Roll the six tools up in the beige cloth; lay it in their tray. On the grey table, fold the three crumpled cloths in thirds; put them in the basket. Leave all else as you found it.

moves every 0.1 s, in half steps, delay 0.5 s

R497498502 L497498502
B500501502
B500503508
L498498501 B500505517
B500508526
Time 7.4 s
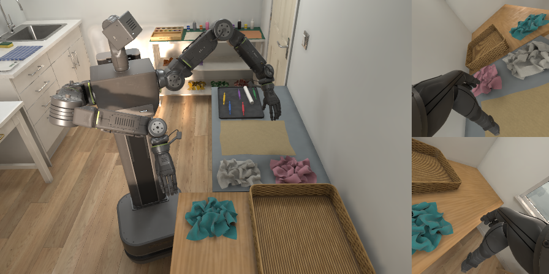C537 R461684435500600500531500405081t513490603i518589604m503590605r489590602l476588586e380617454 L571692554500600500469500595080t513510603i518411604m503411605r489410602l476412586e513597584

B500511534
B500514542
B500516549
B500518556
B500521563
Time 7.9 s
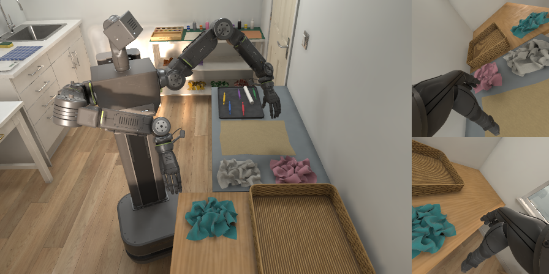C537 R468684438500600500535500406081t513490603i518589604m503590605r489590602l476588586e387617454 L573692562500600500465500594080t513510603i518411604m503411605r489410602l476412586e514597589

B500523569
R498498501 B499524573
B499525577
B499526581
B499527584
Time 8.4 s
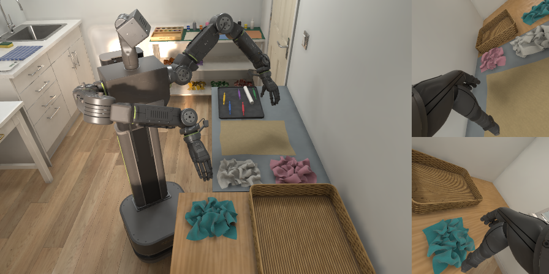C537 R497684456500600500552500414081t513490603i518589604m503590605r489590602l476588586e414617456 L577692597500600500448500586080t513510603i518411604m503411605r489410602l476412586e514597613

B499527585
B499528585
B499528585
B499528584
B499526583
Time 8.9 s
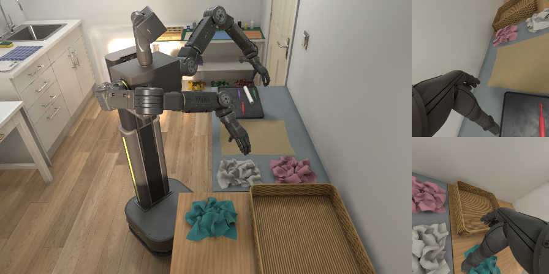C537 R538684497500600500576500435081t513490603i518589604m503590605r489590602l476588586e454617469 L569692656500600500424500565080t513510603i518411604m503411605r489410602l476412586e505597648

B499526580
B499525576
B500523571
B500521566
B500519560
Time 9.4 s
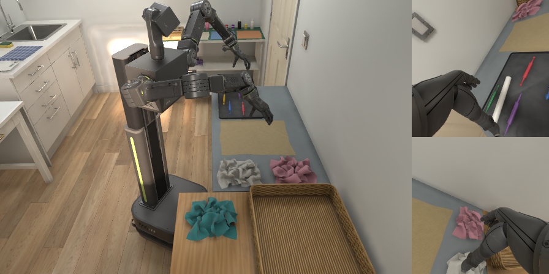C537 R561684542499600500591500458081t513490603i518589604m503590605r489590602l476588586e491617495 L547692704500600500409500542080t513510603i518411604m503411605r489410602l476412586e486597681

B500518553
B500515546
B500513539
B500510531
B500507522
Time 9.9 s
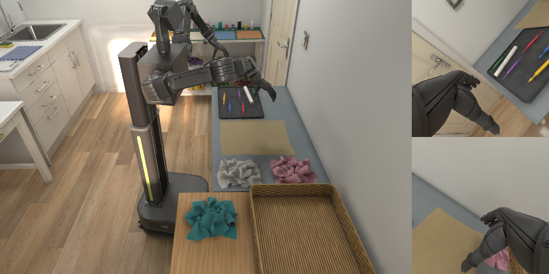C537 R570684591500600500599500485081t513490603i518589604m503590605r489590602l476588586e515617525 L513692743500600500401500516080t513510603i518411604m503411605r489410602l476412586e462597703

B500504513
B500502506
hold
hold
hold
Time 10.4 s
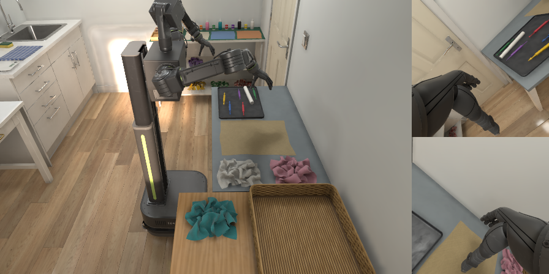C537 R570683612500600500600500496081t513490603i518589604m503590605r489590602l476588586e524617542 L496692756500600499400500504080t513510603i518411604m503411605r489410602l476412586e448597712

hold
hold
R493502500505502504500
R482510509518508514500
R465518521537516530500e506520481
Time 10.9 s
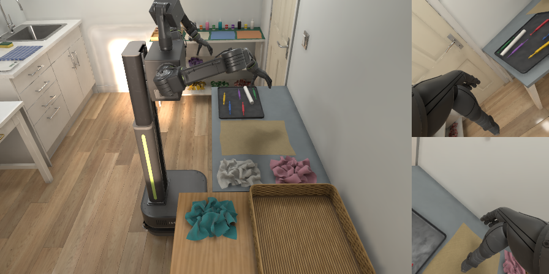C537 R570684613500600500600500497081t513490603i518589604m503590605r489590602l476588586e524617544 L494692757500600500400500503080t513510603i518411604m503411605r489410602l476412586e447597713

R446522538560528548500e508532467
R430514554582540566500e508544454
R422496566601556587500e508560437
R428464571619574606500e505572426
R446424565630592625500e499582414
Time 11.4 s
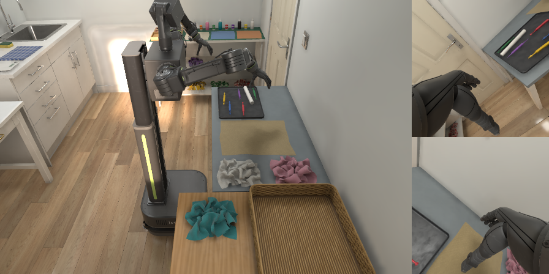C537 R567685616491599512599510492081t513490603i518589604m503590605r489590602l476588586e525619542 L494692757500600500400500503080t513510603i518411604m503411605r489410602l476412586e447597713

R482386543637606645500e490592406
R532358503641618664500e479600398
R586352449645626682500e465604389
R638370383645630696500e451606387
R671412318647630705500
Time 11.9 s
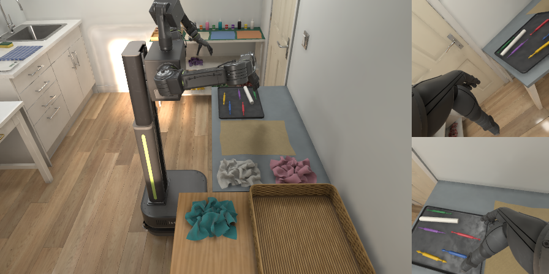C537 R552679632464544582563576487081t513490603i518589604m503590605r489590602l476588586e526630530 L494692757500600500400500503080t513510603i518411604m503411605r489410602l476412586e447597713

R683470260649628708500
R666536220648626704500
R629594200647622695500
R576636202641620680500e401560409
R523660222631616664500e400548419
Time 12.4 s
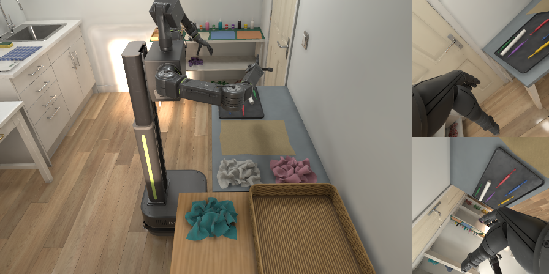C537 R576651616558459570468568566081t513490603i518589604m503590605r489590602l476588586e519648509 L494692757500600500400500503080t513510603i518411604m503411605r489410602l476412586e447597713

R474666253620612648500e402534428
R437656290605604631500e410520439
R415634329589594613500e419508448
R408610366570582595500e432500458
R412584401554568577500e446494468
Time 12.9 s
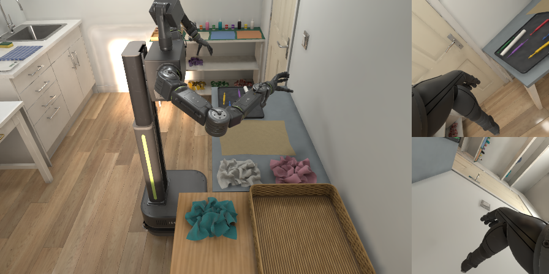C537 R598670562593536495518465592081t513490603i518589604m503590605r489590602l476588586e501662490 L494692757500600500400500503080t513510603i518411604m503411605r489410602l476412586e447598713

R426558430538552559500e462494479
R447536455524536539500
R469518475514520522500
hold
hold
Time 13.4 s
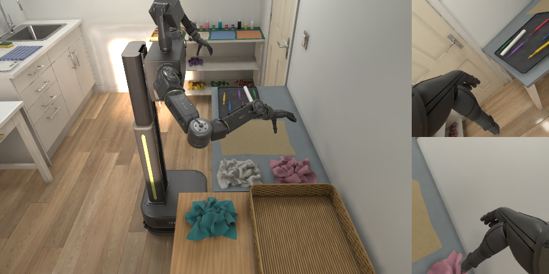C537 R580700527530595497592472527081t513490603i518589604m503590605r489590602l476588586e485664479 L494692757500600500400500503080t513510603i518411604m503411605r489410602l476412586e447598713

hold
hold
hold
R497498500
R496498498
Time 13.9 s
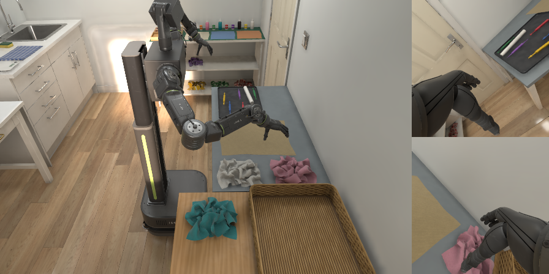C537 R575704523517598502598483513081t513490603i518589604m503590605r489590602l476588586e481664477 L494692757500600500400500503080t513510603i518411604m503411605r489410602l476412586e447598713

hold
R496498498
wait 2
L504498489r500501500
L513500478t500498501i500502501m500502500r500502500l500501501
L525500459t500495502i500503501
L537502443500502500500t500498501i500502501m500502500r500502500
L545504427t500495501i500502500m500502500r500502500l500502501
L553506416t500487503i500506502m500504501r500503500l500503502
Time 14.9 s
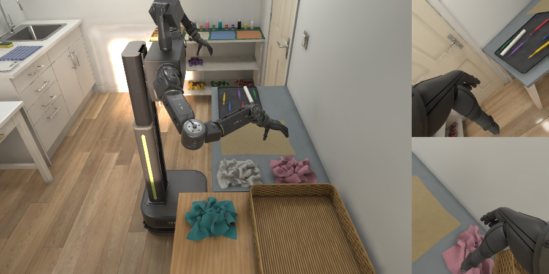C537 R574703523517598502598483513081t513490603i518589604m503590605r489590602l476588586e481663477 L494692757500600500400500503080t513510603i518411604m503411605r489410602l476412586e447597713

L555508410500502500500t500499500i500501500m500501500r500503500l500502501
L557510408t500492501i500503500m500503500r500504500l500503501
L557512408499504498500t500505499i500497499m500501500r500502500l501500500
L557514408t500501499i500502499m500504500r500503500l500499500
L554516408t500502499i500501500m500501500l500502501
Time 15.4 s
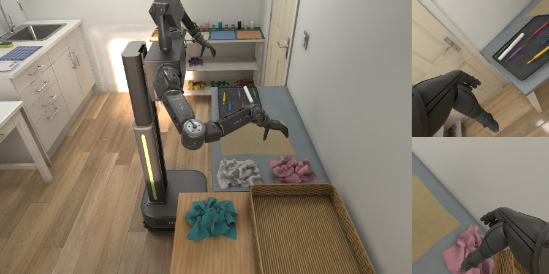C537 R574703523517598502598483513081t513490603i518589604m503590605r489590602l476588586e481663477 L502693746500600500400500504075t513503605i518417606m503414605r490414602l476415587e448594711

L554518408t500491501i500505501m500503500r500504500l500505502
L551520408500502500500t500502499i500501500r500502500l500501500
L551520408t500500499i500502499m500504500r500504500l500502501
L549522409500504500500m500504500l500502501
L549522409t500498500i500503500m500504500r500504500l500505502
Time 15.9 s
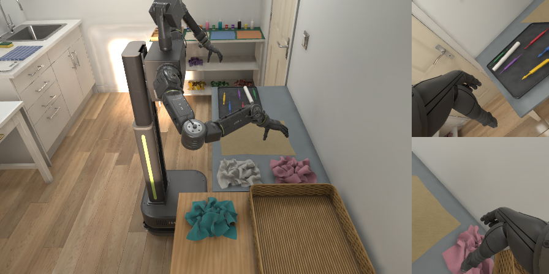C537 R574703523517598502598483513081t513490603i518589604m503590605r489590602l476588586e481663477 L514696726500600500400500506070t513501605i518419606m503418606r490419602l477418589e449594710

L549524409t500496500i500504500m500504500
L548524410499502498500t500492500i500505500m500502499r500503500l500504501
L548526410t500500499i500501500m500502500l500502501
L546526411500502497500t500497500i500503500m500504500r500503500l500503501
L545528409t500492500i500505500m500503500r500503500
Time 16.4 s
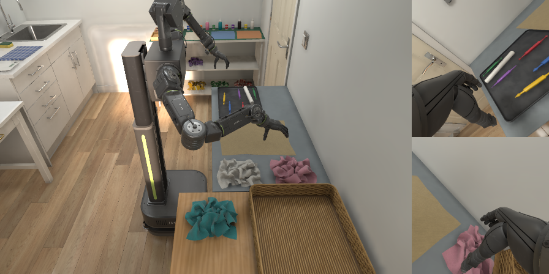C537 R574703523517598502598483513081t513490603i518589604m503590605r489590602l476588586e481663477 L524700709499600500400499507064t513499605i518422605m503423606r490424602l477422590e453599714

L545528409499504498500t501481499i500511500m500505500r500504500l500503500
L545528409t500498500i500502500m500503500
L543530413499502498500t500502500i500501500
L539532421t499506500m500502500r500502500l500502500e488772507
L534534425t500501500i500501500m500501500r500501500l500501500e491778477
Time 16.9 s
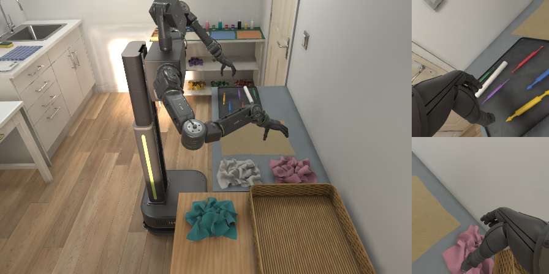C537 R574703523517598502598483513081t513490603i518589604m503590605r489590602l476588586e481663477 L534706689500600500400500508049t513490605i518430605m504428605r490428602l477427592e461613721

L534538422t500498500r500503500l500503500e514744448
L536542411500500500500t500491499i500504499m500502499r500504500l500504500e540692430
L540546406t500498500i500503500m500503500r500503500l500503500
L539548404t500494499i500504500r500503500l500503500
L535548412t500501500i500500501m500500501r500501500l500501500
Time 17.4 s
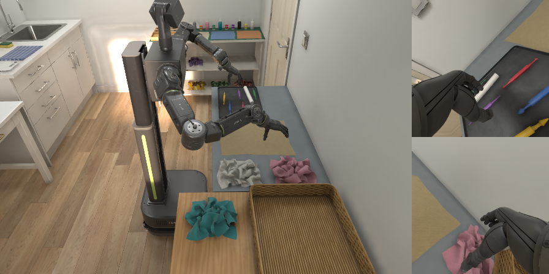C537 R574703523517598502598483513081t513490603i518589604m503590605r489590602l476588586e481663477 L543713673500600500400500509044t513488605i518433605m504431605r490431602l477430592e463653725

L529544421i500501500m499500500r500502500l500502500
L522536436t500496500i500503500m500502500
L518528450t500501501i500501500m500504500
L511518467m500503500
Lt500503500
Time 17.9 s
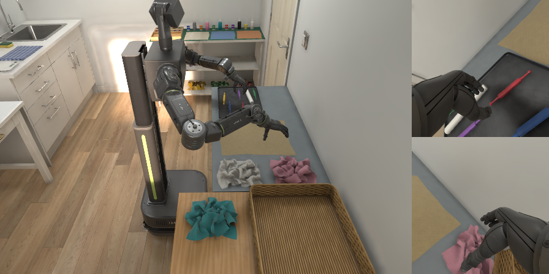C537 R574703523517598502598483513081t513490603i518589604m503590605r489590602l476588586e481663477 L550721657500600500400500509034t513482604i517437605m504434605r490436602l477434592e472685711

hold
hold
hold
hold
hold
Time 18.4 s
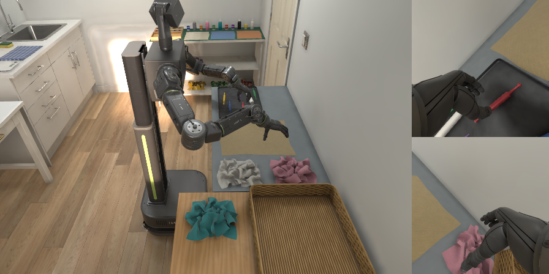C537 R574703523517598502598483513081t513490603i518589604m503590605r489590602l476588586e481663477 L554727647500600500400500509034t513484605i517438606m503437605r490437602l477435592e477693702

hold
L497498502
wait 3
L498504501
L498512501
L498522501
L497530500
L497536500
L499542498
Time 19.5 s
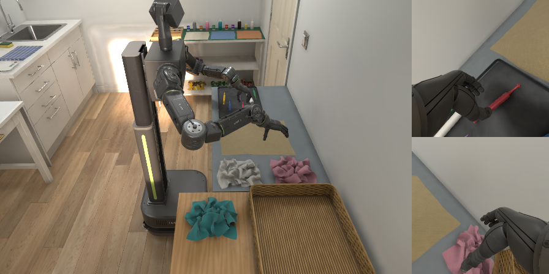C537 R574703523517598502598483513081t513490603i518589604m503590605r489590602l476588586e481663477 L553727647500600500400500509034t513484604i517438606m503437605r490437602l477435592e476693703

L499542498
L497540500
L497532500
L498522501
L498512501
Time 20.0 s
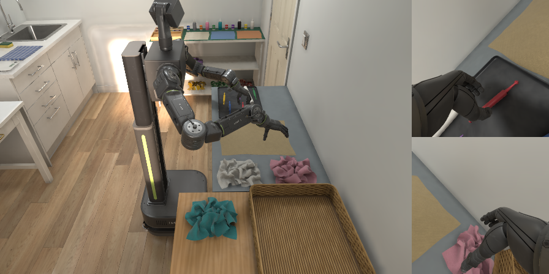C537 R574703523517598502598483513081t513490603i518589604m503590605r489590602l476588586e481663477 L553733647500600500400500509034t513484604i517438606m503437605r490437602l477435592e475695701

L498506501
hold
hold
hold
Lt500495500i500506500m500505500r500505500l500505500
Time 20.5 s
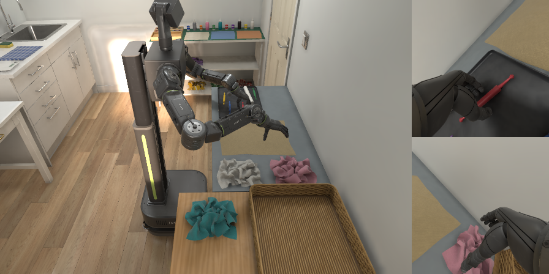C537 R574703523517598502598483513081t513490603i518589604m503590605r489590602l476588586e481663477 L553739647500600500400500509034t513484604i517438606m503437605r490437602l477435592e473696700

hold
Li500506500m500505500r500505500l500505500
Lt500496500i500507500m500505500r500505500l500505500
Lt500496500i500507500m500505500r500505500l500505500
Lt500496500i500507499m500505500r500505500l500505500
Lt500496500i500507499m500506500r500505500l500505500
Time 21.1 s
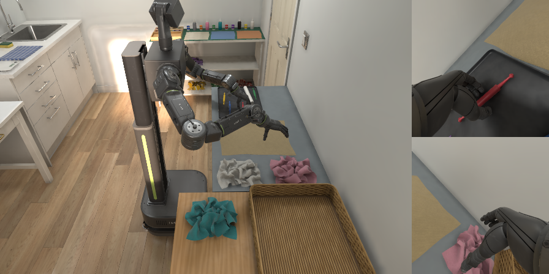C537 R574703523517598502598483513081t513490603i518589604m503590605r489590602l476588586e481663477 L553740647500600500400500509026t513480604i517442606m503441605r490441602l477440592e473696700

Lt500496500i500506500m500506500r500505500l500506500
Lt500496500i500505500m500506500r500505500l500506500
Lt500501500i500499500m500506500r500505500l501506500
Lt500498499i500502499m500501499r500506500l501506500
Lt500492498i500505498m500501499r500507500l500506500
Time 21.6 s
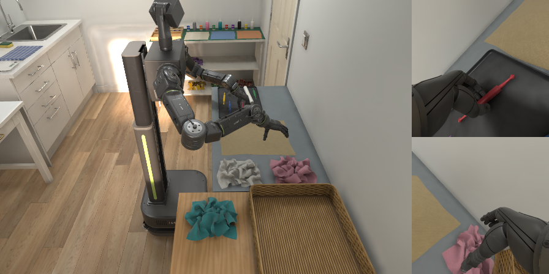C537 R574703523517598502598483513081t513490603i518589604m503590605r489590602l476588586e481663477 L553740647500600500400500509012t513475604i518452605m503449606r490449602l476447592e473696700

Lt500489497i500507498
Lm500501499r500501499
Lt500491498r500502499
hold
Lr500502499
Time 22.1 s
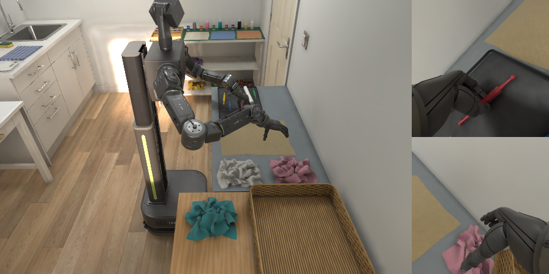C537 R574703523517598502598483513081t513490603i518589604m503590605r489590602l476588586e481663477 L553740647500600500400500509009t513475605i518454605m503453605r489456603l477457592e473696700

hold
hold
L498492501
L498486501
L500480500
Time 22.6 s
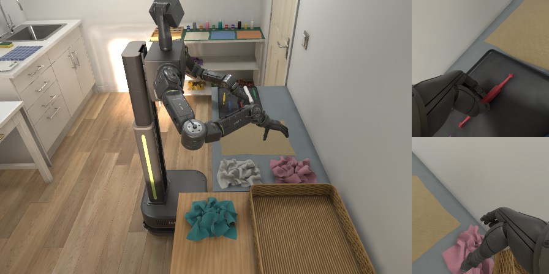C537 R574703523517598502598483513081t513490603i518589604m503590605r489590602l476588586e481663477 L553740647500600500400500509009t513475605i518454606m503454605r489456603l476458592e473696700

L500478500
L498478501
L499478498
L501476492
L503470480
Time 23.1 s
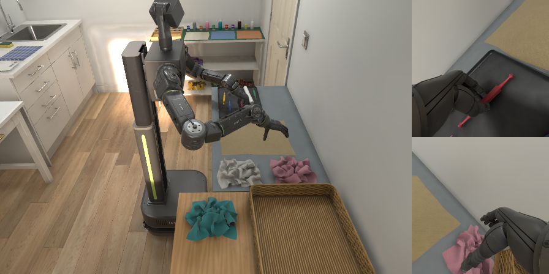C537 R574703523517598502598483513081t513490603i518589604m503590605r489590602l476588586e481663477 L554738647500600500400500509009t513475605i518454606m503454605r489456603l476458592e474696700

L509462466
L513456450
L520460433e558512457
L525472419e570504453
L527486408e581494452
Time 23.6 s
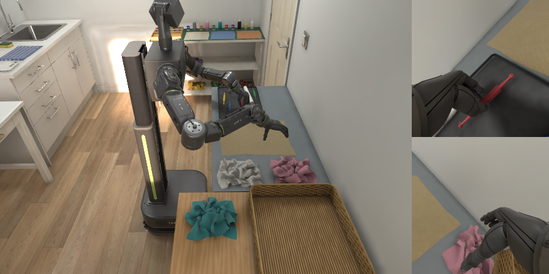C537 R574703523517598502598483513081t513490603i518589604m503590605r489590602l476588586e481663477 L554734646500600500400500509009t513475605i518454606m503454605r489456603l476458592e475696700

L530494403500502500500e582492446
L531496397e587482443
L531496395e590474441
L532496392e590468436
L533498391499502498500e582470426
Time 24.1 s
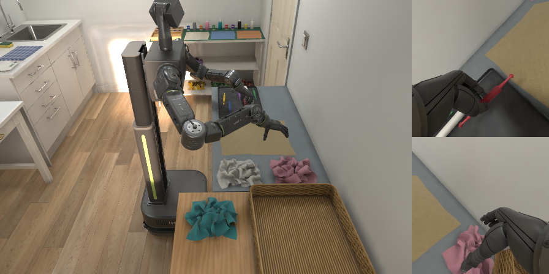C537 R574703523517598502598483513081t513490603i518589604m503590605r489590602l476588586e481663477 L558727633500600500400500509009t513475605i518454606m503454605r489456603l476458592e486697692

L533498391e573474416
L532498392t499491498i499506498m500500501r501503499e566474414
L531498395e564464415
L531498397499502498500m500501500e561458415
L530500403e553458414
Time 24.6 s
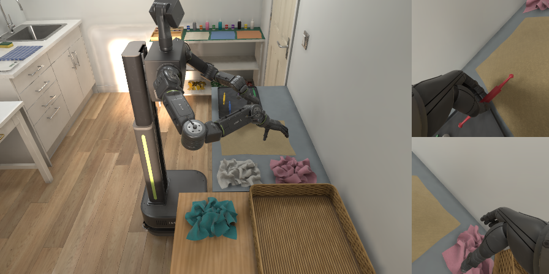C537 R574703523517598502598483513081t513490603i518589604m503590605r489590602l476588586e481663477 L564727611500600501401500510009t513475605i518454606m503454605r489456603l476458592e504693680

L527506408e545456417
L525520419e537458423
L522534432e525470427
L518540450
L511538464
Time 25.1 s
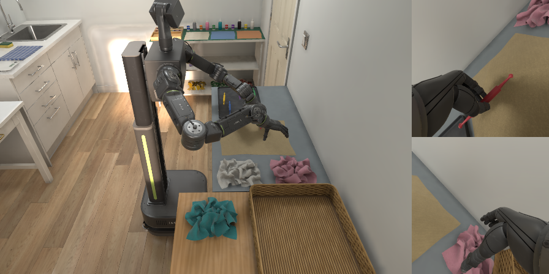C537 R574703523517598502598483513081t513490603i518589604m503590605r489590602l476588586e481663477 L571727590500600500401500511009t513475605i518454606m503454605r490456603l476458592e516686662

L505530479
L500524490
L499520498
L497518502
L497516502
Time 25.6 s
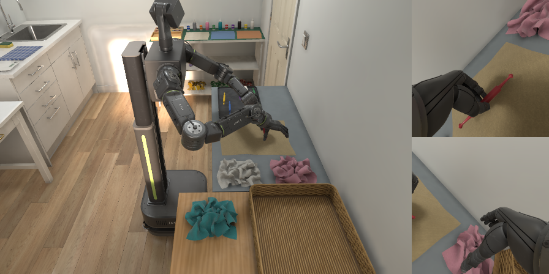C537 R574704523517598502598483513081t513490603i518589604m503590605r489590602l476588586e481663477 L575734576500600500401500511009t513475605i518454606m503454605r490457603l476458592e521681649

L497516502
hold
L498506501
hold
hold
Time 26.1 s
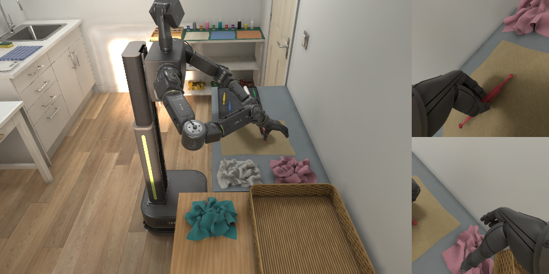C537 R574703523517598502598483513081t513490603i518589604m503590605r489590602l476588586e481663477 L576738575500600500401500511009t513475605i518454606m503454605r490457603l476458592e519682646

hold
Lt499493498i500505498r500502499
Lt499498500i500502500r500501500
Lt500501500i500499500m500499500r500499500l500499500
Lt500501500i500499500m500498500r500498500l500498500
Lt500501500i500498500m500497500r500498500l500497500
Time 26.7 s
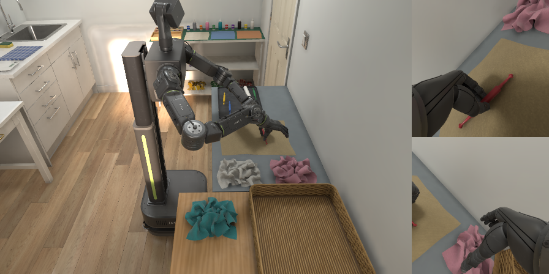C537 R574703523517598502598483513081t513490603i518589604m503590605r489590602l476588586e481663477 L576740575500600500401500511009t513475605i518454606m503454605r490457603l476458592e519683646

Lt500502500i500497500m500497500r500497500l500497500
Lt500505499i500493499m500493500r500493500l500495500
Li500490499m500491500r500488500l500488500
Lt500501499i500492499
Lt500499500i500496500r500494499l500493500
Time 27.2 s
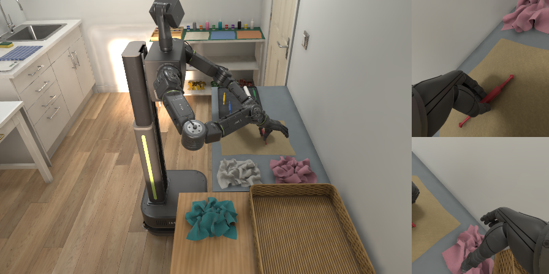C537 R574703523517598502598483513081t513490603i518589604m503590605r489590602l476588586e481663477 L576740575500600500401500511013t513477605i518452606m503451605r489454603l477456592e519683646

Ll500494500
hold
hold
L498490501
L498482501
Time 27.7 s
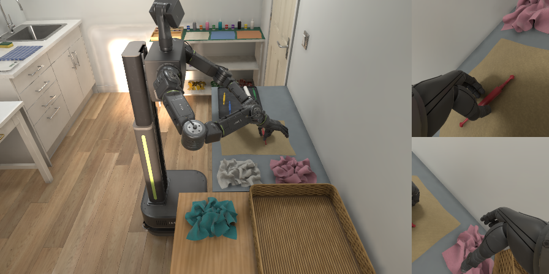C537 R574703523517598502598483513081t513490603i518589604m503590605r489590602l476588586e481663477 L576740575500600500401500511025t513480604i518442605m503442605r489443602l477444592e519683646

L498476501
L498474504
L498474504
L498472504
L496470508
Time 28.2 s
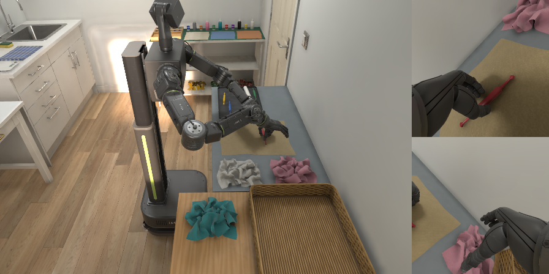C537 R574703523517598502598483513081t513490603i518589604m503590605r489590602l476588586e481663477 L576738575500600500401500511025t513480605i518442605m503442605r489442602l476440592e519683646

L492466516
L483454527e513478535
L477446537e521458552
L471448551e524444567
L464458562500500500500r500499500e522438576
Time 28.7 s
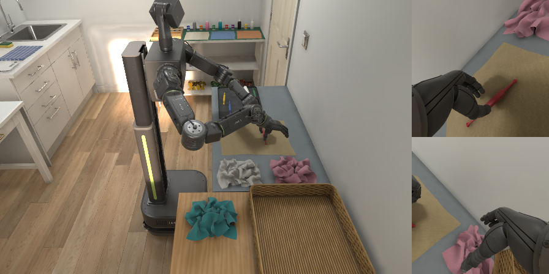C537 R574703523517598502598483513081t513490603i518589604m503590605r489590602l476588586e481663477 L576734575500600500401500511025t513480605i518442605m503442605r489442602l476440592e520681647

L456474572500500497500e515438581
L454486579500498497500t500501500i500499500m500499500r500499500l500499500e508442581
L450496584500498497500e502440583
L448498588499498496500i500498500m500498500r500499500l500498500e493450585
L445500593499498496500t500501500i500499500e480468587
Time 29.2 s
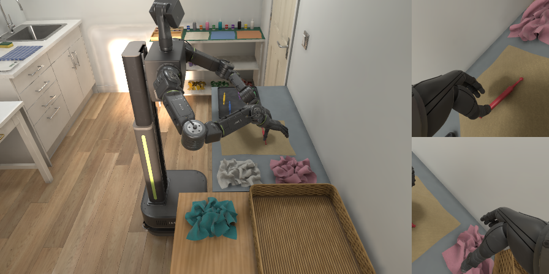C537 R574703523517598502598483513081t513490603i518589604m503590605r489590602l476588586e481663477 L571724584501600500401501512025t513480605i518442605m503442605r489441602l476440592e524674658

L444500596499498496500t500501500i500499500r500499500e468482591
L441500598499498496500r500499500e459488593
L441500598499498496500t500502500i500499500m500499500r500499500l500499500
L439500600501498494500r500499500
L441500598501498494500i500499500m500499500r500498500l500498500
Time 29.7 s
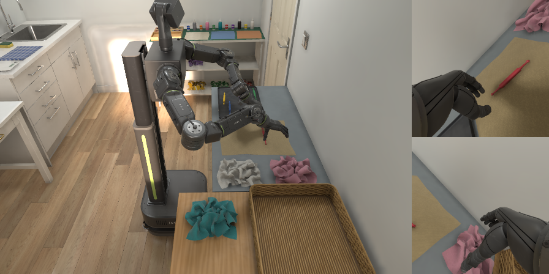C537 R574704523517598502598483513081t513490603i518589604m503590605r489590602l476588586e481663477 L561723600505600499401505510028t513481604i518440605m503440605r489440602l476438592e524664675

L441500598501498494500i500499500r500499500
L443500597499498496500t500501500i500498500m501499500r500499500
L444500596499498496500i500499500e422482580
L445500593501498494500t500501500i500499500m500499500r500499500e419480575
L447502589501498494500t500501500e418476568
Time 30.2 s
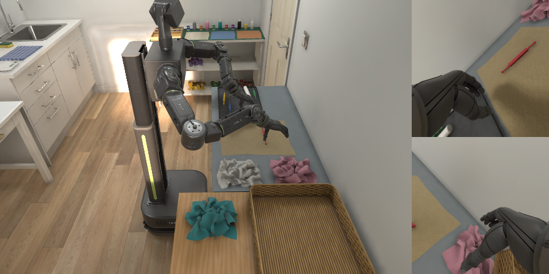C537 R574703523517598502598483513081t513490603i518589604m503590605r489590602l476588586e481663477 L552723618509600499401509509030t513482604i518439605m503439605r489439602l476437592e514662694

L449506585
L453518577500498497500
L460528567
L466534552
L476530538
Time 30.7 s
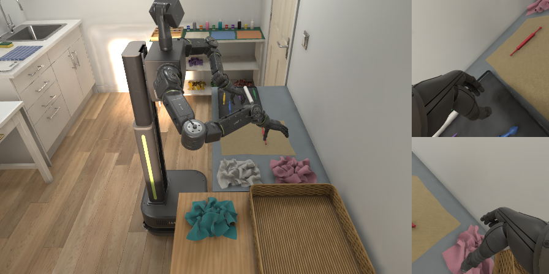C537 R574703523517598502598483513081t513490603i518589604m503590605r489590602l476588586e481663477 L540723639513599499401513508033t513483604i518438605m503438605r489437602l476436592e498659711

L485520524
hold
hold
hold
hold
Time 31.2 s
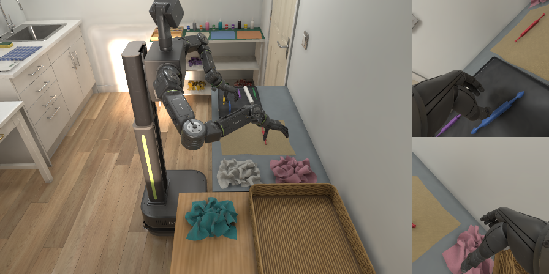C537 R574703523517598502598483513081t513490603i518589604m503590605r489590602l476588586e481663477 L534728650514599499401514507033t513484604i518438605m503438605r489437602l476436592e485657719

L497504500
L497508500
L497516500
L497522500
L497530500
L496534501
L496534501
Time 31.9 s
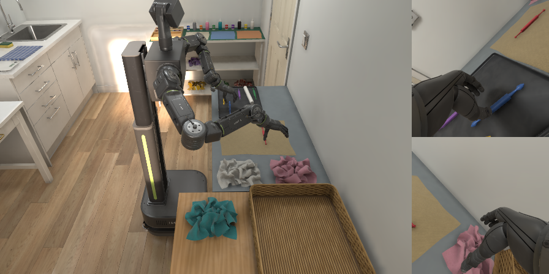C537 R574703523517598502598483513081t513490603i518589604m503590605r489590602l476588586e481663477 L533730651514599499401514507033t513484604i518438605m503438605r489437602l476436592e484657719

L497530502
L496524501
L498518501
hold
hold
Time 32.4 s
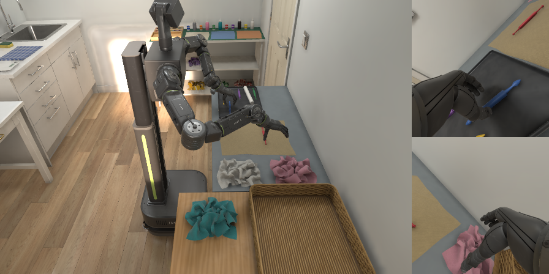C537 R574703523517598502598483513081t513490603i518589604m503590605r489590602l476588586e481663477 L533735651514599499401514507033t513484604i518438605m503438605r489437602l476436592e485660718

L498504501
hold
hold
Lt500496500i500505500m500505500r500505500l500504500
hold
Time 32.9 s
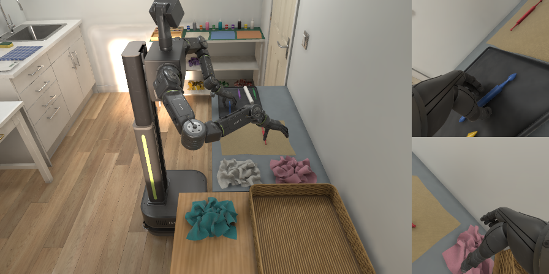C537 R574703523517598502598483513081t513490603i518589604m503590605r489590602l476588586e481663477 L532739651514599499401514507033t512483604i518438605m503438605r489437602l476436592e485661717

Li500505500m500505500r500505500l501505500
Lt500496500i500505500m500505500r500505500l501505500
Lt500496500i500505500m500505500r500505500l500505500
Li500505500m500505500r500505500l500505500
Lt500496500i500505500m500505500r500505500l500505500
Lt500496500i500505500m500505500r500505500l500506500
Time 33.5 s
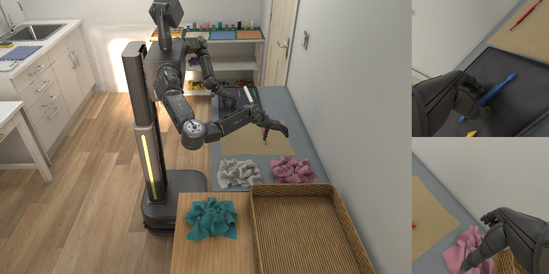C537 R574703523517598502598483513081t513490603i518589604m503590605r489590602l476588586e481663477 L532739651514599499401514507026t512481604i518442605m503443605r489442602l477440592e485661717

Lt500496500i500505500m500505500r500505500l500506500
Lt500496500i500505500m500505500r500505500l500506500
Lt500496500i500506500m500505500r500505500l500506500
Lt501498499i500502499m500501499r500506500
Lt501493498i499503498m500501498
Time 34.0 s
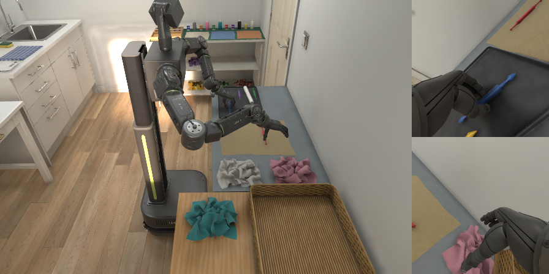C537 R574703523517598502598483513081t513490603i518589604m503590605r489590602l476588586e481663477 L532739651514599499401514507014t512476604i518450605m503450605r489450602l477448592e485662717

Lt501492498i499503498r501501499
Lt501491498i499504498m500502499r501501499l500502500
hold
Lt500492498r500501500
L500502500i500505499
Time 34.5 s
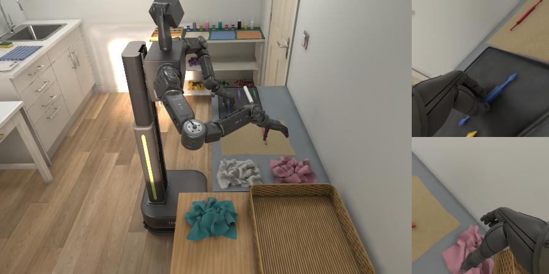C537 R574703523517598502598483513081t513490603i518589604m503590605r489590602l476588586e481663477 L532739651514599499401514507009t513475604i518453606m503454605r489457603l477456592e485662717

Lm501502500
hold
hold
L498496501
L498490501
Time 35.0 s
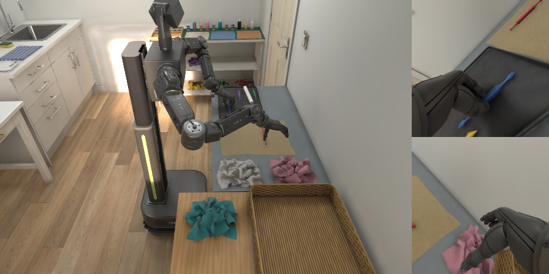C537 R574703523517598502598483513081t513490603i518589604m503590605r489590602l476588586e481663477 L532739651514599499401514507008t513474604i517453606m503454605r489456602l477458592e485662717

L498482501
L500478500
L497478500
L499478498
L502476493
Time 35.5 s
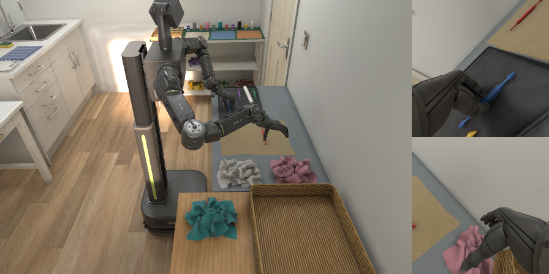C537 R574703523517598502598483513081t513490603i518589604m503590605r489590602l476588586e481663477 L532739651514599499401514507008t513474604i518453606m504454606r489456602l477458592e485661717

L507470482e515492496
L513462468e532494486
L520456453e545498479
L528462437e562506466
L534472425498502501500e574512452
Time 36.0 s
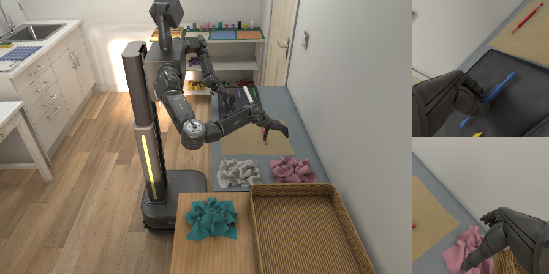C537 R574703523517598502598483513081t513490603i518589604m503590605r489590602l476588586e481663477 L533735651514599499401514507008t513474604i518453606m504454606r489456602l477458592e484660718

L540486416500502503500
L542492409
L543496403500502503500
L543496401500504503500
L544498398500504503500e576518411
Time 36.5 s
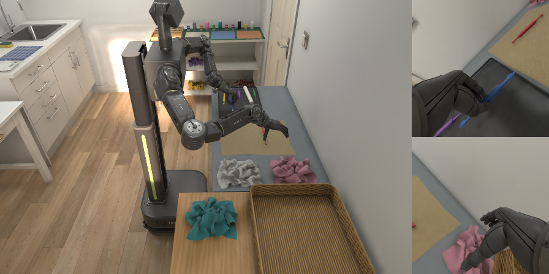C537 R574703523517598502598483513081t513490603i518589604m503590605r489590602l476588586e481663477 L538727640514599499401514507008t513474604i518453606m504454606r489456602l477458592e493660714

L545498397500504503500e573512406
L547498395500504503500
L547498395
L547498398500502503500
L547498398500502503500e545508402
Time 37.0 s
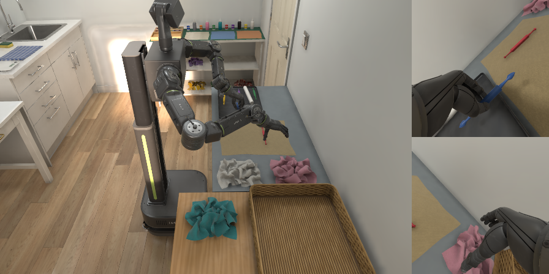C537 R574703523517598502598483513081t513490603i518589604m503590605r489590602l476588586e481663477 L546727623511599499401511509008t513474604i518453606m504454606r489456602l477458592e509665698

L545498402500504503500e537506403
L543498403e531504405
L542500409498504501500e524506408
L539506414e519506411
L534522425
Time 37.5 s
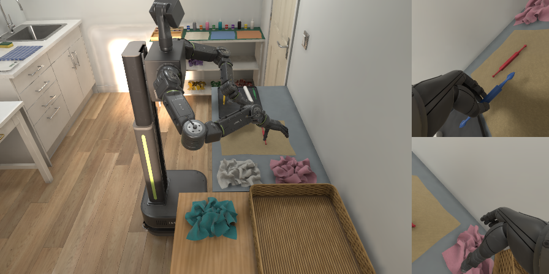C537 R574703523517598502598483513081t513490603i518589604m503590605r489590602l476588586e481663477 L556727600508600499401508511008t513474604i518453606m504454606r489456602l477458592e521667679

L528536437500500500500
L521542452
L517538465
L509530481
L504524492
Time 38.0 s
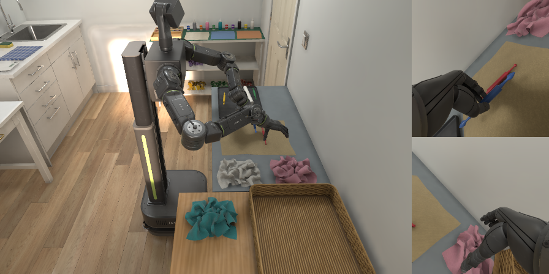C537 R574704523517598502598483513081t513490603i518589604m503590605r489590602l476588586e481663477 L564729582507600499401507513008t513474604i518453606m504454606r489456602l477458592e526668660

L500520500
L498518501
L498518504
L497516502
hold
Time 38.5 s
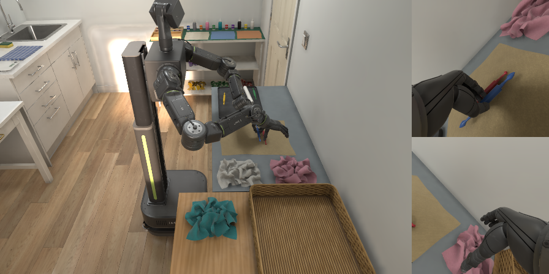C537 R574703523517598502598483513081t513490603i518589604m503590605r489590602l476588586e481663477 L567736576507600500401507513008t513474604i518453606m504454606r489456602l477458592e525672651

L498506501
Lt499492498m500501499r500502499
hold
hold
hold
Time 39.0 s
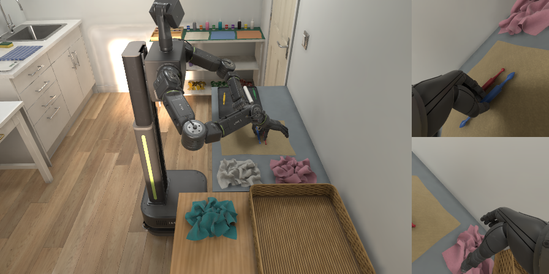C537 R574703523517598502598483513081t513490603i518589604m503590605r489590602l476588586e481663477 L567739576507600499401507513008t513474604i518453606m504454606r489456602l477458592e524674651

Lt499496499i500502499m500501500r500501500
Lt501500500i500501500m500500501r501500500
Lt500501500i500499500m500499500r500499500l500499500
Lt500502500i500498500m500498500r500498500l500498500
Lt500502500i500497500m500497500r500497500l500497500
Lt500503500i500497500m500497500r500497500l500496500
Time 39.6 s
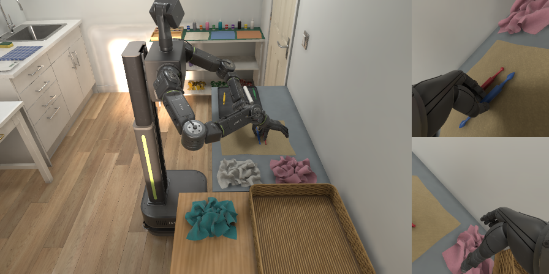C537 R574703523517598502598483513081t513490603i518589604m503590605r489590602l476588586e481663477 L567740576507600499401507513008t512474604i518453606m504454605r489456602l477458592e524675650

Lt500502500i500494500m500494500r500492500l500493500
Lt500499500r500492500l500491500
Lt500498500
Lt500498500l500494500
Ll500496500
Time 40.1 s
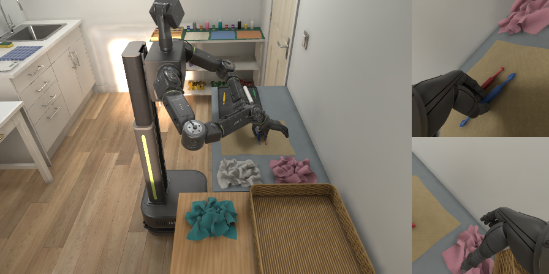C537 R574703523517598502598483513081t513490603i518589604m503590605r489590602l476588586e481663477 L567740576507600499401507513014t513477605i518450606m504451606r489454602l477456592e524675650

hold
hold
L497496502
L494494502
L494488502
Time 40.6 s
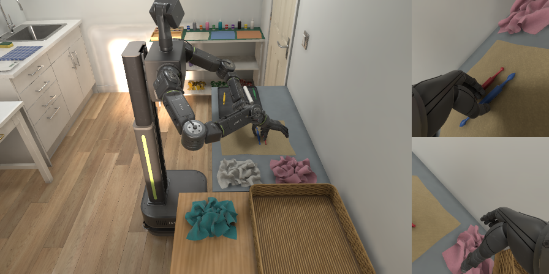C537 R574703523517598502598483513081t513490603i518589604m503590605r489590602l476588586e481663477 L567740576507600499401507513019t513477605i518445606m504446606r489445602l477444592e524675650

L496480501
L497474502
L498470501e508480504
L500470503
L498470504
L494470509
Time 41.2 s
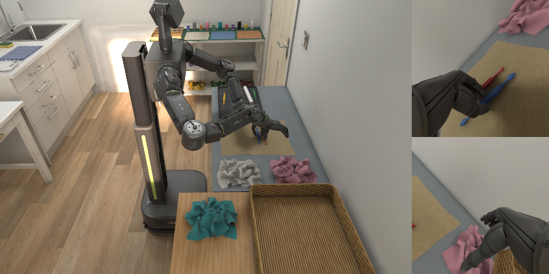C537 R574703523517598502598483513081t513490603i518589604m503590605r489590602l476588586e481663477 L567739576507600499401507513018t513476605i518445606m504446606r489445602l477443592e524674651

L493466518
L487456530
L482450543r500499500e510460547
L476454558e513440558
L471464569t500501500m500499500r500499500l500499500e509440563
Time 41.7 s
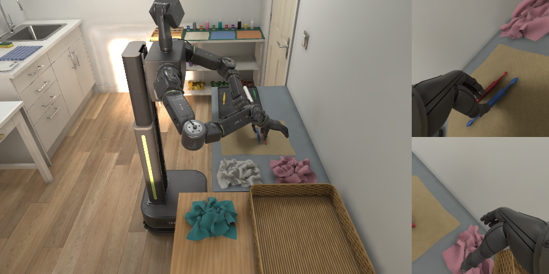C537 R574703523517598502598483513081t513490603i518589604m503590605r489590602l476588586e481663477 L566733576507600499401507513018t513476605i518445606m504446606r489445602l477443592e526671652

L468478578500500500500e498458571
L464490586i500499500m500498500r500499500l500498500e487476580
L462496590499500498500e479486585
L462500593t500501500i500498500r500498500
L460500594500498497500
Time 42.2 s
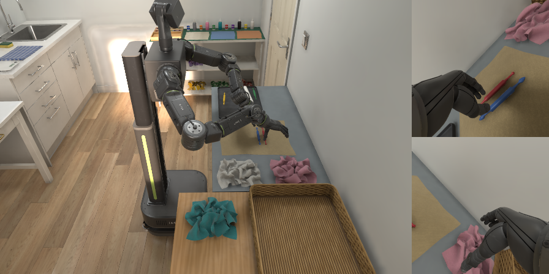C537 R574703523517598502598483513081t513490603i518589604m503590605r489590602l476588586e481663477 L563724584508600499401508513019t513477605i518445606m504445606r489444602l477443592e527663662

L460500597t500502500m500499500l500499500
L458500598
L458498601i500499499m500498499r500499500l500498500e450486587
L456498602500500497500t500501500e442482590
L457500604t500501500i500498500m500498500r500498500e435480590
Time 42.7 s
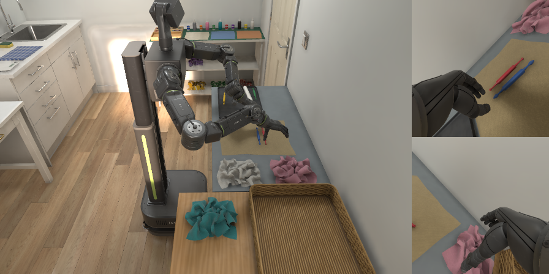C537 R574704523517598502598483513081t513490603i518589604m503590605r489590602l476588586e481663477 L557723600509600498401509513021t513478605i518443606m504444606r489443602l477441592e523660679

L457500604l500499500e427482586
L457500604499498498500t500502500i500498500l500498500e417484586
L455498603m500499500e411480581
L455498603t500502500r500499500
L455498603502500499500i500499500m500499500
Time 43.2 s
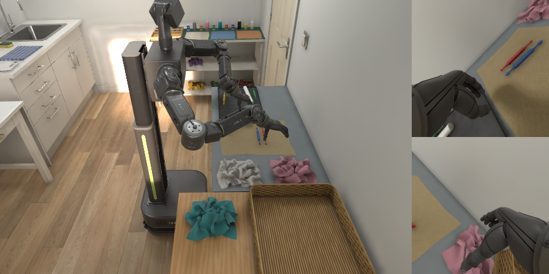C537 R574703523517598502598483513081t513490603i518589604m503590605r489590602l476588586e481663477 L550723620510599499401510512025t512479604i518442605m504442605r489441602l477439592e513657697

L456500602500498497500t500502500i500499500m500498500r500498500l500499500
L458500601i500499500
L459500600i500498500l500498500
L458500598i500499500
L459500595500500497500t500501500i500499500m500499500r500499500
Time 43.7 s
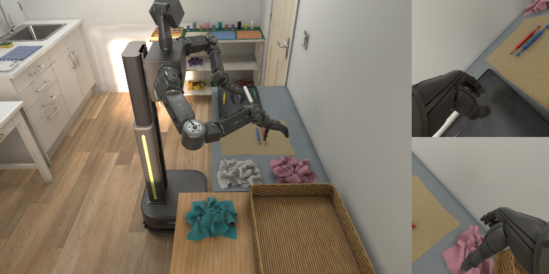C537 R574703523517598502598483513081t513490603i518589604m503590605r489590602l476588586e481663477 L541723640511599498401512512029t512481604i518440605m504440605r489440603l477438592e495653714

L460502594
L462506590
L465518581
L470530570
L478532554
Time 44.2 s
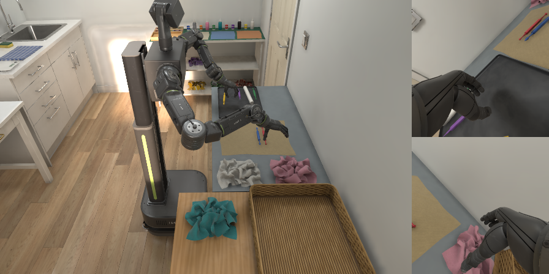C537 R574703523517598502598483513081t513490603i518589604m503590605r489590602l476588586e481663477 L533723662513599498401513511032t512483604i518438605m503438605r489438603l477436592e471648725

L483528540
L488520524
hold
hold
hold
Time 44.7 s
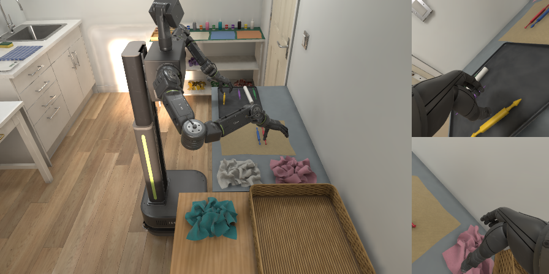C537 R574703523517598502598483513081t513490603i518589604m503590605r489590602l476588586e481663477 L527726677514599498402514511033t512484604i518438605m503437605r489437603l477436592e455644727

hold
hold
hold
L499498498
hold
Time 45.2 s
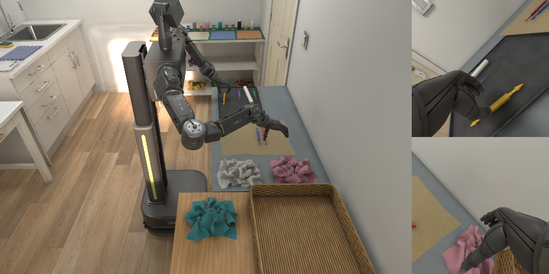C537 R574703523517598502598483513081t513490603i518589604m503590605r489590602l476588586e481663477 L526730681514599498402514511033t512484604i518438605m503437605r489437603l477436592e454644727

hold
L499502498
L499508498
L499516498
L499522498
L497528500
L497532500
L497532500
L499530498
L500524500
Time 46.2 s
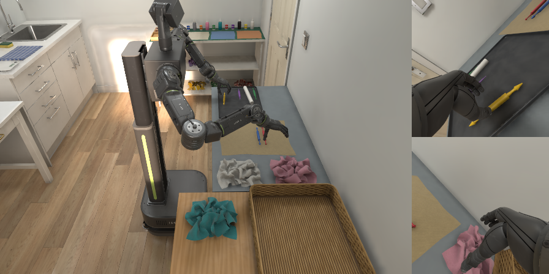C537 R574703523517598502598483513081t513490603i518589604m503590605r489590602l476588586e481663477 L526732681514599498402514511033t512484604i518438605m503437605r489437603l477436592e455645727

L500518500
hold
hold
L497502500
Lt501501500
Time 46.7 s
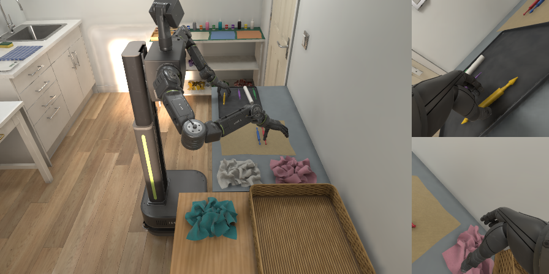C537 R574703523517598502598483513081t513490603i518589604m503590605r489590602l476588586e481663477 L526738681514599498402514511033t512484604i518438605m503437605r489437603l477436592e460647726

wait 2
Lt501496500i500505500m500505500r500506500l500503500
hold
Li500505500m500505500r500506500l500504500
Lt500496500i500505500m500505500r500506500l500504500
Li500505500m500505500r500506500l500505500
Lt500496500i500505500m500506500r500506499l500505500
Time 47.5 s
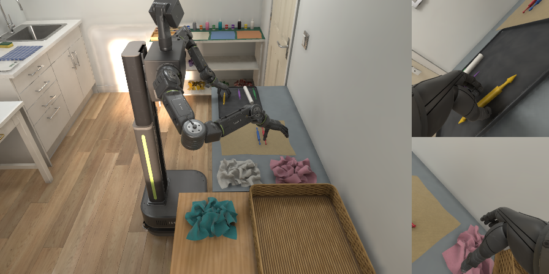C537 R574703523517598502598483513081t513490603i518589604m503590605r489590602l476588586e481663477 L526739681514599499402514511032t512483604i518439605m503438605r489438603l476436592e461647726

Lt500496500i500505500m500506500r500506499l500506500
Lt500496500i500505500m500506500r500506500l501506500
Lt500496500i500505500m500506500l501507500
Lt500496500i500505500m500506500r501505500l500506500
Lt500501500i500505500r501504500l500506500
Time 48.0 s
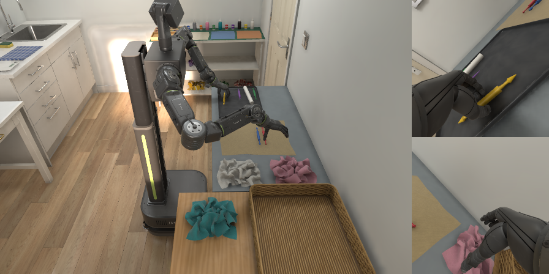C537 R574703523517598502598483513081t513490603i518589604m503590605r489590602l476588586e481663477 L526739681514599498402514511020t512479604i518446605m504446606r489448603l476442592e461647726

Lt500498500i500501500m500502499r500505500l500507499
Lt501492498i499503498m500502498r500501499
Lt501490497r500501499
Lt501489497i500504498m500503499l500502500
hold
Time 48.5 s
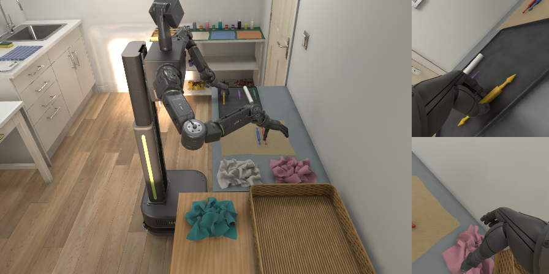C537 R574703523517598502598483513081t513490603i518589604m503590605r489590602l476588586e481663477 L526739681514599498402514511009t512476605i518453606m503454606r489455602l477452592e461647726

Lt500491498i500506498
hold
hold
L497494500
L497488500
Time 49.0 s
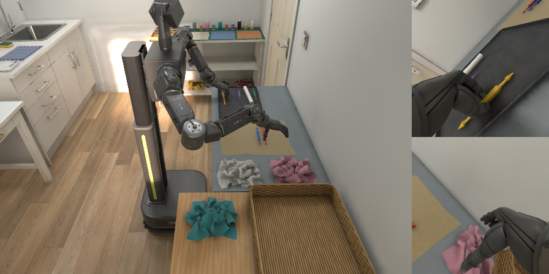C537 R574703523517598502598483513081t513490603i518589604m503590605r489590602l476588586e481663477 L526739681514599498402514511008t513474604i518453605m503454606r489457602l477459592e461647726

L499482498
L499478498
L500476500
L500476500
L501476492t499491498i500505499
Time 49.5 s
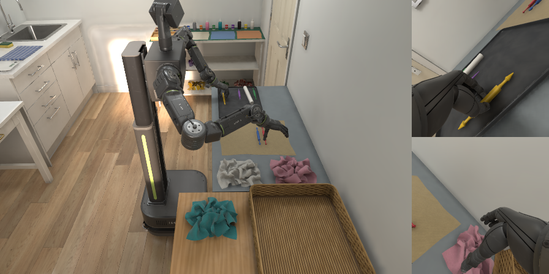C537 R574703523517598502598483513081t513490603i518589604m503590605r489590602l476588586e481663477 L526739681514599499402514511008t513475604i518453605m503455606r489457602l477459592e461647726

L507474482
L513464468
L518458454
L525462439
L530472426
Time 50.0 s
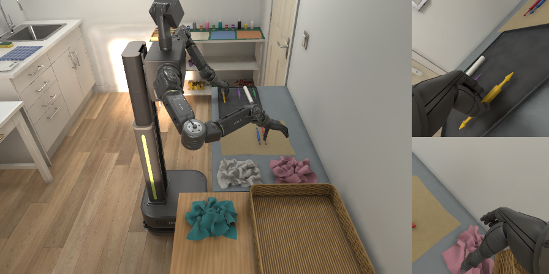C537 R574703523517598502598483513081t513490603i518589604m503590605r489590602l476588586e481663477 L526735681514599499402514511008t513475605i518453605m503455606r489457602l477459592e458646727

L534484418
L537492413501502502500
L538496410
L538498407500502503500
L540498406
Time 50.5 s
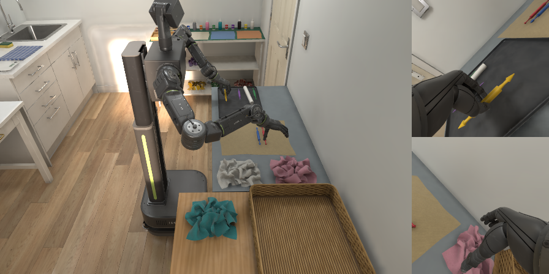C537 R574703523517598502598483513081t513490603i518589604m503590605r489590602l476588586e481663477 L529728673514599498402514511008t513475605i518454606m503455606r489457602l477459592e463647726

L540498403498502501500e611526445
L540498403
L542498402501502502500
L541498400501502502500
L542498399
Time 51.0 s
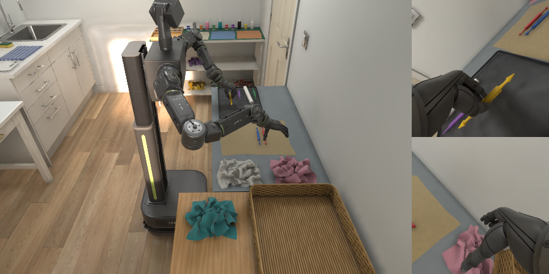C537 R574703523517598502598483513081t513490603i518589604m503590605r489590602l476588586e481663477 L537727656512599499401512512008t513475605i518454606m503455606r489457602l477459592e483653720

L542498399498502501500e585518417
L542498399498502501500
L542498399500502503500t499491497i499505498r500499500
L542498399
L541496400501502502500e559512409
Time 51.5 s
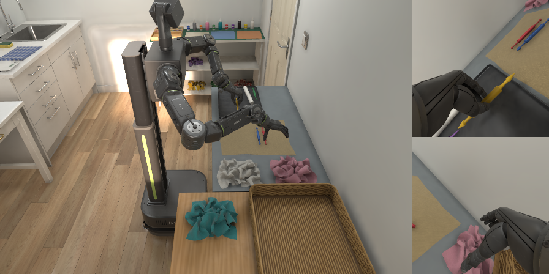C537 R574703523517598502598483513081t513490603i518589604m503590605r489590602l476588586e481663477 L545727636511599499401511513008t513475605i518454606m503455606r489457602l477459592e503658707

L541496400r500502499e554508408
L540496403500502500500e548504407
L541498405498502501500
L540498406498502501500
L540498406498502501500
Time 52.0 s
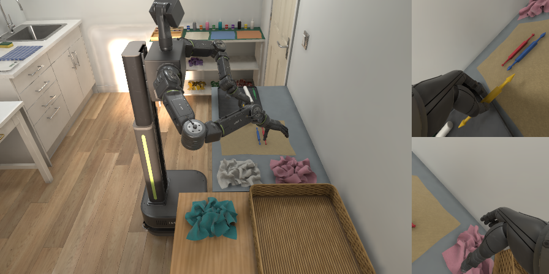C537 R574703523517598502598483513081t513490603i518589604m503590605r489590602l476588586e481663477 L555727614509600499401509514008t512475604i518454605m503455606r489455602l477459592e517662689

L538500410
L537504413500502500500e518506407
L533514421500502500500
L529524431r501500500
L522528446
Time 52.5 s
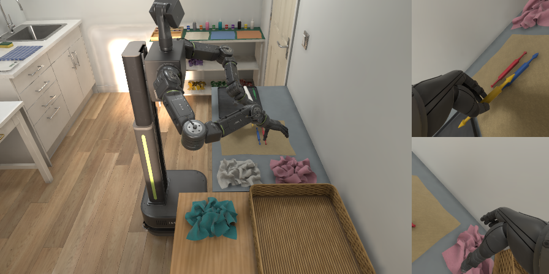C537 R574703523517598502598483513081t513490603i518589604m503590605r489590602l476588586e481663477 L562727596508600499401508515008t512475604i518454605m503455606r489456602l477459592e525663671

L516526461
L509522478
L503520490
L502518499
L500518503
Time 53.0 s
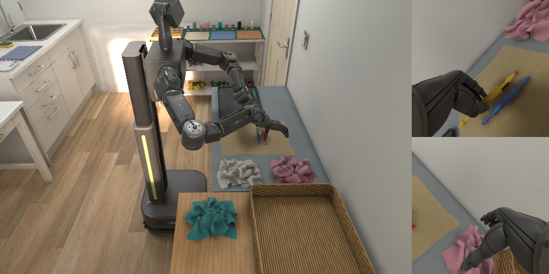C537 R574704523517598502598483513081t513490603i518589604m503590605r489590602l476588586e481663477 L570730578507600499402507516008t512475604i518454605m503455606r490456602l477459592e527665654

L497518502
L497516502
L498512501
hold
hold
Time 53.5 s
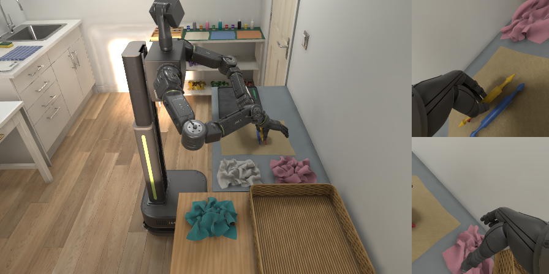C537 R574703523517598502598483513081t513490603i518589604m503590605r489590602l476588586e481663477 L571734575507600499402507516008t512475604i518454605m503455606r490456602l477459592e527668650

hold
hold
hold
hold
L498498504
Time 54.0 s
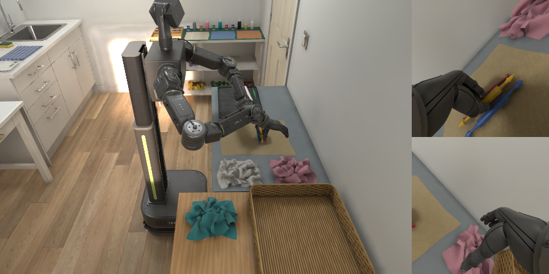C537 R574703523517598502598483513081t513490603i518589604m503590605r489590602l476588586e481663477 L571737575507600499402507516008t512475604i518454605m503455606r490456602l477459592e526670649

hold
hold
L498498504
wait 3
Lt500495499i500502499m500502499
Lt499500500i500501500m500501500
Lt500501500i500499500m500499500r500499500l500499500
Lt500501500i500498500m500498500r500498500l500498500
Lt500502500i500497500m500497500r500497500l500497500
Lt500503500i500497500m500497500r500496500l500496500
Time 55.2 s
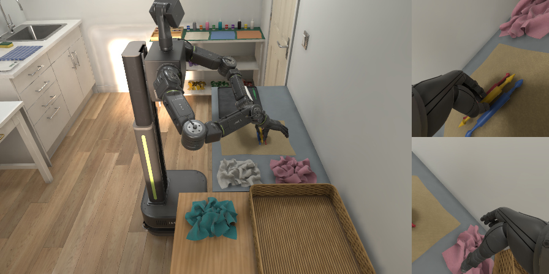C537 R574703523517598502598483513081t513490603i518589604m503590605r489590602l476588586e481663477 L571737575507600499402507516008t512475604i518454605m503455606r490456602l477459592e526670650

Lt500505500i500491500m500490500r500489500l500490500
Lt501502500m500491499r500492500l499488500
Lt501499500i500495500m500494499r500493500l501492500
Ll500492500
Lt500498500
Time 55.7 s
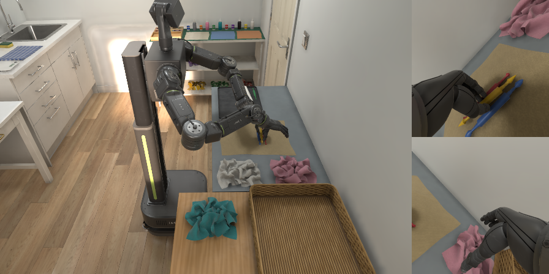C537 R574703523517598502598483513081t513490603i518589604m503590605r489590602l476588586e481663477 L571737575507600499402507516014t512478605i518451606m503452606r490453602l477456591e526670650

hold
Ll500499500
hold
hold
L498496501
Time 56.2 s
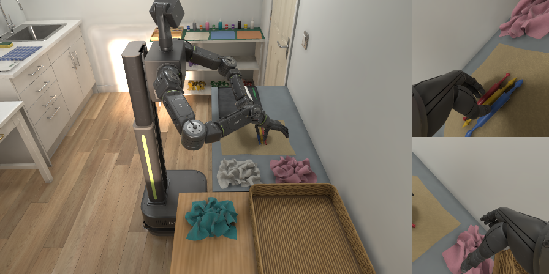C537 R574703523517598502598483513081t513490603i518589604m503590605r489590602l476588586e481663477 L571737575507600499402507516023t513479605i518444606m503443605r490443602l477443592e526670650

L498494501
L498486501
L497480502
L497474502
L497472502e508480501
L498470501
L498472504
L498470511
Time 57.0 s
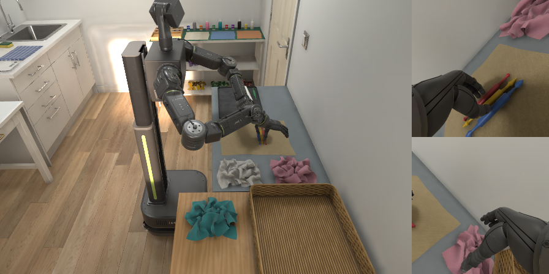C537 R574703523517598502598483513081t513490603i518589604m503590605r489590602l476588586e481663477 L571736575507600499402507516022t513478605i518444606m503443605r490443602l477441592e526669650

L497470522
L497464540
L496460555i500499500r500499500l500499500
L495466574498498501500
L495478588500496503500t500501500i500498500m500499500r500498500e493480578
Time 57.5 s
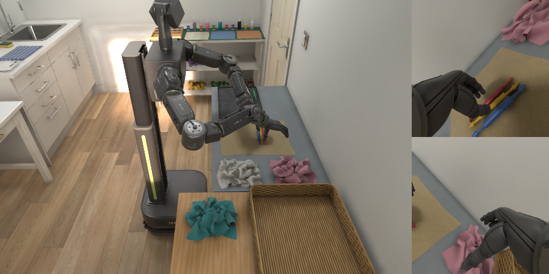C537 R574704523517598502598483513081t513490603i518589604m503590605r489590602l476588586e481663477 L571731575507600499402507516022t513478605i518444606m503443605r490443602l477441592e528666651

L495488598500494503500l500499500e488480581
L493494602501492502500t500502500m500498500l500498500
L493498605501492502500i500499500
L494500606500492503500t500502500i500499500m500498500r500499500
L494500609500492503500i500498500l500499500
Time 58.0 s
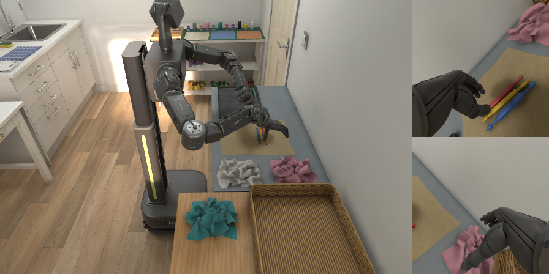C537 R574703523517598502598483513081t513490603i518589604m503590605r489590602l476588586e481663477 L571724585507600499402507516023t513478605i518443606m503443605r490442602l477440592e527662663

L495500611501492504500t500502500m500498500r500498500l500499500e464486582
L493498612501492504500l500498500e461482579
L493498612501492504500t500502500i500499500r500498500e459478575
L492498613501492502500i500498500m500499500l500498500e451480579
L493498615501492502500t500502500m500498500r500498500e449480572
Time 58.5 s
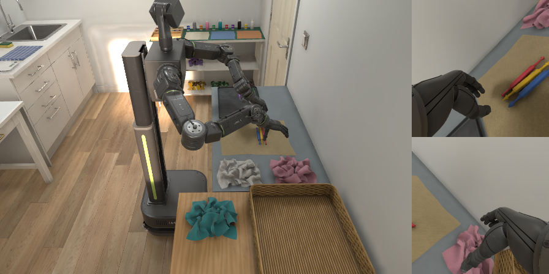C537 R574703523517598502598483513081t513490603i518589604m503590605r489590602l476588586e481663477 L570723607506600499401506510027t512481605i518441606m503440605r490440602l477438592e523659681

L493498615501492502500i500498500l500498500
L495500614500492503500t500502500
L493500612500492503500i500499500m500499500r500499500l500498500
L495500614500490503500t501502500i500499500m500498500r500498500
L493498615501490502500i500498500
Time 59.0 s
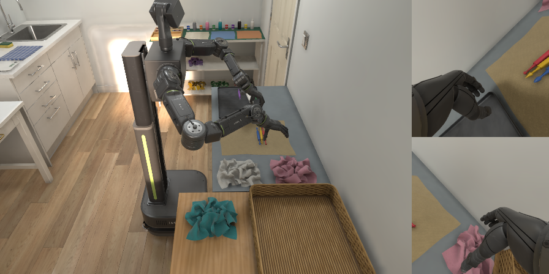C537 R574703523517598502598483513081t513490603i518589604m503590605r489590602l476588586e481663477 L570723627504600499400504505031t512483605i518438606m503439605r490438602l477436592e514656697

L493498615501490502500t500502500r500498500l500499500e443478547
L493498612501492502500t500502500i500498500m501499500l500498500
L494500609500492503500t500502500m501498500r500498500
L494500606500492503500m500498500
L494500606500492503500t500501500i500499500
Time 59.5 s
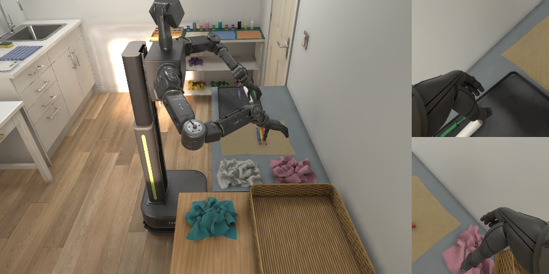C537 R574703523517598502598483513081t513490603i518589604m503590605r489590602l476588586e481663477 L569723652502600499400502499037t513485605i518436606m503436605r490435602l476434592e502653709

L495506598
L494514586
L496520568
L495518551
L495512531
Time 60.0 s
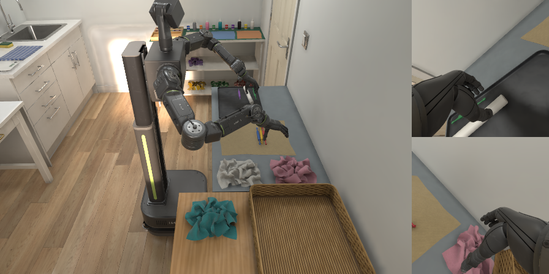C537 R574703523517598502598483513081t513490603i518589604m503590605r489590602l476588586e481663477 L568723672500600499400500494041t513487605i518434606m503434605r490433602l476432592e491649717

L496506515
hold
hold
hold
hold
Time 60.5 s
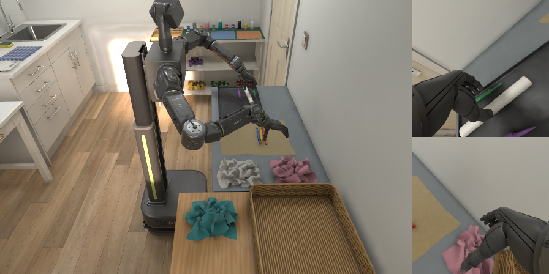C537 R574703523517598502598483513081t513490603i518589604m503590605r489590602l476588586e481663477 L568726687500600499400500492041t513488605i518434606m503433605r490433602l476432592e485649720

hold
L499498498
L498498497
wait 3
L499504498
L499510498
L499518498
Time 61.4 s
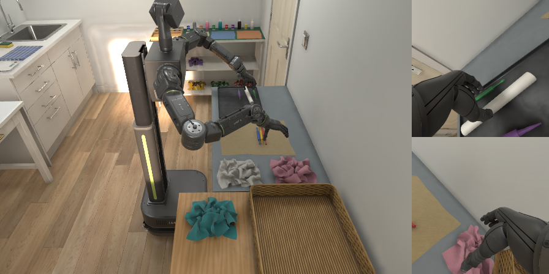C537 R574703523517598502598483513081t513490603i518589604m503590605r489590602l476588586e481663477 L568727688500600500400500492041t513488605i518434606m503433605r490433602l476432592e485649720

L499524498
L499532498
L498536497
L499536498
L499534498e517510490
L499526498
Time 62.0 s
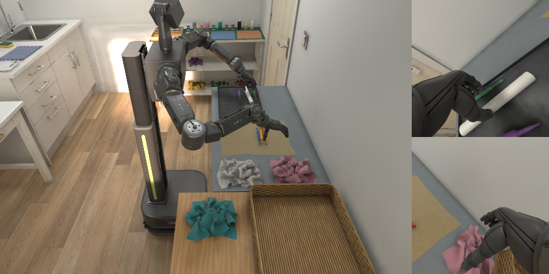C537 R574703523517598502598483513081t513490603i518589604m503590605r489590602l476588586e481663477 L568729688500600500400500492041t513488605i518434606m503433605r490433602l476432592e486650720

L499520498
L497512500
hold
hold
hold
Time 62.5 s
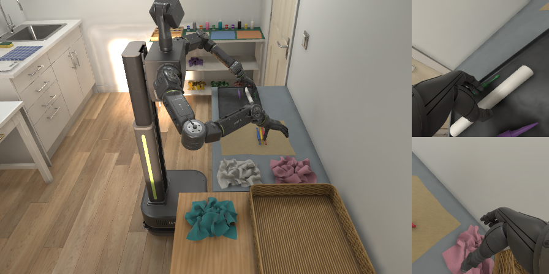C537 R574703523517598502598483513081t513490603i518589604m503590605r489590602l476588586e481663477 L568736687500600499400500492041t513488605i518434606m503433605r490433602l476432592e489653718

Lt500497500i500503500m500503500r500503500l500503500
Lt500495500i500505500m500505500r500505500l500506500
Lt500495500i500506500m500505500r500505500
Lt500495500i500506500m500505500r500505500l500506500
Lt500495500i500506500m500505500r500505500l500506500
Lt500495500i500506500m500505500r500505500l501505500
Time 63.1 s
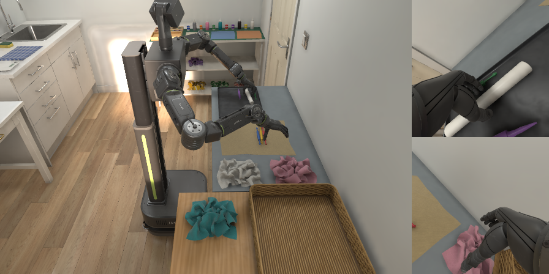C537 R574703523517598502598483513081t513490603i518589604m503590605r489590602l476588586e481663477 L568738688500600500400500492040t513487605i518434606m503434605r490434602l476433592e489653718

Lt500495500i500506500m500505500r500505500l501505500
Lt500497500i500507500m500505500r500505500l500505500
Lt500500499i500501500m500506500r500505500l500505500
L497500500t500495499i499504499m500501500r500507500l500505500
Lt501489497i499505498m500500499
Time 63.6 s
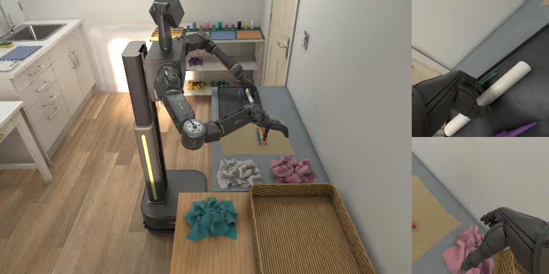C537 R574703523517598502598483513081t513490603i518589604m503590605r489590602l476588586e481663477 L568738687500600500400500492024t513480605i518444606m503442605r490442602l477442592e489653718

Lt501484497i499507498m500500499r500502499
Lt501484496m500502498r500503499
hold
Li500507498r500503499
Lt501486497r501504498
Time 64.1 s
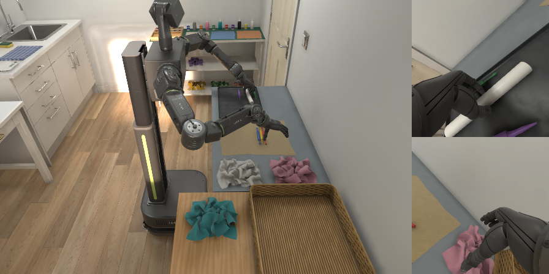C537 R574703523517598502598483513081t513490603i518589604m503590605r489590602l476588586e481663477 L568738687500600500400500492021t513480605i517447606m503446606r489448603l477450592e489653718

hold
hold
L499492498r500502499
L499486498
L499480498
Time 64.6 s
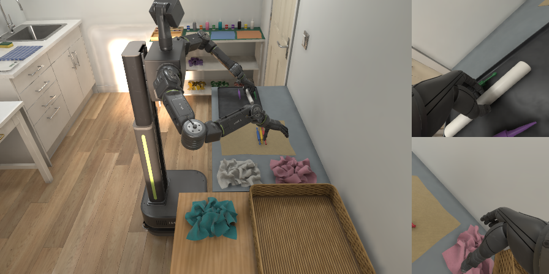C537 R574703523517598502598483513081t513490603i518589604m503590605r489590602l476588586e481663477 L568738687500600500400500492020t513479605i517446606m503446605r489447603l477450592e489653718

L497478500
L497478500
L497476500
L498474491
L497470480t499487496i500508497m500502500
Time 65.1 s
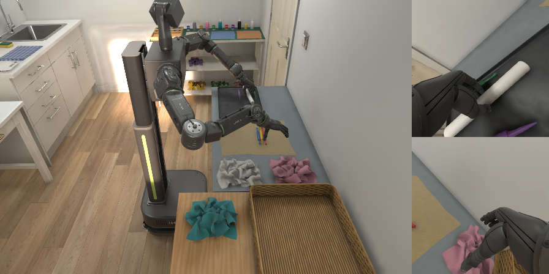C537 R574703523517598502598483513081t513490603i518589604m503590605r489590602l476588586e481663477 L568737687500600499400500492020t513479605i517446606m503446605r489447602l477450592e489653718

L497462462
L495454446
L494460428500502497500
L493472413
L493486403501504494500e539508479
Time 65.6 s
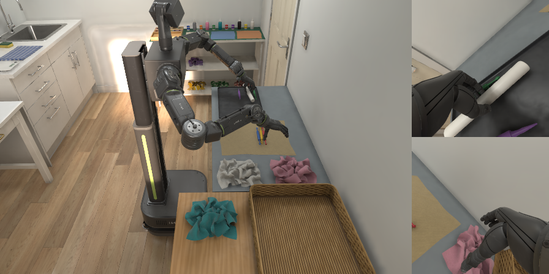C537 R574703523517598502598483513081t513490603i518589604m503590605r489590602l476588586e481663477 L568732686500600500400500492020t513479605i518446606m503445605r489447602l477450592e488651719

L492494399500504493500e545510474
L491498394501506492500
L491498390500506490500
L491498387498506491500
L490498386498504491500
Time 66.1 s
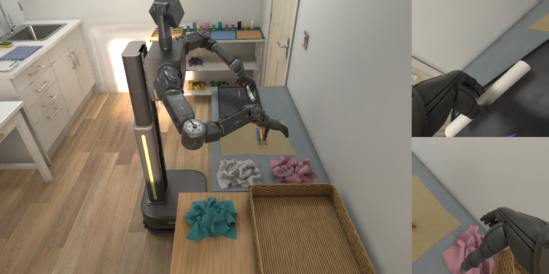C537 R574703523517598502598483513081t513490603i518589604m503590605r489590602l476588586e481663477 L567726673501600500400501493020t513479604i518446605m503445605r489447602l477450592e491651717

L491498384498504491500e561526445
L490498383498504491500
L490498383501506492500
L489498381501506492500
L490498383501506492500e558530420
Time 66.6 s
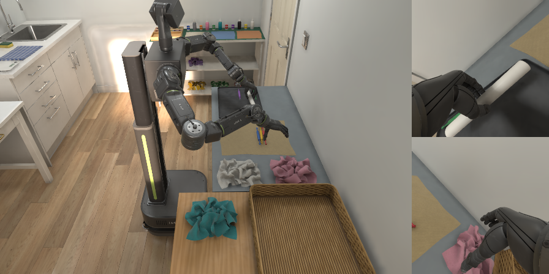C537 R574703523517598502598483513081t513490603i518589604m503590605r489590602l476588586e481663477 L565726651507600500400507496020t513479604i518446605m503445605r489447602l477450592e501655710

L490498383498504491500e554528415
L490498386498504491500e550526413
L490498386498504491500e545528409
L491498387498506491500e541524407
L489498388500506490500
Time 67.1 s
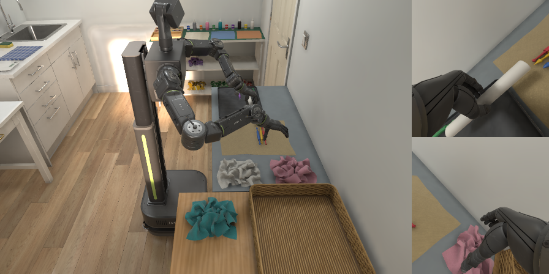C537 R574703523517598502598483513081t513490603i518589604m503590605r489590602l476588586e481663477 L564726627513599500401513500020t513479604i518446605m503445605r489447602l477450592e513661696

L489498391500506490500
L489500394498504491500e532506399
L492500399500504493500e534484395
L493504403500504493500e531474395
L493518413e519490404
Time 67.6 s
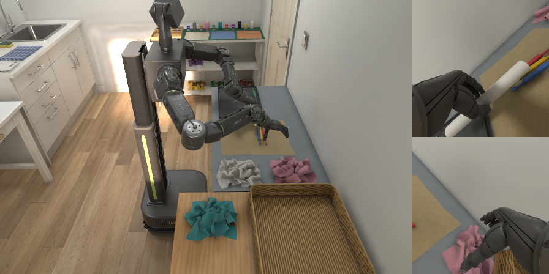C537 R574703523517598502598483513081t513490603i518589604m503590605r489590602l476588586e481663477 L563726604519598499402519503020t513479604i518446605m503445605r489447602l477450592e521666678

L492534426e505512416
L494538445
L495534459
L496528478
L497522490
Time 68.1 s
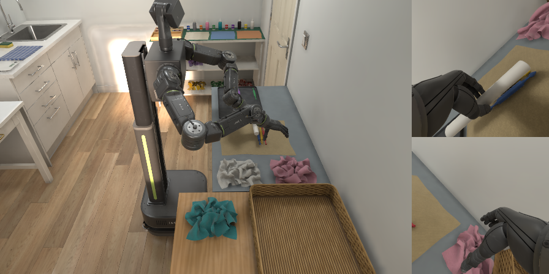C537 R574703523517598502598483513081t513490603i518589604m503590605r489590602l476588586e481663477 L561727584524597499403524506020t513479604i518446605m503445605r489447602l477450592e527665658

L498520497
L497518500
L498516501
L498514501
L498510504
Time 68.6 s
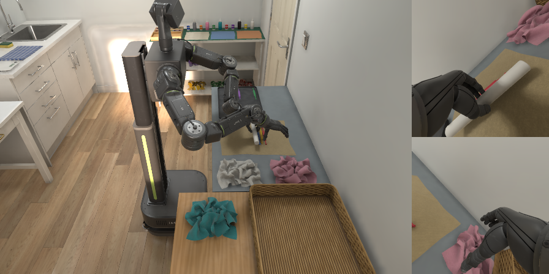C537 R574703523517598502598483513081t513490603i518589604m503590605r489590602l476588586e481663477 L561734575524597499403524506020t513479604i518446605m503445605r489447602l477450592e526670649

L497506502
hold
hold
hold
hold
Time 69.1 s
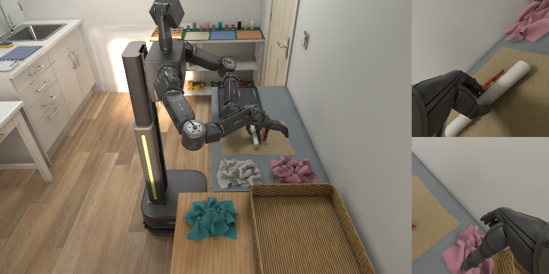C537 R574703523517598502598483513081t513490603i518589604m503590605r489590602l476588586e481663477 L561738575524597498403524506020t513479604i518446605m503445605r489447602l477450592e525672648

hold
hold
L498496504
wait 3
L498502501i500507499m501503499
L498504501
hold
hold
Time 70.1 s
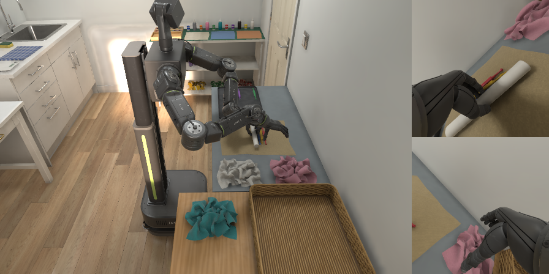C537 R574703523517598502598483513081t513490603i518589604m503590605r489590602l476588586e481663477 L560738575524597498403524506020t513479604i518446605m503445605r489447602l477450592e525672648

hold
hold
Lt499493499i500504499m500501500r500502499
Lt500499500i500501500m500501500r500501500
Lt500501500i500499500m500499500r500499500l500499500
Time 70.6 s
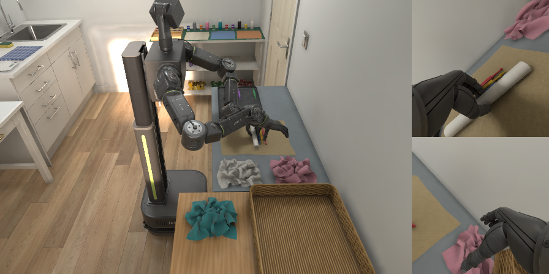C537 R574703523517598502598483513081t513490603i518589604m503590605r489590602l476588586e481663477 L561739575524597498403524506020t513479604i518446606m504445605r489447602l477450592e525672648

Lt500501500i500498500m500498500r500498500l500498500
Lt500501500i500497500m500497500r500497500l500497500
Lt500502500i500497500m500497500r500497500l500496500
L500500503t500505500i500492500m500494500r500492500l499489500
Lt500503500i500494499l500488500
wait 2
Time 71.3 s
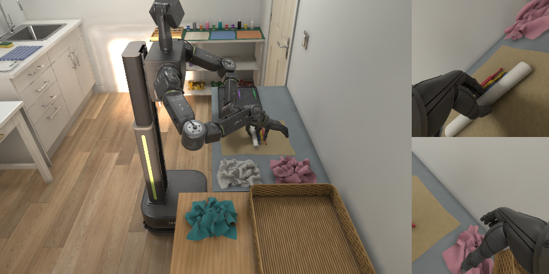C537 R574703523517598502598483513081t513490603i518589604m503590605r489590602l476588586e481663477 L560738575524597498403524506025t513481605i518444606m504443605r489445602l477448592e525672648

Li499500500
hold
hold
hold
hold
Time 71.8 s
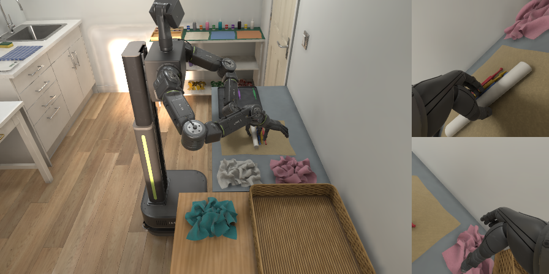C537 R574703523517598502598483513081t513490603i518589604m503590605r489590602l476588586e481663477 L561739575524597498403524506035t512484605i518437605m504438605r489437602l477435592e525672648

L497494502
L497488502
L498480501e506484501
L498474501
L498472501
L498470501
L498470504
L497470510
L497468522
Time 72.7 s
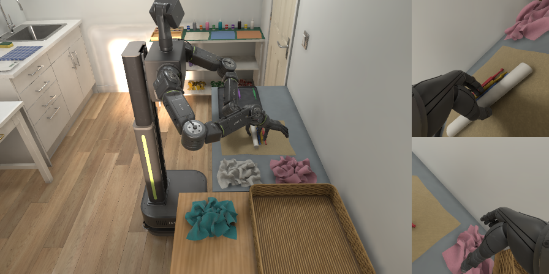C537 R574703523517598502598483513081t513490603i518589604m503590605r489590602l476588586e481663477 L561736575524597498403524506034t512484605i517437606m504438605r489437602l477435592e526671649

L495460536e514456529
L495452551e517438540
L494456566e515430551
L492468580501500502500e510432560
L491482592501500504500e501444569
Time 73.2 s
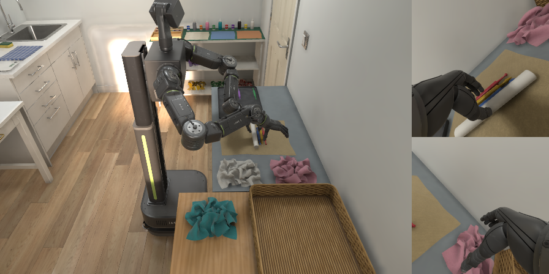C537 R574704523517598502598483513081t513490603i518589604m503590605r489590602l476588586e481663477 L560731576524597498403524506034t512484605i517437606m504438605r489437602l477435592e527668651

L491492599e493458578
L491498602500498507500e485466588
L492498603e478476591
L491500606500498507500e472476593
L491498609e463482597
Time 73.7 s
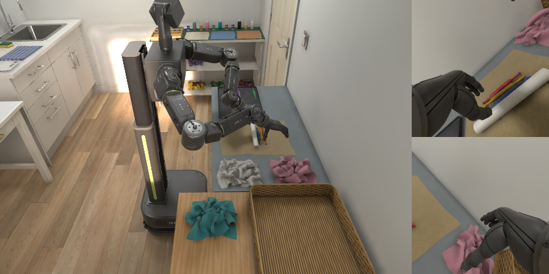C537 R574703523517598502598483513081t513490603i518589604m503590605r489590602l476588586e481663477 L560724587524597498403524506034t512484605i517437606m504438605r489437602l477435592e529656661

L491500612502500506500e453486605
L490498614502500506500e445488603
L490500614500500507500e440486597
L490498614e433480597
L489500616499500506500e425484593
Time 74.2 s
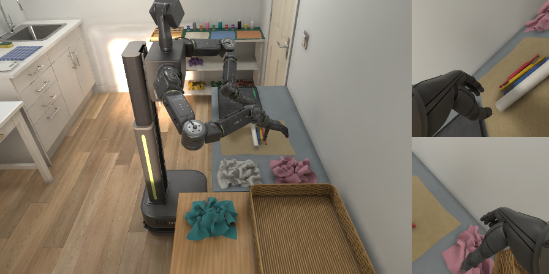C537 R574704523517598502598483513081t513490603i518589604m503590605r489590602l476588586e481663477 L558723608520598499402520505034t512484605i517437606m504438605r489437602l477435592e525650679

L490498617501498504500e418490588
L490498617502498506500e414492581
L489500616502498506500e407500576
L490500614500500507500
L489500613
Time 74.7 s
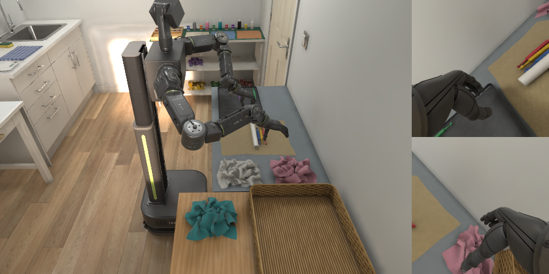C537 R574703523517598502598483513081t513490603i518589604m503590605r489590602l476588586e481663477 L557723632516599499401516506034t512484605i517437606m504438605r489437602l477435592e513647700

L491498612499500506500
L491498612501498504500e411498544
L491498609501498504500
L491498606501498504500
L492500603501500504500
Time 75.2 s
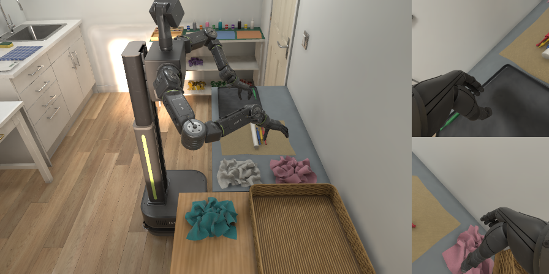C537 R574703523517598502598483513081t513490603i518589604m503590605r489590602l476588586e481663477 L555723653512599499401512505034t512484605i517437606m504438605r489437602l477435592e494646716

L491504599501500504500
L491516592
L491528579
L494532562
L495530546
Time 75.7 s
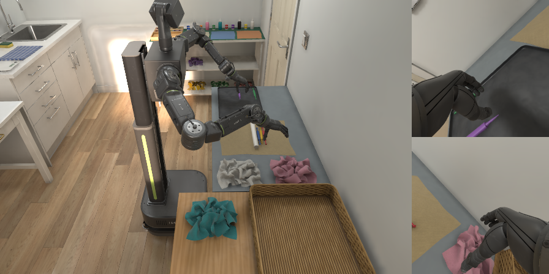C537 R574703523517598502598483513081t513490603i518589604m503590605r489590602l476588586e481663477 L554723677508600499400509505034t512484605i517437606m504438605r489437602l477435592e478645723

hold
L497510512
hold
hold
hold
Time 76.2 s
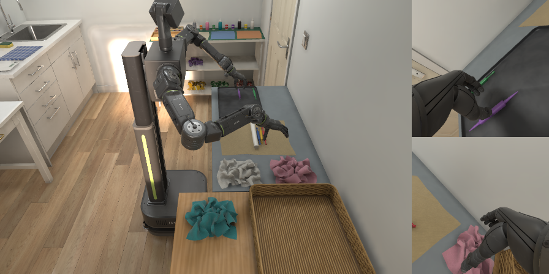C537 R574703523517598502598483513081t513490603i518589604m503590605r489590602l476588586e481663477 L553727691507600499400507505034t512484605i517437606m504437605r489437602l477435592e471646725

hold
hold
hold
L498498497
hold
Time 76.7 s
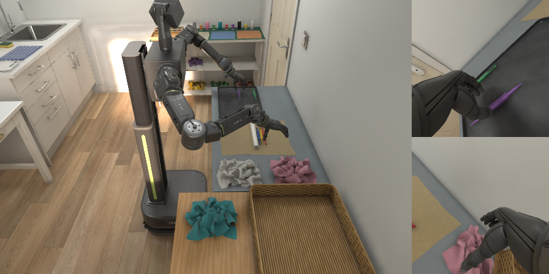C537 R574703523517598502598483513081t513490603i518589604m503590605r489590602l476588586e481663477 L553730694507600500400507505034t512484605i517437606m504438605r489437602l477435592e471646725

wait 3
L499502498
L499508498
L497516500
L497522500
L497528500
L500534500
L500534500
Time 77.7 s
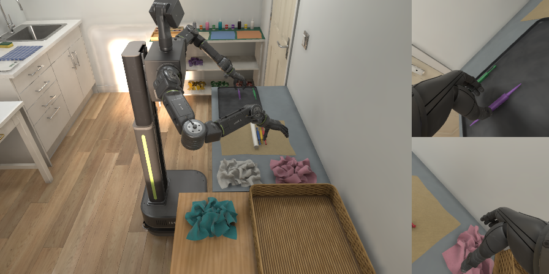C537 R574703523517598502598483513081t513490603i518589604m503590605r489590602l476588586e481663477 L553730693507600500400507505034t512484605i517437606m504437605r489437602l477435592e471646725

L499532498
L497524500
L497518500
hold
hold
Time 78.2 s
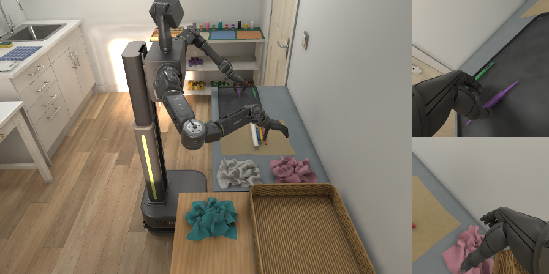C537 R574703523517598502598483513081t513490603i518589604m503590605r489590602l476588586e481663477 L553736694507600500400507505034t512484605i517437606m504437605r489437602l477435592e474648724

hold
hold
Lt500494500i500506500m500505500r500505500l500505500
hold
Lt500494500i500506500m500505500r500505500l500505500
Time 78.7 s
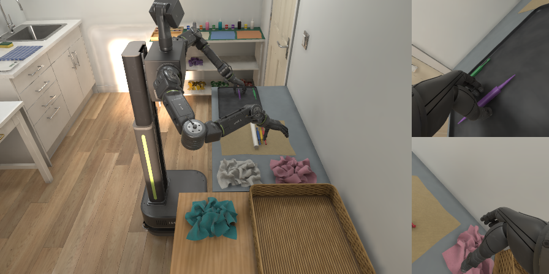C537 R574703523517598502598483513081t513490603i518589604m503590605r489590602l476588586e481663477 L553739693507600500400507505034t512484605i517437606m504437605r489437602l477435592e476649723

Lt500494500i500506500m500505500r500505500l500505500
Lt500494500i500506500m500505500r500505500l500505500
Lt500494500i500506500m500506500r500505500l500505500
Lt500493500i500506500m500506500r500505500l500505500
Lt500493500i500506500m500506500r500505500l500505500
Lt500493499i500507499m500506499r500505500l500505500
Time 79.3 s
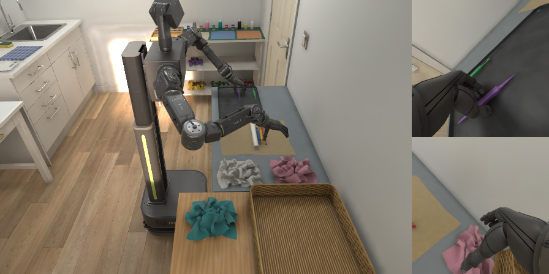C537 R574703523517598502598483513081t513490603i518589604m503590605r489590602l476588586e481663477 L553739693507600500400507505023t512479605i517444606m504444606r489443602l477441592e476649723

Lt501496499i500503499m500502499r500506500l500506500
Lt501491497i500504498r500507500l500507500
Lt501488496i500505498m500501499
Lr500502499
Li500506498m500502499r501503499
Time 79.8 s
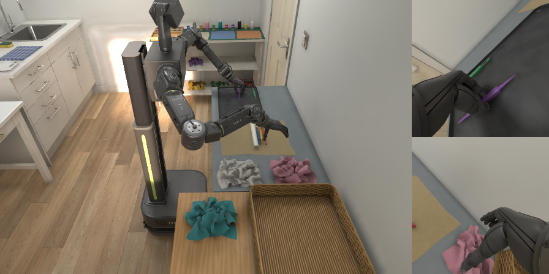C537 R574703523517598502598483513081t513490603i518589604m503590605r489590602l476588586e481663477 L553739693507600500400507505009t512474606i517452606m504452606r489452602l477450592e476649723

hold
hold
L497494500
L497488500
L497482500
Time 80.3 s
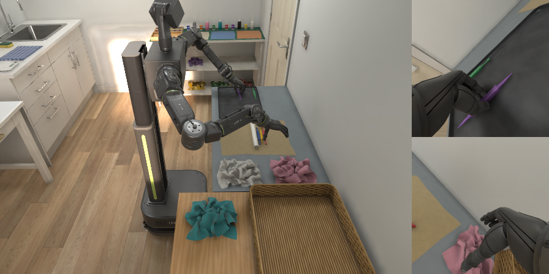C537 R574703523517598502598483513081t513490603i518589604m503590605r489590602l476588586e481663477 L553739693507600500400507505008t513473605i518452606m504452605r489455603l477456592e476649723

L499478498
L499476498
L499476498t499490497i499507498m500501500
L500474493
L501470482
L505458466
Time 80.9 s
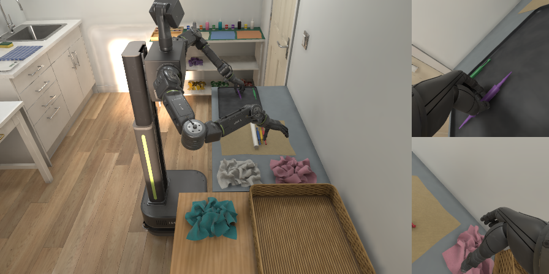C537 R574703523517598502598483513081t513490603i518589604m503590605r489590602l476588586e481663477 L553738694507600500400507505008t513473605i518451606m504452605r489455603l477457592e475648724

L507450452
L511454434
L512468422
L513482410500502500500t498490497r500503498
L516490404498504501500
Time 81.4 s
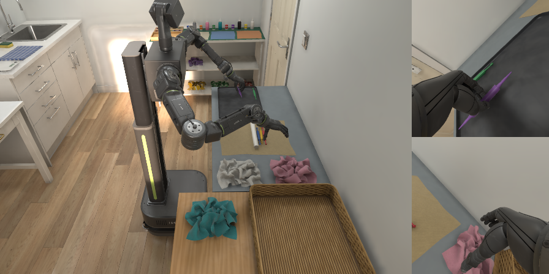C537 R574703523517598502598483513081t513490603i518589604m503590605r489590602l476588586e481663477 L553733692507600500400507505008t513473605i517451606m503452605r489455603l477457592e473647724

L515496399e576504471
L517498395500504503500e583506464
L517498395e587510456
L517498393500504500500e586510451
L518498390500504500500e584512448
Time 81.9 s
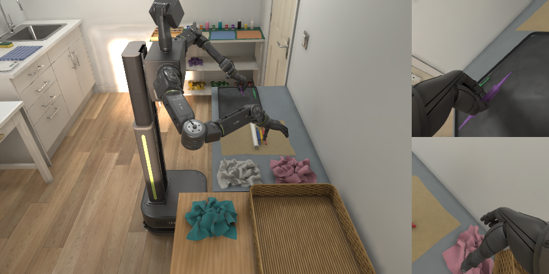C537 R574703523517598502598483513081t513490603i518589604m503590605r489590602l476588586e481663477 L555726678507600500400507505008t513473605i517451606m503452605r489456603l477457592e480647722

L518498387e585516440
L517498385500504500500e584514433
L519498384
L519498384500504500500
L519500384
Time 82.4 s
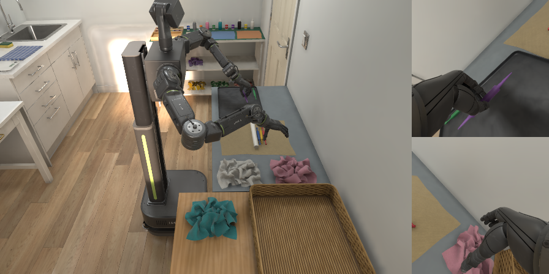C537 R574703523517598502598483513081t513490603i518589604m503590605r489590602l476588586e481663477 L559726655506600500400506508008t513473605i517451606m503452605r489456602l477457592e497649714

L519498384498504501500
L519498384e566514404
L517498385498504501500e560508403
L517498385500504500500
L518498387500504500500
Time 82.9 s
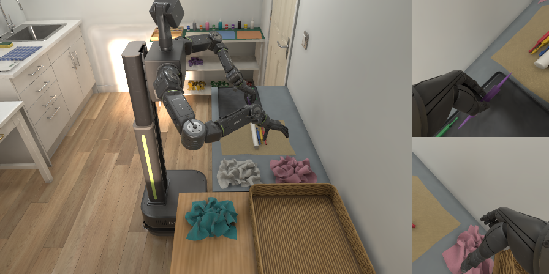C537 R574703523517598502598483513081t513490603i518589604m503590605r489590602l476588586e481663477 L563726634505600500401505510008t513473605i517451606m503452605r489456602l477457592e512652699

L517498388
L516498391500504500500
L516498394e526512404
L515498396e522508402
L516504401498502501500e516510404
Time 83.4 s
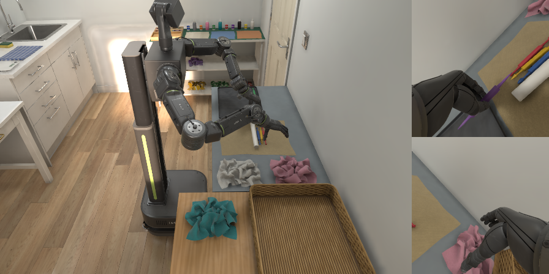C537 R574703523517598502598483513081t513490603i518589604m503590605r489590602l476588586e481663477 L567726611504600500401504512008t513473605i517451606m503452605r489456602l477457592e524654681

L513516410e508520410
L513528423e501526417
L509532441499502498500
L505530456
L502526476
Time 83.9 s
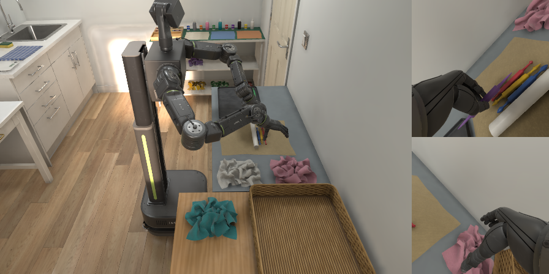C537 R574703523517598502598483513081t513490603i518589604m503590605r489590602l476588586e481663477 L570726589504600500401504514008t513473605i517451606m503452605r489456602l477457592e529657661

L500520490
L499518498
L498518501
L498516501
L498516501
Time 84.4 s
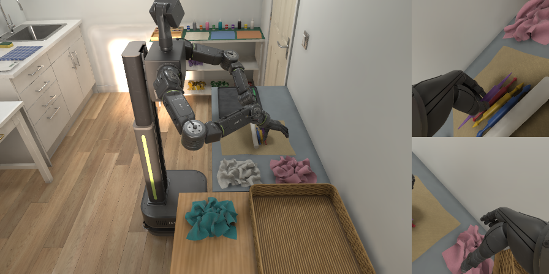C537 R574703523517598502598483513081t513490603i518589604m503590605r489590602l476588586e481663477 L573731575503600500401503515008t513473605i517451606m503452605r489456602l477457592e529662648

hold
hold
hold
hold
hold
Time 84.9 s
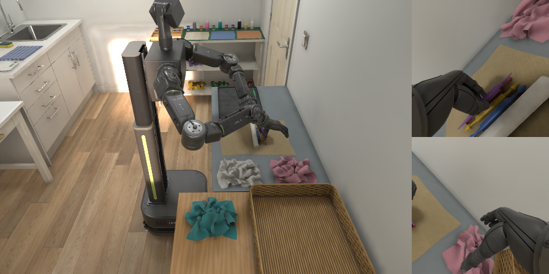C537 R574703523517598502598483513081t513490603i518589604m503590605r489590602l476588586e481663477 L573735574503600499401503515008t513473605i517451606m503452605r489456602l477457592e528664647

hold
L498500504
hold
hold
L498498504
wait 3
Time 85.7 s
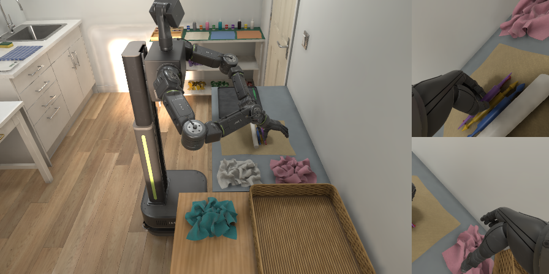C537 R574703523517598502598483513081t513490603i518589604m503590605r489590602l476588586e481663477 L573737574504600499401504515008t513473605i517451606m503452605r489456602l477457592e528665647

hold
L497500502
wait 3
Lt498493498i500506498r501502499
Lt499498500i500502500m500501500r500501500
Lt500501500i500499500m500499500r500499500l500499500
Lt500501500i500498500m500498500r500499500l500498500
Lt500501500i500498500m500497500r500498500l500497500
Lt500502500i500497500m500497500r500497500l500497500
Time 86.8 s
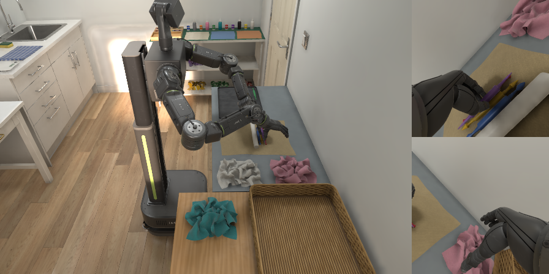C537 R574703523517598502598483513081t513490603i518589604m503590605r489590602l476588586e481663477 L573737575504600499401504515008t513473605i517452606m503452605r489455602l477457592e528665647

Lt500505500i500493500m500494500r500493500l499493500
Lt500504499i500493499m500494500r500490499l500488500
Lt500502499i500496499l500490500
Ll501493500
hold
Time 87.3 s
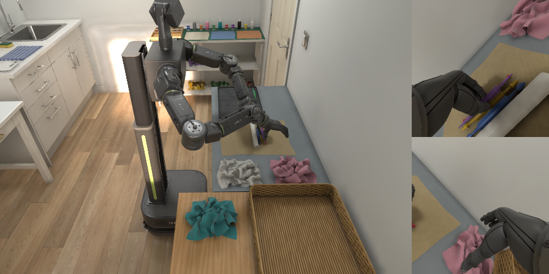C537 R574703523517598502598483513081t513490603i518589604m503590605r489590602l476588586e481663477 L573737575504600499401504515015t513476605i518448606m503449605r489452603l477453592e528665647

Lt500499500
hold
hold
hold
L498496501
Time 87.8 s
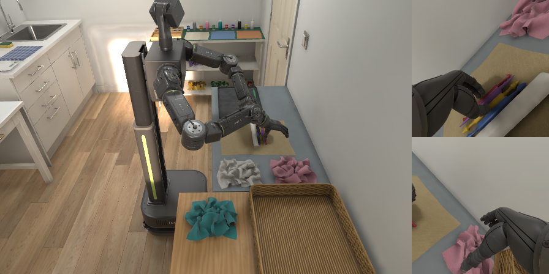C537 R574703523517598502598483513081t513490603i518589604m503590605r489590602l476588586e481663477 L573737575504600499401504515022t513478604i518443605m503443606r489443602l477441592e528665647

L498488501
L498480501
L497474502
L497470502
L498470501
L500470503e507478502
L498470511
L499470523
L500464540
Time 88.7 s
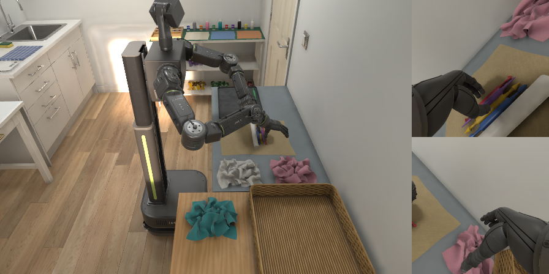C537 R574703523517598502598483513081t513490603i518589604m503590605r489590602l476588586e481663477 L573733575504600499401504515022t513478604i518443605m503443606r489443602l477441592e528663648

L500460557
L500466574500498500500
L501476589
L501490599500496500500e489482583
L503494605e485484584
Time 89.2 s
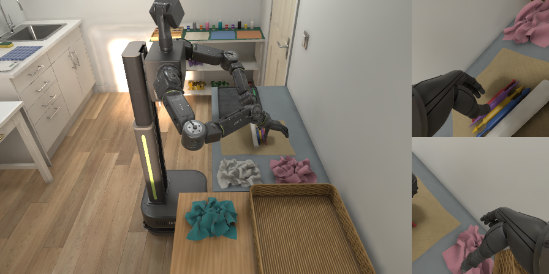C537 R574704523517598502598483513081t513490603i518589604m503590605r489590602l476588586e481663477 L573728577504600499401504515022t513478604i518443605m503443606r489443602l477441592e529659651

L503498608500496500500e478484588
L502498610t500501500e474486586
L502500613502496499500e470486584
L501500616502496499500
L501498616
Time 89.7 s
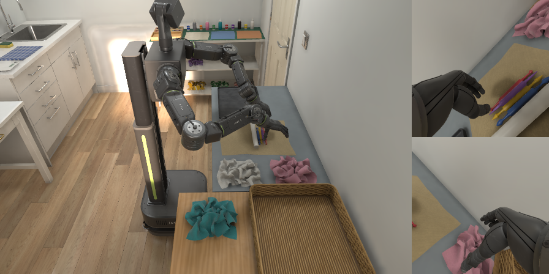C537 R574703523517598502598483513081t513490603i518589604m503590605r489590602l476588586e481663477 L574723594504600499401504514022t513478604i518443605m503443606r489443602l477441592e528655667

L502498618500496500500m500499500r501499500
L502498618500496500500e453488577
L502500618499496498500e449486575
L504500619500496497500e450484567
L501500619502496499500i500499500l500499500
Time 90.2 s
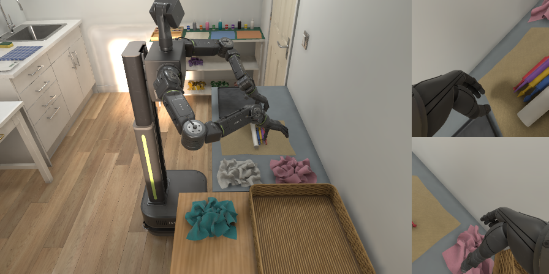C537 R574703523517598502598483513081t513490603i518589604m503590605r489590602l476588586e481663477 L575723614505600500401505511023t513479604i518443605m503443606r489443602l477441592e522652685

L502498618500496500500
L501498616500496500500
L503498615499496498500
L502498613500496497500t500501500
L502498610e451488539
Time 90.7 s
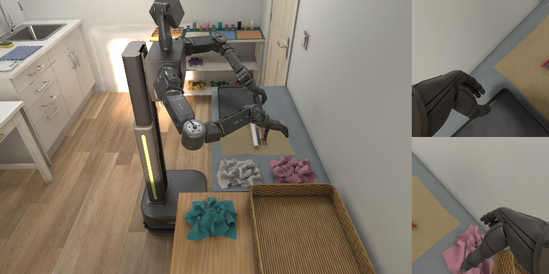C537 R574703523517598502598483513081t513490603i518589604m503590605r489590602l476588586e481663477 L576723640506600500401506509023t513479604i518443605m503443606r490442602l477441592e512649700

L501500609502496499500e457488532
L501500606500496500500e465484526
L502500603500494500500
L504502599
L502508593
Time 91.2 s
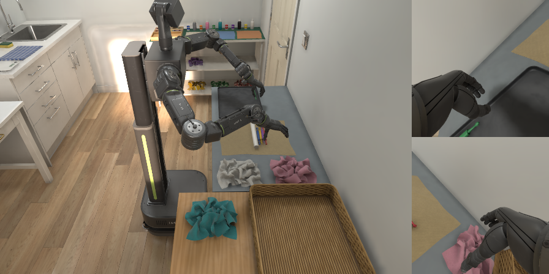C537 R574703523517598502598483513081t513490603i518589604m503590605r489590602l476588586e481663477 L577723663506600499400506506024t513479604i518442605m503443606r490442602l477440592e501648711

L502526583
L501540572
L500544554
L500538540
L498524524
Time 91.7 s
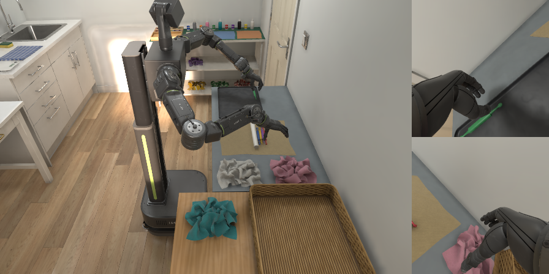C537 R574703523517598502598483513081t513490603i518589604m503590605r489590602l476588586e481663477 L578724683506600499400506504024t513479604i518442605m503443606r490442602l477440592e494646716

hold
hold
hold
hold
hold
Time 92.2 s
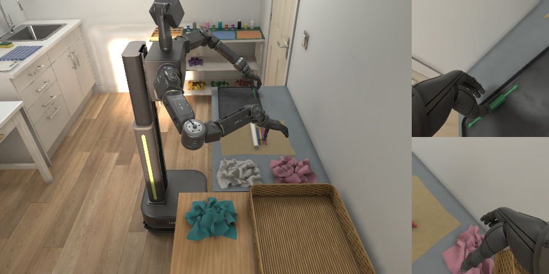C537 R574703523517598502598483513081t513490603i518589604m503590605r489590602l476588586e481663477 L579731694506600499400506504024t512479604i518442605m503443606r490442602l477440592e493648716

L499500498
L499500496
hold
L498498497
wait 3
L497502500
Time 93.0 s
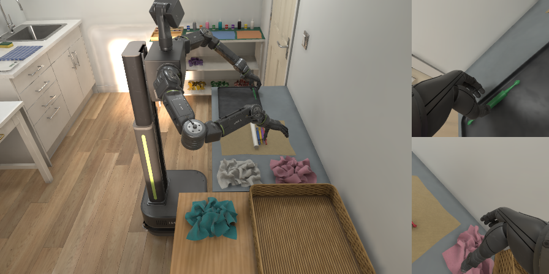C537 R574703523517598502598483513081t513490603i518589604m503590605r489590602l476588586e481663477 L579732694507600500400507503024t513479604i518442605m503443606r490442602l477440592e493648716

L497506500
L497512500
L499516498
L497520500
L497524500
L497526500
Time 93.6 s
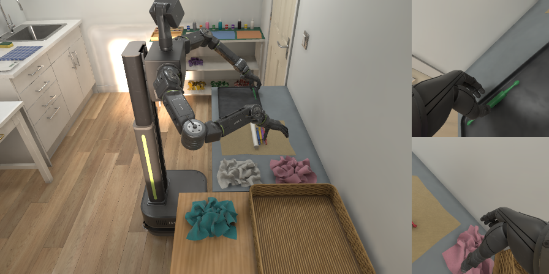C537 R574703523517598502598483513081t513490603i518589604m503590605r489590602l476588586e481663477 L579732694506600500400506503024t513479604i518442605m503443606r490442602l477440592e493649716

L497522500
L497518500
L497512500
hold
Lm500498500
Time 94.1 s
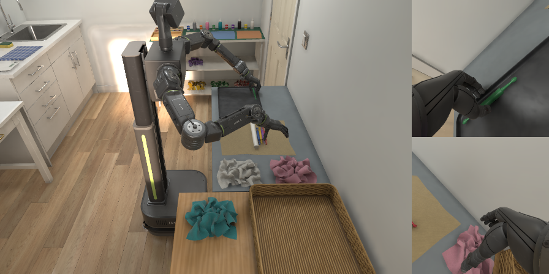C537 R574703523517598502598483513081t513490603i518589604m503590605r489590602l476588586e481663477 L579737694506600500400506504024t513479604i518442605m503443606r490442602l477440592e494651715

Lm500497501
L500504500500500500500m500496501
Lm500495501
Lm500495502
Lm500495502
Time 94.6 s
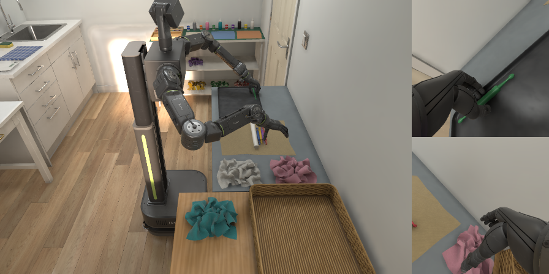C537 R574703523517598502598483513081t513490603i518589604m503590605r489590602l476588586e481663477 L578739694507600500400507503023t513479604i518442605m503445604r490442602l477440592e495652714

Lt500499500i500501500m500496502l500501500
Lt500495500i500505500m500503501r500504500l500505500
L497504500
Lt500495500i500505500m500504500r500504500l500505500
Lt500496500i500505500m500504500r500504500l500505500
Lt500496500i500505500m500504500r500504500l500505500
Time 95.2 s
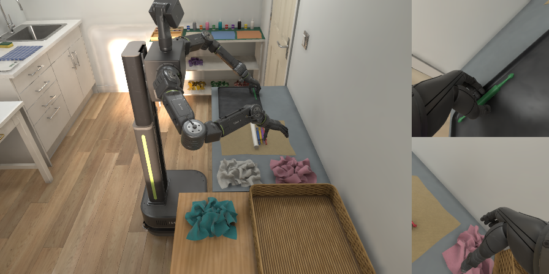C537 R574703523517598502598483513081t513490603i518589604m503590605r489590602l476588586e481663477 L579739694507600500400507503023t513479604i518443605m504444605r490442602l477441592e495653714

Lt500496500i500505500m500504500r500504500l500505500
Lt500499500i500501500m499500500r500505500l500505500
Lt500495498i500503498m500500499r500506500l500504500
Lt501492497i500505498m500501499
Lr500501500
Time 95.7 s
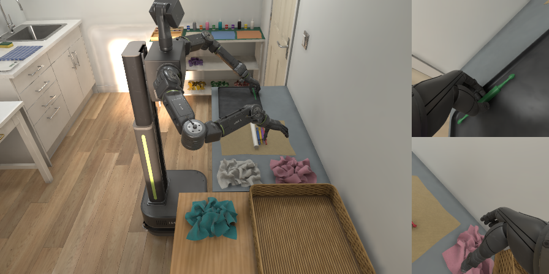C537 R574703523517598502598483513081t513490603i518589604m503590605r489590602l476588586e481663477 L579739694507600500400507503010t513473605i518450606m504450605r490449602l477449592e495653714

Lm500502500r500501500l500501500
hold
Lt500493498r500502499
hold
hold
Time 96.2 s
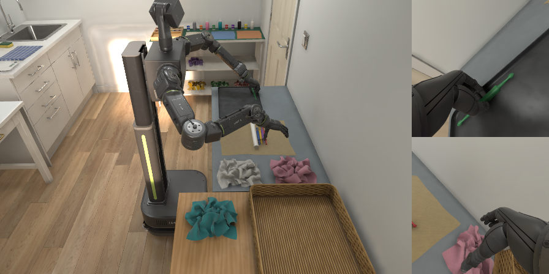C537 R574703523517598502598483513081t513490603i518589604m503590605r489590602l476588586e481663477 L578740694507600500400507503009t513472604i518451605m503450605r490452603l477454592e495653714

L497492500
L497486500
L497480500
L499478498
L499478498e501486502
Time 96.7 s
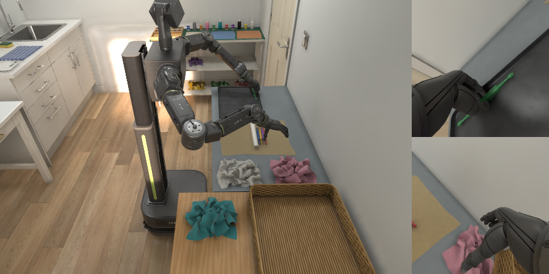C537 R574703523517598502598483513081t513490603i518589604m503590605r489590602l476588586e481663477 L578739694507600500400507503008t513472604i518451606m503451605r489453602l477455592e495653714

L499478498e503482500
L498472491
L497466482
L496454468
L494444455
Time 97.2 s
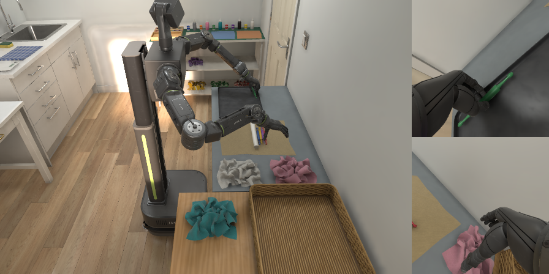C537 R574703523517598502598483513081t513490603i518589604m503590605r489590602l476588586e481663477 L578736694507600500400507503008t513472604i518451606m503451605r489453602l477455592e494651715

L492448439
L491462424499500498500
L491478414500502497500
L491490407499502496500
L490494403499502496500
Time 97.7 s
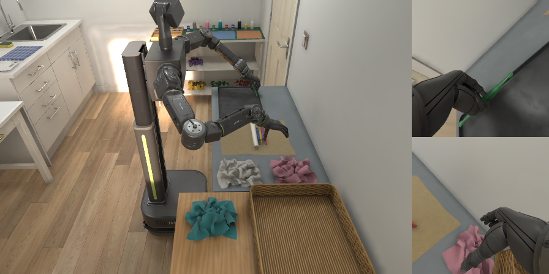C537 R574703523517598502598483513081t513490603i518589604m503590605r489590602l476588586e481663477 L578728689507600500400507503008t513472604i518451606m503451605r489453602l477455592e493647716

L489498398499502496500e537512475
L489498394499502496500e541510472
L489498391499502496500e547514465
L488498390499502496500t499493499m500502499e547516463
L488498387499504496500e551520455
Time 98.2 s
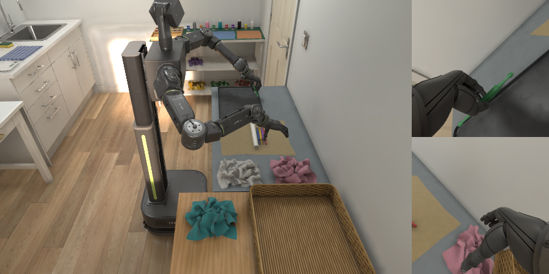C537 R574703523517598502598483513081t513490603i518589604m503590605r489590602l476588586e481663477 L576724672509600500400509504008t513472604i518451606m503451605r489453602l477455592e495648715

L487500385499504496500e555522447
L488500382499504496500e554522445
L486500381498502494500e557524436
L486498381498502494500
L486498381499502496500
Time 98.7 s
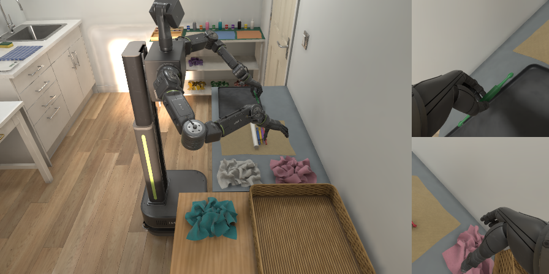C537 R574703523517598502598483513081t513490603i518589604m503590605r489590602l476588586e481663477 L574724650512599499401512506009t513472605i518451605m503451605r489453602l477455592e504651708

L488498382499502496500
L488498382499502496500e550522416
L486500384499502496500e546520414
L487498385500502493500e544516408
L488498387
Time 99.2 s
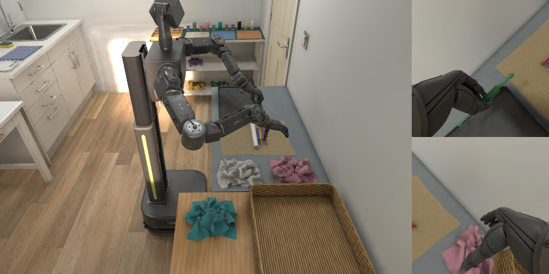C537 R574703523517598502598483513081t513490603i518589604m503590605r489590602l476588586e481663477 L572724628515599499401515507009t513472605i518451605m503451605r489453602l477455592e515656696

L488498390499504496500
L489498391499504496500
L487500395499504496500
L488502400499502496500e515518406
L489516408e509520411
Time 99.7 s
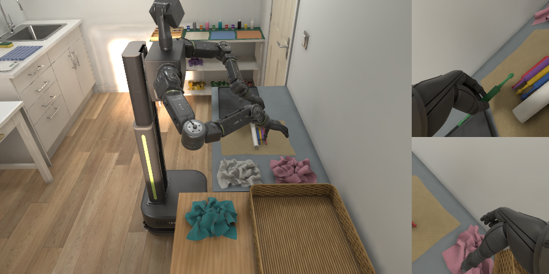C537 R574703523517598502598483513081t513490603i518589604m503590605r489590602l476588586e481663477 L570724603518598499402518508009t513472605i518451605m503451605r489453602l477455592e524660678

L489528421
L492534439
L495530456
L497526475
L496520488
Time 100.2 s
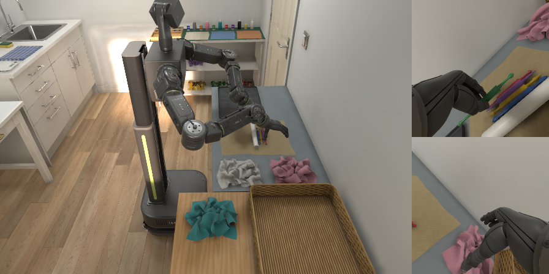C537 R574703523517598502598483513081t513490603i518589604m503590605r489590602l476588586e481663477 L568726582520598498403520510008t513472605i518451605m503451605r489453602l477455592e527664660

L498518497
L496516501
L497518502
L498516504
L500512503
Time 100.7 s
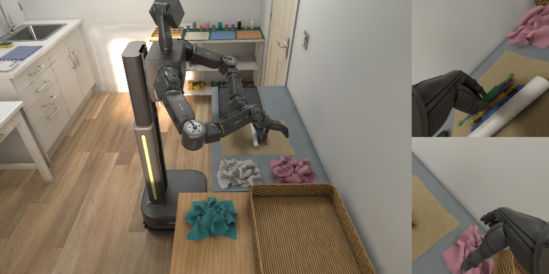C537 R574703523517598502598483513081t513490603i518589604m503590605r489590602l476588586e481663477 L567732575520598498403520510008t513472605i518451605m503451605r489453602l477455592e526669650

hold
hold
hold
hold
hold
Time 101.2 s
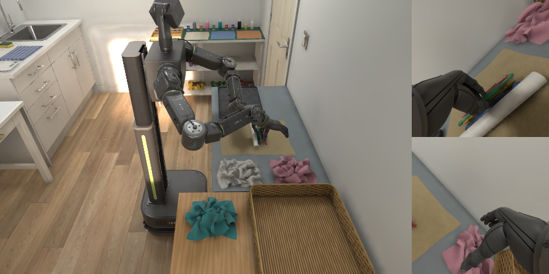C537 R574703523517598502598483513081t513490603i518589604m503590605r489590602l476588586e481663477 L567735575520598498403520510009t513472605i518451605m503451605r489453602l477455592e526671650

hold
L498498504
hold
L498498504
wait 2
Lt500496499i500502500m500501500r500501500
Lt500501500i500501500m500501500r500501500
Li500499500m500499500r500499500l500499500
Lt500502500i500498500m500498500r500498500l500498500
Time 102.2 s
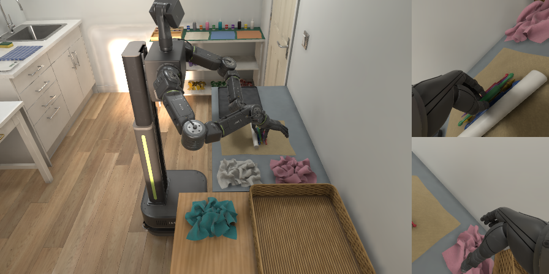C537 R574703523517598502598483513081t513490603i518589604m503590605r489590602l476588586e481663477 L567735575520598498403520510009t513472605i518451605m503451605r489453602l477455592e525671650

Lt500502500i500497500m500497500r500497500l500497500
Lt500503500i500497500m500496500r500496500l500496500
Lt500503500i500496500m500496500r500493500l500493500
Ll500494500
Lt500501499l500493500
hold
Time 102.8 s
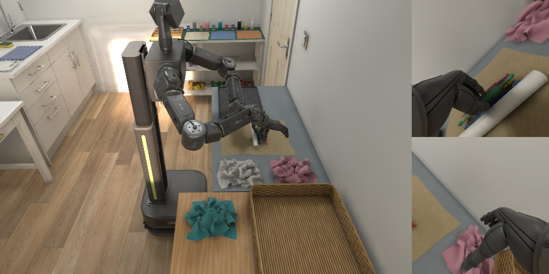C537 R574703523517598502598483513081t513490603i518589604m503590605r489590602l476588586e481663477 L567735575520598498403520510013t513474605i518449606m503449605r489451602l477453592e525671650

hold
hold
hold
hold
R501502504t500501500i500499500m500499500r500499500 L498490501
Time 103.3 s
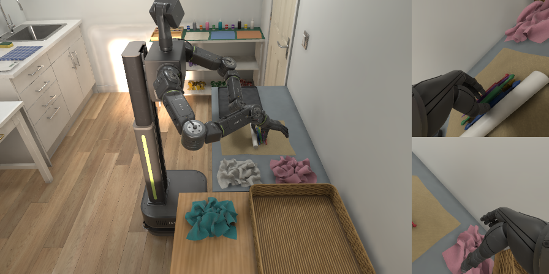C537 R574703523517598502598483513081t513490603i518589604m503590605r489590602l476588586e481663477 L567735575520598498403520510019t513477604i518445606m503445605r489444602l477443592e525671650

R505506506500502500500t500502501i500498501m500498500r500498500l500498501 L497480502
R511512512500502503500t500507502i500497501m500498500r500498500 L500472503e507482502
R515518516500504503500t500503501i500497501m500497500r500498500 L500470503e508480504
R519522519500504503500t500505501i500497501m500499500r500497500l500499501 L500470503e507482502
R523526521500506503500t500510501i500495501m500498500r500496500l500497502 L500470503e506482505
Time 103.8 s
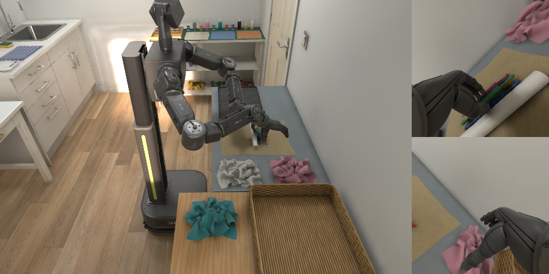C537 R574704523517598502598483513081t513490603i518589604m503590605r489590602l476588586e481663477 L567735575520598498403520510019t513477604i518445606m503445605r489444602l477443592e526671650

R525528521500506503500t500501500i500498500m500496500l500499501 L503474508
R527530523499506506500t500507501i500497501r500496500l500496502 L511478512
R528530524t500497499i500501499m500498500r500498500l500499501 L521480522
R526530525498504504500t500500499i500498499m500495500r500496500l500496502 L530480530
R526530525500506503500t500499499i500500499 L539478539
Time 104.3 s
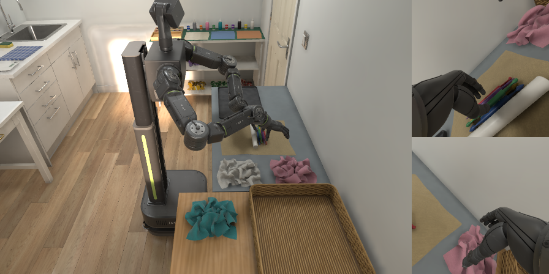C537 R578707525515599502598484511074t513498605i518584606m503587605r490585602l476585587e485666480 L567730575520598498403520510019t513477604i518445606m503445605r489444602l477443592e527668651

R525530524500506503500t500502499i500498499m500495500r500495500l500497501 L545478544
R527530523500506503500t500503500i500498499m500496500l501497501 L550482548
R527530523499506506500t500504500i500496500m500495500r500495500l501497501 L551486549t500501500i500499499m500498500r500499500l500499500
R527530523i500496500r500497500 L552492551500498503500e502482526
R525530524498506504500t500505500m500499500r500496500l500496501 L552496551501498504500t500502500i500497500m500497500r500498500l500497500
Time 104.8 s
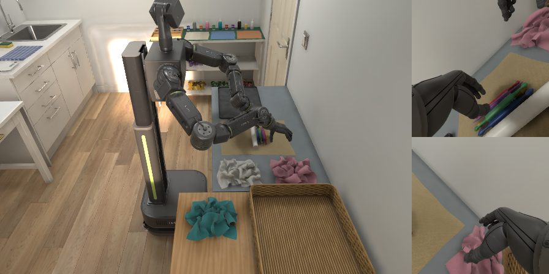C537 R583714530512599501599488508068t513500605i518580606m503580605r490580602l476580590e491671486 L572726579520598498403520510019t513477604i518445606m503445605r489444602l477443592e528665655

R525530524500506503500t500518499i500491500m500496500 L551500549500496507500t500502500r500497500
R525530524500506503500t500503500i500496500m500495500r500496500l500496500 L551504549500496510500t500503500i500497500m500497500r500497500l500497500
R527528523500506503500t499500500i500496500 L552510551501494512500t500503500i500497500m500497500r500497500l500497500
R527528523500506503500t500506499i500496500m500497500r500496500l500496500 L552514551501496512500
R527530523499506506500t501517497i500492499m500496499 L551520549501494512500t500503500i500497500m500497500r500497500l500497500
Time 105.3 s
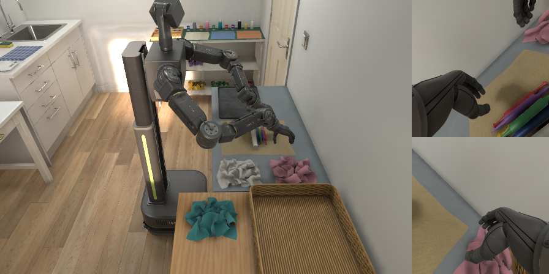C537 R589720534509600501600491504058t513505605i518576605m503574605r490574602l477576591e497675493 L583723588519598498402519510022t513478604i518443605m503443605r489443602l477441592e528661661

R527530523t500501500i500497500m500496500r500496500l500497500 L550524548500496513500t500503500
R523528521498504504500t500499500i500498500 L546528545501494512500t500504500i500497500m500497500r500497500l500497500
R520524520500504503500t499492501r500497500l500498500 L540528540500496510500e500504483
R516518515m500499500 L532524533500496507500i500498500m500498500r500498500l500498500
R511514512500504500500 L523518525
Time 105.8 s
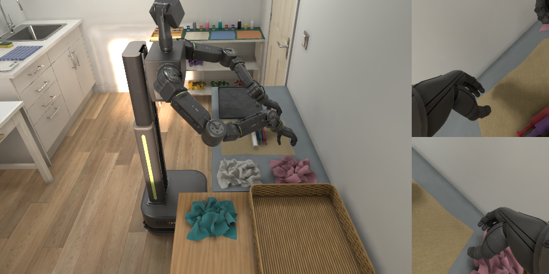C537 R594726537507600500600493500041t513515604i517568605m504569605r490569602l477570592e503678501 L592725597512599499401512507029t512481604i518440605m503440605r489439602l477437592e528661662

R506508505500502500500 L512510516500498503500
hold
L501500504
R498498501
hold
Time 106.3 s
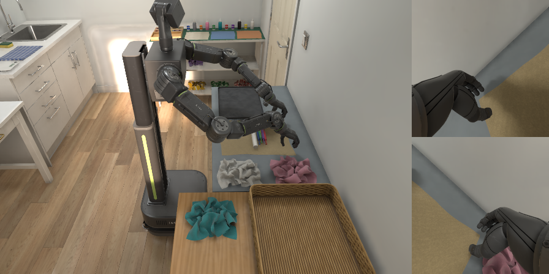C537 R599732541504600500600496497038t512515604i517565605m504565605r490565602l477567592e507679508 L601731605505600500400505504037t512485604i518436605m503436605r489436602l477434592e528662660

hold
hold
hold
R497496502
hold
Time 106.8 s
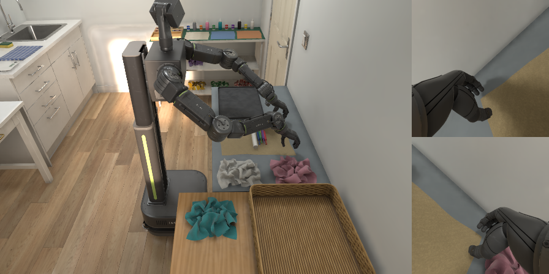C537 R600732542503600500600497496038t512514604i517565605m504565605r490565602l477567592e507679508 L602732606504600500400504503037t512485604i518436605m503435605r489435602l477433592e528662659

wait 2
R498502501 L497502500
R498506501 L497506500
R497514502 L496514501
R497520502 L497518502
R497524502 L497524502
R498528501 L497528502
R498528501 L498530501
R497526500 L498526501
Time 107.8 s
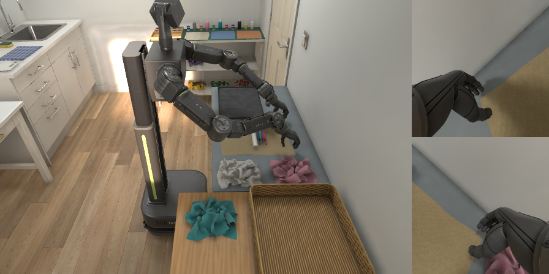C537 R600734542503600500600497496038t512514604i517565605m504565605r490565602l477567592e507680509 L602734606504600500400504503037t512485604i518436605m503435605r489435602l477433592e528663659

R497520500 L497522500
R497516500 L496516501
hold
hold
hold
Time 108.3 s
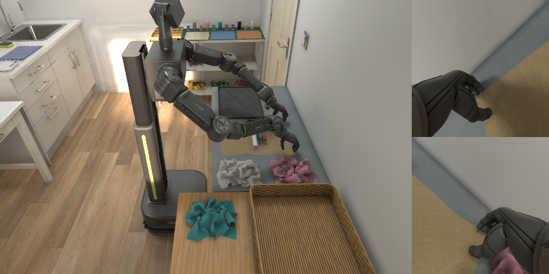C537 R600739542503600500600497497038t512514604i517565605m504565605r490565602l477567592e507682511 L602739606503600500400503503037t512485604i518436605m503435605r489435602l477433592e527666657

Rt501500500 Lt500501501
hold
Rt501500501 Lt500502501
R498500501498500501500t501502500i500499500r500496500l500496500 L498502501501500502500t500498500i499502500m500501500r500505500l500505500
R497500502501500504500t501510499i500495500m500497500r500495500l500494500 L498502501501500504500t501493499i499504500m500502500r500506500l500506500
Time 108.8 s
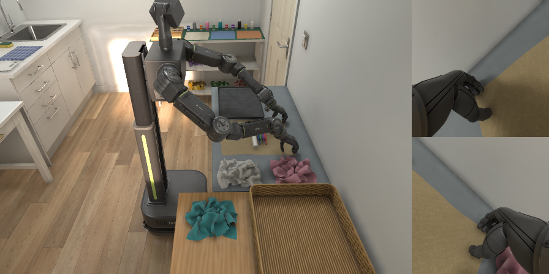C537 R600741542503600500600497497038t512514604i517565605m504565605r490565602l477567592e507682512 L602741606503600500400503503037t512485604i518436605m503435605r489435602l477433592e527667656

Rt502518496i500490498m500495499r500495500 L496502501t501485497i499508499m500504499
R496500501501500504500t503526492i500486497m500492498r500496500l500496500 L496502501500500503500t502476493i500512497m500507498r500503500l500503500
Rt500496501i500499500m500499500r500499500l500499500 Lt502479493i500512497m501507498r500503500l500503500
Rt499494503i500502501m500500501r500497500l500497500 L494498502t502483494i500511497m501508499r500504500l500504500
R493498500t499498502i500500501m500499501r500496500l500496500 L493496500t500498500i500503500m500504500r500505500l500505500
R493498500t499495502i500501501m500497501r500499500l500499500 L493496500t498516507i500492503m500496502r500500499l501500500
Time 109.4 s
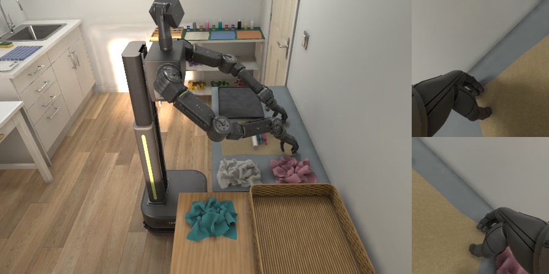C537 R599741542502600500600498496026t513523603i517560605m504562605r490560602l477562592e508682512 L602741606502600500400502503028t513479604i517440605m503438605r489441602l477439592e527667655

Rt500507499i500497500m500498500r500497500l500497500 L493498500t498517507i500494503m500498502r500499500l501499500
R494500502t500496501i500500501r499500500l500499500 Lr500499500l500499500
R494500502t500499500r500497500l500497500 L494500502t500502501r500502500l500503500
R494500502t501509497i500495498m500496499r500496500l500496500 L494500502t500495499i500502499r500506500l500505500
R494500502t502521492i500489496m500493498 L494500502t501488496i500506498m500502499l500505500
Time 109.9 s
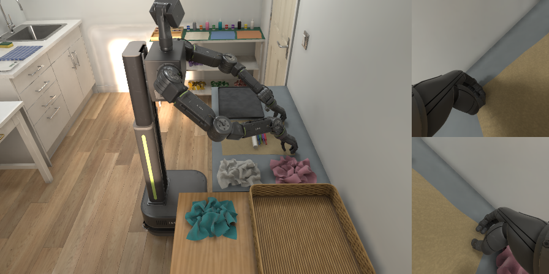C537 R599741542501600500600499497018t513526604i517556605m504558605r490556602l477558592e507682512 L601741606501600500400501503010t513467602i517447604m504444604r489445602l477443592e527667656

R494500502t503525489i500486495m500492498l500498500 L494500502t502481493i500510497m500505498
Rt499491503i500504502m500501501r500498500l500498500 L494500502t503478490i500512496m500506498
R493498500t499486505i500506502m500499502 L494498502t502483491i500510496m500505498
Rm500498502r500497500l500497500 L493498500t499512505i500497502m500499502r500502500l500502500
R493500500 L493498500t499513506i500500502m500501503
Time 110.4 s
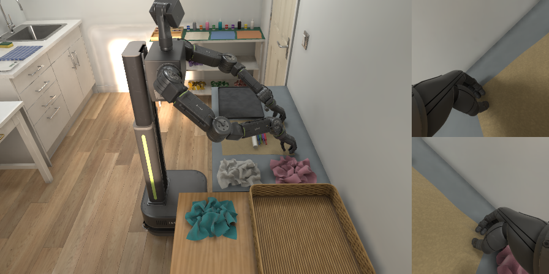C537 R598741542501600500600499497003t514536601i517550603m504554604r490552602l477553592e507682511 L601741606501600500400501503009t513468603i517448604m504445605r489449602l477447592e527667656

R494500499m500495500r500495500l500495500 Lt500508505i500502501m500501502r500505500l500506500
R494500499m500495500r500495500l500495500 L494500502t500500501i500504500m500505500r500505500l500506500
Rm500495500r500495500l500495500 Lt500496501i500506500m500505500r500506500l500506500
R496500501m500495500r500494500l501495500 Lt500496500i500505500m500505500r500506500l500506500
Rm500495500r500495500l501495500 L496502501t500495500i500506499m500505500r500506500l500505500
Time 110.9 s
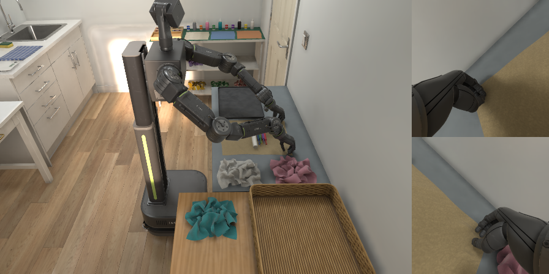C537 R597741542501600500600499497012t513527604i518555605m504549605r490548602l477550592e506683510 L600741606501600500400501503003t513466604i518451605m504450605r489452602l477450592e527667657

Rm500495500r500496500 Lt500495499i500507498m500505500
Rt500502500i500499500r500499500l500498500 Lm500505500
Rt501513496i500493498m500498498r500503500l500503500 Lt501491498i499504499m500502499
Rt502524491i499488496m500495496 Lt503479492i498509496m500504497
Rt503528487i499485495m501494496r500502500 Lt504469485i497515493m500506496
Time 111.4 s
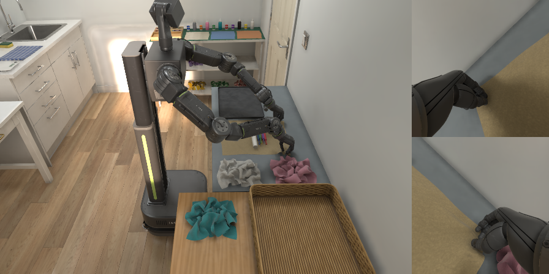C537 R597741542501600500600499497010t513526605i518555605m504542605r489540603l477542592e506683510 L599741606501600500400501503000t512464605i518456606m504457606r489461603l476459592e527667658

Rt502519490l500501500 Lt505467483i498517492m500508496
Rt502514492m500496498r500499500l500499500 Lt506470484i497517492
Rt498490505i500501501m498502502r500497500l500497500 Lt506474485m502507496
Rt498493505i500498501m499501502r500496500l500496500 Lt506476486i498517492
Rm500501502
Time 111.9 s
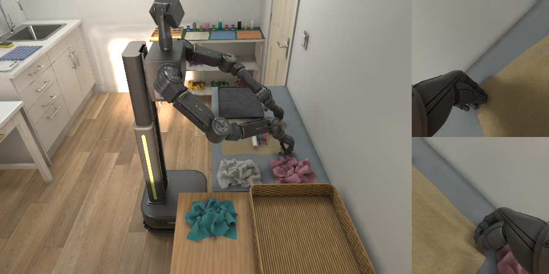C537 R597741542500600500600500497000t514543600i517548604m505537603r489542602l477544592e506683510 L599741606501600500400501503000t512457603i519457606m503459605r489462602l476460592e527667658

R498500501t499500502i500496500
Rt499502501i500495500 Lt505478487
Rt499503501i500494500
Ri500493499
Ri500492497
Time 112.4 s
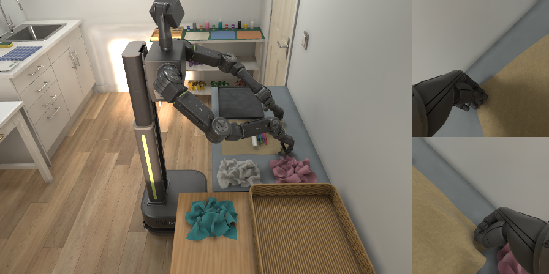C537 R597741542501600500600499497000t514538604i517548605m504537604r489538603l477540592e506683510 L599741606501600500400501503000t512452602i518457606m503460604r489462602l476460592e527667658

Rt500512496i499491497m500498499
Rt502523490i499486494m500495497
Rt504532483i498481491m501493496
hold
Rt505523486i496484492
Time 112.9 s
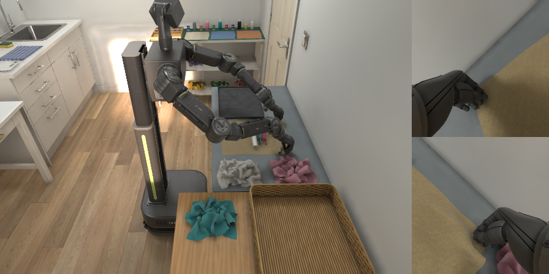C537 R597741542501600500600499496000t514538605i518545606m504537605r489538603l477540592e506683510 L599741606501600500400501503000t511452602i518457606m503460604r489462602l476460592e527667658

Rt506519488m501497498
Rt506518489i498486493
hold
hold
hold
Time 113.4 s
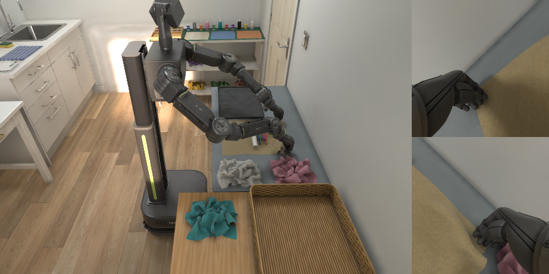C537 R597741542501600500600499497000t511551600i518541605m504533603r489538603l477540592e506683510 L599741606501600500400501503000t511452602i518457606m503460604r489462602l476460592e527667658

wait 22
R498488501 L498490501
R497478500r500501500 L498480501
R497468500t505508495i499492496m500502500r500504500l499504500e504484489 L498468501t504488493i498511495m500501498r500496500l499496500
R496466501t503496501i500496499m500504501r500503500 L496466501t502500499i499506497m500500499l500496500
R496474501500500503500t502481504i500506501m499512503r500508500l500508500 L496474501501500504500t502515503i500494501m500492501r500490500l500489501
R494484502499500508500t501474505i501513500m498519503r500511500l500513500 L496486501500500510500t502522503i500491500m500488501r500488500l500485500
R494494502t500471505i501516500m498522504r500517500l501516500 Lt501527503i501484501m500482502r500487500l500483500
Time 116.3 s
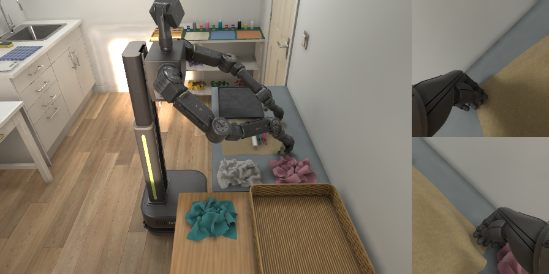C537 R597740542500600500600500496000t510551600i518541604m504533602r489538602l477540592e506682510 L599739606501600500400501503000t511452602i518457606m503460604r489462602l476460592e527667658

R492498503t500465506i502518501m497528505r500518500l500514500 L496496501t500532503i501482501m499482502r501486500l501485499
R491498502t499462506i503525503m497533507r500518500l500516500 L494498502t500526500i501480500m501480500r501485500l501484499
R490496500t499469502i500523501m500525503r500519500l500518499 Lt500521500i500481500m501484500r500482500l501486499
R490496500t500478500i498521500m500519501r500514500l500517498 L493498500t500519500i499481499m501481500r500479500l500483497
R490498500t501481499i498517499m502520500r500517499l501514496 L493498500t501518500i499483499m500481500r500479500l500485495
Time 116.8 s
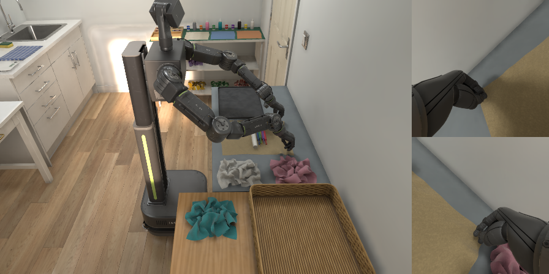C537 R596736542497600500600503497000t513544599i519548603m504539599r489554602l477557592e507680508 L599736606497600500400497503014t512472604i518445606m503446605r489447602l476441593e527664659

R490500503t501485498i499514498m501517500r500515499l500511495 L493498500t501514499m500484500l499488495e502494499
R490500503501500502500l500508496 L493498500i500493499r500492499
R490498503i499504499r500505500 Lt500503499r500495499
R490498500m501501500 L494498502l500499499
R490498500 L494498502
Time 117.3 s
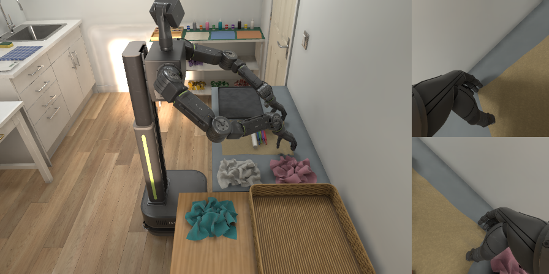C537 R595736542497600500600503497070t512498605i519581605m502579606r489579603l476580590e506680507 L598735606497600500400497503071t512503604i518418606m503420606r490419603l477418589e527664660

R490498500 L494500502
R490498500 L493500500
R490498500 L493500500
R491498502 L493498500
R490498503 L494498502
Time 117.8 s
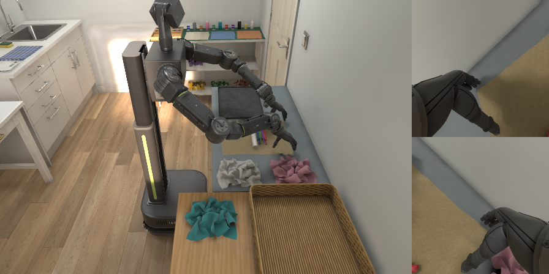C537 R593736542496600500600504497081t512489603i518590604m503590605r489590602l476588586e505680506 L598735606497600500400497503080t513511603i518413605m503411606r490410602l477414587e528663660

R490498503 L494498502
R490498503 L494498502
R490498500 L494498502
R490498500 L494498502
R490498500 L494498502
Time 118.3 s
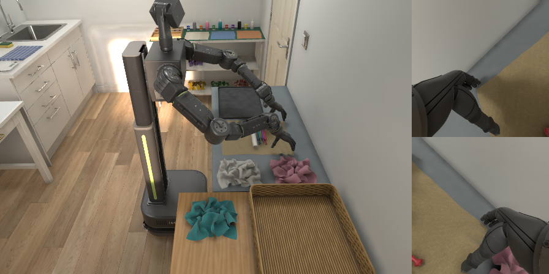C537 R592736542496600500600504496081t512489603i518590604m504590605r489590602l476588586e504680505 L597735606497600500400497503080t513511603i518413605m503411606r490410602l477415587e528663661

R491498502 L493498500
hold
hold
hold
hold
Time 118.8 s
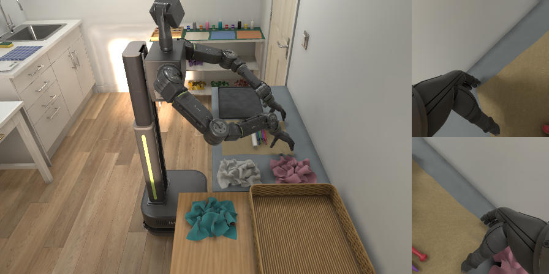C537 R590736542496600500600504497081t512489603i518590604m504590605r489590602l476588586e503681504 L596735606497600500400497503080t513511603i518413605m503411606r490410602l477414587e527663661

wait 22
R500502500 L498502501
R506504501 L497506500
R510510500 L497512500
R516512501 L497516500
R513516500 L497518500
R508518501 L497518500
R503518500 L497516500
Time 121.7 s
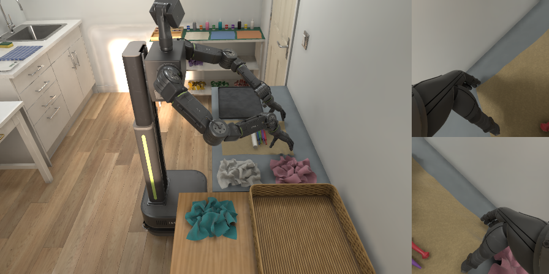C537 R590736542496600500600504497081t512489603i518590604m504590605r489590602l476588586e503681504 L596736606497600500400497503080t513511603i518412605m503411606r490410602l476413586e527663661

R500514500 L497512500
R498508501
hold
hold
hold
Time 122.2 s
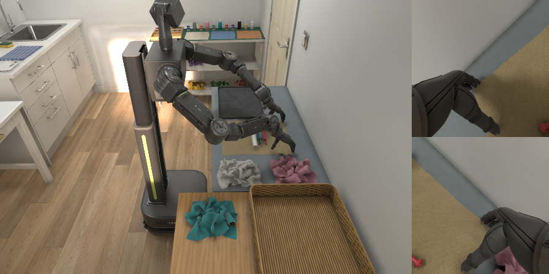C537 R592739542496600500600504497081t512489603i518590604m504590605r489590602l476588586e505682507 L596739606497600500400497503080t513511603i518412605m503411606r490410602l476413586e527665660

Rm500499500 Lm500500499
hold
Rt500502501i500495502r500496500l500497502 Lt500498501i499500500m500502500r500502500l500501500
Rt500507502i500492502m500498500r500492500l500494503 Lm500503500
Rt500504501i500496501m500496500r500497500l500498501 Lt500494501m500502500r500505500l500502501
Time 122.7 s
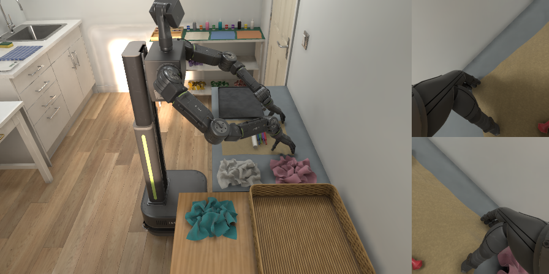C537 R592741542496600500600504496081t512489603i518589604m503590605r489590602l476588586e505682507 L595740606497600500400497503080t513511603i518412605m503410605r490410602l476413586e527666660

Rt500505501i500497500m500497500r500496500l500497502 Lt500490502i500503501m500502501r500506500l500502501
Rt501500500i500502499r500502500l500502499 Lt500499501i500502501m500503501r500502500l499498499
Rt500499500i500502500m500497501
R498500501t500500499i500499500m500499500r500499500l501500500 Lt500501500i500502500m500505500r500501500l500499499
Rt500506501i500495501m500497501r500494500l500496502 Lt500495501i501500500m500501500r500503500l500501500
Rt500501500i500499500m500498500r500499500l500501499 Lt500499500i501498499m500501500r500501500l500499500
Rt500503500i500499500r500498500l500498501 Lt500499500m500501500r500502500l499499500
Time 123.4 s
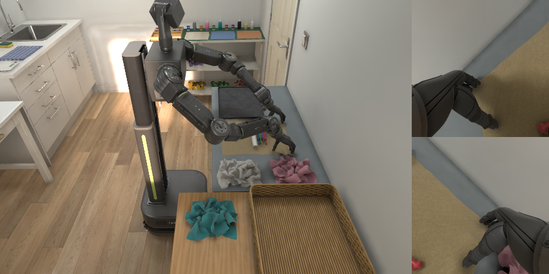C537 R592741542496600500600504497079t513495605i518584605m503588605r489584602l476584588e505682507 L596740606497600500400497503078t513504605i517415606m503413605r490415602l477417589e527666660

Rt500508501i500497501m500496501r500498500l500498501 Lt500493501i500501500m500503500r500502500l499500500
Rt500499500i500501500m500499501r500501500l500500501 Lt500501499i500499499m500502500r500499500l500499500
Rm500496500 Lt500496500r500502500l500501500
Ri500502499m500496500r500503500 Lt500505499i500495499r500498500l500498499
Rt500500499i500498499m500495500r500499500l500499500 Lt500501500i500498499m500502500r500501500l500499500
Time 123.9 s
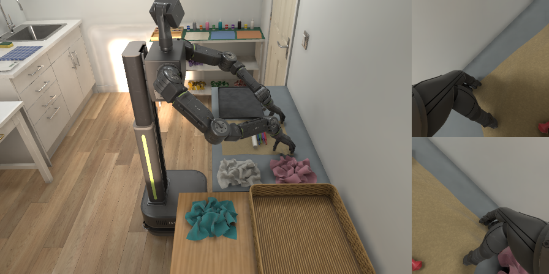C537 R592741542497600500600503497075t513497605i518582606m503586605r489582602l476584588e505682508 L595740606497600500400497503074t513503605i518417606m503415605r490417602l477418589e527666660

Rt500503500i500499500m500499500r500496500l500498501 Li500499499
Rt500500499i500499500m500498501r500499500l500501500 Li500500499l500501501
Rt500499500m500497500 Li500499499
Rt500499500i500499500r500501500
Rm500497500 Li500494498r500502500l500501501
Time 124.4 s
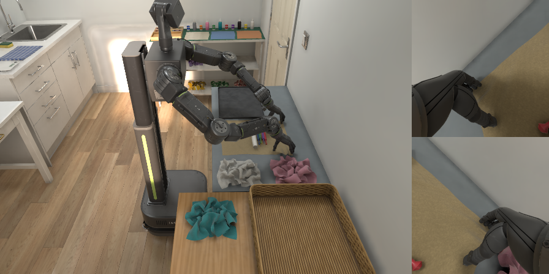C537 R592741542497600500600503497073t513497605i518582605m503584605r489583602l477581589e505682508 L595740606497600500400497503072t513503605i517418606m503417605r490418602l476417588e527666660

Lt500494501i500497499m500502500l500502501
Rm500498501 Lt500500499m500501500r499500500l501500500
Rm500498501 Lt500501499i501498499l500499499
Li501498499r500499500
Rt500501500m500499500r500496500l500498501 Lt500499500i500498499m500502500r500501500l500501500
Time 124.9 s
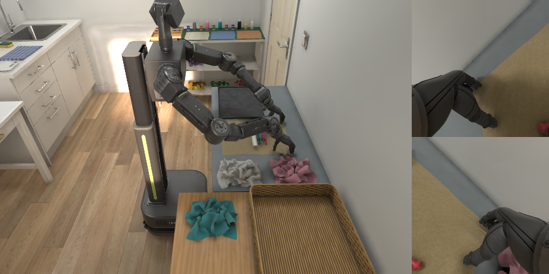C537 R592741542496600500600504497071t513498605i518581605m503581605r489581602l477580590e505682508 L595740606497600500400497503070t513502605i517419607m503419605r490420602l476419589e527666660

Rt500507501i500497500m500498500r500494500l500496501
Rt500501500i500499500m500499500r500497500l500499500
Rt500507500i500496500m500497500r500497500l500498501 Lt500495500i500495499r500502500l499498499
Rt500498499i500499500m500498500r500502500l500503499 Lt499500500r500501500l499497499
Rt500503500i500497500m500497500r500498500l500498501 Lt500501500i501498499
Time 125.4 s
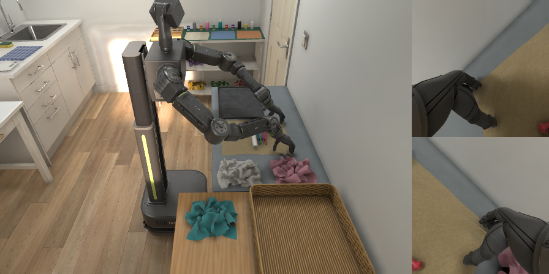C537 R593741542497600500600503497070t513498605i518581605m503581605r489580602l477580590e505682508 L596740606497600500400497503069t513501604i517420607m503420605r489419602l477422590e527666660

Rt500499500i500499500r500501500l500499500 Lt500499500i501505499m500502500r500502500l499499500
Rt500504500r500496500l500497501 Lt500495500i500498499m500501500r500501500l499500500
Rt500509500i500496500m500497500 Lt500489500i500499500m500503500
Rt500499500i500499500m500498501r500501500l499503499 Lt500501500i500500499m500501500r500501500
Rt500499500m500499501r500500499l499502499 Lt500501500i500506500m500503500r500503500l500501500
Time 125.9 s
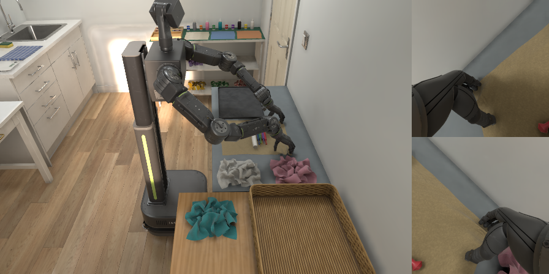C537 R592741542496600500600504497064t513502605i518577605m503579605r489577602l477578591e505682508 L595740606497600500400497503068t512499605i517417606m503421605r489421602l477421590e527666660

Rt500497500i500499500m500497501r500501500 Lt500499500i500504500m500501500r500502500
Rm500496500 L498500501t500491500i500498501m500502501l500499500
Rm500495500 Lt500501500i500502500r500501500l500498500
Rt500502500i500497500m500496500r500497500l500501499 Lt500502500i500506499m500504500r500503500l500501500
Rt500503500i500498500m500499500r500494500l500498499 Lt500503500i500507499l500502500
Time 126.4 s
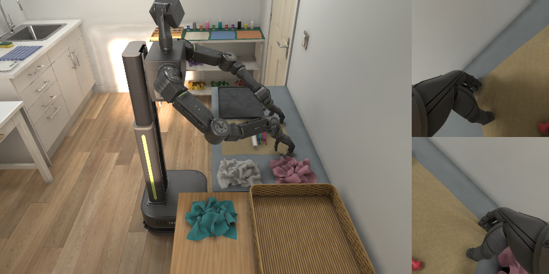C537 R592741542496600500600504497058t513505605i518575605m503577605r489575602l477575592e505682508 L595740606497600500400497503061t512495605i518420606m503423605r489424602l477424591e527666660

Rt500500499m500499500r500499500l500502499 Lt500497500i500495500m500501500r500501500l499500500
Rt500502500i500498500m500499500r500497500l499499499 Lt501489499i500497500m500502500r500501500l499500500
Rt500508500i500494500m500496500r500495500l499497500 Lt500498499i500502499m500503500r500503500l500502500
Rt500501500i500499500m500500501r500498500l500499500 Lt500502500i500508499
Rt500507499i500497500m500498500r500497500l500497500 Lt500497500i500499500
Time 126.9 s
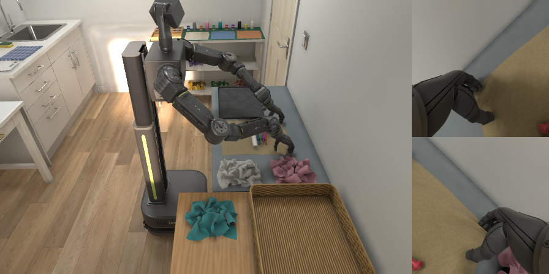C537 R592741542496600500600504497053t513507605i518573605m503573605r489571602l478571592e505682508 L596740606497600500400497503054t512493605i517426606m503427605r489427602l477426592e527666660

Rt500498500i500501500r500502500l500502500 Lt500502500i500504500
Rt500499500i500499500m500499500r500499500l500499500 Lt500499500i500505500m500503500r500502500l500502500
Rt500504500i500497500m500498500r500496500l500496500 Lt500502500i500504500
Rt500501500i500498500r500499500l500499500 Lt500499500i501500500m500500501r500503500l500503500
Rt500503500i500498500m500499500r500498500l500498500 Lt500494500i500502500m500501500r500504500l500504500
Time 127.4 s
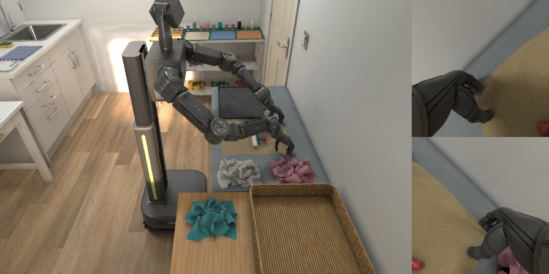C537 R592741542496600500600504497047t513511604i517570605m503571605r489568602l477570592e505682508 L596740606497600500400497503048t513489604i517427605m504429605r489430602l477428592e527666660

Rt500508499i500495500m500497500r500497500l500497500 Lt500499500i500501500r500501500l500502500
Rt499500500i500497500m500496500r500499500l500499500 Lt500499500i500505500m500503500r500501500
Rt500504500i500497500m500498500r500497500l500497500 Lt500495500i500503500m500502500r500503500l500502500
Rt500496500i501500500m500498500r500502500l500502500 Lt500501500i500501500r500501500l501500500
Rt500499500i500499500m500499500r500499500l500499500 Lt500501500i500501500r500503500l500502500
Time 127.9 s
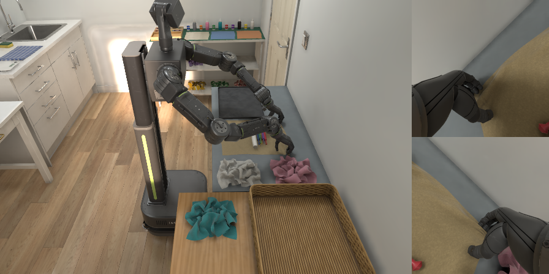C537 R592741542496600500600504497043t513513604i517568605m503569605r489566602l477568592e505682508 L596740606497600500400497503044t513487604i518430605m504431605r490433602l477432592e527666660

Rt500504500i500497500r500496500l500497500 Lt500496500i500504500m500502500r500504500l500504500
Rt500501500i500498500m500499500r500499500l500499500 Lt500499500i500502500m500501500r500501500l500501500
Rt500503500i500498500r500497500l500497500 Lt500498500r500502500l500502500
Rt500498500m500498500r500502500l500502500 Lt500502500i500502500m500502500r500498500l500499500
Lt500501500i500503500r500499500l500499500
Li500503500
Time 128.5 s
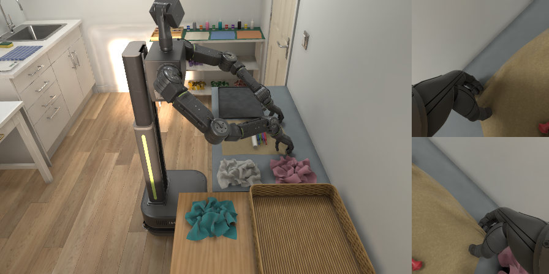C537 R592741542496600500600504497036t513516604i518564605m503566605r489563602l476565592e505682508 L596740606497600500400497503038t513485604i518433605m504434605r490437602l477435592e527666660

Li500503500
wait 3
Rt500501500i500499500r500498500 Lt500499500i500502500r500501500l500501500
Rt500502500r500495500l500495500 Lt500497500r500505500l500506500
Rt501507499i500496499m500498500r500495500l500494500 Lt500499500i500501500r500503500l500503500
Rt500501500i500498500m500497500r500499500l501499500 Lt500497500i500502500r500503500l500503500
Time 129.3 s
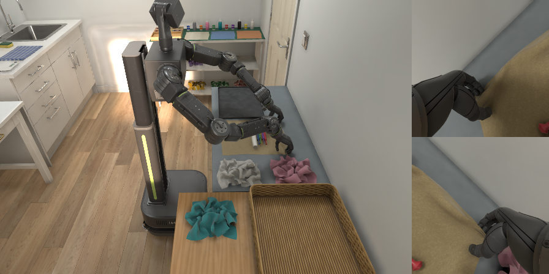C537 R592741542496600500600504497035t513516604i518563605m503563605r489564602l476565592e505682508 L596740606497600500400497503034t513484604i518438605m504437605r490437602l477435592e527666660

R498500501t500504500i500497500m500499500r500498500l501497500 Lt500491498i500505499m500503500r500504500l500503500
Rt500498500i500501500r500499500l500499500 L498500501t500497500i500502500r500501500l500501500
Rt500499500i500501500r500498500l500498500 Lt500501500m500499500r500501500l500501500
Rt500506499i500497500m500498500r500497500l500497500 Lt500495500i500503500m500501500r500503500l500503500
Rt500501500i500498500m500497500r500501500l500501500 Lt501487497i500507499m500503500
Rt500503500m500499500r500499500l500499500 Lt501484496i500509498m500505499l500503500
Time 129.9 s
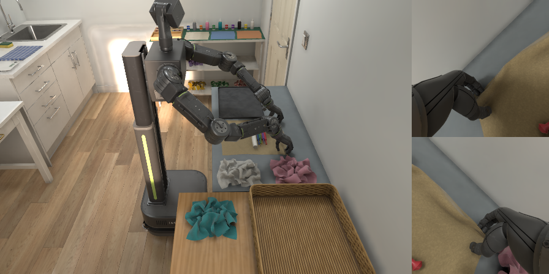C537 R592741542496600500600504497028t513520604i518560605m503561605r489559602l477560592e505682508 L596740606497600500400497503025t513478604i518442605m504438605r490442602l477441592e527666660

Rt500498500i500501500 Lm500505499r500503500l500503500
Rt500499500i500499500m500499500r500498500l500498500 Li500504499r500503500l500503500
R500500500t500504499i500498500r500498500l500498500 Lt500500501m500502500r500503500l500503500
Rt501511498i500494499m500497500 Lt500504502i500500501r500503500l500503500
Rt501516496i500492498m500496499 Lt499505502i500499501m500500501
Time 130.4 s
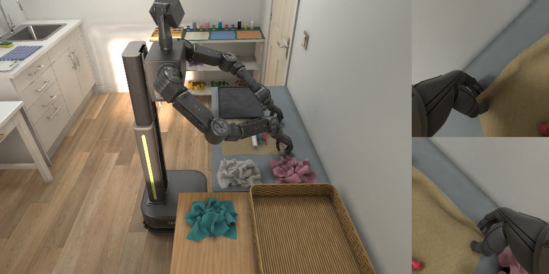C537 R593741542496600500600504497024t513522604i518559605m504559605r489558602l477559592e505682508 L596741606497600500400497503010t513468602i518449604m504442605r490445602l477443592e527666659

Rt499497502i500499501m500498501r500501500l500501500 Lt499505502r500502500l500502500
Rt499497502i500501501m500500501r500497500l500497500 Lr500502500l500502500
Rt500502500i500498500m500498500r500496500l500496500 Lt500503501
Rt501511497i500494499m500496499r500495500l500495500 L498500501m500501500
Rt501512496i500493498m500495499 Li500499500
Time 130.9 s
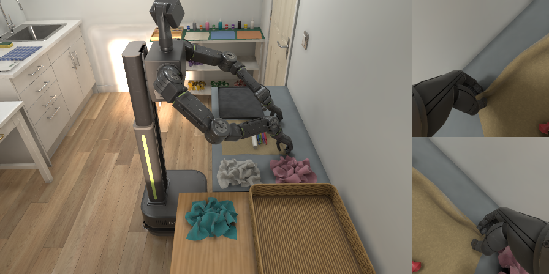C537 R593741542496600500600504497011t514531602i518553604m504557604r489555602l477557592e505682508 L596741606497600500400497503006t513467602i518451604m504445604r490450602l477448592e527666659

Rt501506498i500496499r500497500l500497500 Lt500503501i500498501r500498500l500497500
Rt500502500r500497500l500497500 Lt500501501r500497500
Rt501506498i499495499m500498500 L498498501m500499500r500499500l500499500
Rt501508497m500497500 Lt500492498i500502499m500501500r500502500l500503500
Ri500493498m500497499r500499500l500499500 L500500500t500497500i500502501m500502501r500502500l500502500
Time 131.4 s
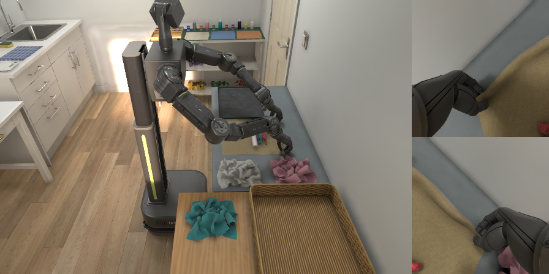C537 R593741542496600500600504497001t514537601i518549604m504552604r489550602l477552592e505682508 L596741606497600500400497503010t513471604i518450604m504446605r490452602l477450592e527666659

R500498500t501509496m500497499r500498500l500498500 Lt500499500m500504500
Ri500493498m500497499 Lm500504501
L498500501t500499500i500502500m499500500r500502500l500502500
Lt501492497i500505498m500501499r500505500l500505500
Rt501510496i499492497 Lt501487495i500508497m500502498
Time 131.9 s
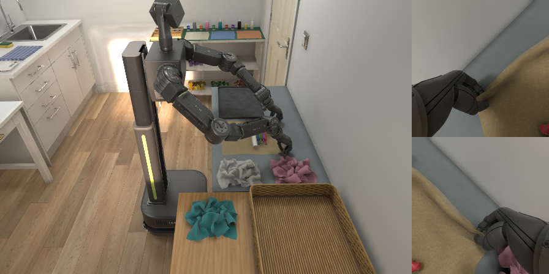C537 R593741542496600500600504497000t513537602i517549604m504550604r489547602l476549592e505682508 L596741606497600500400497503006t513468604i518451605m504447605r490451602l477450592e527666659

Rm500497499r500499500 Lt501484494i500508497m500504499
Li499508497m500503499
Rl500499500
Lt502486494i499510496m500502499r500501500l500501500
hold
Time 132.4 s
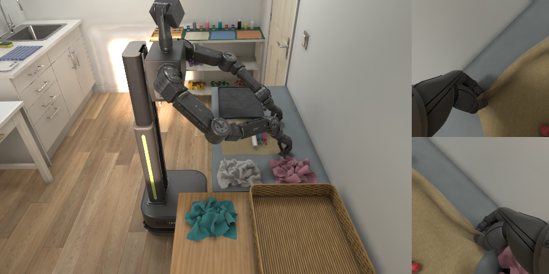C537 R593741542496600500600504497000t513537602i517549605m503549604r489546602l476547592e505682508 L596741606497600500400497503000t513465603i518455605m503451604r490456602l476454592e527666659

L498500501
hold
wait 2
R498496501 L497496500
R498490501499500498500 L496492501
R498484501500500497500 L496486501500500497500
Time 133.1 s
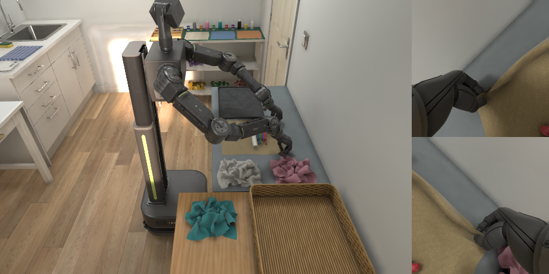C537 R593741542496600500600504497000t513537602i517549605m503548604r489545602l476546592e505682508 L596741606497600500400497503000t513464603i518454605m503452604r490457602l476455592e527666659

R496478501499500496500 L494478502
R493474500499500496500 L490474503499500496500
R491470502499500496500 L488470501499500496500
R488468501501500494500 L487468502501500494500
R488468501501500494500 L486468501501500494500e504480515
R484468502500500493500 L483468500500500493500
R483468500500500493500 L481470501500500493500
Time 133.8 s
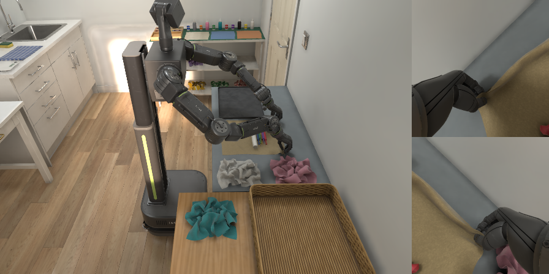C537 R593738542498600500600502497000t513537602i517549605m503548604r489545602l476546592e505682507 L596738606498600500400498503000t513463603i518454605m503452604r490457602l476455592e527665661

R480470500500500493500 L480470503498500494500
R478470501500500493500e489490478 L478470501500500493500
R477474502500500493500 L477474502500500493500
R475476503500500493500 L476476501500500493500
R474480502500500493500i500491497 L474480502500500493500
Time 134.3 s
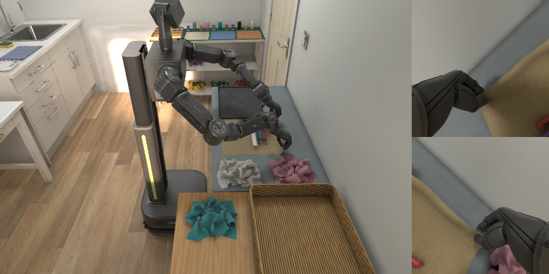C537 R591732542502600500600498497000t513537602i517549605m503548604r489545602l476546592e502681503 L593732606502600500400502503000t513463603i518454605m503452604r490457602l476455592e527661665

R471480501500500493500 L473480500500500493500
R468482501500500493500 L471482501500500493500
R467484502501500492500t501511496 L468482501498500491500
R467486502500500490500 L467484502500500490500
R467488502500500490500 L464488502500500490500
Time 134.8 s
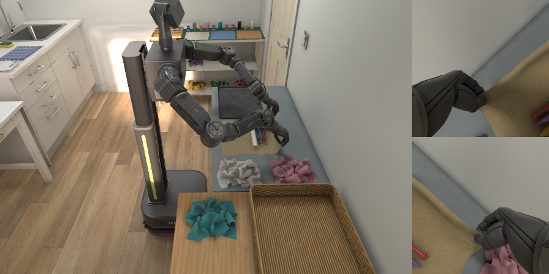C537 R587728542507600500600493496000t513537602i517549605m503548604r489545602l476546592e499680498 L590727606507600500400507503000t513463603i518454605m503452604r490457602l476455592e527659670

R466490501498500491500t501511495m500497499r500499500l501499500 L465490503501500492500
R466492501500500493500 L464494502500500493500e495498514
R464496502500500493500 L466496501500500493500
R467498502500500490500 L467498502500500490500
R467500502500500490500 L467502502500500490500
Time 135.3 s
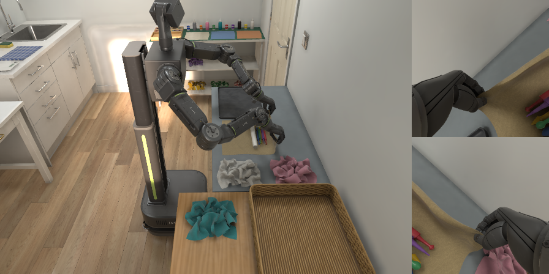C537 R582724543513599500599487496000t514537602i518549605m503548604r489545602l476546592e494680494 L584724606513599499401513503000t513463603i518454605m503452604r490457602l476455592e525659674

R467502502500500490500 L465504503500500490500
R465504503500500490500 L464506502498500491500
R465506503500500490500 L464506502498500491500
R468508501 L468508501498500491500
R471510501500500493500 L471508501500500493500
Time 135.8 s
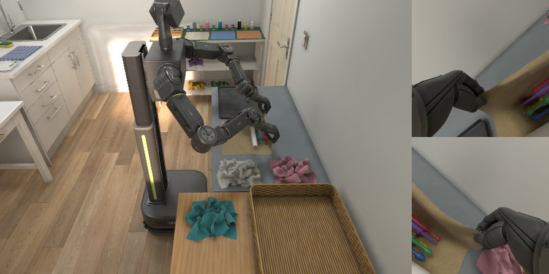C537 R575723543519598499598481496000t514537602i518549605m503548604r489544602l477545592e489681490 L578723607519598500402519503000t513463603i518454605m503452604r490457602l476455592e524660677

R477508502 L476508501501500494500
R481508501499500496500 L483506500
L488504501500500497500
hold
hold
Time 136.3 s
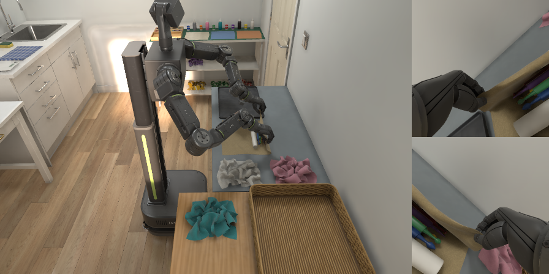C537 R569725543525597499597475496000t514537602i518550605m503548604r489544602l477545592e484682488 L571724607525597499403525503000t513463603i518454605m503452604r490457602l476455592e522663679

hold
hold
R496500501 L496500501
R493500500500500497500 L493502500499500498500
R488502501 L488504501500500497500e502500499
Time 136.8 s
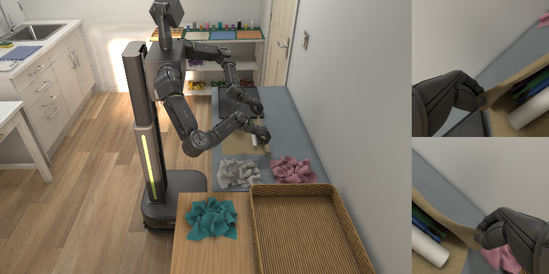C537 R567726543527596499596473496000t514537602i518550605m503548604r489544602l477545592e482683488 L569726607527596499404527503000t513463603i518454605m503452604r490457602l476455592e522664679

R486504501499500496500e494498495 L486506501499500496500
R481508501501500494500 L483506500500500493500
R480510503500500493500 L480508500
R478510501500500493500 L478510501500500493500
R478510501500500493500 L478510501500500493500
R478510501500500493500 L480512503500500493500
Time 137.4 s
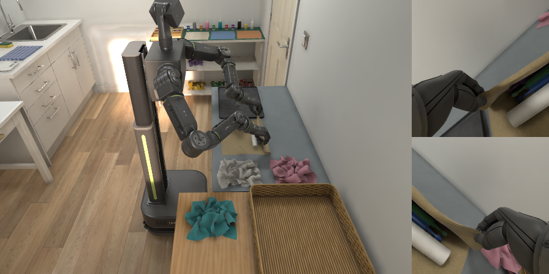C537 R566726543528596499596472496000t514537602i518550605m503548604r489544602l477545592e481683487 L568726607529596499404529503000t513463603i518454605m503452604r490457602l476455592e522665679

R478512501500500493500 L478512501500500493500
R480512503500500493500 L478512501500500493500
R478514501500500493500 L477512499500502493500
R480512503500500493500 L478514497500502493500e473550507
R478514501500500493500 L478514501500500493500e450580517
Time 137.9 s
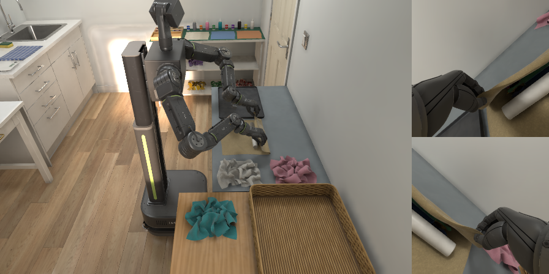C537 R562729543533594499594467496000t514537602i518550605m503548604r489544602l477545592e478683486 L564728607533594499406533503000t513463603i518454605m503452604r490457602l476455592e521667679

R481512501500500493500 L481514504e440588520
R483512500 L483512507501498494500e443574517
R487508502499500496500 L488510507501500494500e460550510
R488508501 L491508504501500494500
hold
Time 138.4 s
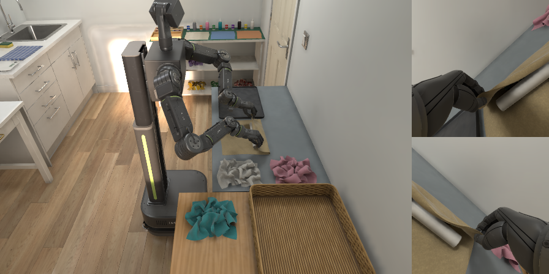C537 R558731543538593499593462496000t514537602i518550605m503548604r489544602l477545592e474685486 L560731606537593498407537504000t513463603i518454605m503452604r490457602l476455592e517674680

hold
L497498500499500498500
R498498501
L498498501
hold
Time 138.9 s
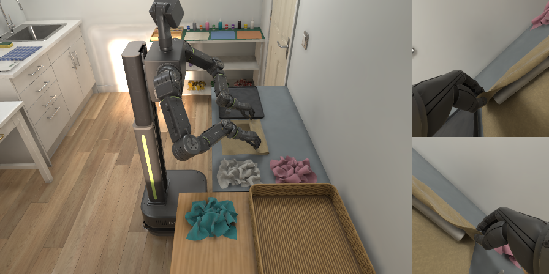C537 R556733544540592498592460497000t514537602i518550605m503548604r489544602l477545592e472686486 L558733607540591499409540504000t513463603i518454605m503452604r490457602l476455592e509684682

L498500501
R496500501 L496500501e493506500
R493500500 L491500502e488514501
R488500501 L488500501e481520501
R486502501 L486502501e477524502
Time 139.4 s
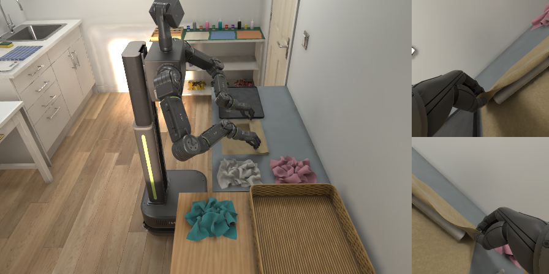C537 R556733544540592498592460497000t514537602i518550605m503548604r489544602l477545592e472686486 L558733607541591499409541503000t513463603i518454605m503452604r490457602l476455592e509685682

R484504502 L484504502e474526502
R483506500 L481506501e475524503
R483506500 L484508502e478522501
R484506502 L484508502e483518500
R486508501 L486508501e486514501
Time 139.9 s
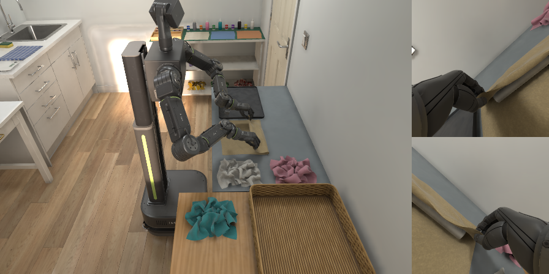C537 R555734544540592498592460497000t514537602i518550605m503548604r489544602l477545592e471686485 L557733607541591499409541503000t513463603i518454605m503452604r490457602l476455592e507687683

R486510501 L486510501e486514501
R486512501 L487510500e484516499
R488512501 L488512501e482518499
R491510502 L488512501e479518498
R493510500 L491510502e479518498
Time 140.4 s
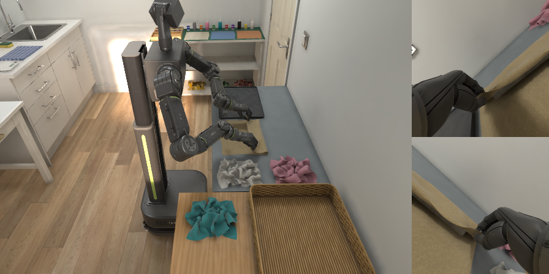C537 R551735544540592498591460497000t514537602i518550605m503548604r489544602l477545592e469686485 L554735608541591499409541503000t513463603i518454605m503452604r490457602l476455592e503691683

R494508502 L494508502e480516497
R494506502 L496506501e486514498
Le492508499
hold
hold
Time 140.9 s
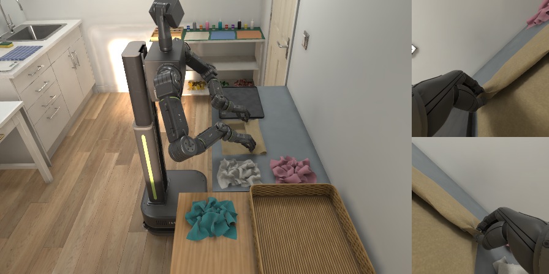C537 R550737544540592498591460497000t514537602i518550605m503548604r489544602l477545592e468687485 L552737607541591499409541503000t513463603i518454605m503452604r490457602l476455592e499695683

hold
hold
hold
hold
Rt501509496r500501500l500501500 L498498501t502489495i499509497r500499500l500499500
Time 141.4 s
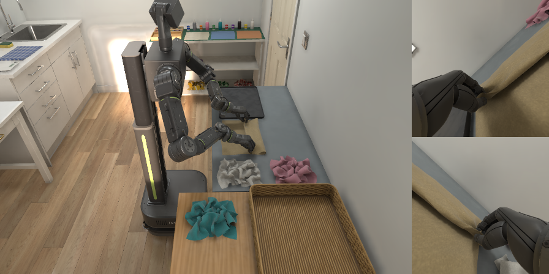C537 R549738544540592498592460497000t514537602i518550605m503548604r489544602l477545592e468687485 L552738607541591499409541503000t513463603i518454605m503452604r490457602l476455592e497696683

Rt500500499i500497499m500501500r500505500l499505500 Lt501498498i499502498m500498500r500494501l499495500e492506499
Rt499489502i500504500m500506501r500507499l498510500 Lt500510501i499493500m500493501r500493500l500490500
Rt499485502i500507500m500508501r500511500l500508500 L498498501t500514502i499490500m500492502r500491500l500488500
Rt499486502i500508501l500506500 Lt500514502i500490500m500494501r500492500l501493500
Rt500493501r500506500l501505500 Lt500508501i500495500r500493500l501495500
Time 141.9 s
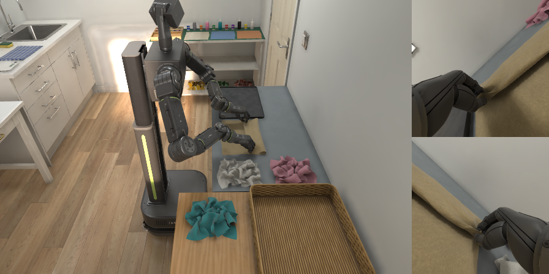C537 R549738544540592498592460497000t514537602i518550605m503548604r489544602l477546592e468687485 L552738607541591499409541503000t513463603i518454606m503452604r490457602l477455592e497696683

Lt500503500
hold
hold
hold
R496496501t500499500m500501500r500501500l500501500 L496498501t500501500i500499500m500499500r500499500l500499500e492506499
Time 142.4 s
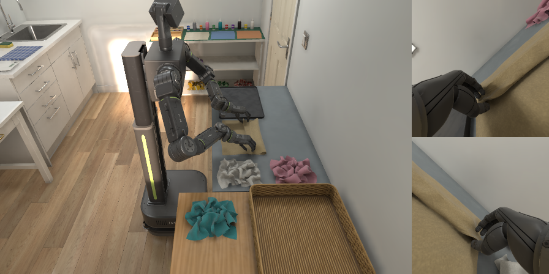C537 R549738544540592498592460497021t512522604i518556606m503556605r489556602l476556592e468687485 L552738607541591499409541503021t513477605i517444605m503444605r490445602l477443592e496697683

R491494502i500501500m500502500r500502500l500502500 L491496502t500502500i500498500m500497500r500497500l500497500e486510501
R486492501t500498500i500502500m500502500r500502500l500502500 L484492502t500502500e480514500
R480490500 L480490503t500503500i500498500e478514501
R478486501t500496500i500503500m500503500r500503500l500503500 L478486501t500503500i500497500m500498500r500498500l500498500e478514501
R478482501t500498500i500501500m500501500r500501500l500502500 L477484499500500500500t500503500m500498500r500498500l500498500e478514501
R478480501501500502500t500496500i500504500m500504500r500504500l500505500 L478480501500500503500t500504500i500496500m500496500r500496500l500496500e476516501
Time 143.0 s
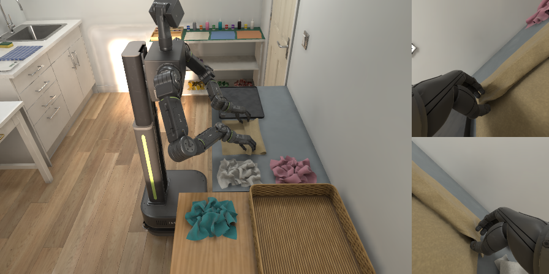C537 R549738544540592498592460497023t513522605i518557606m503557605r489558602l477559592e468687485 L552738608541591499409541503023t513478604i517443605m503443605r490443602l477441592e495698683

R478478501501500504500t500499500i500502500m500502500r500501500l500501500 L480478500501500504500t500503500i500498500m500497500r500497500l500497500e472518499
R481476501t500495500i500505500m500505500r500505500l500505499 L481476501499500506500t500504500i500496500m500496500r500496500l500496500e462524493
R482474503499500506500t500499500i500501500m500501500r500501500l500501499 L483472500499500506500i500498500m500498500r500498500l500498500e456528488
R484470502499500506500t500494500i500505500m500505500r500506500l500506500 L486470501499500506500t500505500i500495500m500496500r500496500l500496500e450534482
R486470501499500506500t500498500i500501500m500501500r500501500l500501500 L487470502501500504500t500502500i500498500m500498500r500498500l500498500e447534475
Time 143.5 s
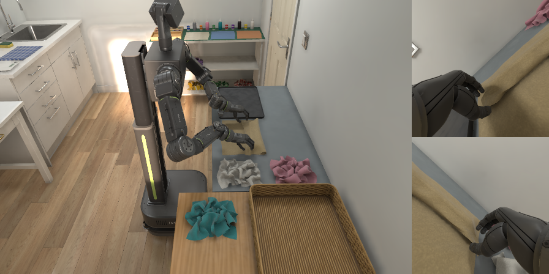C537 R546736544540592498591460497029t512518605i518560606m503560605r489561602l477562592e466686483 L548736608541591499409541503030t513482604i518439605m503439605r489439602l477437592e490700684

R488470501501500504500t500494500i500505500m500505500r500505500l500505500 L488470501501500504500t500504500i500496500m500496500r500496500l500496500e447534472
R491472502501500504500t500499500i500501500m500501500r500501500l500501500 L491474502t500502500i500498500m500498500l500498500e450530470
R496476501t500496500i500504500m500504500r500504500l500504500 L494476502500500503500t500503500i500497500m500497500r500497500l500497500e461526471
R496480501500500503500 L497482502r500498500e471520477
Lt500502500e483512483
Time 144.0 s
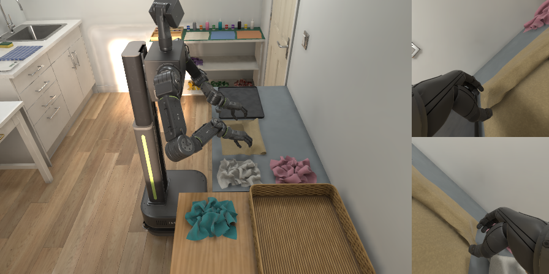C537 R542731544537593499593463497039t512513605i518565606m503566606r489566602l477569592e466683481 L544731608537593498407537503041t512488604i518433605m503434605r489433602l477432592e482706681

hold
hold
hold
hold
B497498500
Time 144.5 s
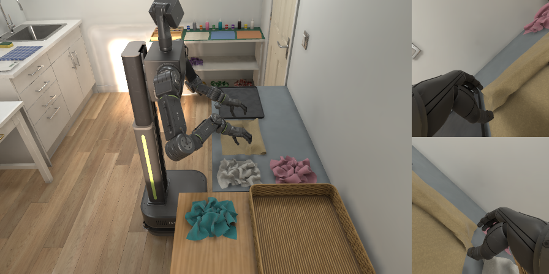C537 R541726544535594499594465496048t512509605i518570606m503570606r489570602l476573592e466681480 L543726608534594498406534504048t512491604i518430605m503430605r489429602l477427592e474711677

B487493500
R497498500 L496498501 B472486500
B459479501
L488494497502500499500 B452475501
B450474500
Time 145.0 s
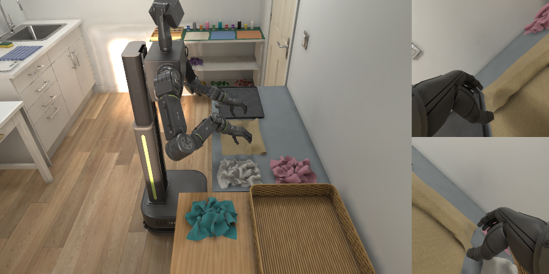C537 R541726544534594499594466496049t512508605i518570606m503570606r489571602l477573592e466680480 L543726608534594498406534504049t512492604i518430605m503430605r489429602l477427592e473711676

B453475500
B461479500
B473486501
R504500505 B488494500
hold
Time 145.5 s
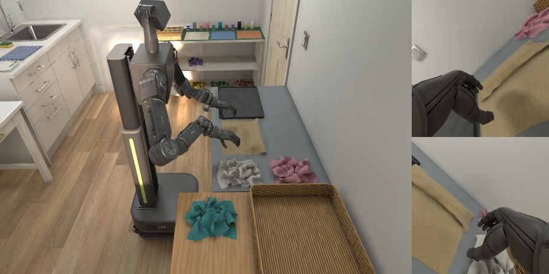C537 R519726534535594499594465496049t512508605i518570606m503570606r489571602l477573592e445680470 L521725598535594499406535504049t512492604i518430605m503430605r489429602l477427592e452711666

hold
hold
hold
hold
hold
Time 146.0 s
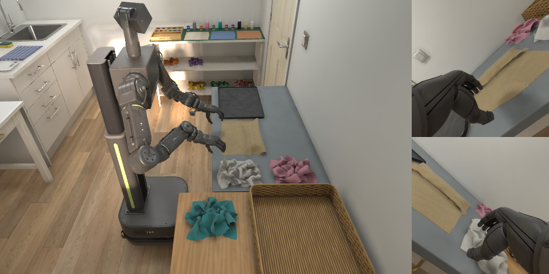C537 R507726528535594499594465497049t512508605i518570606m503570606r489571602l477573592e434681464 L509725592535594499406535504049t512492604i518430605m503430605r489429602l477427592e440711660

hold
hold
L498498501
hold
hold
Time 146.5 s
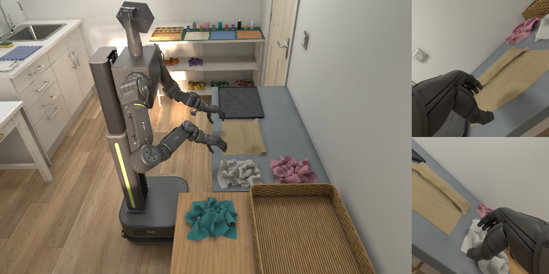C537 R508726528534594499594465496049t512508605i518570606m503570606r489571602l477573592e434680464 L510726592534594499406534504049t512492604i518430605m503430605r489429602l477427592e441711660

hold
hold
R507496510500500503500 L508496504500500503500
R516494518501500504500 L519494506501500504500e504502489
R530492530500500507500 L536492511500500507500e507506480
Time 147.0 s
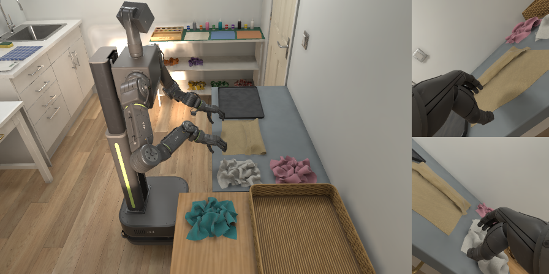C537 R508726528534594499594466497049t512508605i518570606m503570606r489571602l477573592e434680464 L510726592534594499406534503049t512492604i518430605m503430605r489429602l477427592e441711660

R543490541500500510500 L550492513501500512500e511508467
R557488550501500514500 L562490516499500516500e523506463
R567488557500500517500 L573490518500500517500e541498467
R573490558500500517500 L577490517499500518500e549492466
R574490557500500517500 L580492518501500519500e544498448
R575492551500500517500 L581492515500500520500e531506417
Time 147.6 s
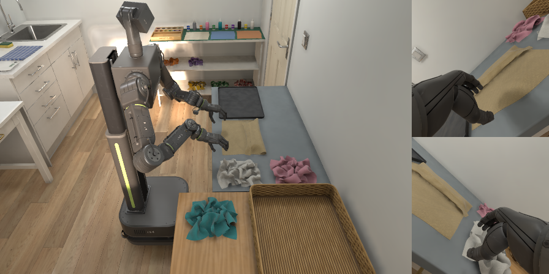C537 R513725533530595499595470496049t512508605i518570606m503570606r489571602l477573592e438683467 L516725593530596499405530504049t512492604i518430605m503430605r489429602l477427592e442712658

R576494548501500519500 L580494513500500520500e519510384
R577494543501500519500 L578496512500500520500e516504356
R579496539500500520500 L577502510500500520500e523490346
R579504533501500522500 L576512508501500522500e539474364
R580514530502500526500 L572520506501500524500e557460403
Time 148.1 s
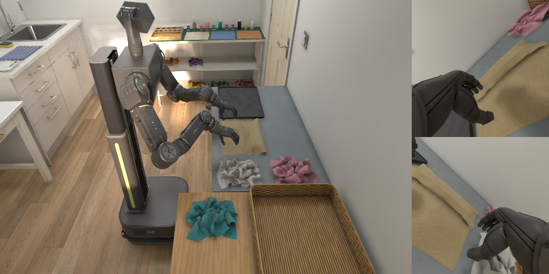C537 R526724543519598499598481496049t512508605i518570606m503570606r489571602l477573592e454689479 L530724596518598500402518504049t512492604i518430605m503430605r489429602l477427592e449712648

R576522526502500526500 L568526504502502523500e570456453
R568526522501500524500 L561528505501500522500e575456494
R555524514500500520500 L548524504502500516500e565462514
R540520510501500514500 L535518504501500512500e551468519
R524512505 L521508505500500507500
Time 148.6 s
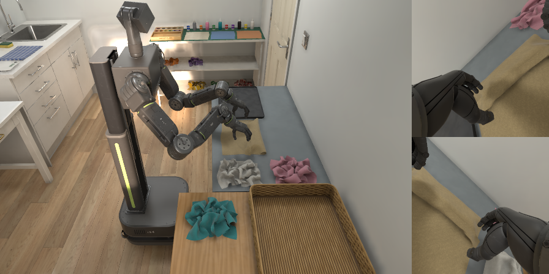C537 R542725550504600500600496496049t512508605i518570606m503570606r489571602l477573592e468688492 L546725598502600499400502504049t512492604i518430605m503430605r489429602l477427592e455709622

hold
L501500502
hold
hold
hold
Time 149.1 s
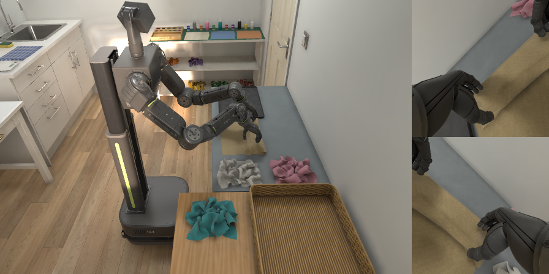C537 R553729553490599501599510496049t512508605i518570606m503570606r489571602l477573592e476685503 L555729599490599500401490504049t512492604i518430605m503430605r489429602l477427592e467702622

hold
R497500500 L498500501
R497502500 L498502501e507498512
R497506500 L498506501e507498517
R498510501 L498510501e507498520
R497514502 L498514501e506498518
R497516502 L497516500e504498519
R498516501 L497518500e504498519
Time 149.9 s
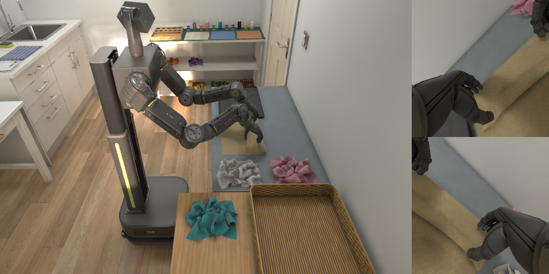C537 R553730553490599501599510496049t512508605i518570606m503570606r489571602l477573592e477685503 L556730599489599500401489504049t512492604i518430605m503430605r489429602l477427592e468702623

R498516501 L497518500e505498516
R498518501 L497518502e505498516
R497518500 L497516502e505498516
R497518500 L497516502e505498516
R497516500 L497518500e506498515
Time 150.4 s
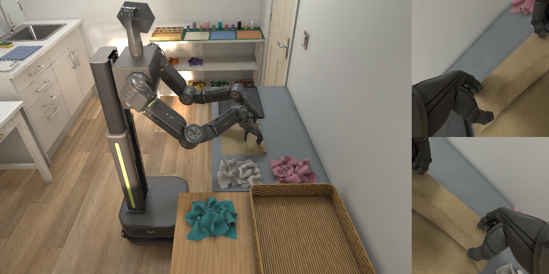C537 R553733553490599501599510496049t512508605i518570606m503570606r489571602l477573592e476686504 L556733599489599500401489504049t512492604i518430605m503430605r489429602l477427592e468702627

R498516501 L497516500e506496515
R498514501 L497514500e506496515
R498510501 L498510501e506494515
R498508501 L498508501e508494514
L498504501
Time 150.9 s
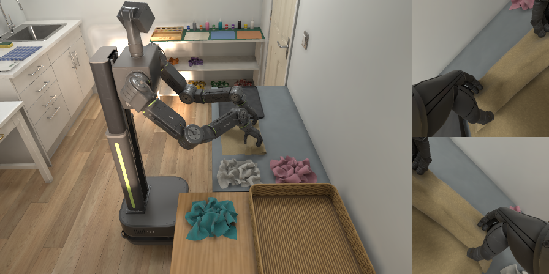C537 R553736553490599501599510496049t512508605i518570606m503570606r489571602l477573592e476687505 L555737599489599500401489504049t512492604i518430605m503430605r489429602l477427592e469702630

R497502500
Ri500501499
hold
hold
hold
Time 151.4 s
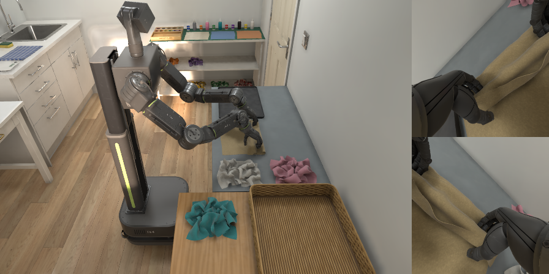C537 R553739553490599501599510496049t512508605i518570606m503570606r489571602l477573592e475688505 L555739599489599500401489504049t512492604i518430605m503430605r489429602l477427592e469701633

hold
L497498500
hold
hold
hold
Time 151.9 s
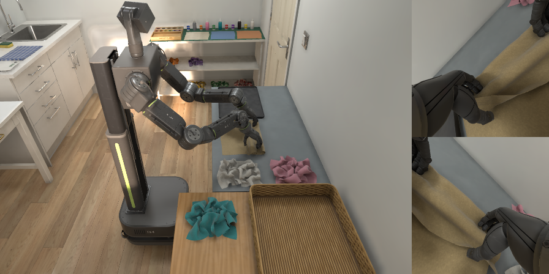C537 R553739553490599501599510496050t512508605i518571605m503570606r489571602l477573592e475688505 L556739599489599500401489504049t512492604i518430605m503430605r489429602l477427592e470701634

Rt500502500i500497501m500497500r500498500l500498500 L497498500t500497500i500502500m500502500r500502500l500501500
Rm500499500r500494500l500493500 Lm500501500r500506500l500506500
Rt501508499i500495500m500498499r500494500 Lt501492500i500504500m500502500r500506500l500506500e508494507
Rt501514498i500492499m500496499r500495500l500495500 Lt500499500i500501500m501500500r500502500l500501500
Rt501516498i500491499m501495499r500496500l500497500 Lt500495500i500503500m500502500r500503500l500503500
Rt500510499m500495500r500495500l500496500 Lt500501500i500501500m500502500r500499500l500499500
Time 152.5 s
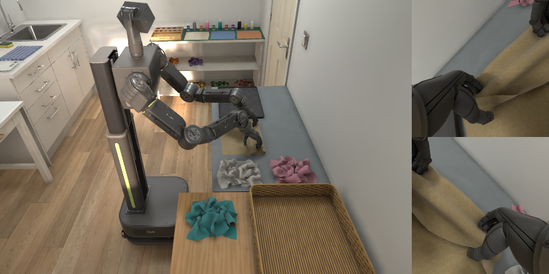C537 R553739553490599501599510496048t512509605i518570605m503569606r489570602l477571592e475688505 L555739599489599500401489504047t512491604i518431605m503431605r489430602l477428592e469701634

Rt500503500i500496500m500495500r500494500l500494500
Rr500495500 Lt500499500i500502500m500502500r500502500l500500499
R500498500t500499500i500498500r500498500l500498500 Lt500499500i500501500m500501500r500504500l500505500
Rt500496501i500501500m500500501r500502500l500502500 L500500500t500494500i500503500m500501500r500504500e508494507
Rt500494501i500502500m500502501r500505500l500505500 Lt500498500i500503500m500504500r500501500l500501500e509494508
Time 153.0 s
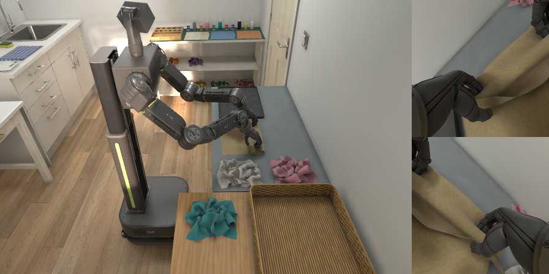C537 R553739553490599501599510496026t513523603i518561605m503563605r489561602l476563592e475688505 L555739598489599500401489504040t513486604i517434605m503433605r489435602l477433592e470701635

Lt500495500m500502500r500503500l500502500
L498498501t501490498i500506499m500504499r500504500l500503500
Lt501487497i500507499m500504499r500504500l500504500
Lt500492498r500503500l500504500
Lt500497500i500503500m500502500r500503500l500503500
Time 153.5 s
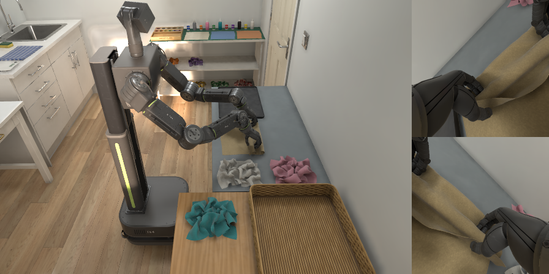C537 R553739553490599501599510496031t513518604i518561605m503562605r489561602l476563592e475688505 L556739598489599500401489504034t513483605i517437605m503436605r489438602l477436592e471701636

Rt500504500i500496500m500496500r500496500l501496500 Lt500493499i500505500m500503500
Rt500507499i500498500m500498499r500494500l501494500 Lt500489497i500507498m500504499l500502500
Rt500512498i500495499m500497499r500494500l500494500 Lt501487496i500508498m500505499r500503500l500502500e506492505
Rt501516496i500493499m500496499r500496500l500496500 Lt500490498i500506499
Lt500488497i500507499
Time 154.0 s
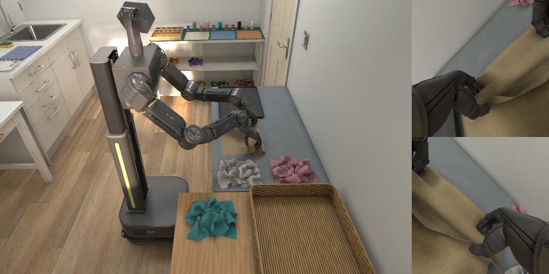C537 R553739553490599501599510496033t513517605i518562605m503562606r489563602l476564592e475688505 L556739599489599500401489504025t513478604i517440605m503439605r489443602l477442592e471700636

Rr500498500l500498500 Lt500487497i500508499e508494507
Rt501513496i499492498m500495499r500498500 Lt500486496m500504499l500501500
Rl500498500 Li500508498m500505499r500503499
Ll500501500
Lt500485496
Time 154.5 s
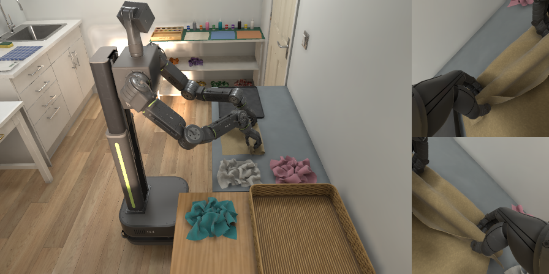C537 R553739553490599501599510496024t513523604i518560605m503559605r489556602l477557592e475687505 L556739598489599500401490504024t514478604i517441605m503441605r489444603l477444592e471700637

Li500508498
L500498500e509492506
R500498500 Ll500501500e511490512
hold
Le510490510
Rr500498500
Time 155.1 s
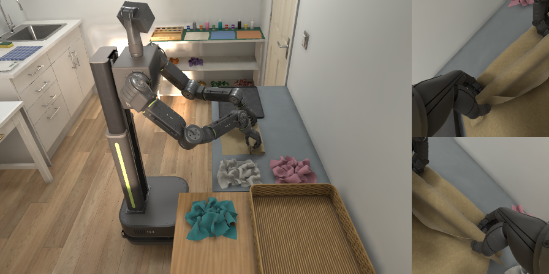C537 R553739553490599501599510496024t513523604i517559605m503559605r489555602l477555592e475687505 L556739599490599500401490504024t514478604i518442605m503441605r489445602l477445592e472699638

hold
hold
hold
hold
hold
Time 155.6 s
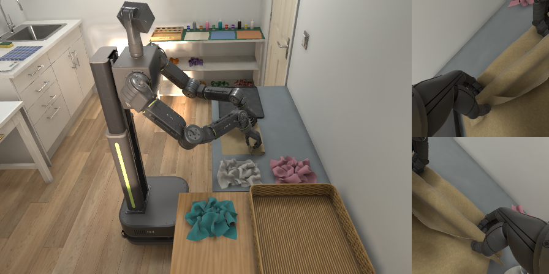C537 R554739553490599501599510496024t513523604i517559605m503559605r489555603l477555592e475687506 L556739599490599500401490504024t514478604i518442605m503441605r489445602l477446592e473698640

R496498501500500490500 L496498501500500490500e495504514
R494498499499500478500 L493498500500500480500
R491496502499500471500 L490496500500500470500
R491496502499500468500 L490496500499500468500
R490496500498500467500 L490496500498500467500
R491496502499500466500 L493496500498500467500
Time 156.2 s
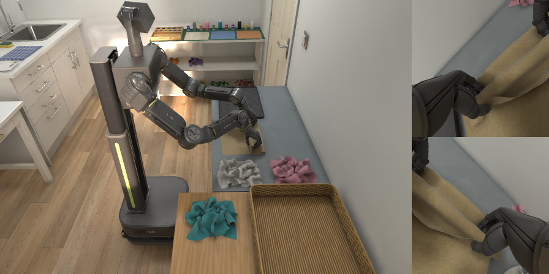C537 R554739553492600501600508496024t513523604i517559605m503559605r489554603l477555592e475688505 L556739598492600500400492504024t514478604i518442605m503441605r489445602l477446592e473698641

R491498502499500466500 L492496499499500466500
R491498502501500467500 L490498500499500466500
R491498502499500466500 L490500500499500466500
R490500500498500467500 L490500500498500467500
R490500500498500467500 L492498499498500467500
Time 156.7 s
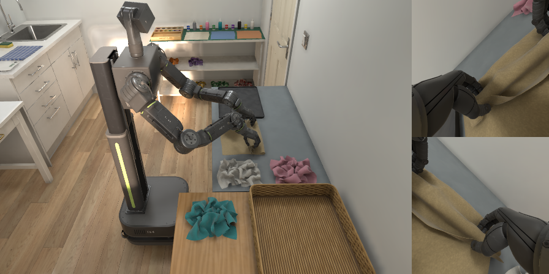C537 R553738553512599499599488496024t512523604i517559605m503559605r489554603l477555592e470692501 L555739599511599499401511504024t514478604i518442605m503441605r489445602l477446592e466703646

R491498502498500467500 L493498500498500467500e466516505
R491498502499500466500 L493498500499500466500
R491498502499500466500 L491498502499500466500
R491498502499500466500e476518501 L491498502499500466500
R493496500499500466500e477518502 L491496502499500466500
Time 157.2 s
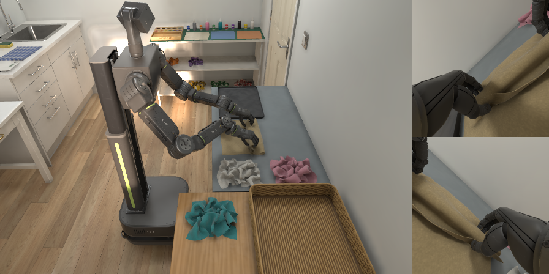C537 R552738553534594498594466496024t512523604i517559605m503559605r489554603l477555592e463697499 L555738598534594498406534504024t514478604i518442605m503441605r489445602l477446592e458707648

R493498500499500466500 L492498499498500467500
R493498500499500468500 L492498499501500467500e472514489
R493498500499500468500 L493498500499500466500
R493498500499500468500 L493498500499500468500
R493498500499500476500 L494500499498500477500
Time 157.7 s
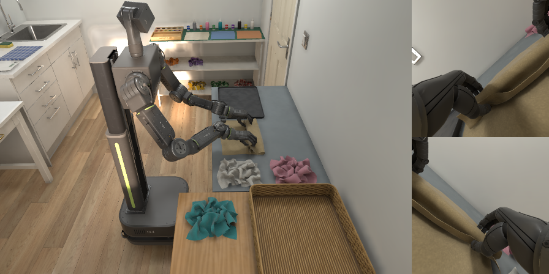C537 R552738553557582497582443497023t512523604i517559605m503559605r489554603l477555592e457701499 L554737599557582498418557503024t514478604i518442605m503441605r489446602l477446592e451711648

R496498501t501511497i500493499
Rt500504500i500497500m500497500r501499500l500499500 L497498500501500494500
Rt500503500i500497500r501498500l500498500
Rt500503500m500497500r500497500l500497500
Rt500503499i500497499m500497499r500497500l500497500
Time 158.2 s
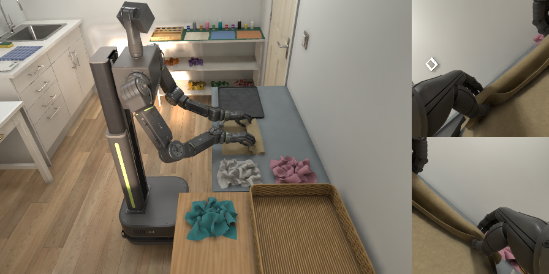C537 R551737553572569497569428497007t514534601i517553604m503555604r489553603l477555592e453704501 L554737599572569497431572502024t513478604i518442605m503441605r489446602l477446592e445714645

Rt500503499i500497499r500497500l500497500
Rt500504499i500497499m500498499
Rm500498500
hold
R496500501i500496499r500499500l500499500 Lt500486496l500499500
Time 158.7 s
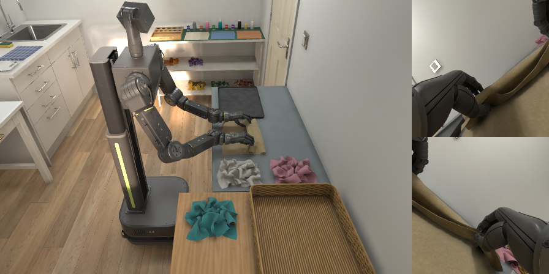C537 R551737553573568497568427497001t514537601i517550604m503551604r490550603l477552592e453705502 L554737599573568497432573503024t514478604i518442605m503441605r489446602l477446592e445714644

R493502500 L500498500500500503500t500493498i500504499m501502499r500498500l500497500
R488504501i500495499m500498499r500498500l500499500 L500496500501500504500t499503500i500497500m500497500r500493500l500491500
R487506500t500505499 L497494500499500506500t499506500i500496500m500496500r501492500l500491500
R490502500t500503499i500496499m500498500r500500499 L496494501499500506500t499507500i500495500m500495500r501493500l500492500
R496494501500500503500t500498501i500499500m500500501r500503500l500502500 L493494500500500507500t499507500i500494500m500495500r500494500l500494500
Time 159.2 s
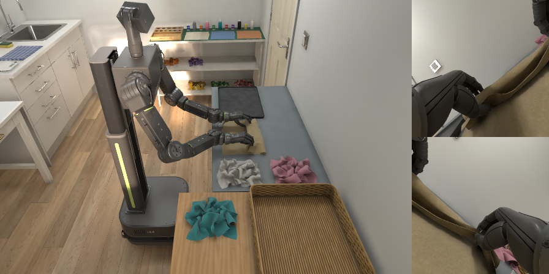C537 R551737553573568497568427497000t514538601i517550604m503550604r490549603l477550592e453705502 L554737599573568497432573503024t514478604i518442605m503441605r489446602l477446592e445714644

R498490501501500504500t499487503i500505501m500506501r500508500l500507500 L491494502i500496500
R498490501499500506500t499484503i500508501m500508501r500508500l499510500 L490494500500500507500t500504500i500496500m500496500r500496500l500496500
R496492501500500507500t499488502i500506501m500505501r500506500l500507500 L486494501t500504500i500497500m500496500r500496500l500496500
R491492502500500510500t500489500i500508500m500507500r500509500l501509500 L483496500500502507500
R488492501500500510500t500496500i500503500m500503500r500504500l501503500 L483496500i500498500
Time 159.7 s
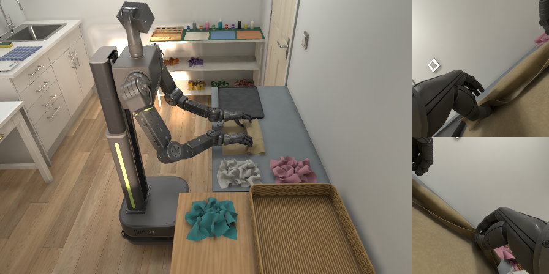C537 R550738553573568497568427497000t514537602i517550604m503550605r490548602l477549592e452705501 L553737599570571497429570502036t512485604i518436605m503436605r490436602l477434592e445714645

R486494501t500493500i500507500m500507500r500507500l500507500 L483498500501500504500
R483494500500500507500t500498500i500502500m500502500r500502500l500502500 L481496501501500504500t500502500i500498500m500498500r500498500l500499500
R479492498502500509500t500493500i500507500m500507500r500507500l500507500 L476496501499500506500
R477488499501500512500t500497500i500503500m500503500r500503500l500503500 L476492501500500507500t500502500i500498500m500498500r500498500l500498500
R477484499500500513500t500492500i500507500m501508500r500508500l500507500 L478488501500500510500
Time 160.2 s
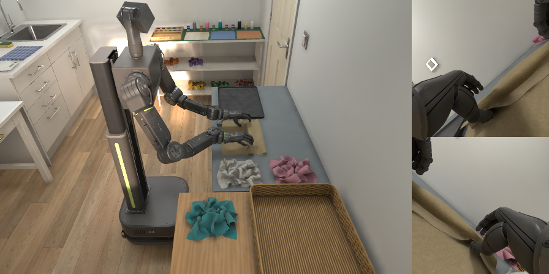C537 R549736553569572497572431497027t513519604i517560605m503559605r490560602l477562592e452704500 L551736599567574497426567503046t512490604i518432605m503431605r489431602l476429592e444714647

R481482501501500514500t500497500i500502500m501502500r500503500l500502500 L481484501500500513500t501502500i500498500m500498500r500498500l501498500
R483478500501500514500t500493500i500506500m500506500r500506500l500505500 L484482502501500514500
R486476501501500514500t500497500i500503500m500503500r500502500l500502499 L486478501501500514500t500502500i500498500m500498500r500498500l500498499
R488472501501500514500t500495500i500505500m500504500r500504500l500504499 L487474500501500514500t500502500
R490470500501500514500m500503500r500503500l501502499 L490468500501500514500t500502500i500498500m500498500r500498500
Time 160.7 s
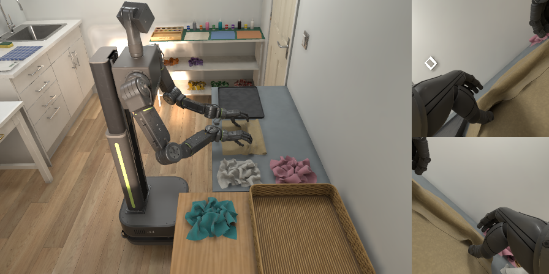C537 R545735553563577497577437497044t512511605i517568605m503568606r490569602l476571592e451704497 L546735599563577497423563503051t512492604i518429605m503429605r489429602l476426592e442714649

R490466500501500514500t500497500i500503500r500503500l500504499e519480486 L491466502499500516500
R493466500501500514500t500498500i500502500m500502500r500502500l500505499e520480487 L493464500501500514500t500502500i500498500m500498500r500498500l500496499
R494466502501500514500m500502500 L494466499501500514500
R496470501500498513500t500498500i500501500r500501500 L496468498501500512500
R496476501 L497474500500500510500t500501500
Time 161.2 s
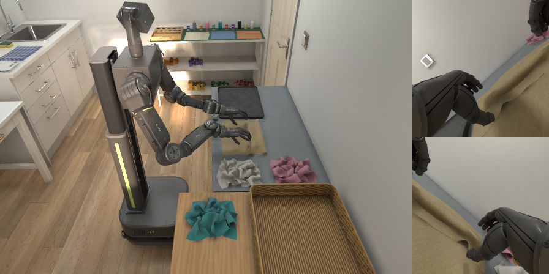C537 R542730553556583498583444496055t512506605i517573606m503573606r490573603l477573592e452702495 L544731599556583498417556503055t513495604i518427605m503427605r489426602l477427592e444713652

R497482500499500506500 L497480500e518492507
R498488501500500503500 Le512494506
R498494501
hold
L498498501
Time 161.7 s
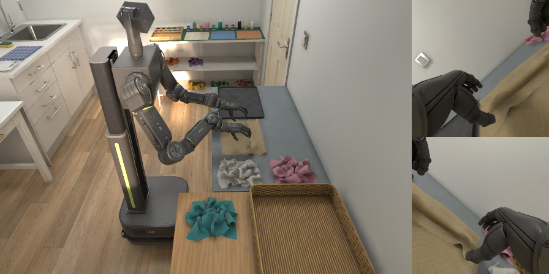C537 R541724553548588498588452497060t512503605i517575606m503575606r489575603l477575591e455699493 L543724599548588498412548503059t513497604i518425605m503425605r489424602l477423591e448711653

hold
Ri500501500
R503498500500500503500t501505500i500498500m500499500 L503498500501500504500
R507498500501500504500t500501500i500499500r500499500l499501500 L508500501500500507500t500499500i500501500r500501500l500501500
R516498501502500509500t500503500i500499500m500498500 L518500501501500512500t500494500i500504500m500502500
R520500500501500512500t500500499i500499500l500499500 L526502501500500517500t500498500i500503500r500502500l500502500
R526500501500500517500t500503500r500499500l500499500 L531504502499500523500t500496500i500503500r500502500l499500500
R527502503500500520500t500508500i500496500m500498500r500498500l500499500 L534504502500500527500t500492500i499505500m500503500r500503500l499500500
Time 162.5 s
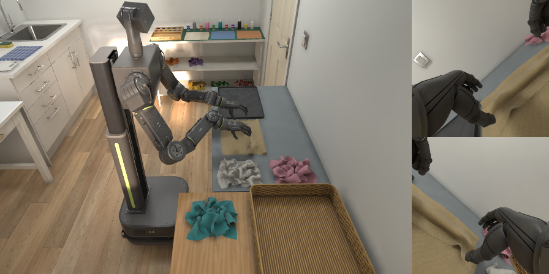C537 R541723553547588498588453497060t512503605i517576606m503575606r489575603l477576591e456698493 L543723599547588498412547503059t513497604i518425605m503425605r489424602l477423591e449710654

R528502504500500520500t500501501i500501500m500499500 L533508501501500529500t500499500i500501500m500500501
R528504504500500520500t500499500i500499500m500498500r500498500l500498500 L533510501501500529500t500495500i500504500m500502500r500503500l499501499
R527504503500500520500i500499500r500498500 L528512501501500529500t500501500i500500501m500503500l499500499
R526506501501500522500t500500499m500497500r500498500l500498500 L526514501501500529500i500501500m500503500r500502500l499497499
R523508501501500522500t500502500i500499500m500499500r500498500 L520516500500500527500t500498500i500502500m501500500r500502500l500499498
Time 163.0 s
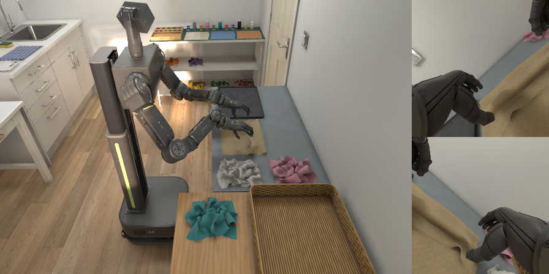C537 R545724553539592498592461496052t513508604i517573606m503573606r489574602l477575592e460696494 L548725599536593498407536504050t513491605i518430605m503427605r489427602l477428593e456708652

R523508501501500522500t500508500i500497500m500497500r500497500l500498500 L516518501499500523500t500501500i500501500m500502500
R521510502501500522500t500501500i500501500m500499500 L512520499500500517500t500501500l500500499
R520512500500500520500t500505500i500498500m500498500 L510524500501500514500t500501500i500499500
R518518501501500519500t500498500i500498500 L507528500500500510500
R517524500500500517500 L504530499500500510500
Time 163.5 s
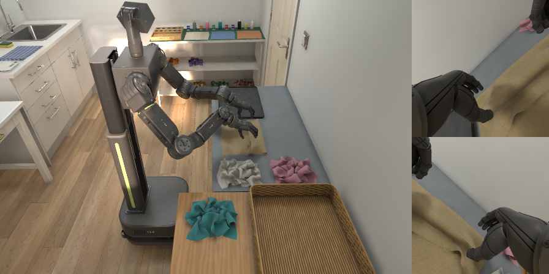C537 R550726554525597499597475496050t513509604i517571606m504570606r490571603l477572592e466694498 L553728599516599500401516504045t513489605i518432605m503430605r489430602l477430593e465703648

R514536499500500517500 L503532500
R513546500501500514500 L501530502499500506500
R509548498501500512500e511496522 L500528500501500504500e507494500
R503544500500500507500 L498524501e509490506
R500534500499500506500 L498520501e512488509
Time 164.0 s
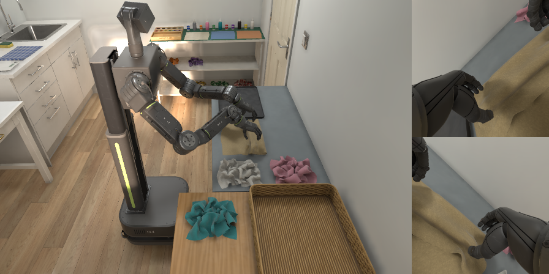C537 R554728554512599500599488496044t513512605i517569606m504568606r490569603l477570592e471691502 L555732599506600500400506504045t513490605i518432606m503432605r489431602l477430592e468701645

R497524500 L498514501e509490508
R498514501 L497510500e508494504
hold
hold
hold
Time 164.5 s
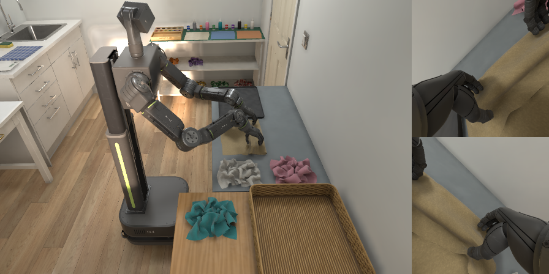C537 R556737554503600500600497496045t512511604i517568606m504568606r490569603l477570592e473691506 L556738599502600500400502504045t513490605i518432606m503432605r489431602l477430592e470700645

Ri501499500
Rt500504500i501495500m500495500r500495500l500495500 Lt500495500i500505500m500505500r500505500l500503500
Rt500505500i500498500m500498500r500494500l500494500 Li500503500m500501500r500506500l500506500
Rt501511499i500495500m500497499r500494500l500494500 L498498501t501489499i500506500m500503500r500506500
Rt501516497i500491499m500495499r500495500l500496500 Lt501484497i500508499m500504499r500505500l500505500
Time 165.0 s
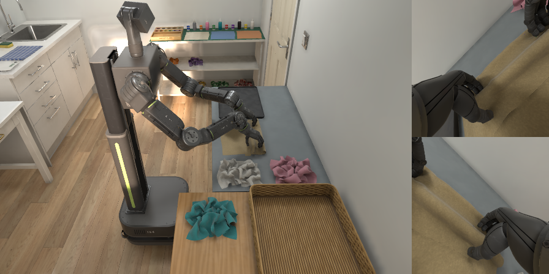C537 R556740554502600500600498496045t512511604i517569606m504568606r490569603l477570592e473691507 L555740599502600500400502504045t513490605i518432606m503432605r489431602l477430592e470700646

R497500500t501514497i500491499r500496500l500496500 Lt501486497i500508498m500506499r500504500l500504500
Rt500510498m500495499r500496500l500496500 L500498500t500488497i500508498m500506499r500505500l500505500
Rt500503500i500496500m500497500r500495500l500496500 Li500507499m500505500r500504500l500505500
Rt500502500l500497500 Lt500494499i500506499m500503500r500503500
Rm500497500r500496499l500497500 Lt500492498i500507499m500503500r500503500
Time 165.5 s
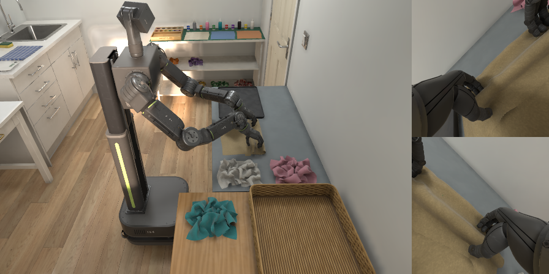C537 R556740554502600500600498496035t513518604i518566606m504565605r490563603l477564592e473691507 L556740599502600500400502504033t513482604i518437606m503435605r489437602l477436592e470700646

Rt500504499i500497499r500496499l500497500 Lt500490498i500508499m500504500l500502500
Rt500505499m500497499 Lm500504499
Lt500489497i500508499r500502500l500502500
Lt500488497i500509498m501505499r500503500l500502500
Rm500498500
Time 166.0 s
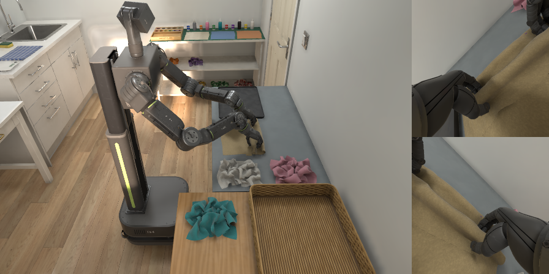C537 R556740554502600500600498496026t513521604i517559605m504560605r489558603l477558592e473691507 L556740599502600500400502504023t514476603i517441605m503440605r489443603l477442592e470700646

hold
Li500509498l500501500
Lt500487496m500505498
hold
hold
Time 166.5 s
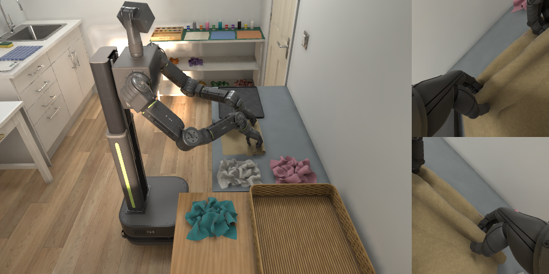C537 R556740554502600500600498496025t512521604i517558605m504559605r489556602l477556592e473691507 L556740599502600500400502504022t514476604i517441605m504441605r489447603l477445592e470700646

R498494501500500497500 L499496498
R498488501501500494500 L499494498
R500482500500500490500 L499492498500500497500
R500476500500500487500t501506499 L497488500498500494500
R500476500500500483500i500498500 L498486501498500491500
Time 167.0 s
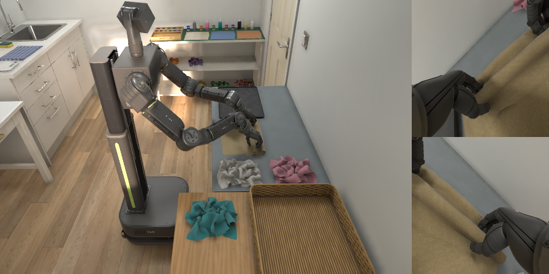C537 R556740554502600500600498496025t512520604i517558604m504559605r489556602l477556592e473691507 L556740599502600500400502504022t514476604i518442605m504441605r489447603l477446592e470700646

R500478500500500480500t501507499 L498484501500500490500
R500482500499500478500t501508499m500497500 L500484500500500490500
R500484500499500478500t501510498i500497499m500497499r500497500l500499500 L500484500500500490500
R497486500499502478500t501512497i500495499m500496499 L500486500499500486500
R497486500499502478500t501500500i500500501m500497500l500498500 L500486500500500480500
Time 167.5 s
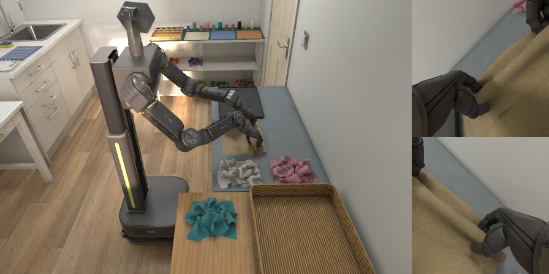C537 R557737554510600500599490496025t512521604i517558605m504559605r489556602l477556592e472692505 L556738599505600499400505504022t513476604i518442605m504441605r489447603l477446592e470700646

R497488500499500478500i500497501m500495500r500493499l500495500 L500486500499502476500
R498490501501500477500i500496500m500494500r501492499 L500486500499502476500
R498492501501500477500i500494500m500494500r501493499l500495500 L500486500498500474500
R498494501501500477500i500494500m500494500r501493499l500495500 L500486500498500474500
R497494500499500478500t500503500i500494500m500493499r500493499l500495500 L500488500500500473500
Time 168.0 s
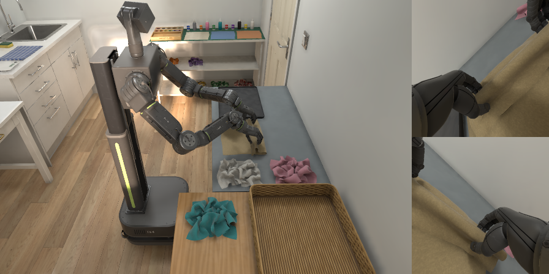C537 R557734554523597499597477496025t512521604i518557605m504558606r489556603l477555592e468694503 L557736599513599499401513504022t513476604i518442605m504441605r489447603l477446592e468701648

R496496501499500478500i500493500m500492499r500493499l501495500 L500490500500500473500
R496496501499500478500i500492499m500492498r500493499l501495500 L499492498500500473500
R496496501501500477500i500491499m500492499r501493499l500495500 L497494500500500473500
R496498501501500477500i500491498m500492498r501492499l500496500e484512499 L497496500500500473500
R496498501499500478500i500491498m500492499 L494498499500500473500
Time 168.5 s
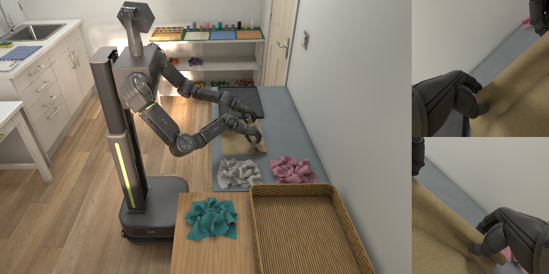C537 R558732554537593499593463496024t513515605i518551606m503552607r489549603l476547592e465697502 L558733599530595499405530504022t513476604i518442605m504441605r489447603l477446592e464704649

R494500499499500478500i499495499m500492499 L494498499498500474500m500506499
R494498499499500478500t499517498i499494498m501496498 L494500499498500474500
R496498501499500478500t500525497i499491497m501495497 L497500500499500476500
R496500501499500481500t500531494i499488495m501493495 L497500500501500477500
R496500501499500486500t500532494 L496500501499500481500
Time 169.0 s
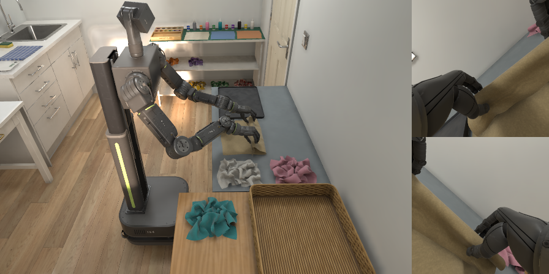C537 R558732554552585498585448497024t514508606i519545606m503545607r489541604l477540592e461699502 L558732599549587498413549503022t512476604i518442605m504441605r489447603l477446592e458707649

R496500501499500488500 L497498500499500486500
hold
L497498500
hold
hold
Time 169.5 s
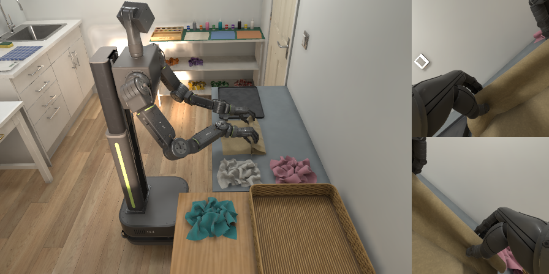C537 R558732554562579497578438497023t514509606i520544606m503544607r489541604l477540592e458702503 L558732599561579498421561503022t512476604i518443605m503441605r489448603l477446592e453710648

hold
R498496501502500499500 L500496500499500498500
R500494500500500497500 L500496500500500497500
R503492500501500494500 L503494500499500496500
R503492500500500493500 L503492500500500493500
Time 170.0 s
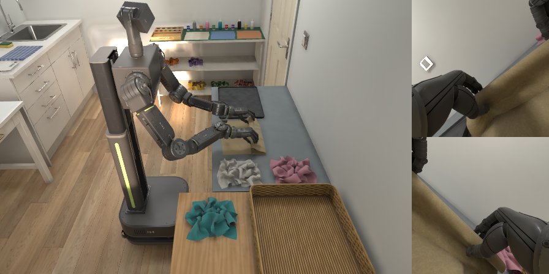C537 R558732554564577497577436497023t514509606i520544606m503545607r489541604l477540592e457703503 L558732599564577498423564503022t512476604i518443605m503441605r489448603l477446592e452711647

R506490501500500493500 L506490501500500493500
R506488501500500493500 L506488501500500490500
R506488501501500492500 L506488498
R504488499500500490500 L504490499500500493500e506498498
R504492499 L504492499500500493500
R503492500 L502492499
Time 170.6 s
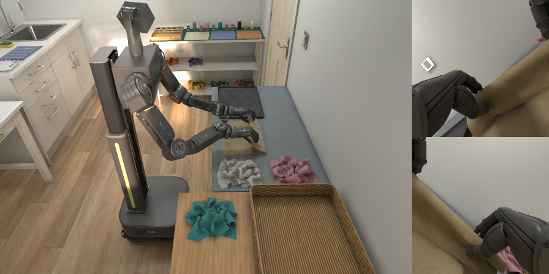C537 R559730554567574497574433497023t514509606i520544606m503545607r489541604l477540592e457703503 L559731599567574497426567503022t512476604i518443605m503441605r489448603l477446592e452711646

R500494500500500497500r501495498
hold
hold
hold
hold
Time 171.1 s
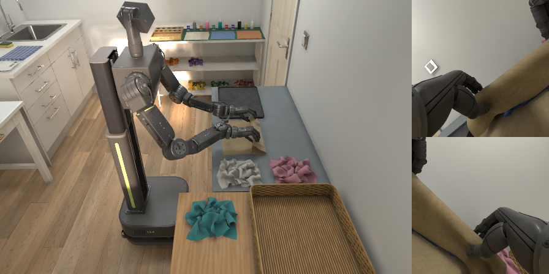C537 R560729554570571497571430497023t514509606i520544606m503545607r489541604l477540592e457703504 L561729599570571497429570503022t512476604i518443605m503441605r489448603l477446592e452711646

hold
R498496501 L500496500499500498500
R500494500500500497500 L500494500500500497500
R503490500499500496500 L503492500499500496500
R503488500 L503492500501500494500
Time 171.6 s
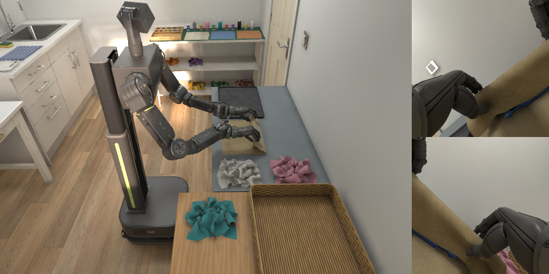C537 R560729554571571497571429497023t514509606i520544606m503545607r489541604l477540592e457703504 L561729599570571497429570503022t512476604i518443605m503441605r489448603l477446592e452711646

R506486501499500496500 L507494500499500496500
R508486501501500494500 L510494500499500496500
R514486499 L513494500
R517488500 L513496500r500501500
R517490500 L510500500
R513494500 L504502499
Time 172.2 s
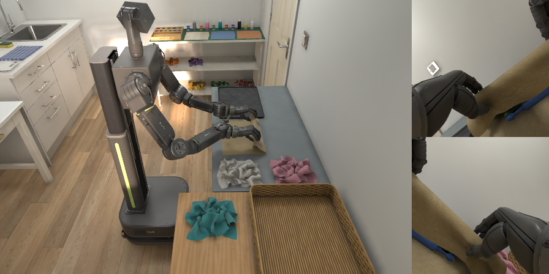C537 R561727554572570497570428498023t514509606i520544606m503545606r489541604l477540592e458703504 L562728599572569497431572503022t512476604i518443605m503441605r489448603l477446592e452711645

R507500500 L500504500
R503506500 L497508500
R500508500 L497510500
R498508501 L497508500
hold
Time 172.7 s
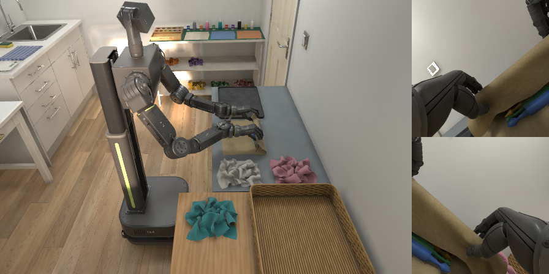C537 R564725553573568497568427498023t513509606i520544606m503545607r489541604l477540592e460702505 L564728599573568497432573503022t512476604i518443605m503442605r489448603l477446592e454710644

L497502500
hold
hold
hold
R497500500e506496498
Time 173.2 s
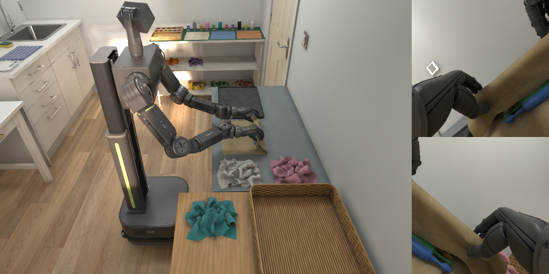C537 R565727554573568498568427498023t513509606i520544606m503545607r489541604l477540592e460702506 L564730599573568497432573502022t513476604i518443605m503442605r489448603l477446592e454711643

R496500501 L496500501
R493502500 L493502500
R490502500 L490504500
R487504500 L487504500
R486504501 L487506500
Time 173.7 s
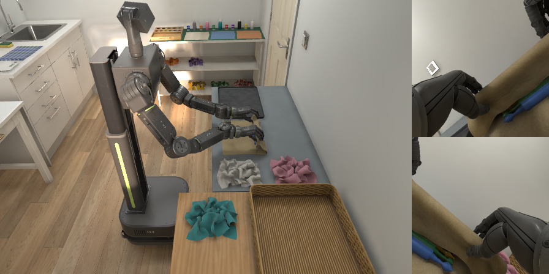C537 R565727554573568497568427497023t513509606i520544606m503545607r489541604l477540592e460702506 L564730599573568497432573502022t513476604i518443605m503442605r489448603l477446592e454711643

R486506501 L486506501
R486506501 L486506501
R486506501 L486506501
R486506501 L486508501
R486506501 L486508501
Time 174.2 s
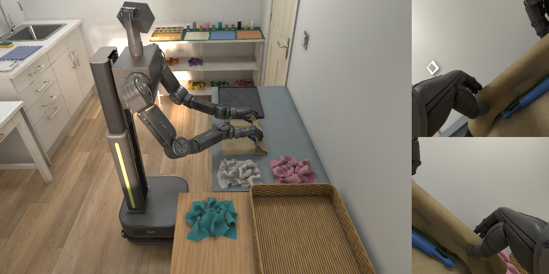C537 R563728553573568497568427498023t513509606i520544606m503545607r489541604l477540592e459702505 L563731599573568497432573502022t513476604i518443605m503442605r489448603l477446592e452711643

R486506501 L486508501
R486506501 L486506501
R486508501 L486506501
R486508501 L486506501
R486506501 L484508499
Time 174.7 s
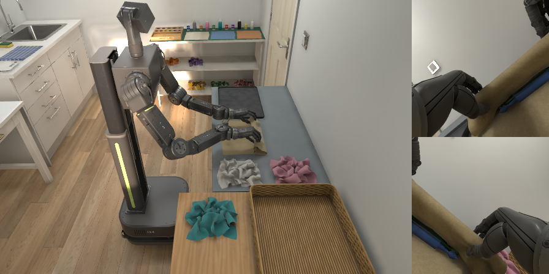C537 R560730554573568498568427497023t513509606i520544606m503545607r489541604l477540592e457703505 L560733599573568497432573503022t513476604i518443605m503442605r489448603l477446592e450712644

R486506501 L484508499
R486506501 L486508501
R484506502 L486506501
R484506502 L486508501
R486508501 L486508501
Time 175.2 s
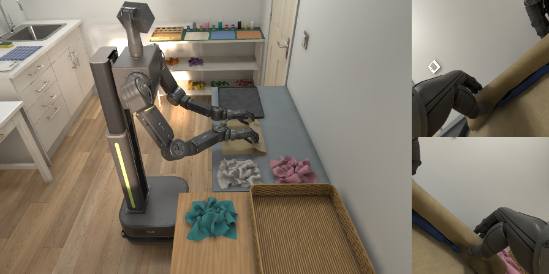C537 R558732554573568497568427497023t513509606i520544606m503545607r489541604l477540592e455704504 L558734599573568497432573502022t513476604i518443605m503442605r489448603l477446592e448713644

R486508501 L486508501
R488506501 L487506500
R488506501 L487506500
L490506500
R493504500
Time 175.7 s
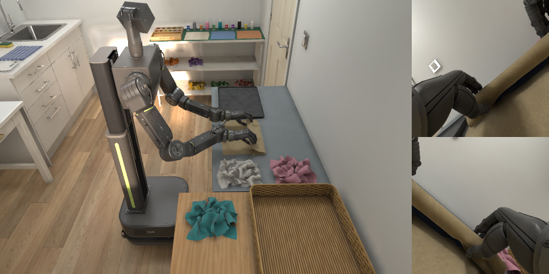C537 R555733554573568497568427498023t513509606i520544606m503545607r489542604l477540592e454705504 L555736599573568497432573502022t513476604i518443605m503442605r489448603l477446592e446714644

L494502499
hold
hold
hold
hold
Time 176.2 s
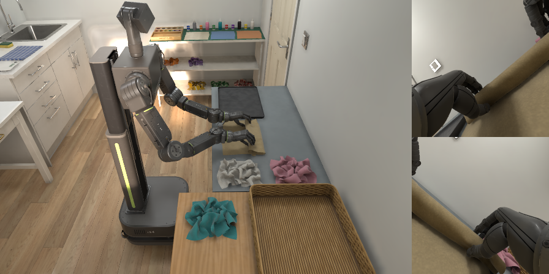C537 R554735554573568498568427497023t513509606i520544606m503545607r489542604l477540592e452706504 L553738599573568497432573502022t513476604i518443605m503442605r489448603l477446592e444714645

R496500501r501495497
R494502502t501528495i497493497m501496497r500500499l499503500
R493506500t500520497i498503499m500504498r500507499l498513501
R491508502t500519498i498505499m501505498r501509500l499513501
R491508502t501512499i500512500m501509499r501514499l500513500
R490508500t501514499i499505499m501504499r502507498l502505499 L498498501
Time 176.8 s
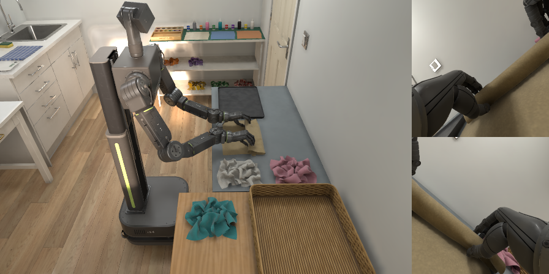C537 R553735554573568498568427497023t513509606i520544606m503545607r488542604l477540592e452706504 L553738599573568497432573502022t513476604i518443605m503442605r489448603l477446592e444714645

R493504500500500503500t502507499i499508498m500507499r502510497l501506499 L500494500501500502500t501491498i500506499m500504499r500498500l500498500
R494500499t501508498i499503498m500502499r501502499l501503499 L500492500501500504500t500499500i500501500m500501500r500494500l500495500
R496496501499500506500t501501498i500508498m500507498r500505500l500508500 L498490501t500507500i500496500m500496500r500491500l500491500
R494494499499500506500t501500498i500502500m500503499r499501501l500504500 L496492501501500504500t499504500i500498500m500498500r500494500l500494500
R493492500500500507500t501493499i500505501m500507499r499506500l500508500 L494492502500500507500t499509500i500493500m500493500r500491500l500492500
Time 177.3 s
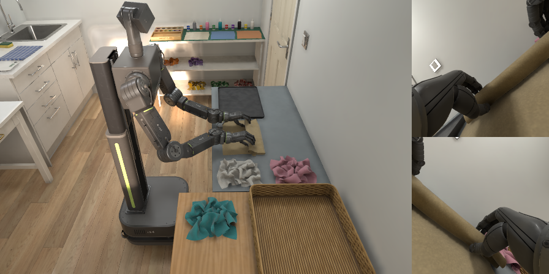C537 R552737554573568498568427497024t512520605i518557606m504557606r490556602l476555592e451707504 L553738599573568497432573502022t513476604i518442605m503442605r489448603l477446592e444714645

R490492500t500492501i500501501m500502501r500504500l500505500 L491494502t500503500i500498500m500498500r500497500l500497500e505496514
R488494501500500507500t499490501i500504501m500504501r500506500l500506500 L490492500500500507500t500507500i500494500m500494500r500493499l500493499
R488494501i500502500m500501501r500503500 L488494501500500507500t500502500i500498500m500499500r500498499l500498499
R490494500500500507500t500495500i500503500m500502500r500503500l500503500 L490494500500500507500t500504500i500495500m500496500r500495500l500496500
R491492502500500507500m500501500 L490494500500500507500t500502500i500498500m500498500r500498500l500498500
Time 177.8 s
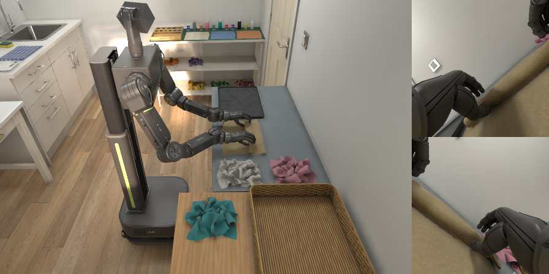C537 R551736554570571497571430498033t513520603i517565605m504566604r489563602l477565592e451706503 L553737599570571497429570503034t512484604i518437605m503437606r489437603l477435592e444714645

R493490500500502510500t500497500i500503500m500503500r500503500l500503500e508490491 L493490500500500510500t500504500i500496500m500496500r500496500l500496500
R493488500500502513500m500502500 L493486500500500513500t500502500i500499500m500498500r500498500l500499500
R494484499500500517500t500496500i500503500m500503500r500503500l501503500 L496482501500500517500t500504500i500497500m500496500r500496500l500497500
R497480500500500520500t500498500 L497480500500500520500t500502500m500498500r500498500
R500476500501500522500t500497500i500503500m500503500r500503500 L500476500501500522500t500503500i500496500m500497500r500497500l500497500
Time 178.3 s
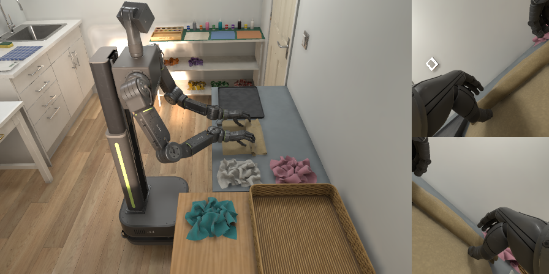C537 R549735554567574498574433497045t513511604i517568605m504568605r490568602l476570592e450706502 L551736599567574497426567503044t512489604i518432605m503433606r489432602l477430592e445714648

R503474500502500523500l500501500 L502476499501500522500i500498500
R506472501501500524500t500497500i500502500m500502500r500503500 L506472501502500523500t500503500i500497500m500497500r500497500l500498500
R507472500501500524500l500502500 L507472500501500524500
R510472500501500522500t500497500i500502500m500502500r500502500l500502499 L510470500501500522500t500503500i500498500m500497500r500498500l500498499
R510474500501500519500 L512472499500500520500i500498500r500498500
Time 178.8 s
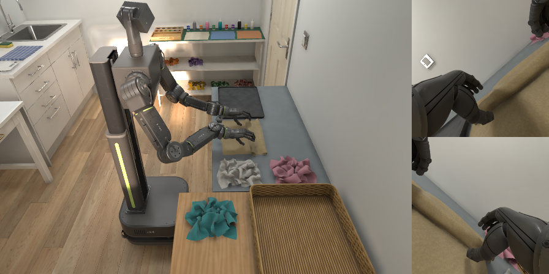C537 R549732554557582497582443496053t512507604i517572605m503572605r490572602l477574592e453704500 L550733599557582498418557503052t512493604i518428605m503428606r489428602l477426592e448712650

R510476500501500514500i500502500m500502500r500501500l500502499 L510478500501500514500
R508480501500498510500 L507482500501502512500
L503488500
L500492500500500503500
hold
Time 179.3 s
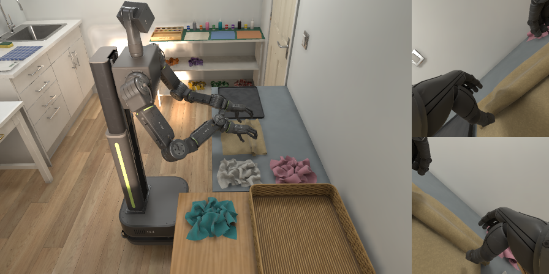C537 R550728554545589498589455496058t512504604i517575605m503575605r490575602l477574592e458700499 L552728599545589498411545503058t512496604i518425605m503425606r489425602l477425592e455708652

hold
L500498500500500500500
hold
hold
hold
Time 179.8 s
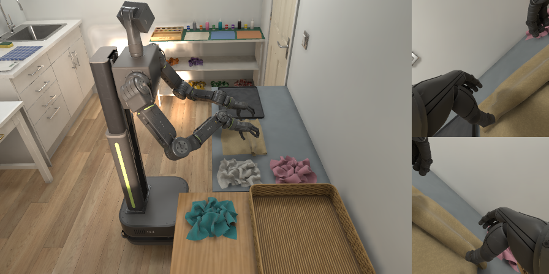C537 R551726554541591499591459497060t512503604i517576605m503576605r490576602l478574592e461698499 L553726599541591498409541504059t512497604i518425605m503425606r489424602l477426592e458707651

Lt504498501i500497500m500499500
Lt525485500i501487497m500491500r500497500l499496499
Lt544464490i502470488m500474498r499488499l498495498
Lt543445474i504464482m500462491r498471492l494484492
Lt517436462i503472482m501463484r497465486l491475483
Lt492449467i502487490m501474483r498474486l492477482
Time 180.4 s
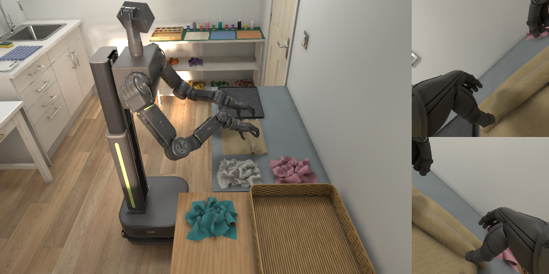C537 R551726554541591499591459497060t512503604i517576605m503576605r490576602l478574592e461698499 L553726599541591498409541504060t513496605i518424605m503424606r489424602l477426592e458707651

Li501496495m501488490r499487491l495487488
Lt491490494i501497496m500493494r499492493
Lt493496498m500497497r499494494
Rt504502501i500503500 Ll499498497
Rt527517500i501513497m500509501r500504500l499504499 Li500497496
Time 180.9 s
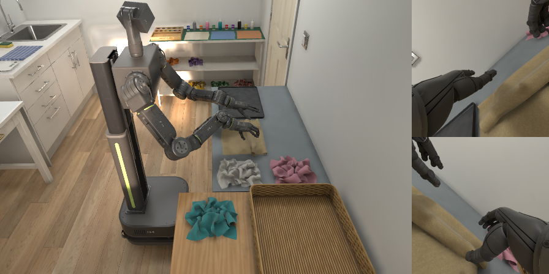C537 R551726554541591499591459497060t512503604i517576605m503576605r490576602l478574592e461698499 L553726599541591498409541504031t561425569i522384587m504378592r486387590l469402578e458707651

Rt544538489i503524492m500526498r499517498l497507497
Rt542557473i504537480m500537491r498528494l493517491
Rt514563462i504530481m500537484r496538482l491522486 Li500497496
Rt490550467m500527483r497528483l492522482
Ri501507493m500512491
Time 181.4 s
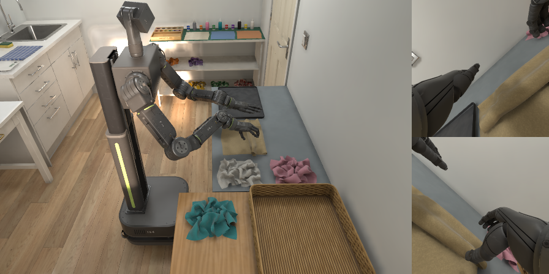C537 R551726554541591499591459497060t521507605i518580605m503578605r489577602l478575592e461698499 L553726599541591498409541504023t547413562i522383586m504371586r485378582l467399574e458707651

Rt490511493m500505496r499505494
Rt495504498m500503497
R497500500t497501500 L497502500
R496504501 L496506498499502498500
R495510504500498497500 L495512496500504497500
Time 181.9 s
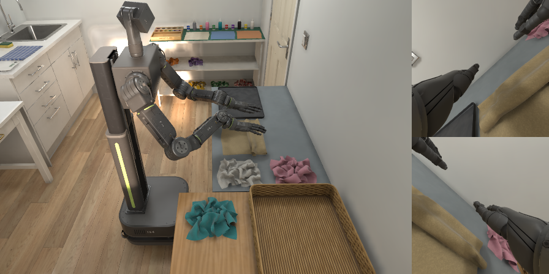C537 R551726554541591499591459497026t552584564i522619583m503626588r486620584l468600576e461698499 L553726599541591498409541504023t546413562i522382585m504371586r485378582l467399574e458707651

R494518505499494496500 L494518495499506496500
R494524505501492494500 L492524493500508493500
R494530505500490493500 L491530492500508493500
R492534506501490492500 L491532492498510491500
R492536506500490490500 L491534492498510491500
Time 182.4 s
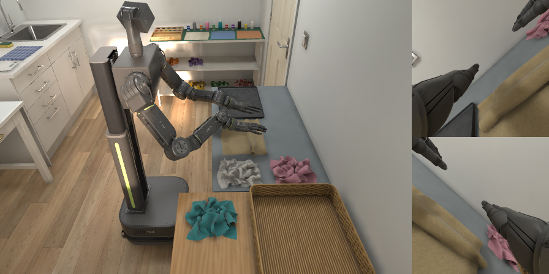C537 R551727554542591499591458497025t546587562i522620582m503629585r485621582l467601574e460698499 L553727599541591498409541505023t546413562i522382585m504371586r485378582l467399574e457707651

R491536504500490490500 L491536494498510491500l500498498
R492538503500490490500 L492536496498510491500
R494538502500492493500e490508500 L493538498500508493500l500498498
R494538502499494496500 L493538498499506496500l499498498
R496538501l499502498 L494538499500504497500
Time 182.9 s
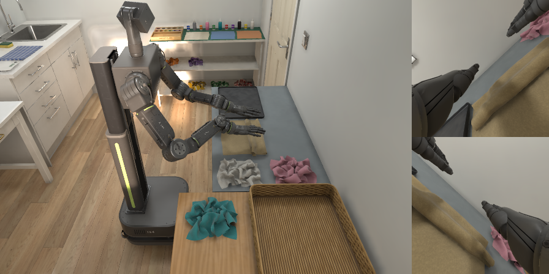C537 R550732555546589501589454502025t546587562i522620582m503629585r485621582l467601574e457700499 L552733597545589495412546509023t546413562i522382585m504371586r485378582l467398574e454709652

R496536501 L497536500e495504494
R497534500l499502497 L498536501l500499498e497502492
R497532500 L497532500e497502490
R497528500 L497528500e497504490
R497522500l500499500 L497522500l500499499e497504490
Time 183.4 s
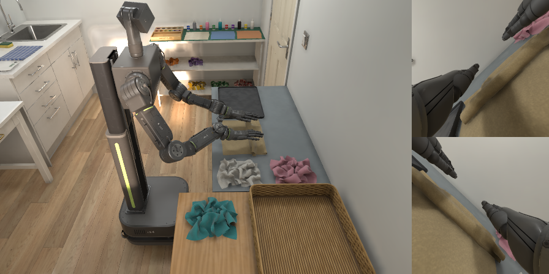C537 R549741556550587504586450507025t546587562i522620582m503629585r485621582l467602573e455702499 L551741597549587492414550514024t546413562i522382584m504371586r485378582l466396571e451710652

R497514500l500499501 L497514500e498502494
hold
L498502501l500499498
hold
hold
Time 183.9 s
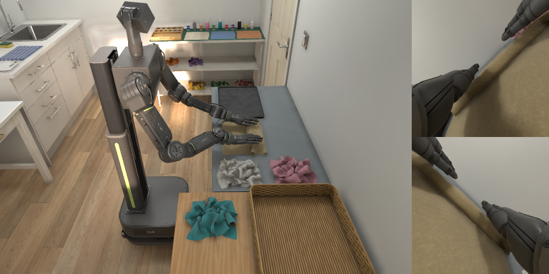C537 R549747556550587504586450507025t546587563i522620582m503629585r485621582l466603571e453704501 L551747597549587492414550514024t546413562i522382584m504371586r485378582l467397572e450711650

Ll499499499
hold
Li500500499
R500500500 L498500501l500499499
R500502500 L498502501
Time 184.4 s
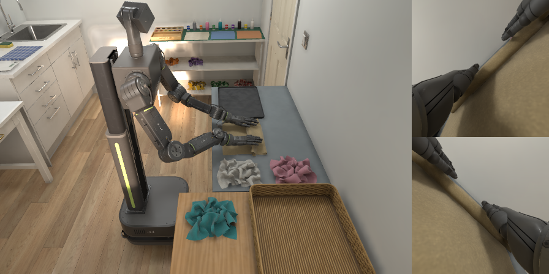C537 R549748556550587504586450507025t546587562i522620582m503629585r485621582l466603572e453704502 L551748597549587492414550514024t546413562i522381584m504371586r485378582l467397572e450711649

Li501497496
R497502500 L499502498
R497502500 L499502498
R497502500 Li500497496
hold
L498500501
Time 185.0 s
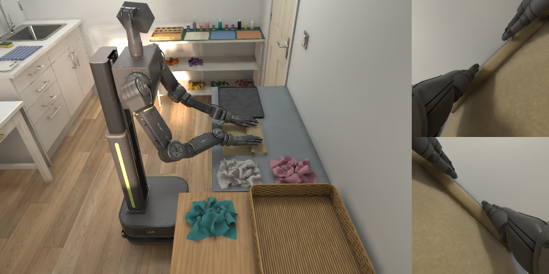C537 R549748556550587504586450507025t546587562i522620582m503629585r485621582l466603572e453704502 L551748597549587492414550514023t546413562i522383586m504371586r485378582l466395570e450711649

hold
hold
R500500500 L498500501
L500500500
R503502500 L503502500
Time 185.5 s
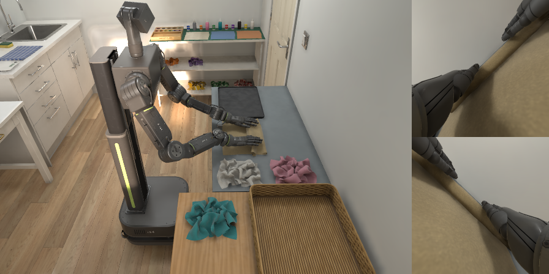C537 R549749556550587504586450507025t546587562i522620582m503629585r485621582l466603572e453705502 L551749596549587492414550514023t546413562i522382585m504371586r485378582l466395570e450711649

R506500501 L504500499
R507500500 L507500500
R507500500 L507500500
R507500500 L508500501
R508498501 L508500501
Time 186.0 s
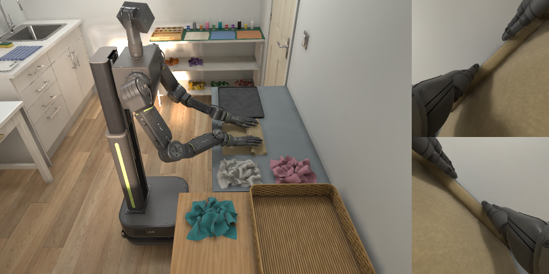C537 R549749556550587504586450507025t546587562i522620582m503629585r485621582l466603572e453705502 L551749597549587492414550514024t546413562i522382584m504371586r485378582l466395570e450711649

R510498500 L510498500
R510498500 L512498499
R512498499 L512498499
R510498500 L510498500
R509498498 L507498500
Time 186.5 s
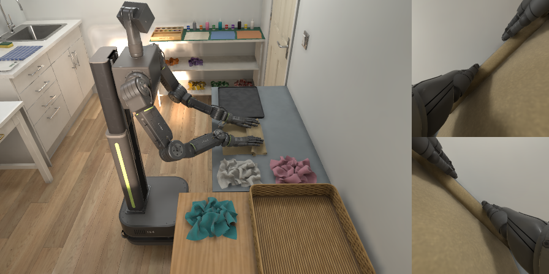C537 R551749556550587504586450507025t546587563i522620582m503629585r485621582l466603572e454704503 L553749597549587492414550514024t546413562i522382584m504371586r485378582l466395570e451711648

R506498501 L504498499
hold
Li500500499
Lt501500500
Li500500499
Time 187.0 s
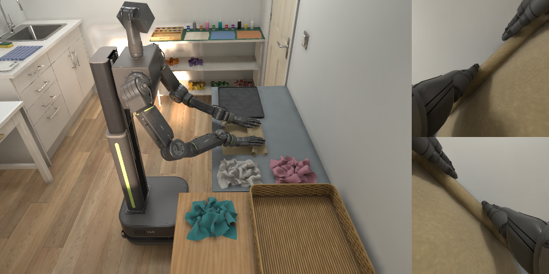C537 R553749556550587504586450507025t546587562i522620582m503629585r485621582l466603572e456704504 L555749596549587492414550514024t546413562i522382584m504371586r485378582l466395570e453710647

Li500497496
hold
R500498500 L500500500t499500500
R502498499 L501500502
R504498499 L504498502i501497496
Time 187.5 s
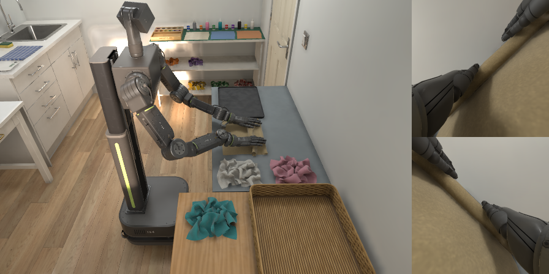C537 R554749556550587504586450507025t546587562i522620582m503629585r485621582l466603572e456704505 L556749596549587492414550514023t547413562i522383586m504371586r485378582l466395570e453710647

R507500500 L507498500
R510500500 L510498500
R510498500 L512500499
R512498499 L513500500
R513498500 L514500499
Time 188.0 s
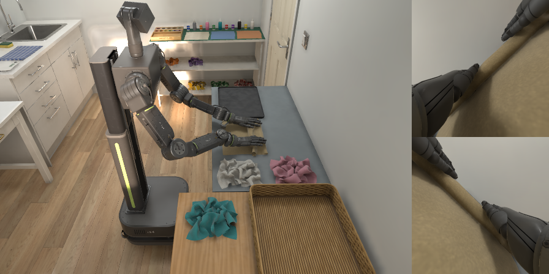C537 R555749556550587504586450507025t546587562i522620582m503629585r485621582l466603572e457704505 L556749596549587492414550514023t546413562i522382585m504371586r485378582l466395570e454710647

R514498499 L513500500
R513498500 L512500499
R510498500 L510500500
R507498500 L507498500
L506498501t499500501
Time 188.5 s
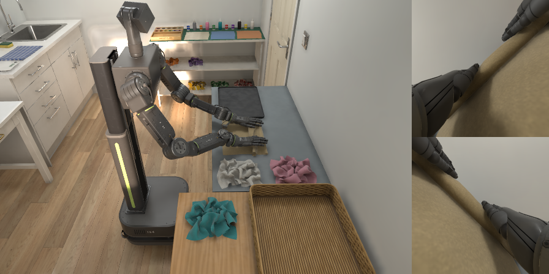C537 R557749556550587504586450507025t546587562i522620582m503629585r485621582l466603572e458703506 L558749596549587492414550514023t546413562i522382584m504371586r485378582l466395570e456709645

Li500498497
Lt498500501
hold
Lt498500500
Lt498500500
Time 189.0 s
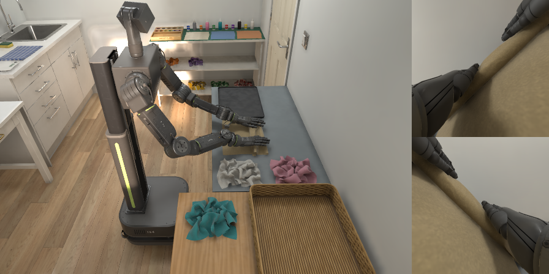C537 R559749555550587504586450507025t546587562i522620582m503629585r485621582l466603572e460703507 L561749596549587492414550514023t546413562i522382584m504371586r485378582l466395570e457709644

Lt498499500
Lt497499500
L497500500
R496498501 L496500501t499500500
R493498500 L493500500
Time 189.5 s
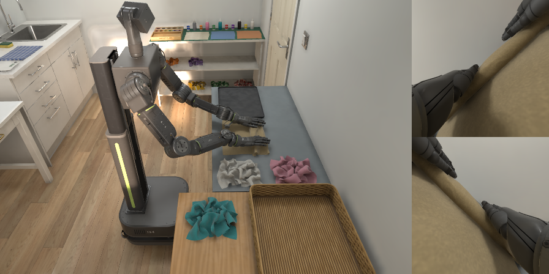C537 R559749555550587504586450507025t546587562i522620582m503629585r485621582l466603572e460703507 L561749596549587492414550514023t543412563i522382584m504371586r485378582l466395570e458709644

R490500500 L488498501t502500500
R486500501 L486498501
R483500500 L483498500t499500500
R481498501 L483498500t500501500
R480498500 L480498500
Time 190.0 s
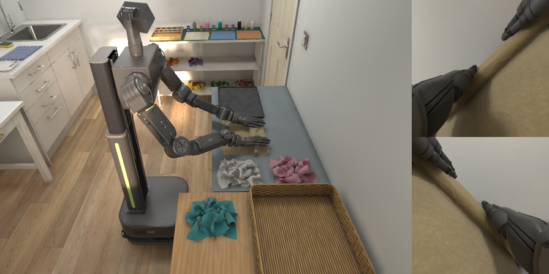C537 R559749555550587504586450507025t546587562i522620582m503629585r485621582l466603572e459703507 L560749596549587492414550514022t541412562i522382584m504371586r485378582l466395570e457709644

R480498500 L480498500t499500500
R480498500 L478500501
R480498500e492500489 L480498500t500499500
R480498503e494500489 L478500501t503500500
R478498501 L478500501
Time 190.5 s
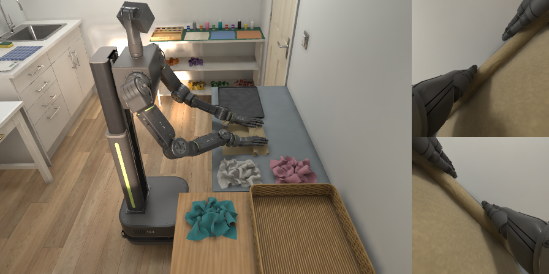C537 R556749556550587504586450507025t546587562i522620582m503629585r485621582l466603572e457704506 L557749596549587492414550514023t542412562i522382584m504371586r485378582l466395570e455710646

R480500500 L480498500t504501500i500500499
R480500500 L480498500
R478500501 L480498500i500500499
R478498501 L478500501i500497496
R478498501 L480498503t501500500i500496495
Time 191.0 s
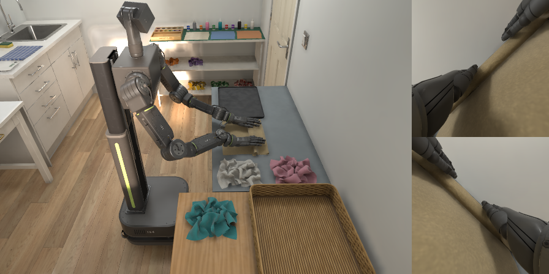C537 R552749556550587504586450507025t546587562i522620582m503629585r485621582l466603572e455704504 L554749596549587492414550514022t544412562i522381584m504371586r485378582l466395570e452711647

R480498500 L478500501i501496494e490500510
R480498500 L480500500i501497496
R480500500 L480498500t499500500
R480498503 L481498501i500500499
R481498501 L481498501
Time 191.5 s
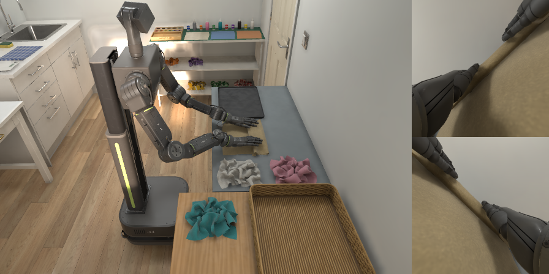C537 R548749556550587504586450507025t546587562i522620582m503629585r485621582l466603572e453705502 L550749597549587492414550514023t547413562i522382585m504371586r485378582l466395570e449712648

R481498501 L481500501i500499498
R483500500 L483500500i500499498
R487500500 L487500500i500499497
R490500500 L490500500i500498496
R496498501 Li500498495
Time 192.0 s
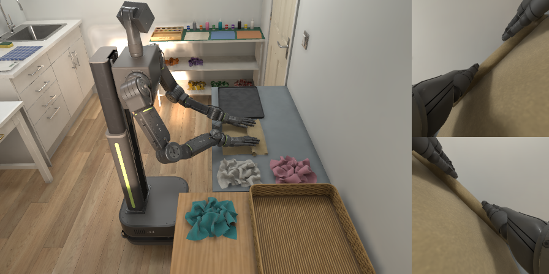C537 R545749556550587504586450507025t546587562i522620582m503629585r485621582l466603572e450706501 L546749597549587492414550514023t546413562i522382585m504371586r485378582l466395570e446712650

Li501498495
Li501498496
Li501500500
Li500501503
hold
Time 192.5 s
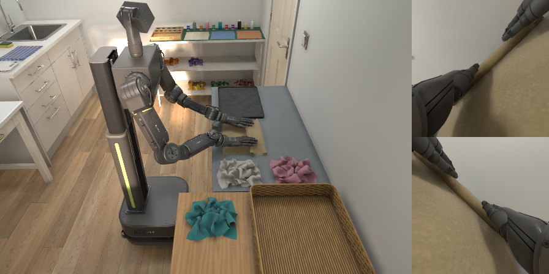C537 R542749556550587504586450507025t546587562i522620582m503629585r485621582l466603572e448706500 L544749597549587492414550514024t546413562i522380583m504371586r485378582l466395570e444713651

L500496500i500500501
R500494500 L500494500
R503490500501500502500 L503490500
R507484500 L506486501500500503500
R510484500500500503500 L510484500
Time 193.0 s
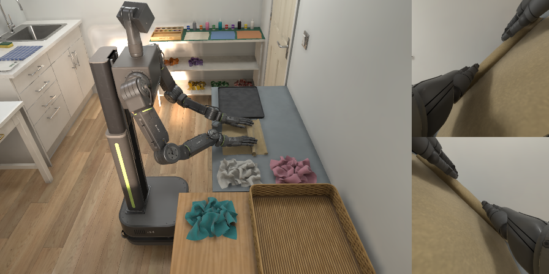C537 R542749556550587504586450507025t546587562i522620582m503629585r485621582l466603572e449706500 L544749597549587492414550514024t546413562i523380582m504371586r485378582l466395570e444713651

R516488498500500503500 L517486500
R522492499 L522490499
R527496500 L529496499501500502500
R532496499501500502500 L532498499
R532498499 L534498499500500503500
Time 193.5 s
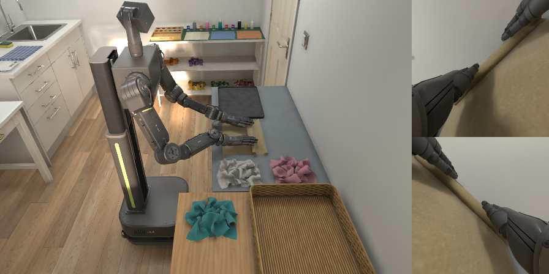C537 R544747556549587504587451507025t546587562i522620582m503629585r485621582l466603572e450705500 L545748597548587492414549514024t546413562i523380582m504371586r485378582l466395570e445712652

R532498499500500503500 L530498500
R526498498 L524498499
R519502499 L519502499
R513508500e514496509 L512510499
R507516500e510498510 L507516500
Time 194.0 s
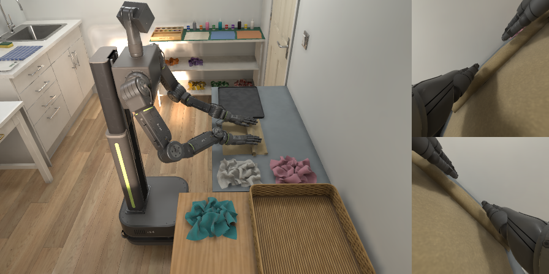C537 R549747556548588504588452507025t546587562i522620582m503629585r485621582l466603572e454704501 L551747597547588492413548514024t546413562i523380582m504371586r485378582l466395570e451711650

R503518500 L504516499
R501514502 L503512500
L500508500
hold
R499502498t501500500
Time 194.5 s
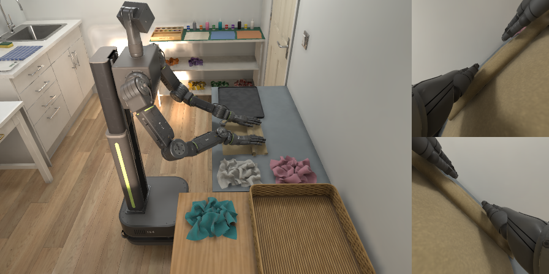C537 R553748556547588504588453507025t546587562i522620582m503629585r485621582l466603572e457703503 L555748596546588492413547514024t546413562i523380582m504371586r485378582l466395570e454710648

Lt501501501
Lt501501502
hold
Rt499500501
R497500500 Lt500501502
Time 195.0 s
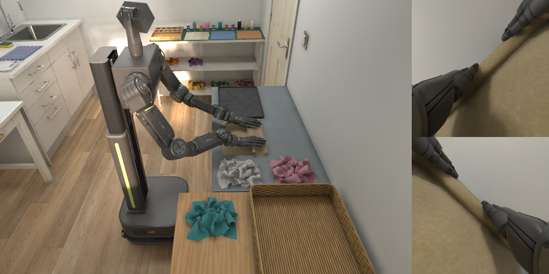C537 R554750556547588504588453507024t546587562i522620582m503629585r485621582l466603572e457703504 L555750596547588492413547514024t546412561i523380582m504371586r485378582l466395570e454710647

R496500501t500499501 L496502501t500501502
R493500500t499499501 L493502500t501501502
R490500500t499499502 L490502503t502502502
R487500500 L487502502t502502502
R486500501 L484502502t501502502
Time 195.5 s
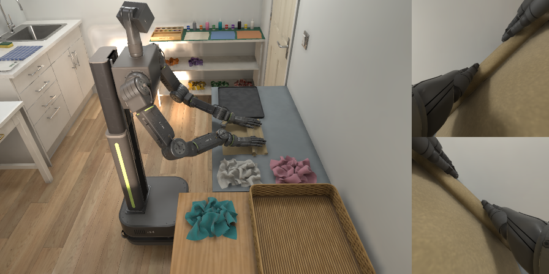C537 R554750556547588504588453507024t547588562i522620582m503629585r485621582l466603572e457703504 L555750596547588492413547514024t547412562i523380582m504371586r485378582l466395570e454710647

R484500502t500499501 L483502500
R484500502 L483502500t500501502
R483500500 L484502502t500501502
R483502500 L484502502
R483502500t500500501 L484502502
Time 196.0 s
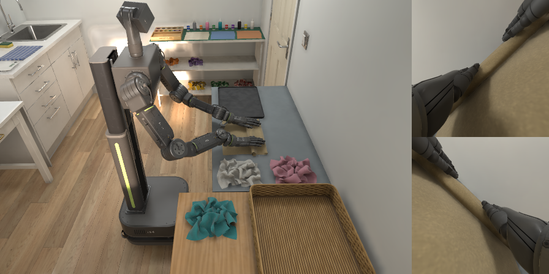C537 R551750556547588504588453507025t546587562i522620582m503629585r485621582l466603572e456704503 L553750596547588491413548514025t547413562i523380582m504371586r485378582l466395570e452710647

R483502500 L483502500
R486500501 L483502500e496500511
R486500501 L484502502e496500511
R484500499t501499501 L484502502501500502500
R483500500 L483500500
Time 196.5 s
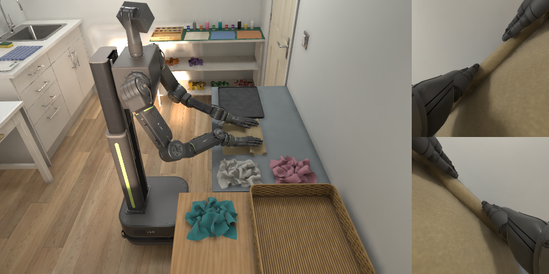C537 R548750556547588504588453507024t546587562i522620582m503629585r485621582l466603572e454704502 L550750597547588492413548514025t547413563i523380582m504371586r485378582l466395570e450711649

R483500500 L483500500
R483500500 L483500500t501500500
R484498502t500499501 L483498500t500500499
R484498502 L483498500t500499499
R484498502t500501500 L484498502t500499499
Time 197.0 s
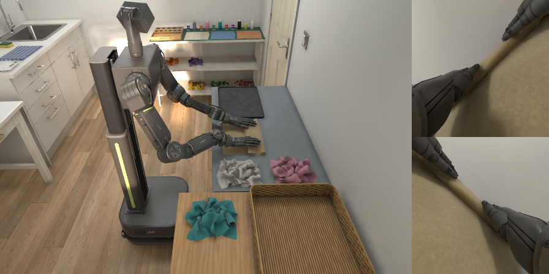C537 R546750556547588504588453507024t547587562i522620582m503629585r485621582l466603572e451705501 L547750597546588492413547514025t547413563i523380582m504371586r485378582l466395570e448712650

R486498501 L486500501t499499499
R488498501 L488500501t500500499
R492498499 Lt499500500
R494500499 L493498500
Rt499501500 Li499501500
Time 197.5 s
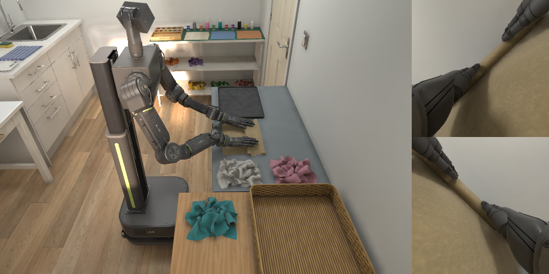C537 R542750556547588504588453507025t548587563i522620582m503629585r485621582l466603572e449706500 L544750597546588492413547514025t547413563i523380582m504371586r485378582l466395570e446712651

Rt498501500
Rt500501500
Li500499500
L500500500
Rt499500500
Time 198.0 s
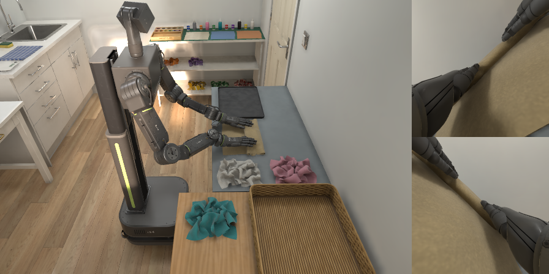C537 R541750556547588504588453507025t548587563i522620582m503629585r485621582l466603572e448706500 L543750597546588492413547514025t546413562i523380582m504371586r485378582l466395570e444713652

Li501500500
Li501500499
hold
hold
hold
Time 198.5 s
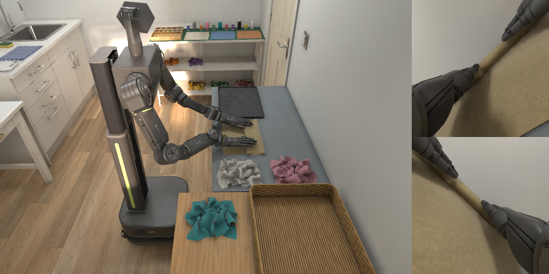C537 R541750556547588504588453507025t547587562i522620582m503629585r485621582l466603572e448706500 L543750597546588492413547514025t546413563i522378580m504371586r485378582l466395570e444713652

hold
R497500500 L497504500i500500499
R496500501 L496504501i500500498
R493502500 L493506500i500501499
R490502500 L490506500i501502500
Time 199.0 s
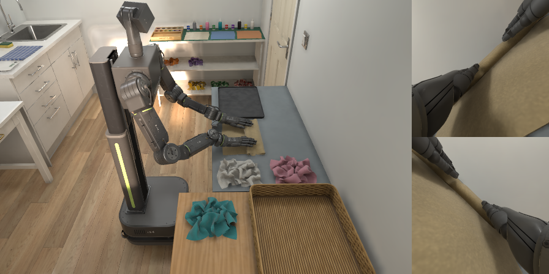C537 R541750556547588504588453507025t546587562i522620582m503629585r485621582l466603572e448706500 L543750597546588492413547514025t546413563i523378580m504371586r485378582l466395570e444713652

R488502501 L487504500i501500498
R486500501 L486502501i501500498
R486500501 L486500501i501501499
R483498500 L484500502i500500501
R484500499e497498492 L484500502r500502502
R483500500 L483500500
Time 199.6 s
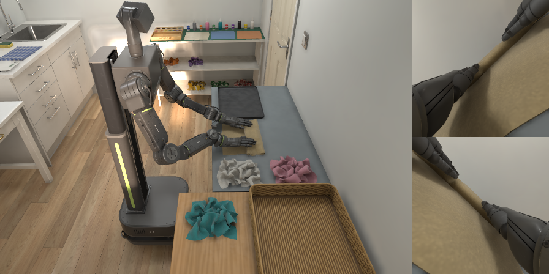C537 R540751556547588504588453507025t546587562i522620582m503629585r485621582l466603572e448706499 L542751597546588492413547514025t546413563i523379579m504371586r485378581l466395570e443713652

R484500502 L484500499i499502504r500502503
R484500502 L484500499i499503504
R483500500 L483502500i500504505
R483500500 L483502500i500504505r501503503
R483500500 L483504500i500504505r501503503
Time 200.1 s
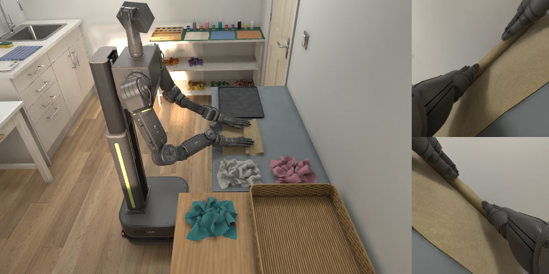C537 R537751556547588504588453507025t546587562i522621581m503629585r485621582l466603572e446706498 L539751597547588492413547514026t546413563i523378578m504371585r485378581l466395570e441713653

R483500500i500498502 L483504500
R486500501 L484504502i500505505r501503504
R486500501 L484504502i500505506r501504504
R488500501i500497503 L487504502i500506506
R490500500 L490504500m500501501r501504504
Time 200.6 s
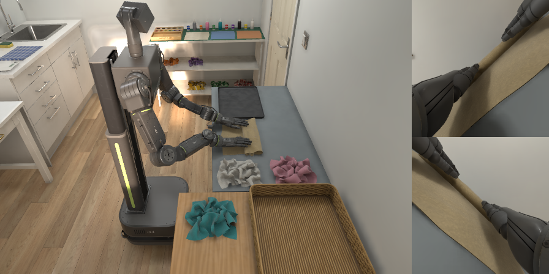C537 R534751556547588504588453507025t546587562i522622580m503629585r485621582l466603572e444707497 L536750597547588492413548514026t546413563i522378579m504371585r485377580l466395570e438714653

Ri500497504 Li500506506r501504505
L497506500m500501502
hold
Ri499496504 Li501505506
hold
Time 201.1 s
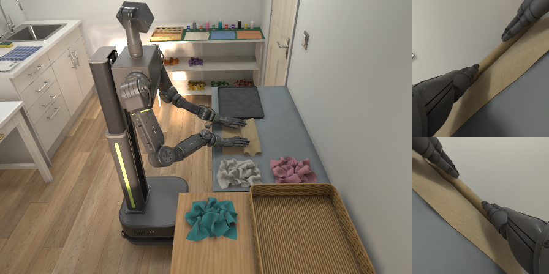C537 R531750557547588504588453507025t546587562i523621580m503629585r485621582l466603572e442707496 L533750597547588492414548514025t546413563i522379581m504371585r485378581l466395570e436714654

Ri499496505 Lm500502502r500504504
Ri499496505
Lr500504504
Ri499495505 Lm500502502
hold
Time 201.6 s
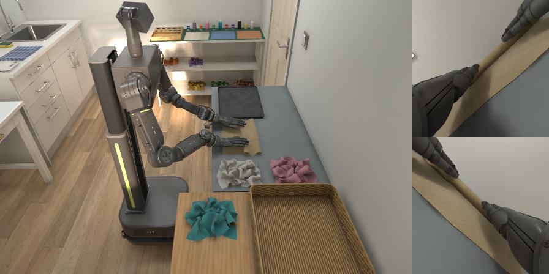C537 R531750557547588504588453507025t546587562i523621580m503629585r485621582l466603572e442707496 L533750597548588492414548514025t546413563i522379581m504370585r486378582l466395570e435714654

R500498500 L500502500
R500492500 L501496502
R502482499 L503486500i500505504r499503504
R504476499 L506480501
R507476500 L508480501i500503502m500500499r499502502
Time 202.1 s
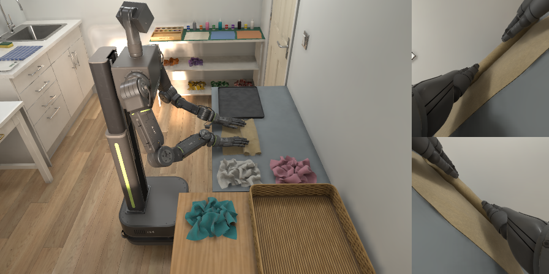C537 R531750557547588504588452507025t546587562i523621581m503629585r485621582l466603572e442707496 L533750597548587492414549514025t546413563i522380582m504371585r486379582l466395570e435714654

R511482502i500502499 L513482500m500499499r500500499
R518490501i501503497 L519488499i500498499r500497497
R527494500i501503497 L526494498i500497498r500497496
R536496498i501502497 L536498498i500497497
R542498499i500502497e533492511 L542498499i500497497r500498498e538492491
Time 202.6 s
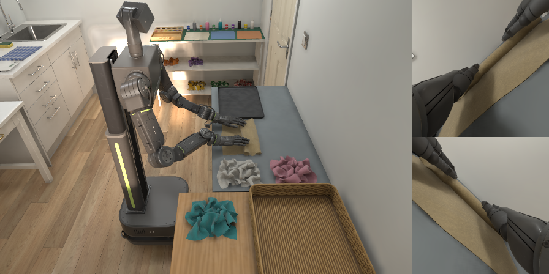C537 R532747556547588504588453507023t546587562i522617585m503629585r485621582l466603572e443706495 L534747597546588492413547514022t546413563i523384586m504372587r485382586l466395570e437714655

R542498499i500501498 L543498501i500498498r500498497e540490490
R542498499i500502498 L540498500e537490490
R533500498 L533500501e530492490
R526502498 L524502499
R517508500i500502498 L516508498
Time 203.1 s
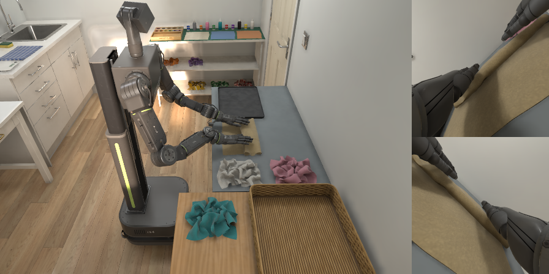C537 R538746556547588504588453507024t546587562i523619583m503629585r485621582l466603572e447706497 L539747597546588492413547514024t546413563i523380582m504371586r485380584l466395570e442713654

R510516500 L512516499r500498497
R506520501 L507518500
R502520499 L503518500
R497512500 L497512500r500498497
R493506500 L493506500
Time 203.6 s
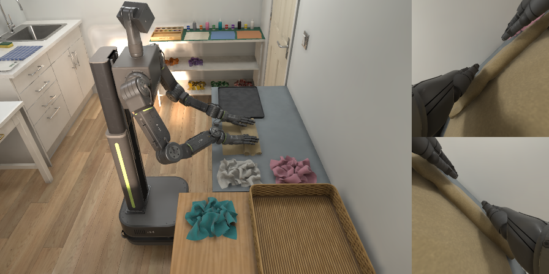C537 R545747556547588504588453507025t546587562i523621581m503629585r485621582l466603572e451704499 L546747597546588492413547514025t546413563i523379581m504371586r485380584l466395570e447712652

R488502501 L488504501
R486502501 L486504501
R481502501t501500501 L481504501t501501501
R478502501 L477502502
R476502501 L474502502t502501502
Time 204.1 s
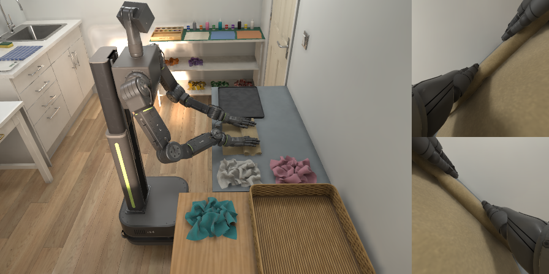C537 R545750556547588504588453507025t546587562i522621581m503629585r485621582l466603572e451705501 L547750597546588492413547514024t546412561i523379581m504371586r485380585l466395570e447712650

R474502499t501499501 L474502502
R474502499t500499501 L474504502t501501502
R474502499 L474504502t501502502
R474504499t500499502 L474504502t500502502
R476504501 L474504502t501502503
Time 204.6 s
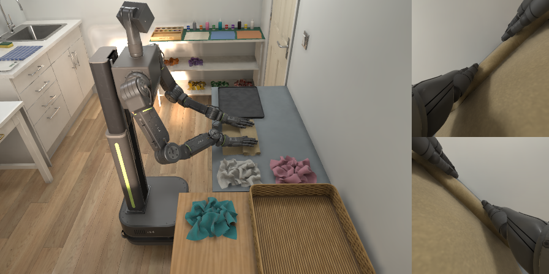C537 R542750556547588504588453507025t547588562i522621581m503629585r485621582l466603572e449706500 L543750597546588492413547514024t546412561i523379581m504371586r485381585l466395570e444713651

R476502501 L476504501
R476502501t499499502 L476504501r500497496
R476502501t500499502 L474504499r500501500
R474500499 L473502500t500500499r500498497
R474500499t500500499e490498490 L473502500t499499498
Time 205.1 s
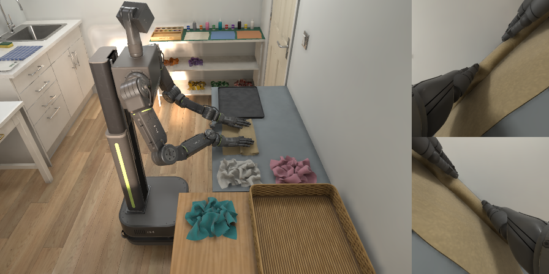C537 R536750556547588504588453507025t547587562i522621581m503629585r485621582l466603572e445707498 L538750597547588492413547514025t547413563i523379581m504371586r485380584l466395570e440714653

R474498499 L473502500
R476500501t500501499 L474502502t500499499r501499498e486500511
R476500501 L474502502r501499496e486500511
R474500502i500500499 L474504502e486500511
R474500502i500500499 L474502502r500500498
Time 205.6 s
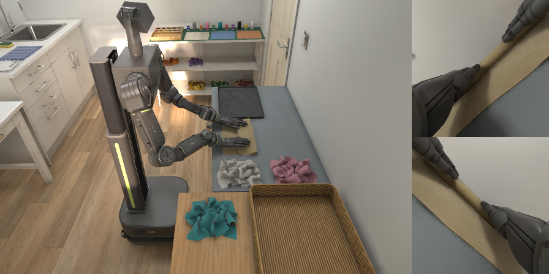C537 R532751556547588504588453507026t547587563i523622580m503629585r485621582l466603572e442707497 L533750597547588492413547514025t547413563i523379581m504371586r485377581l466395570e436714653

R474500502i500500499 L473500500i500502502r500502503
R476500501i500499499 L473500500i500503503r499500501
R476502501i500499499 L473502500r500501502
R476502501i500499499 L476502501i500503504r500501502
R476502501i500500498 L474502502i500504504
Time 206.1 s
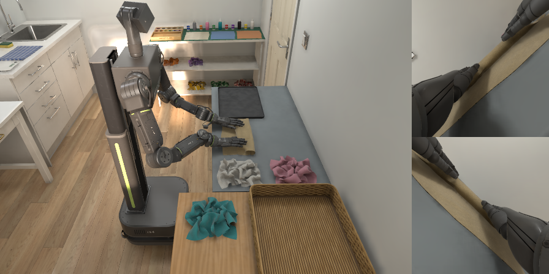C537 R527750557547588504588453507026t547587563i523622580m503629585r485621582l466603572e440707495 L529751597547588492413547514026t547413562i523378579m504371586r486376578l466395570e433714655

R476502501i500501497 L474502502i500504505
R474500499i500501496 L474502502r500502503
R476500501i500502495 L474502502i501504505r500502503
R477498499i500500498 L476502501i501505505
R478500501i500499502 L478502501m500502502r500503503
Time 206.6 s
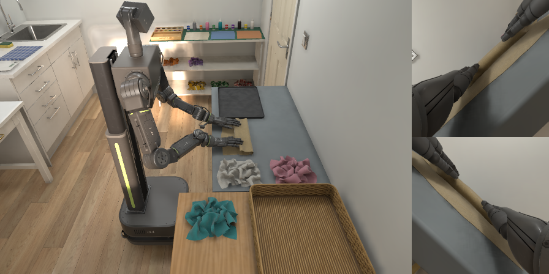C537 R522750557547588504588453507026t547587563i523622580m503629585r485621582l466603572e436708494 L524750598547588492413548514026t547413562i522378579m504371585r485377580l466395570e429715656

R483500500 L481504501m500502503r500502502
R488500501i500498503m501499501r500500501 L486502501r501502502
R493500500i500498503 Lm501503503
Rm501499502 Li500500501m501504504
Rm500498502 Li500498498r500501501
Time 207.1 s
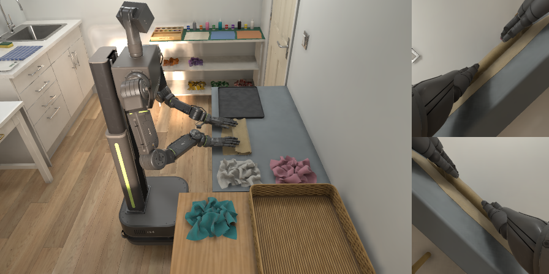C537 R518750557547588504588453507026t547587563i523623578m503630584r485622581l466603572e433708493 L519750598547588492413548514024t547413562i523381583m503370584r485378582l466395570e425715657

Rm500498503 Li500497497
Lm500504504r500500499
Ri500499502m500498503 Lr500499499
Rm500499501
Lm500504505
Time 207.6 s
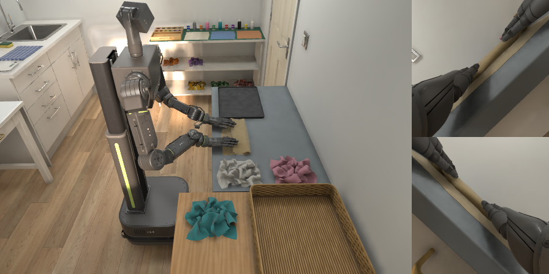C537 R517750557547588504588453507026t547587563i523621580m504630585r485622582l466603572e432708493 L518750598547588492413547514024t547413562i523381583m504370584r486379583l466395570e424715657

Lm500503504
Lm500504505
Rm500499500
Ri500499500m500499500
Rm500499499 Lm500505505
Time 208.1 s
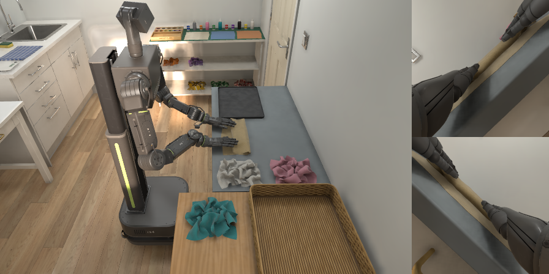C537 R516750557547588504588453507026t547587563i523621581m504630585r485622582l466603572e432708493 L518750598547588492413547514025t547413562i523380581m504371585r485378582l466395570e424715657

Ri500499499m500499499
Ri499499500m500499498
Ri499499499m500500497
Ri500499499m500501496
Ri500499498m500500499
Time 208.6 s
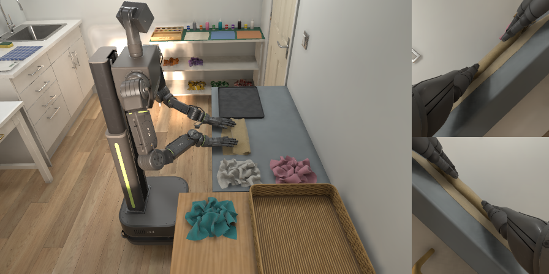C537 R516750557548588504588452507025t547587563i523620582m504629586r485622582l466603572e432708493 L518750598547588492413547514024t547413562i523380581m504371586r486378582l466395570e423715657

Ri500500497m500501500
Ri500501495m500501501
Ri500502496m500500502
Ri500501501m500498504
Ri500502500
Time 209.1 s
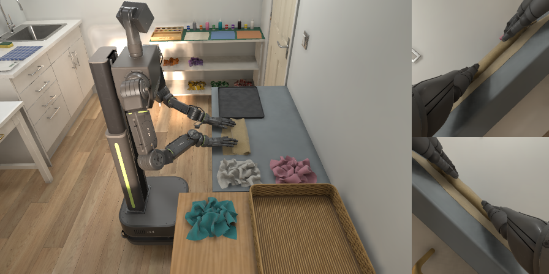C537 R516750557547588504588452507025t547587563i522620581m504629583r485622582l466603572e432708493 L518750598547588492413548514024t547413562i523380581m504371586r486378582l466395570e423715657

Ri500498504m500497503
Ri500498503m500499501
Rm500498502 Lm500504505
Rm500497503
hold
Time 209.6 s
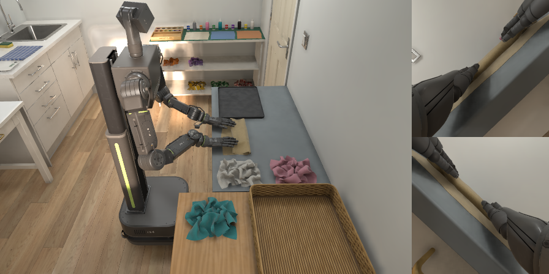C537 R516750557547588504588453507027t547587563i522622578m504631584r485622582l466603572e432708493 L518750598547588492413547514024t547413562i523380581m504371586r486378582l466395570e423715657

Ri500499501 Lm500504504
Lm500503503
R498496501m500497503r500499500 L500498500
R500490500i500499501 L500492500m500504504
R500480500 L503482500
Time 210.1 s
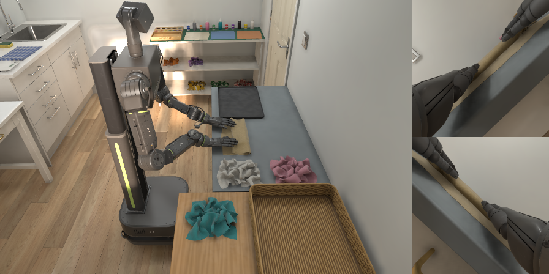C537 R517750557547588504588453507025t547587563i522621581m504629585r485622582l466603572e432708493 L518750598547588492413547514024t547413562i523380581m504371586r486378582l466395570e423715657

R504474499 L504476499m500503503
R507476500i500501500m500501500r500501500 L507478500
R514484499m500502499e518494497 L513484500m500498498
R523490501m500502498e523494501 L523490501m500497497
R532496499i500500499 L532496499m500497497
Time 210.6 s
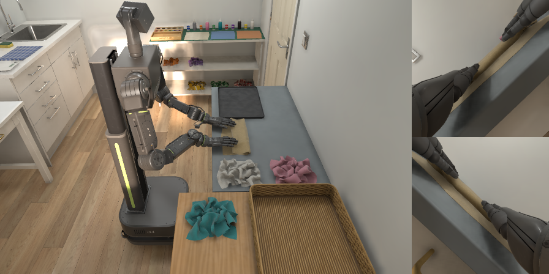C537 R517749557547588504588453507023t547587563i522620582m504627587r485621582l466603572e432708493 L518749598546588492413547514023t547413562i523380581m504374589r486378582l466395570e424715658

R540498500 L539498499
R544498499i500501498 L543498498e542498493
R544498499i500501499 L544498499
R543498498i500502498 L544498499
R536498498 L537498500
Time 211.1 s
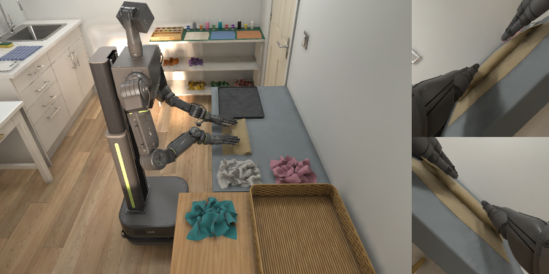C537 R520746557547588504588453507025t547587563i522621582m504629586r485622582l466603572e436707492 L522746598546588492413547514024t547413562i523380581m504372587r486378582l466395570e427714658

R529500499i500502498 L529500499
R520508500 L520508500
R513516500 L513516500
R507520500 L507520500
R503520500 L503518500
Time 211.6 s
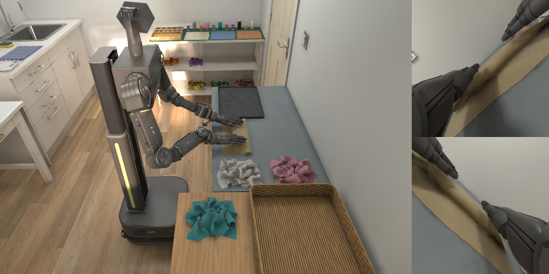C537 R530746557547588504588453507025t547587563i522621581m504629585r485622582l466603572e441707495 L531746597546588492413547514024t547413562i523380581m504371586r486378582l466395570e435714656

R497514500 L497512500
R494506499 L493506500
R490502500 L488504501
R486502501 L486502501
R480502500 L481502501
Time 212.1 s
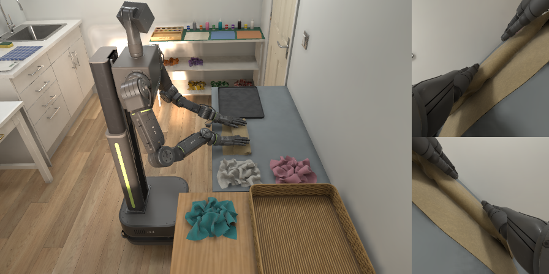C537 R532749557547588504588453507025t547587563i522621581m504629585r485622582l466603572e442707497 L534749597546588492413547514024t547413562i523380581m504371586r486378582l466395570e437714654

R477502499 L478502501t500501502
R474502499e490498490 L476502501
R474502499 L473502500
R474502502t499499502 L473504500t501502502
R474502502 L473504500t502502502
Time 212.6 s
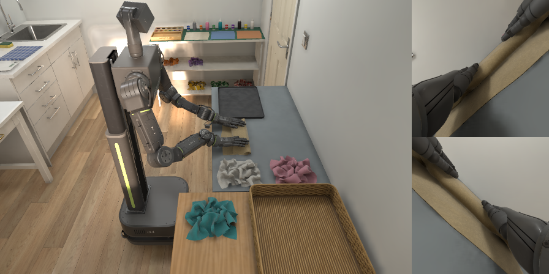C537 R530750557547588504588453507025t547588562i522621581m504629585r485622582l466603572e441708496 L531750597546588492413547514024t546412561i523380581m504371586r486378582l466395570e435714654

R474502502 L476502501t501501501
R473502500 L474500502
R473502500 L474500502t499499499
R473502500 L473500500l500501501
R474500502 L473500500e484498509
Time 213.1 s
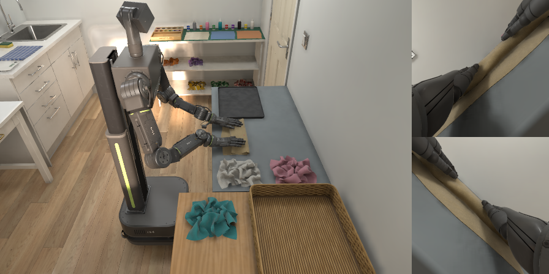C537 R525750557547588504588453507025t546588562i522621581m504629585r485622582l466603572e438708495 L527750597546588492413547514025t547413563i523379581m504371586r486378582l466395570e431715655

R476498501 L473500500i499500500l501502502
R476498501t501500499 L476500501i499501501l501504504
R476500501 L476502501
R474500502 L474502502
R474500502i501501499 L474502502
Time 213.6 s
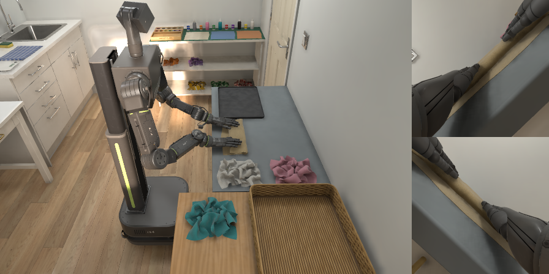C537 R520751557547588504588453507026t546587563i522621581m504629585r485622582l466603572e435708494 L522751598546588492413547514025t547413563i523379581m504371586r485378582l466395569e427715656

R473500500 L474502502r500501501l500502502
R473500500 L474502499i501502503l500500501
R476498501 L474502499i501503504l500499499
R476498501 L473502500l500498498
R474498502i500499500 L474502502i501502503r500503503
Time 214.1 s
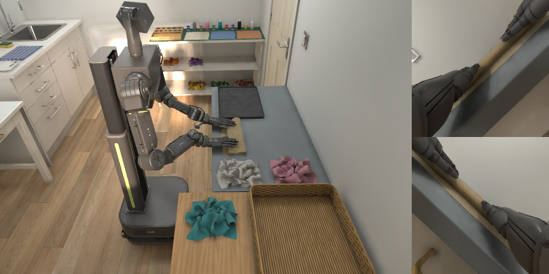C537 R515751557547588504588453507026t547587562i523622580m504629585r485622582l466603572e432708493 L517750598547588492413547514026t547413563i522378579m504371586r485377581l467399573e423714658

R474498502e488498491 L474502502i501503503
R473500500i500499501e490498490 L473502500i501502503r500503504
R474500499 L474502499i500504504m500502502
R476500501i499499502 L476502501
R478500501i499498503 L478500501i500502502
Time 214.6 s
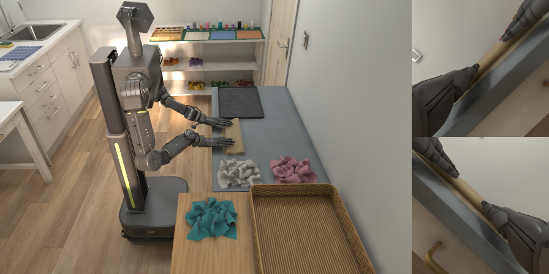C537 R511750557547588504588453507026t547587562i523622580m504629585r485622582l466603572e428708492 L512750598547588492413548514026t547413563i522378580m504370585r485377580l467397572e418714658

R481500501 L483502500m501503503
Ri499497503 L486502501i500498498m501503504r500500499
R491500502i500498502 Lr500499498
Ri500497503 Li500498498m500503504
R497500500 Lm500503504
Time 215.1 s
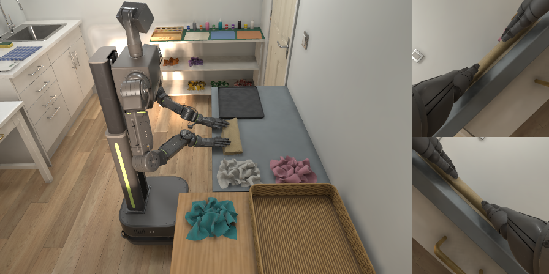C537 R506750557547588504588453507026t547587562i523622579m504629585r485622582l466603572e426708490 L507750598547588492413547514024t547413563i523382584m503370584r485379583l467397572e414714659

Ri499497504 Lm500503503
Ri499497504
hold
Ri500496504 L500500500
hold
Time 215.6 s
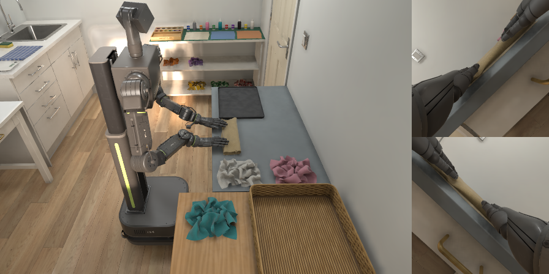C537 R504750558547588504588453507026t547587562i523621580m504629585r485622582l466603572e425708490 L506750598547588492413547514025t547413563i523379581m504371585r485379582l467397572e413714660

hold
hold
hold
hold
Ri499496504
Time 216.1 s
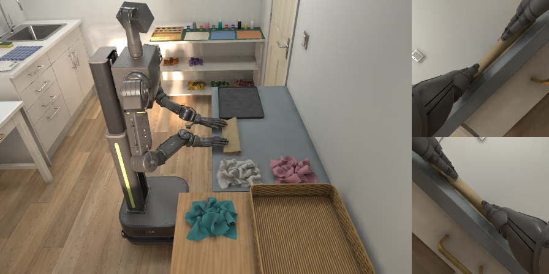C537 R504750558547588504588452507026t547587562i523621581m504629585r485622582l466603572e425708490 L506750598547588492413547514025t547413563i523379581m504372586r485379582l467397572e413714660

hold
hold
R500498500 L500496500m499501502
R500494500 L500490500
R503486500 L503482500
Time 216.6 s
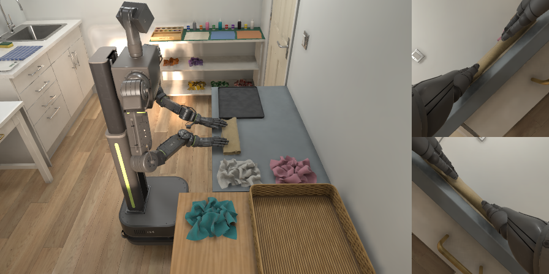C537 R504750558547588504588452507025t547587562i523621581m504629585r485622582l466603572e425708490 L506750598547588492413547514025t547413563i523379581m504372586r485379582l467397572e413714660

R504478499 L506476501m500500499
R508478501 L512480499m500498497
R513484500i500502499 L520486497m500498498e525500504
R522492499i501503497 L532494499
R532496499 L542496499m500498497
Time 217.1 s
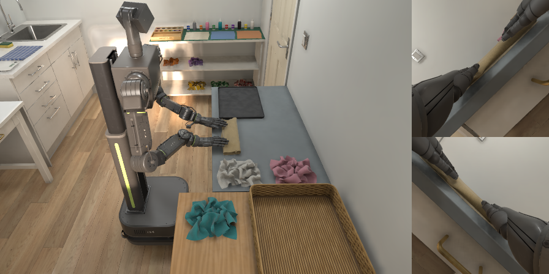C537 R504749558547588504588453507025t547587562i522619583m504629585r485622582l466603572e425708490 L506749598546588492413547514024t547413563i523379581m503372588r485379582l467397572e413714660

R539498499i500502497 L547498500m500498497
R542498499i500502497 L552498499m500499499
R537498500i500502497 L546498498m501500500
R532500499 L539498499m500501501
R522506499 L527506500
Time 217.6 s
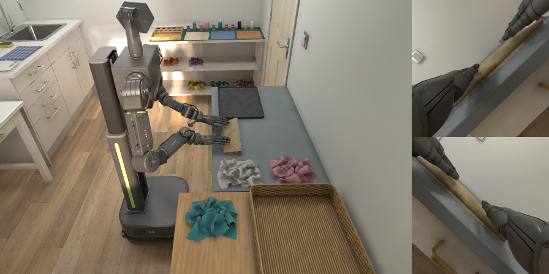C537 R508747557547588504588453507025t547587562i522619584m504629585r485622582l466603572e427707490 L511747598546588492413547514025t547413563i523379581m503371586r485379582l467397572e418714660

R514514499 L518514501
R507518500e508500504 L510520500
R503520500 L504520499
R498514501 L500516500
R496508501 L496510501
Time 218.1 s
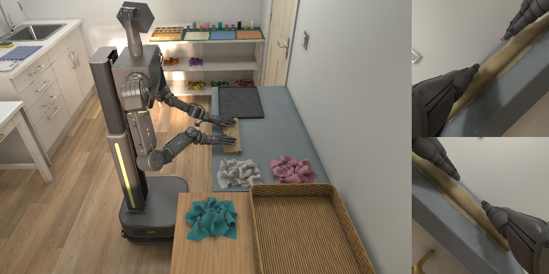C537 R515747557547588504588453507024t547587562i522618584m504629585r485622582l466603572e431708492 L520747598546588492413547514025t547413563i523379581m503371585r485379582l467397572e425714658

R491504502 L491506502
R488504501t500500501 L486506501
R484502499i501502497 L483504500
R482502499i501502497 L478504501
R480502500t499500501i501503496 L478504501t501502503
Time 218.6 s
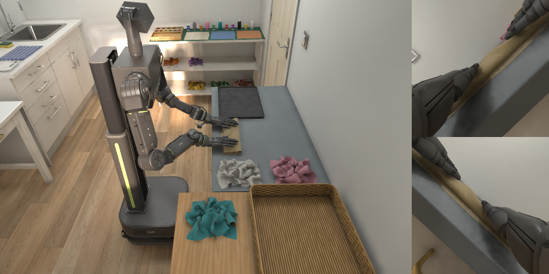C537 R516750557547588504588453507024t547587562i522619584m504629585r485622582l466603572e432708493 L521750598546588492413547514024t546412561i523379581m503371585r485379582l467397572e426715657

R480502500t500500501i501503495 L477504502
R480500500t500499501 L476502501
R480500500t499500501i500501498 L476502501t502502503e486498508
R480500500 L476502501t502502502l500501501e486498508
R478500501i500501498 L476502501t502502501e486496508
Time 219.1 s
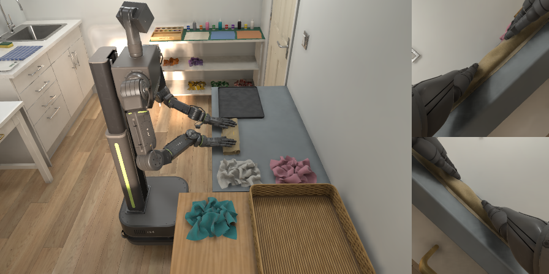C537 R513750557547588504588453507024t547587562i523620583m504629585r485622582l466603572e430708492 L518750598547588492413547514024t546412561i523379581m503371585r485379582l467397571e423715657

R478500501 L476502501t501500500
R478500501t501500500 L476502501t499499499
R478502501 L476502501
R480502500i499501498 L476502501t499499499i499501501l500503503
R480502500i499501497 L476502501l500503504
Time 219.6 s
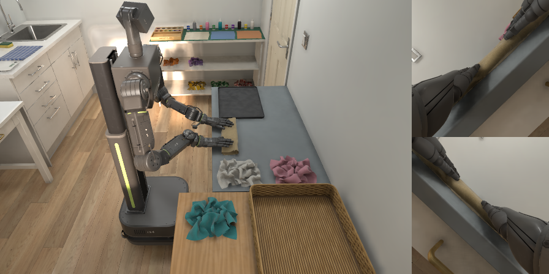C537 R509750557547588504588453507025t547587563i523620582m504629585r485622582l466603572e428708491 L513751598547588492413547514027t548414564i523379581m503371585r485379582l466395569e420714658

R480502500i499500498 L476502501i500502502
R478500501t499500500i500500498 L474502499i500503502r500500501
R478500501i500500498 L476500501i500503503
R480502500i500501496 L477502499i501504503
R483502500 L478502501i501504504r501502502l500499499
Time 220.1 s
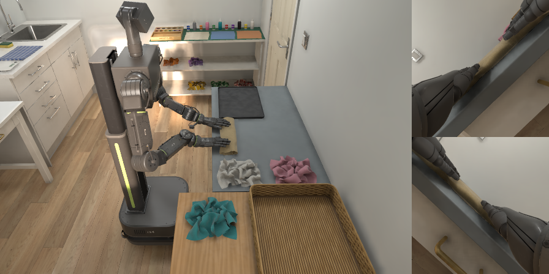C537 R505750558547588504588453507026t547587563i522621581m504629585r485622582l466603572e425708491 L509751598547588492413547514026t547413563i522378579m503371585r485378581l466397572e416714659

R486500501i500501497 L483502500i501504505l500498498
R488498501i500498502 L484502499r501503503
R491498502i500497505 L490502500i501505506
Ri500497505 Li501505506
L496504501i501505506r500503504
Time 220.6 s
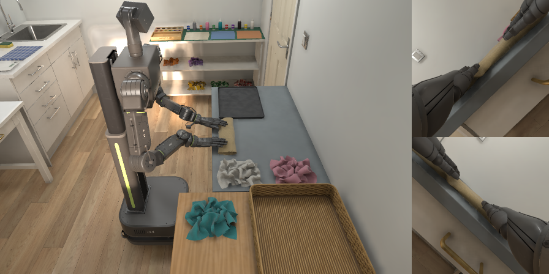C537 R501751558547588504588453507026t546587563i522622578m504629585r485622582l466603572e422708490 L505750598547588492413548514026t547413563i522378579m503371585r485377580l466398573e412713659

Ri500500501
Li501505506
hold
Ri501500500 Lr500504504
Li501506506
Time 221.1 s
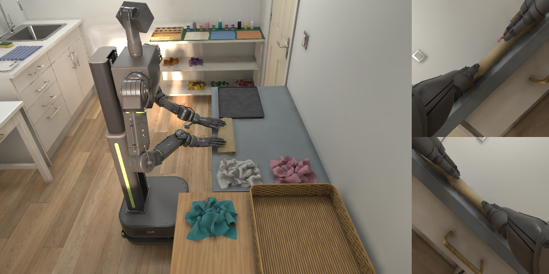C537 R500750558547588504588453507025t546587563i522620581m504629585r485622582l466603572e421708490 L503750598547588492413548514026t547413563i522379580m503371585r485377581l466396572e411713660

R502502499i501500499
hold
Ri500499501
hold
Ri499499501
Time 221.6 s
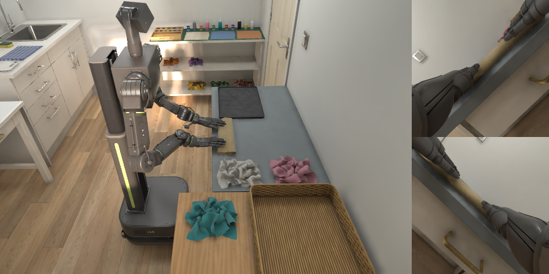C537 R500750558547588504588453507026t546587563i523621581m504629585r485622582l466603572e421708490 L503750599547588492413548514025t547413563i522379581m503371585r485378581l466396572e411713660

Li501505506
hold
hold
hold
Ri500500501
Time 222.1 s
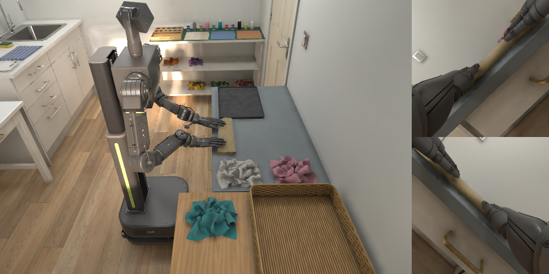C537 R500751558547588504588453507025t546587563i523621581m504629585r485622582l466603572e421708490 L503750599548588492414548514025t547413563i523379581m503371585r485378582l466396572e410713660

Li500506506r500504504
hold
Ri500499500
R500498500i500499501e508494497 L499502498
R500486500e508482497 L499490498e508484504
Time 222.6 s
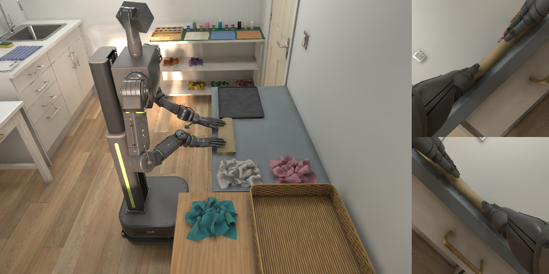C537 R500751558547588504588453507025t546587563i522621581m504629585r485622582l466603572e421708490 L503750599548588492414548514025t547413563i523379581m503371585r485378582l466396572e410713660

R500466500e506466498 L499472498e508466504
R500446500e502452499 L498452501r500502503e506452505
R500432500e500444497 L498434501i501502502r500499499e504444505
R498432501e500442497 L498432501i500497496r500497497e502442503
R498436501e500442500 L498436501i500495495e501442502
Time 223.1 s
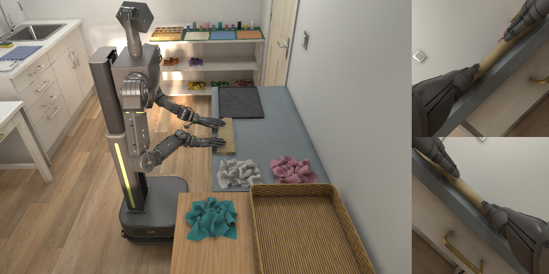C537 R500750558547588504588453507025t546587563i522621581m504629585r485622582l466603572e422707490 L503749598547588492413548514025t547413563i522380582m503371585r485379583l466396572e411712660

R498442501e500442500 L499442498e500442500
R500444500e500442500 L500444500i500498498e500442500
R500452500e498444501 L499450498e500444497
R500466500e500454503 L498464501e500454497
R497482500
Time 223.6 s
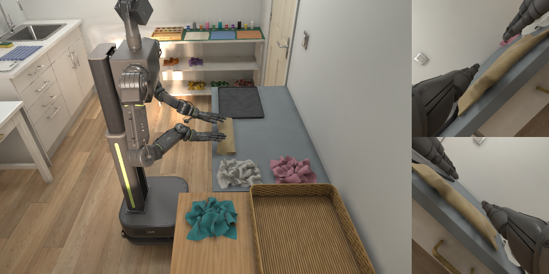C537 R500738558547588504588453507025t546587563i522621581m504629585r485622582l466603572e422697489 L503738598546588492413547514024t547413563i523382583m503371585r485379583l466397572e411702661

L498494501
hold
hold
R500498500
R503498500500500503500 L502498499501500502500
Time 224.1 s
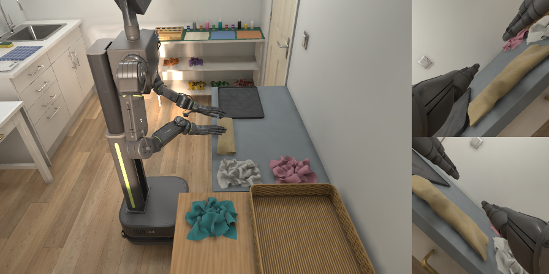C537 R501730558547588504588453507025t546587563i522621581m504629585r485622582l466603572e422687490 L503730598546588492413547514025t547413563i523380582m503371585r485379582l466397572e411692660

R508498501499500506500 L507498500502500506500
R517498503498500511500 L516498498501500512500
R524496502499500516500 L522496499502500516500
R531496502498500521500 L528496497504500522500
R535496504499500526500 L532496496503500525500
R538496504499500528500 L535496494505500526500
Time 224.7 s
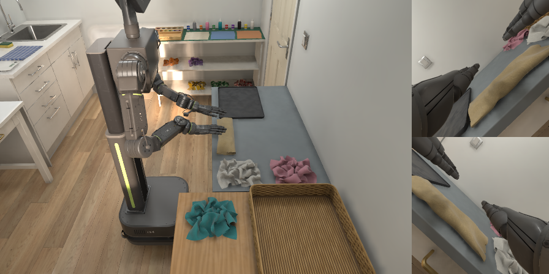C537 R501730558546589504589454507025t546587563i522621581m504629585r485622582l466603572e423686490 L504729598545589493412546514025t547413563i523380582m503371585r485379582l466397572e412692660

R538494504497500530500 L535496494504500529500
R540494503497500530500 L536496495506500528500
R540494503496500528500 L536494495504500529500
R540496503497500527500 L536494495505500526500
R538496504497498527500 L536494495503500528500
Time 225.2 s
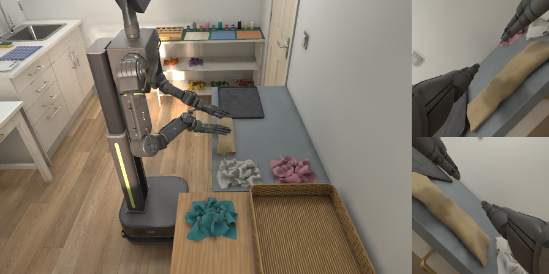C537 R507730558533595503594467507025t546587563i522621582m504629585r485622582l466603572e430686491 L509729598532594495407533515025t547413563i523380582m503371585r485379582l466397572e422693660

R537496503499498526500 L534496495503500525500
R532496503499500523500 L529496496504500522500
R525494504499500518500 L523496498503500518500
R518496501498500514500 L518496497502500513500
Re524492505
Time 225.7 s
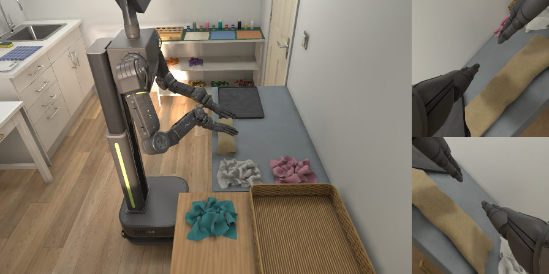C537 R514729559513599501599487508025t546587563i522621582m504629585r485622582l466603572e441685494 L516729597513599498402513516025t547413563i523380582m503371585r485379582l466397572e435692657

L503498500501500504500
R500498500 L500498500
hold
hold
Ll500499498
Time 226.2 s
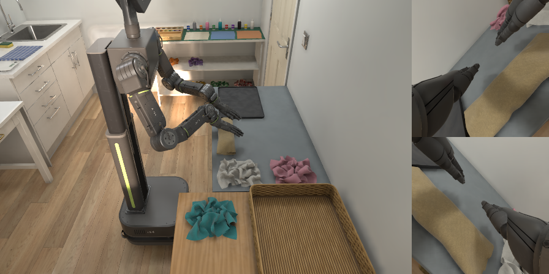C537 R519729559500600500600500509025t546587563i522621582m504629585r485622582l466603572e449683497 L521729596501600500401501516025t547413563i523380581m503371585r485379582l466397572e443691653

Lt511507502i499501501m500501501
Lt524531514i497504504m500503502r501501501
Lt518561528i496508506m500512505r502505503l502498498
Lt489583531i496509506m500516504r503506503l505498498
Lt450586516i498506504m500510501r503506503l506498498
Lt447560500m500505500l505499499
Lt466533490m500503500r501504502
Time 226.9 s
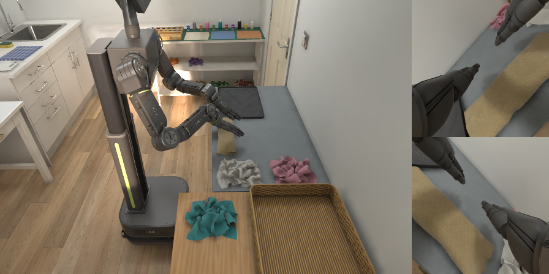C537 R520729559500600500600500509025t546587563i522621582m504629585r485622582l466603572e450683496 L521729596500600500401500516028t553417564i522380582m503372586r485379582l467397572e444691653

Lt486513492
Lt495505495m500501500
Rt502500500 Lt496501498
Rt517487505i499498502m500498502 Lt498501499
Rt525460519i497494505m500493504r501499500l501501500
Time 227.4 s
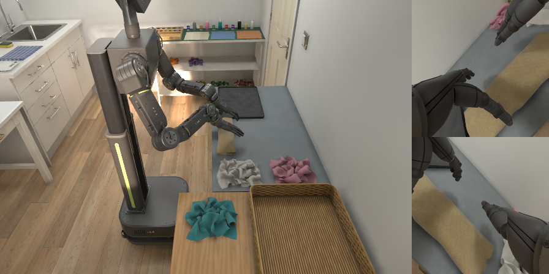C537 R520729559500600500600500509025t546587563i522621582m504629585r485622582l466603572e450683496 L521729596500600500401500516080t518526594i518390589m503388591r489387587l473395570e444691653

Rt512431531i496492507m500488505r503495503l504501499
Rt477414529i497492506m500486503r504491505l506502499
Rt443419509i498495503m500492500r503494503l506502498
Rt452448496m500495500r502497501
Rt473474489r501497501
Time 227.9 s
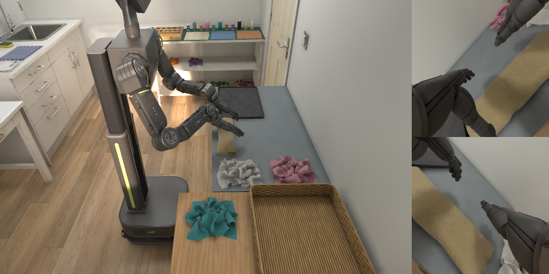C537 R520729559500600500600500509030t556580566i522619583m504628587r485622582l466603572e450683496 L521729596500600500401500516080t512531589i518390589m503389591r489389588l474395570e444691653

Rt490491494m500498500l501500500
Rt499496496
Rt495499498
R498500501t498500499 Lt500499500
R498502501 L498502501
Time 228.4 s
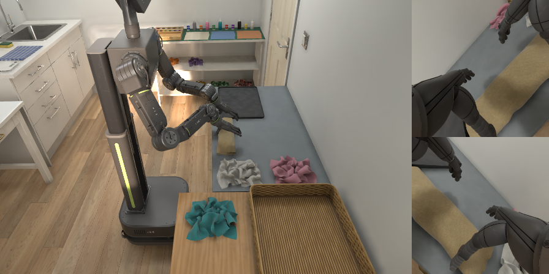C537 R520729559500600500600500509081t519474593i518610590m504612591r489613587l473606569e450683496 L521729596500600500401500516080t512531589i518390589m503389591r489389588l474395570e444691653

R498508501t500501501i500499501r500499501l500499501 L498508501t500499501i500501501r500501501l500501501
R500512500t500504503i500498502m500499501 L500514500t500496503i500502502m500502501
R500518500t500501502i500500501r500498502l501499502 L500518500t500499502i500500501m500501501r500502502l501501502
R500522500t500502502i500499501 L500522500t500498502i500501501
R500526500t500499499i500498501m500499501l501500500 L500524500t500501499i500502501r500502501l500499500
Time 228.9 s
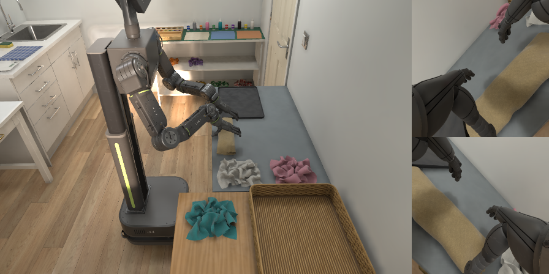C537 R520729559500600500600500509081t513469589i518610590m504611591r490611588l474606569e450683497 L521729596500600500401500516080t512531589i518390589m503389591r489389588l474395570e444691653

R499526498t500500499r500498501l501499502 L500526500t500500499r500502501l500501501
R500526500t500503502i500497502m500499501r500498502l501498503 L500526500t500497502i500503502m500502501r500503502l501502503
R498526501t500502503i500498502m500497503 L498528501t500498502i500502502m500504503
R498528501t500501501i500500501m500499500r500498501 L497528500i499500500m500501500e503498500
R498528501t500498499m500499501 L497528500t500502499i500500501m500500501e503498500
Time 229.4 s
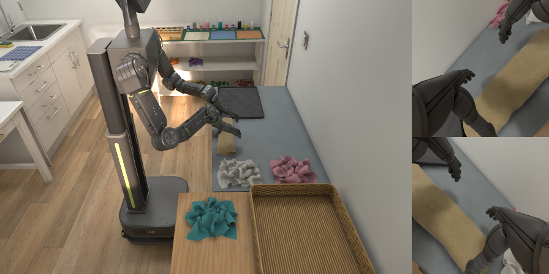C537 R520732559500600500600500509081t513471591i518609591m504610592r490609590l475604571e449683498 L521732596500600500401500516080t512529592i518391591m503390592r489391590l475396571e443692652

R497526500t500500499i500499500m500499500r500499501l500499501 L498526501t500501500e502500499
R497524500t500503502i500497502m500498502 L498524501t500497502i500503502m500502501l500500501
R497520500t500502502i500498501 L500520500t500498502i500502501m500503502
R498516501t500502501i500498501m500499500 L498516501t500497502i500503502m500502501
R500512500t500499499i501500500m500499501 L500510500t500501499i501500500
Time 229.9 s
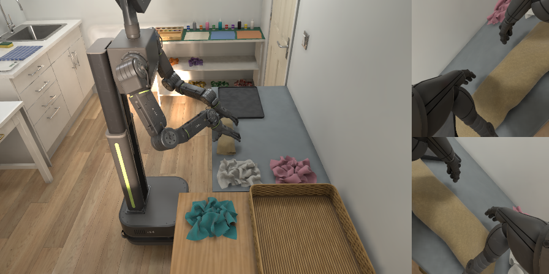C537 R520738559500600500600500509081t513473593i518606593m504607593r490606592l475602574e448685499 L521738596500600500401500516080t512527593i517394593m503393593r489394592l475398574e443692652

Rt500501500i500500501 Lt500499500i500501500
Rt500505503i500498501m500498501 Lt500501500i500499499m500501501
Rt500509506i500495503m500497501r499494504l501496504 L497500500
Rt500499500i500498501m500498502r499497502l501498502 Lt500498502i500502502m500503503r500503502l500501501
Rt500497498i500501499m500501500r500496502l501497503 Lt500499500i500501500m500501500
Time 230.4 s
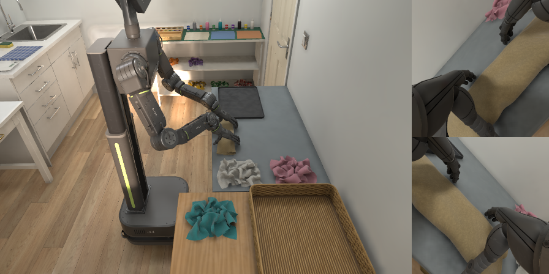C537 R520742559500600500600500509081t513474594i517603595m504605595r490605593l475601575e448685500 L521742596500600500401500516080t512525594i518397595m503395595r489394592l476400576e443692651

R497500500t500499500i500499501m500499501r500496503l500496503 Li500500501m500501501r500501501
Rt500500501i500501500r500501499l500501499 Lt500499500i500501500m500501500r500501501
Rt500501501i500500501r500498501l500498501 Lt500494503i500503502m500502501l500499499
Rt500506502i500497501m500497501r500497502l500498502 Lt500490506i500506503m500504502
Rt500499499i500500499m499500500r500502499l500502498 Lt500490505i500505502
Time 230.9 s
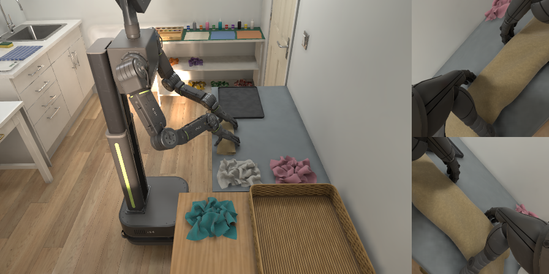C537 R520743559500600500600500509081t513477596i518601596m504603597r489601595l476598577e448685500 L521743596500600500401500516080t513524595i518398596m503397597r489396593l476401577e443692651

Rt500498499i500501499l500503497 Lt500492503m500503501
R498498501t500500501m500501500r500501500l501500500 Lt500493503i500503502m500503502r500503502l500501501
Rt500505502i500499501m500499500r500499500l500499501 L500500500t501493503
R500494500t500501500i500501500m500499501r500498501l500501500 L500498500i500503502m500503502r500504503l500503503
R500494500t500502501i500497502m500496503r500497501l500498502 L498498501t500492503i500504502m500504502r500506504l500506505
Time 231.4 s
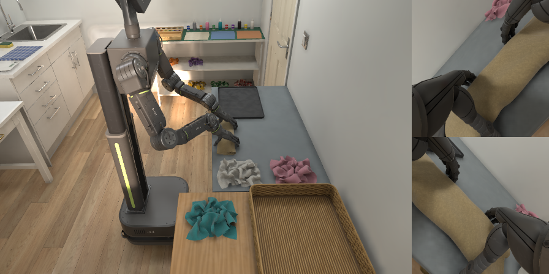C537 R520743559500600500600500509081t513480597i518600597m504601598r489598597l476596580e447685500 L521743596500600500401500516080t512519598i518401598m503398597r489397594l476402577e443692651

R500494500t500502502i500496503m500496503r500495503l500496504 L498496501m500505502r500506504
R498494501t500503502i500495503m500495503 L498496501t500493502i500503501l500504503
R498494501i500496503m500495503r500496503l500496503 L498496501t500493502i500503501m500503501r500503501l500503502
R497494500t500502501i500495503m500495503r500497502l500497502 L498496501t500493501i500503501m500503501r500502501
R497494500i500495503m500495503r500496503l500495503 L498496501t500494501m500503501r500502501l500502501
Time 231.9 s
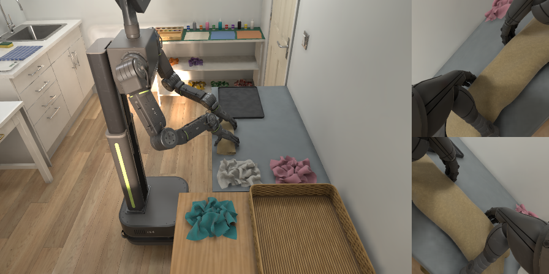C537 R520743559500600500600500509081t513480598i518602596m503601598r489600596l476598578e448685500 L521742596500600500401500516080t513514601i518405600m503401599r489401597l476404580e443692651

R497494500t500502501i500494503m500496502 L500496500t500494502i500503502m500503502r500502502l500502501
R498494501t500503502i500495503m500495502r500495501l500496503 L500496500r500502501l500502501
Rt500503502i500496502m500496501l500498502 L500494500t500495501i500503501m500502501r500503501l500501501
R500494500t500505503i500496502m500495501r500495500 Lt500495501i500504502m500503502r500503500l500502501
Rt500506502i500496501l500498501 L498494501t500492502i500507503m500506503r500505500l500504502
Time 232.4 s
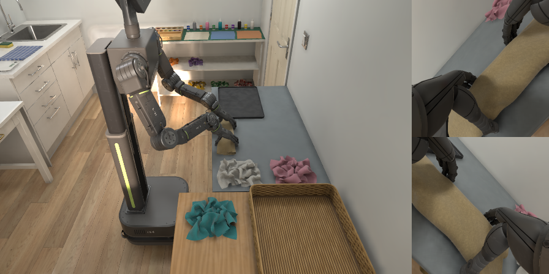C537 R520742559500600500600500509081t513484600i518594601m503594603r489593600l476591583e448685500 L521741596500600500401500516080t512507603i518410602m503407602r490407601l476410584e443692651

R497494500t500506502m500495500r500496500l500497502 Lt500489502i500511503m500512502r500510500l501508504
Rt500507502i500496501l500499501 Lt500492501r500511500l501508504
R497496500t501506502m500499500r500495500l500496502 L497496500
Rt501511503i499493502m500499501l500496502 Lt501499500i499504500m500501500
Rt501518503i499489502m500497500r500496500l500496502 Lt501494500i499506500m500502499r500502500
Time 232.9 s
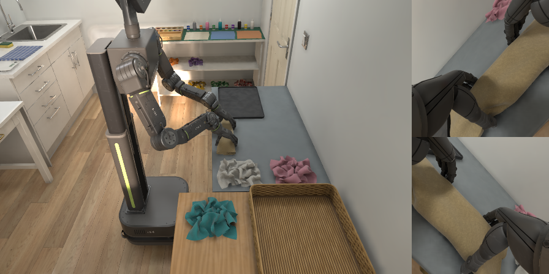C537 R520741559500600500600500509081t512488603i518588605m503587605r490587602l476587586e448685500 L522741596500600500401500516075t512500605i518414604m504411604r490412602l476413586e443692651

R500498500 L498498501t501491500i499507501m500503500l500501501
Lt500490500i500507501m500503500r500502500l500502501
R498496501t501506500i500496500m500498500r500498500l500499500 L498496501t500491499i500507500m500504500r500503500l500503501
hold
R497496500m500498500l500499500 Lt501492499i500507500m500504500r500503500l500502500
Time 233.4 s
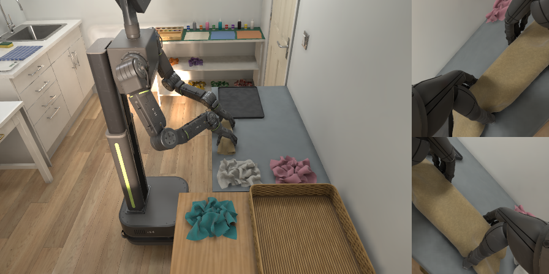C537 R520740559500600500600500509069t512500606i518581606m503583606r490580602l476580590e448685499 L521740596500600500401500516062t513496606i518421606m504421605r490423602l477422590e443692652

Rt501503499i500497499m500498500r500499500 Lt501494499i500507500m500506500r500506500l500505500
Rm500498500r500498500l500499501 Lt500497499i500506499m500506500r500507500l500507500
Rt500503499i500497500m500498500l500498501 Lt500499499i500505499m500506500r500507500l500507500
R498498501t500504499i500495500m500496500r500496500l501496501 Li500505500m500505500r500507500l500506500
Rt500505499i500494500m500495500r500495500l501495501 Lm500504500r500506500l500505500
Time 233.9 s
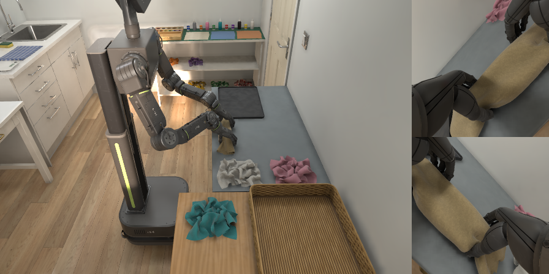C537 R520740559500600500600500509054t512511607i518575607m503580605r490578602l476579590e448685499 L521740596500600500401500516049t513488605i518427606m504425605r490427602l477425592e443692652

Rt500507497i500490498m500490499r500493500l500494500 Ll500504500
Rt500504498m500491499r500489500l500490500 Lr500503500l500503500
Ri500494499m500492500r500489500l500490500 Lt500499500m500502500
Rt500499500r500491500l500492500 Lt500499500r500502500
R497498500l500495500 Ll500501500
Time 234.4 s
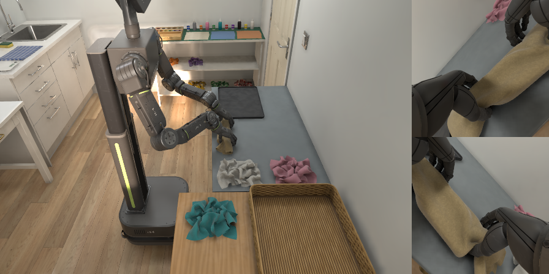C537 R520740559500600500600500509044t513516605i518570606m503575605r490573602l477574591e448685499 L521740596500600500401500516039t513485604i518434606m504434605r490437602l477436592e443692652

Rm500499500r500497500l500497500
Rt500499500m500499500 Li500502499
R497498500l500499500 Ll500501500
Rr500499500l500499500
hold
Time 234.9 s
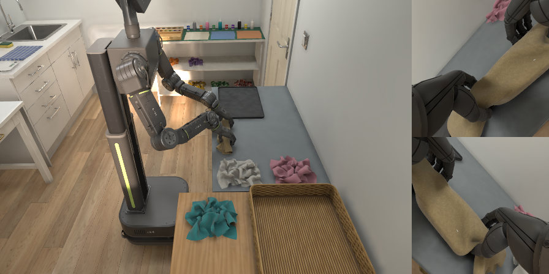C537 R520740559500600500600500509033t513518604i518563605m503564605r490560602l477562592e448685499 L521740596500600500401500516039t513487604i518435606m504435605r490440602l477439592e443692652

Lt500499500
hold
hold
Rt500499500
hold
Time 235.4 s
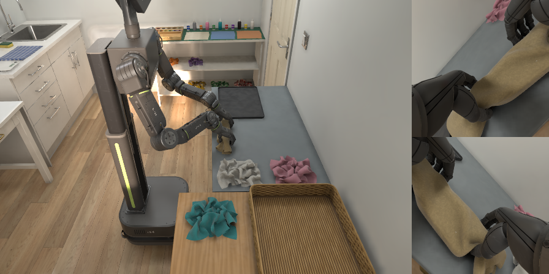C537 R520739559500600500600500509034t513516604i518562605m504563605r490558602l477559592e448685499 L521740596500600500401500516038t513487604i518436605m504436605r490441602l477440592e443692652

hold
hold
hold
hold
hold
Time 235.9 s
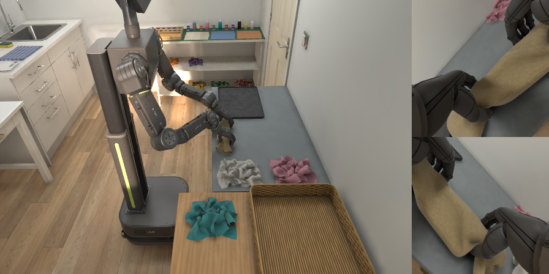C537 R520739559500600500600500509034t513516604i518562605m504563605r490557602l477559592e448685499 L521740596500600500401500516039t513487604i518436605m504436605r490441602l477440592e443692652

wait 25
R498500501i500500501
Ri500501500m500501500r500503500l500503500 L498500501t500499500i499500500r500498500l500498500
R498502501t500498500i500502500m500502500r500507500l500507500 L498502501i500499500m500499500r500495500l500494500
R497502500t500498501i500503500r500508500l500508500 Lt500500501r500494500l500493500
R497502500t500502500i500499500m500499500r500498500l500498500 Lt500498500i500501500m500501500r500501500l500501500
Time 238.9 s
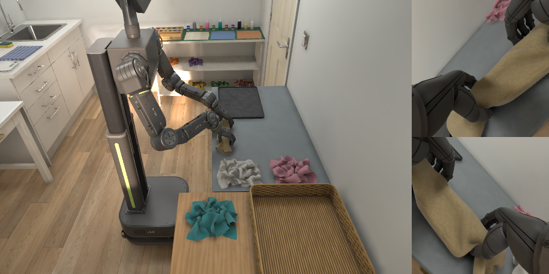C537 R520739559500600500600500509035t513515604i518562605m504563605r490557602l477559592e448685499 L521740596500600500401500516038t513487604i518436605m504436605r490441602l477440592e443692652

Rt501509499i500495499m500497499 Lt500493499i500503500m500503499r500504500l500505500
Rt501515497i500492499m500496499 Lt501487498i499506500m500504499r500505500
Rt501515497i500492499m500496499l500498500 Lt501484497i499508499m500505499
Rt501512498i500493499m500496500r500498500l500498500 Lt501486497i500508499r500502500l500502500
Ri500494499m500496500r500497500l500497500 Lt501489498i500507499m500505500r500503500l500503500
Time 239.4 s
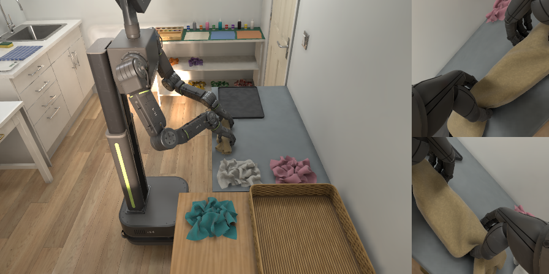C537 R520740559500600500600500509038t512514604i518565605m503565605r490564602l477565592e448685500 L521740596500600500401500516039t512487605i518435605m504435605r490436602l477435592e443692652

Rt501505499i499495499m500496500r500496500l500496500 Li500506499r500504500l500504500
Rt500505499i499495499m500496500r500496500l500496500 Lt501493498i500506499m500505499r500504500l500504500
Rt500505499i500495500r500496500l500497500 Li500506499r500504500l500504500
Rt500505499i500495500m500497500l500497500 Lt500494498i500506499m500504499
Rt500505499i500495499m500497500r500497500l500497500 Lt500495499r500502500l500502500
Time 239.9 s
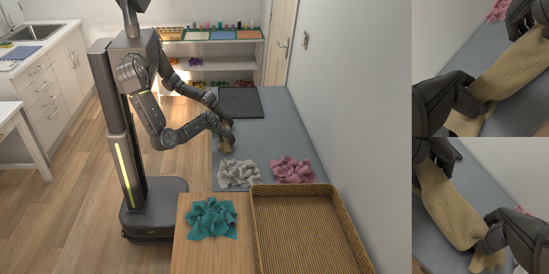C537 R520740559500600500600500509014t513530602i518556604m504558604r490557602l477559592e448685500 L521740596500600500401500516018t513472602i518442605m504441605r490442602l477441592e443692652

Rt500505499i500494499m500497500r500497500l501497500 L497500500m500503500r500502500
Rt500503499i500495499r500497500l501497500 Lt500495499i500505499l500502500
Rt500499501i500497500r500497500l500497500 Lm500502500r500502500
Rt500498501 Lm500502500l500502500
Rr500498500l500498500 Lt501495499i499505499m500502500r500502500
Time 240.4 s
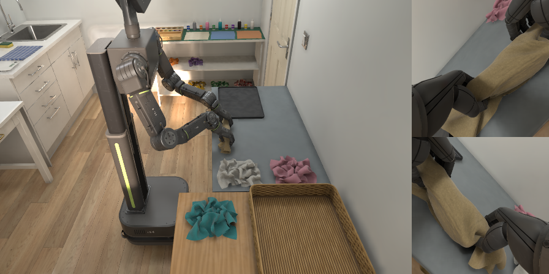C537 R520740559500600500600500509006t513534602i517552604m504553604r490552602l476553592e448685500 L521740596500600500401500516009t514468601i518446604m504446604r490447602l477446592e443692652

Rt500501500m500499500 Lm500502500
Rt500502499i500497499 Lt501494498i500506499m500503499l500501500
Rt500503499r500499500l500499500 Lr500501500l500502500
Rm500499500 Lt501493498
Lr500501500
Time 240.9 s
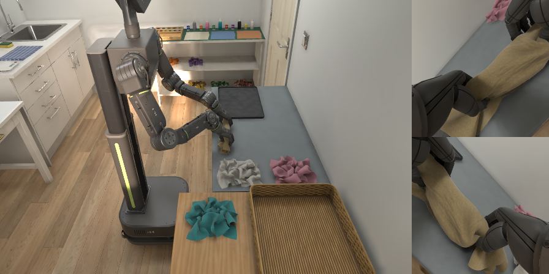C537 R520740559500600500600500509007t513532603i518551605m504551604r490548602l477549592e448685500 L521740596500600500401500516007t513467602i518447604m504448604r490450602l477448592e443692652

Rt500503499i500497499
Rt500504499i500496499
hold
Lm500503500
Rt501504499m500499500r500499500
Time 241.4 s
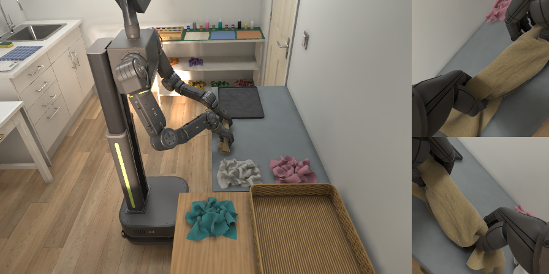C537 R520740559500600500600500509005t513532603i518550605m504550604r490547602l477548592e448685500 L521740596500600500401500516006t513467602i518448605m504448604r490451602l477449592e443692652

Rt501505499 Lr500501500
Ri499495499l500499500 Lt501492498i499506499m500503499l500501500
hold
R498496501t501506498i500494498m500498499r500499500l500499500 L500496500r500501500l500501500
R500492500i500494498r500498500l500499500 L500490500t501490497i500507498m500504499r500502500l500502500
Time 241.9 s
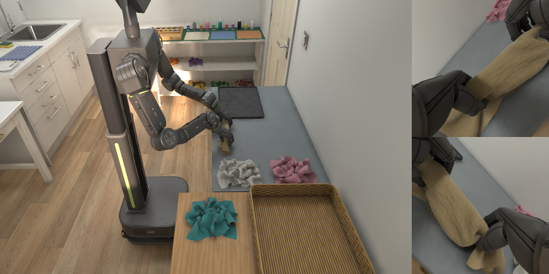C537 R520740559500600500600500509005t513533603i518550605m504550605r490547602l477548592e448685500 L521740596500600500401500516006t513468602i518448605m504449605r490451603l477450592e443692652

R500484500 L500484500
R500478500t500504499i500496499m500499500 L500478500
R500472500t500503499 L500472500
R500470500 L500468500l500502499
R500468500 L500468500
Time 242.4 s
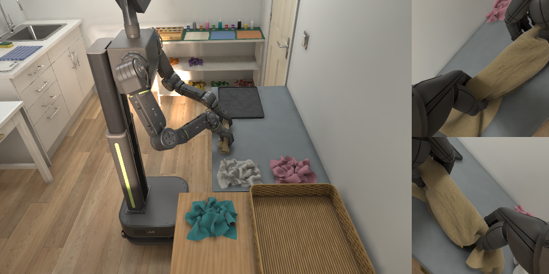C537 R520740559500600500600500509004t513533603i518550605m504549604r490545603l477547592e448685500 L522740596500600500401500516006t512468603i517449605m504450605r490453603l477451592e443692652

R503468500e514490492 L502468499
R503470500 L503470500
R504470499t500505499 L504470499
R504472499t501506498i499495499m500499500 L504470499
R506472501t501508497i499494498 L506472498
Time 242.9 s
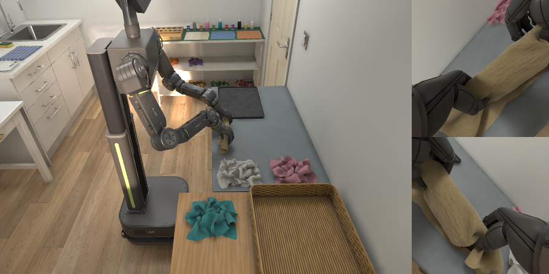C537 R520734559500600500600500509004t513532603i518549605m504549604r490545603l477546592e448684498 L522734596500600500401500516003t512467603i517450604m504452604r490454603l477452591e444692652

R510472500t501510497i499493498m500497500l500499500 L509472498
R512472499t501511496i500492497m500497499 L512472499
R514474499t501512496m500497499r500499500 L514474499
R516476501i500491497m500496498l500499500 L516474501
R518476501 L518476501
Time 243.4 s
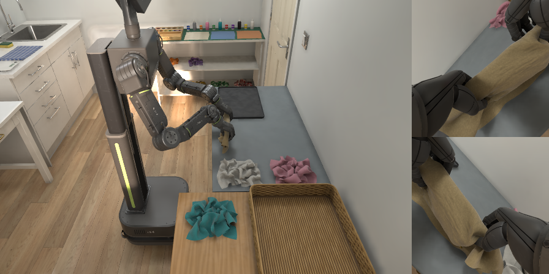C537 R521729559500600500600500509004t513533603i517549605m504549605r490545603l477546592e450683497 L523729596500600500401500516003t512467603i518450604m504452604r490454603l477452591e445691653

R520476500r500498499 L520476500
R523476501t501513495 L523476501
R524478499 L524476499
R524478499 L524478499t502491497
R522482499 L522482499
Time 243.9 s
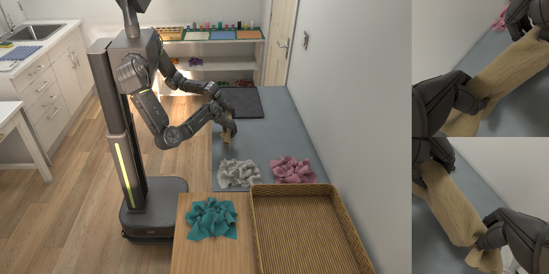C537 R525724559500600500600500509003t513533604i518549605m503548605r490544603l476545592e453681497 L526724596500600500401500516003t512467603i518450604m504452604r490454603l477452591e448690652

R517486500 L517486500
R513490500 L512490499
hold
hold
L500496500
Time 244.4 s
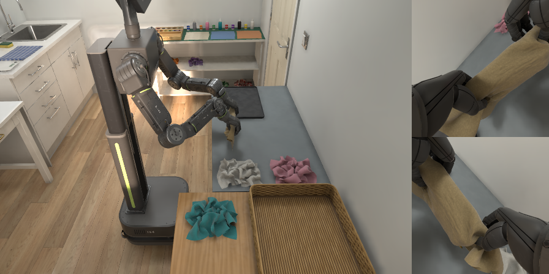C537 R530720559500600500600500509003t513533604i518549606m503548605r489544602l476545592e457680499 L532720596500600500401500516003t512467602i518450604m504452604r490454603l477452591e453689650

hold
hold
hold
hold
hold
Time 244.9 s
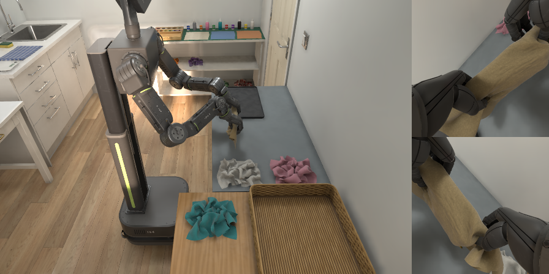C537 R531719559500600500600500509003t513533604i518549605m503548605r489544602l476545592e458679499 L533720596500600500401500516003t512467602i518450604m504452604r490454603l477452591e454688650

hold
hold
hold
hold
hold
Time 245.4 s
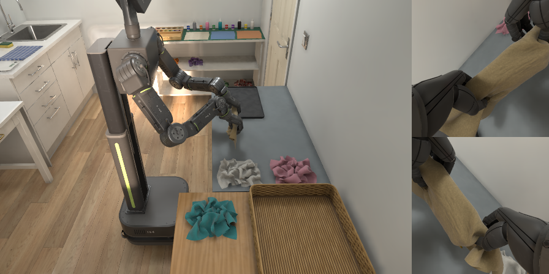C537 R531719559500600500600500509003t513533604i518549606m503548605r489544602l476545592e458679499 L533719596500600500401500516003t512467602i518450604m504452604r490454603l477452591e454688650

B500501500
B500503500
B500505500
R498496501 B500506500
B500507500
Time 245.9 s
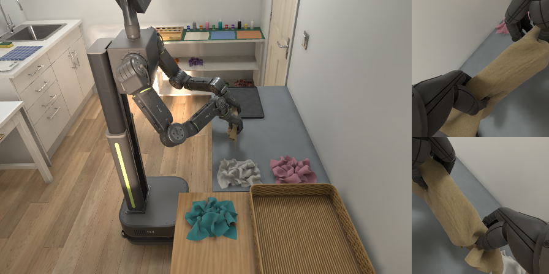C537 R531720559500600500600500509003t513533604i518549606m503548605r489544602l476545592e458679499 L533719596500600500401500516003t512467602i518450604m504452604r490454603l477452591e454688650

B500508500
B500509500
B500510500
B500510500
B500511500
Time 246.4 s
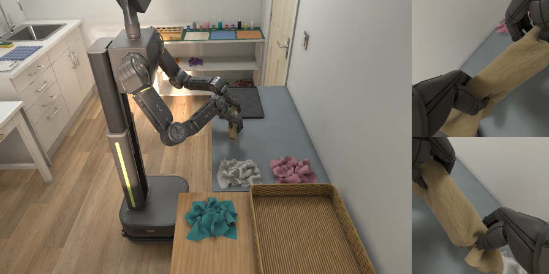C537 R531719561500600500600500509003t513533604i518549606m503548605r489544602l476545592e458679502 L533719598500600500401500516003t513467602i518450604m504452604r490454603l477452591e454688652

B500511500
B500510500
B500509501
B500509501
B500508500
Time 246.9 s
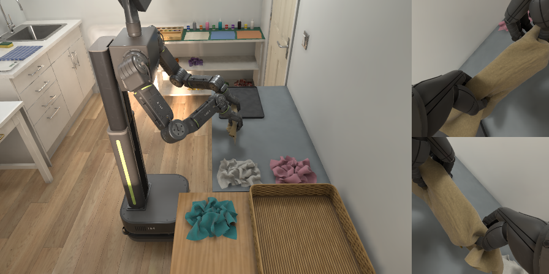C537 R532719567500600500600500509003t513533604i518549606m503548605r489544602l476545592e458679507 L533719604500600500401500516002t513466602i518450604m504452604r490454603l477452591e455688657

B500507500
B500506500
B500504500
hold
B500501500
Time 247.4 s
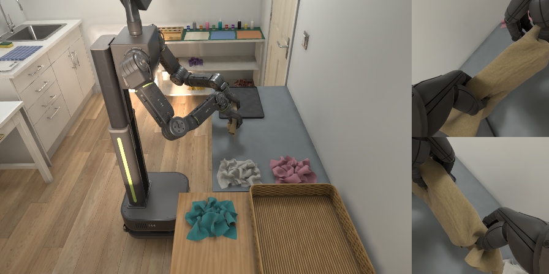C537 R532719571500600500600500509003t513533604i518549606m503548605r489544602l476545592e458679512 L533719608500600500401500516002t513466602i518450604m504452604r490454603l477452591e455688662

hold
B500503500
B500504500
B500506500
B500507500
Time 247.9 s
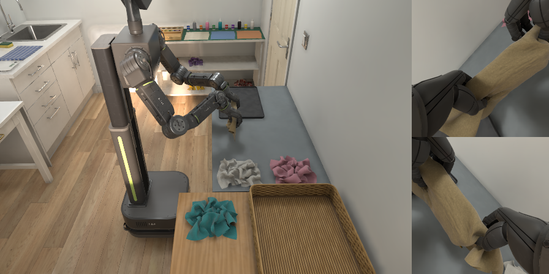C537 R532719573500600500600500509003t513533604i518549606m503548605r489544602l476545592e459679513 L533719610500600500401500516002t513466602i518450604m504452604r490454603l477452591e455688664

B500509500
B500509500
B500510500
B500510500
B500511500
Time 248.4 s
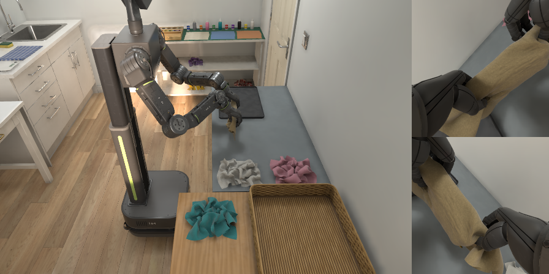C537 R532719576500600500600500509003t513533604i518549606m503548605r489544602l476545592e459679516 L533719613500600500401500516002t513466602i518450604m504452604r490454603l477452591e455688667

B500511500
B500510500
B500509500
B500509500
B500508500
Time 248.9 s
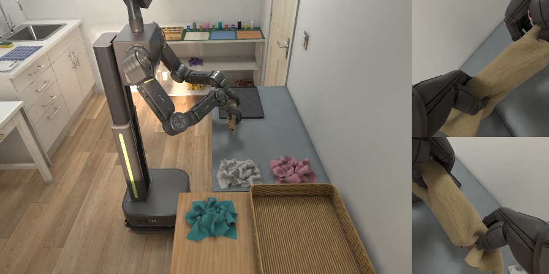C537 R532719581500600500600500509003t513533604i518549606m503548605r489544602l476545592e459679521 L534719618500600500401500516002t513466602i518450604m504452604r490454603l477452591e455688672

B500506500
B500504501
B500503500
hold
B500501500
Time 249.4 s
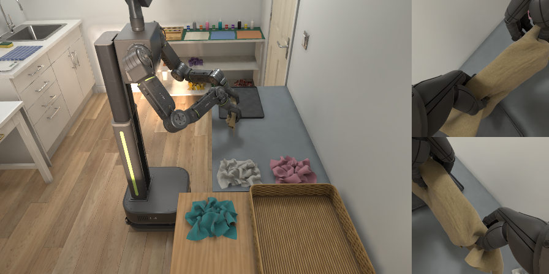C537 R532719586500600500600500509003t513533604i518549606m503548605r489544602l476545592e459679526 L534719623500600500401500516002t513466602i518450604m504452604r490454603l477452591e455688677

B500502501
B500504500
B500505500
B500507500
B500508500
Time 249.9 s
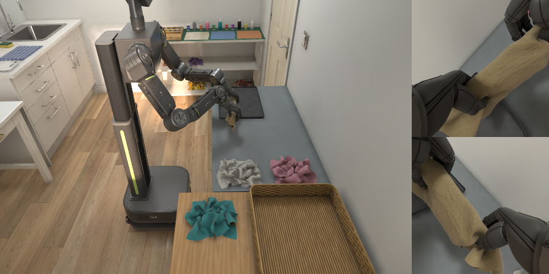C537 R532719587500600500600500509003t513533604i518549606m503548605r489544602l476545592e459679527 L534719624500600500401500516002t513466602i518450604m504452604r490454603l477452591e455688678

B500509500
B500510500
B500510500
B500510500
B500511500
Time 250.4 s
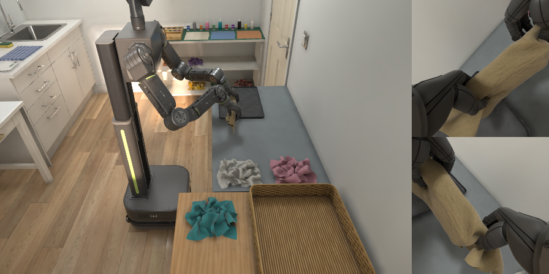C537 R532719590500600500600500509003t513533604i518549606m503548605r489544602l476545592e459679530 L534719627500600500401500516002t513466602i518450604m504452604r490454603l477452591e455688681

B500511500
B500510500
B500509500
B500508500
B500506500
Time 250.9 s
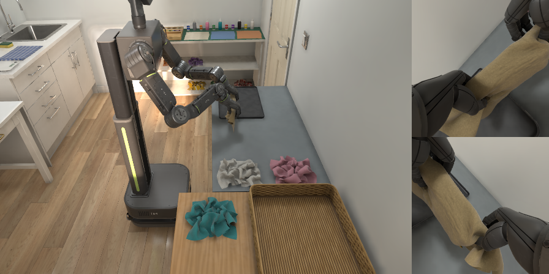C537 R533719596500600500600500509003t513533604i518549606m503548605r489544602l476545592e459679536 L534719633500600500401500516002t513466602i518450604m504452604r490454603l477452591e455688686

B500505500
B500504500
hold
hold
B500501500
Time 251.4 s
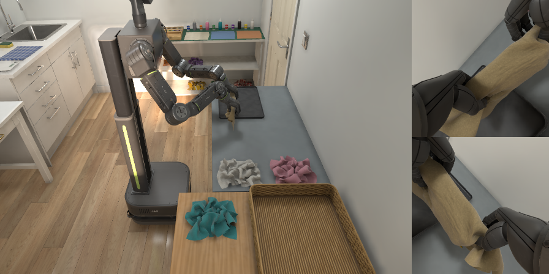C537 R533719600500600500600500509003t513533604i518549606m503548605r489544602l476545592e459679540 L534719637500600500401500516002t513466602i518450604m504452604r490454603l477452591e455688691

B500503500
B500505500
B500506500
B500508501
B500509501
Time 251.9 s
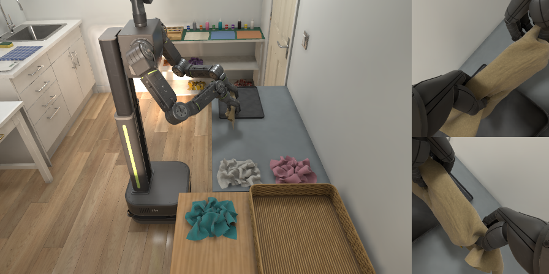C537 R533719601500600500600500509003t513533604i518549606m503548605r489544602l476545592e459679541 L534719638500600500401500516002t513466602i518450604m504452604r490454603l477452591e455688692

B500510500
B500510500
B500510500
B500510500
B500510500
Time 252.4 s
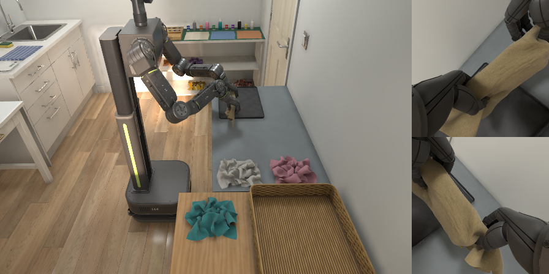C537 R533719605500600500600500509003t513533604i518549606m503548605r489544602l476545592e460679545 L534719642500600500401500516002t513466602i518450604m504452604r490454603l477452591e455688696

B500510500
B500510500
B500509500
B500507500
B500505500
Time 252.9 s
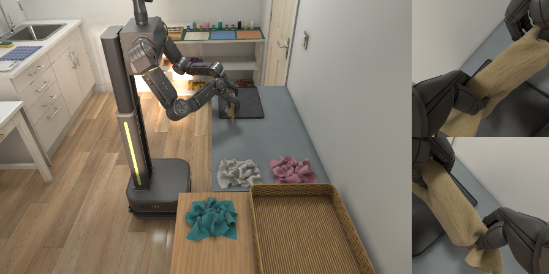C537 R533719610500600500600500509003t513533604i518549606m503548605r489544602l476545592e460679550 L534719648500600500401500516002t513466602i518450604m504452604r490454603l477452591e455688701

B500504500
B500503500
hold
B500501500
B500502500
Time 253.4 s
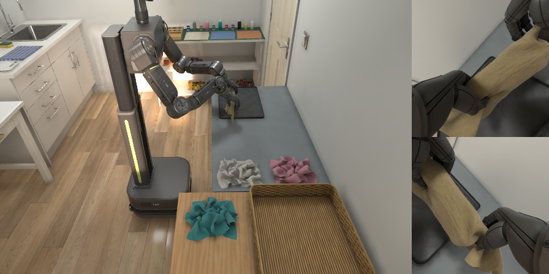C537 R533719615500600500600500509003t513533604i518549606m503548605r489544602l476545592e460679554 L534719652500600500401500516002t513466602i518450604m504452604r490454603l477452591e456688705

B500504500
B500506500
B500507500
B500508500
B500509500
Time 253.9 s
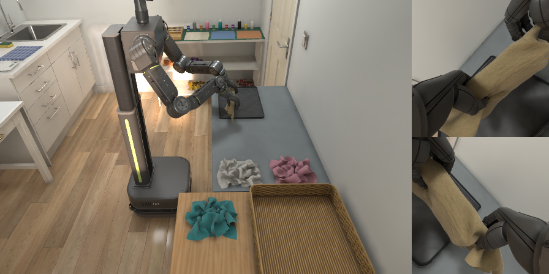C537 R533719615500600500600500509003t513533604i518549606m503548605r489544602l476545592e460679556 L534719652500600500401500516002t513466602i518450604m504452604r490454603l477452591e456688706

B500510500
B500510500
B500511501
B500511501
B500510500
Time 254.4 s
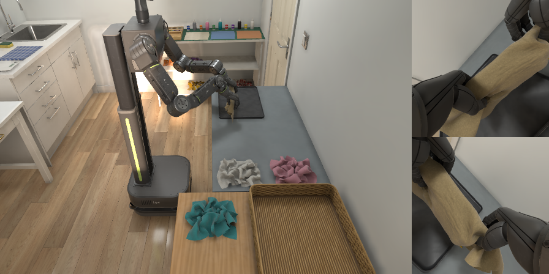C537 R533719619500600500600500509003t513533604i518549606m503548605r489544602l476545592e460679559 L535719657500600500401500516002t513466602i518450604m504452604r490454603l477452591e456688710

B500509500
B500509500
B500508500
B500506500
B500505500
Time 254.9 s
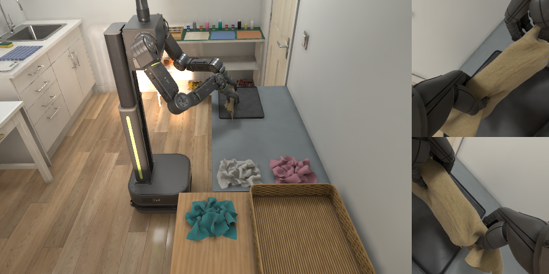C537 R533719625500600500600500509003t513533604i518549606m503548605r489544602l476545592e460679565 L535719662500600500401500515002t513466602i518450604m504452604r490454603l477452591e456688716

B500504500
hold
hold
B500502500
B500504500
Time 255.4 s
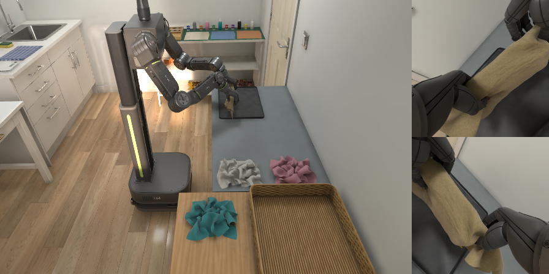C537 R533719629500600500600500509003t513533604i518549606m503548605r489544602l476545592e460679569 L535719666500600500401500515002t513466602i518450604m504452604r490454603l477452591e456688719

B500506500
B500508500
B500510500
B500510500
B500510500
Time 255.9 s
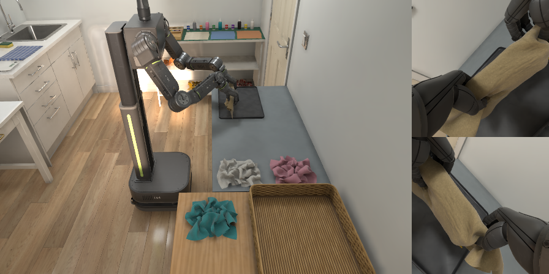C537 R533719629500600500600500509003t513533604i518549606m503548605r489544602l476545592e460679570 L535719667500600501401500515002t513466602i518450604m504452604r490454603l477452591e456688721

B500510500
B500509500
B500508500
B500506500
B500504500
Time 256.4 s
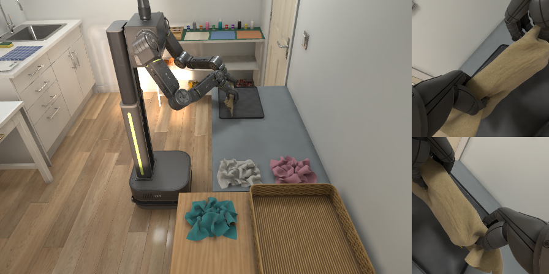C537 R534719635500600500600500509003t513533604i518549606m503548605r489544602l476545592e460679575 L535719672500600500401500515002t513466602i518450604m504452604r490454603l477452591e456688725

hold
hold
hold
hold
hold
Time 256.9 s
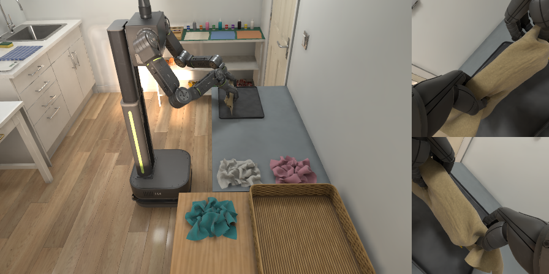C537 R534719639500600500600500509003t513533604i518549606m503548605r489544602l476545592e461679578 L535719676500600500401500515002t513466602i518450604m504452604r490454603l477452591e456688729

hold
hold
hold
hold
hold
hold
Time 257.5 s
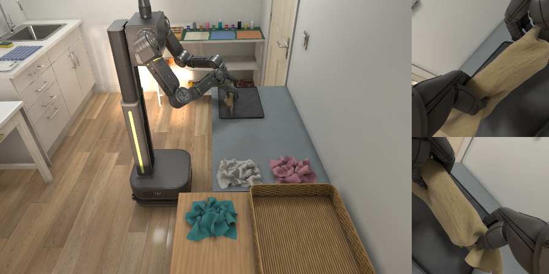C537 R534719638500600500600500509003t513533604i518549606m503548605r489544602l476545592e461679578 L535719675500600500401500515002t513466602i518450604m504452604r490454603l477452591e456688729

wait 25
R501500504500500497500 L501500504499500498500
R503502508 L503502508499500496500
R508504514501500494500 L509504516498500494500
R513506520501500492500 L511506522498500491500
R515510526502500489500 L516508528499500488500
R517512530502500486500 L517512530498500487500
R519514529501500484500 L520512530498500487500
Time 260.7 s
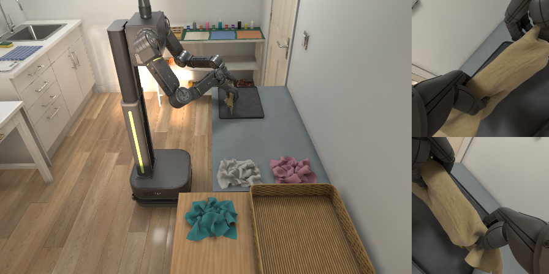C537 R534720639501600500600499509003t513533604i518549606m503548605r489544602l476545592e461679579 L535720676501600500401501516002t513466602i518450604m504452604r490454603l477452591e456688730

R520512527501500484500 L520512527498500487500
R521512525501500484500 L521512525499500486500
R520512520502500486500 L521512522498500484500
R519512516502500486500 L520512517496500485500
R518512511502500486500 L518512511496500485500
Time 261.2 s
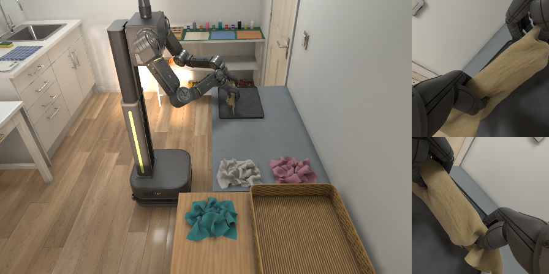C537 R538722644509600501599491509003t513533604i518549606m503548605r489544602l476545592e461681583 L539722681509600499402509516002t513466602i518450604m504452604r490454603l477452591e454688733

R518512507501500484500 L518512507496500485500
R520512503501500484500 L517512503498500484500
R520512500503500483500 L518510501498498484500r500501500
R519512499504500485500 L519510499496498485500i500506499
R519512499502500486500 L519510499496500485500
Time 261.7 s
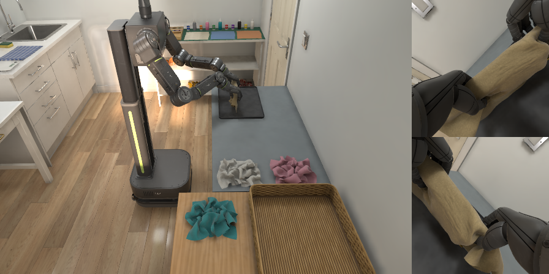C537 R543725648517598501598482509003t513533604i518549606m503548605r489543602l476545592e461682588 L544725685518598497403518516002t513466602i518450604m504452604r490454603l477452591e452688735

R516512498502500486500 L519510499498500487500m500501499
R517510500501500484500 L517510500499500486500i499506498
R516512498501500484500 L517510500498500484500
R517510500501500484500 L517510500498500484500m500501500
R516510498501500484500 L517512500496500485500
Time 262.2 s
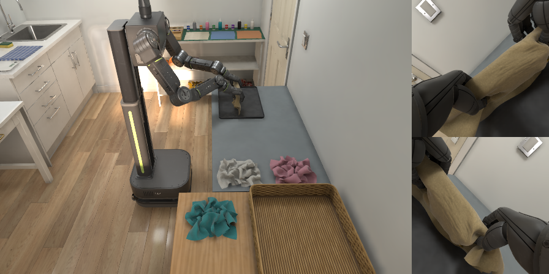C537 R548728648528596503595472508003t513533604i518549605m503548605r489543602l476545592e460684590 L549727685528596495405529515002t513466602i518450605m504452604r490454603l477452591e451689733

R519510499501500484500 L517512500496500485500
R518512497502500486500 L516512498498500487500
R519512499502500486500 L517510500499500486500
R517512500502500486500 L517510500499500486500
R517512500503500483500 L517510500498500484500
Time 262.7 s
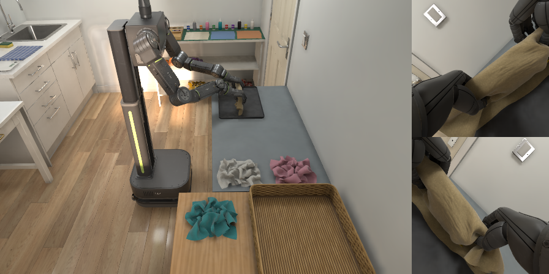C537 R551730648537593503592463508003t513533604i518549606m503548605r489543602l476545592e459685592 L553730685537593494408538514001t513466602i517451604m504453604r490454603l477452591e451690730

R519512499503500483500 L520512500496498485500
R519512499501500484500 L520512500496500485500
R519512499502500486500 L520512500496500485500
R516510498502500486500 L516510501498500484500
R512510499502500486500 L510510497499500486500
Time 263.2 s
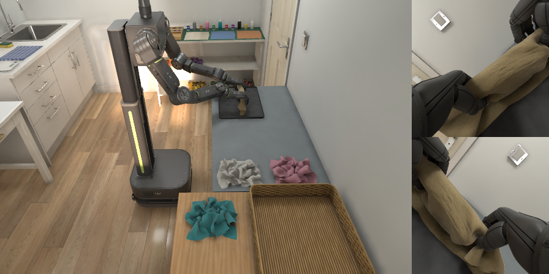C537 R556733648547588504588453508003t513533604i518549605m503549605r489543602l476545592e459686596 L557732685547588493413547514001t513466602i517451604m504453604r490454603l477452591e450691725

R504510499501500484500 L504510499498500487500
R497510500501500484500 L499510498498500487500
R493510500501500484500 L493508500496500485500
R490510500502500486500 L489510498496498485500
R488508501502500486500 L487508500498498487500
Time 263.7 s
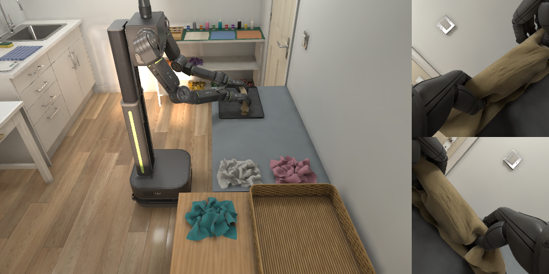C537 R560735647555583505583445507003t513533603i518549606m503549605r489543602l476545592e459687601 L561735685555583491418556513001t513466602i517451604m504453604r490454603l477452591e450692717

R487506500502500489500 L484508499499498488500
R487504500500500490500 L484506499498500491500
R488502501501500492500 L487504500500500493500
L491502502
hold
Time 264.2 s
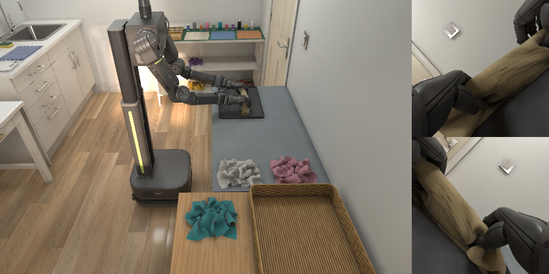C537 R559737647564577506577436507002t513534603i518549606m503549605r490543602l476545592e457688604 L561737685563577490424564512001t513466602i517451604m504453604r490454603l477452591e447693706

hold
hold
hold
hold
hold
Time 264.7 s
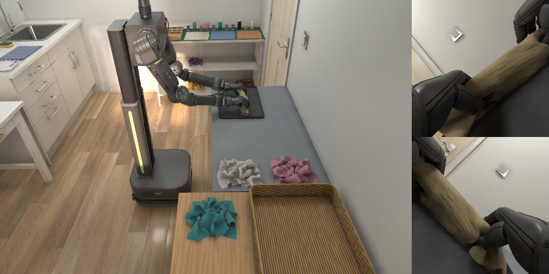C537 R558738647567574506574433506002t513534603i518549606m503549605r490543602l476545592e457688604 L559738685566574489427567512001t513465602i517451604m504453604r490454603l477452591e445693701

hold
hold
hold
R496494498 L497492500
R494490499t501509497i499493498m500497499r500501500l500501500 L496490501t501495498i500504499m500499500r500499500l500499500
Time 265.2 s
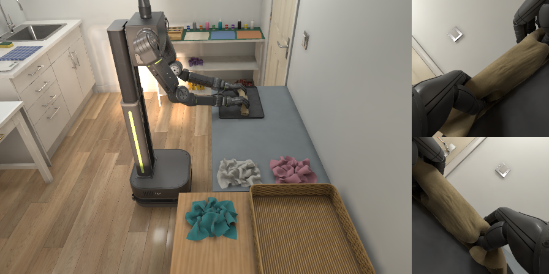C537 R558738647567574506574433506002t513534603i518549606m503549605r490543602l476545592e457688604 L559738685566574490427567512001t513465602i517451604m504453604r490454603l477452591e445693701

R493488500t500499500i499500499m500503500r500507500l500506500 L493488500t500505501i500497500m500494501r499492500l499492501
R491488502t500495501i500501500m500502500r500507500l500506500 L492488499t500508502i500496501
R490490500t500488501i500508500m500508500r500508500l499511500 L490490500t500514502i500490501m500489501r500489499l500490500
R490492500t500493501i500503500m500502500r500504500l500505500 L493490500t500509502i500495501m500496501r500496500l501496500
R492492499t500492500i500506500m500506500r500508500l500508500 L493492500t500512500i500493500m500493500r500493500l501493500
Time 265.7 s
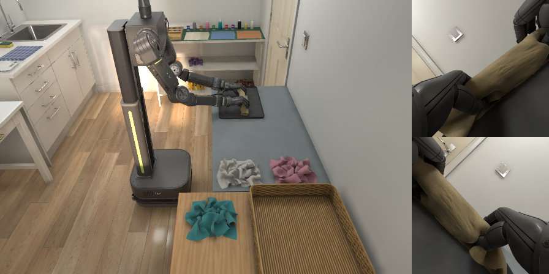C537 R558737647567574506574433506002t513534603i518549606m503549605r489544602l476545592e456688603 L559737685566574490427567512002t513466602i517451604m504452604r490454603l477452591e445693701

R493492500t500498500i500501500m500501500r500504500l501503500 L493492500t500506500i500498500m500498500r500497500l500497500
R493492500t500494500i500507500m500507500r500508500l501507500 L490492500t500510499i500494500m500493500r500493500l500493500
R493492500t500498500i500502500m500502500r500502500l501502500 L490492500t500505500i500498500m500498500r500497500l500497500
R492492499t500493500i500507500m500507500r500506500l500506500 L493492500t500506500i500493500m500493500r500492500l500493500
R492492499t500498500i500501500m500501500r500501500l500502500 L493492500t500499500i500496500m500497500r500496500l500497500
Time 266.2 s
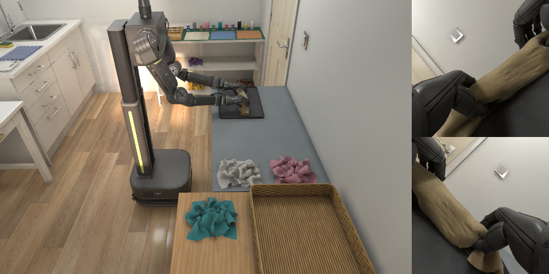C537 R557736648567574506574433506018t513524605i518554605m503554605r489554602l476556592e454689602 L558736685566574490427567512026t513481605i517442605m504442605r489443602l477441592e443694703

R492492499t500494500i500506500m500506500r500506500l500506500 L493492500t500503500i500492500m500492500r500492500l500492500
R493492500t500498500i500502500m500502500r500502500l500502500 L493492500t500499500i500497500m500497500r500497500l500497500
R493492500t500493500i500507500m500507500r500507500l500506500 L493492500t500505500i500493500m500493500r500493500l500496500
R491492502t500498500i500501500m500501500r500502500l500501500 L490492500t500501500i500498500m500498500r500498500
R491492502t500494500i500506500m500506500r500506500l500506500 L490492500t500506500i500493500m500493500r500494500l500495499
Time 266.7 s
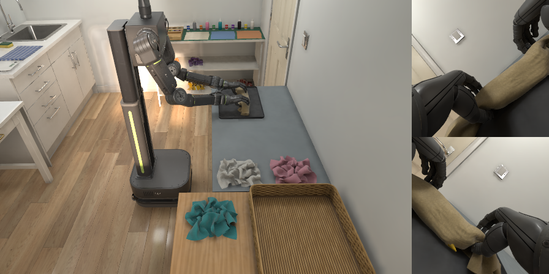C537 R555734647567574506574433506031t512517604i518561606m503561605r489562602l477563592e453690601 L557734685566574490427567512043t513490604i517434605m504434605r489433602l477432592e441695705

R490492500t500498500i500502500m500501500r500502500l500503500 L490492500t500502500i500498500m500498500r500498500l500498499
R489490498500500503500t500493500i500507500m500507500r500507500l500507499 L490490500501500502500t500507500i500493500m500493500r500493500l500494498
R484488499499500506500t500498500i500502500m500502500r500502500l500501500 L486488501501500504500t500503500i500498500m500498500r500498500l500497499e490504520
R478486501499500508500t500493500i500506500m500507500r500506500l500505499 L478484501500500507500t500507500i500493500m500493500r500493500l500494497e485504531
R474480502499500508500t501497500i500502500m500503500r500502500l501501500 L474480502502500509500t500503500i500498500m500497500r500497500l499497499e481504541
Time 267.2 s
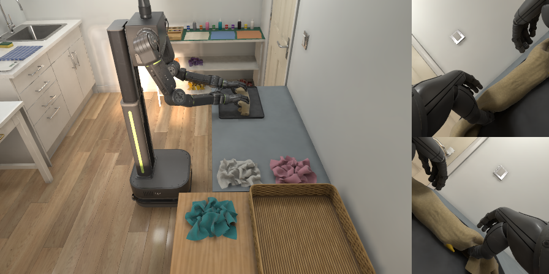C537 R554733648567574506574433506042t512512605i518567606m503567605r489568602l477569592e452690600 L555733685566574490427567512054t513494604i517427606m503427605r489427602l477425592e439695706

R473474500498500511500t501492500i500507500m500507500r500507500l500506498 L473474500501500512500t500507500i500493500m500493500r500493500l499494497e488502554
R473472500498500514500t500489500i500511500m500511500r500510500l500508496 L476472501502500516500t500510498i500490498m500489499r501490499l499491496e495500561
R478470501499500518500t500485498i500515498m500515499r500515499l500510495 L477472499501500519500t500515495i500486494m500485496r501485496l499485491e504496562
R481470501499500518500t500484495i500516494m500517496r500516496l500514492 L480472500503500520500i500490495m500488496r500488495e510494560
R486470501497500520500t500488495i500511495m500513496r500513495l499513492 L483472500503500520500t500507496i500494496
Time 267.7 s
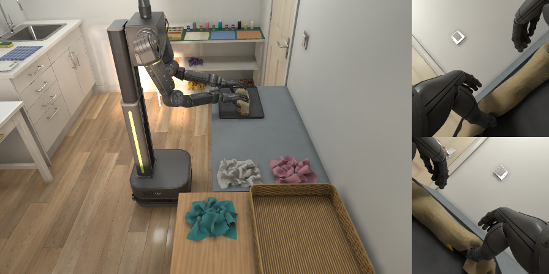C537 R551730648564577505577436506058t513504605i518574606m503575605r489575602l477576591e449691598 L552730685563577490424564512070t512502604i518419606m503419605r489419603l477421590e436696711

R486472501497500520500i500508495l499509494 L484472499501502519500i500496497
R486472501498500521500i500507496 L486470498503502518500i500496497
R487472500498498521500 L489470498504502519500i500496497
R490472500500498520500i500504497l500501499 L490472500503500520500i500497497
R493472500499498518500 L492472499503500520500i500497497
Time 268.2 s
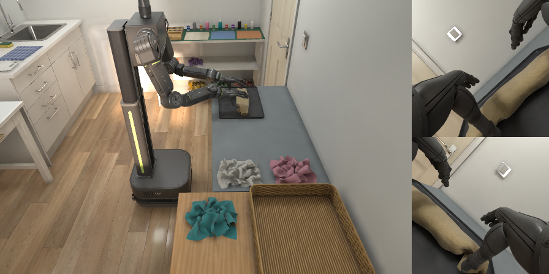C537 R546725648554584504584446507081t513484600i518593603m503596602r489596598l477593583e448691593 L548725685553584492416553512080t513518600i517407603m503403602r489402598l476405581e437696723

R494476502499500518500 L494476499501500519500
R496476501497500517500 L496478498502500516500
R496482501498500514500 L497480500502500513500
R497486500500500510500 L497486500
R497492500499500506500 L498490501502500506500
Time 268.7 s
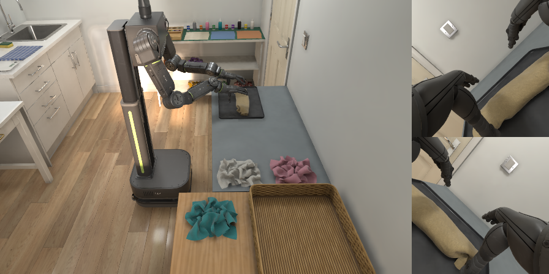C537 R544721648543590504590457508081t512482600i518596601m503598601r489598597l476595581e452688589 L546720685542590493411543514080t512518599i517406602m503403601r489402598l476405581e441694729

hold
R498496501
L497498500
hold
hold
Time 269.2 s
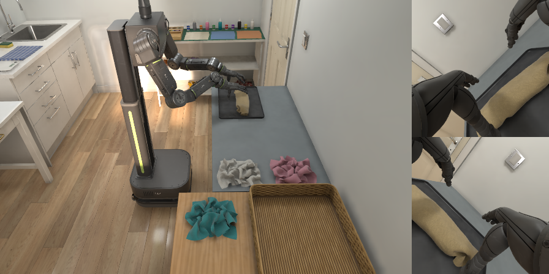C537 R544717648534594503593465508081t513482599i517596601m503598601r489598597l476595580e455687589 L545717685534594495407534514080t513518599i517406602m503403601r489402598l476405581e444692730

hold
hold
hold
hold
hold
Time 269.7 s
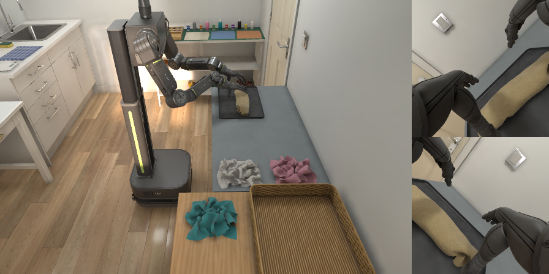C537 R544717648534594503594466508081t513482599i517596601m503598601r489598597l476595580e455687589 L545717685534594495407534514080t513518599i517406602m503403601r489402598l476405581e445692730

hold
L502498506499504498500t500499501i501499499m500502501r500502501l500501501
L506498515499506498500t500497502i501502501m500504502r500503502l501505503
L511498529498510497500t500498501i500503501m500502500r500505503
L516500538499514496500t500494502i500507503m500502500r500508504l500506504
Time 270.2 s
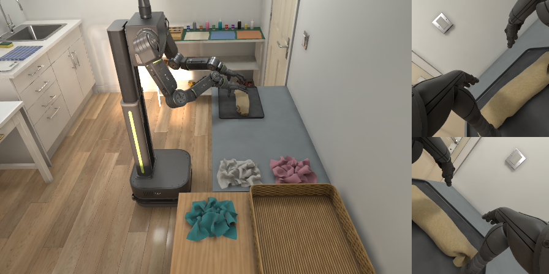C537 R544717648534594503594466508081t513482599i517596601m503598601r489598597l476595580e455687589 L545717685534594495407534514080t513518599i517406602m503403601r489402598l476405581e445692730

L520500547498518494500t500496502i500503501m500505502r500504502l500503502
L523502555498520494500t500495503i500503501m500507503r500505501l500503502
L526504558498522494500t500492503i500503500m500510502r500505500
L528504559498522494500t500497501i500504501m500499500r500507500l500505503
L528504559498522494500i500501500m500502500r500503500l500498499
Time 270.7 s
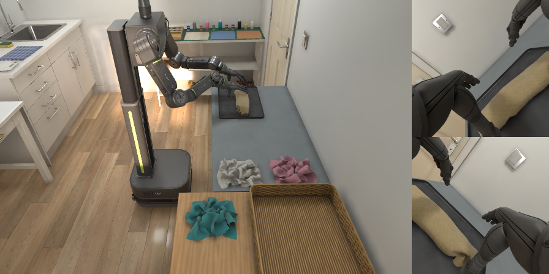C537 R544717648534594503594466508081t513482599i517596601m503598601r489598597l476595580e455687589 L547717689535593492409536520080t512514601i517413605m503406602r489409601l477411585e446691735

L530504557498524494500t500497501i500504500m500507501r500506500l500501501
L530504555498524494500t500492501i500509500m500513501r500506500l500505503
L529504553497522492500t500489501i500511500m500512500r500508500
L529504549495520494500t500488500i500508500m500506500r500506500l500507503
L525504537496520495500t500491500i500503500m500505500r500506500l500509503e574394550
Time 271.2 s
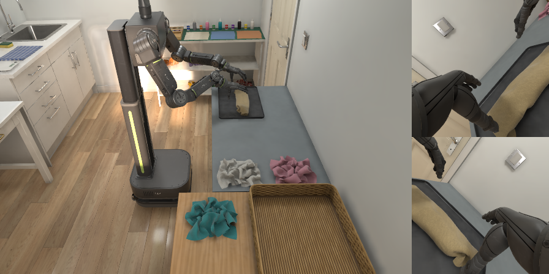C537 R544717648534594503594466508081t513482599i517596601m503598601r489598597l476595580e455687589 L552718699537592486414539532080t512508604i517417606m503412605r489416602l477415587e451683749

L524506532496516495500t500496500i500503500m500505500r500506500l500509502
L521510532498512497500t500496500i500503500m500505500r500505500l500507501
L520508547499506496500t500497500e592376499
L518506551500506497500t500496500r500504500l500503500e574410485
L519508549499510496500t500499500i500502500m500503500r500502500
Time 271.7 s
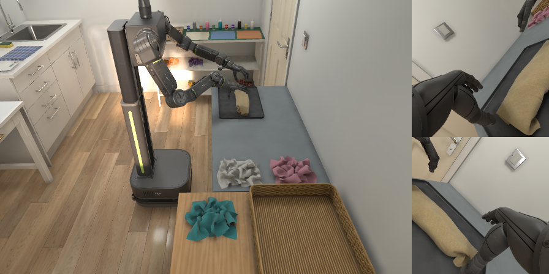C537 R544717648534594503593466508081t513482599i517596601m503598601r489598597l476595580e455687589 L559720708538590477423544545053t512494605i517428606m503427605r490427602l477425591e461668760

L522516543498514497500i500501500m500501500r500504500l500503500
L528524541498518497500t500495499i500503499m500502499r500504500l500503500
L533528541496520495500t500498500m500503500r500502500
L537532540496520495500t500495500i500505500m500505500r500504500l500504500
L527526530498516497500t500496500i500505500l500503500
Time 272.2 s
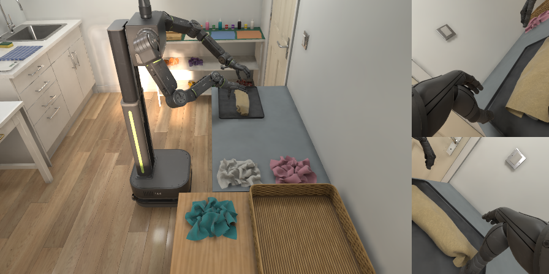C537 R544717648534594503594466508081t513482599i517596601m503598601r489598597l476595580e455687589 L564722716540588473427548549045t512490605i517432606m503433605r490432602l477431592e477647761

L514514512499512498500t500499500i501500500m500501500
Lt500494499i500502500m500502500
Lt500499500i500500501m500501500
L494498499t500494500i500504500m500502500
Lt500500501i500501500m500501500
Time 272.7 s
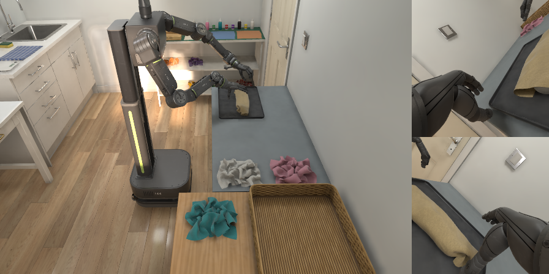C537 R544717648534594503594466508081t513482599i517596601m503598601r489598597l476595580e455687589 L571728725538586466435551556034t513485604i517438605m503438605r490438602l477436592e485654745

Lt500501500
hold
Lm500499500
hold
Le501492512
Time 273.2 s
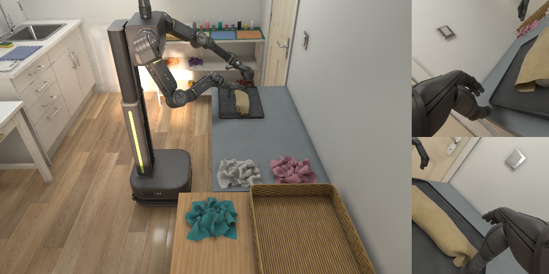C537 R544717648534594503594466508081t513482599i517596601m503598601r489598597l476595580e455687589 L572728724537586465436551557028t513481605i518440605m504439605r490438602l477437592e484660738

R499498498 Le503484528
Re511512494 L496494498e504478542
R499496498e514520492 Le504480549
Re514528492 Le502484550
Re515534494 Le500490547
Re515540496 Le499494543
Re516542495 Le499500538
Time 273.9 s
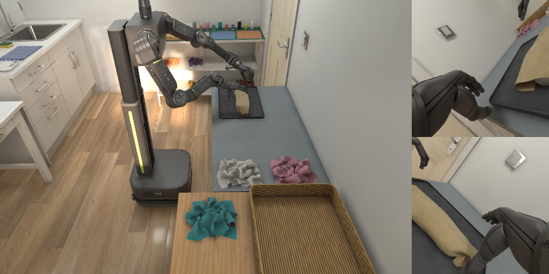C537 R544717648534594503594466508081t513482599i517596601m503598601r489598597l476595580e455688589 L572728725538586465436551557031t512483604i518439605m504438605r490438602l477437592e485658742

Re518542497 Le496504535
Re518542497 Le495508531
Re517538500 Le496508525
R499500498e514534499 L498498497e499510518
Re513526500 Le498508511
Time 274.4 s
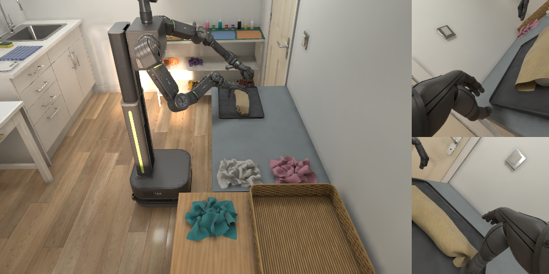C537 R544717648534594503594466508081t513482599i517596601m503598601r489598597l476595580e458694587 L571728725538586465436551557031t512483604i518439605m504438605r490438602l477437592e485655752

hold
L497500500
hold
hold
hold
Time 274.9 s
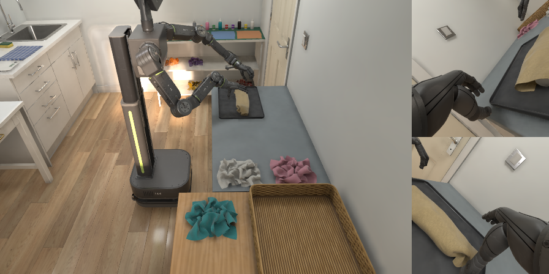C537 R544717648534594503594466508081t513482599i517596601m503598601r489598597l476595580e461702587 L571728724538586465436551557031t512483604i518439605m504438605r490438602l477437592e484656758

hold
hold
Lt508496501i500493500m500498501
Lt530481496i501477498m500483503r499492501l499498500
Lt542464484i503456489m500463500r498472500l496490499
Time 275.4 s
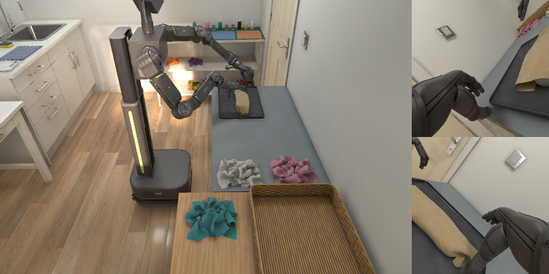C537 R544717648534594503594466508081t513482599i517596601m503598601r489598597l476595580e461703587 L571728725538586465436551557031t512483604i518439605m504438605r490438602l477437592e484657758

Lt535451469i504452479m500450489r497456492l493477493
Lt506448462i504466479m500452478r497458485l492470486
Lt491462471i502484486r498471484l494476486
Lt491481485i501494493l497486490
Lt494493494m500496496r499492492l499493494
Ri500501499 Lt496498500r500495495l499495494
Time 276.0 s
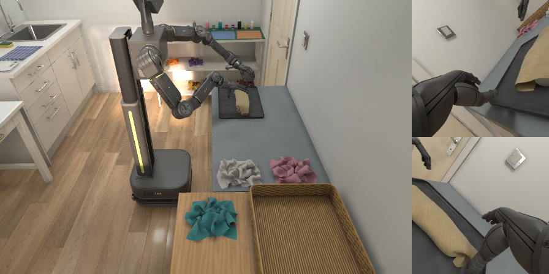C537 R544717648534594503594466508081t513482599i517596601m503598601r489598597l476595580e461703587 L571728725538586465436551557039t556450591i520396596m503402606r488411602l473425590e484657758

Rt510506502i501504498m501501500
Rt536528502i502510494m501508498r500503499
Rt551555491i504520485m500519494r499511495l497502498
Rt540575473i504521483m500525489r497516491l494503497 Lt501500500
Rt502578462m500521487r497516489l492505495 Ll500500501
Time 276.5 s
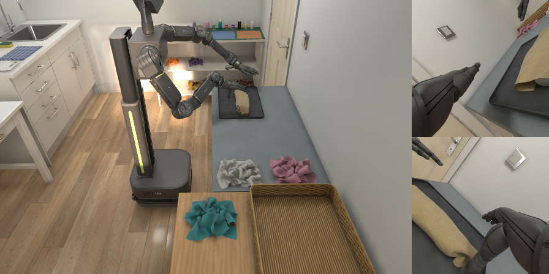C537 R544717648534594503594466508081t513482599i517595602m503598601r489598597l476595580e461703587 L571728725538586465436551557025t549413562i522380581m503371586r485379583l467399574e484657758

Ri501508492m500512490r497510492l493506493
Rt481527485i501504496r499506495l496505494
Rt492509494i501504495r499503497 Lt499500500
Rt493504498r500503497
L491496502502502499500l500500499
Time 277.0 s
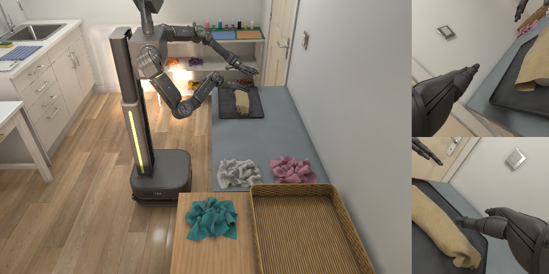C537 R544717648534594503594466508038t563570573i522616587m503626589r486616587l469599576e461703587 L571728725538586465436551557025t548413562i522380581m503371586r485378582l467397571e484657758

L482498506503504500500
L470498510504510502500e486492518
L459500515506514505500e483496525
L449504518509518506500e479492528
Rt500501500 L443506520510522507500l500500501e477490527
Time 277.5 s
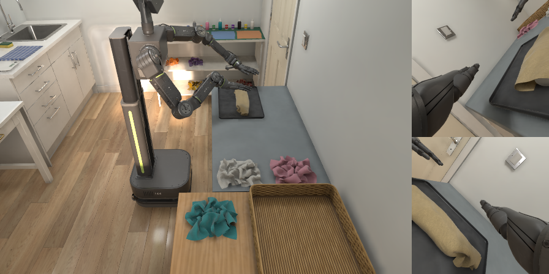C537 R544717648534594503594466508024t547587563i522618584m503629586r485621582l467603572e461703587 L571728725538586465436551558025t547413562i522380581m503371586r485378582l467397572e484657758

L440510520513524508500e482492523
L441514518512526509500e485494516
L446516515512526509500e488500511
L451520511512526509500e492504506
L457522509513526508500l500500499e500510500
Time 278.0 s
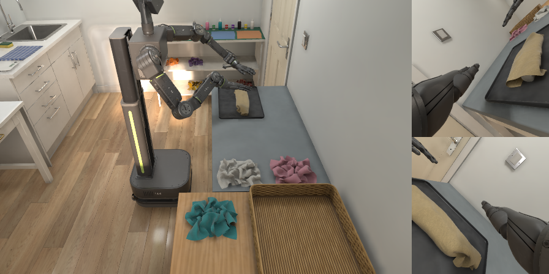C537 R544717648534594503594466508024t547587563i522618584m503629586r485621582l466603572e461703587 L562729728531589466442546567025t547413562i522379581m503371586r485378582l467397571e480655763

L463522507513524508500e502510496
L469522505513524508500e506512491
L474524502512524509500e514516482
L482528499512524509500e520520473
L489530498512522509500l500500501e525528467
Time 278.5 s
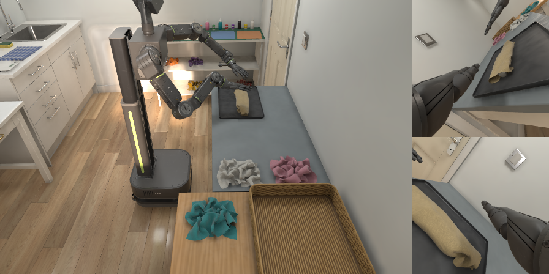C537 R544717648534594503594466508023t546588562i522618584m503629586r485621582l466603572e461703587 L553733731522593469451538579025t547413562i522379581m503371586r485378582l467397572e477655767

L494532495509516506500e519532469
L496536491e514536472
L498536487e508536474
L495538484
L496532485l500500499
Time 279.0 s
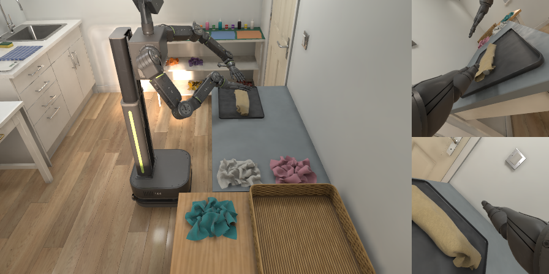C537 R544717648534594503594466508023t546588562i522618584m503629586r485621582l466603572e461703587 L548739732511596474465528589025t547413562i522379581m503371586r485378582l467397571e479658764

L498526487
L498516491
hold
hold
L498498497
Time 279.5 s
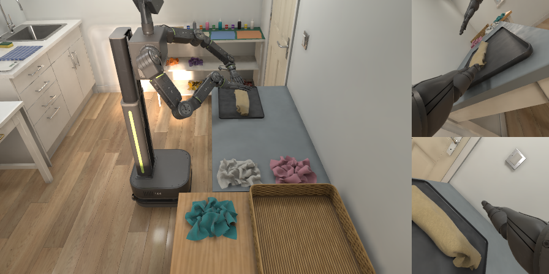C537 R544717648534594503594466508023t546588562i522618584m503629586r485621582l466603572e461703587 L548746730509597476467526591025t547413562i522379581m503371586r485378582l467397572e481664759

Ll500500501
hold
hold
hold
L496496498
Ll500500499
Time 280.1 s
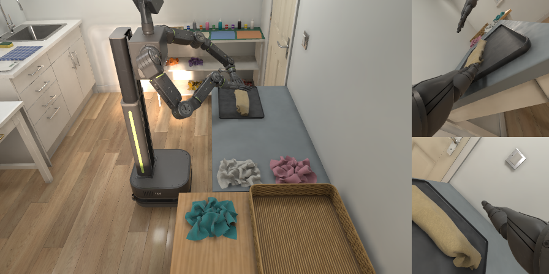C537 R544717648534594503594466508023t546588562i522618584m503629586r485621582l466603572e461703587 L548748729509597476467526591025t547413562i522379581m503371586r485378582l467397571e481666757

hold
hold
L498498497
L496498495
L497498492
L496498491l500500501
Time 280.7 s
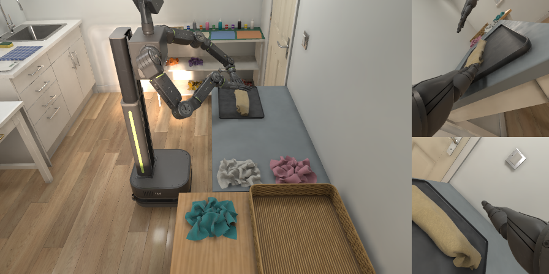C537 R544717648534594503594466508023t546588562i522618584m503629586r485621582l466603572e461703587 L548748729509597476467526591025t547413562i522379581m503371586r485378582l467397572e481666758

L494500489
L493502488
L495502486
L495502486
L496500485l500500499
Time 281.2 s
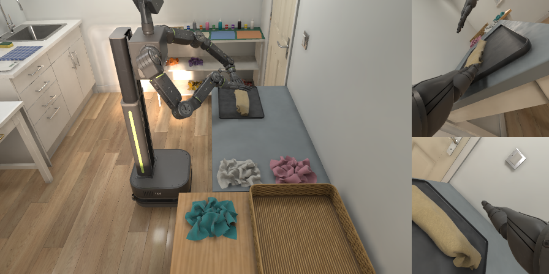C537 R544717648534594503594466508023t546588562i522618584m503629586r485621582l466603572e461703587 L547748729509597476467526591025t547413562i522379581m503371586r485378582l467397571e481665758

L496500485
L498500484
L498502484
L496502485i500500501
L496500485
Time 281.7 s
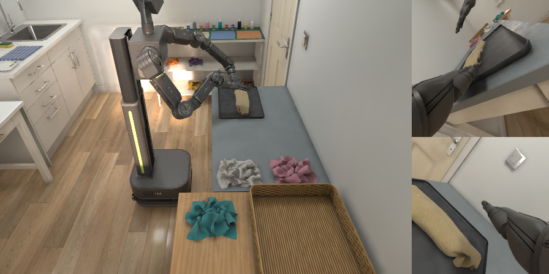C537 R544717648534594503594466508023t546588562i522618584m503629586r485621582l466603572e461703587 L547749726509597476467526591025t547413562i522379581m503371586r485378582l467397572e481665758

L496498485l500500501
L499498486
L498498484
L498498484i500500499
L496498485
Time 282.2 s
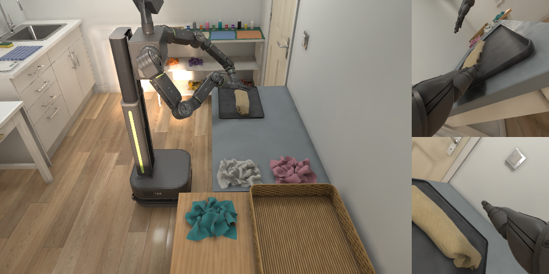C537 R544717648534594503594466508023t546588562i522618584m503629586r485621582l466603572e461703587 L547750724509597476467526591025t547413562i522379581m503371586r485378582l467397571e481666758

L498498487
L498498487
L498498487i501498497l500500499
L497498490
L497498492i501498496
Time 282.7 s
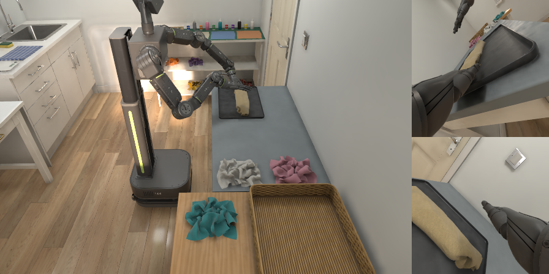C537 R544717648534594503594466508023t546588562i522618584m503629586r485621582l466603572e461703587 L547750721509597476467526591024t547413562i522381584m503371586r485378582l467397572e481665757

L498498494i501498495
Li501497495
Li501498495
Li500498496
Li500497495
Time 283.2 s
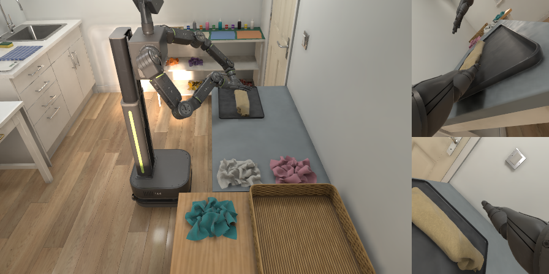C537 R544717648534594503594466508023t546588562i522618584m503629586r485621582l466603572e461703587 L547750719509597476467526591024t547413562i522381584m503371586r485378582l467397571e482665757

Li500499499
Li500500501
Li500501502
Li500501502
hold
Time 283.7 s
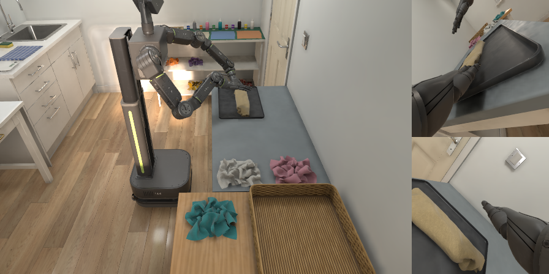C537 R544717648534594503594466508023t546588562i522618584m503629586r485621582l466603572e461703587 L547750719509597476467526591026t547413562i523378577m503371586r485378582l467397571e482665757

Li500501502
L497498500i500501503
L496498505i500501502
L497498512
L498496524i500499499
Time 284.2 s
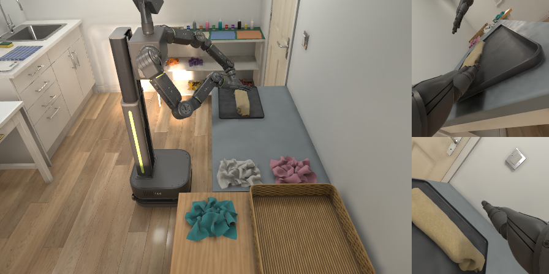C537 R544717648534594503594466508023t546588562i522618584m503629586r485621582l466603572e461703587 L547750719509597476467526591025t547413562i523379579m503371586r485378582l467397571e482665757

L499494533i500498497
L499492536i500498497
L498488531
L498476521499496498500
L498464514497492500500
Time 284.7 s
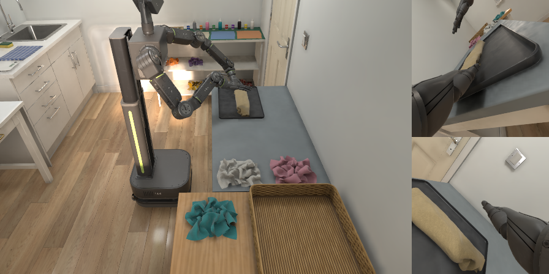C537 R544717648534594503594466508023t546588562i522618584m503629586r485621582l466603572e461703587 L547750721509597476467526591025t547413562i522380582m503371586r485378582l467397571e481665757

L497450510496488498500i500500501
L498444507496488498500
L495448504496486498500
L496456501496484498500
L495470494496480498500
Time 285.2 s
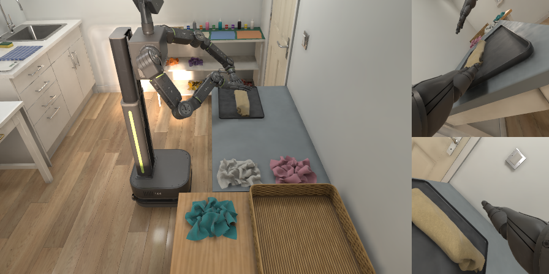C537 R544717648534594503594466508023t546588562i522618584m503629586r485621582l466603572e461703587 L547747726510596475465527590025t547413562i522379581m503371586r485378582l467397571e480664760

L495480486496476498500
R496502498 L492488476496472498500
R494506499 L491492467498470497500
R490514500 L488494457498468497500
R488520501 L486494448498468497500
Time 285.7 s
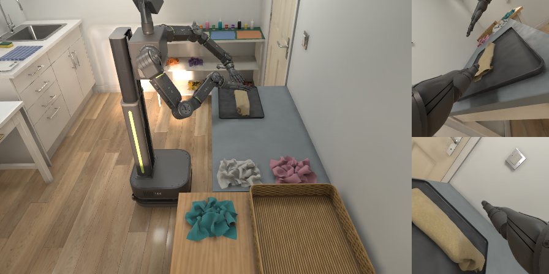C537 R544717648534594503594466508023t546588562i522618584m503629586r485621582l466603572e461703587 L547738727514596474456529585025t547413562i522379581m503371586r485378582l467397571e475657768

R487526502500500497500 L486494444498468497500
R485532504 L485496439498468497500
R485534504 L484496438498468497500
R485536504500500497500 L484496438496468495500
R487536502 L485498439495470496500
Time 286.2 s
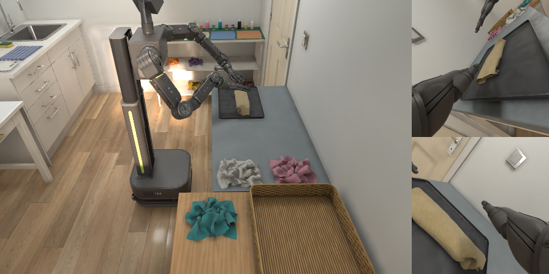C537 R543719648534594503593465508023t546588562i522618584m503629586r485621582l466603572e460704587 L545736720522595476439532572025t547413562i522379581m503371586r485378582l467397571e471656772

R488536504500500497500 L487498442498470497500
R490536503500500497500 L488498444498468497500
R490536503 L490500446498466497500
R490536500500500497500 L491502444498466497500
R491538502 L492506442499466496500e494570462
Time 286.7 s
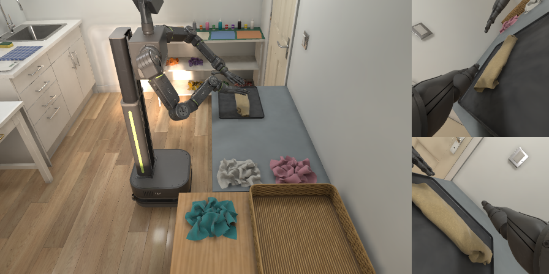C537 R541726649536593503593464508023t546588562i522618584m503629586r485621582l466603572e456706587 L543736709528594479426535558025t547413562i522379581m503371586r485378582l467397571e465664773

R494536499500500497500 L492510442499466496500
R494536499502500496500 L492514446499466496500
R496536498 L493516453499466496500
R497538500 L493518460499468496500
R497536500e498502504 L494522472499472496500
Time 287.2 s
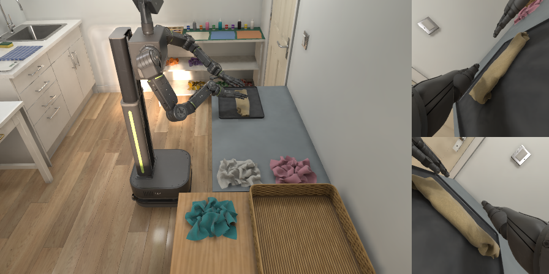C537 R539734650537593503592462508023t546588562i522618584m503629586r485621582l466603572e453709588 L541737697534593485415537537025t547413562i522379581m503371586r485378582l467397571e463677769

R497536500 L497526482500480497500
R497534500 L498530491499488498500
R499532498 L498534497500494500500
R500524500 L497530500
R497518500 L496526498
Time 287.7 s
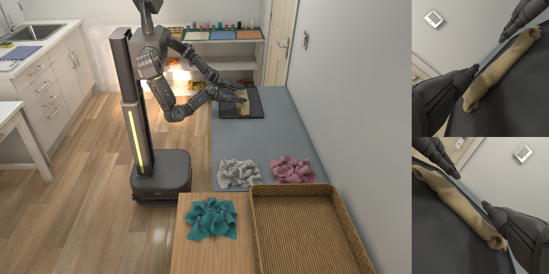C537 R539742650539592504592461508023t546588562i522618584m503629586r485621582l466603572e450710589 L540740689538592493410539518025t547413562i522379581m503371586r485378582l467397571e463689759

R497510500 L498516497
Ri500502497 L499508498
R499502498i500502497
hold
Ri501502497
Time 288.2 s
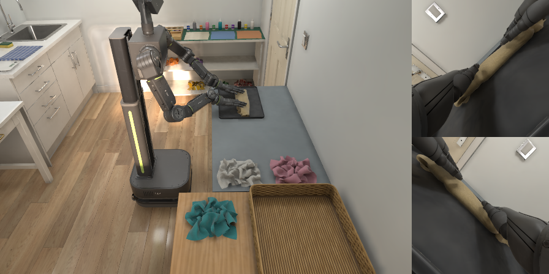C537 R539747650539592504592461508024t546588562i522619584m503629586r485621582l466603572e449711590 L540747689539592494409539514025t547413562i522379581m503371586r485378582l467397571e461693755

hold
Ri501500498
Ri501501496
hold
Ri500501496
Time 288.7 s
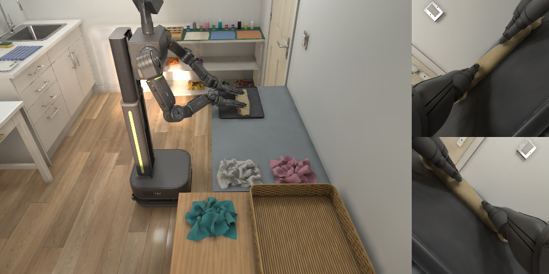C537 R539748650539592504592461508024t546588562i522620582m503629586r485621582l466603572e449711590 L540747689539592494409539514025t547413562i522379581m503371586r485378582l467397571e461694755

Ri500499501
Ri500500502
Ri500499503 L498500501
hold
Ri500500501
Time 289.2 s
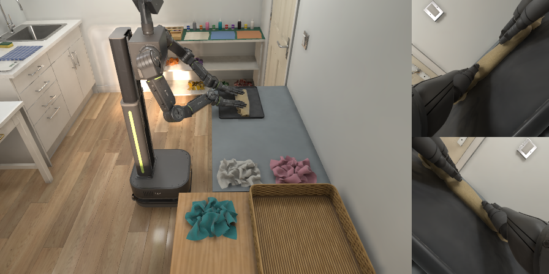C537 R539748650539592504592461508025t546588562i523621579m503629586r485621582l466603572e449711590 L540747689539592494409539514025t547413562i522379581m503371586r485378582l467397571e461694755

L499498498
L499498498
Ri500500499
Ri500501499
R500500500
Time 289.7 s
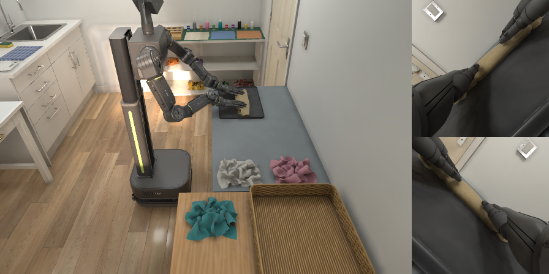C537 R539748650539592504592461508025t546588562i523621581m503629586r485621582l466603572e449711590 L540747689539592494409539514025t547413562i522379581m503371586r485378582l467397571e461694755

R500502500i500501498 L502500499
R500504500 L504502499
R502506499 L507502500
R502506499 L509500498
R504504499i500500499 L510500500
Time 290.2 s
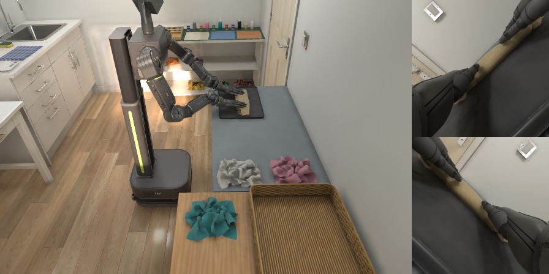C537 R539748650539592504592461508025t546588562i523622580m503629586r485621582l466603572e449711590 L540747689539592494409539514025t547413562i522379581m503371586r485378582l467397571e461694755

R507504500 L512500499
R507502500 L514500499e512496493
R507502500i501500499 L513500498e512496493
R507502500i501500499 L514500499e512496493
R509504498t501500500i501501497 L514500499e510498493
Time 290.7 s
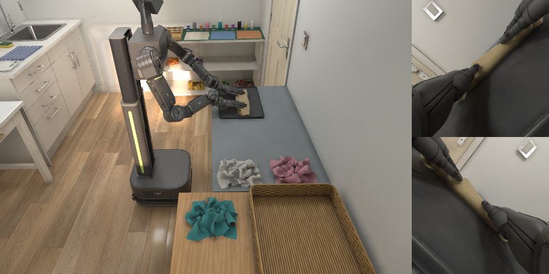C537 R539748650539592504592460508025t546588562i522621581m503629586r485621582l466603572e449711591 L542748689539592494409539514025t547413562i522379581m503371586r485378582l467397571e462694754

R510504500i501501496 L514500499e510498493
R510504500i501500498 L514502499e510498493
R510502500t501499501i501500497 L514502499
R512502499i500499502 L514500499
R512502499t500498502 L514500499t499500501
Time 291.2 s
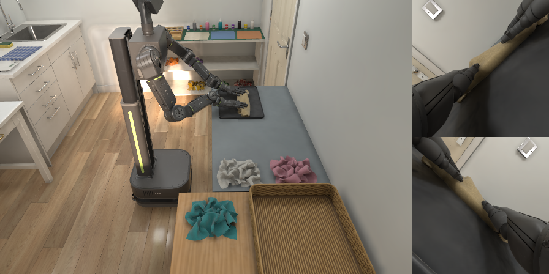C537 R541749650540592504591460508025t547588562i522621581m503629586r485621582l466603572e450710591 L545748689539592494409539514025t547413562i522379581m503371586r485378582l467397571e464693753

R513502500t500498503i499497504 L514500499
R513502500i500499502 L516500498
R514502499t501498503 L517500500
R514502499 L517500500
R516502498 L517500500
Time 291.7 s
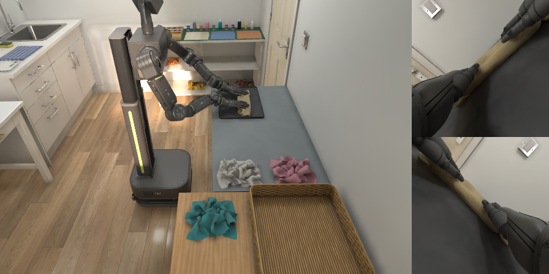C537 R543749650539592504592460508024t547588561i523621580m503629586r485621582l466603572e452710592 L548748689539592494409539514025t547413562i522379581m503371586r485378582l467397571e466693752

R516502498t500499503 L517500500
R516502498 L517500500
R514504499t500499502 L514500499
R512504499t501498502 L512500499
R509504498 L510500500
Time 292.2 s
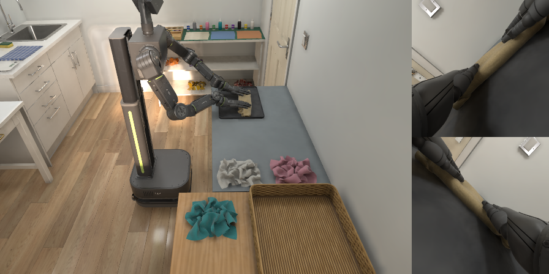C537 R547749650539592504592461508025t546587562i523621581m503629586r485621582l466603572e454709593 L552748688539592494409539514025t547413562i522379581m503371586r485378582l467397571e467693750

R506504498t501498502
hold
Rt500499502
R500504500
hold
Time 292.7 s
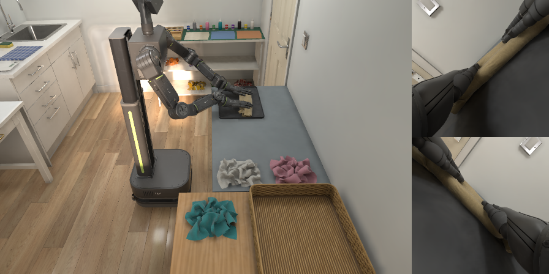C537 R549749650539592504592460508025t546587563i523621582m503629586r485621582l466603572e456709594 L554748688539592494409539514025t546413562i522379581m503371586r485378582l467397571e469693748

Rt501499501
hold
R499500498t502499501 L499496498t499500500
R499492498 L499490498
R499480498 L500478500t499500500
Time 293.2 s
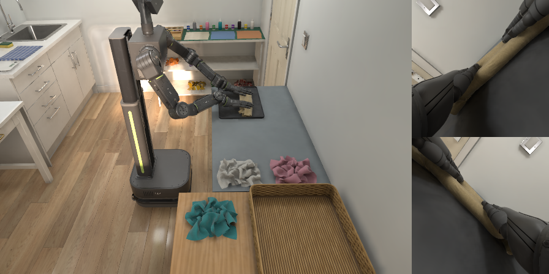C537 R550749650539592505591460508025t546587563i523621582m503629586r485621582l466603572e456708594 L555748688539592494409539514025t546413562i522379581m503371586r485378582l467397571e469692748

R499468498 L500466500t500500501
R498458497500500503500 L496456498501500502500t501500500
R496450495499500506500t499501499 L495452494501500504500t501500500
R493448488499500508500e519482476 L493450488502500509500e522470509
R492448479498500511500 L492450479501500512500e525470504
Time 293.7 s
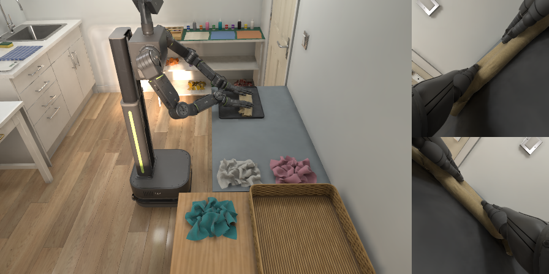C537 R550748650539592504592461508026t548586563i523621582m503629586r485621582l466603572e457708594 L555747688539592494409539514025t545413562i522379581m503371586r485378582l467397571e469692749

R489450468500500513500 L487450470502500513500e528472497
R487452460498500514500 L483454460502500513500e527478490
R487454455498500514500 L481456454502500513500t501500500
R486458451498500514500 L481458451502500513500
R484464452498500514500 L483464450502500513500
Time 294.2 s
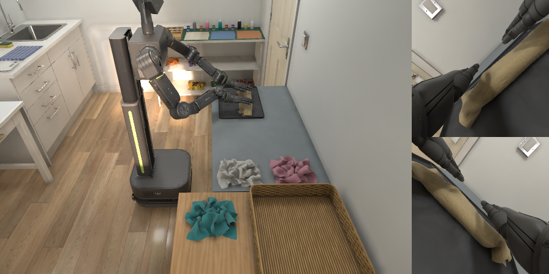C537 R549739648535593503593464508025t547587563i523621582m503629586r485621582l466603572e459706590 L554738687535593495408536514025t547413563i522379581m503371586r485378582l467397571e472688751

R487468452500500513500 L484468452502500513500
R487470452500500513500 L485470454502500513500t499499500
R489472451500500513500 L485472454502500513500
R489474451498500514500 L487474452502500513500
R489476451498500514500 L486476451501500512500
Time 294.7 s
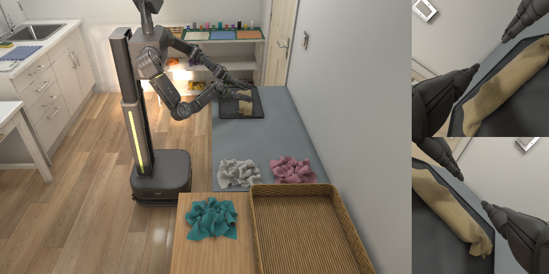C537 R547730640526596502596474508025t547587563i523620582m503629586r485621582l466603572e460702582 L551730679527596496405527514025t548413563i522379581m503371586r485378582l467397571e477684748

R489478448498500514500 L488476450501500512500
R489476448500500513500 L486478448502500513500e526488458
R490478446500500513500 L488478447502500513500e528486454
R490480446500500513500 L487480445502502513500
R490484443498500514500 L487484445502500513500
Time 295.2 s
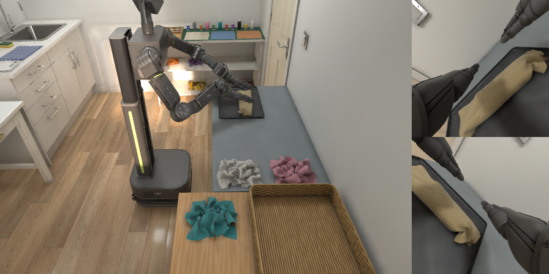C537 R544725630517598502598483508025t547587563i523620582m503629586r485621582l466603572e460698574 L548725669518598498403518515025t547413562i522379581m503371586r485378582l467397571e482683741

R490486443498500514500 L486484444502500513500e524484448
R490488443497500512500 L487488445501500512500e528474450
R491492447498500511500 L489490448500500510500e529464456
R492494456499500508500 L491494457502500509500e525466464
R494496465500500507500 L493496468500500507500e520470470
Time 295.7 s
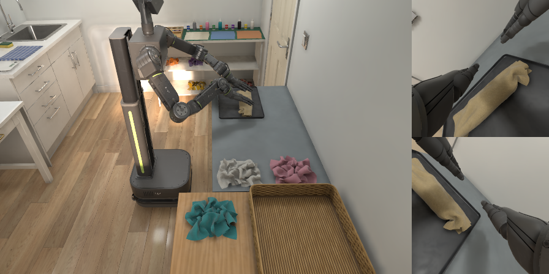C537 R542721619508600501599491509025t547587563i523620582m503629586r485621582l466603572e459694567 L545721658509600499402509515025t547413562i522379581m503371586r485378582l467397571e487681732

R495496479 L495496479e513480480
R497498490500500503500
R496498498
hold
hold
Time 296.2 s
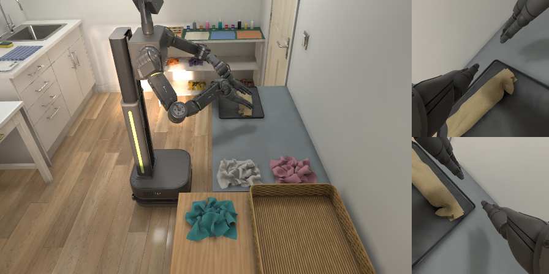C537 R540720608501600501600499509025t547587563i523620582m503629586r485621582l466603572e458690561 L543720648501600500401501515025t547413562i522379581m503371586r485378582l467397571e492675724

R498498501
hold
hold
L498500504
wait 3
Li500500499
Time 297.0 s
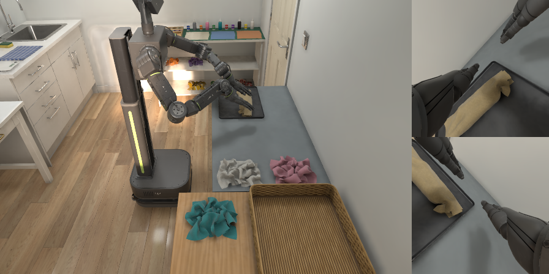C537 R540720607500600501600500509025t547587563i523620582m503629586r485621582l466603572e457689560 L543719647501600500401501515025t547413562i522379581m503371586r485378582l467397571e492674723

Lt505503501i500502502m500501500
Lt517520512i498509509m500506505r500502502l500500501
Lt516544528i497521518m500519514r501509508l502503504
Lt495566537i496527519m500526515r503521516l505508509
Lt457576530m500526511r503521514l508513512
Lt454556516i498512506m500519506r502515509l507511509
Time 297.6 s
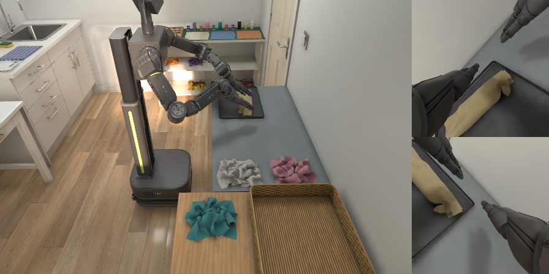C537 R540720607500600501600500509025t547587563i523620582m503629586r485621582l466603572e457689560 L543720647501600500401501515025t548413563i522380582m503372586r485378582l467397571e492674723

Lt465532502m500512503r501512505l504505505
Lt486514498r501509503l501502502
Lt493506498l501502502
Rt504497501i499498502m500499500
Rt517480512i498490510m500493506r500498503l500500501
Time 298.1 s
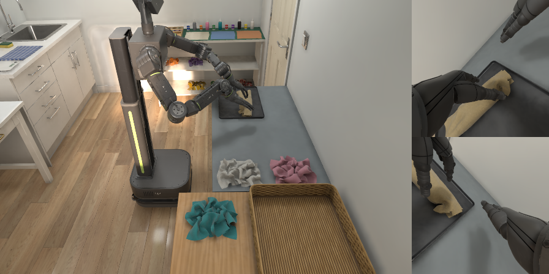C537 R540720607500600501600500509025t547587563i523620582m503629586r485621582l466603572e457689560 L543720647501600500401501515080t524502606i518409604m503406604r489402600l475410584e492674723

Rt516455528i496479518m500482514r501490509l502497504
Rt494433538i496474519m500473516r503483514l505493508
Rt456424530m500472513r503479514l508488511
Rt452444515i499488506r502484509l508488510
Rt469468501m500489502r502485506l505492506
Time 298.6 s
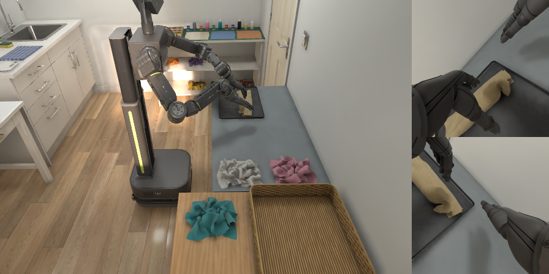C537 R540720607500600501600500509030t558577569i521614588m503624590r486620584l466603572e457689560 L543720647501600500401501515080t513510603i517410604m503410605r489410602l476412586e492674723

hold
Rt493495498m500497500
Rt495498499 B499498500
B498492500
B497484500
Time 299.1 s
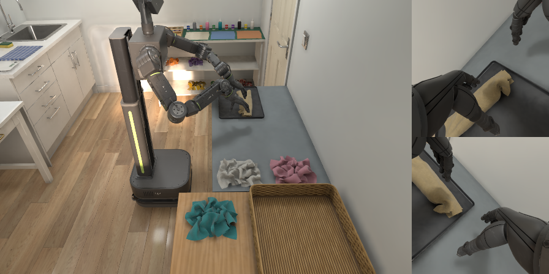C537 R540720607500600501600500509081t519494605i518590604m503593605r489595600l476589585e457689560 L543720647501600500401501515080t513511603i517410604m503410605r489410602l476412586e492674723

B495476500
B493468500
B492461500
B491455500
B489450499
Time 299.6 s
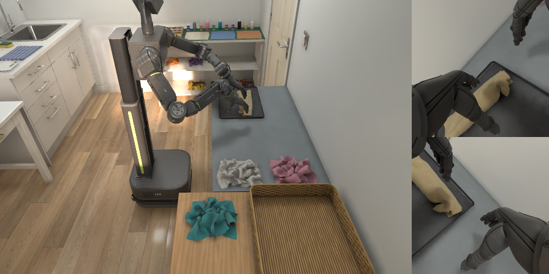C537 R539720604500600500600500509081t513489603i518589604m504590605r490590602l476589585e456689557 L542720644501600500401501515080t513511603i517410604m503410605r489410602l476412586e492674720

B488445499
B487440500
B486436500
B485434500
B485432499
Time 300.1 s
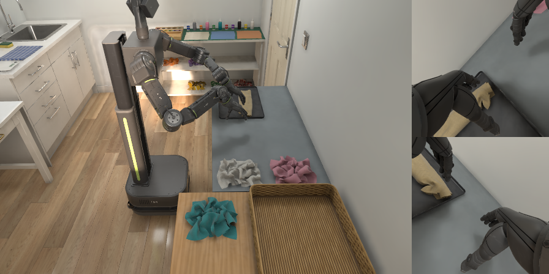C537 R534720584500600500600500509081t513489603i518589604m504590605r490590602l476589585e451689536 L537720624501600500401501515080t513511603i517410604m503410605r489410602l476412586e487674699

B485431500
B486431500
L498498501 B486432500
B486434499
B486437499
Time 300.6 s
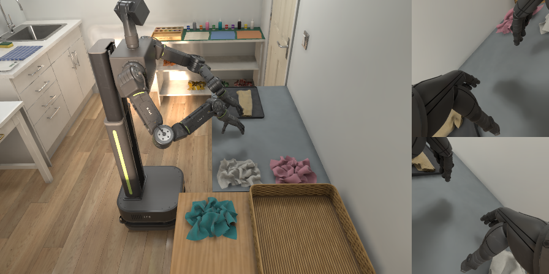C537 R526720550500600500600500508081t513489603i518589604m504590605r490590602l476589585e443689503 L529720590501600500401501515080t513511603i517410604m503410605r489410602l476412586e478674665

B487441500
B488445500
B489450500
B491456499
B492463500
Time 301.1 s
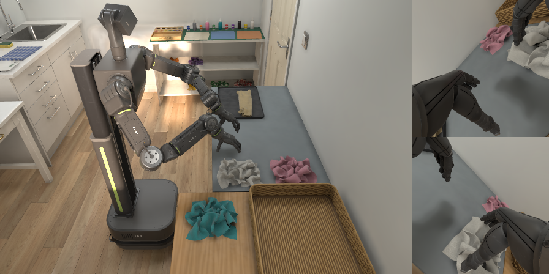C537 R517720514500600501600500508081t513489603i518589604m504590605r490590602l476589585e435689468 L520720554501600500401501516080t513511603i517410604m503410605r489410602l476412586e470674630

B493470500
B495477500
B497484500
B499492500
hold
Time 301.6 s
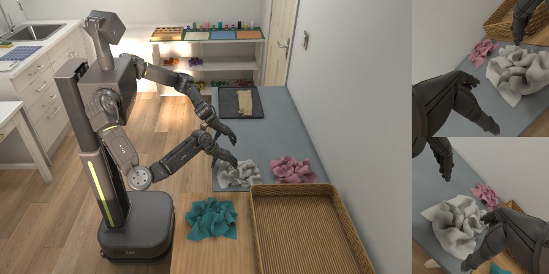C537 R511720489500600501600500508081t513489603i518589604m504590605r490590602l476589585e429689443 L514720529501600500401501516080t513511603i517410604m503410605r489410602l476412586e464674605

hold
hold
hold
hold
hold
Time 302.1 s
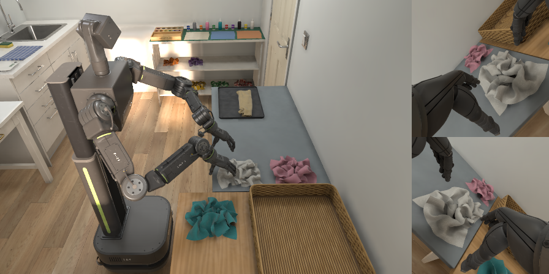C537 R510720482500600501600500508081t513489603i518589604m504590605r490590602l476589585e427689435 L513720522501600500401501516080t513511603i517410604m503410605r489410602l476412586e462674598

hold
hold
R495502504500500497500 L495502504500500497500
R492504503501500494500 L491506504498500494500e502496509
R490512503500500490500 L486512508497500490500e501496514
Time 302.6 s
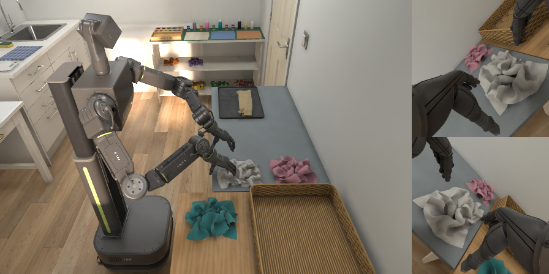C537 R510720482500600501600500508081t513489603i518589604m504590605r490590602l476589585e427689435 L513720522501600500401501516080t513511603i517410604m503410605r489410602l476412586e463674598

R485518504499500486500 L483518510498500487500e497498520
R484524505501500482500 L480526513497500482500e491508522
R479530505502500479500 L478532514497500480500
R481536504503500478500 L477538512496500478500
R481540504502498476500 L477540512496500478500
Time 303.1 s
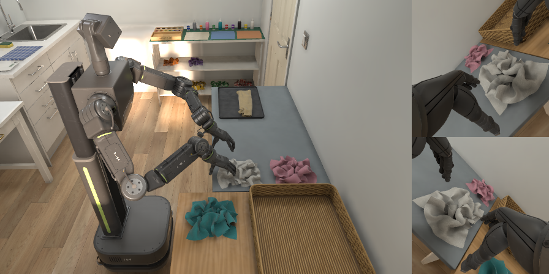C537 R509721483502600501600498508081t513489603i518589604m504590605r490590602l476589585e425690435 L512721523503600500401503515080t513511603i517410604m503410605r489410602l476412586e463674599

R484542505502498476500 L478544511496500478500
R485544504502500476500 L482544509496500478500
R488546504502500476500 L483546507498500477500e470546507
R488548504502500476500 L488548507498500477500e470544503
R490550503501500477500 L489552506496500478500e472542499
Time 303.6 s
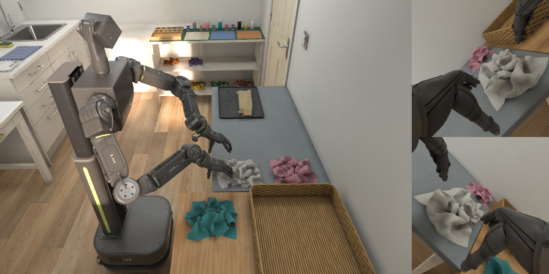C537 R507727483516599502598484508081t513489603i518589604m504590605r490590602l476589585e417694434 L509727525517599497403517515080t513511603i517410604m503410605r489410602l476412586e460677603

R492550503501500482500 L492552503496500481500
R494548502500500487500 L495550504
R496546501 L497544502
R498538501 L497536502500500497500
R498530501 L497528500
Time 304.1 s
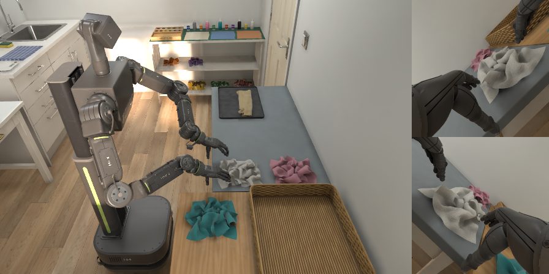C537 R505736484532595503594468508081t513489603i518589604m504590605r490590602l476589585e408699436 L507736526532595495406532515080t513511603i517410604m503410605r489410602l476412586e454685605

R498516501
L498508501
hold
R498500501
hold
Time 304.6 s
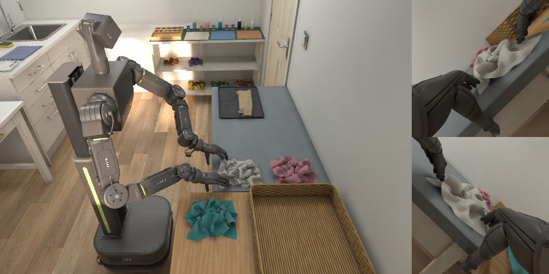C537 R505745484537593503592463508081t513489603i518589604m504590605r490590602l476589585e404703439 L506745526537593494408537514080t513511603i517410604m503410605r489410602l476412586e451690603

Rm500499500 Li500501500
R497500502 L498502504500500500500m500502501
R495502504500500497500 L496502505499500498500
R493504508501500494500 L493504510498500494500
R491504512500502490500m500498500 L490506513498498491500i501501501m499503501
R488506514500502487500 L487508517499498488500
R486506518501502484500 L485508521498498487500m499504501
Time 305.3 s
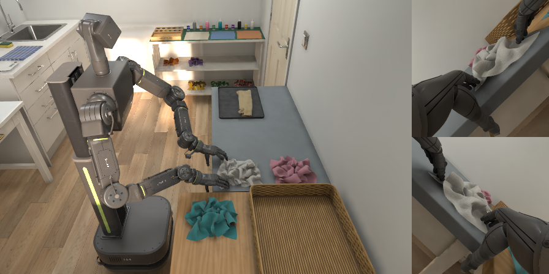C537 R504746484537593503592462508081t513489603i518589604m503590605r490590602l476589585e404704440 L506746526537593494409538514080t513511603i517410604m504409605r489410602l476412586e451691603

R483508517501502484500m500498501 L485508524498498487500
R484508519501502484500 L483510525498498484500m500505501
R484508519501502484500 L482510523498496484500i499501500e485510514
R484508519503502483500 L482510523498496484500
R483508517503504483500 L482510523498496484500i499502500m499505500
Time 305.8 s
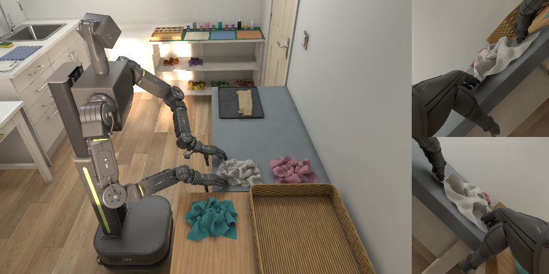C537 R503747486543590503590456507081t513489603i518590604m503590605r490590602l476589585e400707443 L505747529543590494411544513080t513511603i518410604m503408605r489410602l476412586e449692605

R483508517503504483500e461522551 L482510523498498484500m499505500
R484506519500504483500 L482510523498498484500i500502501e472520513
R484506519500502483500 L483508525498498484500m500505501e468524514
R484506519500502483500 L485510524496496485500e465526513
R484508519501502484500 L485508524498496484500e467524512
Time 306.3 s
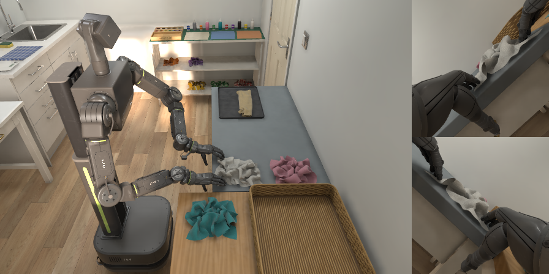C537 R501748489552585504585447506081t513489603i518590604m503590605r490590602l476589585e392712452 L502748533552585493416553511080t513511603i517411604m504409605r489410602l476412586e446695608

R486504518501504482500e460516594 L485510524498496484500i500502500e467522509
R487504517501504482500e460512617 L485510524498498484500e467520509
R483512517e467506597 L485510524498498484500i500503500e467520509
R481516519499502488500m500501499e483502540 L485510524498498484500i500504501m500505502e469518508
R484512519499502486500e501498482 L485508524498496484500i500505502e469518505
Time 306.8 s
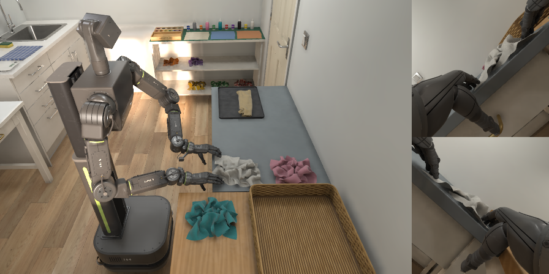C537 R498749492562578503578438504081t513489603i518589604m503589606r490590602l476589585e384716464 L500749537562578493422562509080t513511603i518411604m503410605r489410602l476412586e440699610

R484508519500502483500m500499500e512496446 L484510522498496484500i500507502e469518505
R486506518500502480500 L485510524498496484500i500508502e469518505
R486504518500502480500i500498501m500497501 L485510524499496486500i499509502e469516505
R487504517500502483500 L485510524499498486500i499510503e471516504
R487504517499500486500i500497501m501497501 L487510522499498486500i499512503m499505500e472514503
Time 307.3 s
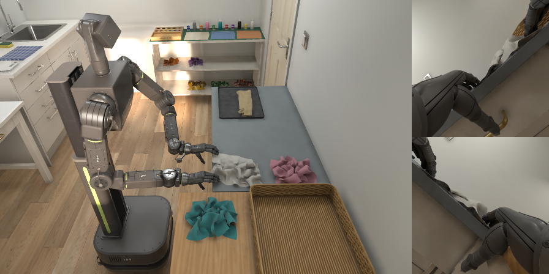C537 R496751496570572502572430502081t513489603i518590604m503591605r490590602l476589585e378717477 L498750541571570493430571507080t513511603i518411604m504410605r489410602l476412586e434703612

R489504516500500487500m501497501 L487508520499498488500i499512503e474514502
R491504512500500490500 L491508514498498491500e477512499
R493502508500500493500m500497501 L494508512501498494500e482510499
L496506508500498497500m500503500
hold
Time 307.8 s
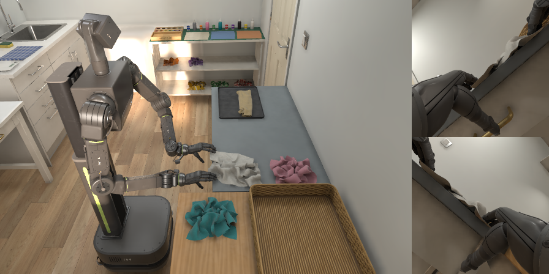C537 R494752499578562500562422500081t513489603i518590604m503591605r490590602l476589585e382717469 L495751545578562494438579505080t513511603i518412604m504411606r489410602l476412586e428706613

hold
hold
Rm500497500 Li498512502m500502501
Ri499499500
hold
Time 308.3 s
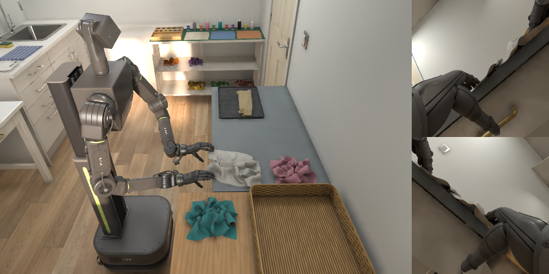C537 R492752501582557500557418500081t513489603i518589604m503590606r490590602l476589585e383717468 L494751548582557494443582504080t513511603i518413605m503412605r489410602l476412586e425707613

Li499512503m500501500
Li499513503
Ri500499500 Li500512503
Ri501499500
hold
Ri501497501 Lm499500500
Ri500496501
Ri500495501
Ri500493502 Lm501500500
Ri500492502
Ri500491502 Lm501499500
R500502500500500500500i499490502 Lm500499500
Ri499489502m500499500
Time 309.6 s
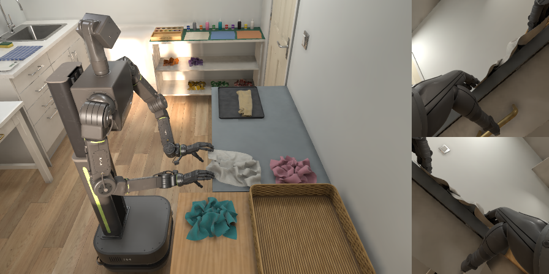C537 R492752501582557500557418500081t513489603i518587604m503589605r490590602l476589585e383717468 L494751548582557494444582504080t513511603i518413605m503411605r489410602l476412586e425707613

Ri499489502
hold
Rm500500501
hold
Ri500490503m500501500
hold
hold
Ri500490502
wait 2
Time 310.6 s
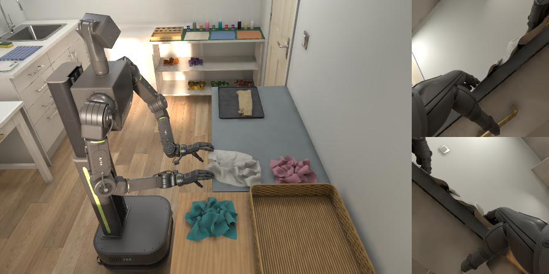C537 R492751501582557500557418500081t513489603i517586605m503589606r490590602l476589585e383717468 L494751548582557494444582504080t513511603i518413605m503410605r489410602l476412586e425707613

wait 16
R500500500 L501500502
R500496500t500502501i500488503m500498500r500498500l500498501 L498496501t500498501i500509503m500503500r500503500l500502501e491502504
R497494500 L498492501t500495501i500506502m500501500r500508500l500506503e485504506
R497494500t500505502i500494502r500497500l500498501 L498492501t500498501i500501501m500502500r500502500l500501501e481506504
R500494500t500506502i500501500m500501500r500494500l500496502 L500494500t500497501r500504500l500503502e484506502
R503494500t500510502i500501500m500499500l500496502 L504492499t500493502i500503501m500502500e486506501
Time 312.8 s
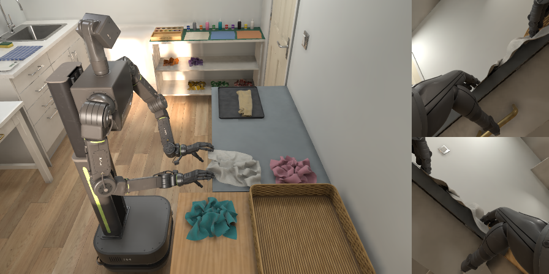C537 R492751501582557500557418500081t513489603i518585605m503589605r490590602l476589585e383716468 L494751548582557494444582504080t513511603i518413605m503410605r489410602l476412586e425707613

R506492501t500511502i500499500m500498500 L506492498t500497500i500502499m500504500l501501500e486506498
R507492500t500510501 L506492498t500497500i500501499m500505500r500504500l501503501e488506497
R507492500t500498499i500500499m500496500r500497500l500498502 L508492497t500499499i500500499m500505500r500503500
R510492500i500499499m500495500r500495500l500496502 L510492497t499497500i500501499m500505500r500505500l500503501
R513492500t499495498i500498499 L510492497t499496500i500503499m500505500r500503500
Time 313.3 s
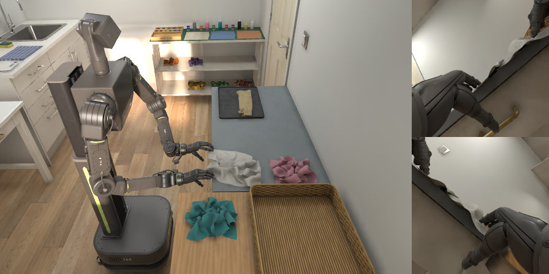C537 R492750501582557500557418500078t513495605i518583606m503588605r490584602l476584587e382716468 L494750548582557495443582504080t513507604i518416606m503413605r490416602l476416588e422708614

R513492500t500500499i500497500m500495500r499495500l500495502 L513492498t500498500i500496499m500501500r500501500l499498499
R513492500t500502500i500496500m500495500 L513494498t500493501i500496499m500501500l499497499
R513492500t500504500i500496500m500495500r500495500l501495501 L513492498t500498500i500497499m500505500r500505500l499502500
R513492500t500504500i500496500m500495500 L513492498t500498499i500506499m500505500
R513492500t500506500i500496500m500495500r500495500l500496500 L512492496t500497499i500508499m500505500r500505500l500505500
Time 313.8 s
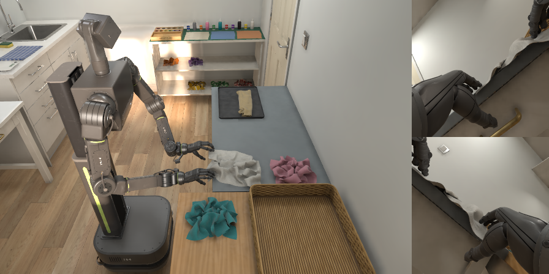C537 R494749501582557500557418500069t513499605i518580606m503582605r490578602l476579590e383717469 L496749548582557495443582504066t512500605i518422607m504421605r490422602l478424591e421709613

R510492500t500503500i500496500m500495500 L510492497i500508499m500505500r500505500l500502499
R510492500t500503500i500496500m500495500r500495500l500496500 L509492498t500495500i500509500m500505500r500505500l499500499
R507492500t500503500i500496500m500495500 L507492500t500495500i500505500m500505500r500505500
R506492501t500506500i500496500m500495500r500495500l500495500 L506492498t500495500i500505500m500505500r500505500l499502499
R503492500t500504500i500495500m500495500 Lt500495500i500505500m500505500r500504500l500504500
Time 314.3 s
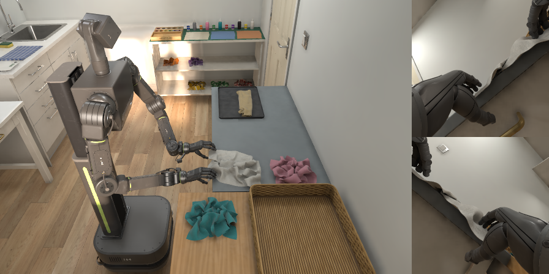C537 R497748501582557500557418500059t513504605i518575606m504575605r490572602l477573591e385717469 L499748547582557494443582504059t513496605i518423606m504426605r490427602l477428593e422709613

R500492500t500505500i500495500m500495500r500495500l500495500 L499492498t500496500i500505500m500505500r500505500l500505500
R497492500t500504500i500495500m500495500 L497492500t500496500i500505500m500505500l500505500
R494492499t500504500i500494500m500495500r500495500l500495500 L496492501t500496500i500505500m500505500r500505500l500505500
R493492500t500504500i500494500m500495500 L496492501t500496500i500504500m500505500l500504500
R493494500t500505500i500494500m500494500r500496500l500495500 L493494500t500496500i500505500m500505500r500505500l500505500
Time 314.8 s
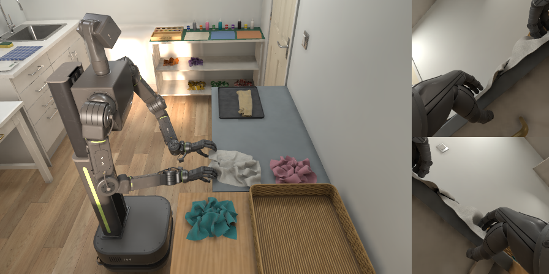C537 R499746501582557500557418500045t513510605i518568606m504567605r489566602l477567591e386717470 L501746547582557495443582504043t513489604i517433605m504433605r490434602l477432592e423708613

R493494500t500505500i500495500r500497500 L493492500t500496500i500504500m500504500
R494492499t500506500i500495500m500495500r500496500l500496500 L493492500t500496500i500505500m500505500r500505500l500505500
R496492501t500506500r500496500l500497500 L494492499t500496500
R496492501t500506500i500495500m500495500r500496500l500495500 L494492499t500495500i500505500m500505500r500505500l500505500
R493494500t500506500r500496500 L493494500t500495500
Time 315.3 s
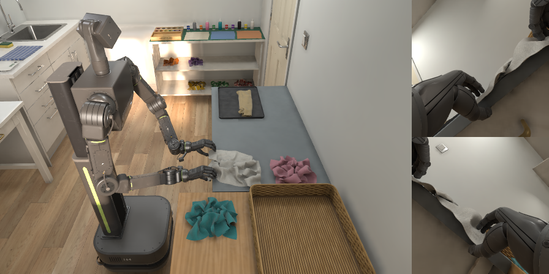C537 R499745501582557500557418500031t513516605i518559606m504560606r489559602l477561591e384717470 L500745547582557495443582504030t513483604i517441605m504441605r490441602l477439592e423708613

R493494500t500504499i500497499m500498499r500494500l500495500 L493494500t500495500i500505500m500505500r500505500l501505500
R492494499t501511497i500493498m500496499r500492500l500493500 L493494500t500495500
R492494499t501517494i500490497m500495498 L493494500t500495500i500505500m500505500r500505500l500505500
R492496499t501517494m500495498 L493496500t500495500i500506500m500505500r500505500l500505500
R493496500i499494498r500498500 L493496500t500495500i500506500m500506500r500505500l500505500
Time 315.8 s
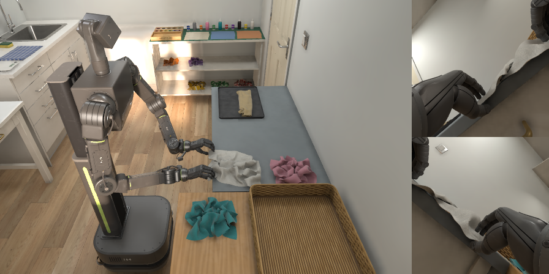C537 R498744502582557500557418500016t513524605i518552606m504552606r490553602l477554591e383717471 L499744547582557495443582504016t513477605i517448606m504448605r490447602l476446592e422708614

Rm500497499l500499500 L493498500t500495500i500507499m500506500r500505500l500506500
R496498501i499492497m500496499r500499500 Lt500494500i500508498m500507499r500505500l500506500
Rr500499500l500499500 Lt500493499m500508498r500505500
Rt501511496r500499500l501499500 Lt500492499i500503499m500504498
Rr500499500 Lt500488496i499508497m500507496
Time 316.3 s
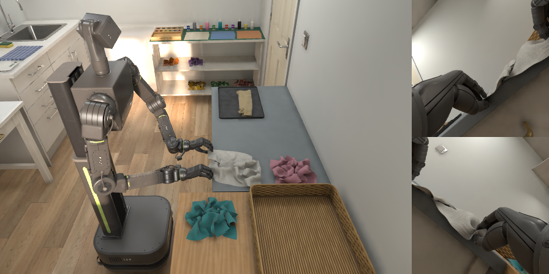C537 R496743501582557500557418500000t514535602i518547604m504548604r489545602l476547591e382717470 L498743547582557494443582504003t513470605i518454606m504454606r490454602l477453592e422708615

Ri500491497l500499500 Lt501481493i498512495m501509495
Rm500496499r500499500l500499500 Lt502476490i498515494m501511495
Rt501511495l500499500
Rt501512495r500499500l500499500
Ri500490496
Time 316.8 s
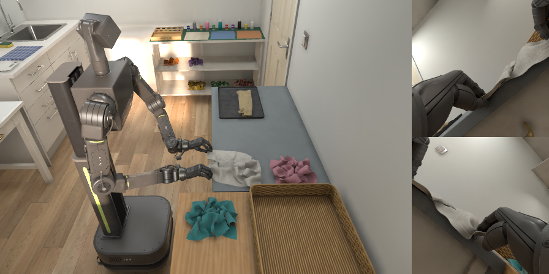C537 R496743501582557500557418500000t513535602i517547605m503547604r489543602l477545592e381717471 L497742547582557494443582504001t513469606i518456606m503455608r490461602l477460592e421708615

Rm501496498r500499500l500499500
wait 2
R500494500 L498498501
R499488498 L500492503
R499478498e495498496 L498482504
R497470500e495498494 L499472506
R498464501e496498491 L499462506
R498458501e495498494 L500456507
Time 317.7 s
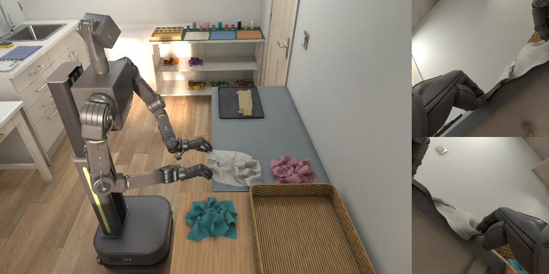C537 R496743501582557500557418500000t514535603i519547605m504547605r489541602l477543592e381717471 L497742547582557494443582504000t511468605i516456606m503457607r490462602l477460592e421708615

R500456500500502500500e494500502 L502454509
R503454500501502502500e497500502 L503454510500498503500
R504454502e502500499 L506452511
R506452501500502503500e504500499 L507452512500498503500
R510454500500502503500 L511454514500498503500
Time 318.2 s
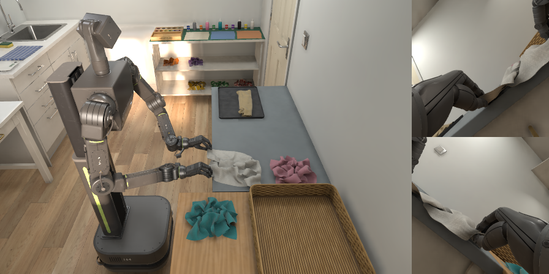C537 R496738501582557500557418500000t514535603i519547605m504547605r489541602l477543592e380717470 L497738547582558494443582504000t511468605i516456606m503459607r490462602l477460592e421707618

R512454499500502503500 L511454514
R514454499500502503500 L515456516501498502500
R514456499500502503500 L517456517501498502500e516482518
R517454500e526502495 L519456519501498502500e517480517
R520456500500502503500e528500494 L519456519500498503500
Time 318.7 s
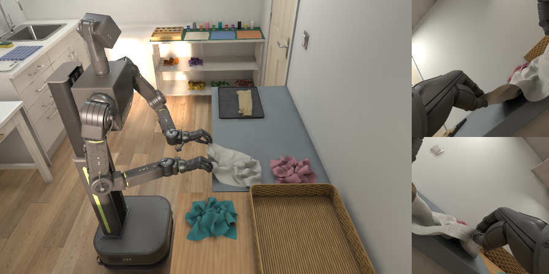C537 R497729501581559499559419499000t514535603i519547605m504547605r489541602l477543592e380717470 L499728550581559495441581503000t511468605i516456606m503459607r490462602l477460592e422704622

R520458500e531500492 L519460519500498503500
R517462500501502502500 L517464517
R514470499 L515472514
R512478499 L512478509
L506486505
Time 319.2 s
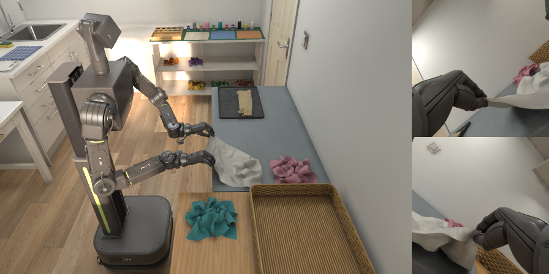C537 R501719501580560498560420499000t514535603i519547605m504547605r489541602l477543592e384717469 L503719553580560497440580503000t511468605i516456606m503459607r490462602l477460592e425701626

R502492499500500500500
hold
hold
hold
hold
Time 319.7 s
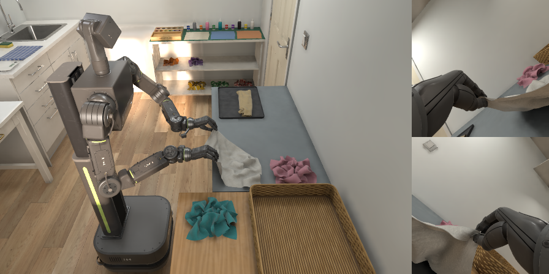C537 R504714501579561498561421498000t514535603i519547605m504547605r489541602l477543592e389717467 L506714556579561497439579502000t511468605i516456606m503459607r490462602l477460592e427699628

hold
L499500498
L498500497
hold
hold
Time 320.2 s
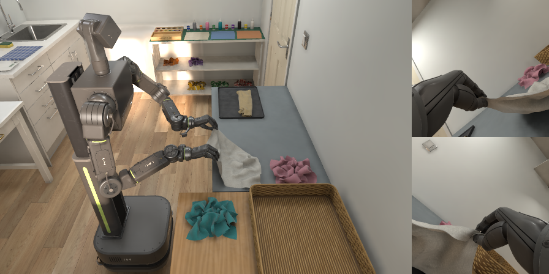C537 R504713501579561498561421498000t514535603i519547605m504547605r489541602l477543592e389717467 L506714556579561497439579502000t511468605i516456606m503459607r490462602l477460592e427698628

hold
R501492502 L501492502
R504484502 L505484504
R508472501 L509472506
R513462500 L513462508
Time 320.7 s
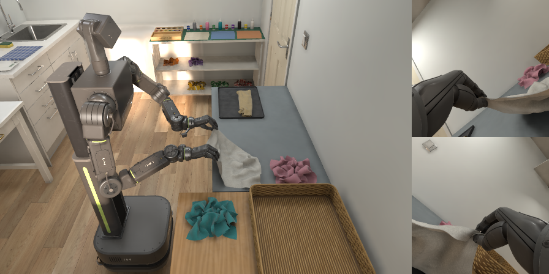C537 R504713501579561498561421498000t514535603i519547605m504547605r489541602l477543592e389717467 L506714556579561497439579502000t511468605i516456606m503459607r490462602l477460592e427699628

R517450503 L516450511
R520442503 L520442513
R520438503 L520438513e524474512
R520436503 L520436513
R520436503 L520434513
R518434501 L520434513
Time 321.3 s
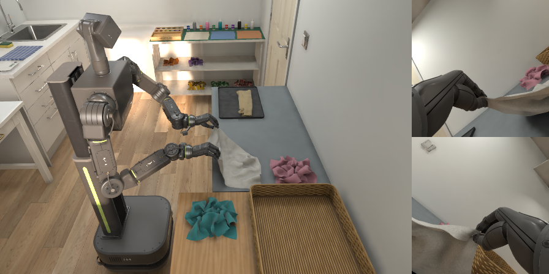C537 R506709501579561498561421498000t514535603i519547605m504547605r489541602l477543592e393716466 L508710557579561497439579502000t511468605i516456606m503459607r490462602l477460592e428697629

R517434503e557486490 L518434511
R517434503 L517434510
R515434504 L517434510
R515434504 L516434511e525470507
R515434504 L516434511e525468507
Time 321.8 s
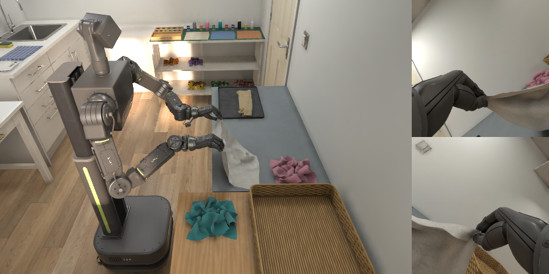C537 R511696502579561498561421498000t514535603i519547605m504547605r489541602l477543592e403715464 L512696560579561497439579502000t511468605i516456606m503459607r490462602l477460592e432692631

R514434502 L514434509e526468505
R514432502 L514434509500498500500
R514432502 L514432509
R512432503500500500500 L513432508
R511434502 L510434507
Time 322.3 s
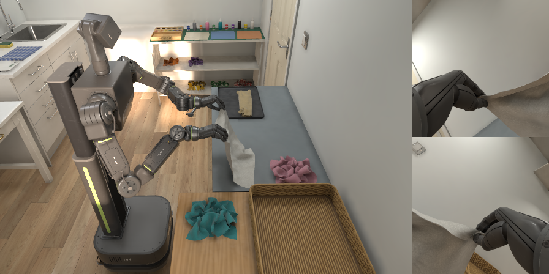C537 R514684503579561498561421498000t514535603i519547605m504547605r489541602l477543592e414712463 L516684562579561497439579502000t511468605i516456606m503459607r490462602l477460592e437687633

R510438503 L510438507
R508444501 L509444506
R506456501 L506454505e517474503
R503466500 L504464502
R500478500 L501478502
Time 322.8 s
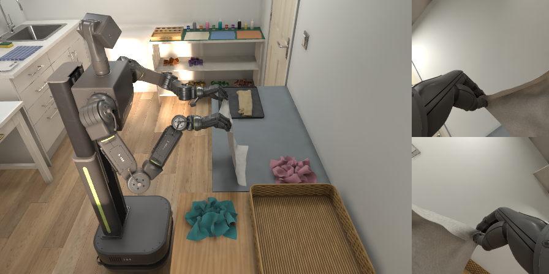C537 R517671503579561498561421498000t514535603i519547605m504547605r489541602l477543592e424708464 L519671564579561498439579502000t511468605i516456606m503459607r490462602l477460592e442681633

hold
hold
hold
hold
hold
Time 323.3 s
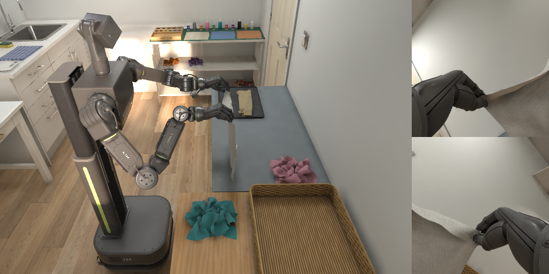C537 R519662504579562498561421498000t514535603i519547605m504547605r489541602l477543592e431704466 L521662565579561498439579502000t511468605i516456606m503459607r490462602l477460592e445677634

hold
hold
hold
hold
hold
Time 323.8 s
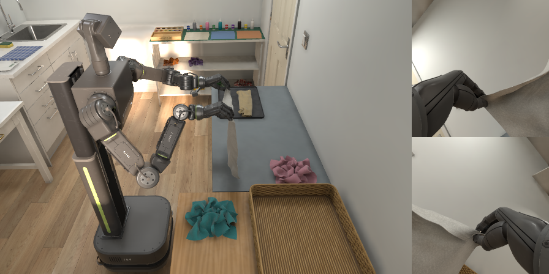C537 R519661504579561497561421498000t514535603i519547605m504547605r489541602l477543592e431704466 L521661565579561498439579502000t511468605i516456606m503459607r490462602l477460592e445677634

hold
hold
hold
hold
R497490500e504486495 L497488500e500490500
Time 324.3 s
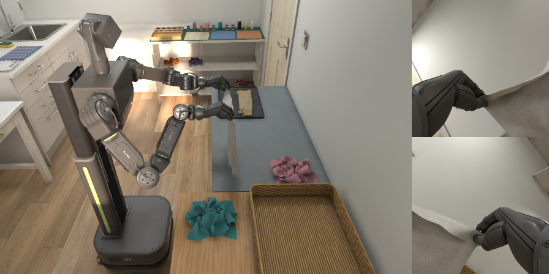C537 R519661504579561498561421498000t514535603i519547605m504547605r489541602l477543592e431704466 L521661565579561498439579502000t511468605i516456606m503459607r490462602l477460592e445677634

R497472500e504470495 L497472500e500474500
R497452500e506452498 L497452500e502456499
R497436500e508442501 L496436498e504444499
R497432500e510440503 L496432498e504440499
R499436498e507442502 L497436500e503442498
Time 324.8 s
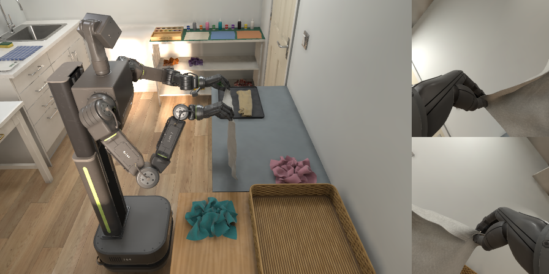C537 R519661504579561497561421498000t514535603i519547605m504547605r489541602l477543592e431704466 L521661565579561498439579502000t511468605i516456606m503459607r490462602l477460592e445677634

R499442498e503444500 L499442498e502446499
R499448498e500446500 L499446498e500446500
R497458500e492450499 L497456500e496450501
R497474500e492466499
L497488500
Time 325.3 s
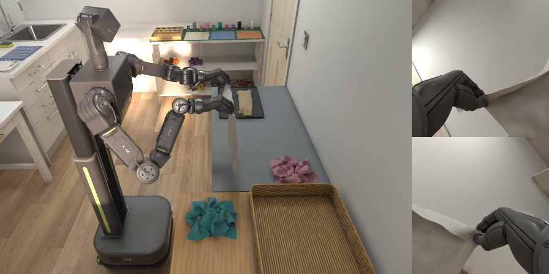C537 R519651504579561497561421498000t514535603i519547605m504547605r489541602l477543592e433694465 L521651565579561498439579502000t511468605i516456606m503459607r490462602l477460592e446666634

hold
hold
hold
hold
hold
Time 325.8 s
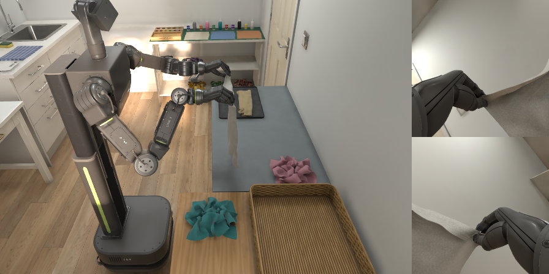C537 R519642504579561498561421498000t514535603i519547605m504547605r489541602l477543592e432685465 L521642565579561498439579502000t511468605i516456606m503459607r490462602l477460592e445658634

R492498499 L493498500
R488500497500500497500 L487500502500500497500
R480502497500500493500 L482500506501502494500
R475502496500500490500 L474502509501502492500
R468504497499500488500 L468502511500500490500
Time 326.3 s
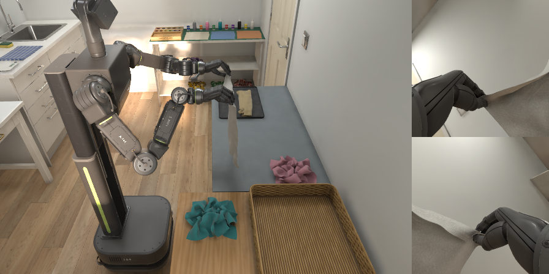C537 R519642504579561497561421498000t514535603i519547605m504547605r489541602l477543592e432685465 L521643565579561498439579502000t511468605i516456606m503459607r490462602l477460592e445658634

R464506495500500487500 L464504512499500488500
R461506494499500486500 L463506510499500486500
R461508494499500486500 L462508509499500486500
R460508497499502486500 L460508507499500486500
R460508497499502486500 L460508507499500486500
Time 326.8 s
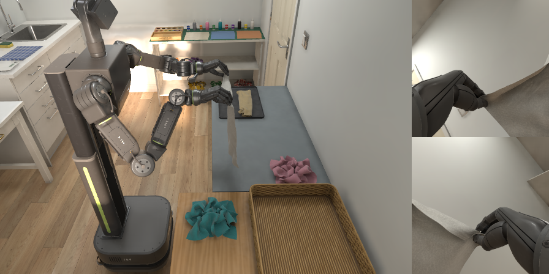C537 R515643503582557497557418498000t514535603i519547605m504547605r489541602l477543592e428687464 L517643566582558497442582502000t511468605i516456606m503459607r490462602l477460592e442659636

R460508500499500486500 L461508504499500486500
R460510500499500486500 L461510501499500486500
R462512499500500487500 L461510501500500487500e466526505
R462512499500500487500e449512495 L461510501500500487500e464530502
R462512499500500487500e449512495 L461512501500500487500e461532501
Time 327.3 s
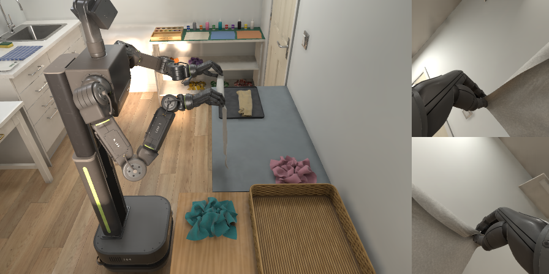C537 R509644503587550497550413498000t514535603i519547605m504546605r489541602l477543592e419691463 L511644568586550497450586502000t511468605i516456606m503459606r490462602l477460592e436662639

R461512501500500487500e448510496 L460512500500500487500e462530499
R463512500500500487500e448510501 L464512499500500487500e462528499
R468510501499500488500e452508503 L467510499499500488500e466526498
R474510499498500491500 L474508499500500490500e472520499
R482506499500500493500 L480506500e480512500
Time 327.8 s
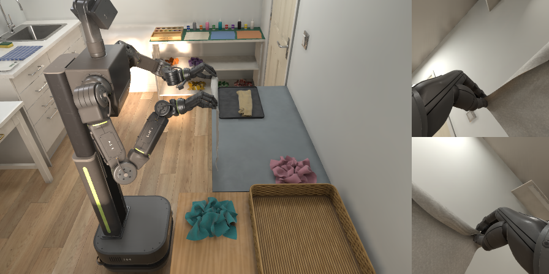C537 R501646503591542497542409499000t514535603i519547605m504546604r489541602l477543592e408695462 L504646569591542496458591501000t511468606i516456606m503459606r490462602l477460592e429667641

R487504500 L487504500e488506501
Le496502501
hold
hold
hold
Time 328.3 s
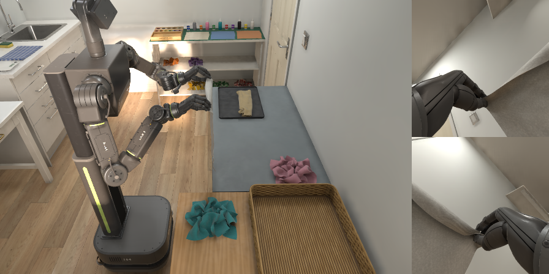C537 R496648503594535496535406499000t514535603i519547605m504546604r489541602l477543592e399696463 L498648569593535496465594501000t511468606i516456606m503459606r490462602l477460592e423671641

hold
hold
R498498497
hold
hold
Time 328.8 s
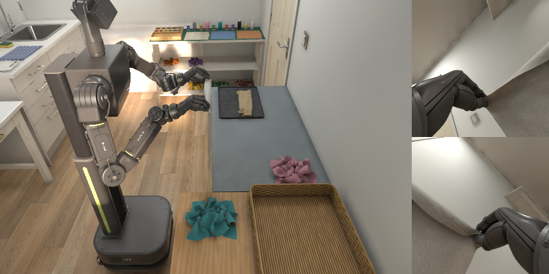C537 R495649503594534496534406499000t514535603i519547605m504546604r489541602l477543592e398696463 L497649569594535496465594501000t511468606i516456606m503459606r490462602l477460592e422671641

hold
hold
hold
hold
hold
hold
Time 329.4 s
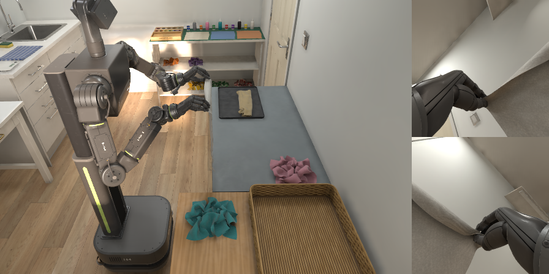C537 R495648503594534496534406499000t514535603i519547605m504546604r489541602l477543592e398696463 L497649569594535496465594501000t511468606i516456606m503459606r490462602l477460592e422671641

hold
hold
hold
hold
hold
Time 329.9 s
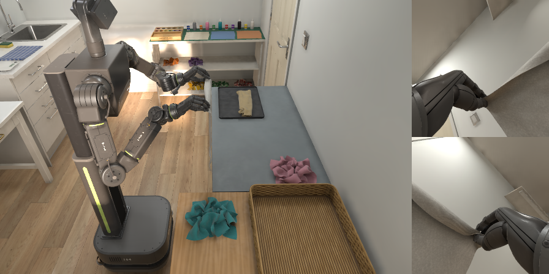C537 R495648503594534496534406499000t514535603i519547605m504546604r489541602l477543592e398696463 L497649569594535496465594501000t511468606i516456606m503459606r490462602l477460592e422671641

hold
hold
R493502498500500497500 L494502499500500497500
R487508500499500496500 L489506498501500494500
R480514500501500492500 L483512497498500491500
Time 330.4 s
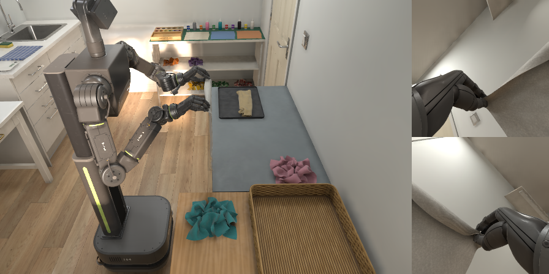C537 R495648503594534496534406499000t514535603i519547605m504546604r489541602l477543592e398696463 L497649569594535496465594501000t511468606i516456606m503459606r490462602l477460592e422671641

R476520501499500488500 L476516498499500488500
R473526500501500484500 L473522497499500486500
R474532502498500484500 L473526497501500484500
R480538503 L478528497500500487500
R487540502 L485532496
R493542500500500500500 L490532497500500500500
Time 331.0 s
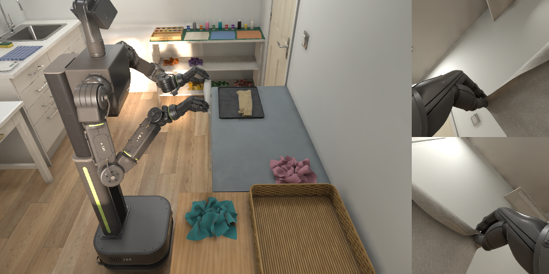C537 R493650503595532497532405499000t514535603i519547605m504546604r489541602l477543592e393697464 L496650569595532496468595501000t511468606i516456606m503460606r490462602l477460592e420673641

R494540499501500504500 L493532498501500504500
R494542499500500507500 L494532499500500507500
R494542499500500507500 L494534499500500507500
R494546499500500507500 L494536499500500507500
R496548498500500507500 L494538499500500507500
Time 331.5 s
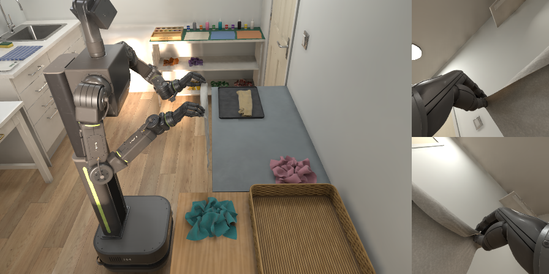C537 R490656504597524496524403500000t514535603i519547605m504546604r489541602l477543592e382698468 L492655568597524496476597501000t511468606i516456606m503460606r490462602l477460592e415675641

R496548498500500507500 L497538500500500507500e496502501
R496550498502500509500 L497540500500500507500e496502501
R496548498500500507500 L497536500500500507500e497502500
R497544500500500507500 L497534500500500507500e494502499
R497536500 L496528498
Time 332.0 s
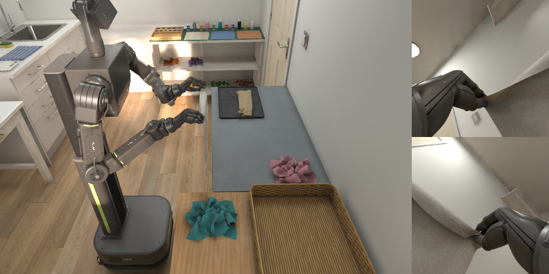C537 R489666504596529496529404499000t514535603i519547605m504546604r489541602l477543592e378697468 L491663568596529496471596501000t511468606i516456606m503460606r490462602l477460592e413676641

R497526500501500504500 L497520500501500504500
R497516500 L497512500
hold
hold
hold
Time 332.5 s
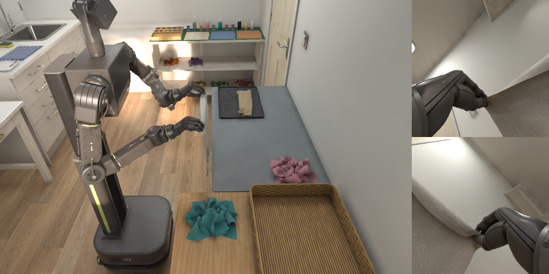C537 R489676504594533496533406499000t514535603i519547605m504546604r489541602l477543592e376697467 L491670568594534496466594501000t511468606i516456606m503460606r490462602l477460592e412676640

hold
hold
hold
hold
R503498498 L503498498
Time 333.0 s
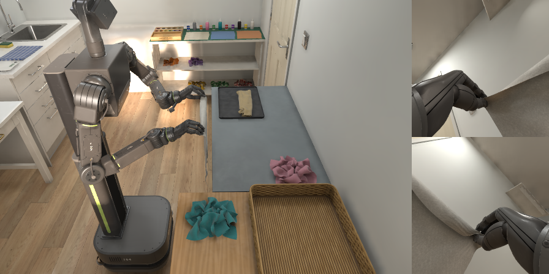C537 R489678504594534497534406499000t514535603i519547605m504546604r489541602l477543592e376696467 L491672569594535496465594502000t511468606i516456606m503460606r490462602l477460592e412677640

R509498498500500503500 L509498498500500503500
R519500499500500507500 L519498499499500506500
R528500497500500510500 L529498499500500510500
R536498498500500513500 L536500498500500513500
R540498497501500514500 L543500498501500514500
R543498498501500514500 L546500498501500514500
R543500498501500514500 L546500498501500514500
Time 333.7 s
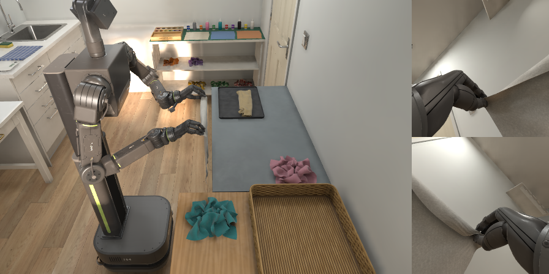C537 R490678504593536497536407499000t514535603i519547605m504546604r489541602l477543592e377697468 L492672568593536497464593501000t511468606i516456606m503460606r490462602l477460592e412677640

R543502498499500516500 L545502497501500514500
R543502498500500517500 L543502498500500517500e534492492
R543502498500500517500 L543502498500500517500e536490491
R542504499500498517500 L543504498500500517500e534488492
R542504499500498517500 L543504498501500514500
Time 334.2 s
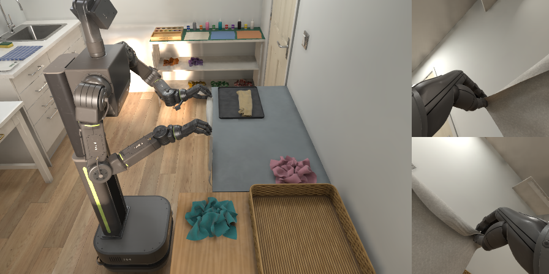C537 R498678503590544497544410498000t514535603i519547605m504546604r489541602l477543592e385698470 L501673568590544497456590502000t511468605i516456606m503459606r490462602l477460592e417677638

R540504497501500514500 L543504498501500514500
R540506497501500514500 L542506499501500514500
R539508499501500514500 L540508497501500514500
R539510499501500514500 L540512497501500514500
R538514497501500514500 L540514497501500514500
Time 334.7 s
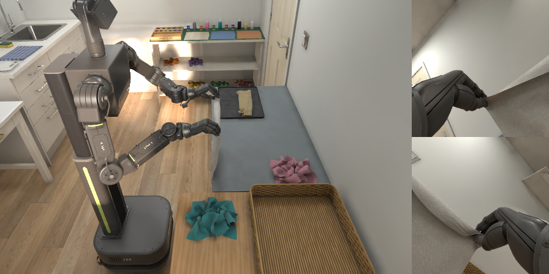C537 R508680503583555497555417498000t514535603i519547605m504546604r489541602l477543592e396697467 L511674568583555497445584502000t511468605i516456606m503459606r490462602l477460592e424675636

R538518497500500513500e545490494 L539516499501500514500
R538520497500500513500e544488495 L539518499500500513500
R538520497500500513500e542488496 L539522499500500513500
R536522498501500514500e540488500 L539524499500500513500
R536524498501500514500e538488501 L539526499501500514500
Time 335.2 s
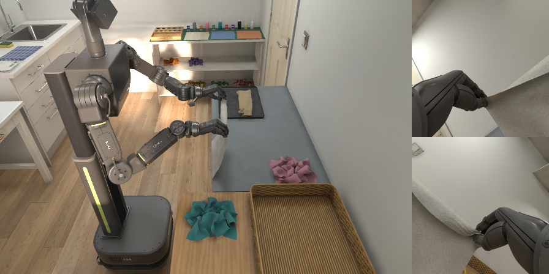C537 R516682503578563497563422498000t514535603i519547605m504546604r489541602l477543592e406696466 L519677567578562497438578502000t511468605i516456606m503459606r490462602l477460592e429674633

R536526498502500513500 L536526498501500514500
R536526498502500513500 L536526498501500514500
R536528498500500513500 L536528498500500513500
R534526499500500513500 L536528498500500513500
R534528499500500513500 L536528498500500513500e529490481
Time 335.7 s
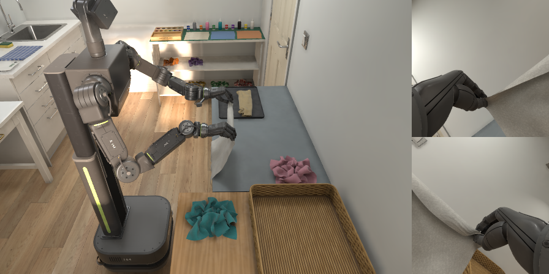C537 R524688502571570497570429498000t514536603i519547605m504546604r489541602l477543592e414694465 L528682567571570497430571502000t511468605i516456606m503459606r490462602l477460592e434673630

R533526498501500514500 L536528498502500513500
R535526497501500514500 L536526498502500513500
R535526497500500513500 L536526498500500513500
R534524499501500512500 L536526498500500513500
R534524499501500512500 L534526499500500513500
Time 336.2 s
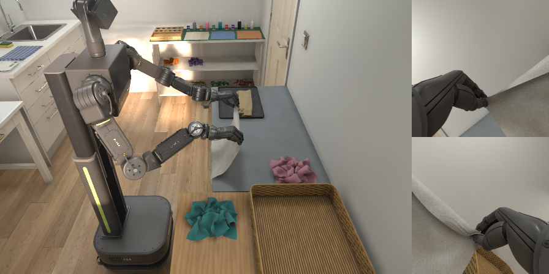C537 R531693502565576497576435497000t514536603i519547605m504546604r489541602l477543592e421691466 L535688567565576497424565502000t511468605i516456606m503459606r490462602l477460592e439672626

R532526499501500512500 L534528499501500512500
R533526498501500512500 L534528499501500512500
R533528498501500512500 L533528498501500512500
R533528498500500513500 L533528498500500513500
R532528499500500513500 L533528498500500513500
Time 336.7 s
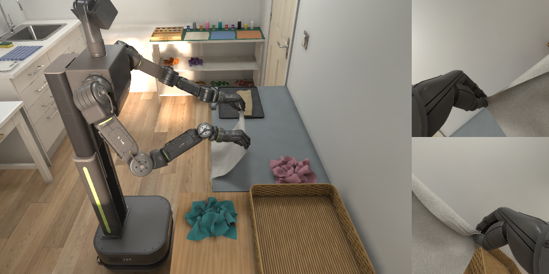C537 R539699502557582498582443497000t514536603i519547605m504546604r489541602l477543592e427688468 L543695566557582498418557503000t511468605i516456606m503459606r490462602l477460592e444670622

R532528499500500513500 L534528499500500513500
R532528499501500512500 L534528499501500512500
R532528499500500510500 L533530501501500512500
R532528499500500510500 L532528499500500510500
R530528497500500510500 L532530499500500510500
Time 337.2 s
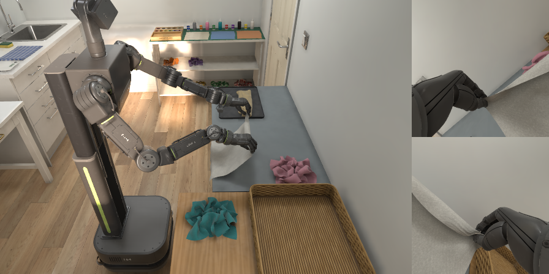C537 R545705502551586498586449497000t514536603i519547605m504546604r489541602l477543592e434685471 L549700566551586498414551503000t511468605i516456606m503459606r490462602l477460592e448669616

R530526497502500509500 L532528499500500507500
R530528497500500507500 L530530497500500507500
R530528497500500507500 L532530499500500507500
R527526500500500507500 L529528499500500507500
R524524499500500507500 L524524499500500507500
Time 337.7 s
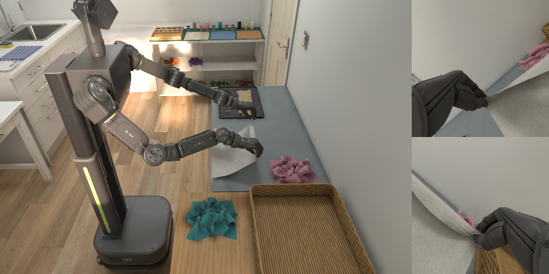C537 R552711501544590498590456497000t514536603i519547605m504546604r489541602l477543592e441680474 L556707566543590498410543503000t511468605i516456606m503459606r490462602l477460592e453666609

R517518500 L519518499
R512514499 L512512499
L504506499501500502500
hold
L497498500
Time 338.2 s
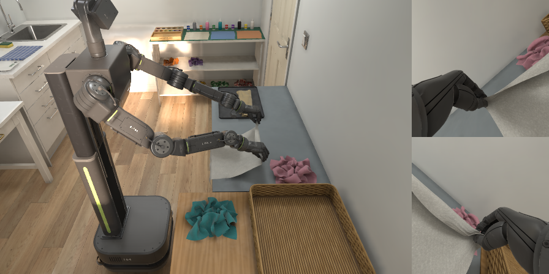C537 R558717501539592499592461497000t514536603i519547605m504546604r489541602l477543592e448673480 L563713566539592498408539503000t511468605i516456606m503459606r490462602l477460592e458663599

hold
hold
hold
hold
hold
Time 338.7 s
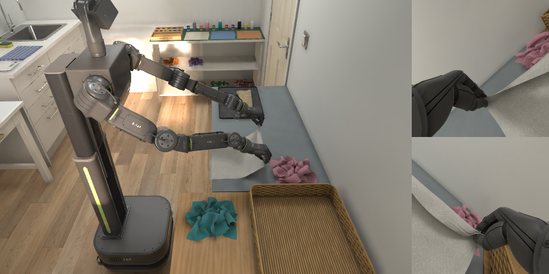C537 R560720501538593499592462497000t514536603i519547605m504546604r489541602l477543592e451671482 L565715566537593499407537504000t511468605i516456606m503459606r490462602l477460592e460661594

hold
L494496499
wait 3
R499498498 L498498501
R502498499 L500498500499500498500
R506498498 L503496500
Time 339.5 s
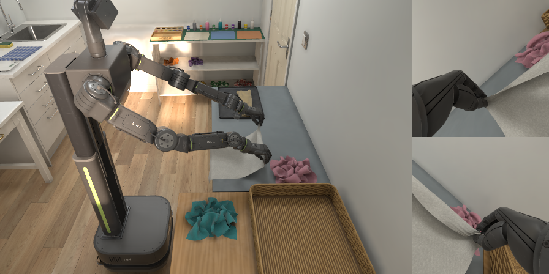C537 R560720501538593499592462497000t514536603i519547605m504546604r489541602l477543592e451670482 L565715565537593499407537504000t511468605i516456606m503459606r490462602l477460592e460661594

R509496498500500497500 L507496500499500496500
R510496500499500496500 L510496500
R508496501499500496500 L509498498501500494500
R507496500499500496500 L507498500
R504496499
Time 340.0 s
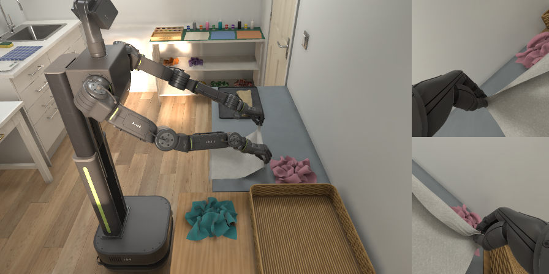C537 R561720501538593499593462497000t514536603i519547605m504546604r489541602l477543592e452669483 L565715565537593498407538504000t511468605i516456606m503459606r490462602l477460592e460661594

hold
hold
hold
L494496499
hold
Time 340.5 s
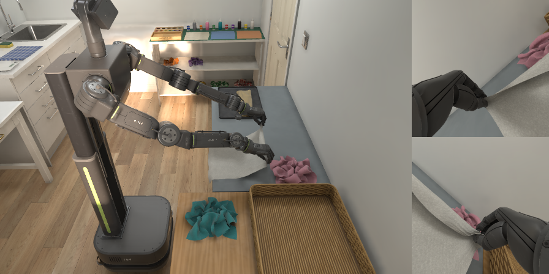C537 R563720501540592498592460497000t514536603i519547605m504546604r489541602l477543592e454666486 L568715565540592498408540504000t511468605i516456606m503459606r490462602l477460592e461659588

hold
hold
hold
hold
R493494500 L491496502
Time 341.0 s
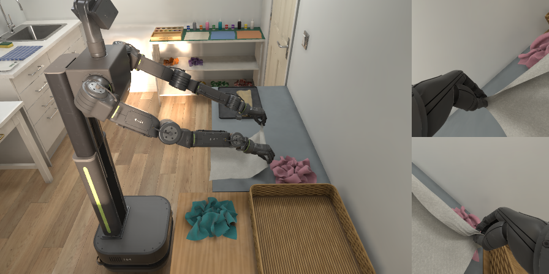C537 R564720501540591498591460497000t514536603i519547605m504546604r489541602l477543592e455665486 L569715565540592498408540504000t511468605i516456606m503459606r490462602l477460592e462658587

R492494499
hold
hold
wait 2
R493496500500500497500 L490498500499500498500
R489498498 L486498501500500497500
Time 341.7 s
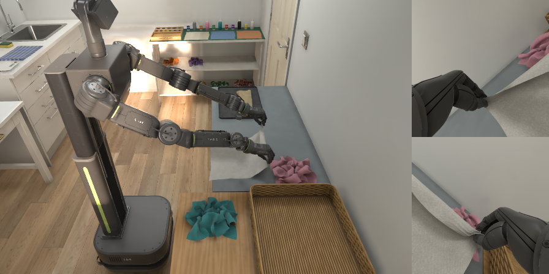C537 R563720501540592498591460497000t514536603i519547605m504546604r489541602l477543592e454666486 L568715565540592499408540504000t511468605i516456606m503459606r490462602l477460592e461659588

R483500500499500496500 L478498501499500496500
R477502499501500494500 L471498501501500494500
R474502499500500493500 L464502502500500493500e477528547
R472504499501500492500 L460502500498500491500
R469506498500500490500 L460504500498500491500
R467508499500500490500 L459506498500500490500
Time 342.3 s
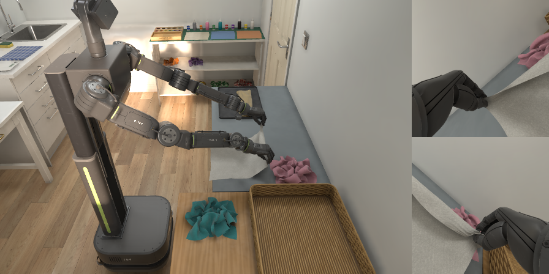C537 R563720501541591498591459497000t514536603i519547605m504546604r489541602l477543592e453668485 L568715566541591499409541504000t511468605i516456606m503459606r490462602l477460592e460661591

R469508498500500490500 L460506500500500490500
R469508498500500490500 L460506500500500490500
R470508500500500490500e473526490 L463508500500500490500
R470510500500500490500 L463510500500500490500
R472510499498500491500 L463512500500500490500
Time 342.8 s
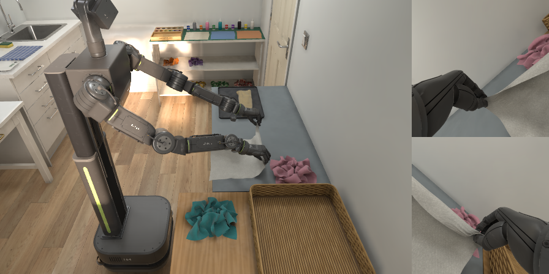C537 R558721501546589498589454497000t514536603i519547605m504546604r489541602l477543592e446676481 L561716566545589498411545503000t511468605i516456606m503459606r490462602l477460592e455667601

R472512499498500491500 L463514497498500491500
R472510499500500490500 L464518499498500491500
R472514499500500490500 L466518501500500490500
R472514499500500490500 L466520501500500490500
R472514499500500490500 L466520498500500490500
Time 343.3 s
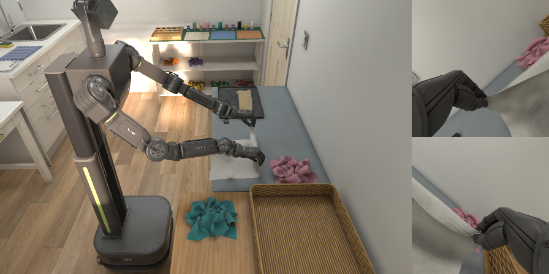C537 R552723501552585498585448497000t514536603i519547605m504546604r489541602l477543592e439682479 L553718566552586498415552503000t511468606i516456606m503459606r490462602l477460592e448674606

R473512500500500490500 L466522498500500490500e475520503
R473514500500500490500 L465520496500500490500e475520503
R473514500500500490500 L466520498500500490500
R474514499e476514508 L466520498498502491500
R473514500500500493500e478512501 L467520499498502491500
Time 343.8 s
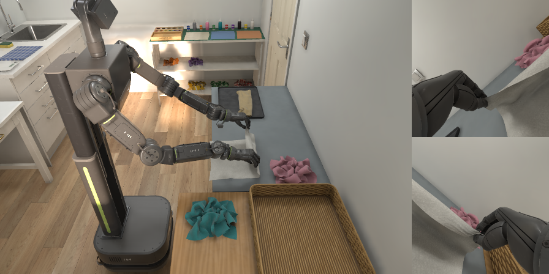C537 R548725501557582498582443497000t514536603i519547605m504546604r489541602l477543592e433687480 L548721566557582498418557503000t511468606i516456606m503460606r490462602l477460592e442679608

R473514500500500493500e480510497 L467522499500500493500
R472514499498500491500e481510494 L467522499500500493500
R474514499500500490500e482508493 L467522499501500492500
R474514499e484506489 L467520499501500492500
R474514499501500492500e488506487 L467520499500500493500
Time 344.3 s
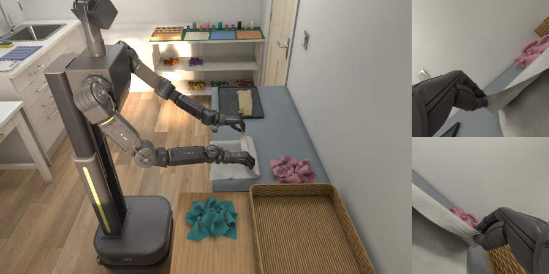C537 R543728501562579498578438497000t514536603i519547605m504546604r489541602l477543592e427690482 L541726565562579498422562503000t511468606i516456606m503460606r490462602l477460592e436683609

R477512499500500493500 L470520500500500493500
R477512499500500493500 L474518499500500493500
R483510500 L479514498
R487508500499500496500 L483510497499500496500
R492504499500500497500
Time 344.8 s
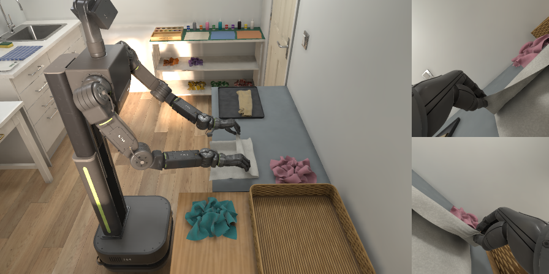C537 R538732501566575497575434497000t514536603i519547605m504546604r489541602l477543592e423692481 L535730566566575498425566503000t511468606i516456606m503460606r490462602l477460592e431687609

L493502500
hold
hold
hold
hold
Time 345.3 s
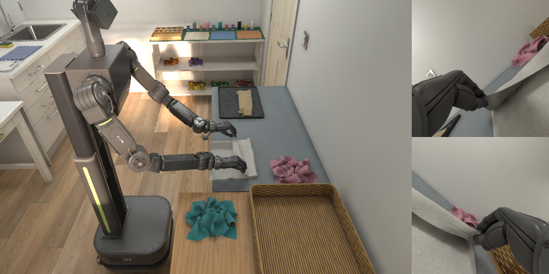C537 R535734501569572497572431497000t514536603i519547605m504546604r489541602l477543592e421693479 L531733565569573497428569503000t511468606i516456606m503460606r490462602l477460592e428688609

hold
R500498500 L500500500
L502500499
R501498502
L502498499
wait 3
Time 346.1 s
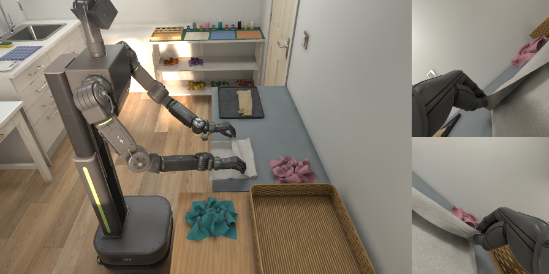C537 R535734501569572497572431497000t514536603i519547605m504546604r489541602l477543592e421693479 L531734566569572497428569503000t511468606i516456606m503460606r490462602l477460592e428688609

R499500498 L499500498
R499504498 L497504500
R499506498 L497508500501500502500
R497510500500500503500 L497510500
R497512500 L498514501500500503500
R497514500501500504500 L498516501500500503500
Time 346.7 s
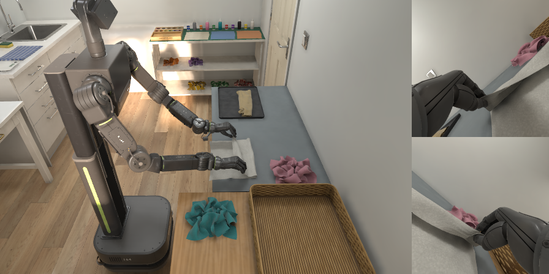C537 R535734501569572498572431497000t514536603i519547605m504546604r489541602l477543592e422693479 L531734565569572497428569503000t511468606i516456606m503460606r490462602l477460592e428688609

R497514500 L498516501501500504500
R497512500500500503500 L500514500
R499510498500500503500 L498512501
R499508498i498491497 Lt503477491
R499502498t500508497i498493498m500497499r500502500l500502500 Lt503483493i500510496m501503497r500498500l500498500
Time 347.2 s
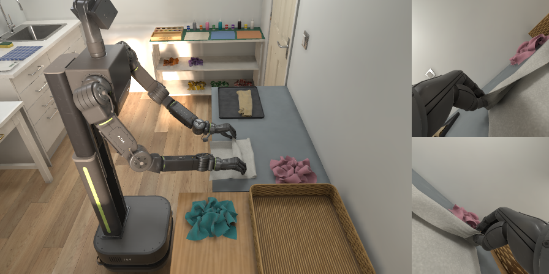C537 R535737501568573498573432497000t514536603i519547605m504546604r489541602l477543592e423692479 L531737566568573497427568503000t511468606i516456606m503460606r490462602l477460592e429688607

R497496500t500499500i499500499m499502500r500507500l499505500 L497498500t502490497i501505498m500500499r500496500l500496500
R496494501t500492502i500504500m499505501r500510500l500509500 L497494500t501502499i501495500m500491500r500490500l500491500
R496492501r500507500 Lt501497499i501498500m500497499r500496500l500496500
R496492501t499490502i500508501m500507501r500508500l501507500 L496492501t501502499i501492499m500492499r500493500l500493500
R497492500t500496500i500503500m500502500r500503500 L496492501t501499499i501494499m500499500r500499500l500498500
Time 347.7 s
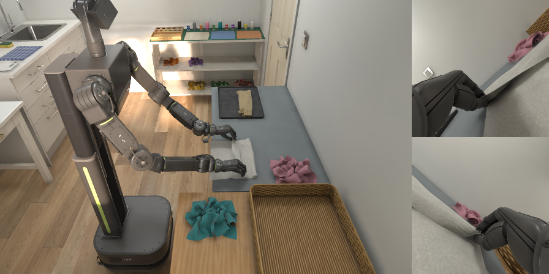C537 R535739501567574497574433497000t513535603i517547605m504546604r489542602l477544591e424692479 L531739566567574498426567503000t511468605i516457606m503459606r490461602l477459592e429688606

R497492500t500493500i500506500m500506500r500507500l500507500 L494492499t501505499i501489499m500494500r500494500l500494500
R496492501t500499500i500501500m500501500r500501500l500502500 L496492498t500502500i500497500m500499500r500497500l500498500
R494492499t500494500i500506500m500506500r500506500l500506500 L497492500t500507500i500494500m500493500r500492500l500493500
R494492499t500495500i500505500m500505500r500505500l500505500 L496492501t500511500i499492500m500490500r500491500l500492500
R487494500l500505500 L488492501t500510500r500491500l500492500
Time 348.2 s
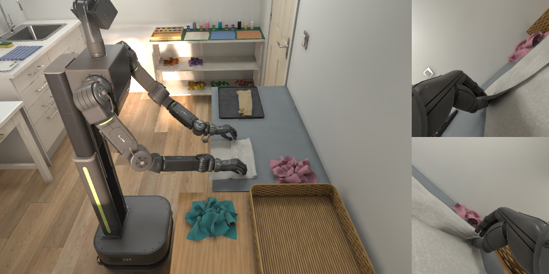C537 R535738501567574497574433497015t513525605i517553605m503553605r489554602l477555592e423692479 L531738566567574498426567503004t513469604i518452605m503452605r490452602l477450592e429689607

R480494500 L480494500l500494500
R474494499 L474496499
R472494499e474510489 L472494499
R473492500e478508484 L473494500
R473494500e481506481 L473494500
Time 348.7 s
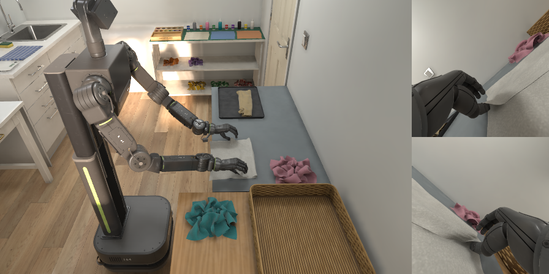C537 R534737501567574498574433497028t513519605i517560605m503560605r489561602l477562592e421693479 L530737566567574498426567503026t513480604i517441605m503441605r490442602l476441592e428689608

R476492501e481504481 L474492502
R474490499e482504479 L476490501
R473488500e482504479 L476486501
R476486501e483502477 L476486501498500501500
R481488501 L483488500
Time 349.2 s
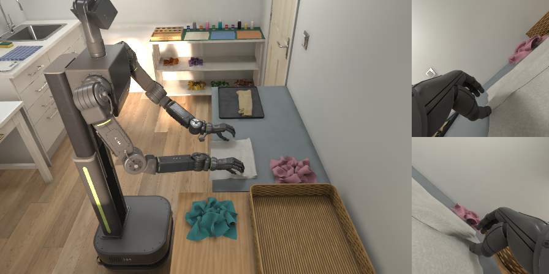C537 R529736501567574497574433497029t513518605i517560605m503560605r489561602l477563592e416695477 L525736566567574498426567503030t513482604i517440605m503440605r490439602l476438592e424690611

hold
L494496499
hold
hold
hold
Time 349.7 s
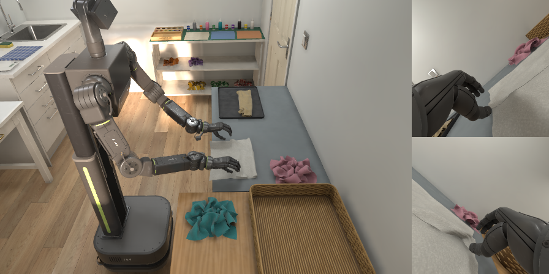C537 R525734502567574497574433497030t513518605i517560605m503560605r489561602l477563592e412696473 L521734566567575497425567503030t513482604i517440605m503440605r490439602l476438592e421690614

R503496498
R508494494
R514492492
R519492489
R523492488
R529494489
R531500492
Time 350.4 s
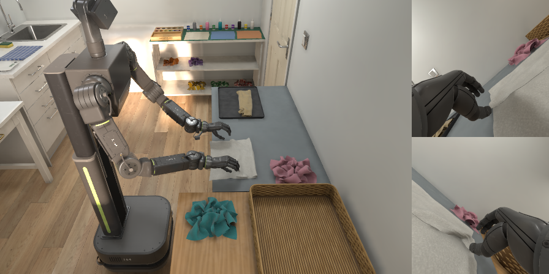C537 R525733502567574497574433497030t513518605i517560605m503560605r489561602l477563592e412696473 L520734566566575497425566503030t513482604i517440605m503440605r490439602l476438592e420690615

R530510493
R522516496
R510520497
R504518499
R500516500
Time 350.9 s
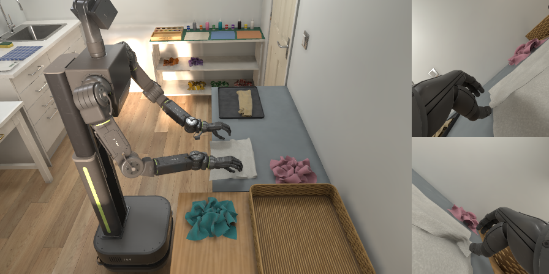C537 R530732499567574498574433497030t513518605i517560605m503560605r489561602l477563592e417694473 L520734566566575497425566503030t513482604i517440605m503440605r490439602l476438592e420690615

R497510500
R496504498
R492500496
R490500493
R487498492
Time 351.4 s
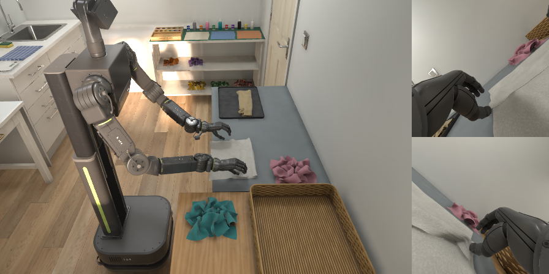C537 R533736499567574497574433497030t513518605i517560605m503560605r489561602l477563592e421693474 L520734566566575497425566503030t513482604i517440605m503440605r490439602l476438592e420690615

R486498491
R486498491
R486498491
R487498490
R488498491
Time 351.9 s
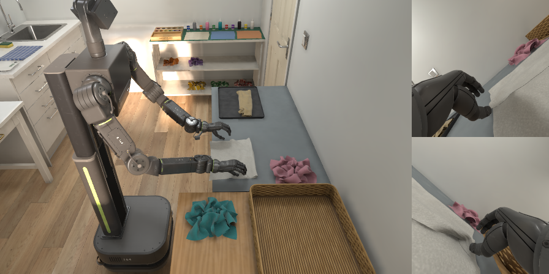C537 R532737498567574497574433497030t513518605i517560605m503560605r489561602l477563592e420693474 L520734566566575497425566503030t513482604i517440605m503440605r490439602l476438592e420690615

R490500493
R492498496
R493488498
R493480498e495500486
R492476499
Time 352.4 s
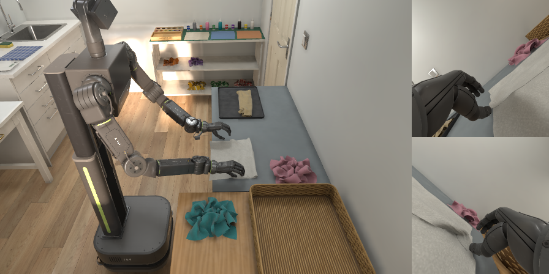C537 R530737496567574497574433497030t513518605i517560605m503560605r489561602l477563592e417694472 L520734566566575497425566503030t513482604i517440605m503440605r490439602l476438592e420690615

R488478501
R485480504
R481482504
R475484506
R473486507
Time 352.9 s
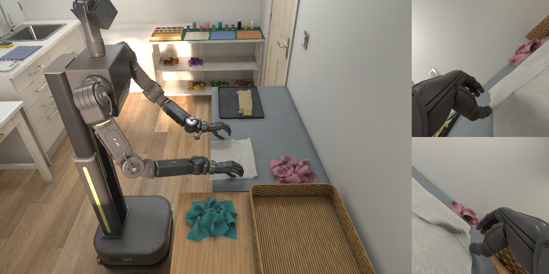C537 R529735496567574497574433497030t513518605i517560605m503560605r489561602l477563592e416694470 L521734566566575497425566503030t513482604i517440605m503440605r490439602l476438592e420690615

hold
R488494504
hold
hold
hold
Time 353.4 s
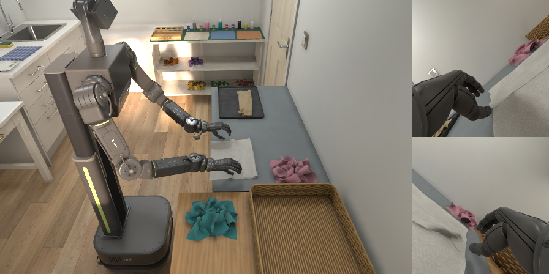C537 R525732497567574497574433497030t513518605i517560605m503560605r489561602l477563592e412695468 L520734566566575497425566503030t513482604i517440605m503440605r490439602l476438592e420690615

R503498500
R507500502
R516500505
R520502507
R526506508
R529510509
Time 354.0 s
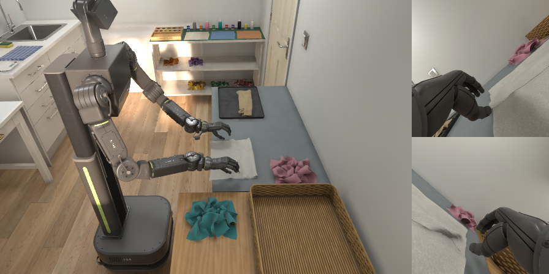C537 R524731497567574497574433497030t513518605i517560605m503560605r489561602l477563592e411695468 L521734566566575497425567503030t513482604i517440605m503440605r490439602l476438592e420690615

R530512507
R529516506
R522518503
R512522503
R506518501
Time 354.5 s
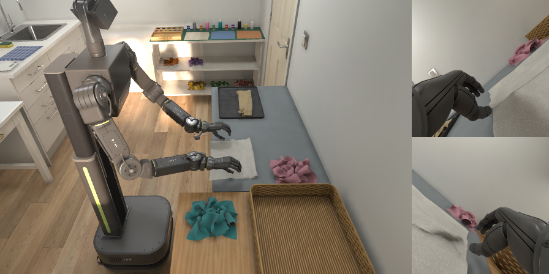C537 R527732498567574497574433497030t513518605i517560605m503560605r489561602l477563592e415695471 L521734566566575497425566503030t513482604i517440605m503440605r490439602l476438592e420690615

R500516500
R499510498
R496504498
R494500495
R491500494
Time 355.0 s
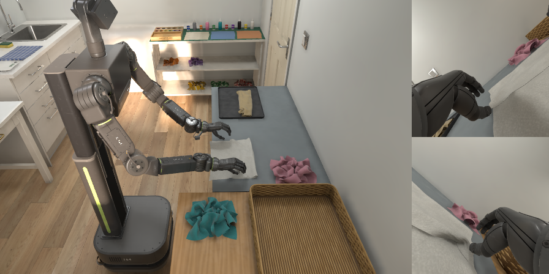C537 R532736499567574497574433497030t513518605i517560605m503560605r489561602l477563592e421693474 L521734566566575497425566503030t513482604i517440605m503440605r490439602l476438592e420690615

R488498491
R488498491
R487498490t500498500
R487498490
R488500491
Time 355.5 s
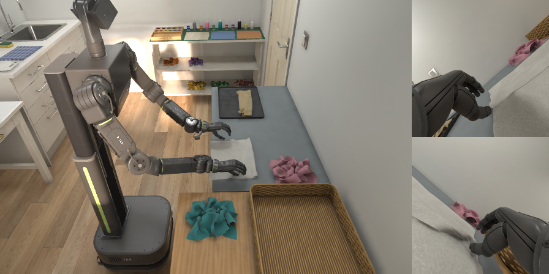C537 R532738499567574497574433497029t513519605i517560605m503560605r489561602l477563592e421693474 L520734566566575497425566503030t513482604i517440605m503440605r490439602l476438592e420690615

R490498493
R492498493t499498500
R494498495
R494490495t499498500
R493480498
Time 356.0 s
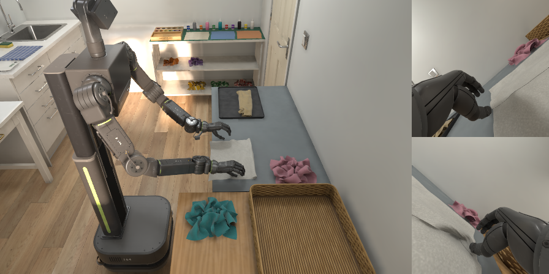C537 R530738497567574497574433497029t513519604i517560605m503560605r489561602l477563592e418694472 L520734566566575497425567503030t513482604i517440605m503440605r490439602l476438592e420690615

R492474499
R490474500t500501500
R487476502
R481480504
R474482505
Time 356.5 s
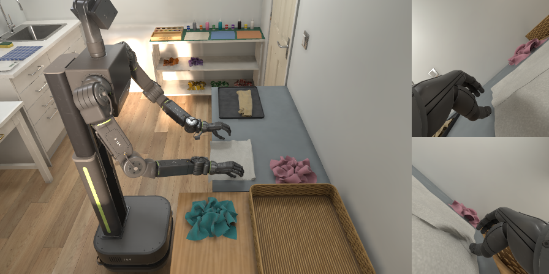C537 R529737496567574497574433497030t512517604i517560605m503560605r489561602l477563592e417694471 L521734566566575497425566503030t513482604i517440605m503440605r490439602l476438592e420690615

R471486504
R477490502
R487494502
hold
hold
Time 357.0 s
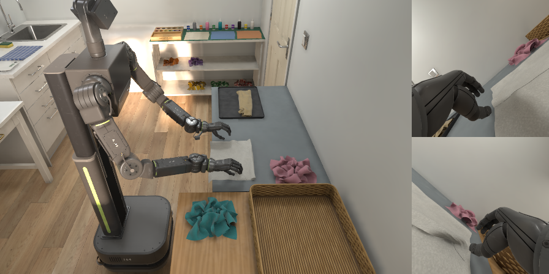C537 R527733497567574497574433497030t512518604i517560605m503560605r489561602l477563592e413695470 L520734566566575497425566503030t513482604i517440605m503440605r490439602l476438592e420690615

hold
R493498500 L494498499502500499500m500499500r500499500l501499500
R487498500t500499500i500501500m500501500r500501500l500501500 L486496498500500497500t500501500i500499500l501498500
R479498498500500497500 L476496495501500494500m500499500r500499500
R473498497499500496500i500501500m500501500r500501500l500501500 L468494494500500493500t500502500i500498500m500498500r500498500l500498500
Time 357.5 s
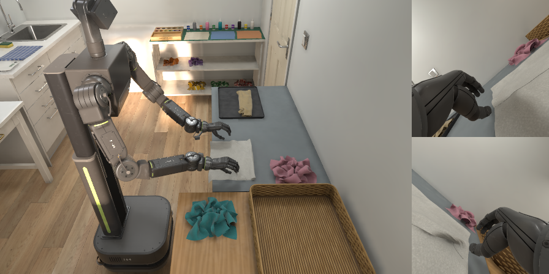C537 R524731497567574497574433497030t512518604i517560605m503560605r489561602l477563592e410696469 L521734566566575497425566503030t513482604i517440605m503440605r490439602l476438592e420690615

R466500498500500493500i500501500l500501500 L461496494500500493500
R462500499500500493500t500499500i500501500m500501500r500501500l500501500 L455496493498500491500t500502500i500498500m500498500r500498500l500498500
R460500500500500493500i500501500l500501500 L454496495500500490500
R460500500500500493500t500498500i500501500m500502500r500502500l500502500 L454498495500500490500t500502500i500498500m500498500r500498500l500498500
R460500500500500493500i500501500r500501500 L455498496500500490500
R460500500500500493500i500502500r500501500 L455498496499500488500t500503500i500498500m500498500r500498500l500498500
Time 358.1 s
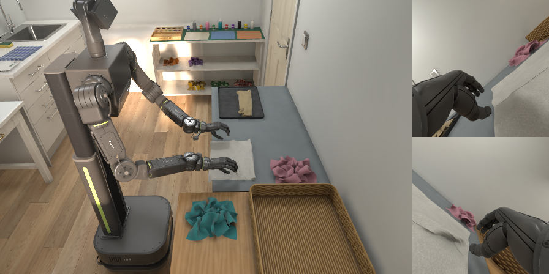C537 R520731497568573497573432498032t512517604i518562605m503562605r489562602l477564592e407696468 L516733565569573497427569503033t513484604i517438605m503437605r490437602l477435592e417691616

R459502498500500493500r500501500 L456500498499500488500
R460500500500500493500t500498500m500501500l500501500 L458502497499500488500t500503500i500497500m500498500r500498500l500498500
R460502500500500493500r500501500 L458508497500500487500t500503500i500497500m500497500r500497500l500497500
R461502501500500493500i500501500m500502500r500502500l500502500 L456516498500500487500
R462502499500500493500 L459526498500500487500t500503500i500497500m500497500r500496500l500497500
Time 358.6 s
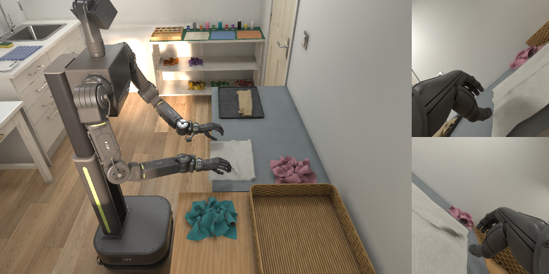C537 R513731497571570497570429498035t512515604i518563605m503563605r489564602l477566592e400697467 L508732564573568497432573503038t512486604i517436605m503435605r490435602l477433592e411692617

R462500499501500492500t501498500i500502500m500502500r500502500l500502500 L466532498500500487500r500498500
R462504499501500492500 L482536499500500490500i500498500m500498500r500498500
R460506500501500492500t500498500i500502500m500502500r500502500l500502500 L496538501
R460510500500500493500t500498500i500502500 L508540501
R459514498500500493500t500498500i500502500m500502500r500502500l500502500 L513540500
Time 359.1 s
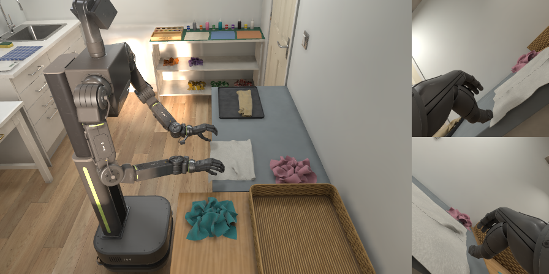C537 R505732497575566497566425498039t512514604i518565605m503565606r489566602l476568592e394697464 L499734564579561497439579502046t512490604i517432605m503431605r489431602l477429592e406693618

R460520500498500491500t500498500i500502500m500502500r500502500l501502500 L512538499
R462524499500500490500t500498500i500502500r500502500 L506534498500500500500
R470526500t500498500i500502500m500502500r500502500l500502500 L502526499
R479528498500500493500t500498500l500501500 L498520501
R487530500i500501500 L496512501
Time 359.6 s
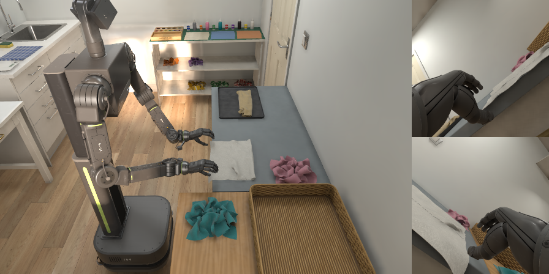C537 R498733497578563497563422498044t513511604i518567605m503568606r489568602l476570592e389696461 L498741564582558497442582502049t512491604i517430605m503430605r489429602l477428592e408694613

R494534499
R500536500 L491502502
R503536500 L488500501
R507532500 L486500501
R508526501500498500500 L486500501m501501500
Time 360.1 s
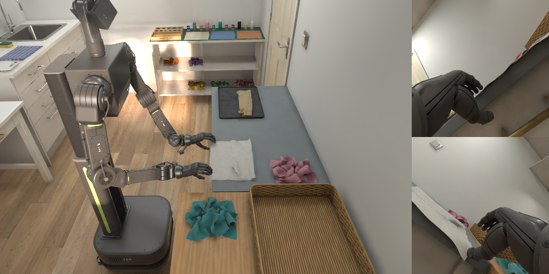C537 R492738497581558497558418498049t513508604i518570605m503570605r489571602l477573592e389696460 L499748564582558497442582502049t512491604i517430605m503430605r489429602l477428592e410695609

R513516500 L487500500
R512512499 L490500500
hold
R504502499 Li500502500
Lm500502500
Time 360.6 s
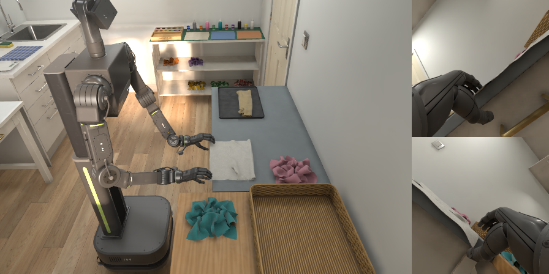C537 R493745497582557497557418498050t513508604i518570605m503570605r489571602l477573592e393697462 L498748564582558497442582502050t512491604i517429605m503429605r489429602l477428592e409695610

hold
hold
L497494500
Rt500503500i500498500m501498500r500498500l500498500 L497490500t500498500i500504500m500504500r500502500l500501500
R503498500t500505500 L503488500t501496500i500502500m500501500r500505500l500505500
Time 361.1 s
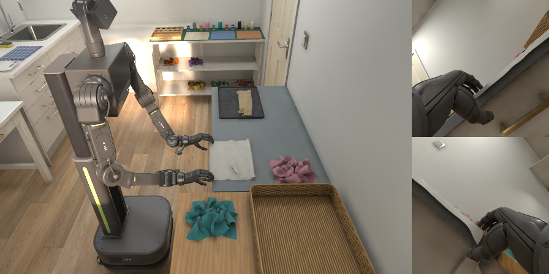C537 R494747497582557497557418498050t513508604i518570605m503570605r489571602l477573592e396697463 L497748564582558497442582502050t512491604i517428605m504428605r489429602l477428592e409695610

R508496501t500503500m500498500r500498500l500498500 L510488500t501490500i500504500m500502500r500506500l500505500
R518494501t500502500i500499500r500496500l500497500 L519490499t500499500i500501500r500503500l500502499
R523492501t500507499i500496499m500497499r500494500l500495500 L523490498t500496500i500504500m500503500r500504500l500504499
R523492501t500504500i500495500m500495500r500496500 L520492497t500499500i500502500r500502500l500501500
R514492499t500504500i500495500m500495500r500495500l500495500 L514492499t500496500i500505500m500505500r500504500l500504500
R506492501t500503500i500495500m500495500l500496500 L504492499i500505500m500505500r500503500
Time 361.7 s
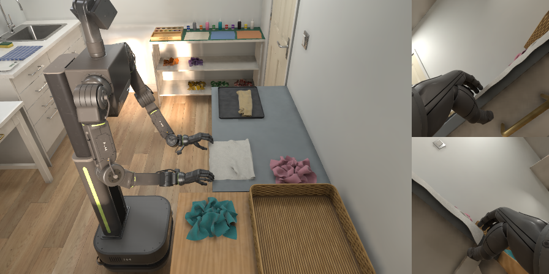C537 R495747497582558497557418498044t513512604i518569605m504569606r489569602l477570592e396697463 L497747564582558497442582502043t513487604i517432605m504431605r489433602l477432592e408695611

R498490501t500501500i500499500m500499500r500495500l500495500 L500492500t500496500i500505500m499505500r500505500l500505500
R496492501t500508499i500496500m500498500r500496500l500496500 L494492499t500496500i500505500m499505500l500504500
R494492499t501515497i500493499m500496499r500497500l500497500 L494492499t500499500i500501500m500501500r500504500l500504500
R493492500t501517496i500491498m500495499r500498500l500498500 L494492499t500493498i500504499m500502499r500504500l500504500
R490492500t500498501i500498500m500496500r500496500l500496500 L494492499t500497500i500504500m500505500r500505500l500504500
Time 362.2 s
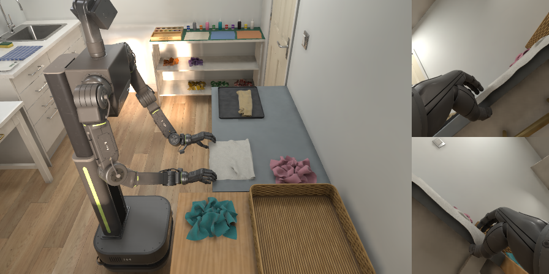C537 R499745497582557497557418498033t513517604i518562605m503563605r489562602l477563592e398697464 L501745564582558497442582502033t513483604i517437605m504436605r489438602l477437592e410695610

R490492500t499496503i500499501m500496501r500495500l500495500 L493492500t500497500l500504500
R489492498m500496501r500495500l500495500 L493492500i500503500m500504500r500505500l500505500
R487492500t500501501i500497501m500495500r500496500l500496500 L493494500t500497500i500504500m500505500
R487494500t500505500i500496500m500495500r500495500l500495500 L493494500i500504500m500505500r500505500l500505500
R487496500t500505500i500495500m500495500 L493494500t499497500i500504500m500505500
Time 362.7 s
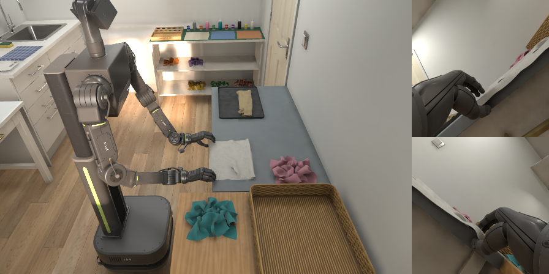C537 R498744497582558497558418498012t514532601i518554604m503558604r489557602l477559592e397697463 L500744564582558497442582502023t513477604i517443605m503441605r490444602l477442592e410694611

R488496501t500505500i500494500m500495500r500495500l500495500 L491496502t499497500i500504500m500505500r500505500l500505500
R490496500t500505500i500495500m500495500r500495500l500495500 L493496500t500497500i500504500m500505500r500506500l500505500
R491496502t500505500i500494500m500495500r500495500l501495500 L493496500t500497500i500504500m500505500r500506500l501505500
Rt500505500i500493500m500494500r500495500l501494500 Lt500496500i500505500m500505500r500506500l501505500
Rt500507500i500493499m500494500r500495500l500494500 Li500505500m500506500r500505499l500505500
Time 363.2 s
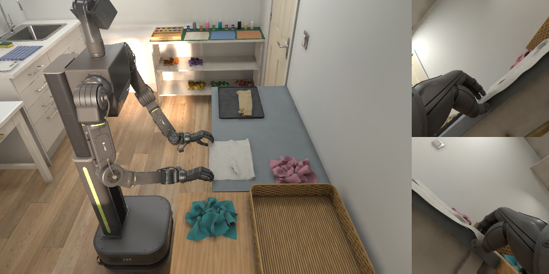C537 R496743497582558497558418498011t513528605i518552605m503551605r489550602l476551592e395697462 L499743564582558497442582502013t513474604i517448605m503449605r489451602l476449592e409694612

Rt501506499i500496498m500494499r500495500 Lt500496501i500505500m500506500l500505500
Rt502511497i499494498m500497499 Lt500496500i500505499m500506499l500503500
Rt502520494i499489496m501494497 Lt500494500i500505499r500501500
Rt503527491i498486495m501492496 Lt500492499m501503498
Rt504528490 Lt500491499
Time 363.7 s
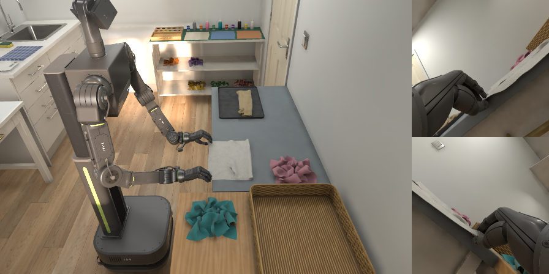C537 R495742497582558497557418498000t511531606i518545606m503543606r489542602l477542592e394697462 L498742564582558497442582502001t513469604i517455605m503457606r489460602l477457592e408694613

Rm500491496 Lt501489496i499505498m501506497
Rt504526490 Lt502483494i499509497m501508497
Lt502477490i499512495m501510496
hold
hold
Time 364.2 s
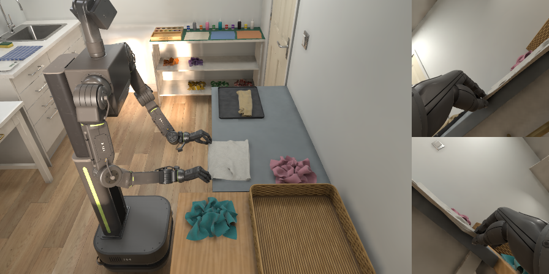C537 R494742497582558497557418498000t511532606i521541605m503543607r489538602l476540592e394697462 L498742564582558497442582502000t512469606i518458605m503458607r489462602l477460592e408694613

Li495508497
hold
R499498498 L498502501t503478491
R496494498 L496498501500500503500i500509496
R493488498500500503500 L491492502
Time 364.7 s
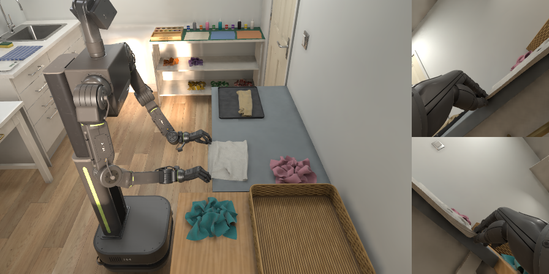C537 R494742497582557497557418498000t510534606i522539605m502543607r489538602l476540592e394697462 L498742564582557497443582502000t512467605i521462604m503458607r489462602l477460592e408694613

R488484497501500504500 L485486504499500506500
R482480499500502507500 L480482503500500507500
R479478498500500510500 L475478503500500507500i496507497e483492527
R474476499500500510500 L472476503502500509500
R474476499500500510500 L470476503501500512500
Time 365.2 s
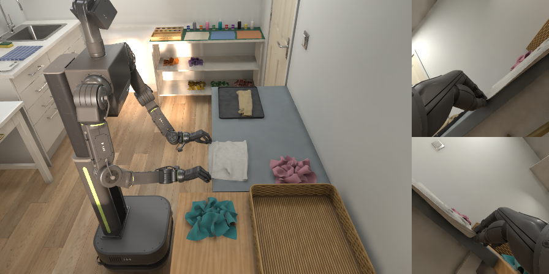C537 R494742497582558497558418498000t510535605i522539605m502544607r489538602l476540592e393696461 L498742564581558497442581502000t510466605i519461604m503459607r489462602l477460592e407694614

R472478499501500512500 L470478503501500512500i497508496
R470480500500500513500e454496502 L468480504500500513500
R470482500500500513500 L468482504500500513500
R470484500500500510500 L470484503501500512500
R473488500500500510500 L472488503502500509500
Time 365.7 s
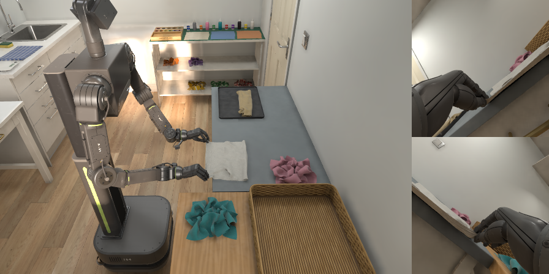C537 R491738497578562497562422498000t510536605i522539605m501544607r489538602l476540592e386696460 L493738564578562497438578502000t510464605i519461604m503459607r489462602l477460592e403693619

R477492499 L477492502500500507500
R483496497 L484494502
R490498497500500503500
L495498504501500502500
hold
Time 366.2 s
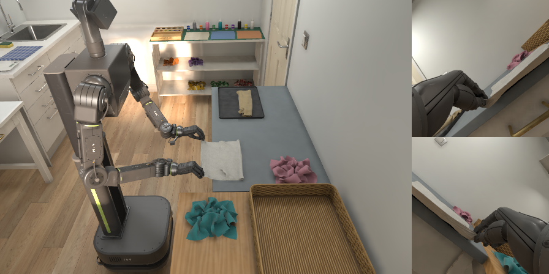C537 R485735498572569498569428497000t510536605i522539605m501544607r489538602l476540592e378695460 L487735564572569497431572503000t509464604i517460605m503459607r489462602l477460592e399692623

hold
hold
L500498503
hold
hold
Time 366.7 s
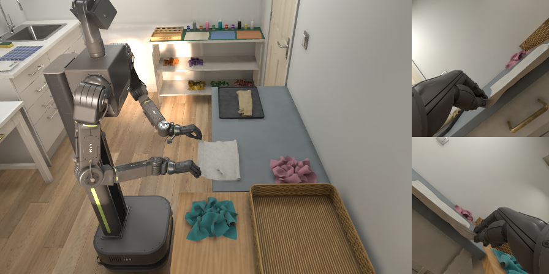C537 R483735498571571498571429497000t510536605i522539605m501544607r489538602l476540592e376695460 L485734564570571497429570503000t509464604i517460605m503459607r489462602l477460592e397691624

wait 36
R500494497500500503500 L502494503500498503500
R505490496500500507500 L505490504500498507500
R510482497500502513500 L510482503501498512500
R515476496500500517500 L515476504502500516500
R520468497501500522500 L521470502501500522500
R525464497501500524500 L526466501500500527500
R528466497500500527500 L528466501501500529500
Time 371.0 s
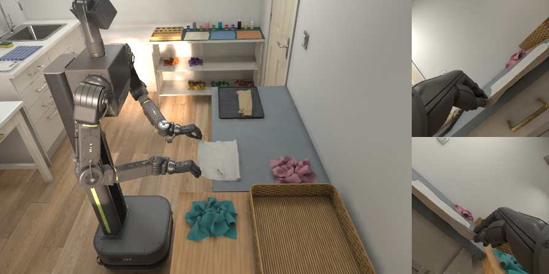C537 R483734498569572498572430497000t510536605i522539605m501544607r489538602l476540592e376695460 L485734564569572497428569502000t509464604i517460605m503459607r489462602l477460592e397691624

R530468497500498530500 L531468502501500529500
R532472499501498532500 L533470501501502529500
R533476498501498532500 L534474502501502532500
R535478497501498532500m503490495 L536476501501500532500
R536478498499498533500 L538478501501500532500
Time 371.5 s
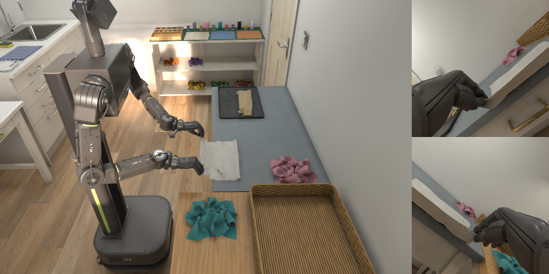C537 R487729497559581498581441496000t511536605i522539605m501544607r489538602l476540592e380695458 L489729564558582498418558502000t509464604i518459605m503459607r489462602l477460592e401690626

R538478497498500531500 L538478501503500530500
R540480497500500530500 L541480502503500530500
R540484497500500530500 L541484502503500530500
R543486498501500532500 L543486501500500530500e567478490
R543490498501500532500 L543490501500500530500
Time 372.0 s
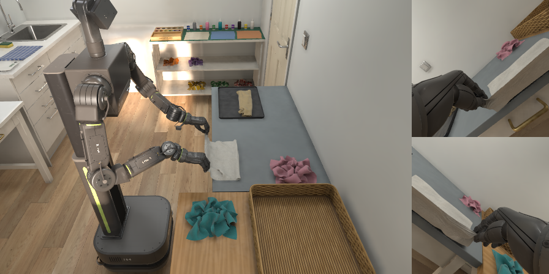C537 R493725497540592499591460496000t511537605i522540605m504544608r489538602l476540592e393693453 L495725564540592498408540503000t509463604i518459605m503459607r489462602l477460592e411688626

R545492497501498532500 L544492499500500530500
R543496498500498530500 L544496502501500532500
R543500498500498530500 L544500502501500532500
R543504498500500530500 L544504502501500532500
R545508497500500530500 L546508501501500529500
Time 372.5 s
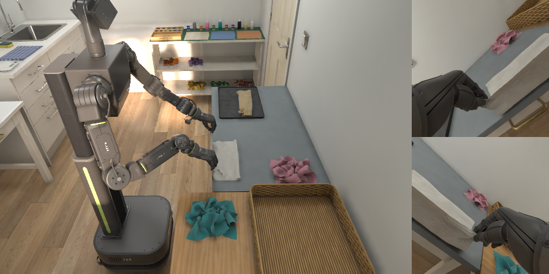C537 R501722497520598499598480496000t512537605i522540605m505544608r489538602l476540592e408691453 L503722563520598499402520503000t509463604i518459605m503459607r489462602l477460592e423684624

R546512495500500530500 L547510500501500529500
R546514495501500529500 L548514501501500529500
R549520496501500529500 L550518500500500530500
R552524496501500529500 L553524501500500530500
R555534497501500529500 L556534501501500529500
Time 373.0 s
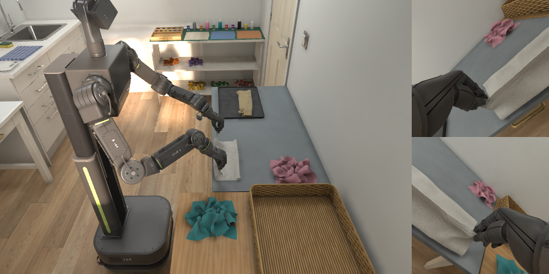C537 R510723497497600500600503496000t512537605i522540605m505545608r489538602l476540592e422688457 L512723563497600500400497503000t509463604i518459605m503459607r489462602l477460592e435681618

R556544498500500527500e584444553 L556544501500500527500
R550548498499500523500e581440549 L550548500502500523500
R545544497499500518500 L543546501501500519500
R532536493500500513500 L531538502501500512500
R521526495 L518528501500500507500
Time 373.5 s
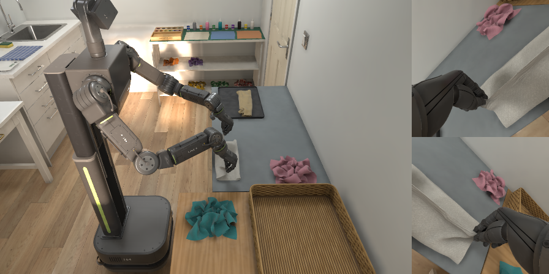C537 R520729496477597501597523497000t512537605i523540605m505545608r489538602l476540592e436682465 L522729563477597501403477504000t509463604i518459605m503459608r489462602l477460592e446676608

R510516497500500503500 L510516503
hold
hold
hold
L497498502
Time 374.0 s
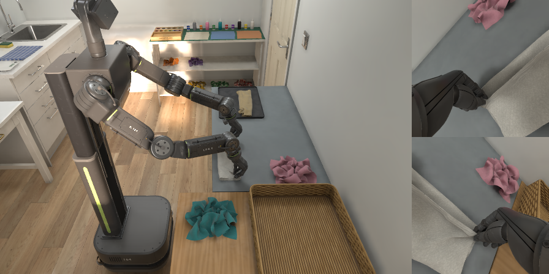C537 R527736496466594501594534497000t512537605i523540605m505545608r489538602l476540592e449672474 L529736562466594501406466504000t509463604i518459605m503459608r489462602l477460592e455669593

hold
Rt503520492i494491496m499490495r500501500l500501500 L497496502t505484493i499510496m501507495r500499500l500499500
R498494497t502509496i495496498m498496496r500505500l499504500 L497494502t504493497i500503498m500502496r500495501l500497500
Rt501501498i496500499m498498497r500506500l500505500 L500492503t504502500i500497500m500497498r500493500l500494500
R499492496t502491500i498507500m499505498r500508500l500509500 L500492503t503510500i499490500m500491498r500489500l499486501
R500494497t502495499i498503499m500501498r500505500l500505500 L501492502t504505501i499494500m500497499r500495500l500495500
R500494497t502490500i498508499m501507499r500508500l501507500 L501494502t502508500i499488499m501494499r500493500l500493500
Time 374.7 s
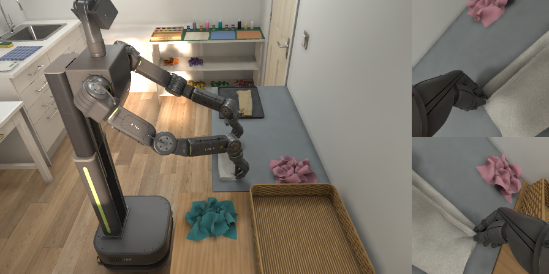C537 R528737496466594501594534497000t512537605i522541605m505545608r489538602l476540592e450671476 L530738562466594501406466504000t509463604i518459605m503458608r489462602l477460592e456668591

R502494499t500496500i499504500m500503500r500504500 L500494500t500504501i500495500m500498500r500497500l501497499
R502494499t500492500i500508500m500508500r500508500l500508500 L500494500t500508500i500492500m500492500r500492500l501492500
R503494500t500496500i501504500m500504500r500505500l500506500 L500494500t500504500i501498500m500496500r500495500l500495500
R501494502t500492500i501508500m500508500r500509500l500508500 L503494500t500507500i500493500m500492500r500492500l500492500
R503490500t500496500i500504500m500504500r500504500l500504500 L503490500t500503500i500497500m500497500r500497500l500497500
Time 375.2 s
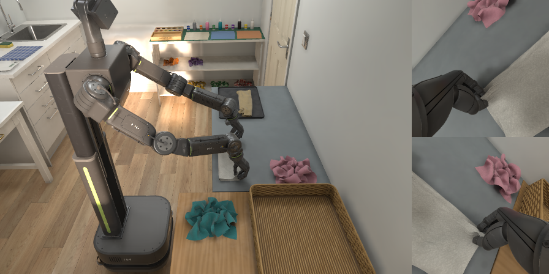C537 R529737496466594501594534497005t513531604i517548605m503548605r489548602l476549592e450670476 L531737563466594501406466503006t513470604i517451605m503451605r489451602l476450592e456667591

R503484500500500497500t500492500i500507500m500507500r500507500l500507500 L503484500500500497500t500507500i500493500m500493500r500493500l500493500
R503478500500500493500t500496500i500504500m500504500r500504500l500504500 L503476500500500493500t500504500i500497500m500497500r500497500l500497500
R503470500500500487500t500491500i500508500m500508500r500508500l500508500 L503470500500500487500t500508500i500493500m500492500r500492500l500492500
R502466499500500483500t500496500i500504500m500504500r500504500l500504500 L503466500500500483500t500503500i500497500m500497500r500497500l500497500
R499462498500500480500t500492500i500507500m500508500r500508500l500508500 L498464501500500480500t500507500i500493500m500493500r500493500l500493500
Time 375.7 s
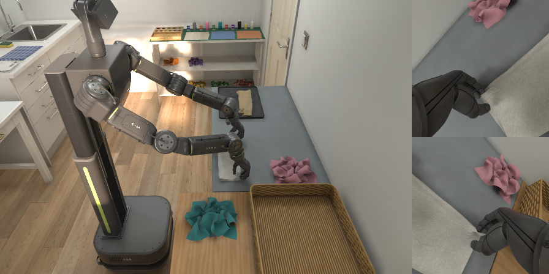C537 R530736496466594501594534497024t513521604i518558605m503558605r489558602l477560592e451669476 L532736563466594501406466503024t513479605i517442605m503442605r489442602l477440592e457666590

R496464501499500478500t500497500i500503500m500503500r500503500l500503500 L494464499499500478500t500503500i500497500m500497500r500497500l500497500
R492464503499500476500t500493500i500507500m500507500r500507500l501505500 L492464499499500476500t500508500i500493500m500493500r500493500l500493499
R488468504499500476500t500496500i500503500m500503500r500503500 L488468497499500476500t500503500i500497500m500497500r500497500l501498499
R485472506499500476500t500493500i500507500m500506500r500506500l500506499 L486470495499500476500t500508500i500493500m500493500r500493500l501494499
R484476505501500477500t500497500i500503500m500503500r500503500l500502499 L484476495498500477500t500503500i500497500m500497500r500497500l500497500e477516537
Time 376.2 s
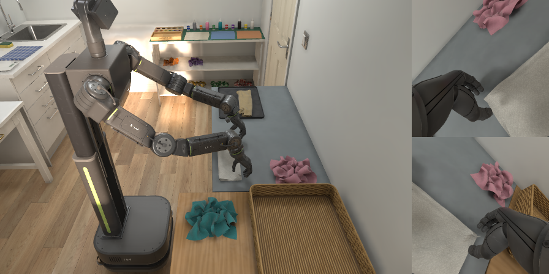C537 R531731496474597501596526497041t513513604i518566605m503567605r489567602l476569592e449672472 L533731563474596501404474503039t513486605i518435605m503435605r489434602l476432592e455669596

R482482506500500480500t500495500i500505500m500505500r500505500l500504498 L481482494499500478500t500506500i500494500m500494500r500494500l500495499
R481488504500500483500 L481488494499500481500
R482492506499500486500t500496500i500503500m500503500r501503500l499505498 L481492494499500486500t500504500i500496500m500496500r500496500l500497499
R485494504500500490500m500502500 L486496498
Rr500501500
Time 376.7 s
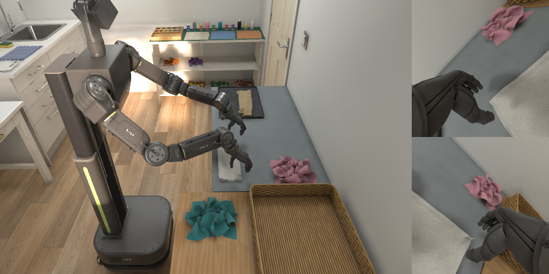C537 R530725496490600500599510497057t512504604i518575605m503574605r489575602l477575592e442677466 L532725562490599501401490503056t512495605i518426605m503426605r489426602l477424591e449673604

hold
L497498500
hold
hold
R484500499500500497500 L486498501500500497500
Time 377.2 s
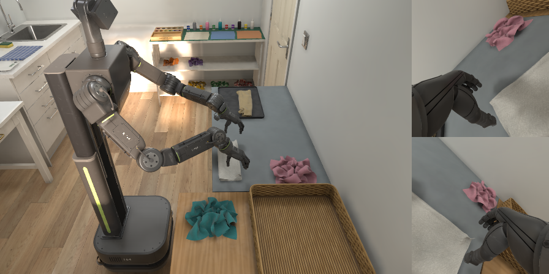C537 R527723497500600500600500497066t512500604i518578605m503578605r490579602l477576591e437681463 L529723561499600500400499503065t512500605i518421605m503422605r489421602l477420590e446676608

R472500499499500496500i500501500r500501500l500504499e479508481 L470500500501500494500t500501500
R450504497500500490500e460518470 L449502498500500490500
R433506497500500487500 L432506498499500488500
R419514498501500484500 L419512498498500484500
R413520497500500483500m500501500 L413518497499500481500i500499500m500499500r500499500l500499500
R419528495499500481500 L416528497499500481500
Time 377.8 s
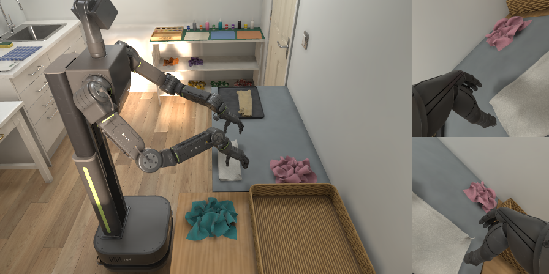C537 R525723497501600500600499496066t512500604i518579605m503579605r489579602l477579590e435682462 L527723561501600500400501503066t512500605i518421605m503422605r489421602l477420590e445676610

R428534496499500481500t500499500 L425532496500500480500
R442538498500500480500 L440538497500502480500
R454542499500500480500 L453542497500502480500
R469546498499500478500 L470548500499500478500
R482552499501500477500 L480552500499500478500
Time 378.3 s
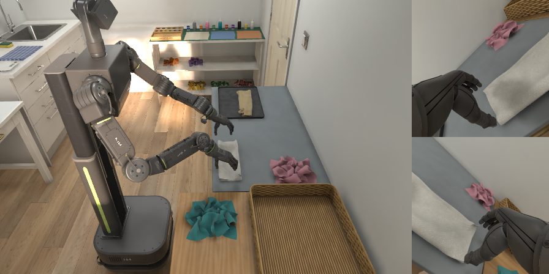C537 R512726497512599499599488496067t512500604i518579605m503579605r489579602l477580590e421687454 L513726561511599500401511503067t512501605i518421606m503421605r489420602l477420590e432683617

R490556500501500477500 L490558500499500478500e466520485
R493560500499500478500 L493558500499500478500e471518481
R494552502499500481500 L494552499499500481500
R494542502499500486500 L494542499499500486500
R493526500499500488500 L493526500500500487500
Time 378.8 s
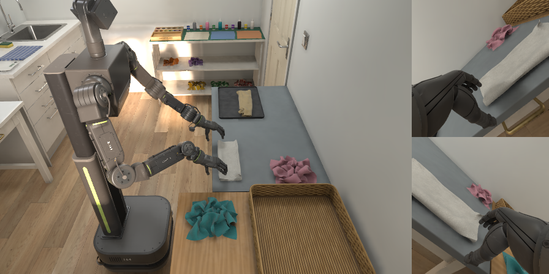C537 R504734496526597499597474496068t512499604i518579605m503579605r489580602l477580590e408691454 L505735561525597499403525503067t512501605i518421606m503421605r489420602l477421590e421688619

R492516499499500488500 L490516500500500487500
R487510500499500486500 L487508500499500486500
R484508502500500483500 L484508502500500483500
R480508500499500478500e461512524 L481510501499500478500m501501500
R478510501499500476500e457512532 L478510501499500476500i500502500m501502500
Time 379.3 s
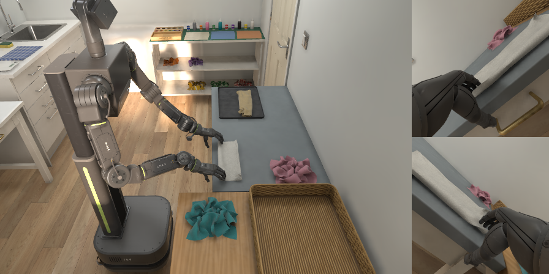C537 R503744496537593499593463496068t512499604i518579605m503579605r489580602l477580590e403695459 L505744561537593499407537503068t512501605i518420605m503420605r489420602l477421590e416691615

R477510499500500473500i499499501m501499500e454512539 L478512501500500473500
R477512499500500473500e457512542 L477512499500500473500
R477512499499500471500i499498501e467508532 L478512501500500473500m500503501
R477512502499500471500 L478512501500500473500
R477512502500500473500i500497500 L480510500499500471500i500503501
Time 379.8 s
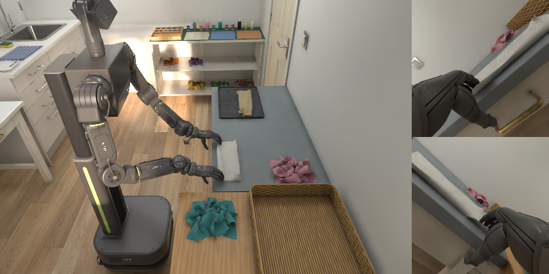C537 R500746496550586498586450497069t512499604i518581605m503580605r489580602l477580590e396697463 L502746561550586498414550503069t512501605i518420605m504419605r489420602l477421590e411693614

R480510503500500473500i500496500m499499500 L480512500499500471500
R481510501500498473500 L480512500499500471500m499504500
R481508501499498471500 L480510500500500473500i500503500
R483508500500500473500i501495500 L481510501499500476500i500504500m500505500
R483508500501500474500m500498501 L483508500499500476500m500505500
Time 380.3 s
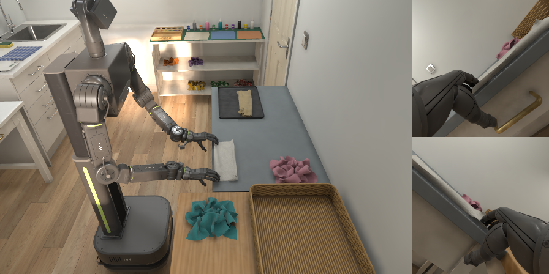C537 R497748496564576497576436497070t512499604i517582605m504580605r489580602l477580590e390698468 L499747561564577498423564503069t512501605i518419605m504419605r489420602l477421590e406695611

R487504500500500480500i501495501 L486508501499500481500
R489504498500498483500i500495501 L490506500498500484500
Rm500498500
Li500504501m500505500
L498500501
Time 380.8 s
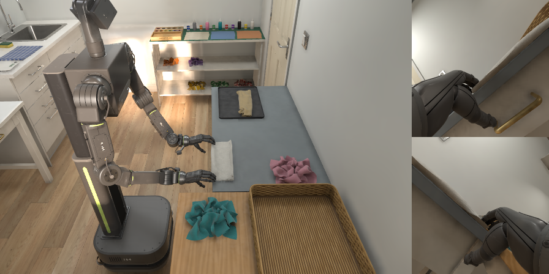C537 R494749497577563497563423498069t512499604i518580605m503580605r489580602l477580590e393697466 L496749561577563497437577502068t512501605i518420605m503419605r489420602l477421590e406696608

L498500501500500500500
Rm501498500 Lm500505500
hold
R500496500t500504501i500496501m500499500r500496500l500498501 L500498500t500499500i500502500m500502500r500504500l500502501
R502492499500502500500t500509501i500495501m500498500r500494500l500495502 L501494502t500492500i500504500m500503500r500506500l500504501
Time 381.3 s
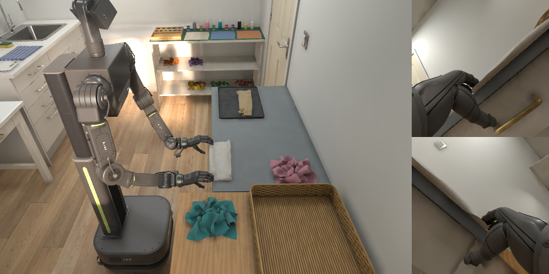C537 R493750497582557498557418498068t512499604i518580605m503580606r489580602l477580590e395697466 L495749561582557497443582502068t512501605i518420605m503420605r489420602l477421590e407696607

R503488498t500504500i500496500m500496500r500497500l500499501 L504490502t500496500m500504500r500503500l500502501
R506482498t500503500i500497500m500499500r500498500l500497501 L508482501t500496500m500503500r500503500l500503501
R509480498t500498500i500500499m500499500r500498500 L511480502t500500499m500502500
R510480500t500502500i500496500m500495500r500497500l500498500 L516480501t500497500i500505500m500505500r500503500
R514484499m500495500 L520486500t500495500i500504500m500502500r500504500l500503500
R520492500t500502499l500501500 L524492499t500498500i500501500m500502500r500501500l500501500
R522498499t500500499r500498500l499499499 L523498498t500497500i500501500m500501500r500503500l500502500
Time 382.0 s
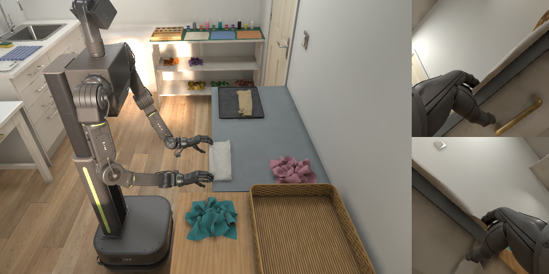C537 R493748497582557497557418498059t512505605i518576605m504577606r489575602l477576591e394697465 L495748561582558496442582502060t512496605i518424605m503423605r489425602l477424591e407696608

R514506499t500507500i500494500m500497500r500494500l499496499 L514506499t500501500m500502500r500499500l500499500
R504510499t500501500i500499500m500499500r500501500l500502499 L507510500
R500512500r500502500l500503500 L500512500
R497510500l500502500 L497510500
R496506501l500501500 L496506501
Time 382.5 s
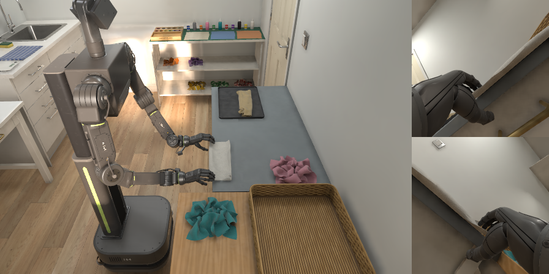C537 R496746497582557497557418498053t512506605i518572605m504573606r489572602l477573592e396697465 L499746561582558497442582502053t513492605i518427605m504426605r489429602l477427592e409696607

R493502500 L491504502
R488502501 L488502501
R486500501 L483502500m500502500
R484500499 L481500501i500502500
R487500500 L481500501m500503500
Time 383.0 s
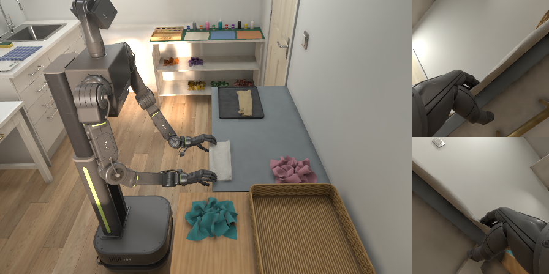C537 R497748497582557497557418498052t512507604i518572605m504572606r489572602l477573592e398697466 L500748561582558497443582502052t513493605i518428605m504427605r489428602l477427592e410696606

R489500498m500499499 L486500501i500503500
L490500500m500504500
R494500499 Li500503500
Ri499498500m499499500 Li500504500
Lm500504500
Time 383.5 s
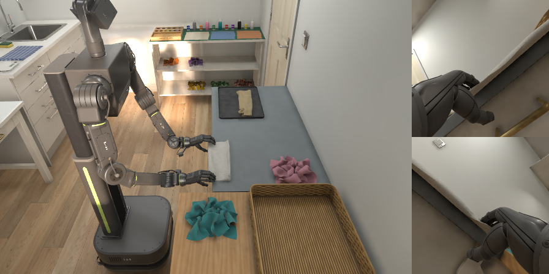C537 R495748497582557497557418498052t512507604i518573605m504573606r489572602l477574592e396697465 L497748561582558497442582502053t512493605i518427605m503426605r489428602l477427592e408696607

hold
R498500501m500498500 Lm500504500
hold
Li500504500m500505500
R498496501 L498498501
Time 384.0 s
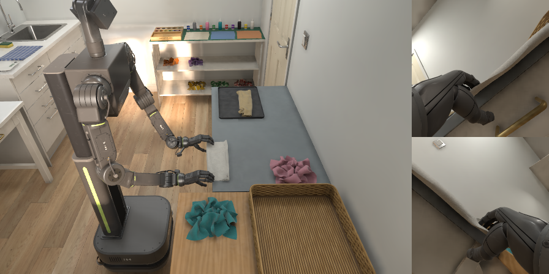C537 R494748497582557497557418498052t512507604i517572605m503572605r489572602l477574592e396697465 L496748561582557497443582502052t512493605i518428605m503427605r489428602l477427592e408696607

R497488500i501497499 L496492501
R500486500t500501500i501499500m501499500r500497500l500496500 L498488501t500499500i500502500m500502500r500505500l500504500
R504486499t500507500i500498500m501498500r500494500l500494500 L503488500t500492499i500504500m500502499r500506500l500506500
R510488500t500503500i500497500r500498500l500499500 L512490499t500496500i500504500m500504500r500504500l500503500
R517490500t500503500i500497500m500499500r500496500l500496500 L519490499i500502500m500502500r500505500l500504500
R522490499t501507499i500495500m500497500r500496500l500496500 L522492496t500494500i500505500m500504500r500505500l500505500
R520492500t500503500i500496500m500495500r500497500l500496500 L520492497t500497500i500503500m500504500r500502500l500502500
R514492499t500504500i500495500r500496500l500496500 L513492498t500496500i500505500m500505500r500502500l500502500
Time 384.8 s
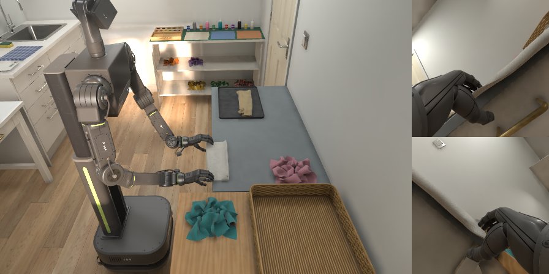C537 R494747497582557497557418498049t512509604i518571605m504571605r489569602l477570592e395697465 L496747561582558497442582502047t513491604i518431605m503430605r489432602l477431592e407696608

R506492501i500496500m500495500 L506492498i500501500m500501500r500504500l500504500
R500492500t500503500i500496500m500495500r500495500l500496500 L499492498t500493499i500504500m500501500r500505500
R496492501t500504500i500496500 L496492501t500496500i500504500m500505500r500503500l500502500
R494492499i500496500m500495500r500495500l500495500 L494492502t500496500i500505500r500503500l500503500
R494492499t500504500i500496500m500495500e487502502 L493492500t500497500i500504500m500505500
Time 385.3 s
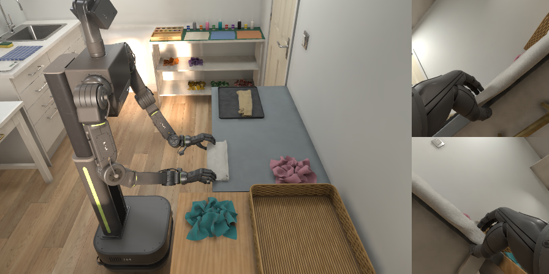C537 R498745497582557497557418498037t513515604i518564605m504565605r489564602l477565592e397697465 L500745560582558497442582502036t513485604i517437605m504436605r489437602l477435592e409696607

R493492500t500504500i500496500r500495500l500495500e487502502 L493492500t500497500i500505500m500505500r500505500l500505500
R493492500t500504500i500496500m500495500 L493492500t500497500m500505500
R493492500t500504500i500496500m500496500r500495500l500495500 L493492500t500497500i500505500m500505500r500505500l500505500
R493492500t500504500i500496500m500495500 L493492500t500497500m500504500
R493494500t500504500i500496500m500495500r500495500l500495500 L493494500t500496500i500505500m500505500r500505500l500505500
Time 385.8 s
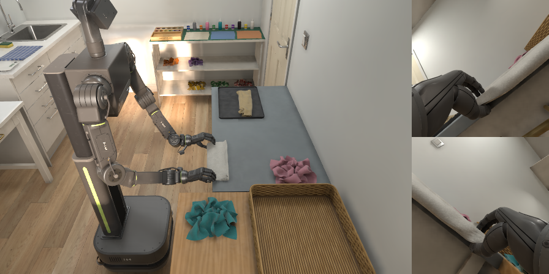C537 R498744496582557497557418498025t513520604i518558605m504558605r489557602l477559592e396697464 L500744560582558497442582502024t513479604i517443605m504442605r489442602l477441592e409695608

R490494500t500504500i500496500m500495500 L492494499t500496500m500504500
R490496500t500504500i500495500m500495500r500494500l500494500 L490496500t500496500i500505500m500505500r500506500l500506500
R490496500t500505500i500495500m500495500r500494500l501494500 L490496500t500496500i500505500m500505500r500506500l500506500
R493498500t500506500i500494500m500494500r500494500l501494500 Lt500496500i500506500m500505500r500506500l501507499
Rt500507499i500492499m500493499r500494499l500494500 Lt500496500i500506499m500506499r500506499l501507499
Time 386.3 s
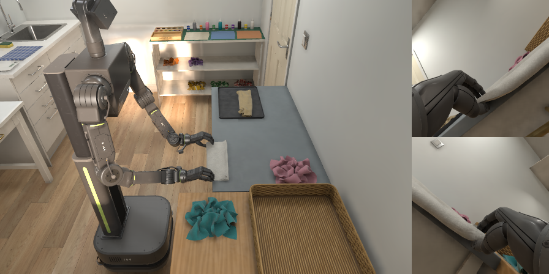C537 R497742497582557497557418498013t513526604i518552605m504551605r489551602l476552592e394697464 L499743560582558497442582502013t513474604i517449605m504449605r489449602l476447592e407695609

Rt500504499i500491498m500493499r500494499l500494500 Lt500495500i500507498m500506499r500506499l501506500
Ri500496499m500493499 Lt500493500i500507498m500507499
Rt500505499i500497499m500499499 Lt500495499i500503499m500503499
Rt501512496i499494498m500498498 Lt501487496i499506498m500505498
Rt502518493i499490496m500497497 Lt502478492i499511496m501508496
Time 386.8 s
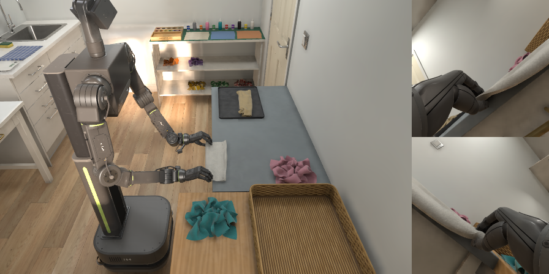C537 R496742497582557497557418498007t513528606i518549607m504546606r489542602l477544592e392697464 L498742560582558497442582502003t513471605i518455606m503455606r489458602l477457592e406695610

Rt502519492i499489495m500495497 Lt502474490i498512495m501509496
Rt502518493
Ri498489496
hold
hold
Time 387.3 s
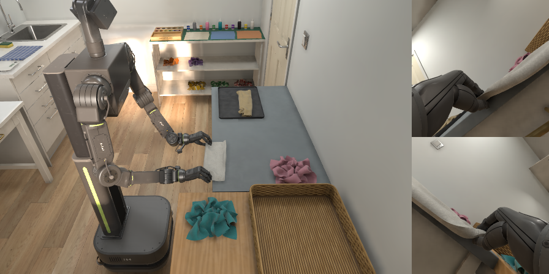C537 R496742497582557497557418498000t513532604i518544606m503542605r489538602l477539592e392697464 L498742560582558497442582502001t513471606i519458606m503457607r489462602l477461592e406695610

hold
Rt502518493
R497498500 L498500501
R498492501 L498494501
R500482500i498488495m501494497 L498484501
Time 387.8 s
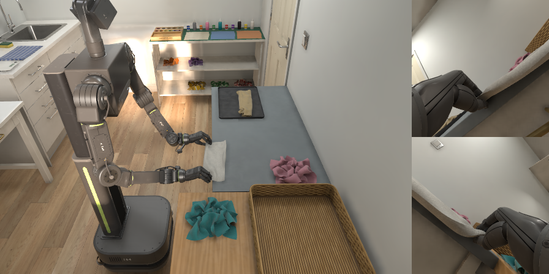C537 R496742497582557497557418498000t512534604i518544606m503542605r489538602l477539592e392697464 L498742560582557497443582502000t511470606i514458605m503457607r489462602l477461592e406695610

R503470500500500503500 L501472502501500502500
R504460499 L503462500
R507450500500500503500 L506450501500500503500
R510444500500500503500 L510442500500500503500
R514440499501500504500 L516438501499500506500
R520440500501500504500 L520438500499500506500
R524440499499500506500 L524440499500500507500
R529440499500500507500 L529440499
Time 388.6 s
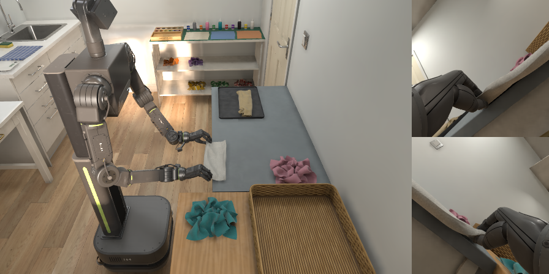C537 R496737497581558497558419498000t512534604i518544606m503543605r489538602l477539592e390697463 L498738560581558497442581502000t511470606i514457605m503458607r489462602l477461592e405695613

R529440499500500507500 L530440497502500506500
R530440497e503506530 L532440499499500506500
R530438500501500504500e511504519 L530440497499500506500
R530438500501500504500 L530440500499500506500
R529440499499500506500 L529440499500500507500
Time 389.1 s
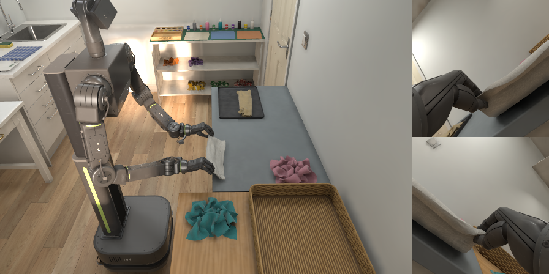C537 R501725497578562497562421498000t512534604i518544606m503543605r489538602l477539592e387697465 L502725560578562497438578502000t511470606i514457605m503458607r489462602l477461592e405694616

R529442499499500506500 L529440499
R529442499500500507500 L529442499502500506500e537488510
R530442500500500507500 L529442499499500506500
R530442500500498507500 L532442499499500506500
R527444500499498506500 L532442499499500506500
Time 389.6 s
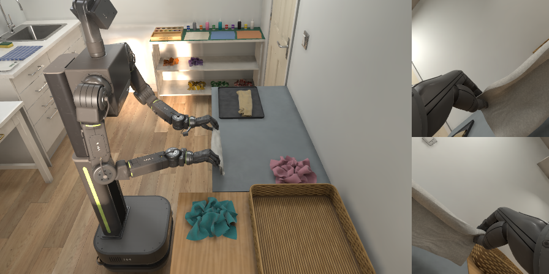C537 R507713496576565497565424497000t512534604i518544606m503543605r489538602l477539592e390698468 L509713560575566497435576502000t511470606i514457605m503458607r489462602l477461592e408693617

R527446500499498506500m501494497 L529446499501500504500
R524452499499500506500 L524452499501500504500
R520460500501500504500 L519460499501500504500
R514470499 L514470499
L507482500
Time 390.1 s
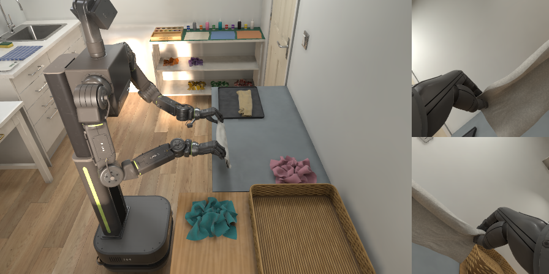C537 R513703496573568497568427497000t512534604i518544606m503543605r489538602l477539592e400696461 L514703560573568497432573502000t511470606i514457605m503458607r489462602l477461592e416690618

R502490499
R498494501500500500500
hold
R498498501 L498498501
hold
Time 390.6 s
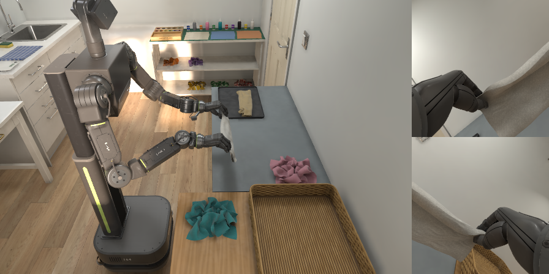C537 R517695496571571498571429498000t512534604i518544606m503543606r489538602l477539592e406694458 L519695560571571498429571503000t511470606i514457605m503458607r489462602l477461592e421688618

hold
B500497500
B501491500
B502483500
B503475500
B504468499
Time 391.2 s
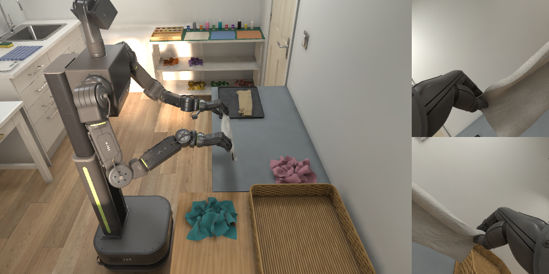C537 R518694496571571498571429498000t512534604i518544606m503543606r489538602l477539592e407694458 L520694560571571498429571502000t511470606i514457605m503458607r489462602l477461592e421688618

B505462499
B506456500
B507450500
B507445500
B507440499
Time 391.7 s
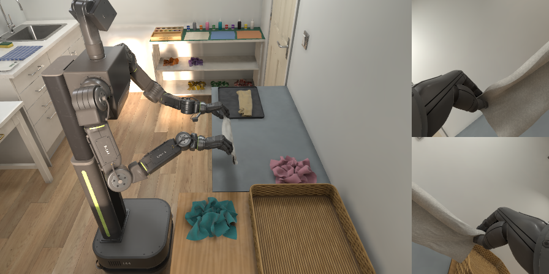C537 R519694484571571497571429498000t512534604i518544606m503543606r489538602l477539592e408694448 L521694548571571497429571503000t511470606i514457605m503458607r489462602l477461592e422688608

B508436499
B509433499
B509430500
B509428500
B509428499
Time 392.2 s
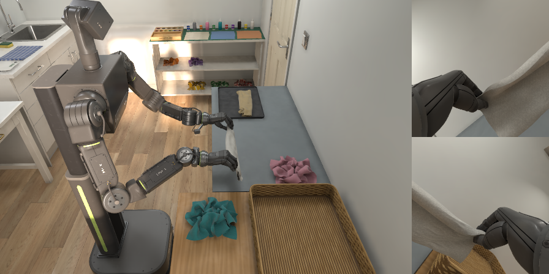C537 R521694456571571497571429498000t512534604i518544606m503543606r489538602l477539592e410694421 L524695520571571497429571503000t511470606i514457605m503458607r489462602l477461592e425688581

B509428499
B509428499
B509429499
B509431499
B509434500
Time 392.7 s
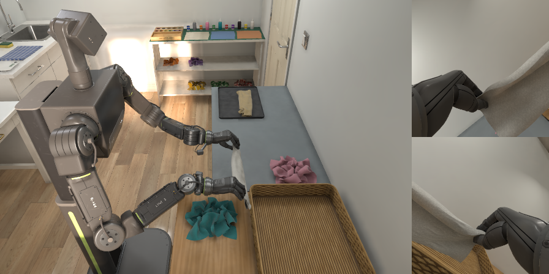C537 R525695422571571497571429497000t512534604i518544606m503543606r489538602l477539592e414694384 L527694485571571497429571503000t511470606i514457605m503458607r489462602l477461592e429688544

B508438500
B507442499
B507447499
B506452500
B505458500
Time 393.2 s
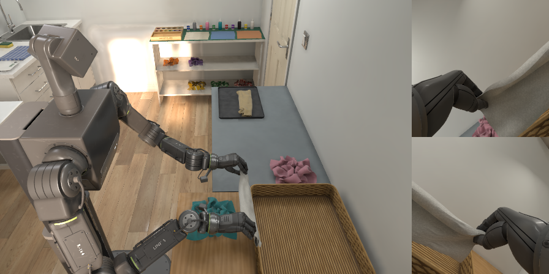C537 R528695384571571497571429497000t512534604i518544606m503543606r489538602l477539592e417694347 L530694448571571497429571503000t511470606i514457605m503458607r489462602l477461592e432688507

B504465500
B504472499
B503479500
R498498504 B502486500
hold
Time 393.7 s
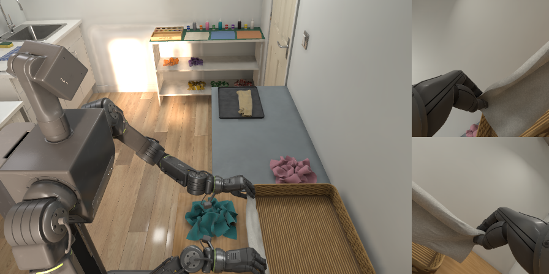C537 R530695357571571497571429497000t512534604i518544606m503543606r489538602l477539592e419694320 L533695420571571497429571503000t511470606i514457605m503458607r489462602l477461592e435688480

B505498500
B514500500
B526500500
B537500499
B547500499
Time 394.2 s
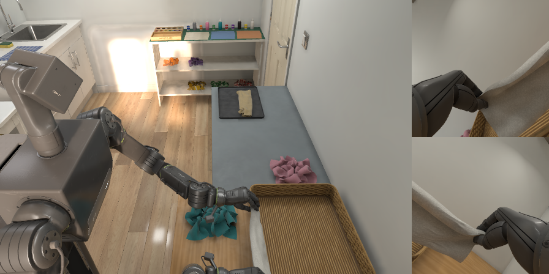C537 R531695346571571497571429497000t512534604i518544606m503543606r489538602l477539592e420694310 L534694410571571497429571503000t511470606i514457605m503458607r489462602l477461592e436688470

B553500499
B555500499
B555500500
B552500500
B546500500
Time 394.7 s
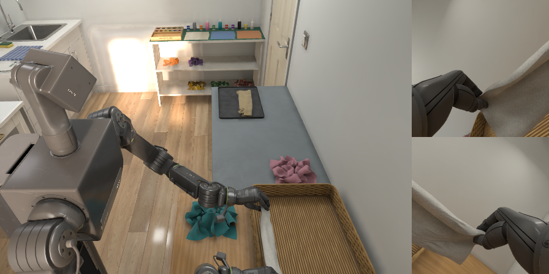C537 R545694346571571497570429497000t512534604i518544606m503543606r489538602l477539592e435694309 L548694410571571497430571503000t511470606i514457605m503458607r489462602l477461592e451688469

B537500499
B527500499
B516500500
hold
hold
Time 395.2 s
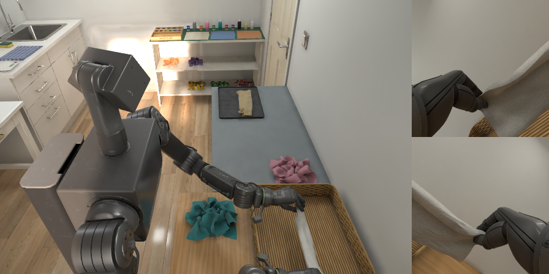C537 R574695345570571497571429497000t512534604i518544606m503543606r489538602l477539592e462694308 L577695409570571497429571503000t511470606i514457605m503458607r489462602l477461592e479688468

hold
hold
hold
hold
hold
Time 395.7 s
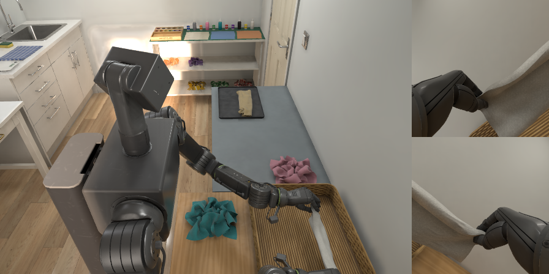C537 R580694344571571497570429497000t512534604i518544606m503543606r489538602l477539592e469694308 L583694408571571497430571503000t511470606i514457605m503458607r489462602l477461592e486688468

hold
hold
hold
hold
hold
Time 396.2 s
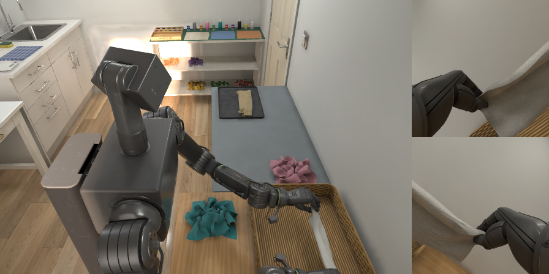C537 R581695344571571497571429497000t512534604i518544606m503543606r489538602l477539592e470694308 L584695408571571497429571503000t511470606i514457605m503458607r489462602l477461592e486688468

hold
R506498511 L504498509
R515498521 L514498519
R529498536 L526498535
R541500549500498503500 L536500548500498503500
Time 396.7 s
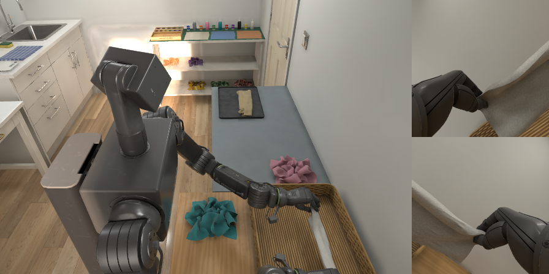C537 R581695344571571497571429497000t512534604i518544606m503543606r489538602l477539592e470694308 L584695408571571497429571503000t511470606i514457605m503458607r489462602l477461592e486688468

R551500562 L545500561
R556500568500498503500e566490556 L550500568500498503500
R558500572500498503500e575482547 L554500570500498503500
R558502569501498504500e581470532 L553502568
R555502564e581466525 L552502564500498503500
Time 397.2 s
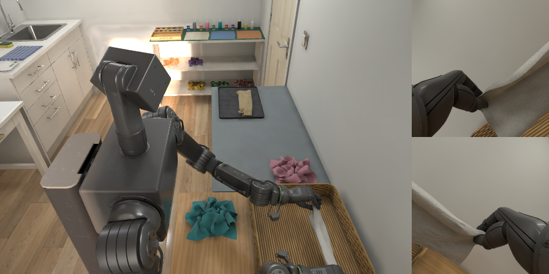C537 R585695349570571497571429497000t512534604i518544606m503543606r489538602l477539592e474694312 L587695412570571497429571503000t511470606i514457605m503458607r489462602l477461592e488687470

R553504558e571468532 L550504560
R546504553500498503500 L546504555501498504500
R544504549 L545506551
R541506545501498504500 L542508546501498504500
R538512541501498504500 L540510540
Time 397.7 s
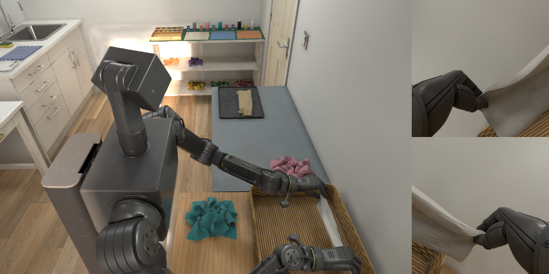C537 R597695363569573498573431498000t512534604i518544606m503543606r489538602l477539592e488690321 L598695426569572497428569502000t511470606i514457605m503458607r489462602l477461592e492682475

R535524537502498506500 L537522537501500504500
R532540533500500507500 L535534534500500507500
R529556529500500507500 L533550531500500507500
R527570527500500507500e532472546 L532562526500500507500
R522576523e536466535 L529568523500500507500
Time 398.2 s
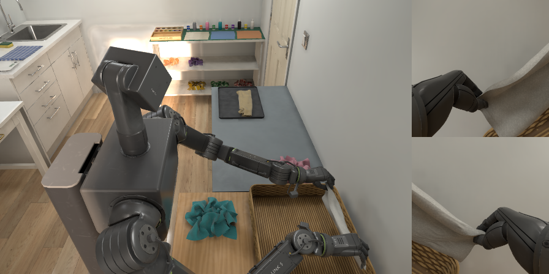C537 R607697373567574498574433498000t512534604i518544606m503543606r489538602l477539592e498686329 L608697436567574498426567502000t511470606i514457605m503458607r489462602l477461592e496678476

R517574517499500506500e541460529 L525568517
R512564509499500506500e536462525 L517556513501500504500
R508548504e528468524 L510544507
R503532500501500504500e520478517 L500530503501500504500
R497520500501500504500e514484509 L494520499501500504500
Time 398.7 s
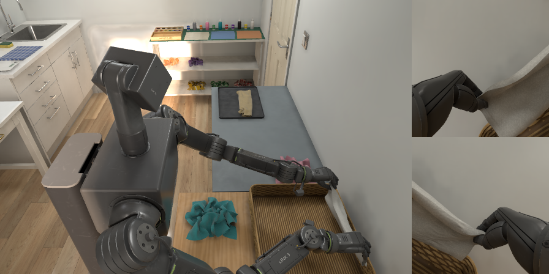C537 R613709379564577499577436498000t512534604i518544606m503543606r489538602l477539592e504681339 L615708442563577498423564502000t511470606i514457605m503458607r489462602l477461592e500678472

R493516498500500507500 L487518500500500507500
R490518497500500510500 L484520499500498510500
R488524497501500512500 L479524498501498514500
R484528499501500514500e507494502 L476528498501500514500
R483530500501500514500e507492500 L473530500502500516500
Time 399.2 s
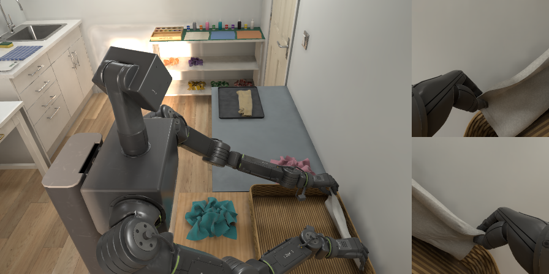C537 R615719381561579498579439498000t512534604i518545606m503543606r489538602l477539592e509676342 L618717444561579498421561502000t511470606i514457605m503458607r489462602l477461592e502679467

R482530499501500514500e506492498 L473532500501500514500
R480528497501500514500e504496499 L472532499501500514500
R478528497501500514500e502498499 L470532497501500514500
R478526497500500513500e500498497 L470530500500500513500
R476528498500500513500e500500497 L470530500500500513500
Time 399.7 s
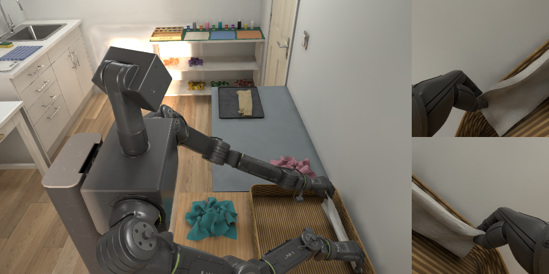C537 R613724381555584499584445498000t512534604i518545606m503543606r489538602l477539592e510675342 L614722444554584499416554502000t511470606i514457605m503458607r489462602l477461592e502678470

R476526498500500513500e501500494 L469530498500500513500
R473526497500500513500e498502494 L469530498501500512500
R472524499501500512500e495504494 L469530498500500510500
R470524500502500509500 L469530498500500510500
R472522499500500507500 L470526500
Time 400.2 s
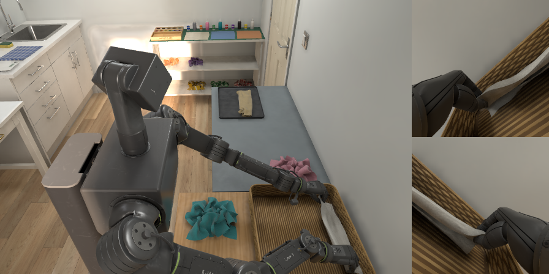C537 R609731381546589499589454498000t512534604i518545606m503543606r489538602l477539592e510675341 L608730445546589499411546502000t511470606i514457605m503458607r489462602l477461592e500678472

R473520497500500507500 L472522499500500507500
R479514498 L477518499
R483510497501500504500 L483512497
L489508498
hold
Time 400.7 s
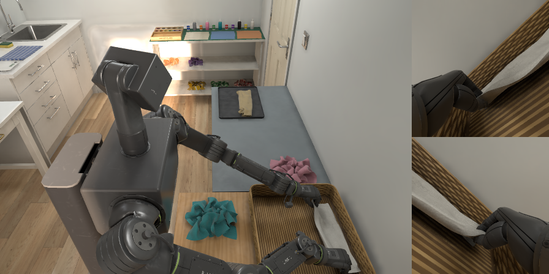C537 R603736381540592499592460498000t512534604i518545606m503543606r489538602l477539592e509676339 L602736445539592499408539502000t511470606i514457605m503458607r489462602l477461592e498678474

hold
hold
hold
hold
hold
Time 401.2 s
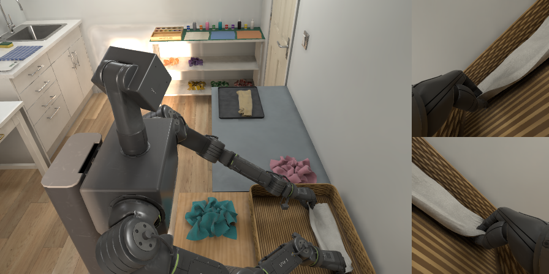C537 R601738381538593499593462497000t512534604i518545606m503543606r489538602l477539592e507678338 L599738445538592499408538502000t511470606i514457605m503458607r489462602l477461592e497679474

Rt502516493i499489495m500494497r500501501l500501500 L496502498t503478491i502512495m500507496r500499500l499499500e508494504
R496498498t502510496i500493497m500498498r500504501l500503500 L494500499t503484494i503507497m500504497r500497500l500497500e506494505
R493496498t501497500i500505500m500506500r500512501l499512500 L492500499t502497498i503498499m500495498r500492501l499490500e502494506
R492496499t501498500i500502499m501504499r500507500l500507500 L490498500t502497499i502499500m501498499r500494500l500494500e498498504
R489494498t500491501i499507499m501509500r501507500l500510500 L489496498t501503499i501493499m501493499r500493500l500490500e495500504
R489494498t500496501i500503500m500503500r500503499l501504500 L489494498t500502500i501496500m501496500l500496500e496500505
R489494498t500492500i500507500m500507500r500508500l500507500 L489494498t500507500i501491499m500492500r500491500l500493500e496500505
R489494498t500497500i500502500m500502500r500505500l500503500 L489494498t500503500i500497500m500497500r500496500l500497500e496500505
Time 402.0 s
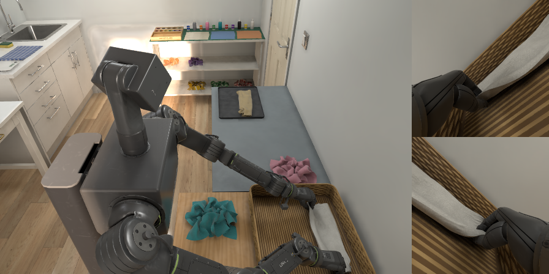C537 R601738381538593499593462498000t513534604i518547606m503546605r489545603l476546592e507678338 L599738445538593499407538502001t512469605i517455605m503455605r489457602l477455592e497678475

R489494498t500493500i500507500m500507500r500508500l500507500 L490494500t500507500i500494500m500494500r500492500l500493500e496500505
R489494498t500498500i500502500m500502500r500502500l500503500 L490494500t500503500i500498500m500498500r500497500l500497500e496500505
R489494498t500493500i500507500m500506500r500507500l500507500 L490494500t500507500i500493500m500493500r500492500l500492500e495498504
R489496498t500498500i500502500m500501500r500502500l500502500 L490494497t500502500i500498500m500498500r501498500l500497500e497498502
R489496498t500493500i500506500m500506500r500507500l500507499 L490494497t500507500i500494500m500493500r501493500l500493500e497500502
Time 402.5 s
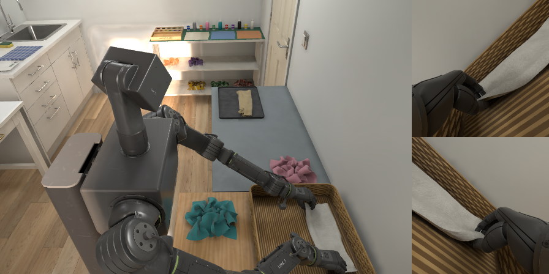C537 R599738381538593499593462497015t513525604i518553605m503553605r489553602l477554592e506679336 L597738445538593499407538502014t513474605i518447605m504447605r489448602l477447592e496678477

R489496498t500498500i500501500m500502500r500501500l500502499 L490494497t500502500i500498500m500498500r500498500l500498500e496500505
R489494498t500493500i500506500m500507500r500506500l500507500 L489494498t500507500i500493500m500493500r500493500l500494500e496500505
R489492498t500498500i500502500m500502500r500501500l500502500 L489494498t500502500i500498500m500498500r500498500l500498500e496498505
R492488499t500494500i500507500m500506500r500507500l501505500 L490486500501500502500t500507500i500494500m500493500r500494500l501494500e497494510
R492480499500500503500t500498500i500502500m500501500r500502500l500501500 L492476499t500502500i500498500m500498500r500499500l501498499
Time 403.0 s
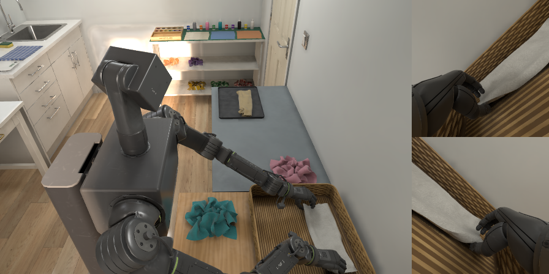C537 R597737381538593499593462498027t512519605i518560605m503559605r489560602l477561592e505680334 L595737445538593499407538502026t513480604i518441605m504441605r490441602l476439592e494678478

R493468498t500493500i500506500m500506500r500507500l500506500 L492460499501500504500t500507500i500493500m500494500r500494500l500494499
R490456497501500504500t500498500i500501500m500502500r500501500l500502500 L489446498499500506500t500502500i500498500m500499500r500498500l500497500
R488444497501500504500t500494500i500506500m500507500r500506500l500506500 L485432496500500507500t500507500i500494500m500494500r500493500l500493500
R483434497499498506500t500498500i500502500m500502500r500502500l500502500e508490467 L480424490500502507500t500502500i500499500m500498500r500498500l500499500
R480428497499498506500t501493500i500507500m500507500r500507500l500505499e509486466 L479418478500502507500t500507500i500494500m500493500r500493500l500496499
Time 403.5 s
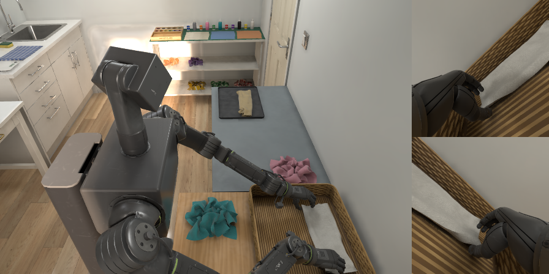C537 R595735381537593499593463497041t512513605i518566605m503566605r489567602l477568592e504681332 L594734445537593499407537502041t512487605i518434605m504433605r490434602l477432592e493678480

R478424497499500506500t501497500i500502500m500502500r500502500l500502500e509486466 L478418467t500502500i500498500m500498500r500498500l500499500
R474426495500500507500t500493500i500507500m500507500r500507500l500506498 L478420454499500506500t500507500i500493500m500493500r500493500l500496499
R471428491t500497500i500503500m500503500r500503500l501502499 L477426445499500506500t500503500i500497500m500498500r500498500
R470432490500500507500t500494500i500506500m500506500r500506500l500505498 L474438442500500507500t500506500i500494500m500494500r500494500l500495498
R468440487m500503500 L472448439t500503500i500497500m500497500r500497500l500496498
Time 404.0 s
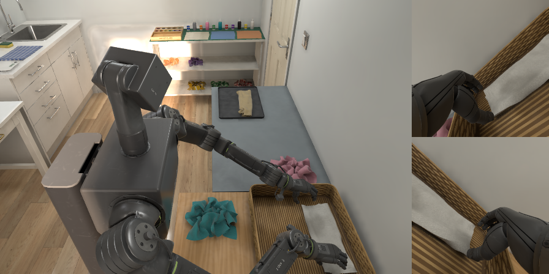C537 R593725381534594499594466498053t512507605i518572606m503572605r489573603l476574592e505680326 L591723444534594499406534502052t512493605i518428605m503428605r490427602l477426592e493671487

R465448483501500504500m500503500 L471460437501500504500t500504500i500496500m500496500r500496500l500495498e520500483
R463458477501500504500t500498500i500502500m500502500r500502499l500502499 L468464434501500504500m500497500
R460464470499500506500 L466468431499500506500r500498500
R459468461499500506500t500499500m500502500l500502499 L462472426t501501500i500499500l500499500
R454472452499500506500m500501500r500501500l500502499 L462476421501500504500r500499500
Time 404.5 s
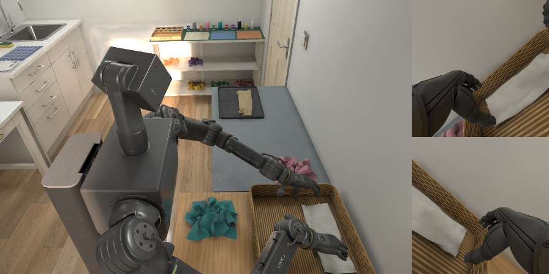C537 R587710380530595499595470498069t513498605i518580606m503580605r489581603l476581589e506678320 L586708433529596499404529502068t512501605i518420605m503420605r489420602l477420590e496669487

R452476446501500504500t500499500i500501500m500501500 L460480420501500504500t500501500i500499500m500499500r500499500
R453482443501500504500e476494438 L460484423
R457486445501500504500r500501500l500502499 L461488427500500503500
R463490453 L468492439500500503500
R471494464500500503500 L475496453e513508470
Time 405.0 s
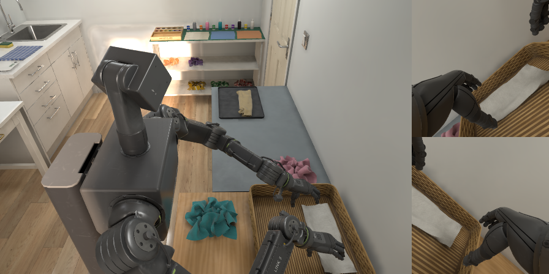C537 R580703374527596499596473498073t513496605i518582606m503582605r489583602l477582589e503678312 L580703420527596499404527502073t513503605i518418605m503418605r489418602l477418589e499671482

R482496479 L484498472e511502482
hold
hold
hold
hold
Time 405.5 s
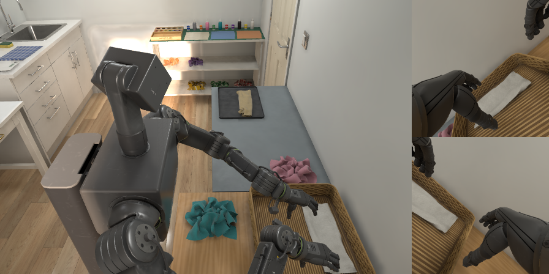C537 R572701363525597500597475498075t512496605i518583606m503583605r489584602l477582589e498677301 L572701406525597499403525502074t512504605i518417605m503417605r489417602l477418589e502675474

B498501500
B493503500
B485507500
B476511501
B468515501
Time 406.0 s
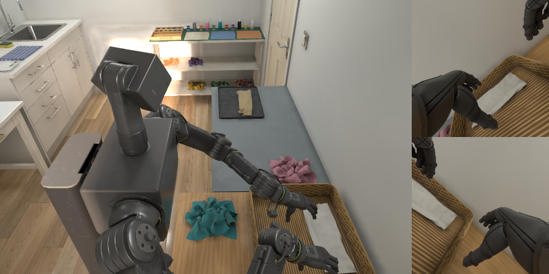C537 R571701363525597499597475498075t512496605i518583606m503583605r489584602l477582589e497677300 L572701405524597499403524502074t512504605i518417605m503417605r489417602l477418589e503675473

B460519501
B454522501
B449524502
B444526502
B440528502
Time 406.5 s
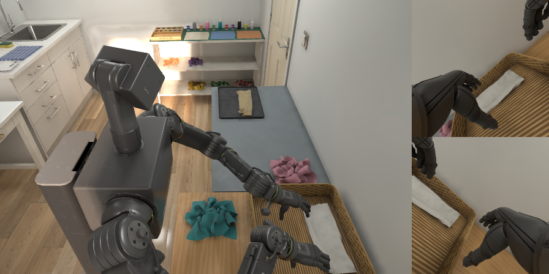C537 R562701367524597500597476498075t512496605i518583606m503583605r489584602l477582589e488677304 L563701410524597500403524502074t512504605i518417605m503417605r489417602l477418589e494675478

B437530501
R496498501 B435531501
B434531502
B435530502
B437529502
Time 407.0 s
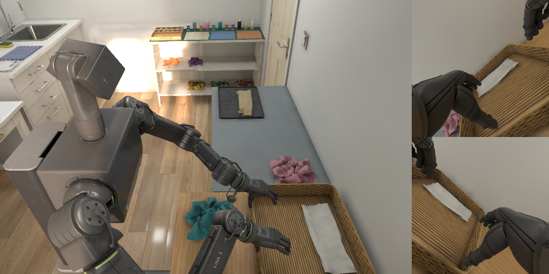C537 R535701382524597500597476498075t512496605i518583606m503583605r489584602l477582589e462677319 L536701425524597500403524501074t512504605i518417605m503417605r489417602l477418589e466675492

B439528502
B442527502
B447525501
B453522501
B460519501
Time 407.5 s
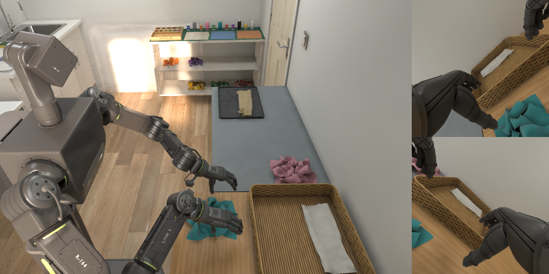C537 R501701400525597500597475499075t512496605i518583606m503583605r489584602l477582589e429677336 L502701443525597500403525501074t512504605i518417605m503417605r489417602l477418589e432675510

B466516501
B474513501
B482509500
B491504500
hold
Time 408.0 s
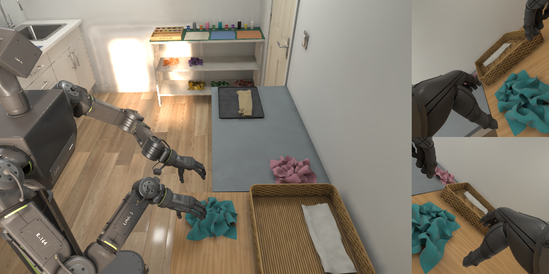C537 R475700414525597500597475500075t512496605i518583606m503583605r489584602l477582589e403677350 L475701457525597500403525500074t512504605i518417605m503417605r489417602l477418589e406675523

hold
hold
hold
hold
hold
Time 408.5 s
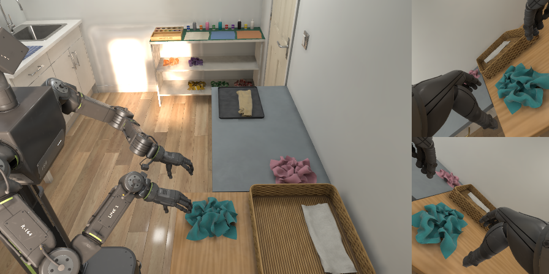C537 R467701419525597500597475500075t513496605i518583606m503583605r489584602l477582589e395677354 L467701461525597500403525500074t512504605i518417605m503417605r489417602l477418589e397675527

hold
hold
hold
hold
hold
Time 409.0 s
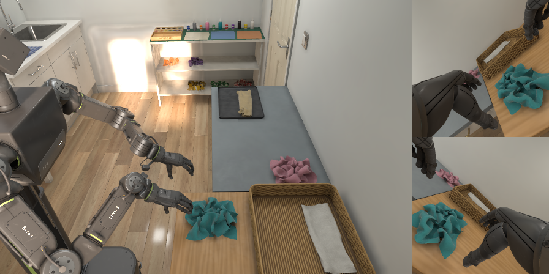C537 R467701418525597500597475500075t513496605i518583606m503583605r489584602l477582589e395677354 L467701461525597500403525500074t512504605i518417605m503417605r489417602l477418589e397675527

R497506500m500501500 L500504500501502502500t500501500i500499500m500499500r500499500l500498499
R496514501500498503500t500499500i500501500m500502500r500501500l500502499 L502512499501504504500t500502500r500498500
R496526501499498506500 L504524499500506507500m500499500l500498499
R494536502499496508500t500498500i500502500m500502500r500502500l499502499 L504534499501508512500t500501500i500498500m500498500r500498500l500497499
R494546502500496510500 L507544500501512514500t500501500
R494552502500494510500t500498500i500502500m500502500r500502500l500502499 L507550500502514516500t500502500i500498500m500498500r500498500l500498499
R494558502501494512500l500502499 L510554500501514519500
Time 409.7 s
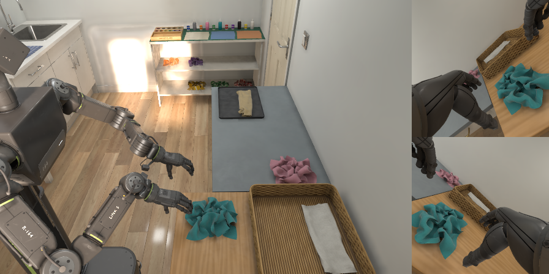C537 R467702418524597500597476500076t512495605i518584606m503584605r489584602l477583588e394677354 L468701461524597500403524501076t512505605i518416605m503417605r489416602l477417589e397675527

R495560504500494513500t500498500i500502500m500502500r500502500l500503499 L510556500501514519500t500502500i500499500m500498500r500498500l500499499
R497562502500494513500 L509558498501514519500
R497560502500494513500t500498499i500503499m500502499r500502500l500502499 L507558500501516519500t500502500i500498500m500497500r500498500l500498499
R496560501500494513500m500502500 L506558501503516518500m500498500
R497560500500494513500t500499500m500502500r500502500e504502509 L506558501503514518500
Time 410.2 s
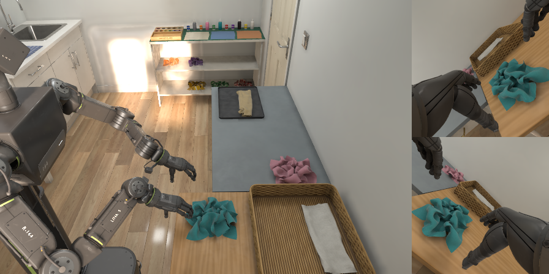C537 R466709419519598500598481503080t512493604i518586605m503586606r489586602l477585588e393679355 L469709461515599500402515508080t512507604i518413605m503414606r489414602l477415587e398675527

R497560500498494511500e506502511 L504558499503514518500t500501500m500499500r500499500l499498499
R500560500500494510500t500499500l500501499 L504558499502512516500
R500560500500496507500 L504558499
R500560500 L503558500499504506500e506506481
R500556500 L500556500
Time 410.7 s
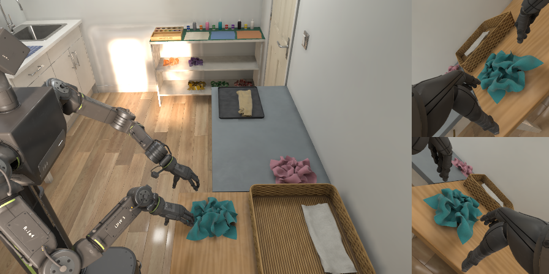C537 R466722419509600500599491507081t512490603i518589604m503589605r489589602l477587586e392680356 L471721461502600500402502518080t512510604i518413605m503411606r489411602l477413586e400675524

R500550500 L500550500500502500500
R498540501 L500538500
R497530500 L500528500
R496518498499500496500 L496518501499500496500
R493510498501500492500 L490512503498498491500
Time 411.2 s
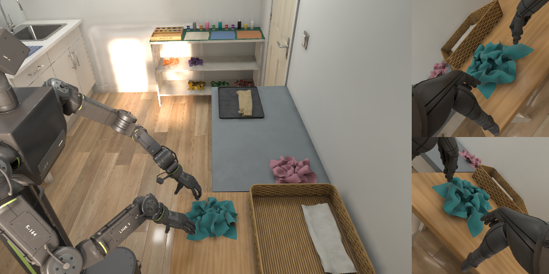C537 R466735419503600500599497510081t512489603i518589604m503589605r489590602l477586587e392682359 L471733460493600502403493524080t512511603i518413605m503411606r489410602l476412586e401676521

R488508497502500486500 L482510503496498485500
R484510495501500482500 L478512507496498481500
R479512495502500476500 L475514506494498475500m500502500
R476512495503500473500 L470516507494496472500
R476512495504500472500 L470516507493496470500i499498499m500504500
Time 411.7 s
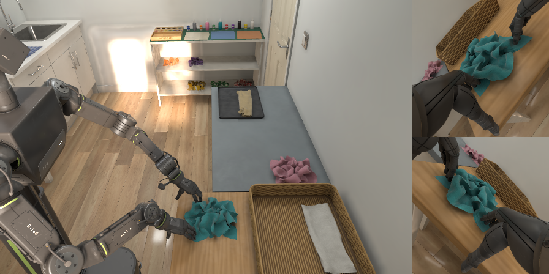C537 R466742419504600500599496510081t512489603i518589604m503590605r489590602l477585587e390683361 L472740460494600501403494525080t512511603i518413605m503410605r489410602l476412586e400678519

R475512493504500472500m501497501e457518492 L468516507493496470500i499498499
R476514495504500472500e456518495 L470516507492496469500m500503501
R478514494503500470500e457518499 L470516507492496469500i500498499
R478514494503500470500m500498500 L472516506493496468500
R478514494503500470500 L472516506493496468500i501497499m500503501
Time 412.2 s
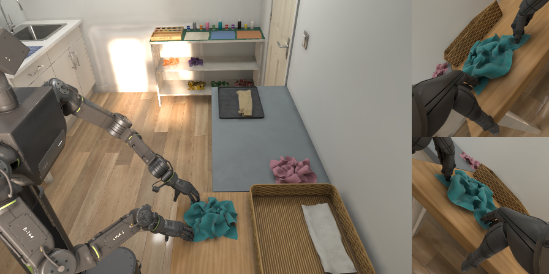C537 R463744418521598502597479510081t512489603i518589604m503591605r489590602l477585587e383687359 L468743462512599497403512523080t512510603i518412605m503409605r489410602l476412586e391682523

R478514494503500470500 L474516505495498469500
R478514494503500470500 L474516505493498468500
R479514495503500470500m499498500 L475516506493496468500i500499500e433530470
R481514494504500472500 L475516506493496468500i500501500
R481514494504500472500 L475516506496496468500
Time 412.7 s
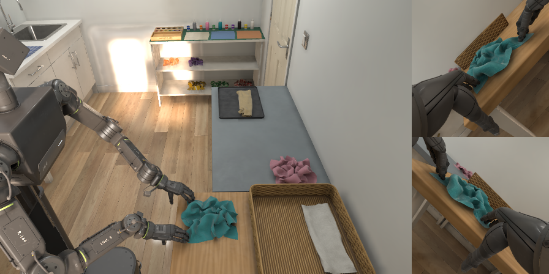C537 R459746417540592504591460509081t512489603i518589604m504590605r489590602l477585587e374691359 L463745463533594493408534519080t512511603i517412604m503410605r489410602l476412586e378689523

R481514494504500472500m500498501 L476518505496496468500
R482512496503500470500 L476518505496496468500
R483512497503500470500 L478516504495496469500
R485512496503500470500i499500500 L478514504493498468500m500504501
R486512495503500470500 L481514504493498468500
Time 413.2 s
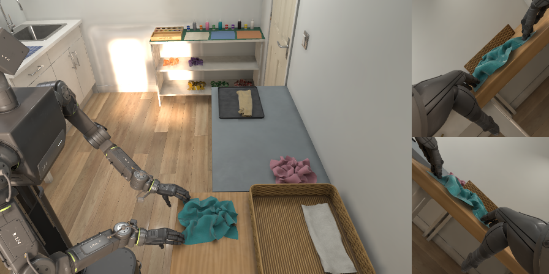C537 R456748416556583506583444508081t512489603i518589604m503590605r489590602l477585587e366694361 L460748464551585490416552516080t512511603i518411604m503410605r489410602l476412586e364695518

R486512495503500473500 L481512504495498469500i500502501m500505501
R488510497504500475500 L482510503494498472500m500506501
R489508498503500480500 L487508502495498476500
R492504499501500484500 L490506503497500482500i499503501m500506501
R494502499m500496500 L494504502499500488500m500507501
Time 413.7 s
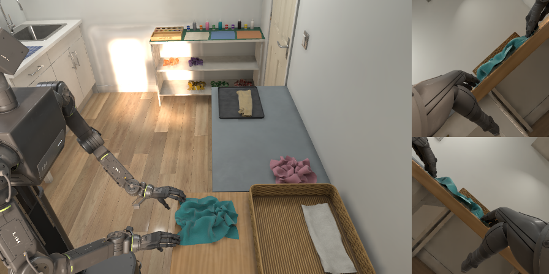C537 R453751415572569507568427507081t512489603i517590604m503590605r489590602l477586587e365695364 L456751465570570489431571511080t512511603i518409603m503408605r489410602l476412586e362696514

R497500500501500494500 L496502501
hold
Rm500497501 Li500503501
Li500504501
Li500505501
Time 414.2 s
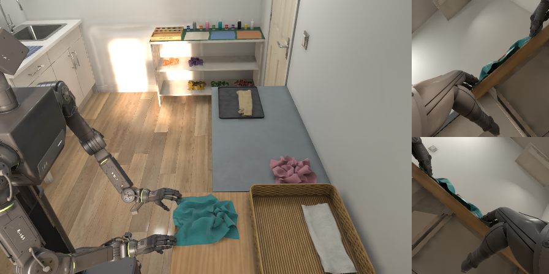C537 R452752415581558508558419506081t512489603i517590604m503590605r489590602l477586587e366696368 L454752465581558488443581509080t512511603i517410604m503409605r489410602l476412586e365696512

Li500505501m501507501
Li500506502
Li500507502
Li500508502
Li500509502
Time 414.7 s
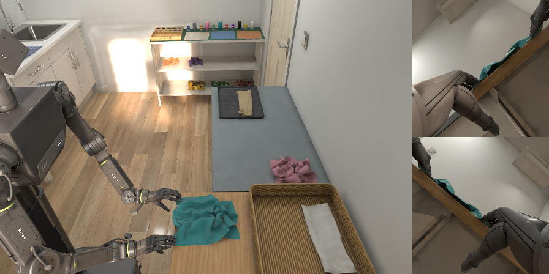C537 R452752415582557508557418506081t512490603i517590604m503589605r489590602l477586587e367696368 L454752465581557488444582509080t512511603i517411604m503410605r489410602l476412586e365696511

Ri500499500m500499500 Li500511503r500501500l500501500
R500498500t500501500m500498500r501499500l499502499 L498500501t500499500i500512503m500506501
R502496499i500497501m500499500r501497500l499500500 L500498500i500509503m500502500r500503500l500502501
R502492499t500502501m500497500r500495500l500499501 L502494499t500498501i500505501m500503500r500505500l501504502
R503488498t500503501i500496501m500496500 L502490499t500496501i500502501m500504500r500503500l501502502
R504486499 L504486499t500492502i500503501m499500500r500505500l500503502
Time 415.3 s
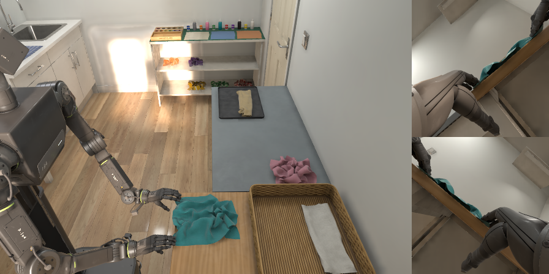C537 R452752415582557508557418506081t512490603i517589604m503589605r489590602l477586587e367696368 L454752465581557488444582508080t512511603i517412604m504411605r489410602l476412586e365696511

R506484501t500505501i500496500m500497500r500497500l500498501 L506486498t500488502i500504501m499500500
R507484500t500505501i500499500m500499500r500495500l500496502 L509484498t500499500i500498499r500500499l500500501
R507484500t500501500r500498500l500499501 L509484498t500498499i500501499m500505500r500503500l500501501
R512486499t500504500i501496500m500495500r500496500l500498501 L512486499i500502499l500503501
R514488499r500494500l500496502 L516488498t500497500i500504500m500508500r500505500l500504502
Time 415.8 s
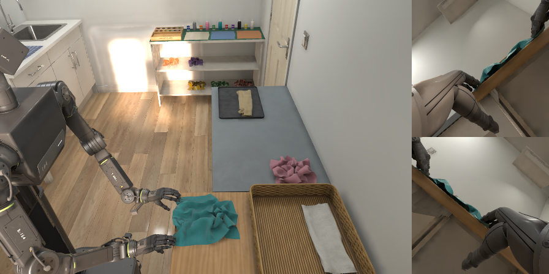C537 R453750414582557508557418506079t512493604i517584605m503585605r489585602l477584588e367696367 L455750465581557488443582509076t512504605i517416606m503414605r489417602l476416588e365696512

R516490501t500504500i500495500m500495500 L519488499t500496500i500505500m500505500r500505500l500501501
R516492501t500503500i500495500m500495500r500494500l500496502 L516490498t500495500i500505500m500505500r500505500l501504502
R510494500t500503500i500495500m500495500l500497501 L512494499i500505500m500505500r500504500
R507496500t500503500i500496500m500495500r500498500 L507498500t500497500i500505500m500505500r500503500l500504501
R503502500t500503500 L504502499t500494500i500503500m500501500
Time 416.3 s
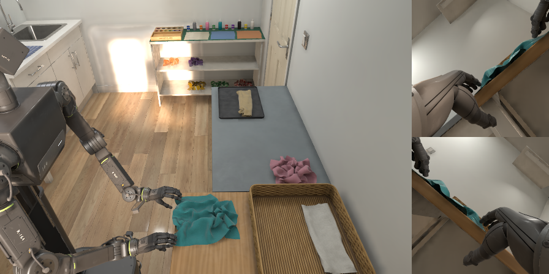C537 R455748414582557508557418506068t513499605i518579605m503580605r489579602l477580590e367695366 L457748465581557488443582509068t512500604i517419605m503419605r489421602l476420590e365696513

R500508500t500503500 L502506499t500499500i501500500m500501500
R500510500t500501500i500499500r500497500l500499500 L500508500i501500500
R497508500t500506500i500495500m500498500r500494500l500496500 L498510501
Rt500501500i500499500m500499500r500501500l500502499 L496506501i500501500
R493502500t500504500i500497500m500498500r500498500l499500499 L493502500
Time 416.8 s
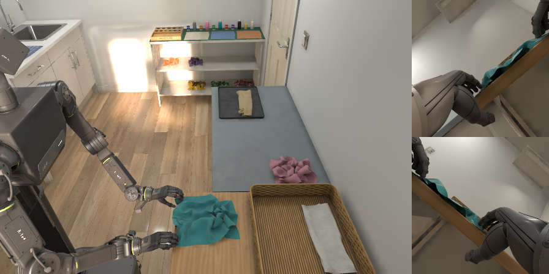C537 R457747414582557508557418505057t513503605i518573605m503574605r489573602l477573592e368695366 L459747465581557488443582509054t512494605i517427605m503427605r489427602l477425591e367696512

R490502500t500499500i500501500m500501500r500503500l500502499 L488502501
R487500500l500502499 L486500501
R487500500 L484500499m500502500
R487500500m500499500l499504499 L484500499i499503500
R488500501 L487500500m501503500
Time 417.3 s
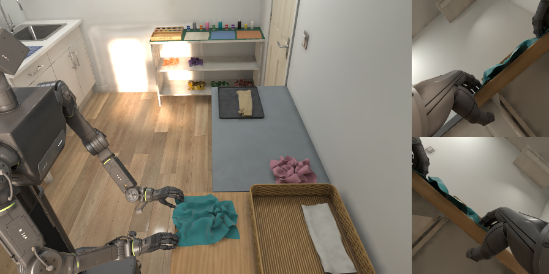C537 R457748414582557508557418505052t513508605i518572605m503572605r489570602l478569593e369695367 L459748465581557488443582509055t512494604i518426605m503426605r489427602l477425591e367696512

L490500500
R493500500 L493500500i500503500
Ri500499500
Li500503500m500503499
hold
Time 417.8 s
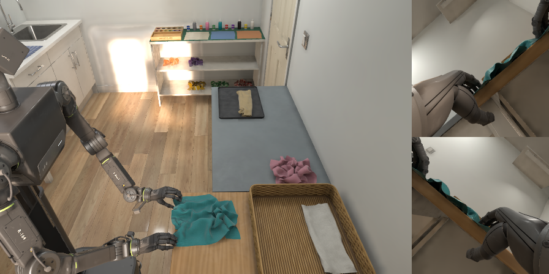C537 R455749414582557508557418505054t513507605i518573605m503573605r489573602l478569593e367695366 L457748465581557488443582509055t512494604i517426605m503426605r489427602l477425591e366696512

Ri500498500 Li500504500
Rm500498500 Lm499503500
R500498500
R498492501 L497494500i501504500
R498486501t500501500i500496500m500496500r500498500l499503499 L497488500t500498500i501505500m500504500r500503500l500503500
R500484500t500502500i500498500m500499500r500495500l499500499 L500486500t500494500i500504500m500502500r500506500l500506500
R506486498t500508500i500496500m500498500r500494500l499499499 L506488501t500498500m500502500r500502500l500503500
R513490498t500503500m500497500r500497500l499502498 L513490500t500498500i500502500r500505500l500504500
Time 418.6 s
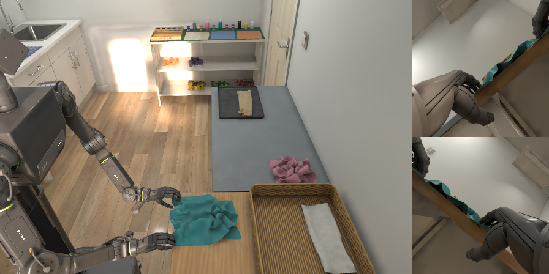C537 R454749415582557508557418505054t513507605i518573605m503573605r489573602l478569593e367695366 L456748465581557488444582509054t512494604i517427605m503427605r489427602l477425591e365696513

R519492499t500503500i500495500m500495500r500497500l499504498 L519490499t501493500i500505500m500503500r500506500l500505500
R520492500t500500499i500499500m500499500r500497500l499502498 L519492499t500496500i500504500m500505500r500503500l500503500
R517492500t500506499i500497500m500499500r500496500l500496499 L517492500t500496500i500502500m500501500r500504500l500503500
R512492499t500502500i500497500m500497500r500498500l500499500 L512492499t500491499i500505500m500503500r500502500
R504492499t500504500i500495500m500495500r500495500l500495500 L504490499t500496500m500505500r500504500l500504500
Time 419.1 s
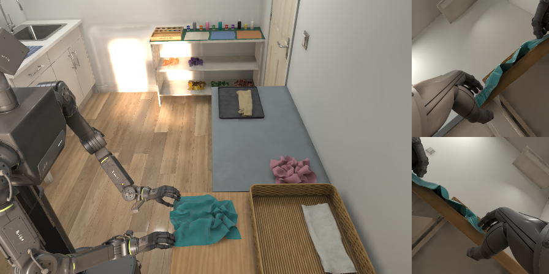C537 R455746414582557508557418506045t513512605i518568605m504570605r489567602l477567594e367695365 L457746465581557488443582509047t512491605i518432605m503430605r489431602l477430591e365696514

R500492500t500504500i500495500m500495500r500496500l500495500 Lt500497500i500504500m500505500r500503500
R496492501i500495500m500495500r500495500l500496500 L496492501t500497500i500504500m500505500r500505500l500505500
R494492499t500504500i500495500m500495500l500495500 L494492502t500497500m500505500
R494492499t500504500i500495500m500495500r500495500l500495500 L494492502t500496500i500504500m500505500r500505500l500505500
R494492499i500496500m500495500l500495500 L493492500t500497500i500504500m500505500
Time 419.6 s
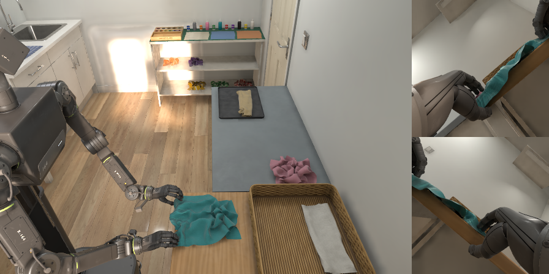C537 R458745414582557508557418505036t513515604i518563605m504565605r489563602l477567592e369694365 L460745465581557488443582509031t513481604i518439605m503436605r489438602l477436591e366696513

R494492499t500504500i500495500m500495500r500495500l500495500 L493492500i500501500m501500500r500504500l500504500
R493492500t500504500m500495500l500496500 L493492500t500491498i500504499m500502499r500504500l501504500
R492492499t500504500i500495500m500495500r500495500l500495500 L493492500t500496500i500504500m500505500r500505500l501505500
R492494499t500504500m500495500 L492494499m500504500
R492494499t500504500i500495500m500495500r500495500l500495500 L490494500t500499501i500503501m500504501r500505500l500505500
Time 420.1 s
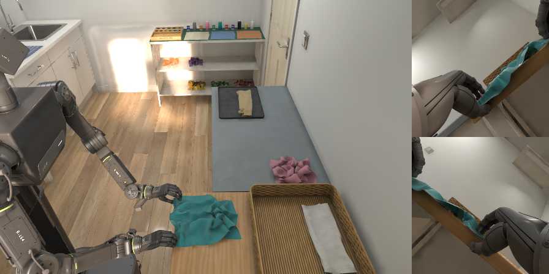C537 R458744414582557508557418506023t513521604i518556605m504557605r489556602l477558592e368694364 L459744465581557488443582509021t513477604i518444605m503444605r489444602l476443592e365695514

R492496499t500504500m500496500 L491496502t500497500i500504500m500504500
Rt500505500 L491496502t500496500i500505500m500505500l500502500
R494498499t500502499i500498499 Lt500497499i500502499m500501499r500503500l500503500
Rt500506498i500496499m500498499 Lt500491497i500505498m500502499r500504500l500504500
Rt499502500i500501500m500500499 Lt500499500i500501500m500500501r500501500l500501500
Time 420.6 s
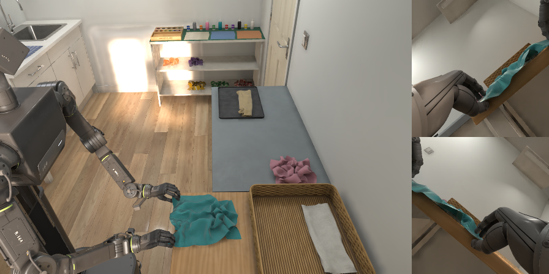C537 R456743414582557508557418505010t513527604i518549606m504549606r489549602l476551592e366694363 L458743465581557488443582509011t513472604i518449605m503448605r489451602l477449592e364695515

Rt500502500i500499500m500499500r500495500l501495500 Lt500495499i500503500m500502500r500503500l500503500
R497498500t501507498i500496499m500498500r500494500l500494500 Lt501489496i499507498m500503499l500502500
Rt502514494i499492497m500495498 L497498500t502485494i499509497m500505498
Rt502515494i499492497m500495498r500497500l500497500 Lr500502500l500502500
Rr500498500 Lt502486494i500510496
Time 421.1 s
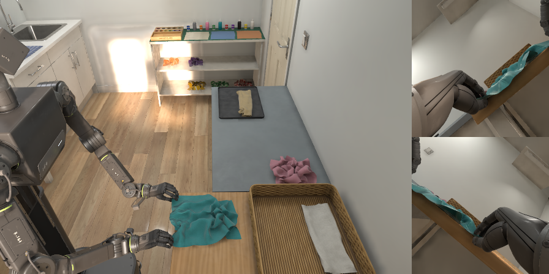C537 R456742414582557508557418505000t513533603i518545605m504546605r489547602l476549592e366694362 L457742465581557488443582509001t513467603i518453605m503452605r489456602l477454592e363695516

Ri500492497
Rm500496498r500499500l501499500
Rr500499500
Ri499491496l500499500 Lt501486494
hold
hold
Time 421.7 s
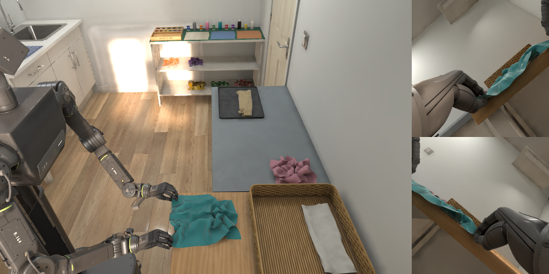C537 R455742414582557508557418506000t513536603i518544605m503544605r489540602l476542592e366694362 L457742465581557488443582509000t513465603i518453605m503455604r489459603l476457592e363695516

Lm500503499
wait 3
R498492501 L498494501
R500484500500502500500 L500484500500498500500
R500470497 L501472502
R500460497500504500500 L503460500500496500500
R502450496500504500500 L504450502e478500507
R505442496500506500500 L507442502500496500500e476500505
R506438495501506502500 L508438504500496500500
R506438495500506503500 L510436503500496500500
R506442495 L510442503500496500500
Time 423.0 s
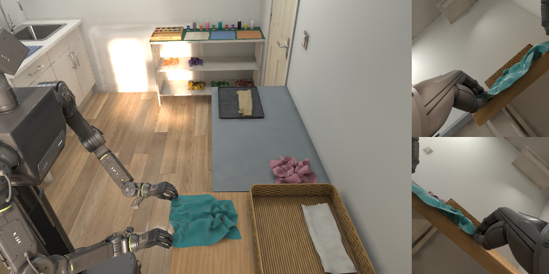C537 R456739414582557507557418505000t513536603i518544605m503543604r489539602l477541592e365694361 L457739465581558489443582508000t513464603i519453605m503455604r489459603l476457592e362695517

R506448495498504501500 L510446503500496500500
R508456497500504500500 L508458504
R506468495 L507468502
R503480498 L504478502500498500500
hold
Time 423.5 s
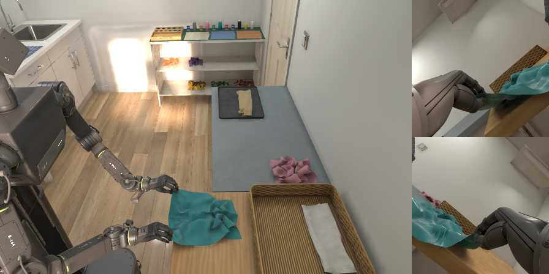C537 R457728413581559504558419503000t513536603i518544605m503543604r489539602l477541592e362693357 L459728466581558491442581507000t513464603i519453605m503455604r489459603l476457592e357695518

hold
L497498500500500500500
hold
hold
R502490499500502500500 L503492500
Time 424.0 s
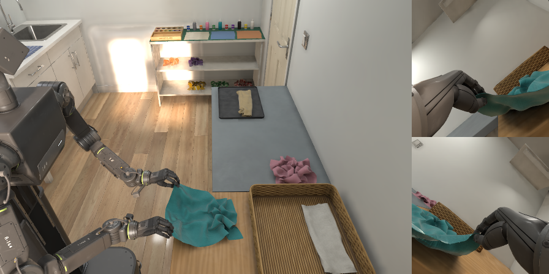C537 R458721412581559503559419502000t513536603i518544605m503543604r489539602l477541592e362692356 L461721466581559492442581506000t513464603i519453605m503455604r489459603l476457592e356695518

R506482495 L507482500
R511466492 L514466499500498500500
R517456490500504500500 L519454499500498503500
R520442487500504503500e515490486 L522442499500496503500
R525434487500506503500e519490486 L523434498
R525426484e523488483 L524428499501496502500
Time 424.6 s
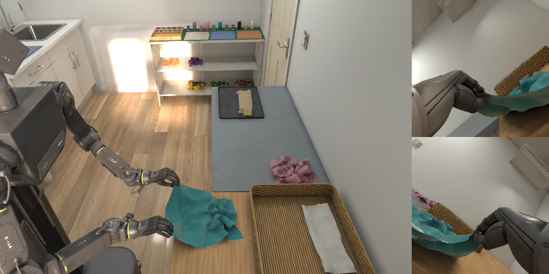C537 R459720412581559502559419501000t513536603i518544605m503543604r489539602l477541592e362692356 L461720466581559492442581506000t513464603i519453605m503455604r489459603l476457592e356695518

R525426484501506502500e522488486 L526424498501496502500
R524424485501506502500 L524424499500496503500
R522422486 L523422498500496503500
R519424489498504501500 L520424500
R519422489500504500500 L519422499500498500500
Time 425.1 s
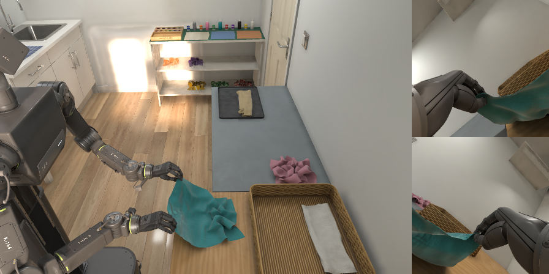C537 R464708409580560499560420500000t513536603i518544605m503543604r489539602l477541592e364691353 L466708466580560494440580504000t513464603i519453605m503455604r489459603l476457592e358695517

R516422488499502498500 L517422500500498497500e541488512
R516422488499502496500 L516420498501498494500e543488511
R515422486 L514420499500500493500
R516420488500500493500e531480485 L514420499500500493500
R513420490500500493500e533478483 L513420500500500493500
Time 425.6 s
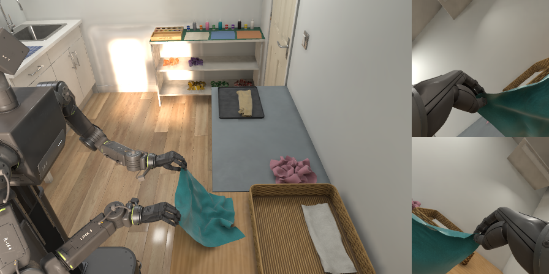C537 R468694406579561497561421498000t513536603i518544605m503543604r489539602l477541592e369688351 L471694466579561496439579503000t513464603i519453605m503455604r489459603l476457592e365694518

R510420490500500493500 L513420500
R507420492500500493500 L507420500500500493500
R504422492500500493500 L504422499500500493500
R497422492500500490500 L496424501499500488500
R488424494501500484500 L488424501499500486500
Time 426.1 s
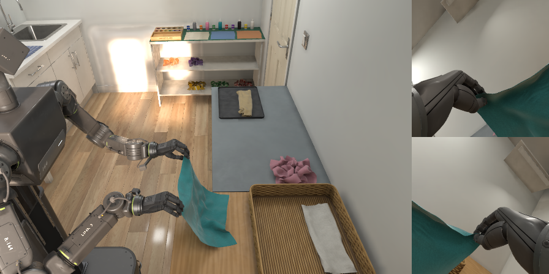C537 R472679404581559496559419498000t513536603i518544605m503543604r489539602l477541592e374685348 L474679466581558497442581502000t513464603i519453605m503456604r489459603l476457592e373692520

R479426495500500480500 L478426501499500481500e512492506
R472428496500500480500 L473428500500500480500e508494507
R468432497499500481500 L468434501500500480500
R466440498500500483500e502492489 L467440502500500483500
R470452500499500486500 L471452501499500486500
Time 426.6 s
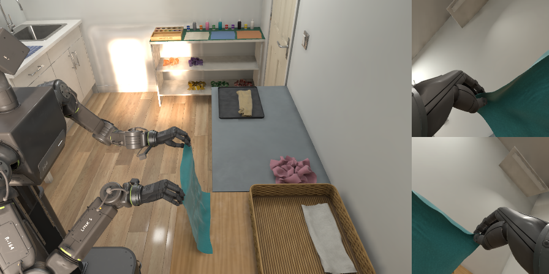C537 R472663402584554496554416498000t513536603i518544605m503543604r489539602l477541592e379682346 L475663466584554496446584502000t513464603i519453605m503456604r489459603l476457592e379689520

R476464501500500490500 L477464502500500490500
R486478501 L484478502
hold
hold
R497498500
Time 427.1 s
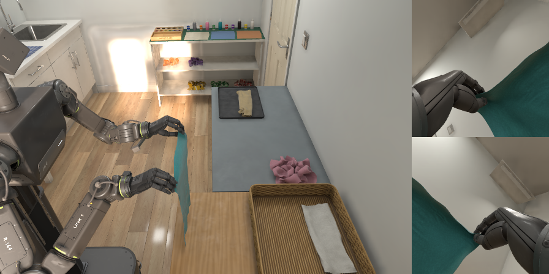C537 R467649402590542496542409498000t513536603i518544605m503543604r489539602l477541592e379680344 L469649466591542496458591502000t513464603i519453605m503456604r489459603l476457592e380689521

hold
hold
hold
hold
hold
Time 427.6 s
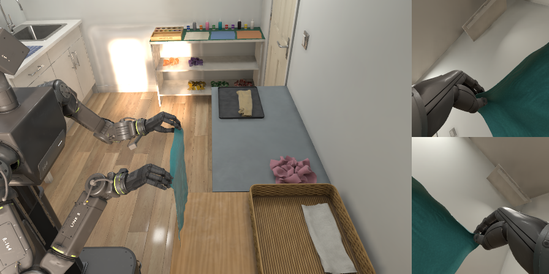C537 R466647402591541496541409498000t513536603i518544605m503543604r489539602l477541592e379680344 L468647466591541496459591502000t513464603i519453605m503456604r489459603l476457592e379689521

hold
hold
hold
hold
hold
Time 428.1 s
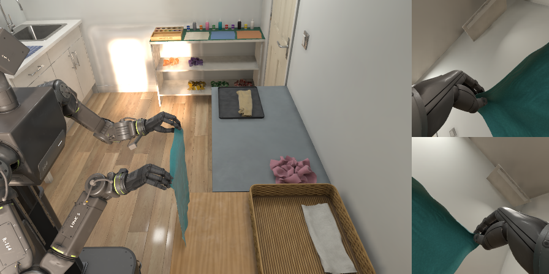C537 R465647402591541496541409498000t513536603i518544605m503543604r489539602l477541592e379680344 L468647466591541496459591502000t513464603i519453605m503456604r489459603l476457592e379689521

hold
hold
hold
hold
B502505500
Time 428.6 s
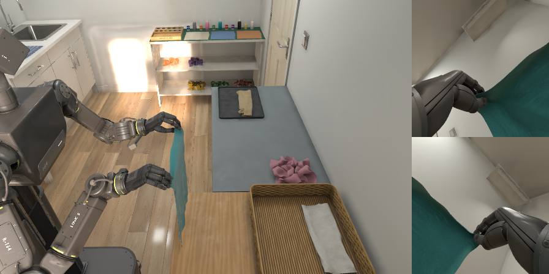C537 R465647402591541496541409498000t513536603i518544605m503543604r489539602l477541592e379680344 L468647466591541496459591502000t513464603i519453605m503456604r489459603l476457592e379689521

B505513499
B509523499
B513532498
R500498510 B516540498
B519547498
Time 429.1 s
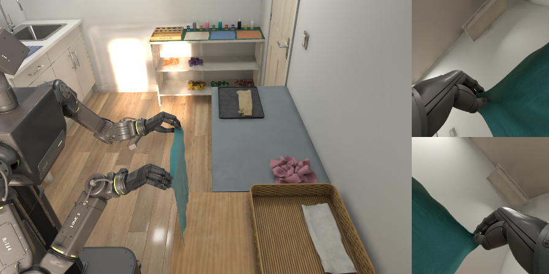C537 R466647402591541496541409498000t513536603i518544605m503543604r489539602l477541592e379680344 L468647466591541496459591502000t513464603i519453605m503456604r489459603l476457592e380689522

B521553498
B523558497
B525562497
B526564497
B527566497
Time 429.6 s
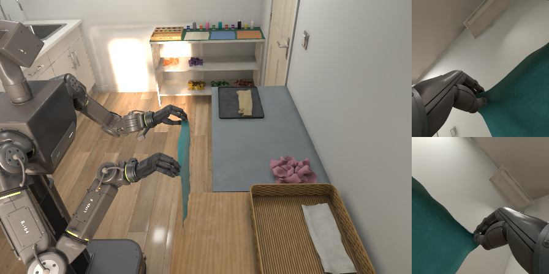C537 R473647419591541496541409498000t513536603i518544605m503543604r489539602l477541592e386680362 L476648483591541496459591502000t513464603i519453605m503456604r489459603l476457592e388689539

B527566496
B526566496
B525563497
B524559497
B522554497
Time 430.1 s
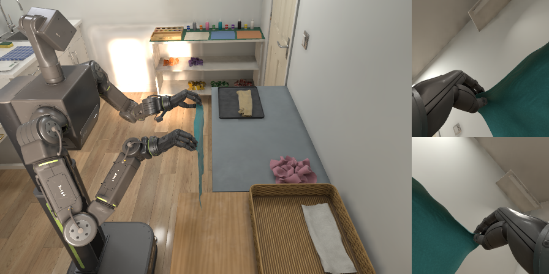C537 R488647453591541495541409497000t513536603i518544605m503543604r489539602l477541592e399680393 L492647517591541494459591503000t513464603i519453605m503456604r489459603l476457592e403689571

B519548498
B516541498
B513534498
B510526499
B507516500
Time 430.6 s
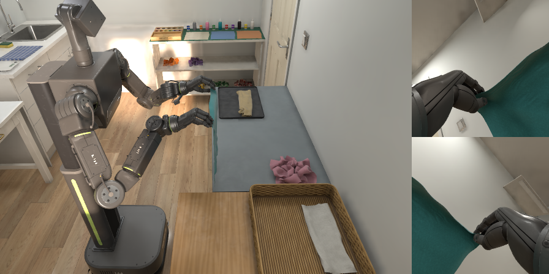C537 R502647483591541493541409497000t513536603i518544605m503543604r489539602l477541592e412680424 L506648547591541493459591503000t513464603i519453605m503456604r489459603l476457592e418689602

B503507500
hold
hold
hold
hold
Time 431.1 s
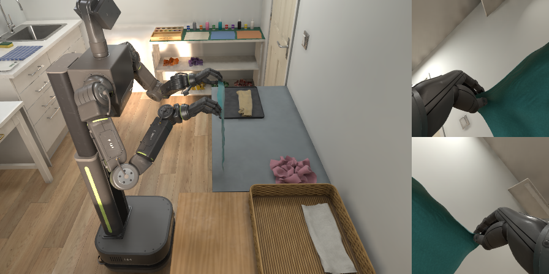C537 R508647496591541493541409497000t513536603i518544605m503543604r489539602l477541592e419680440 L513648560591541493459591503000t513464603i519453605m503456604r489459603l476457592e425689617

hold
hold
hold
hold
hold
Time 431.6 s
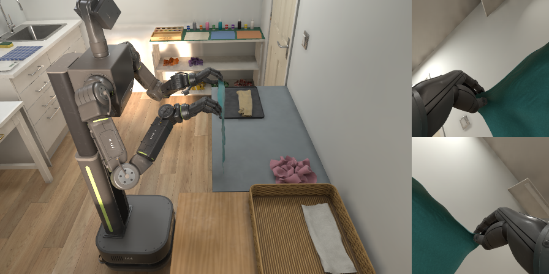C537 R507647495591541493541409497000t513536603i518544605m503543604r489539602l477541592e419680440 L512647559591541493459591503000t513464603i519453605m503456604r489459603l476457592e426689618

hold
hold
hold
hold
hold
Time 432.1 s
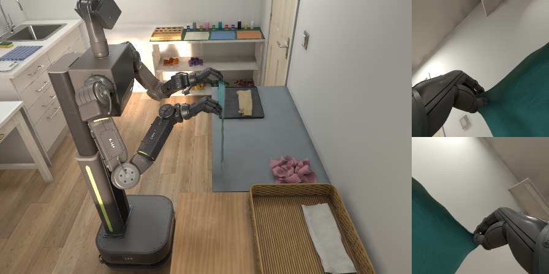C537 R507647495591541493541409497000t513536603i518544605m503543604r489539602l477541592e419680440 L512647559591541493459591503000t513464603i519453605m503456604r489459603l476457592e426689618

hold
hold
hold
hold
hold
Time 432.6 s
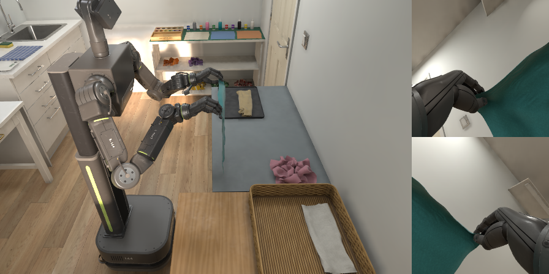C537 R507647495591541493541409497000t513536603i518544605m503543604r489539602l477541592e419680440 L512647560591541493459591503000t513464603i519453605m503456604r489459603l476457592e426689618

hold
hold
hold
hold
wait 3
R488496501 L488498501
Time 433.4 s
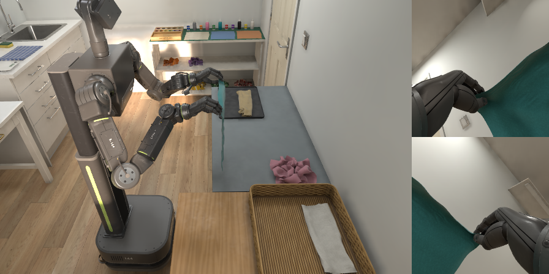C537 R507647495591541493541409497000t513536603i518544605m503543604r489539602l477541592e419680440 L512647560591541493459591503000t513464603i519453605m503456604r489459603l476457592e426689618

R478496501500498497500 L478500501500498497500
R464494502500498493500 L461500501501498494500
R453494500500496490500 L448500501500496493500
R444494502499496488500 L438502501498496491500
R438496501499494488500 L434504502499496488500
R440506502499496486500e449500481 L434510502499496486500e437516502
R443516500500498483500 L437516502498496484500e431512504
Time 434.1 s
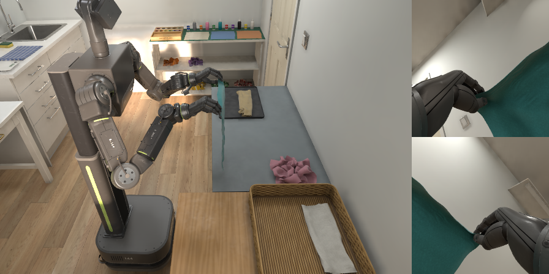C537 R506647495591541494540409497000t513536603i518544605m503543604r489539602l477541592e417680440 L511648560591540493460591503000t513464603i519453605m503456604r489459603l476457592e424690618

R451534501500498483500 L444532502499496481500e423510507
R460548503499498486500 L451548501500498483500
R472556503500500493500 L463558500
R481560501500500500500 L476562501502500499500
R488562501500500507500 L487564500500500507500
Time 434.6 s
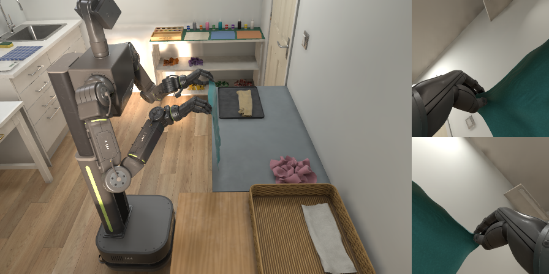C537 R494647496595532496532405498000t513536603i518544605m503543604r489539602l477541592e408681436 L498649560594533496468595501000t513464603i519453605m503456604r489459603l476457592e412693618

R493562500500500510500 L493566500500500510500
R496560501500500510500 L496564501500500513500
R497556500500500510500 L496558501500500510500
R497546500499500508500 L496550501502500509500
R497536500500500507500 L496538501500500507500
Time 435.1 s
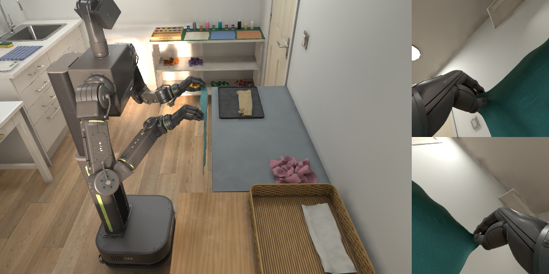C537 R489656496596527497527404499000t513536603i518544605m503543604r489539602l477541592e398682436 L491658560596526497474596501000t513464603i519453605m503456604r489459603l476457592e399693620

L498524501
hold
R498502501
hold
hold
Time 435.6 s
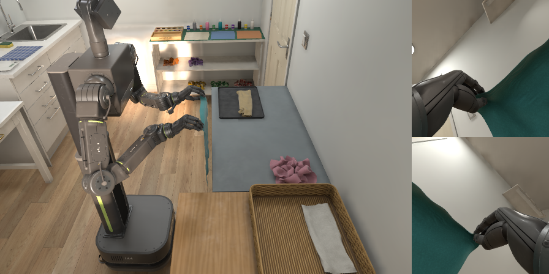C537 R488668496594533497533406499000t513536603i518544605m503543604r489539602l477541592e395683436 L491671560594533497467594501000t513464603i519453605m503456604r489459603l476457592e395693621

hold
hold
hold
hold
hold
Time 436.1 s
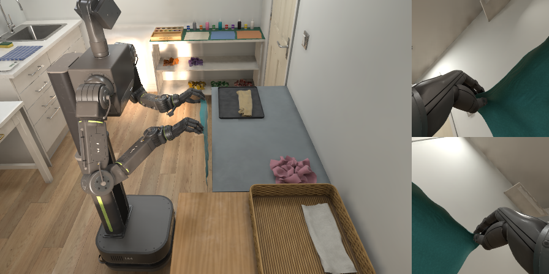C537 R488670496594534497534406498000t513536603i518544605m503543604r489539602l477541592e395683436 L491672560594535497465594501000t513464603i519453605m503456604r489459603l476457592e395693621

hold
hold
hold
hold
hold
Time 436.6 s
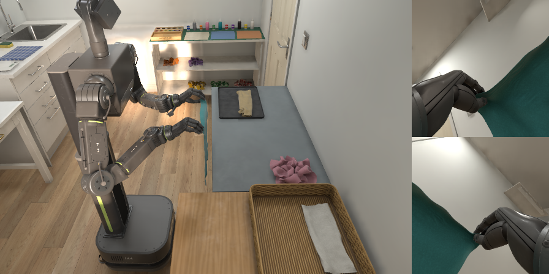C537 R488670496594534497534406498000t513536603i518544605m503543604r489539602l477541592e395683436 L491672560594535497465594501000t513464603i519453605m503456604r489459603l476457592e395693621

hold
hold
hold
hold
hold
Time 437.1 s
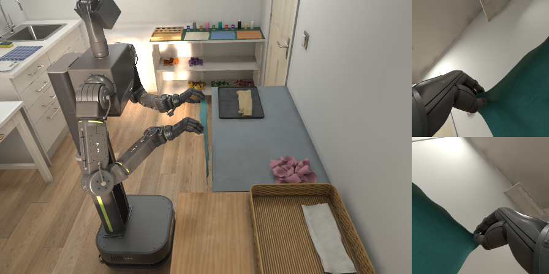C537 R488670496594534497534406498000t513536603i518544605m503543604r489539602l477541592e395683436 L491672560594535497465594501000t513464603i519453605m503456604r489459603l476457592e395693621

hold
R506498501500500503500 L506498501
R516498501499500506500 L514498499501500504500
R532498499500500510500e530500503 L530498500500500510500
R546500498501500514500e541500505 L544500499501500514500
R559502499500500517500e550500508 L556500498500500517500
R569504499500500520500e556498511 L565502497501500522500
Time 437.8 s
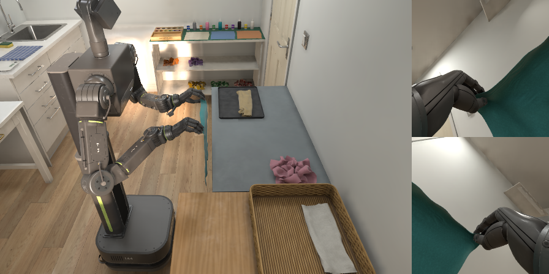C537 R488670496594535497535406499000t513536603i518544605m503543604r489539602l477541592e395683436 L491672560594535497465594501000t513464603i519453605m503456604r489459603l476457592e395693620

R572504499499500523500 L569502499501500524500
R572504499501500524500 L569504499501500524500e574494492
R570506498501500524500 L567506500501500524500
R569510499501500524500 L566508498499500523500
R568514497499500523500t501512495 L564512500499500523500
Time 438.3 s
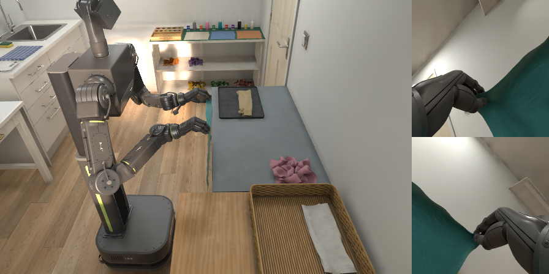C537 R498671496590543497543410498000t513537603i518544605m503543604r489539602l477541592e402683438 L500673560590543497457590502000t513464603i519453605m503455604r489459603l476457592e402694618

R566518498501500522500 L563516498501500522500
R563524498501500522500 L562522499501500522500
R563530498501500522500e552484514 L562526499501500522500
R563536498501500522500 L560532500500500520500
R563540498500500520500 L560536500500500520500e551482492
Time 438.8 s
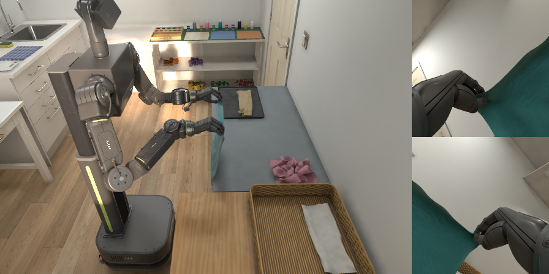C537 R512673495582558497558418498000t513537603i518544605m503543604r489539602l477541592e414682440 L514675559582558497443582502000t513464603i519453605m503455604r489459603l476457592e416693615

R562542499500500520500 L560540500500500520500
R559544499500500520500 L559542499500500520500
R559544499501500522500 L557544500501500522500
R559544499501500522500 L556544498501502522500
R559542499500500520500 L554542500500502520500
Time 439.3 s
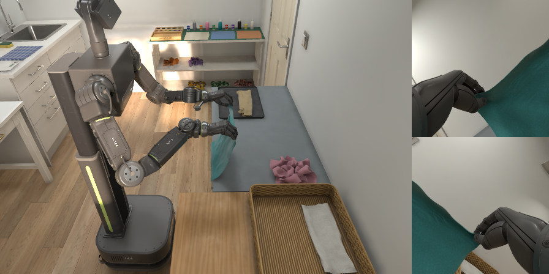C537 R526680495572569497569428497000t513537603i518544605m503543604r489539602l477541592e424680444 L526682559573569498431573502000t513464603i519453605m503455605r489459603l476457592e427690612

R559542499501500519500 L554542500500500520500
R556542498501500519500 L554542500500500517500
R556544498501500519500 L554542500501500519500
R555546497500500517500e549474533 L554542500500500517500
R554546500500500517500 L553544501501500519500
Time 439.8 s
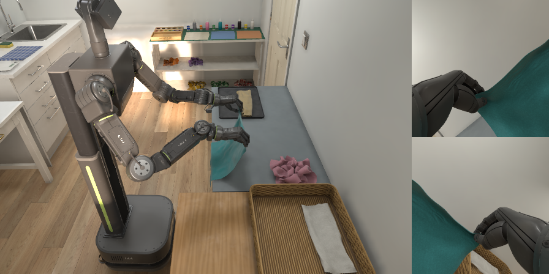C537 R538690494562579498579438497000t513537603i518544605m503543604r489539602l477541592e433677449 L538691558562579498421562503000t513464603i519453605m503455605r489459603l476457592e436687609

R554548500500500517500 L552544499499500518500
R553548498500500517500 L552546499500500517500
R553548498500500517500 L552546499500500517500
R552546499501500514500 L549546499501500514500
R547544500500500513500 L544542499501500512500
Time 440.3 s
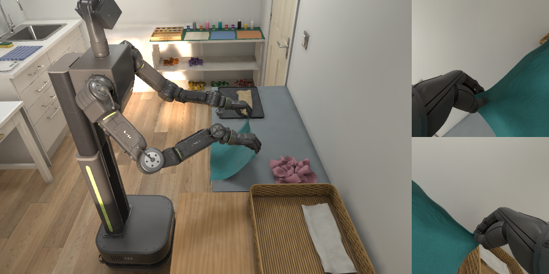C537 R550701494550587498587450497000t513537603i518544605m503543604r489539602l477541592e442673455 L550701558550587498413550503000t513464603i519453605m503455605r489459603l476457592e445682604

R542540499500500510500 L540538500500500510500
R532532499 L530530500500500507500
R522522499499500506500 L523522501
R510512500
hold
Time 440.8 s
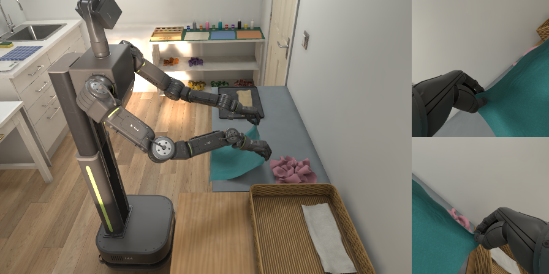C537 R561711494540592499592460497000t513537603i518544605m503543604r489539602l477541592e452668466 L561711558540591499409540504000t513464603i519453605m503455605r489459603l476457592e454676596

hold
hold
hold
hold
hold
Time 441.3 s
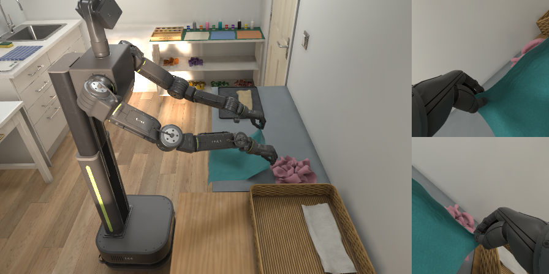C537 R565715493537593499593463497000t513538603i518544605m503543604r489539602l477541592e457663474 L565715558538592499408538504000t513464603i519453605m503455605r489459603l476457592e458671590

hold
R494496499 L496498501
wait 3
R498498501 L500498500
R501498502 L503498500
R503498500 L506498501
R503498500 L506498501
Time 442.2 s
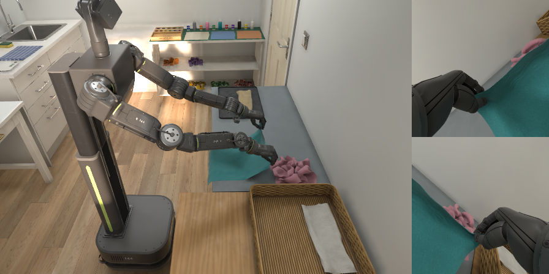C537 R565715493537593499593463497000t513538603i518544605m503543604r489539602l477541592e457663474 L565715558538592499408538504000t513464603i519453605m503455605r489459603l476457592e458671590

hold
hold
R490496500500500497500 L493496500
R482496499499500496500 L486498501500500497500
R472496499500500493500 L477502502500500493500
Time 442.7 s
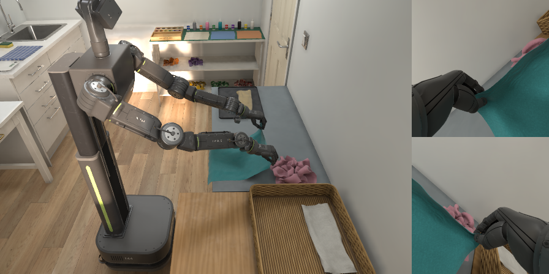C537 R566715494537593499593463497000t513538603i518544605m503543604r489539602l477541592e458662476 L566715558538592499408538504000t513464603i519453605m503455605r489459603l476457592e459670589

R463496500500500490500 L468504501499500488500
R453496500500500487500 L461508501499500486500e465538526
R448498501501500484500 L457508502500500483500
R446500500500500483500 L454512502500500483500
R447502502500500483500 L454514502499500486500
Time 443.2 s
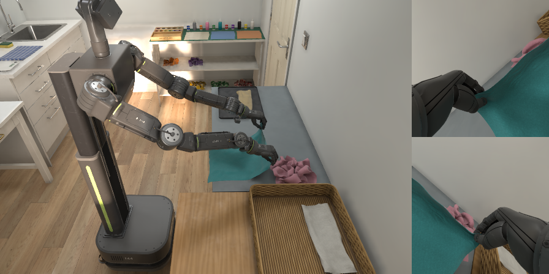C537 R564715494539592499592461497000t513538603i518544605m503543604r489539602l477541592e456664473 L564715558540592499408540504000t513464603i519453605m503455605r489459603l476457592e458671590

R448506501499500486500e454538475 L456518501499500486500
R450514502499500486500e456536481 L457520502500500487500
R450522500500500487500m501497499 L457524502500500487500
R451530501500500487500 L457526502499500488500
R453532500500500487500 L458528501499500488500
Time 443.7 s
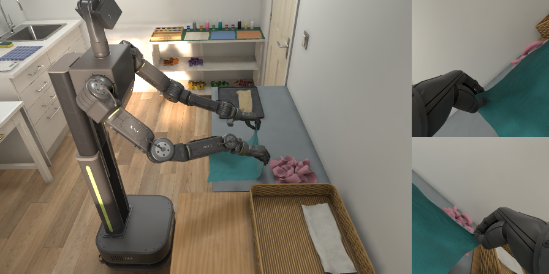C537 R556715494548588498588452497000t513537603i518544605m503543604r489539602l477541592e446674465 L557717558549587498413549503000t513464603i519453605m503455605r489459603l476457592e449680595

R454536502499500488500 L458528501499500488500
R454536502499500488500 L460528503500500487500
R454534502499500488500 L458528501499500488500
R454530502500500490500 L458526501500500490500
R452530503500500490500 L458526501500500490500
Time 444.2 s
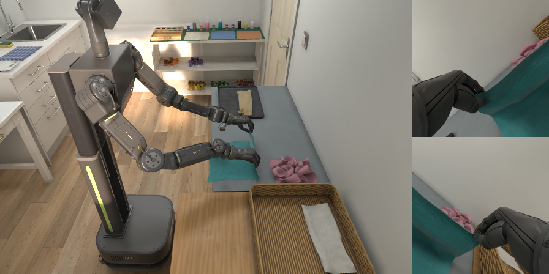C537 R546720494556583498583444497000t513537603i518544605m504543604r489539602l477541592e436682462 L549722558556583498418556503000t513464603i519453605m503455605r489459603l476457592e440687596

R454528502500500490500 L460526503e465516496
R454530502500500490500 L461526501500500493500e471512504
R454530502 L461528501498500491500e478508514
R456532501500500493500 L461528501500500490500e480506513
R458532501500500493500 L463530500
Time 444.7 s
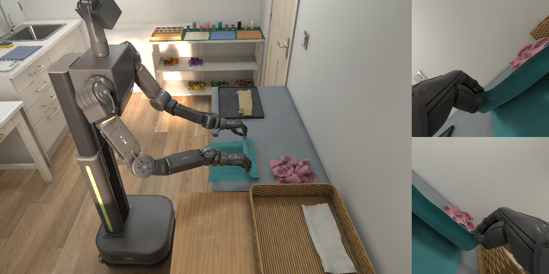C537 R537726494562578498578438497000t513537603i518544605m504543604r489539602l477541592e426689463 L541728558562578498422563503000t513464603i519453605m503455605r489459603l476457592e431692595

R461534501 L464530502
R464534502 L468528501
R470532500 L473526500
R476526501 L478522501
R483520500 L484516502
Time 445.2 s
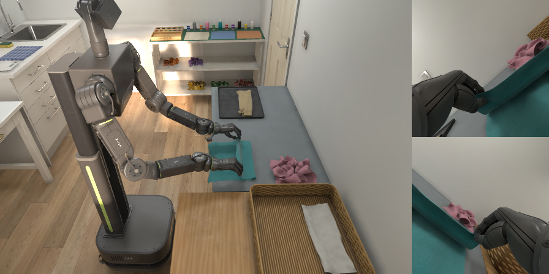C537 R529733495566575498575434498000t513537603i518544605m504543604r489539602l477541592e418693465 L534734559566575498425567503000t513464603i519453605m503455605r489459603l476457592e425694597

hold
R493506500
hold
L497500500
hold
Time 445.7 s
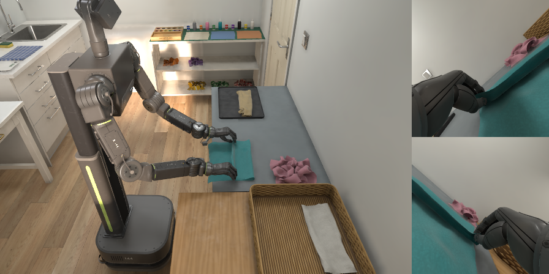C537 R524738495567574498574433498000t513537603i518544605m504543604r489539602l477541592e414694466 L530738559567574498426567503000t513464603i519453605m503455605r489459603l476457592e422695597

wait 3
R500498500 L500498500
hold
hold
R500500500
hold
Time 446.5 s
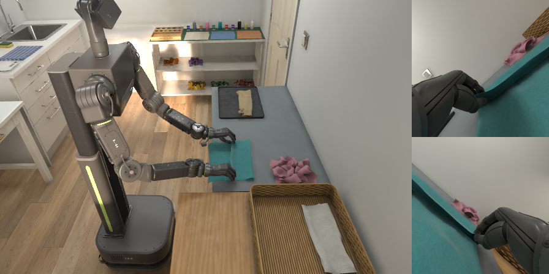C537 R523739495567575498574433498000t513537603i518544605m504543604r489539602l477541592e413694466 L529739559567575498426567503000t513464603i519453605m503455605r489459603l476457592e422695597

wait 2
R497496500t501510496i499492497r500501500 Lt501488496i498509497
R496496501t500504499i499497499m500501500r500504500l499504500 L496496501t501496498i499504498m501499499r500496500l500496500
R493494500t500493501i500505500m499507501r500509500l500509500 L493494500t500506501i499498500m500494501r500490500l500492500
R493492500t500493502i500504501m499506501r500509500e500500493 L493494500i500498500m500496501r500493500l500494500
R493492500t500487501i500509500m499511500r500512500l501509500e498500491 L491492502t500513502i500491500m500492501r500491500l500490500
R493492500t500494501i500504500m500503500r500504500l501504500e497500492 L493492500t500506501i500496500m500497500r500497500l500495500
R493492500t500493500i500507500m500506500r500507500l500508500e495500494 L491492502t500508501i500493500m500493500r500492500l500492500
R490492500t500498500i500502500m500502500r500502500l500504500 L492492499t500502500i500499500m500498500r500497500l500497500
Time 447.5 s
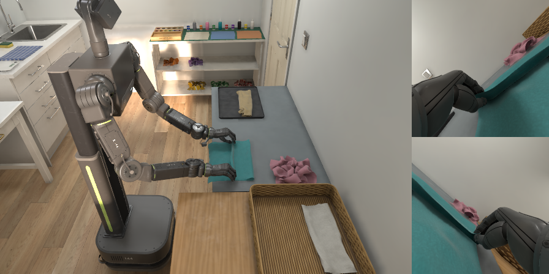C537 R523739495567575498574433498000t512536603i518546605m504545605r489543602l476545592e413694466 L529739559567574498426567503000t513465603i518453605m503453605r489455602l476454592e422696597

R490490500t500493500i500507500m500507500r500507500l500507500 L490492500t500507500i500494500m500494500r500493500l501493500
R490490500t500498500i500501500m500502500r500502500l500502500 L490492500t500502500i500499500m500499500r500499500l501498500
R491492502t500494500i500506500m500506500r500506500l500507500 L491492502t500506500i500494500m500494500r500494500l500494500
R491492502t500498500i500502500m500502500r500502500l500502500 L491490502t500501500i500498500m500498500r500498500l500499500
R488492501500500497500t500493500i500507500m500507500r500507500l500507499 L488490501499500498500t500506500i500493500m500493500r500493500l500494500
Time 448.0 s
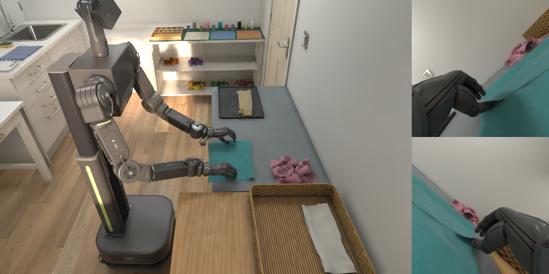C537 R522738495567575498574433498017t513525605i518554605m503554605r489554602l477555592e412695464 L528738559567575498426567503018t513476605i518445605m503445605r489445603l476444592e420696598

R483490500t500498500i500502500m500501500r500502500l500501499 L483490500499500496500t500502500i500499500m500499500r500499500l500499500
R476486501500500493500t500494500i500506500m500506500r500506500l500506500 L473486500500500493500t500506500i500494500m500494500r500494499l500494500
R468484501498500491500t500498500i500501500m500501500r500501500l500502500 L463484500500500490500t500502500i500499500m500499500r500499499l500498500
R458486501499500488500t500494500i500505500m500506500r500505500l500506500 L454484502499500488500t500506500i500494500m500494500r500494500l500494500
R451488501499500488500i500504500r500504500 L447488502499500488500m500496500
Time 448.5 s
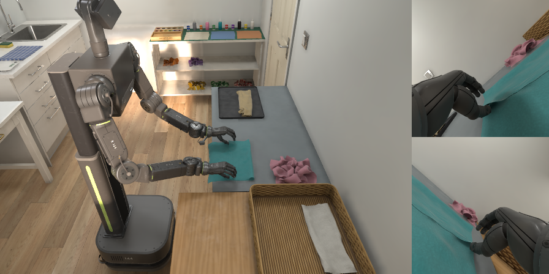C537 R520736495567574498574433498030t512518605i518561605m503561605r489561602l477563592e411695463 L526736559567575498426567503030t512482605i518439605m503439605r489438603l477437592e418697599

R444490502502500489500 L440492502499500488500
R440494500502500489500 L435494503500500490500
R437496499500500490500 L432496506500500490500
R436498498500500490500 L432498508500500490500
R439498498500500490500 L433498510500500490500
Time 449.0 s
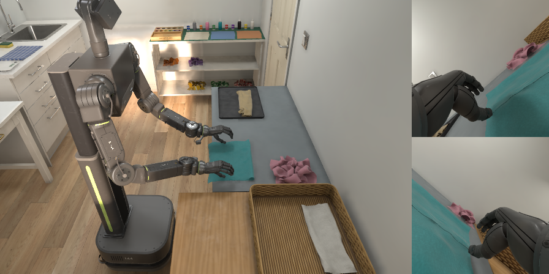C537 R515734495570571498571430498041t512512605i518566606m503567605r489567602l477569592e405695461 L520734559570571497429571503041t512488605i518434605m503433606r489433602l477431592e412698602

R442500498500500490500 L437500509500500490500
R449500498500500490500 L443500507498500491500
R454504499500500490500 L449502505498500491500
R463516500500500490500 L455512503498500491500
R468532501498500491500 L462526503500500490500
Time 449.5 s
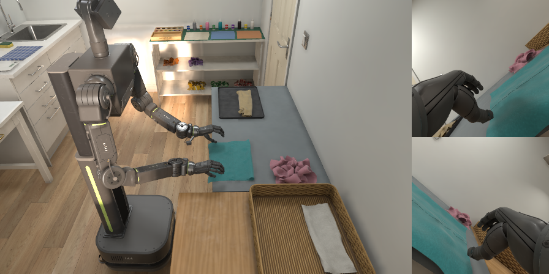C537 R503733495575566497566425498046t512510605i518568605m503569605r489569602l477571592e395695457 L508733561575566497434575502046t512490605i518431605m503431606r489431602l477429592e402698607

R476548501498500491500 L471544501501500492500
R483556500500500493500 L478558501501500492500
R493552500 L490556500
R501546502500500497500 L500548500499500496500
R507534500 L506536498
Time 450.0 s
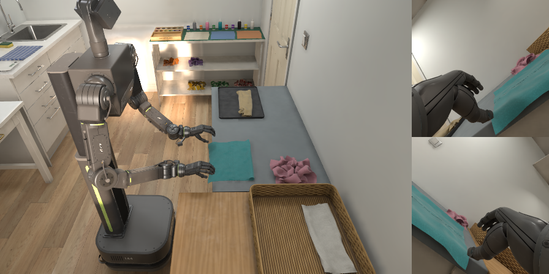C537 R494734495579561498561421498046t512510605i518568605m503569605r489569602l477571592e391694456 L497733562579561497439579502046t512490605i518431605m503431606r489431602l477429592e397697611

R508524501 L509526498
R507514500 L506516501
R503506500
hold
hold
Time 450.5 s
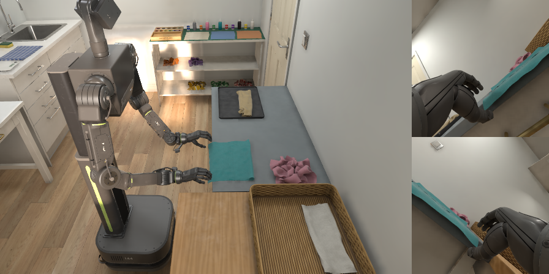C537 R492744495582557497557418498046t512510605i518568605m503569605r489569602l477571592e395696459 L495743562582557497443582502046t512490605i518431605m503431606r489431602l477429592e401698608

hold
R497498500
R500496500t500503500i500498500m500497500r500498500l500497500 L499498498t500498500i500503500m500503500r500503500l500502500
R507496500t501506500m500499500 L508496497t501494500i500502500m500502500l500503500
R519494499t500503500m500498500r500498500 L519494496t500497500i500502500m500502500r500502500l500501500
R526494498t500501500r500496500l500497500 L526492495t500498500i500501500r500503500l500503500
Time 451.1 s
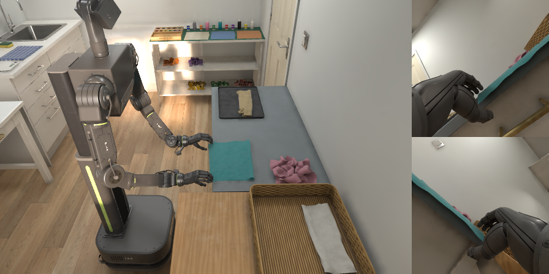C537 R493746495582557497557418498046t512510605i518568605m503569605r489569602l477571592e396696460 L496746562582557497443582502046t512490605i518431605m503431606r489431602l477429592e402698607

R529492499t500505500i500496500m500497500r500494500l500495500 L528492497t500493499i500505499m500503499r500506500l500505500
R519492499t500502500i500498500r500498500l500498500 L518492497t500496500i500505500m500505500r500505500l500503500
R507490500t500504500i500494500m500495500r500495500l500495500 L506492498t500496500i500505500m500505500r500506500l500504500
R499490498t500504500i500494500m500495500r500496500 L499492498t500498500i500504500m500505500l500504500
R494492499t500504500i500494500m500495500r500494500l501495500 L494492499i500501500m500501500r500504500l500506500
R494492499t500504500i500495500m500495500r500496500l501496500 L493492500t500492498i500503499m500502499r500503500
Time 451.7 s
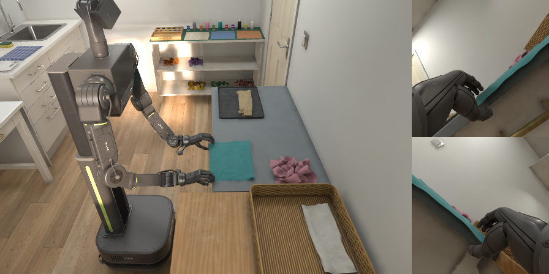C537 R497746495582557497557418498039t513515605i518566606m503566605r489564602l476566592e399696460 L499745561582557497443582502037t513485605i518435605m503434605r489436602l477434592e405698606

R494492499t500504500i500494500m500495500r500495500l500495500 L493492500t500496500i500504500m500505500r500505500l500503500
R493492500t500505500m500495500l500496500 L493492500l500504500
R493492500t500502500i500498500m500499500r500495500l500495500 L493492500t500499501i500503501m500504501r500505500l500506500
R493494500t500508498i500495499m500498500r500494500l500495500 L493492500t500497500i500504500m500505500
R493494500t500504500i500494500m500495500 L493492500t500496500i500505500m500505500r500505500l501505500
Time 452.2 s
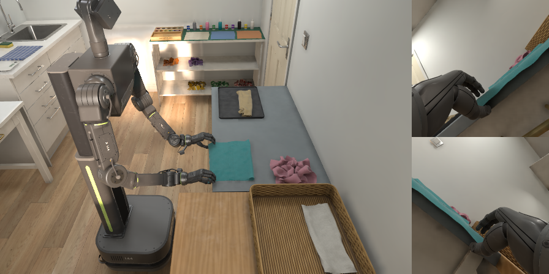C537 R498744495582557497557418498025t513520605i518558606m503559605r489557602l477559592e399696460 L500744561582557497443582502026t513479604i518441605m503440605r489443602l476441592e405698606

R493494500t500504500l500497500 L493494500t500496500i500505500m500506500
R491494502t500502501i500495500m500495500r500496500l500495500 L491496502t500496500i500505500m500505500r500505500l500505500
Rt500504500i500494500m500495500r500494500l500495500 L491498502t500496500i500505500m500506500r500506500l500506500
R493498500t500505500i500494500m500495500r500494500l500495500 L491498502t500496500i500505500m500506500r500506500l500506500
Rt500505500i500494499m500495500r500494500l500495500 Lt500496500i500505500m500506500r500506499l500506500
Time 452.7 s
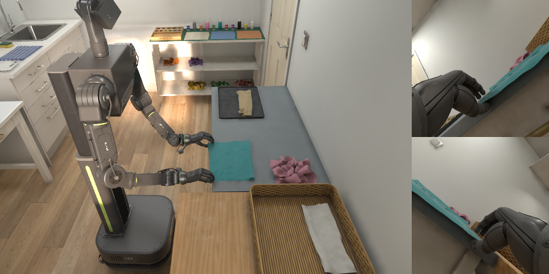C537 R497743494582557497557418498011t513528604i518550605m503554605r489550602l477552592e397695459 L499743561582557497443582502014t513474604i518447605m503448605r489449603l477448592e403698607

R496498501t500506500i500493498m500494500r500494500l500495500 Lt500496500i500506500m500506499r500506499l500506499
Rt500508500i499496499m500494500l501495500 L497498500t500494500i500506499m500508499
Rm500494500 Lt500493499i500506498m501503498
Rt500512496i499492497m501498498 Lt500491499m501503498
Rt501520493i499488495m501495497 Lt501488496i499505498m501507496
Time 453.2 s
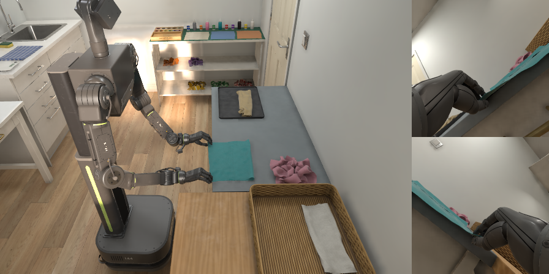C537 R496742494582557497557418498002t513530606i518544606m503545606r489541603l476544592e396695459 L498742561582557497443582502002t513470605i518455606m503455607r489459602l476457592e402698608

Rt502526490i498485493m501493496 Lt502482493i499508497m501509497
Lt503478491i498511496m501508497
Lt503478491
Ri496487494
Li500511496
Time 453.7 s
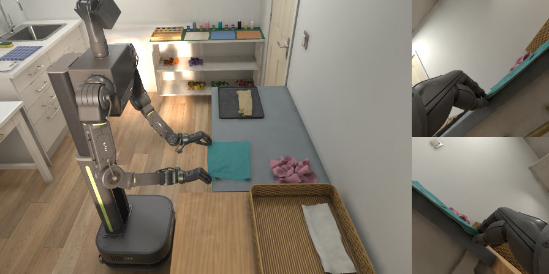C537 R495742495582557497557418498000t512533606i519543606m503541606r489538603l477540592e396695458 L497742561582557497443582502000t512467606i518457605m503458606r489462602l476460591e402698608

Lm500506497
R497498500 L498498501
R494496499498500501500 L496494501501500502500
R492490499500500503500 L491490502501500504500
R487486500499500506500 L487486502
R482482499500500507500 L482482503500500507500
R477478499500500507500 L478480501500500507500
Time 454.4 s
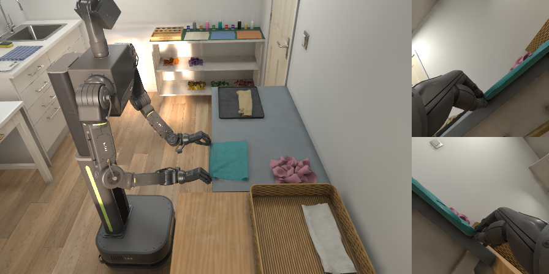C537 R495742495582557497557418498000t512536605i522542605m503542606r489538603l477540592e396695458 L497742561582557497443582502000t510468606i515458605m504461606r489462602l476460591e402698608

R474478499500500510500 L476478501500500510500
R473478500500500510500 L474478502501500512500
R470480500501500512500 L472480503501500512500
R468482501500500513500 L470482503500500513500
R470482500500500513500 L470484503500500513500
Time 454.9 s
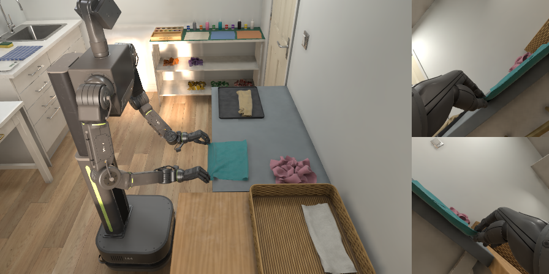C537 R492739495579561497561421498000t513536605i522542605m503541606r489538603l477540592e392695457 L495739561579561497439579502000t510468605i515458605m504461606r489462602l476460591e398697610

R471484501500500510500 L471484501500500510500
R474488502502500509500 L476488501502500509500
R481492501500500507500 L480492500500500507500
R486496501 L486496501
hold
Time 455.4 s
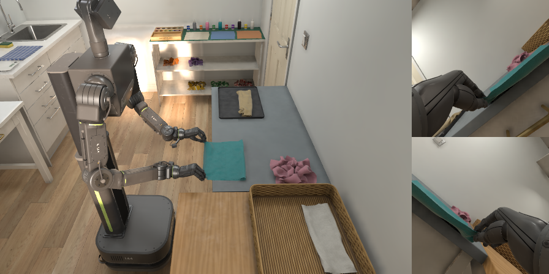C537 R487736495574567497567426498000t513536605i522542605m503541606r489538603l477540592e385693454 L490736561574567497433574502000t510468605i515458605m504460606r489462602l476460591e391696612

hold
L498498501
hold
hold
R502494499500500503500 L501494502501500504500
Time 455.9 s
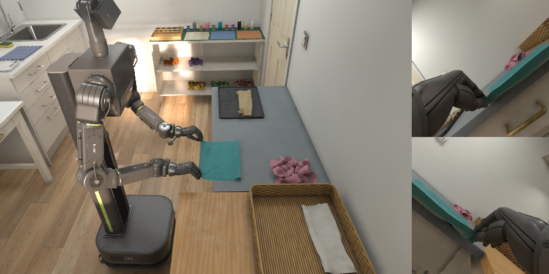C537 R483735495571571498570429497000t513537605i522542605m503541606r489538603l477540592e381693453 L486735561571570497430571503000t510468605i515458605m504460606r489462602l476460591e387695613

R504490499500500507500 L506490501500500507500
R509484498500502513500 L511482502501498514500e492502486
R513478500500500517500 L518474501500498517500e495502486
R518474501501500522500 L524468502501500522500e506504491
R521470502502500526500 L528464501501500524500
R524470502501500529500 L531464502500500527500
R526472501500498530500 L533468501501500529500
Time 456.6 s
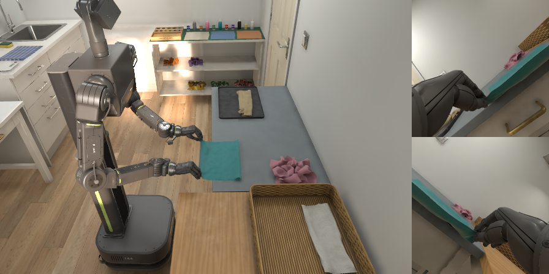C537 R484734495569573497573431497000t513537605i522542605m503541606r489538603l477540592e381692453 L486734561568573497427568503000t510468605i515458605m504460606r489462602l476460591e386695612

R528474501500498530500 L534472499501502532500
R530478500500498530500 L534476499501502532500
R532480499501500532500 L537478500501502532500
R534480499501500532500 L537478500503500530500
R534480499500500530500 L539480499503500530500
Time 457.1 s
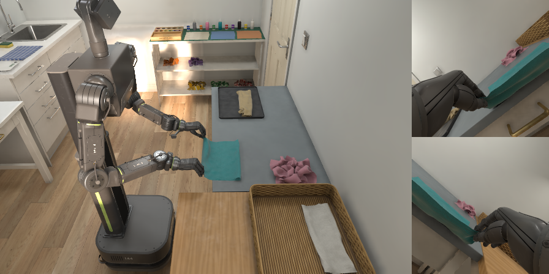C537 R487730495557582498582443496000t513537605i522542605m503541606r489538603l477540592e386692451 L491728562557582498418557502000t510468605i515459605m503460606r489462602l476460591e391696612

R536482498500500530500 L542480499501500529500
R536484498500500530500 L542484499500500530500
R539486499503500530500 L543486501500500530500
R540488500501500529500 L543490501501500532500
R542492499501500529500 L543492501503500530500
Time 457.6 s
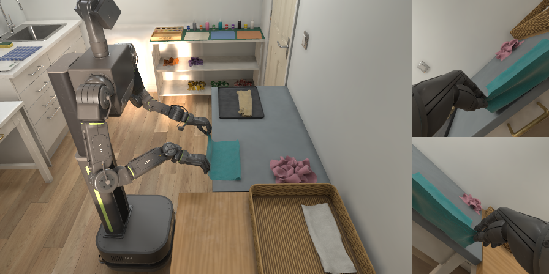C537 R494726495537593499593463496000t513537605i522542605m503541606r489538603l477540592e399690447 L499724561537593499407537503000t510468605i515458605m503460606r489462602l476460591e405696613

R540496500500498530500 L543496501503500530500
R540500497500500530500 L543500501500500530500e573478481
R540504497500500530500 L543504501500500530500
R540506497501500529500 L543508501500500530500
R542510499501500529500 L543512501501500529500
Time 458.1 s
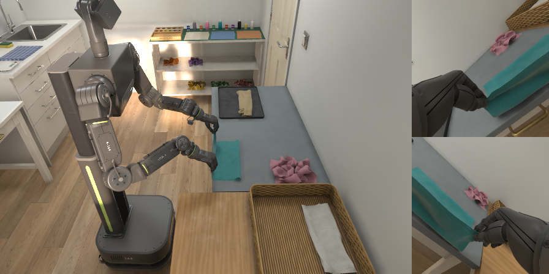C537 R501724495519598499598481496000t513538605i522542606m503541606r489538603l477540592e412688448 L506722561519598499402519503000t510468605i515459605m503460606r489462602l476460591e419694610

R542512499501500529500 L544514499501500529500
R544516499501500529500 L546520498501500529500
R546520498501500529500 L547526500501500529500e573458468
R550530498500500530500 L549538499501500529500e580448473
R549538499501500529500 L550548500500500527500e584438475
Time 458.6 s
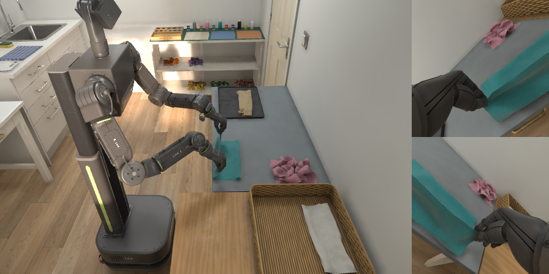C537 R509725495496600500600504496000t513538605i522542606m503541606r489538603l477540592e425685453 L515723561496600500400496504000t510468605i515459605m503460606r489462602l476460591e433690606

R546542501501500524500 L547550503499500523500e577438470
R538542501501500519500 L540548503500500517500e565444464
R527534500500500513500 L530538503501498512500e550454463
R519526499 L520528503500498507500
R509516498500500503500 L511516502
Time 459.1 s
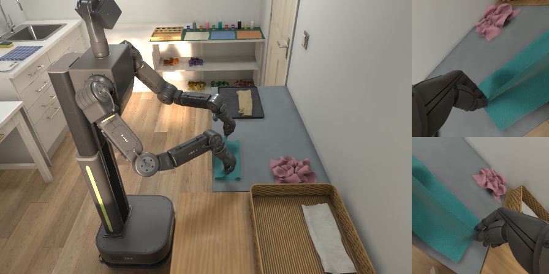C537 R517729495478597501597523496000t513538605i522542606m503541606r489538603l477540592e439680461 L523728560477597501403477504000t510468605i515459605m503460606r489462602l476460591e447681599

L504508502501500502500
hold
hold
L497498502
hold
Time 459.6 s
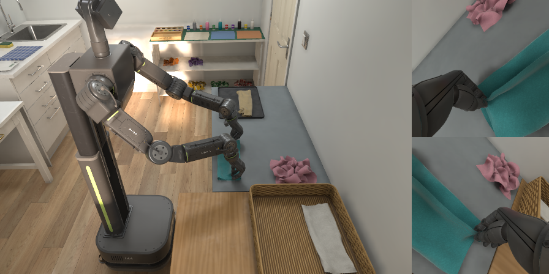C537 R524737494466594501594534497000t513538605i522543606m503541606r489538603l477540592e447675469 L530737560466594501406466503000t510468605i515459605m503460606r489462602l476460591e456673593

R498496501t502517493i494488495m501494497r500501500l499501500 Lt504479492i502509496m500506496r500499500l500499501
R500494500t501507497i495494497m501499498r500505500l499504500 L498494501t503488496i502503499m500500498r500495501l499496501
R500492500t501499499i497498499m500501499r500506500l499505500 Lt502497499i502497500m500496499r500493500l500493501
R502492499t501491500i499507500m500508499r500511500l500510500 L500492500t501505499i500490500m500489499r500491500l500489500
Rt501494500i499501499m500505500r500505500l500505500 L501494502t502501499i500495500m501494500r500495500l501494500
R502494499t500489499i499506498m500510499r500508500l500507500 L503494500t501507499i500492500m501492500r500492500l500494500
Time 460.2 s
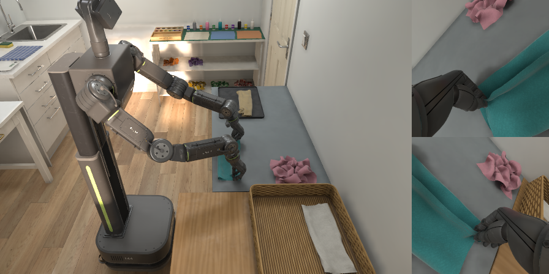C537 R525738494466594501594534497000t512539605i519544606m503541606r489538603l477540592e447675470 L531738560466594501406466503000t511468605i517459605m502460606r489462602l476459592e457672593

R501494502t500496500i500502499m500503500r500502500l501503500 L503494500t500503500i500497500m501497500r500495500l501497499
R501494502t500493500i500507500m500507500r500507500l501507500 L502494499t500508500i500493500m500493500r500491500l500492499
R501494502t500496500m500503500 L502492499t500504500i500496500m500496500r500495500l500495500
R502496499t500492500i500509500m500508500r500509500l500508500 Lt500508500i500493500m500493500r500492500l500492500
R502492499t500496500i500504500m500504500r500504500l500505500 L503490500499500498500t500504500i500497500m500497500r500497500l500496500
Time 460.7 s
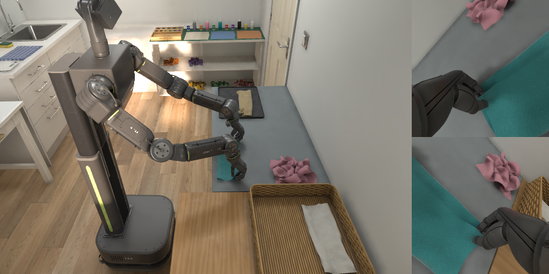C537 R525737494466594501594534497008t513529604i517549605m503550605r489550602l476550592e447674470 L531737560466594502406466503009t513471604i517450605m504449605r489450602l476449592e457672593

R504486499499500496500t500493500i500507500m500508500r500507500l500508500 L504486499499500496500t500507500i500493500m500493500r500493500l500493500
R507478500500500493500t500496500i500503500m500504500r500504500l500504500 L507478500498500491500t500504500i500496500m500496500r500497500l500496500
R507470500499500488500t500491500i500508500m500508500r500508500l500508500 L507470500500500487500t500508500i500492500m500492500r500492500l500492500
R506466501500500483500t500496500i500503500m500503500r500503500l500503500 L504466502500500483500t500504500i500497500m500497500r500497500l500497500
R501466502500500480500t500492500i500508500m500507500r500507500l500506500 L501464502500500480500t500508500i500493500m500493500r500493500l500494500
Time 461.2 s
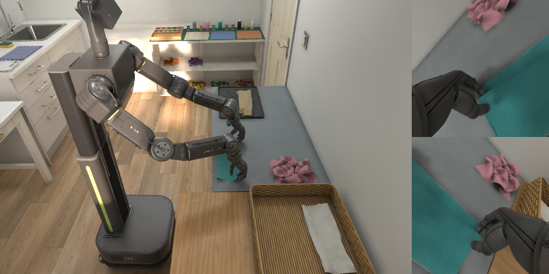C537 R526736494466594501594534497024t513521604i518558605m503558605r489558602l477559592e448674470 L532736560466594501406466503024t512479604i517442605m504442605r489441602l477440592e458671592

R496466501501500477500t500497500i500503500m500503500r500503500 L494466502499500478500t500503500i500497500m500497500r500497500l500497500
R491468502499500476500t500492500i500508500m500508500r500508500l500508499 L490470500499500476500t500508500i500492500m500492500r500492500l500492500
R487472502499500476500t500497500i500503500m500503500r500503500l500503500 L484472499499500476500t500503500i500497500m500497500r500497500l501497500
R484474505499500476500t500492500i500507500m500507500r500508500l500504499 L479476498499500476500t500508500i500493500m500493500r501493500l501496499
R481480504501500477500t500497500i500503500m500503500r500503500l501500500e469516471 L473480500499500478500t500503500i500497500m500497500r501497500l501499500
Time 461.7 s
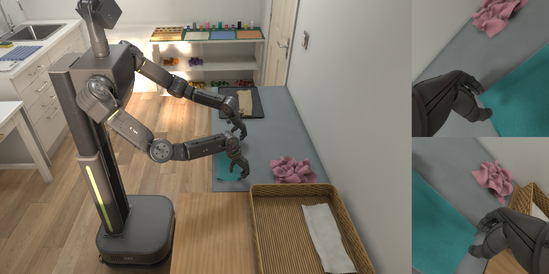C537 R528730494476597501597524497043t512512604i518567605m503567605r489567603l477569592e446675467 L534730560476597501403476503043t512489604i517433605m504433605r489432602l476431592e456673596

R476484505500500480500t500493500i500506500m500506500r500506499l500504499e470516473 L468484501499500478500t500506500i500494500m500494500r500494500l500496499
R476490505500500483500t500497500i500503500m500503500r500503499l500503500e471514477 L470488500499500481500r500497500l500496499
R478494507499500486500t500496500i500504500m500504500r500504500l500504499 L472494499499500486500t501504500i500496500m500496500r500496500l500496498
R482496503500500490500l500503499 L479496498
Rl500503499 L486498501499500496500t500502500
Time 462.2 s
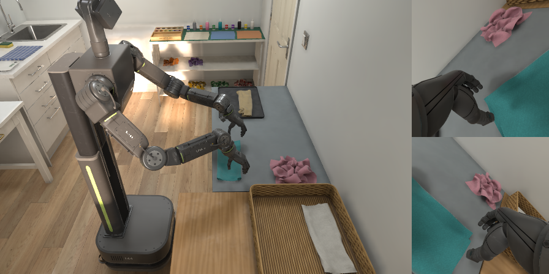C537 R527726495491600500599509496058t512504605i518574605m503575605r489575603l477574591e440679461 L532726560490600501401490503058t512496604i518426605m504425605r490425602l477425591e450678604

L493498500
Ll499497499
hold
hold
R486498501499500498500t500499500i500501500r501501500l500501500 L487498500i500499500m500499500r500499500
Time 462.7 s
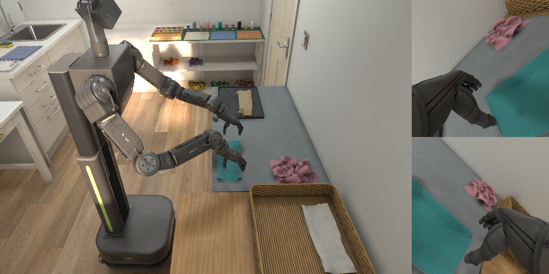C537 R523724496500600500600500496067t512499605i518579605m503579605r489580602l477580590e434682458 L527724560500600500400500504067t513501604i518421606m504421605r490420602l478422591e444681608

R471500501t500498500i500502500m500502500r501502500l500502499 L473500500500500497500t500501500i500498500m500498500r500498500l500498499
R451502501499500496500 L456502501
R437506502500500493500t501498500i500502500m500503500r500502500l500503499 L440506500501500494500t500502500i500498500m500497500r500498500l500498499
R427510502501500492500 L430510500501500494500t500502500m500498500r500498500
R421516501500500490500t500498500i500503500m501503500r500502500l500503499 L424516499500500493500t500503500i500498500m500497500r500497500l500497499e449518532
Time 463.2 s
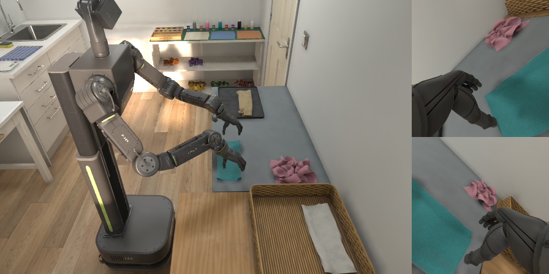C537 R523724496500600500600500496068t512499605i518579605m503579605r489580602l477581590e434682457 L527724560500600500400500504068t512501604i518420606m504421605r490420602l477419590e444682608

R425522503500500490500t500498500r500502500 L428522501500500493500i500498500
R434528502500500490500t500498500i500502500m500502500r500503500l500501499 L437526499500500493500t500502500i500497500m500498500r500498500l500497498
R450532502500500490500t500498500i500501500m500502500l500502499 L450530500500500493500m500498500r500498500
R463536500500500490500 L464534499500500493500t500501500
R476542501499500488500 L477540499498500491500
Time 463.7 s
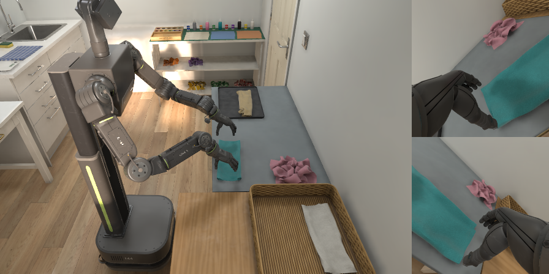C537 R511726496505600500600495496074t513496604i518583605m503583605r490583602l477583588e424686453 L516726560504600500400504503075t512504604i518417606m503417605r490417602l477418589e436685613

R486548501498500484500 L487546500499500488500
R494554502500500483500 L494550499500500487500
R498554501500500483500 L497554500500500487500
R500548500499500486500e485510514 L500546500
R500538500500500487500 L500538500500502493500
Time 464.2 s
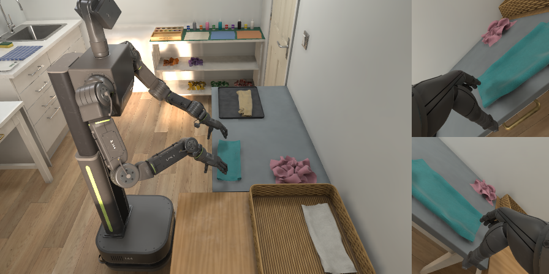C537 R502733496513599500599487496080t512493604i518585605m504586605r490586603l477585587e413689451 L507733560510600500401510503080t512507604i518414605m503414605r490414602l477415587e428688617

R497526500500500490500 L497524500498500491500
R493516500499500488500 L493514500499500488500
R490508500499500486500 L487510502499500486500
R486508501500500483500m500499500 L484512502500500480500
R484510499499500478500 L478512501501500477500i500501500m500503500
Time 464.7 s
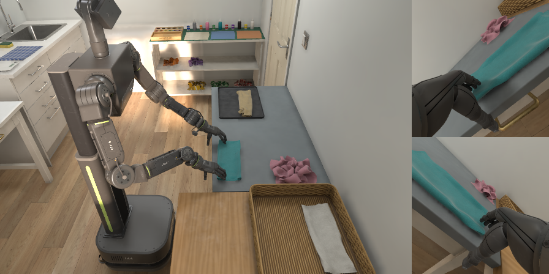C537 R502742496523597499597477496080t512493604i518585605m504586605r490586603l477585587e409691454 L507742560516599499401516503080t512507604i518414605m503414605r490414602l477415587e424691615

R481512501499500476500 L476514501500500473500
R480512500500500473500 L473514500499500471500i500502500m500504501
R480512500500500473500 L476514501499500471500m500504501
R480512500500500473500i499498501m500498501 L476514501499500471500m500504501e457512489
R481512501500500473500 L476514501499500471500i500502501
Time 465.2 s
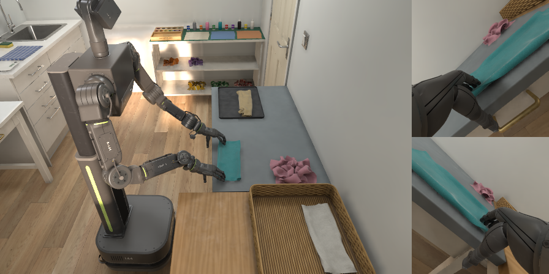C537 R500745496534594499594466496081t512493604i518586605m504586605r490586603l477585587e404693456 L505744560529596499404529504080t512507604i518413605m503412605r490414602l477415587e418693614

R481512501500500473500 L476514501500500470500m500504501
R481512501498500474500 L476514501500500470500m500505501
R481514501498500474500 L478514501500500470500
R483514500498500474500m499497500 L478514501499500471500
R483512500499500471500 L480516500499500471500
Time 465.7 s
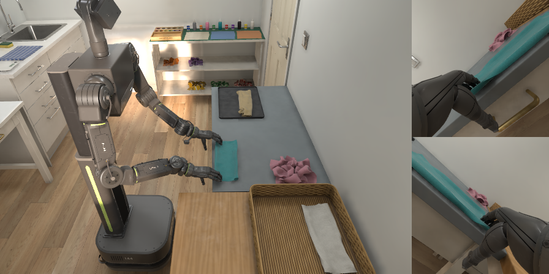C537 R498747496550587498587450497080t512493604i517586605m504586605r490586603l477585587e394696462 L502746560546589498411546503080t512507604i518414605m503413605r490414602l477415587e409695612

R486512501499500471500i500497501 L480514500499500471500m500505500
R486512501501500472500 L482514499497500470500i499503501m500506500
R486510501500500473500i501497501m501497500 L483514500497500470500
R487510500501500474500 L483512500499500471500
R488508501499500476500i501496501m501496500 L483510500499500476500i500504501m500506501
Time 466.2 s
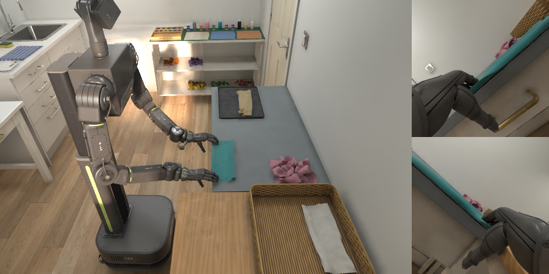C537 R495749497565576497576435497081t512493604i517587605m503587605r490586603l477585587e390698466 L498748560563577498423563503080t512507604i518414605m503413605r490414602l477415587e404697610

R491506502500498480500i500496500 L486508501499500478500m500507501
R494504502501498484500 L490506500500500483500
R496504501
R497502500499500496500
Ri500497501
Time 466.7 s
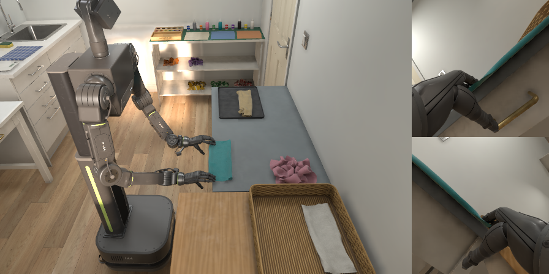C537 R493750497578563497563422497080t512493604i518586605m504586605r490586603l477585587e394697465 L495750560577563497437578502080t512507604i517414605m503413605r490414602l477415587e405697607

L498502501
Rm499498501 Li501504501
hold
R500496500 L498498501m500507501
R500488500 L498492501
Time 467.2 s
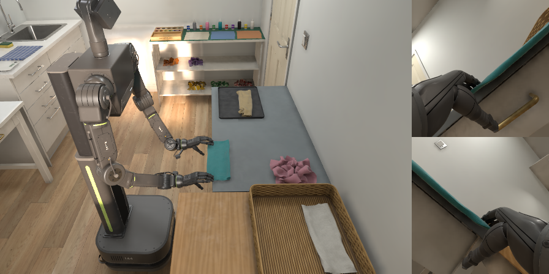C537 R492751497582557497557418498080t512493604i518586605m503586605r490586603l477585587e396697465 L494751560582557497443582502080t512507604i518414605m503414605r490414602l477415587e407698606

R499484498t500502501i500496501m500499500r500495500l500496502 L498488501t500497500i500502500m500502500r500505500l500504502
R499484498t500508502i500495501m500499500r500493500l500495503 L498488501t500491502i500504501m500502500r500506500l500504503
R500488500t500505500i500497500m500496500r500497500l500497501 L498488501t500496500i500503500m500503500r500503500l500503502
R503490500t500503501i500499500m500499500r500497500l500497501 L501490502t500496501i500501500m500501500r500504500l500503502
R506492501t500496499m500499500r500499500 L506490501t500503499i500499499m500501500r500502500l500498499
R510492500t500500499i500498500m500496500r500498500 L510492500t500499499i500502499m500504499r500502500l500502501
R510492500t500503499i500496500r500496500l499500500 L513492500t500499499i500503500m500504500r500504500l500503501
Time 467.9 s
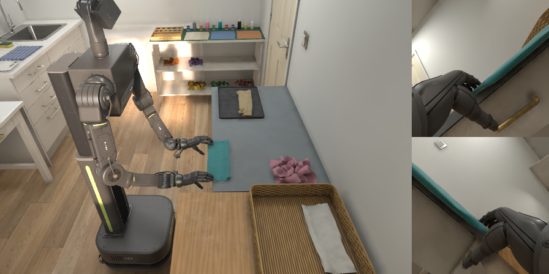C537 R492749497582558497557418498075t513496605i518582606m503584606r490581602l477582589e394697464 L494750560582557497443582502073t512503605i518418606m503417605r490418602l477418589e406697607

R513492500t500502499m500496499 L513492500t500497500i500505500m500505500l500502501
R513492500t500503500i500497500m500495500r500496500l500499500 L513492500t500496500i500505500m500505500r500505500l500503501
R516492501t500504500i500497500m500495500r500497500 L514492499t500496500i500504500m500505500l500504501
R516492501t500505500i500497500m500495500r500496500l500498500 L514492499t500496500i500505500m500505500r500505500
R516492501i500497500m500495500r500496500 L514492499t500496500i500505500m500504500l500504501
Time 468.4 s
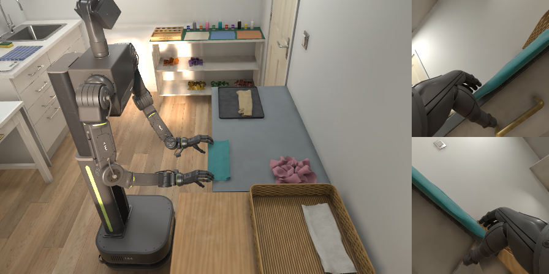C537 R493748497582557497557418498067t513499605i518578606m503579606r490578602l477576591e395697464 L496748560582557497443582502066t512500605i518421605m503421605r490422602l477420590e406697607

R513492500t500504500i500497500m500495500r500495500l499499499 L514492499t500496500i500505500m500505500r500505500l500505500
R510492500t500504500i500496500m500496500l499501499 L512492499t500496500i500504500m500504500
R508492501t500504500m500495500r500495500l499501499 L509492498t500497500i500505500m500505500r500505500l500505500
R506492501t500504500i500496500l499505499 L506492501t500496500r500503500
R503492500t500504500i500496500m500495500r500495500l499507498 L503492500t500496500i500505500m500505500r500505500l500505500
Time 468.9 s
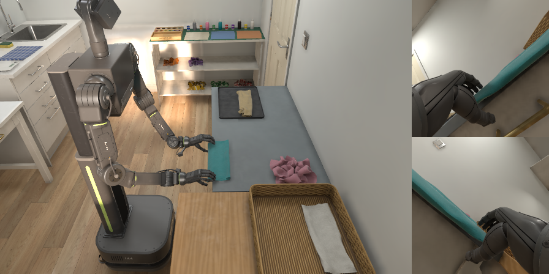C537 R497746497582557497557418498054t513505605i518573606m503571605r490571602l478570593e397697465 L499747560582557497443582502052t513494605i518429605m503429605r490429602l477427592e408697607

R500492500t500504500i500496500 L498492501t500496500
R497492500t500505500i500495500m500495500r500495500l500504499 L496492501t500496500i500505500m500505500r500505500l500505500
R494492499t500504500i500495500 L494492499t500495500
R493492500t500504500i500494500m500495500r500495500 L494492499t500495500i500505500m500505500r500505500l500505500
R493492500t500505500i500494500 L496492501t500495500
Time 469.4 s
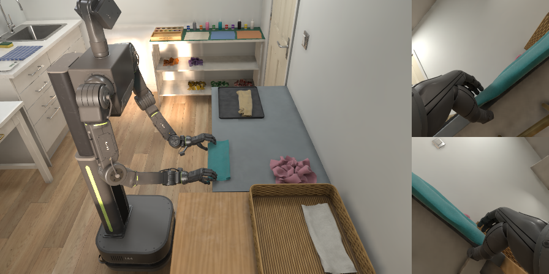C537 R499745497582557497557418498042t513511605i518567606m503564605r490564603l477572593e398697465 L501745560582557497443582502040t513489605i518436605m503436605r490436602l477434592e409697607

R493492500i500494500m500495500r500495500 L494492502t500495500i500505500m500505500r500505500l500505500
R494492499t500505500i500495500 L494492502t500495500
R494492499t500505500i500494500m500495500r500495500 L493492500t500494500i500505500m500505500r500505500l500505500
R494492499t500505500 L493492500t500494500
R493494500t500505500i500495500m500495500r499495500 L493494500t500495500i500505500m500505500r500505500l500505500
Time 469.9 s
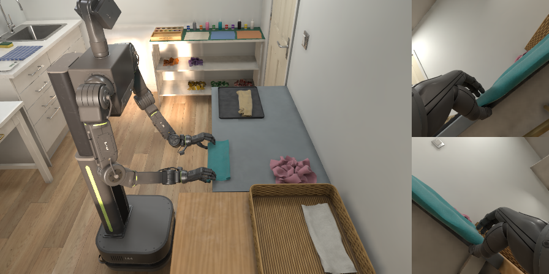C537 R498744497582557497557418498030t513516605i518560606m503558605r490558603l477575592e396697464 L500744560582557497443582502028t513483605i518442605m503442605r490442602l477440592e408697608

R491494502t500505500 L492494499t500495500
R491494502t500505500i500495500m500495500r500495500 L490496500t500493498i500504499m500502499r500506500l501506500
R491496502t500505500 L490496500t501486495i500508497m500504498r500506500l501506500
R491498502t500505500 Lt502482493i499510496m500505498r500505500l500505500
Rt500505498i500496498m500498499r500495499 Ll500503500
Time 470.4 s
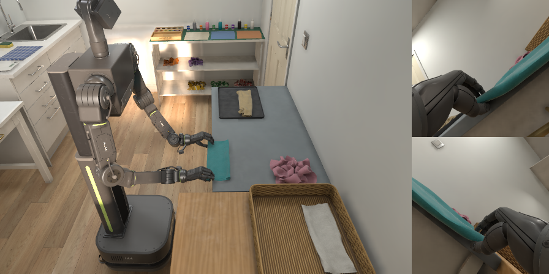C537 R497742497582557497557418498014t513524605i518551606m503551606r489551603l477575592e395697463 L499742560582557497443582502012t513474605i518449606m503449605r490449602l476448592e407697609

R496498501t501511496i500492497m500496498r500492500 L497498500
Rt501513495i499491497m500495498r500493500
Rt501515494i499490496 Li500508497r500502499
Ri499490496l500499500 L496498501
R497498500m501496498
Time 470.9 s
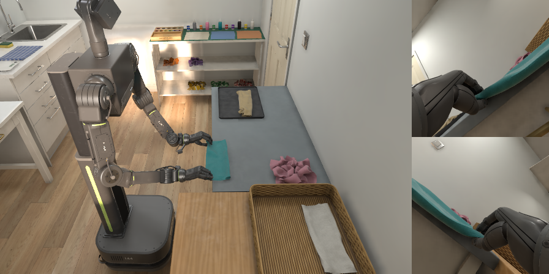C537 R495742497582557497557418498002t513531604i518546605m503546605r490545602l477575592e394697463 L498742560582557497443582502001t513466603i517453604m503453604r490455603l477455592e406697610

Lm500504499
Rl500499500
hold
Rt501515494 Li500509497l500501500
Rl500499500
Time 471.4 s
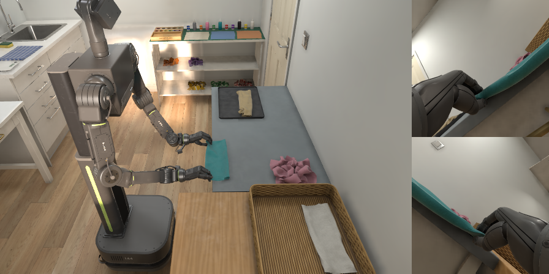C537 R495742497582557497557418498000t513533604i518545605m503544604r490539602l477574592e393697463 L498742560582557497443582502001t513466603i517453605m503453604r489456602l477455592e405697610

hold
Lt501487495i499509497r500502500
Rl500499500
hold
Lm501504498l500501500
Lt501486494
hold
R500492500 L500492500
R500484500 L500484500
R502472499501500502500 L503472500500500503500i499510496
R504462499 L504460502
R507450500500500503500 L508450501500500503500
R512444499501500504500 L511444502500500503500
R517440500499500506500 L517440500501500504500
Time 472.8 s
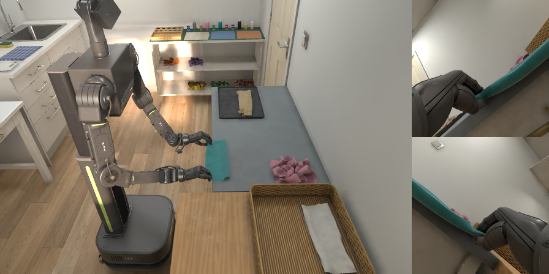C537 R495741497582557497557418498000t513533604i518545605m504544604r490539602l477571592e393697462 L498741560582557497443582502001t513466603i518453605m504453605r489457603l477457592e405697610

R520440500499500506500e484504512 L520438500499500506500
R524438499499500506500 L524440499500500507500
R527440500501500504500 L527440500
R529440499502500506500 L530440500499500506500
R530440497500500507500 L529440499499502506500
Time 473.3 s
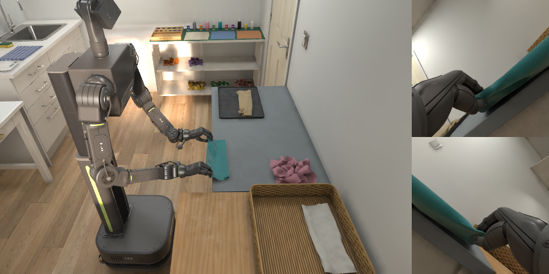C537 R497732497580560497560420498000t513533604i518545605m504544604r490539602l477571592e390696461 L500732560580559497441580502000t513466603i518453605m504453605r489457603l477457592e403696613

R529440499 L529440499500500507500
R530440500499500506500 L529442499
R528442501501500504500 L530442500501500504500
R529442499499500506500 L529442499501500504500
R529442499499500506500 L529442499500500507500
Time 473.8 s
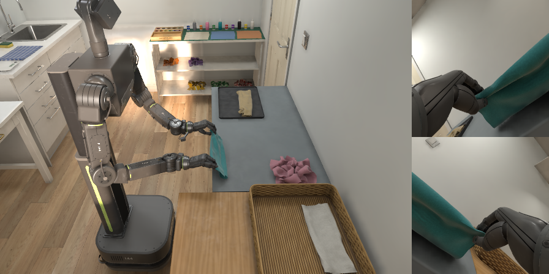C537 R503720497577564497564423498000t513533604i518545605m504544604r490539602l477571592e389697465 L505720560577563497437578502000t513466603i518453605m504453605r489457603l477457592e404696614

R529440499499500506500 L529440499
R529442499500500507500 L529442499500500507500
R528444501 L530442500e547486510
R526448501502500506500 L527446500499500506500e547486510
R524452499501500504500 L524452499501500504500e543486508
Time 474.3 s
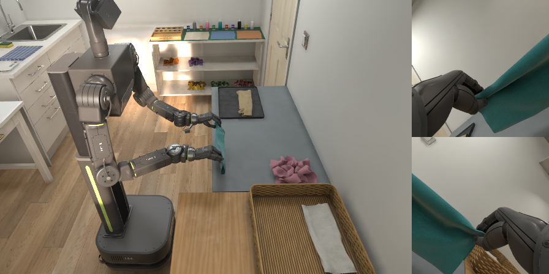C537 R509710497575566497566425498000t513533604i518545605m504544604r490539602l477571592e395697463 L511710560575566497434575502000t513466603i518453605m504453605r489457603l477457592e408695614

R519460499 L520462500501500504500e532490503
R514470499500498503500 L514470499
R507482500 L507480500
hold
hold
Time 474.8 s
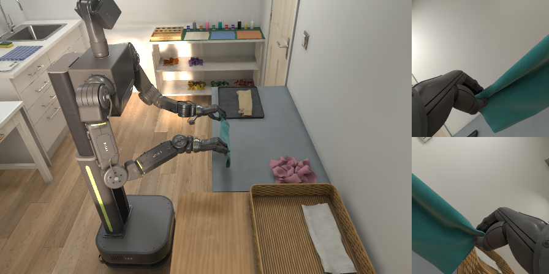C537 R515699496572569497569428497000t513533604i518545605m504544604r490539602l477571592e404694458 L517699560572569498431572502000t513466603i518453605m504453605r489457603l477457592e417693616

L498498501
hold
hold
hold
hold
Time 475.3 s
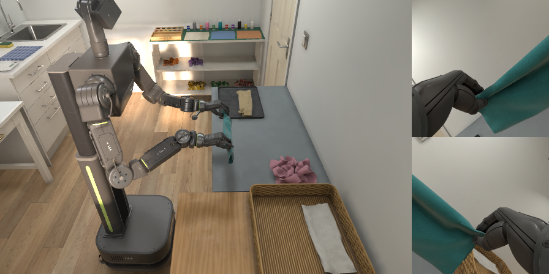C537 R517695496571571498571429498000t513533604i518545605m504544604r490539602l477571592e407693456 L519695560571570498430571503000t513466603i518453605m504453605r489457603l477457592e420692616

hold
hold
B501496500
B503488500
B505478501
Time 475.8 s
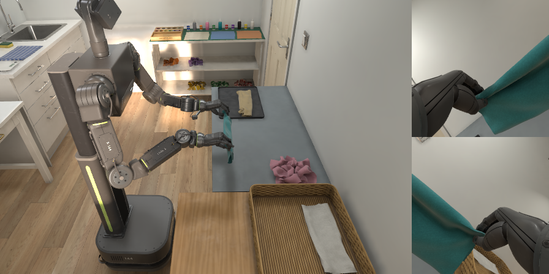C537 R517695496571571498571429498000t513533604i518545605m504544604r490539602l477571592e407693456 L519695560571570498430571502000t513466603i518453605m504453605r489457603l477457592e420692616

B508470501
B510462501
B512455501
B513448502
B515442502
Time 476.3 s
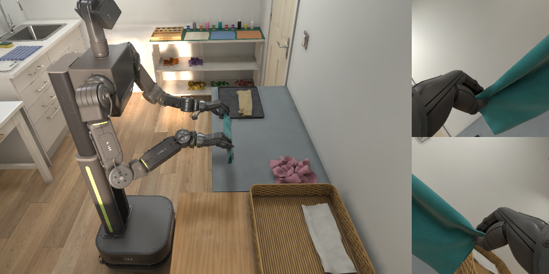C537 R518695494571571498571429498000t513533604i518545605m504544604r490539602l477571592e408693452 L520695558571570498430571502000t513466603i518453605m504453605r489457603l477457592e421692611

B516437502
B517434502
B517432502
B518430502
B518430502
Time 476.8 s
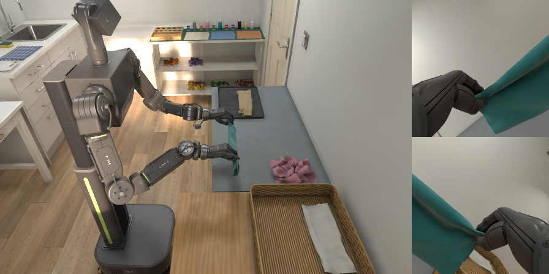C537 R523695468571571498571429498000t513533604i518545605m504544604r490539602l477571592e414693427 L525695532571570498430571502000t513466603i518453605m504453605r489457603l477457592e425692587

B518431502
B517433501
B516435501
B515440502
B514445502
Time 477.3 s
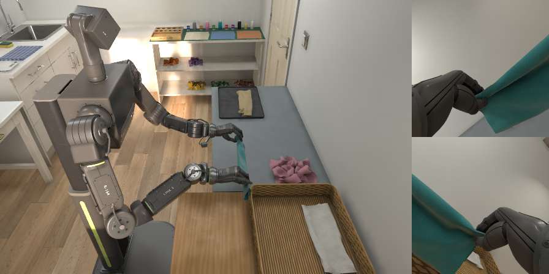C537 R530695436571571499571429499000t513533604i518545605m504544604r490539602l477571592e422693391 L532695500571570499430571502000t513466603i518453605m504453605r489457603l477457592e432692551

B513452501
L498500504498502501500 B511459501
B509467501
B506474501
B504483501
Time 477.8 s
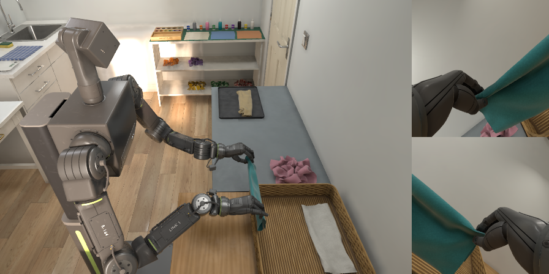C537 R538695402571571500571429499000t513533604i518545605m504544604r490539602l477571592e429693358 L539695466571570499430571501000t513466603i518453605m504453605r489457603l477457592e438692518

B502492500
hold
hold
hold
L499498498
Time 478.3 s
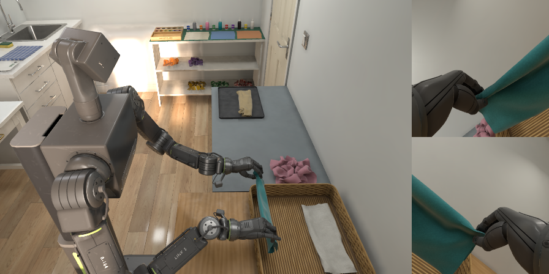C537 R542695384571571500571429499000t513533604i518545605m504544604r490539602l477571592e433693342 L543695447571571499429571501000t513466603i518453605m504453605r489457603l477457592e442692502

hold
hold
hold
hold
R507498500 L507498500
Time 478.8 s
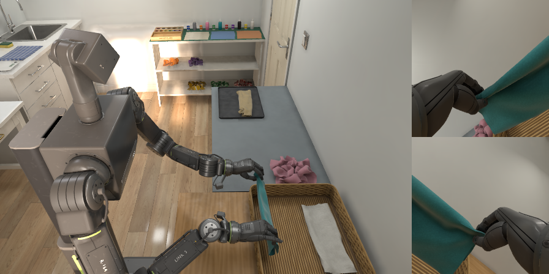C537 R542695384571571500571429499000t513533604i518545605m504544604r490539602l477571592e433693341 L543695447571571499429571501000t513466603i518453605m504453605r489457603l477457592e442692501

R520498497 L519498499
R538500497500500503500 L536500498500500503500
R553502498 L550502498
R566502498501502504500 L562506496501500504500
R575504497501502504500 L569510496501502504500
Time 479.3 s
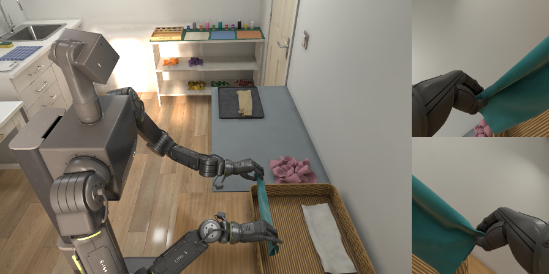C537 R542695384571571500571429499000t513533604i518545605m504544604r490539602l477571592e434693341 L543695447571571499429571501000t513466603i518453605m504453605r489457603l477457592e442692501

R576506496499502506500 L570512498501502504500
R576506496499502506500 L570514498499502506500
R574508495499502506500 L568518497499500506500e555480477
R569510496501502504500 L565520497499500506500
R566512496501502504500e558474522 L562522496499500506500
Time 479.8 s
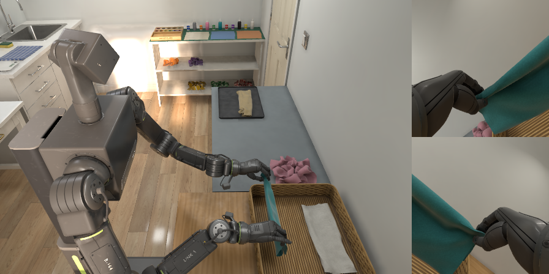C537 R552695383570572499572430499000t513533604i518545605m504544604r490539602l477571592e442691344 L552696446569572499428569501000t513466603i518453605m504453605r489457603l477457592e450690497

R562516496499502506500 L558524497500502507500
R559524496500500507500 L555532497500502507500
R555534497499500508500 L552540496500500507500
R552544496502500509500 L550548498500500507500
R549554496502500509500 L548552497500500507500
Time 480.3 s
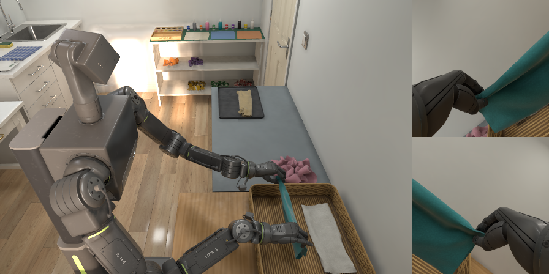C537 R567698382567574498574433498000t513533604i518545605m504544604r490539602l477571592e455687349 L566700445567575498425567502000t513466603i518453605m504453605r489457603l477457592e460687492

R543558498500500507500 L540554497500500507500
R536556498500500507500 L533554498500500507500
R526548498499500506500 L524544499500500507500
R517536500499500506500 L517534500
R504524502499500506500 L507522500499500506500
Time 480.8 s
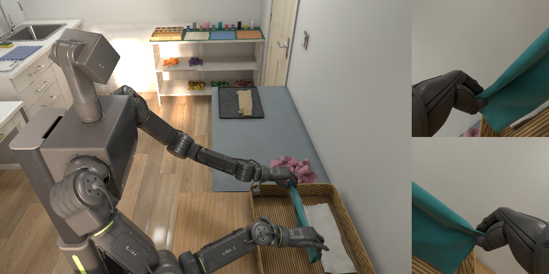C537 R580706381562578498578438497000t513533604i518545605m504544604r490539602l477571592e464682354 L579709445562578498422562502000t513466603i518453605m504453605r489457603l477457592e468683485

R493518500500500507500 L498516501500500507500
R481514501500500510500 L490512500500500510500
R473518500500500513500 L486514501501500512500
R468522501501500514500 L483518500501500514500
R464528499501500519500 L481524501500500517500
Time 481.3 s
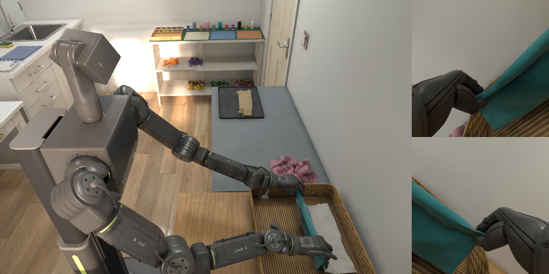C537 R586715381559581498581441498000t513533604i518545605m504544604r490539602l477571592e470679361 L584717444559581498419559503000t513466603i518453605m504453605r489457603l477457592e472680477

R464530499500500520500 L478526501501500519500
R466528501501500522500 L478526501500500520500
R468528501500500520500 L478526501500500520500
R470530503501500522500 L478526501500500520500
R473530500501500522500 L477526499501500522500
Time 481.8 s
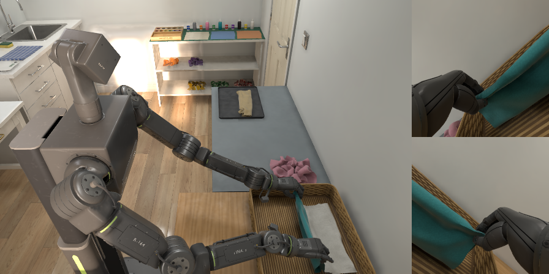C537 R581720381552586498586448497000t513533604i518545605m504544604r490539602l477571592e468680358 L582722444552585498415552503000t513466603i518453605m504453605r489457603l477457592e473680478

R473530500501500522500 L476524501501500522500
R473530500500500520500 L476524501500500520500
R471530501500500520500 L474526502500500520500
R468532501500500520500e504494492 L473528500500500520500
R468532501500500520500e502496493 L470530500500500520500
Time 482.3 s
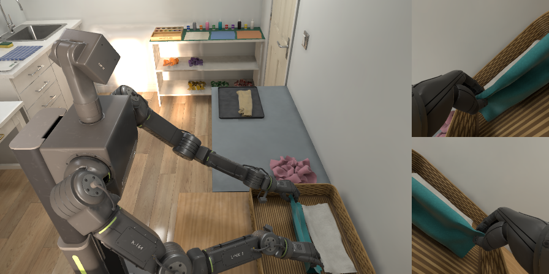C537 R575726381539592499592461497000t513533604i518545605m504544604r490539602l477571592e467680355 L578728445540592499408540503000t513466603i518453605m504453605r489457603l477457592e473679480

R467530499500500517500e501498494 L470528500501500519500
R470528500501500514500 L471526501502500516500
R473522500501500512500 L474520502501500514500
R480518500500500510500 L478516501
R486510501 Li499509497
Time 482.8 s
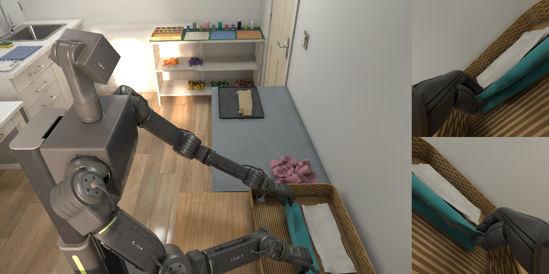C537 R570732381527596499596473497000t513533604i518545605m504544604r490539602l477571592e467680354 L573733445528596499404528503000t513466603i518453605m504453605r489457603l477457592e473679481

L493504500500500503500
R496502501m500497499
L497500500
hold
hold
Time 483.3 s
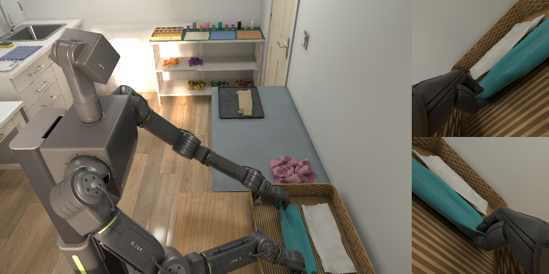C537 R565738381518598499598482497000t513533604i518545605m504544604r490539602l477571592e466681353 L568738445518598499402518503000t513466603i518453605m504453605r489457603l477457592e473680481

Rl500499500 L496500501
R496500501t501511496i499493497m500498499r500502500l500496501 Lt501490496i499507497m500502499r500499500l500498500
R493498500t500502499i500500499m500503500r500507500l499490501 L493498500t500499500i499500499m499498500r500494500l500495500
R490498500t500497501i500504500m500505501r500512501l500486500 L491498502t500505501i500497500m499496501r500493500l500492500
R488498501t500491501i500509500m500510501r500512500l500493500 L488498501t500510501i500492500m500492500r500492500l500490500e500500510
R488496501t500494501i500506501m500505501r500506500l501492499 L488496501t500508501i500495500m500496500l500494500
R488496501t500492500i500508500m500507500r500507499l500501499 L490494500t500509501i500492500m500494500r500492500l500493500
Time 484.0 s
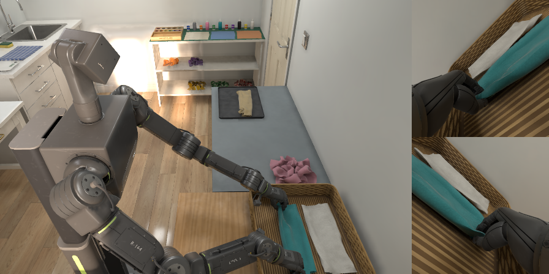C537 R564738381517598499598483497000t513533604i518545605m504544604r490540602l477570592e466681353 L567738445517598499402517503001t513466603i518453605m504453605r489457603l477457592e472680481

R489496498t500498500i500502500m500502500r500503500l500499499 L488496501t500503500i500497500m500498500r500495500
R489496498t500494500i500506500m500507500r500507500l500506500 L488496501t500506500i500493500m500493500r500492500l500492500
R489496498t500498500i500502500m500502500r500502500l500502500 L487496500t500502500i500498500m500498500r500497500l500497500
R488496501t500493500i500507500m500507500r500507500l500507500 L490496500t500507500i500494500m500493500r500493500l500493500
R488496501t500498500i500501500m500501500r500502500l500501500 L489496498t500503500i500498500m500498500r500498500l500498500
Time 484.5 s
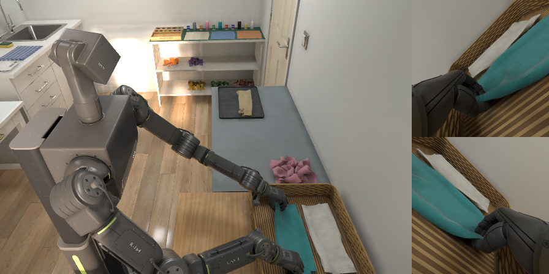C537 R562738382517599499598483497015t513525605i518554606m503553605r490553602l477556592e464682352 L566738445517598499402517503017t513476604i517446605m503446605r489447602l477445592e472680483

R488496501t500493500i500506500m500506500r500506500l500506500 L488498501t500507500i500493500m500493500r500493500l500493500
R490496500t500498500i500501500m500501500r500501500l500501500 L488496501t500502500i500498500m500498500r500498500l500498500
R493490500t500493500i500507500m500507500r500506500l501507500 L491490502t500505500i500495500m500495500r500495500l501495500
R494484499t500498500i500501500m500502500r500501500l501501500 L496482501t500502500i500498500m500498500r500498500l501498500
R496474501t500494500i500506500m500506500r500506500l500506500 L497470500501500502500t500506500i500495500m500495500r500495500l500495500
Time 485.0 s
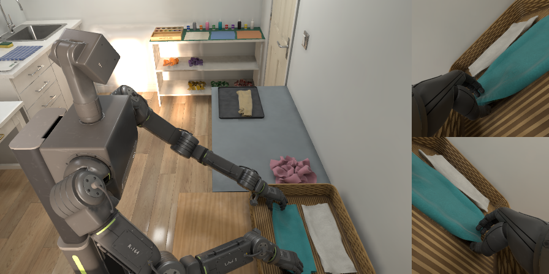C537 R560737381517599499598483497029t513519605i518560605m503560605r490561602l476562592e463683351 L564737445517598499402517503032t513483604i518439605m503439605r489438603l476436592e470681485

R497462500501500502500t500498500i500501500m500501500r500502500l500501500 L497460500t500502500i500498500m500498500r500498500l500498500
R497452500500500503500t500493500i500507500m500506500r500507500l500506500 L497448500500502503500t500506500i500494500m500494500r500494500l500496500
R497444500501498504500t500498500i500502500m500501500r500502500l500501500 L494442499499504506500t500502500i500498500m500498500r500498500l500499500
R493440500501498504500t500494500i500506500m500506500r500506500l500505499 L490438497499506506500t500507500i500493500m500493500r500494500l500494499
R487440500501498504500t500498500i500502500m500502500r500502500l500502499 L482438493499508506500t500502500i500498500m500498500r500499499l500498500
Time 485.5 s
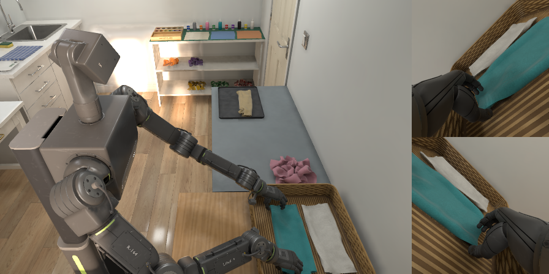C537 R559735382517599499598483497040t512513605i518566605m503566606r490566602l477568592e462683349 L563735445517599499402517503042t513488604i518433605m503433605r489432603l477430592e469682486

R482440499499498506500t500493500i500507500m500507500r500507500l501505499 L474438489501508504500t500507500i500494500m500494500r500494499l500494498
R478442497499496506500t500497500i500502500m500503500r500502500l500502500 L470440487502510506500t500502500i500498500m500498500r500498500l500498499
R475442493499496506500t500493500i500507500m500507500r500507500l500506498 L469444481502510506500t500507500i500493500m500493500r500492500l500494498
R473446490500494507500t500497500i500503500m500503500r500503500l500503499 L469450478500512507500t500503500i500498500m500497500r500497500l500497499
R473450490t500492500i500508500m500508500r500508499l500507497e499484468 L469454475499512506500t500507500i500493500m500493500r500493500l500494497
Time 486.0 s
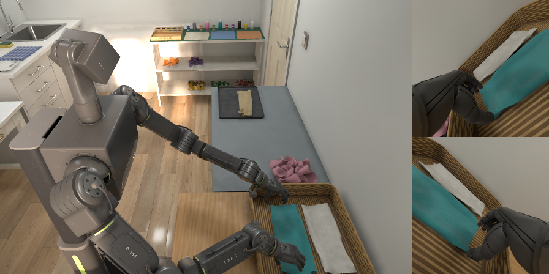C537 R558724381514599500599486497054t512506605i518573606m503572606r490573603l477574591e462681346 L561723444514599499401514506056t512495605i518426605m503426605r489426602l477424591e470680490

R473458487501494504500t500496500i500503500m500504500r500503499l500503499 L471460474501510504500t500503500i500498500m500497500r500498500
R477466489501496504500t500495499i500505499m500506499r500506500l500504498 L475468476500508503500t500505500i500495500m500495500r500495500l500495497
R481476491 L480478480500506503500
R486484495l500502499
Rm500501500 L492494493l499496498
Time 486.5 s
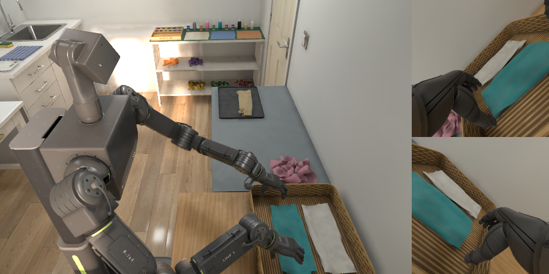C537 R553713380511599500599489500073t512497605i518582606m503581606r489582602l477582589e461679340 L555713440510599499401510513073t512503605i518418605m503418605r489418602l477420590e470678494

hold
R497498500
hold
L498498501
hold
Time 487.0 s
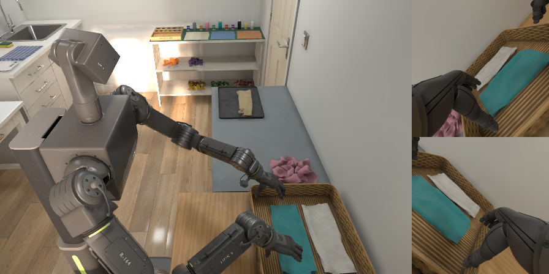C537 R551710379509600500600491502079t512494604i518585605m503586605r489586602l477585587e461678336 L552710437509600498402509517080t512507604i518414605m503415605r489414602l477418589e471678494

B500501500
B500502500
B500503500
B500504500
B500506500
B500507500
B500507500
B500508500
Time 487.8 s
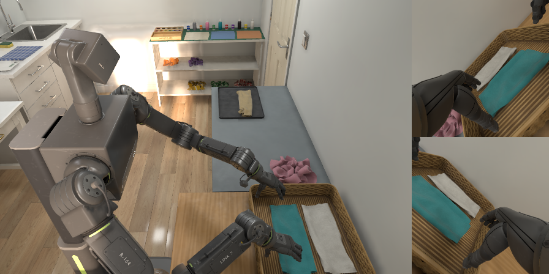C537 R551710379509600500600491502079t512494604i518585605m503586605r489586602l477585587e460678337 L552710438509600498402509517080t512507604i518414605m503415605r489414602l477416588e471678495

B500509500
B500509500
B500510500
B500510500
B500511500
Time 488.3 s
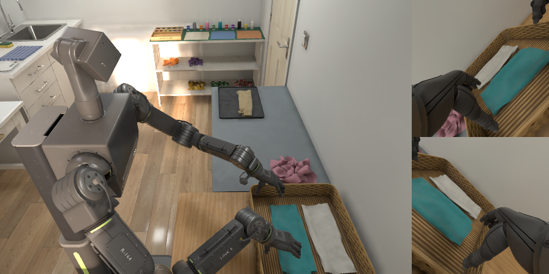C537 R551710383509600500600491502079t512494604i518585605m503586605r489586602l477585587e461678340 L552710441509600498402509517080t512507604i518414605m503415605r489414602l477416588e471678498

B500511501
B500511501
B500511500
B500511500
B500511500
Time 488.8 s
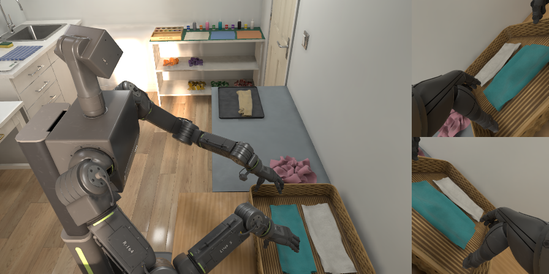C537 R551710388509600500600491502079t512494604i518585605m503586605r489586602l477585587e461678346 L553710447509600498402509517080t512507604i518414605m503415605r489414602l477416588e471678503

B500510500
B500510500
B500510500
B500509500
B500508500
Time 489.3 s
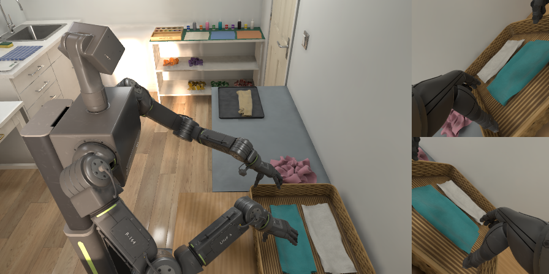C537 R551710393509600500600491502079t512494604i518585605m503586605r489586602l477585587e461678352 L553710452509600498402509516080t512507604i518414605m503415605r489414602l477416588e471678509

B500507500
B500506500
B500505500
B500505500
B500504500
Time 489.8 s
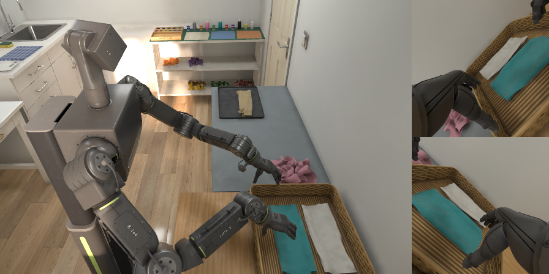C537 R551710399509600500600491502079t512494604i518585605m503586605r489586602l477585587e461678356 L553710458509600498402509516080t512507604i518414605m503415605r489414602l477416588e471678514

hold
hold
hold
hold
hold
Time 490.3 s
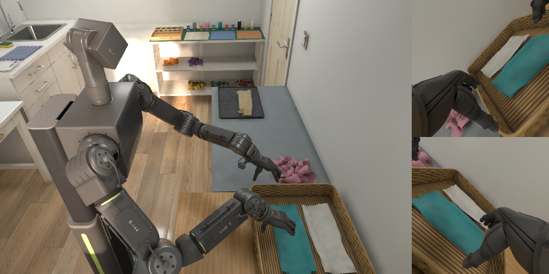C537 R551710401509600500600491502079t512494604i518585605m503586605r489586602l477585587e461678359 L553710460509600498402509516080t512507604i518414605m503415605r489414602l477416588e471678517

hold
hold
hold
hold
hold
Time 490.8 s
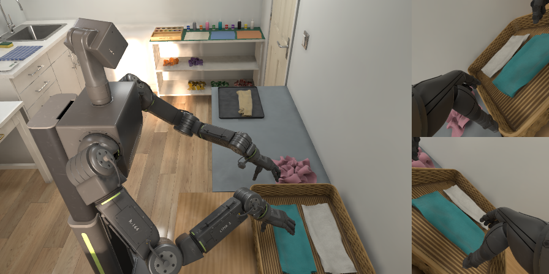C537 R551710402509600501600491502079t512494604i518585605m503586605r489586602l477585587e461678359 L553710460509600498402509516080t512507604i518414605m503415605r489414602l477416588e471678517

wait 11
B499501500
B490505500
B476511501
B465516501
B464517501
B473513501
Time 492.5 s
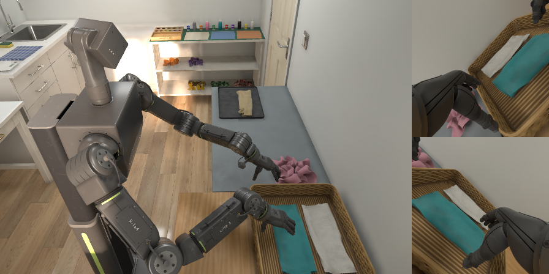C537 R551710402509600500600491502079t512494604i518585605m503586605r489586602l477585587e461678359 L553710460509600498402509516080t512507604i518414605m503415605r489414602l477416588e471678517

B488507501
B498508500
B502517499
B501530499
B501541500
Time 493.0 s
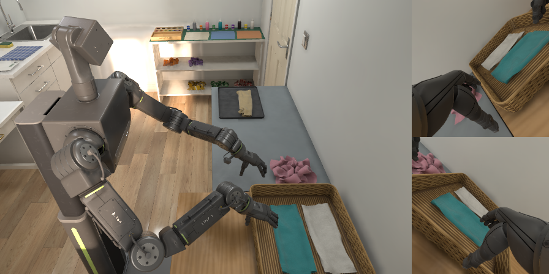C537 R534708411510600500599490502079t512494604i518585605m503586605r489586602l477585587e447678367 L536708470510600498402510516080t512507604i518414605m503415605r489414602l477416588e456678525

B500551500
B499559500
B499564500
B500566500
B501566499
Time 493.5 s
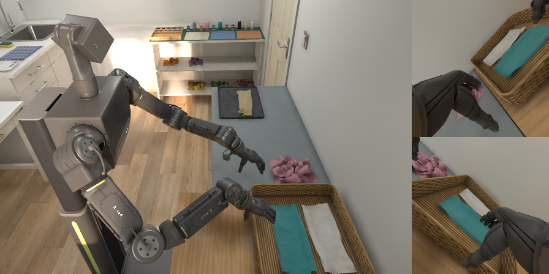C537 R537709423509600501600491502079t512494604i518585605m503586605r489586602l477585587e447678379 L539710482509600498402509516080t512507604i518414605m503415605r489414602l477416588e457678536

B500564499
B500559500
B500552500
B500543500
B500532499
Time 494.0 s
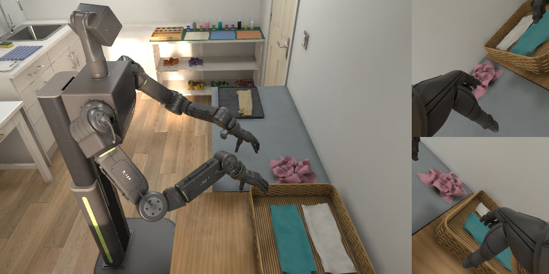C537 R538710454509600500600491502079t512494604i518585605m503586605r489586602l477585587e448678411 L540710513509600498402509516080t512507604i518414605m503415605r489414602l477416588e458678569

B500521500
B501510500
B507509500
B517517500
B526528500
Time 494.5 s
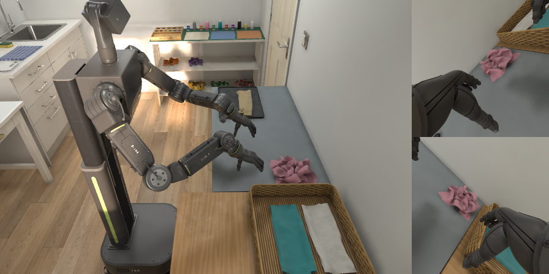C537 R539709481509600500600491502079t512494604i518585605m503586605r489586602l477585587e448678437 L540710540509600498402509517080t512507604i518414605m503415605r489414602l477416588e459678594

B530532500
B528530500
B519520500
hold
hold
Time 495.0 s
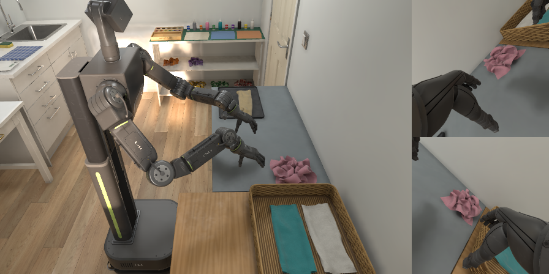C537 R544709486509600501600491502079t512494604i518585605m503586605r489586602l477585587e455678446 L546709545509600499402509517080t512507604i518414605m503415605r489414602l477416588e465678603

hold
hold
hold
hold
hold
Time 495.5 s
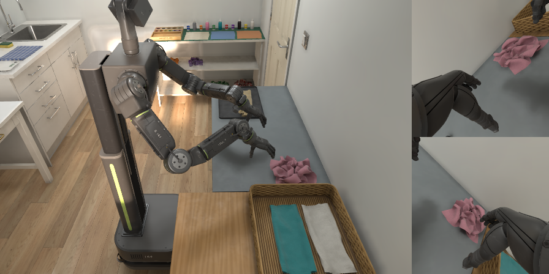C537 R553710496509600500600491502079t512494604i518585605m503586605r489586602l477585587e463678453 L555710555509600498402509517080t512507604i518414605m503415605r489414602l477416588e473678611

hold
hold
hold
hold
hold
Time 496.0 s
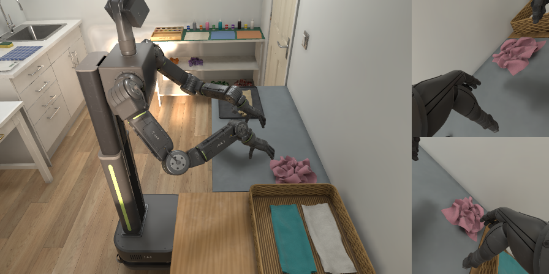C537 R553710496509600500600491502079t512494604i518585605m503586605r489586602l477585587e463678454 L555710555508600498402509517080t512507604i518414605m503415605r489414602l477416588e473678611

hold
hold
R497506500e501508502 L497506500e502506499
R497522500e501522502 L498522501e502522499
R498542501e502540503 L498542501e500540497
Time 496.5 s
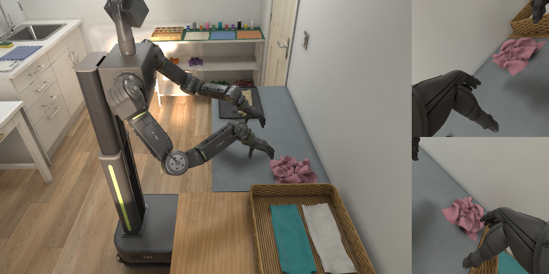C537 R553710496509600500600491502079t512494604i518585605m503586605r489586602l477585587e463678454 L555710555509600498402509517080t512507604i518414605m503415605r489414602l477416588e473678611

R498556501e502552503 L498556501e500552497
R498562501e501558504 L497562500e500558497
R498556501e501558502 L497556500e502556499
R497542500e503550500 L497542500e504550499
hold
hold
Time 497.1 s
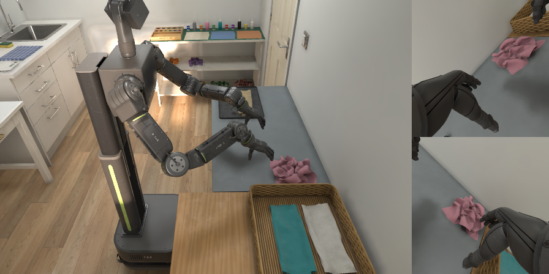C537 R553715496509600500600491502079t512494604i518585605m503586605r489586602l477585587e463683454 L555715555509600498402509517080t512507604i518414605m503415605r489414602l477416588e473683611

L498502501
hold
hold
R498500501
hold
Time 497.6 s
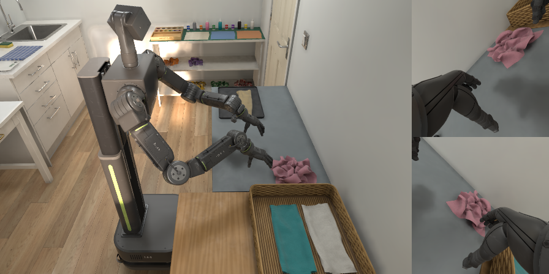C537 R553723496509600500600491502079t512494604i518585605m503586605r489586602l477585587e463691453 L555723555509600498402509517080t512507604i518414605m503415605r489414602l477416588e473692611

R500500497 L499498496
R502500493500500503500 L500498487501502502500
R508502487 L505500476
R511504482499502506500 L508500464501504504500
R517506475500502507500 L513504453502506506500
R520510473500504510500 L515504446500506507500
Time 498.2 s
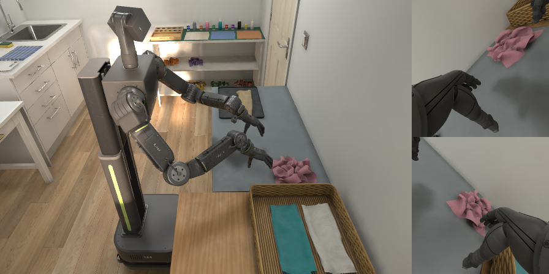C537 R553723496509600500600491502079t512494604i518585605m503586605r489586602l477585587e463691454 L555723554509600498402509517080t512507604i518414605m503415605r489414602l477416588e473692611

R521512472500504510500 L518506444500506507500
R523514473500504510500 L520508443500506507500
R521516475499502508500 L520510443502508506500
R521518477499502508500 L520512443503508508500
R519522479499502508500 L520514446503506508500
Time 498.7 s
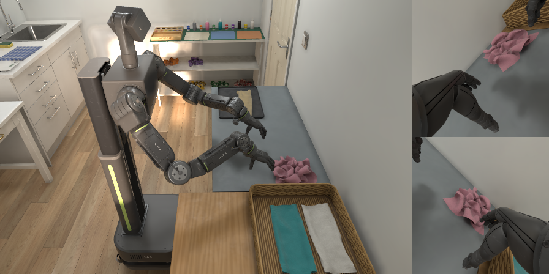C537 R556725492505600500600495501079t512494604i518585605m503586605r489586602l477585587e465690454 L557724548505600499402505519080t512507604i518414605m503415605r489414602l477416588e477690605

R519524479499502508500 L522516446502506506500
R519528481500504507500 L524520448500504507500
R516530485500502507500 L525526447500504507500e527456425
R514532489 L523532453500504507500e528450427
R511534494500502503500 L520538463502502506500e525446429
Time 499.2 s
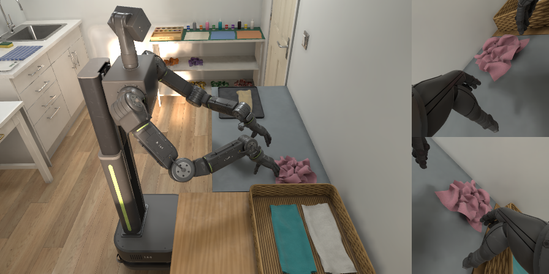C537 R560729486497600500600503499079t512494604i518585605m503586605r489586602l477585587e469688455 L561727535499600501403499524080t512507604i518414605m503415605r489414602l477416588e482686593

R507534500 L515540476e518452437
R504532502 L509540486501500502500e510458443
R503526500 L504536495e504470452
R501520502 L500530500e502478459
L500518503
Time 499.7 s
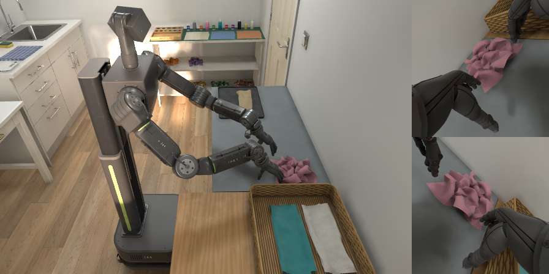C537 R564736483493600500600507497079t512494604i518585605m503586605r489586602l477585587e472686459 L566734525494600502404493527080t512507604i518414605m503415605r489414602l477416588e487678579

R498504501 L497510502
hold
R498502501
hold
Lm501499501
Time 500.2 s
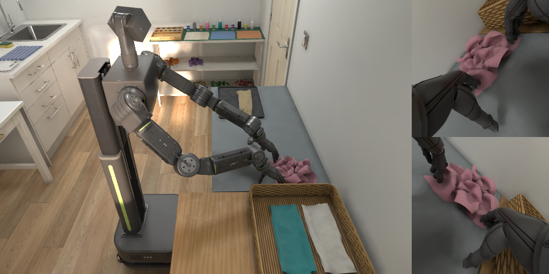C537 R565740484493600500600507497079t512494604i518585605m503586605r489586602l477585587e473687461 L568740523493600502404493527080t512507604i518414605m503415605r489414602l477416588e488672570

Lm501498501
R494502502 L489502506
R487502502m501499501 L483504507
R476502505 L476504511500498503500e500520547
R468502507 L465504513e500524560
R459502508m500497501 L455504516
R453502507500498503500m500496501 L447504519500498503500m500504501
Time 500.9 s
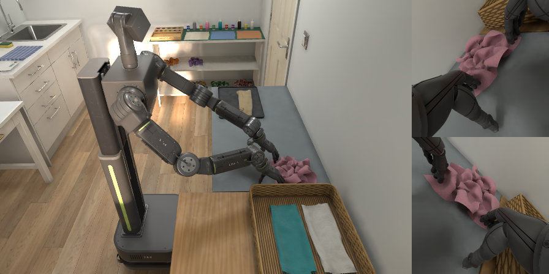C537 R565740484493600500600507497080t512494604i518585605m503586605r489586602l477585587e473687461 L568740523494600502404494527079t512507604i518414605m503415605r489414602l477416588e488672569

R449502508 L443504520500496503500m500505501
R446502510m500496501 L439504522m500506501
R443502510 L438504521500496503500m500506501
R441502511m500496500 L439504522500496503500m500507501
R440504510 L439504522
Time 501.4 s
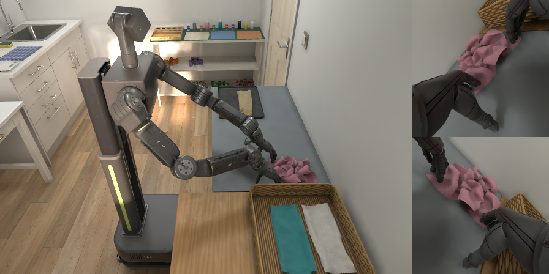C537 R560740484494600500600506497080t512494604i518585605m504588605r489586602l477585587e468690458 L563740525495600502404494526080t512507604i518414605m504410605r489414602l477416588e488678581

R441504511 L439504522502496503500m499506501
R443502510 L439504522502496503500
R443502510501498502500m500498501 L438504521501496504500e482516543
R443502510 L438504521501496504500m500505501e481514541
R441502511 L439504522500496503500e480514540
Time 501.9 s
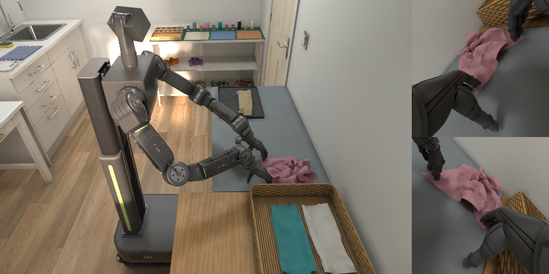C537 R550740486494600500600506498079t512494604i518585605m504585605r489586602l477585587e460693453 L552740529495600501403495524080t512507604i518414605m504413605r489414602l477416588e484684594

R441502511m500498501 L439504522500496503500e476516538
R440502510 L439504522500496503500e475516536
R442502508 L438504521501496504500e476514535
R441502511e470500480 L439504522501496504500
R443502510e470500480 L438504521501496504500
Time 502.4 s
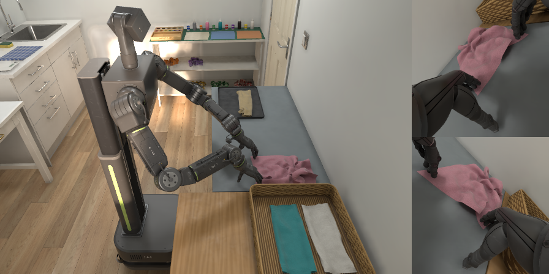C537 R538740489494600500600506499079t512494604i518585605m503585605r489586602l477585587e453696449 L540740533495600501402495521080t512507604i518414605m503415605r489414602l477416588e480687603

R441504511500498503500 L439504522502496503500
R441504511 L438504521501496502500m500503502
R440504510m500498500 L438504521501496502500
R443502510m500497500 L441504521500496503500
R446502508 L444506522501496504500m500505501
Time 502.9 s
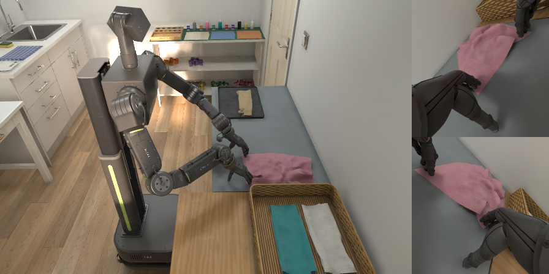C537 R527740490494600500600506499079t512494604i518585605m503586606r489586602l477585587e445696445 L529740537494600501402494519079t512507604i518414605m503415605r489414602l477416588e475690610

R450502510 L447506519501496504500
R454502509 L451506519501496504500m500506501
R458502507 L455506516e484502519
R464502505 L461506514501496504500m499507501e489500518
R475502503 L473506510
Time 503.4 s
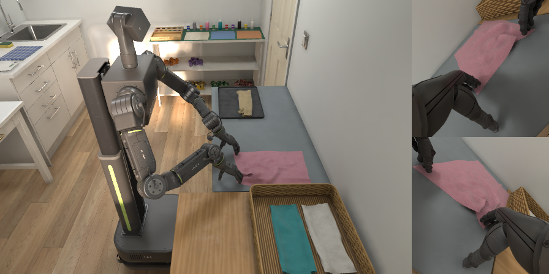C537 R516740492494600500600506499079t512494604i518585605m503586605r489586602l477585587e439697442 L518740541495600501402495517080t512507604i518414605m504413606r489414602l477416588e470693616

L483504507
Lm500507501
hold
hold
hold
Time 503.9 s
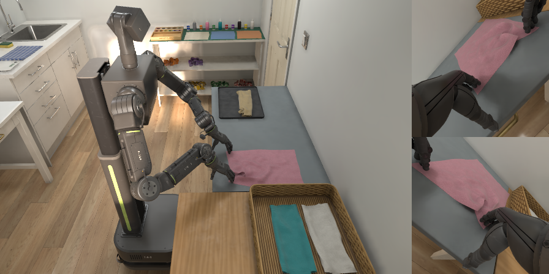C537 R508740494494600500600506499079t512494604i518585605m503585605r489586602l477585587e434697440 L510740543495600501401495514080t512507604i518414605m503413605r489414602l477416588e467693619

R496502501 L495506504
R491506502499500496500 L491508504499500496500
R487508502500500490500m501498501 L486512508497498490500
R481512504500500480500 L480514510497498482500
R475514503501500474500 L474516512498496477500
R471516504502500469500 L471520514497496470500
R470518503499500466500m500496501 L468520514496496468500
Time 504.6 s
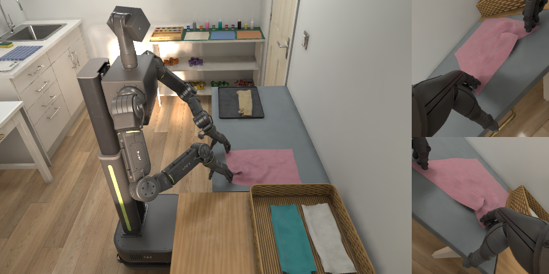C537 R508740494494600500600506499079t512494604i518585605m503586605r489586602l477585587e433697440 L510740544495600501401495514080t512507604i518414605m503415605r489414602l477416588e467693620

R470520503500500463500 L466522515495496466500
R469520505500502463500m500495501 L466522515495494464500e432528513
R469518505501502462500 L469522515495494464500e420534507
R471518504500500463500 L469520515497494462500e414534504
R472518506500500463500m500495501 L472520516497496462500i500502500m500508501e416530500
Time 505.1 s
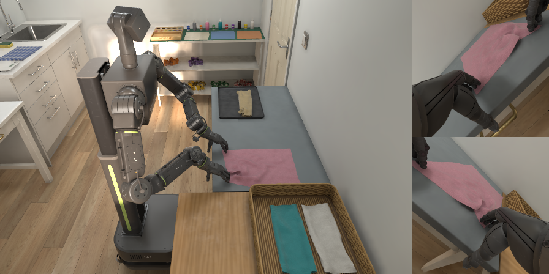C537 R504742494512599500599488499080t512494604i518585605m504587605r489586602l477585587e424698439 L506742545513599499402513512080t512507604i518414605m504413605r489414602l477416588e460696623

R474518505500500463500e436508528 L472520516497496462500e418526496
R474520505501500462500m500496500e439508532 L474520515497496462500i499503501e421524494
R475520503500500460500e445508536 L474520515497494462500m500508501e423522490
R475520506499500461500e453508535 L474520515497494462500e428518486
R476518505499500461500 L476518515497494462500e433516483
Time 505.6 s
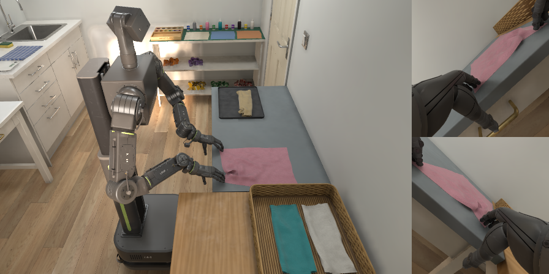C537 R500746495538592499592462499080t512494604i518586605m504586606r489586602l477585587e410699442 L502746548539592497408539509080t512507604i518413605m503413605r489414602l477416588e446702625

R478518507500500463500 L478518514498496464500i500503501e439514478
R479518505500500463500 L479518515498496464500m499509500e445514476
R482516506501500464500 L480518513499496466500i500503500e451512474
R484514505501500467500i499499501 L482516513498496467500e460512473
R486512505500500473500 L486514511498496474500i500504500e468510474
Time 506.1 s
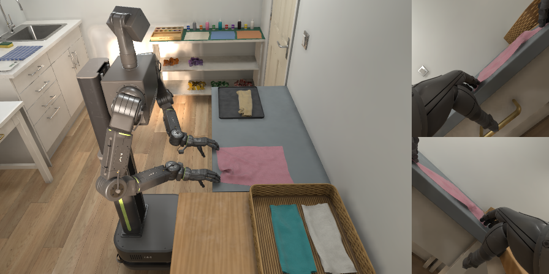C537 R496749495563577498577437499079t512494604i518586605m504585605r489586602l477585587e399701449 L498749551564577496423564505080t512507604i517414605m504414605r489414602l477416588e431706623

R491510504501500477500 L489510508499498478500i500504501e476508478
R495506504 L492508506
R497504502m499496500
Ri500498500 Lm500510501
hold
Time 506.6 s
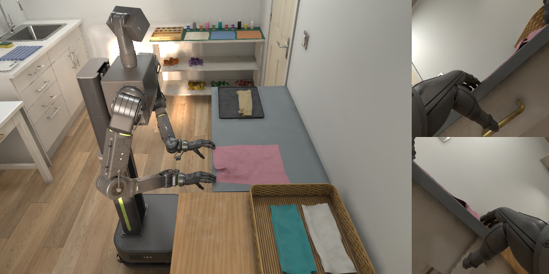C537 R493751496578562497562422499080t512494604i517587605m504586605r489586602l477585587e400702452 L495751553579562497438579503080t512507604i517414605m503414605r489414602l477416588e422709618

Ri501498501 Li500505502
Rm500496501 Lm500510502
Ri501497501r500499500 Li500506502m500511502
R502498499i500496501m501495501 L501500502m500512501
R504496499t501502500i500497500m501496500l500499501 L502498503t500498500i500502501m500507501r500501500l500501500e488500497
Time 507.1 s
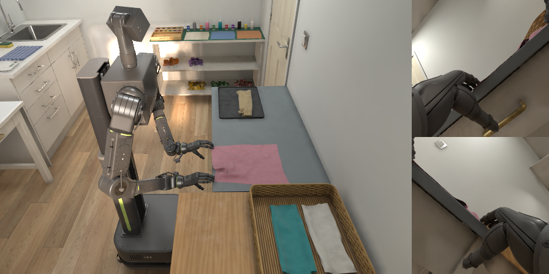C537 R493751497582557498557418499080t512494604i517586605m503585605r489586602l477585587e401703453 L494751553582557497443582502080t512507604i518414605m503413605r489414602l477416588e421709616

R506492498t501505501i500498500m500499500r500495500l500496502 L504494502t500495501m500502500r500504500l500502501
R509490498t500503501i500498500m500499500r500499500l500499500 L506490501t500499500i500499500m501500500r500501500
R510486497t500504501r500495500l500496502 L508486501t500498500i500503500m500499500r500502500
R513484498t500508501i500496501m500498500r500496500 L510484500t500498500m500499500r500503500l499500500
R519486499t500502500i500496500m500497500r500498500l500498501 L513484500t500497500i500504500r500504500l500501500
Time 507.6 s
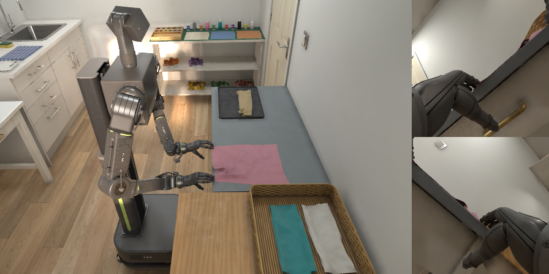C537 R493751496582557498557418498077t512495604i518585605m503584605r489585602l477584588e401703452 L494751553582557497443582502079t512505605i518414605m503414605r489415602l477417589e420709616

R522488499t500501500i500498500m500499500r500497500l500498501 L516486501t500496500i500504500r500504500l500502501
R527490500t500497499i500501499m500499500r500499500 L520488500i500504500r500504500l500501501
R527492500t500501499i500496500m500495500r500496500l500498501 L523490501t500497500i500503500r500504500l500502501
R526494501t500502500l500498501 L520494500t500497500i500503500r500503500
R520496500t500504500i500495500m500495500r500497500 L516496501t500501500i500499500r500499500l500499500
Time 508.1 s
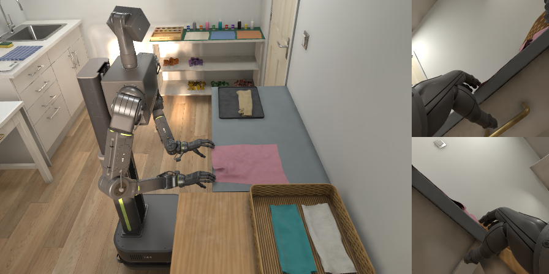C537 R495749496582558498557418498067t513502605i518580606m503582605r489580602l477580590e402703452 L496749553582557497443582502073t513502605i518418606m503414605r489419602l477420590e419709616

R513500500i500499500m500499500 L510502500t500495500i500502500m500502500r500499500
R507506500t500509500i500497500m500499500r500496500l500497501 L504508499t500498500i500502500m500503500r500501500l500501500
R502510499t500499500i499500500r500499500l500499500 L500512500m500509500
R500512500t500498500i500499500m500499500r500501500l500498500 L498512501t500499500i500499500m500501500r500501500l499500500
R496508501i500501500m500499500l500502499 L497508502t500491500i500504500m500501500r500501500
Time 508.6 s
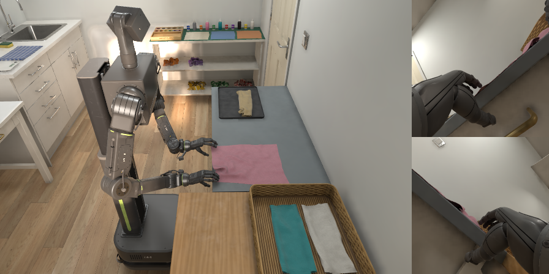C537 R500747496582558498558418498061t513502605i518576605m503577605r490576602l477577591e404704452 L500747553582557498443582502067t513498605i517423606m503414605r489424602l477423591e421709616

R493506500l501500500 L495504506t500501500i500501500m500503500l499497499
R487502502 L493502510
R482502503i500499500 L488502514i500502500m500505500
R478500504m500498500 L486500518t500499500i500501500m500499500r500502500l500501500
R477500502 L483500520t500490500i500505501m500501500
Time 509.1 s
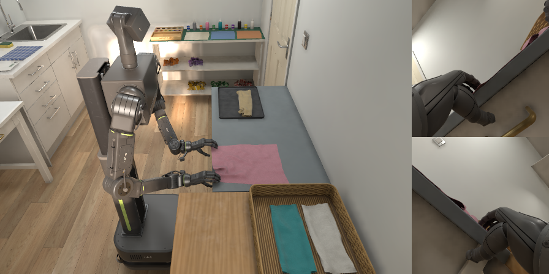C537 R501749496582557498557418498059t513504605i517575605m503575605r490575602l477575591e405704453 L500749553582557497443582502057t513491605i518424606m503418606r489425602l477425592e422709616

R477500502i500498500l500501500 L484500522t500501500i500503500m500503500r500499500l500498499
R478500504 L484500519t500497500i500505500m500503500r500503500l499499499
R481500504i500497500m500497500l499501500 L489502516t500506500i500503500m500503500r500499500l499495499
R485502504 L491502512
R491502502m500497499l500501500 Lm500503500
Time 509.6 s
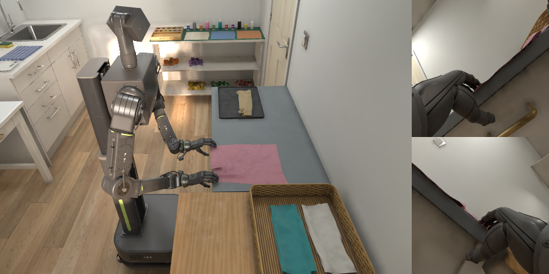C537 R498749496582557498557418498060t513504605i517576605m503576605r490575602l477575592e404704452 L498749556582557497443582502057t513493605i518423605m504422606r489426602l477428593e420708618

Lt500501499i499503500
Rm500497499 Li499504500m500504499
Rm500497500 L498502501
Ri501497500
Li500504500m500504500
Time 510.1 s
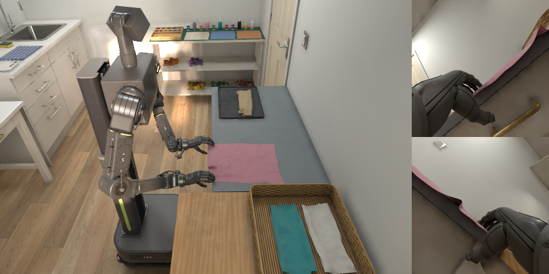C537 R494749497582557498557418498059t513504605i517575605m503575605r490575602l477576591e402703452 L496749559582557497443582502060t512496605i518423605m504423606r489425602l477425592e419707620

R500500500i501496500m500496500
R500496500 L500496500i500505500
R498490501i500495500r500499500l500499500 L498490501t500498500r500501500l500501500
R500486500i499497500m500499500r500496500l500496500 L500486500t500496500i500503500m500501500r500505500l500504500
R502488499t500506500i499496500m500499500r500493500l500494500 L503488500t500491500i500504500m500502500r500506500l500504500
R508490497t500502499m500497500r500498500l499500499 L507490500t500497500i500503500m500503500r500502500l500499499
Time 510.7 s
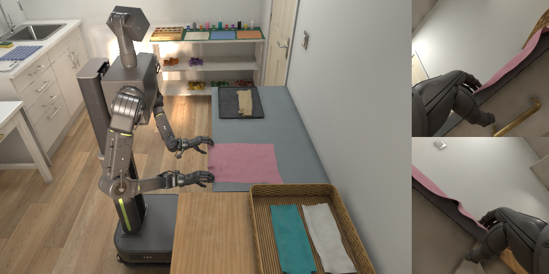C537 R494749497582557498557418498059t513504605i518575605m503575605r490575602l477576591e402703452 L496749559582557498443582502058t513496604i518424605m504424605r489425602l477425592e419707621

R514492495t500503499i500497500m500496500r500497500l499500499 L514492499t500496500i500504500m500502500r500505500l499502499
R518492494t500504500i500497500m500495500r500497500l499499499 L519492499t500501500i500501500r500502500l499501499
R521492495m500499500r500494500l500495500 L522492499t500498500i500504500m500505500r500503500l499498498
R520492493t500501500i500499500r500499500l500499500 L520492500t500497500i500505500r500503500l500500499
R516492495t500505500i500496500m500495500r500496500l500497500 L516492501t500495500i500505500m500505500r500504500l500503499
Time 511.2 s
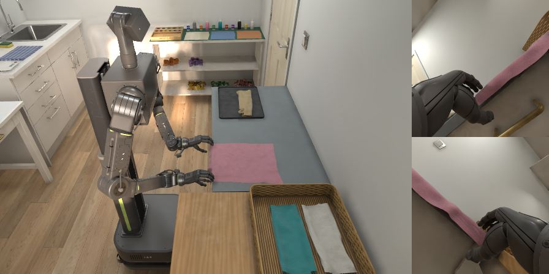C537 R495747497582558498557418498051t513507605i517570605m503572605r490570602l477570592e401702451 L496747559582557497443582502048t513489604i517430605m504428605r489430602l478431593e419707622

R510492497i500495500m500495500r500496500l500496500 L508492501i500505500m500505500r500504500l500505500
R503492498t500505500m500495500r500495500l500495500 L503494500t500496500i500504500m500505500r500504500l500505500
R499492498t500504500i500496500m500495500r500495500l500495500 L497494500t500496500i500504500m500505500r500504500l500504500
R494494499t500504500i500496500r500496500l500496500 L496494501i500504500m500505500r500504500l500504500
R496494501t500504500i500496500m500495500r500496500l500496500 L494492499t500496500i500504500m500505500r500505500l500504500
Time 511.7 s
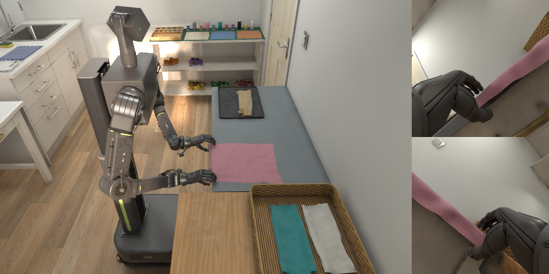C537 R499746495582558498557418498041t513512604i517565605m503566605r490565602l477567592e403703451 L500746559582557498443582502038t513486604i517436605m504434605r489435602l477434592e420707621

R496494501t500504500i500496500m500496500r500496500l500496500 L496492501t500496500i500504500m500505500r500504500l500504500
R496492501t500504500i500496500m500495500r500496500l500496500 L494492499t500496500i500504500m500505500r500504500l500504500
R493492500t500504500i500496500m500495500r500496500l500496500 L493492500t500496500i500504500m500504500r500504500l500504500
R493492500t500504500i500496500m500495500r500496500l501496500 L493494500t500496500i500504500m500504500r500505500l500504500
R493494500t500504500i500496500m500495500r500496500l501496500 L493494500t500496500i500504500m500504500r500504500l500504500
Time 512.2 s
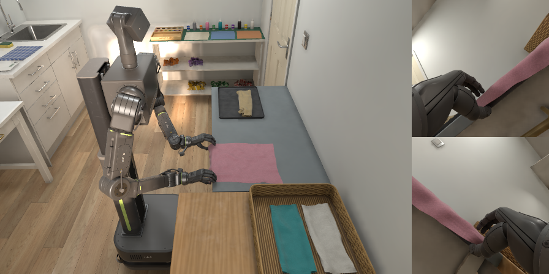C537 R498744495582558498557418498028t513518604i517559605m503559605r490558602l476560592e402702450 L500744559582557498443582502025t513481604i517443605m504442605r489442602l477440592e420707622

R493494500t499504500i500496500m500495500r500495500l500496500 L493494500t500496500i500504500m500504500r500504500l500504500
R491496502t499505500i500496500m500495500r500496500l500496500 L493496500t500496500i500504500m500504500r500504500l500504500
R491496502t500505500i500496500m500495500r500494500l500495500 L491496502t500496500i500504500m500505500r500505500l500505500
R491496502t500505500i500496500m500495500r500494500l500495500 L491496502t500496500i500505500m500505500r500506500l501505500
Rt500505500i500495500m500495500r500494499l500495500 L493496500t500496500i500505500m500505500r500506500l501505500
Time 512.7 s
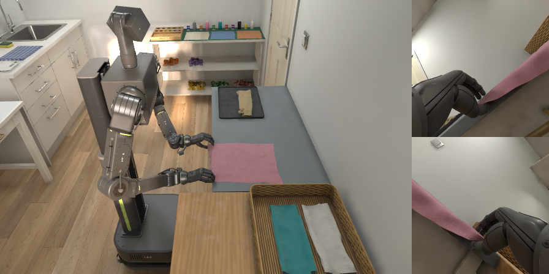C537 R497743495582557498557418498015t513524605i517553605m503551605r490552603l477553592e401702450 L499743559582557498443582502013t513475604i517449605m504449605r489449602l476447592e420706622

Rt500505500i500495500m500495500r500494499l500495500 Lt500496500i500505500m500505500r500506500l500505500
Rt500505500i500495500m500495500r500494500l500495500 Lt499495500i500505499m500505500r500506500l500505500
Rt500506500i500495500m500494500l500495500 Lt499494500i500506499m500505500l500505500
Rt500507499i500494498 Lt500493500i500507498
R497500500t500509499m500497499 Lt500491499i500502499m500503499
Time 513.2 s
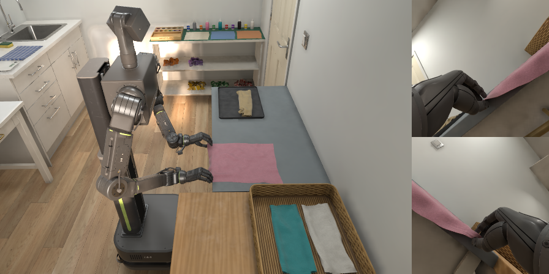C537 R496742495582557498557418498003t513530605i517547605m503544605r490544602l477547592e400701449 L498742559582557497443582502002t513469604i517454605m504455605r489456602l477453592e419706623

Rt501515496i500494498m501494497 Lt501488496i499506498m500504498
Rt502522493i499491497m501492496 L500502500t501480493i499511496m500506497
Rt503528490i498488495m501491495 Lt502474490i498515494m501508496
hold
hold
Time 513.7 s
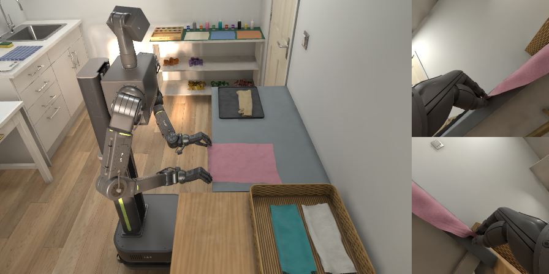C537 R496742495582557498557418498000t511530607i518541605m503542607r490538602l476540592e400701449 L497742559582557497443582502000t513468606i518456606m503459607r489462603l477460592e418706623

Ri495491496 Li494511495
hold
hold
hold
hold
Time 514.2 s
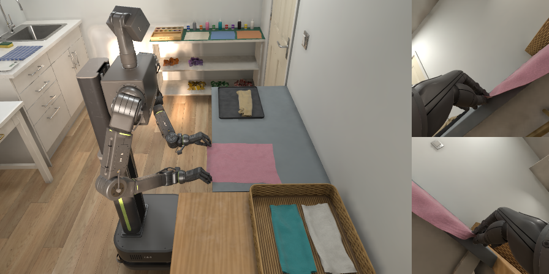C537 R495742495582557498557418498000t510533606i521538604m503543608r490538602l476540592e400701449 L497742559582557497443582502000t515464606i523458605m505460606r489462603l477460592e418706623

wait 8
R502496499 L500496500
R502484499e495484504 L500484500e503484500
R502464499e495466504 L500466500e503466500
R500446500e495450504 L500446500e501450502
R500436500e497444500 L500436500e498444501
R498438501e499444498 L500438500e498444501
R498450501e501446502 L500450500e500446497
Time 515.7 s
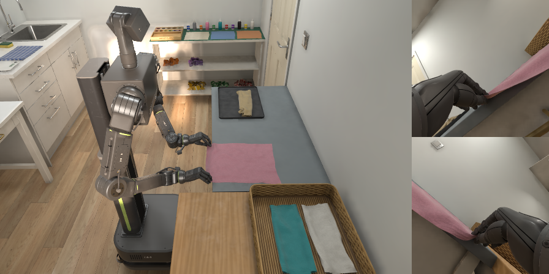C537 R496741495582557498557418499000t509535605i521538604m503543608r490538602l476540592e400700449 L497741559582557498443582502000t514464606i522458605m505460606r489462602l477460592e418706623

R498468501e502460503 L500468500e502460496
R500484500
hold
hold
hold
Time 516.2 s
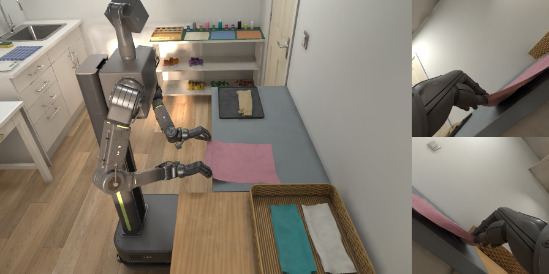C537 R496730495582558498558418498000t509535605i521538604m503543608r490538602l476540592e399690449 L497730559582557498443582502000t514464606i522458605m505460606r489462602l477460592e418695624

R503492500 L504492502
R510482500 L510484503
R518470501 L518470504
R526458501 L525458504
R531446502 L532446503
R537436500 L538436504498498501500
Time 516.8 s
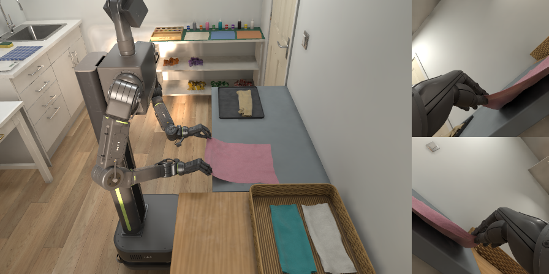C537 R496728495582557498557418498000t509535605i521538604m503543608r490538602l476540592e400687449 L498728559582557497443582502000t514464606i522458605m505460606r489462602l477460592e419692623

R540432500 L540432503
R540428500500500500500 L541428505
R538428501 L539428506
R538426501 L539428506500500500500
R537426503500500500500 L536428505e527494510
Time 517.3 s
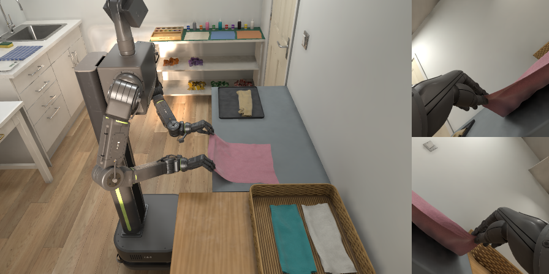C537 R502719495582558498558418498000t509535605i521538604m503543608r490538602l476540592e400687449 L504719559582558498442582502000t514464606i522458605m505460606r489462602l477460592e420692625

R536426501 L535428504
R536426501 L535426504
R536426501 L537426503
R537426500500500497500 L537426503500500497500
R537426500499500496500e549502489 L537426503501500494500
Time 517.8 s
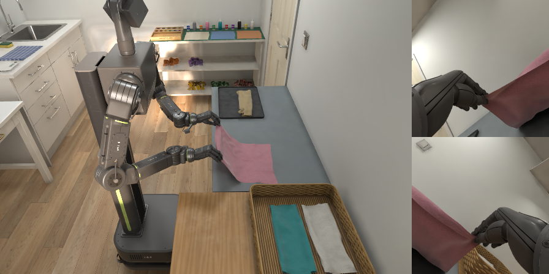C537 R510705495581558497558419498000t509535605i521538604m503543608r490538602l476540592e403688449 L512705560581558498442581501000t514464606i522458605m505460606r489462602l477460592e424691627

R537424500501500494500 L538424504500500493500
R537424500500500493500 L538424504e544494499
R533424501 L535424504501500494500e547494500
R530424500498500494500 L531424505501500494500e546492498
R522424499499498496500 L522424503501500494500e542492499
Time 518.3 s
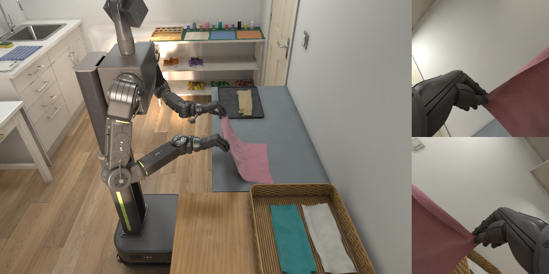C537 R517692495582558497558418498000t509535605i521538604m503543608r490538602l476540592e409689449 L519692561582558498442582501000t514464606i522458605m505460606r489462602l477460592e430690627

R516422498500498493500 L517422503500500493500
R509422498500500490500 L508422504500500490500
R502422499499500486500 L502422503499500486500
R497422500500500483500e525496497 L496422505499500481500
R493422500500500480500e522496496 L494422505500500480500
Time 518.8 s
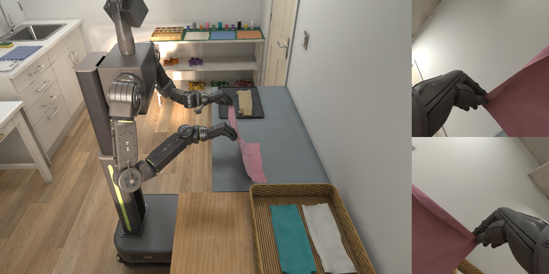C537 R524677495584555497555416499000t509535605i521538604m503543608r490538602l476540592e420689446 L526677561584555498445584502000t514464606i522458605m505460606r489462602l477460592e439689627

R489426498500500480500e519496496 L489426506500500480500
R487434500500500480500e513498498 L488434504499500481500
R487446500500500483500 L488446504498498484500
R489460498 L490460503499498488500
R492474499500500493500 L492474503
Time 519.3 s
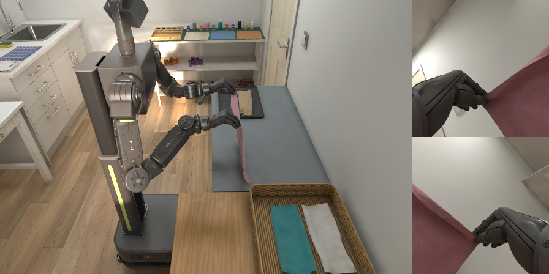C537 R525661495588547498547412499000t509535605i521538604m503543608r490538602l476540592e426688445 L527661561588547497453588501000t514464606i522458605m505460606r489462602l477460592e444688626

hold
L497494502500500497500
hold
hold
hold
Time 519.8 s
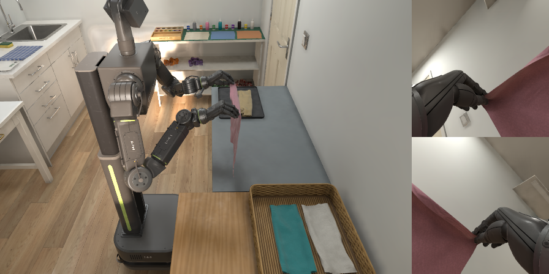C537 R523651495592538498538408499000t509535605i521538604m503543608r490538602l476540592e429687445 L525651562592538498462592500000t514464606i522459605m505460606r489462602l477460592e446688625

hold
hold
hold
hold
hold
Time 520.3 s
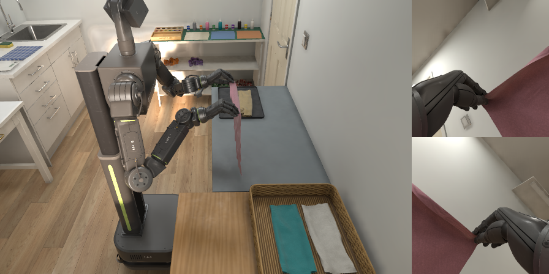C537 R523650496593538498538407499000t509535605i521538604m503543608r490538602l476540592e429687445 L525650562593537498463593501000t514464606i522459605m505460606r489462602l477460592e446688625

hold
hold
hold
hold
hold
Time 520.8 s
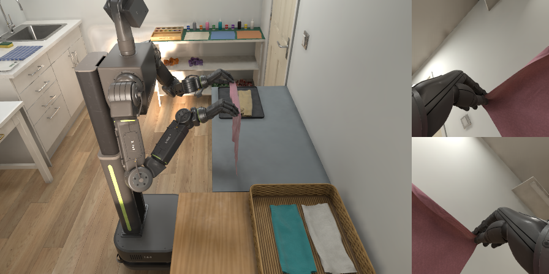C537 R523650496593538498538407499000t509535605i521538604m503543608r490538602l476540592e429687445 L525650562593537498463593501000t514464606i522459605m505460606r489462602l477460592e446688625

hold
hold
hold
hold
hold
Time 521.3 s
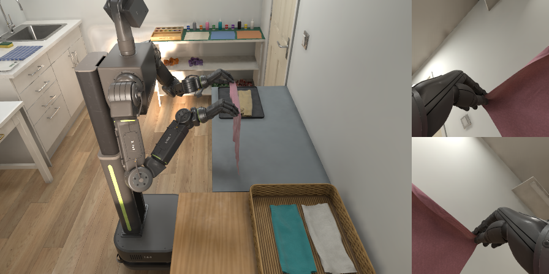C537 R523650496593538498538407499000t509535605i521538604m503543608r490538602l476540592e429687445 L525650562593537498463593501000t514464606i522459605m505460606r489462602l477460592e446688625

hold
hold
hold
hold
B497500500
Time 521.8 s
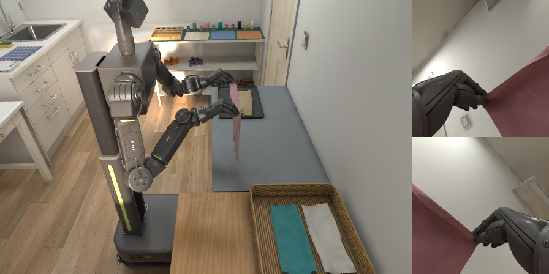C537 R523650496593538498538407499000t509535605i521538604m503543608r490538602l476540592e429687445 L525650562593537498463593501000t514464606i522459605m505460606r489462602l477460592e446688625

B485499500
B469497501
B455496501
B449495501
B452495501
R503502498 B463496501
B480499500
hold
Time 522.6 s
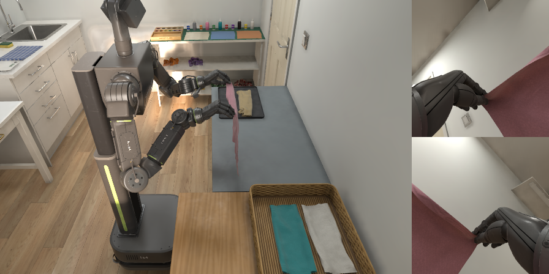C537 R514650495592538498538408499000t509535605i521538604m503543608r490538602l476540592e417687444 L515650562593538498462593500000t514464606i522458605m505460606r489462602l477460592e435688625

hold
hold
hold
hold
hold
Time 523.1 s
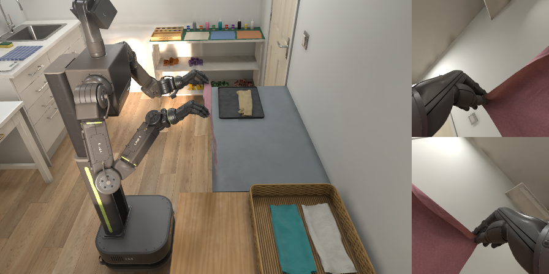C537 R495649494593537498537407499000t509535605i521538604m503543608r490538602l476540592e402687444 L497649560593537498463593501000t514464606i522458605m505460606r489462602l477460592e419688624

hold
hold
R500500500 L500500500
hold
hold
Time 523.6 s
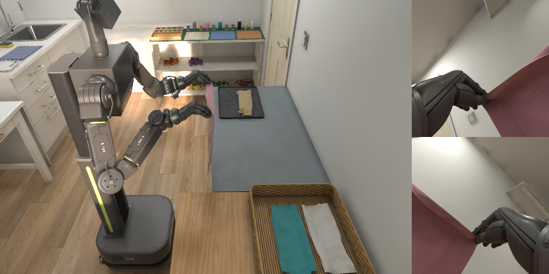C537 R496650494593537498537407499000t509535605i521538604m503543608r490538602l476540592e402687443 L498649561593537498463593500000t514464606i522458605m505460606r489462602l477460592e419688624

hold
hold
hold
hold
hold
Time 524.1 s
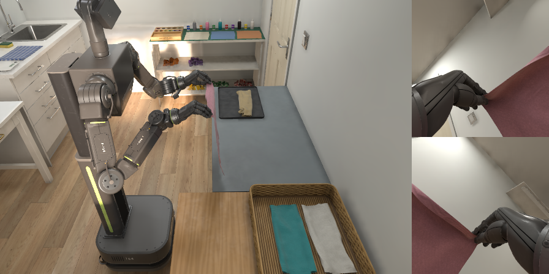C537 R497650494593538498538407499000t509535605i521538604m503543608r490538602l476540592e402687444 L498650560593537498463593501000t514464606i522458605m505460606r489462602l477460592e419688624

hold
R497500500
hold
hold
hold
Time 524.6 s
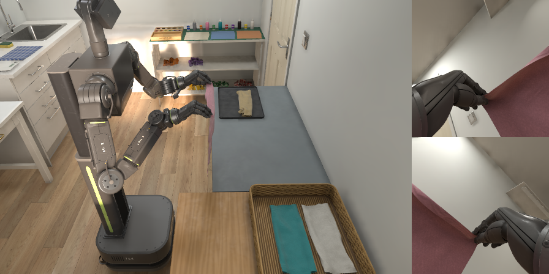C537 R497650494593538498538407499000t509535605i521538604m503543608r490538602l476540592e402687444 L499650560593537498463593501000t514464606i522458605m505460606r489462602l477460592e420688624

hold
hold
hold
hold
hold
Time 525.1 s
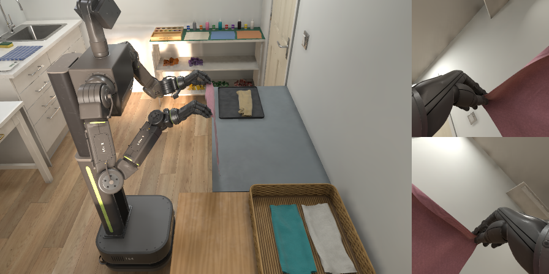C537 R497650494593538498538407499000t509535605i521538604m503543608r490538602l476540592e402687444 L499650560593537498463593501000t514464606i522458605m505460606r489462602l477460592e420688624

hold
hold
hold
hold
hold
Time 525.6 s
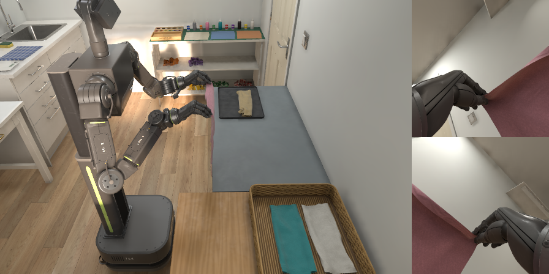C537 R497650494593538498538407499000t509535605i521538604m503543608r490538602l476540592e402687444 L499650560593537498463593501000t514464606i522458605m505460606r489462602l477460592e420688624

hold
hold
hold
hold
hold
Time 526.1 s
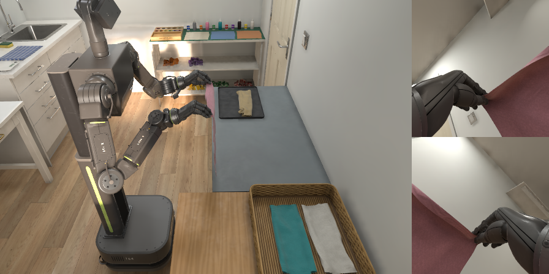C537 R497650494593538498538407499000t509535605i521538604m503543608r490538602l476540592e402687444 L499650560593537498463593501000t514464606i522458605m505460606r489462602l477460592e420688624

hold
hold
hold
R491504502500500497500 L492502503500500497500
R484506502501500494500 L484506505501500494500
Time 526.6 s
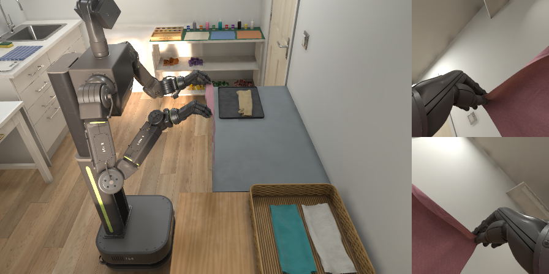C537 R497650494593538498538407499000t509535605i521538604m503543608r490538602l476540592e402687444 L499650560593537498463593501000t514464606i522458605m505460606r489462602l477460592e420688624

R472514506500500490500 L472510506500500490500
R466520508499500486500 L465516506499500486500
R462528509499502481500 L463524507500500483500
R464534509500502480500 L464530509500502480500
R473540510 L473534507500502487500
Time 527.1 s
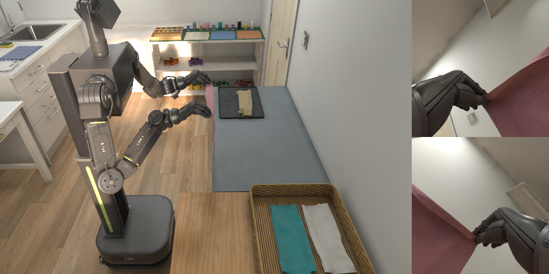C537 R496650495593536498536407499000t509535605i521538604m503543608r490538602l476540592e401688444 L498650561593536498464593501000t514464606i522459605m505460606r489462602l477460592e419688624

R483544510499500496500 L482538506501502494500
R490550510500500503500 L489542506500500503500
R493552508499500508500 L494546505500500507500
R495556506500500510500e483498500 L494552505500500510500
R494558505500500510500 L495556504500500510500
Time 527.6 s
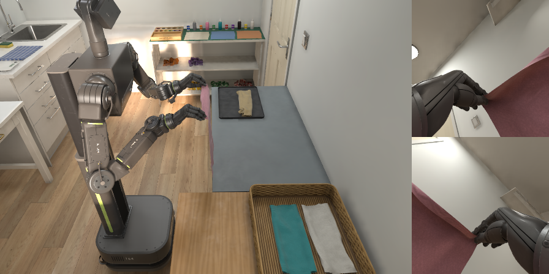C537 R490656496597526497526403499000t509535605i521538604m503543608r490538602l476540592e390691449 L491655562597526497474597501000t514465606i522459605m505460606r489462602l477460592e410688628

R495556504500500507500 L495554504502500509500e486496508
R495552504500500507500 L497552502502500509500e490498507
R497544502 L497542502500500507500e492498506
R497534502499500506500 L497534502
R498522501 L497522500
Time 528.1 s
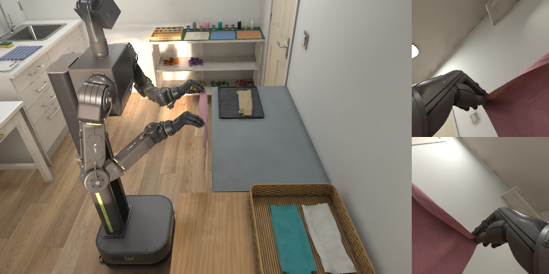C537 R489665498595530497530405499000t509535605i521538604m503543608r490538602l476540592e385691450 L491663563595530497470595501000t514465606i522459605m505460606r489462602l477460592e405688629

hold
L497504500
hold
hold
hold
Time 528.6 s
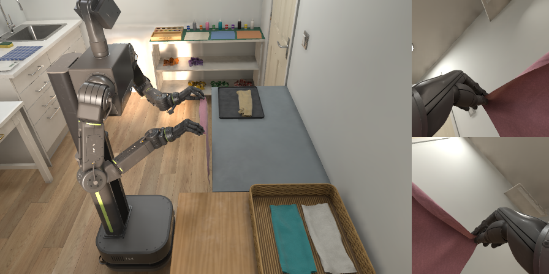C537 R488674498594534497534406499000t509535605i521538604m503543608r490538602l476540592e383691450 L490672563594534497466594501000t514465606i522459605m505460606r489462602l477460592e403688630

hold
hold
R506498501501500502500 L507498500500500503500
R516498501502498506500 L517498500499500506500
R530498500500498510500 L532498499500500510500
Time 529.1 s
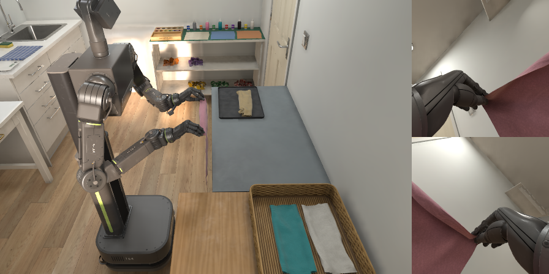C537 R489675498594534497534406499000t509535605i521538604m503543608r490538602l476540592e383691451 L490673563594534497466594501000t514465606i522459605m505460606r489462602l477460592e403688630

R543498498501500514500 L544498499501500514500
R555500497500500517500 L556498498501500519500
R563500498501500522500 L564502500501500522500
R566502498499500523500 L569504499499500523500e559496486
R567502500501500524500 L570504498499500523500
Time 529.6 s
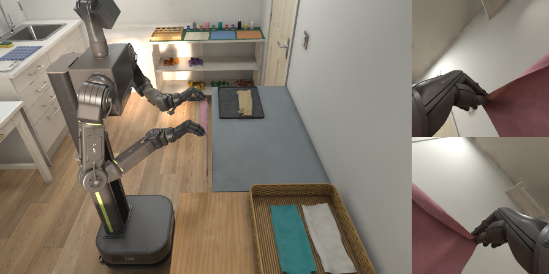C537 R492675498593537498537407499000t509535605i521538604m503543608r490538602l476540592e385692451 L493673563593537497463593501000t514465606i522459605m505460606r489462602l477460592e404688630

R566504498501500524500 L569506499499500523500
R564506500501500524500 L566506498501500524500
R563510498499500523500e575484494 L564510500502500523500
R562512499498500521500e572482496 L564514500501500522500
R560520498500500520500e566482498 L564522500500500520500
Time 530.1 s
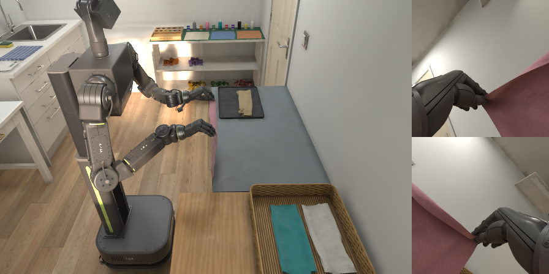C537 R503676498587549497549413499000t509535605i521538604m503543608r490538602l476540592e397693452 L506674563587549498451587501000t514464606i522458605m505460606r489462602l477460592e414688626

R560526498501500522500 L562528499500500520500
R559532499501500522500 L560534498501500522500
R559536499501500522500 L559538499501500522500
R557538500500500520500 L559542499501500522500
R557540500500500520500 L557542500500500520500e544482482
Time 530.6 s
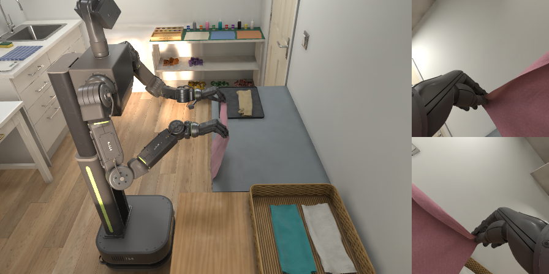C537 R517679498577563497563423498000t509535605i521538604m503544608r490538602l476540592e412690452 L520678563577563498437577502000t514464606i522458605m505460606r489462602l477460592e425686623

R556540498500500520500 L557542500500500520500
R556540498501500522500 L557542500500500520500
R554540500503500520500 L557542500500500520500
R553540498501500519500 L556542498500500520500
R553542498501500519500 L554542500500500520500
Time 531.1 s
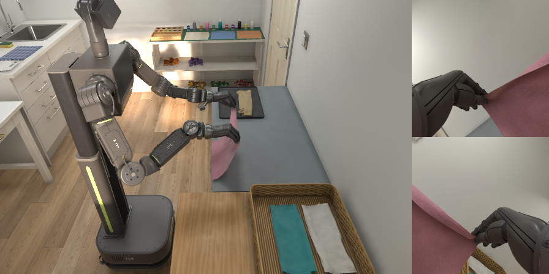C537 R528687497568573498573432498000t509535605i521538604m503544608r490538602l476540592e422687454 L531686562568573499427568502000t514464606i522458605m505460607r489462602l477460592e434684619

R552542499499500518500 L554544500500500520500
R552542499500500520500 L553544501500500520500
R552542499500500520500 L553546501499500518500
R552544499501500519500 L552546499500500517500
R550544498500500517500 L552546499500500517500
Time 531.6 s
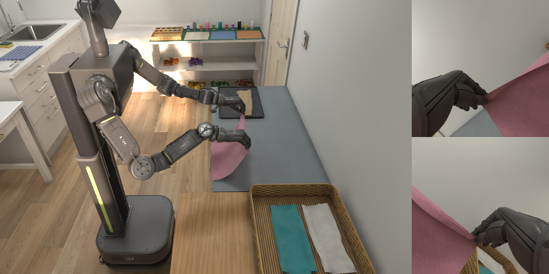C537 R539696497558582498582442497000t509536605i521538604m503544608r490538602l476540592e432684458 L543695562557582499418558502000t514464606i522458605m505460607r489462602l477460592e442680614

R549544499501500514500 L552546499502500516500
R549544499500500513500 L550544498501500514500
R544540499500500513500 L546542498501500512500
R540536500500500510500 L542538499500500510500
R532528499500500507500 L533530501
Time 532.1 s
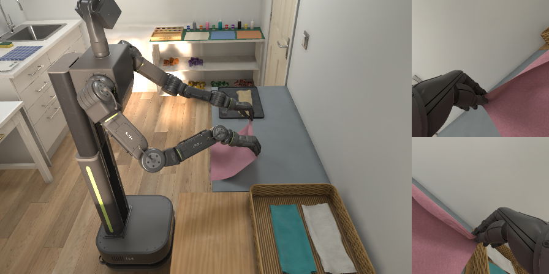C537 R550705497546589499589454497000t509536605i521538604m503544608r490538602l476540592e441679463 L554705562546589499411546502000t514464605i522458606m505460607r489462602l477460592e450676606

R522520499501500504500 L523522501499500506500
R512512499
R504504499
hold
hold
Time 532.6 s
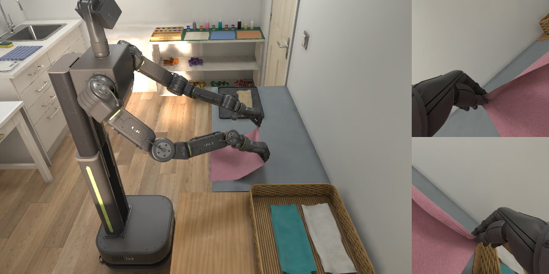C537 R560714496538592499592462497000t509536605i521538604m503544608r490538602l476540592e450673471 L564714561538592499408538503000t514464605i522458606m505459607r489462602l477460592e458669596

hold
hold
hold
hold
hold
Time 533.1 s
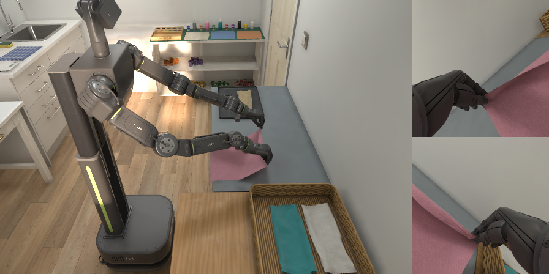C537 R561716496538593499593462497000t509536605i521538604m503544608r490538602l476540592e452671473 L565716561537593499407537503000t514464605i522458606m505459607r489462602l477460592e459667593

hold
R500498500 L498498501
R504498499 L503498500
R507498500 L506496501
R507498500 L507496500
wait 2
R493500500499500498500 L491500502500500497500
R488502501499500496500 L483500500501500494500
R481508501500500493500 L471504501501500492500
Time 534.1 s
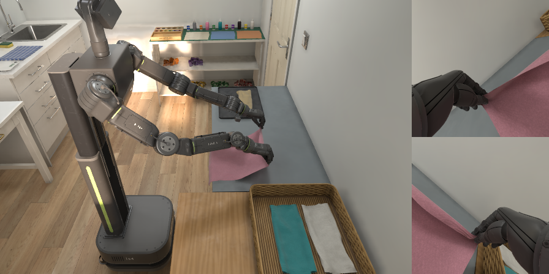C537 R562716496538593499593462497000t509536605i521538604m503544608r490538602l476540592e453670474 L566716561537593499407537503000t514464605i522458606m505459607r489462602l477460592e460666591

R476512501500500490500 L466504501500500487500
R468516501499500486500e469532485 L456508501499500486500e462544536
R461518501500500483500 L450510500499500481500e456546535
R458518504500500483500 L447512499499500481500
R457520502500500483500 L447516499500500483500
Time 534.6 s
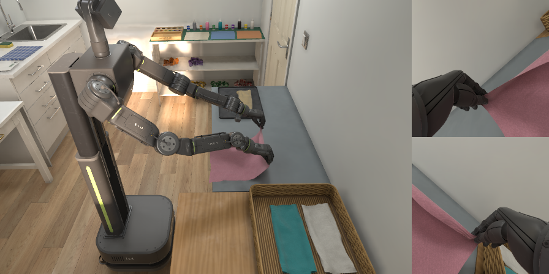C537 R562716496539592499592461497000t509536605i521538604m503544608r490538602l476540592e452671474 L565716561539592499408539503000t514464605i522458606m505459607r489462602l477460592e459668593

R456522501500500483500 L448520501499500486500
R454522499501500484500 L448522501499500486500
R453522500501500484500 L451524501499500486500
R451522501499500486500 L451526501499500486500
R451520501499500486500 L451526501499500486500
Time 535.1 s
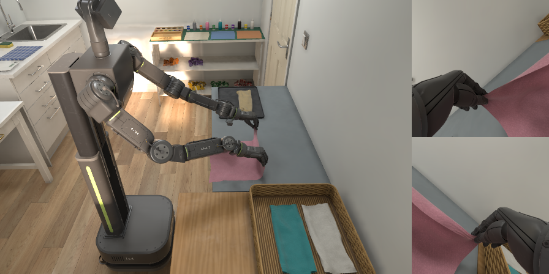C537 R555720497548587498587452497000t509536605i521538604m503544608r490538602l476540592e444679471 L557718561549587499413549503000t514464605i522458606m505460607r489462602l477460592e450677600

R453520500499500486500 L450524502499500486500
R453520500500500487500 L450524502500500487500
R453520500499500488500 L451522501500500490500
R451520501500500490500 L450522500500500490500
R453518500498500491500e455520503 L451520501498500491500
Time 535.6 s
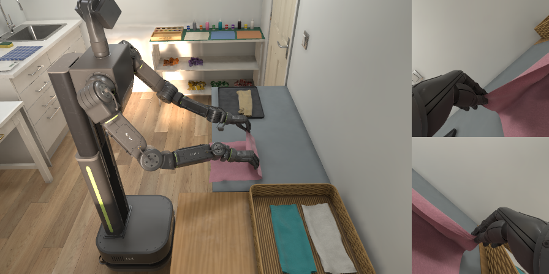C537 R547724497557582498582443497000t509536605i521538604m503544608r490538602l476540592e433687472 L547723561558582498418558502000t514464605i522458605m505460607r489462602l477460592e440685602

R456516501500500493500e462516496 L453518500498500491500
R461514501500500493500e470512493 L458516501500500493500
R468512501500500493500e477508492 L467514499501500494500
R476508501e484504492 L474510499
L484506499500500497500
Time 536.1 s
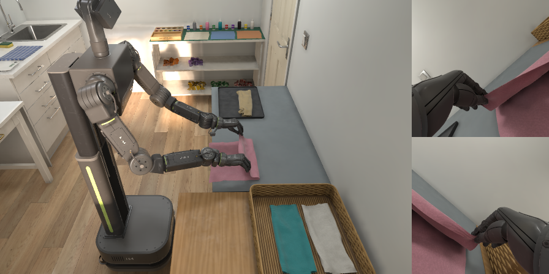C537 R538728497563577498577437498000t509536605i521538604m503544608r490538602l476540592e422693474 L538727562564577498423564502000t514464605i522458605m505460607r489462602l477460592e430691603

hold
L496500501
hold
hold
hold
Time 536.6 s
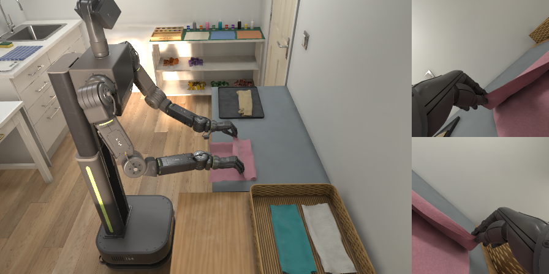C537 R532731497567575498575433498000t509536605i521538604m503544608r490538602l476540592e417695473 L532730562566575498425566502000t514464606i522458605m505460607r489462602l477460592e424693604

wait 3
R502496499 L503494500
R506492501 L507490500
R513486500501500502500 L514484499500500503500
R517480500501500504500 L519480499
R526476498 L526474498499500506500
R530476497499500506500 L532472499499500506500e535482504
R533476498500500507500 L534472499500500507500
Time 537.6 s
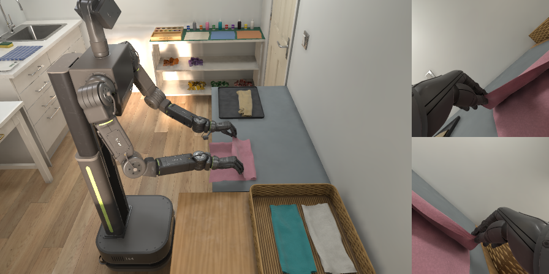C537 R532731497567575498575433498000t509536605i521538604m503544608r490538602l476540592e418695473 L532730562567575498425567502000t514464606i522458605m505460607r489462602l477460592e424693604

R536478498500500507500 L538474501500500507500
R540480500500500507500 L543476501500500507500
R544480499499500508500 L547478500500500510500
R544482499500500510500 L549478499500500510500
R543486498500500510500 L544482499
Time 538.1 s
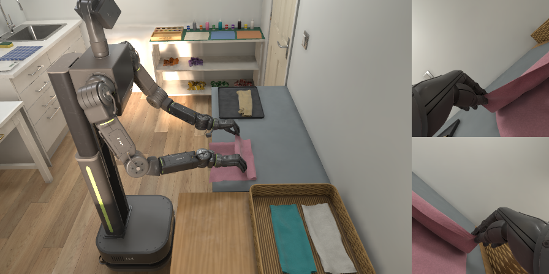C537 R537727497565576498576435498000t509536605i521538604m503544608r490538602l476540592e423693471 L537726562564576498424564502000t514464606i522458605m505460607r489462602l477460592e429691604

R532494499 L532492499501500504500
R520502500500500500500 L519502499
R507518500501500494500 L508520501499500496500
R502530499501500492500 L501536502500500493500
R493540500500500493500e496508535 L492544499498500491500
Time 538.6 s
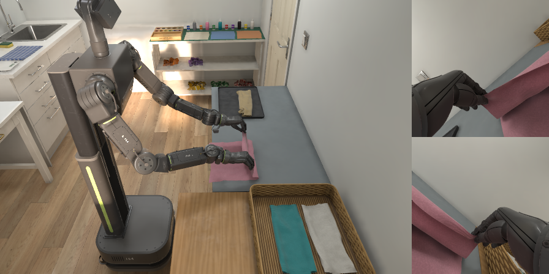C537 R546724497559580498580441498000t509536605i521538604m503544608r490538602l476540592e432688471 L547722562559581498419559502000t514464605i522458605m505460607r489462602l477460592e438686602

R484538502500500493500e492510523 L484542499500500493500
R472534503500500493500e485510506 L474536499500500493500
R464530502500500493500 L466532501500500493500
R458524501500500493500 L457526499500500493500
R456520501500500493500 L453524500500500493500
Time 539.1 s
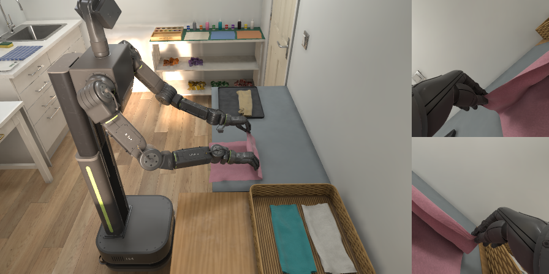C537 R549726497561579498579439497000t509536605i521538604m503544608r490538602l476540592e434687476 L549725562560580498420561502000t514464605i522458605m505460607r489462602l477460592e440686597

R457516499 L454520502501500494500
R458514501499500496500 L456520501
R461510501 L458516501500500497500
R464508502 L463512500500500497500
R470506500500500497500 L468506501
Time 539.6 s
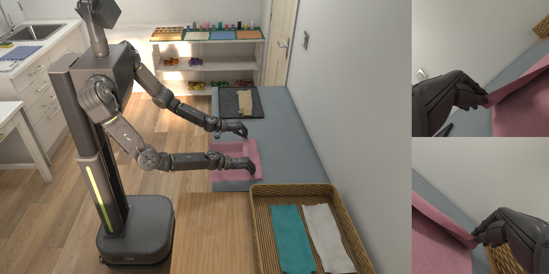C537 R543733497565576498576435498000t509536605i521538604m503544608r490538602l476540592e429690476 L543733562565576498424565502000t514464606i522458605m505460607r489462602l477460592e434690596

R477502499 L476504501
R484502499
hold
L496500501
hold
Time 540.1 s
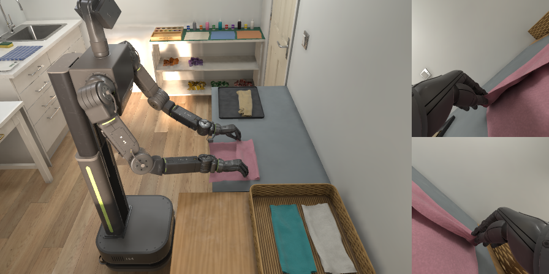C537 R536736497566575498575434498000t509536605i521538604m503544608r490538602l476540592e423693474 L536736562566575498425566502000t514464606i522458605m505460607r489462602l477460592e428692599

hold
hold
R493498500 L493496500
R488498501 L488498501e497500510
R484500502 L484500499
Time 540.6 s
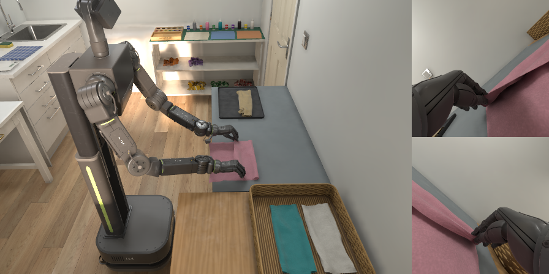C537 R534736497567574498574433498000t509536605i521538604m503544608r490538602l476540592e421694474 L534736562566575498425566502000t514464606i522458605m505460607r489462602l477460592e426693599

R483502500 L483502500
R486506501 L486508501
R490510500 L490512500
R493514500 L493514500
R494514499 L494512499
R497508500 L497508500
hold
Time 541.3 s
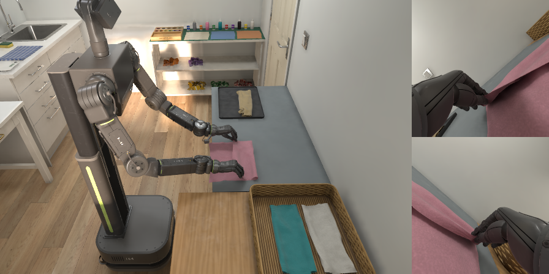C537 R532737497567574498574433498000t509536605i521538604m503544608r490538602l476540592e419694473 L531737562566575498425566502000t514464606i522458605m505460607r489462602l477460592e425693601

hold
hold
hold
Rt505522492i495493497r500501500 Lt501479492m499507496
R496496501t505515495i496496498m501492496l500501500 L496496501t500485495i495508497m499505497r500499500l500499500
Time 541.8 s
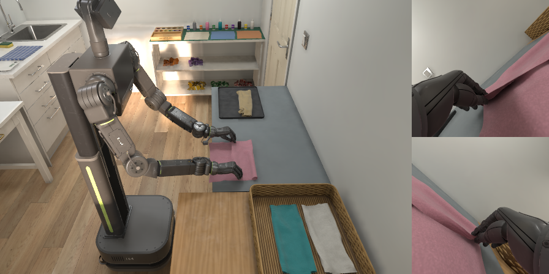C537 R531739497567574498574433498000t509536605i521538604m503544608r490538602l476540592e419694473 L531739562566575498425566502000t514464606i522458605m505460607r489462602l477460592e425693600

R493494500t504502498i498503500m501500497r500506500l500506500 L493494500t499499498i496499499m498497498r500494500l500494500
R493492500t504501500m501497498r500503500l500503500 L491492502t499499499i497500500m499499499r500497500l500497500
R492492499t505496499i499509501m501502497r500507500l500506500 L491492502t500505499i498496499m499493499r500493500l500494500
R492492499t507500499i499506501m500499498r500502500l500502500 L491492502t500500499i499499499m499497500r500498500l500498500
R490492500t507495499i499511499m500504498r500507500l500506500 L492492499t500506498i499493498m499492499r500493500l500493500
R490492500t504498499i499507499m500503499r500503500l500503500 L492492499t500503499i500497499m500497500r500497500l500497500
R491490502t501493499i500509499m500507500r500508500l501507500 L492492499t500507500i500493500m501494500r500492500l500494500
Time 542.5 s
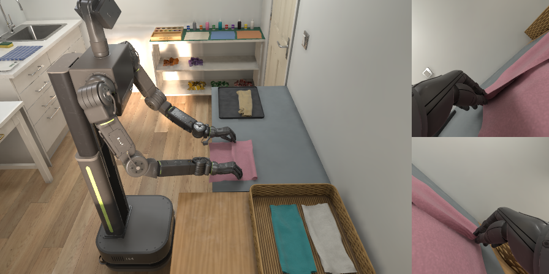C537 R531739497567574498574433498000t507534605i518539604m503545607r490542602l476544592e419695473 L530739562566575498425566502000t513466605i519456606m504458606r489458602l477456592e424694601

R493490500t498496500i501503500r500505500e497500490 L491492502i500496501r500495500l500495500
R492492499t498491501i501506501m500508501r500508500l500509500e498498487 L491490502t500509501i500492501m500492500r500492500l501492500
R490492500t498495501i500503501m500505501l500506500 L490492500t500503500i500497500m500497500r500497500l500496500
R486492501t499491500i500507500m500509500r500509500l500509500 L487490500500500497500t500507500i500493500m500493500r500493500l500492500
R481490501500500497500t500498500i500501500m500502500r500502500l500502500 L482488499499500496500t500502500i500498500m500498500r500498500l500497500
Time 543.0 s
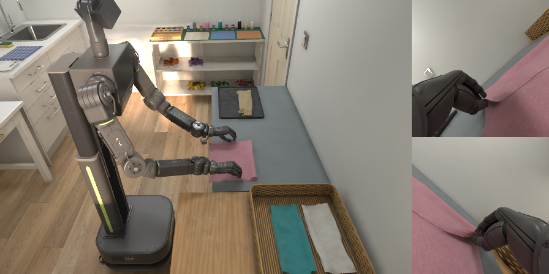C537 R529737497567574498574433498008t515530604i517552604m503549604r489549602l477550592e417695473 L529738562566575498425566502008t513471604i518450604m503450605r489451602l477450592e423694602

R471484501500500493500t500494500i500506500m500506500r500506500l500506500 L473486500500500493500t500507500i500493500m500493500r500493500l500493500
R461482501500500490500t500498500i500502500m500502500r500502500l500502500 L464484502500500490500t500502500i500498500m500498500r500498500l500498500
R450484500500498487500t500492500i500507500m500507500r500507500l500507500 L451486501499500488500t500507500i500493500m500493500r500493500l500493500
R442486498500498487500t500492500i500507500m500507500r500507500l500507500 L443486500499500488500t500508500i500493500m500492500r500492500l500493500
R433492497499500488500 L437490499499500488500
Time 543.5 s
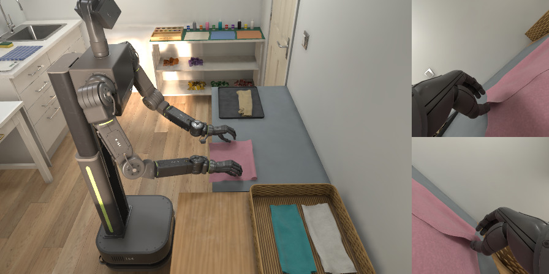C537 R527736498567574498574433498027t513520604i518559605m503559605r489560602l477561592e415695471 L527736562567574498426567502025t513479604i518442605m504442605r489442602l477440592e421695603

R429494495500500490500 L433494497500500490500l500497500
R427498492501500492500 L430496497500500490500m500499500
R426498490501500492500 L429498495500500490500i500499500l500499500
R427498489500500493500 L430498492500500490500
R430498490498500491500 L432500493498500491500
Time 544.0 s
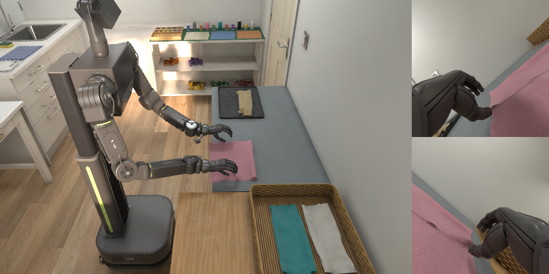C537 R519733498572570498570428498042t513512604i518567605m503567605r489567602l477569592e406697467 L519733562571570498430571502041t512487604i518434605m503433605r489433602l477431592e413696607

R436500490498500491500 L439500495500500493500
R441502491500500490500 L446502495500500493500
R451510494501500492500 L453510497500500490500
R458520497500500490500 L462524499500500490500
R467540499500500490500 L468542501500500490500
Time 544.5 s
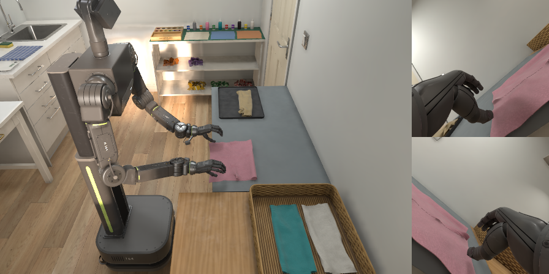C537 R504733496576565498565424498046t513510604i518568605m503568605r489569602l477570592e394696461 L505733561576565498435576502046t512490604i518432605m503431605r489431602l477429592e403697610

R473556500500500490500 L476556501501500492500
R486558501 L488558501500500493500
R497552500 L500550500
R506540501 L506538501
R508530501 L508528501
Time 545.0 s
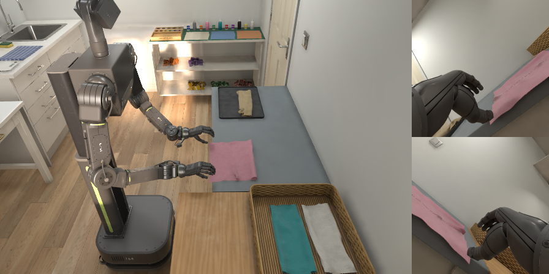C537 R494735495580560498560420498046t513510604i518568605m503568605r489569602l477570592e390695458 L496736561580560498440580502046t512490604i518431605m503431605r489431602l477429592e399696611

R507518500 L504516499
R503508500
L500502500
hold
hold
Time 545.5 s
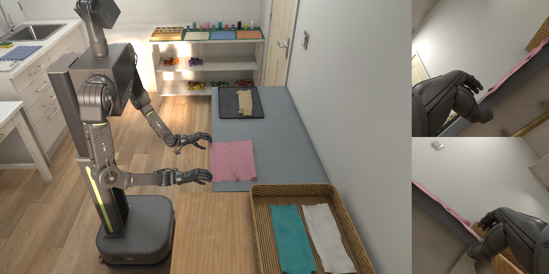C537 R493745495582557498557418498046t513510604i518568605m503569605r489569602l477570592e395696461 L495745561582557498443582501046t512490604i518431605m503431605r489431602l477429592e403697608

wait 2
Rt500503500i500498500m500498500r500498500l500498500 Lt500498500i500503500m500503500r500502500l500502500
R507498500t500506500i500497500 L507496500t500495500m500501500l500503500
R517496500t500503500i500498500m500498500l500499500 L519494499t500498500i500502500m500502500l500501500
R527494500t500502500r500496500l500497500 L527494500t500499500r500504500l500503500
R527492500t500507499i500496500m500497499r500494500l500494500 L527494500t500494500i500503500m500503500r500506500l500505500
R520490500t500504500i500495500m500495500r500496500l500497500 L518492501t500498500i500502500m500502500r500502500l500501500
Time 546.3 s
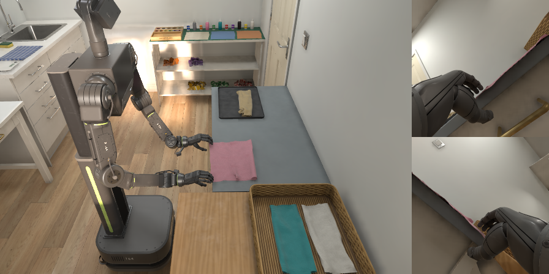C537 R494747495582558498558418498044t513511604i518568605m503568605r489568602l477569592e396696461 L496747561582557498443582501044t512489604i518433605m503432605r489432602l477431592e404697607

R507490500t500504500i500495500m500495500r500495500l500497500 L507490500t500496500i500505500m500505500r500505500l500504500
R497492500t500502500i500495500m500496500l500496500 L497492500t500496500i500505500m500505500
R494492499t500501500i500499500m500499500r500495500l500494500 L494492499i500505500m500505500r500506500
R493492500t500507499i500497500m500498500 L493492500t500496500i500505500m500505500r500504500l500504500
R494492499t500503500i500496500m500495500r500495500 Lt500496500i500505500m500505500r500505500l500504500
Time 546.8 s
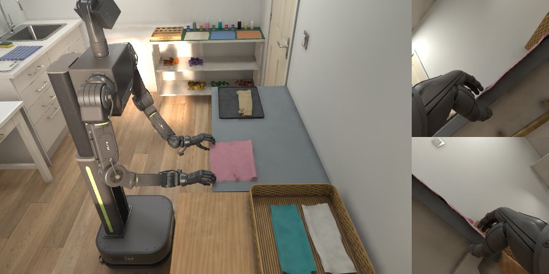C537 R498746495582558498558418498033t513518604i518563605m503564605r489562602l477564592e399696462 L500746561582557498443582501036t513484604i518436605m503435605r489437603l476435592e407697606

R493492500t500503500i500495500l500496500 L494492502t500496500i500505500m500505500l500505500
R494492502t500502501i500495500m500495500r500495500l500494500 L493492500t500496500i500505500m500505500r500505500l501506500
R493492500i500495500m500495500 L493492500t500496500i500505500m500505500l501506500
R493494500t500503500i500495500m500495500r500495500l501495500 L493494500t500496500i500505500m500505500r500505500l500506500
R492494499t500505500i500495500m500495500 L491494502t500495500i500504500m500505500
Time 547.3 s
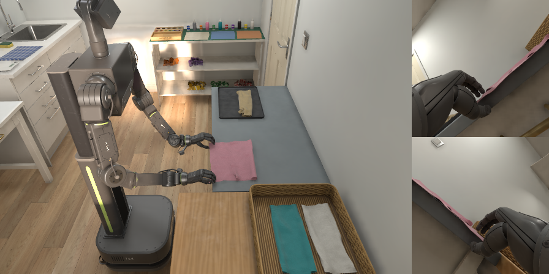C537 R498744495582558498558418498023t513523604i518558605m503559605r489556602l477558592e398696461 L500744561582557498443582501023t513479605i518443605m504443605r489444603l476440592e406697607

R491496502t500505500i500495500m500495500r500495500l500495500 L490496500t500495500i500505500m500505500r500505500l500505500
R491496502t500505500i500495500m500495500r500494500l500494500 L490496500t500495500i500505500m500505500r500506500l500506500
R491496502t500505500i500495500m500495500r500494500l500494499 Lt500495500i500506500m500505500r500506499l500506500
Rt500505500i500494500m500495500r500494499l500494499 L494498499t500495500i500506500m500506500r500506499l500506499
Rt500505500i500494499m500495500r500494499l500494500 L496498501t500495500i500507499m500506500r500506500l501506499
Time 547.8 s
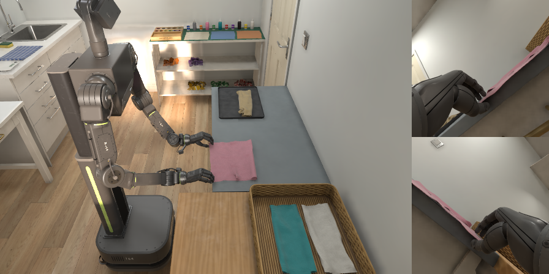C537 R497743495582558498558418498010t513527605i518549605m503550605r489549603l477551592e396696460 L499743561582557498443582501008t513472605i518451605m504451605r489451603l476449592e405697608

Rt500506500i500494498m500495500 Lt500494500i500506498m500507499
Rt500507499i500494498m500494500 Lt500491499m500502498
Rt500508499i500496499m500498500 Lt501489496i499506498m500503498
Rt501512496i499494498m500498498 Lt502482493i498511495m501506497
Rt501519493i498490496m501496497 Lt502476490i498515494m501508497
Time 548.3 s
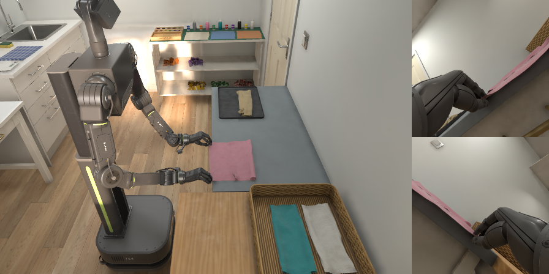C537 R496743495582558498558418498000t513532605i518543606m503542606r489540602l476541592e395696460 L497743561582557498443582501000t513468606i518457606m503457607r489460602l477459591e404697608

Rt502525490i498486494m501493496 Li498514494
Rm501493497
R499500498
Lt502478491
hold
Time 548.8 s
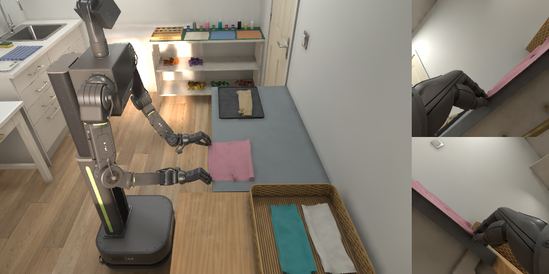C537 R496743495582558498558418498000t513535606i518543606m503540605r489538602l477540592e395696460 L497743561582557498443582501000t511465605i516458605m504460605r489462602l477460591e403697608

R497496500
R494494499 L496494501501500502500
R490488500500500503500 L493490500500500503500
R487484500499500506500 L487484500499500506500
R483480500500500507500 L483480500500500507500
R478478501499500508500 L477478502500500510500
R474478502500500510500 L474478502500500510500
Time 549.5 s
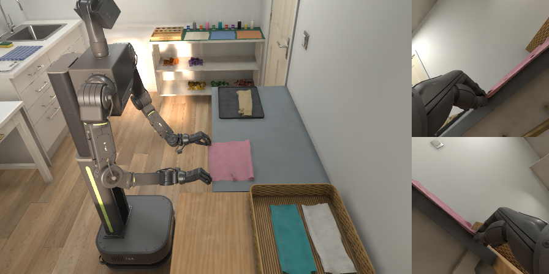C537 R496743495582558498558418498000t512536605i514543606m503540606r489538602l477540592e395696460 L497743561582557498443582501000t513465605i519459605m504460606r489462602l477460591e403697608

R471478501500500510500 L471478501500500510500
R470480500501500512500 L470480500501500512500
R470480500500500513500e456494498 L468480501501500512500
R470482500500500513500e457494499 L468482501500500513500
R468486501500500510500e460494500 L470484500500500510500
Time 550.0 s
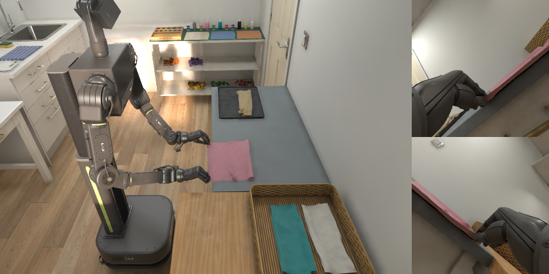C537 R493739495579561498561421498000t512536605i514543606m503540606r489538602l477540592e390695458 L495740561579561498439579502000t513465605i519459605m504461606r489462602l477460591e398697611

R473490500499500508500 L476488501499500508500
R478492501500500507500 L478492501500500507500
R486496501 L486496501
hold
hold
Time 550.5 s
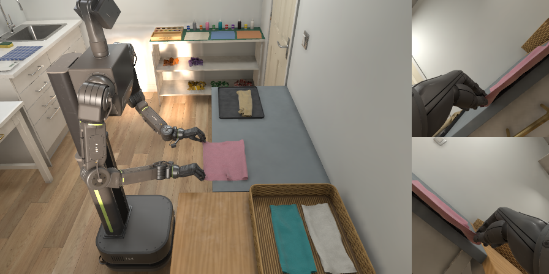C537 R486736495573568498568427498000t512536605i514543606m503540606r489538602l477540592e381694457 L488736561573568498432573502000t513464605i519459605m504461606r489462602l477460591e392696614

hold
hold
R503492500500500503500 L503494500500500503500
R506486501500500507500 L507486502500500507500
R514476502500500513500 L512476503500500513500
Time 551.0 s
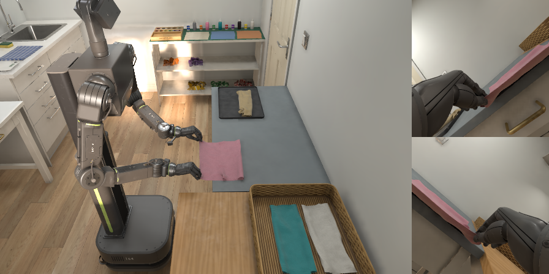C537 R483735495571571498571429498000t512536605i514543606m503540606r489538602l477540592e378693457 L485735561571571498429571502000t513464605i519459605m504461606r489462602l477460591e389695614

R520468503500500517500 L518468504500500517500
R526462505499500523500 L525462504499500523500
R531458505500500527500 L531458505500500527500
R534460505501500529500 L535460504500500530500
R535464504501498532500 L536464501500502530500
R537470503501498532500 L537468500500502530500
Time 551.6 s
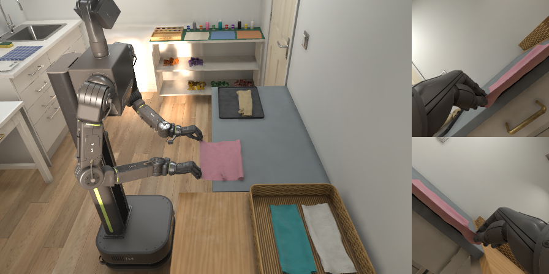C537 R485733495567574498574433498000t512536605i514543606m503540606r489538602l477540592e378693458 L486733562568574498426568502000t513464605i519459605m504461606r489462602l477460591e389695615

R538472501501498532500 L539472499500502530500
R540476500501500532500 L542474499501500532500
R542476499500500530500 L542478499501500532500
R543478501500500530500 L543478498501500532500
R544480499500498530500 L544480499501500529500
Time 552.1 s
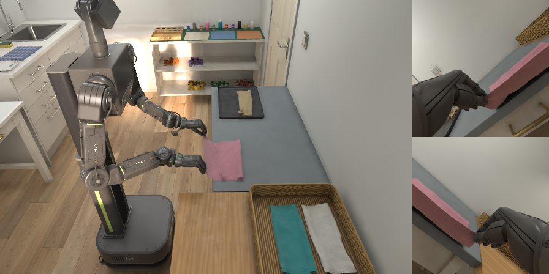C537 R491726496553585498585447497000t512536605i514543606m503540606r489538602l477540592e388693453 L493726562553585498415553502000t513464605i519459605m504461606r489462602l477460591e397695617

R544482499501498532500 L544482499501500529500
R546486498501500532500 L547486500500500530500e579482489
R546488498500500530500 L546488498500500530500
R544494499500500530500 L546492501500500530500
R544498499501500529500 L544498499500500530500
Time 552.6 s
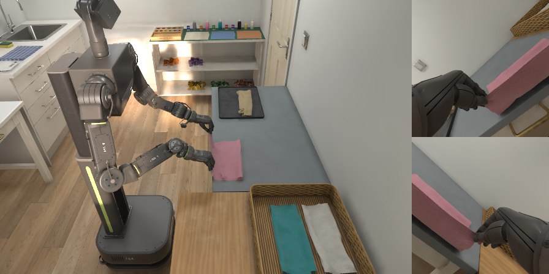C537 R499722496534594499594466497000t512536605i514543606m503540606r489538602l477540592e404691450 L501722562533594499406533502000t513464605i519459605m504460606r489462602l477460591e411693616

R544502499501500529500 L544502499500500530500
R544506499501500529500 L544506499500500530500
R544510499500500530500 L543510501500500530500
R544514499500500530500 L543514501500500530500
R544516499500500530500 L544518499501500529500
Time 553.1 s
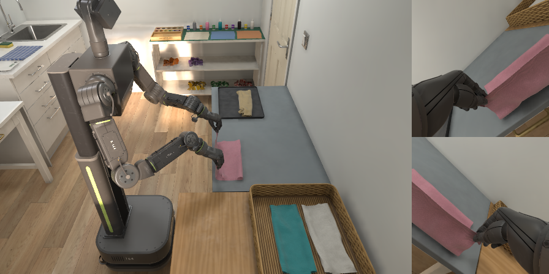C537 R509720496511599499599489497000t512536605i514544606m503540606r489538602l477540592e419688452 L511720562511599500401511502000t513464605i519459605m504460606r489462602l477460591e426690613

R544522499501500529500 L544524499501500529500
R544530499501500529500 L546530498500502527500
R546544498500500527500 L546544498500502527500e567452460
R544554499501500524500 L546554498499500526500e573442461
R542556499501500522500 L543556501501500522500e571438458
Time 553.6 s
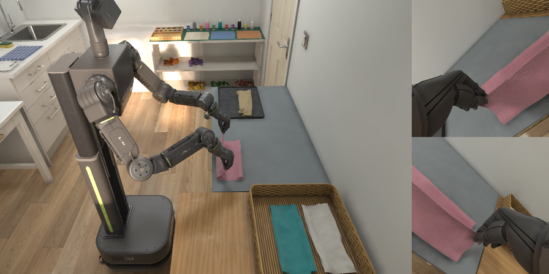C537 R516722495492600500600508497000t513536605i514544606m503540606r489538602l477540592e433684458 L518722561492600500400492502000t513463605i520459605m504460606r489462602l477460591e438685606

R536552501500500517500 L537550503500498517500e559442449
R527540500500500513500 L527538503501500512500
R517530500 L517528503
R509516498 L508516501
L503508500
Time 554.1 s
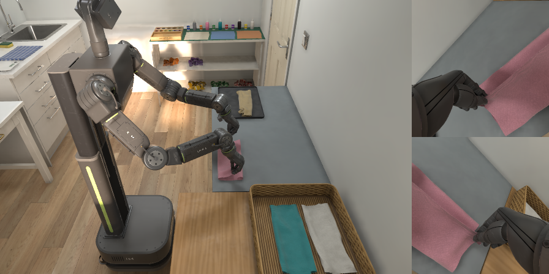C537 R525731495473596501596527497000t513536605i514544606m503540606r489538602l477540592e446677468 L527731561473596501404473503000t513463605i519459605m504460606r489462602l477460591e452676598

R498502501500500500500 L500502503500500500500
L498498501
R497498500
hold
Rt502520492i502487495m500495497r500501501l500501500 Lt502482493i497511496m500505497r500499500l499499501
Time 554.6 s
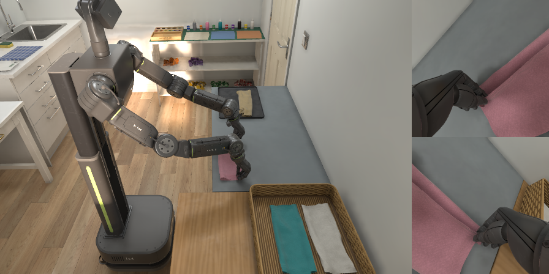C537 R530738495466594501594534497000t513536605i514544606m503540606r489538602l477540592e452672475 L532738561466594501406466503000t513463605i519459605m504460606r489462602l477460591e458670590

R497494500t501510496i503493497m500500498r500505501l498506501 L497494500t501492496i498504498m499500498r500495500l499495501
R500492500t500501499i503497499m500504500r500506500l500505500 L498494501t500500499i498498500m500496499r500493500l499495500
R500492500t500491499i502507499m500511500r499514501l500511500 L498492501t500509499i499492500m500488500r500492500l500489500
R500492500t499496499i501502499m500505500r500505500l501504499 L501494502t501502499i499495500m500495500r500496500l500496500
R500494500t499491499i501508499m500508500r500507500l500505500 L501494502t501507499i499489499m500492500r500493500l500494500
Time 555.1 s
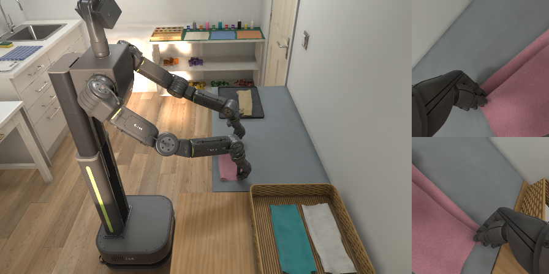C537 R530738495466594501594534497000t513536605i514544606m503540605r489539602l477540592e452672476 L532738561466594501406466503000t513463605i519458605m504460606r489461602l477459592e458669590

R503494500t499497500i500503500m501502500r501501499l501503500 L502494499t500503500i500495500m500497500r500496500l501497500
Rt500493500i500507500m500507500r500506500l499508500 L500494500t500508500i500492500m500493500r500492500l500494500
R503494500t500496500m500504500l500506500 L500494500t500505500i500497500m500496500l501494500
R500494500t500492500i500508500m500509500r500509500l500508500 L501494502t500509500i500492500m500492500r500491500l500491500
R500490500499500498500t500496500i500503500m500504500r500504500l501504500 L501490502t500504500i500496500m500496500r500496500l500495500
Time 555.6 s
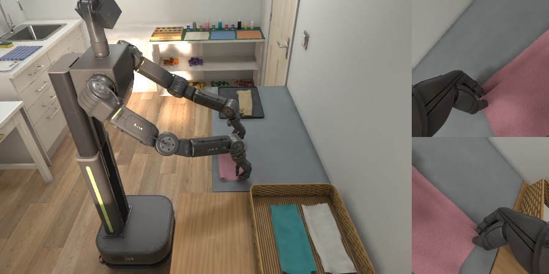C537 R531737495466594501594534497005t513530604i518548605m503548605r489549603l476549592e453671476 L533737561466594501406466503004t512469604i517452605m503452605r489453602l476451592e458669590

R500484500499500496500t500492500i500507500m500508500r500507500l501508500 L500482500500500497500t500507500i500493500m500493500r500493500l500492500
R499474498500500493500t500496500i500504500m500503500r500503500l500504500 L500474500500500493500t500504500i500497500m500496500r500496500l500496500
R497466500500500487500t500492500i500508500m500508500r500508500l500508500 L498466501500500487500t500509500i500492500m500492500r501492500l500492500
R496462501501500484500t500497500i500503500m500503500r500503500l500503500 L496462501500498483500t500504500i500496500m500496500r501496500l500496500
R493462500500500480500t500492500i500507500m500507500r500507500l500507500 L491462502500500480500t500508500i500492500m500492500r500492500l500492500
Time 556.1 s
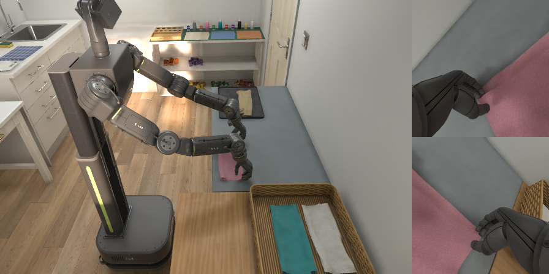C537 R532736495466594501594534497024t512521604i518558605m503558605r489558602l477559592e454670476 L534736561466594501406466503024t512479604i517442605m503442605r489442602l477440592e459668589

R488466501499500478500t500496500i500503500m500503500r500503500l500503500 L487466500499500478500t500503500i500497500m500497500r500497500l500497500
R484470502499500476500t500492500i500508500m500508500r500508500l500508499e466524461 L483470500499500476500t501508500i500493500m500493500r500493500l500493499
R478474504499500476500t500497500i500503500m500503500r500503500l500503499 L477476499499500476500t501504500i500497500m500497500r500497500l501498499
R472478503499500476500t500493500i500507500m500507500r500507500l500507499 L472478499499500476500t500508500i500493500m500493500r500493500l500494498
R468484504501500477500t500497500i500503500m500503500r500503500l501500500 L469482498498500477500t500503500i500497500m500497500r500497500l501499500
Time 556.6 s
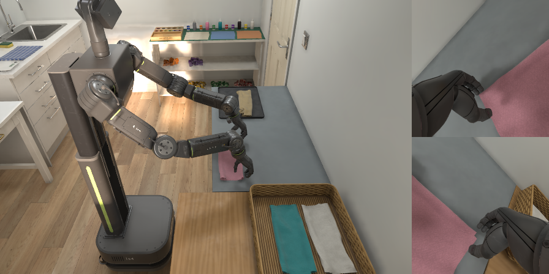C537 R532731495474596501596526497039t512513604i518565605m503566605r489566603l477568592e450674471 L534730561474596501404474503041t512487604i517434605m503434605r490433602l476431592e456671595

R466488505500500480500t500493500i500507500m500507500r500507500l501503499 L466486498499500478500t500506500i500494500m500494500r500494500l500496499
R466492505500500483500t500496500i500503500m500503500r500503499 L467492499500500483500t500503500i500497500m500497500r500497500
R472494503499500486500t501495500i500504500m500504500r500504499l500504499 L472494499499500486500t500504500i500496500m500496500r500496500l500496499
R480496503500500490500 L480498500
Rt500498500l500502499 L489498498
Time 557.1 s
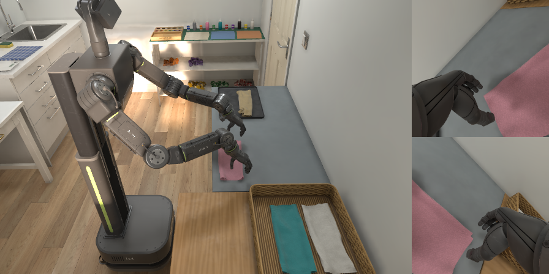C537 R529726495490600500599510497057t512505605i518574605m503574605r489575603l477576591e441679464 L531726561490600500401490503058t513496604i517425605m503425605r490425602l477423591e449678604

Rl500502499
L497498500
hold
Rl499502499
R496498501i500501500m500501500r500501500l499502499 L496498501t500501500i500499500m500499500
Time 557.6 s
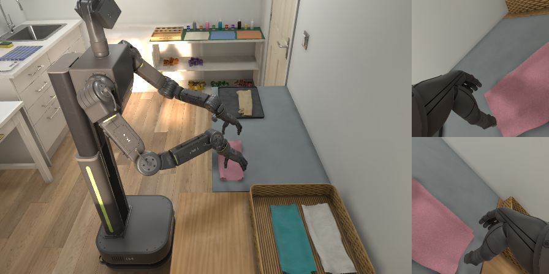C537 R524725496500600500600500497068t513499605i518579605m503579605r489579602l477579590e435683460 L526725561499600500400499503067t513501604i518421605m503421605r490420603l477420589e443681608

R487498502 L487498500500500497500
R476500501500500497500t500499500i500502500m500502500r500502500l499504498 L476500501t500502500i500498500m500498500r500498500l500499500
R460502503 L460502500499500496500i500499500e477510522
R445506503501500494500t500497500i500502500m500502500r500503500l499505498 L444506499499500496500t500502500i500498500m500498500r500497500l500498499
R436512505500500493500t500498500 L434512499501500494500
R432518506500500493500t500497500i500502500m500503500r500502500l500504498 L430518500501500494500t500502500i500498500m500498500r500498500l500498499
R436524505500500493500r500502500l500503499 L436524498500500493500i500498500m500498500r500498500l500497499
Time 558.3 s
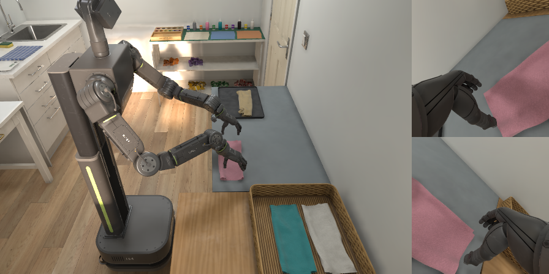C537 R524725496500600500600500497069t512499605i518580605m503580605r489580602l477578591e434683460 L525725561500600500400500503069t512502604i518420605m503420605r490420603l477419589e442682609

R444528504500500493500t500498500i500502500m500503500r501502500l500503499 L444528499500500493500t500502500m500498500
R458532504500500493500i500502500 L459532498498500491500t500502500i500498500m500498500r500498499l500498499
R472536503500498490500r500501500 L470536500500500490500i500499500
R484542502500498487500 L483542500500500487500r500499500
R490548500501500484500 L490548500499500486500
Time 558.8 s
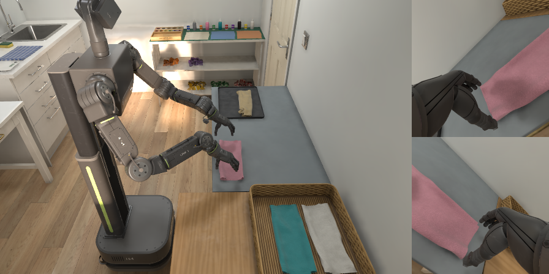C537 R513727497504600500600496497076t512495604i518583605m503583605r489584602l477583589e423688456 L515727561504600500400504503075t512505604i518416605m503417605r489416603l477418589e433686614

R496550501500500483500 L494550499500500483500
R496550501499500486500 L497550500499500486500
R498544501500500487500 L497544500500500487500
R500534500500500490500 L500534500500502490500
R500522500 L500522500
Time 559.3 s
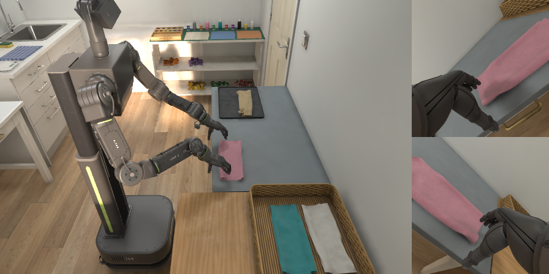C537 R507734498511599500599489497080t512493604i518586605m503586605r489586602l477584588e416690455 L508734560511599500401511503080t512507604i518414605m503415605r489414602l477415587e426689615

hold
Lm501500500
Rm501499500
hold
Ri499499500 Li500501500m501501501
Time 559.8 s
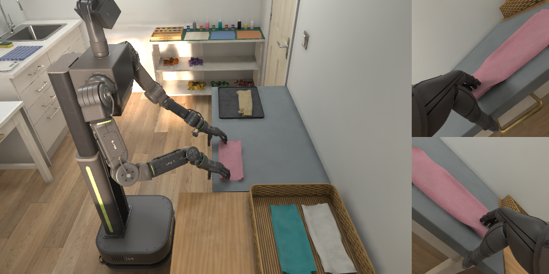C537 R507743498520598500598480497080t512493604i518586605m503586605r489586602l477584588e412693458 L508743560520598499402520503080t512507604i518414605m503415605r489414602l477415587e422691613

R497502500500500500500 L497504500500500500500
R494504499499500496500m501498501 L493506500500500497500m500501502
R490506500500500490500e485504496 L490508500498498491500
R486508501499500486500i500499501 L486510501499498486500
R480510500499500481500 L481512501499500481500i500501500m501503501e470510503
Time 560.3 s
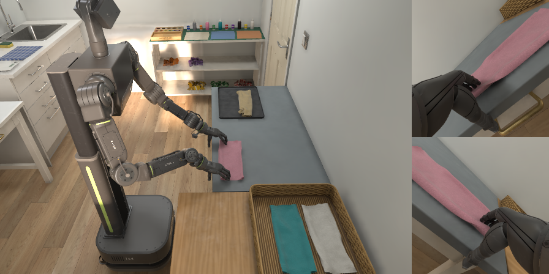C537 R507743498521598499598479497080t512493604i518586605m503587605r489586602l477584588e412693459 L508743560521598499402521503080t512507604i518414605m503414604r489414602l477415587e422691613

R476512501501500477500m500496501 L476514501499500478500e463510500
R473512500501500474500 L474514502499500476500i500502501m500506501
R473514500500500473500m500495501 L473514500500500473500
R473514500499500471500i500498501 L474514502500500473500m500507500
R474514499499500471500 L473514500500500473500i500503501m500507500
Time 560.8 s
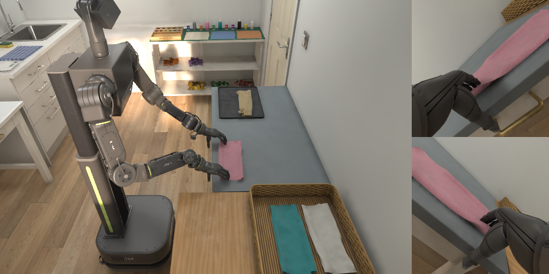C537 R505744498528596499596471497081t512493604i517587605m504588605r489586602l477584588e408694459 L507744560529596499404529503080t512507604i518414605m503411605r489414602l477415587e418693613

R476514501499500471500 L476516501500500473500
R474516499500500473500e450512550 L476516501500500473500
R474516499500500473500m499497500e464506532 L476516501500500473500m500505500
R474516499500500473500e482502506 L476516501500500473500
R477516499500500473500 L476516501499500471500i499503500
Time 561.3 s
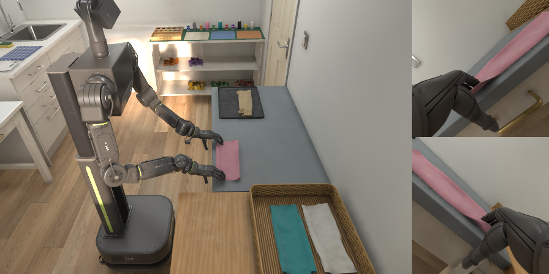C537 R501746498546589499589454498080t512493604i518586605m504586606r489586602l477584588e397697464 L503746560546589499411546503080t512507604i518414605m504414605r489414602l477415587e409695612

R478514501499500471500m500496500 L477514499499500471500m500506501
R478514501499500471500i500497501m500495500 L480514500499500471500i500504500
R478512501500500470500i500496501 L480514500500500473500i500504501
R480512500501500472500m500494500 L481514501500500473500
R483510500501500474500i500495501 L483512500499500476500m500507501
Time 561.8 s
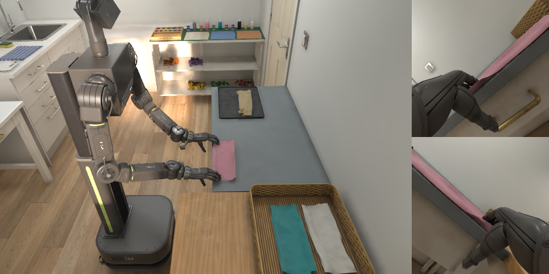C537 R497749498564577498577436498081t512493604i517587605m503587605r489586602l477584588e390698469 L499749561564577498423564502080t512507604i517413605m504413605r489414602l477415587e404697609

R486508501501498477500m500494501 L484510499499500478500
R488506501500498483500 L487508500499500481500i500505501m500508501
R490506500500498487500 L490506500i500505502
R494504499500500493500i500496501 Li500505502
Rm501494501 L497502500499500498500m500508501
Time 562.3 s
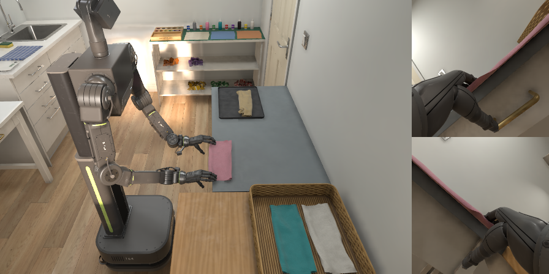C537 R494750498576564497564424498081t512493604i517587605m503587604r489586602l477584588e394698466 L496750561577564498436577502080t512507604i517413605m503413605r489414602l477415587e405697607

Li500506501m500509501
Ri501495502
hold
hold
Ri500495501m500494501
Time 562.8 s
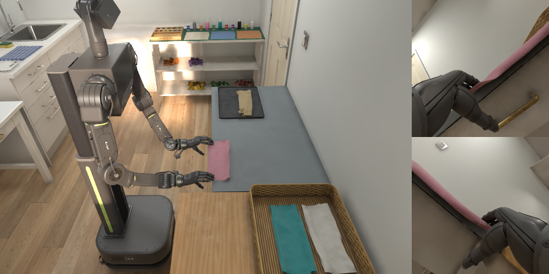C537 R492751498582557498557418499080t512493604i517586605m503586605r489586602l477584588e396698466 L494751561582557498443582502080t512507604i517414605m503413605r489414602l477415587e406698605

Li500505502
R502498499 L498500501
R499492498m500494500 L498494501
R499488498t500502501i500498501m500498500r500496500l500498501 L500488503t500497501i500502500m500502500r500504500l500503501
R499486498t500508502i500496501r500494500l500496502 L500488503t500491502r500505500l500503502
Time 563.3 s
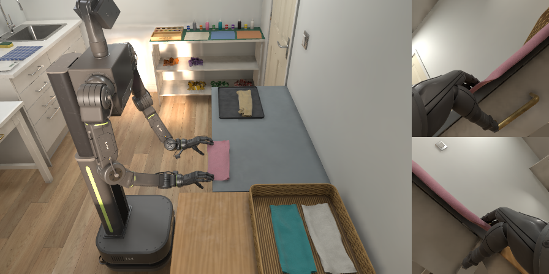C537 R492751498582557498557418499080t512493604i518585605m504586605r489586602l477584588e396698466 L494751560582557497443582502080t512507604i517415605m503414605r489414602l477415587e406698605

R502488499t500504500i500497500m500497500r500496500l500498501 L501490502t500495500m500499499r500503500
R502488499t500502501i500501500m500499500r500497500l500499501 L503490500i500499499m500498500r500502500
R504492499t500496499i500503499m500499500r500498500l500499501 L506492501t500500499i500498499r500503500l500501501
R507492500t500501499i500498499m500496500 L508490501t500499499l500502501
R512492499t500502499i500492499m500495500r500496500l500497501 L510492500t500496500i500502498r500504500l500503501
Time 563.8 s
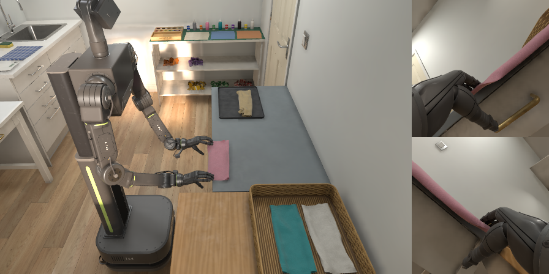C537 R492749498582558498558418499072t512498606i518582606m504583605r489581602l477581589e395698466 L494749561582558497442582502072t512502605i517419607m503416605r489418602l477418589e405697606

R514492499i500493499m500495500l500498501 L513492500i500504498r500504500l500504502
R514492499t500503500i500498500m500495500r500495500l500497501 L514492499i500493498r500498500l500498499
R514492499t500505500i500496500m500495500 L514492499t500491500i500495500m500504500r500498500l500499500
R514492499t500505500i500496500m500495500r500495500l500496500 L514492499t500496500i500504500r500504500l500506501
R514492499t500504500m500496500 L514492499t500496500i500511500m500509500r500504500
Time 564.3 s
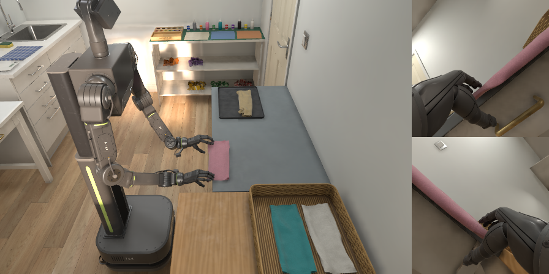C537 R494748498582558498558418499067t512499605i518578606m504579605r489578602l477578591e395697465 L495748561582558498442582501069t513499604i517421607m503414605r489422602l477420590e406697607

R514492499t500504500i500496500m500495500r500495500l500496500 L513492500t500496500i501509499m500512500r500508500l500508501
R512492499t500505500i500496500 L513492500i501508500m500512500r500505500
R510492500i500496500m500495500r500495500l500496500 L510492500t500496500i500504500m500511500r500504500l500505500
R507492500t500504500i500495500 L507492500t500496500i500505500m500505500r500505500
R503492500t500505500i500495500m500495500r500495500l500495500 L503492500i500505500m500505500r500505500l500505500
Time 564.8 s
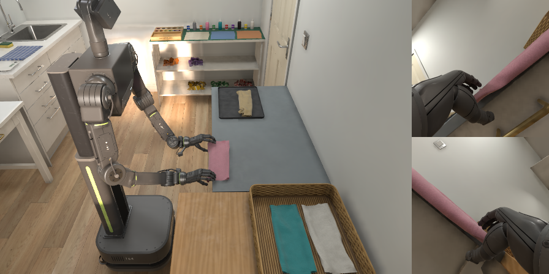C537 R497747498582557498557418499054t512505605i518572605m504571605r489571602l477572592e397697465 L499747561582558497442582501056t513492605i517426606m503422606r490425602l477427591e407697607

R500492500i500495500 L500492500t500497500i500505500m500504500r500505500
R497492500t500504500i500495500m500495500r500495500l500495500 L497492502t500496500i500505500m500506500r500505500l500505500
R494492499t500504500i500496500 L496492501t500496500i500505500r500505500
R494492499t500505500i500495500m500495500r500495500l500495500 L494492499t500496500i500506500m500506500r500506500l500505500
R493492500t500505500i500496500 L494492499t500496500r500505500
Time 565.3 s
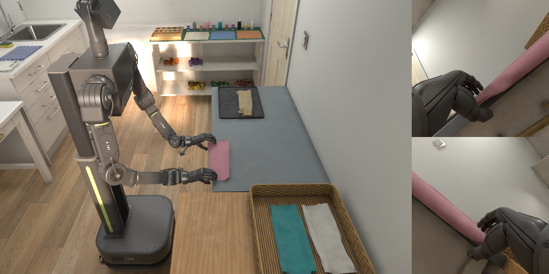C537 R499745498582557498557418498040t512512605i518565606m504564605r489564602l477566592e398697465 L501745560582558497442582501039t513486605i518435606m503435606r490434602l477434592e408697607

R493492500t500505500i500495500m500495500r500496500l500495500 L493492500t500496500i500505500m500505500r500506500l500504500
R493492500t500505500i500496500r500497500l500497500 L493494500t500495500
R493492500t500505500i500495500m500495500r500496500l500495500 L493492500t500495500i500505500m500505500r500505500l500505500
R493492500t500505500r500496500l500497500 L493492500t500495500
R493494500t500505500i500495500m500495500r500496500l500495500 L493492500t500495500i500505500m500505500r500505500l501505500
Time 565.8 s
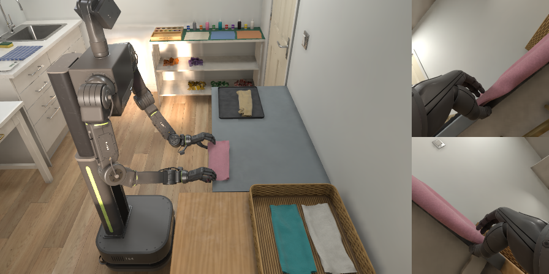C537 R499744498582557498557418498028t513517605i518558606m504558605r489558602l477560592e397697465 L500744561582558497442582502026t513481605i518442606m503442606r490441602l476440592e407697608

R493494500t500505500r500496500 L491494502t500495500
R492496499t500505500i500495500m500495500r500496500l500495500 L490496500t500494498i500505499m500503499r500507500l500507500
R490496500t500505500r500496500 L490496500t501487496i499508497m500505498r500507500l500507500
R490496500t500506500i500493500m500494500r500495500l500495500 Lt502482493i499511496m500506497r500506500l500506500
Rt500506499i500493499m500494499r500495500l500495500 L493498500
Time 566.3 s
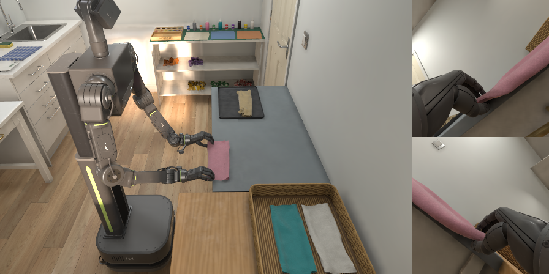C537 R497743498582558498558418499014t513525605i518552606m504552606r489552602l477554592e395697464 L499743561582558497442582501013t513474605i518448606m503448606r490448603l477447592e406697609

Rt500507499i500491498m500493499r500495500l500495500 Lt501488495
Rt500508499i500491497m500493499r500495500l501494500 Ll500501500
R497500500t500504499i499496499m500494499r500495500l501495500 Lt502488495m501504499r500501499
Rt501510497i499493498m500497498r500496500 Li500509497
Rt501517494i498489496m500495497
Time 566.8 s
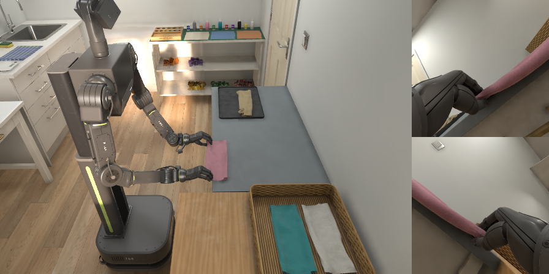C537 R496742498582557498557418499003t512529605i518545606m504545606r489545602l476546592e394697463 L498742561582558497442582501000t513466603i517453605m503453604r489456603l477455592e405697609

Rt502524491i498486494m500493496 Lt501487495r500501500l500501500
Rt503524491i498485494
Rm501492496 Lr500502500
Li499509497
Lm500505498
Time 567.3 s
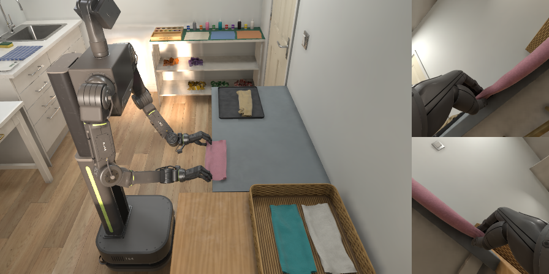C537 R496742498582557498557418499002t512530606i518544606m503544606r489539602l477540592e393697463 L498742561582558497442582501000t513466603i518454605m504453605r489457602l477456592e405697609

hold
Lt502486494l500501500
Li499509496
R500496500 L500492500
R500488500 L500484500
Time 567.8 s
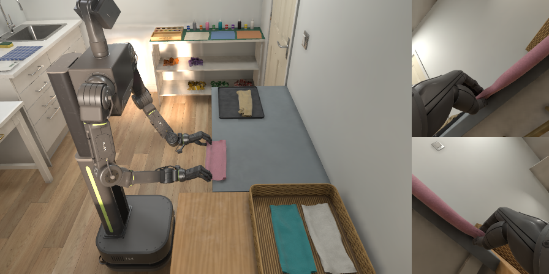C537 R496742498582557498557418499001t511530605i514544606m503544606r489539602l477540592e393697463 L497742561582558497442582501000t513467603i517454605m504454605r489459602l476457592e405697609

R502476499500500503500 L503472500501500502500
R503464498e478498501 L504462499
R509450498500500503500e476498501 L507450500500500503500
R512442499501500504500 L510444500500500503500
R517438500501500504500 L516440501501500504500
R520440500501500504500 L522440499499500506500
R524440499499500506500 L526440498499500506500
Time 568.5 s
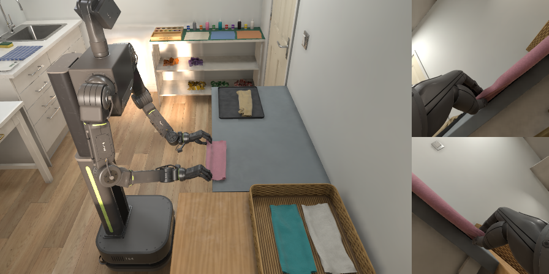C537 R496739498581558498558419499000t511531605i514544606m503543606r489539602l477540592e392697463 L498739561581558498442581502000t513466603i516454605m504454605r489459602l476458592e404696611

R527442500500500507500 L529440499499500506500
R529442499500500507500 L530440500499500506500
R529440499 L530440500500500507500
R530440500501500504500 L530442500
R530440500501500504500 L529442499502500506500
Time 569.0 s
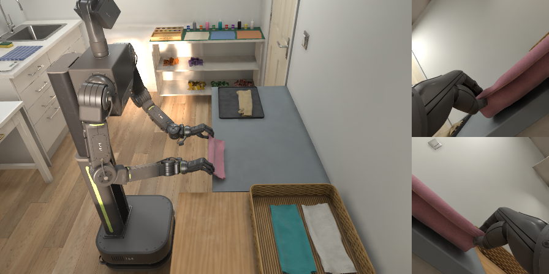C537 R500727497579562498562421498000t511531605i514544606m503543606r489539602l477540592e388697464 L502727560579562498438579501000t513466603i516454605m504454605r489459602l476458592e402696613

R529440499499500506500 L529442499501500504500
R529440499499500506500 L529440499499500506500
R527440500499500506500 L529442499499500506500
R530442500500500507500 L529442499499500506500e540490510
R528444501500500507500 L530442500500500507500
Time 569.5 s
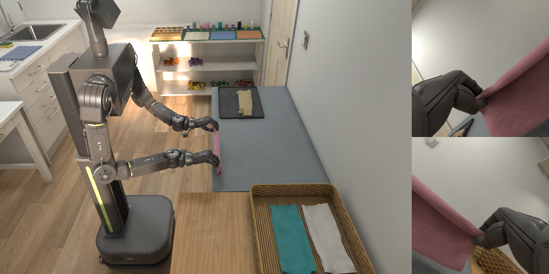C537 R507715497576565498565424498000t511531605i514544606m503543606r489539602l477540592e389698469 L508715560576565498435576502000t513466603i516454605m504454605r489459602l476458592e405695613

R530444500500500507500 L530442500
R527448500499498506500 L528446501502502506500
R524452499499498506500 L524452499501500504500
R519460499 L519460499501500504500
R514468499500500503500 L514468499500500503500
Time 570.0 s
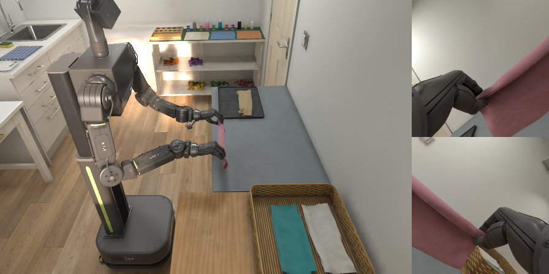C537 R513704497573568498568427498000t511531605i514544606m503543606r489538602l477540592e398696463 L515704560573568498432573501000t513466603i516454605m504454605r489459602l476458592e411694614

R507480500
hold
hold
hold
hold
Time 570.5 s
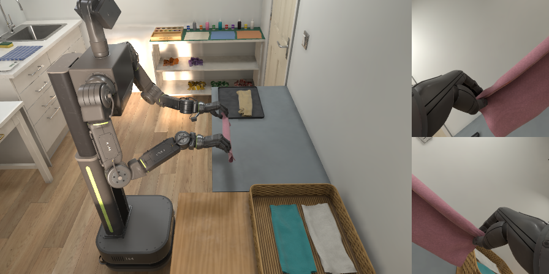C537 R517696497571571498571429498000t511531605i514544606m503543606r489538602l477540592e406694458 L519696560571571498429571502000t513466603i516454605m504454605r489459602l476458592e418692615

hold
hold
B500499500
B501494500
B503486500
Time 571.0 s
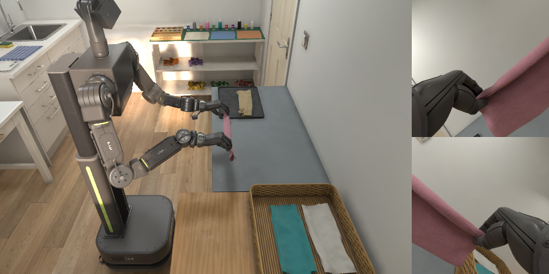C537 R518695497571571498571429498000t511531605i514544606m503543606r489538602l477540592e407694458 L520695560571571498429571502000t513466603i516454605m504454605r489459602l476458592e419692615

B506477500
B508469500
L500498493 B509461500
B511453500
B512447499
B514441499
B515437500
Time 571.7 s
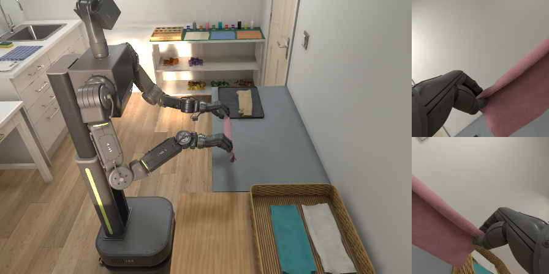C537 R519695491571571498571429499000t511531605i514544606m503543606r489538602l477540592e409694449 L521695554571571498429571502000t513466603i516454605m504454605r489459602l476458592e421692606

B516433500
B516431500
B516430499
B516430500
B516431500
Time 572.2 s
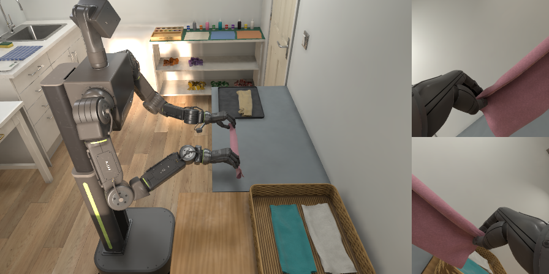C537 R525695460571571498571429498000t511531605i514544606m503543606r489538602l477540592e415694421 L527695523571571498429571502000t513466603i516454605m504454605r489459602l476458592e427692578

B516433500
B515436499
B514441499
B513447500
R498498504500500500500 B511453500
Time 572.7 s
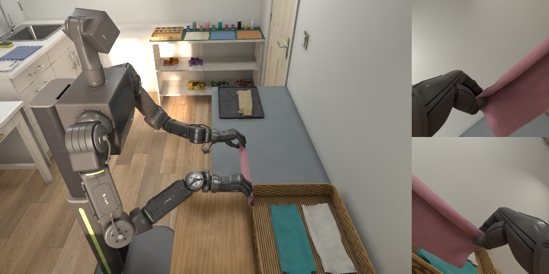C537 R532695426571571498571429498000t511531605i514544606m503543606r489538602l477540592e422694384 L534695489571571498429571502000t513466603i516454605m504454605r489459602l476458592e434692541

B509460500
B507468500
L498498504 B506476500
B504485500
hold
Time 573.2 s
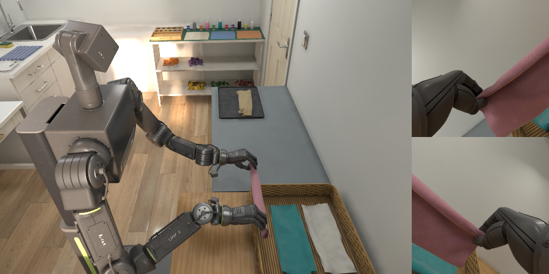C537 R538695394571571498571429498000t511531605i514544606m503543606r489538602l477540592e428694354 L540695457571571498429571502000t513466603i516454605m504454605r489459602l476458592e440692511

hold
R496496505
hold
hold
hold
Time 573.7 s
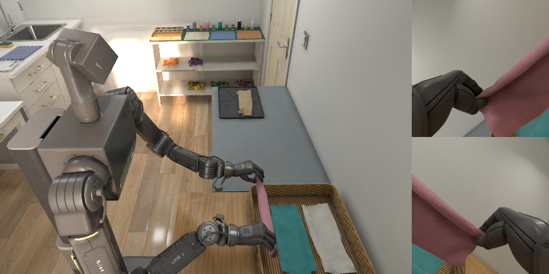C537 R541695380571571498571429498000t511531605i514544606m503543606r489538602l477540592e431694342 L543695443571571498429571503000t513466603i516454605m504454605r489459602l476458592e443692500

hold
hold
R507498502 L507498502
R518498501 L518498501
R536500501500500503500 L536500501500500503500
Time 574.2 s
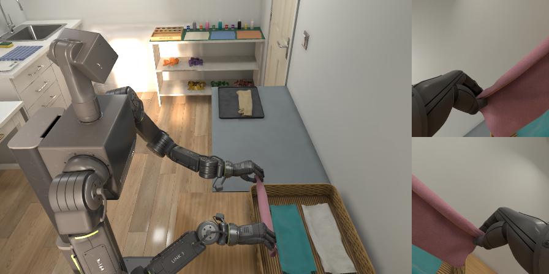C537 R541695381571571498571429498000t511531605i514544606m503543606r489538602l477540592e430694343 L543695444571571498429571502000t513466603i516454605m504454605r489459602l476458592e443692500

R550502500501500504500 L550500500501500504500
R564502502502500506500 L561502502500500507500
R570504503500500507500 L570502503500500507500
R572506504500498507500 L572506504500498507500
R571510502500498507500 L572506504499498506500
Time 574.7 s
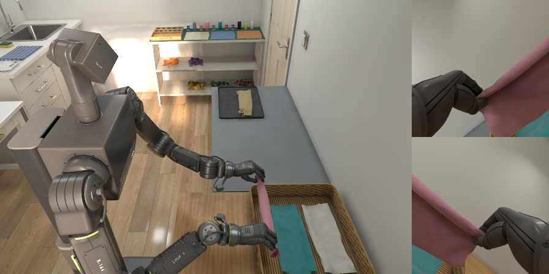C537 R544695381570571498571430498000t511531605i514544606m503543606r489538602l477540592e433693343 L546695444571571498429571502000t513466603i516454605m504454605r489459602l476458592e445691499

R570512500 L568508502499498506500e556476478
R567514500499500506500 L564510502500500507500
R563514501500500507500 L561512502500500507500
R560516503500500507500 L558516504500500507500
R554520502500500507500e553472518 L554518502500500507500
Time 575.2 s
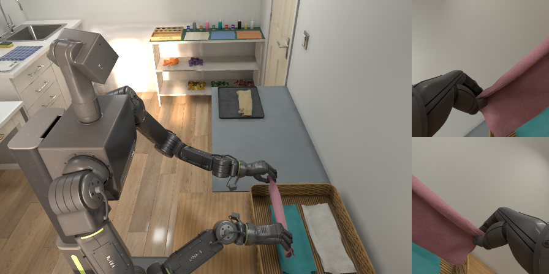C537 R558697381567574498574433498000t511531605i514544606m503543606r489538602l477540592e445691346 L559697445567574498426567502000t513466603i516454605m504454605r489459602l476458592e455688495

R551524502500500507500 L551522502500500507500
R548530501500500507500 L548530501500500507500
R546538501500500507500 L546538501500500507500
R544550502500500507500 L541548502500500507500
R540556500499500508500 L538556501500500507500
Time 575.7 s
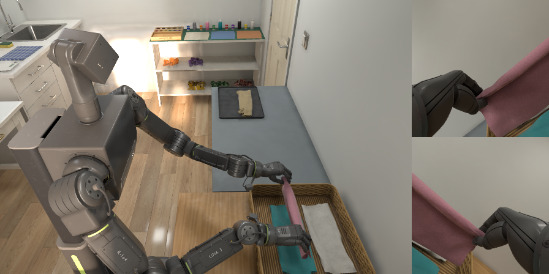C537 R570700382564577499577436498000t511531605i514544606m503543606r489539602l477540592e456686351 L571699445564577499423564502000t513466603i516454605m504454605r489459602l476458592e464684490

R534558502499500508500 L534558502500500507500
R528556501500500507500 L527556503500500507500
R520546500 L518546501
R513536500501500504500 L510536500499500506500
R501522502499500506500 L503522500
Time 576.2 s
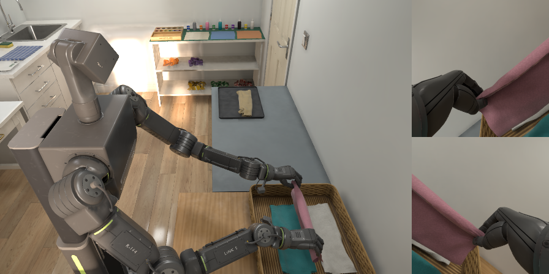C537 R580708382560580499580440498000t511531605i514544606m503543606r489539602l477540592e465682357 L581707445560580499420560502000t513466603i516454605m504454605r489459602l476458592e471680483

R494512502500500507500 L493514500500500507500
R487506500499500508500 L486508501502498509500
R482508499501500512500 L481508501501498512500
R477510499501500514500 L477510502501500514500
R473514500500500517500 L474512502500500517500
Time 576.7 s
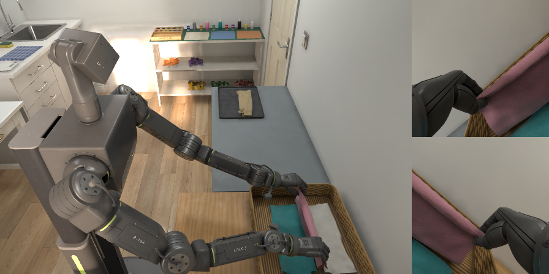C537 R585719382556583499583444498000t511531605i514544606m503543606r489538602l477540592e470678364 L586718445556583499417556502000t513466603i516454605m504454605r489459602l476458592e475677476

R473516500500500520500 L473516500500500520500
R473518500500500520500 L473518500500500520500
R477518499500498520500 L474520499500500520500
R478518501500498520500 L476522501500500520500
R480520500501498522500 L477522499500500520500
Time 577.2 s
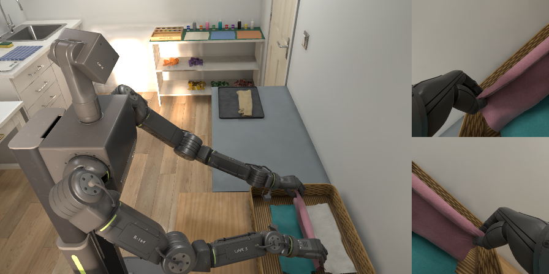C537 R582721382549587499587451498000t511531605i514544606m503543606r489538602l477540592e469678361 L583720445549587499413549502000t513466603i516454605m504454605r489459602l476458592e474677478

R478522501501500522500 L477522499500502520500
R478522501501500522500 L477522499500502520500
R477522502500500520500 L476524501500500520500
R476524501500500520500 L474526502500500520500e508492501
R473526500500500520500 L471528501500500520500e507494502
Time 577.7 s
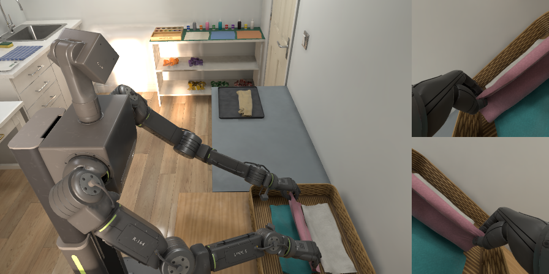C537 R578725382538592499592462498000t511531605i514544606m503543606r489538602l477540592e470678358 L578724445538593500407538502000t513466603i516454605m504454605r489459602l476458592e474677480

R473526500500500517500 L471528501501500519500
R473524500500500517500 L473526500500500517500
R477520499500500513500 L476522501501500514500
R482516499500500510500 L480516500500500510500
L487510500
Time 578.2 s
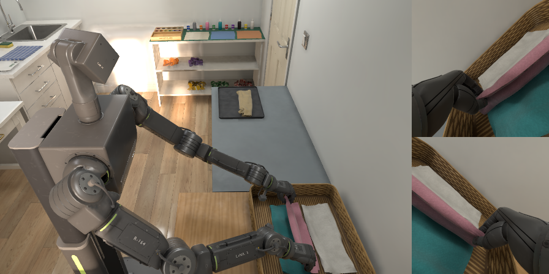C537 R573730382524597500597476498000t511531605i514544606m503543606r489538602l477540592e470677358 L574730445525597500403525502000t513466603i516454605m504454605r489459602l476458592e474677481

R493504500 L493504500500500503500
hold
hold
hold
hold
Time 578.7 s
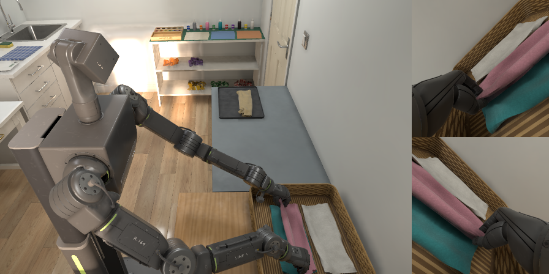C537 R568735382515599500599485498000t511531605i514544606m503543606r489538602l477540592e470677357 L569735445515599500401515502000t513466603i516454605m504454605r489459602l476458592e474677481

R496498501t503522491 L496498501t502486495
R494496499t503518494i503489496m500496498r500502500l499502500 Lt501491497i501506498m500502499r500498500l500497500
R492496499t502505497i503498498m500504499r500509501l499508500 L493496500t501500500i501500500m500498500r500493500l500494500
R490496500t501503499i502502500m500503500r500507500l500506500 L490496500t500505501i501497500m500496500r500491500l500492500
R488496501t500496499i500508499m500508500r500509500l500510500 L487496500t500510501i500492500m500492500l500491500
R488496501t500498500i500505499m500504500r500504500l500505500 L487496500t500507501i500495500m500496500r500495500l500494500
R487496500t500493500i500509499m500507500r500508500l500507500 L488496501t500508500i500492500m500494500r500492500l500493500
R489496498t500498500i500503500m500502500r500503500l500504500 L488496501t500502500i500497500m500498500r500495500
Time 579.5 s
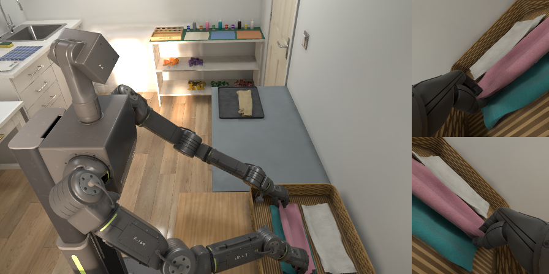C537 R568735382514599500599486498000t513530605i517543606m503543606r489540602l477541592e469678357 L568735446514599500401514502000t513466603i517454605m504453605r489458602l477456592e474677482

R489496498t500493500i500506501m500507500r500507500l500507500e500500490 L488496501t500507500i500493500m500493500r500491500l500491500
R488496501t500497500i500502501m500503500r500503500l500504500 L488496501t500502500i500498500m500497500r500497500l500496500
R488496501t500492500i500507500m500507500r500508500l500508500 L488496501t500507500i500493500m500493500r500493500l501493500
R488496501t500498500i500501500m500501500r500502500l500502500 L488496501t500502500i500498500m500498500r500498500l501498500
R487496500t500494500i500506500m500506500r500506500l500506500 L489496498t500507500i500494500m500493500r500493500l500494500
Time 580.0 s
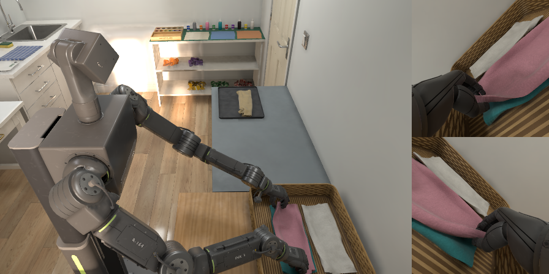C537 R566735382514599500599486498012t513527604i518552605m503552605r489552602l477552592e468679356 L566735446514599500401514502019t513477604i518445605m504446605r489446602l476445592e472679483

R487496500t500498500i500501500m500502500r500501500l501502500 L489496498t500503500i500498500m500498500r500498500l500498500
R488496501t500493500i500507500m500507500r500507500l501507500 L489496498t500507500i500493500m500493500r500493500l500493500
R490496500t500498500i500501500m500501500r500502500l500501500 L488496501t500502500i500498500m500498500r500498500l500498500
R488496501t500494500i500506500m500506500r500506500l500506500 L488496501t500507500i500494500m500493500r500493500l500494500
R490496500t500490500i500510500m500510500r500509500l500507500 L488496501t500506500i500494500m500494500r500494500l500495500
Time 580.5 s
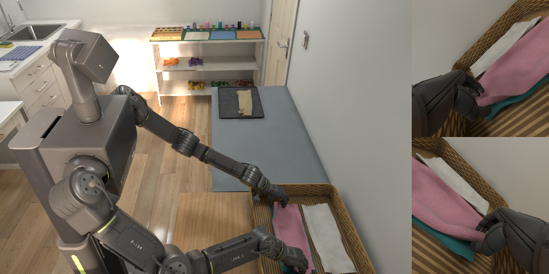C537 R564735382514599500599486498025t513520604i518558605m503558605r489559602l476560592e466680353 L565734446514599500401514502031t513482604i518438605m504439605r489438602l477436592e471680485

R490498500t500491500
R494498499l501503500 Ll500498500
Rl500503500
hold
hold
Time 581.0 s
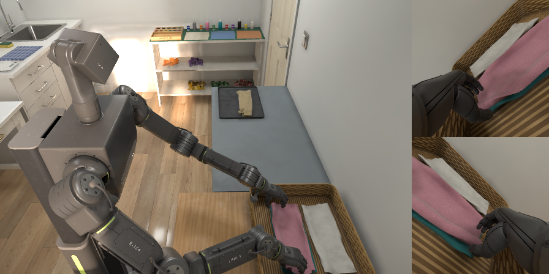C537 R562734383514599500599486498043t513512605i518567606m503567606r489567603l477569592e465681352 L563734446514599500401514502049t512491604i518430605m504429605r489429602l477427592e470681486

Rr500501500
R497494500 L497494500
R497488500 L497488500
R497476500t500499500l500501500 L498478501t500501500r500499500
R497464500 L498466501
R496452501t500498500i500502500m500501500r500502500l500501500 L496454501t500502500i500498500m500498500r500499500l500498499
R496444501t500499500 L494442499r500499500
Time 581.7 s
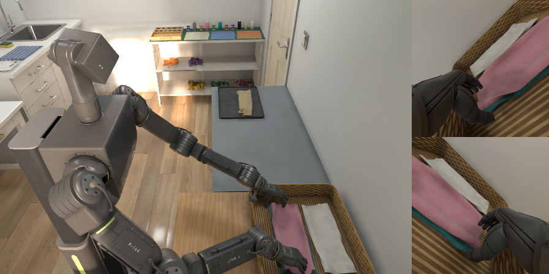C537 R562734382514599500599486498054t512506604i518573606m503573605r489573602l477575592e464681352 L562734446514599500401514502054t512494604i518427605m503427605r489427602l477425592e469681486

R493436500500500497500t500498500i500502500m500503500r500502500l500502499 L493436500500500497500t500503500i500497500m500497500r500498500l500497499
R490430500499500496500 L490430500501500494500t500502500
R486428501500500493500t500497500i500502500m500503500r500503500l500503499 L486428501500500493500t500503500i500498500m500498500r500497500l500496498e502492526
R481428501500500493500i500502500l500501500 L481428501500500493500
R478432501500500493500t500497500i500503500m500503500r500503500l500502499 L478432501500500493500t500503500i500498500m500498500r500497500l500497499
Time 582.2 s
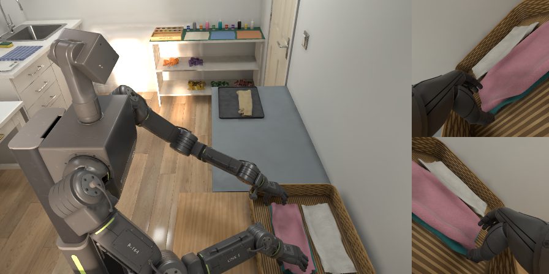C537 R562727382514599500599486498056t512505605i518574606m503573605r489575602l477576592e464680350 L562727446514599500401514502056t512495604i518426605m503426605r489426602l477426592e469680489

R476438501500500493500 L476440501500500493500i500498500m500498500
R472448499500500493500t500497500i500503500m500503500r500503500l500503499 L473448500500500493500t500503500i500497500m500497500r500497500l499495498
R468456497501500492500e483500473 L468454501501500492500
R460462497500500490500t500497500i500503500m500503500r500503500l500505498 L461460504500500490500t500503500i500497500m500496500r500497500l500497499
R452464496500500490500 L453464507500500490500
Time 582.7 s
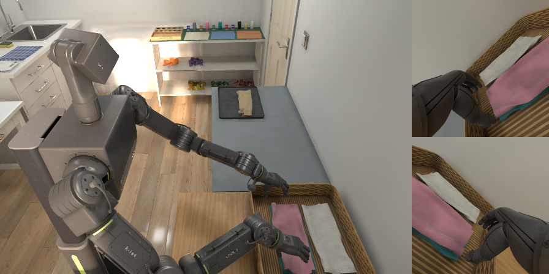C537 R559713383518598500598482498063t512502605i518577606m503577605r489578603l477578591e463680345 L560713446518598500402518502063t512499604i518423605m503423605r489422602l477424591e469679494

R441468494499500488500t500497500i500503500m500503500r500503500l500503499 L445468513499500488500t500503500i500497500m500497500r500497500l500497498
R436470490500500487500 L438470516499500488500m500498500l500498499
R430474490500500487500t500497500i500503500m500503500r501503500l500502499 L431474518500500487500t500503500i500497500m500497500r500497500l500497499
R427478489502500489500l500502499 L427478519500500487500
R424484489500500490500t500497500i500502500m500503500r500503500l500503498 L428482516500500487500t500503500i500497500m500497500r500497500l500498499e452506543
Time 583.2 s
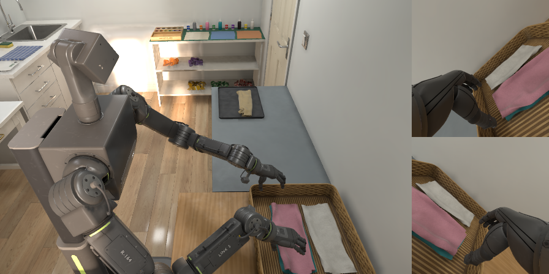C537 R554705382524597500597476498071t512498605i518581606m503581606r489581603l477582589e458681340 L554705446524597500403524502071t512503604i518419605m503419605r489419602l477419589e465680499

R427490489500500490500 L429488518500500490500
R428494491499500488500i500502500m500502500 L432494516500500490500m500498500r501498500
R431498491499500488500e443502467 L434498514500500490500
R431498491500500490500t500499500m500501500r500501499l499503498 L432500513500500490500t500501500i500499500m500499500r500499500l500499499
R431500491500500490500 L432500513500500490500r500499500
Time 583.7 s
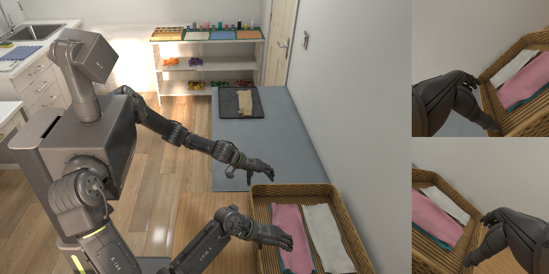C537 R541700380532595500595468498079t512494604i518585605m503585606r490585603l477584588e447683333 L542699450532595499405532502079t512507604i518415605m503415605r489415602l477416588e456683507

R432500493500500490500t500499500i500501500m501501500r500502500l499504498 L432500513500500490500m500499500r500499500
R432502493500500490500 L434502514500500490500
R432502493500500490500t500499500i500501500m500502500 L434502514500500490500t501501499i500498499m500499500r500499500l499497498
R431504491500500490500 L432504513500500490500m500499500
R434504492500500490500t500499500r500501500 L436504510500500490500m500499500r500499500e447490529
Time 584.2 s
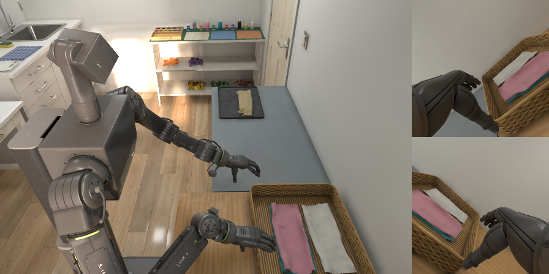C537 R528699379539592499592461498081t512492604i518587605m503587606r489587602l477583588e435684326 L529698453539592499408539502080t512509604i518412605m503413605r490412602l477415587e445683514

R438506494498500491500 L440504510500500490500t500501500m500499500
R448504494498500491500i500501500l500501500 L450504510500500493500
R459504495 L460504507501500494500
R472502496t501499500 L472502506
R484502499 L484502502500500497500
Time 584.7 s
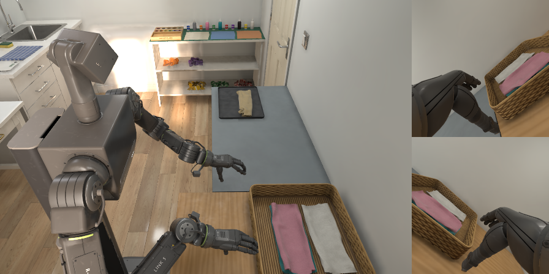C537 R515699377546589499589454498081t512490603i518588605m503589606r489589602l476587586e422683322 L516699456546589499411546502080t513509603i518414605m503411605r490411602l477415588e433683520

hold
hold
hold
hold
hold
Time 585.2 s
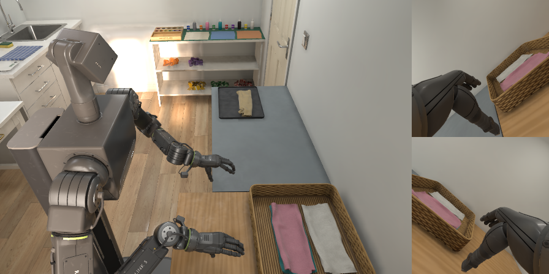C537 R506700376550587499587450498081t513490603i518588605m503589606r489590602l477586587e414682320 L508699457550587499413550502080t513510603i518414605m503411605r490410602l477415587e427681524

hold
hold
hold
hold
hold
Ll500498499
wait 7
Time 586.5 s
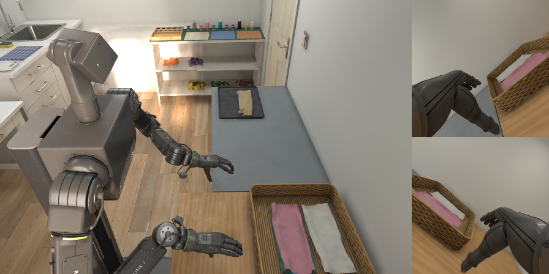C537 R506700376550587499587450498081t513489603i518588605m503589606r489590602l477586587e414682320 L507700457550587499413550502080t513510603i518414605m503411605r490410602l476413586e427681524

hold
hold
hold
hold
hold
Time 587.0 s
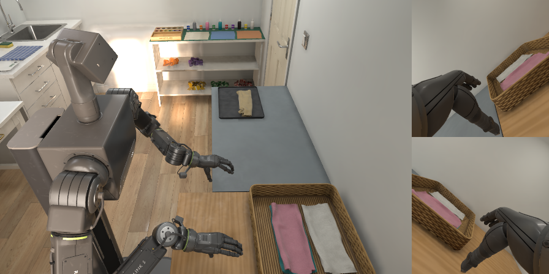C537 R506700376550587499587450498081t513489603i518588605m503589606r489590602l477586587e414682320 L507700457550587499413550502080t513510603i518414605m503411605r490410602l476412586e427681524

hold
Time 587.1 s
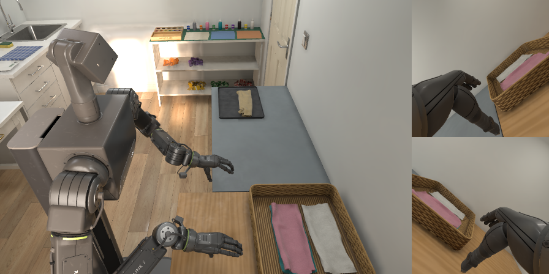C537 R506700376550587499587450498081t513489603i518588605m503589606r489590602l477586587e414682320 L507700457550587499413550502080t513510603i518414605m503411605r490410602l476412586e427681524

hold
hold
hold
hold
hold
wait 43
done
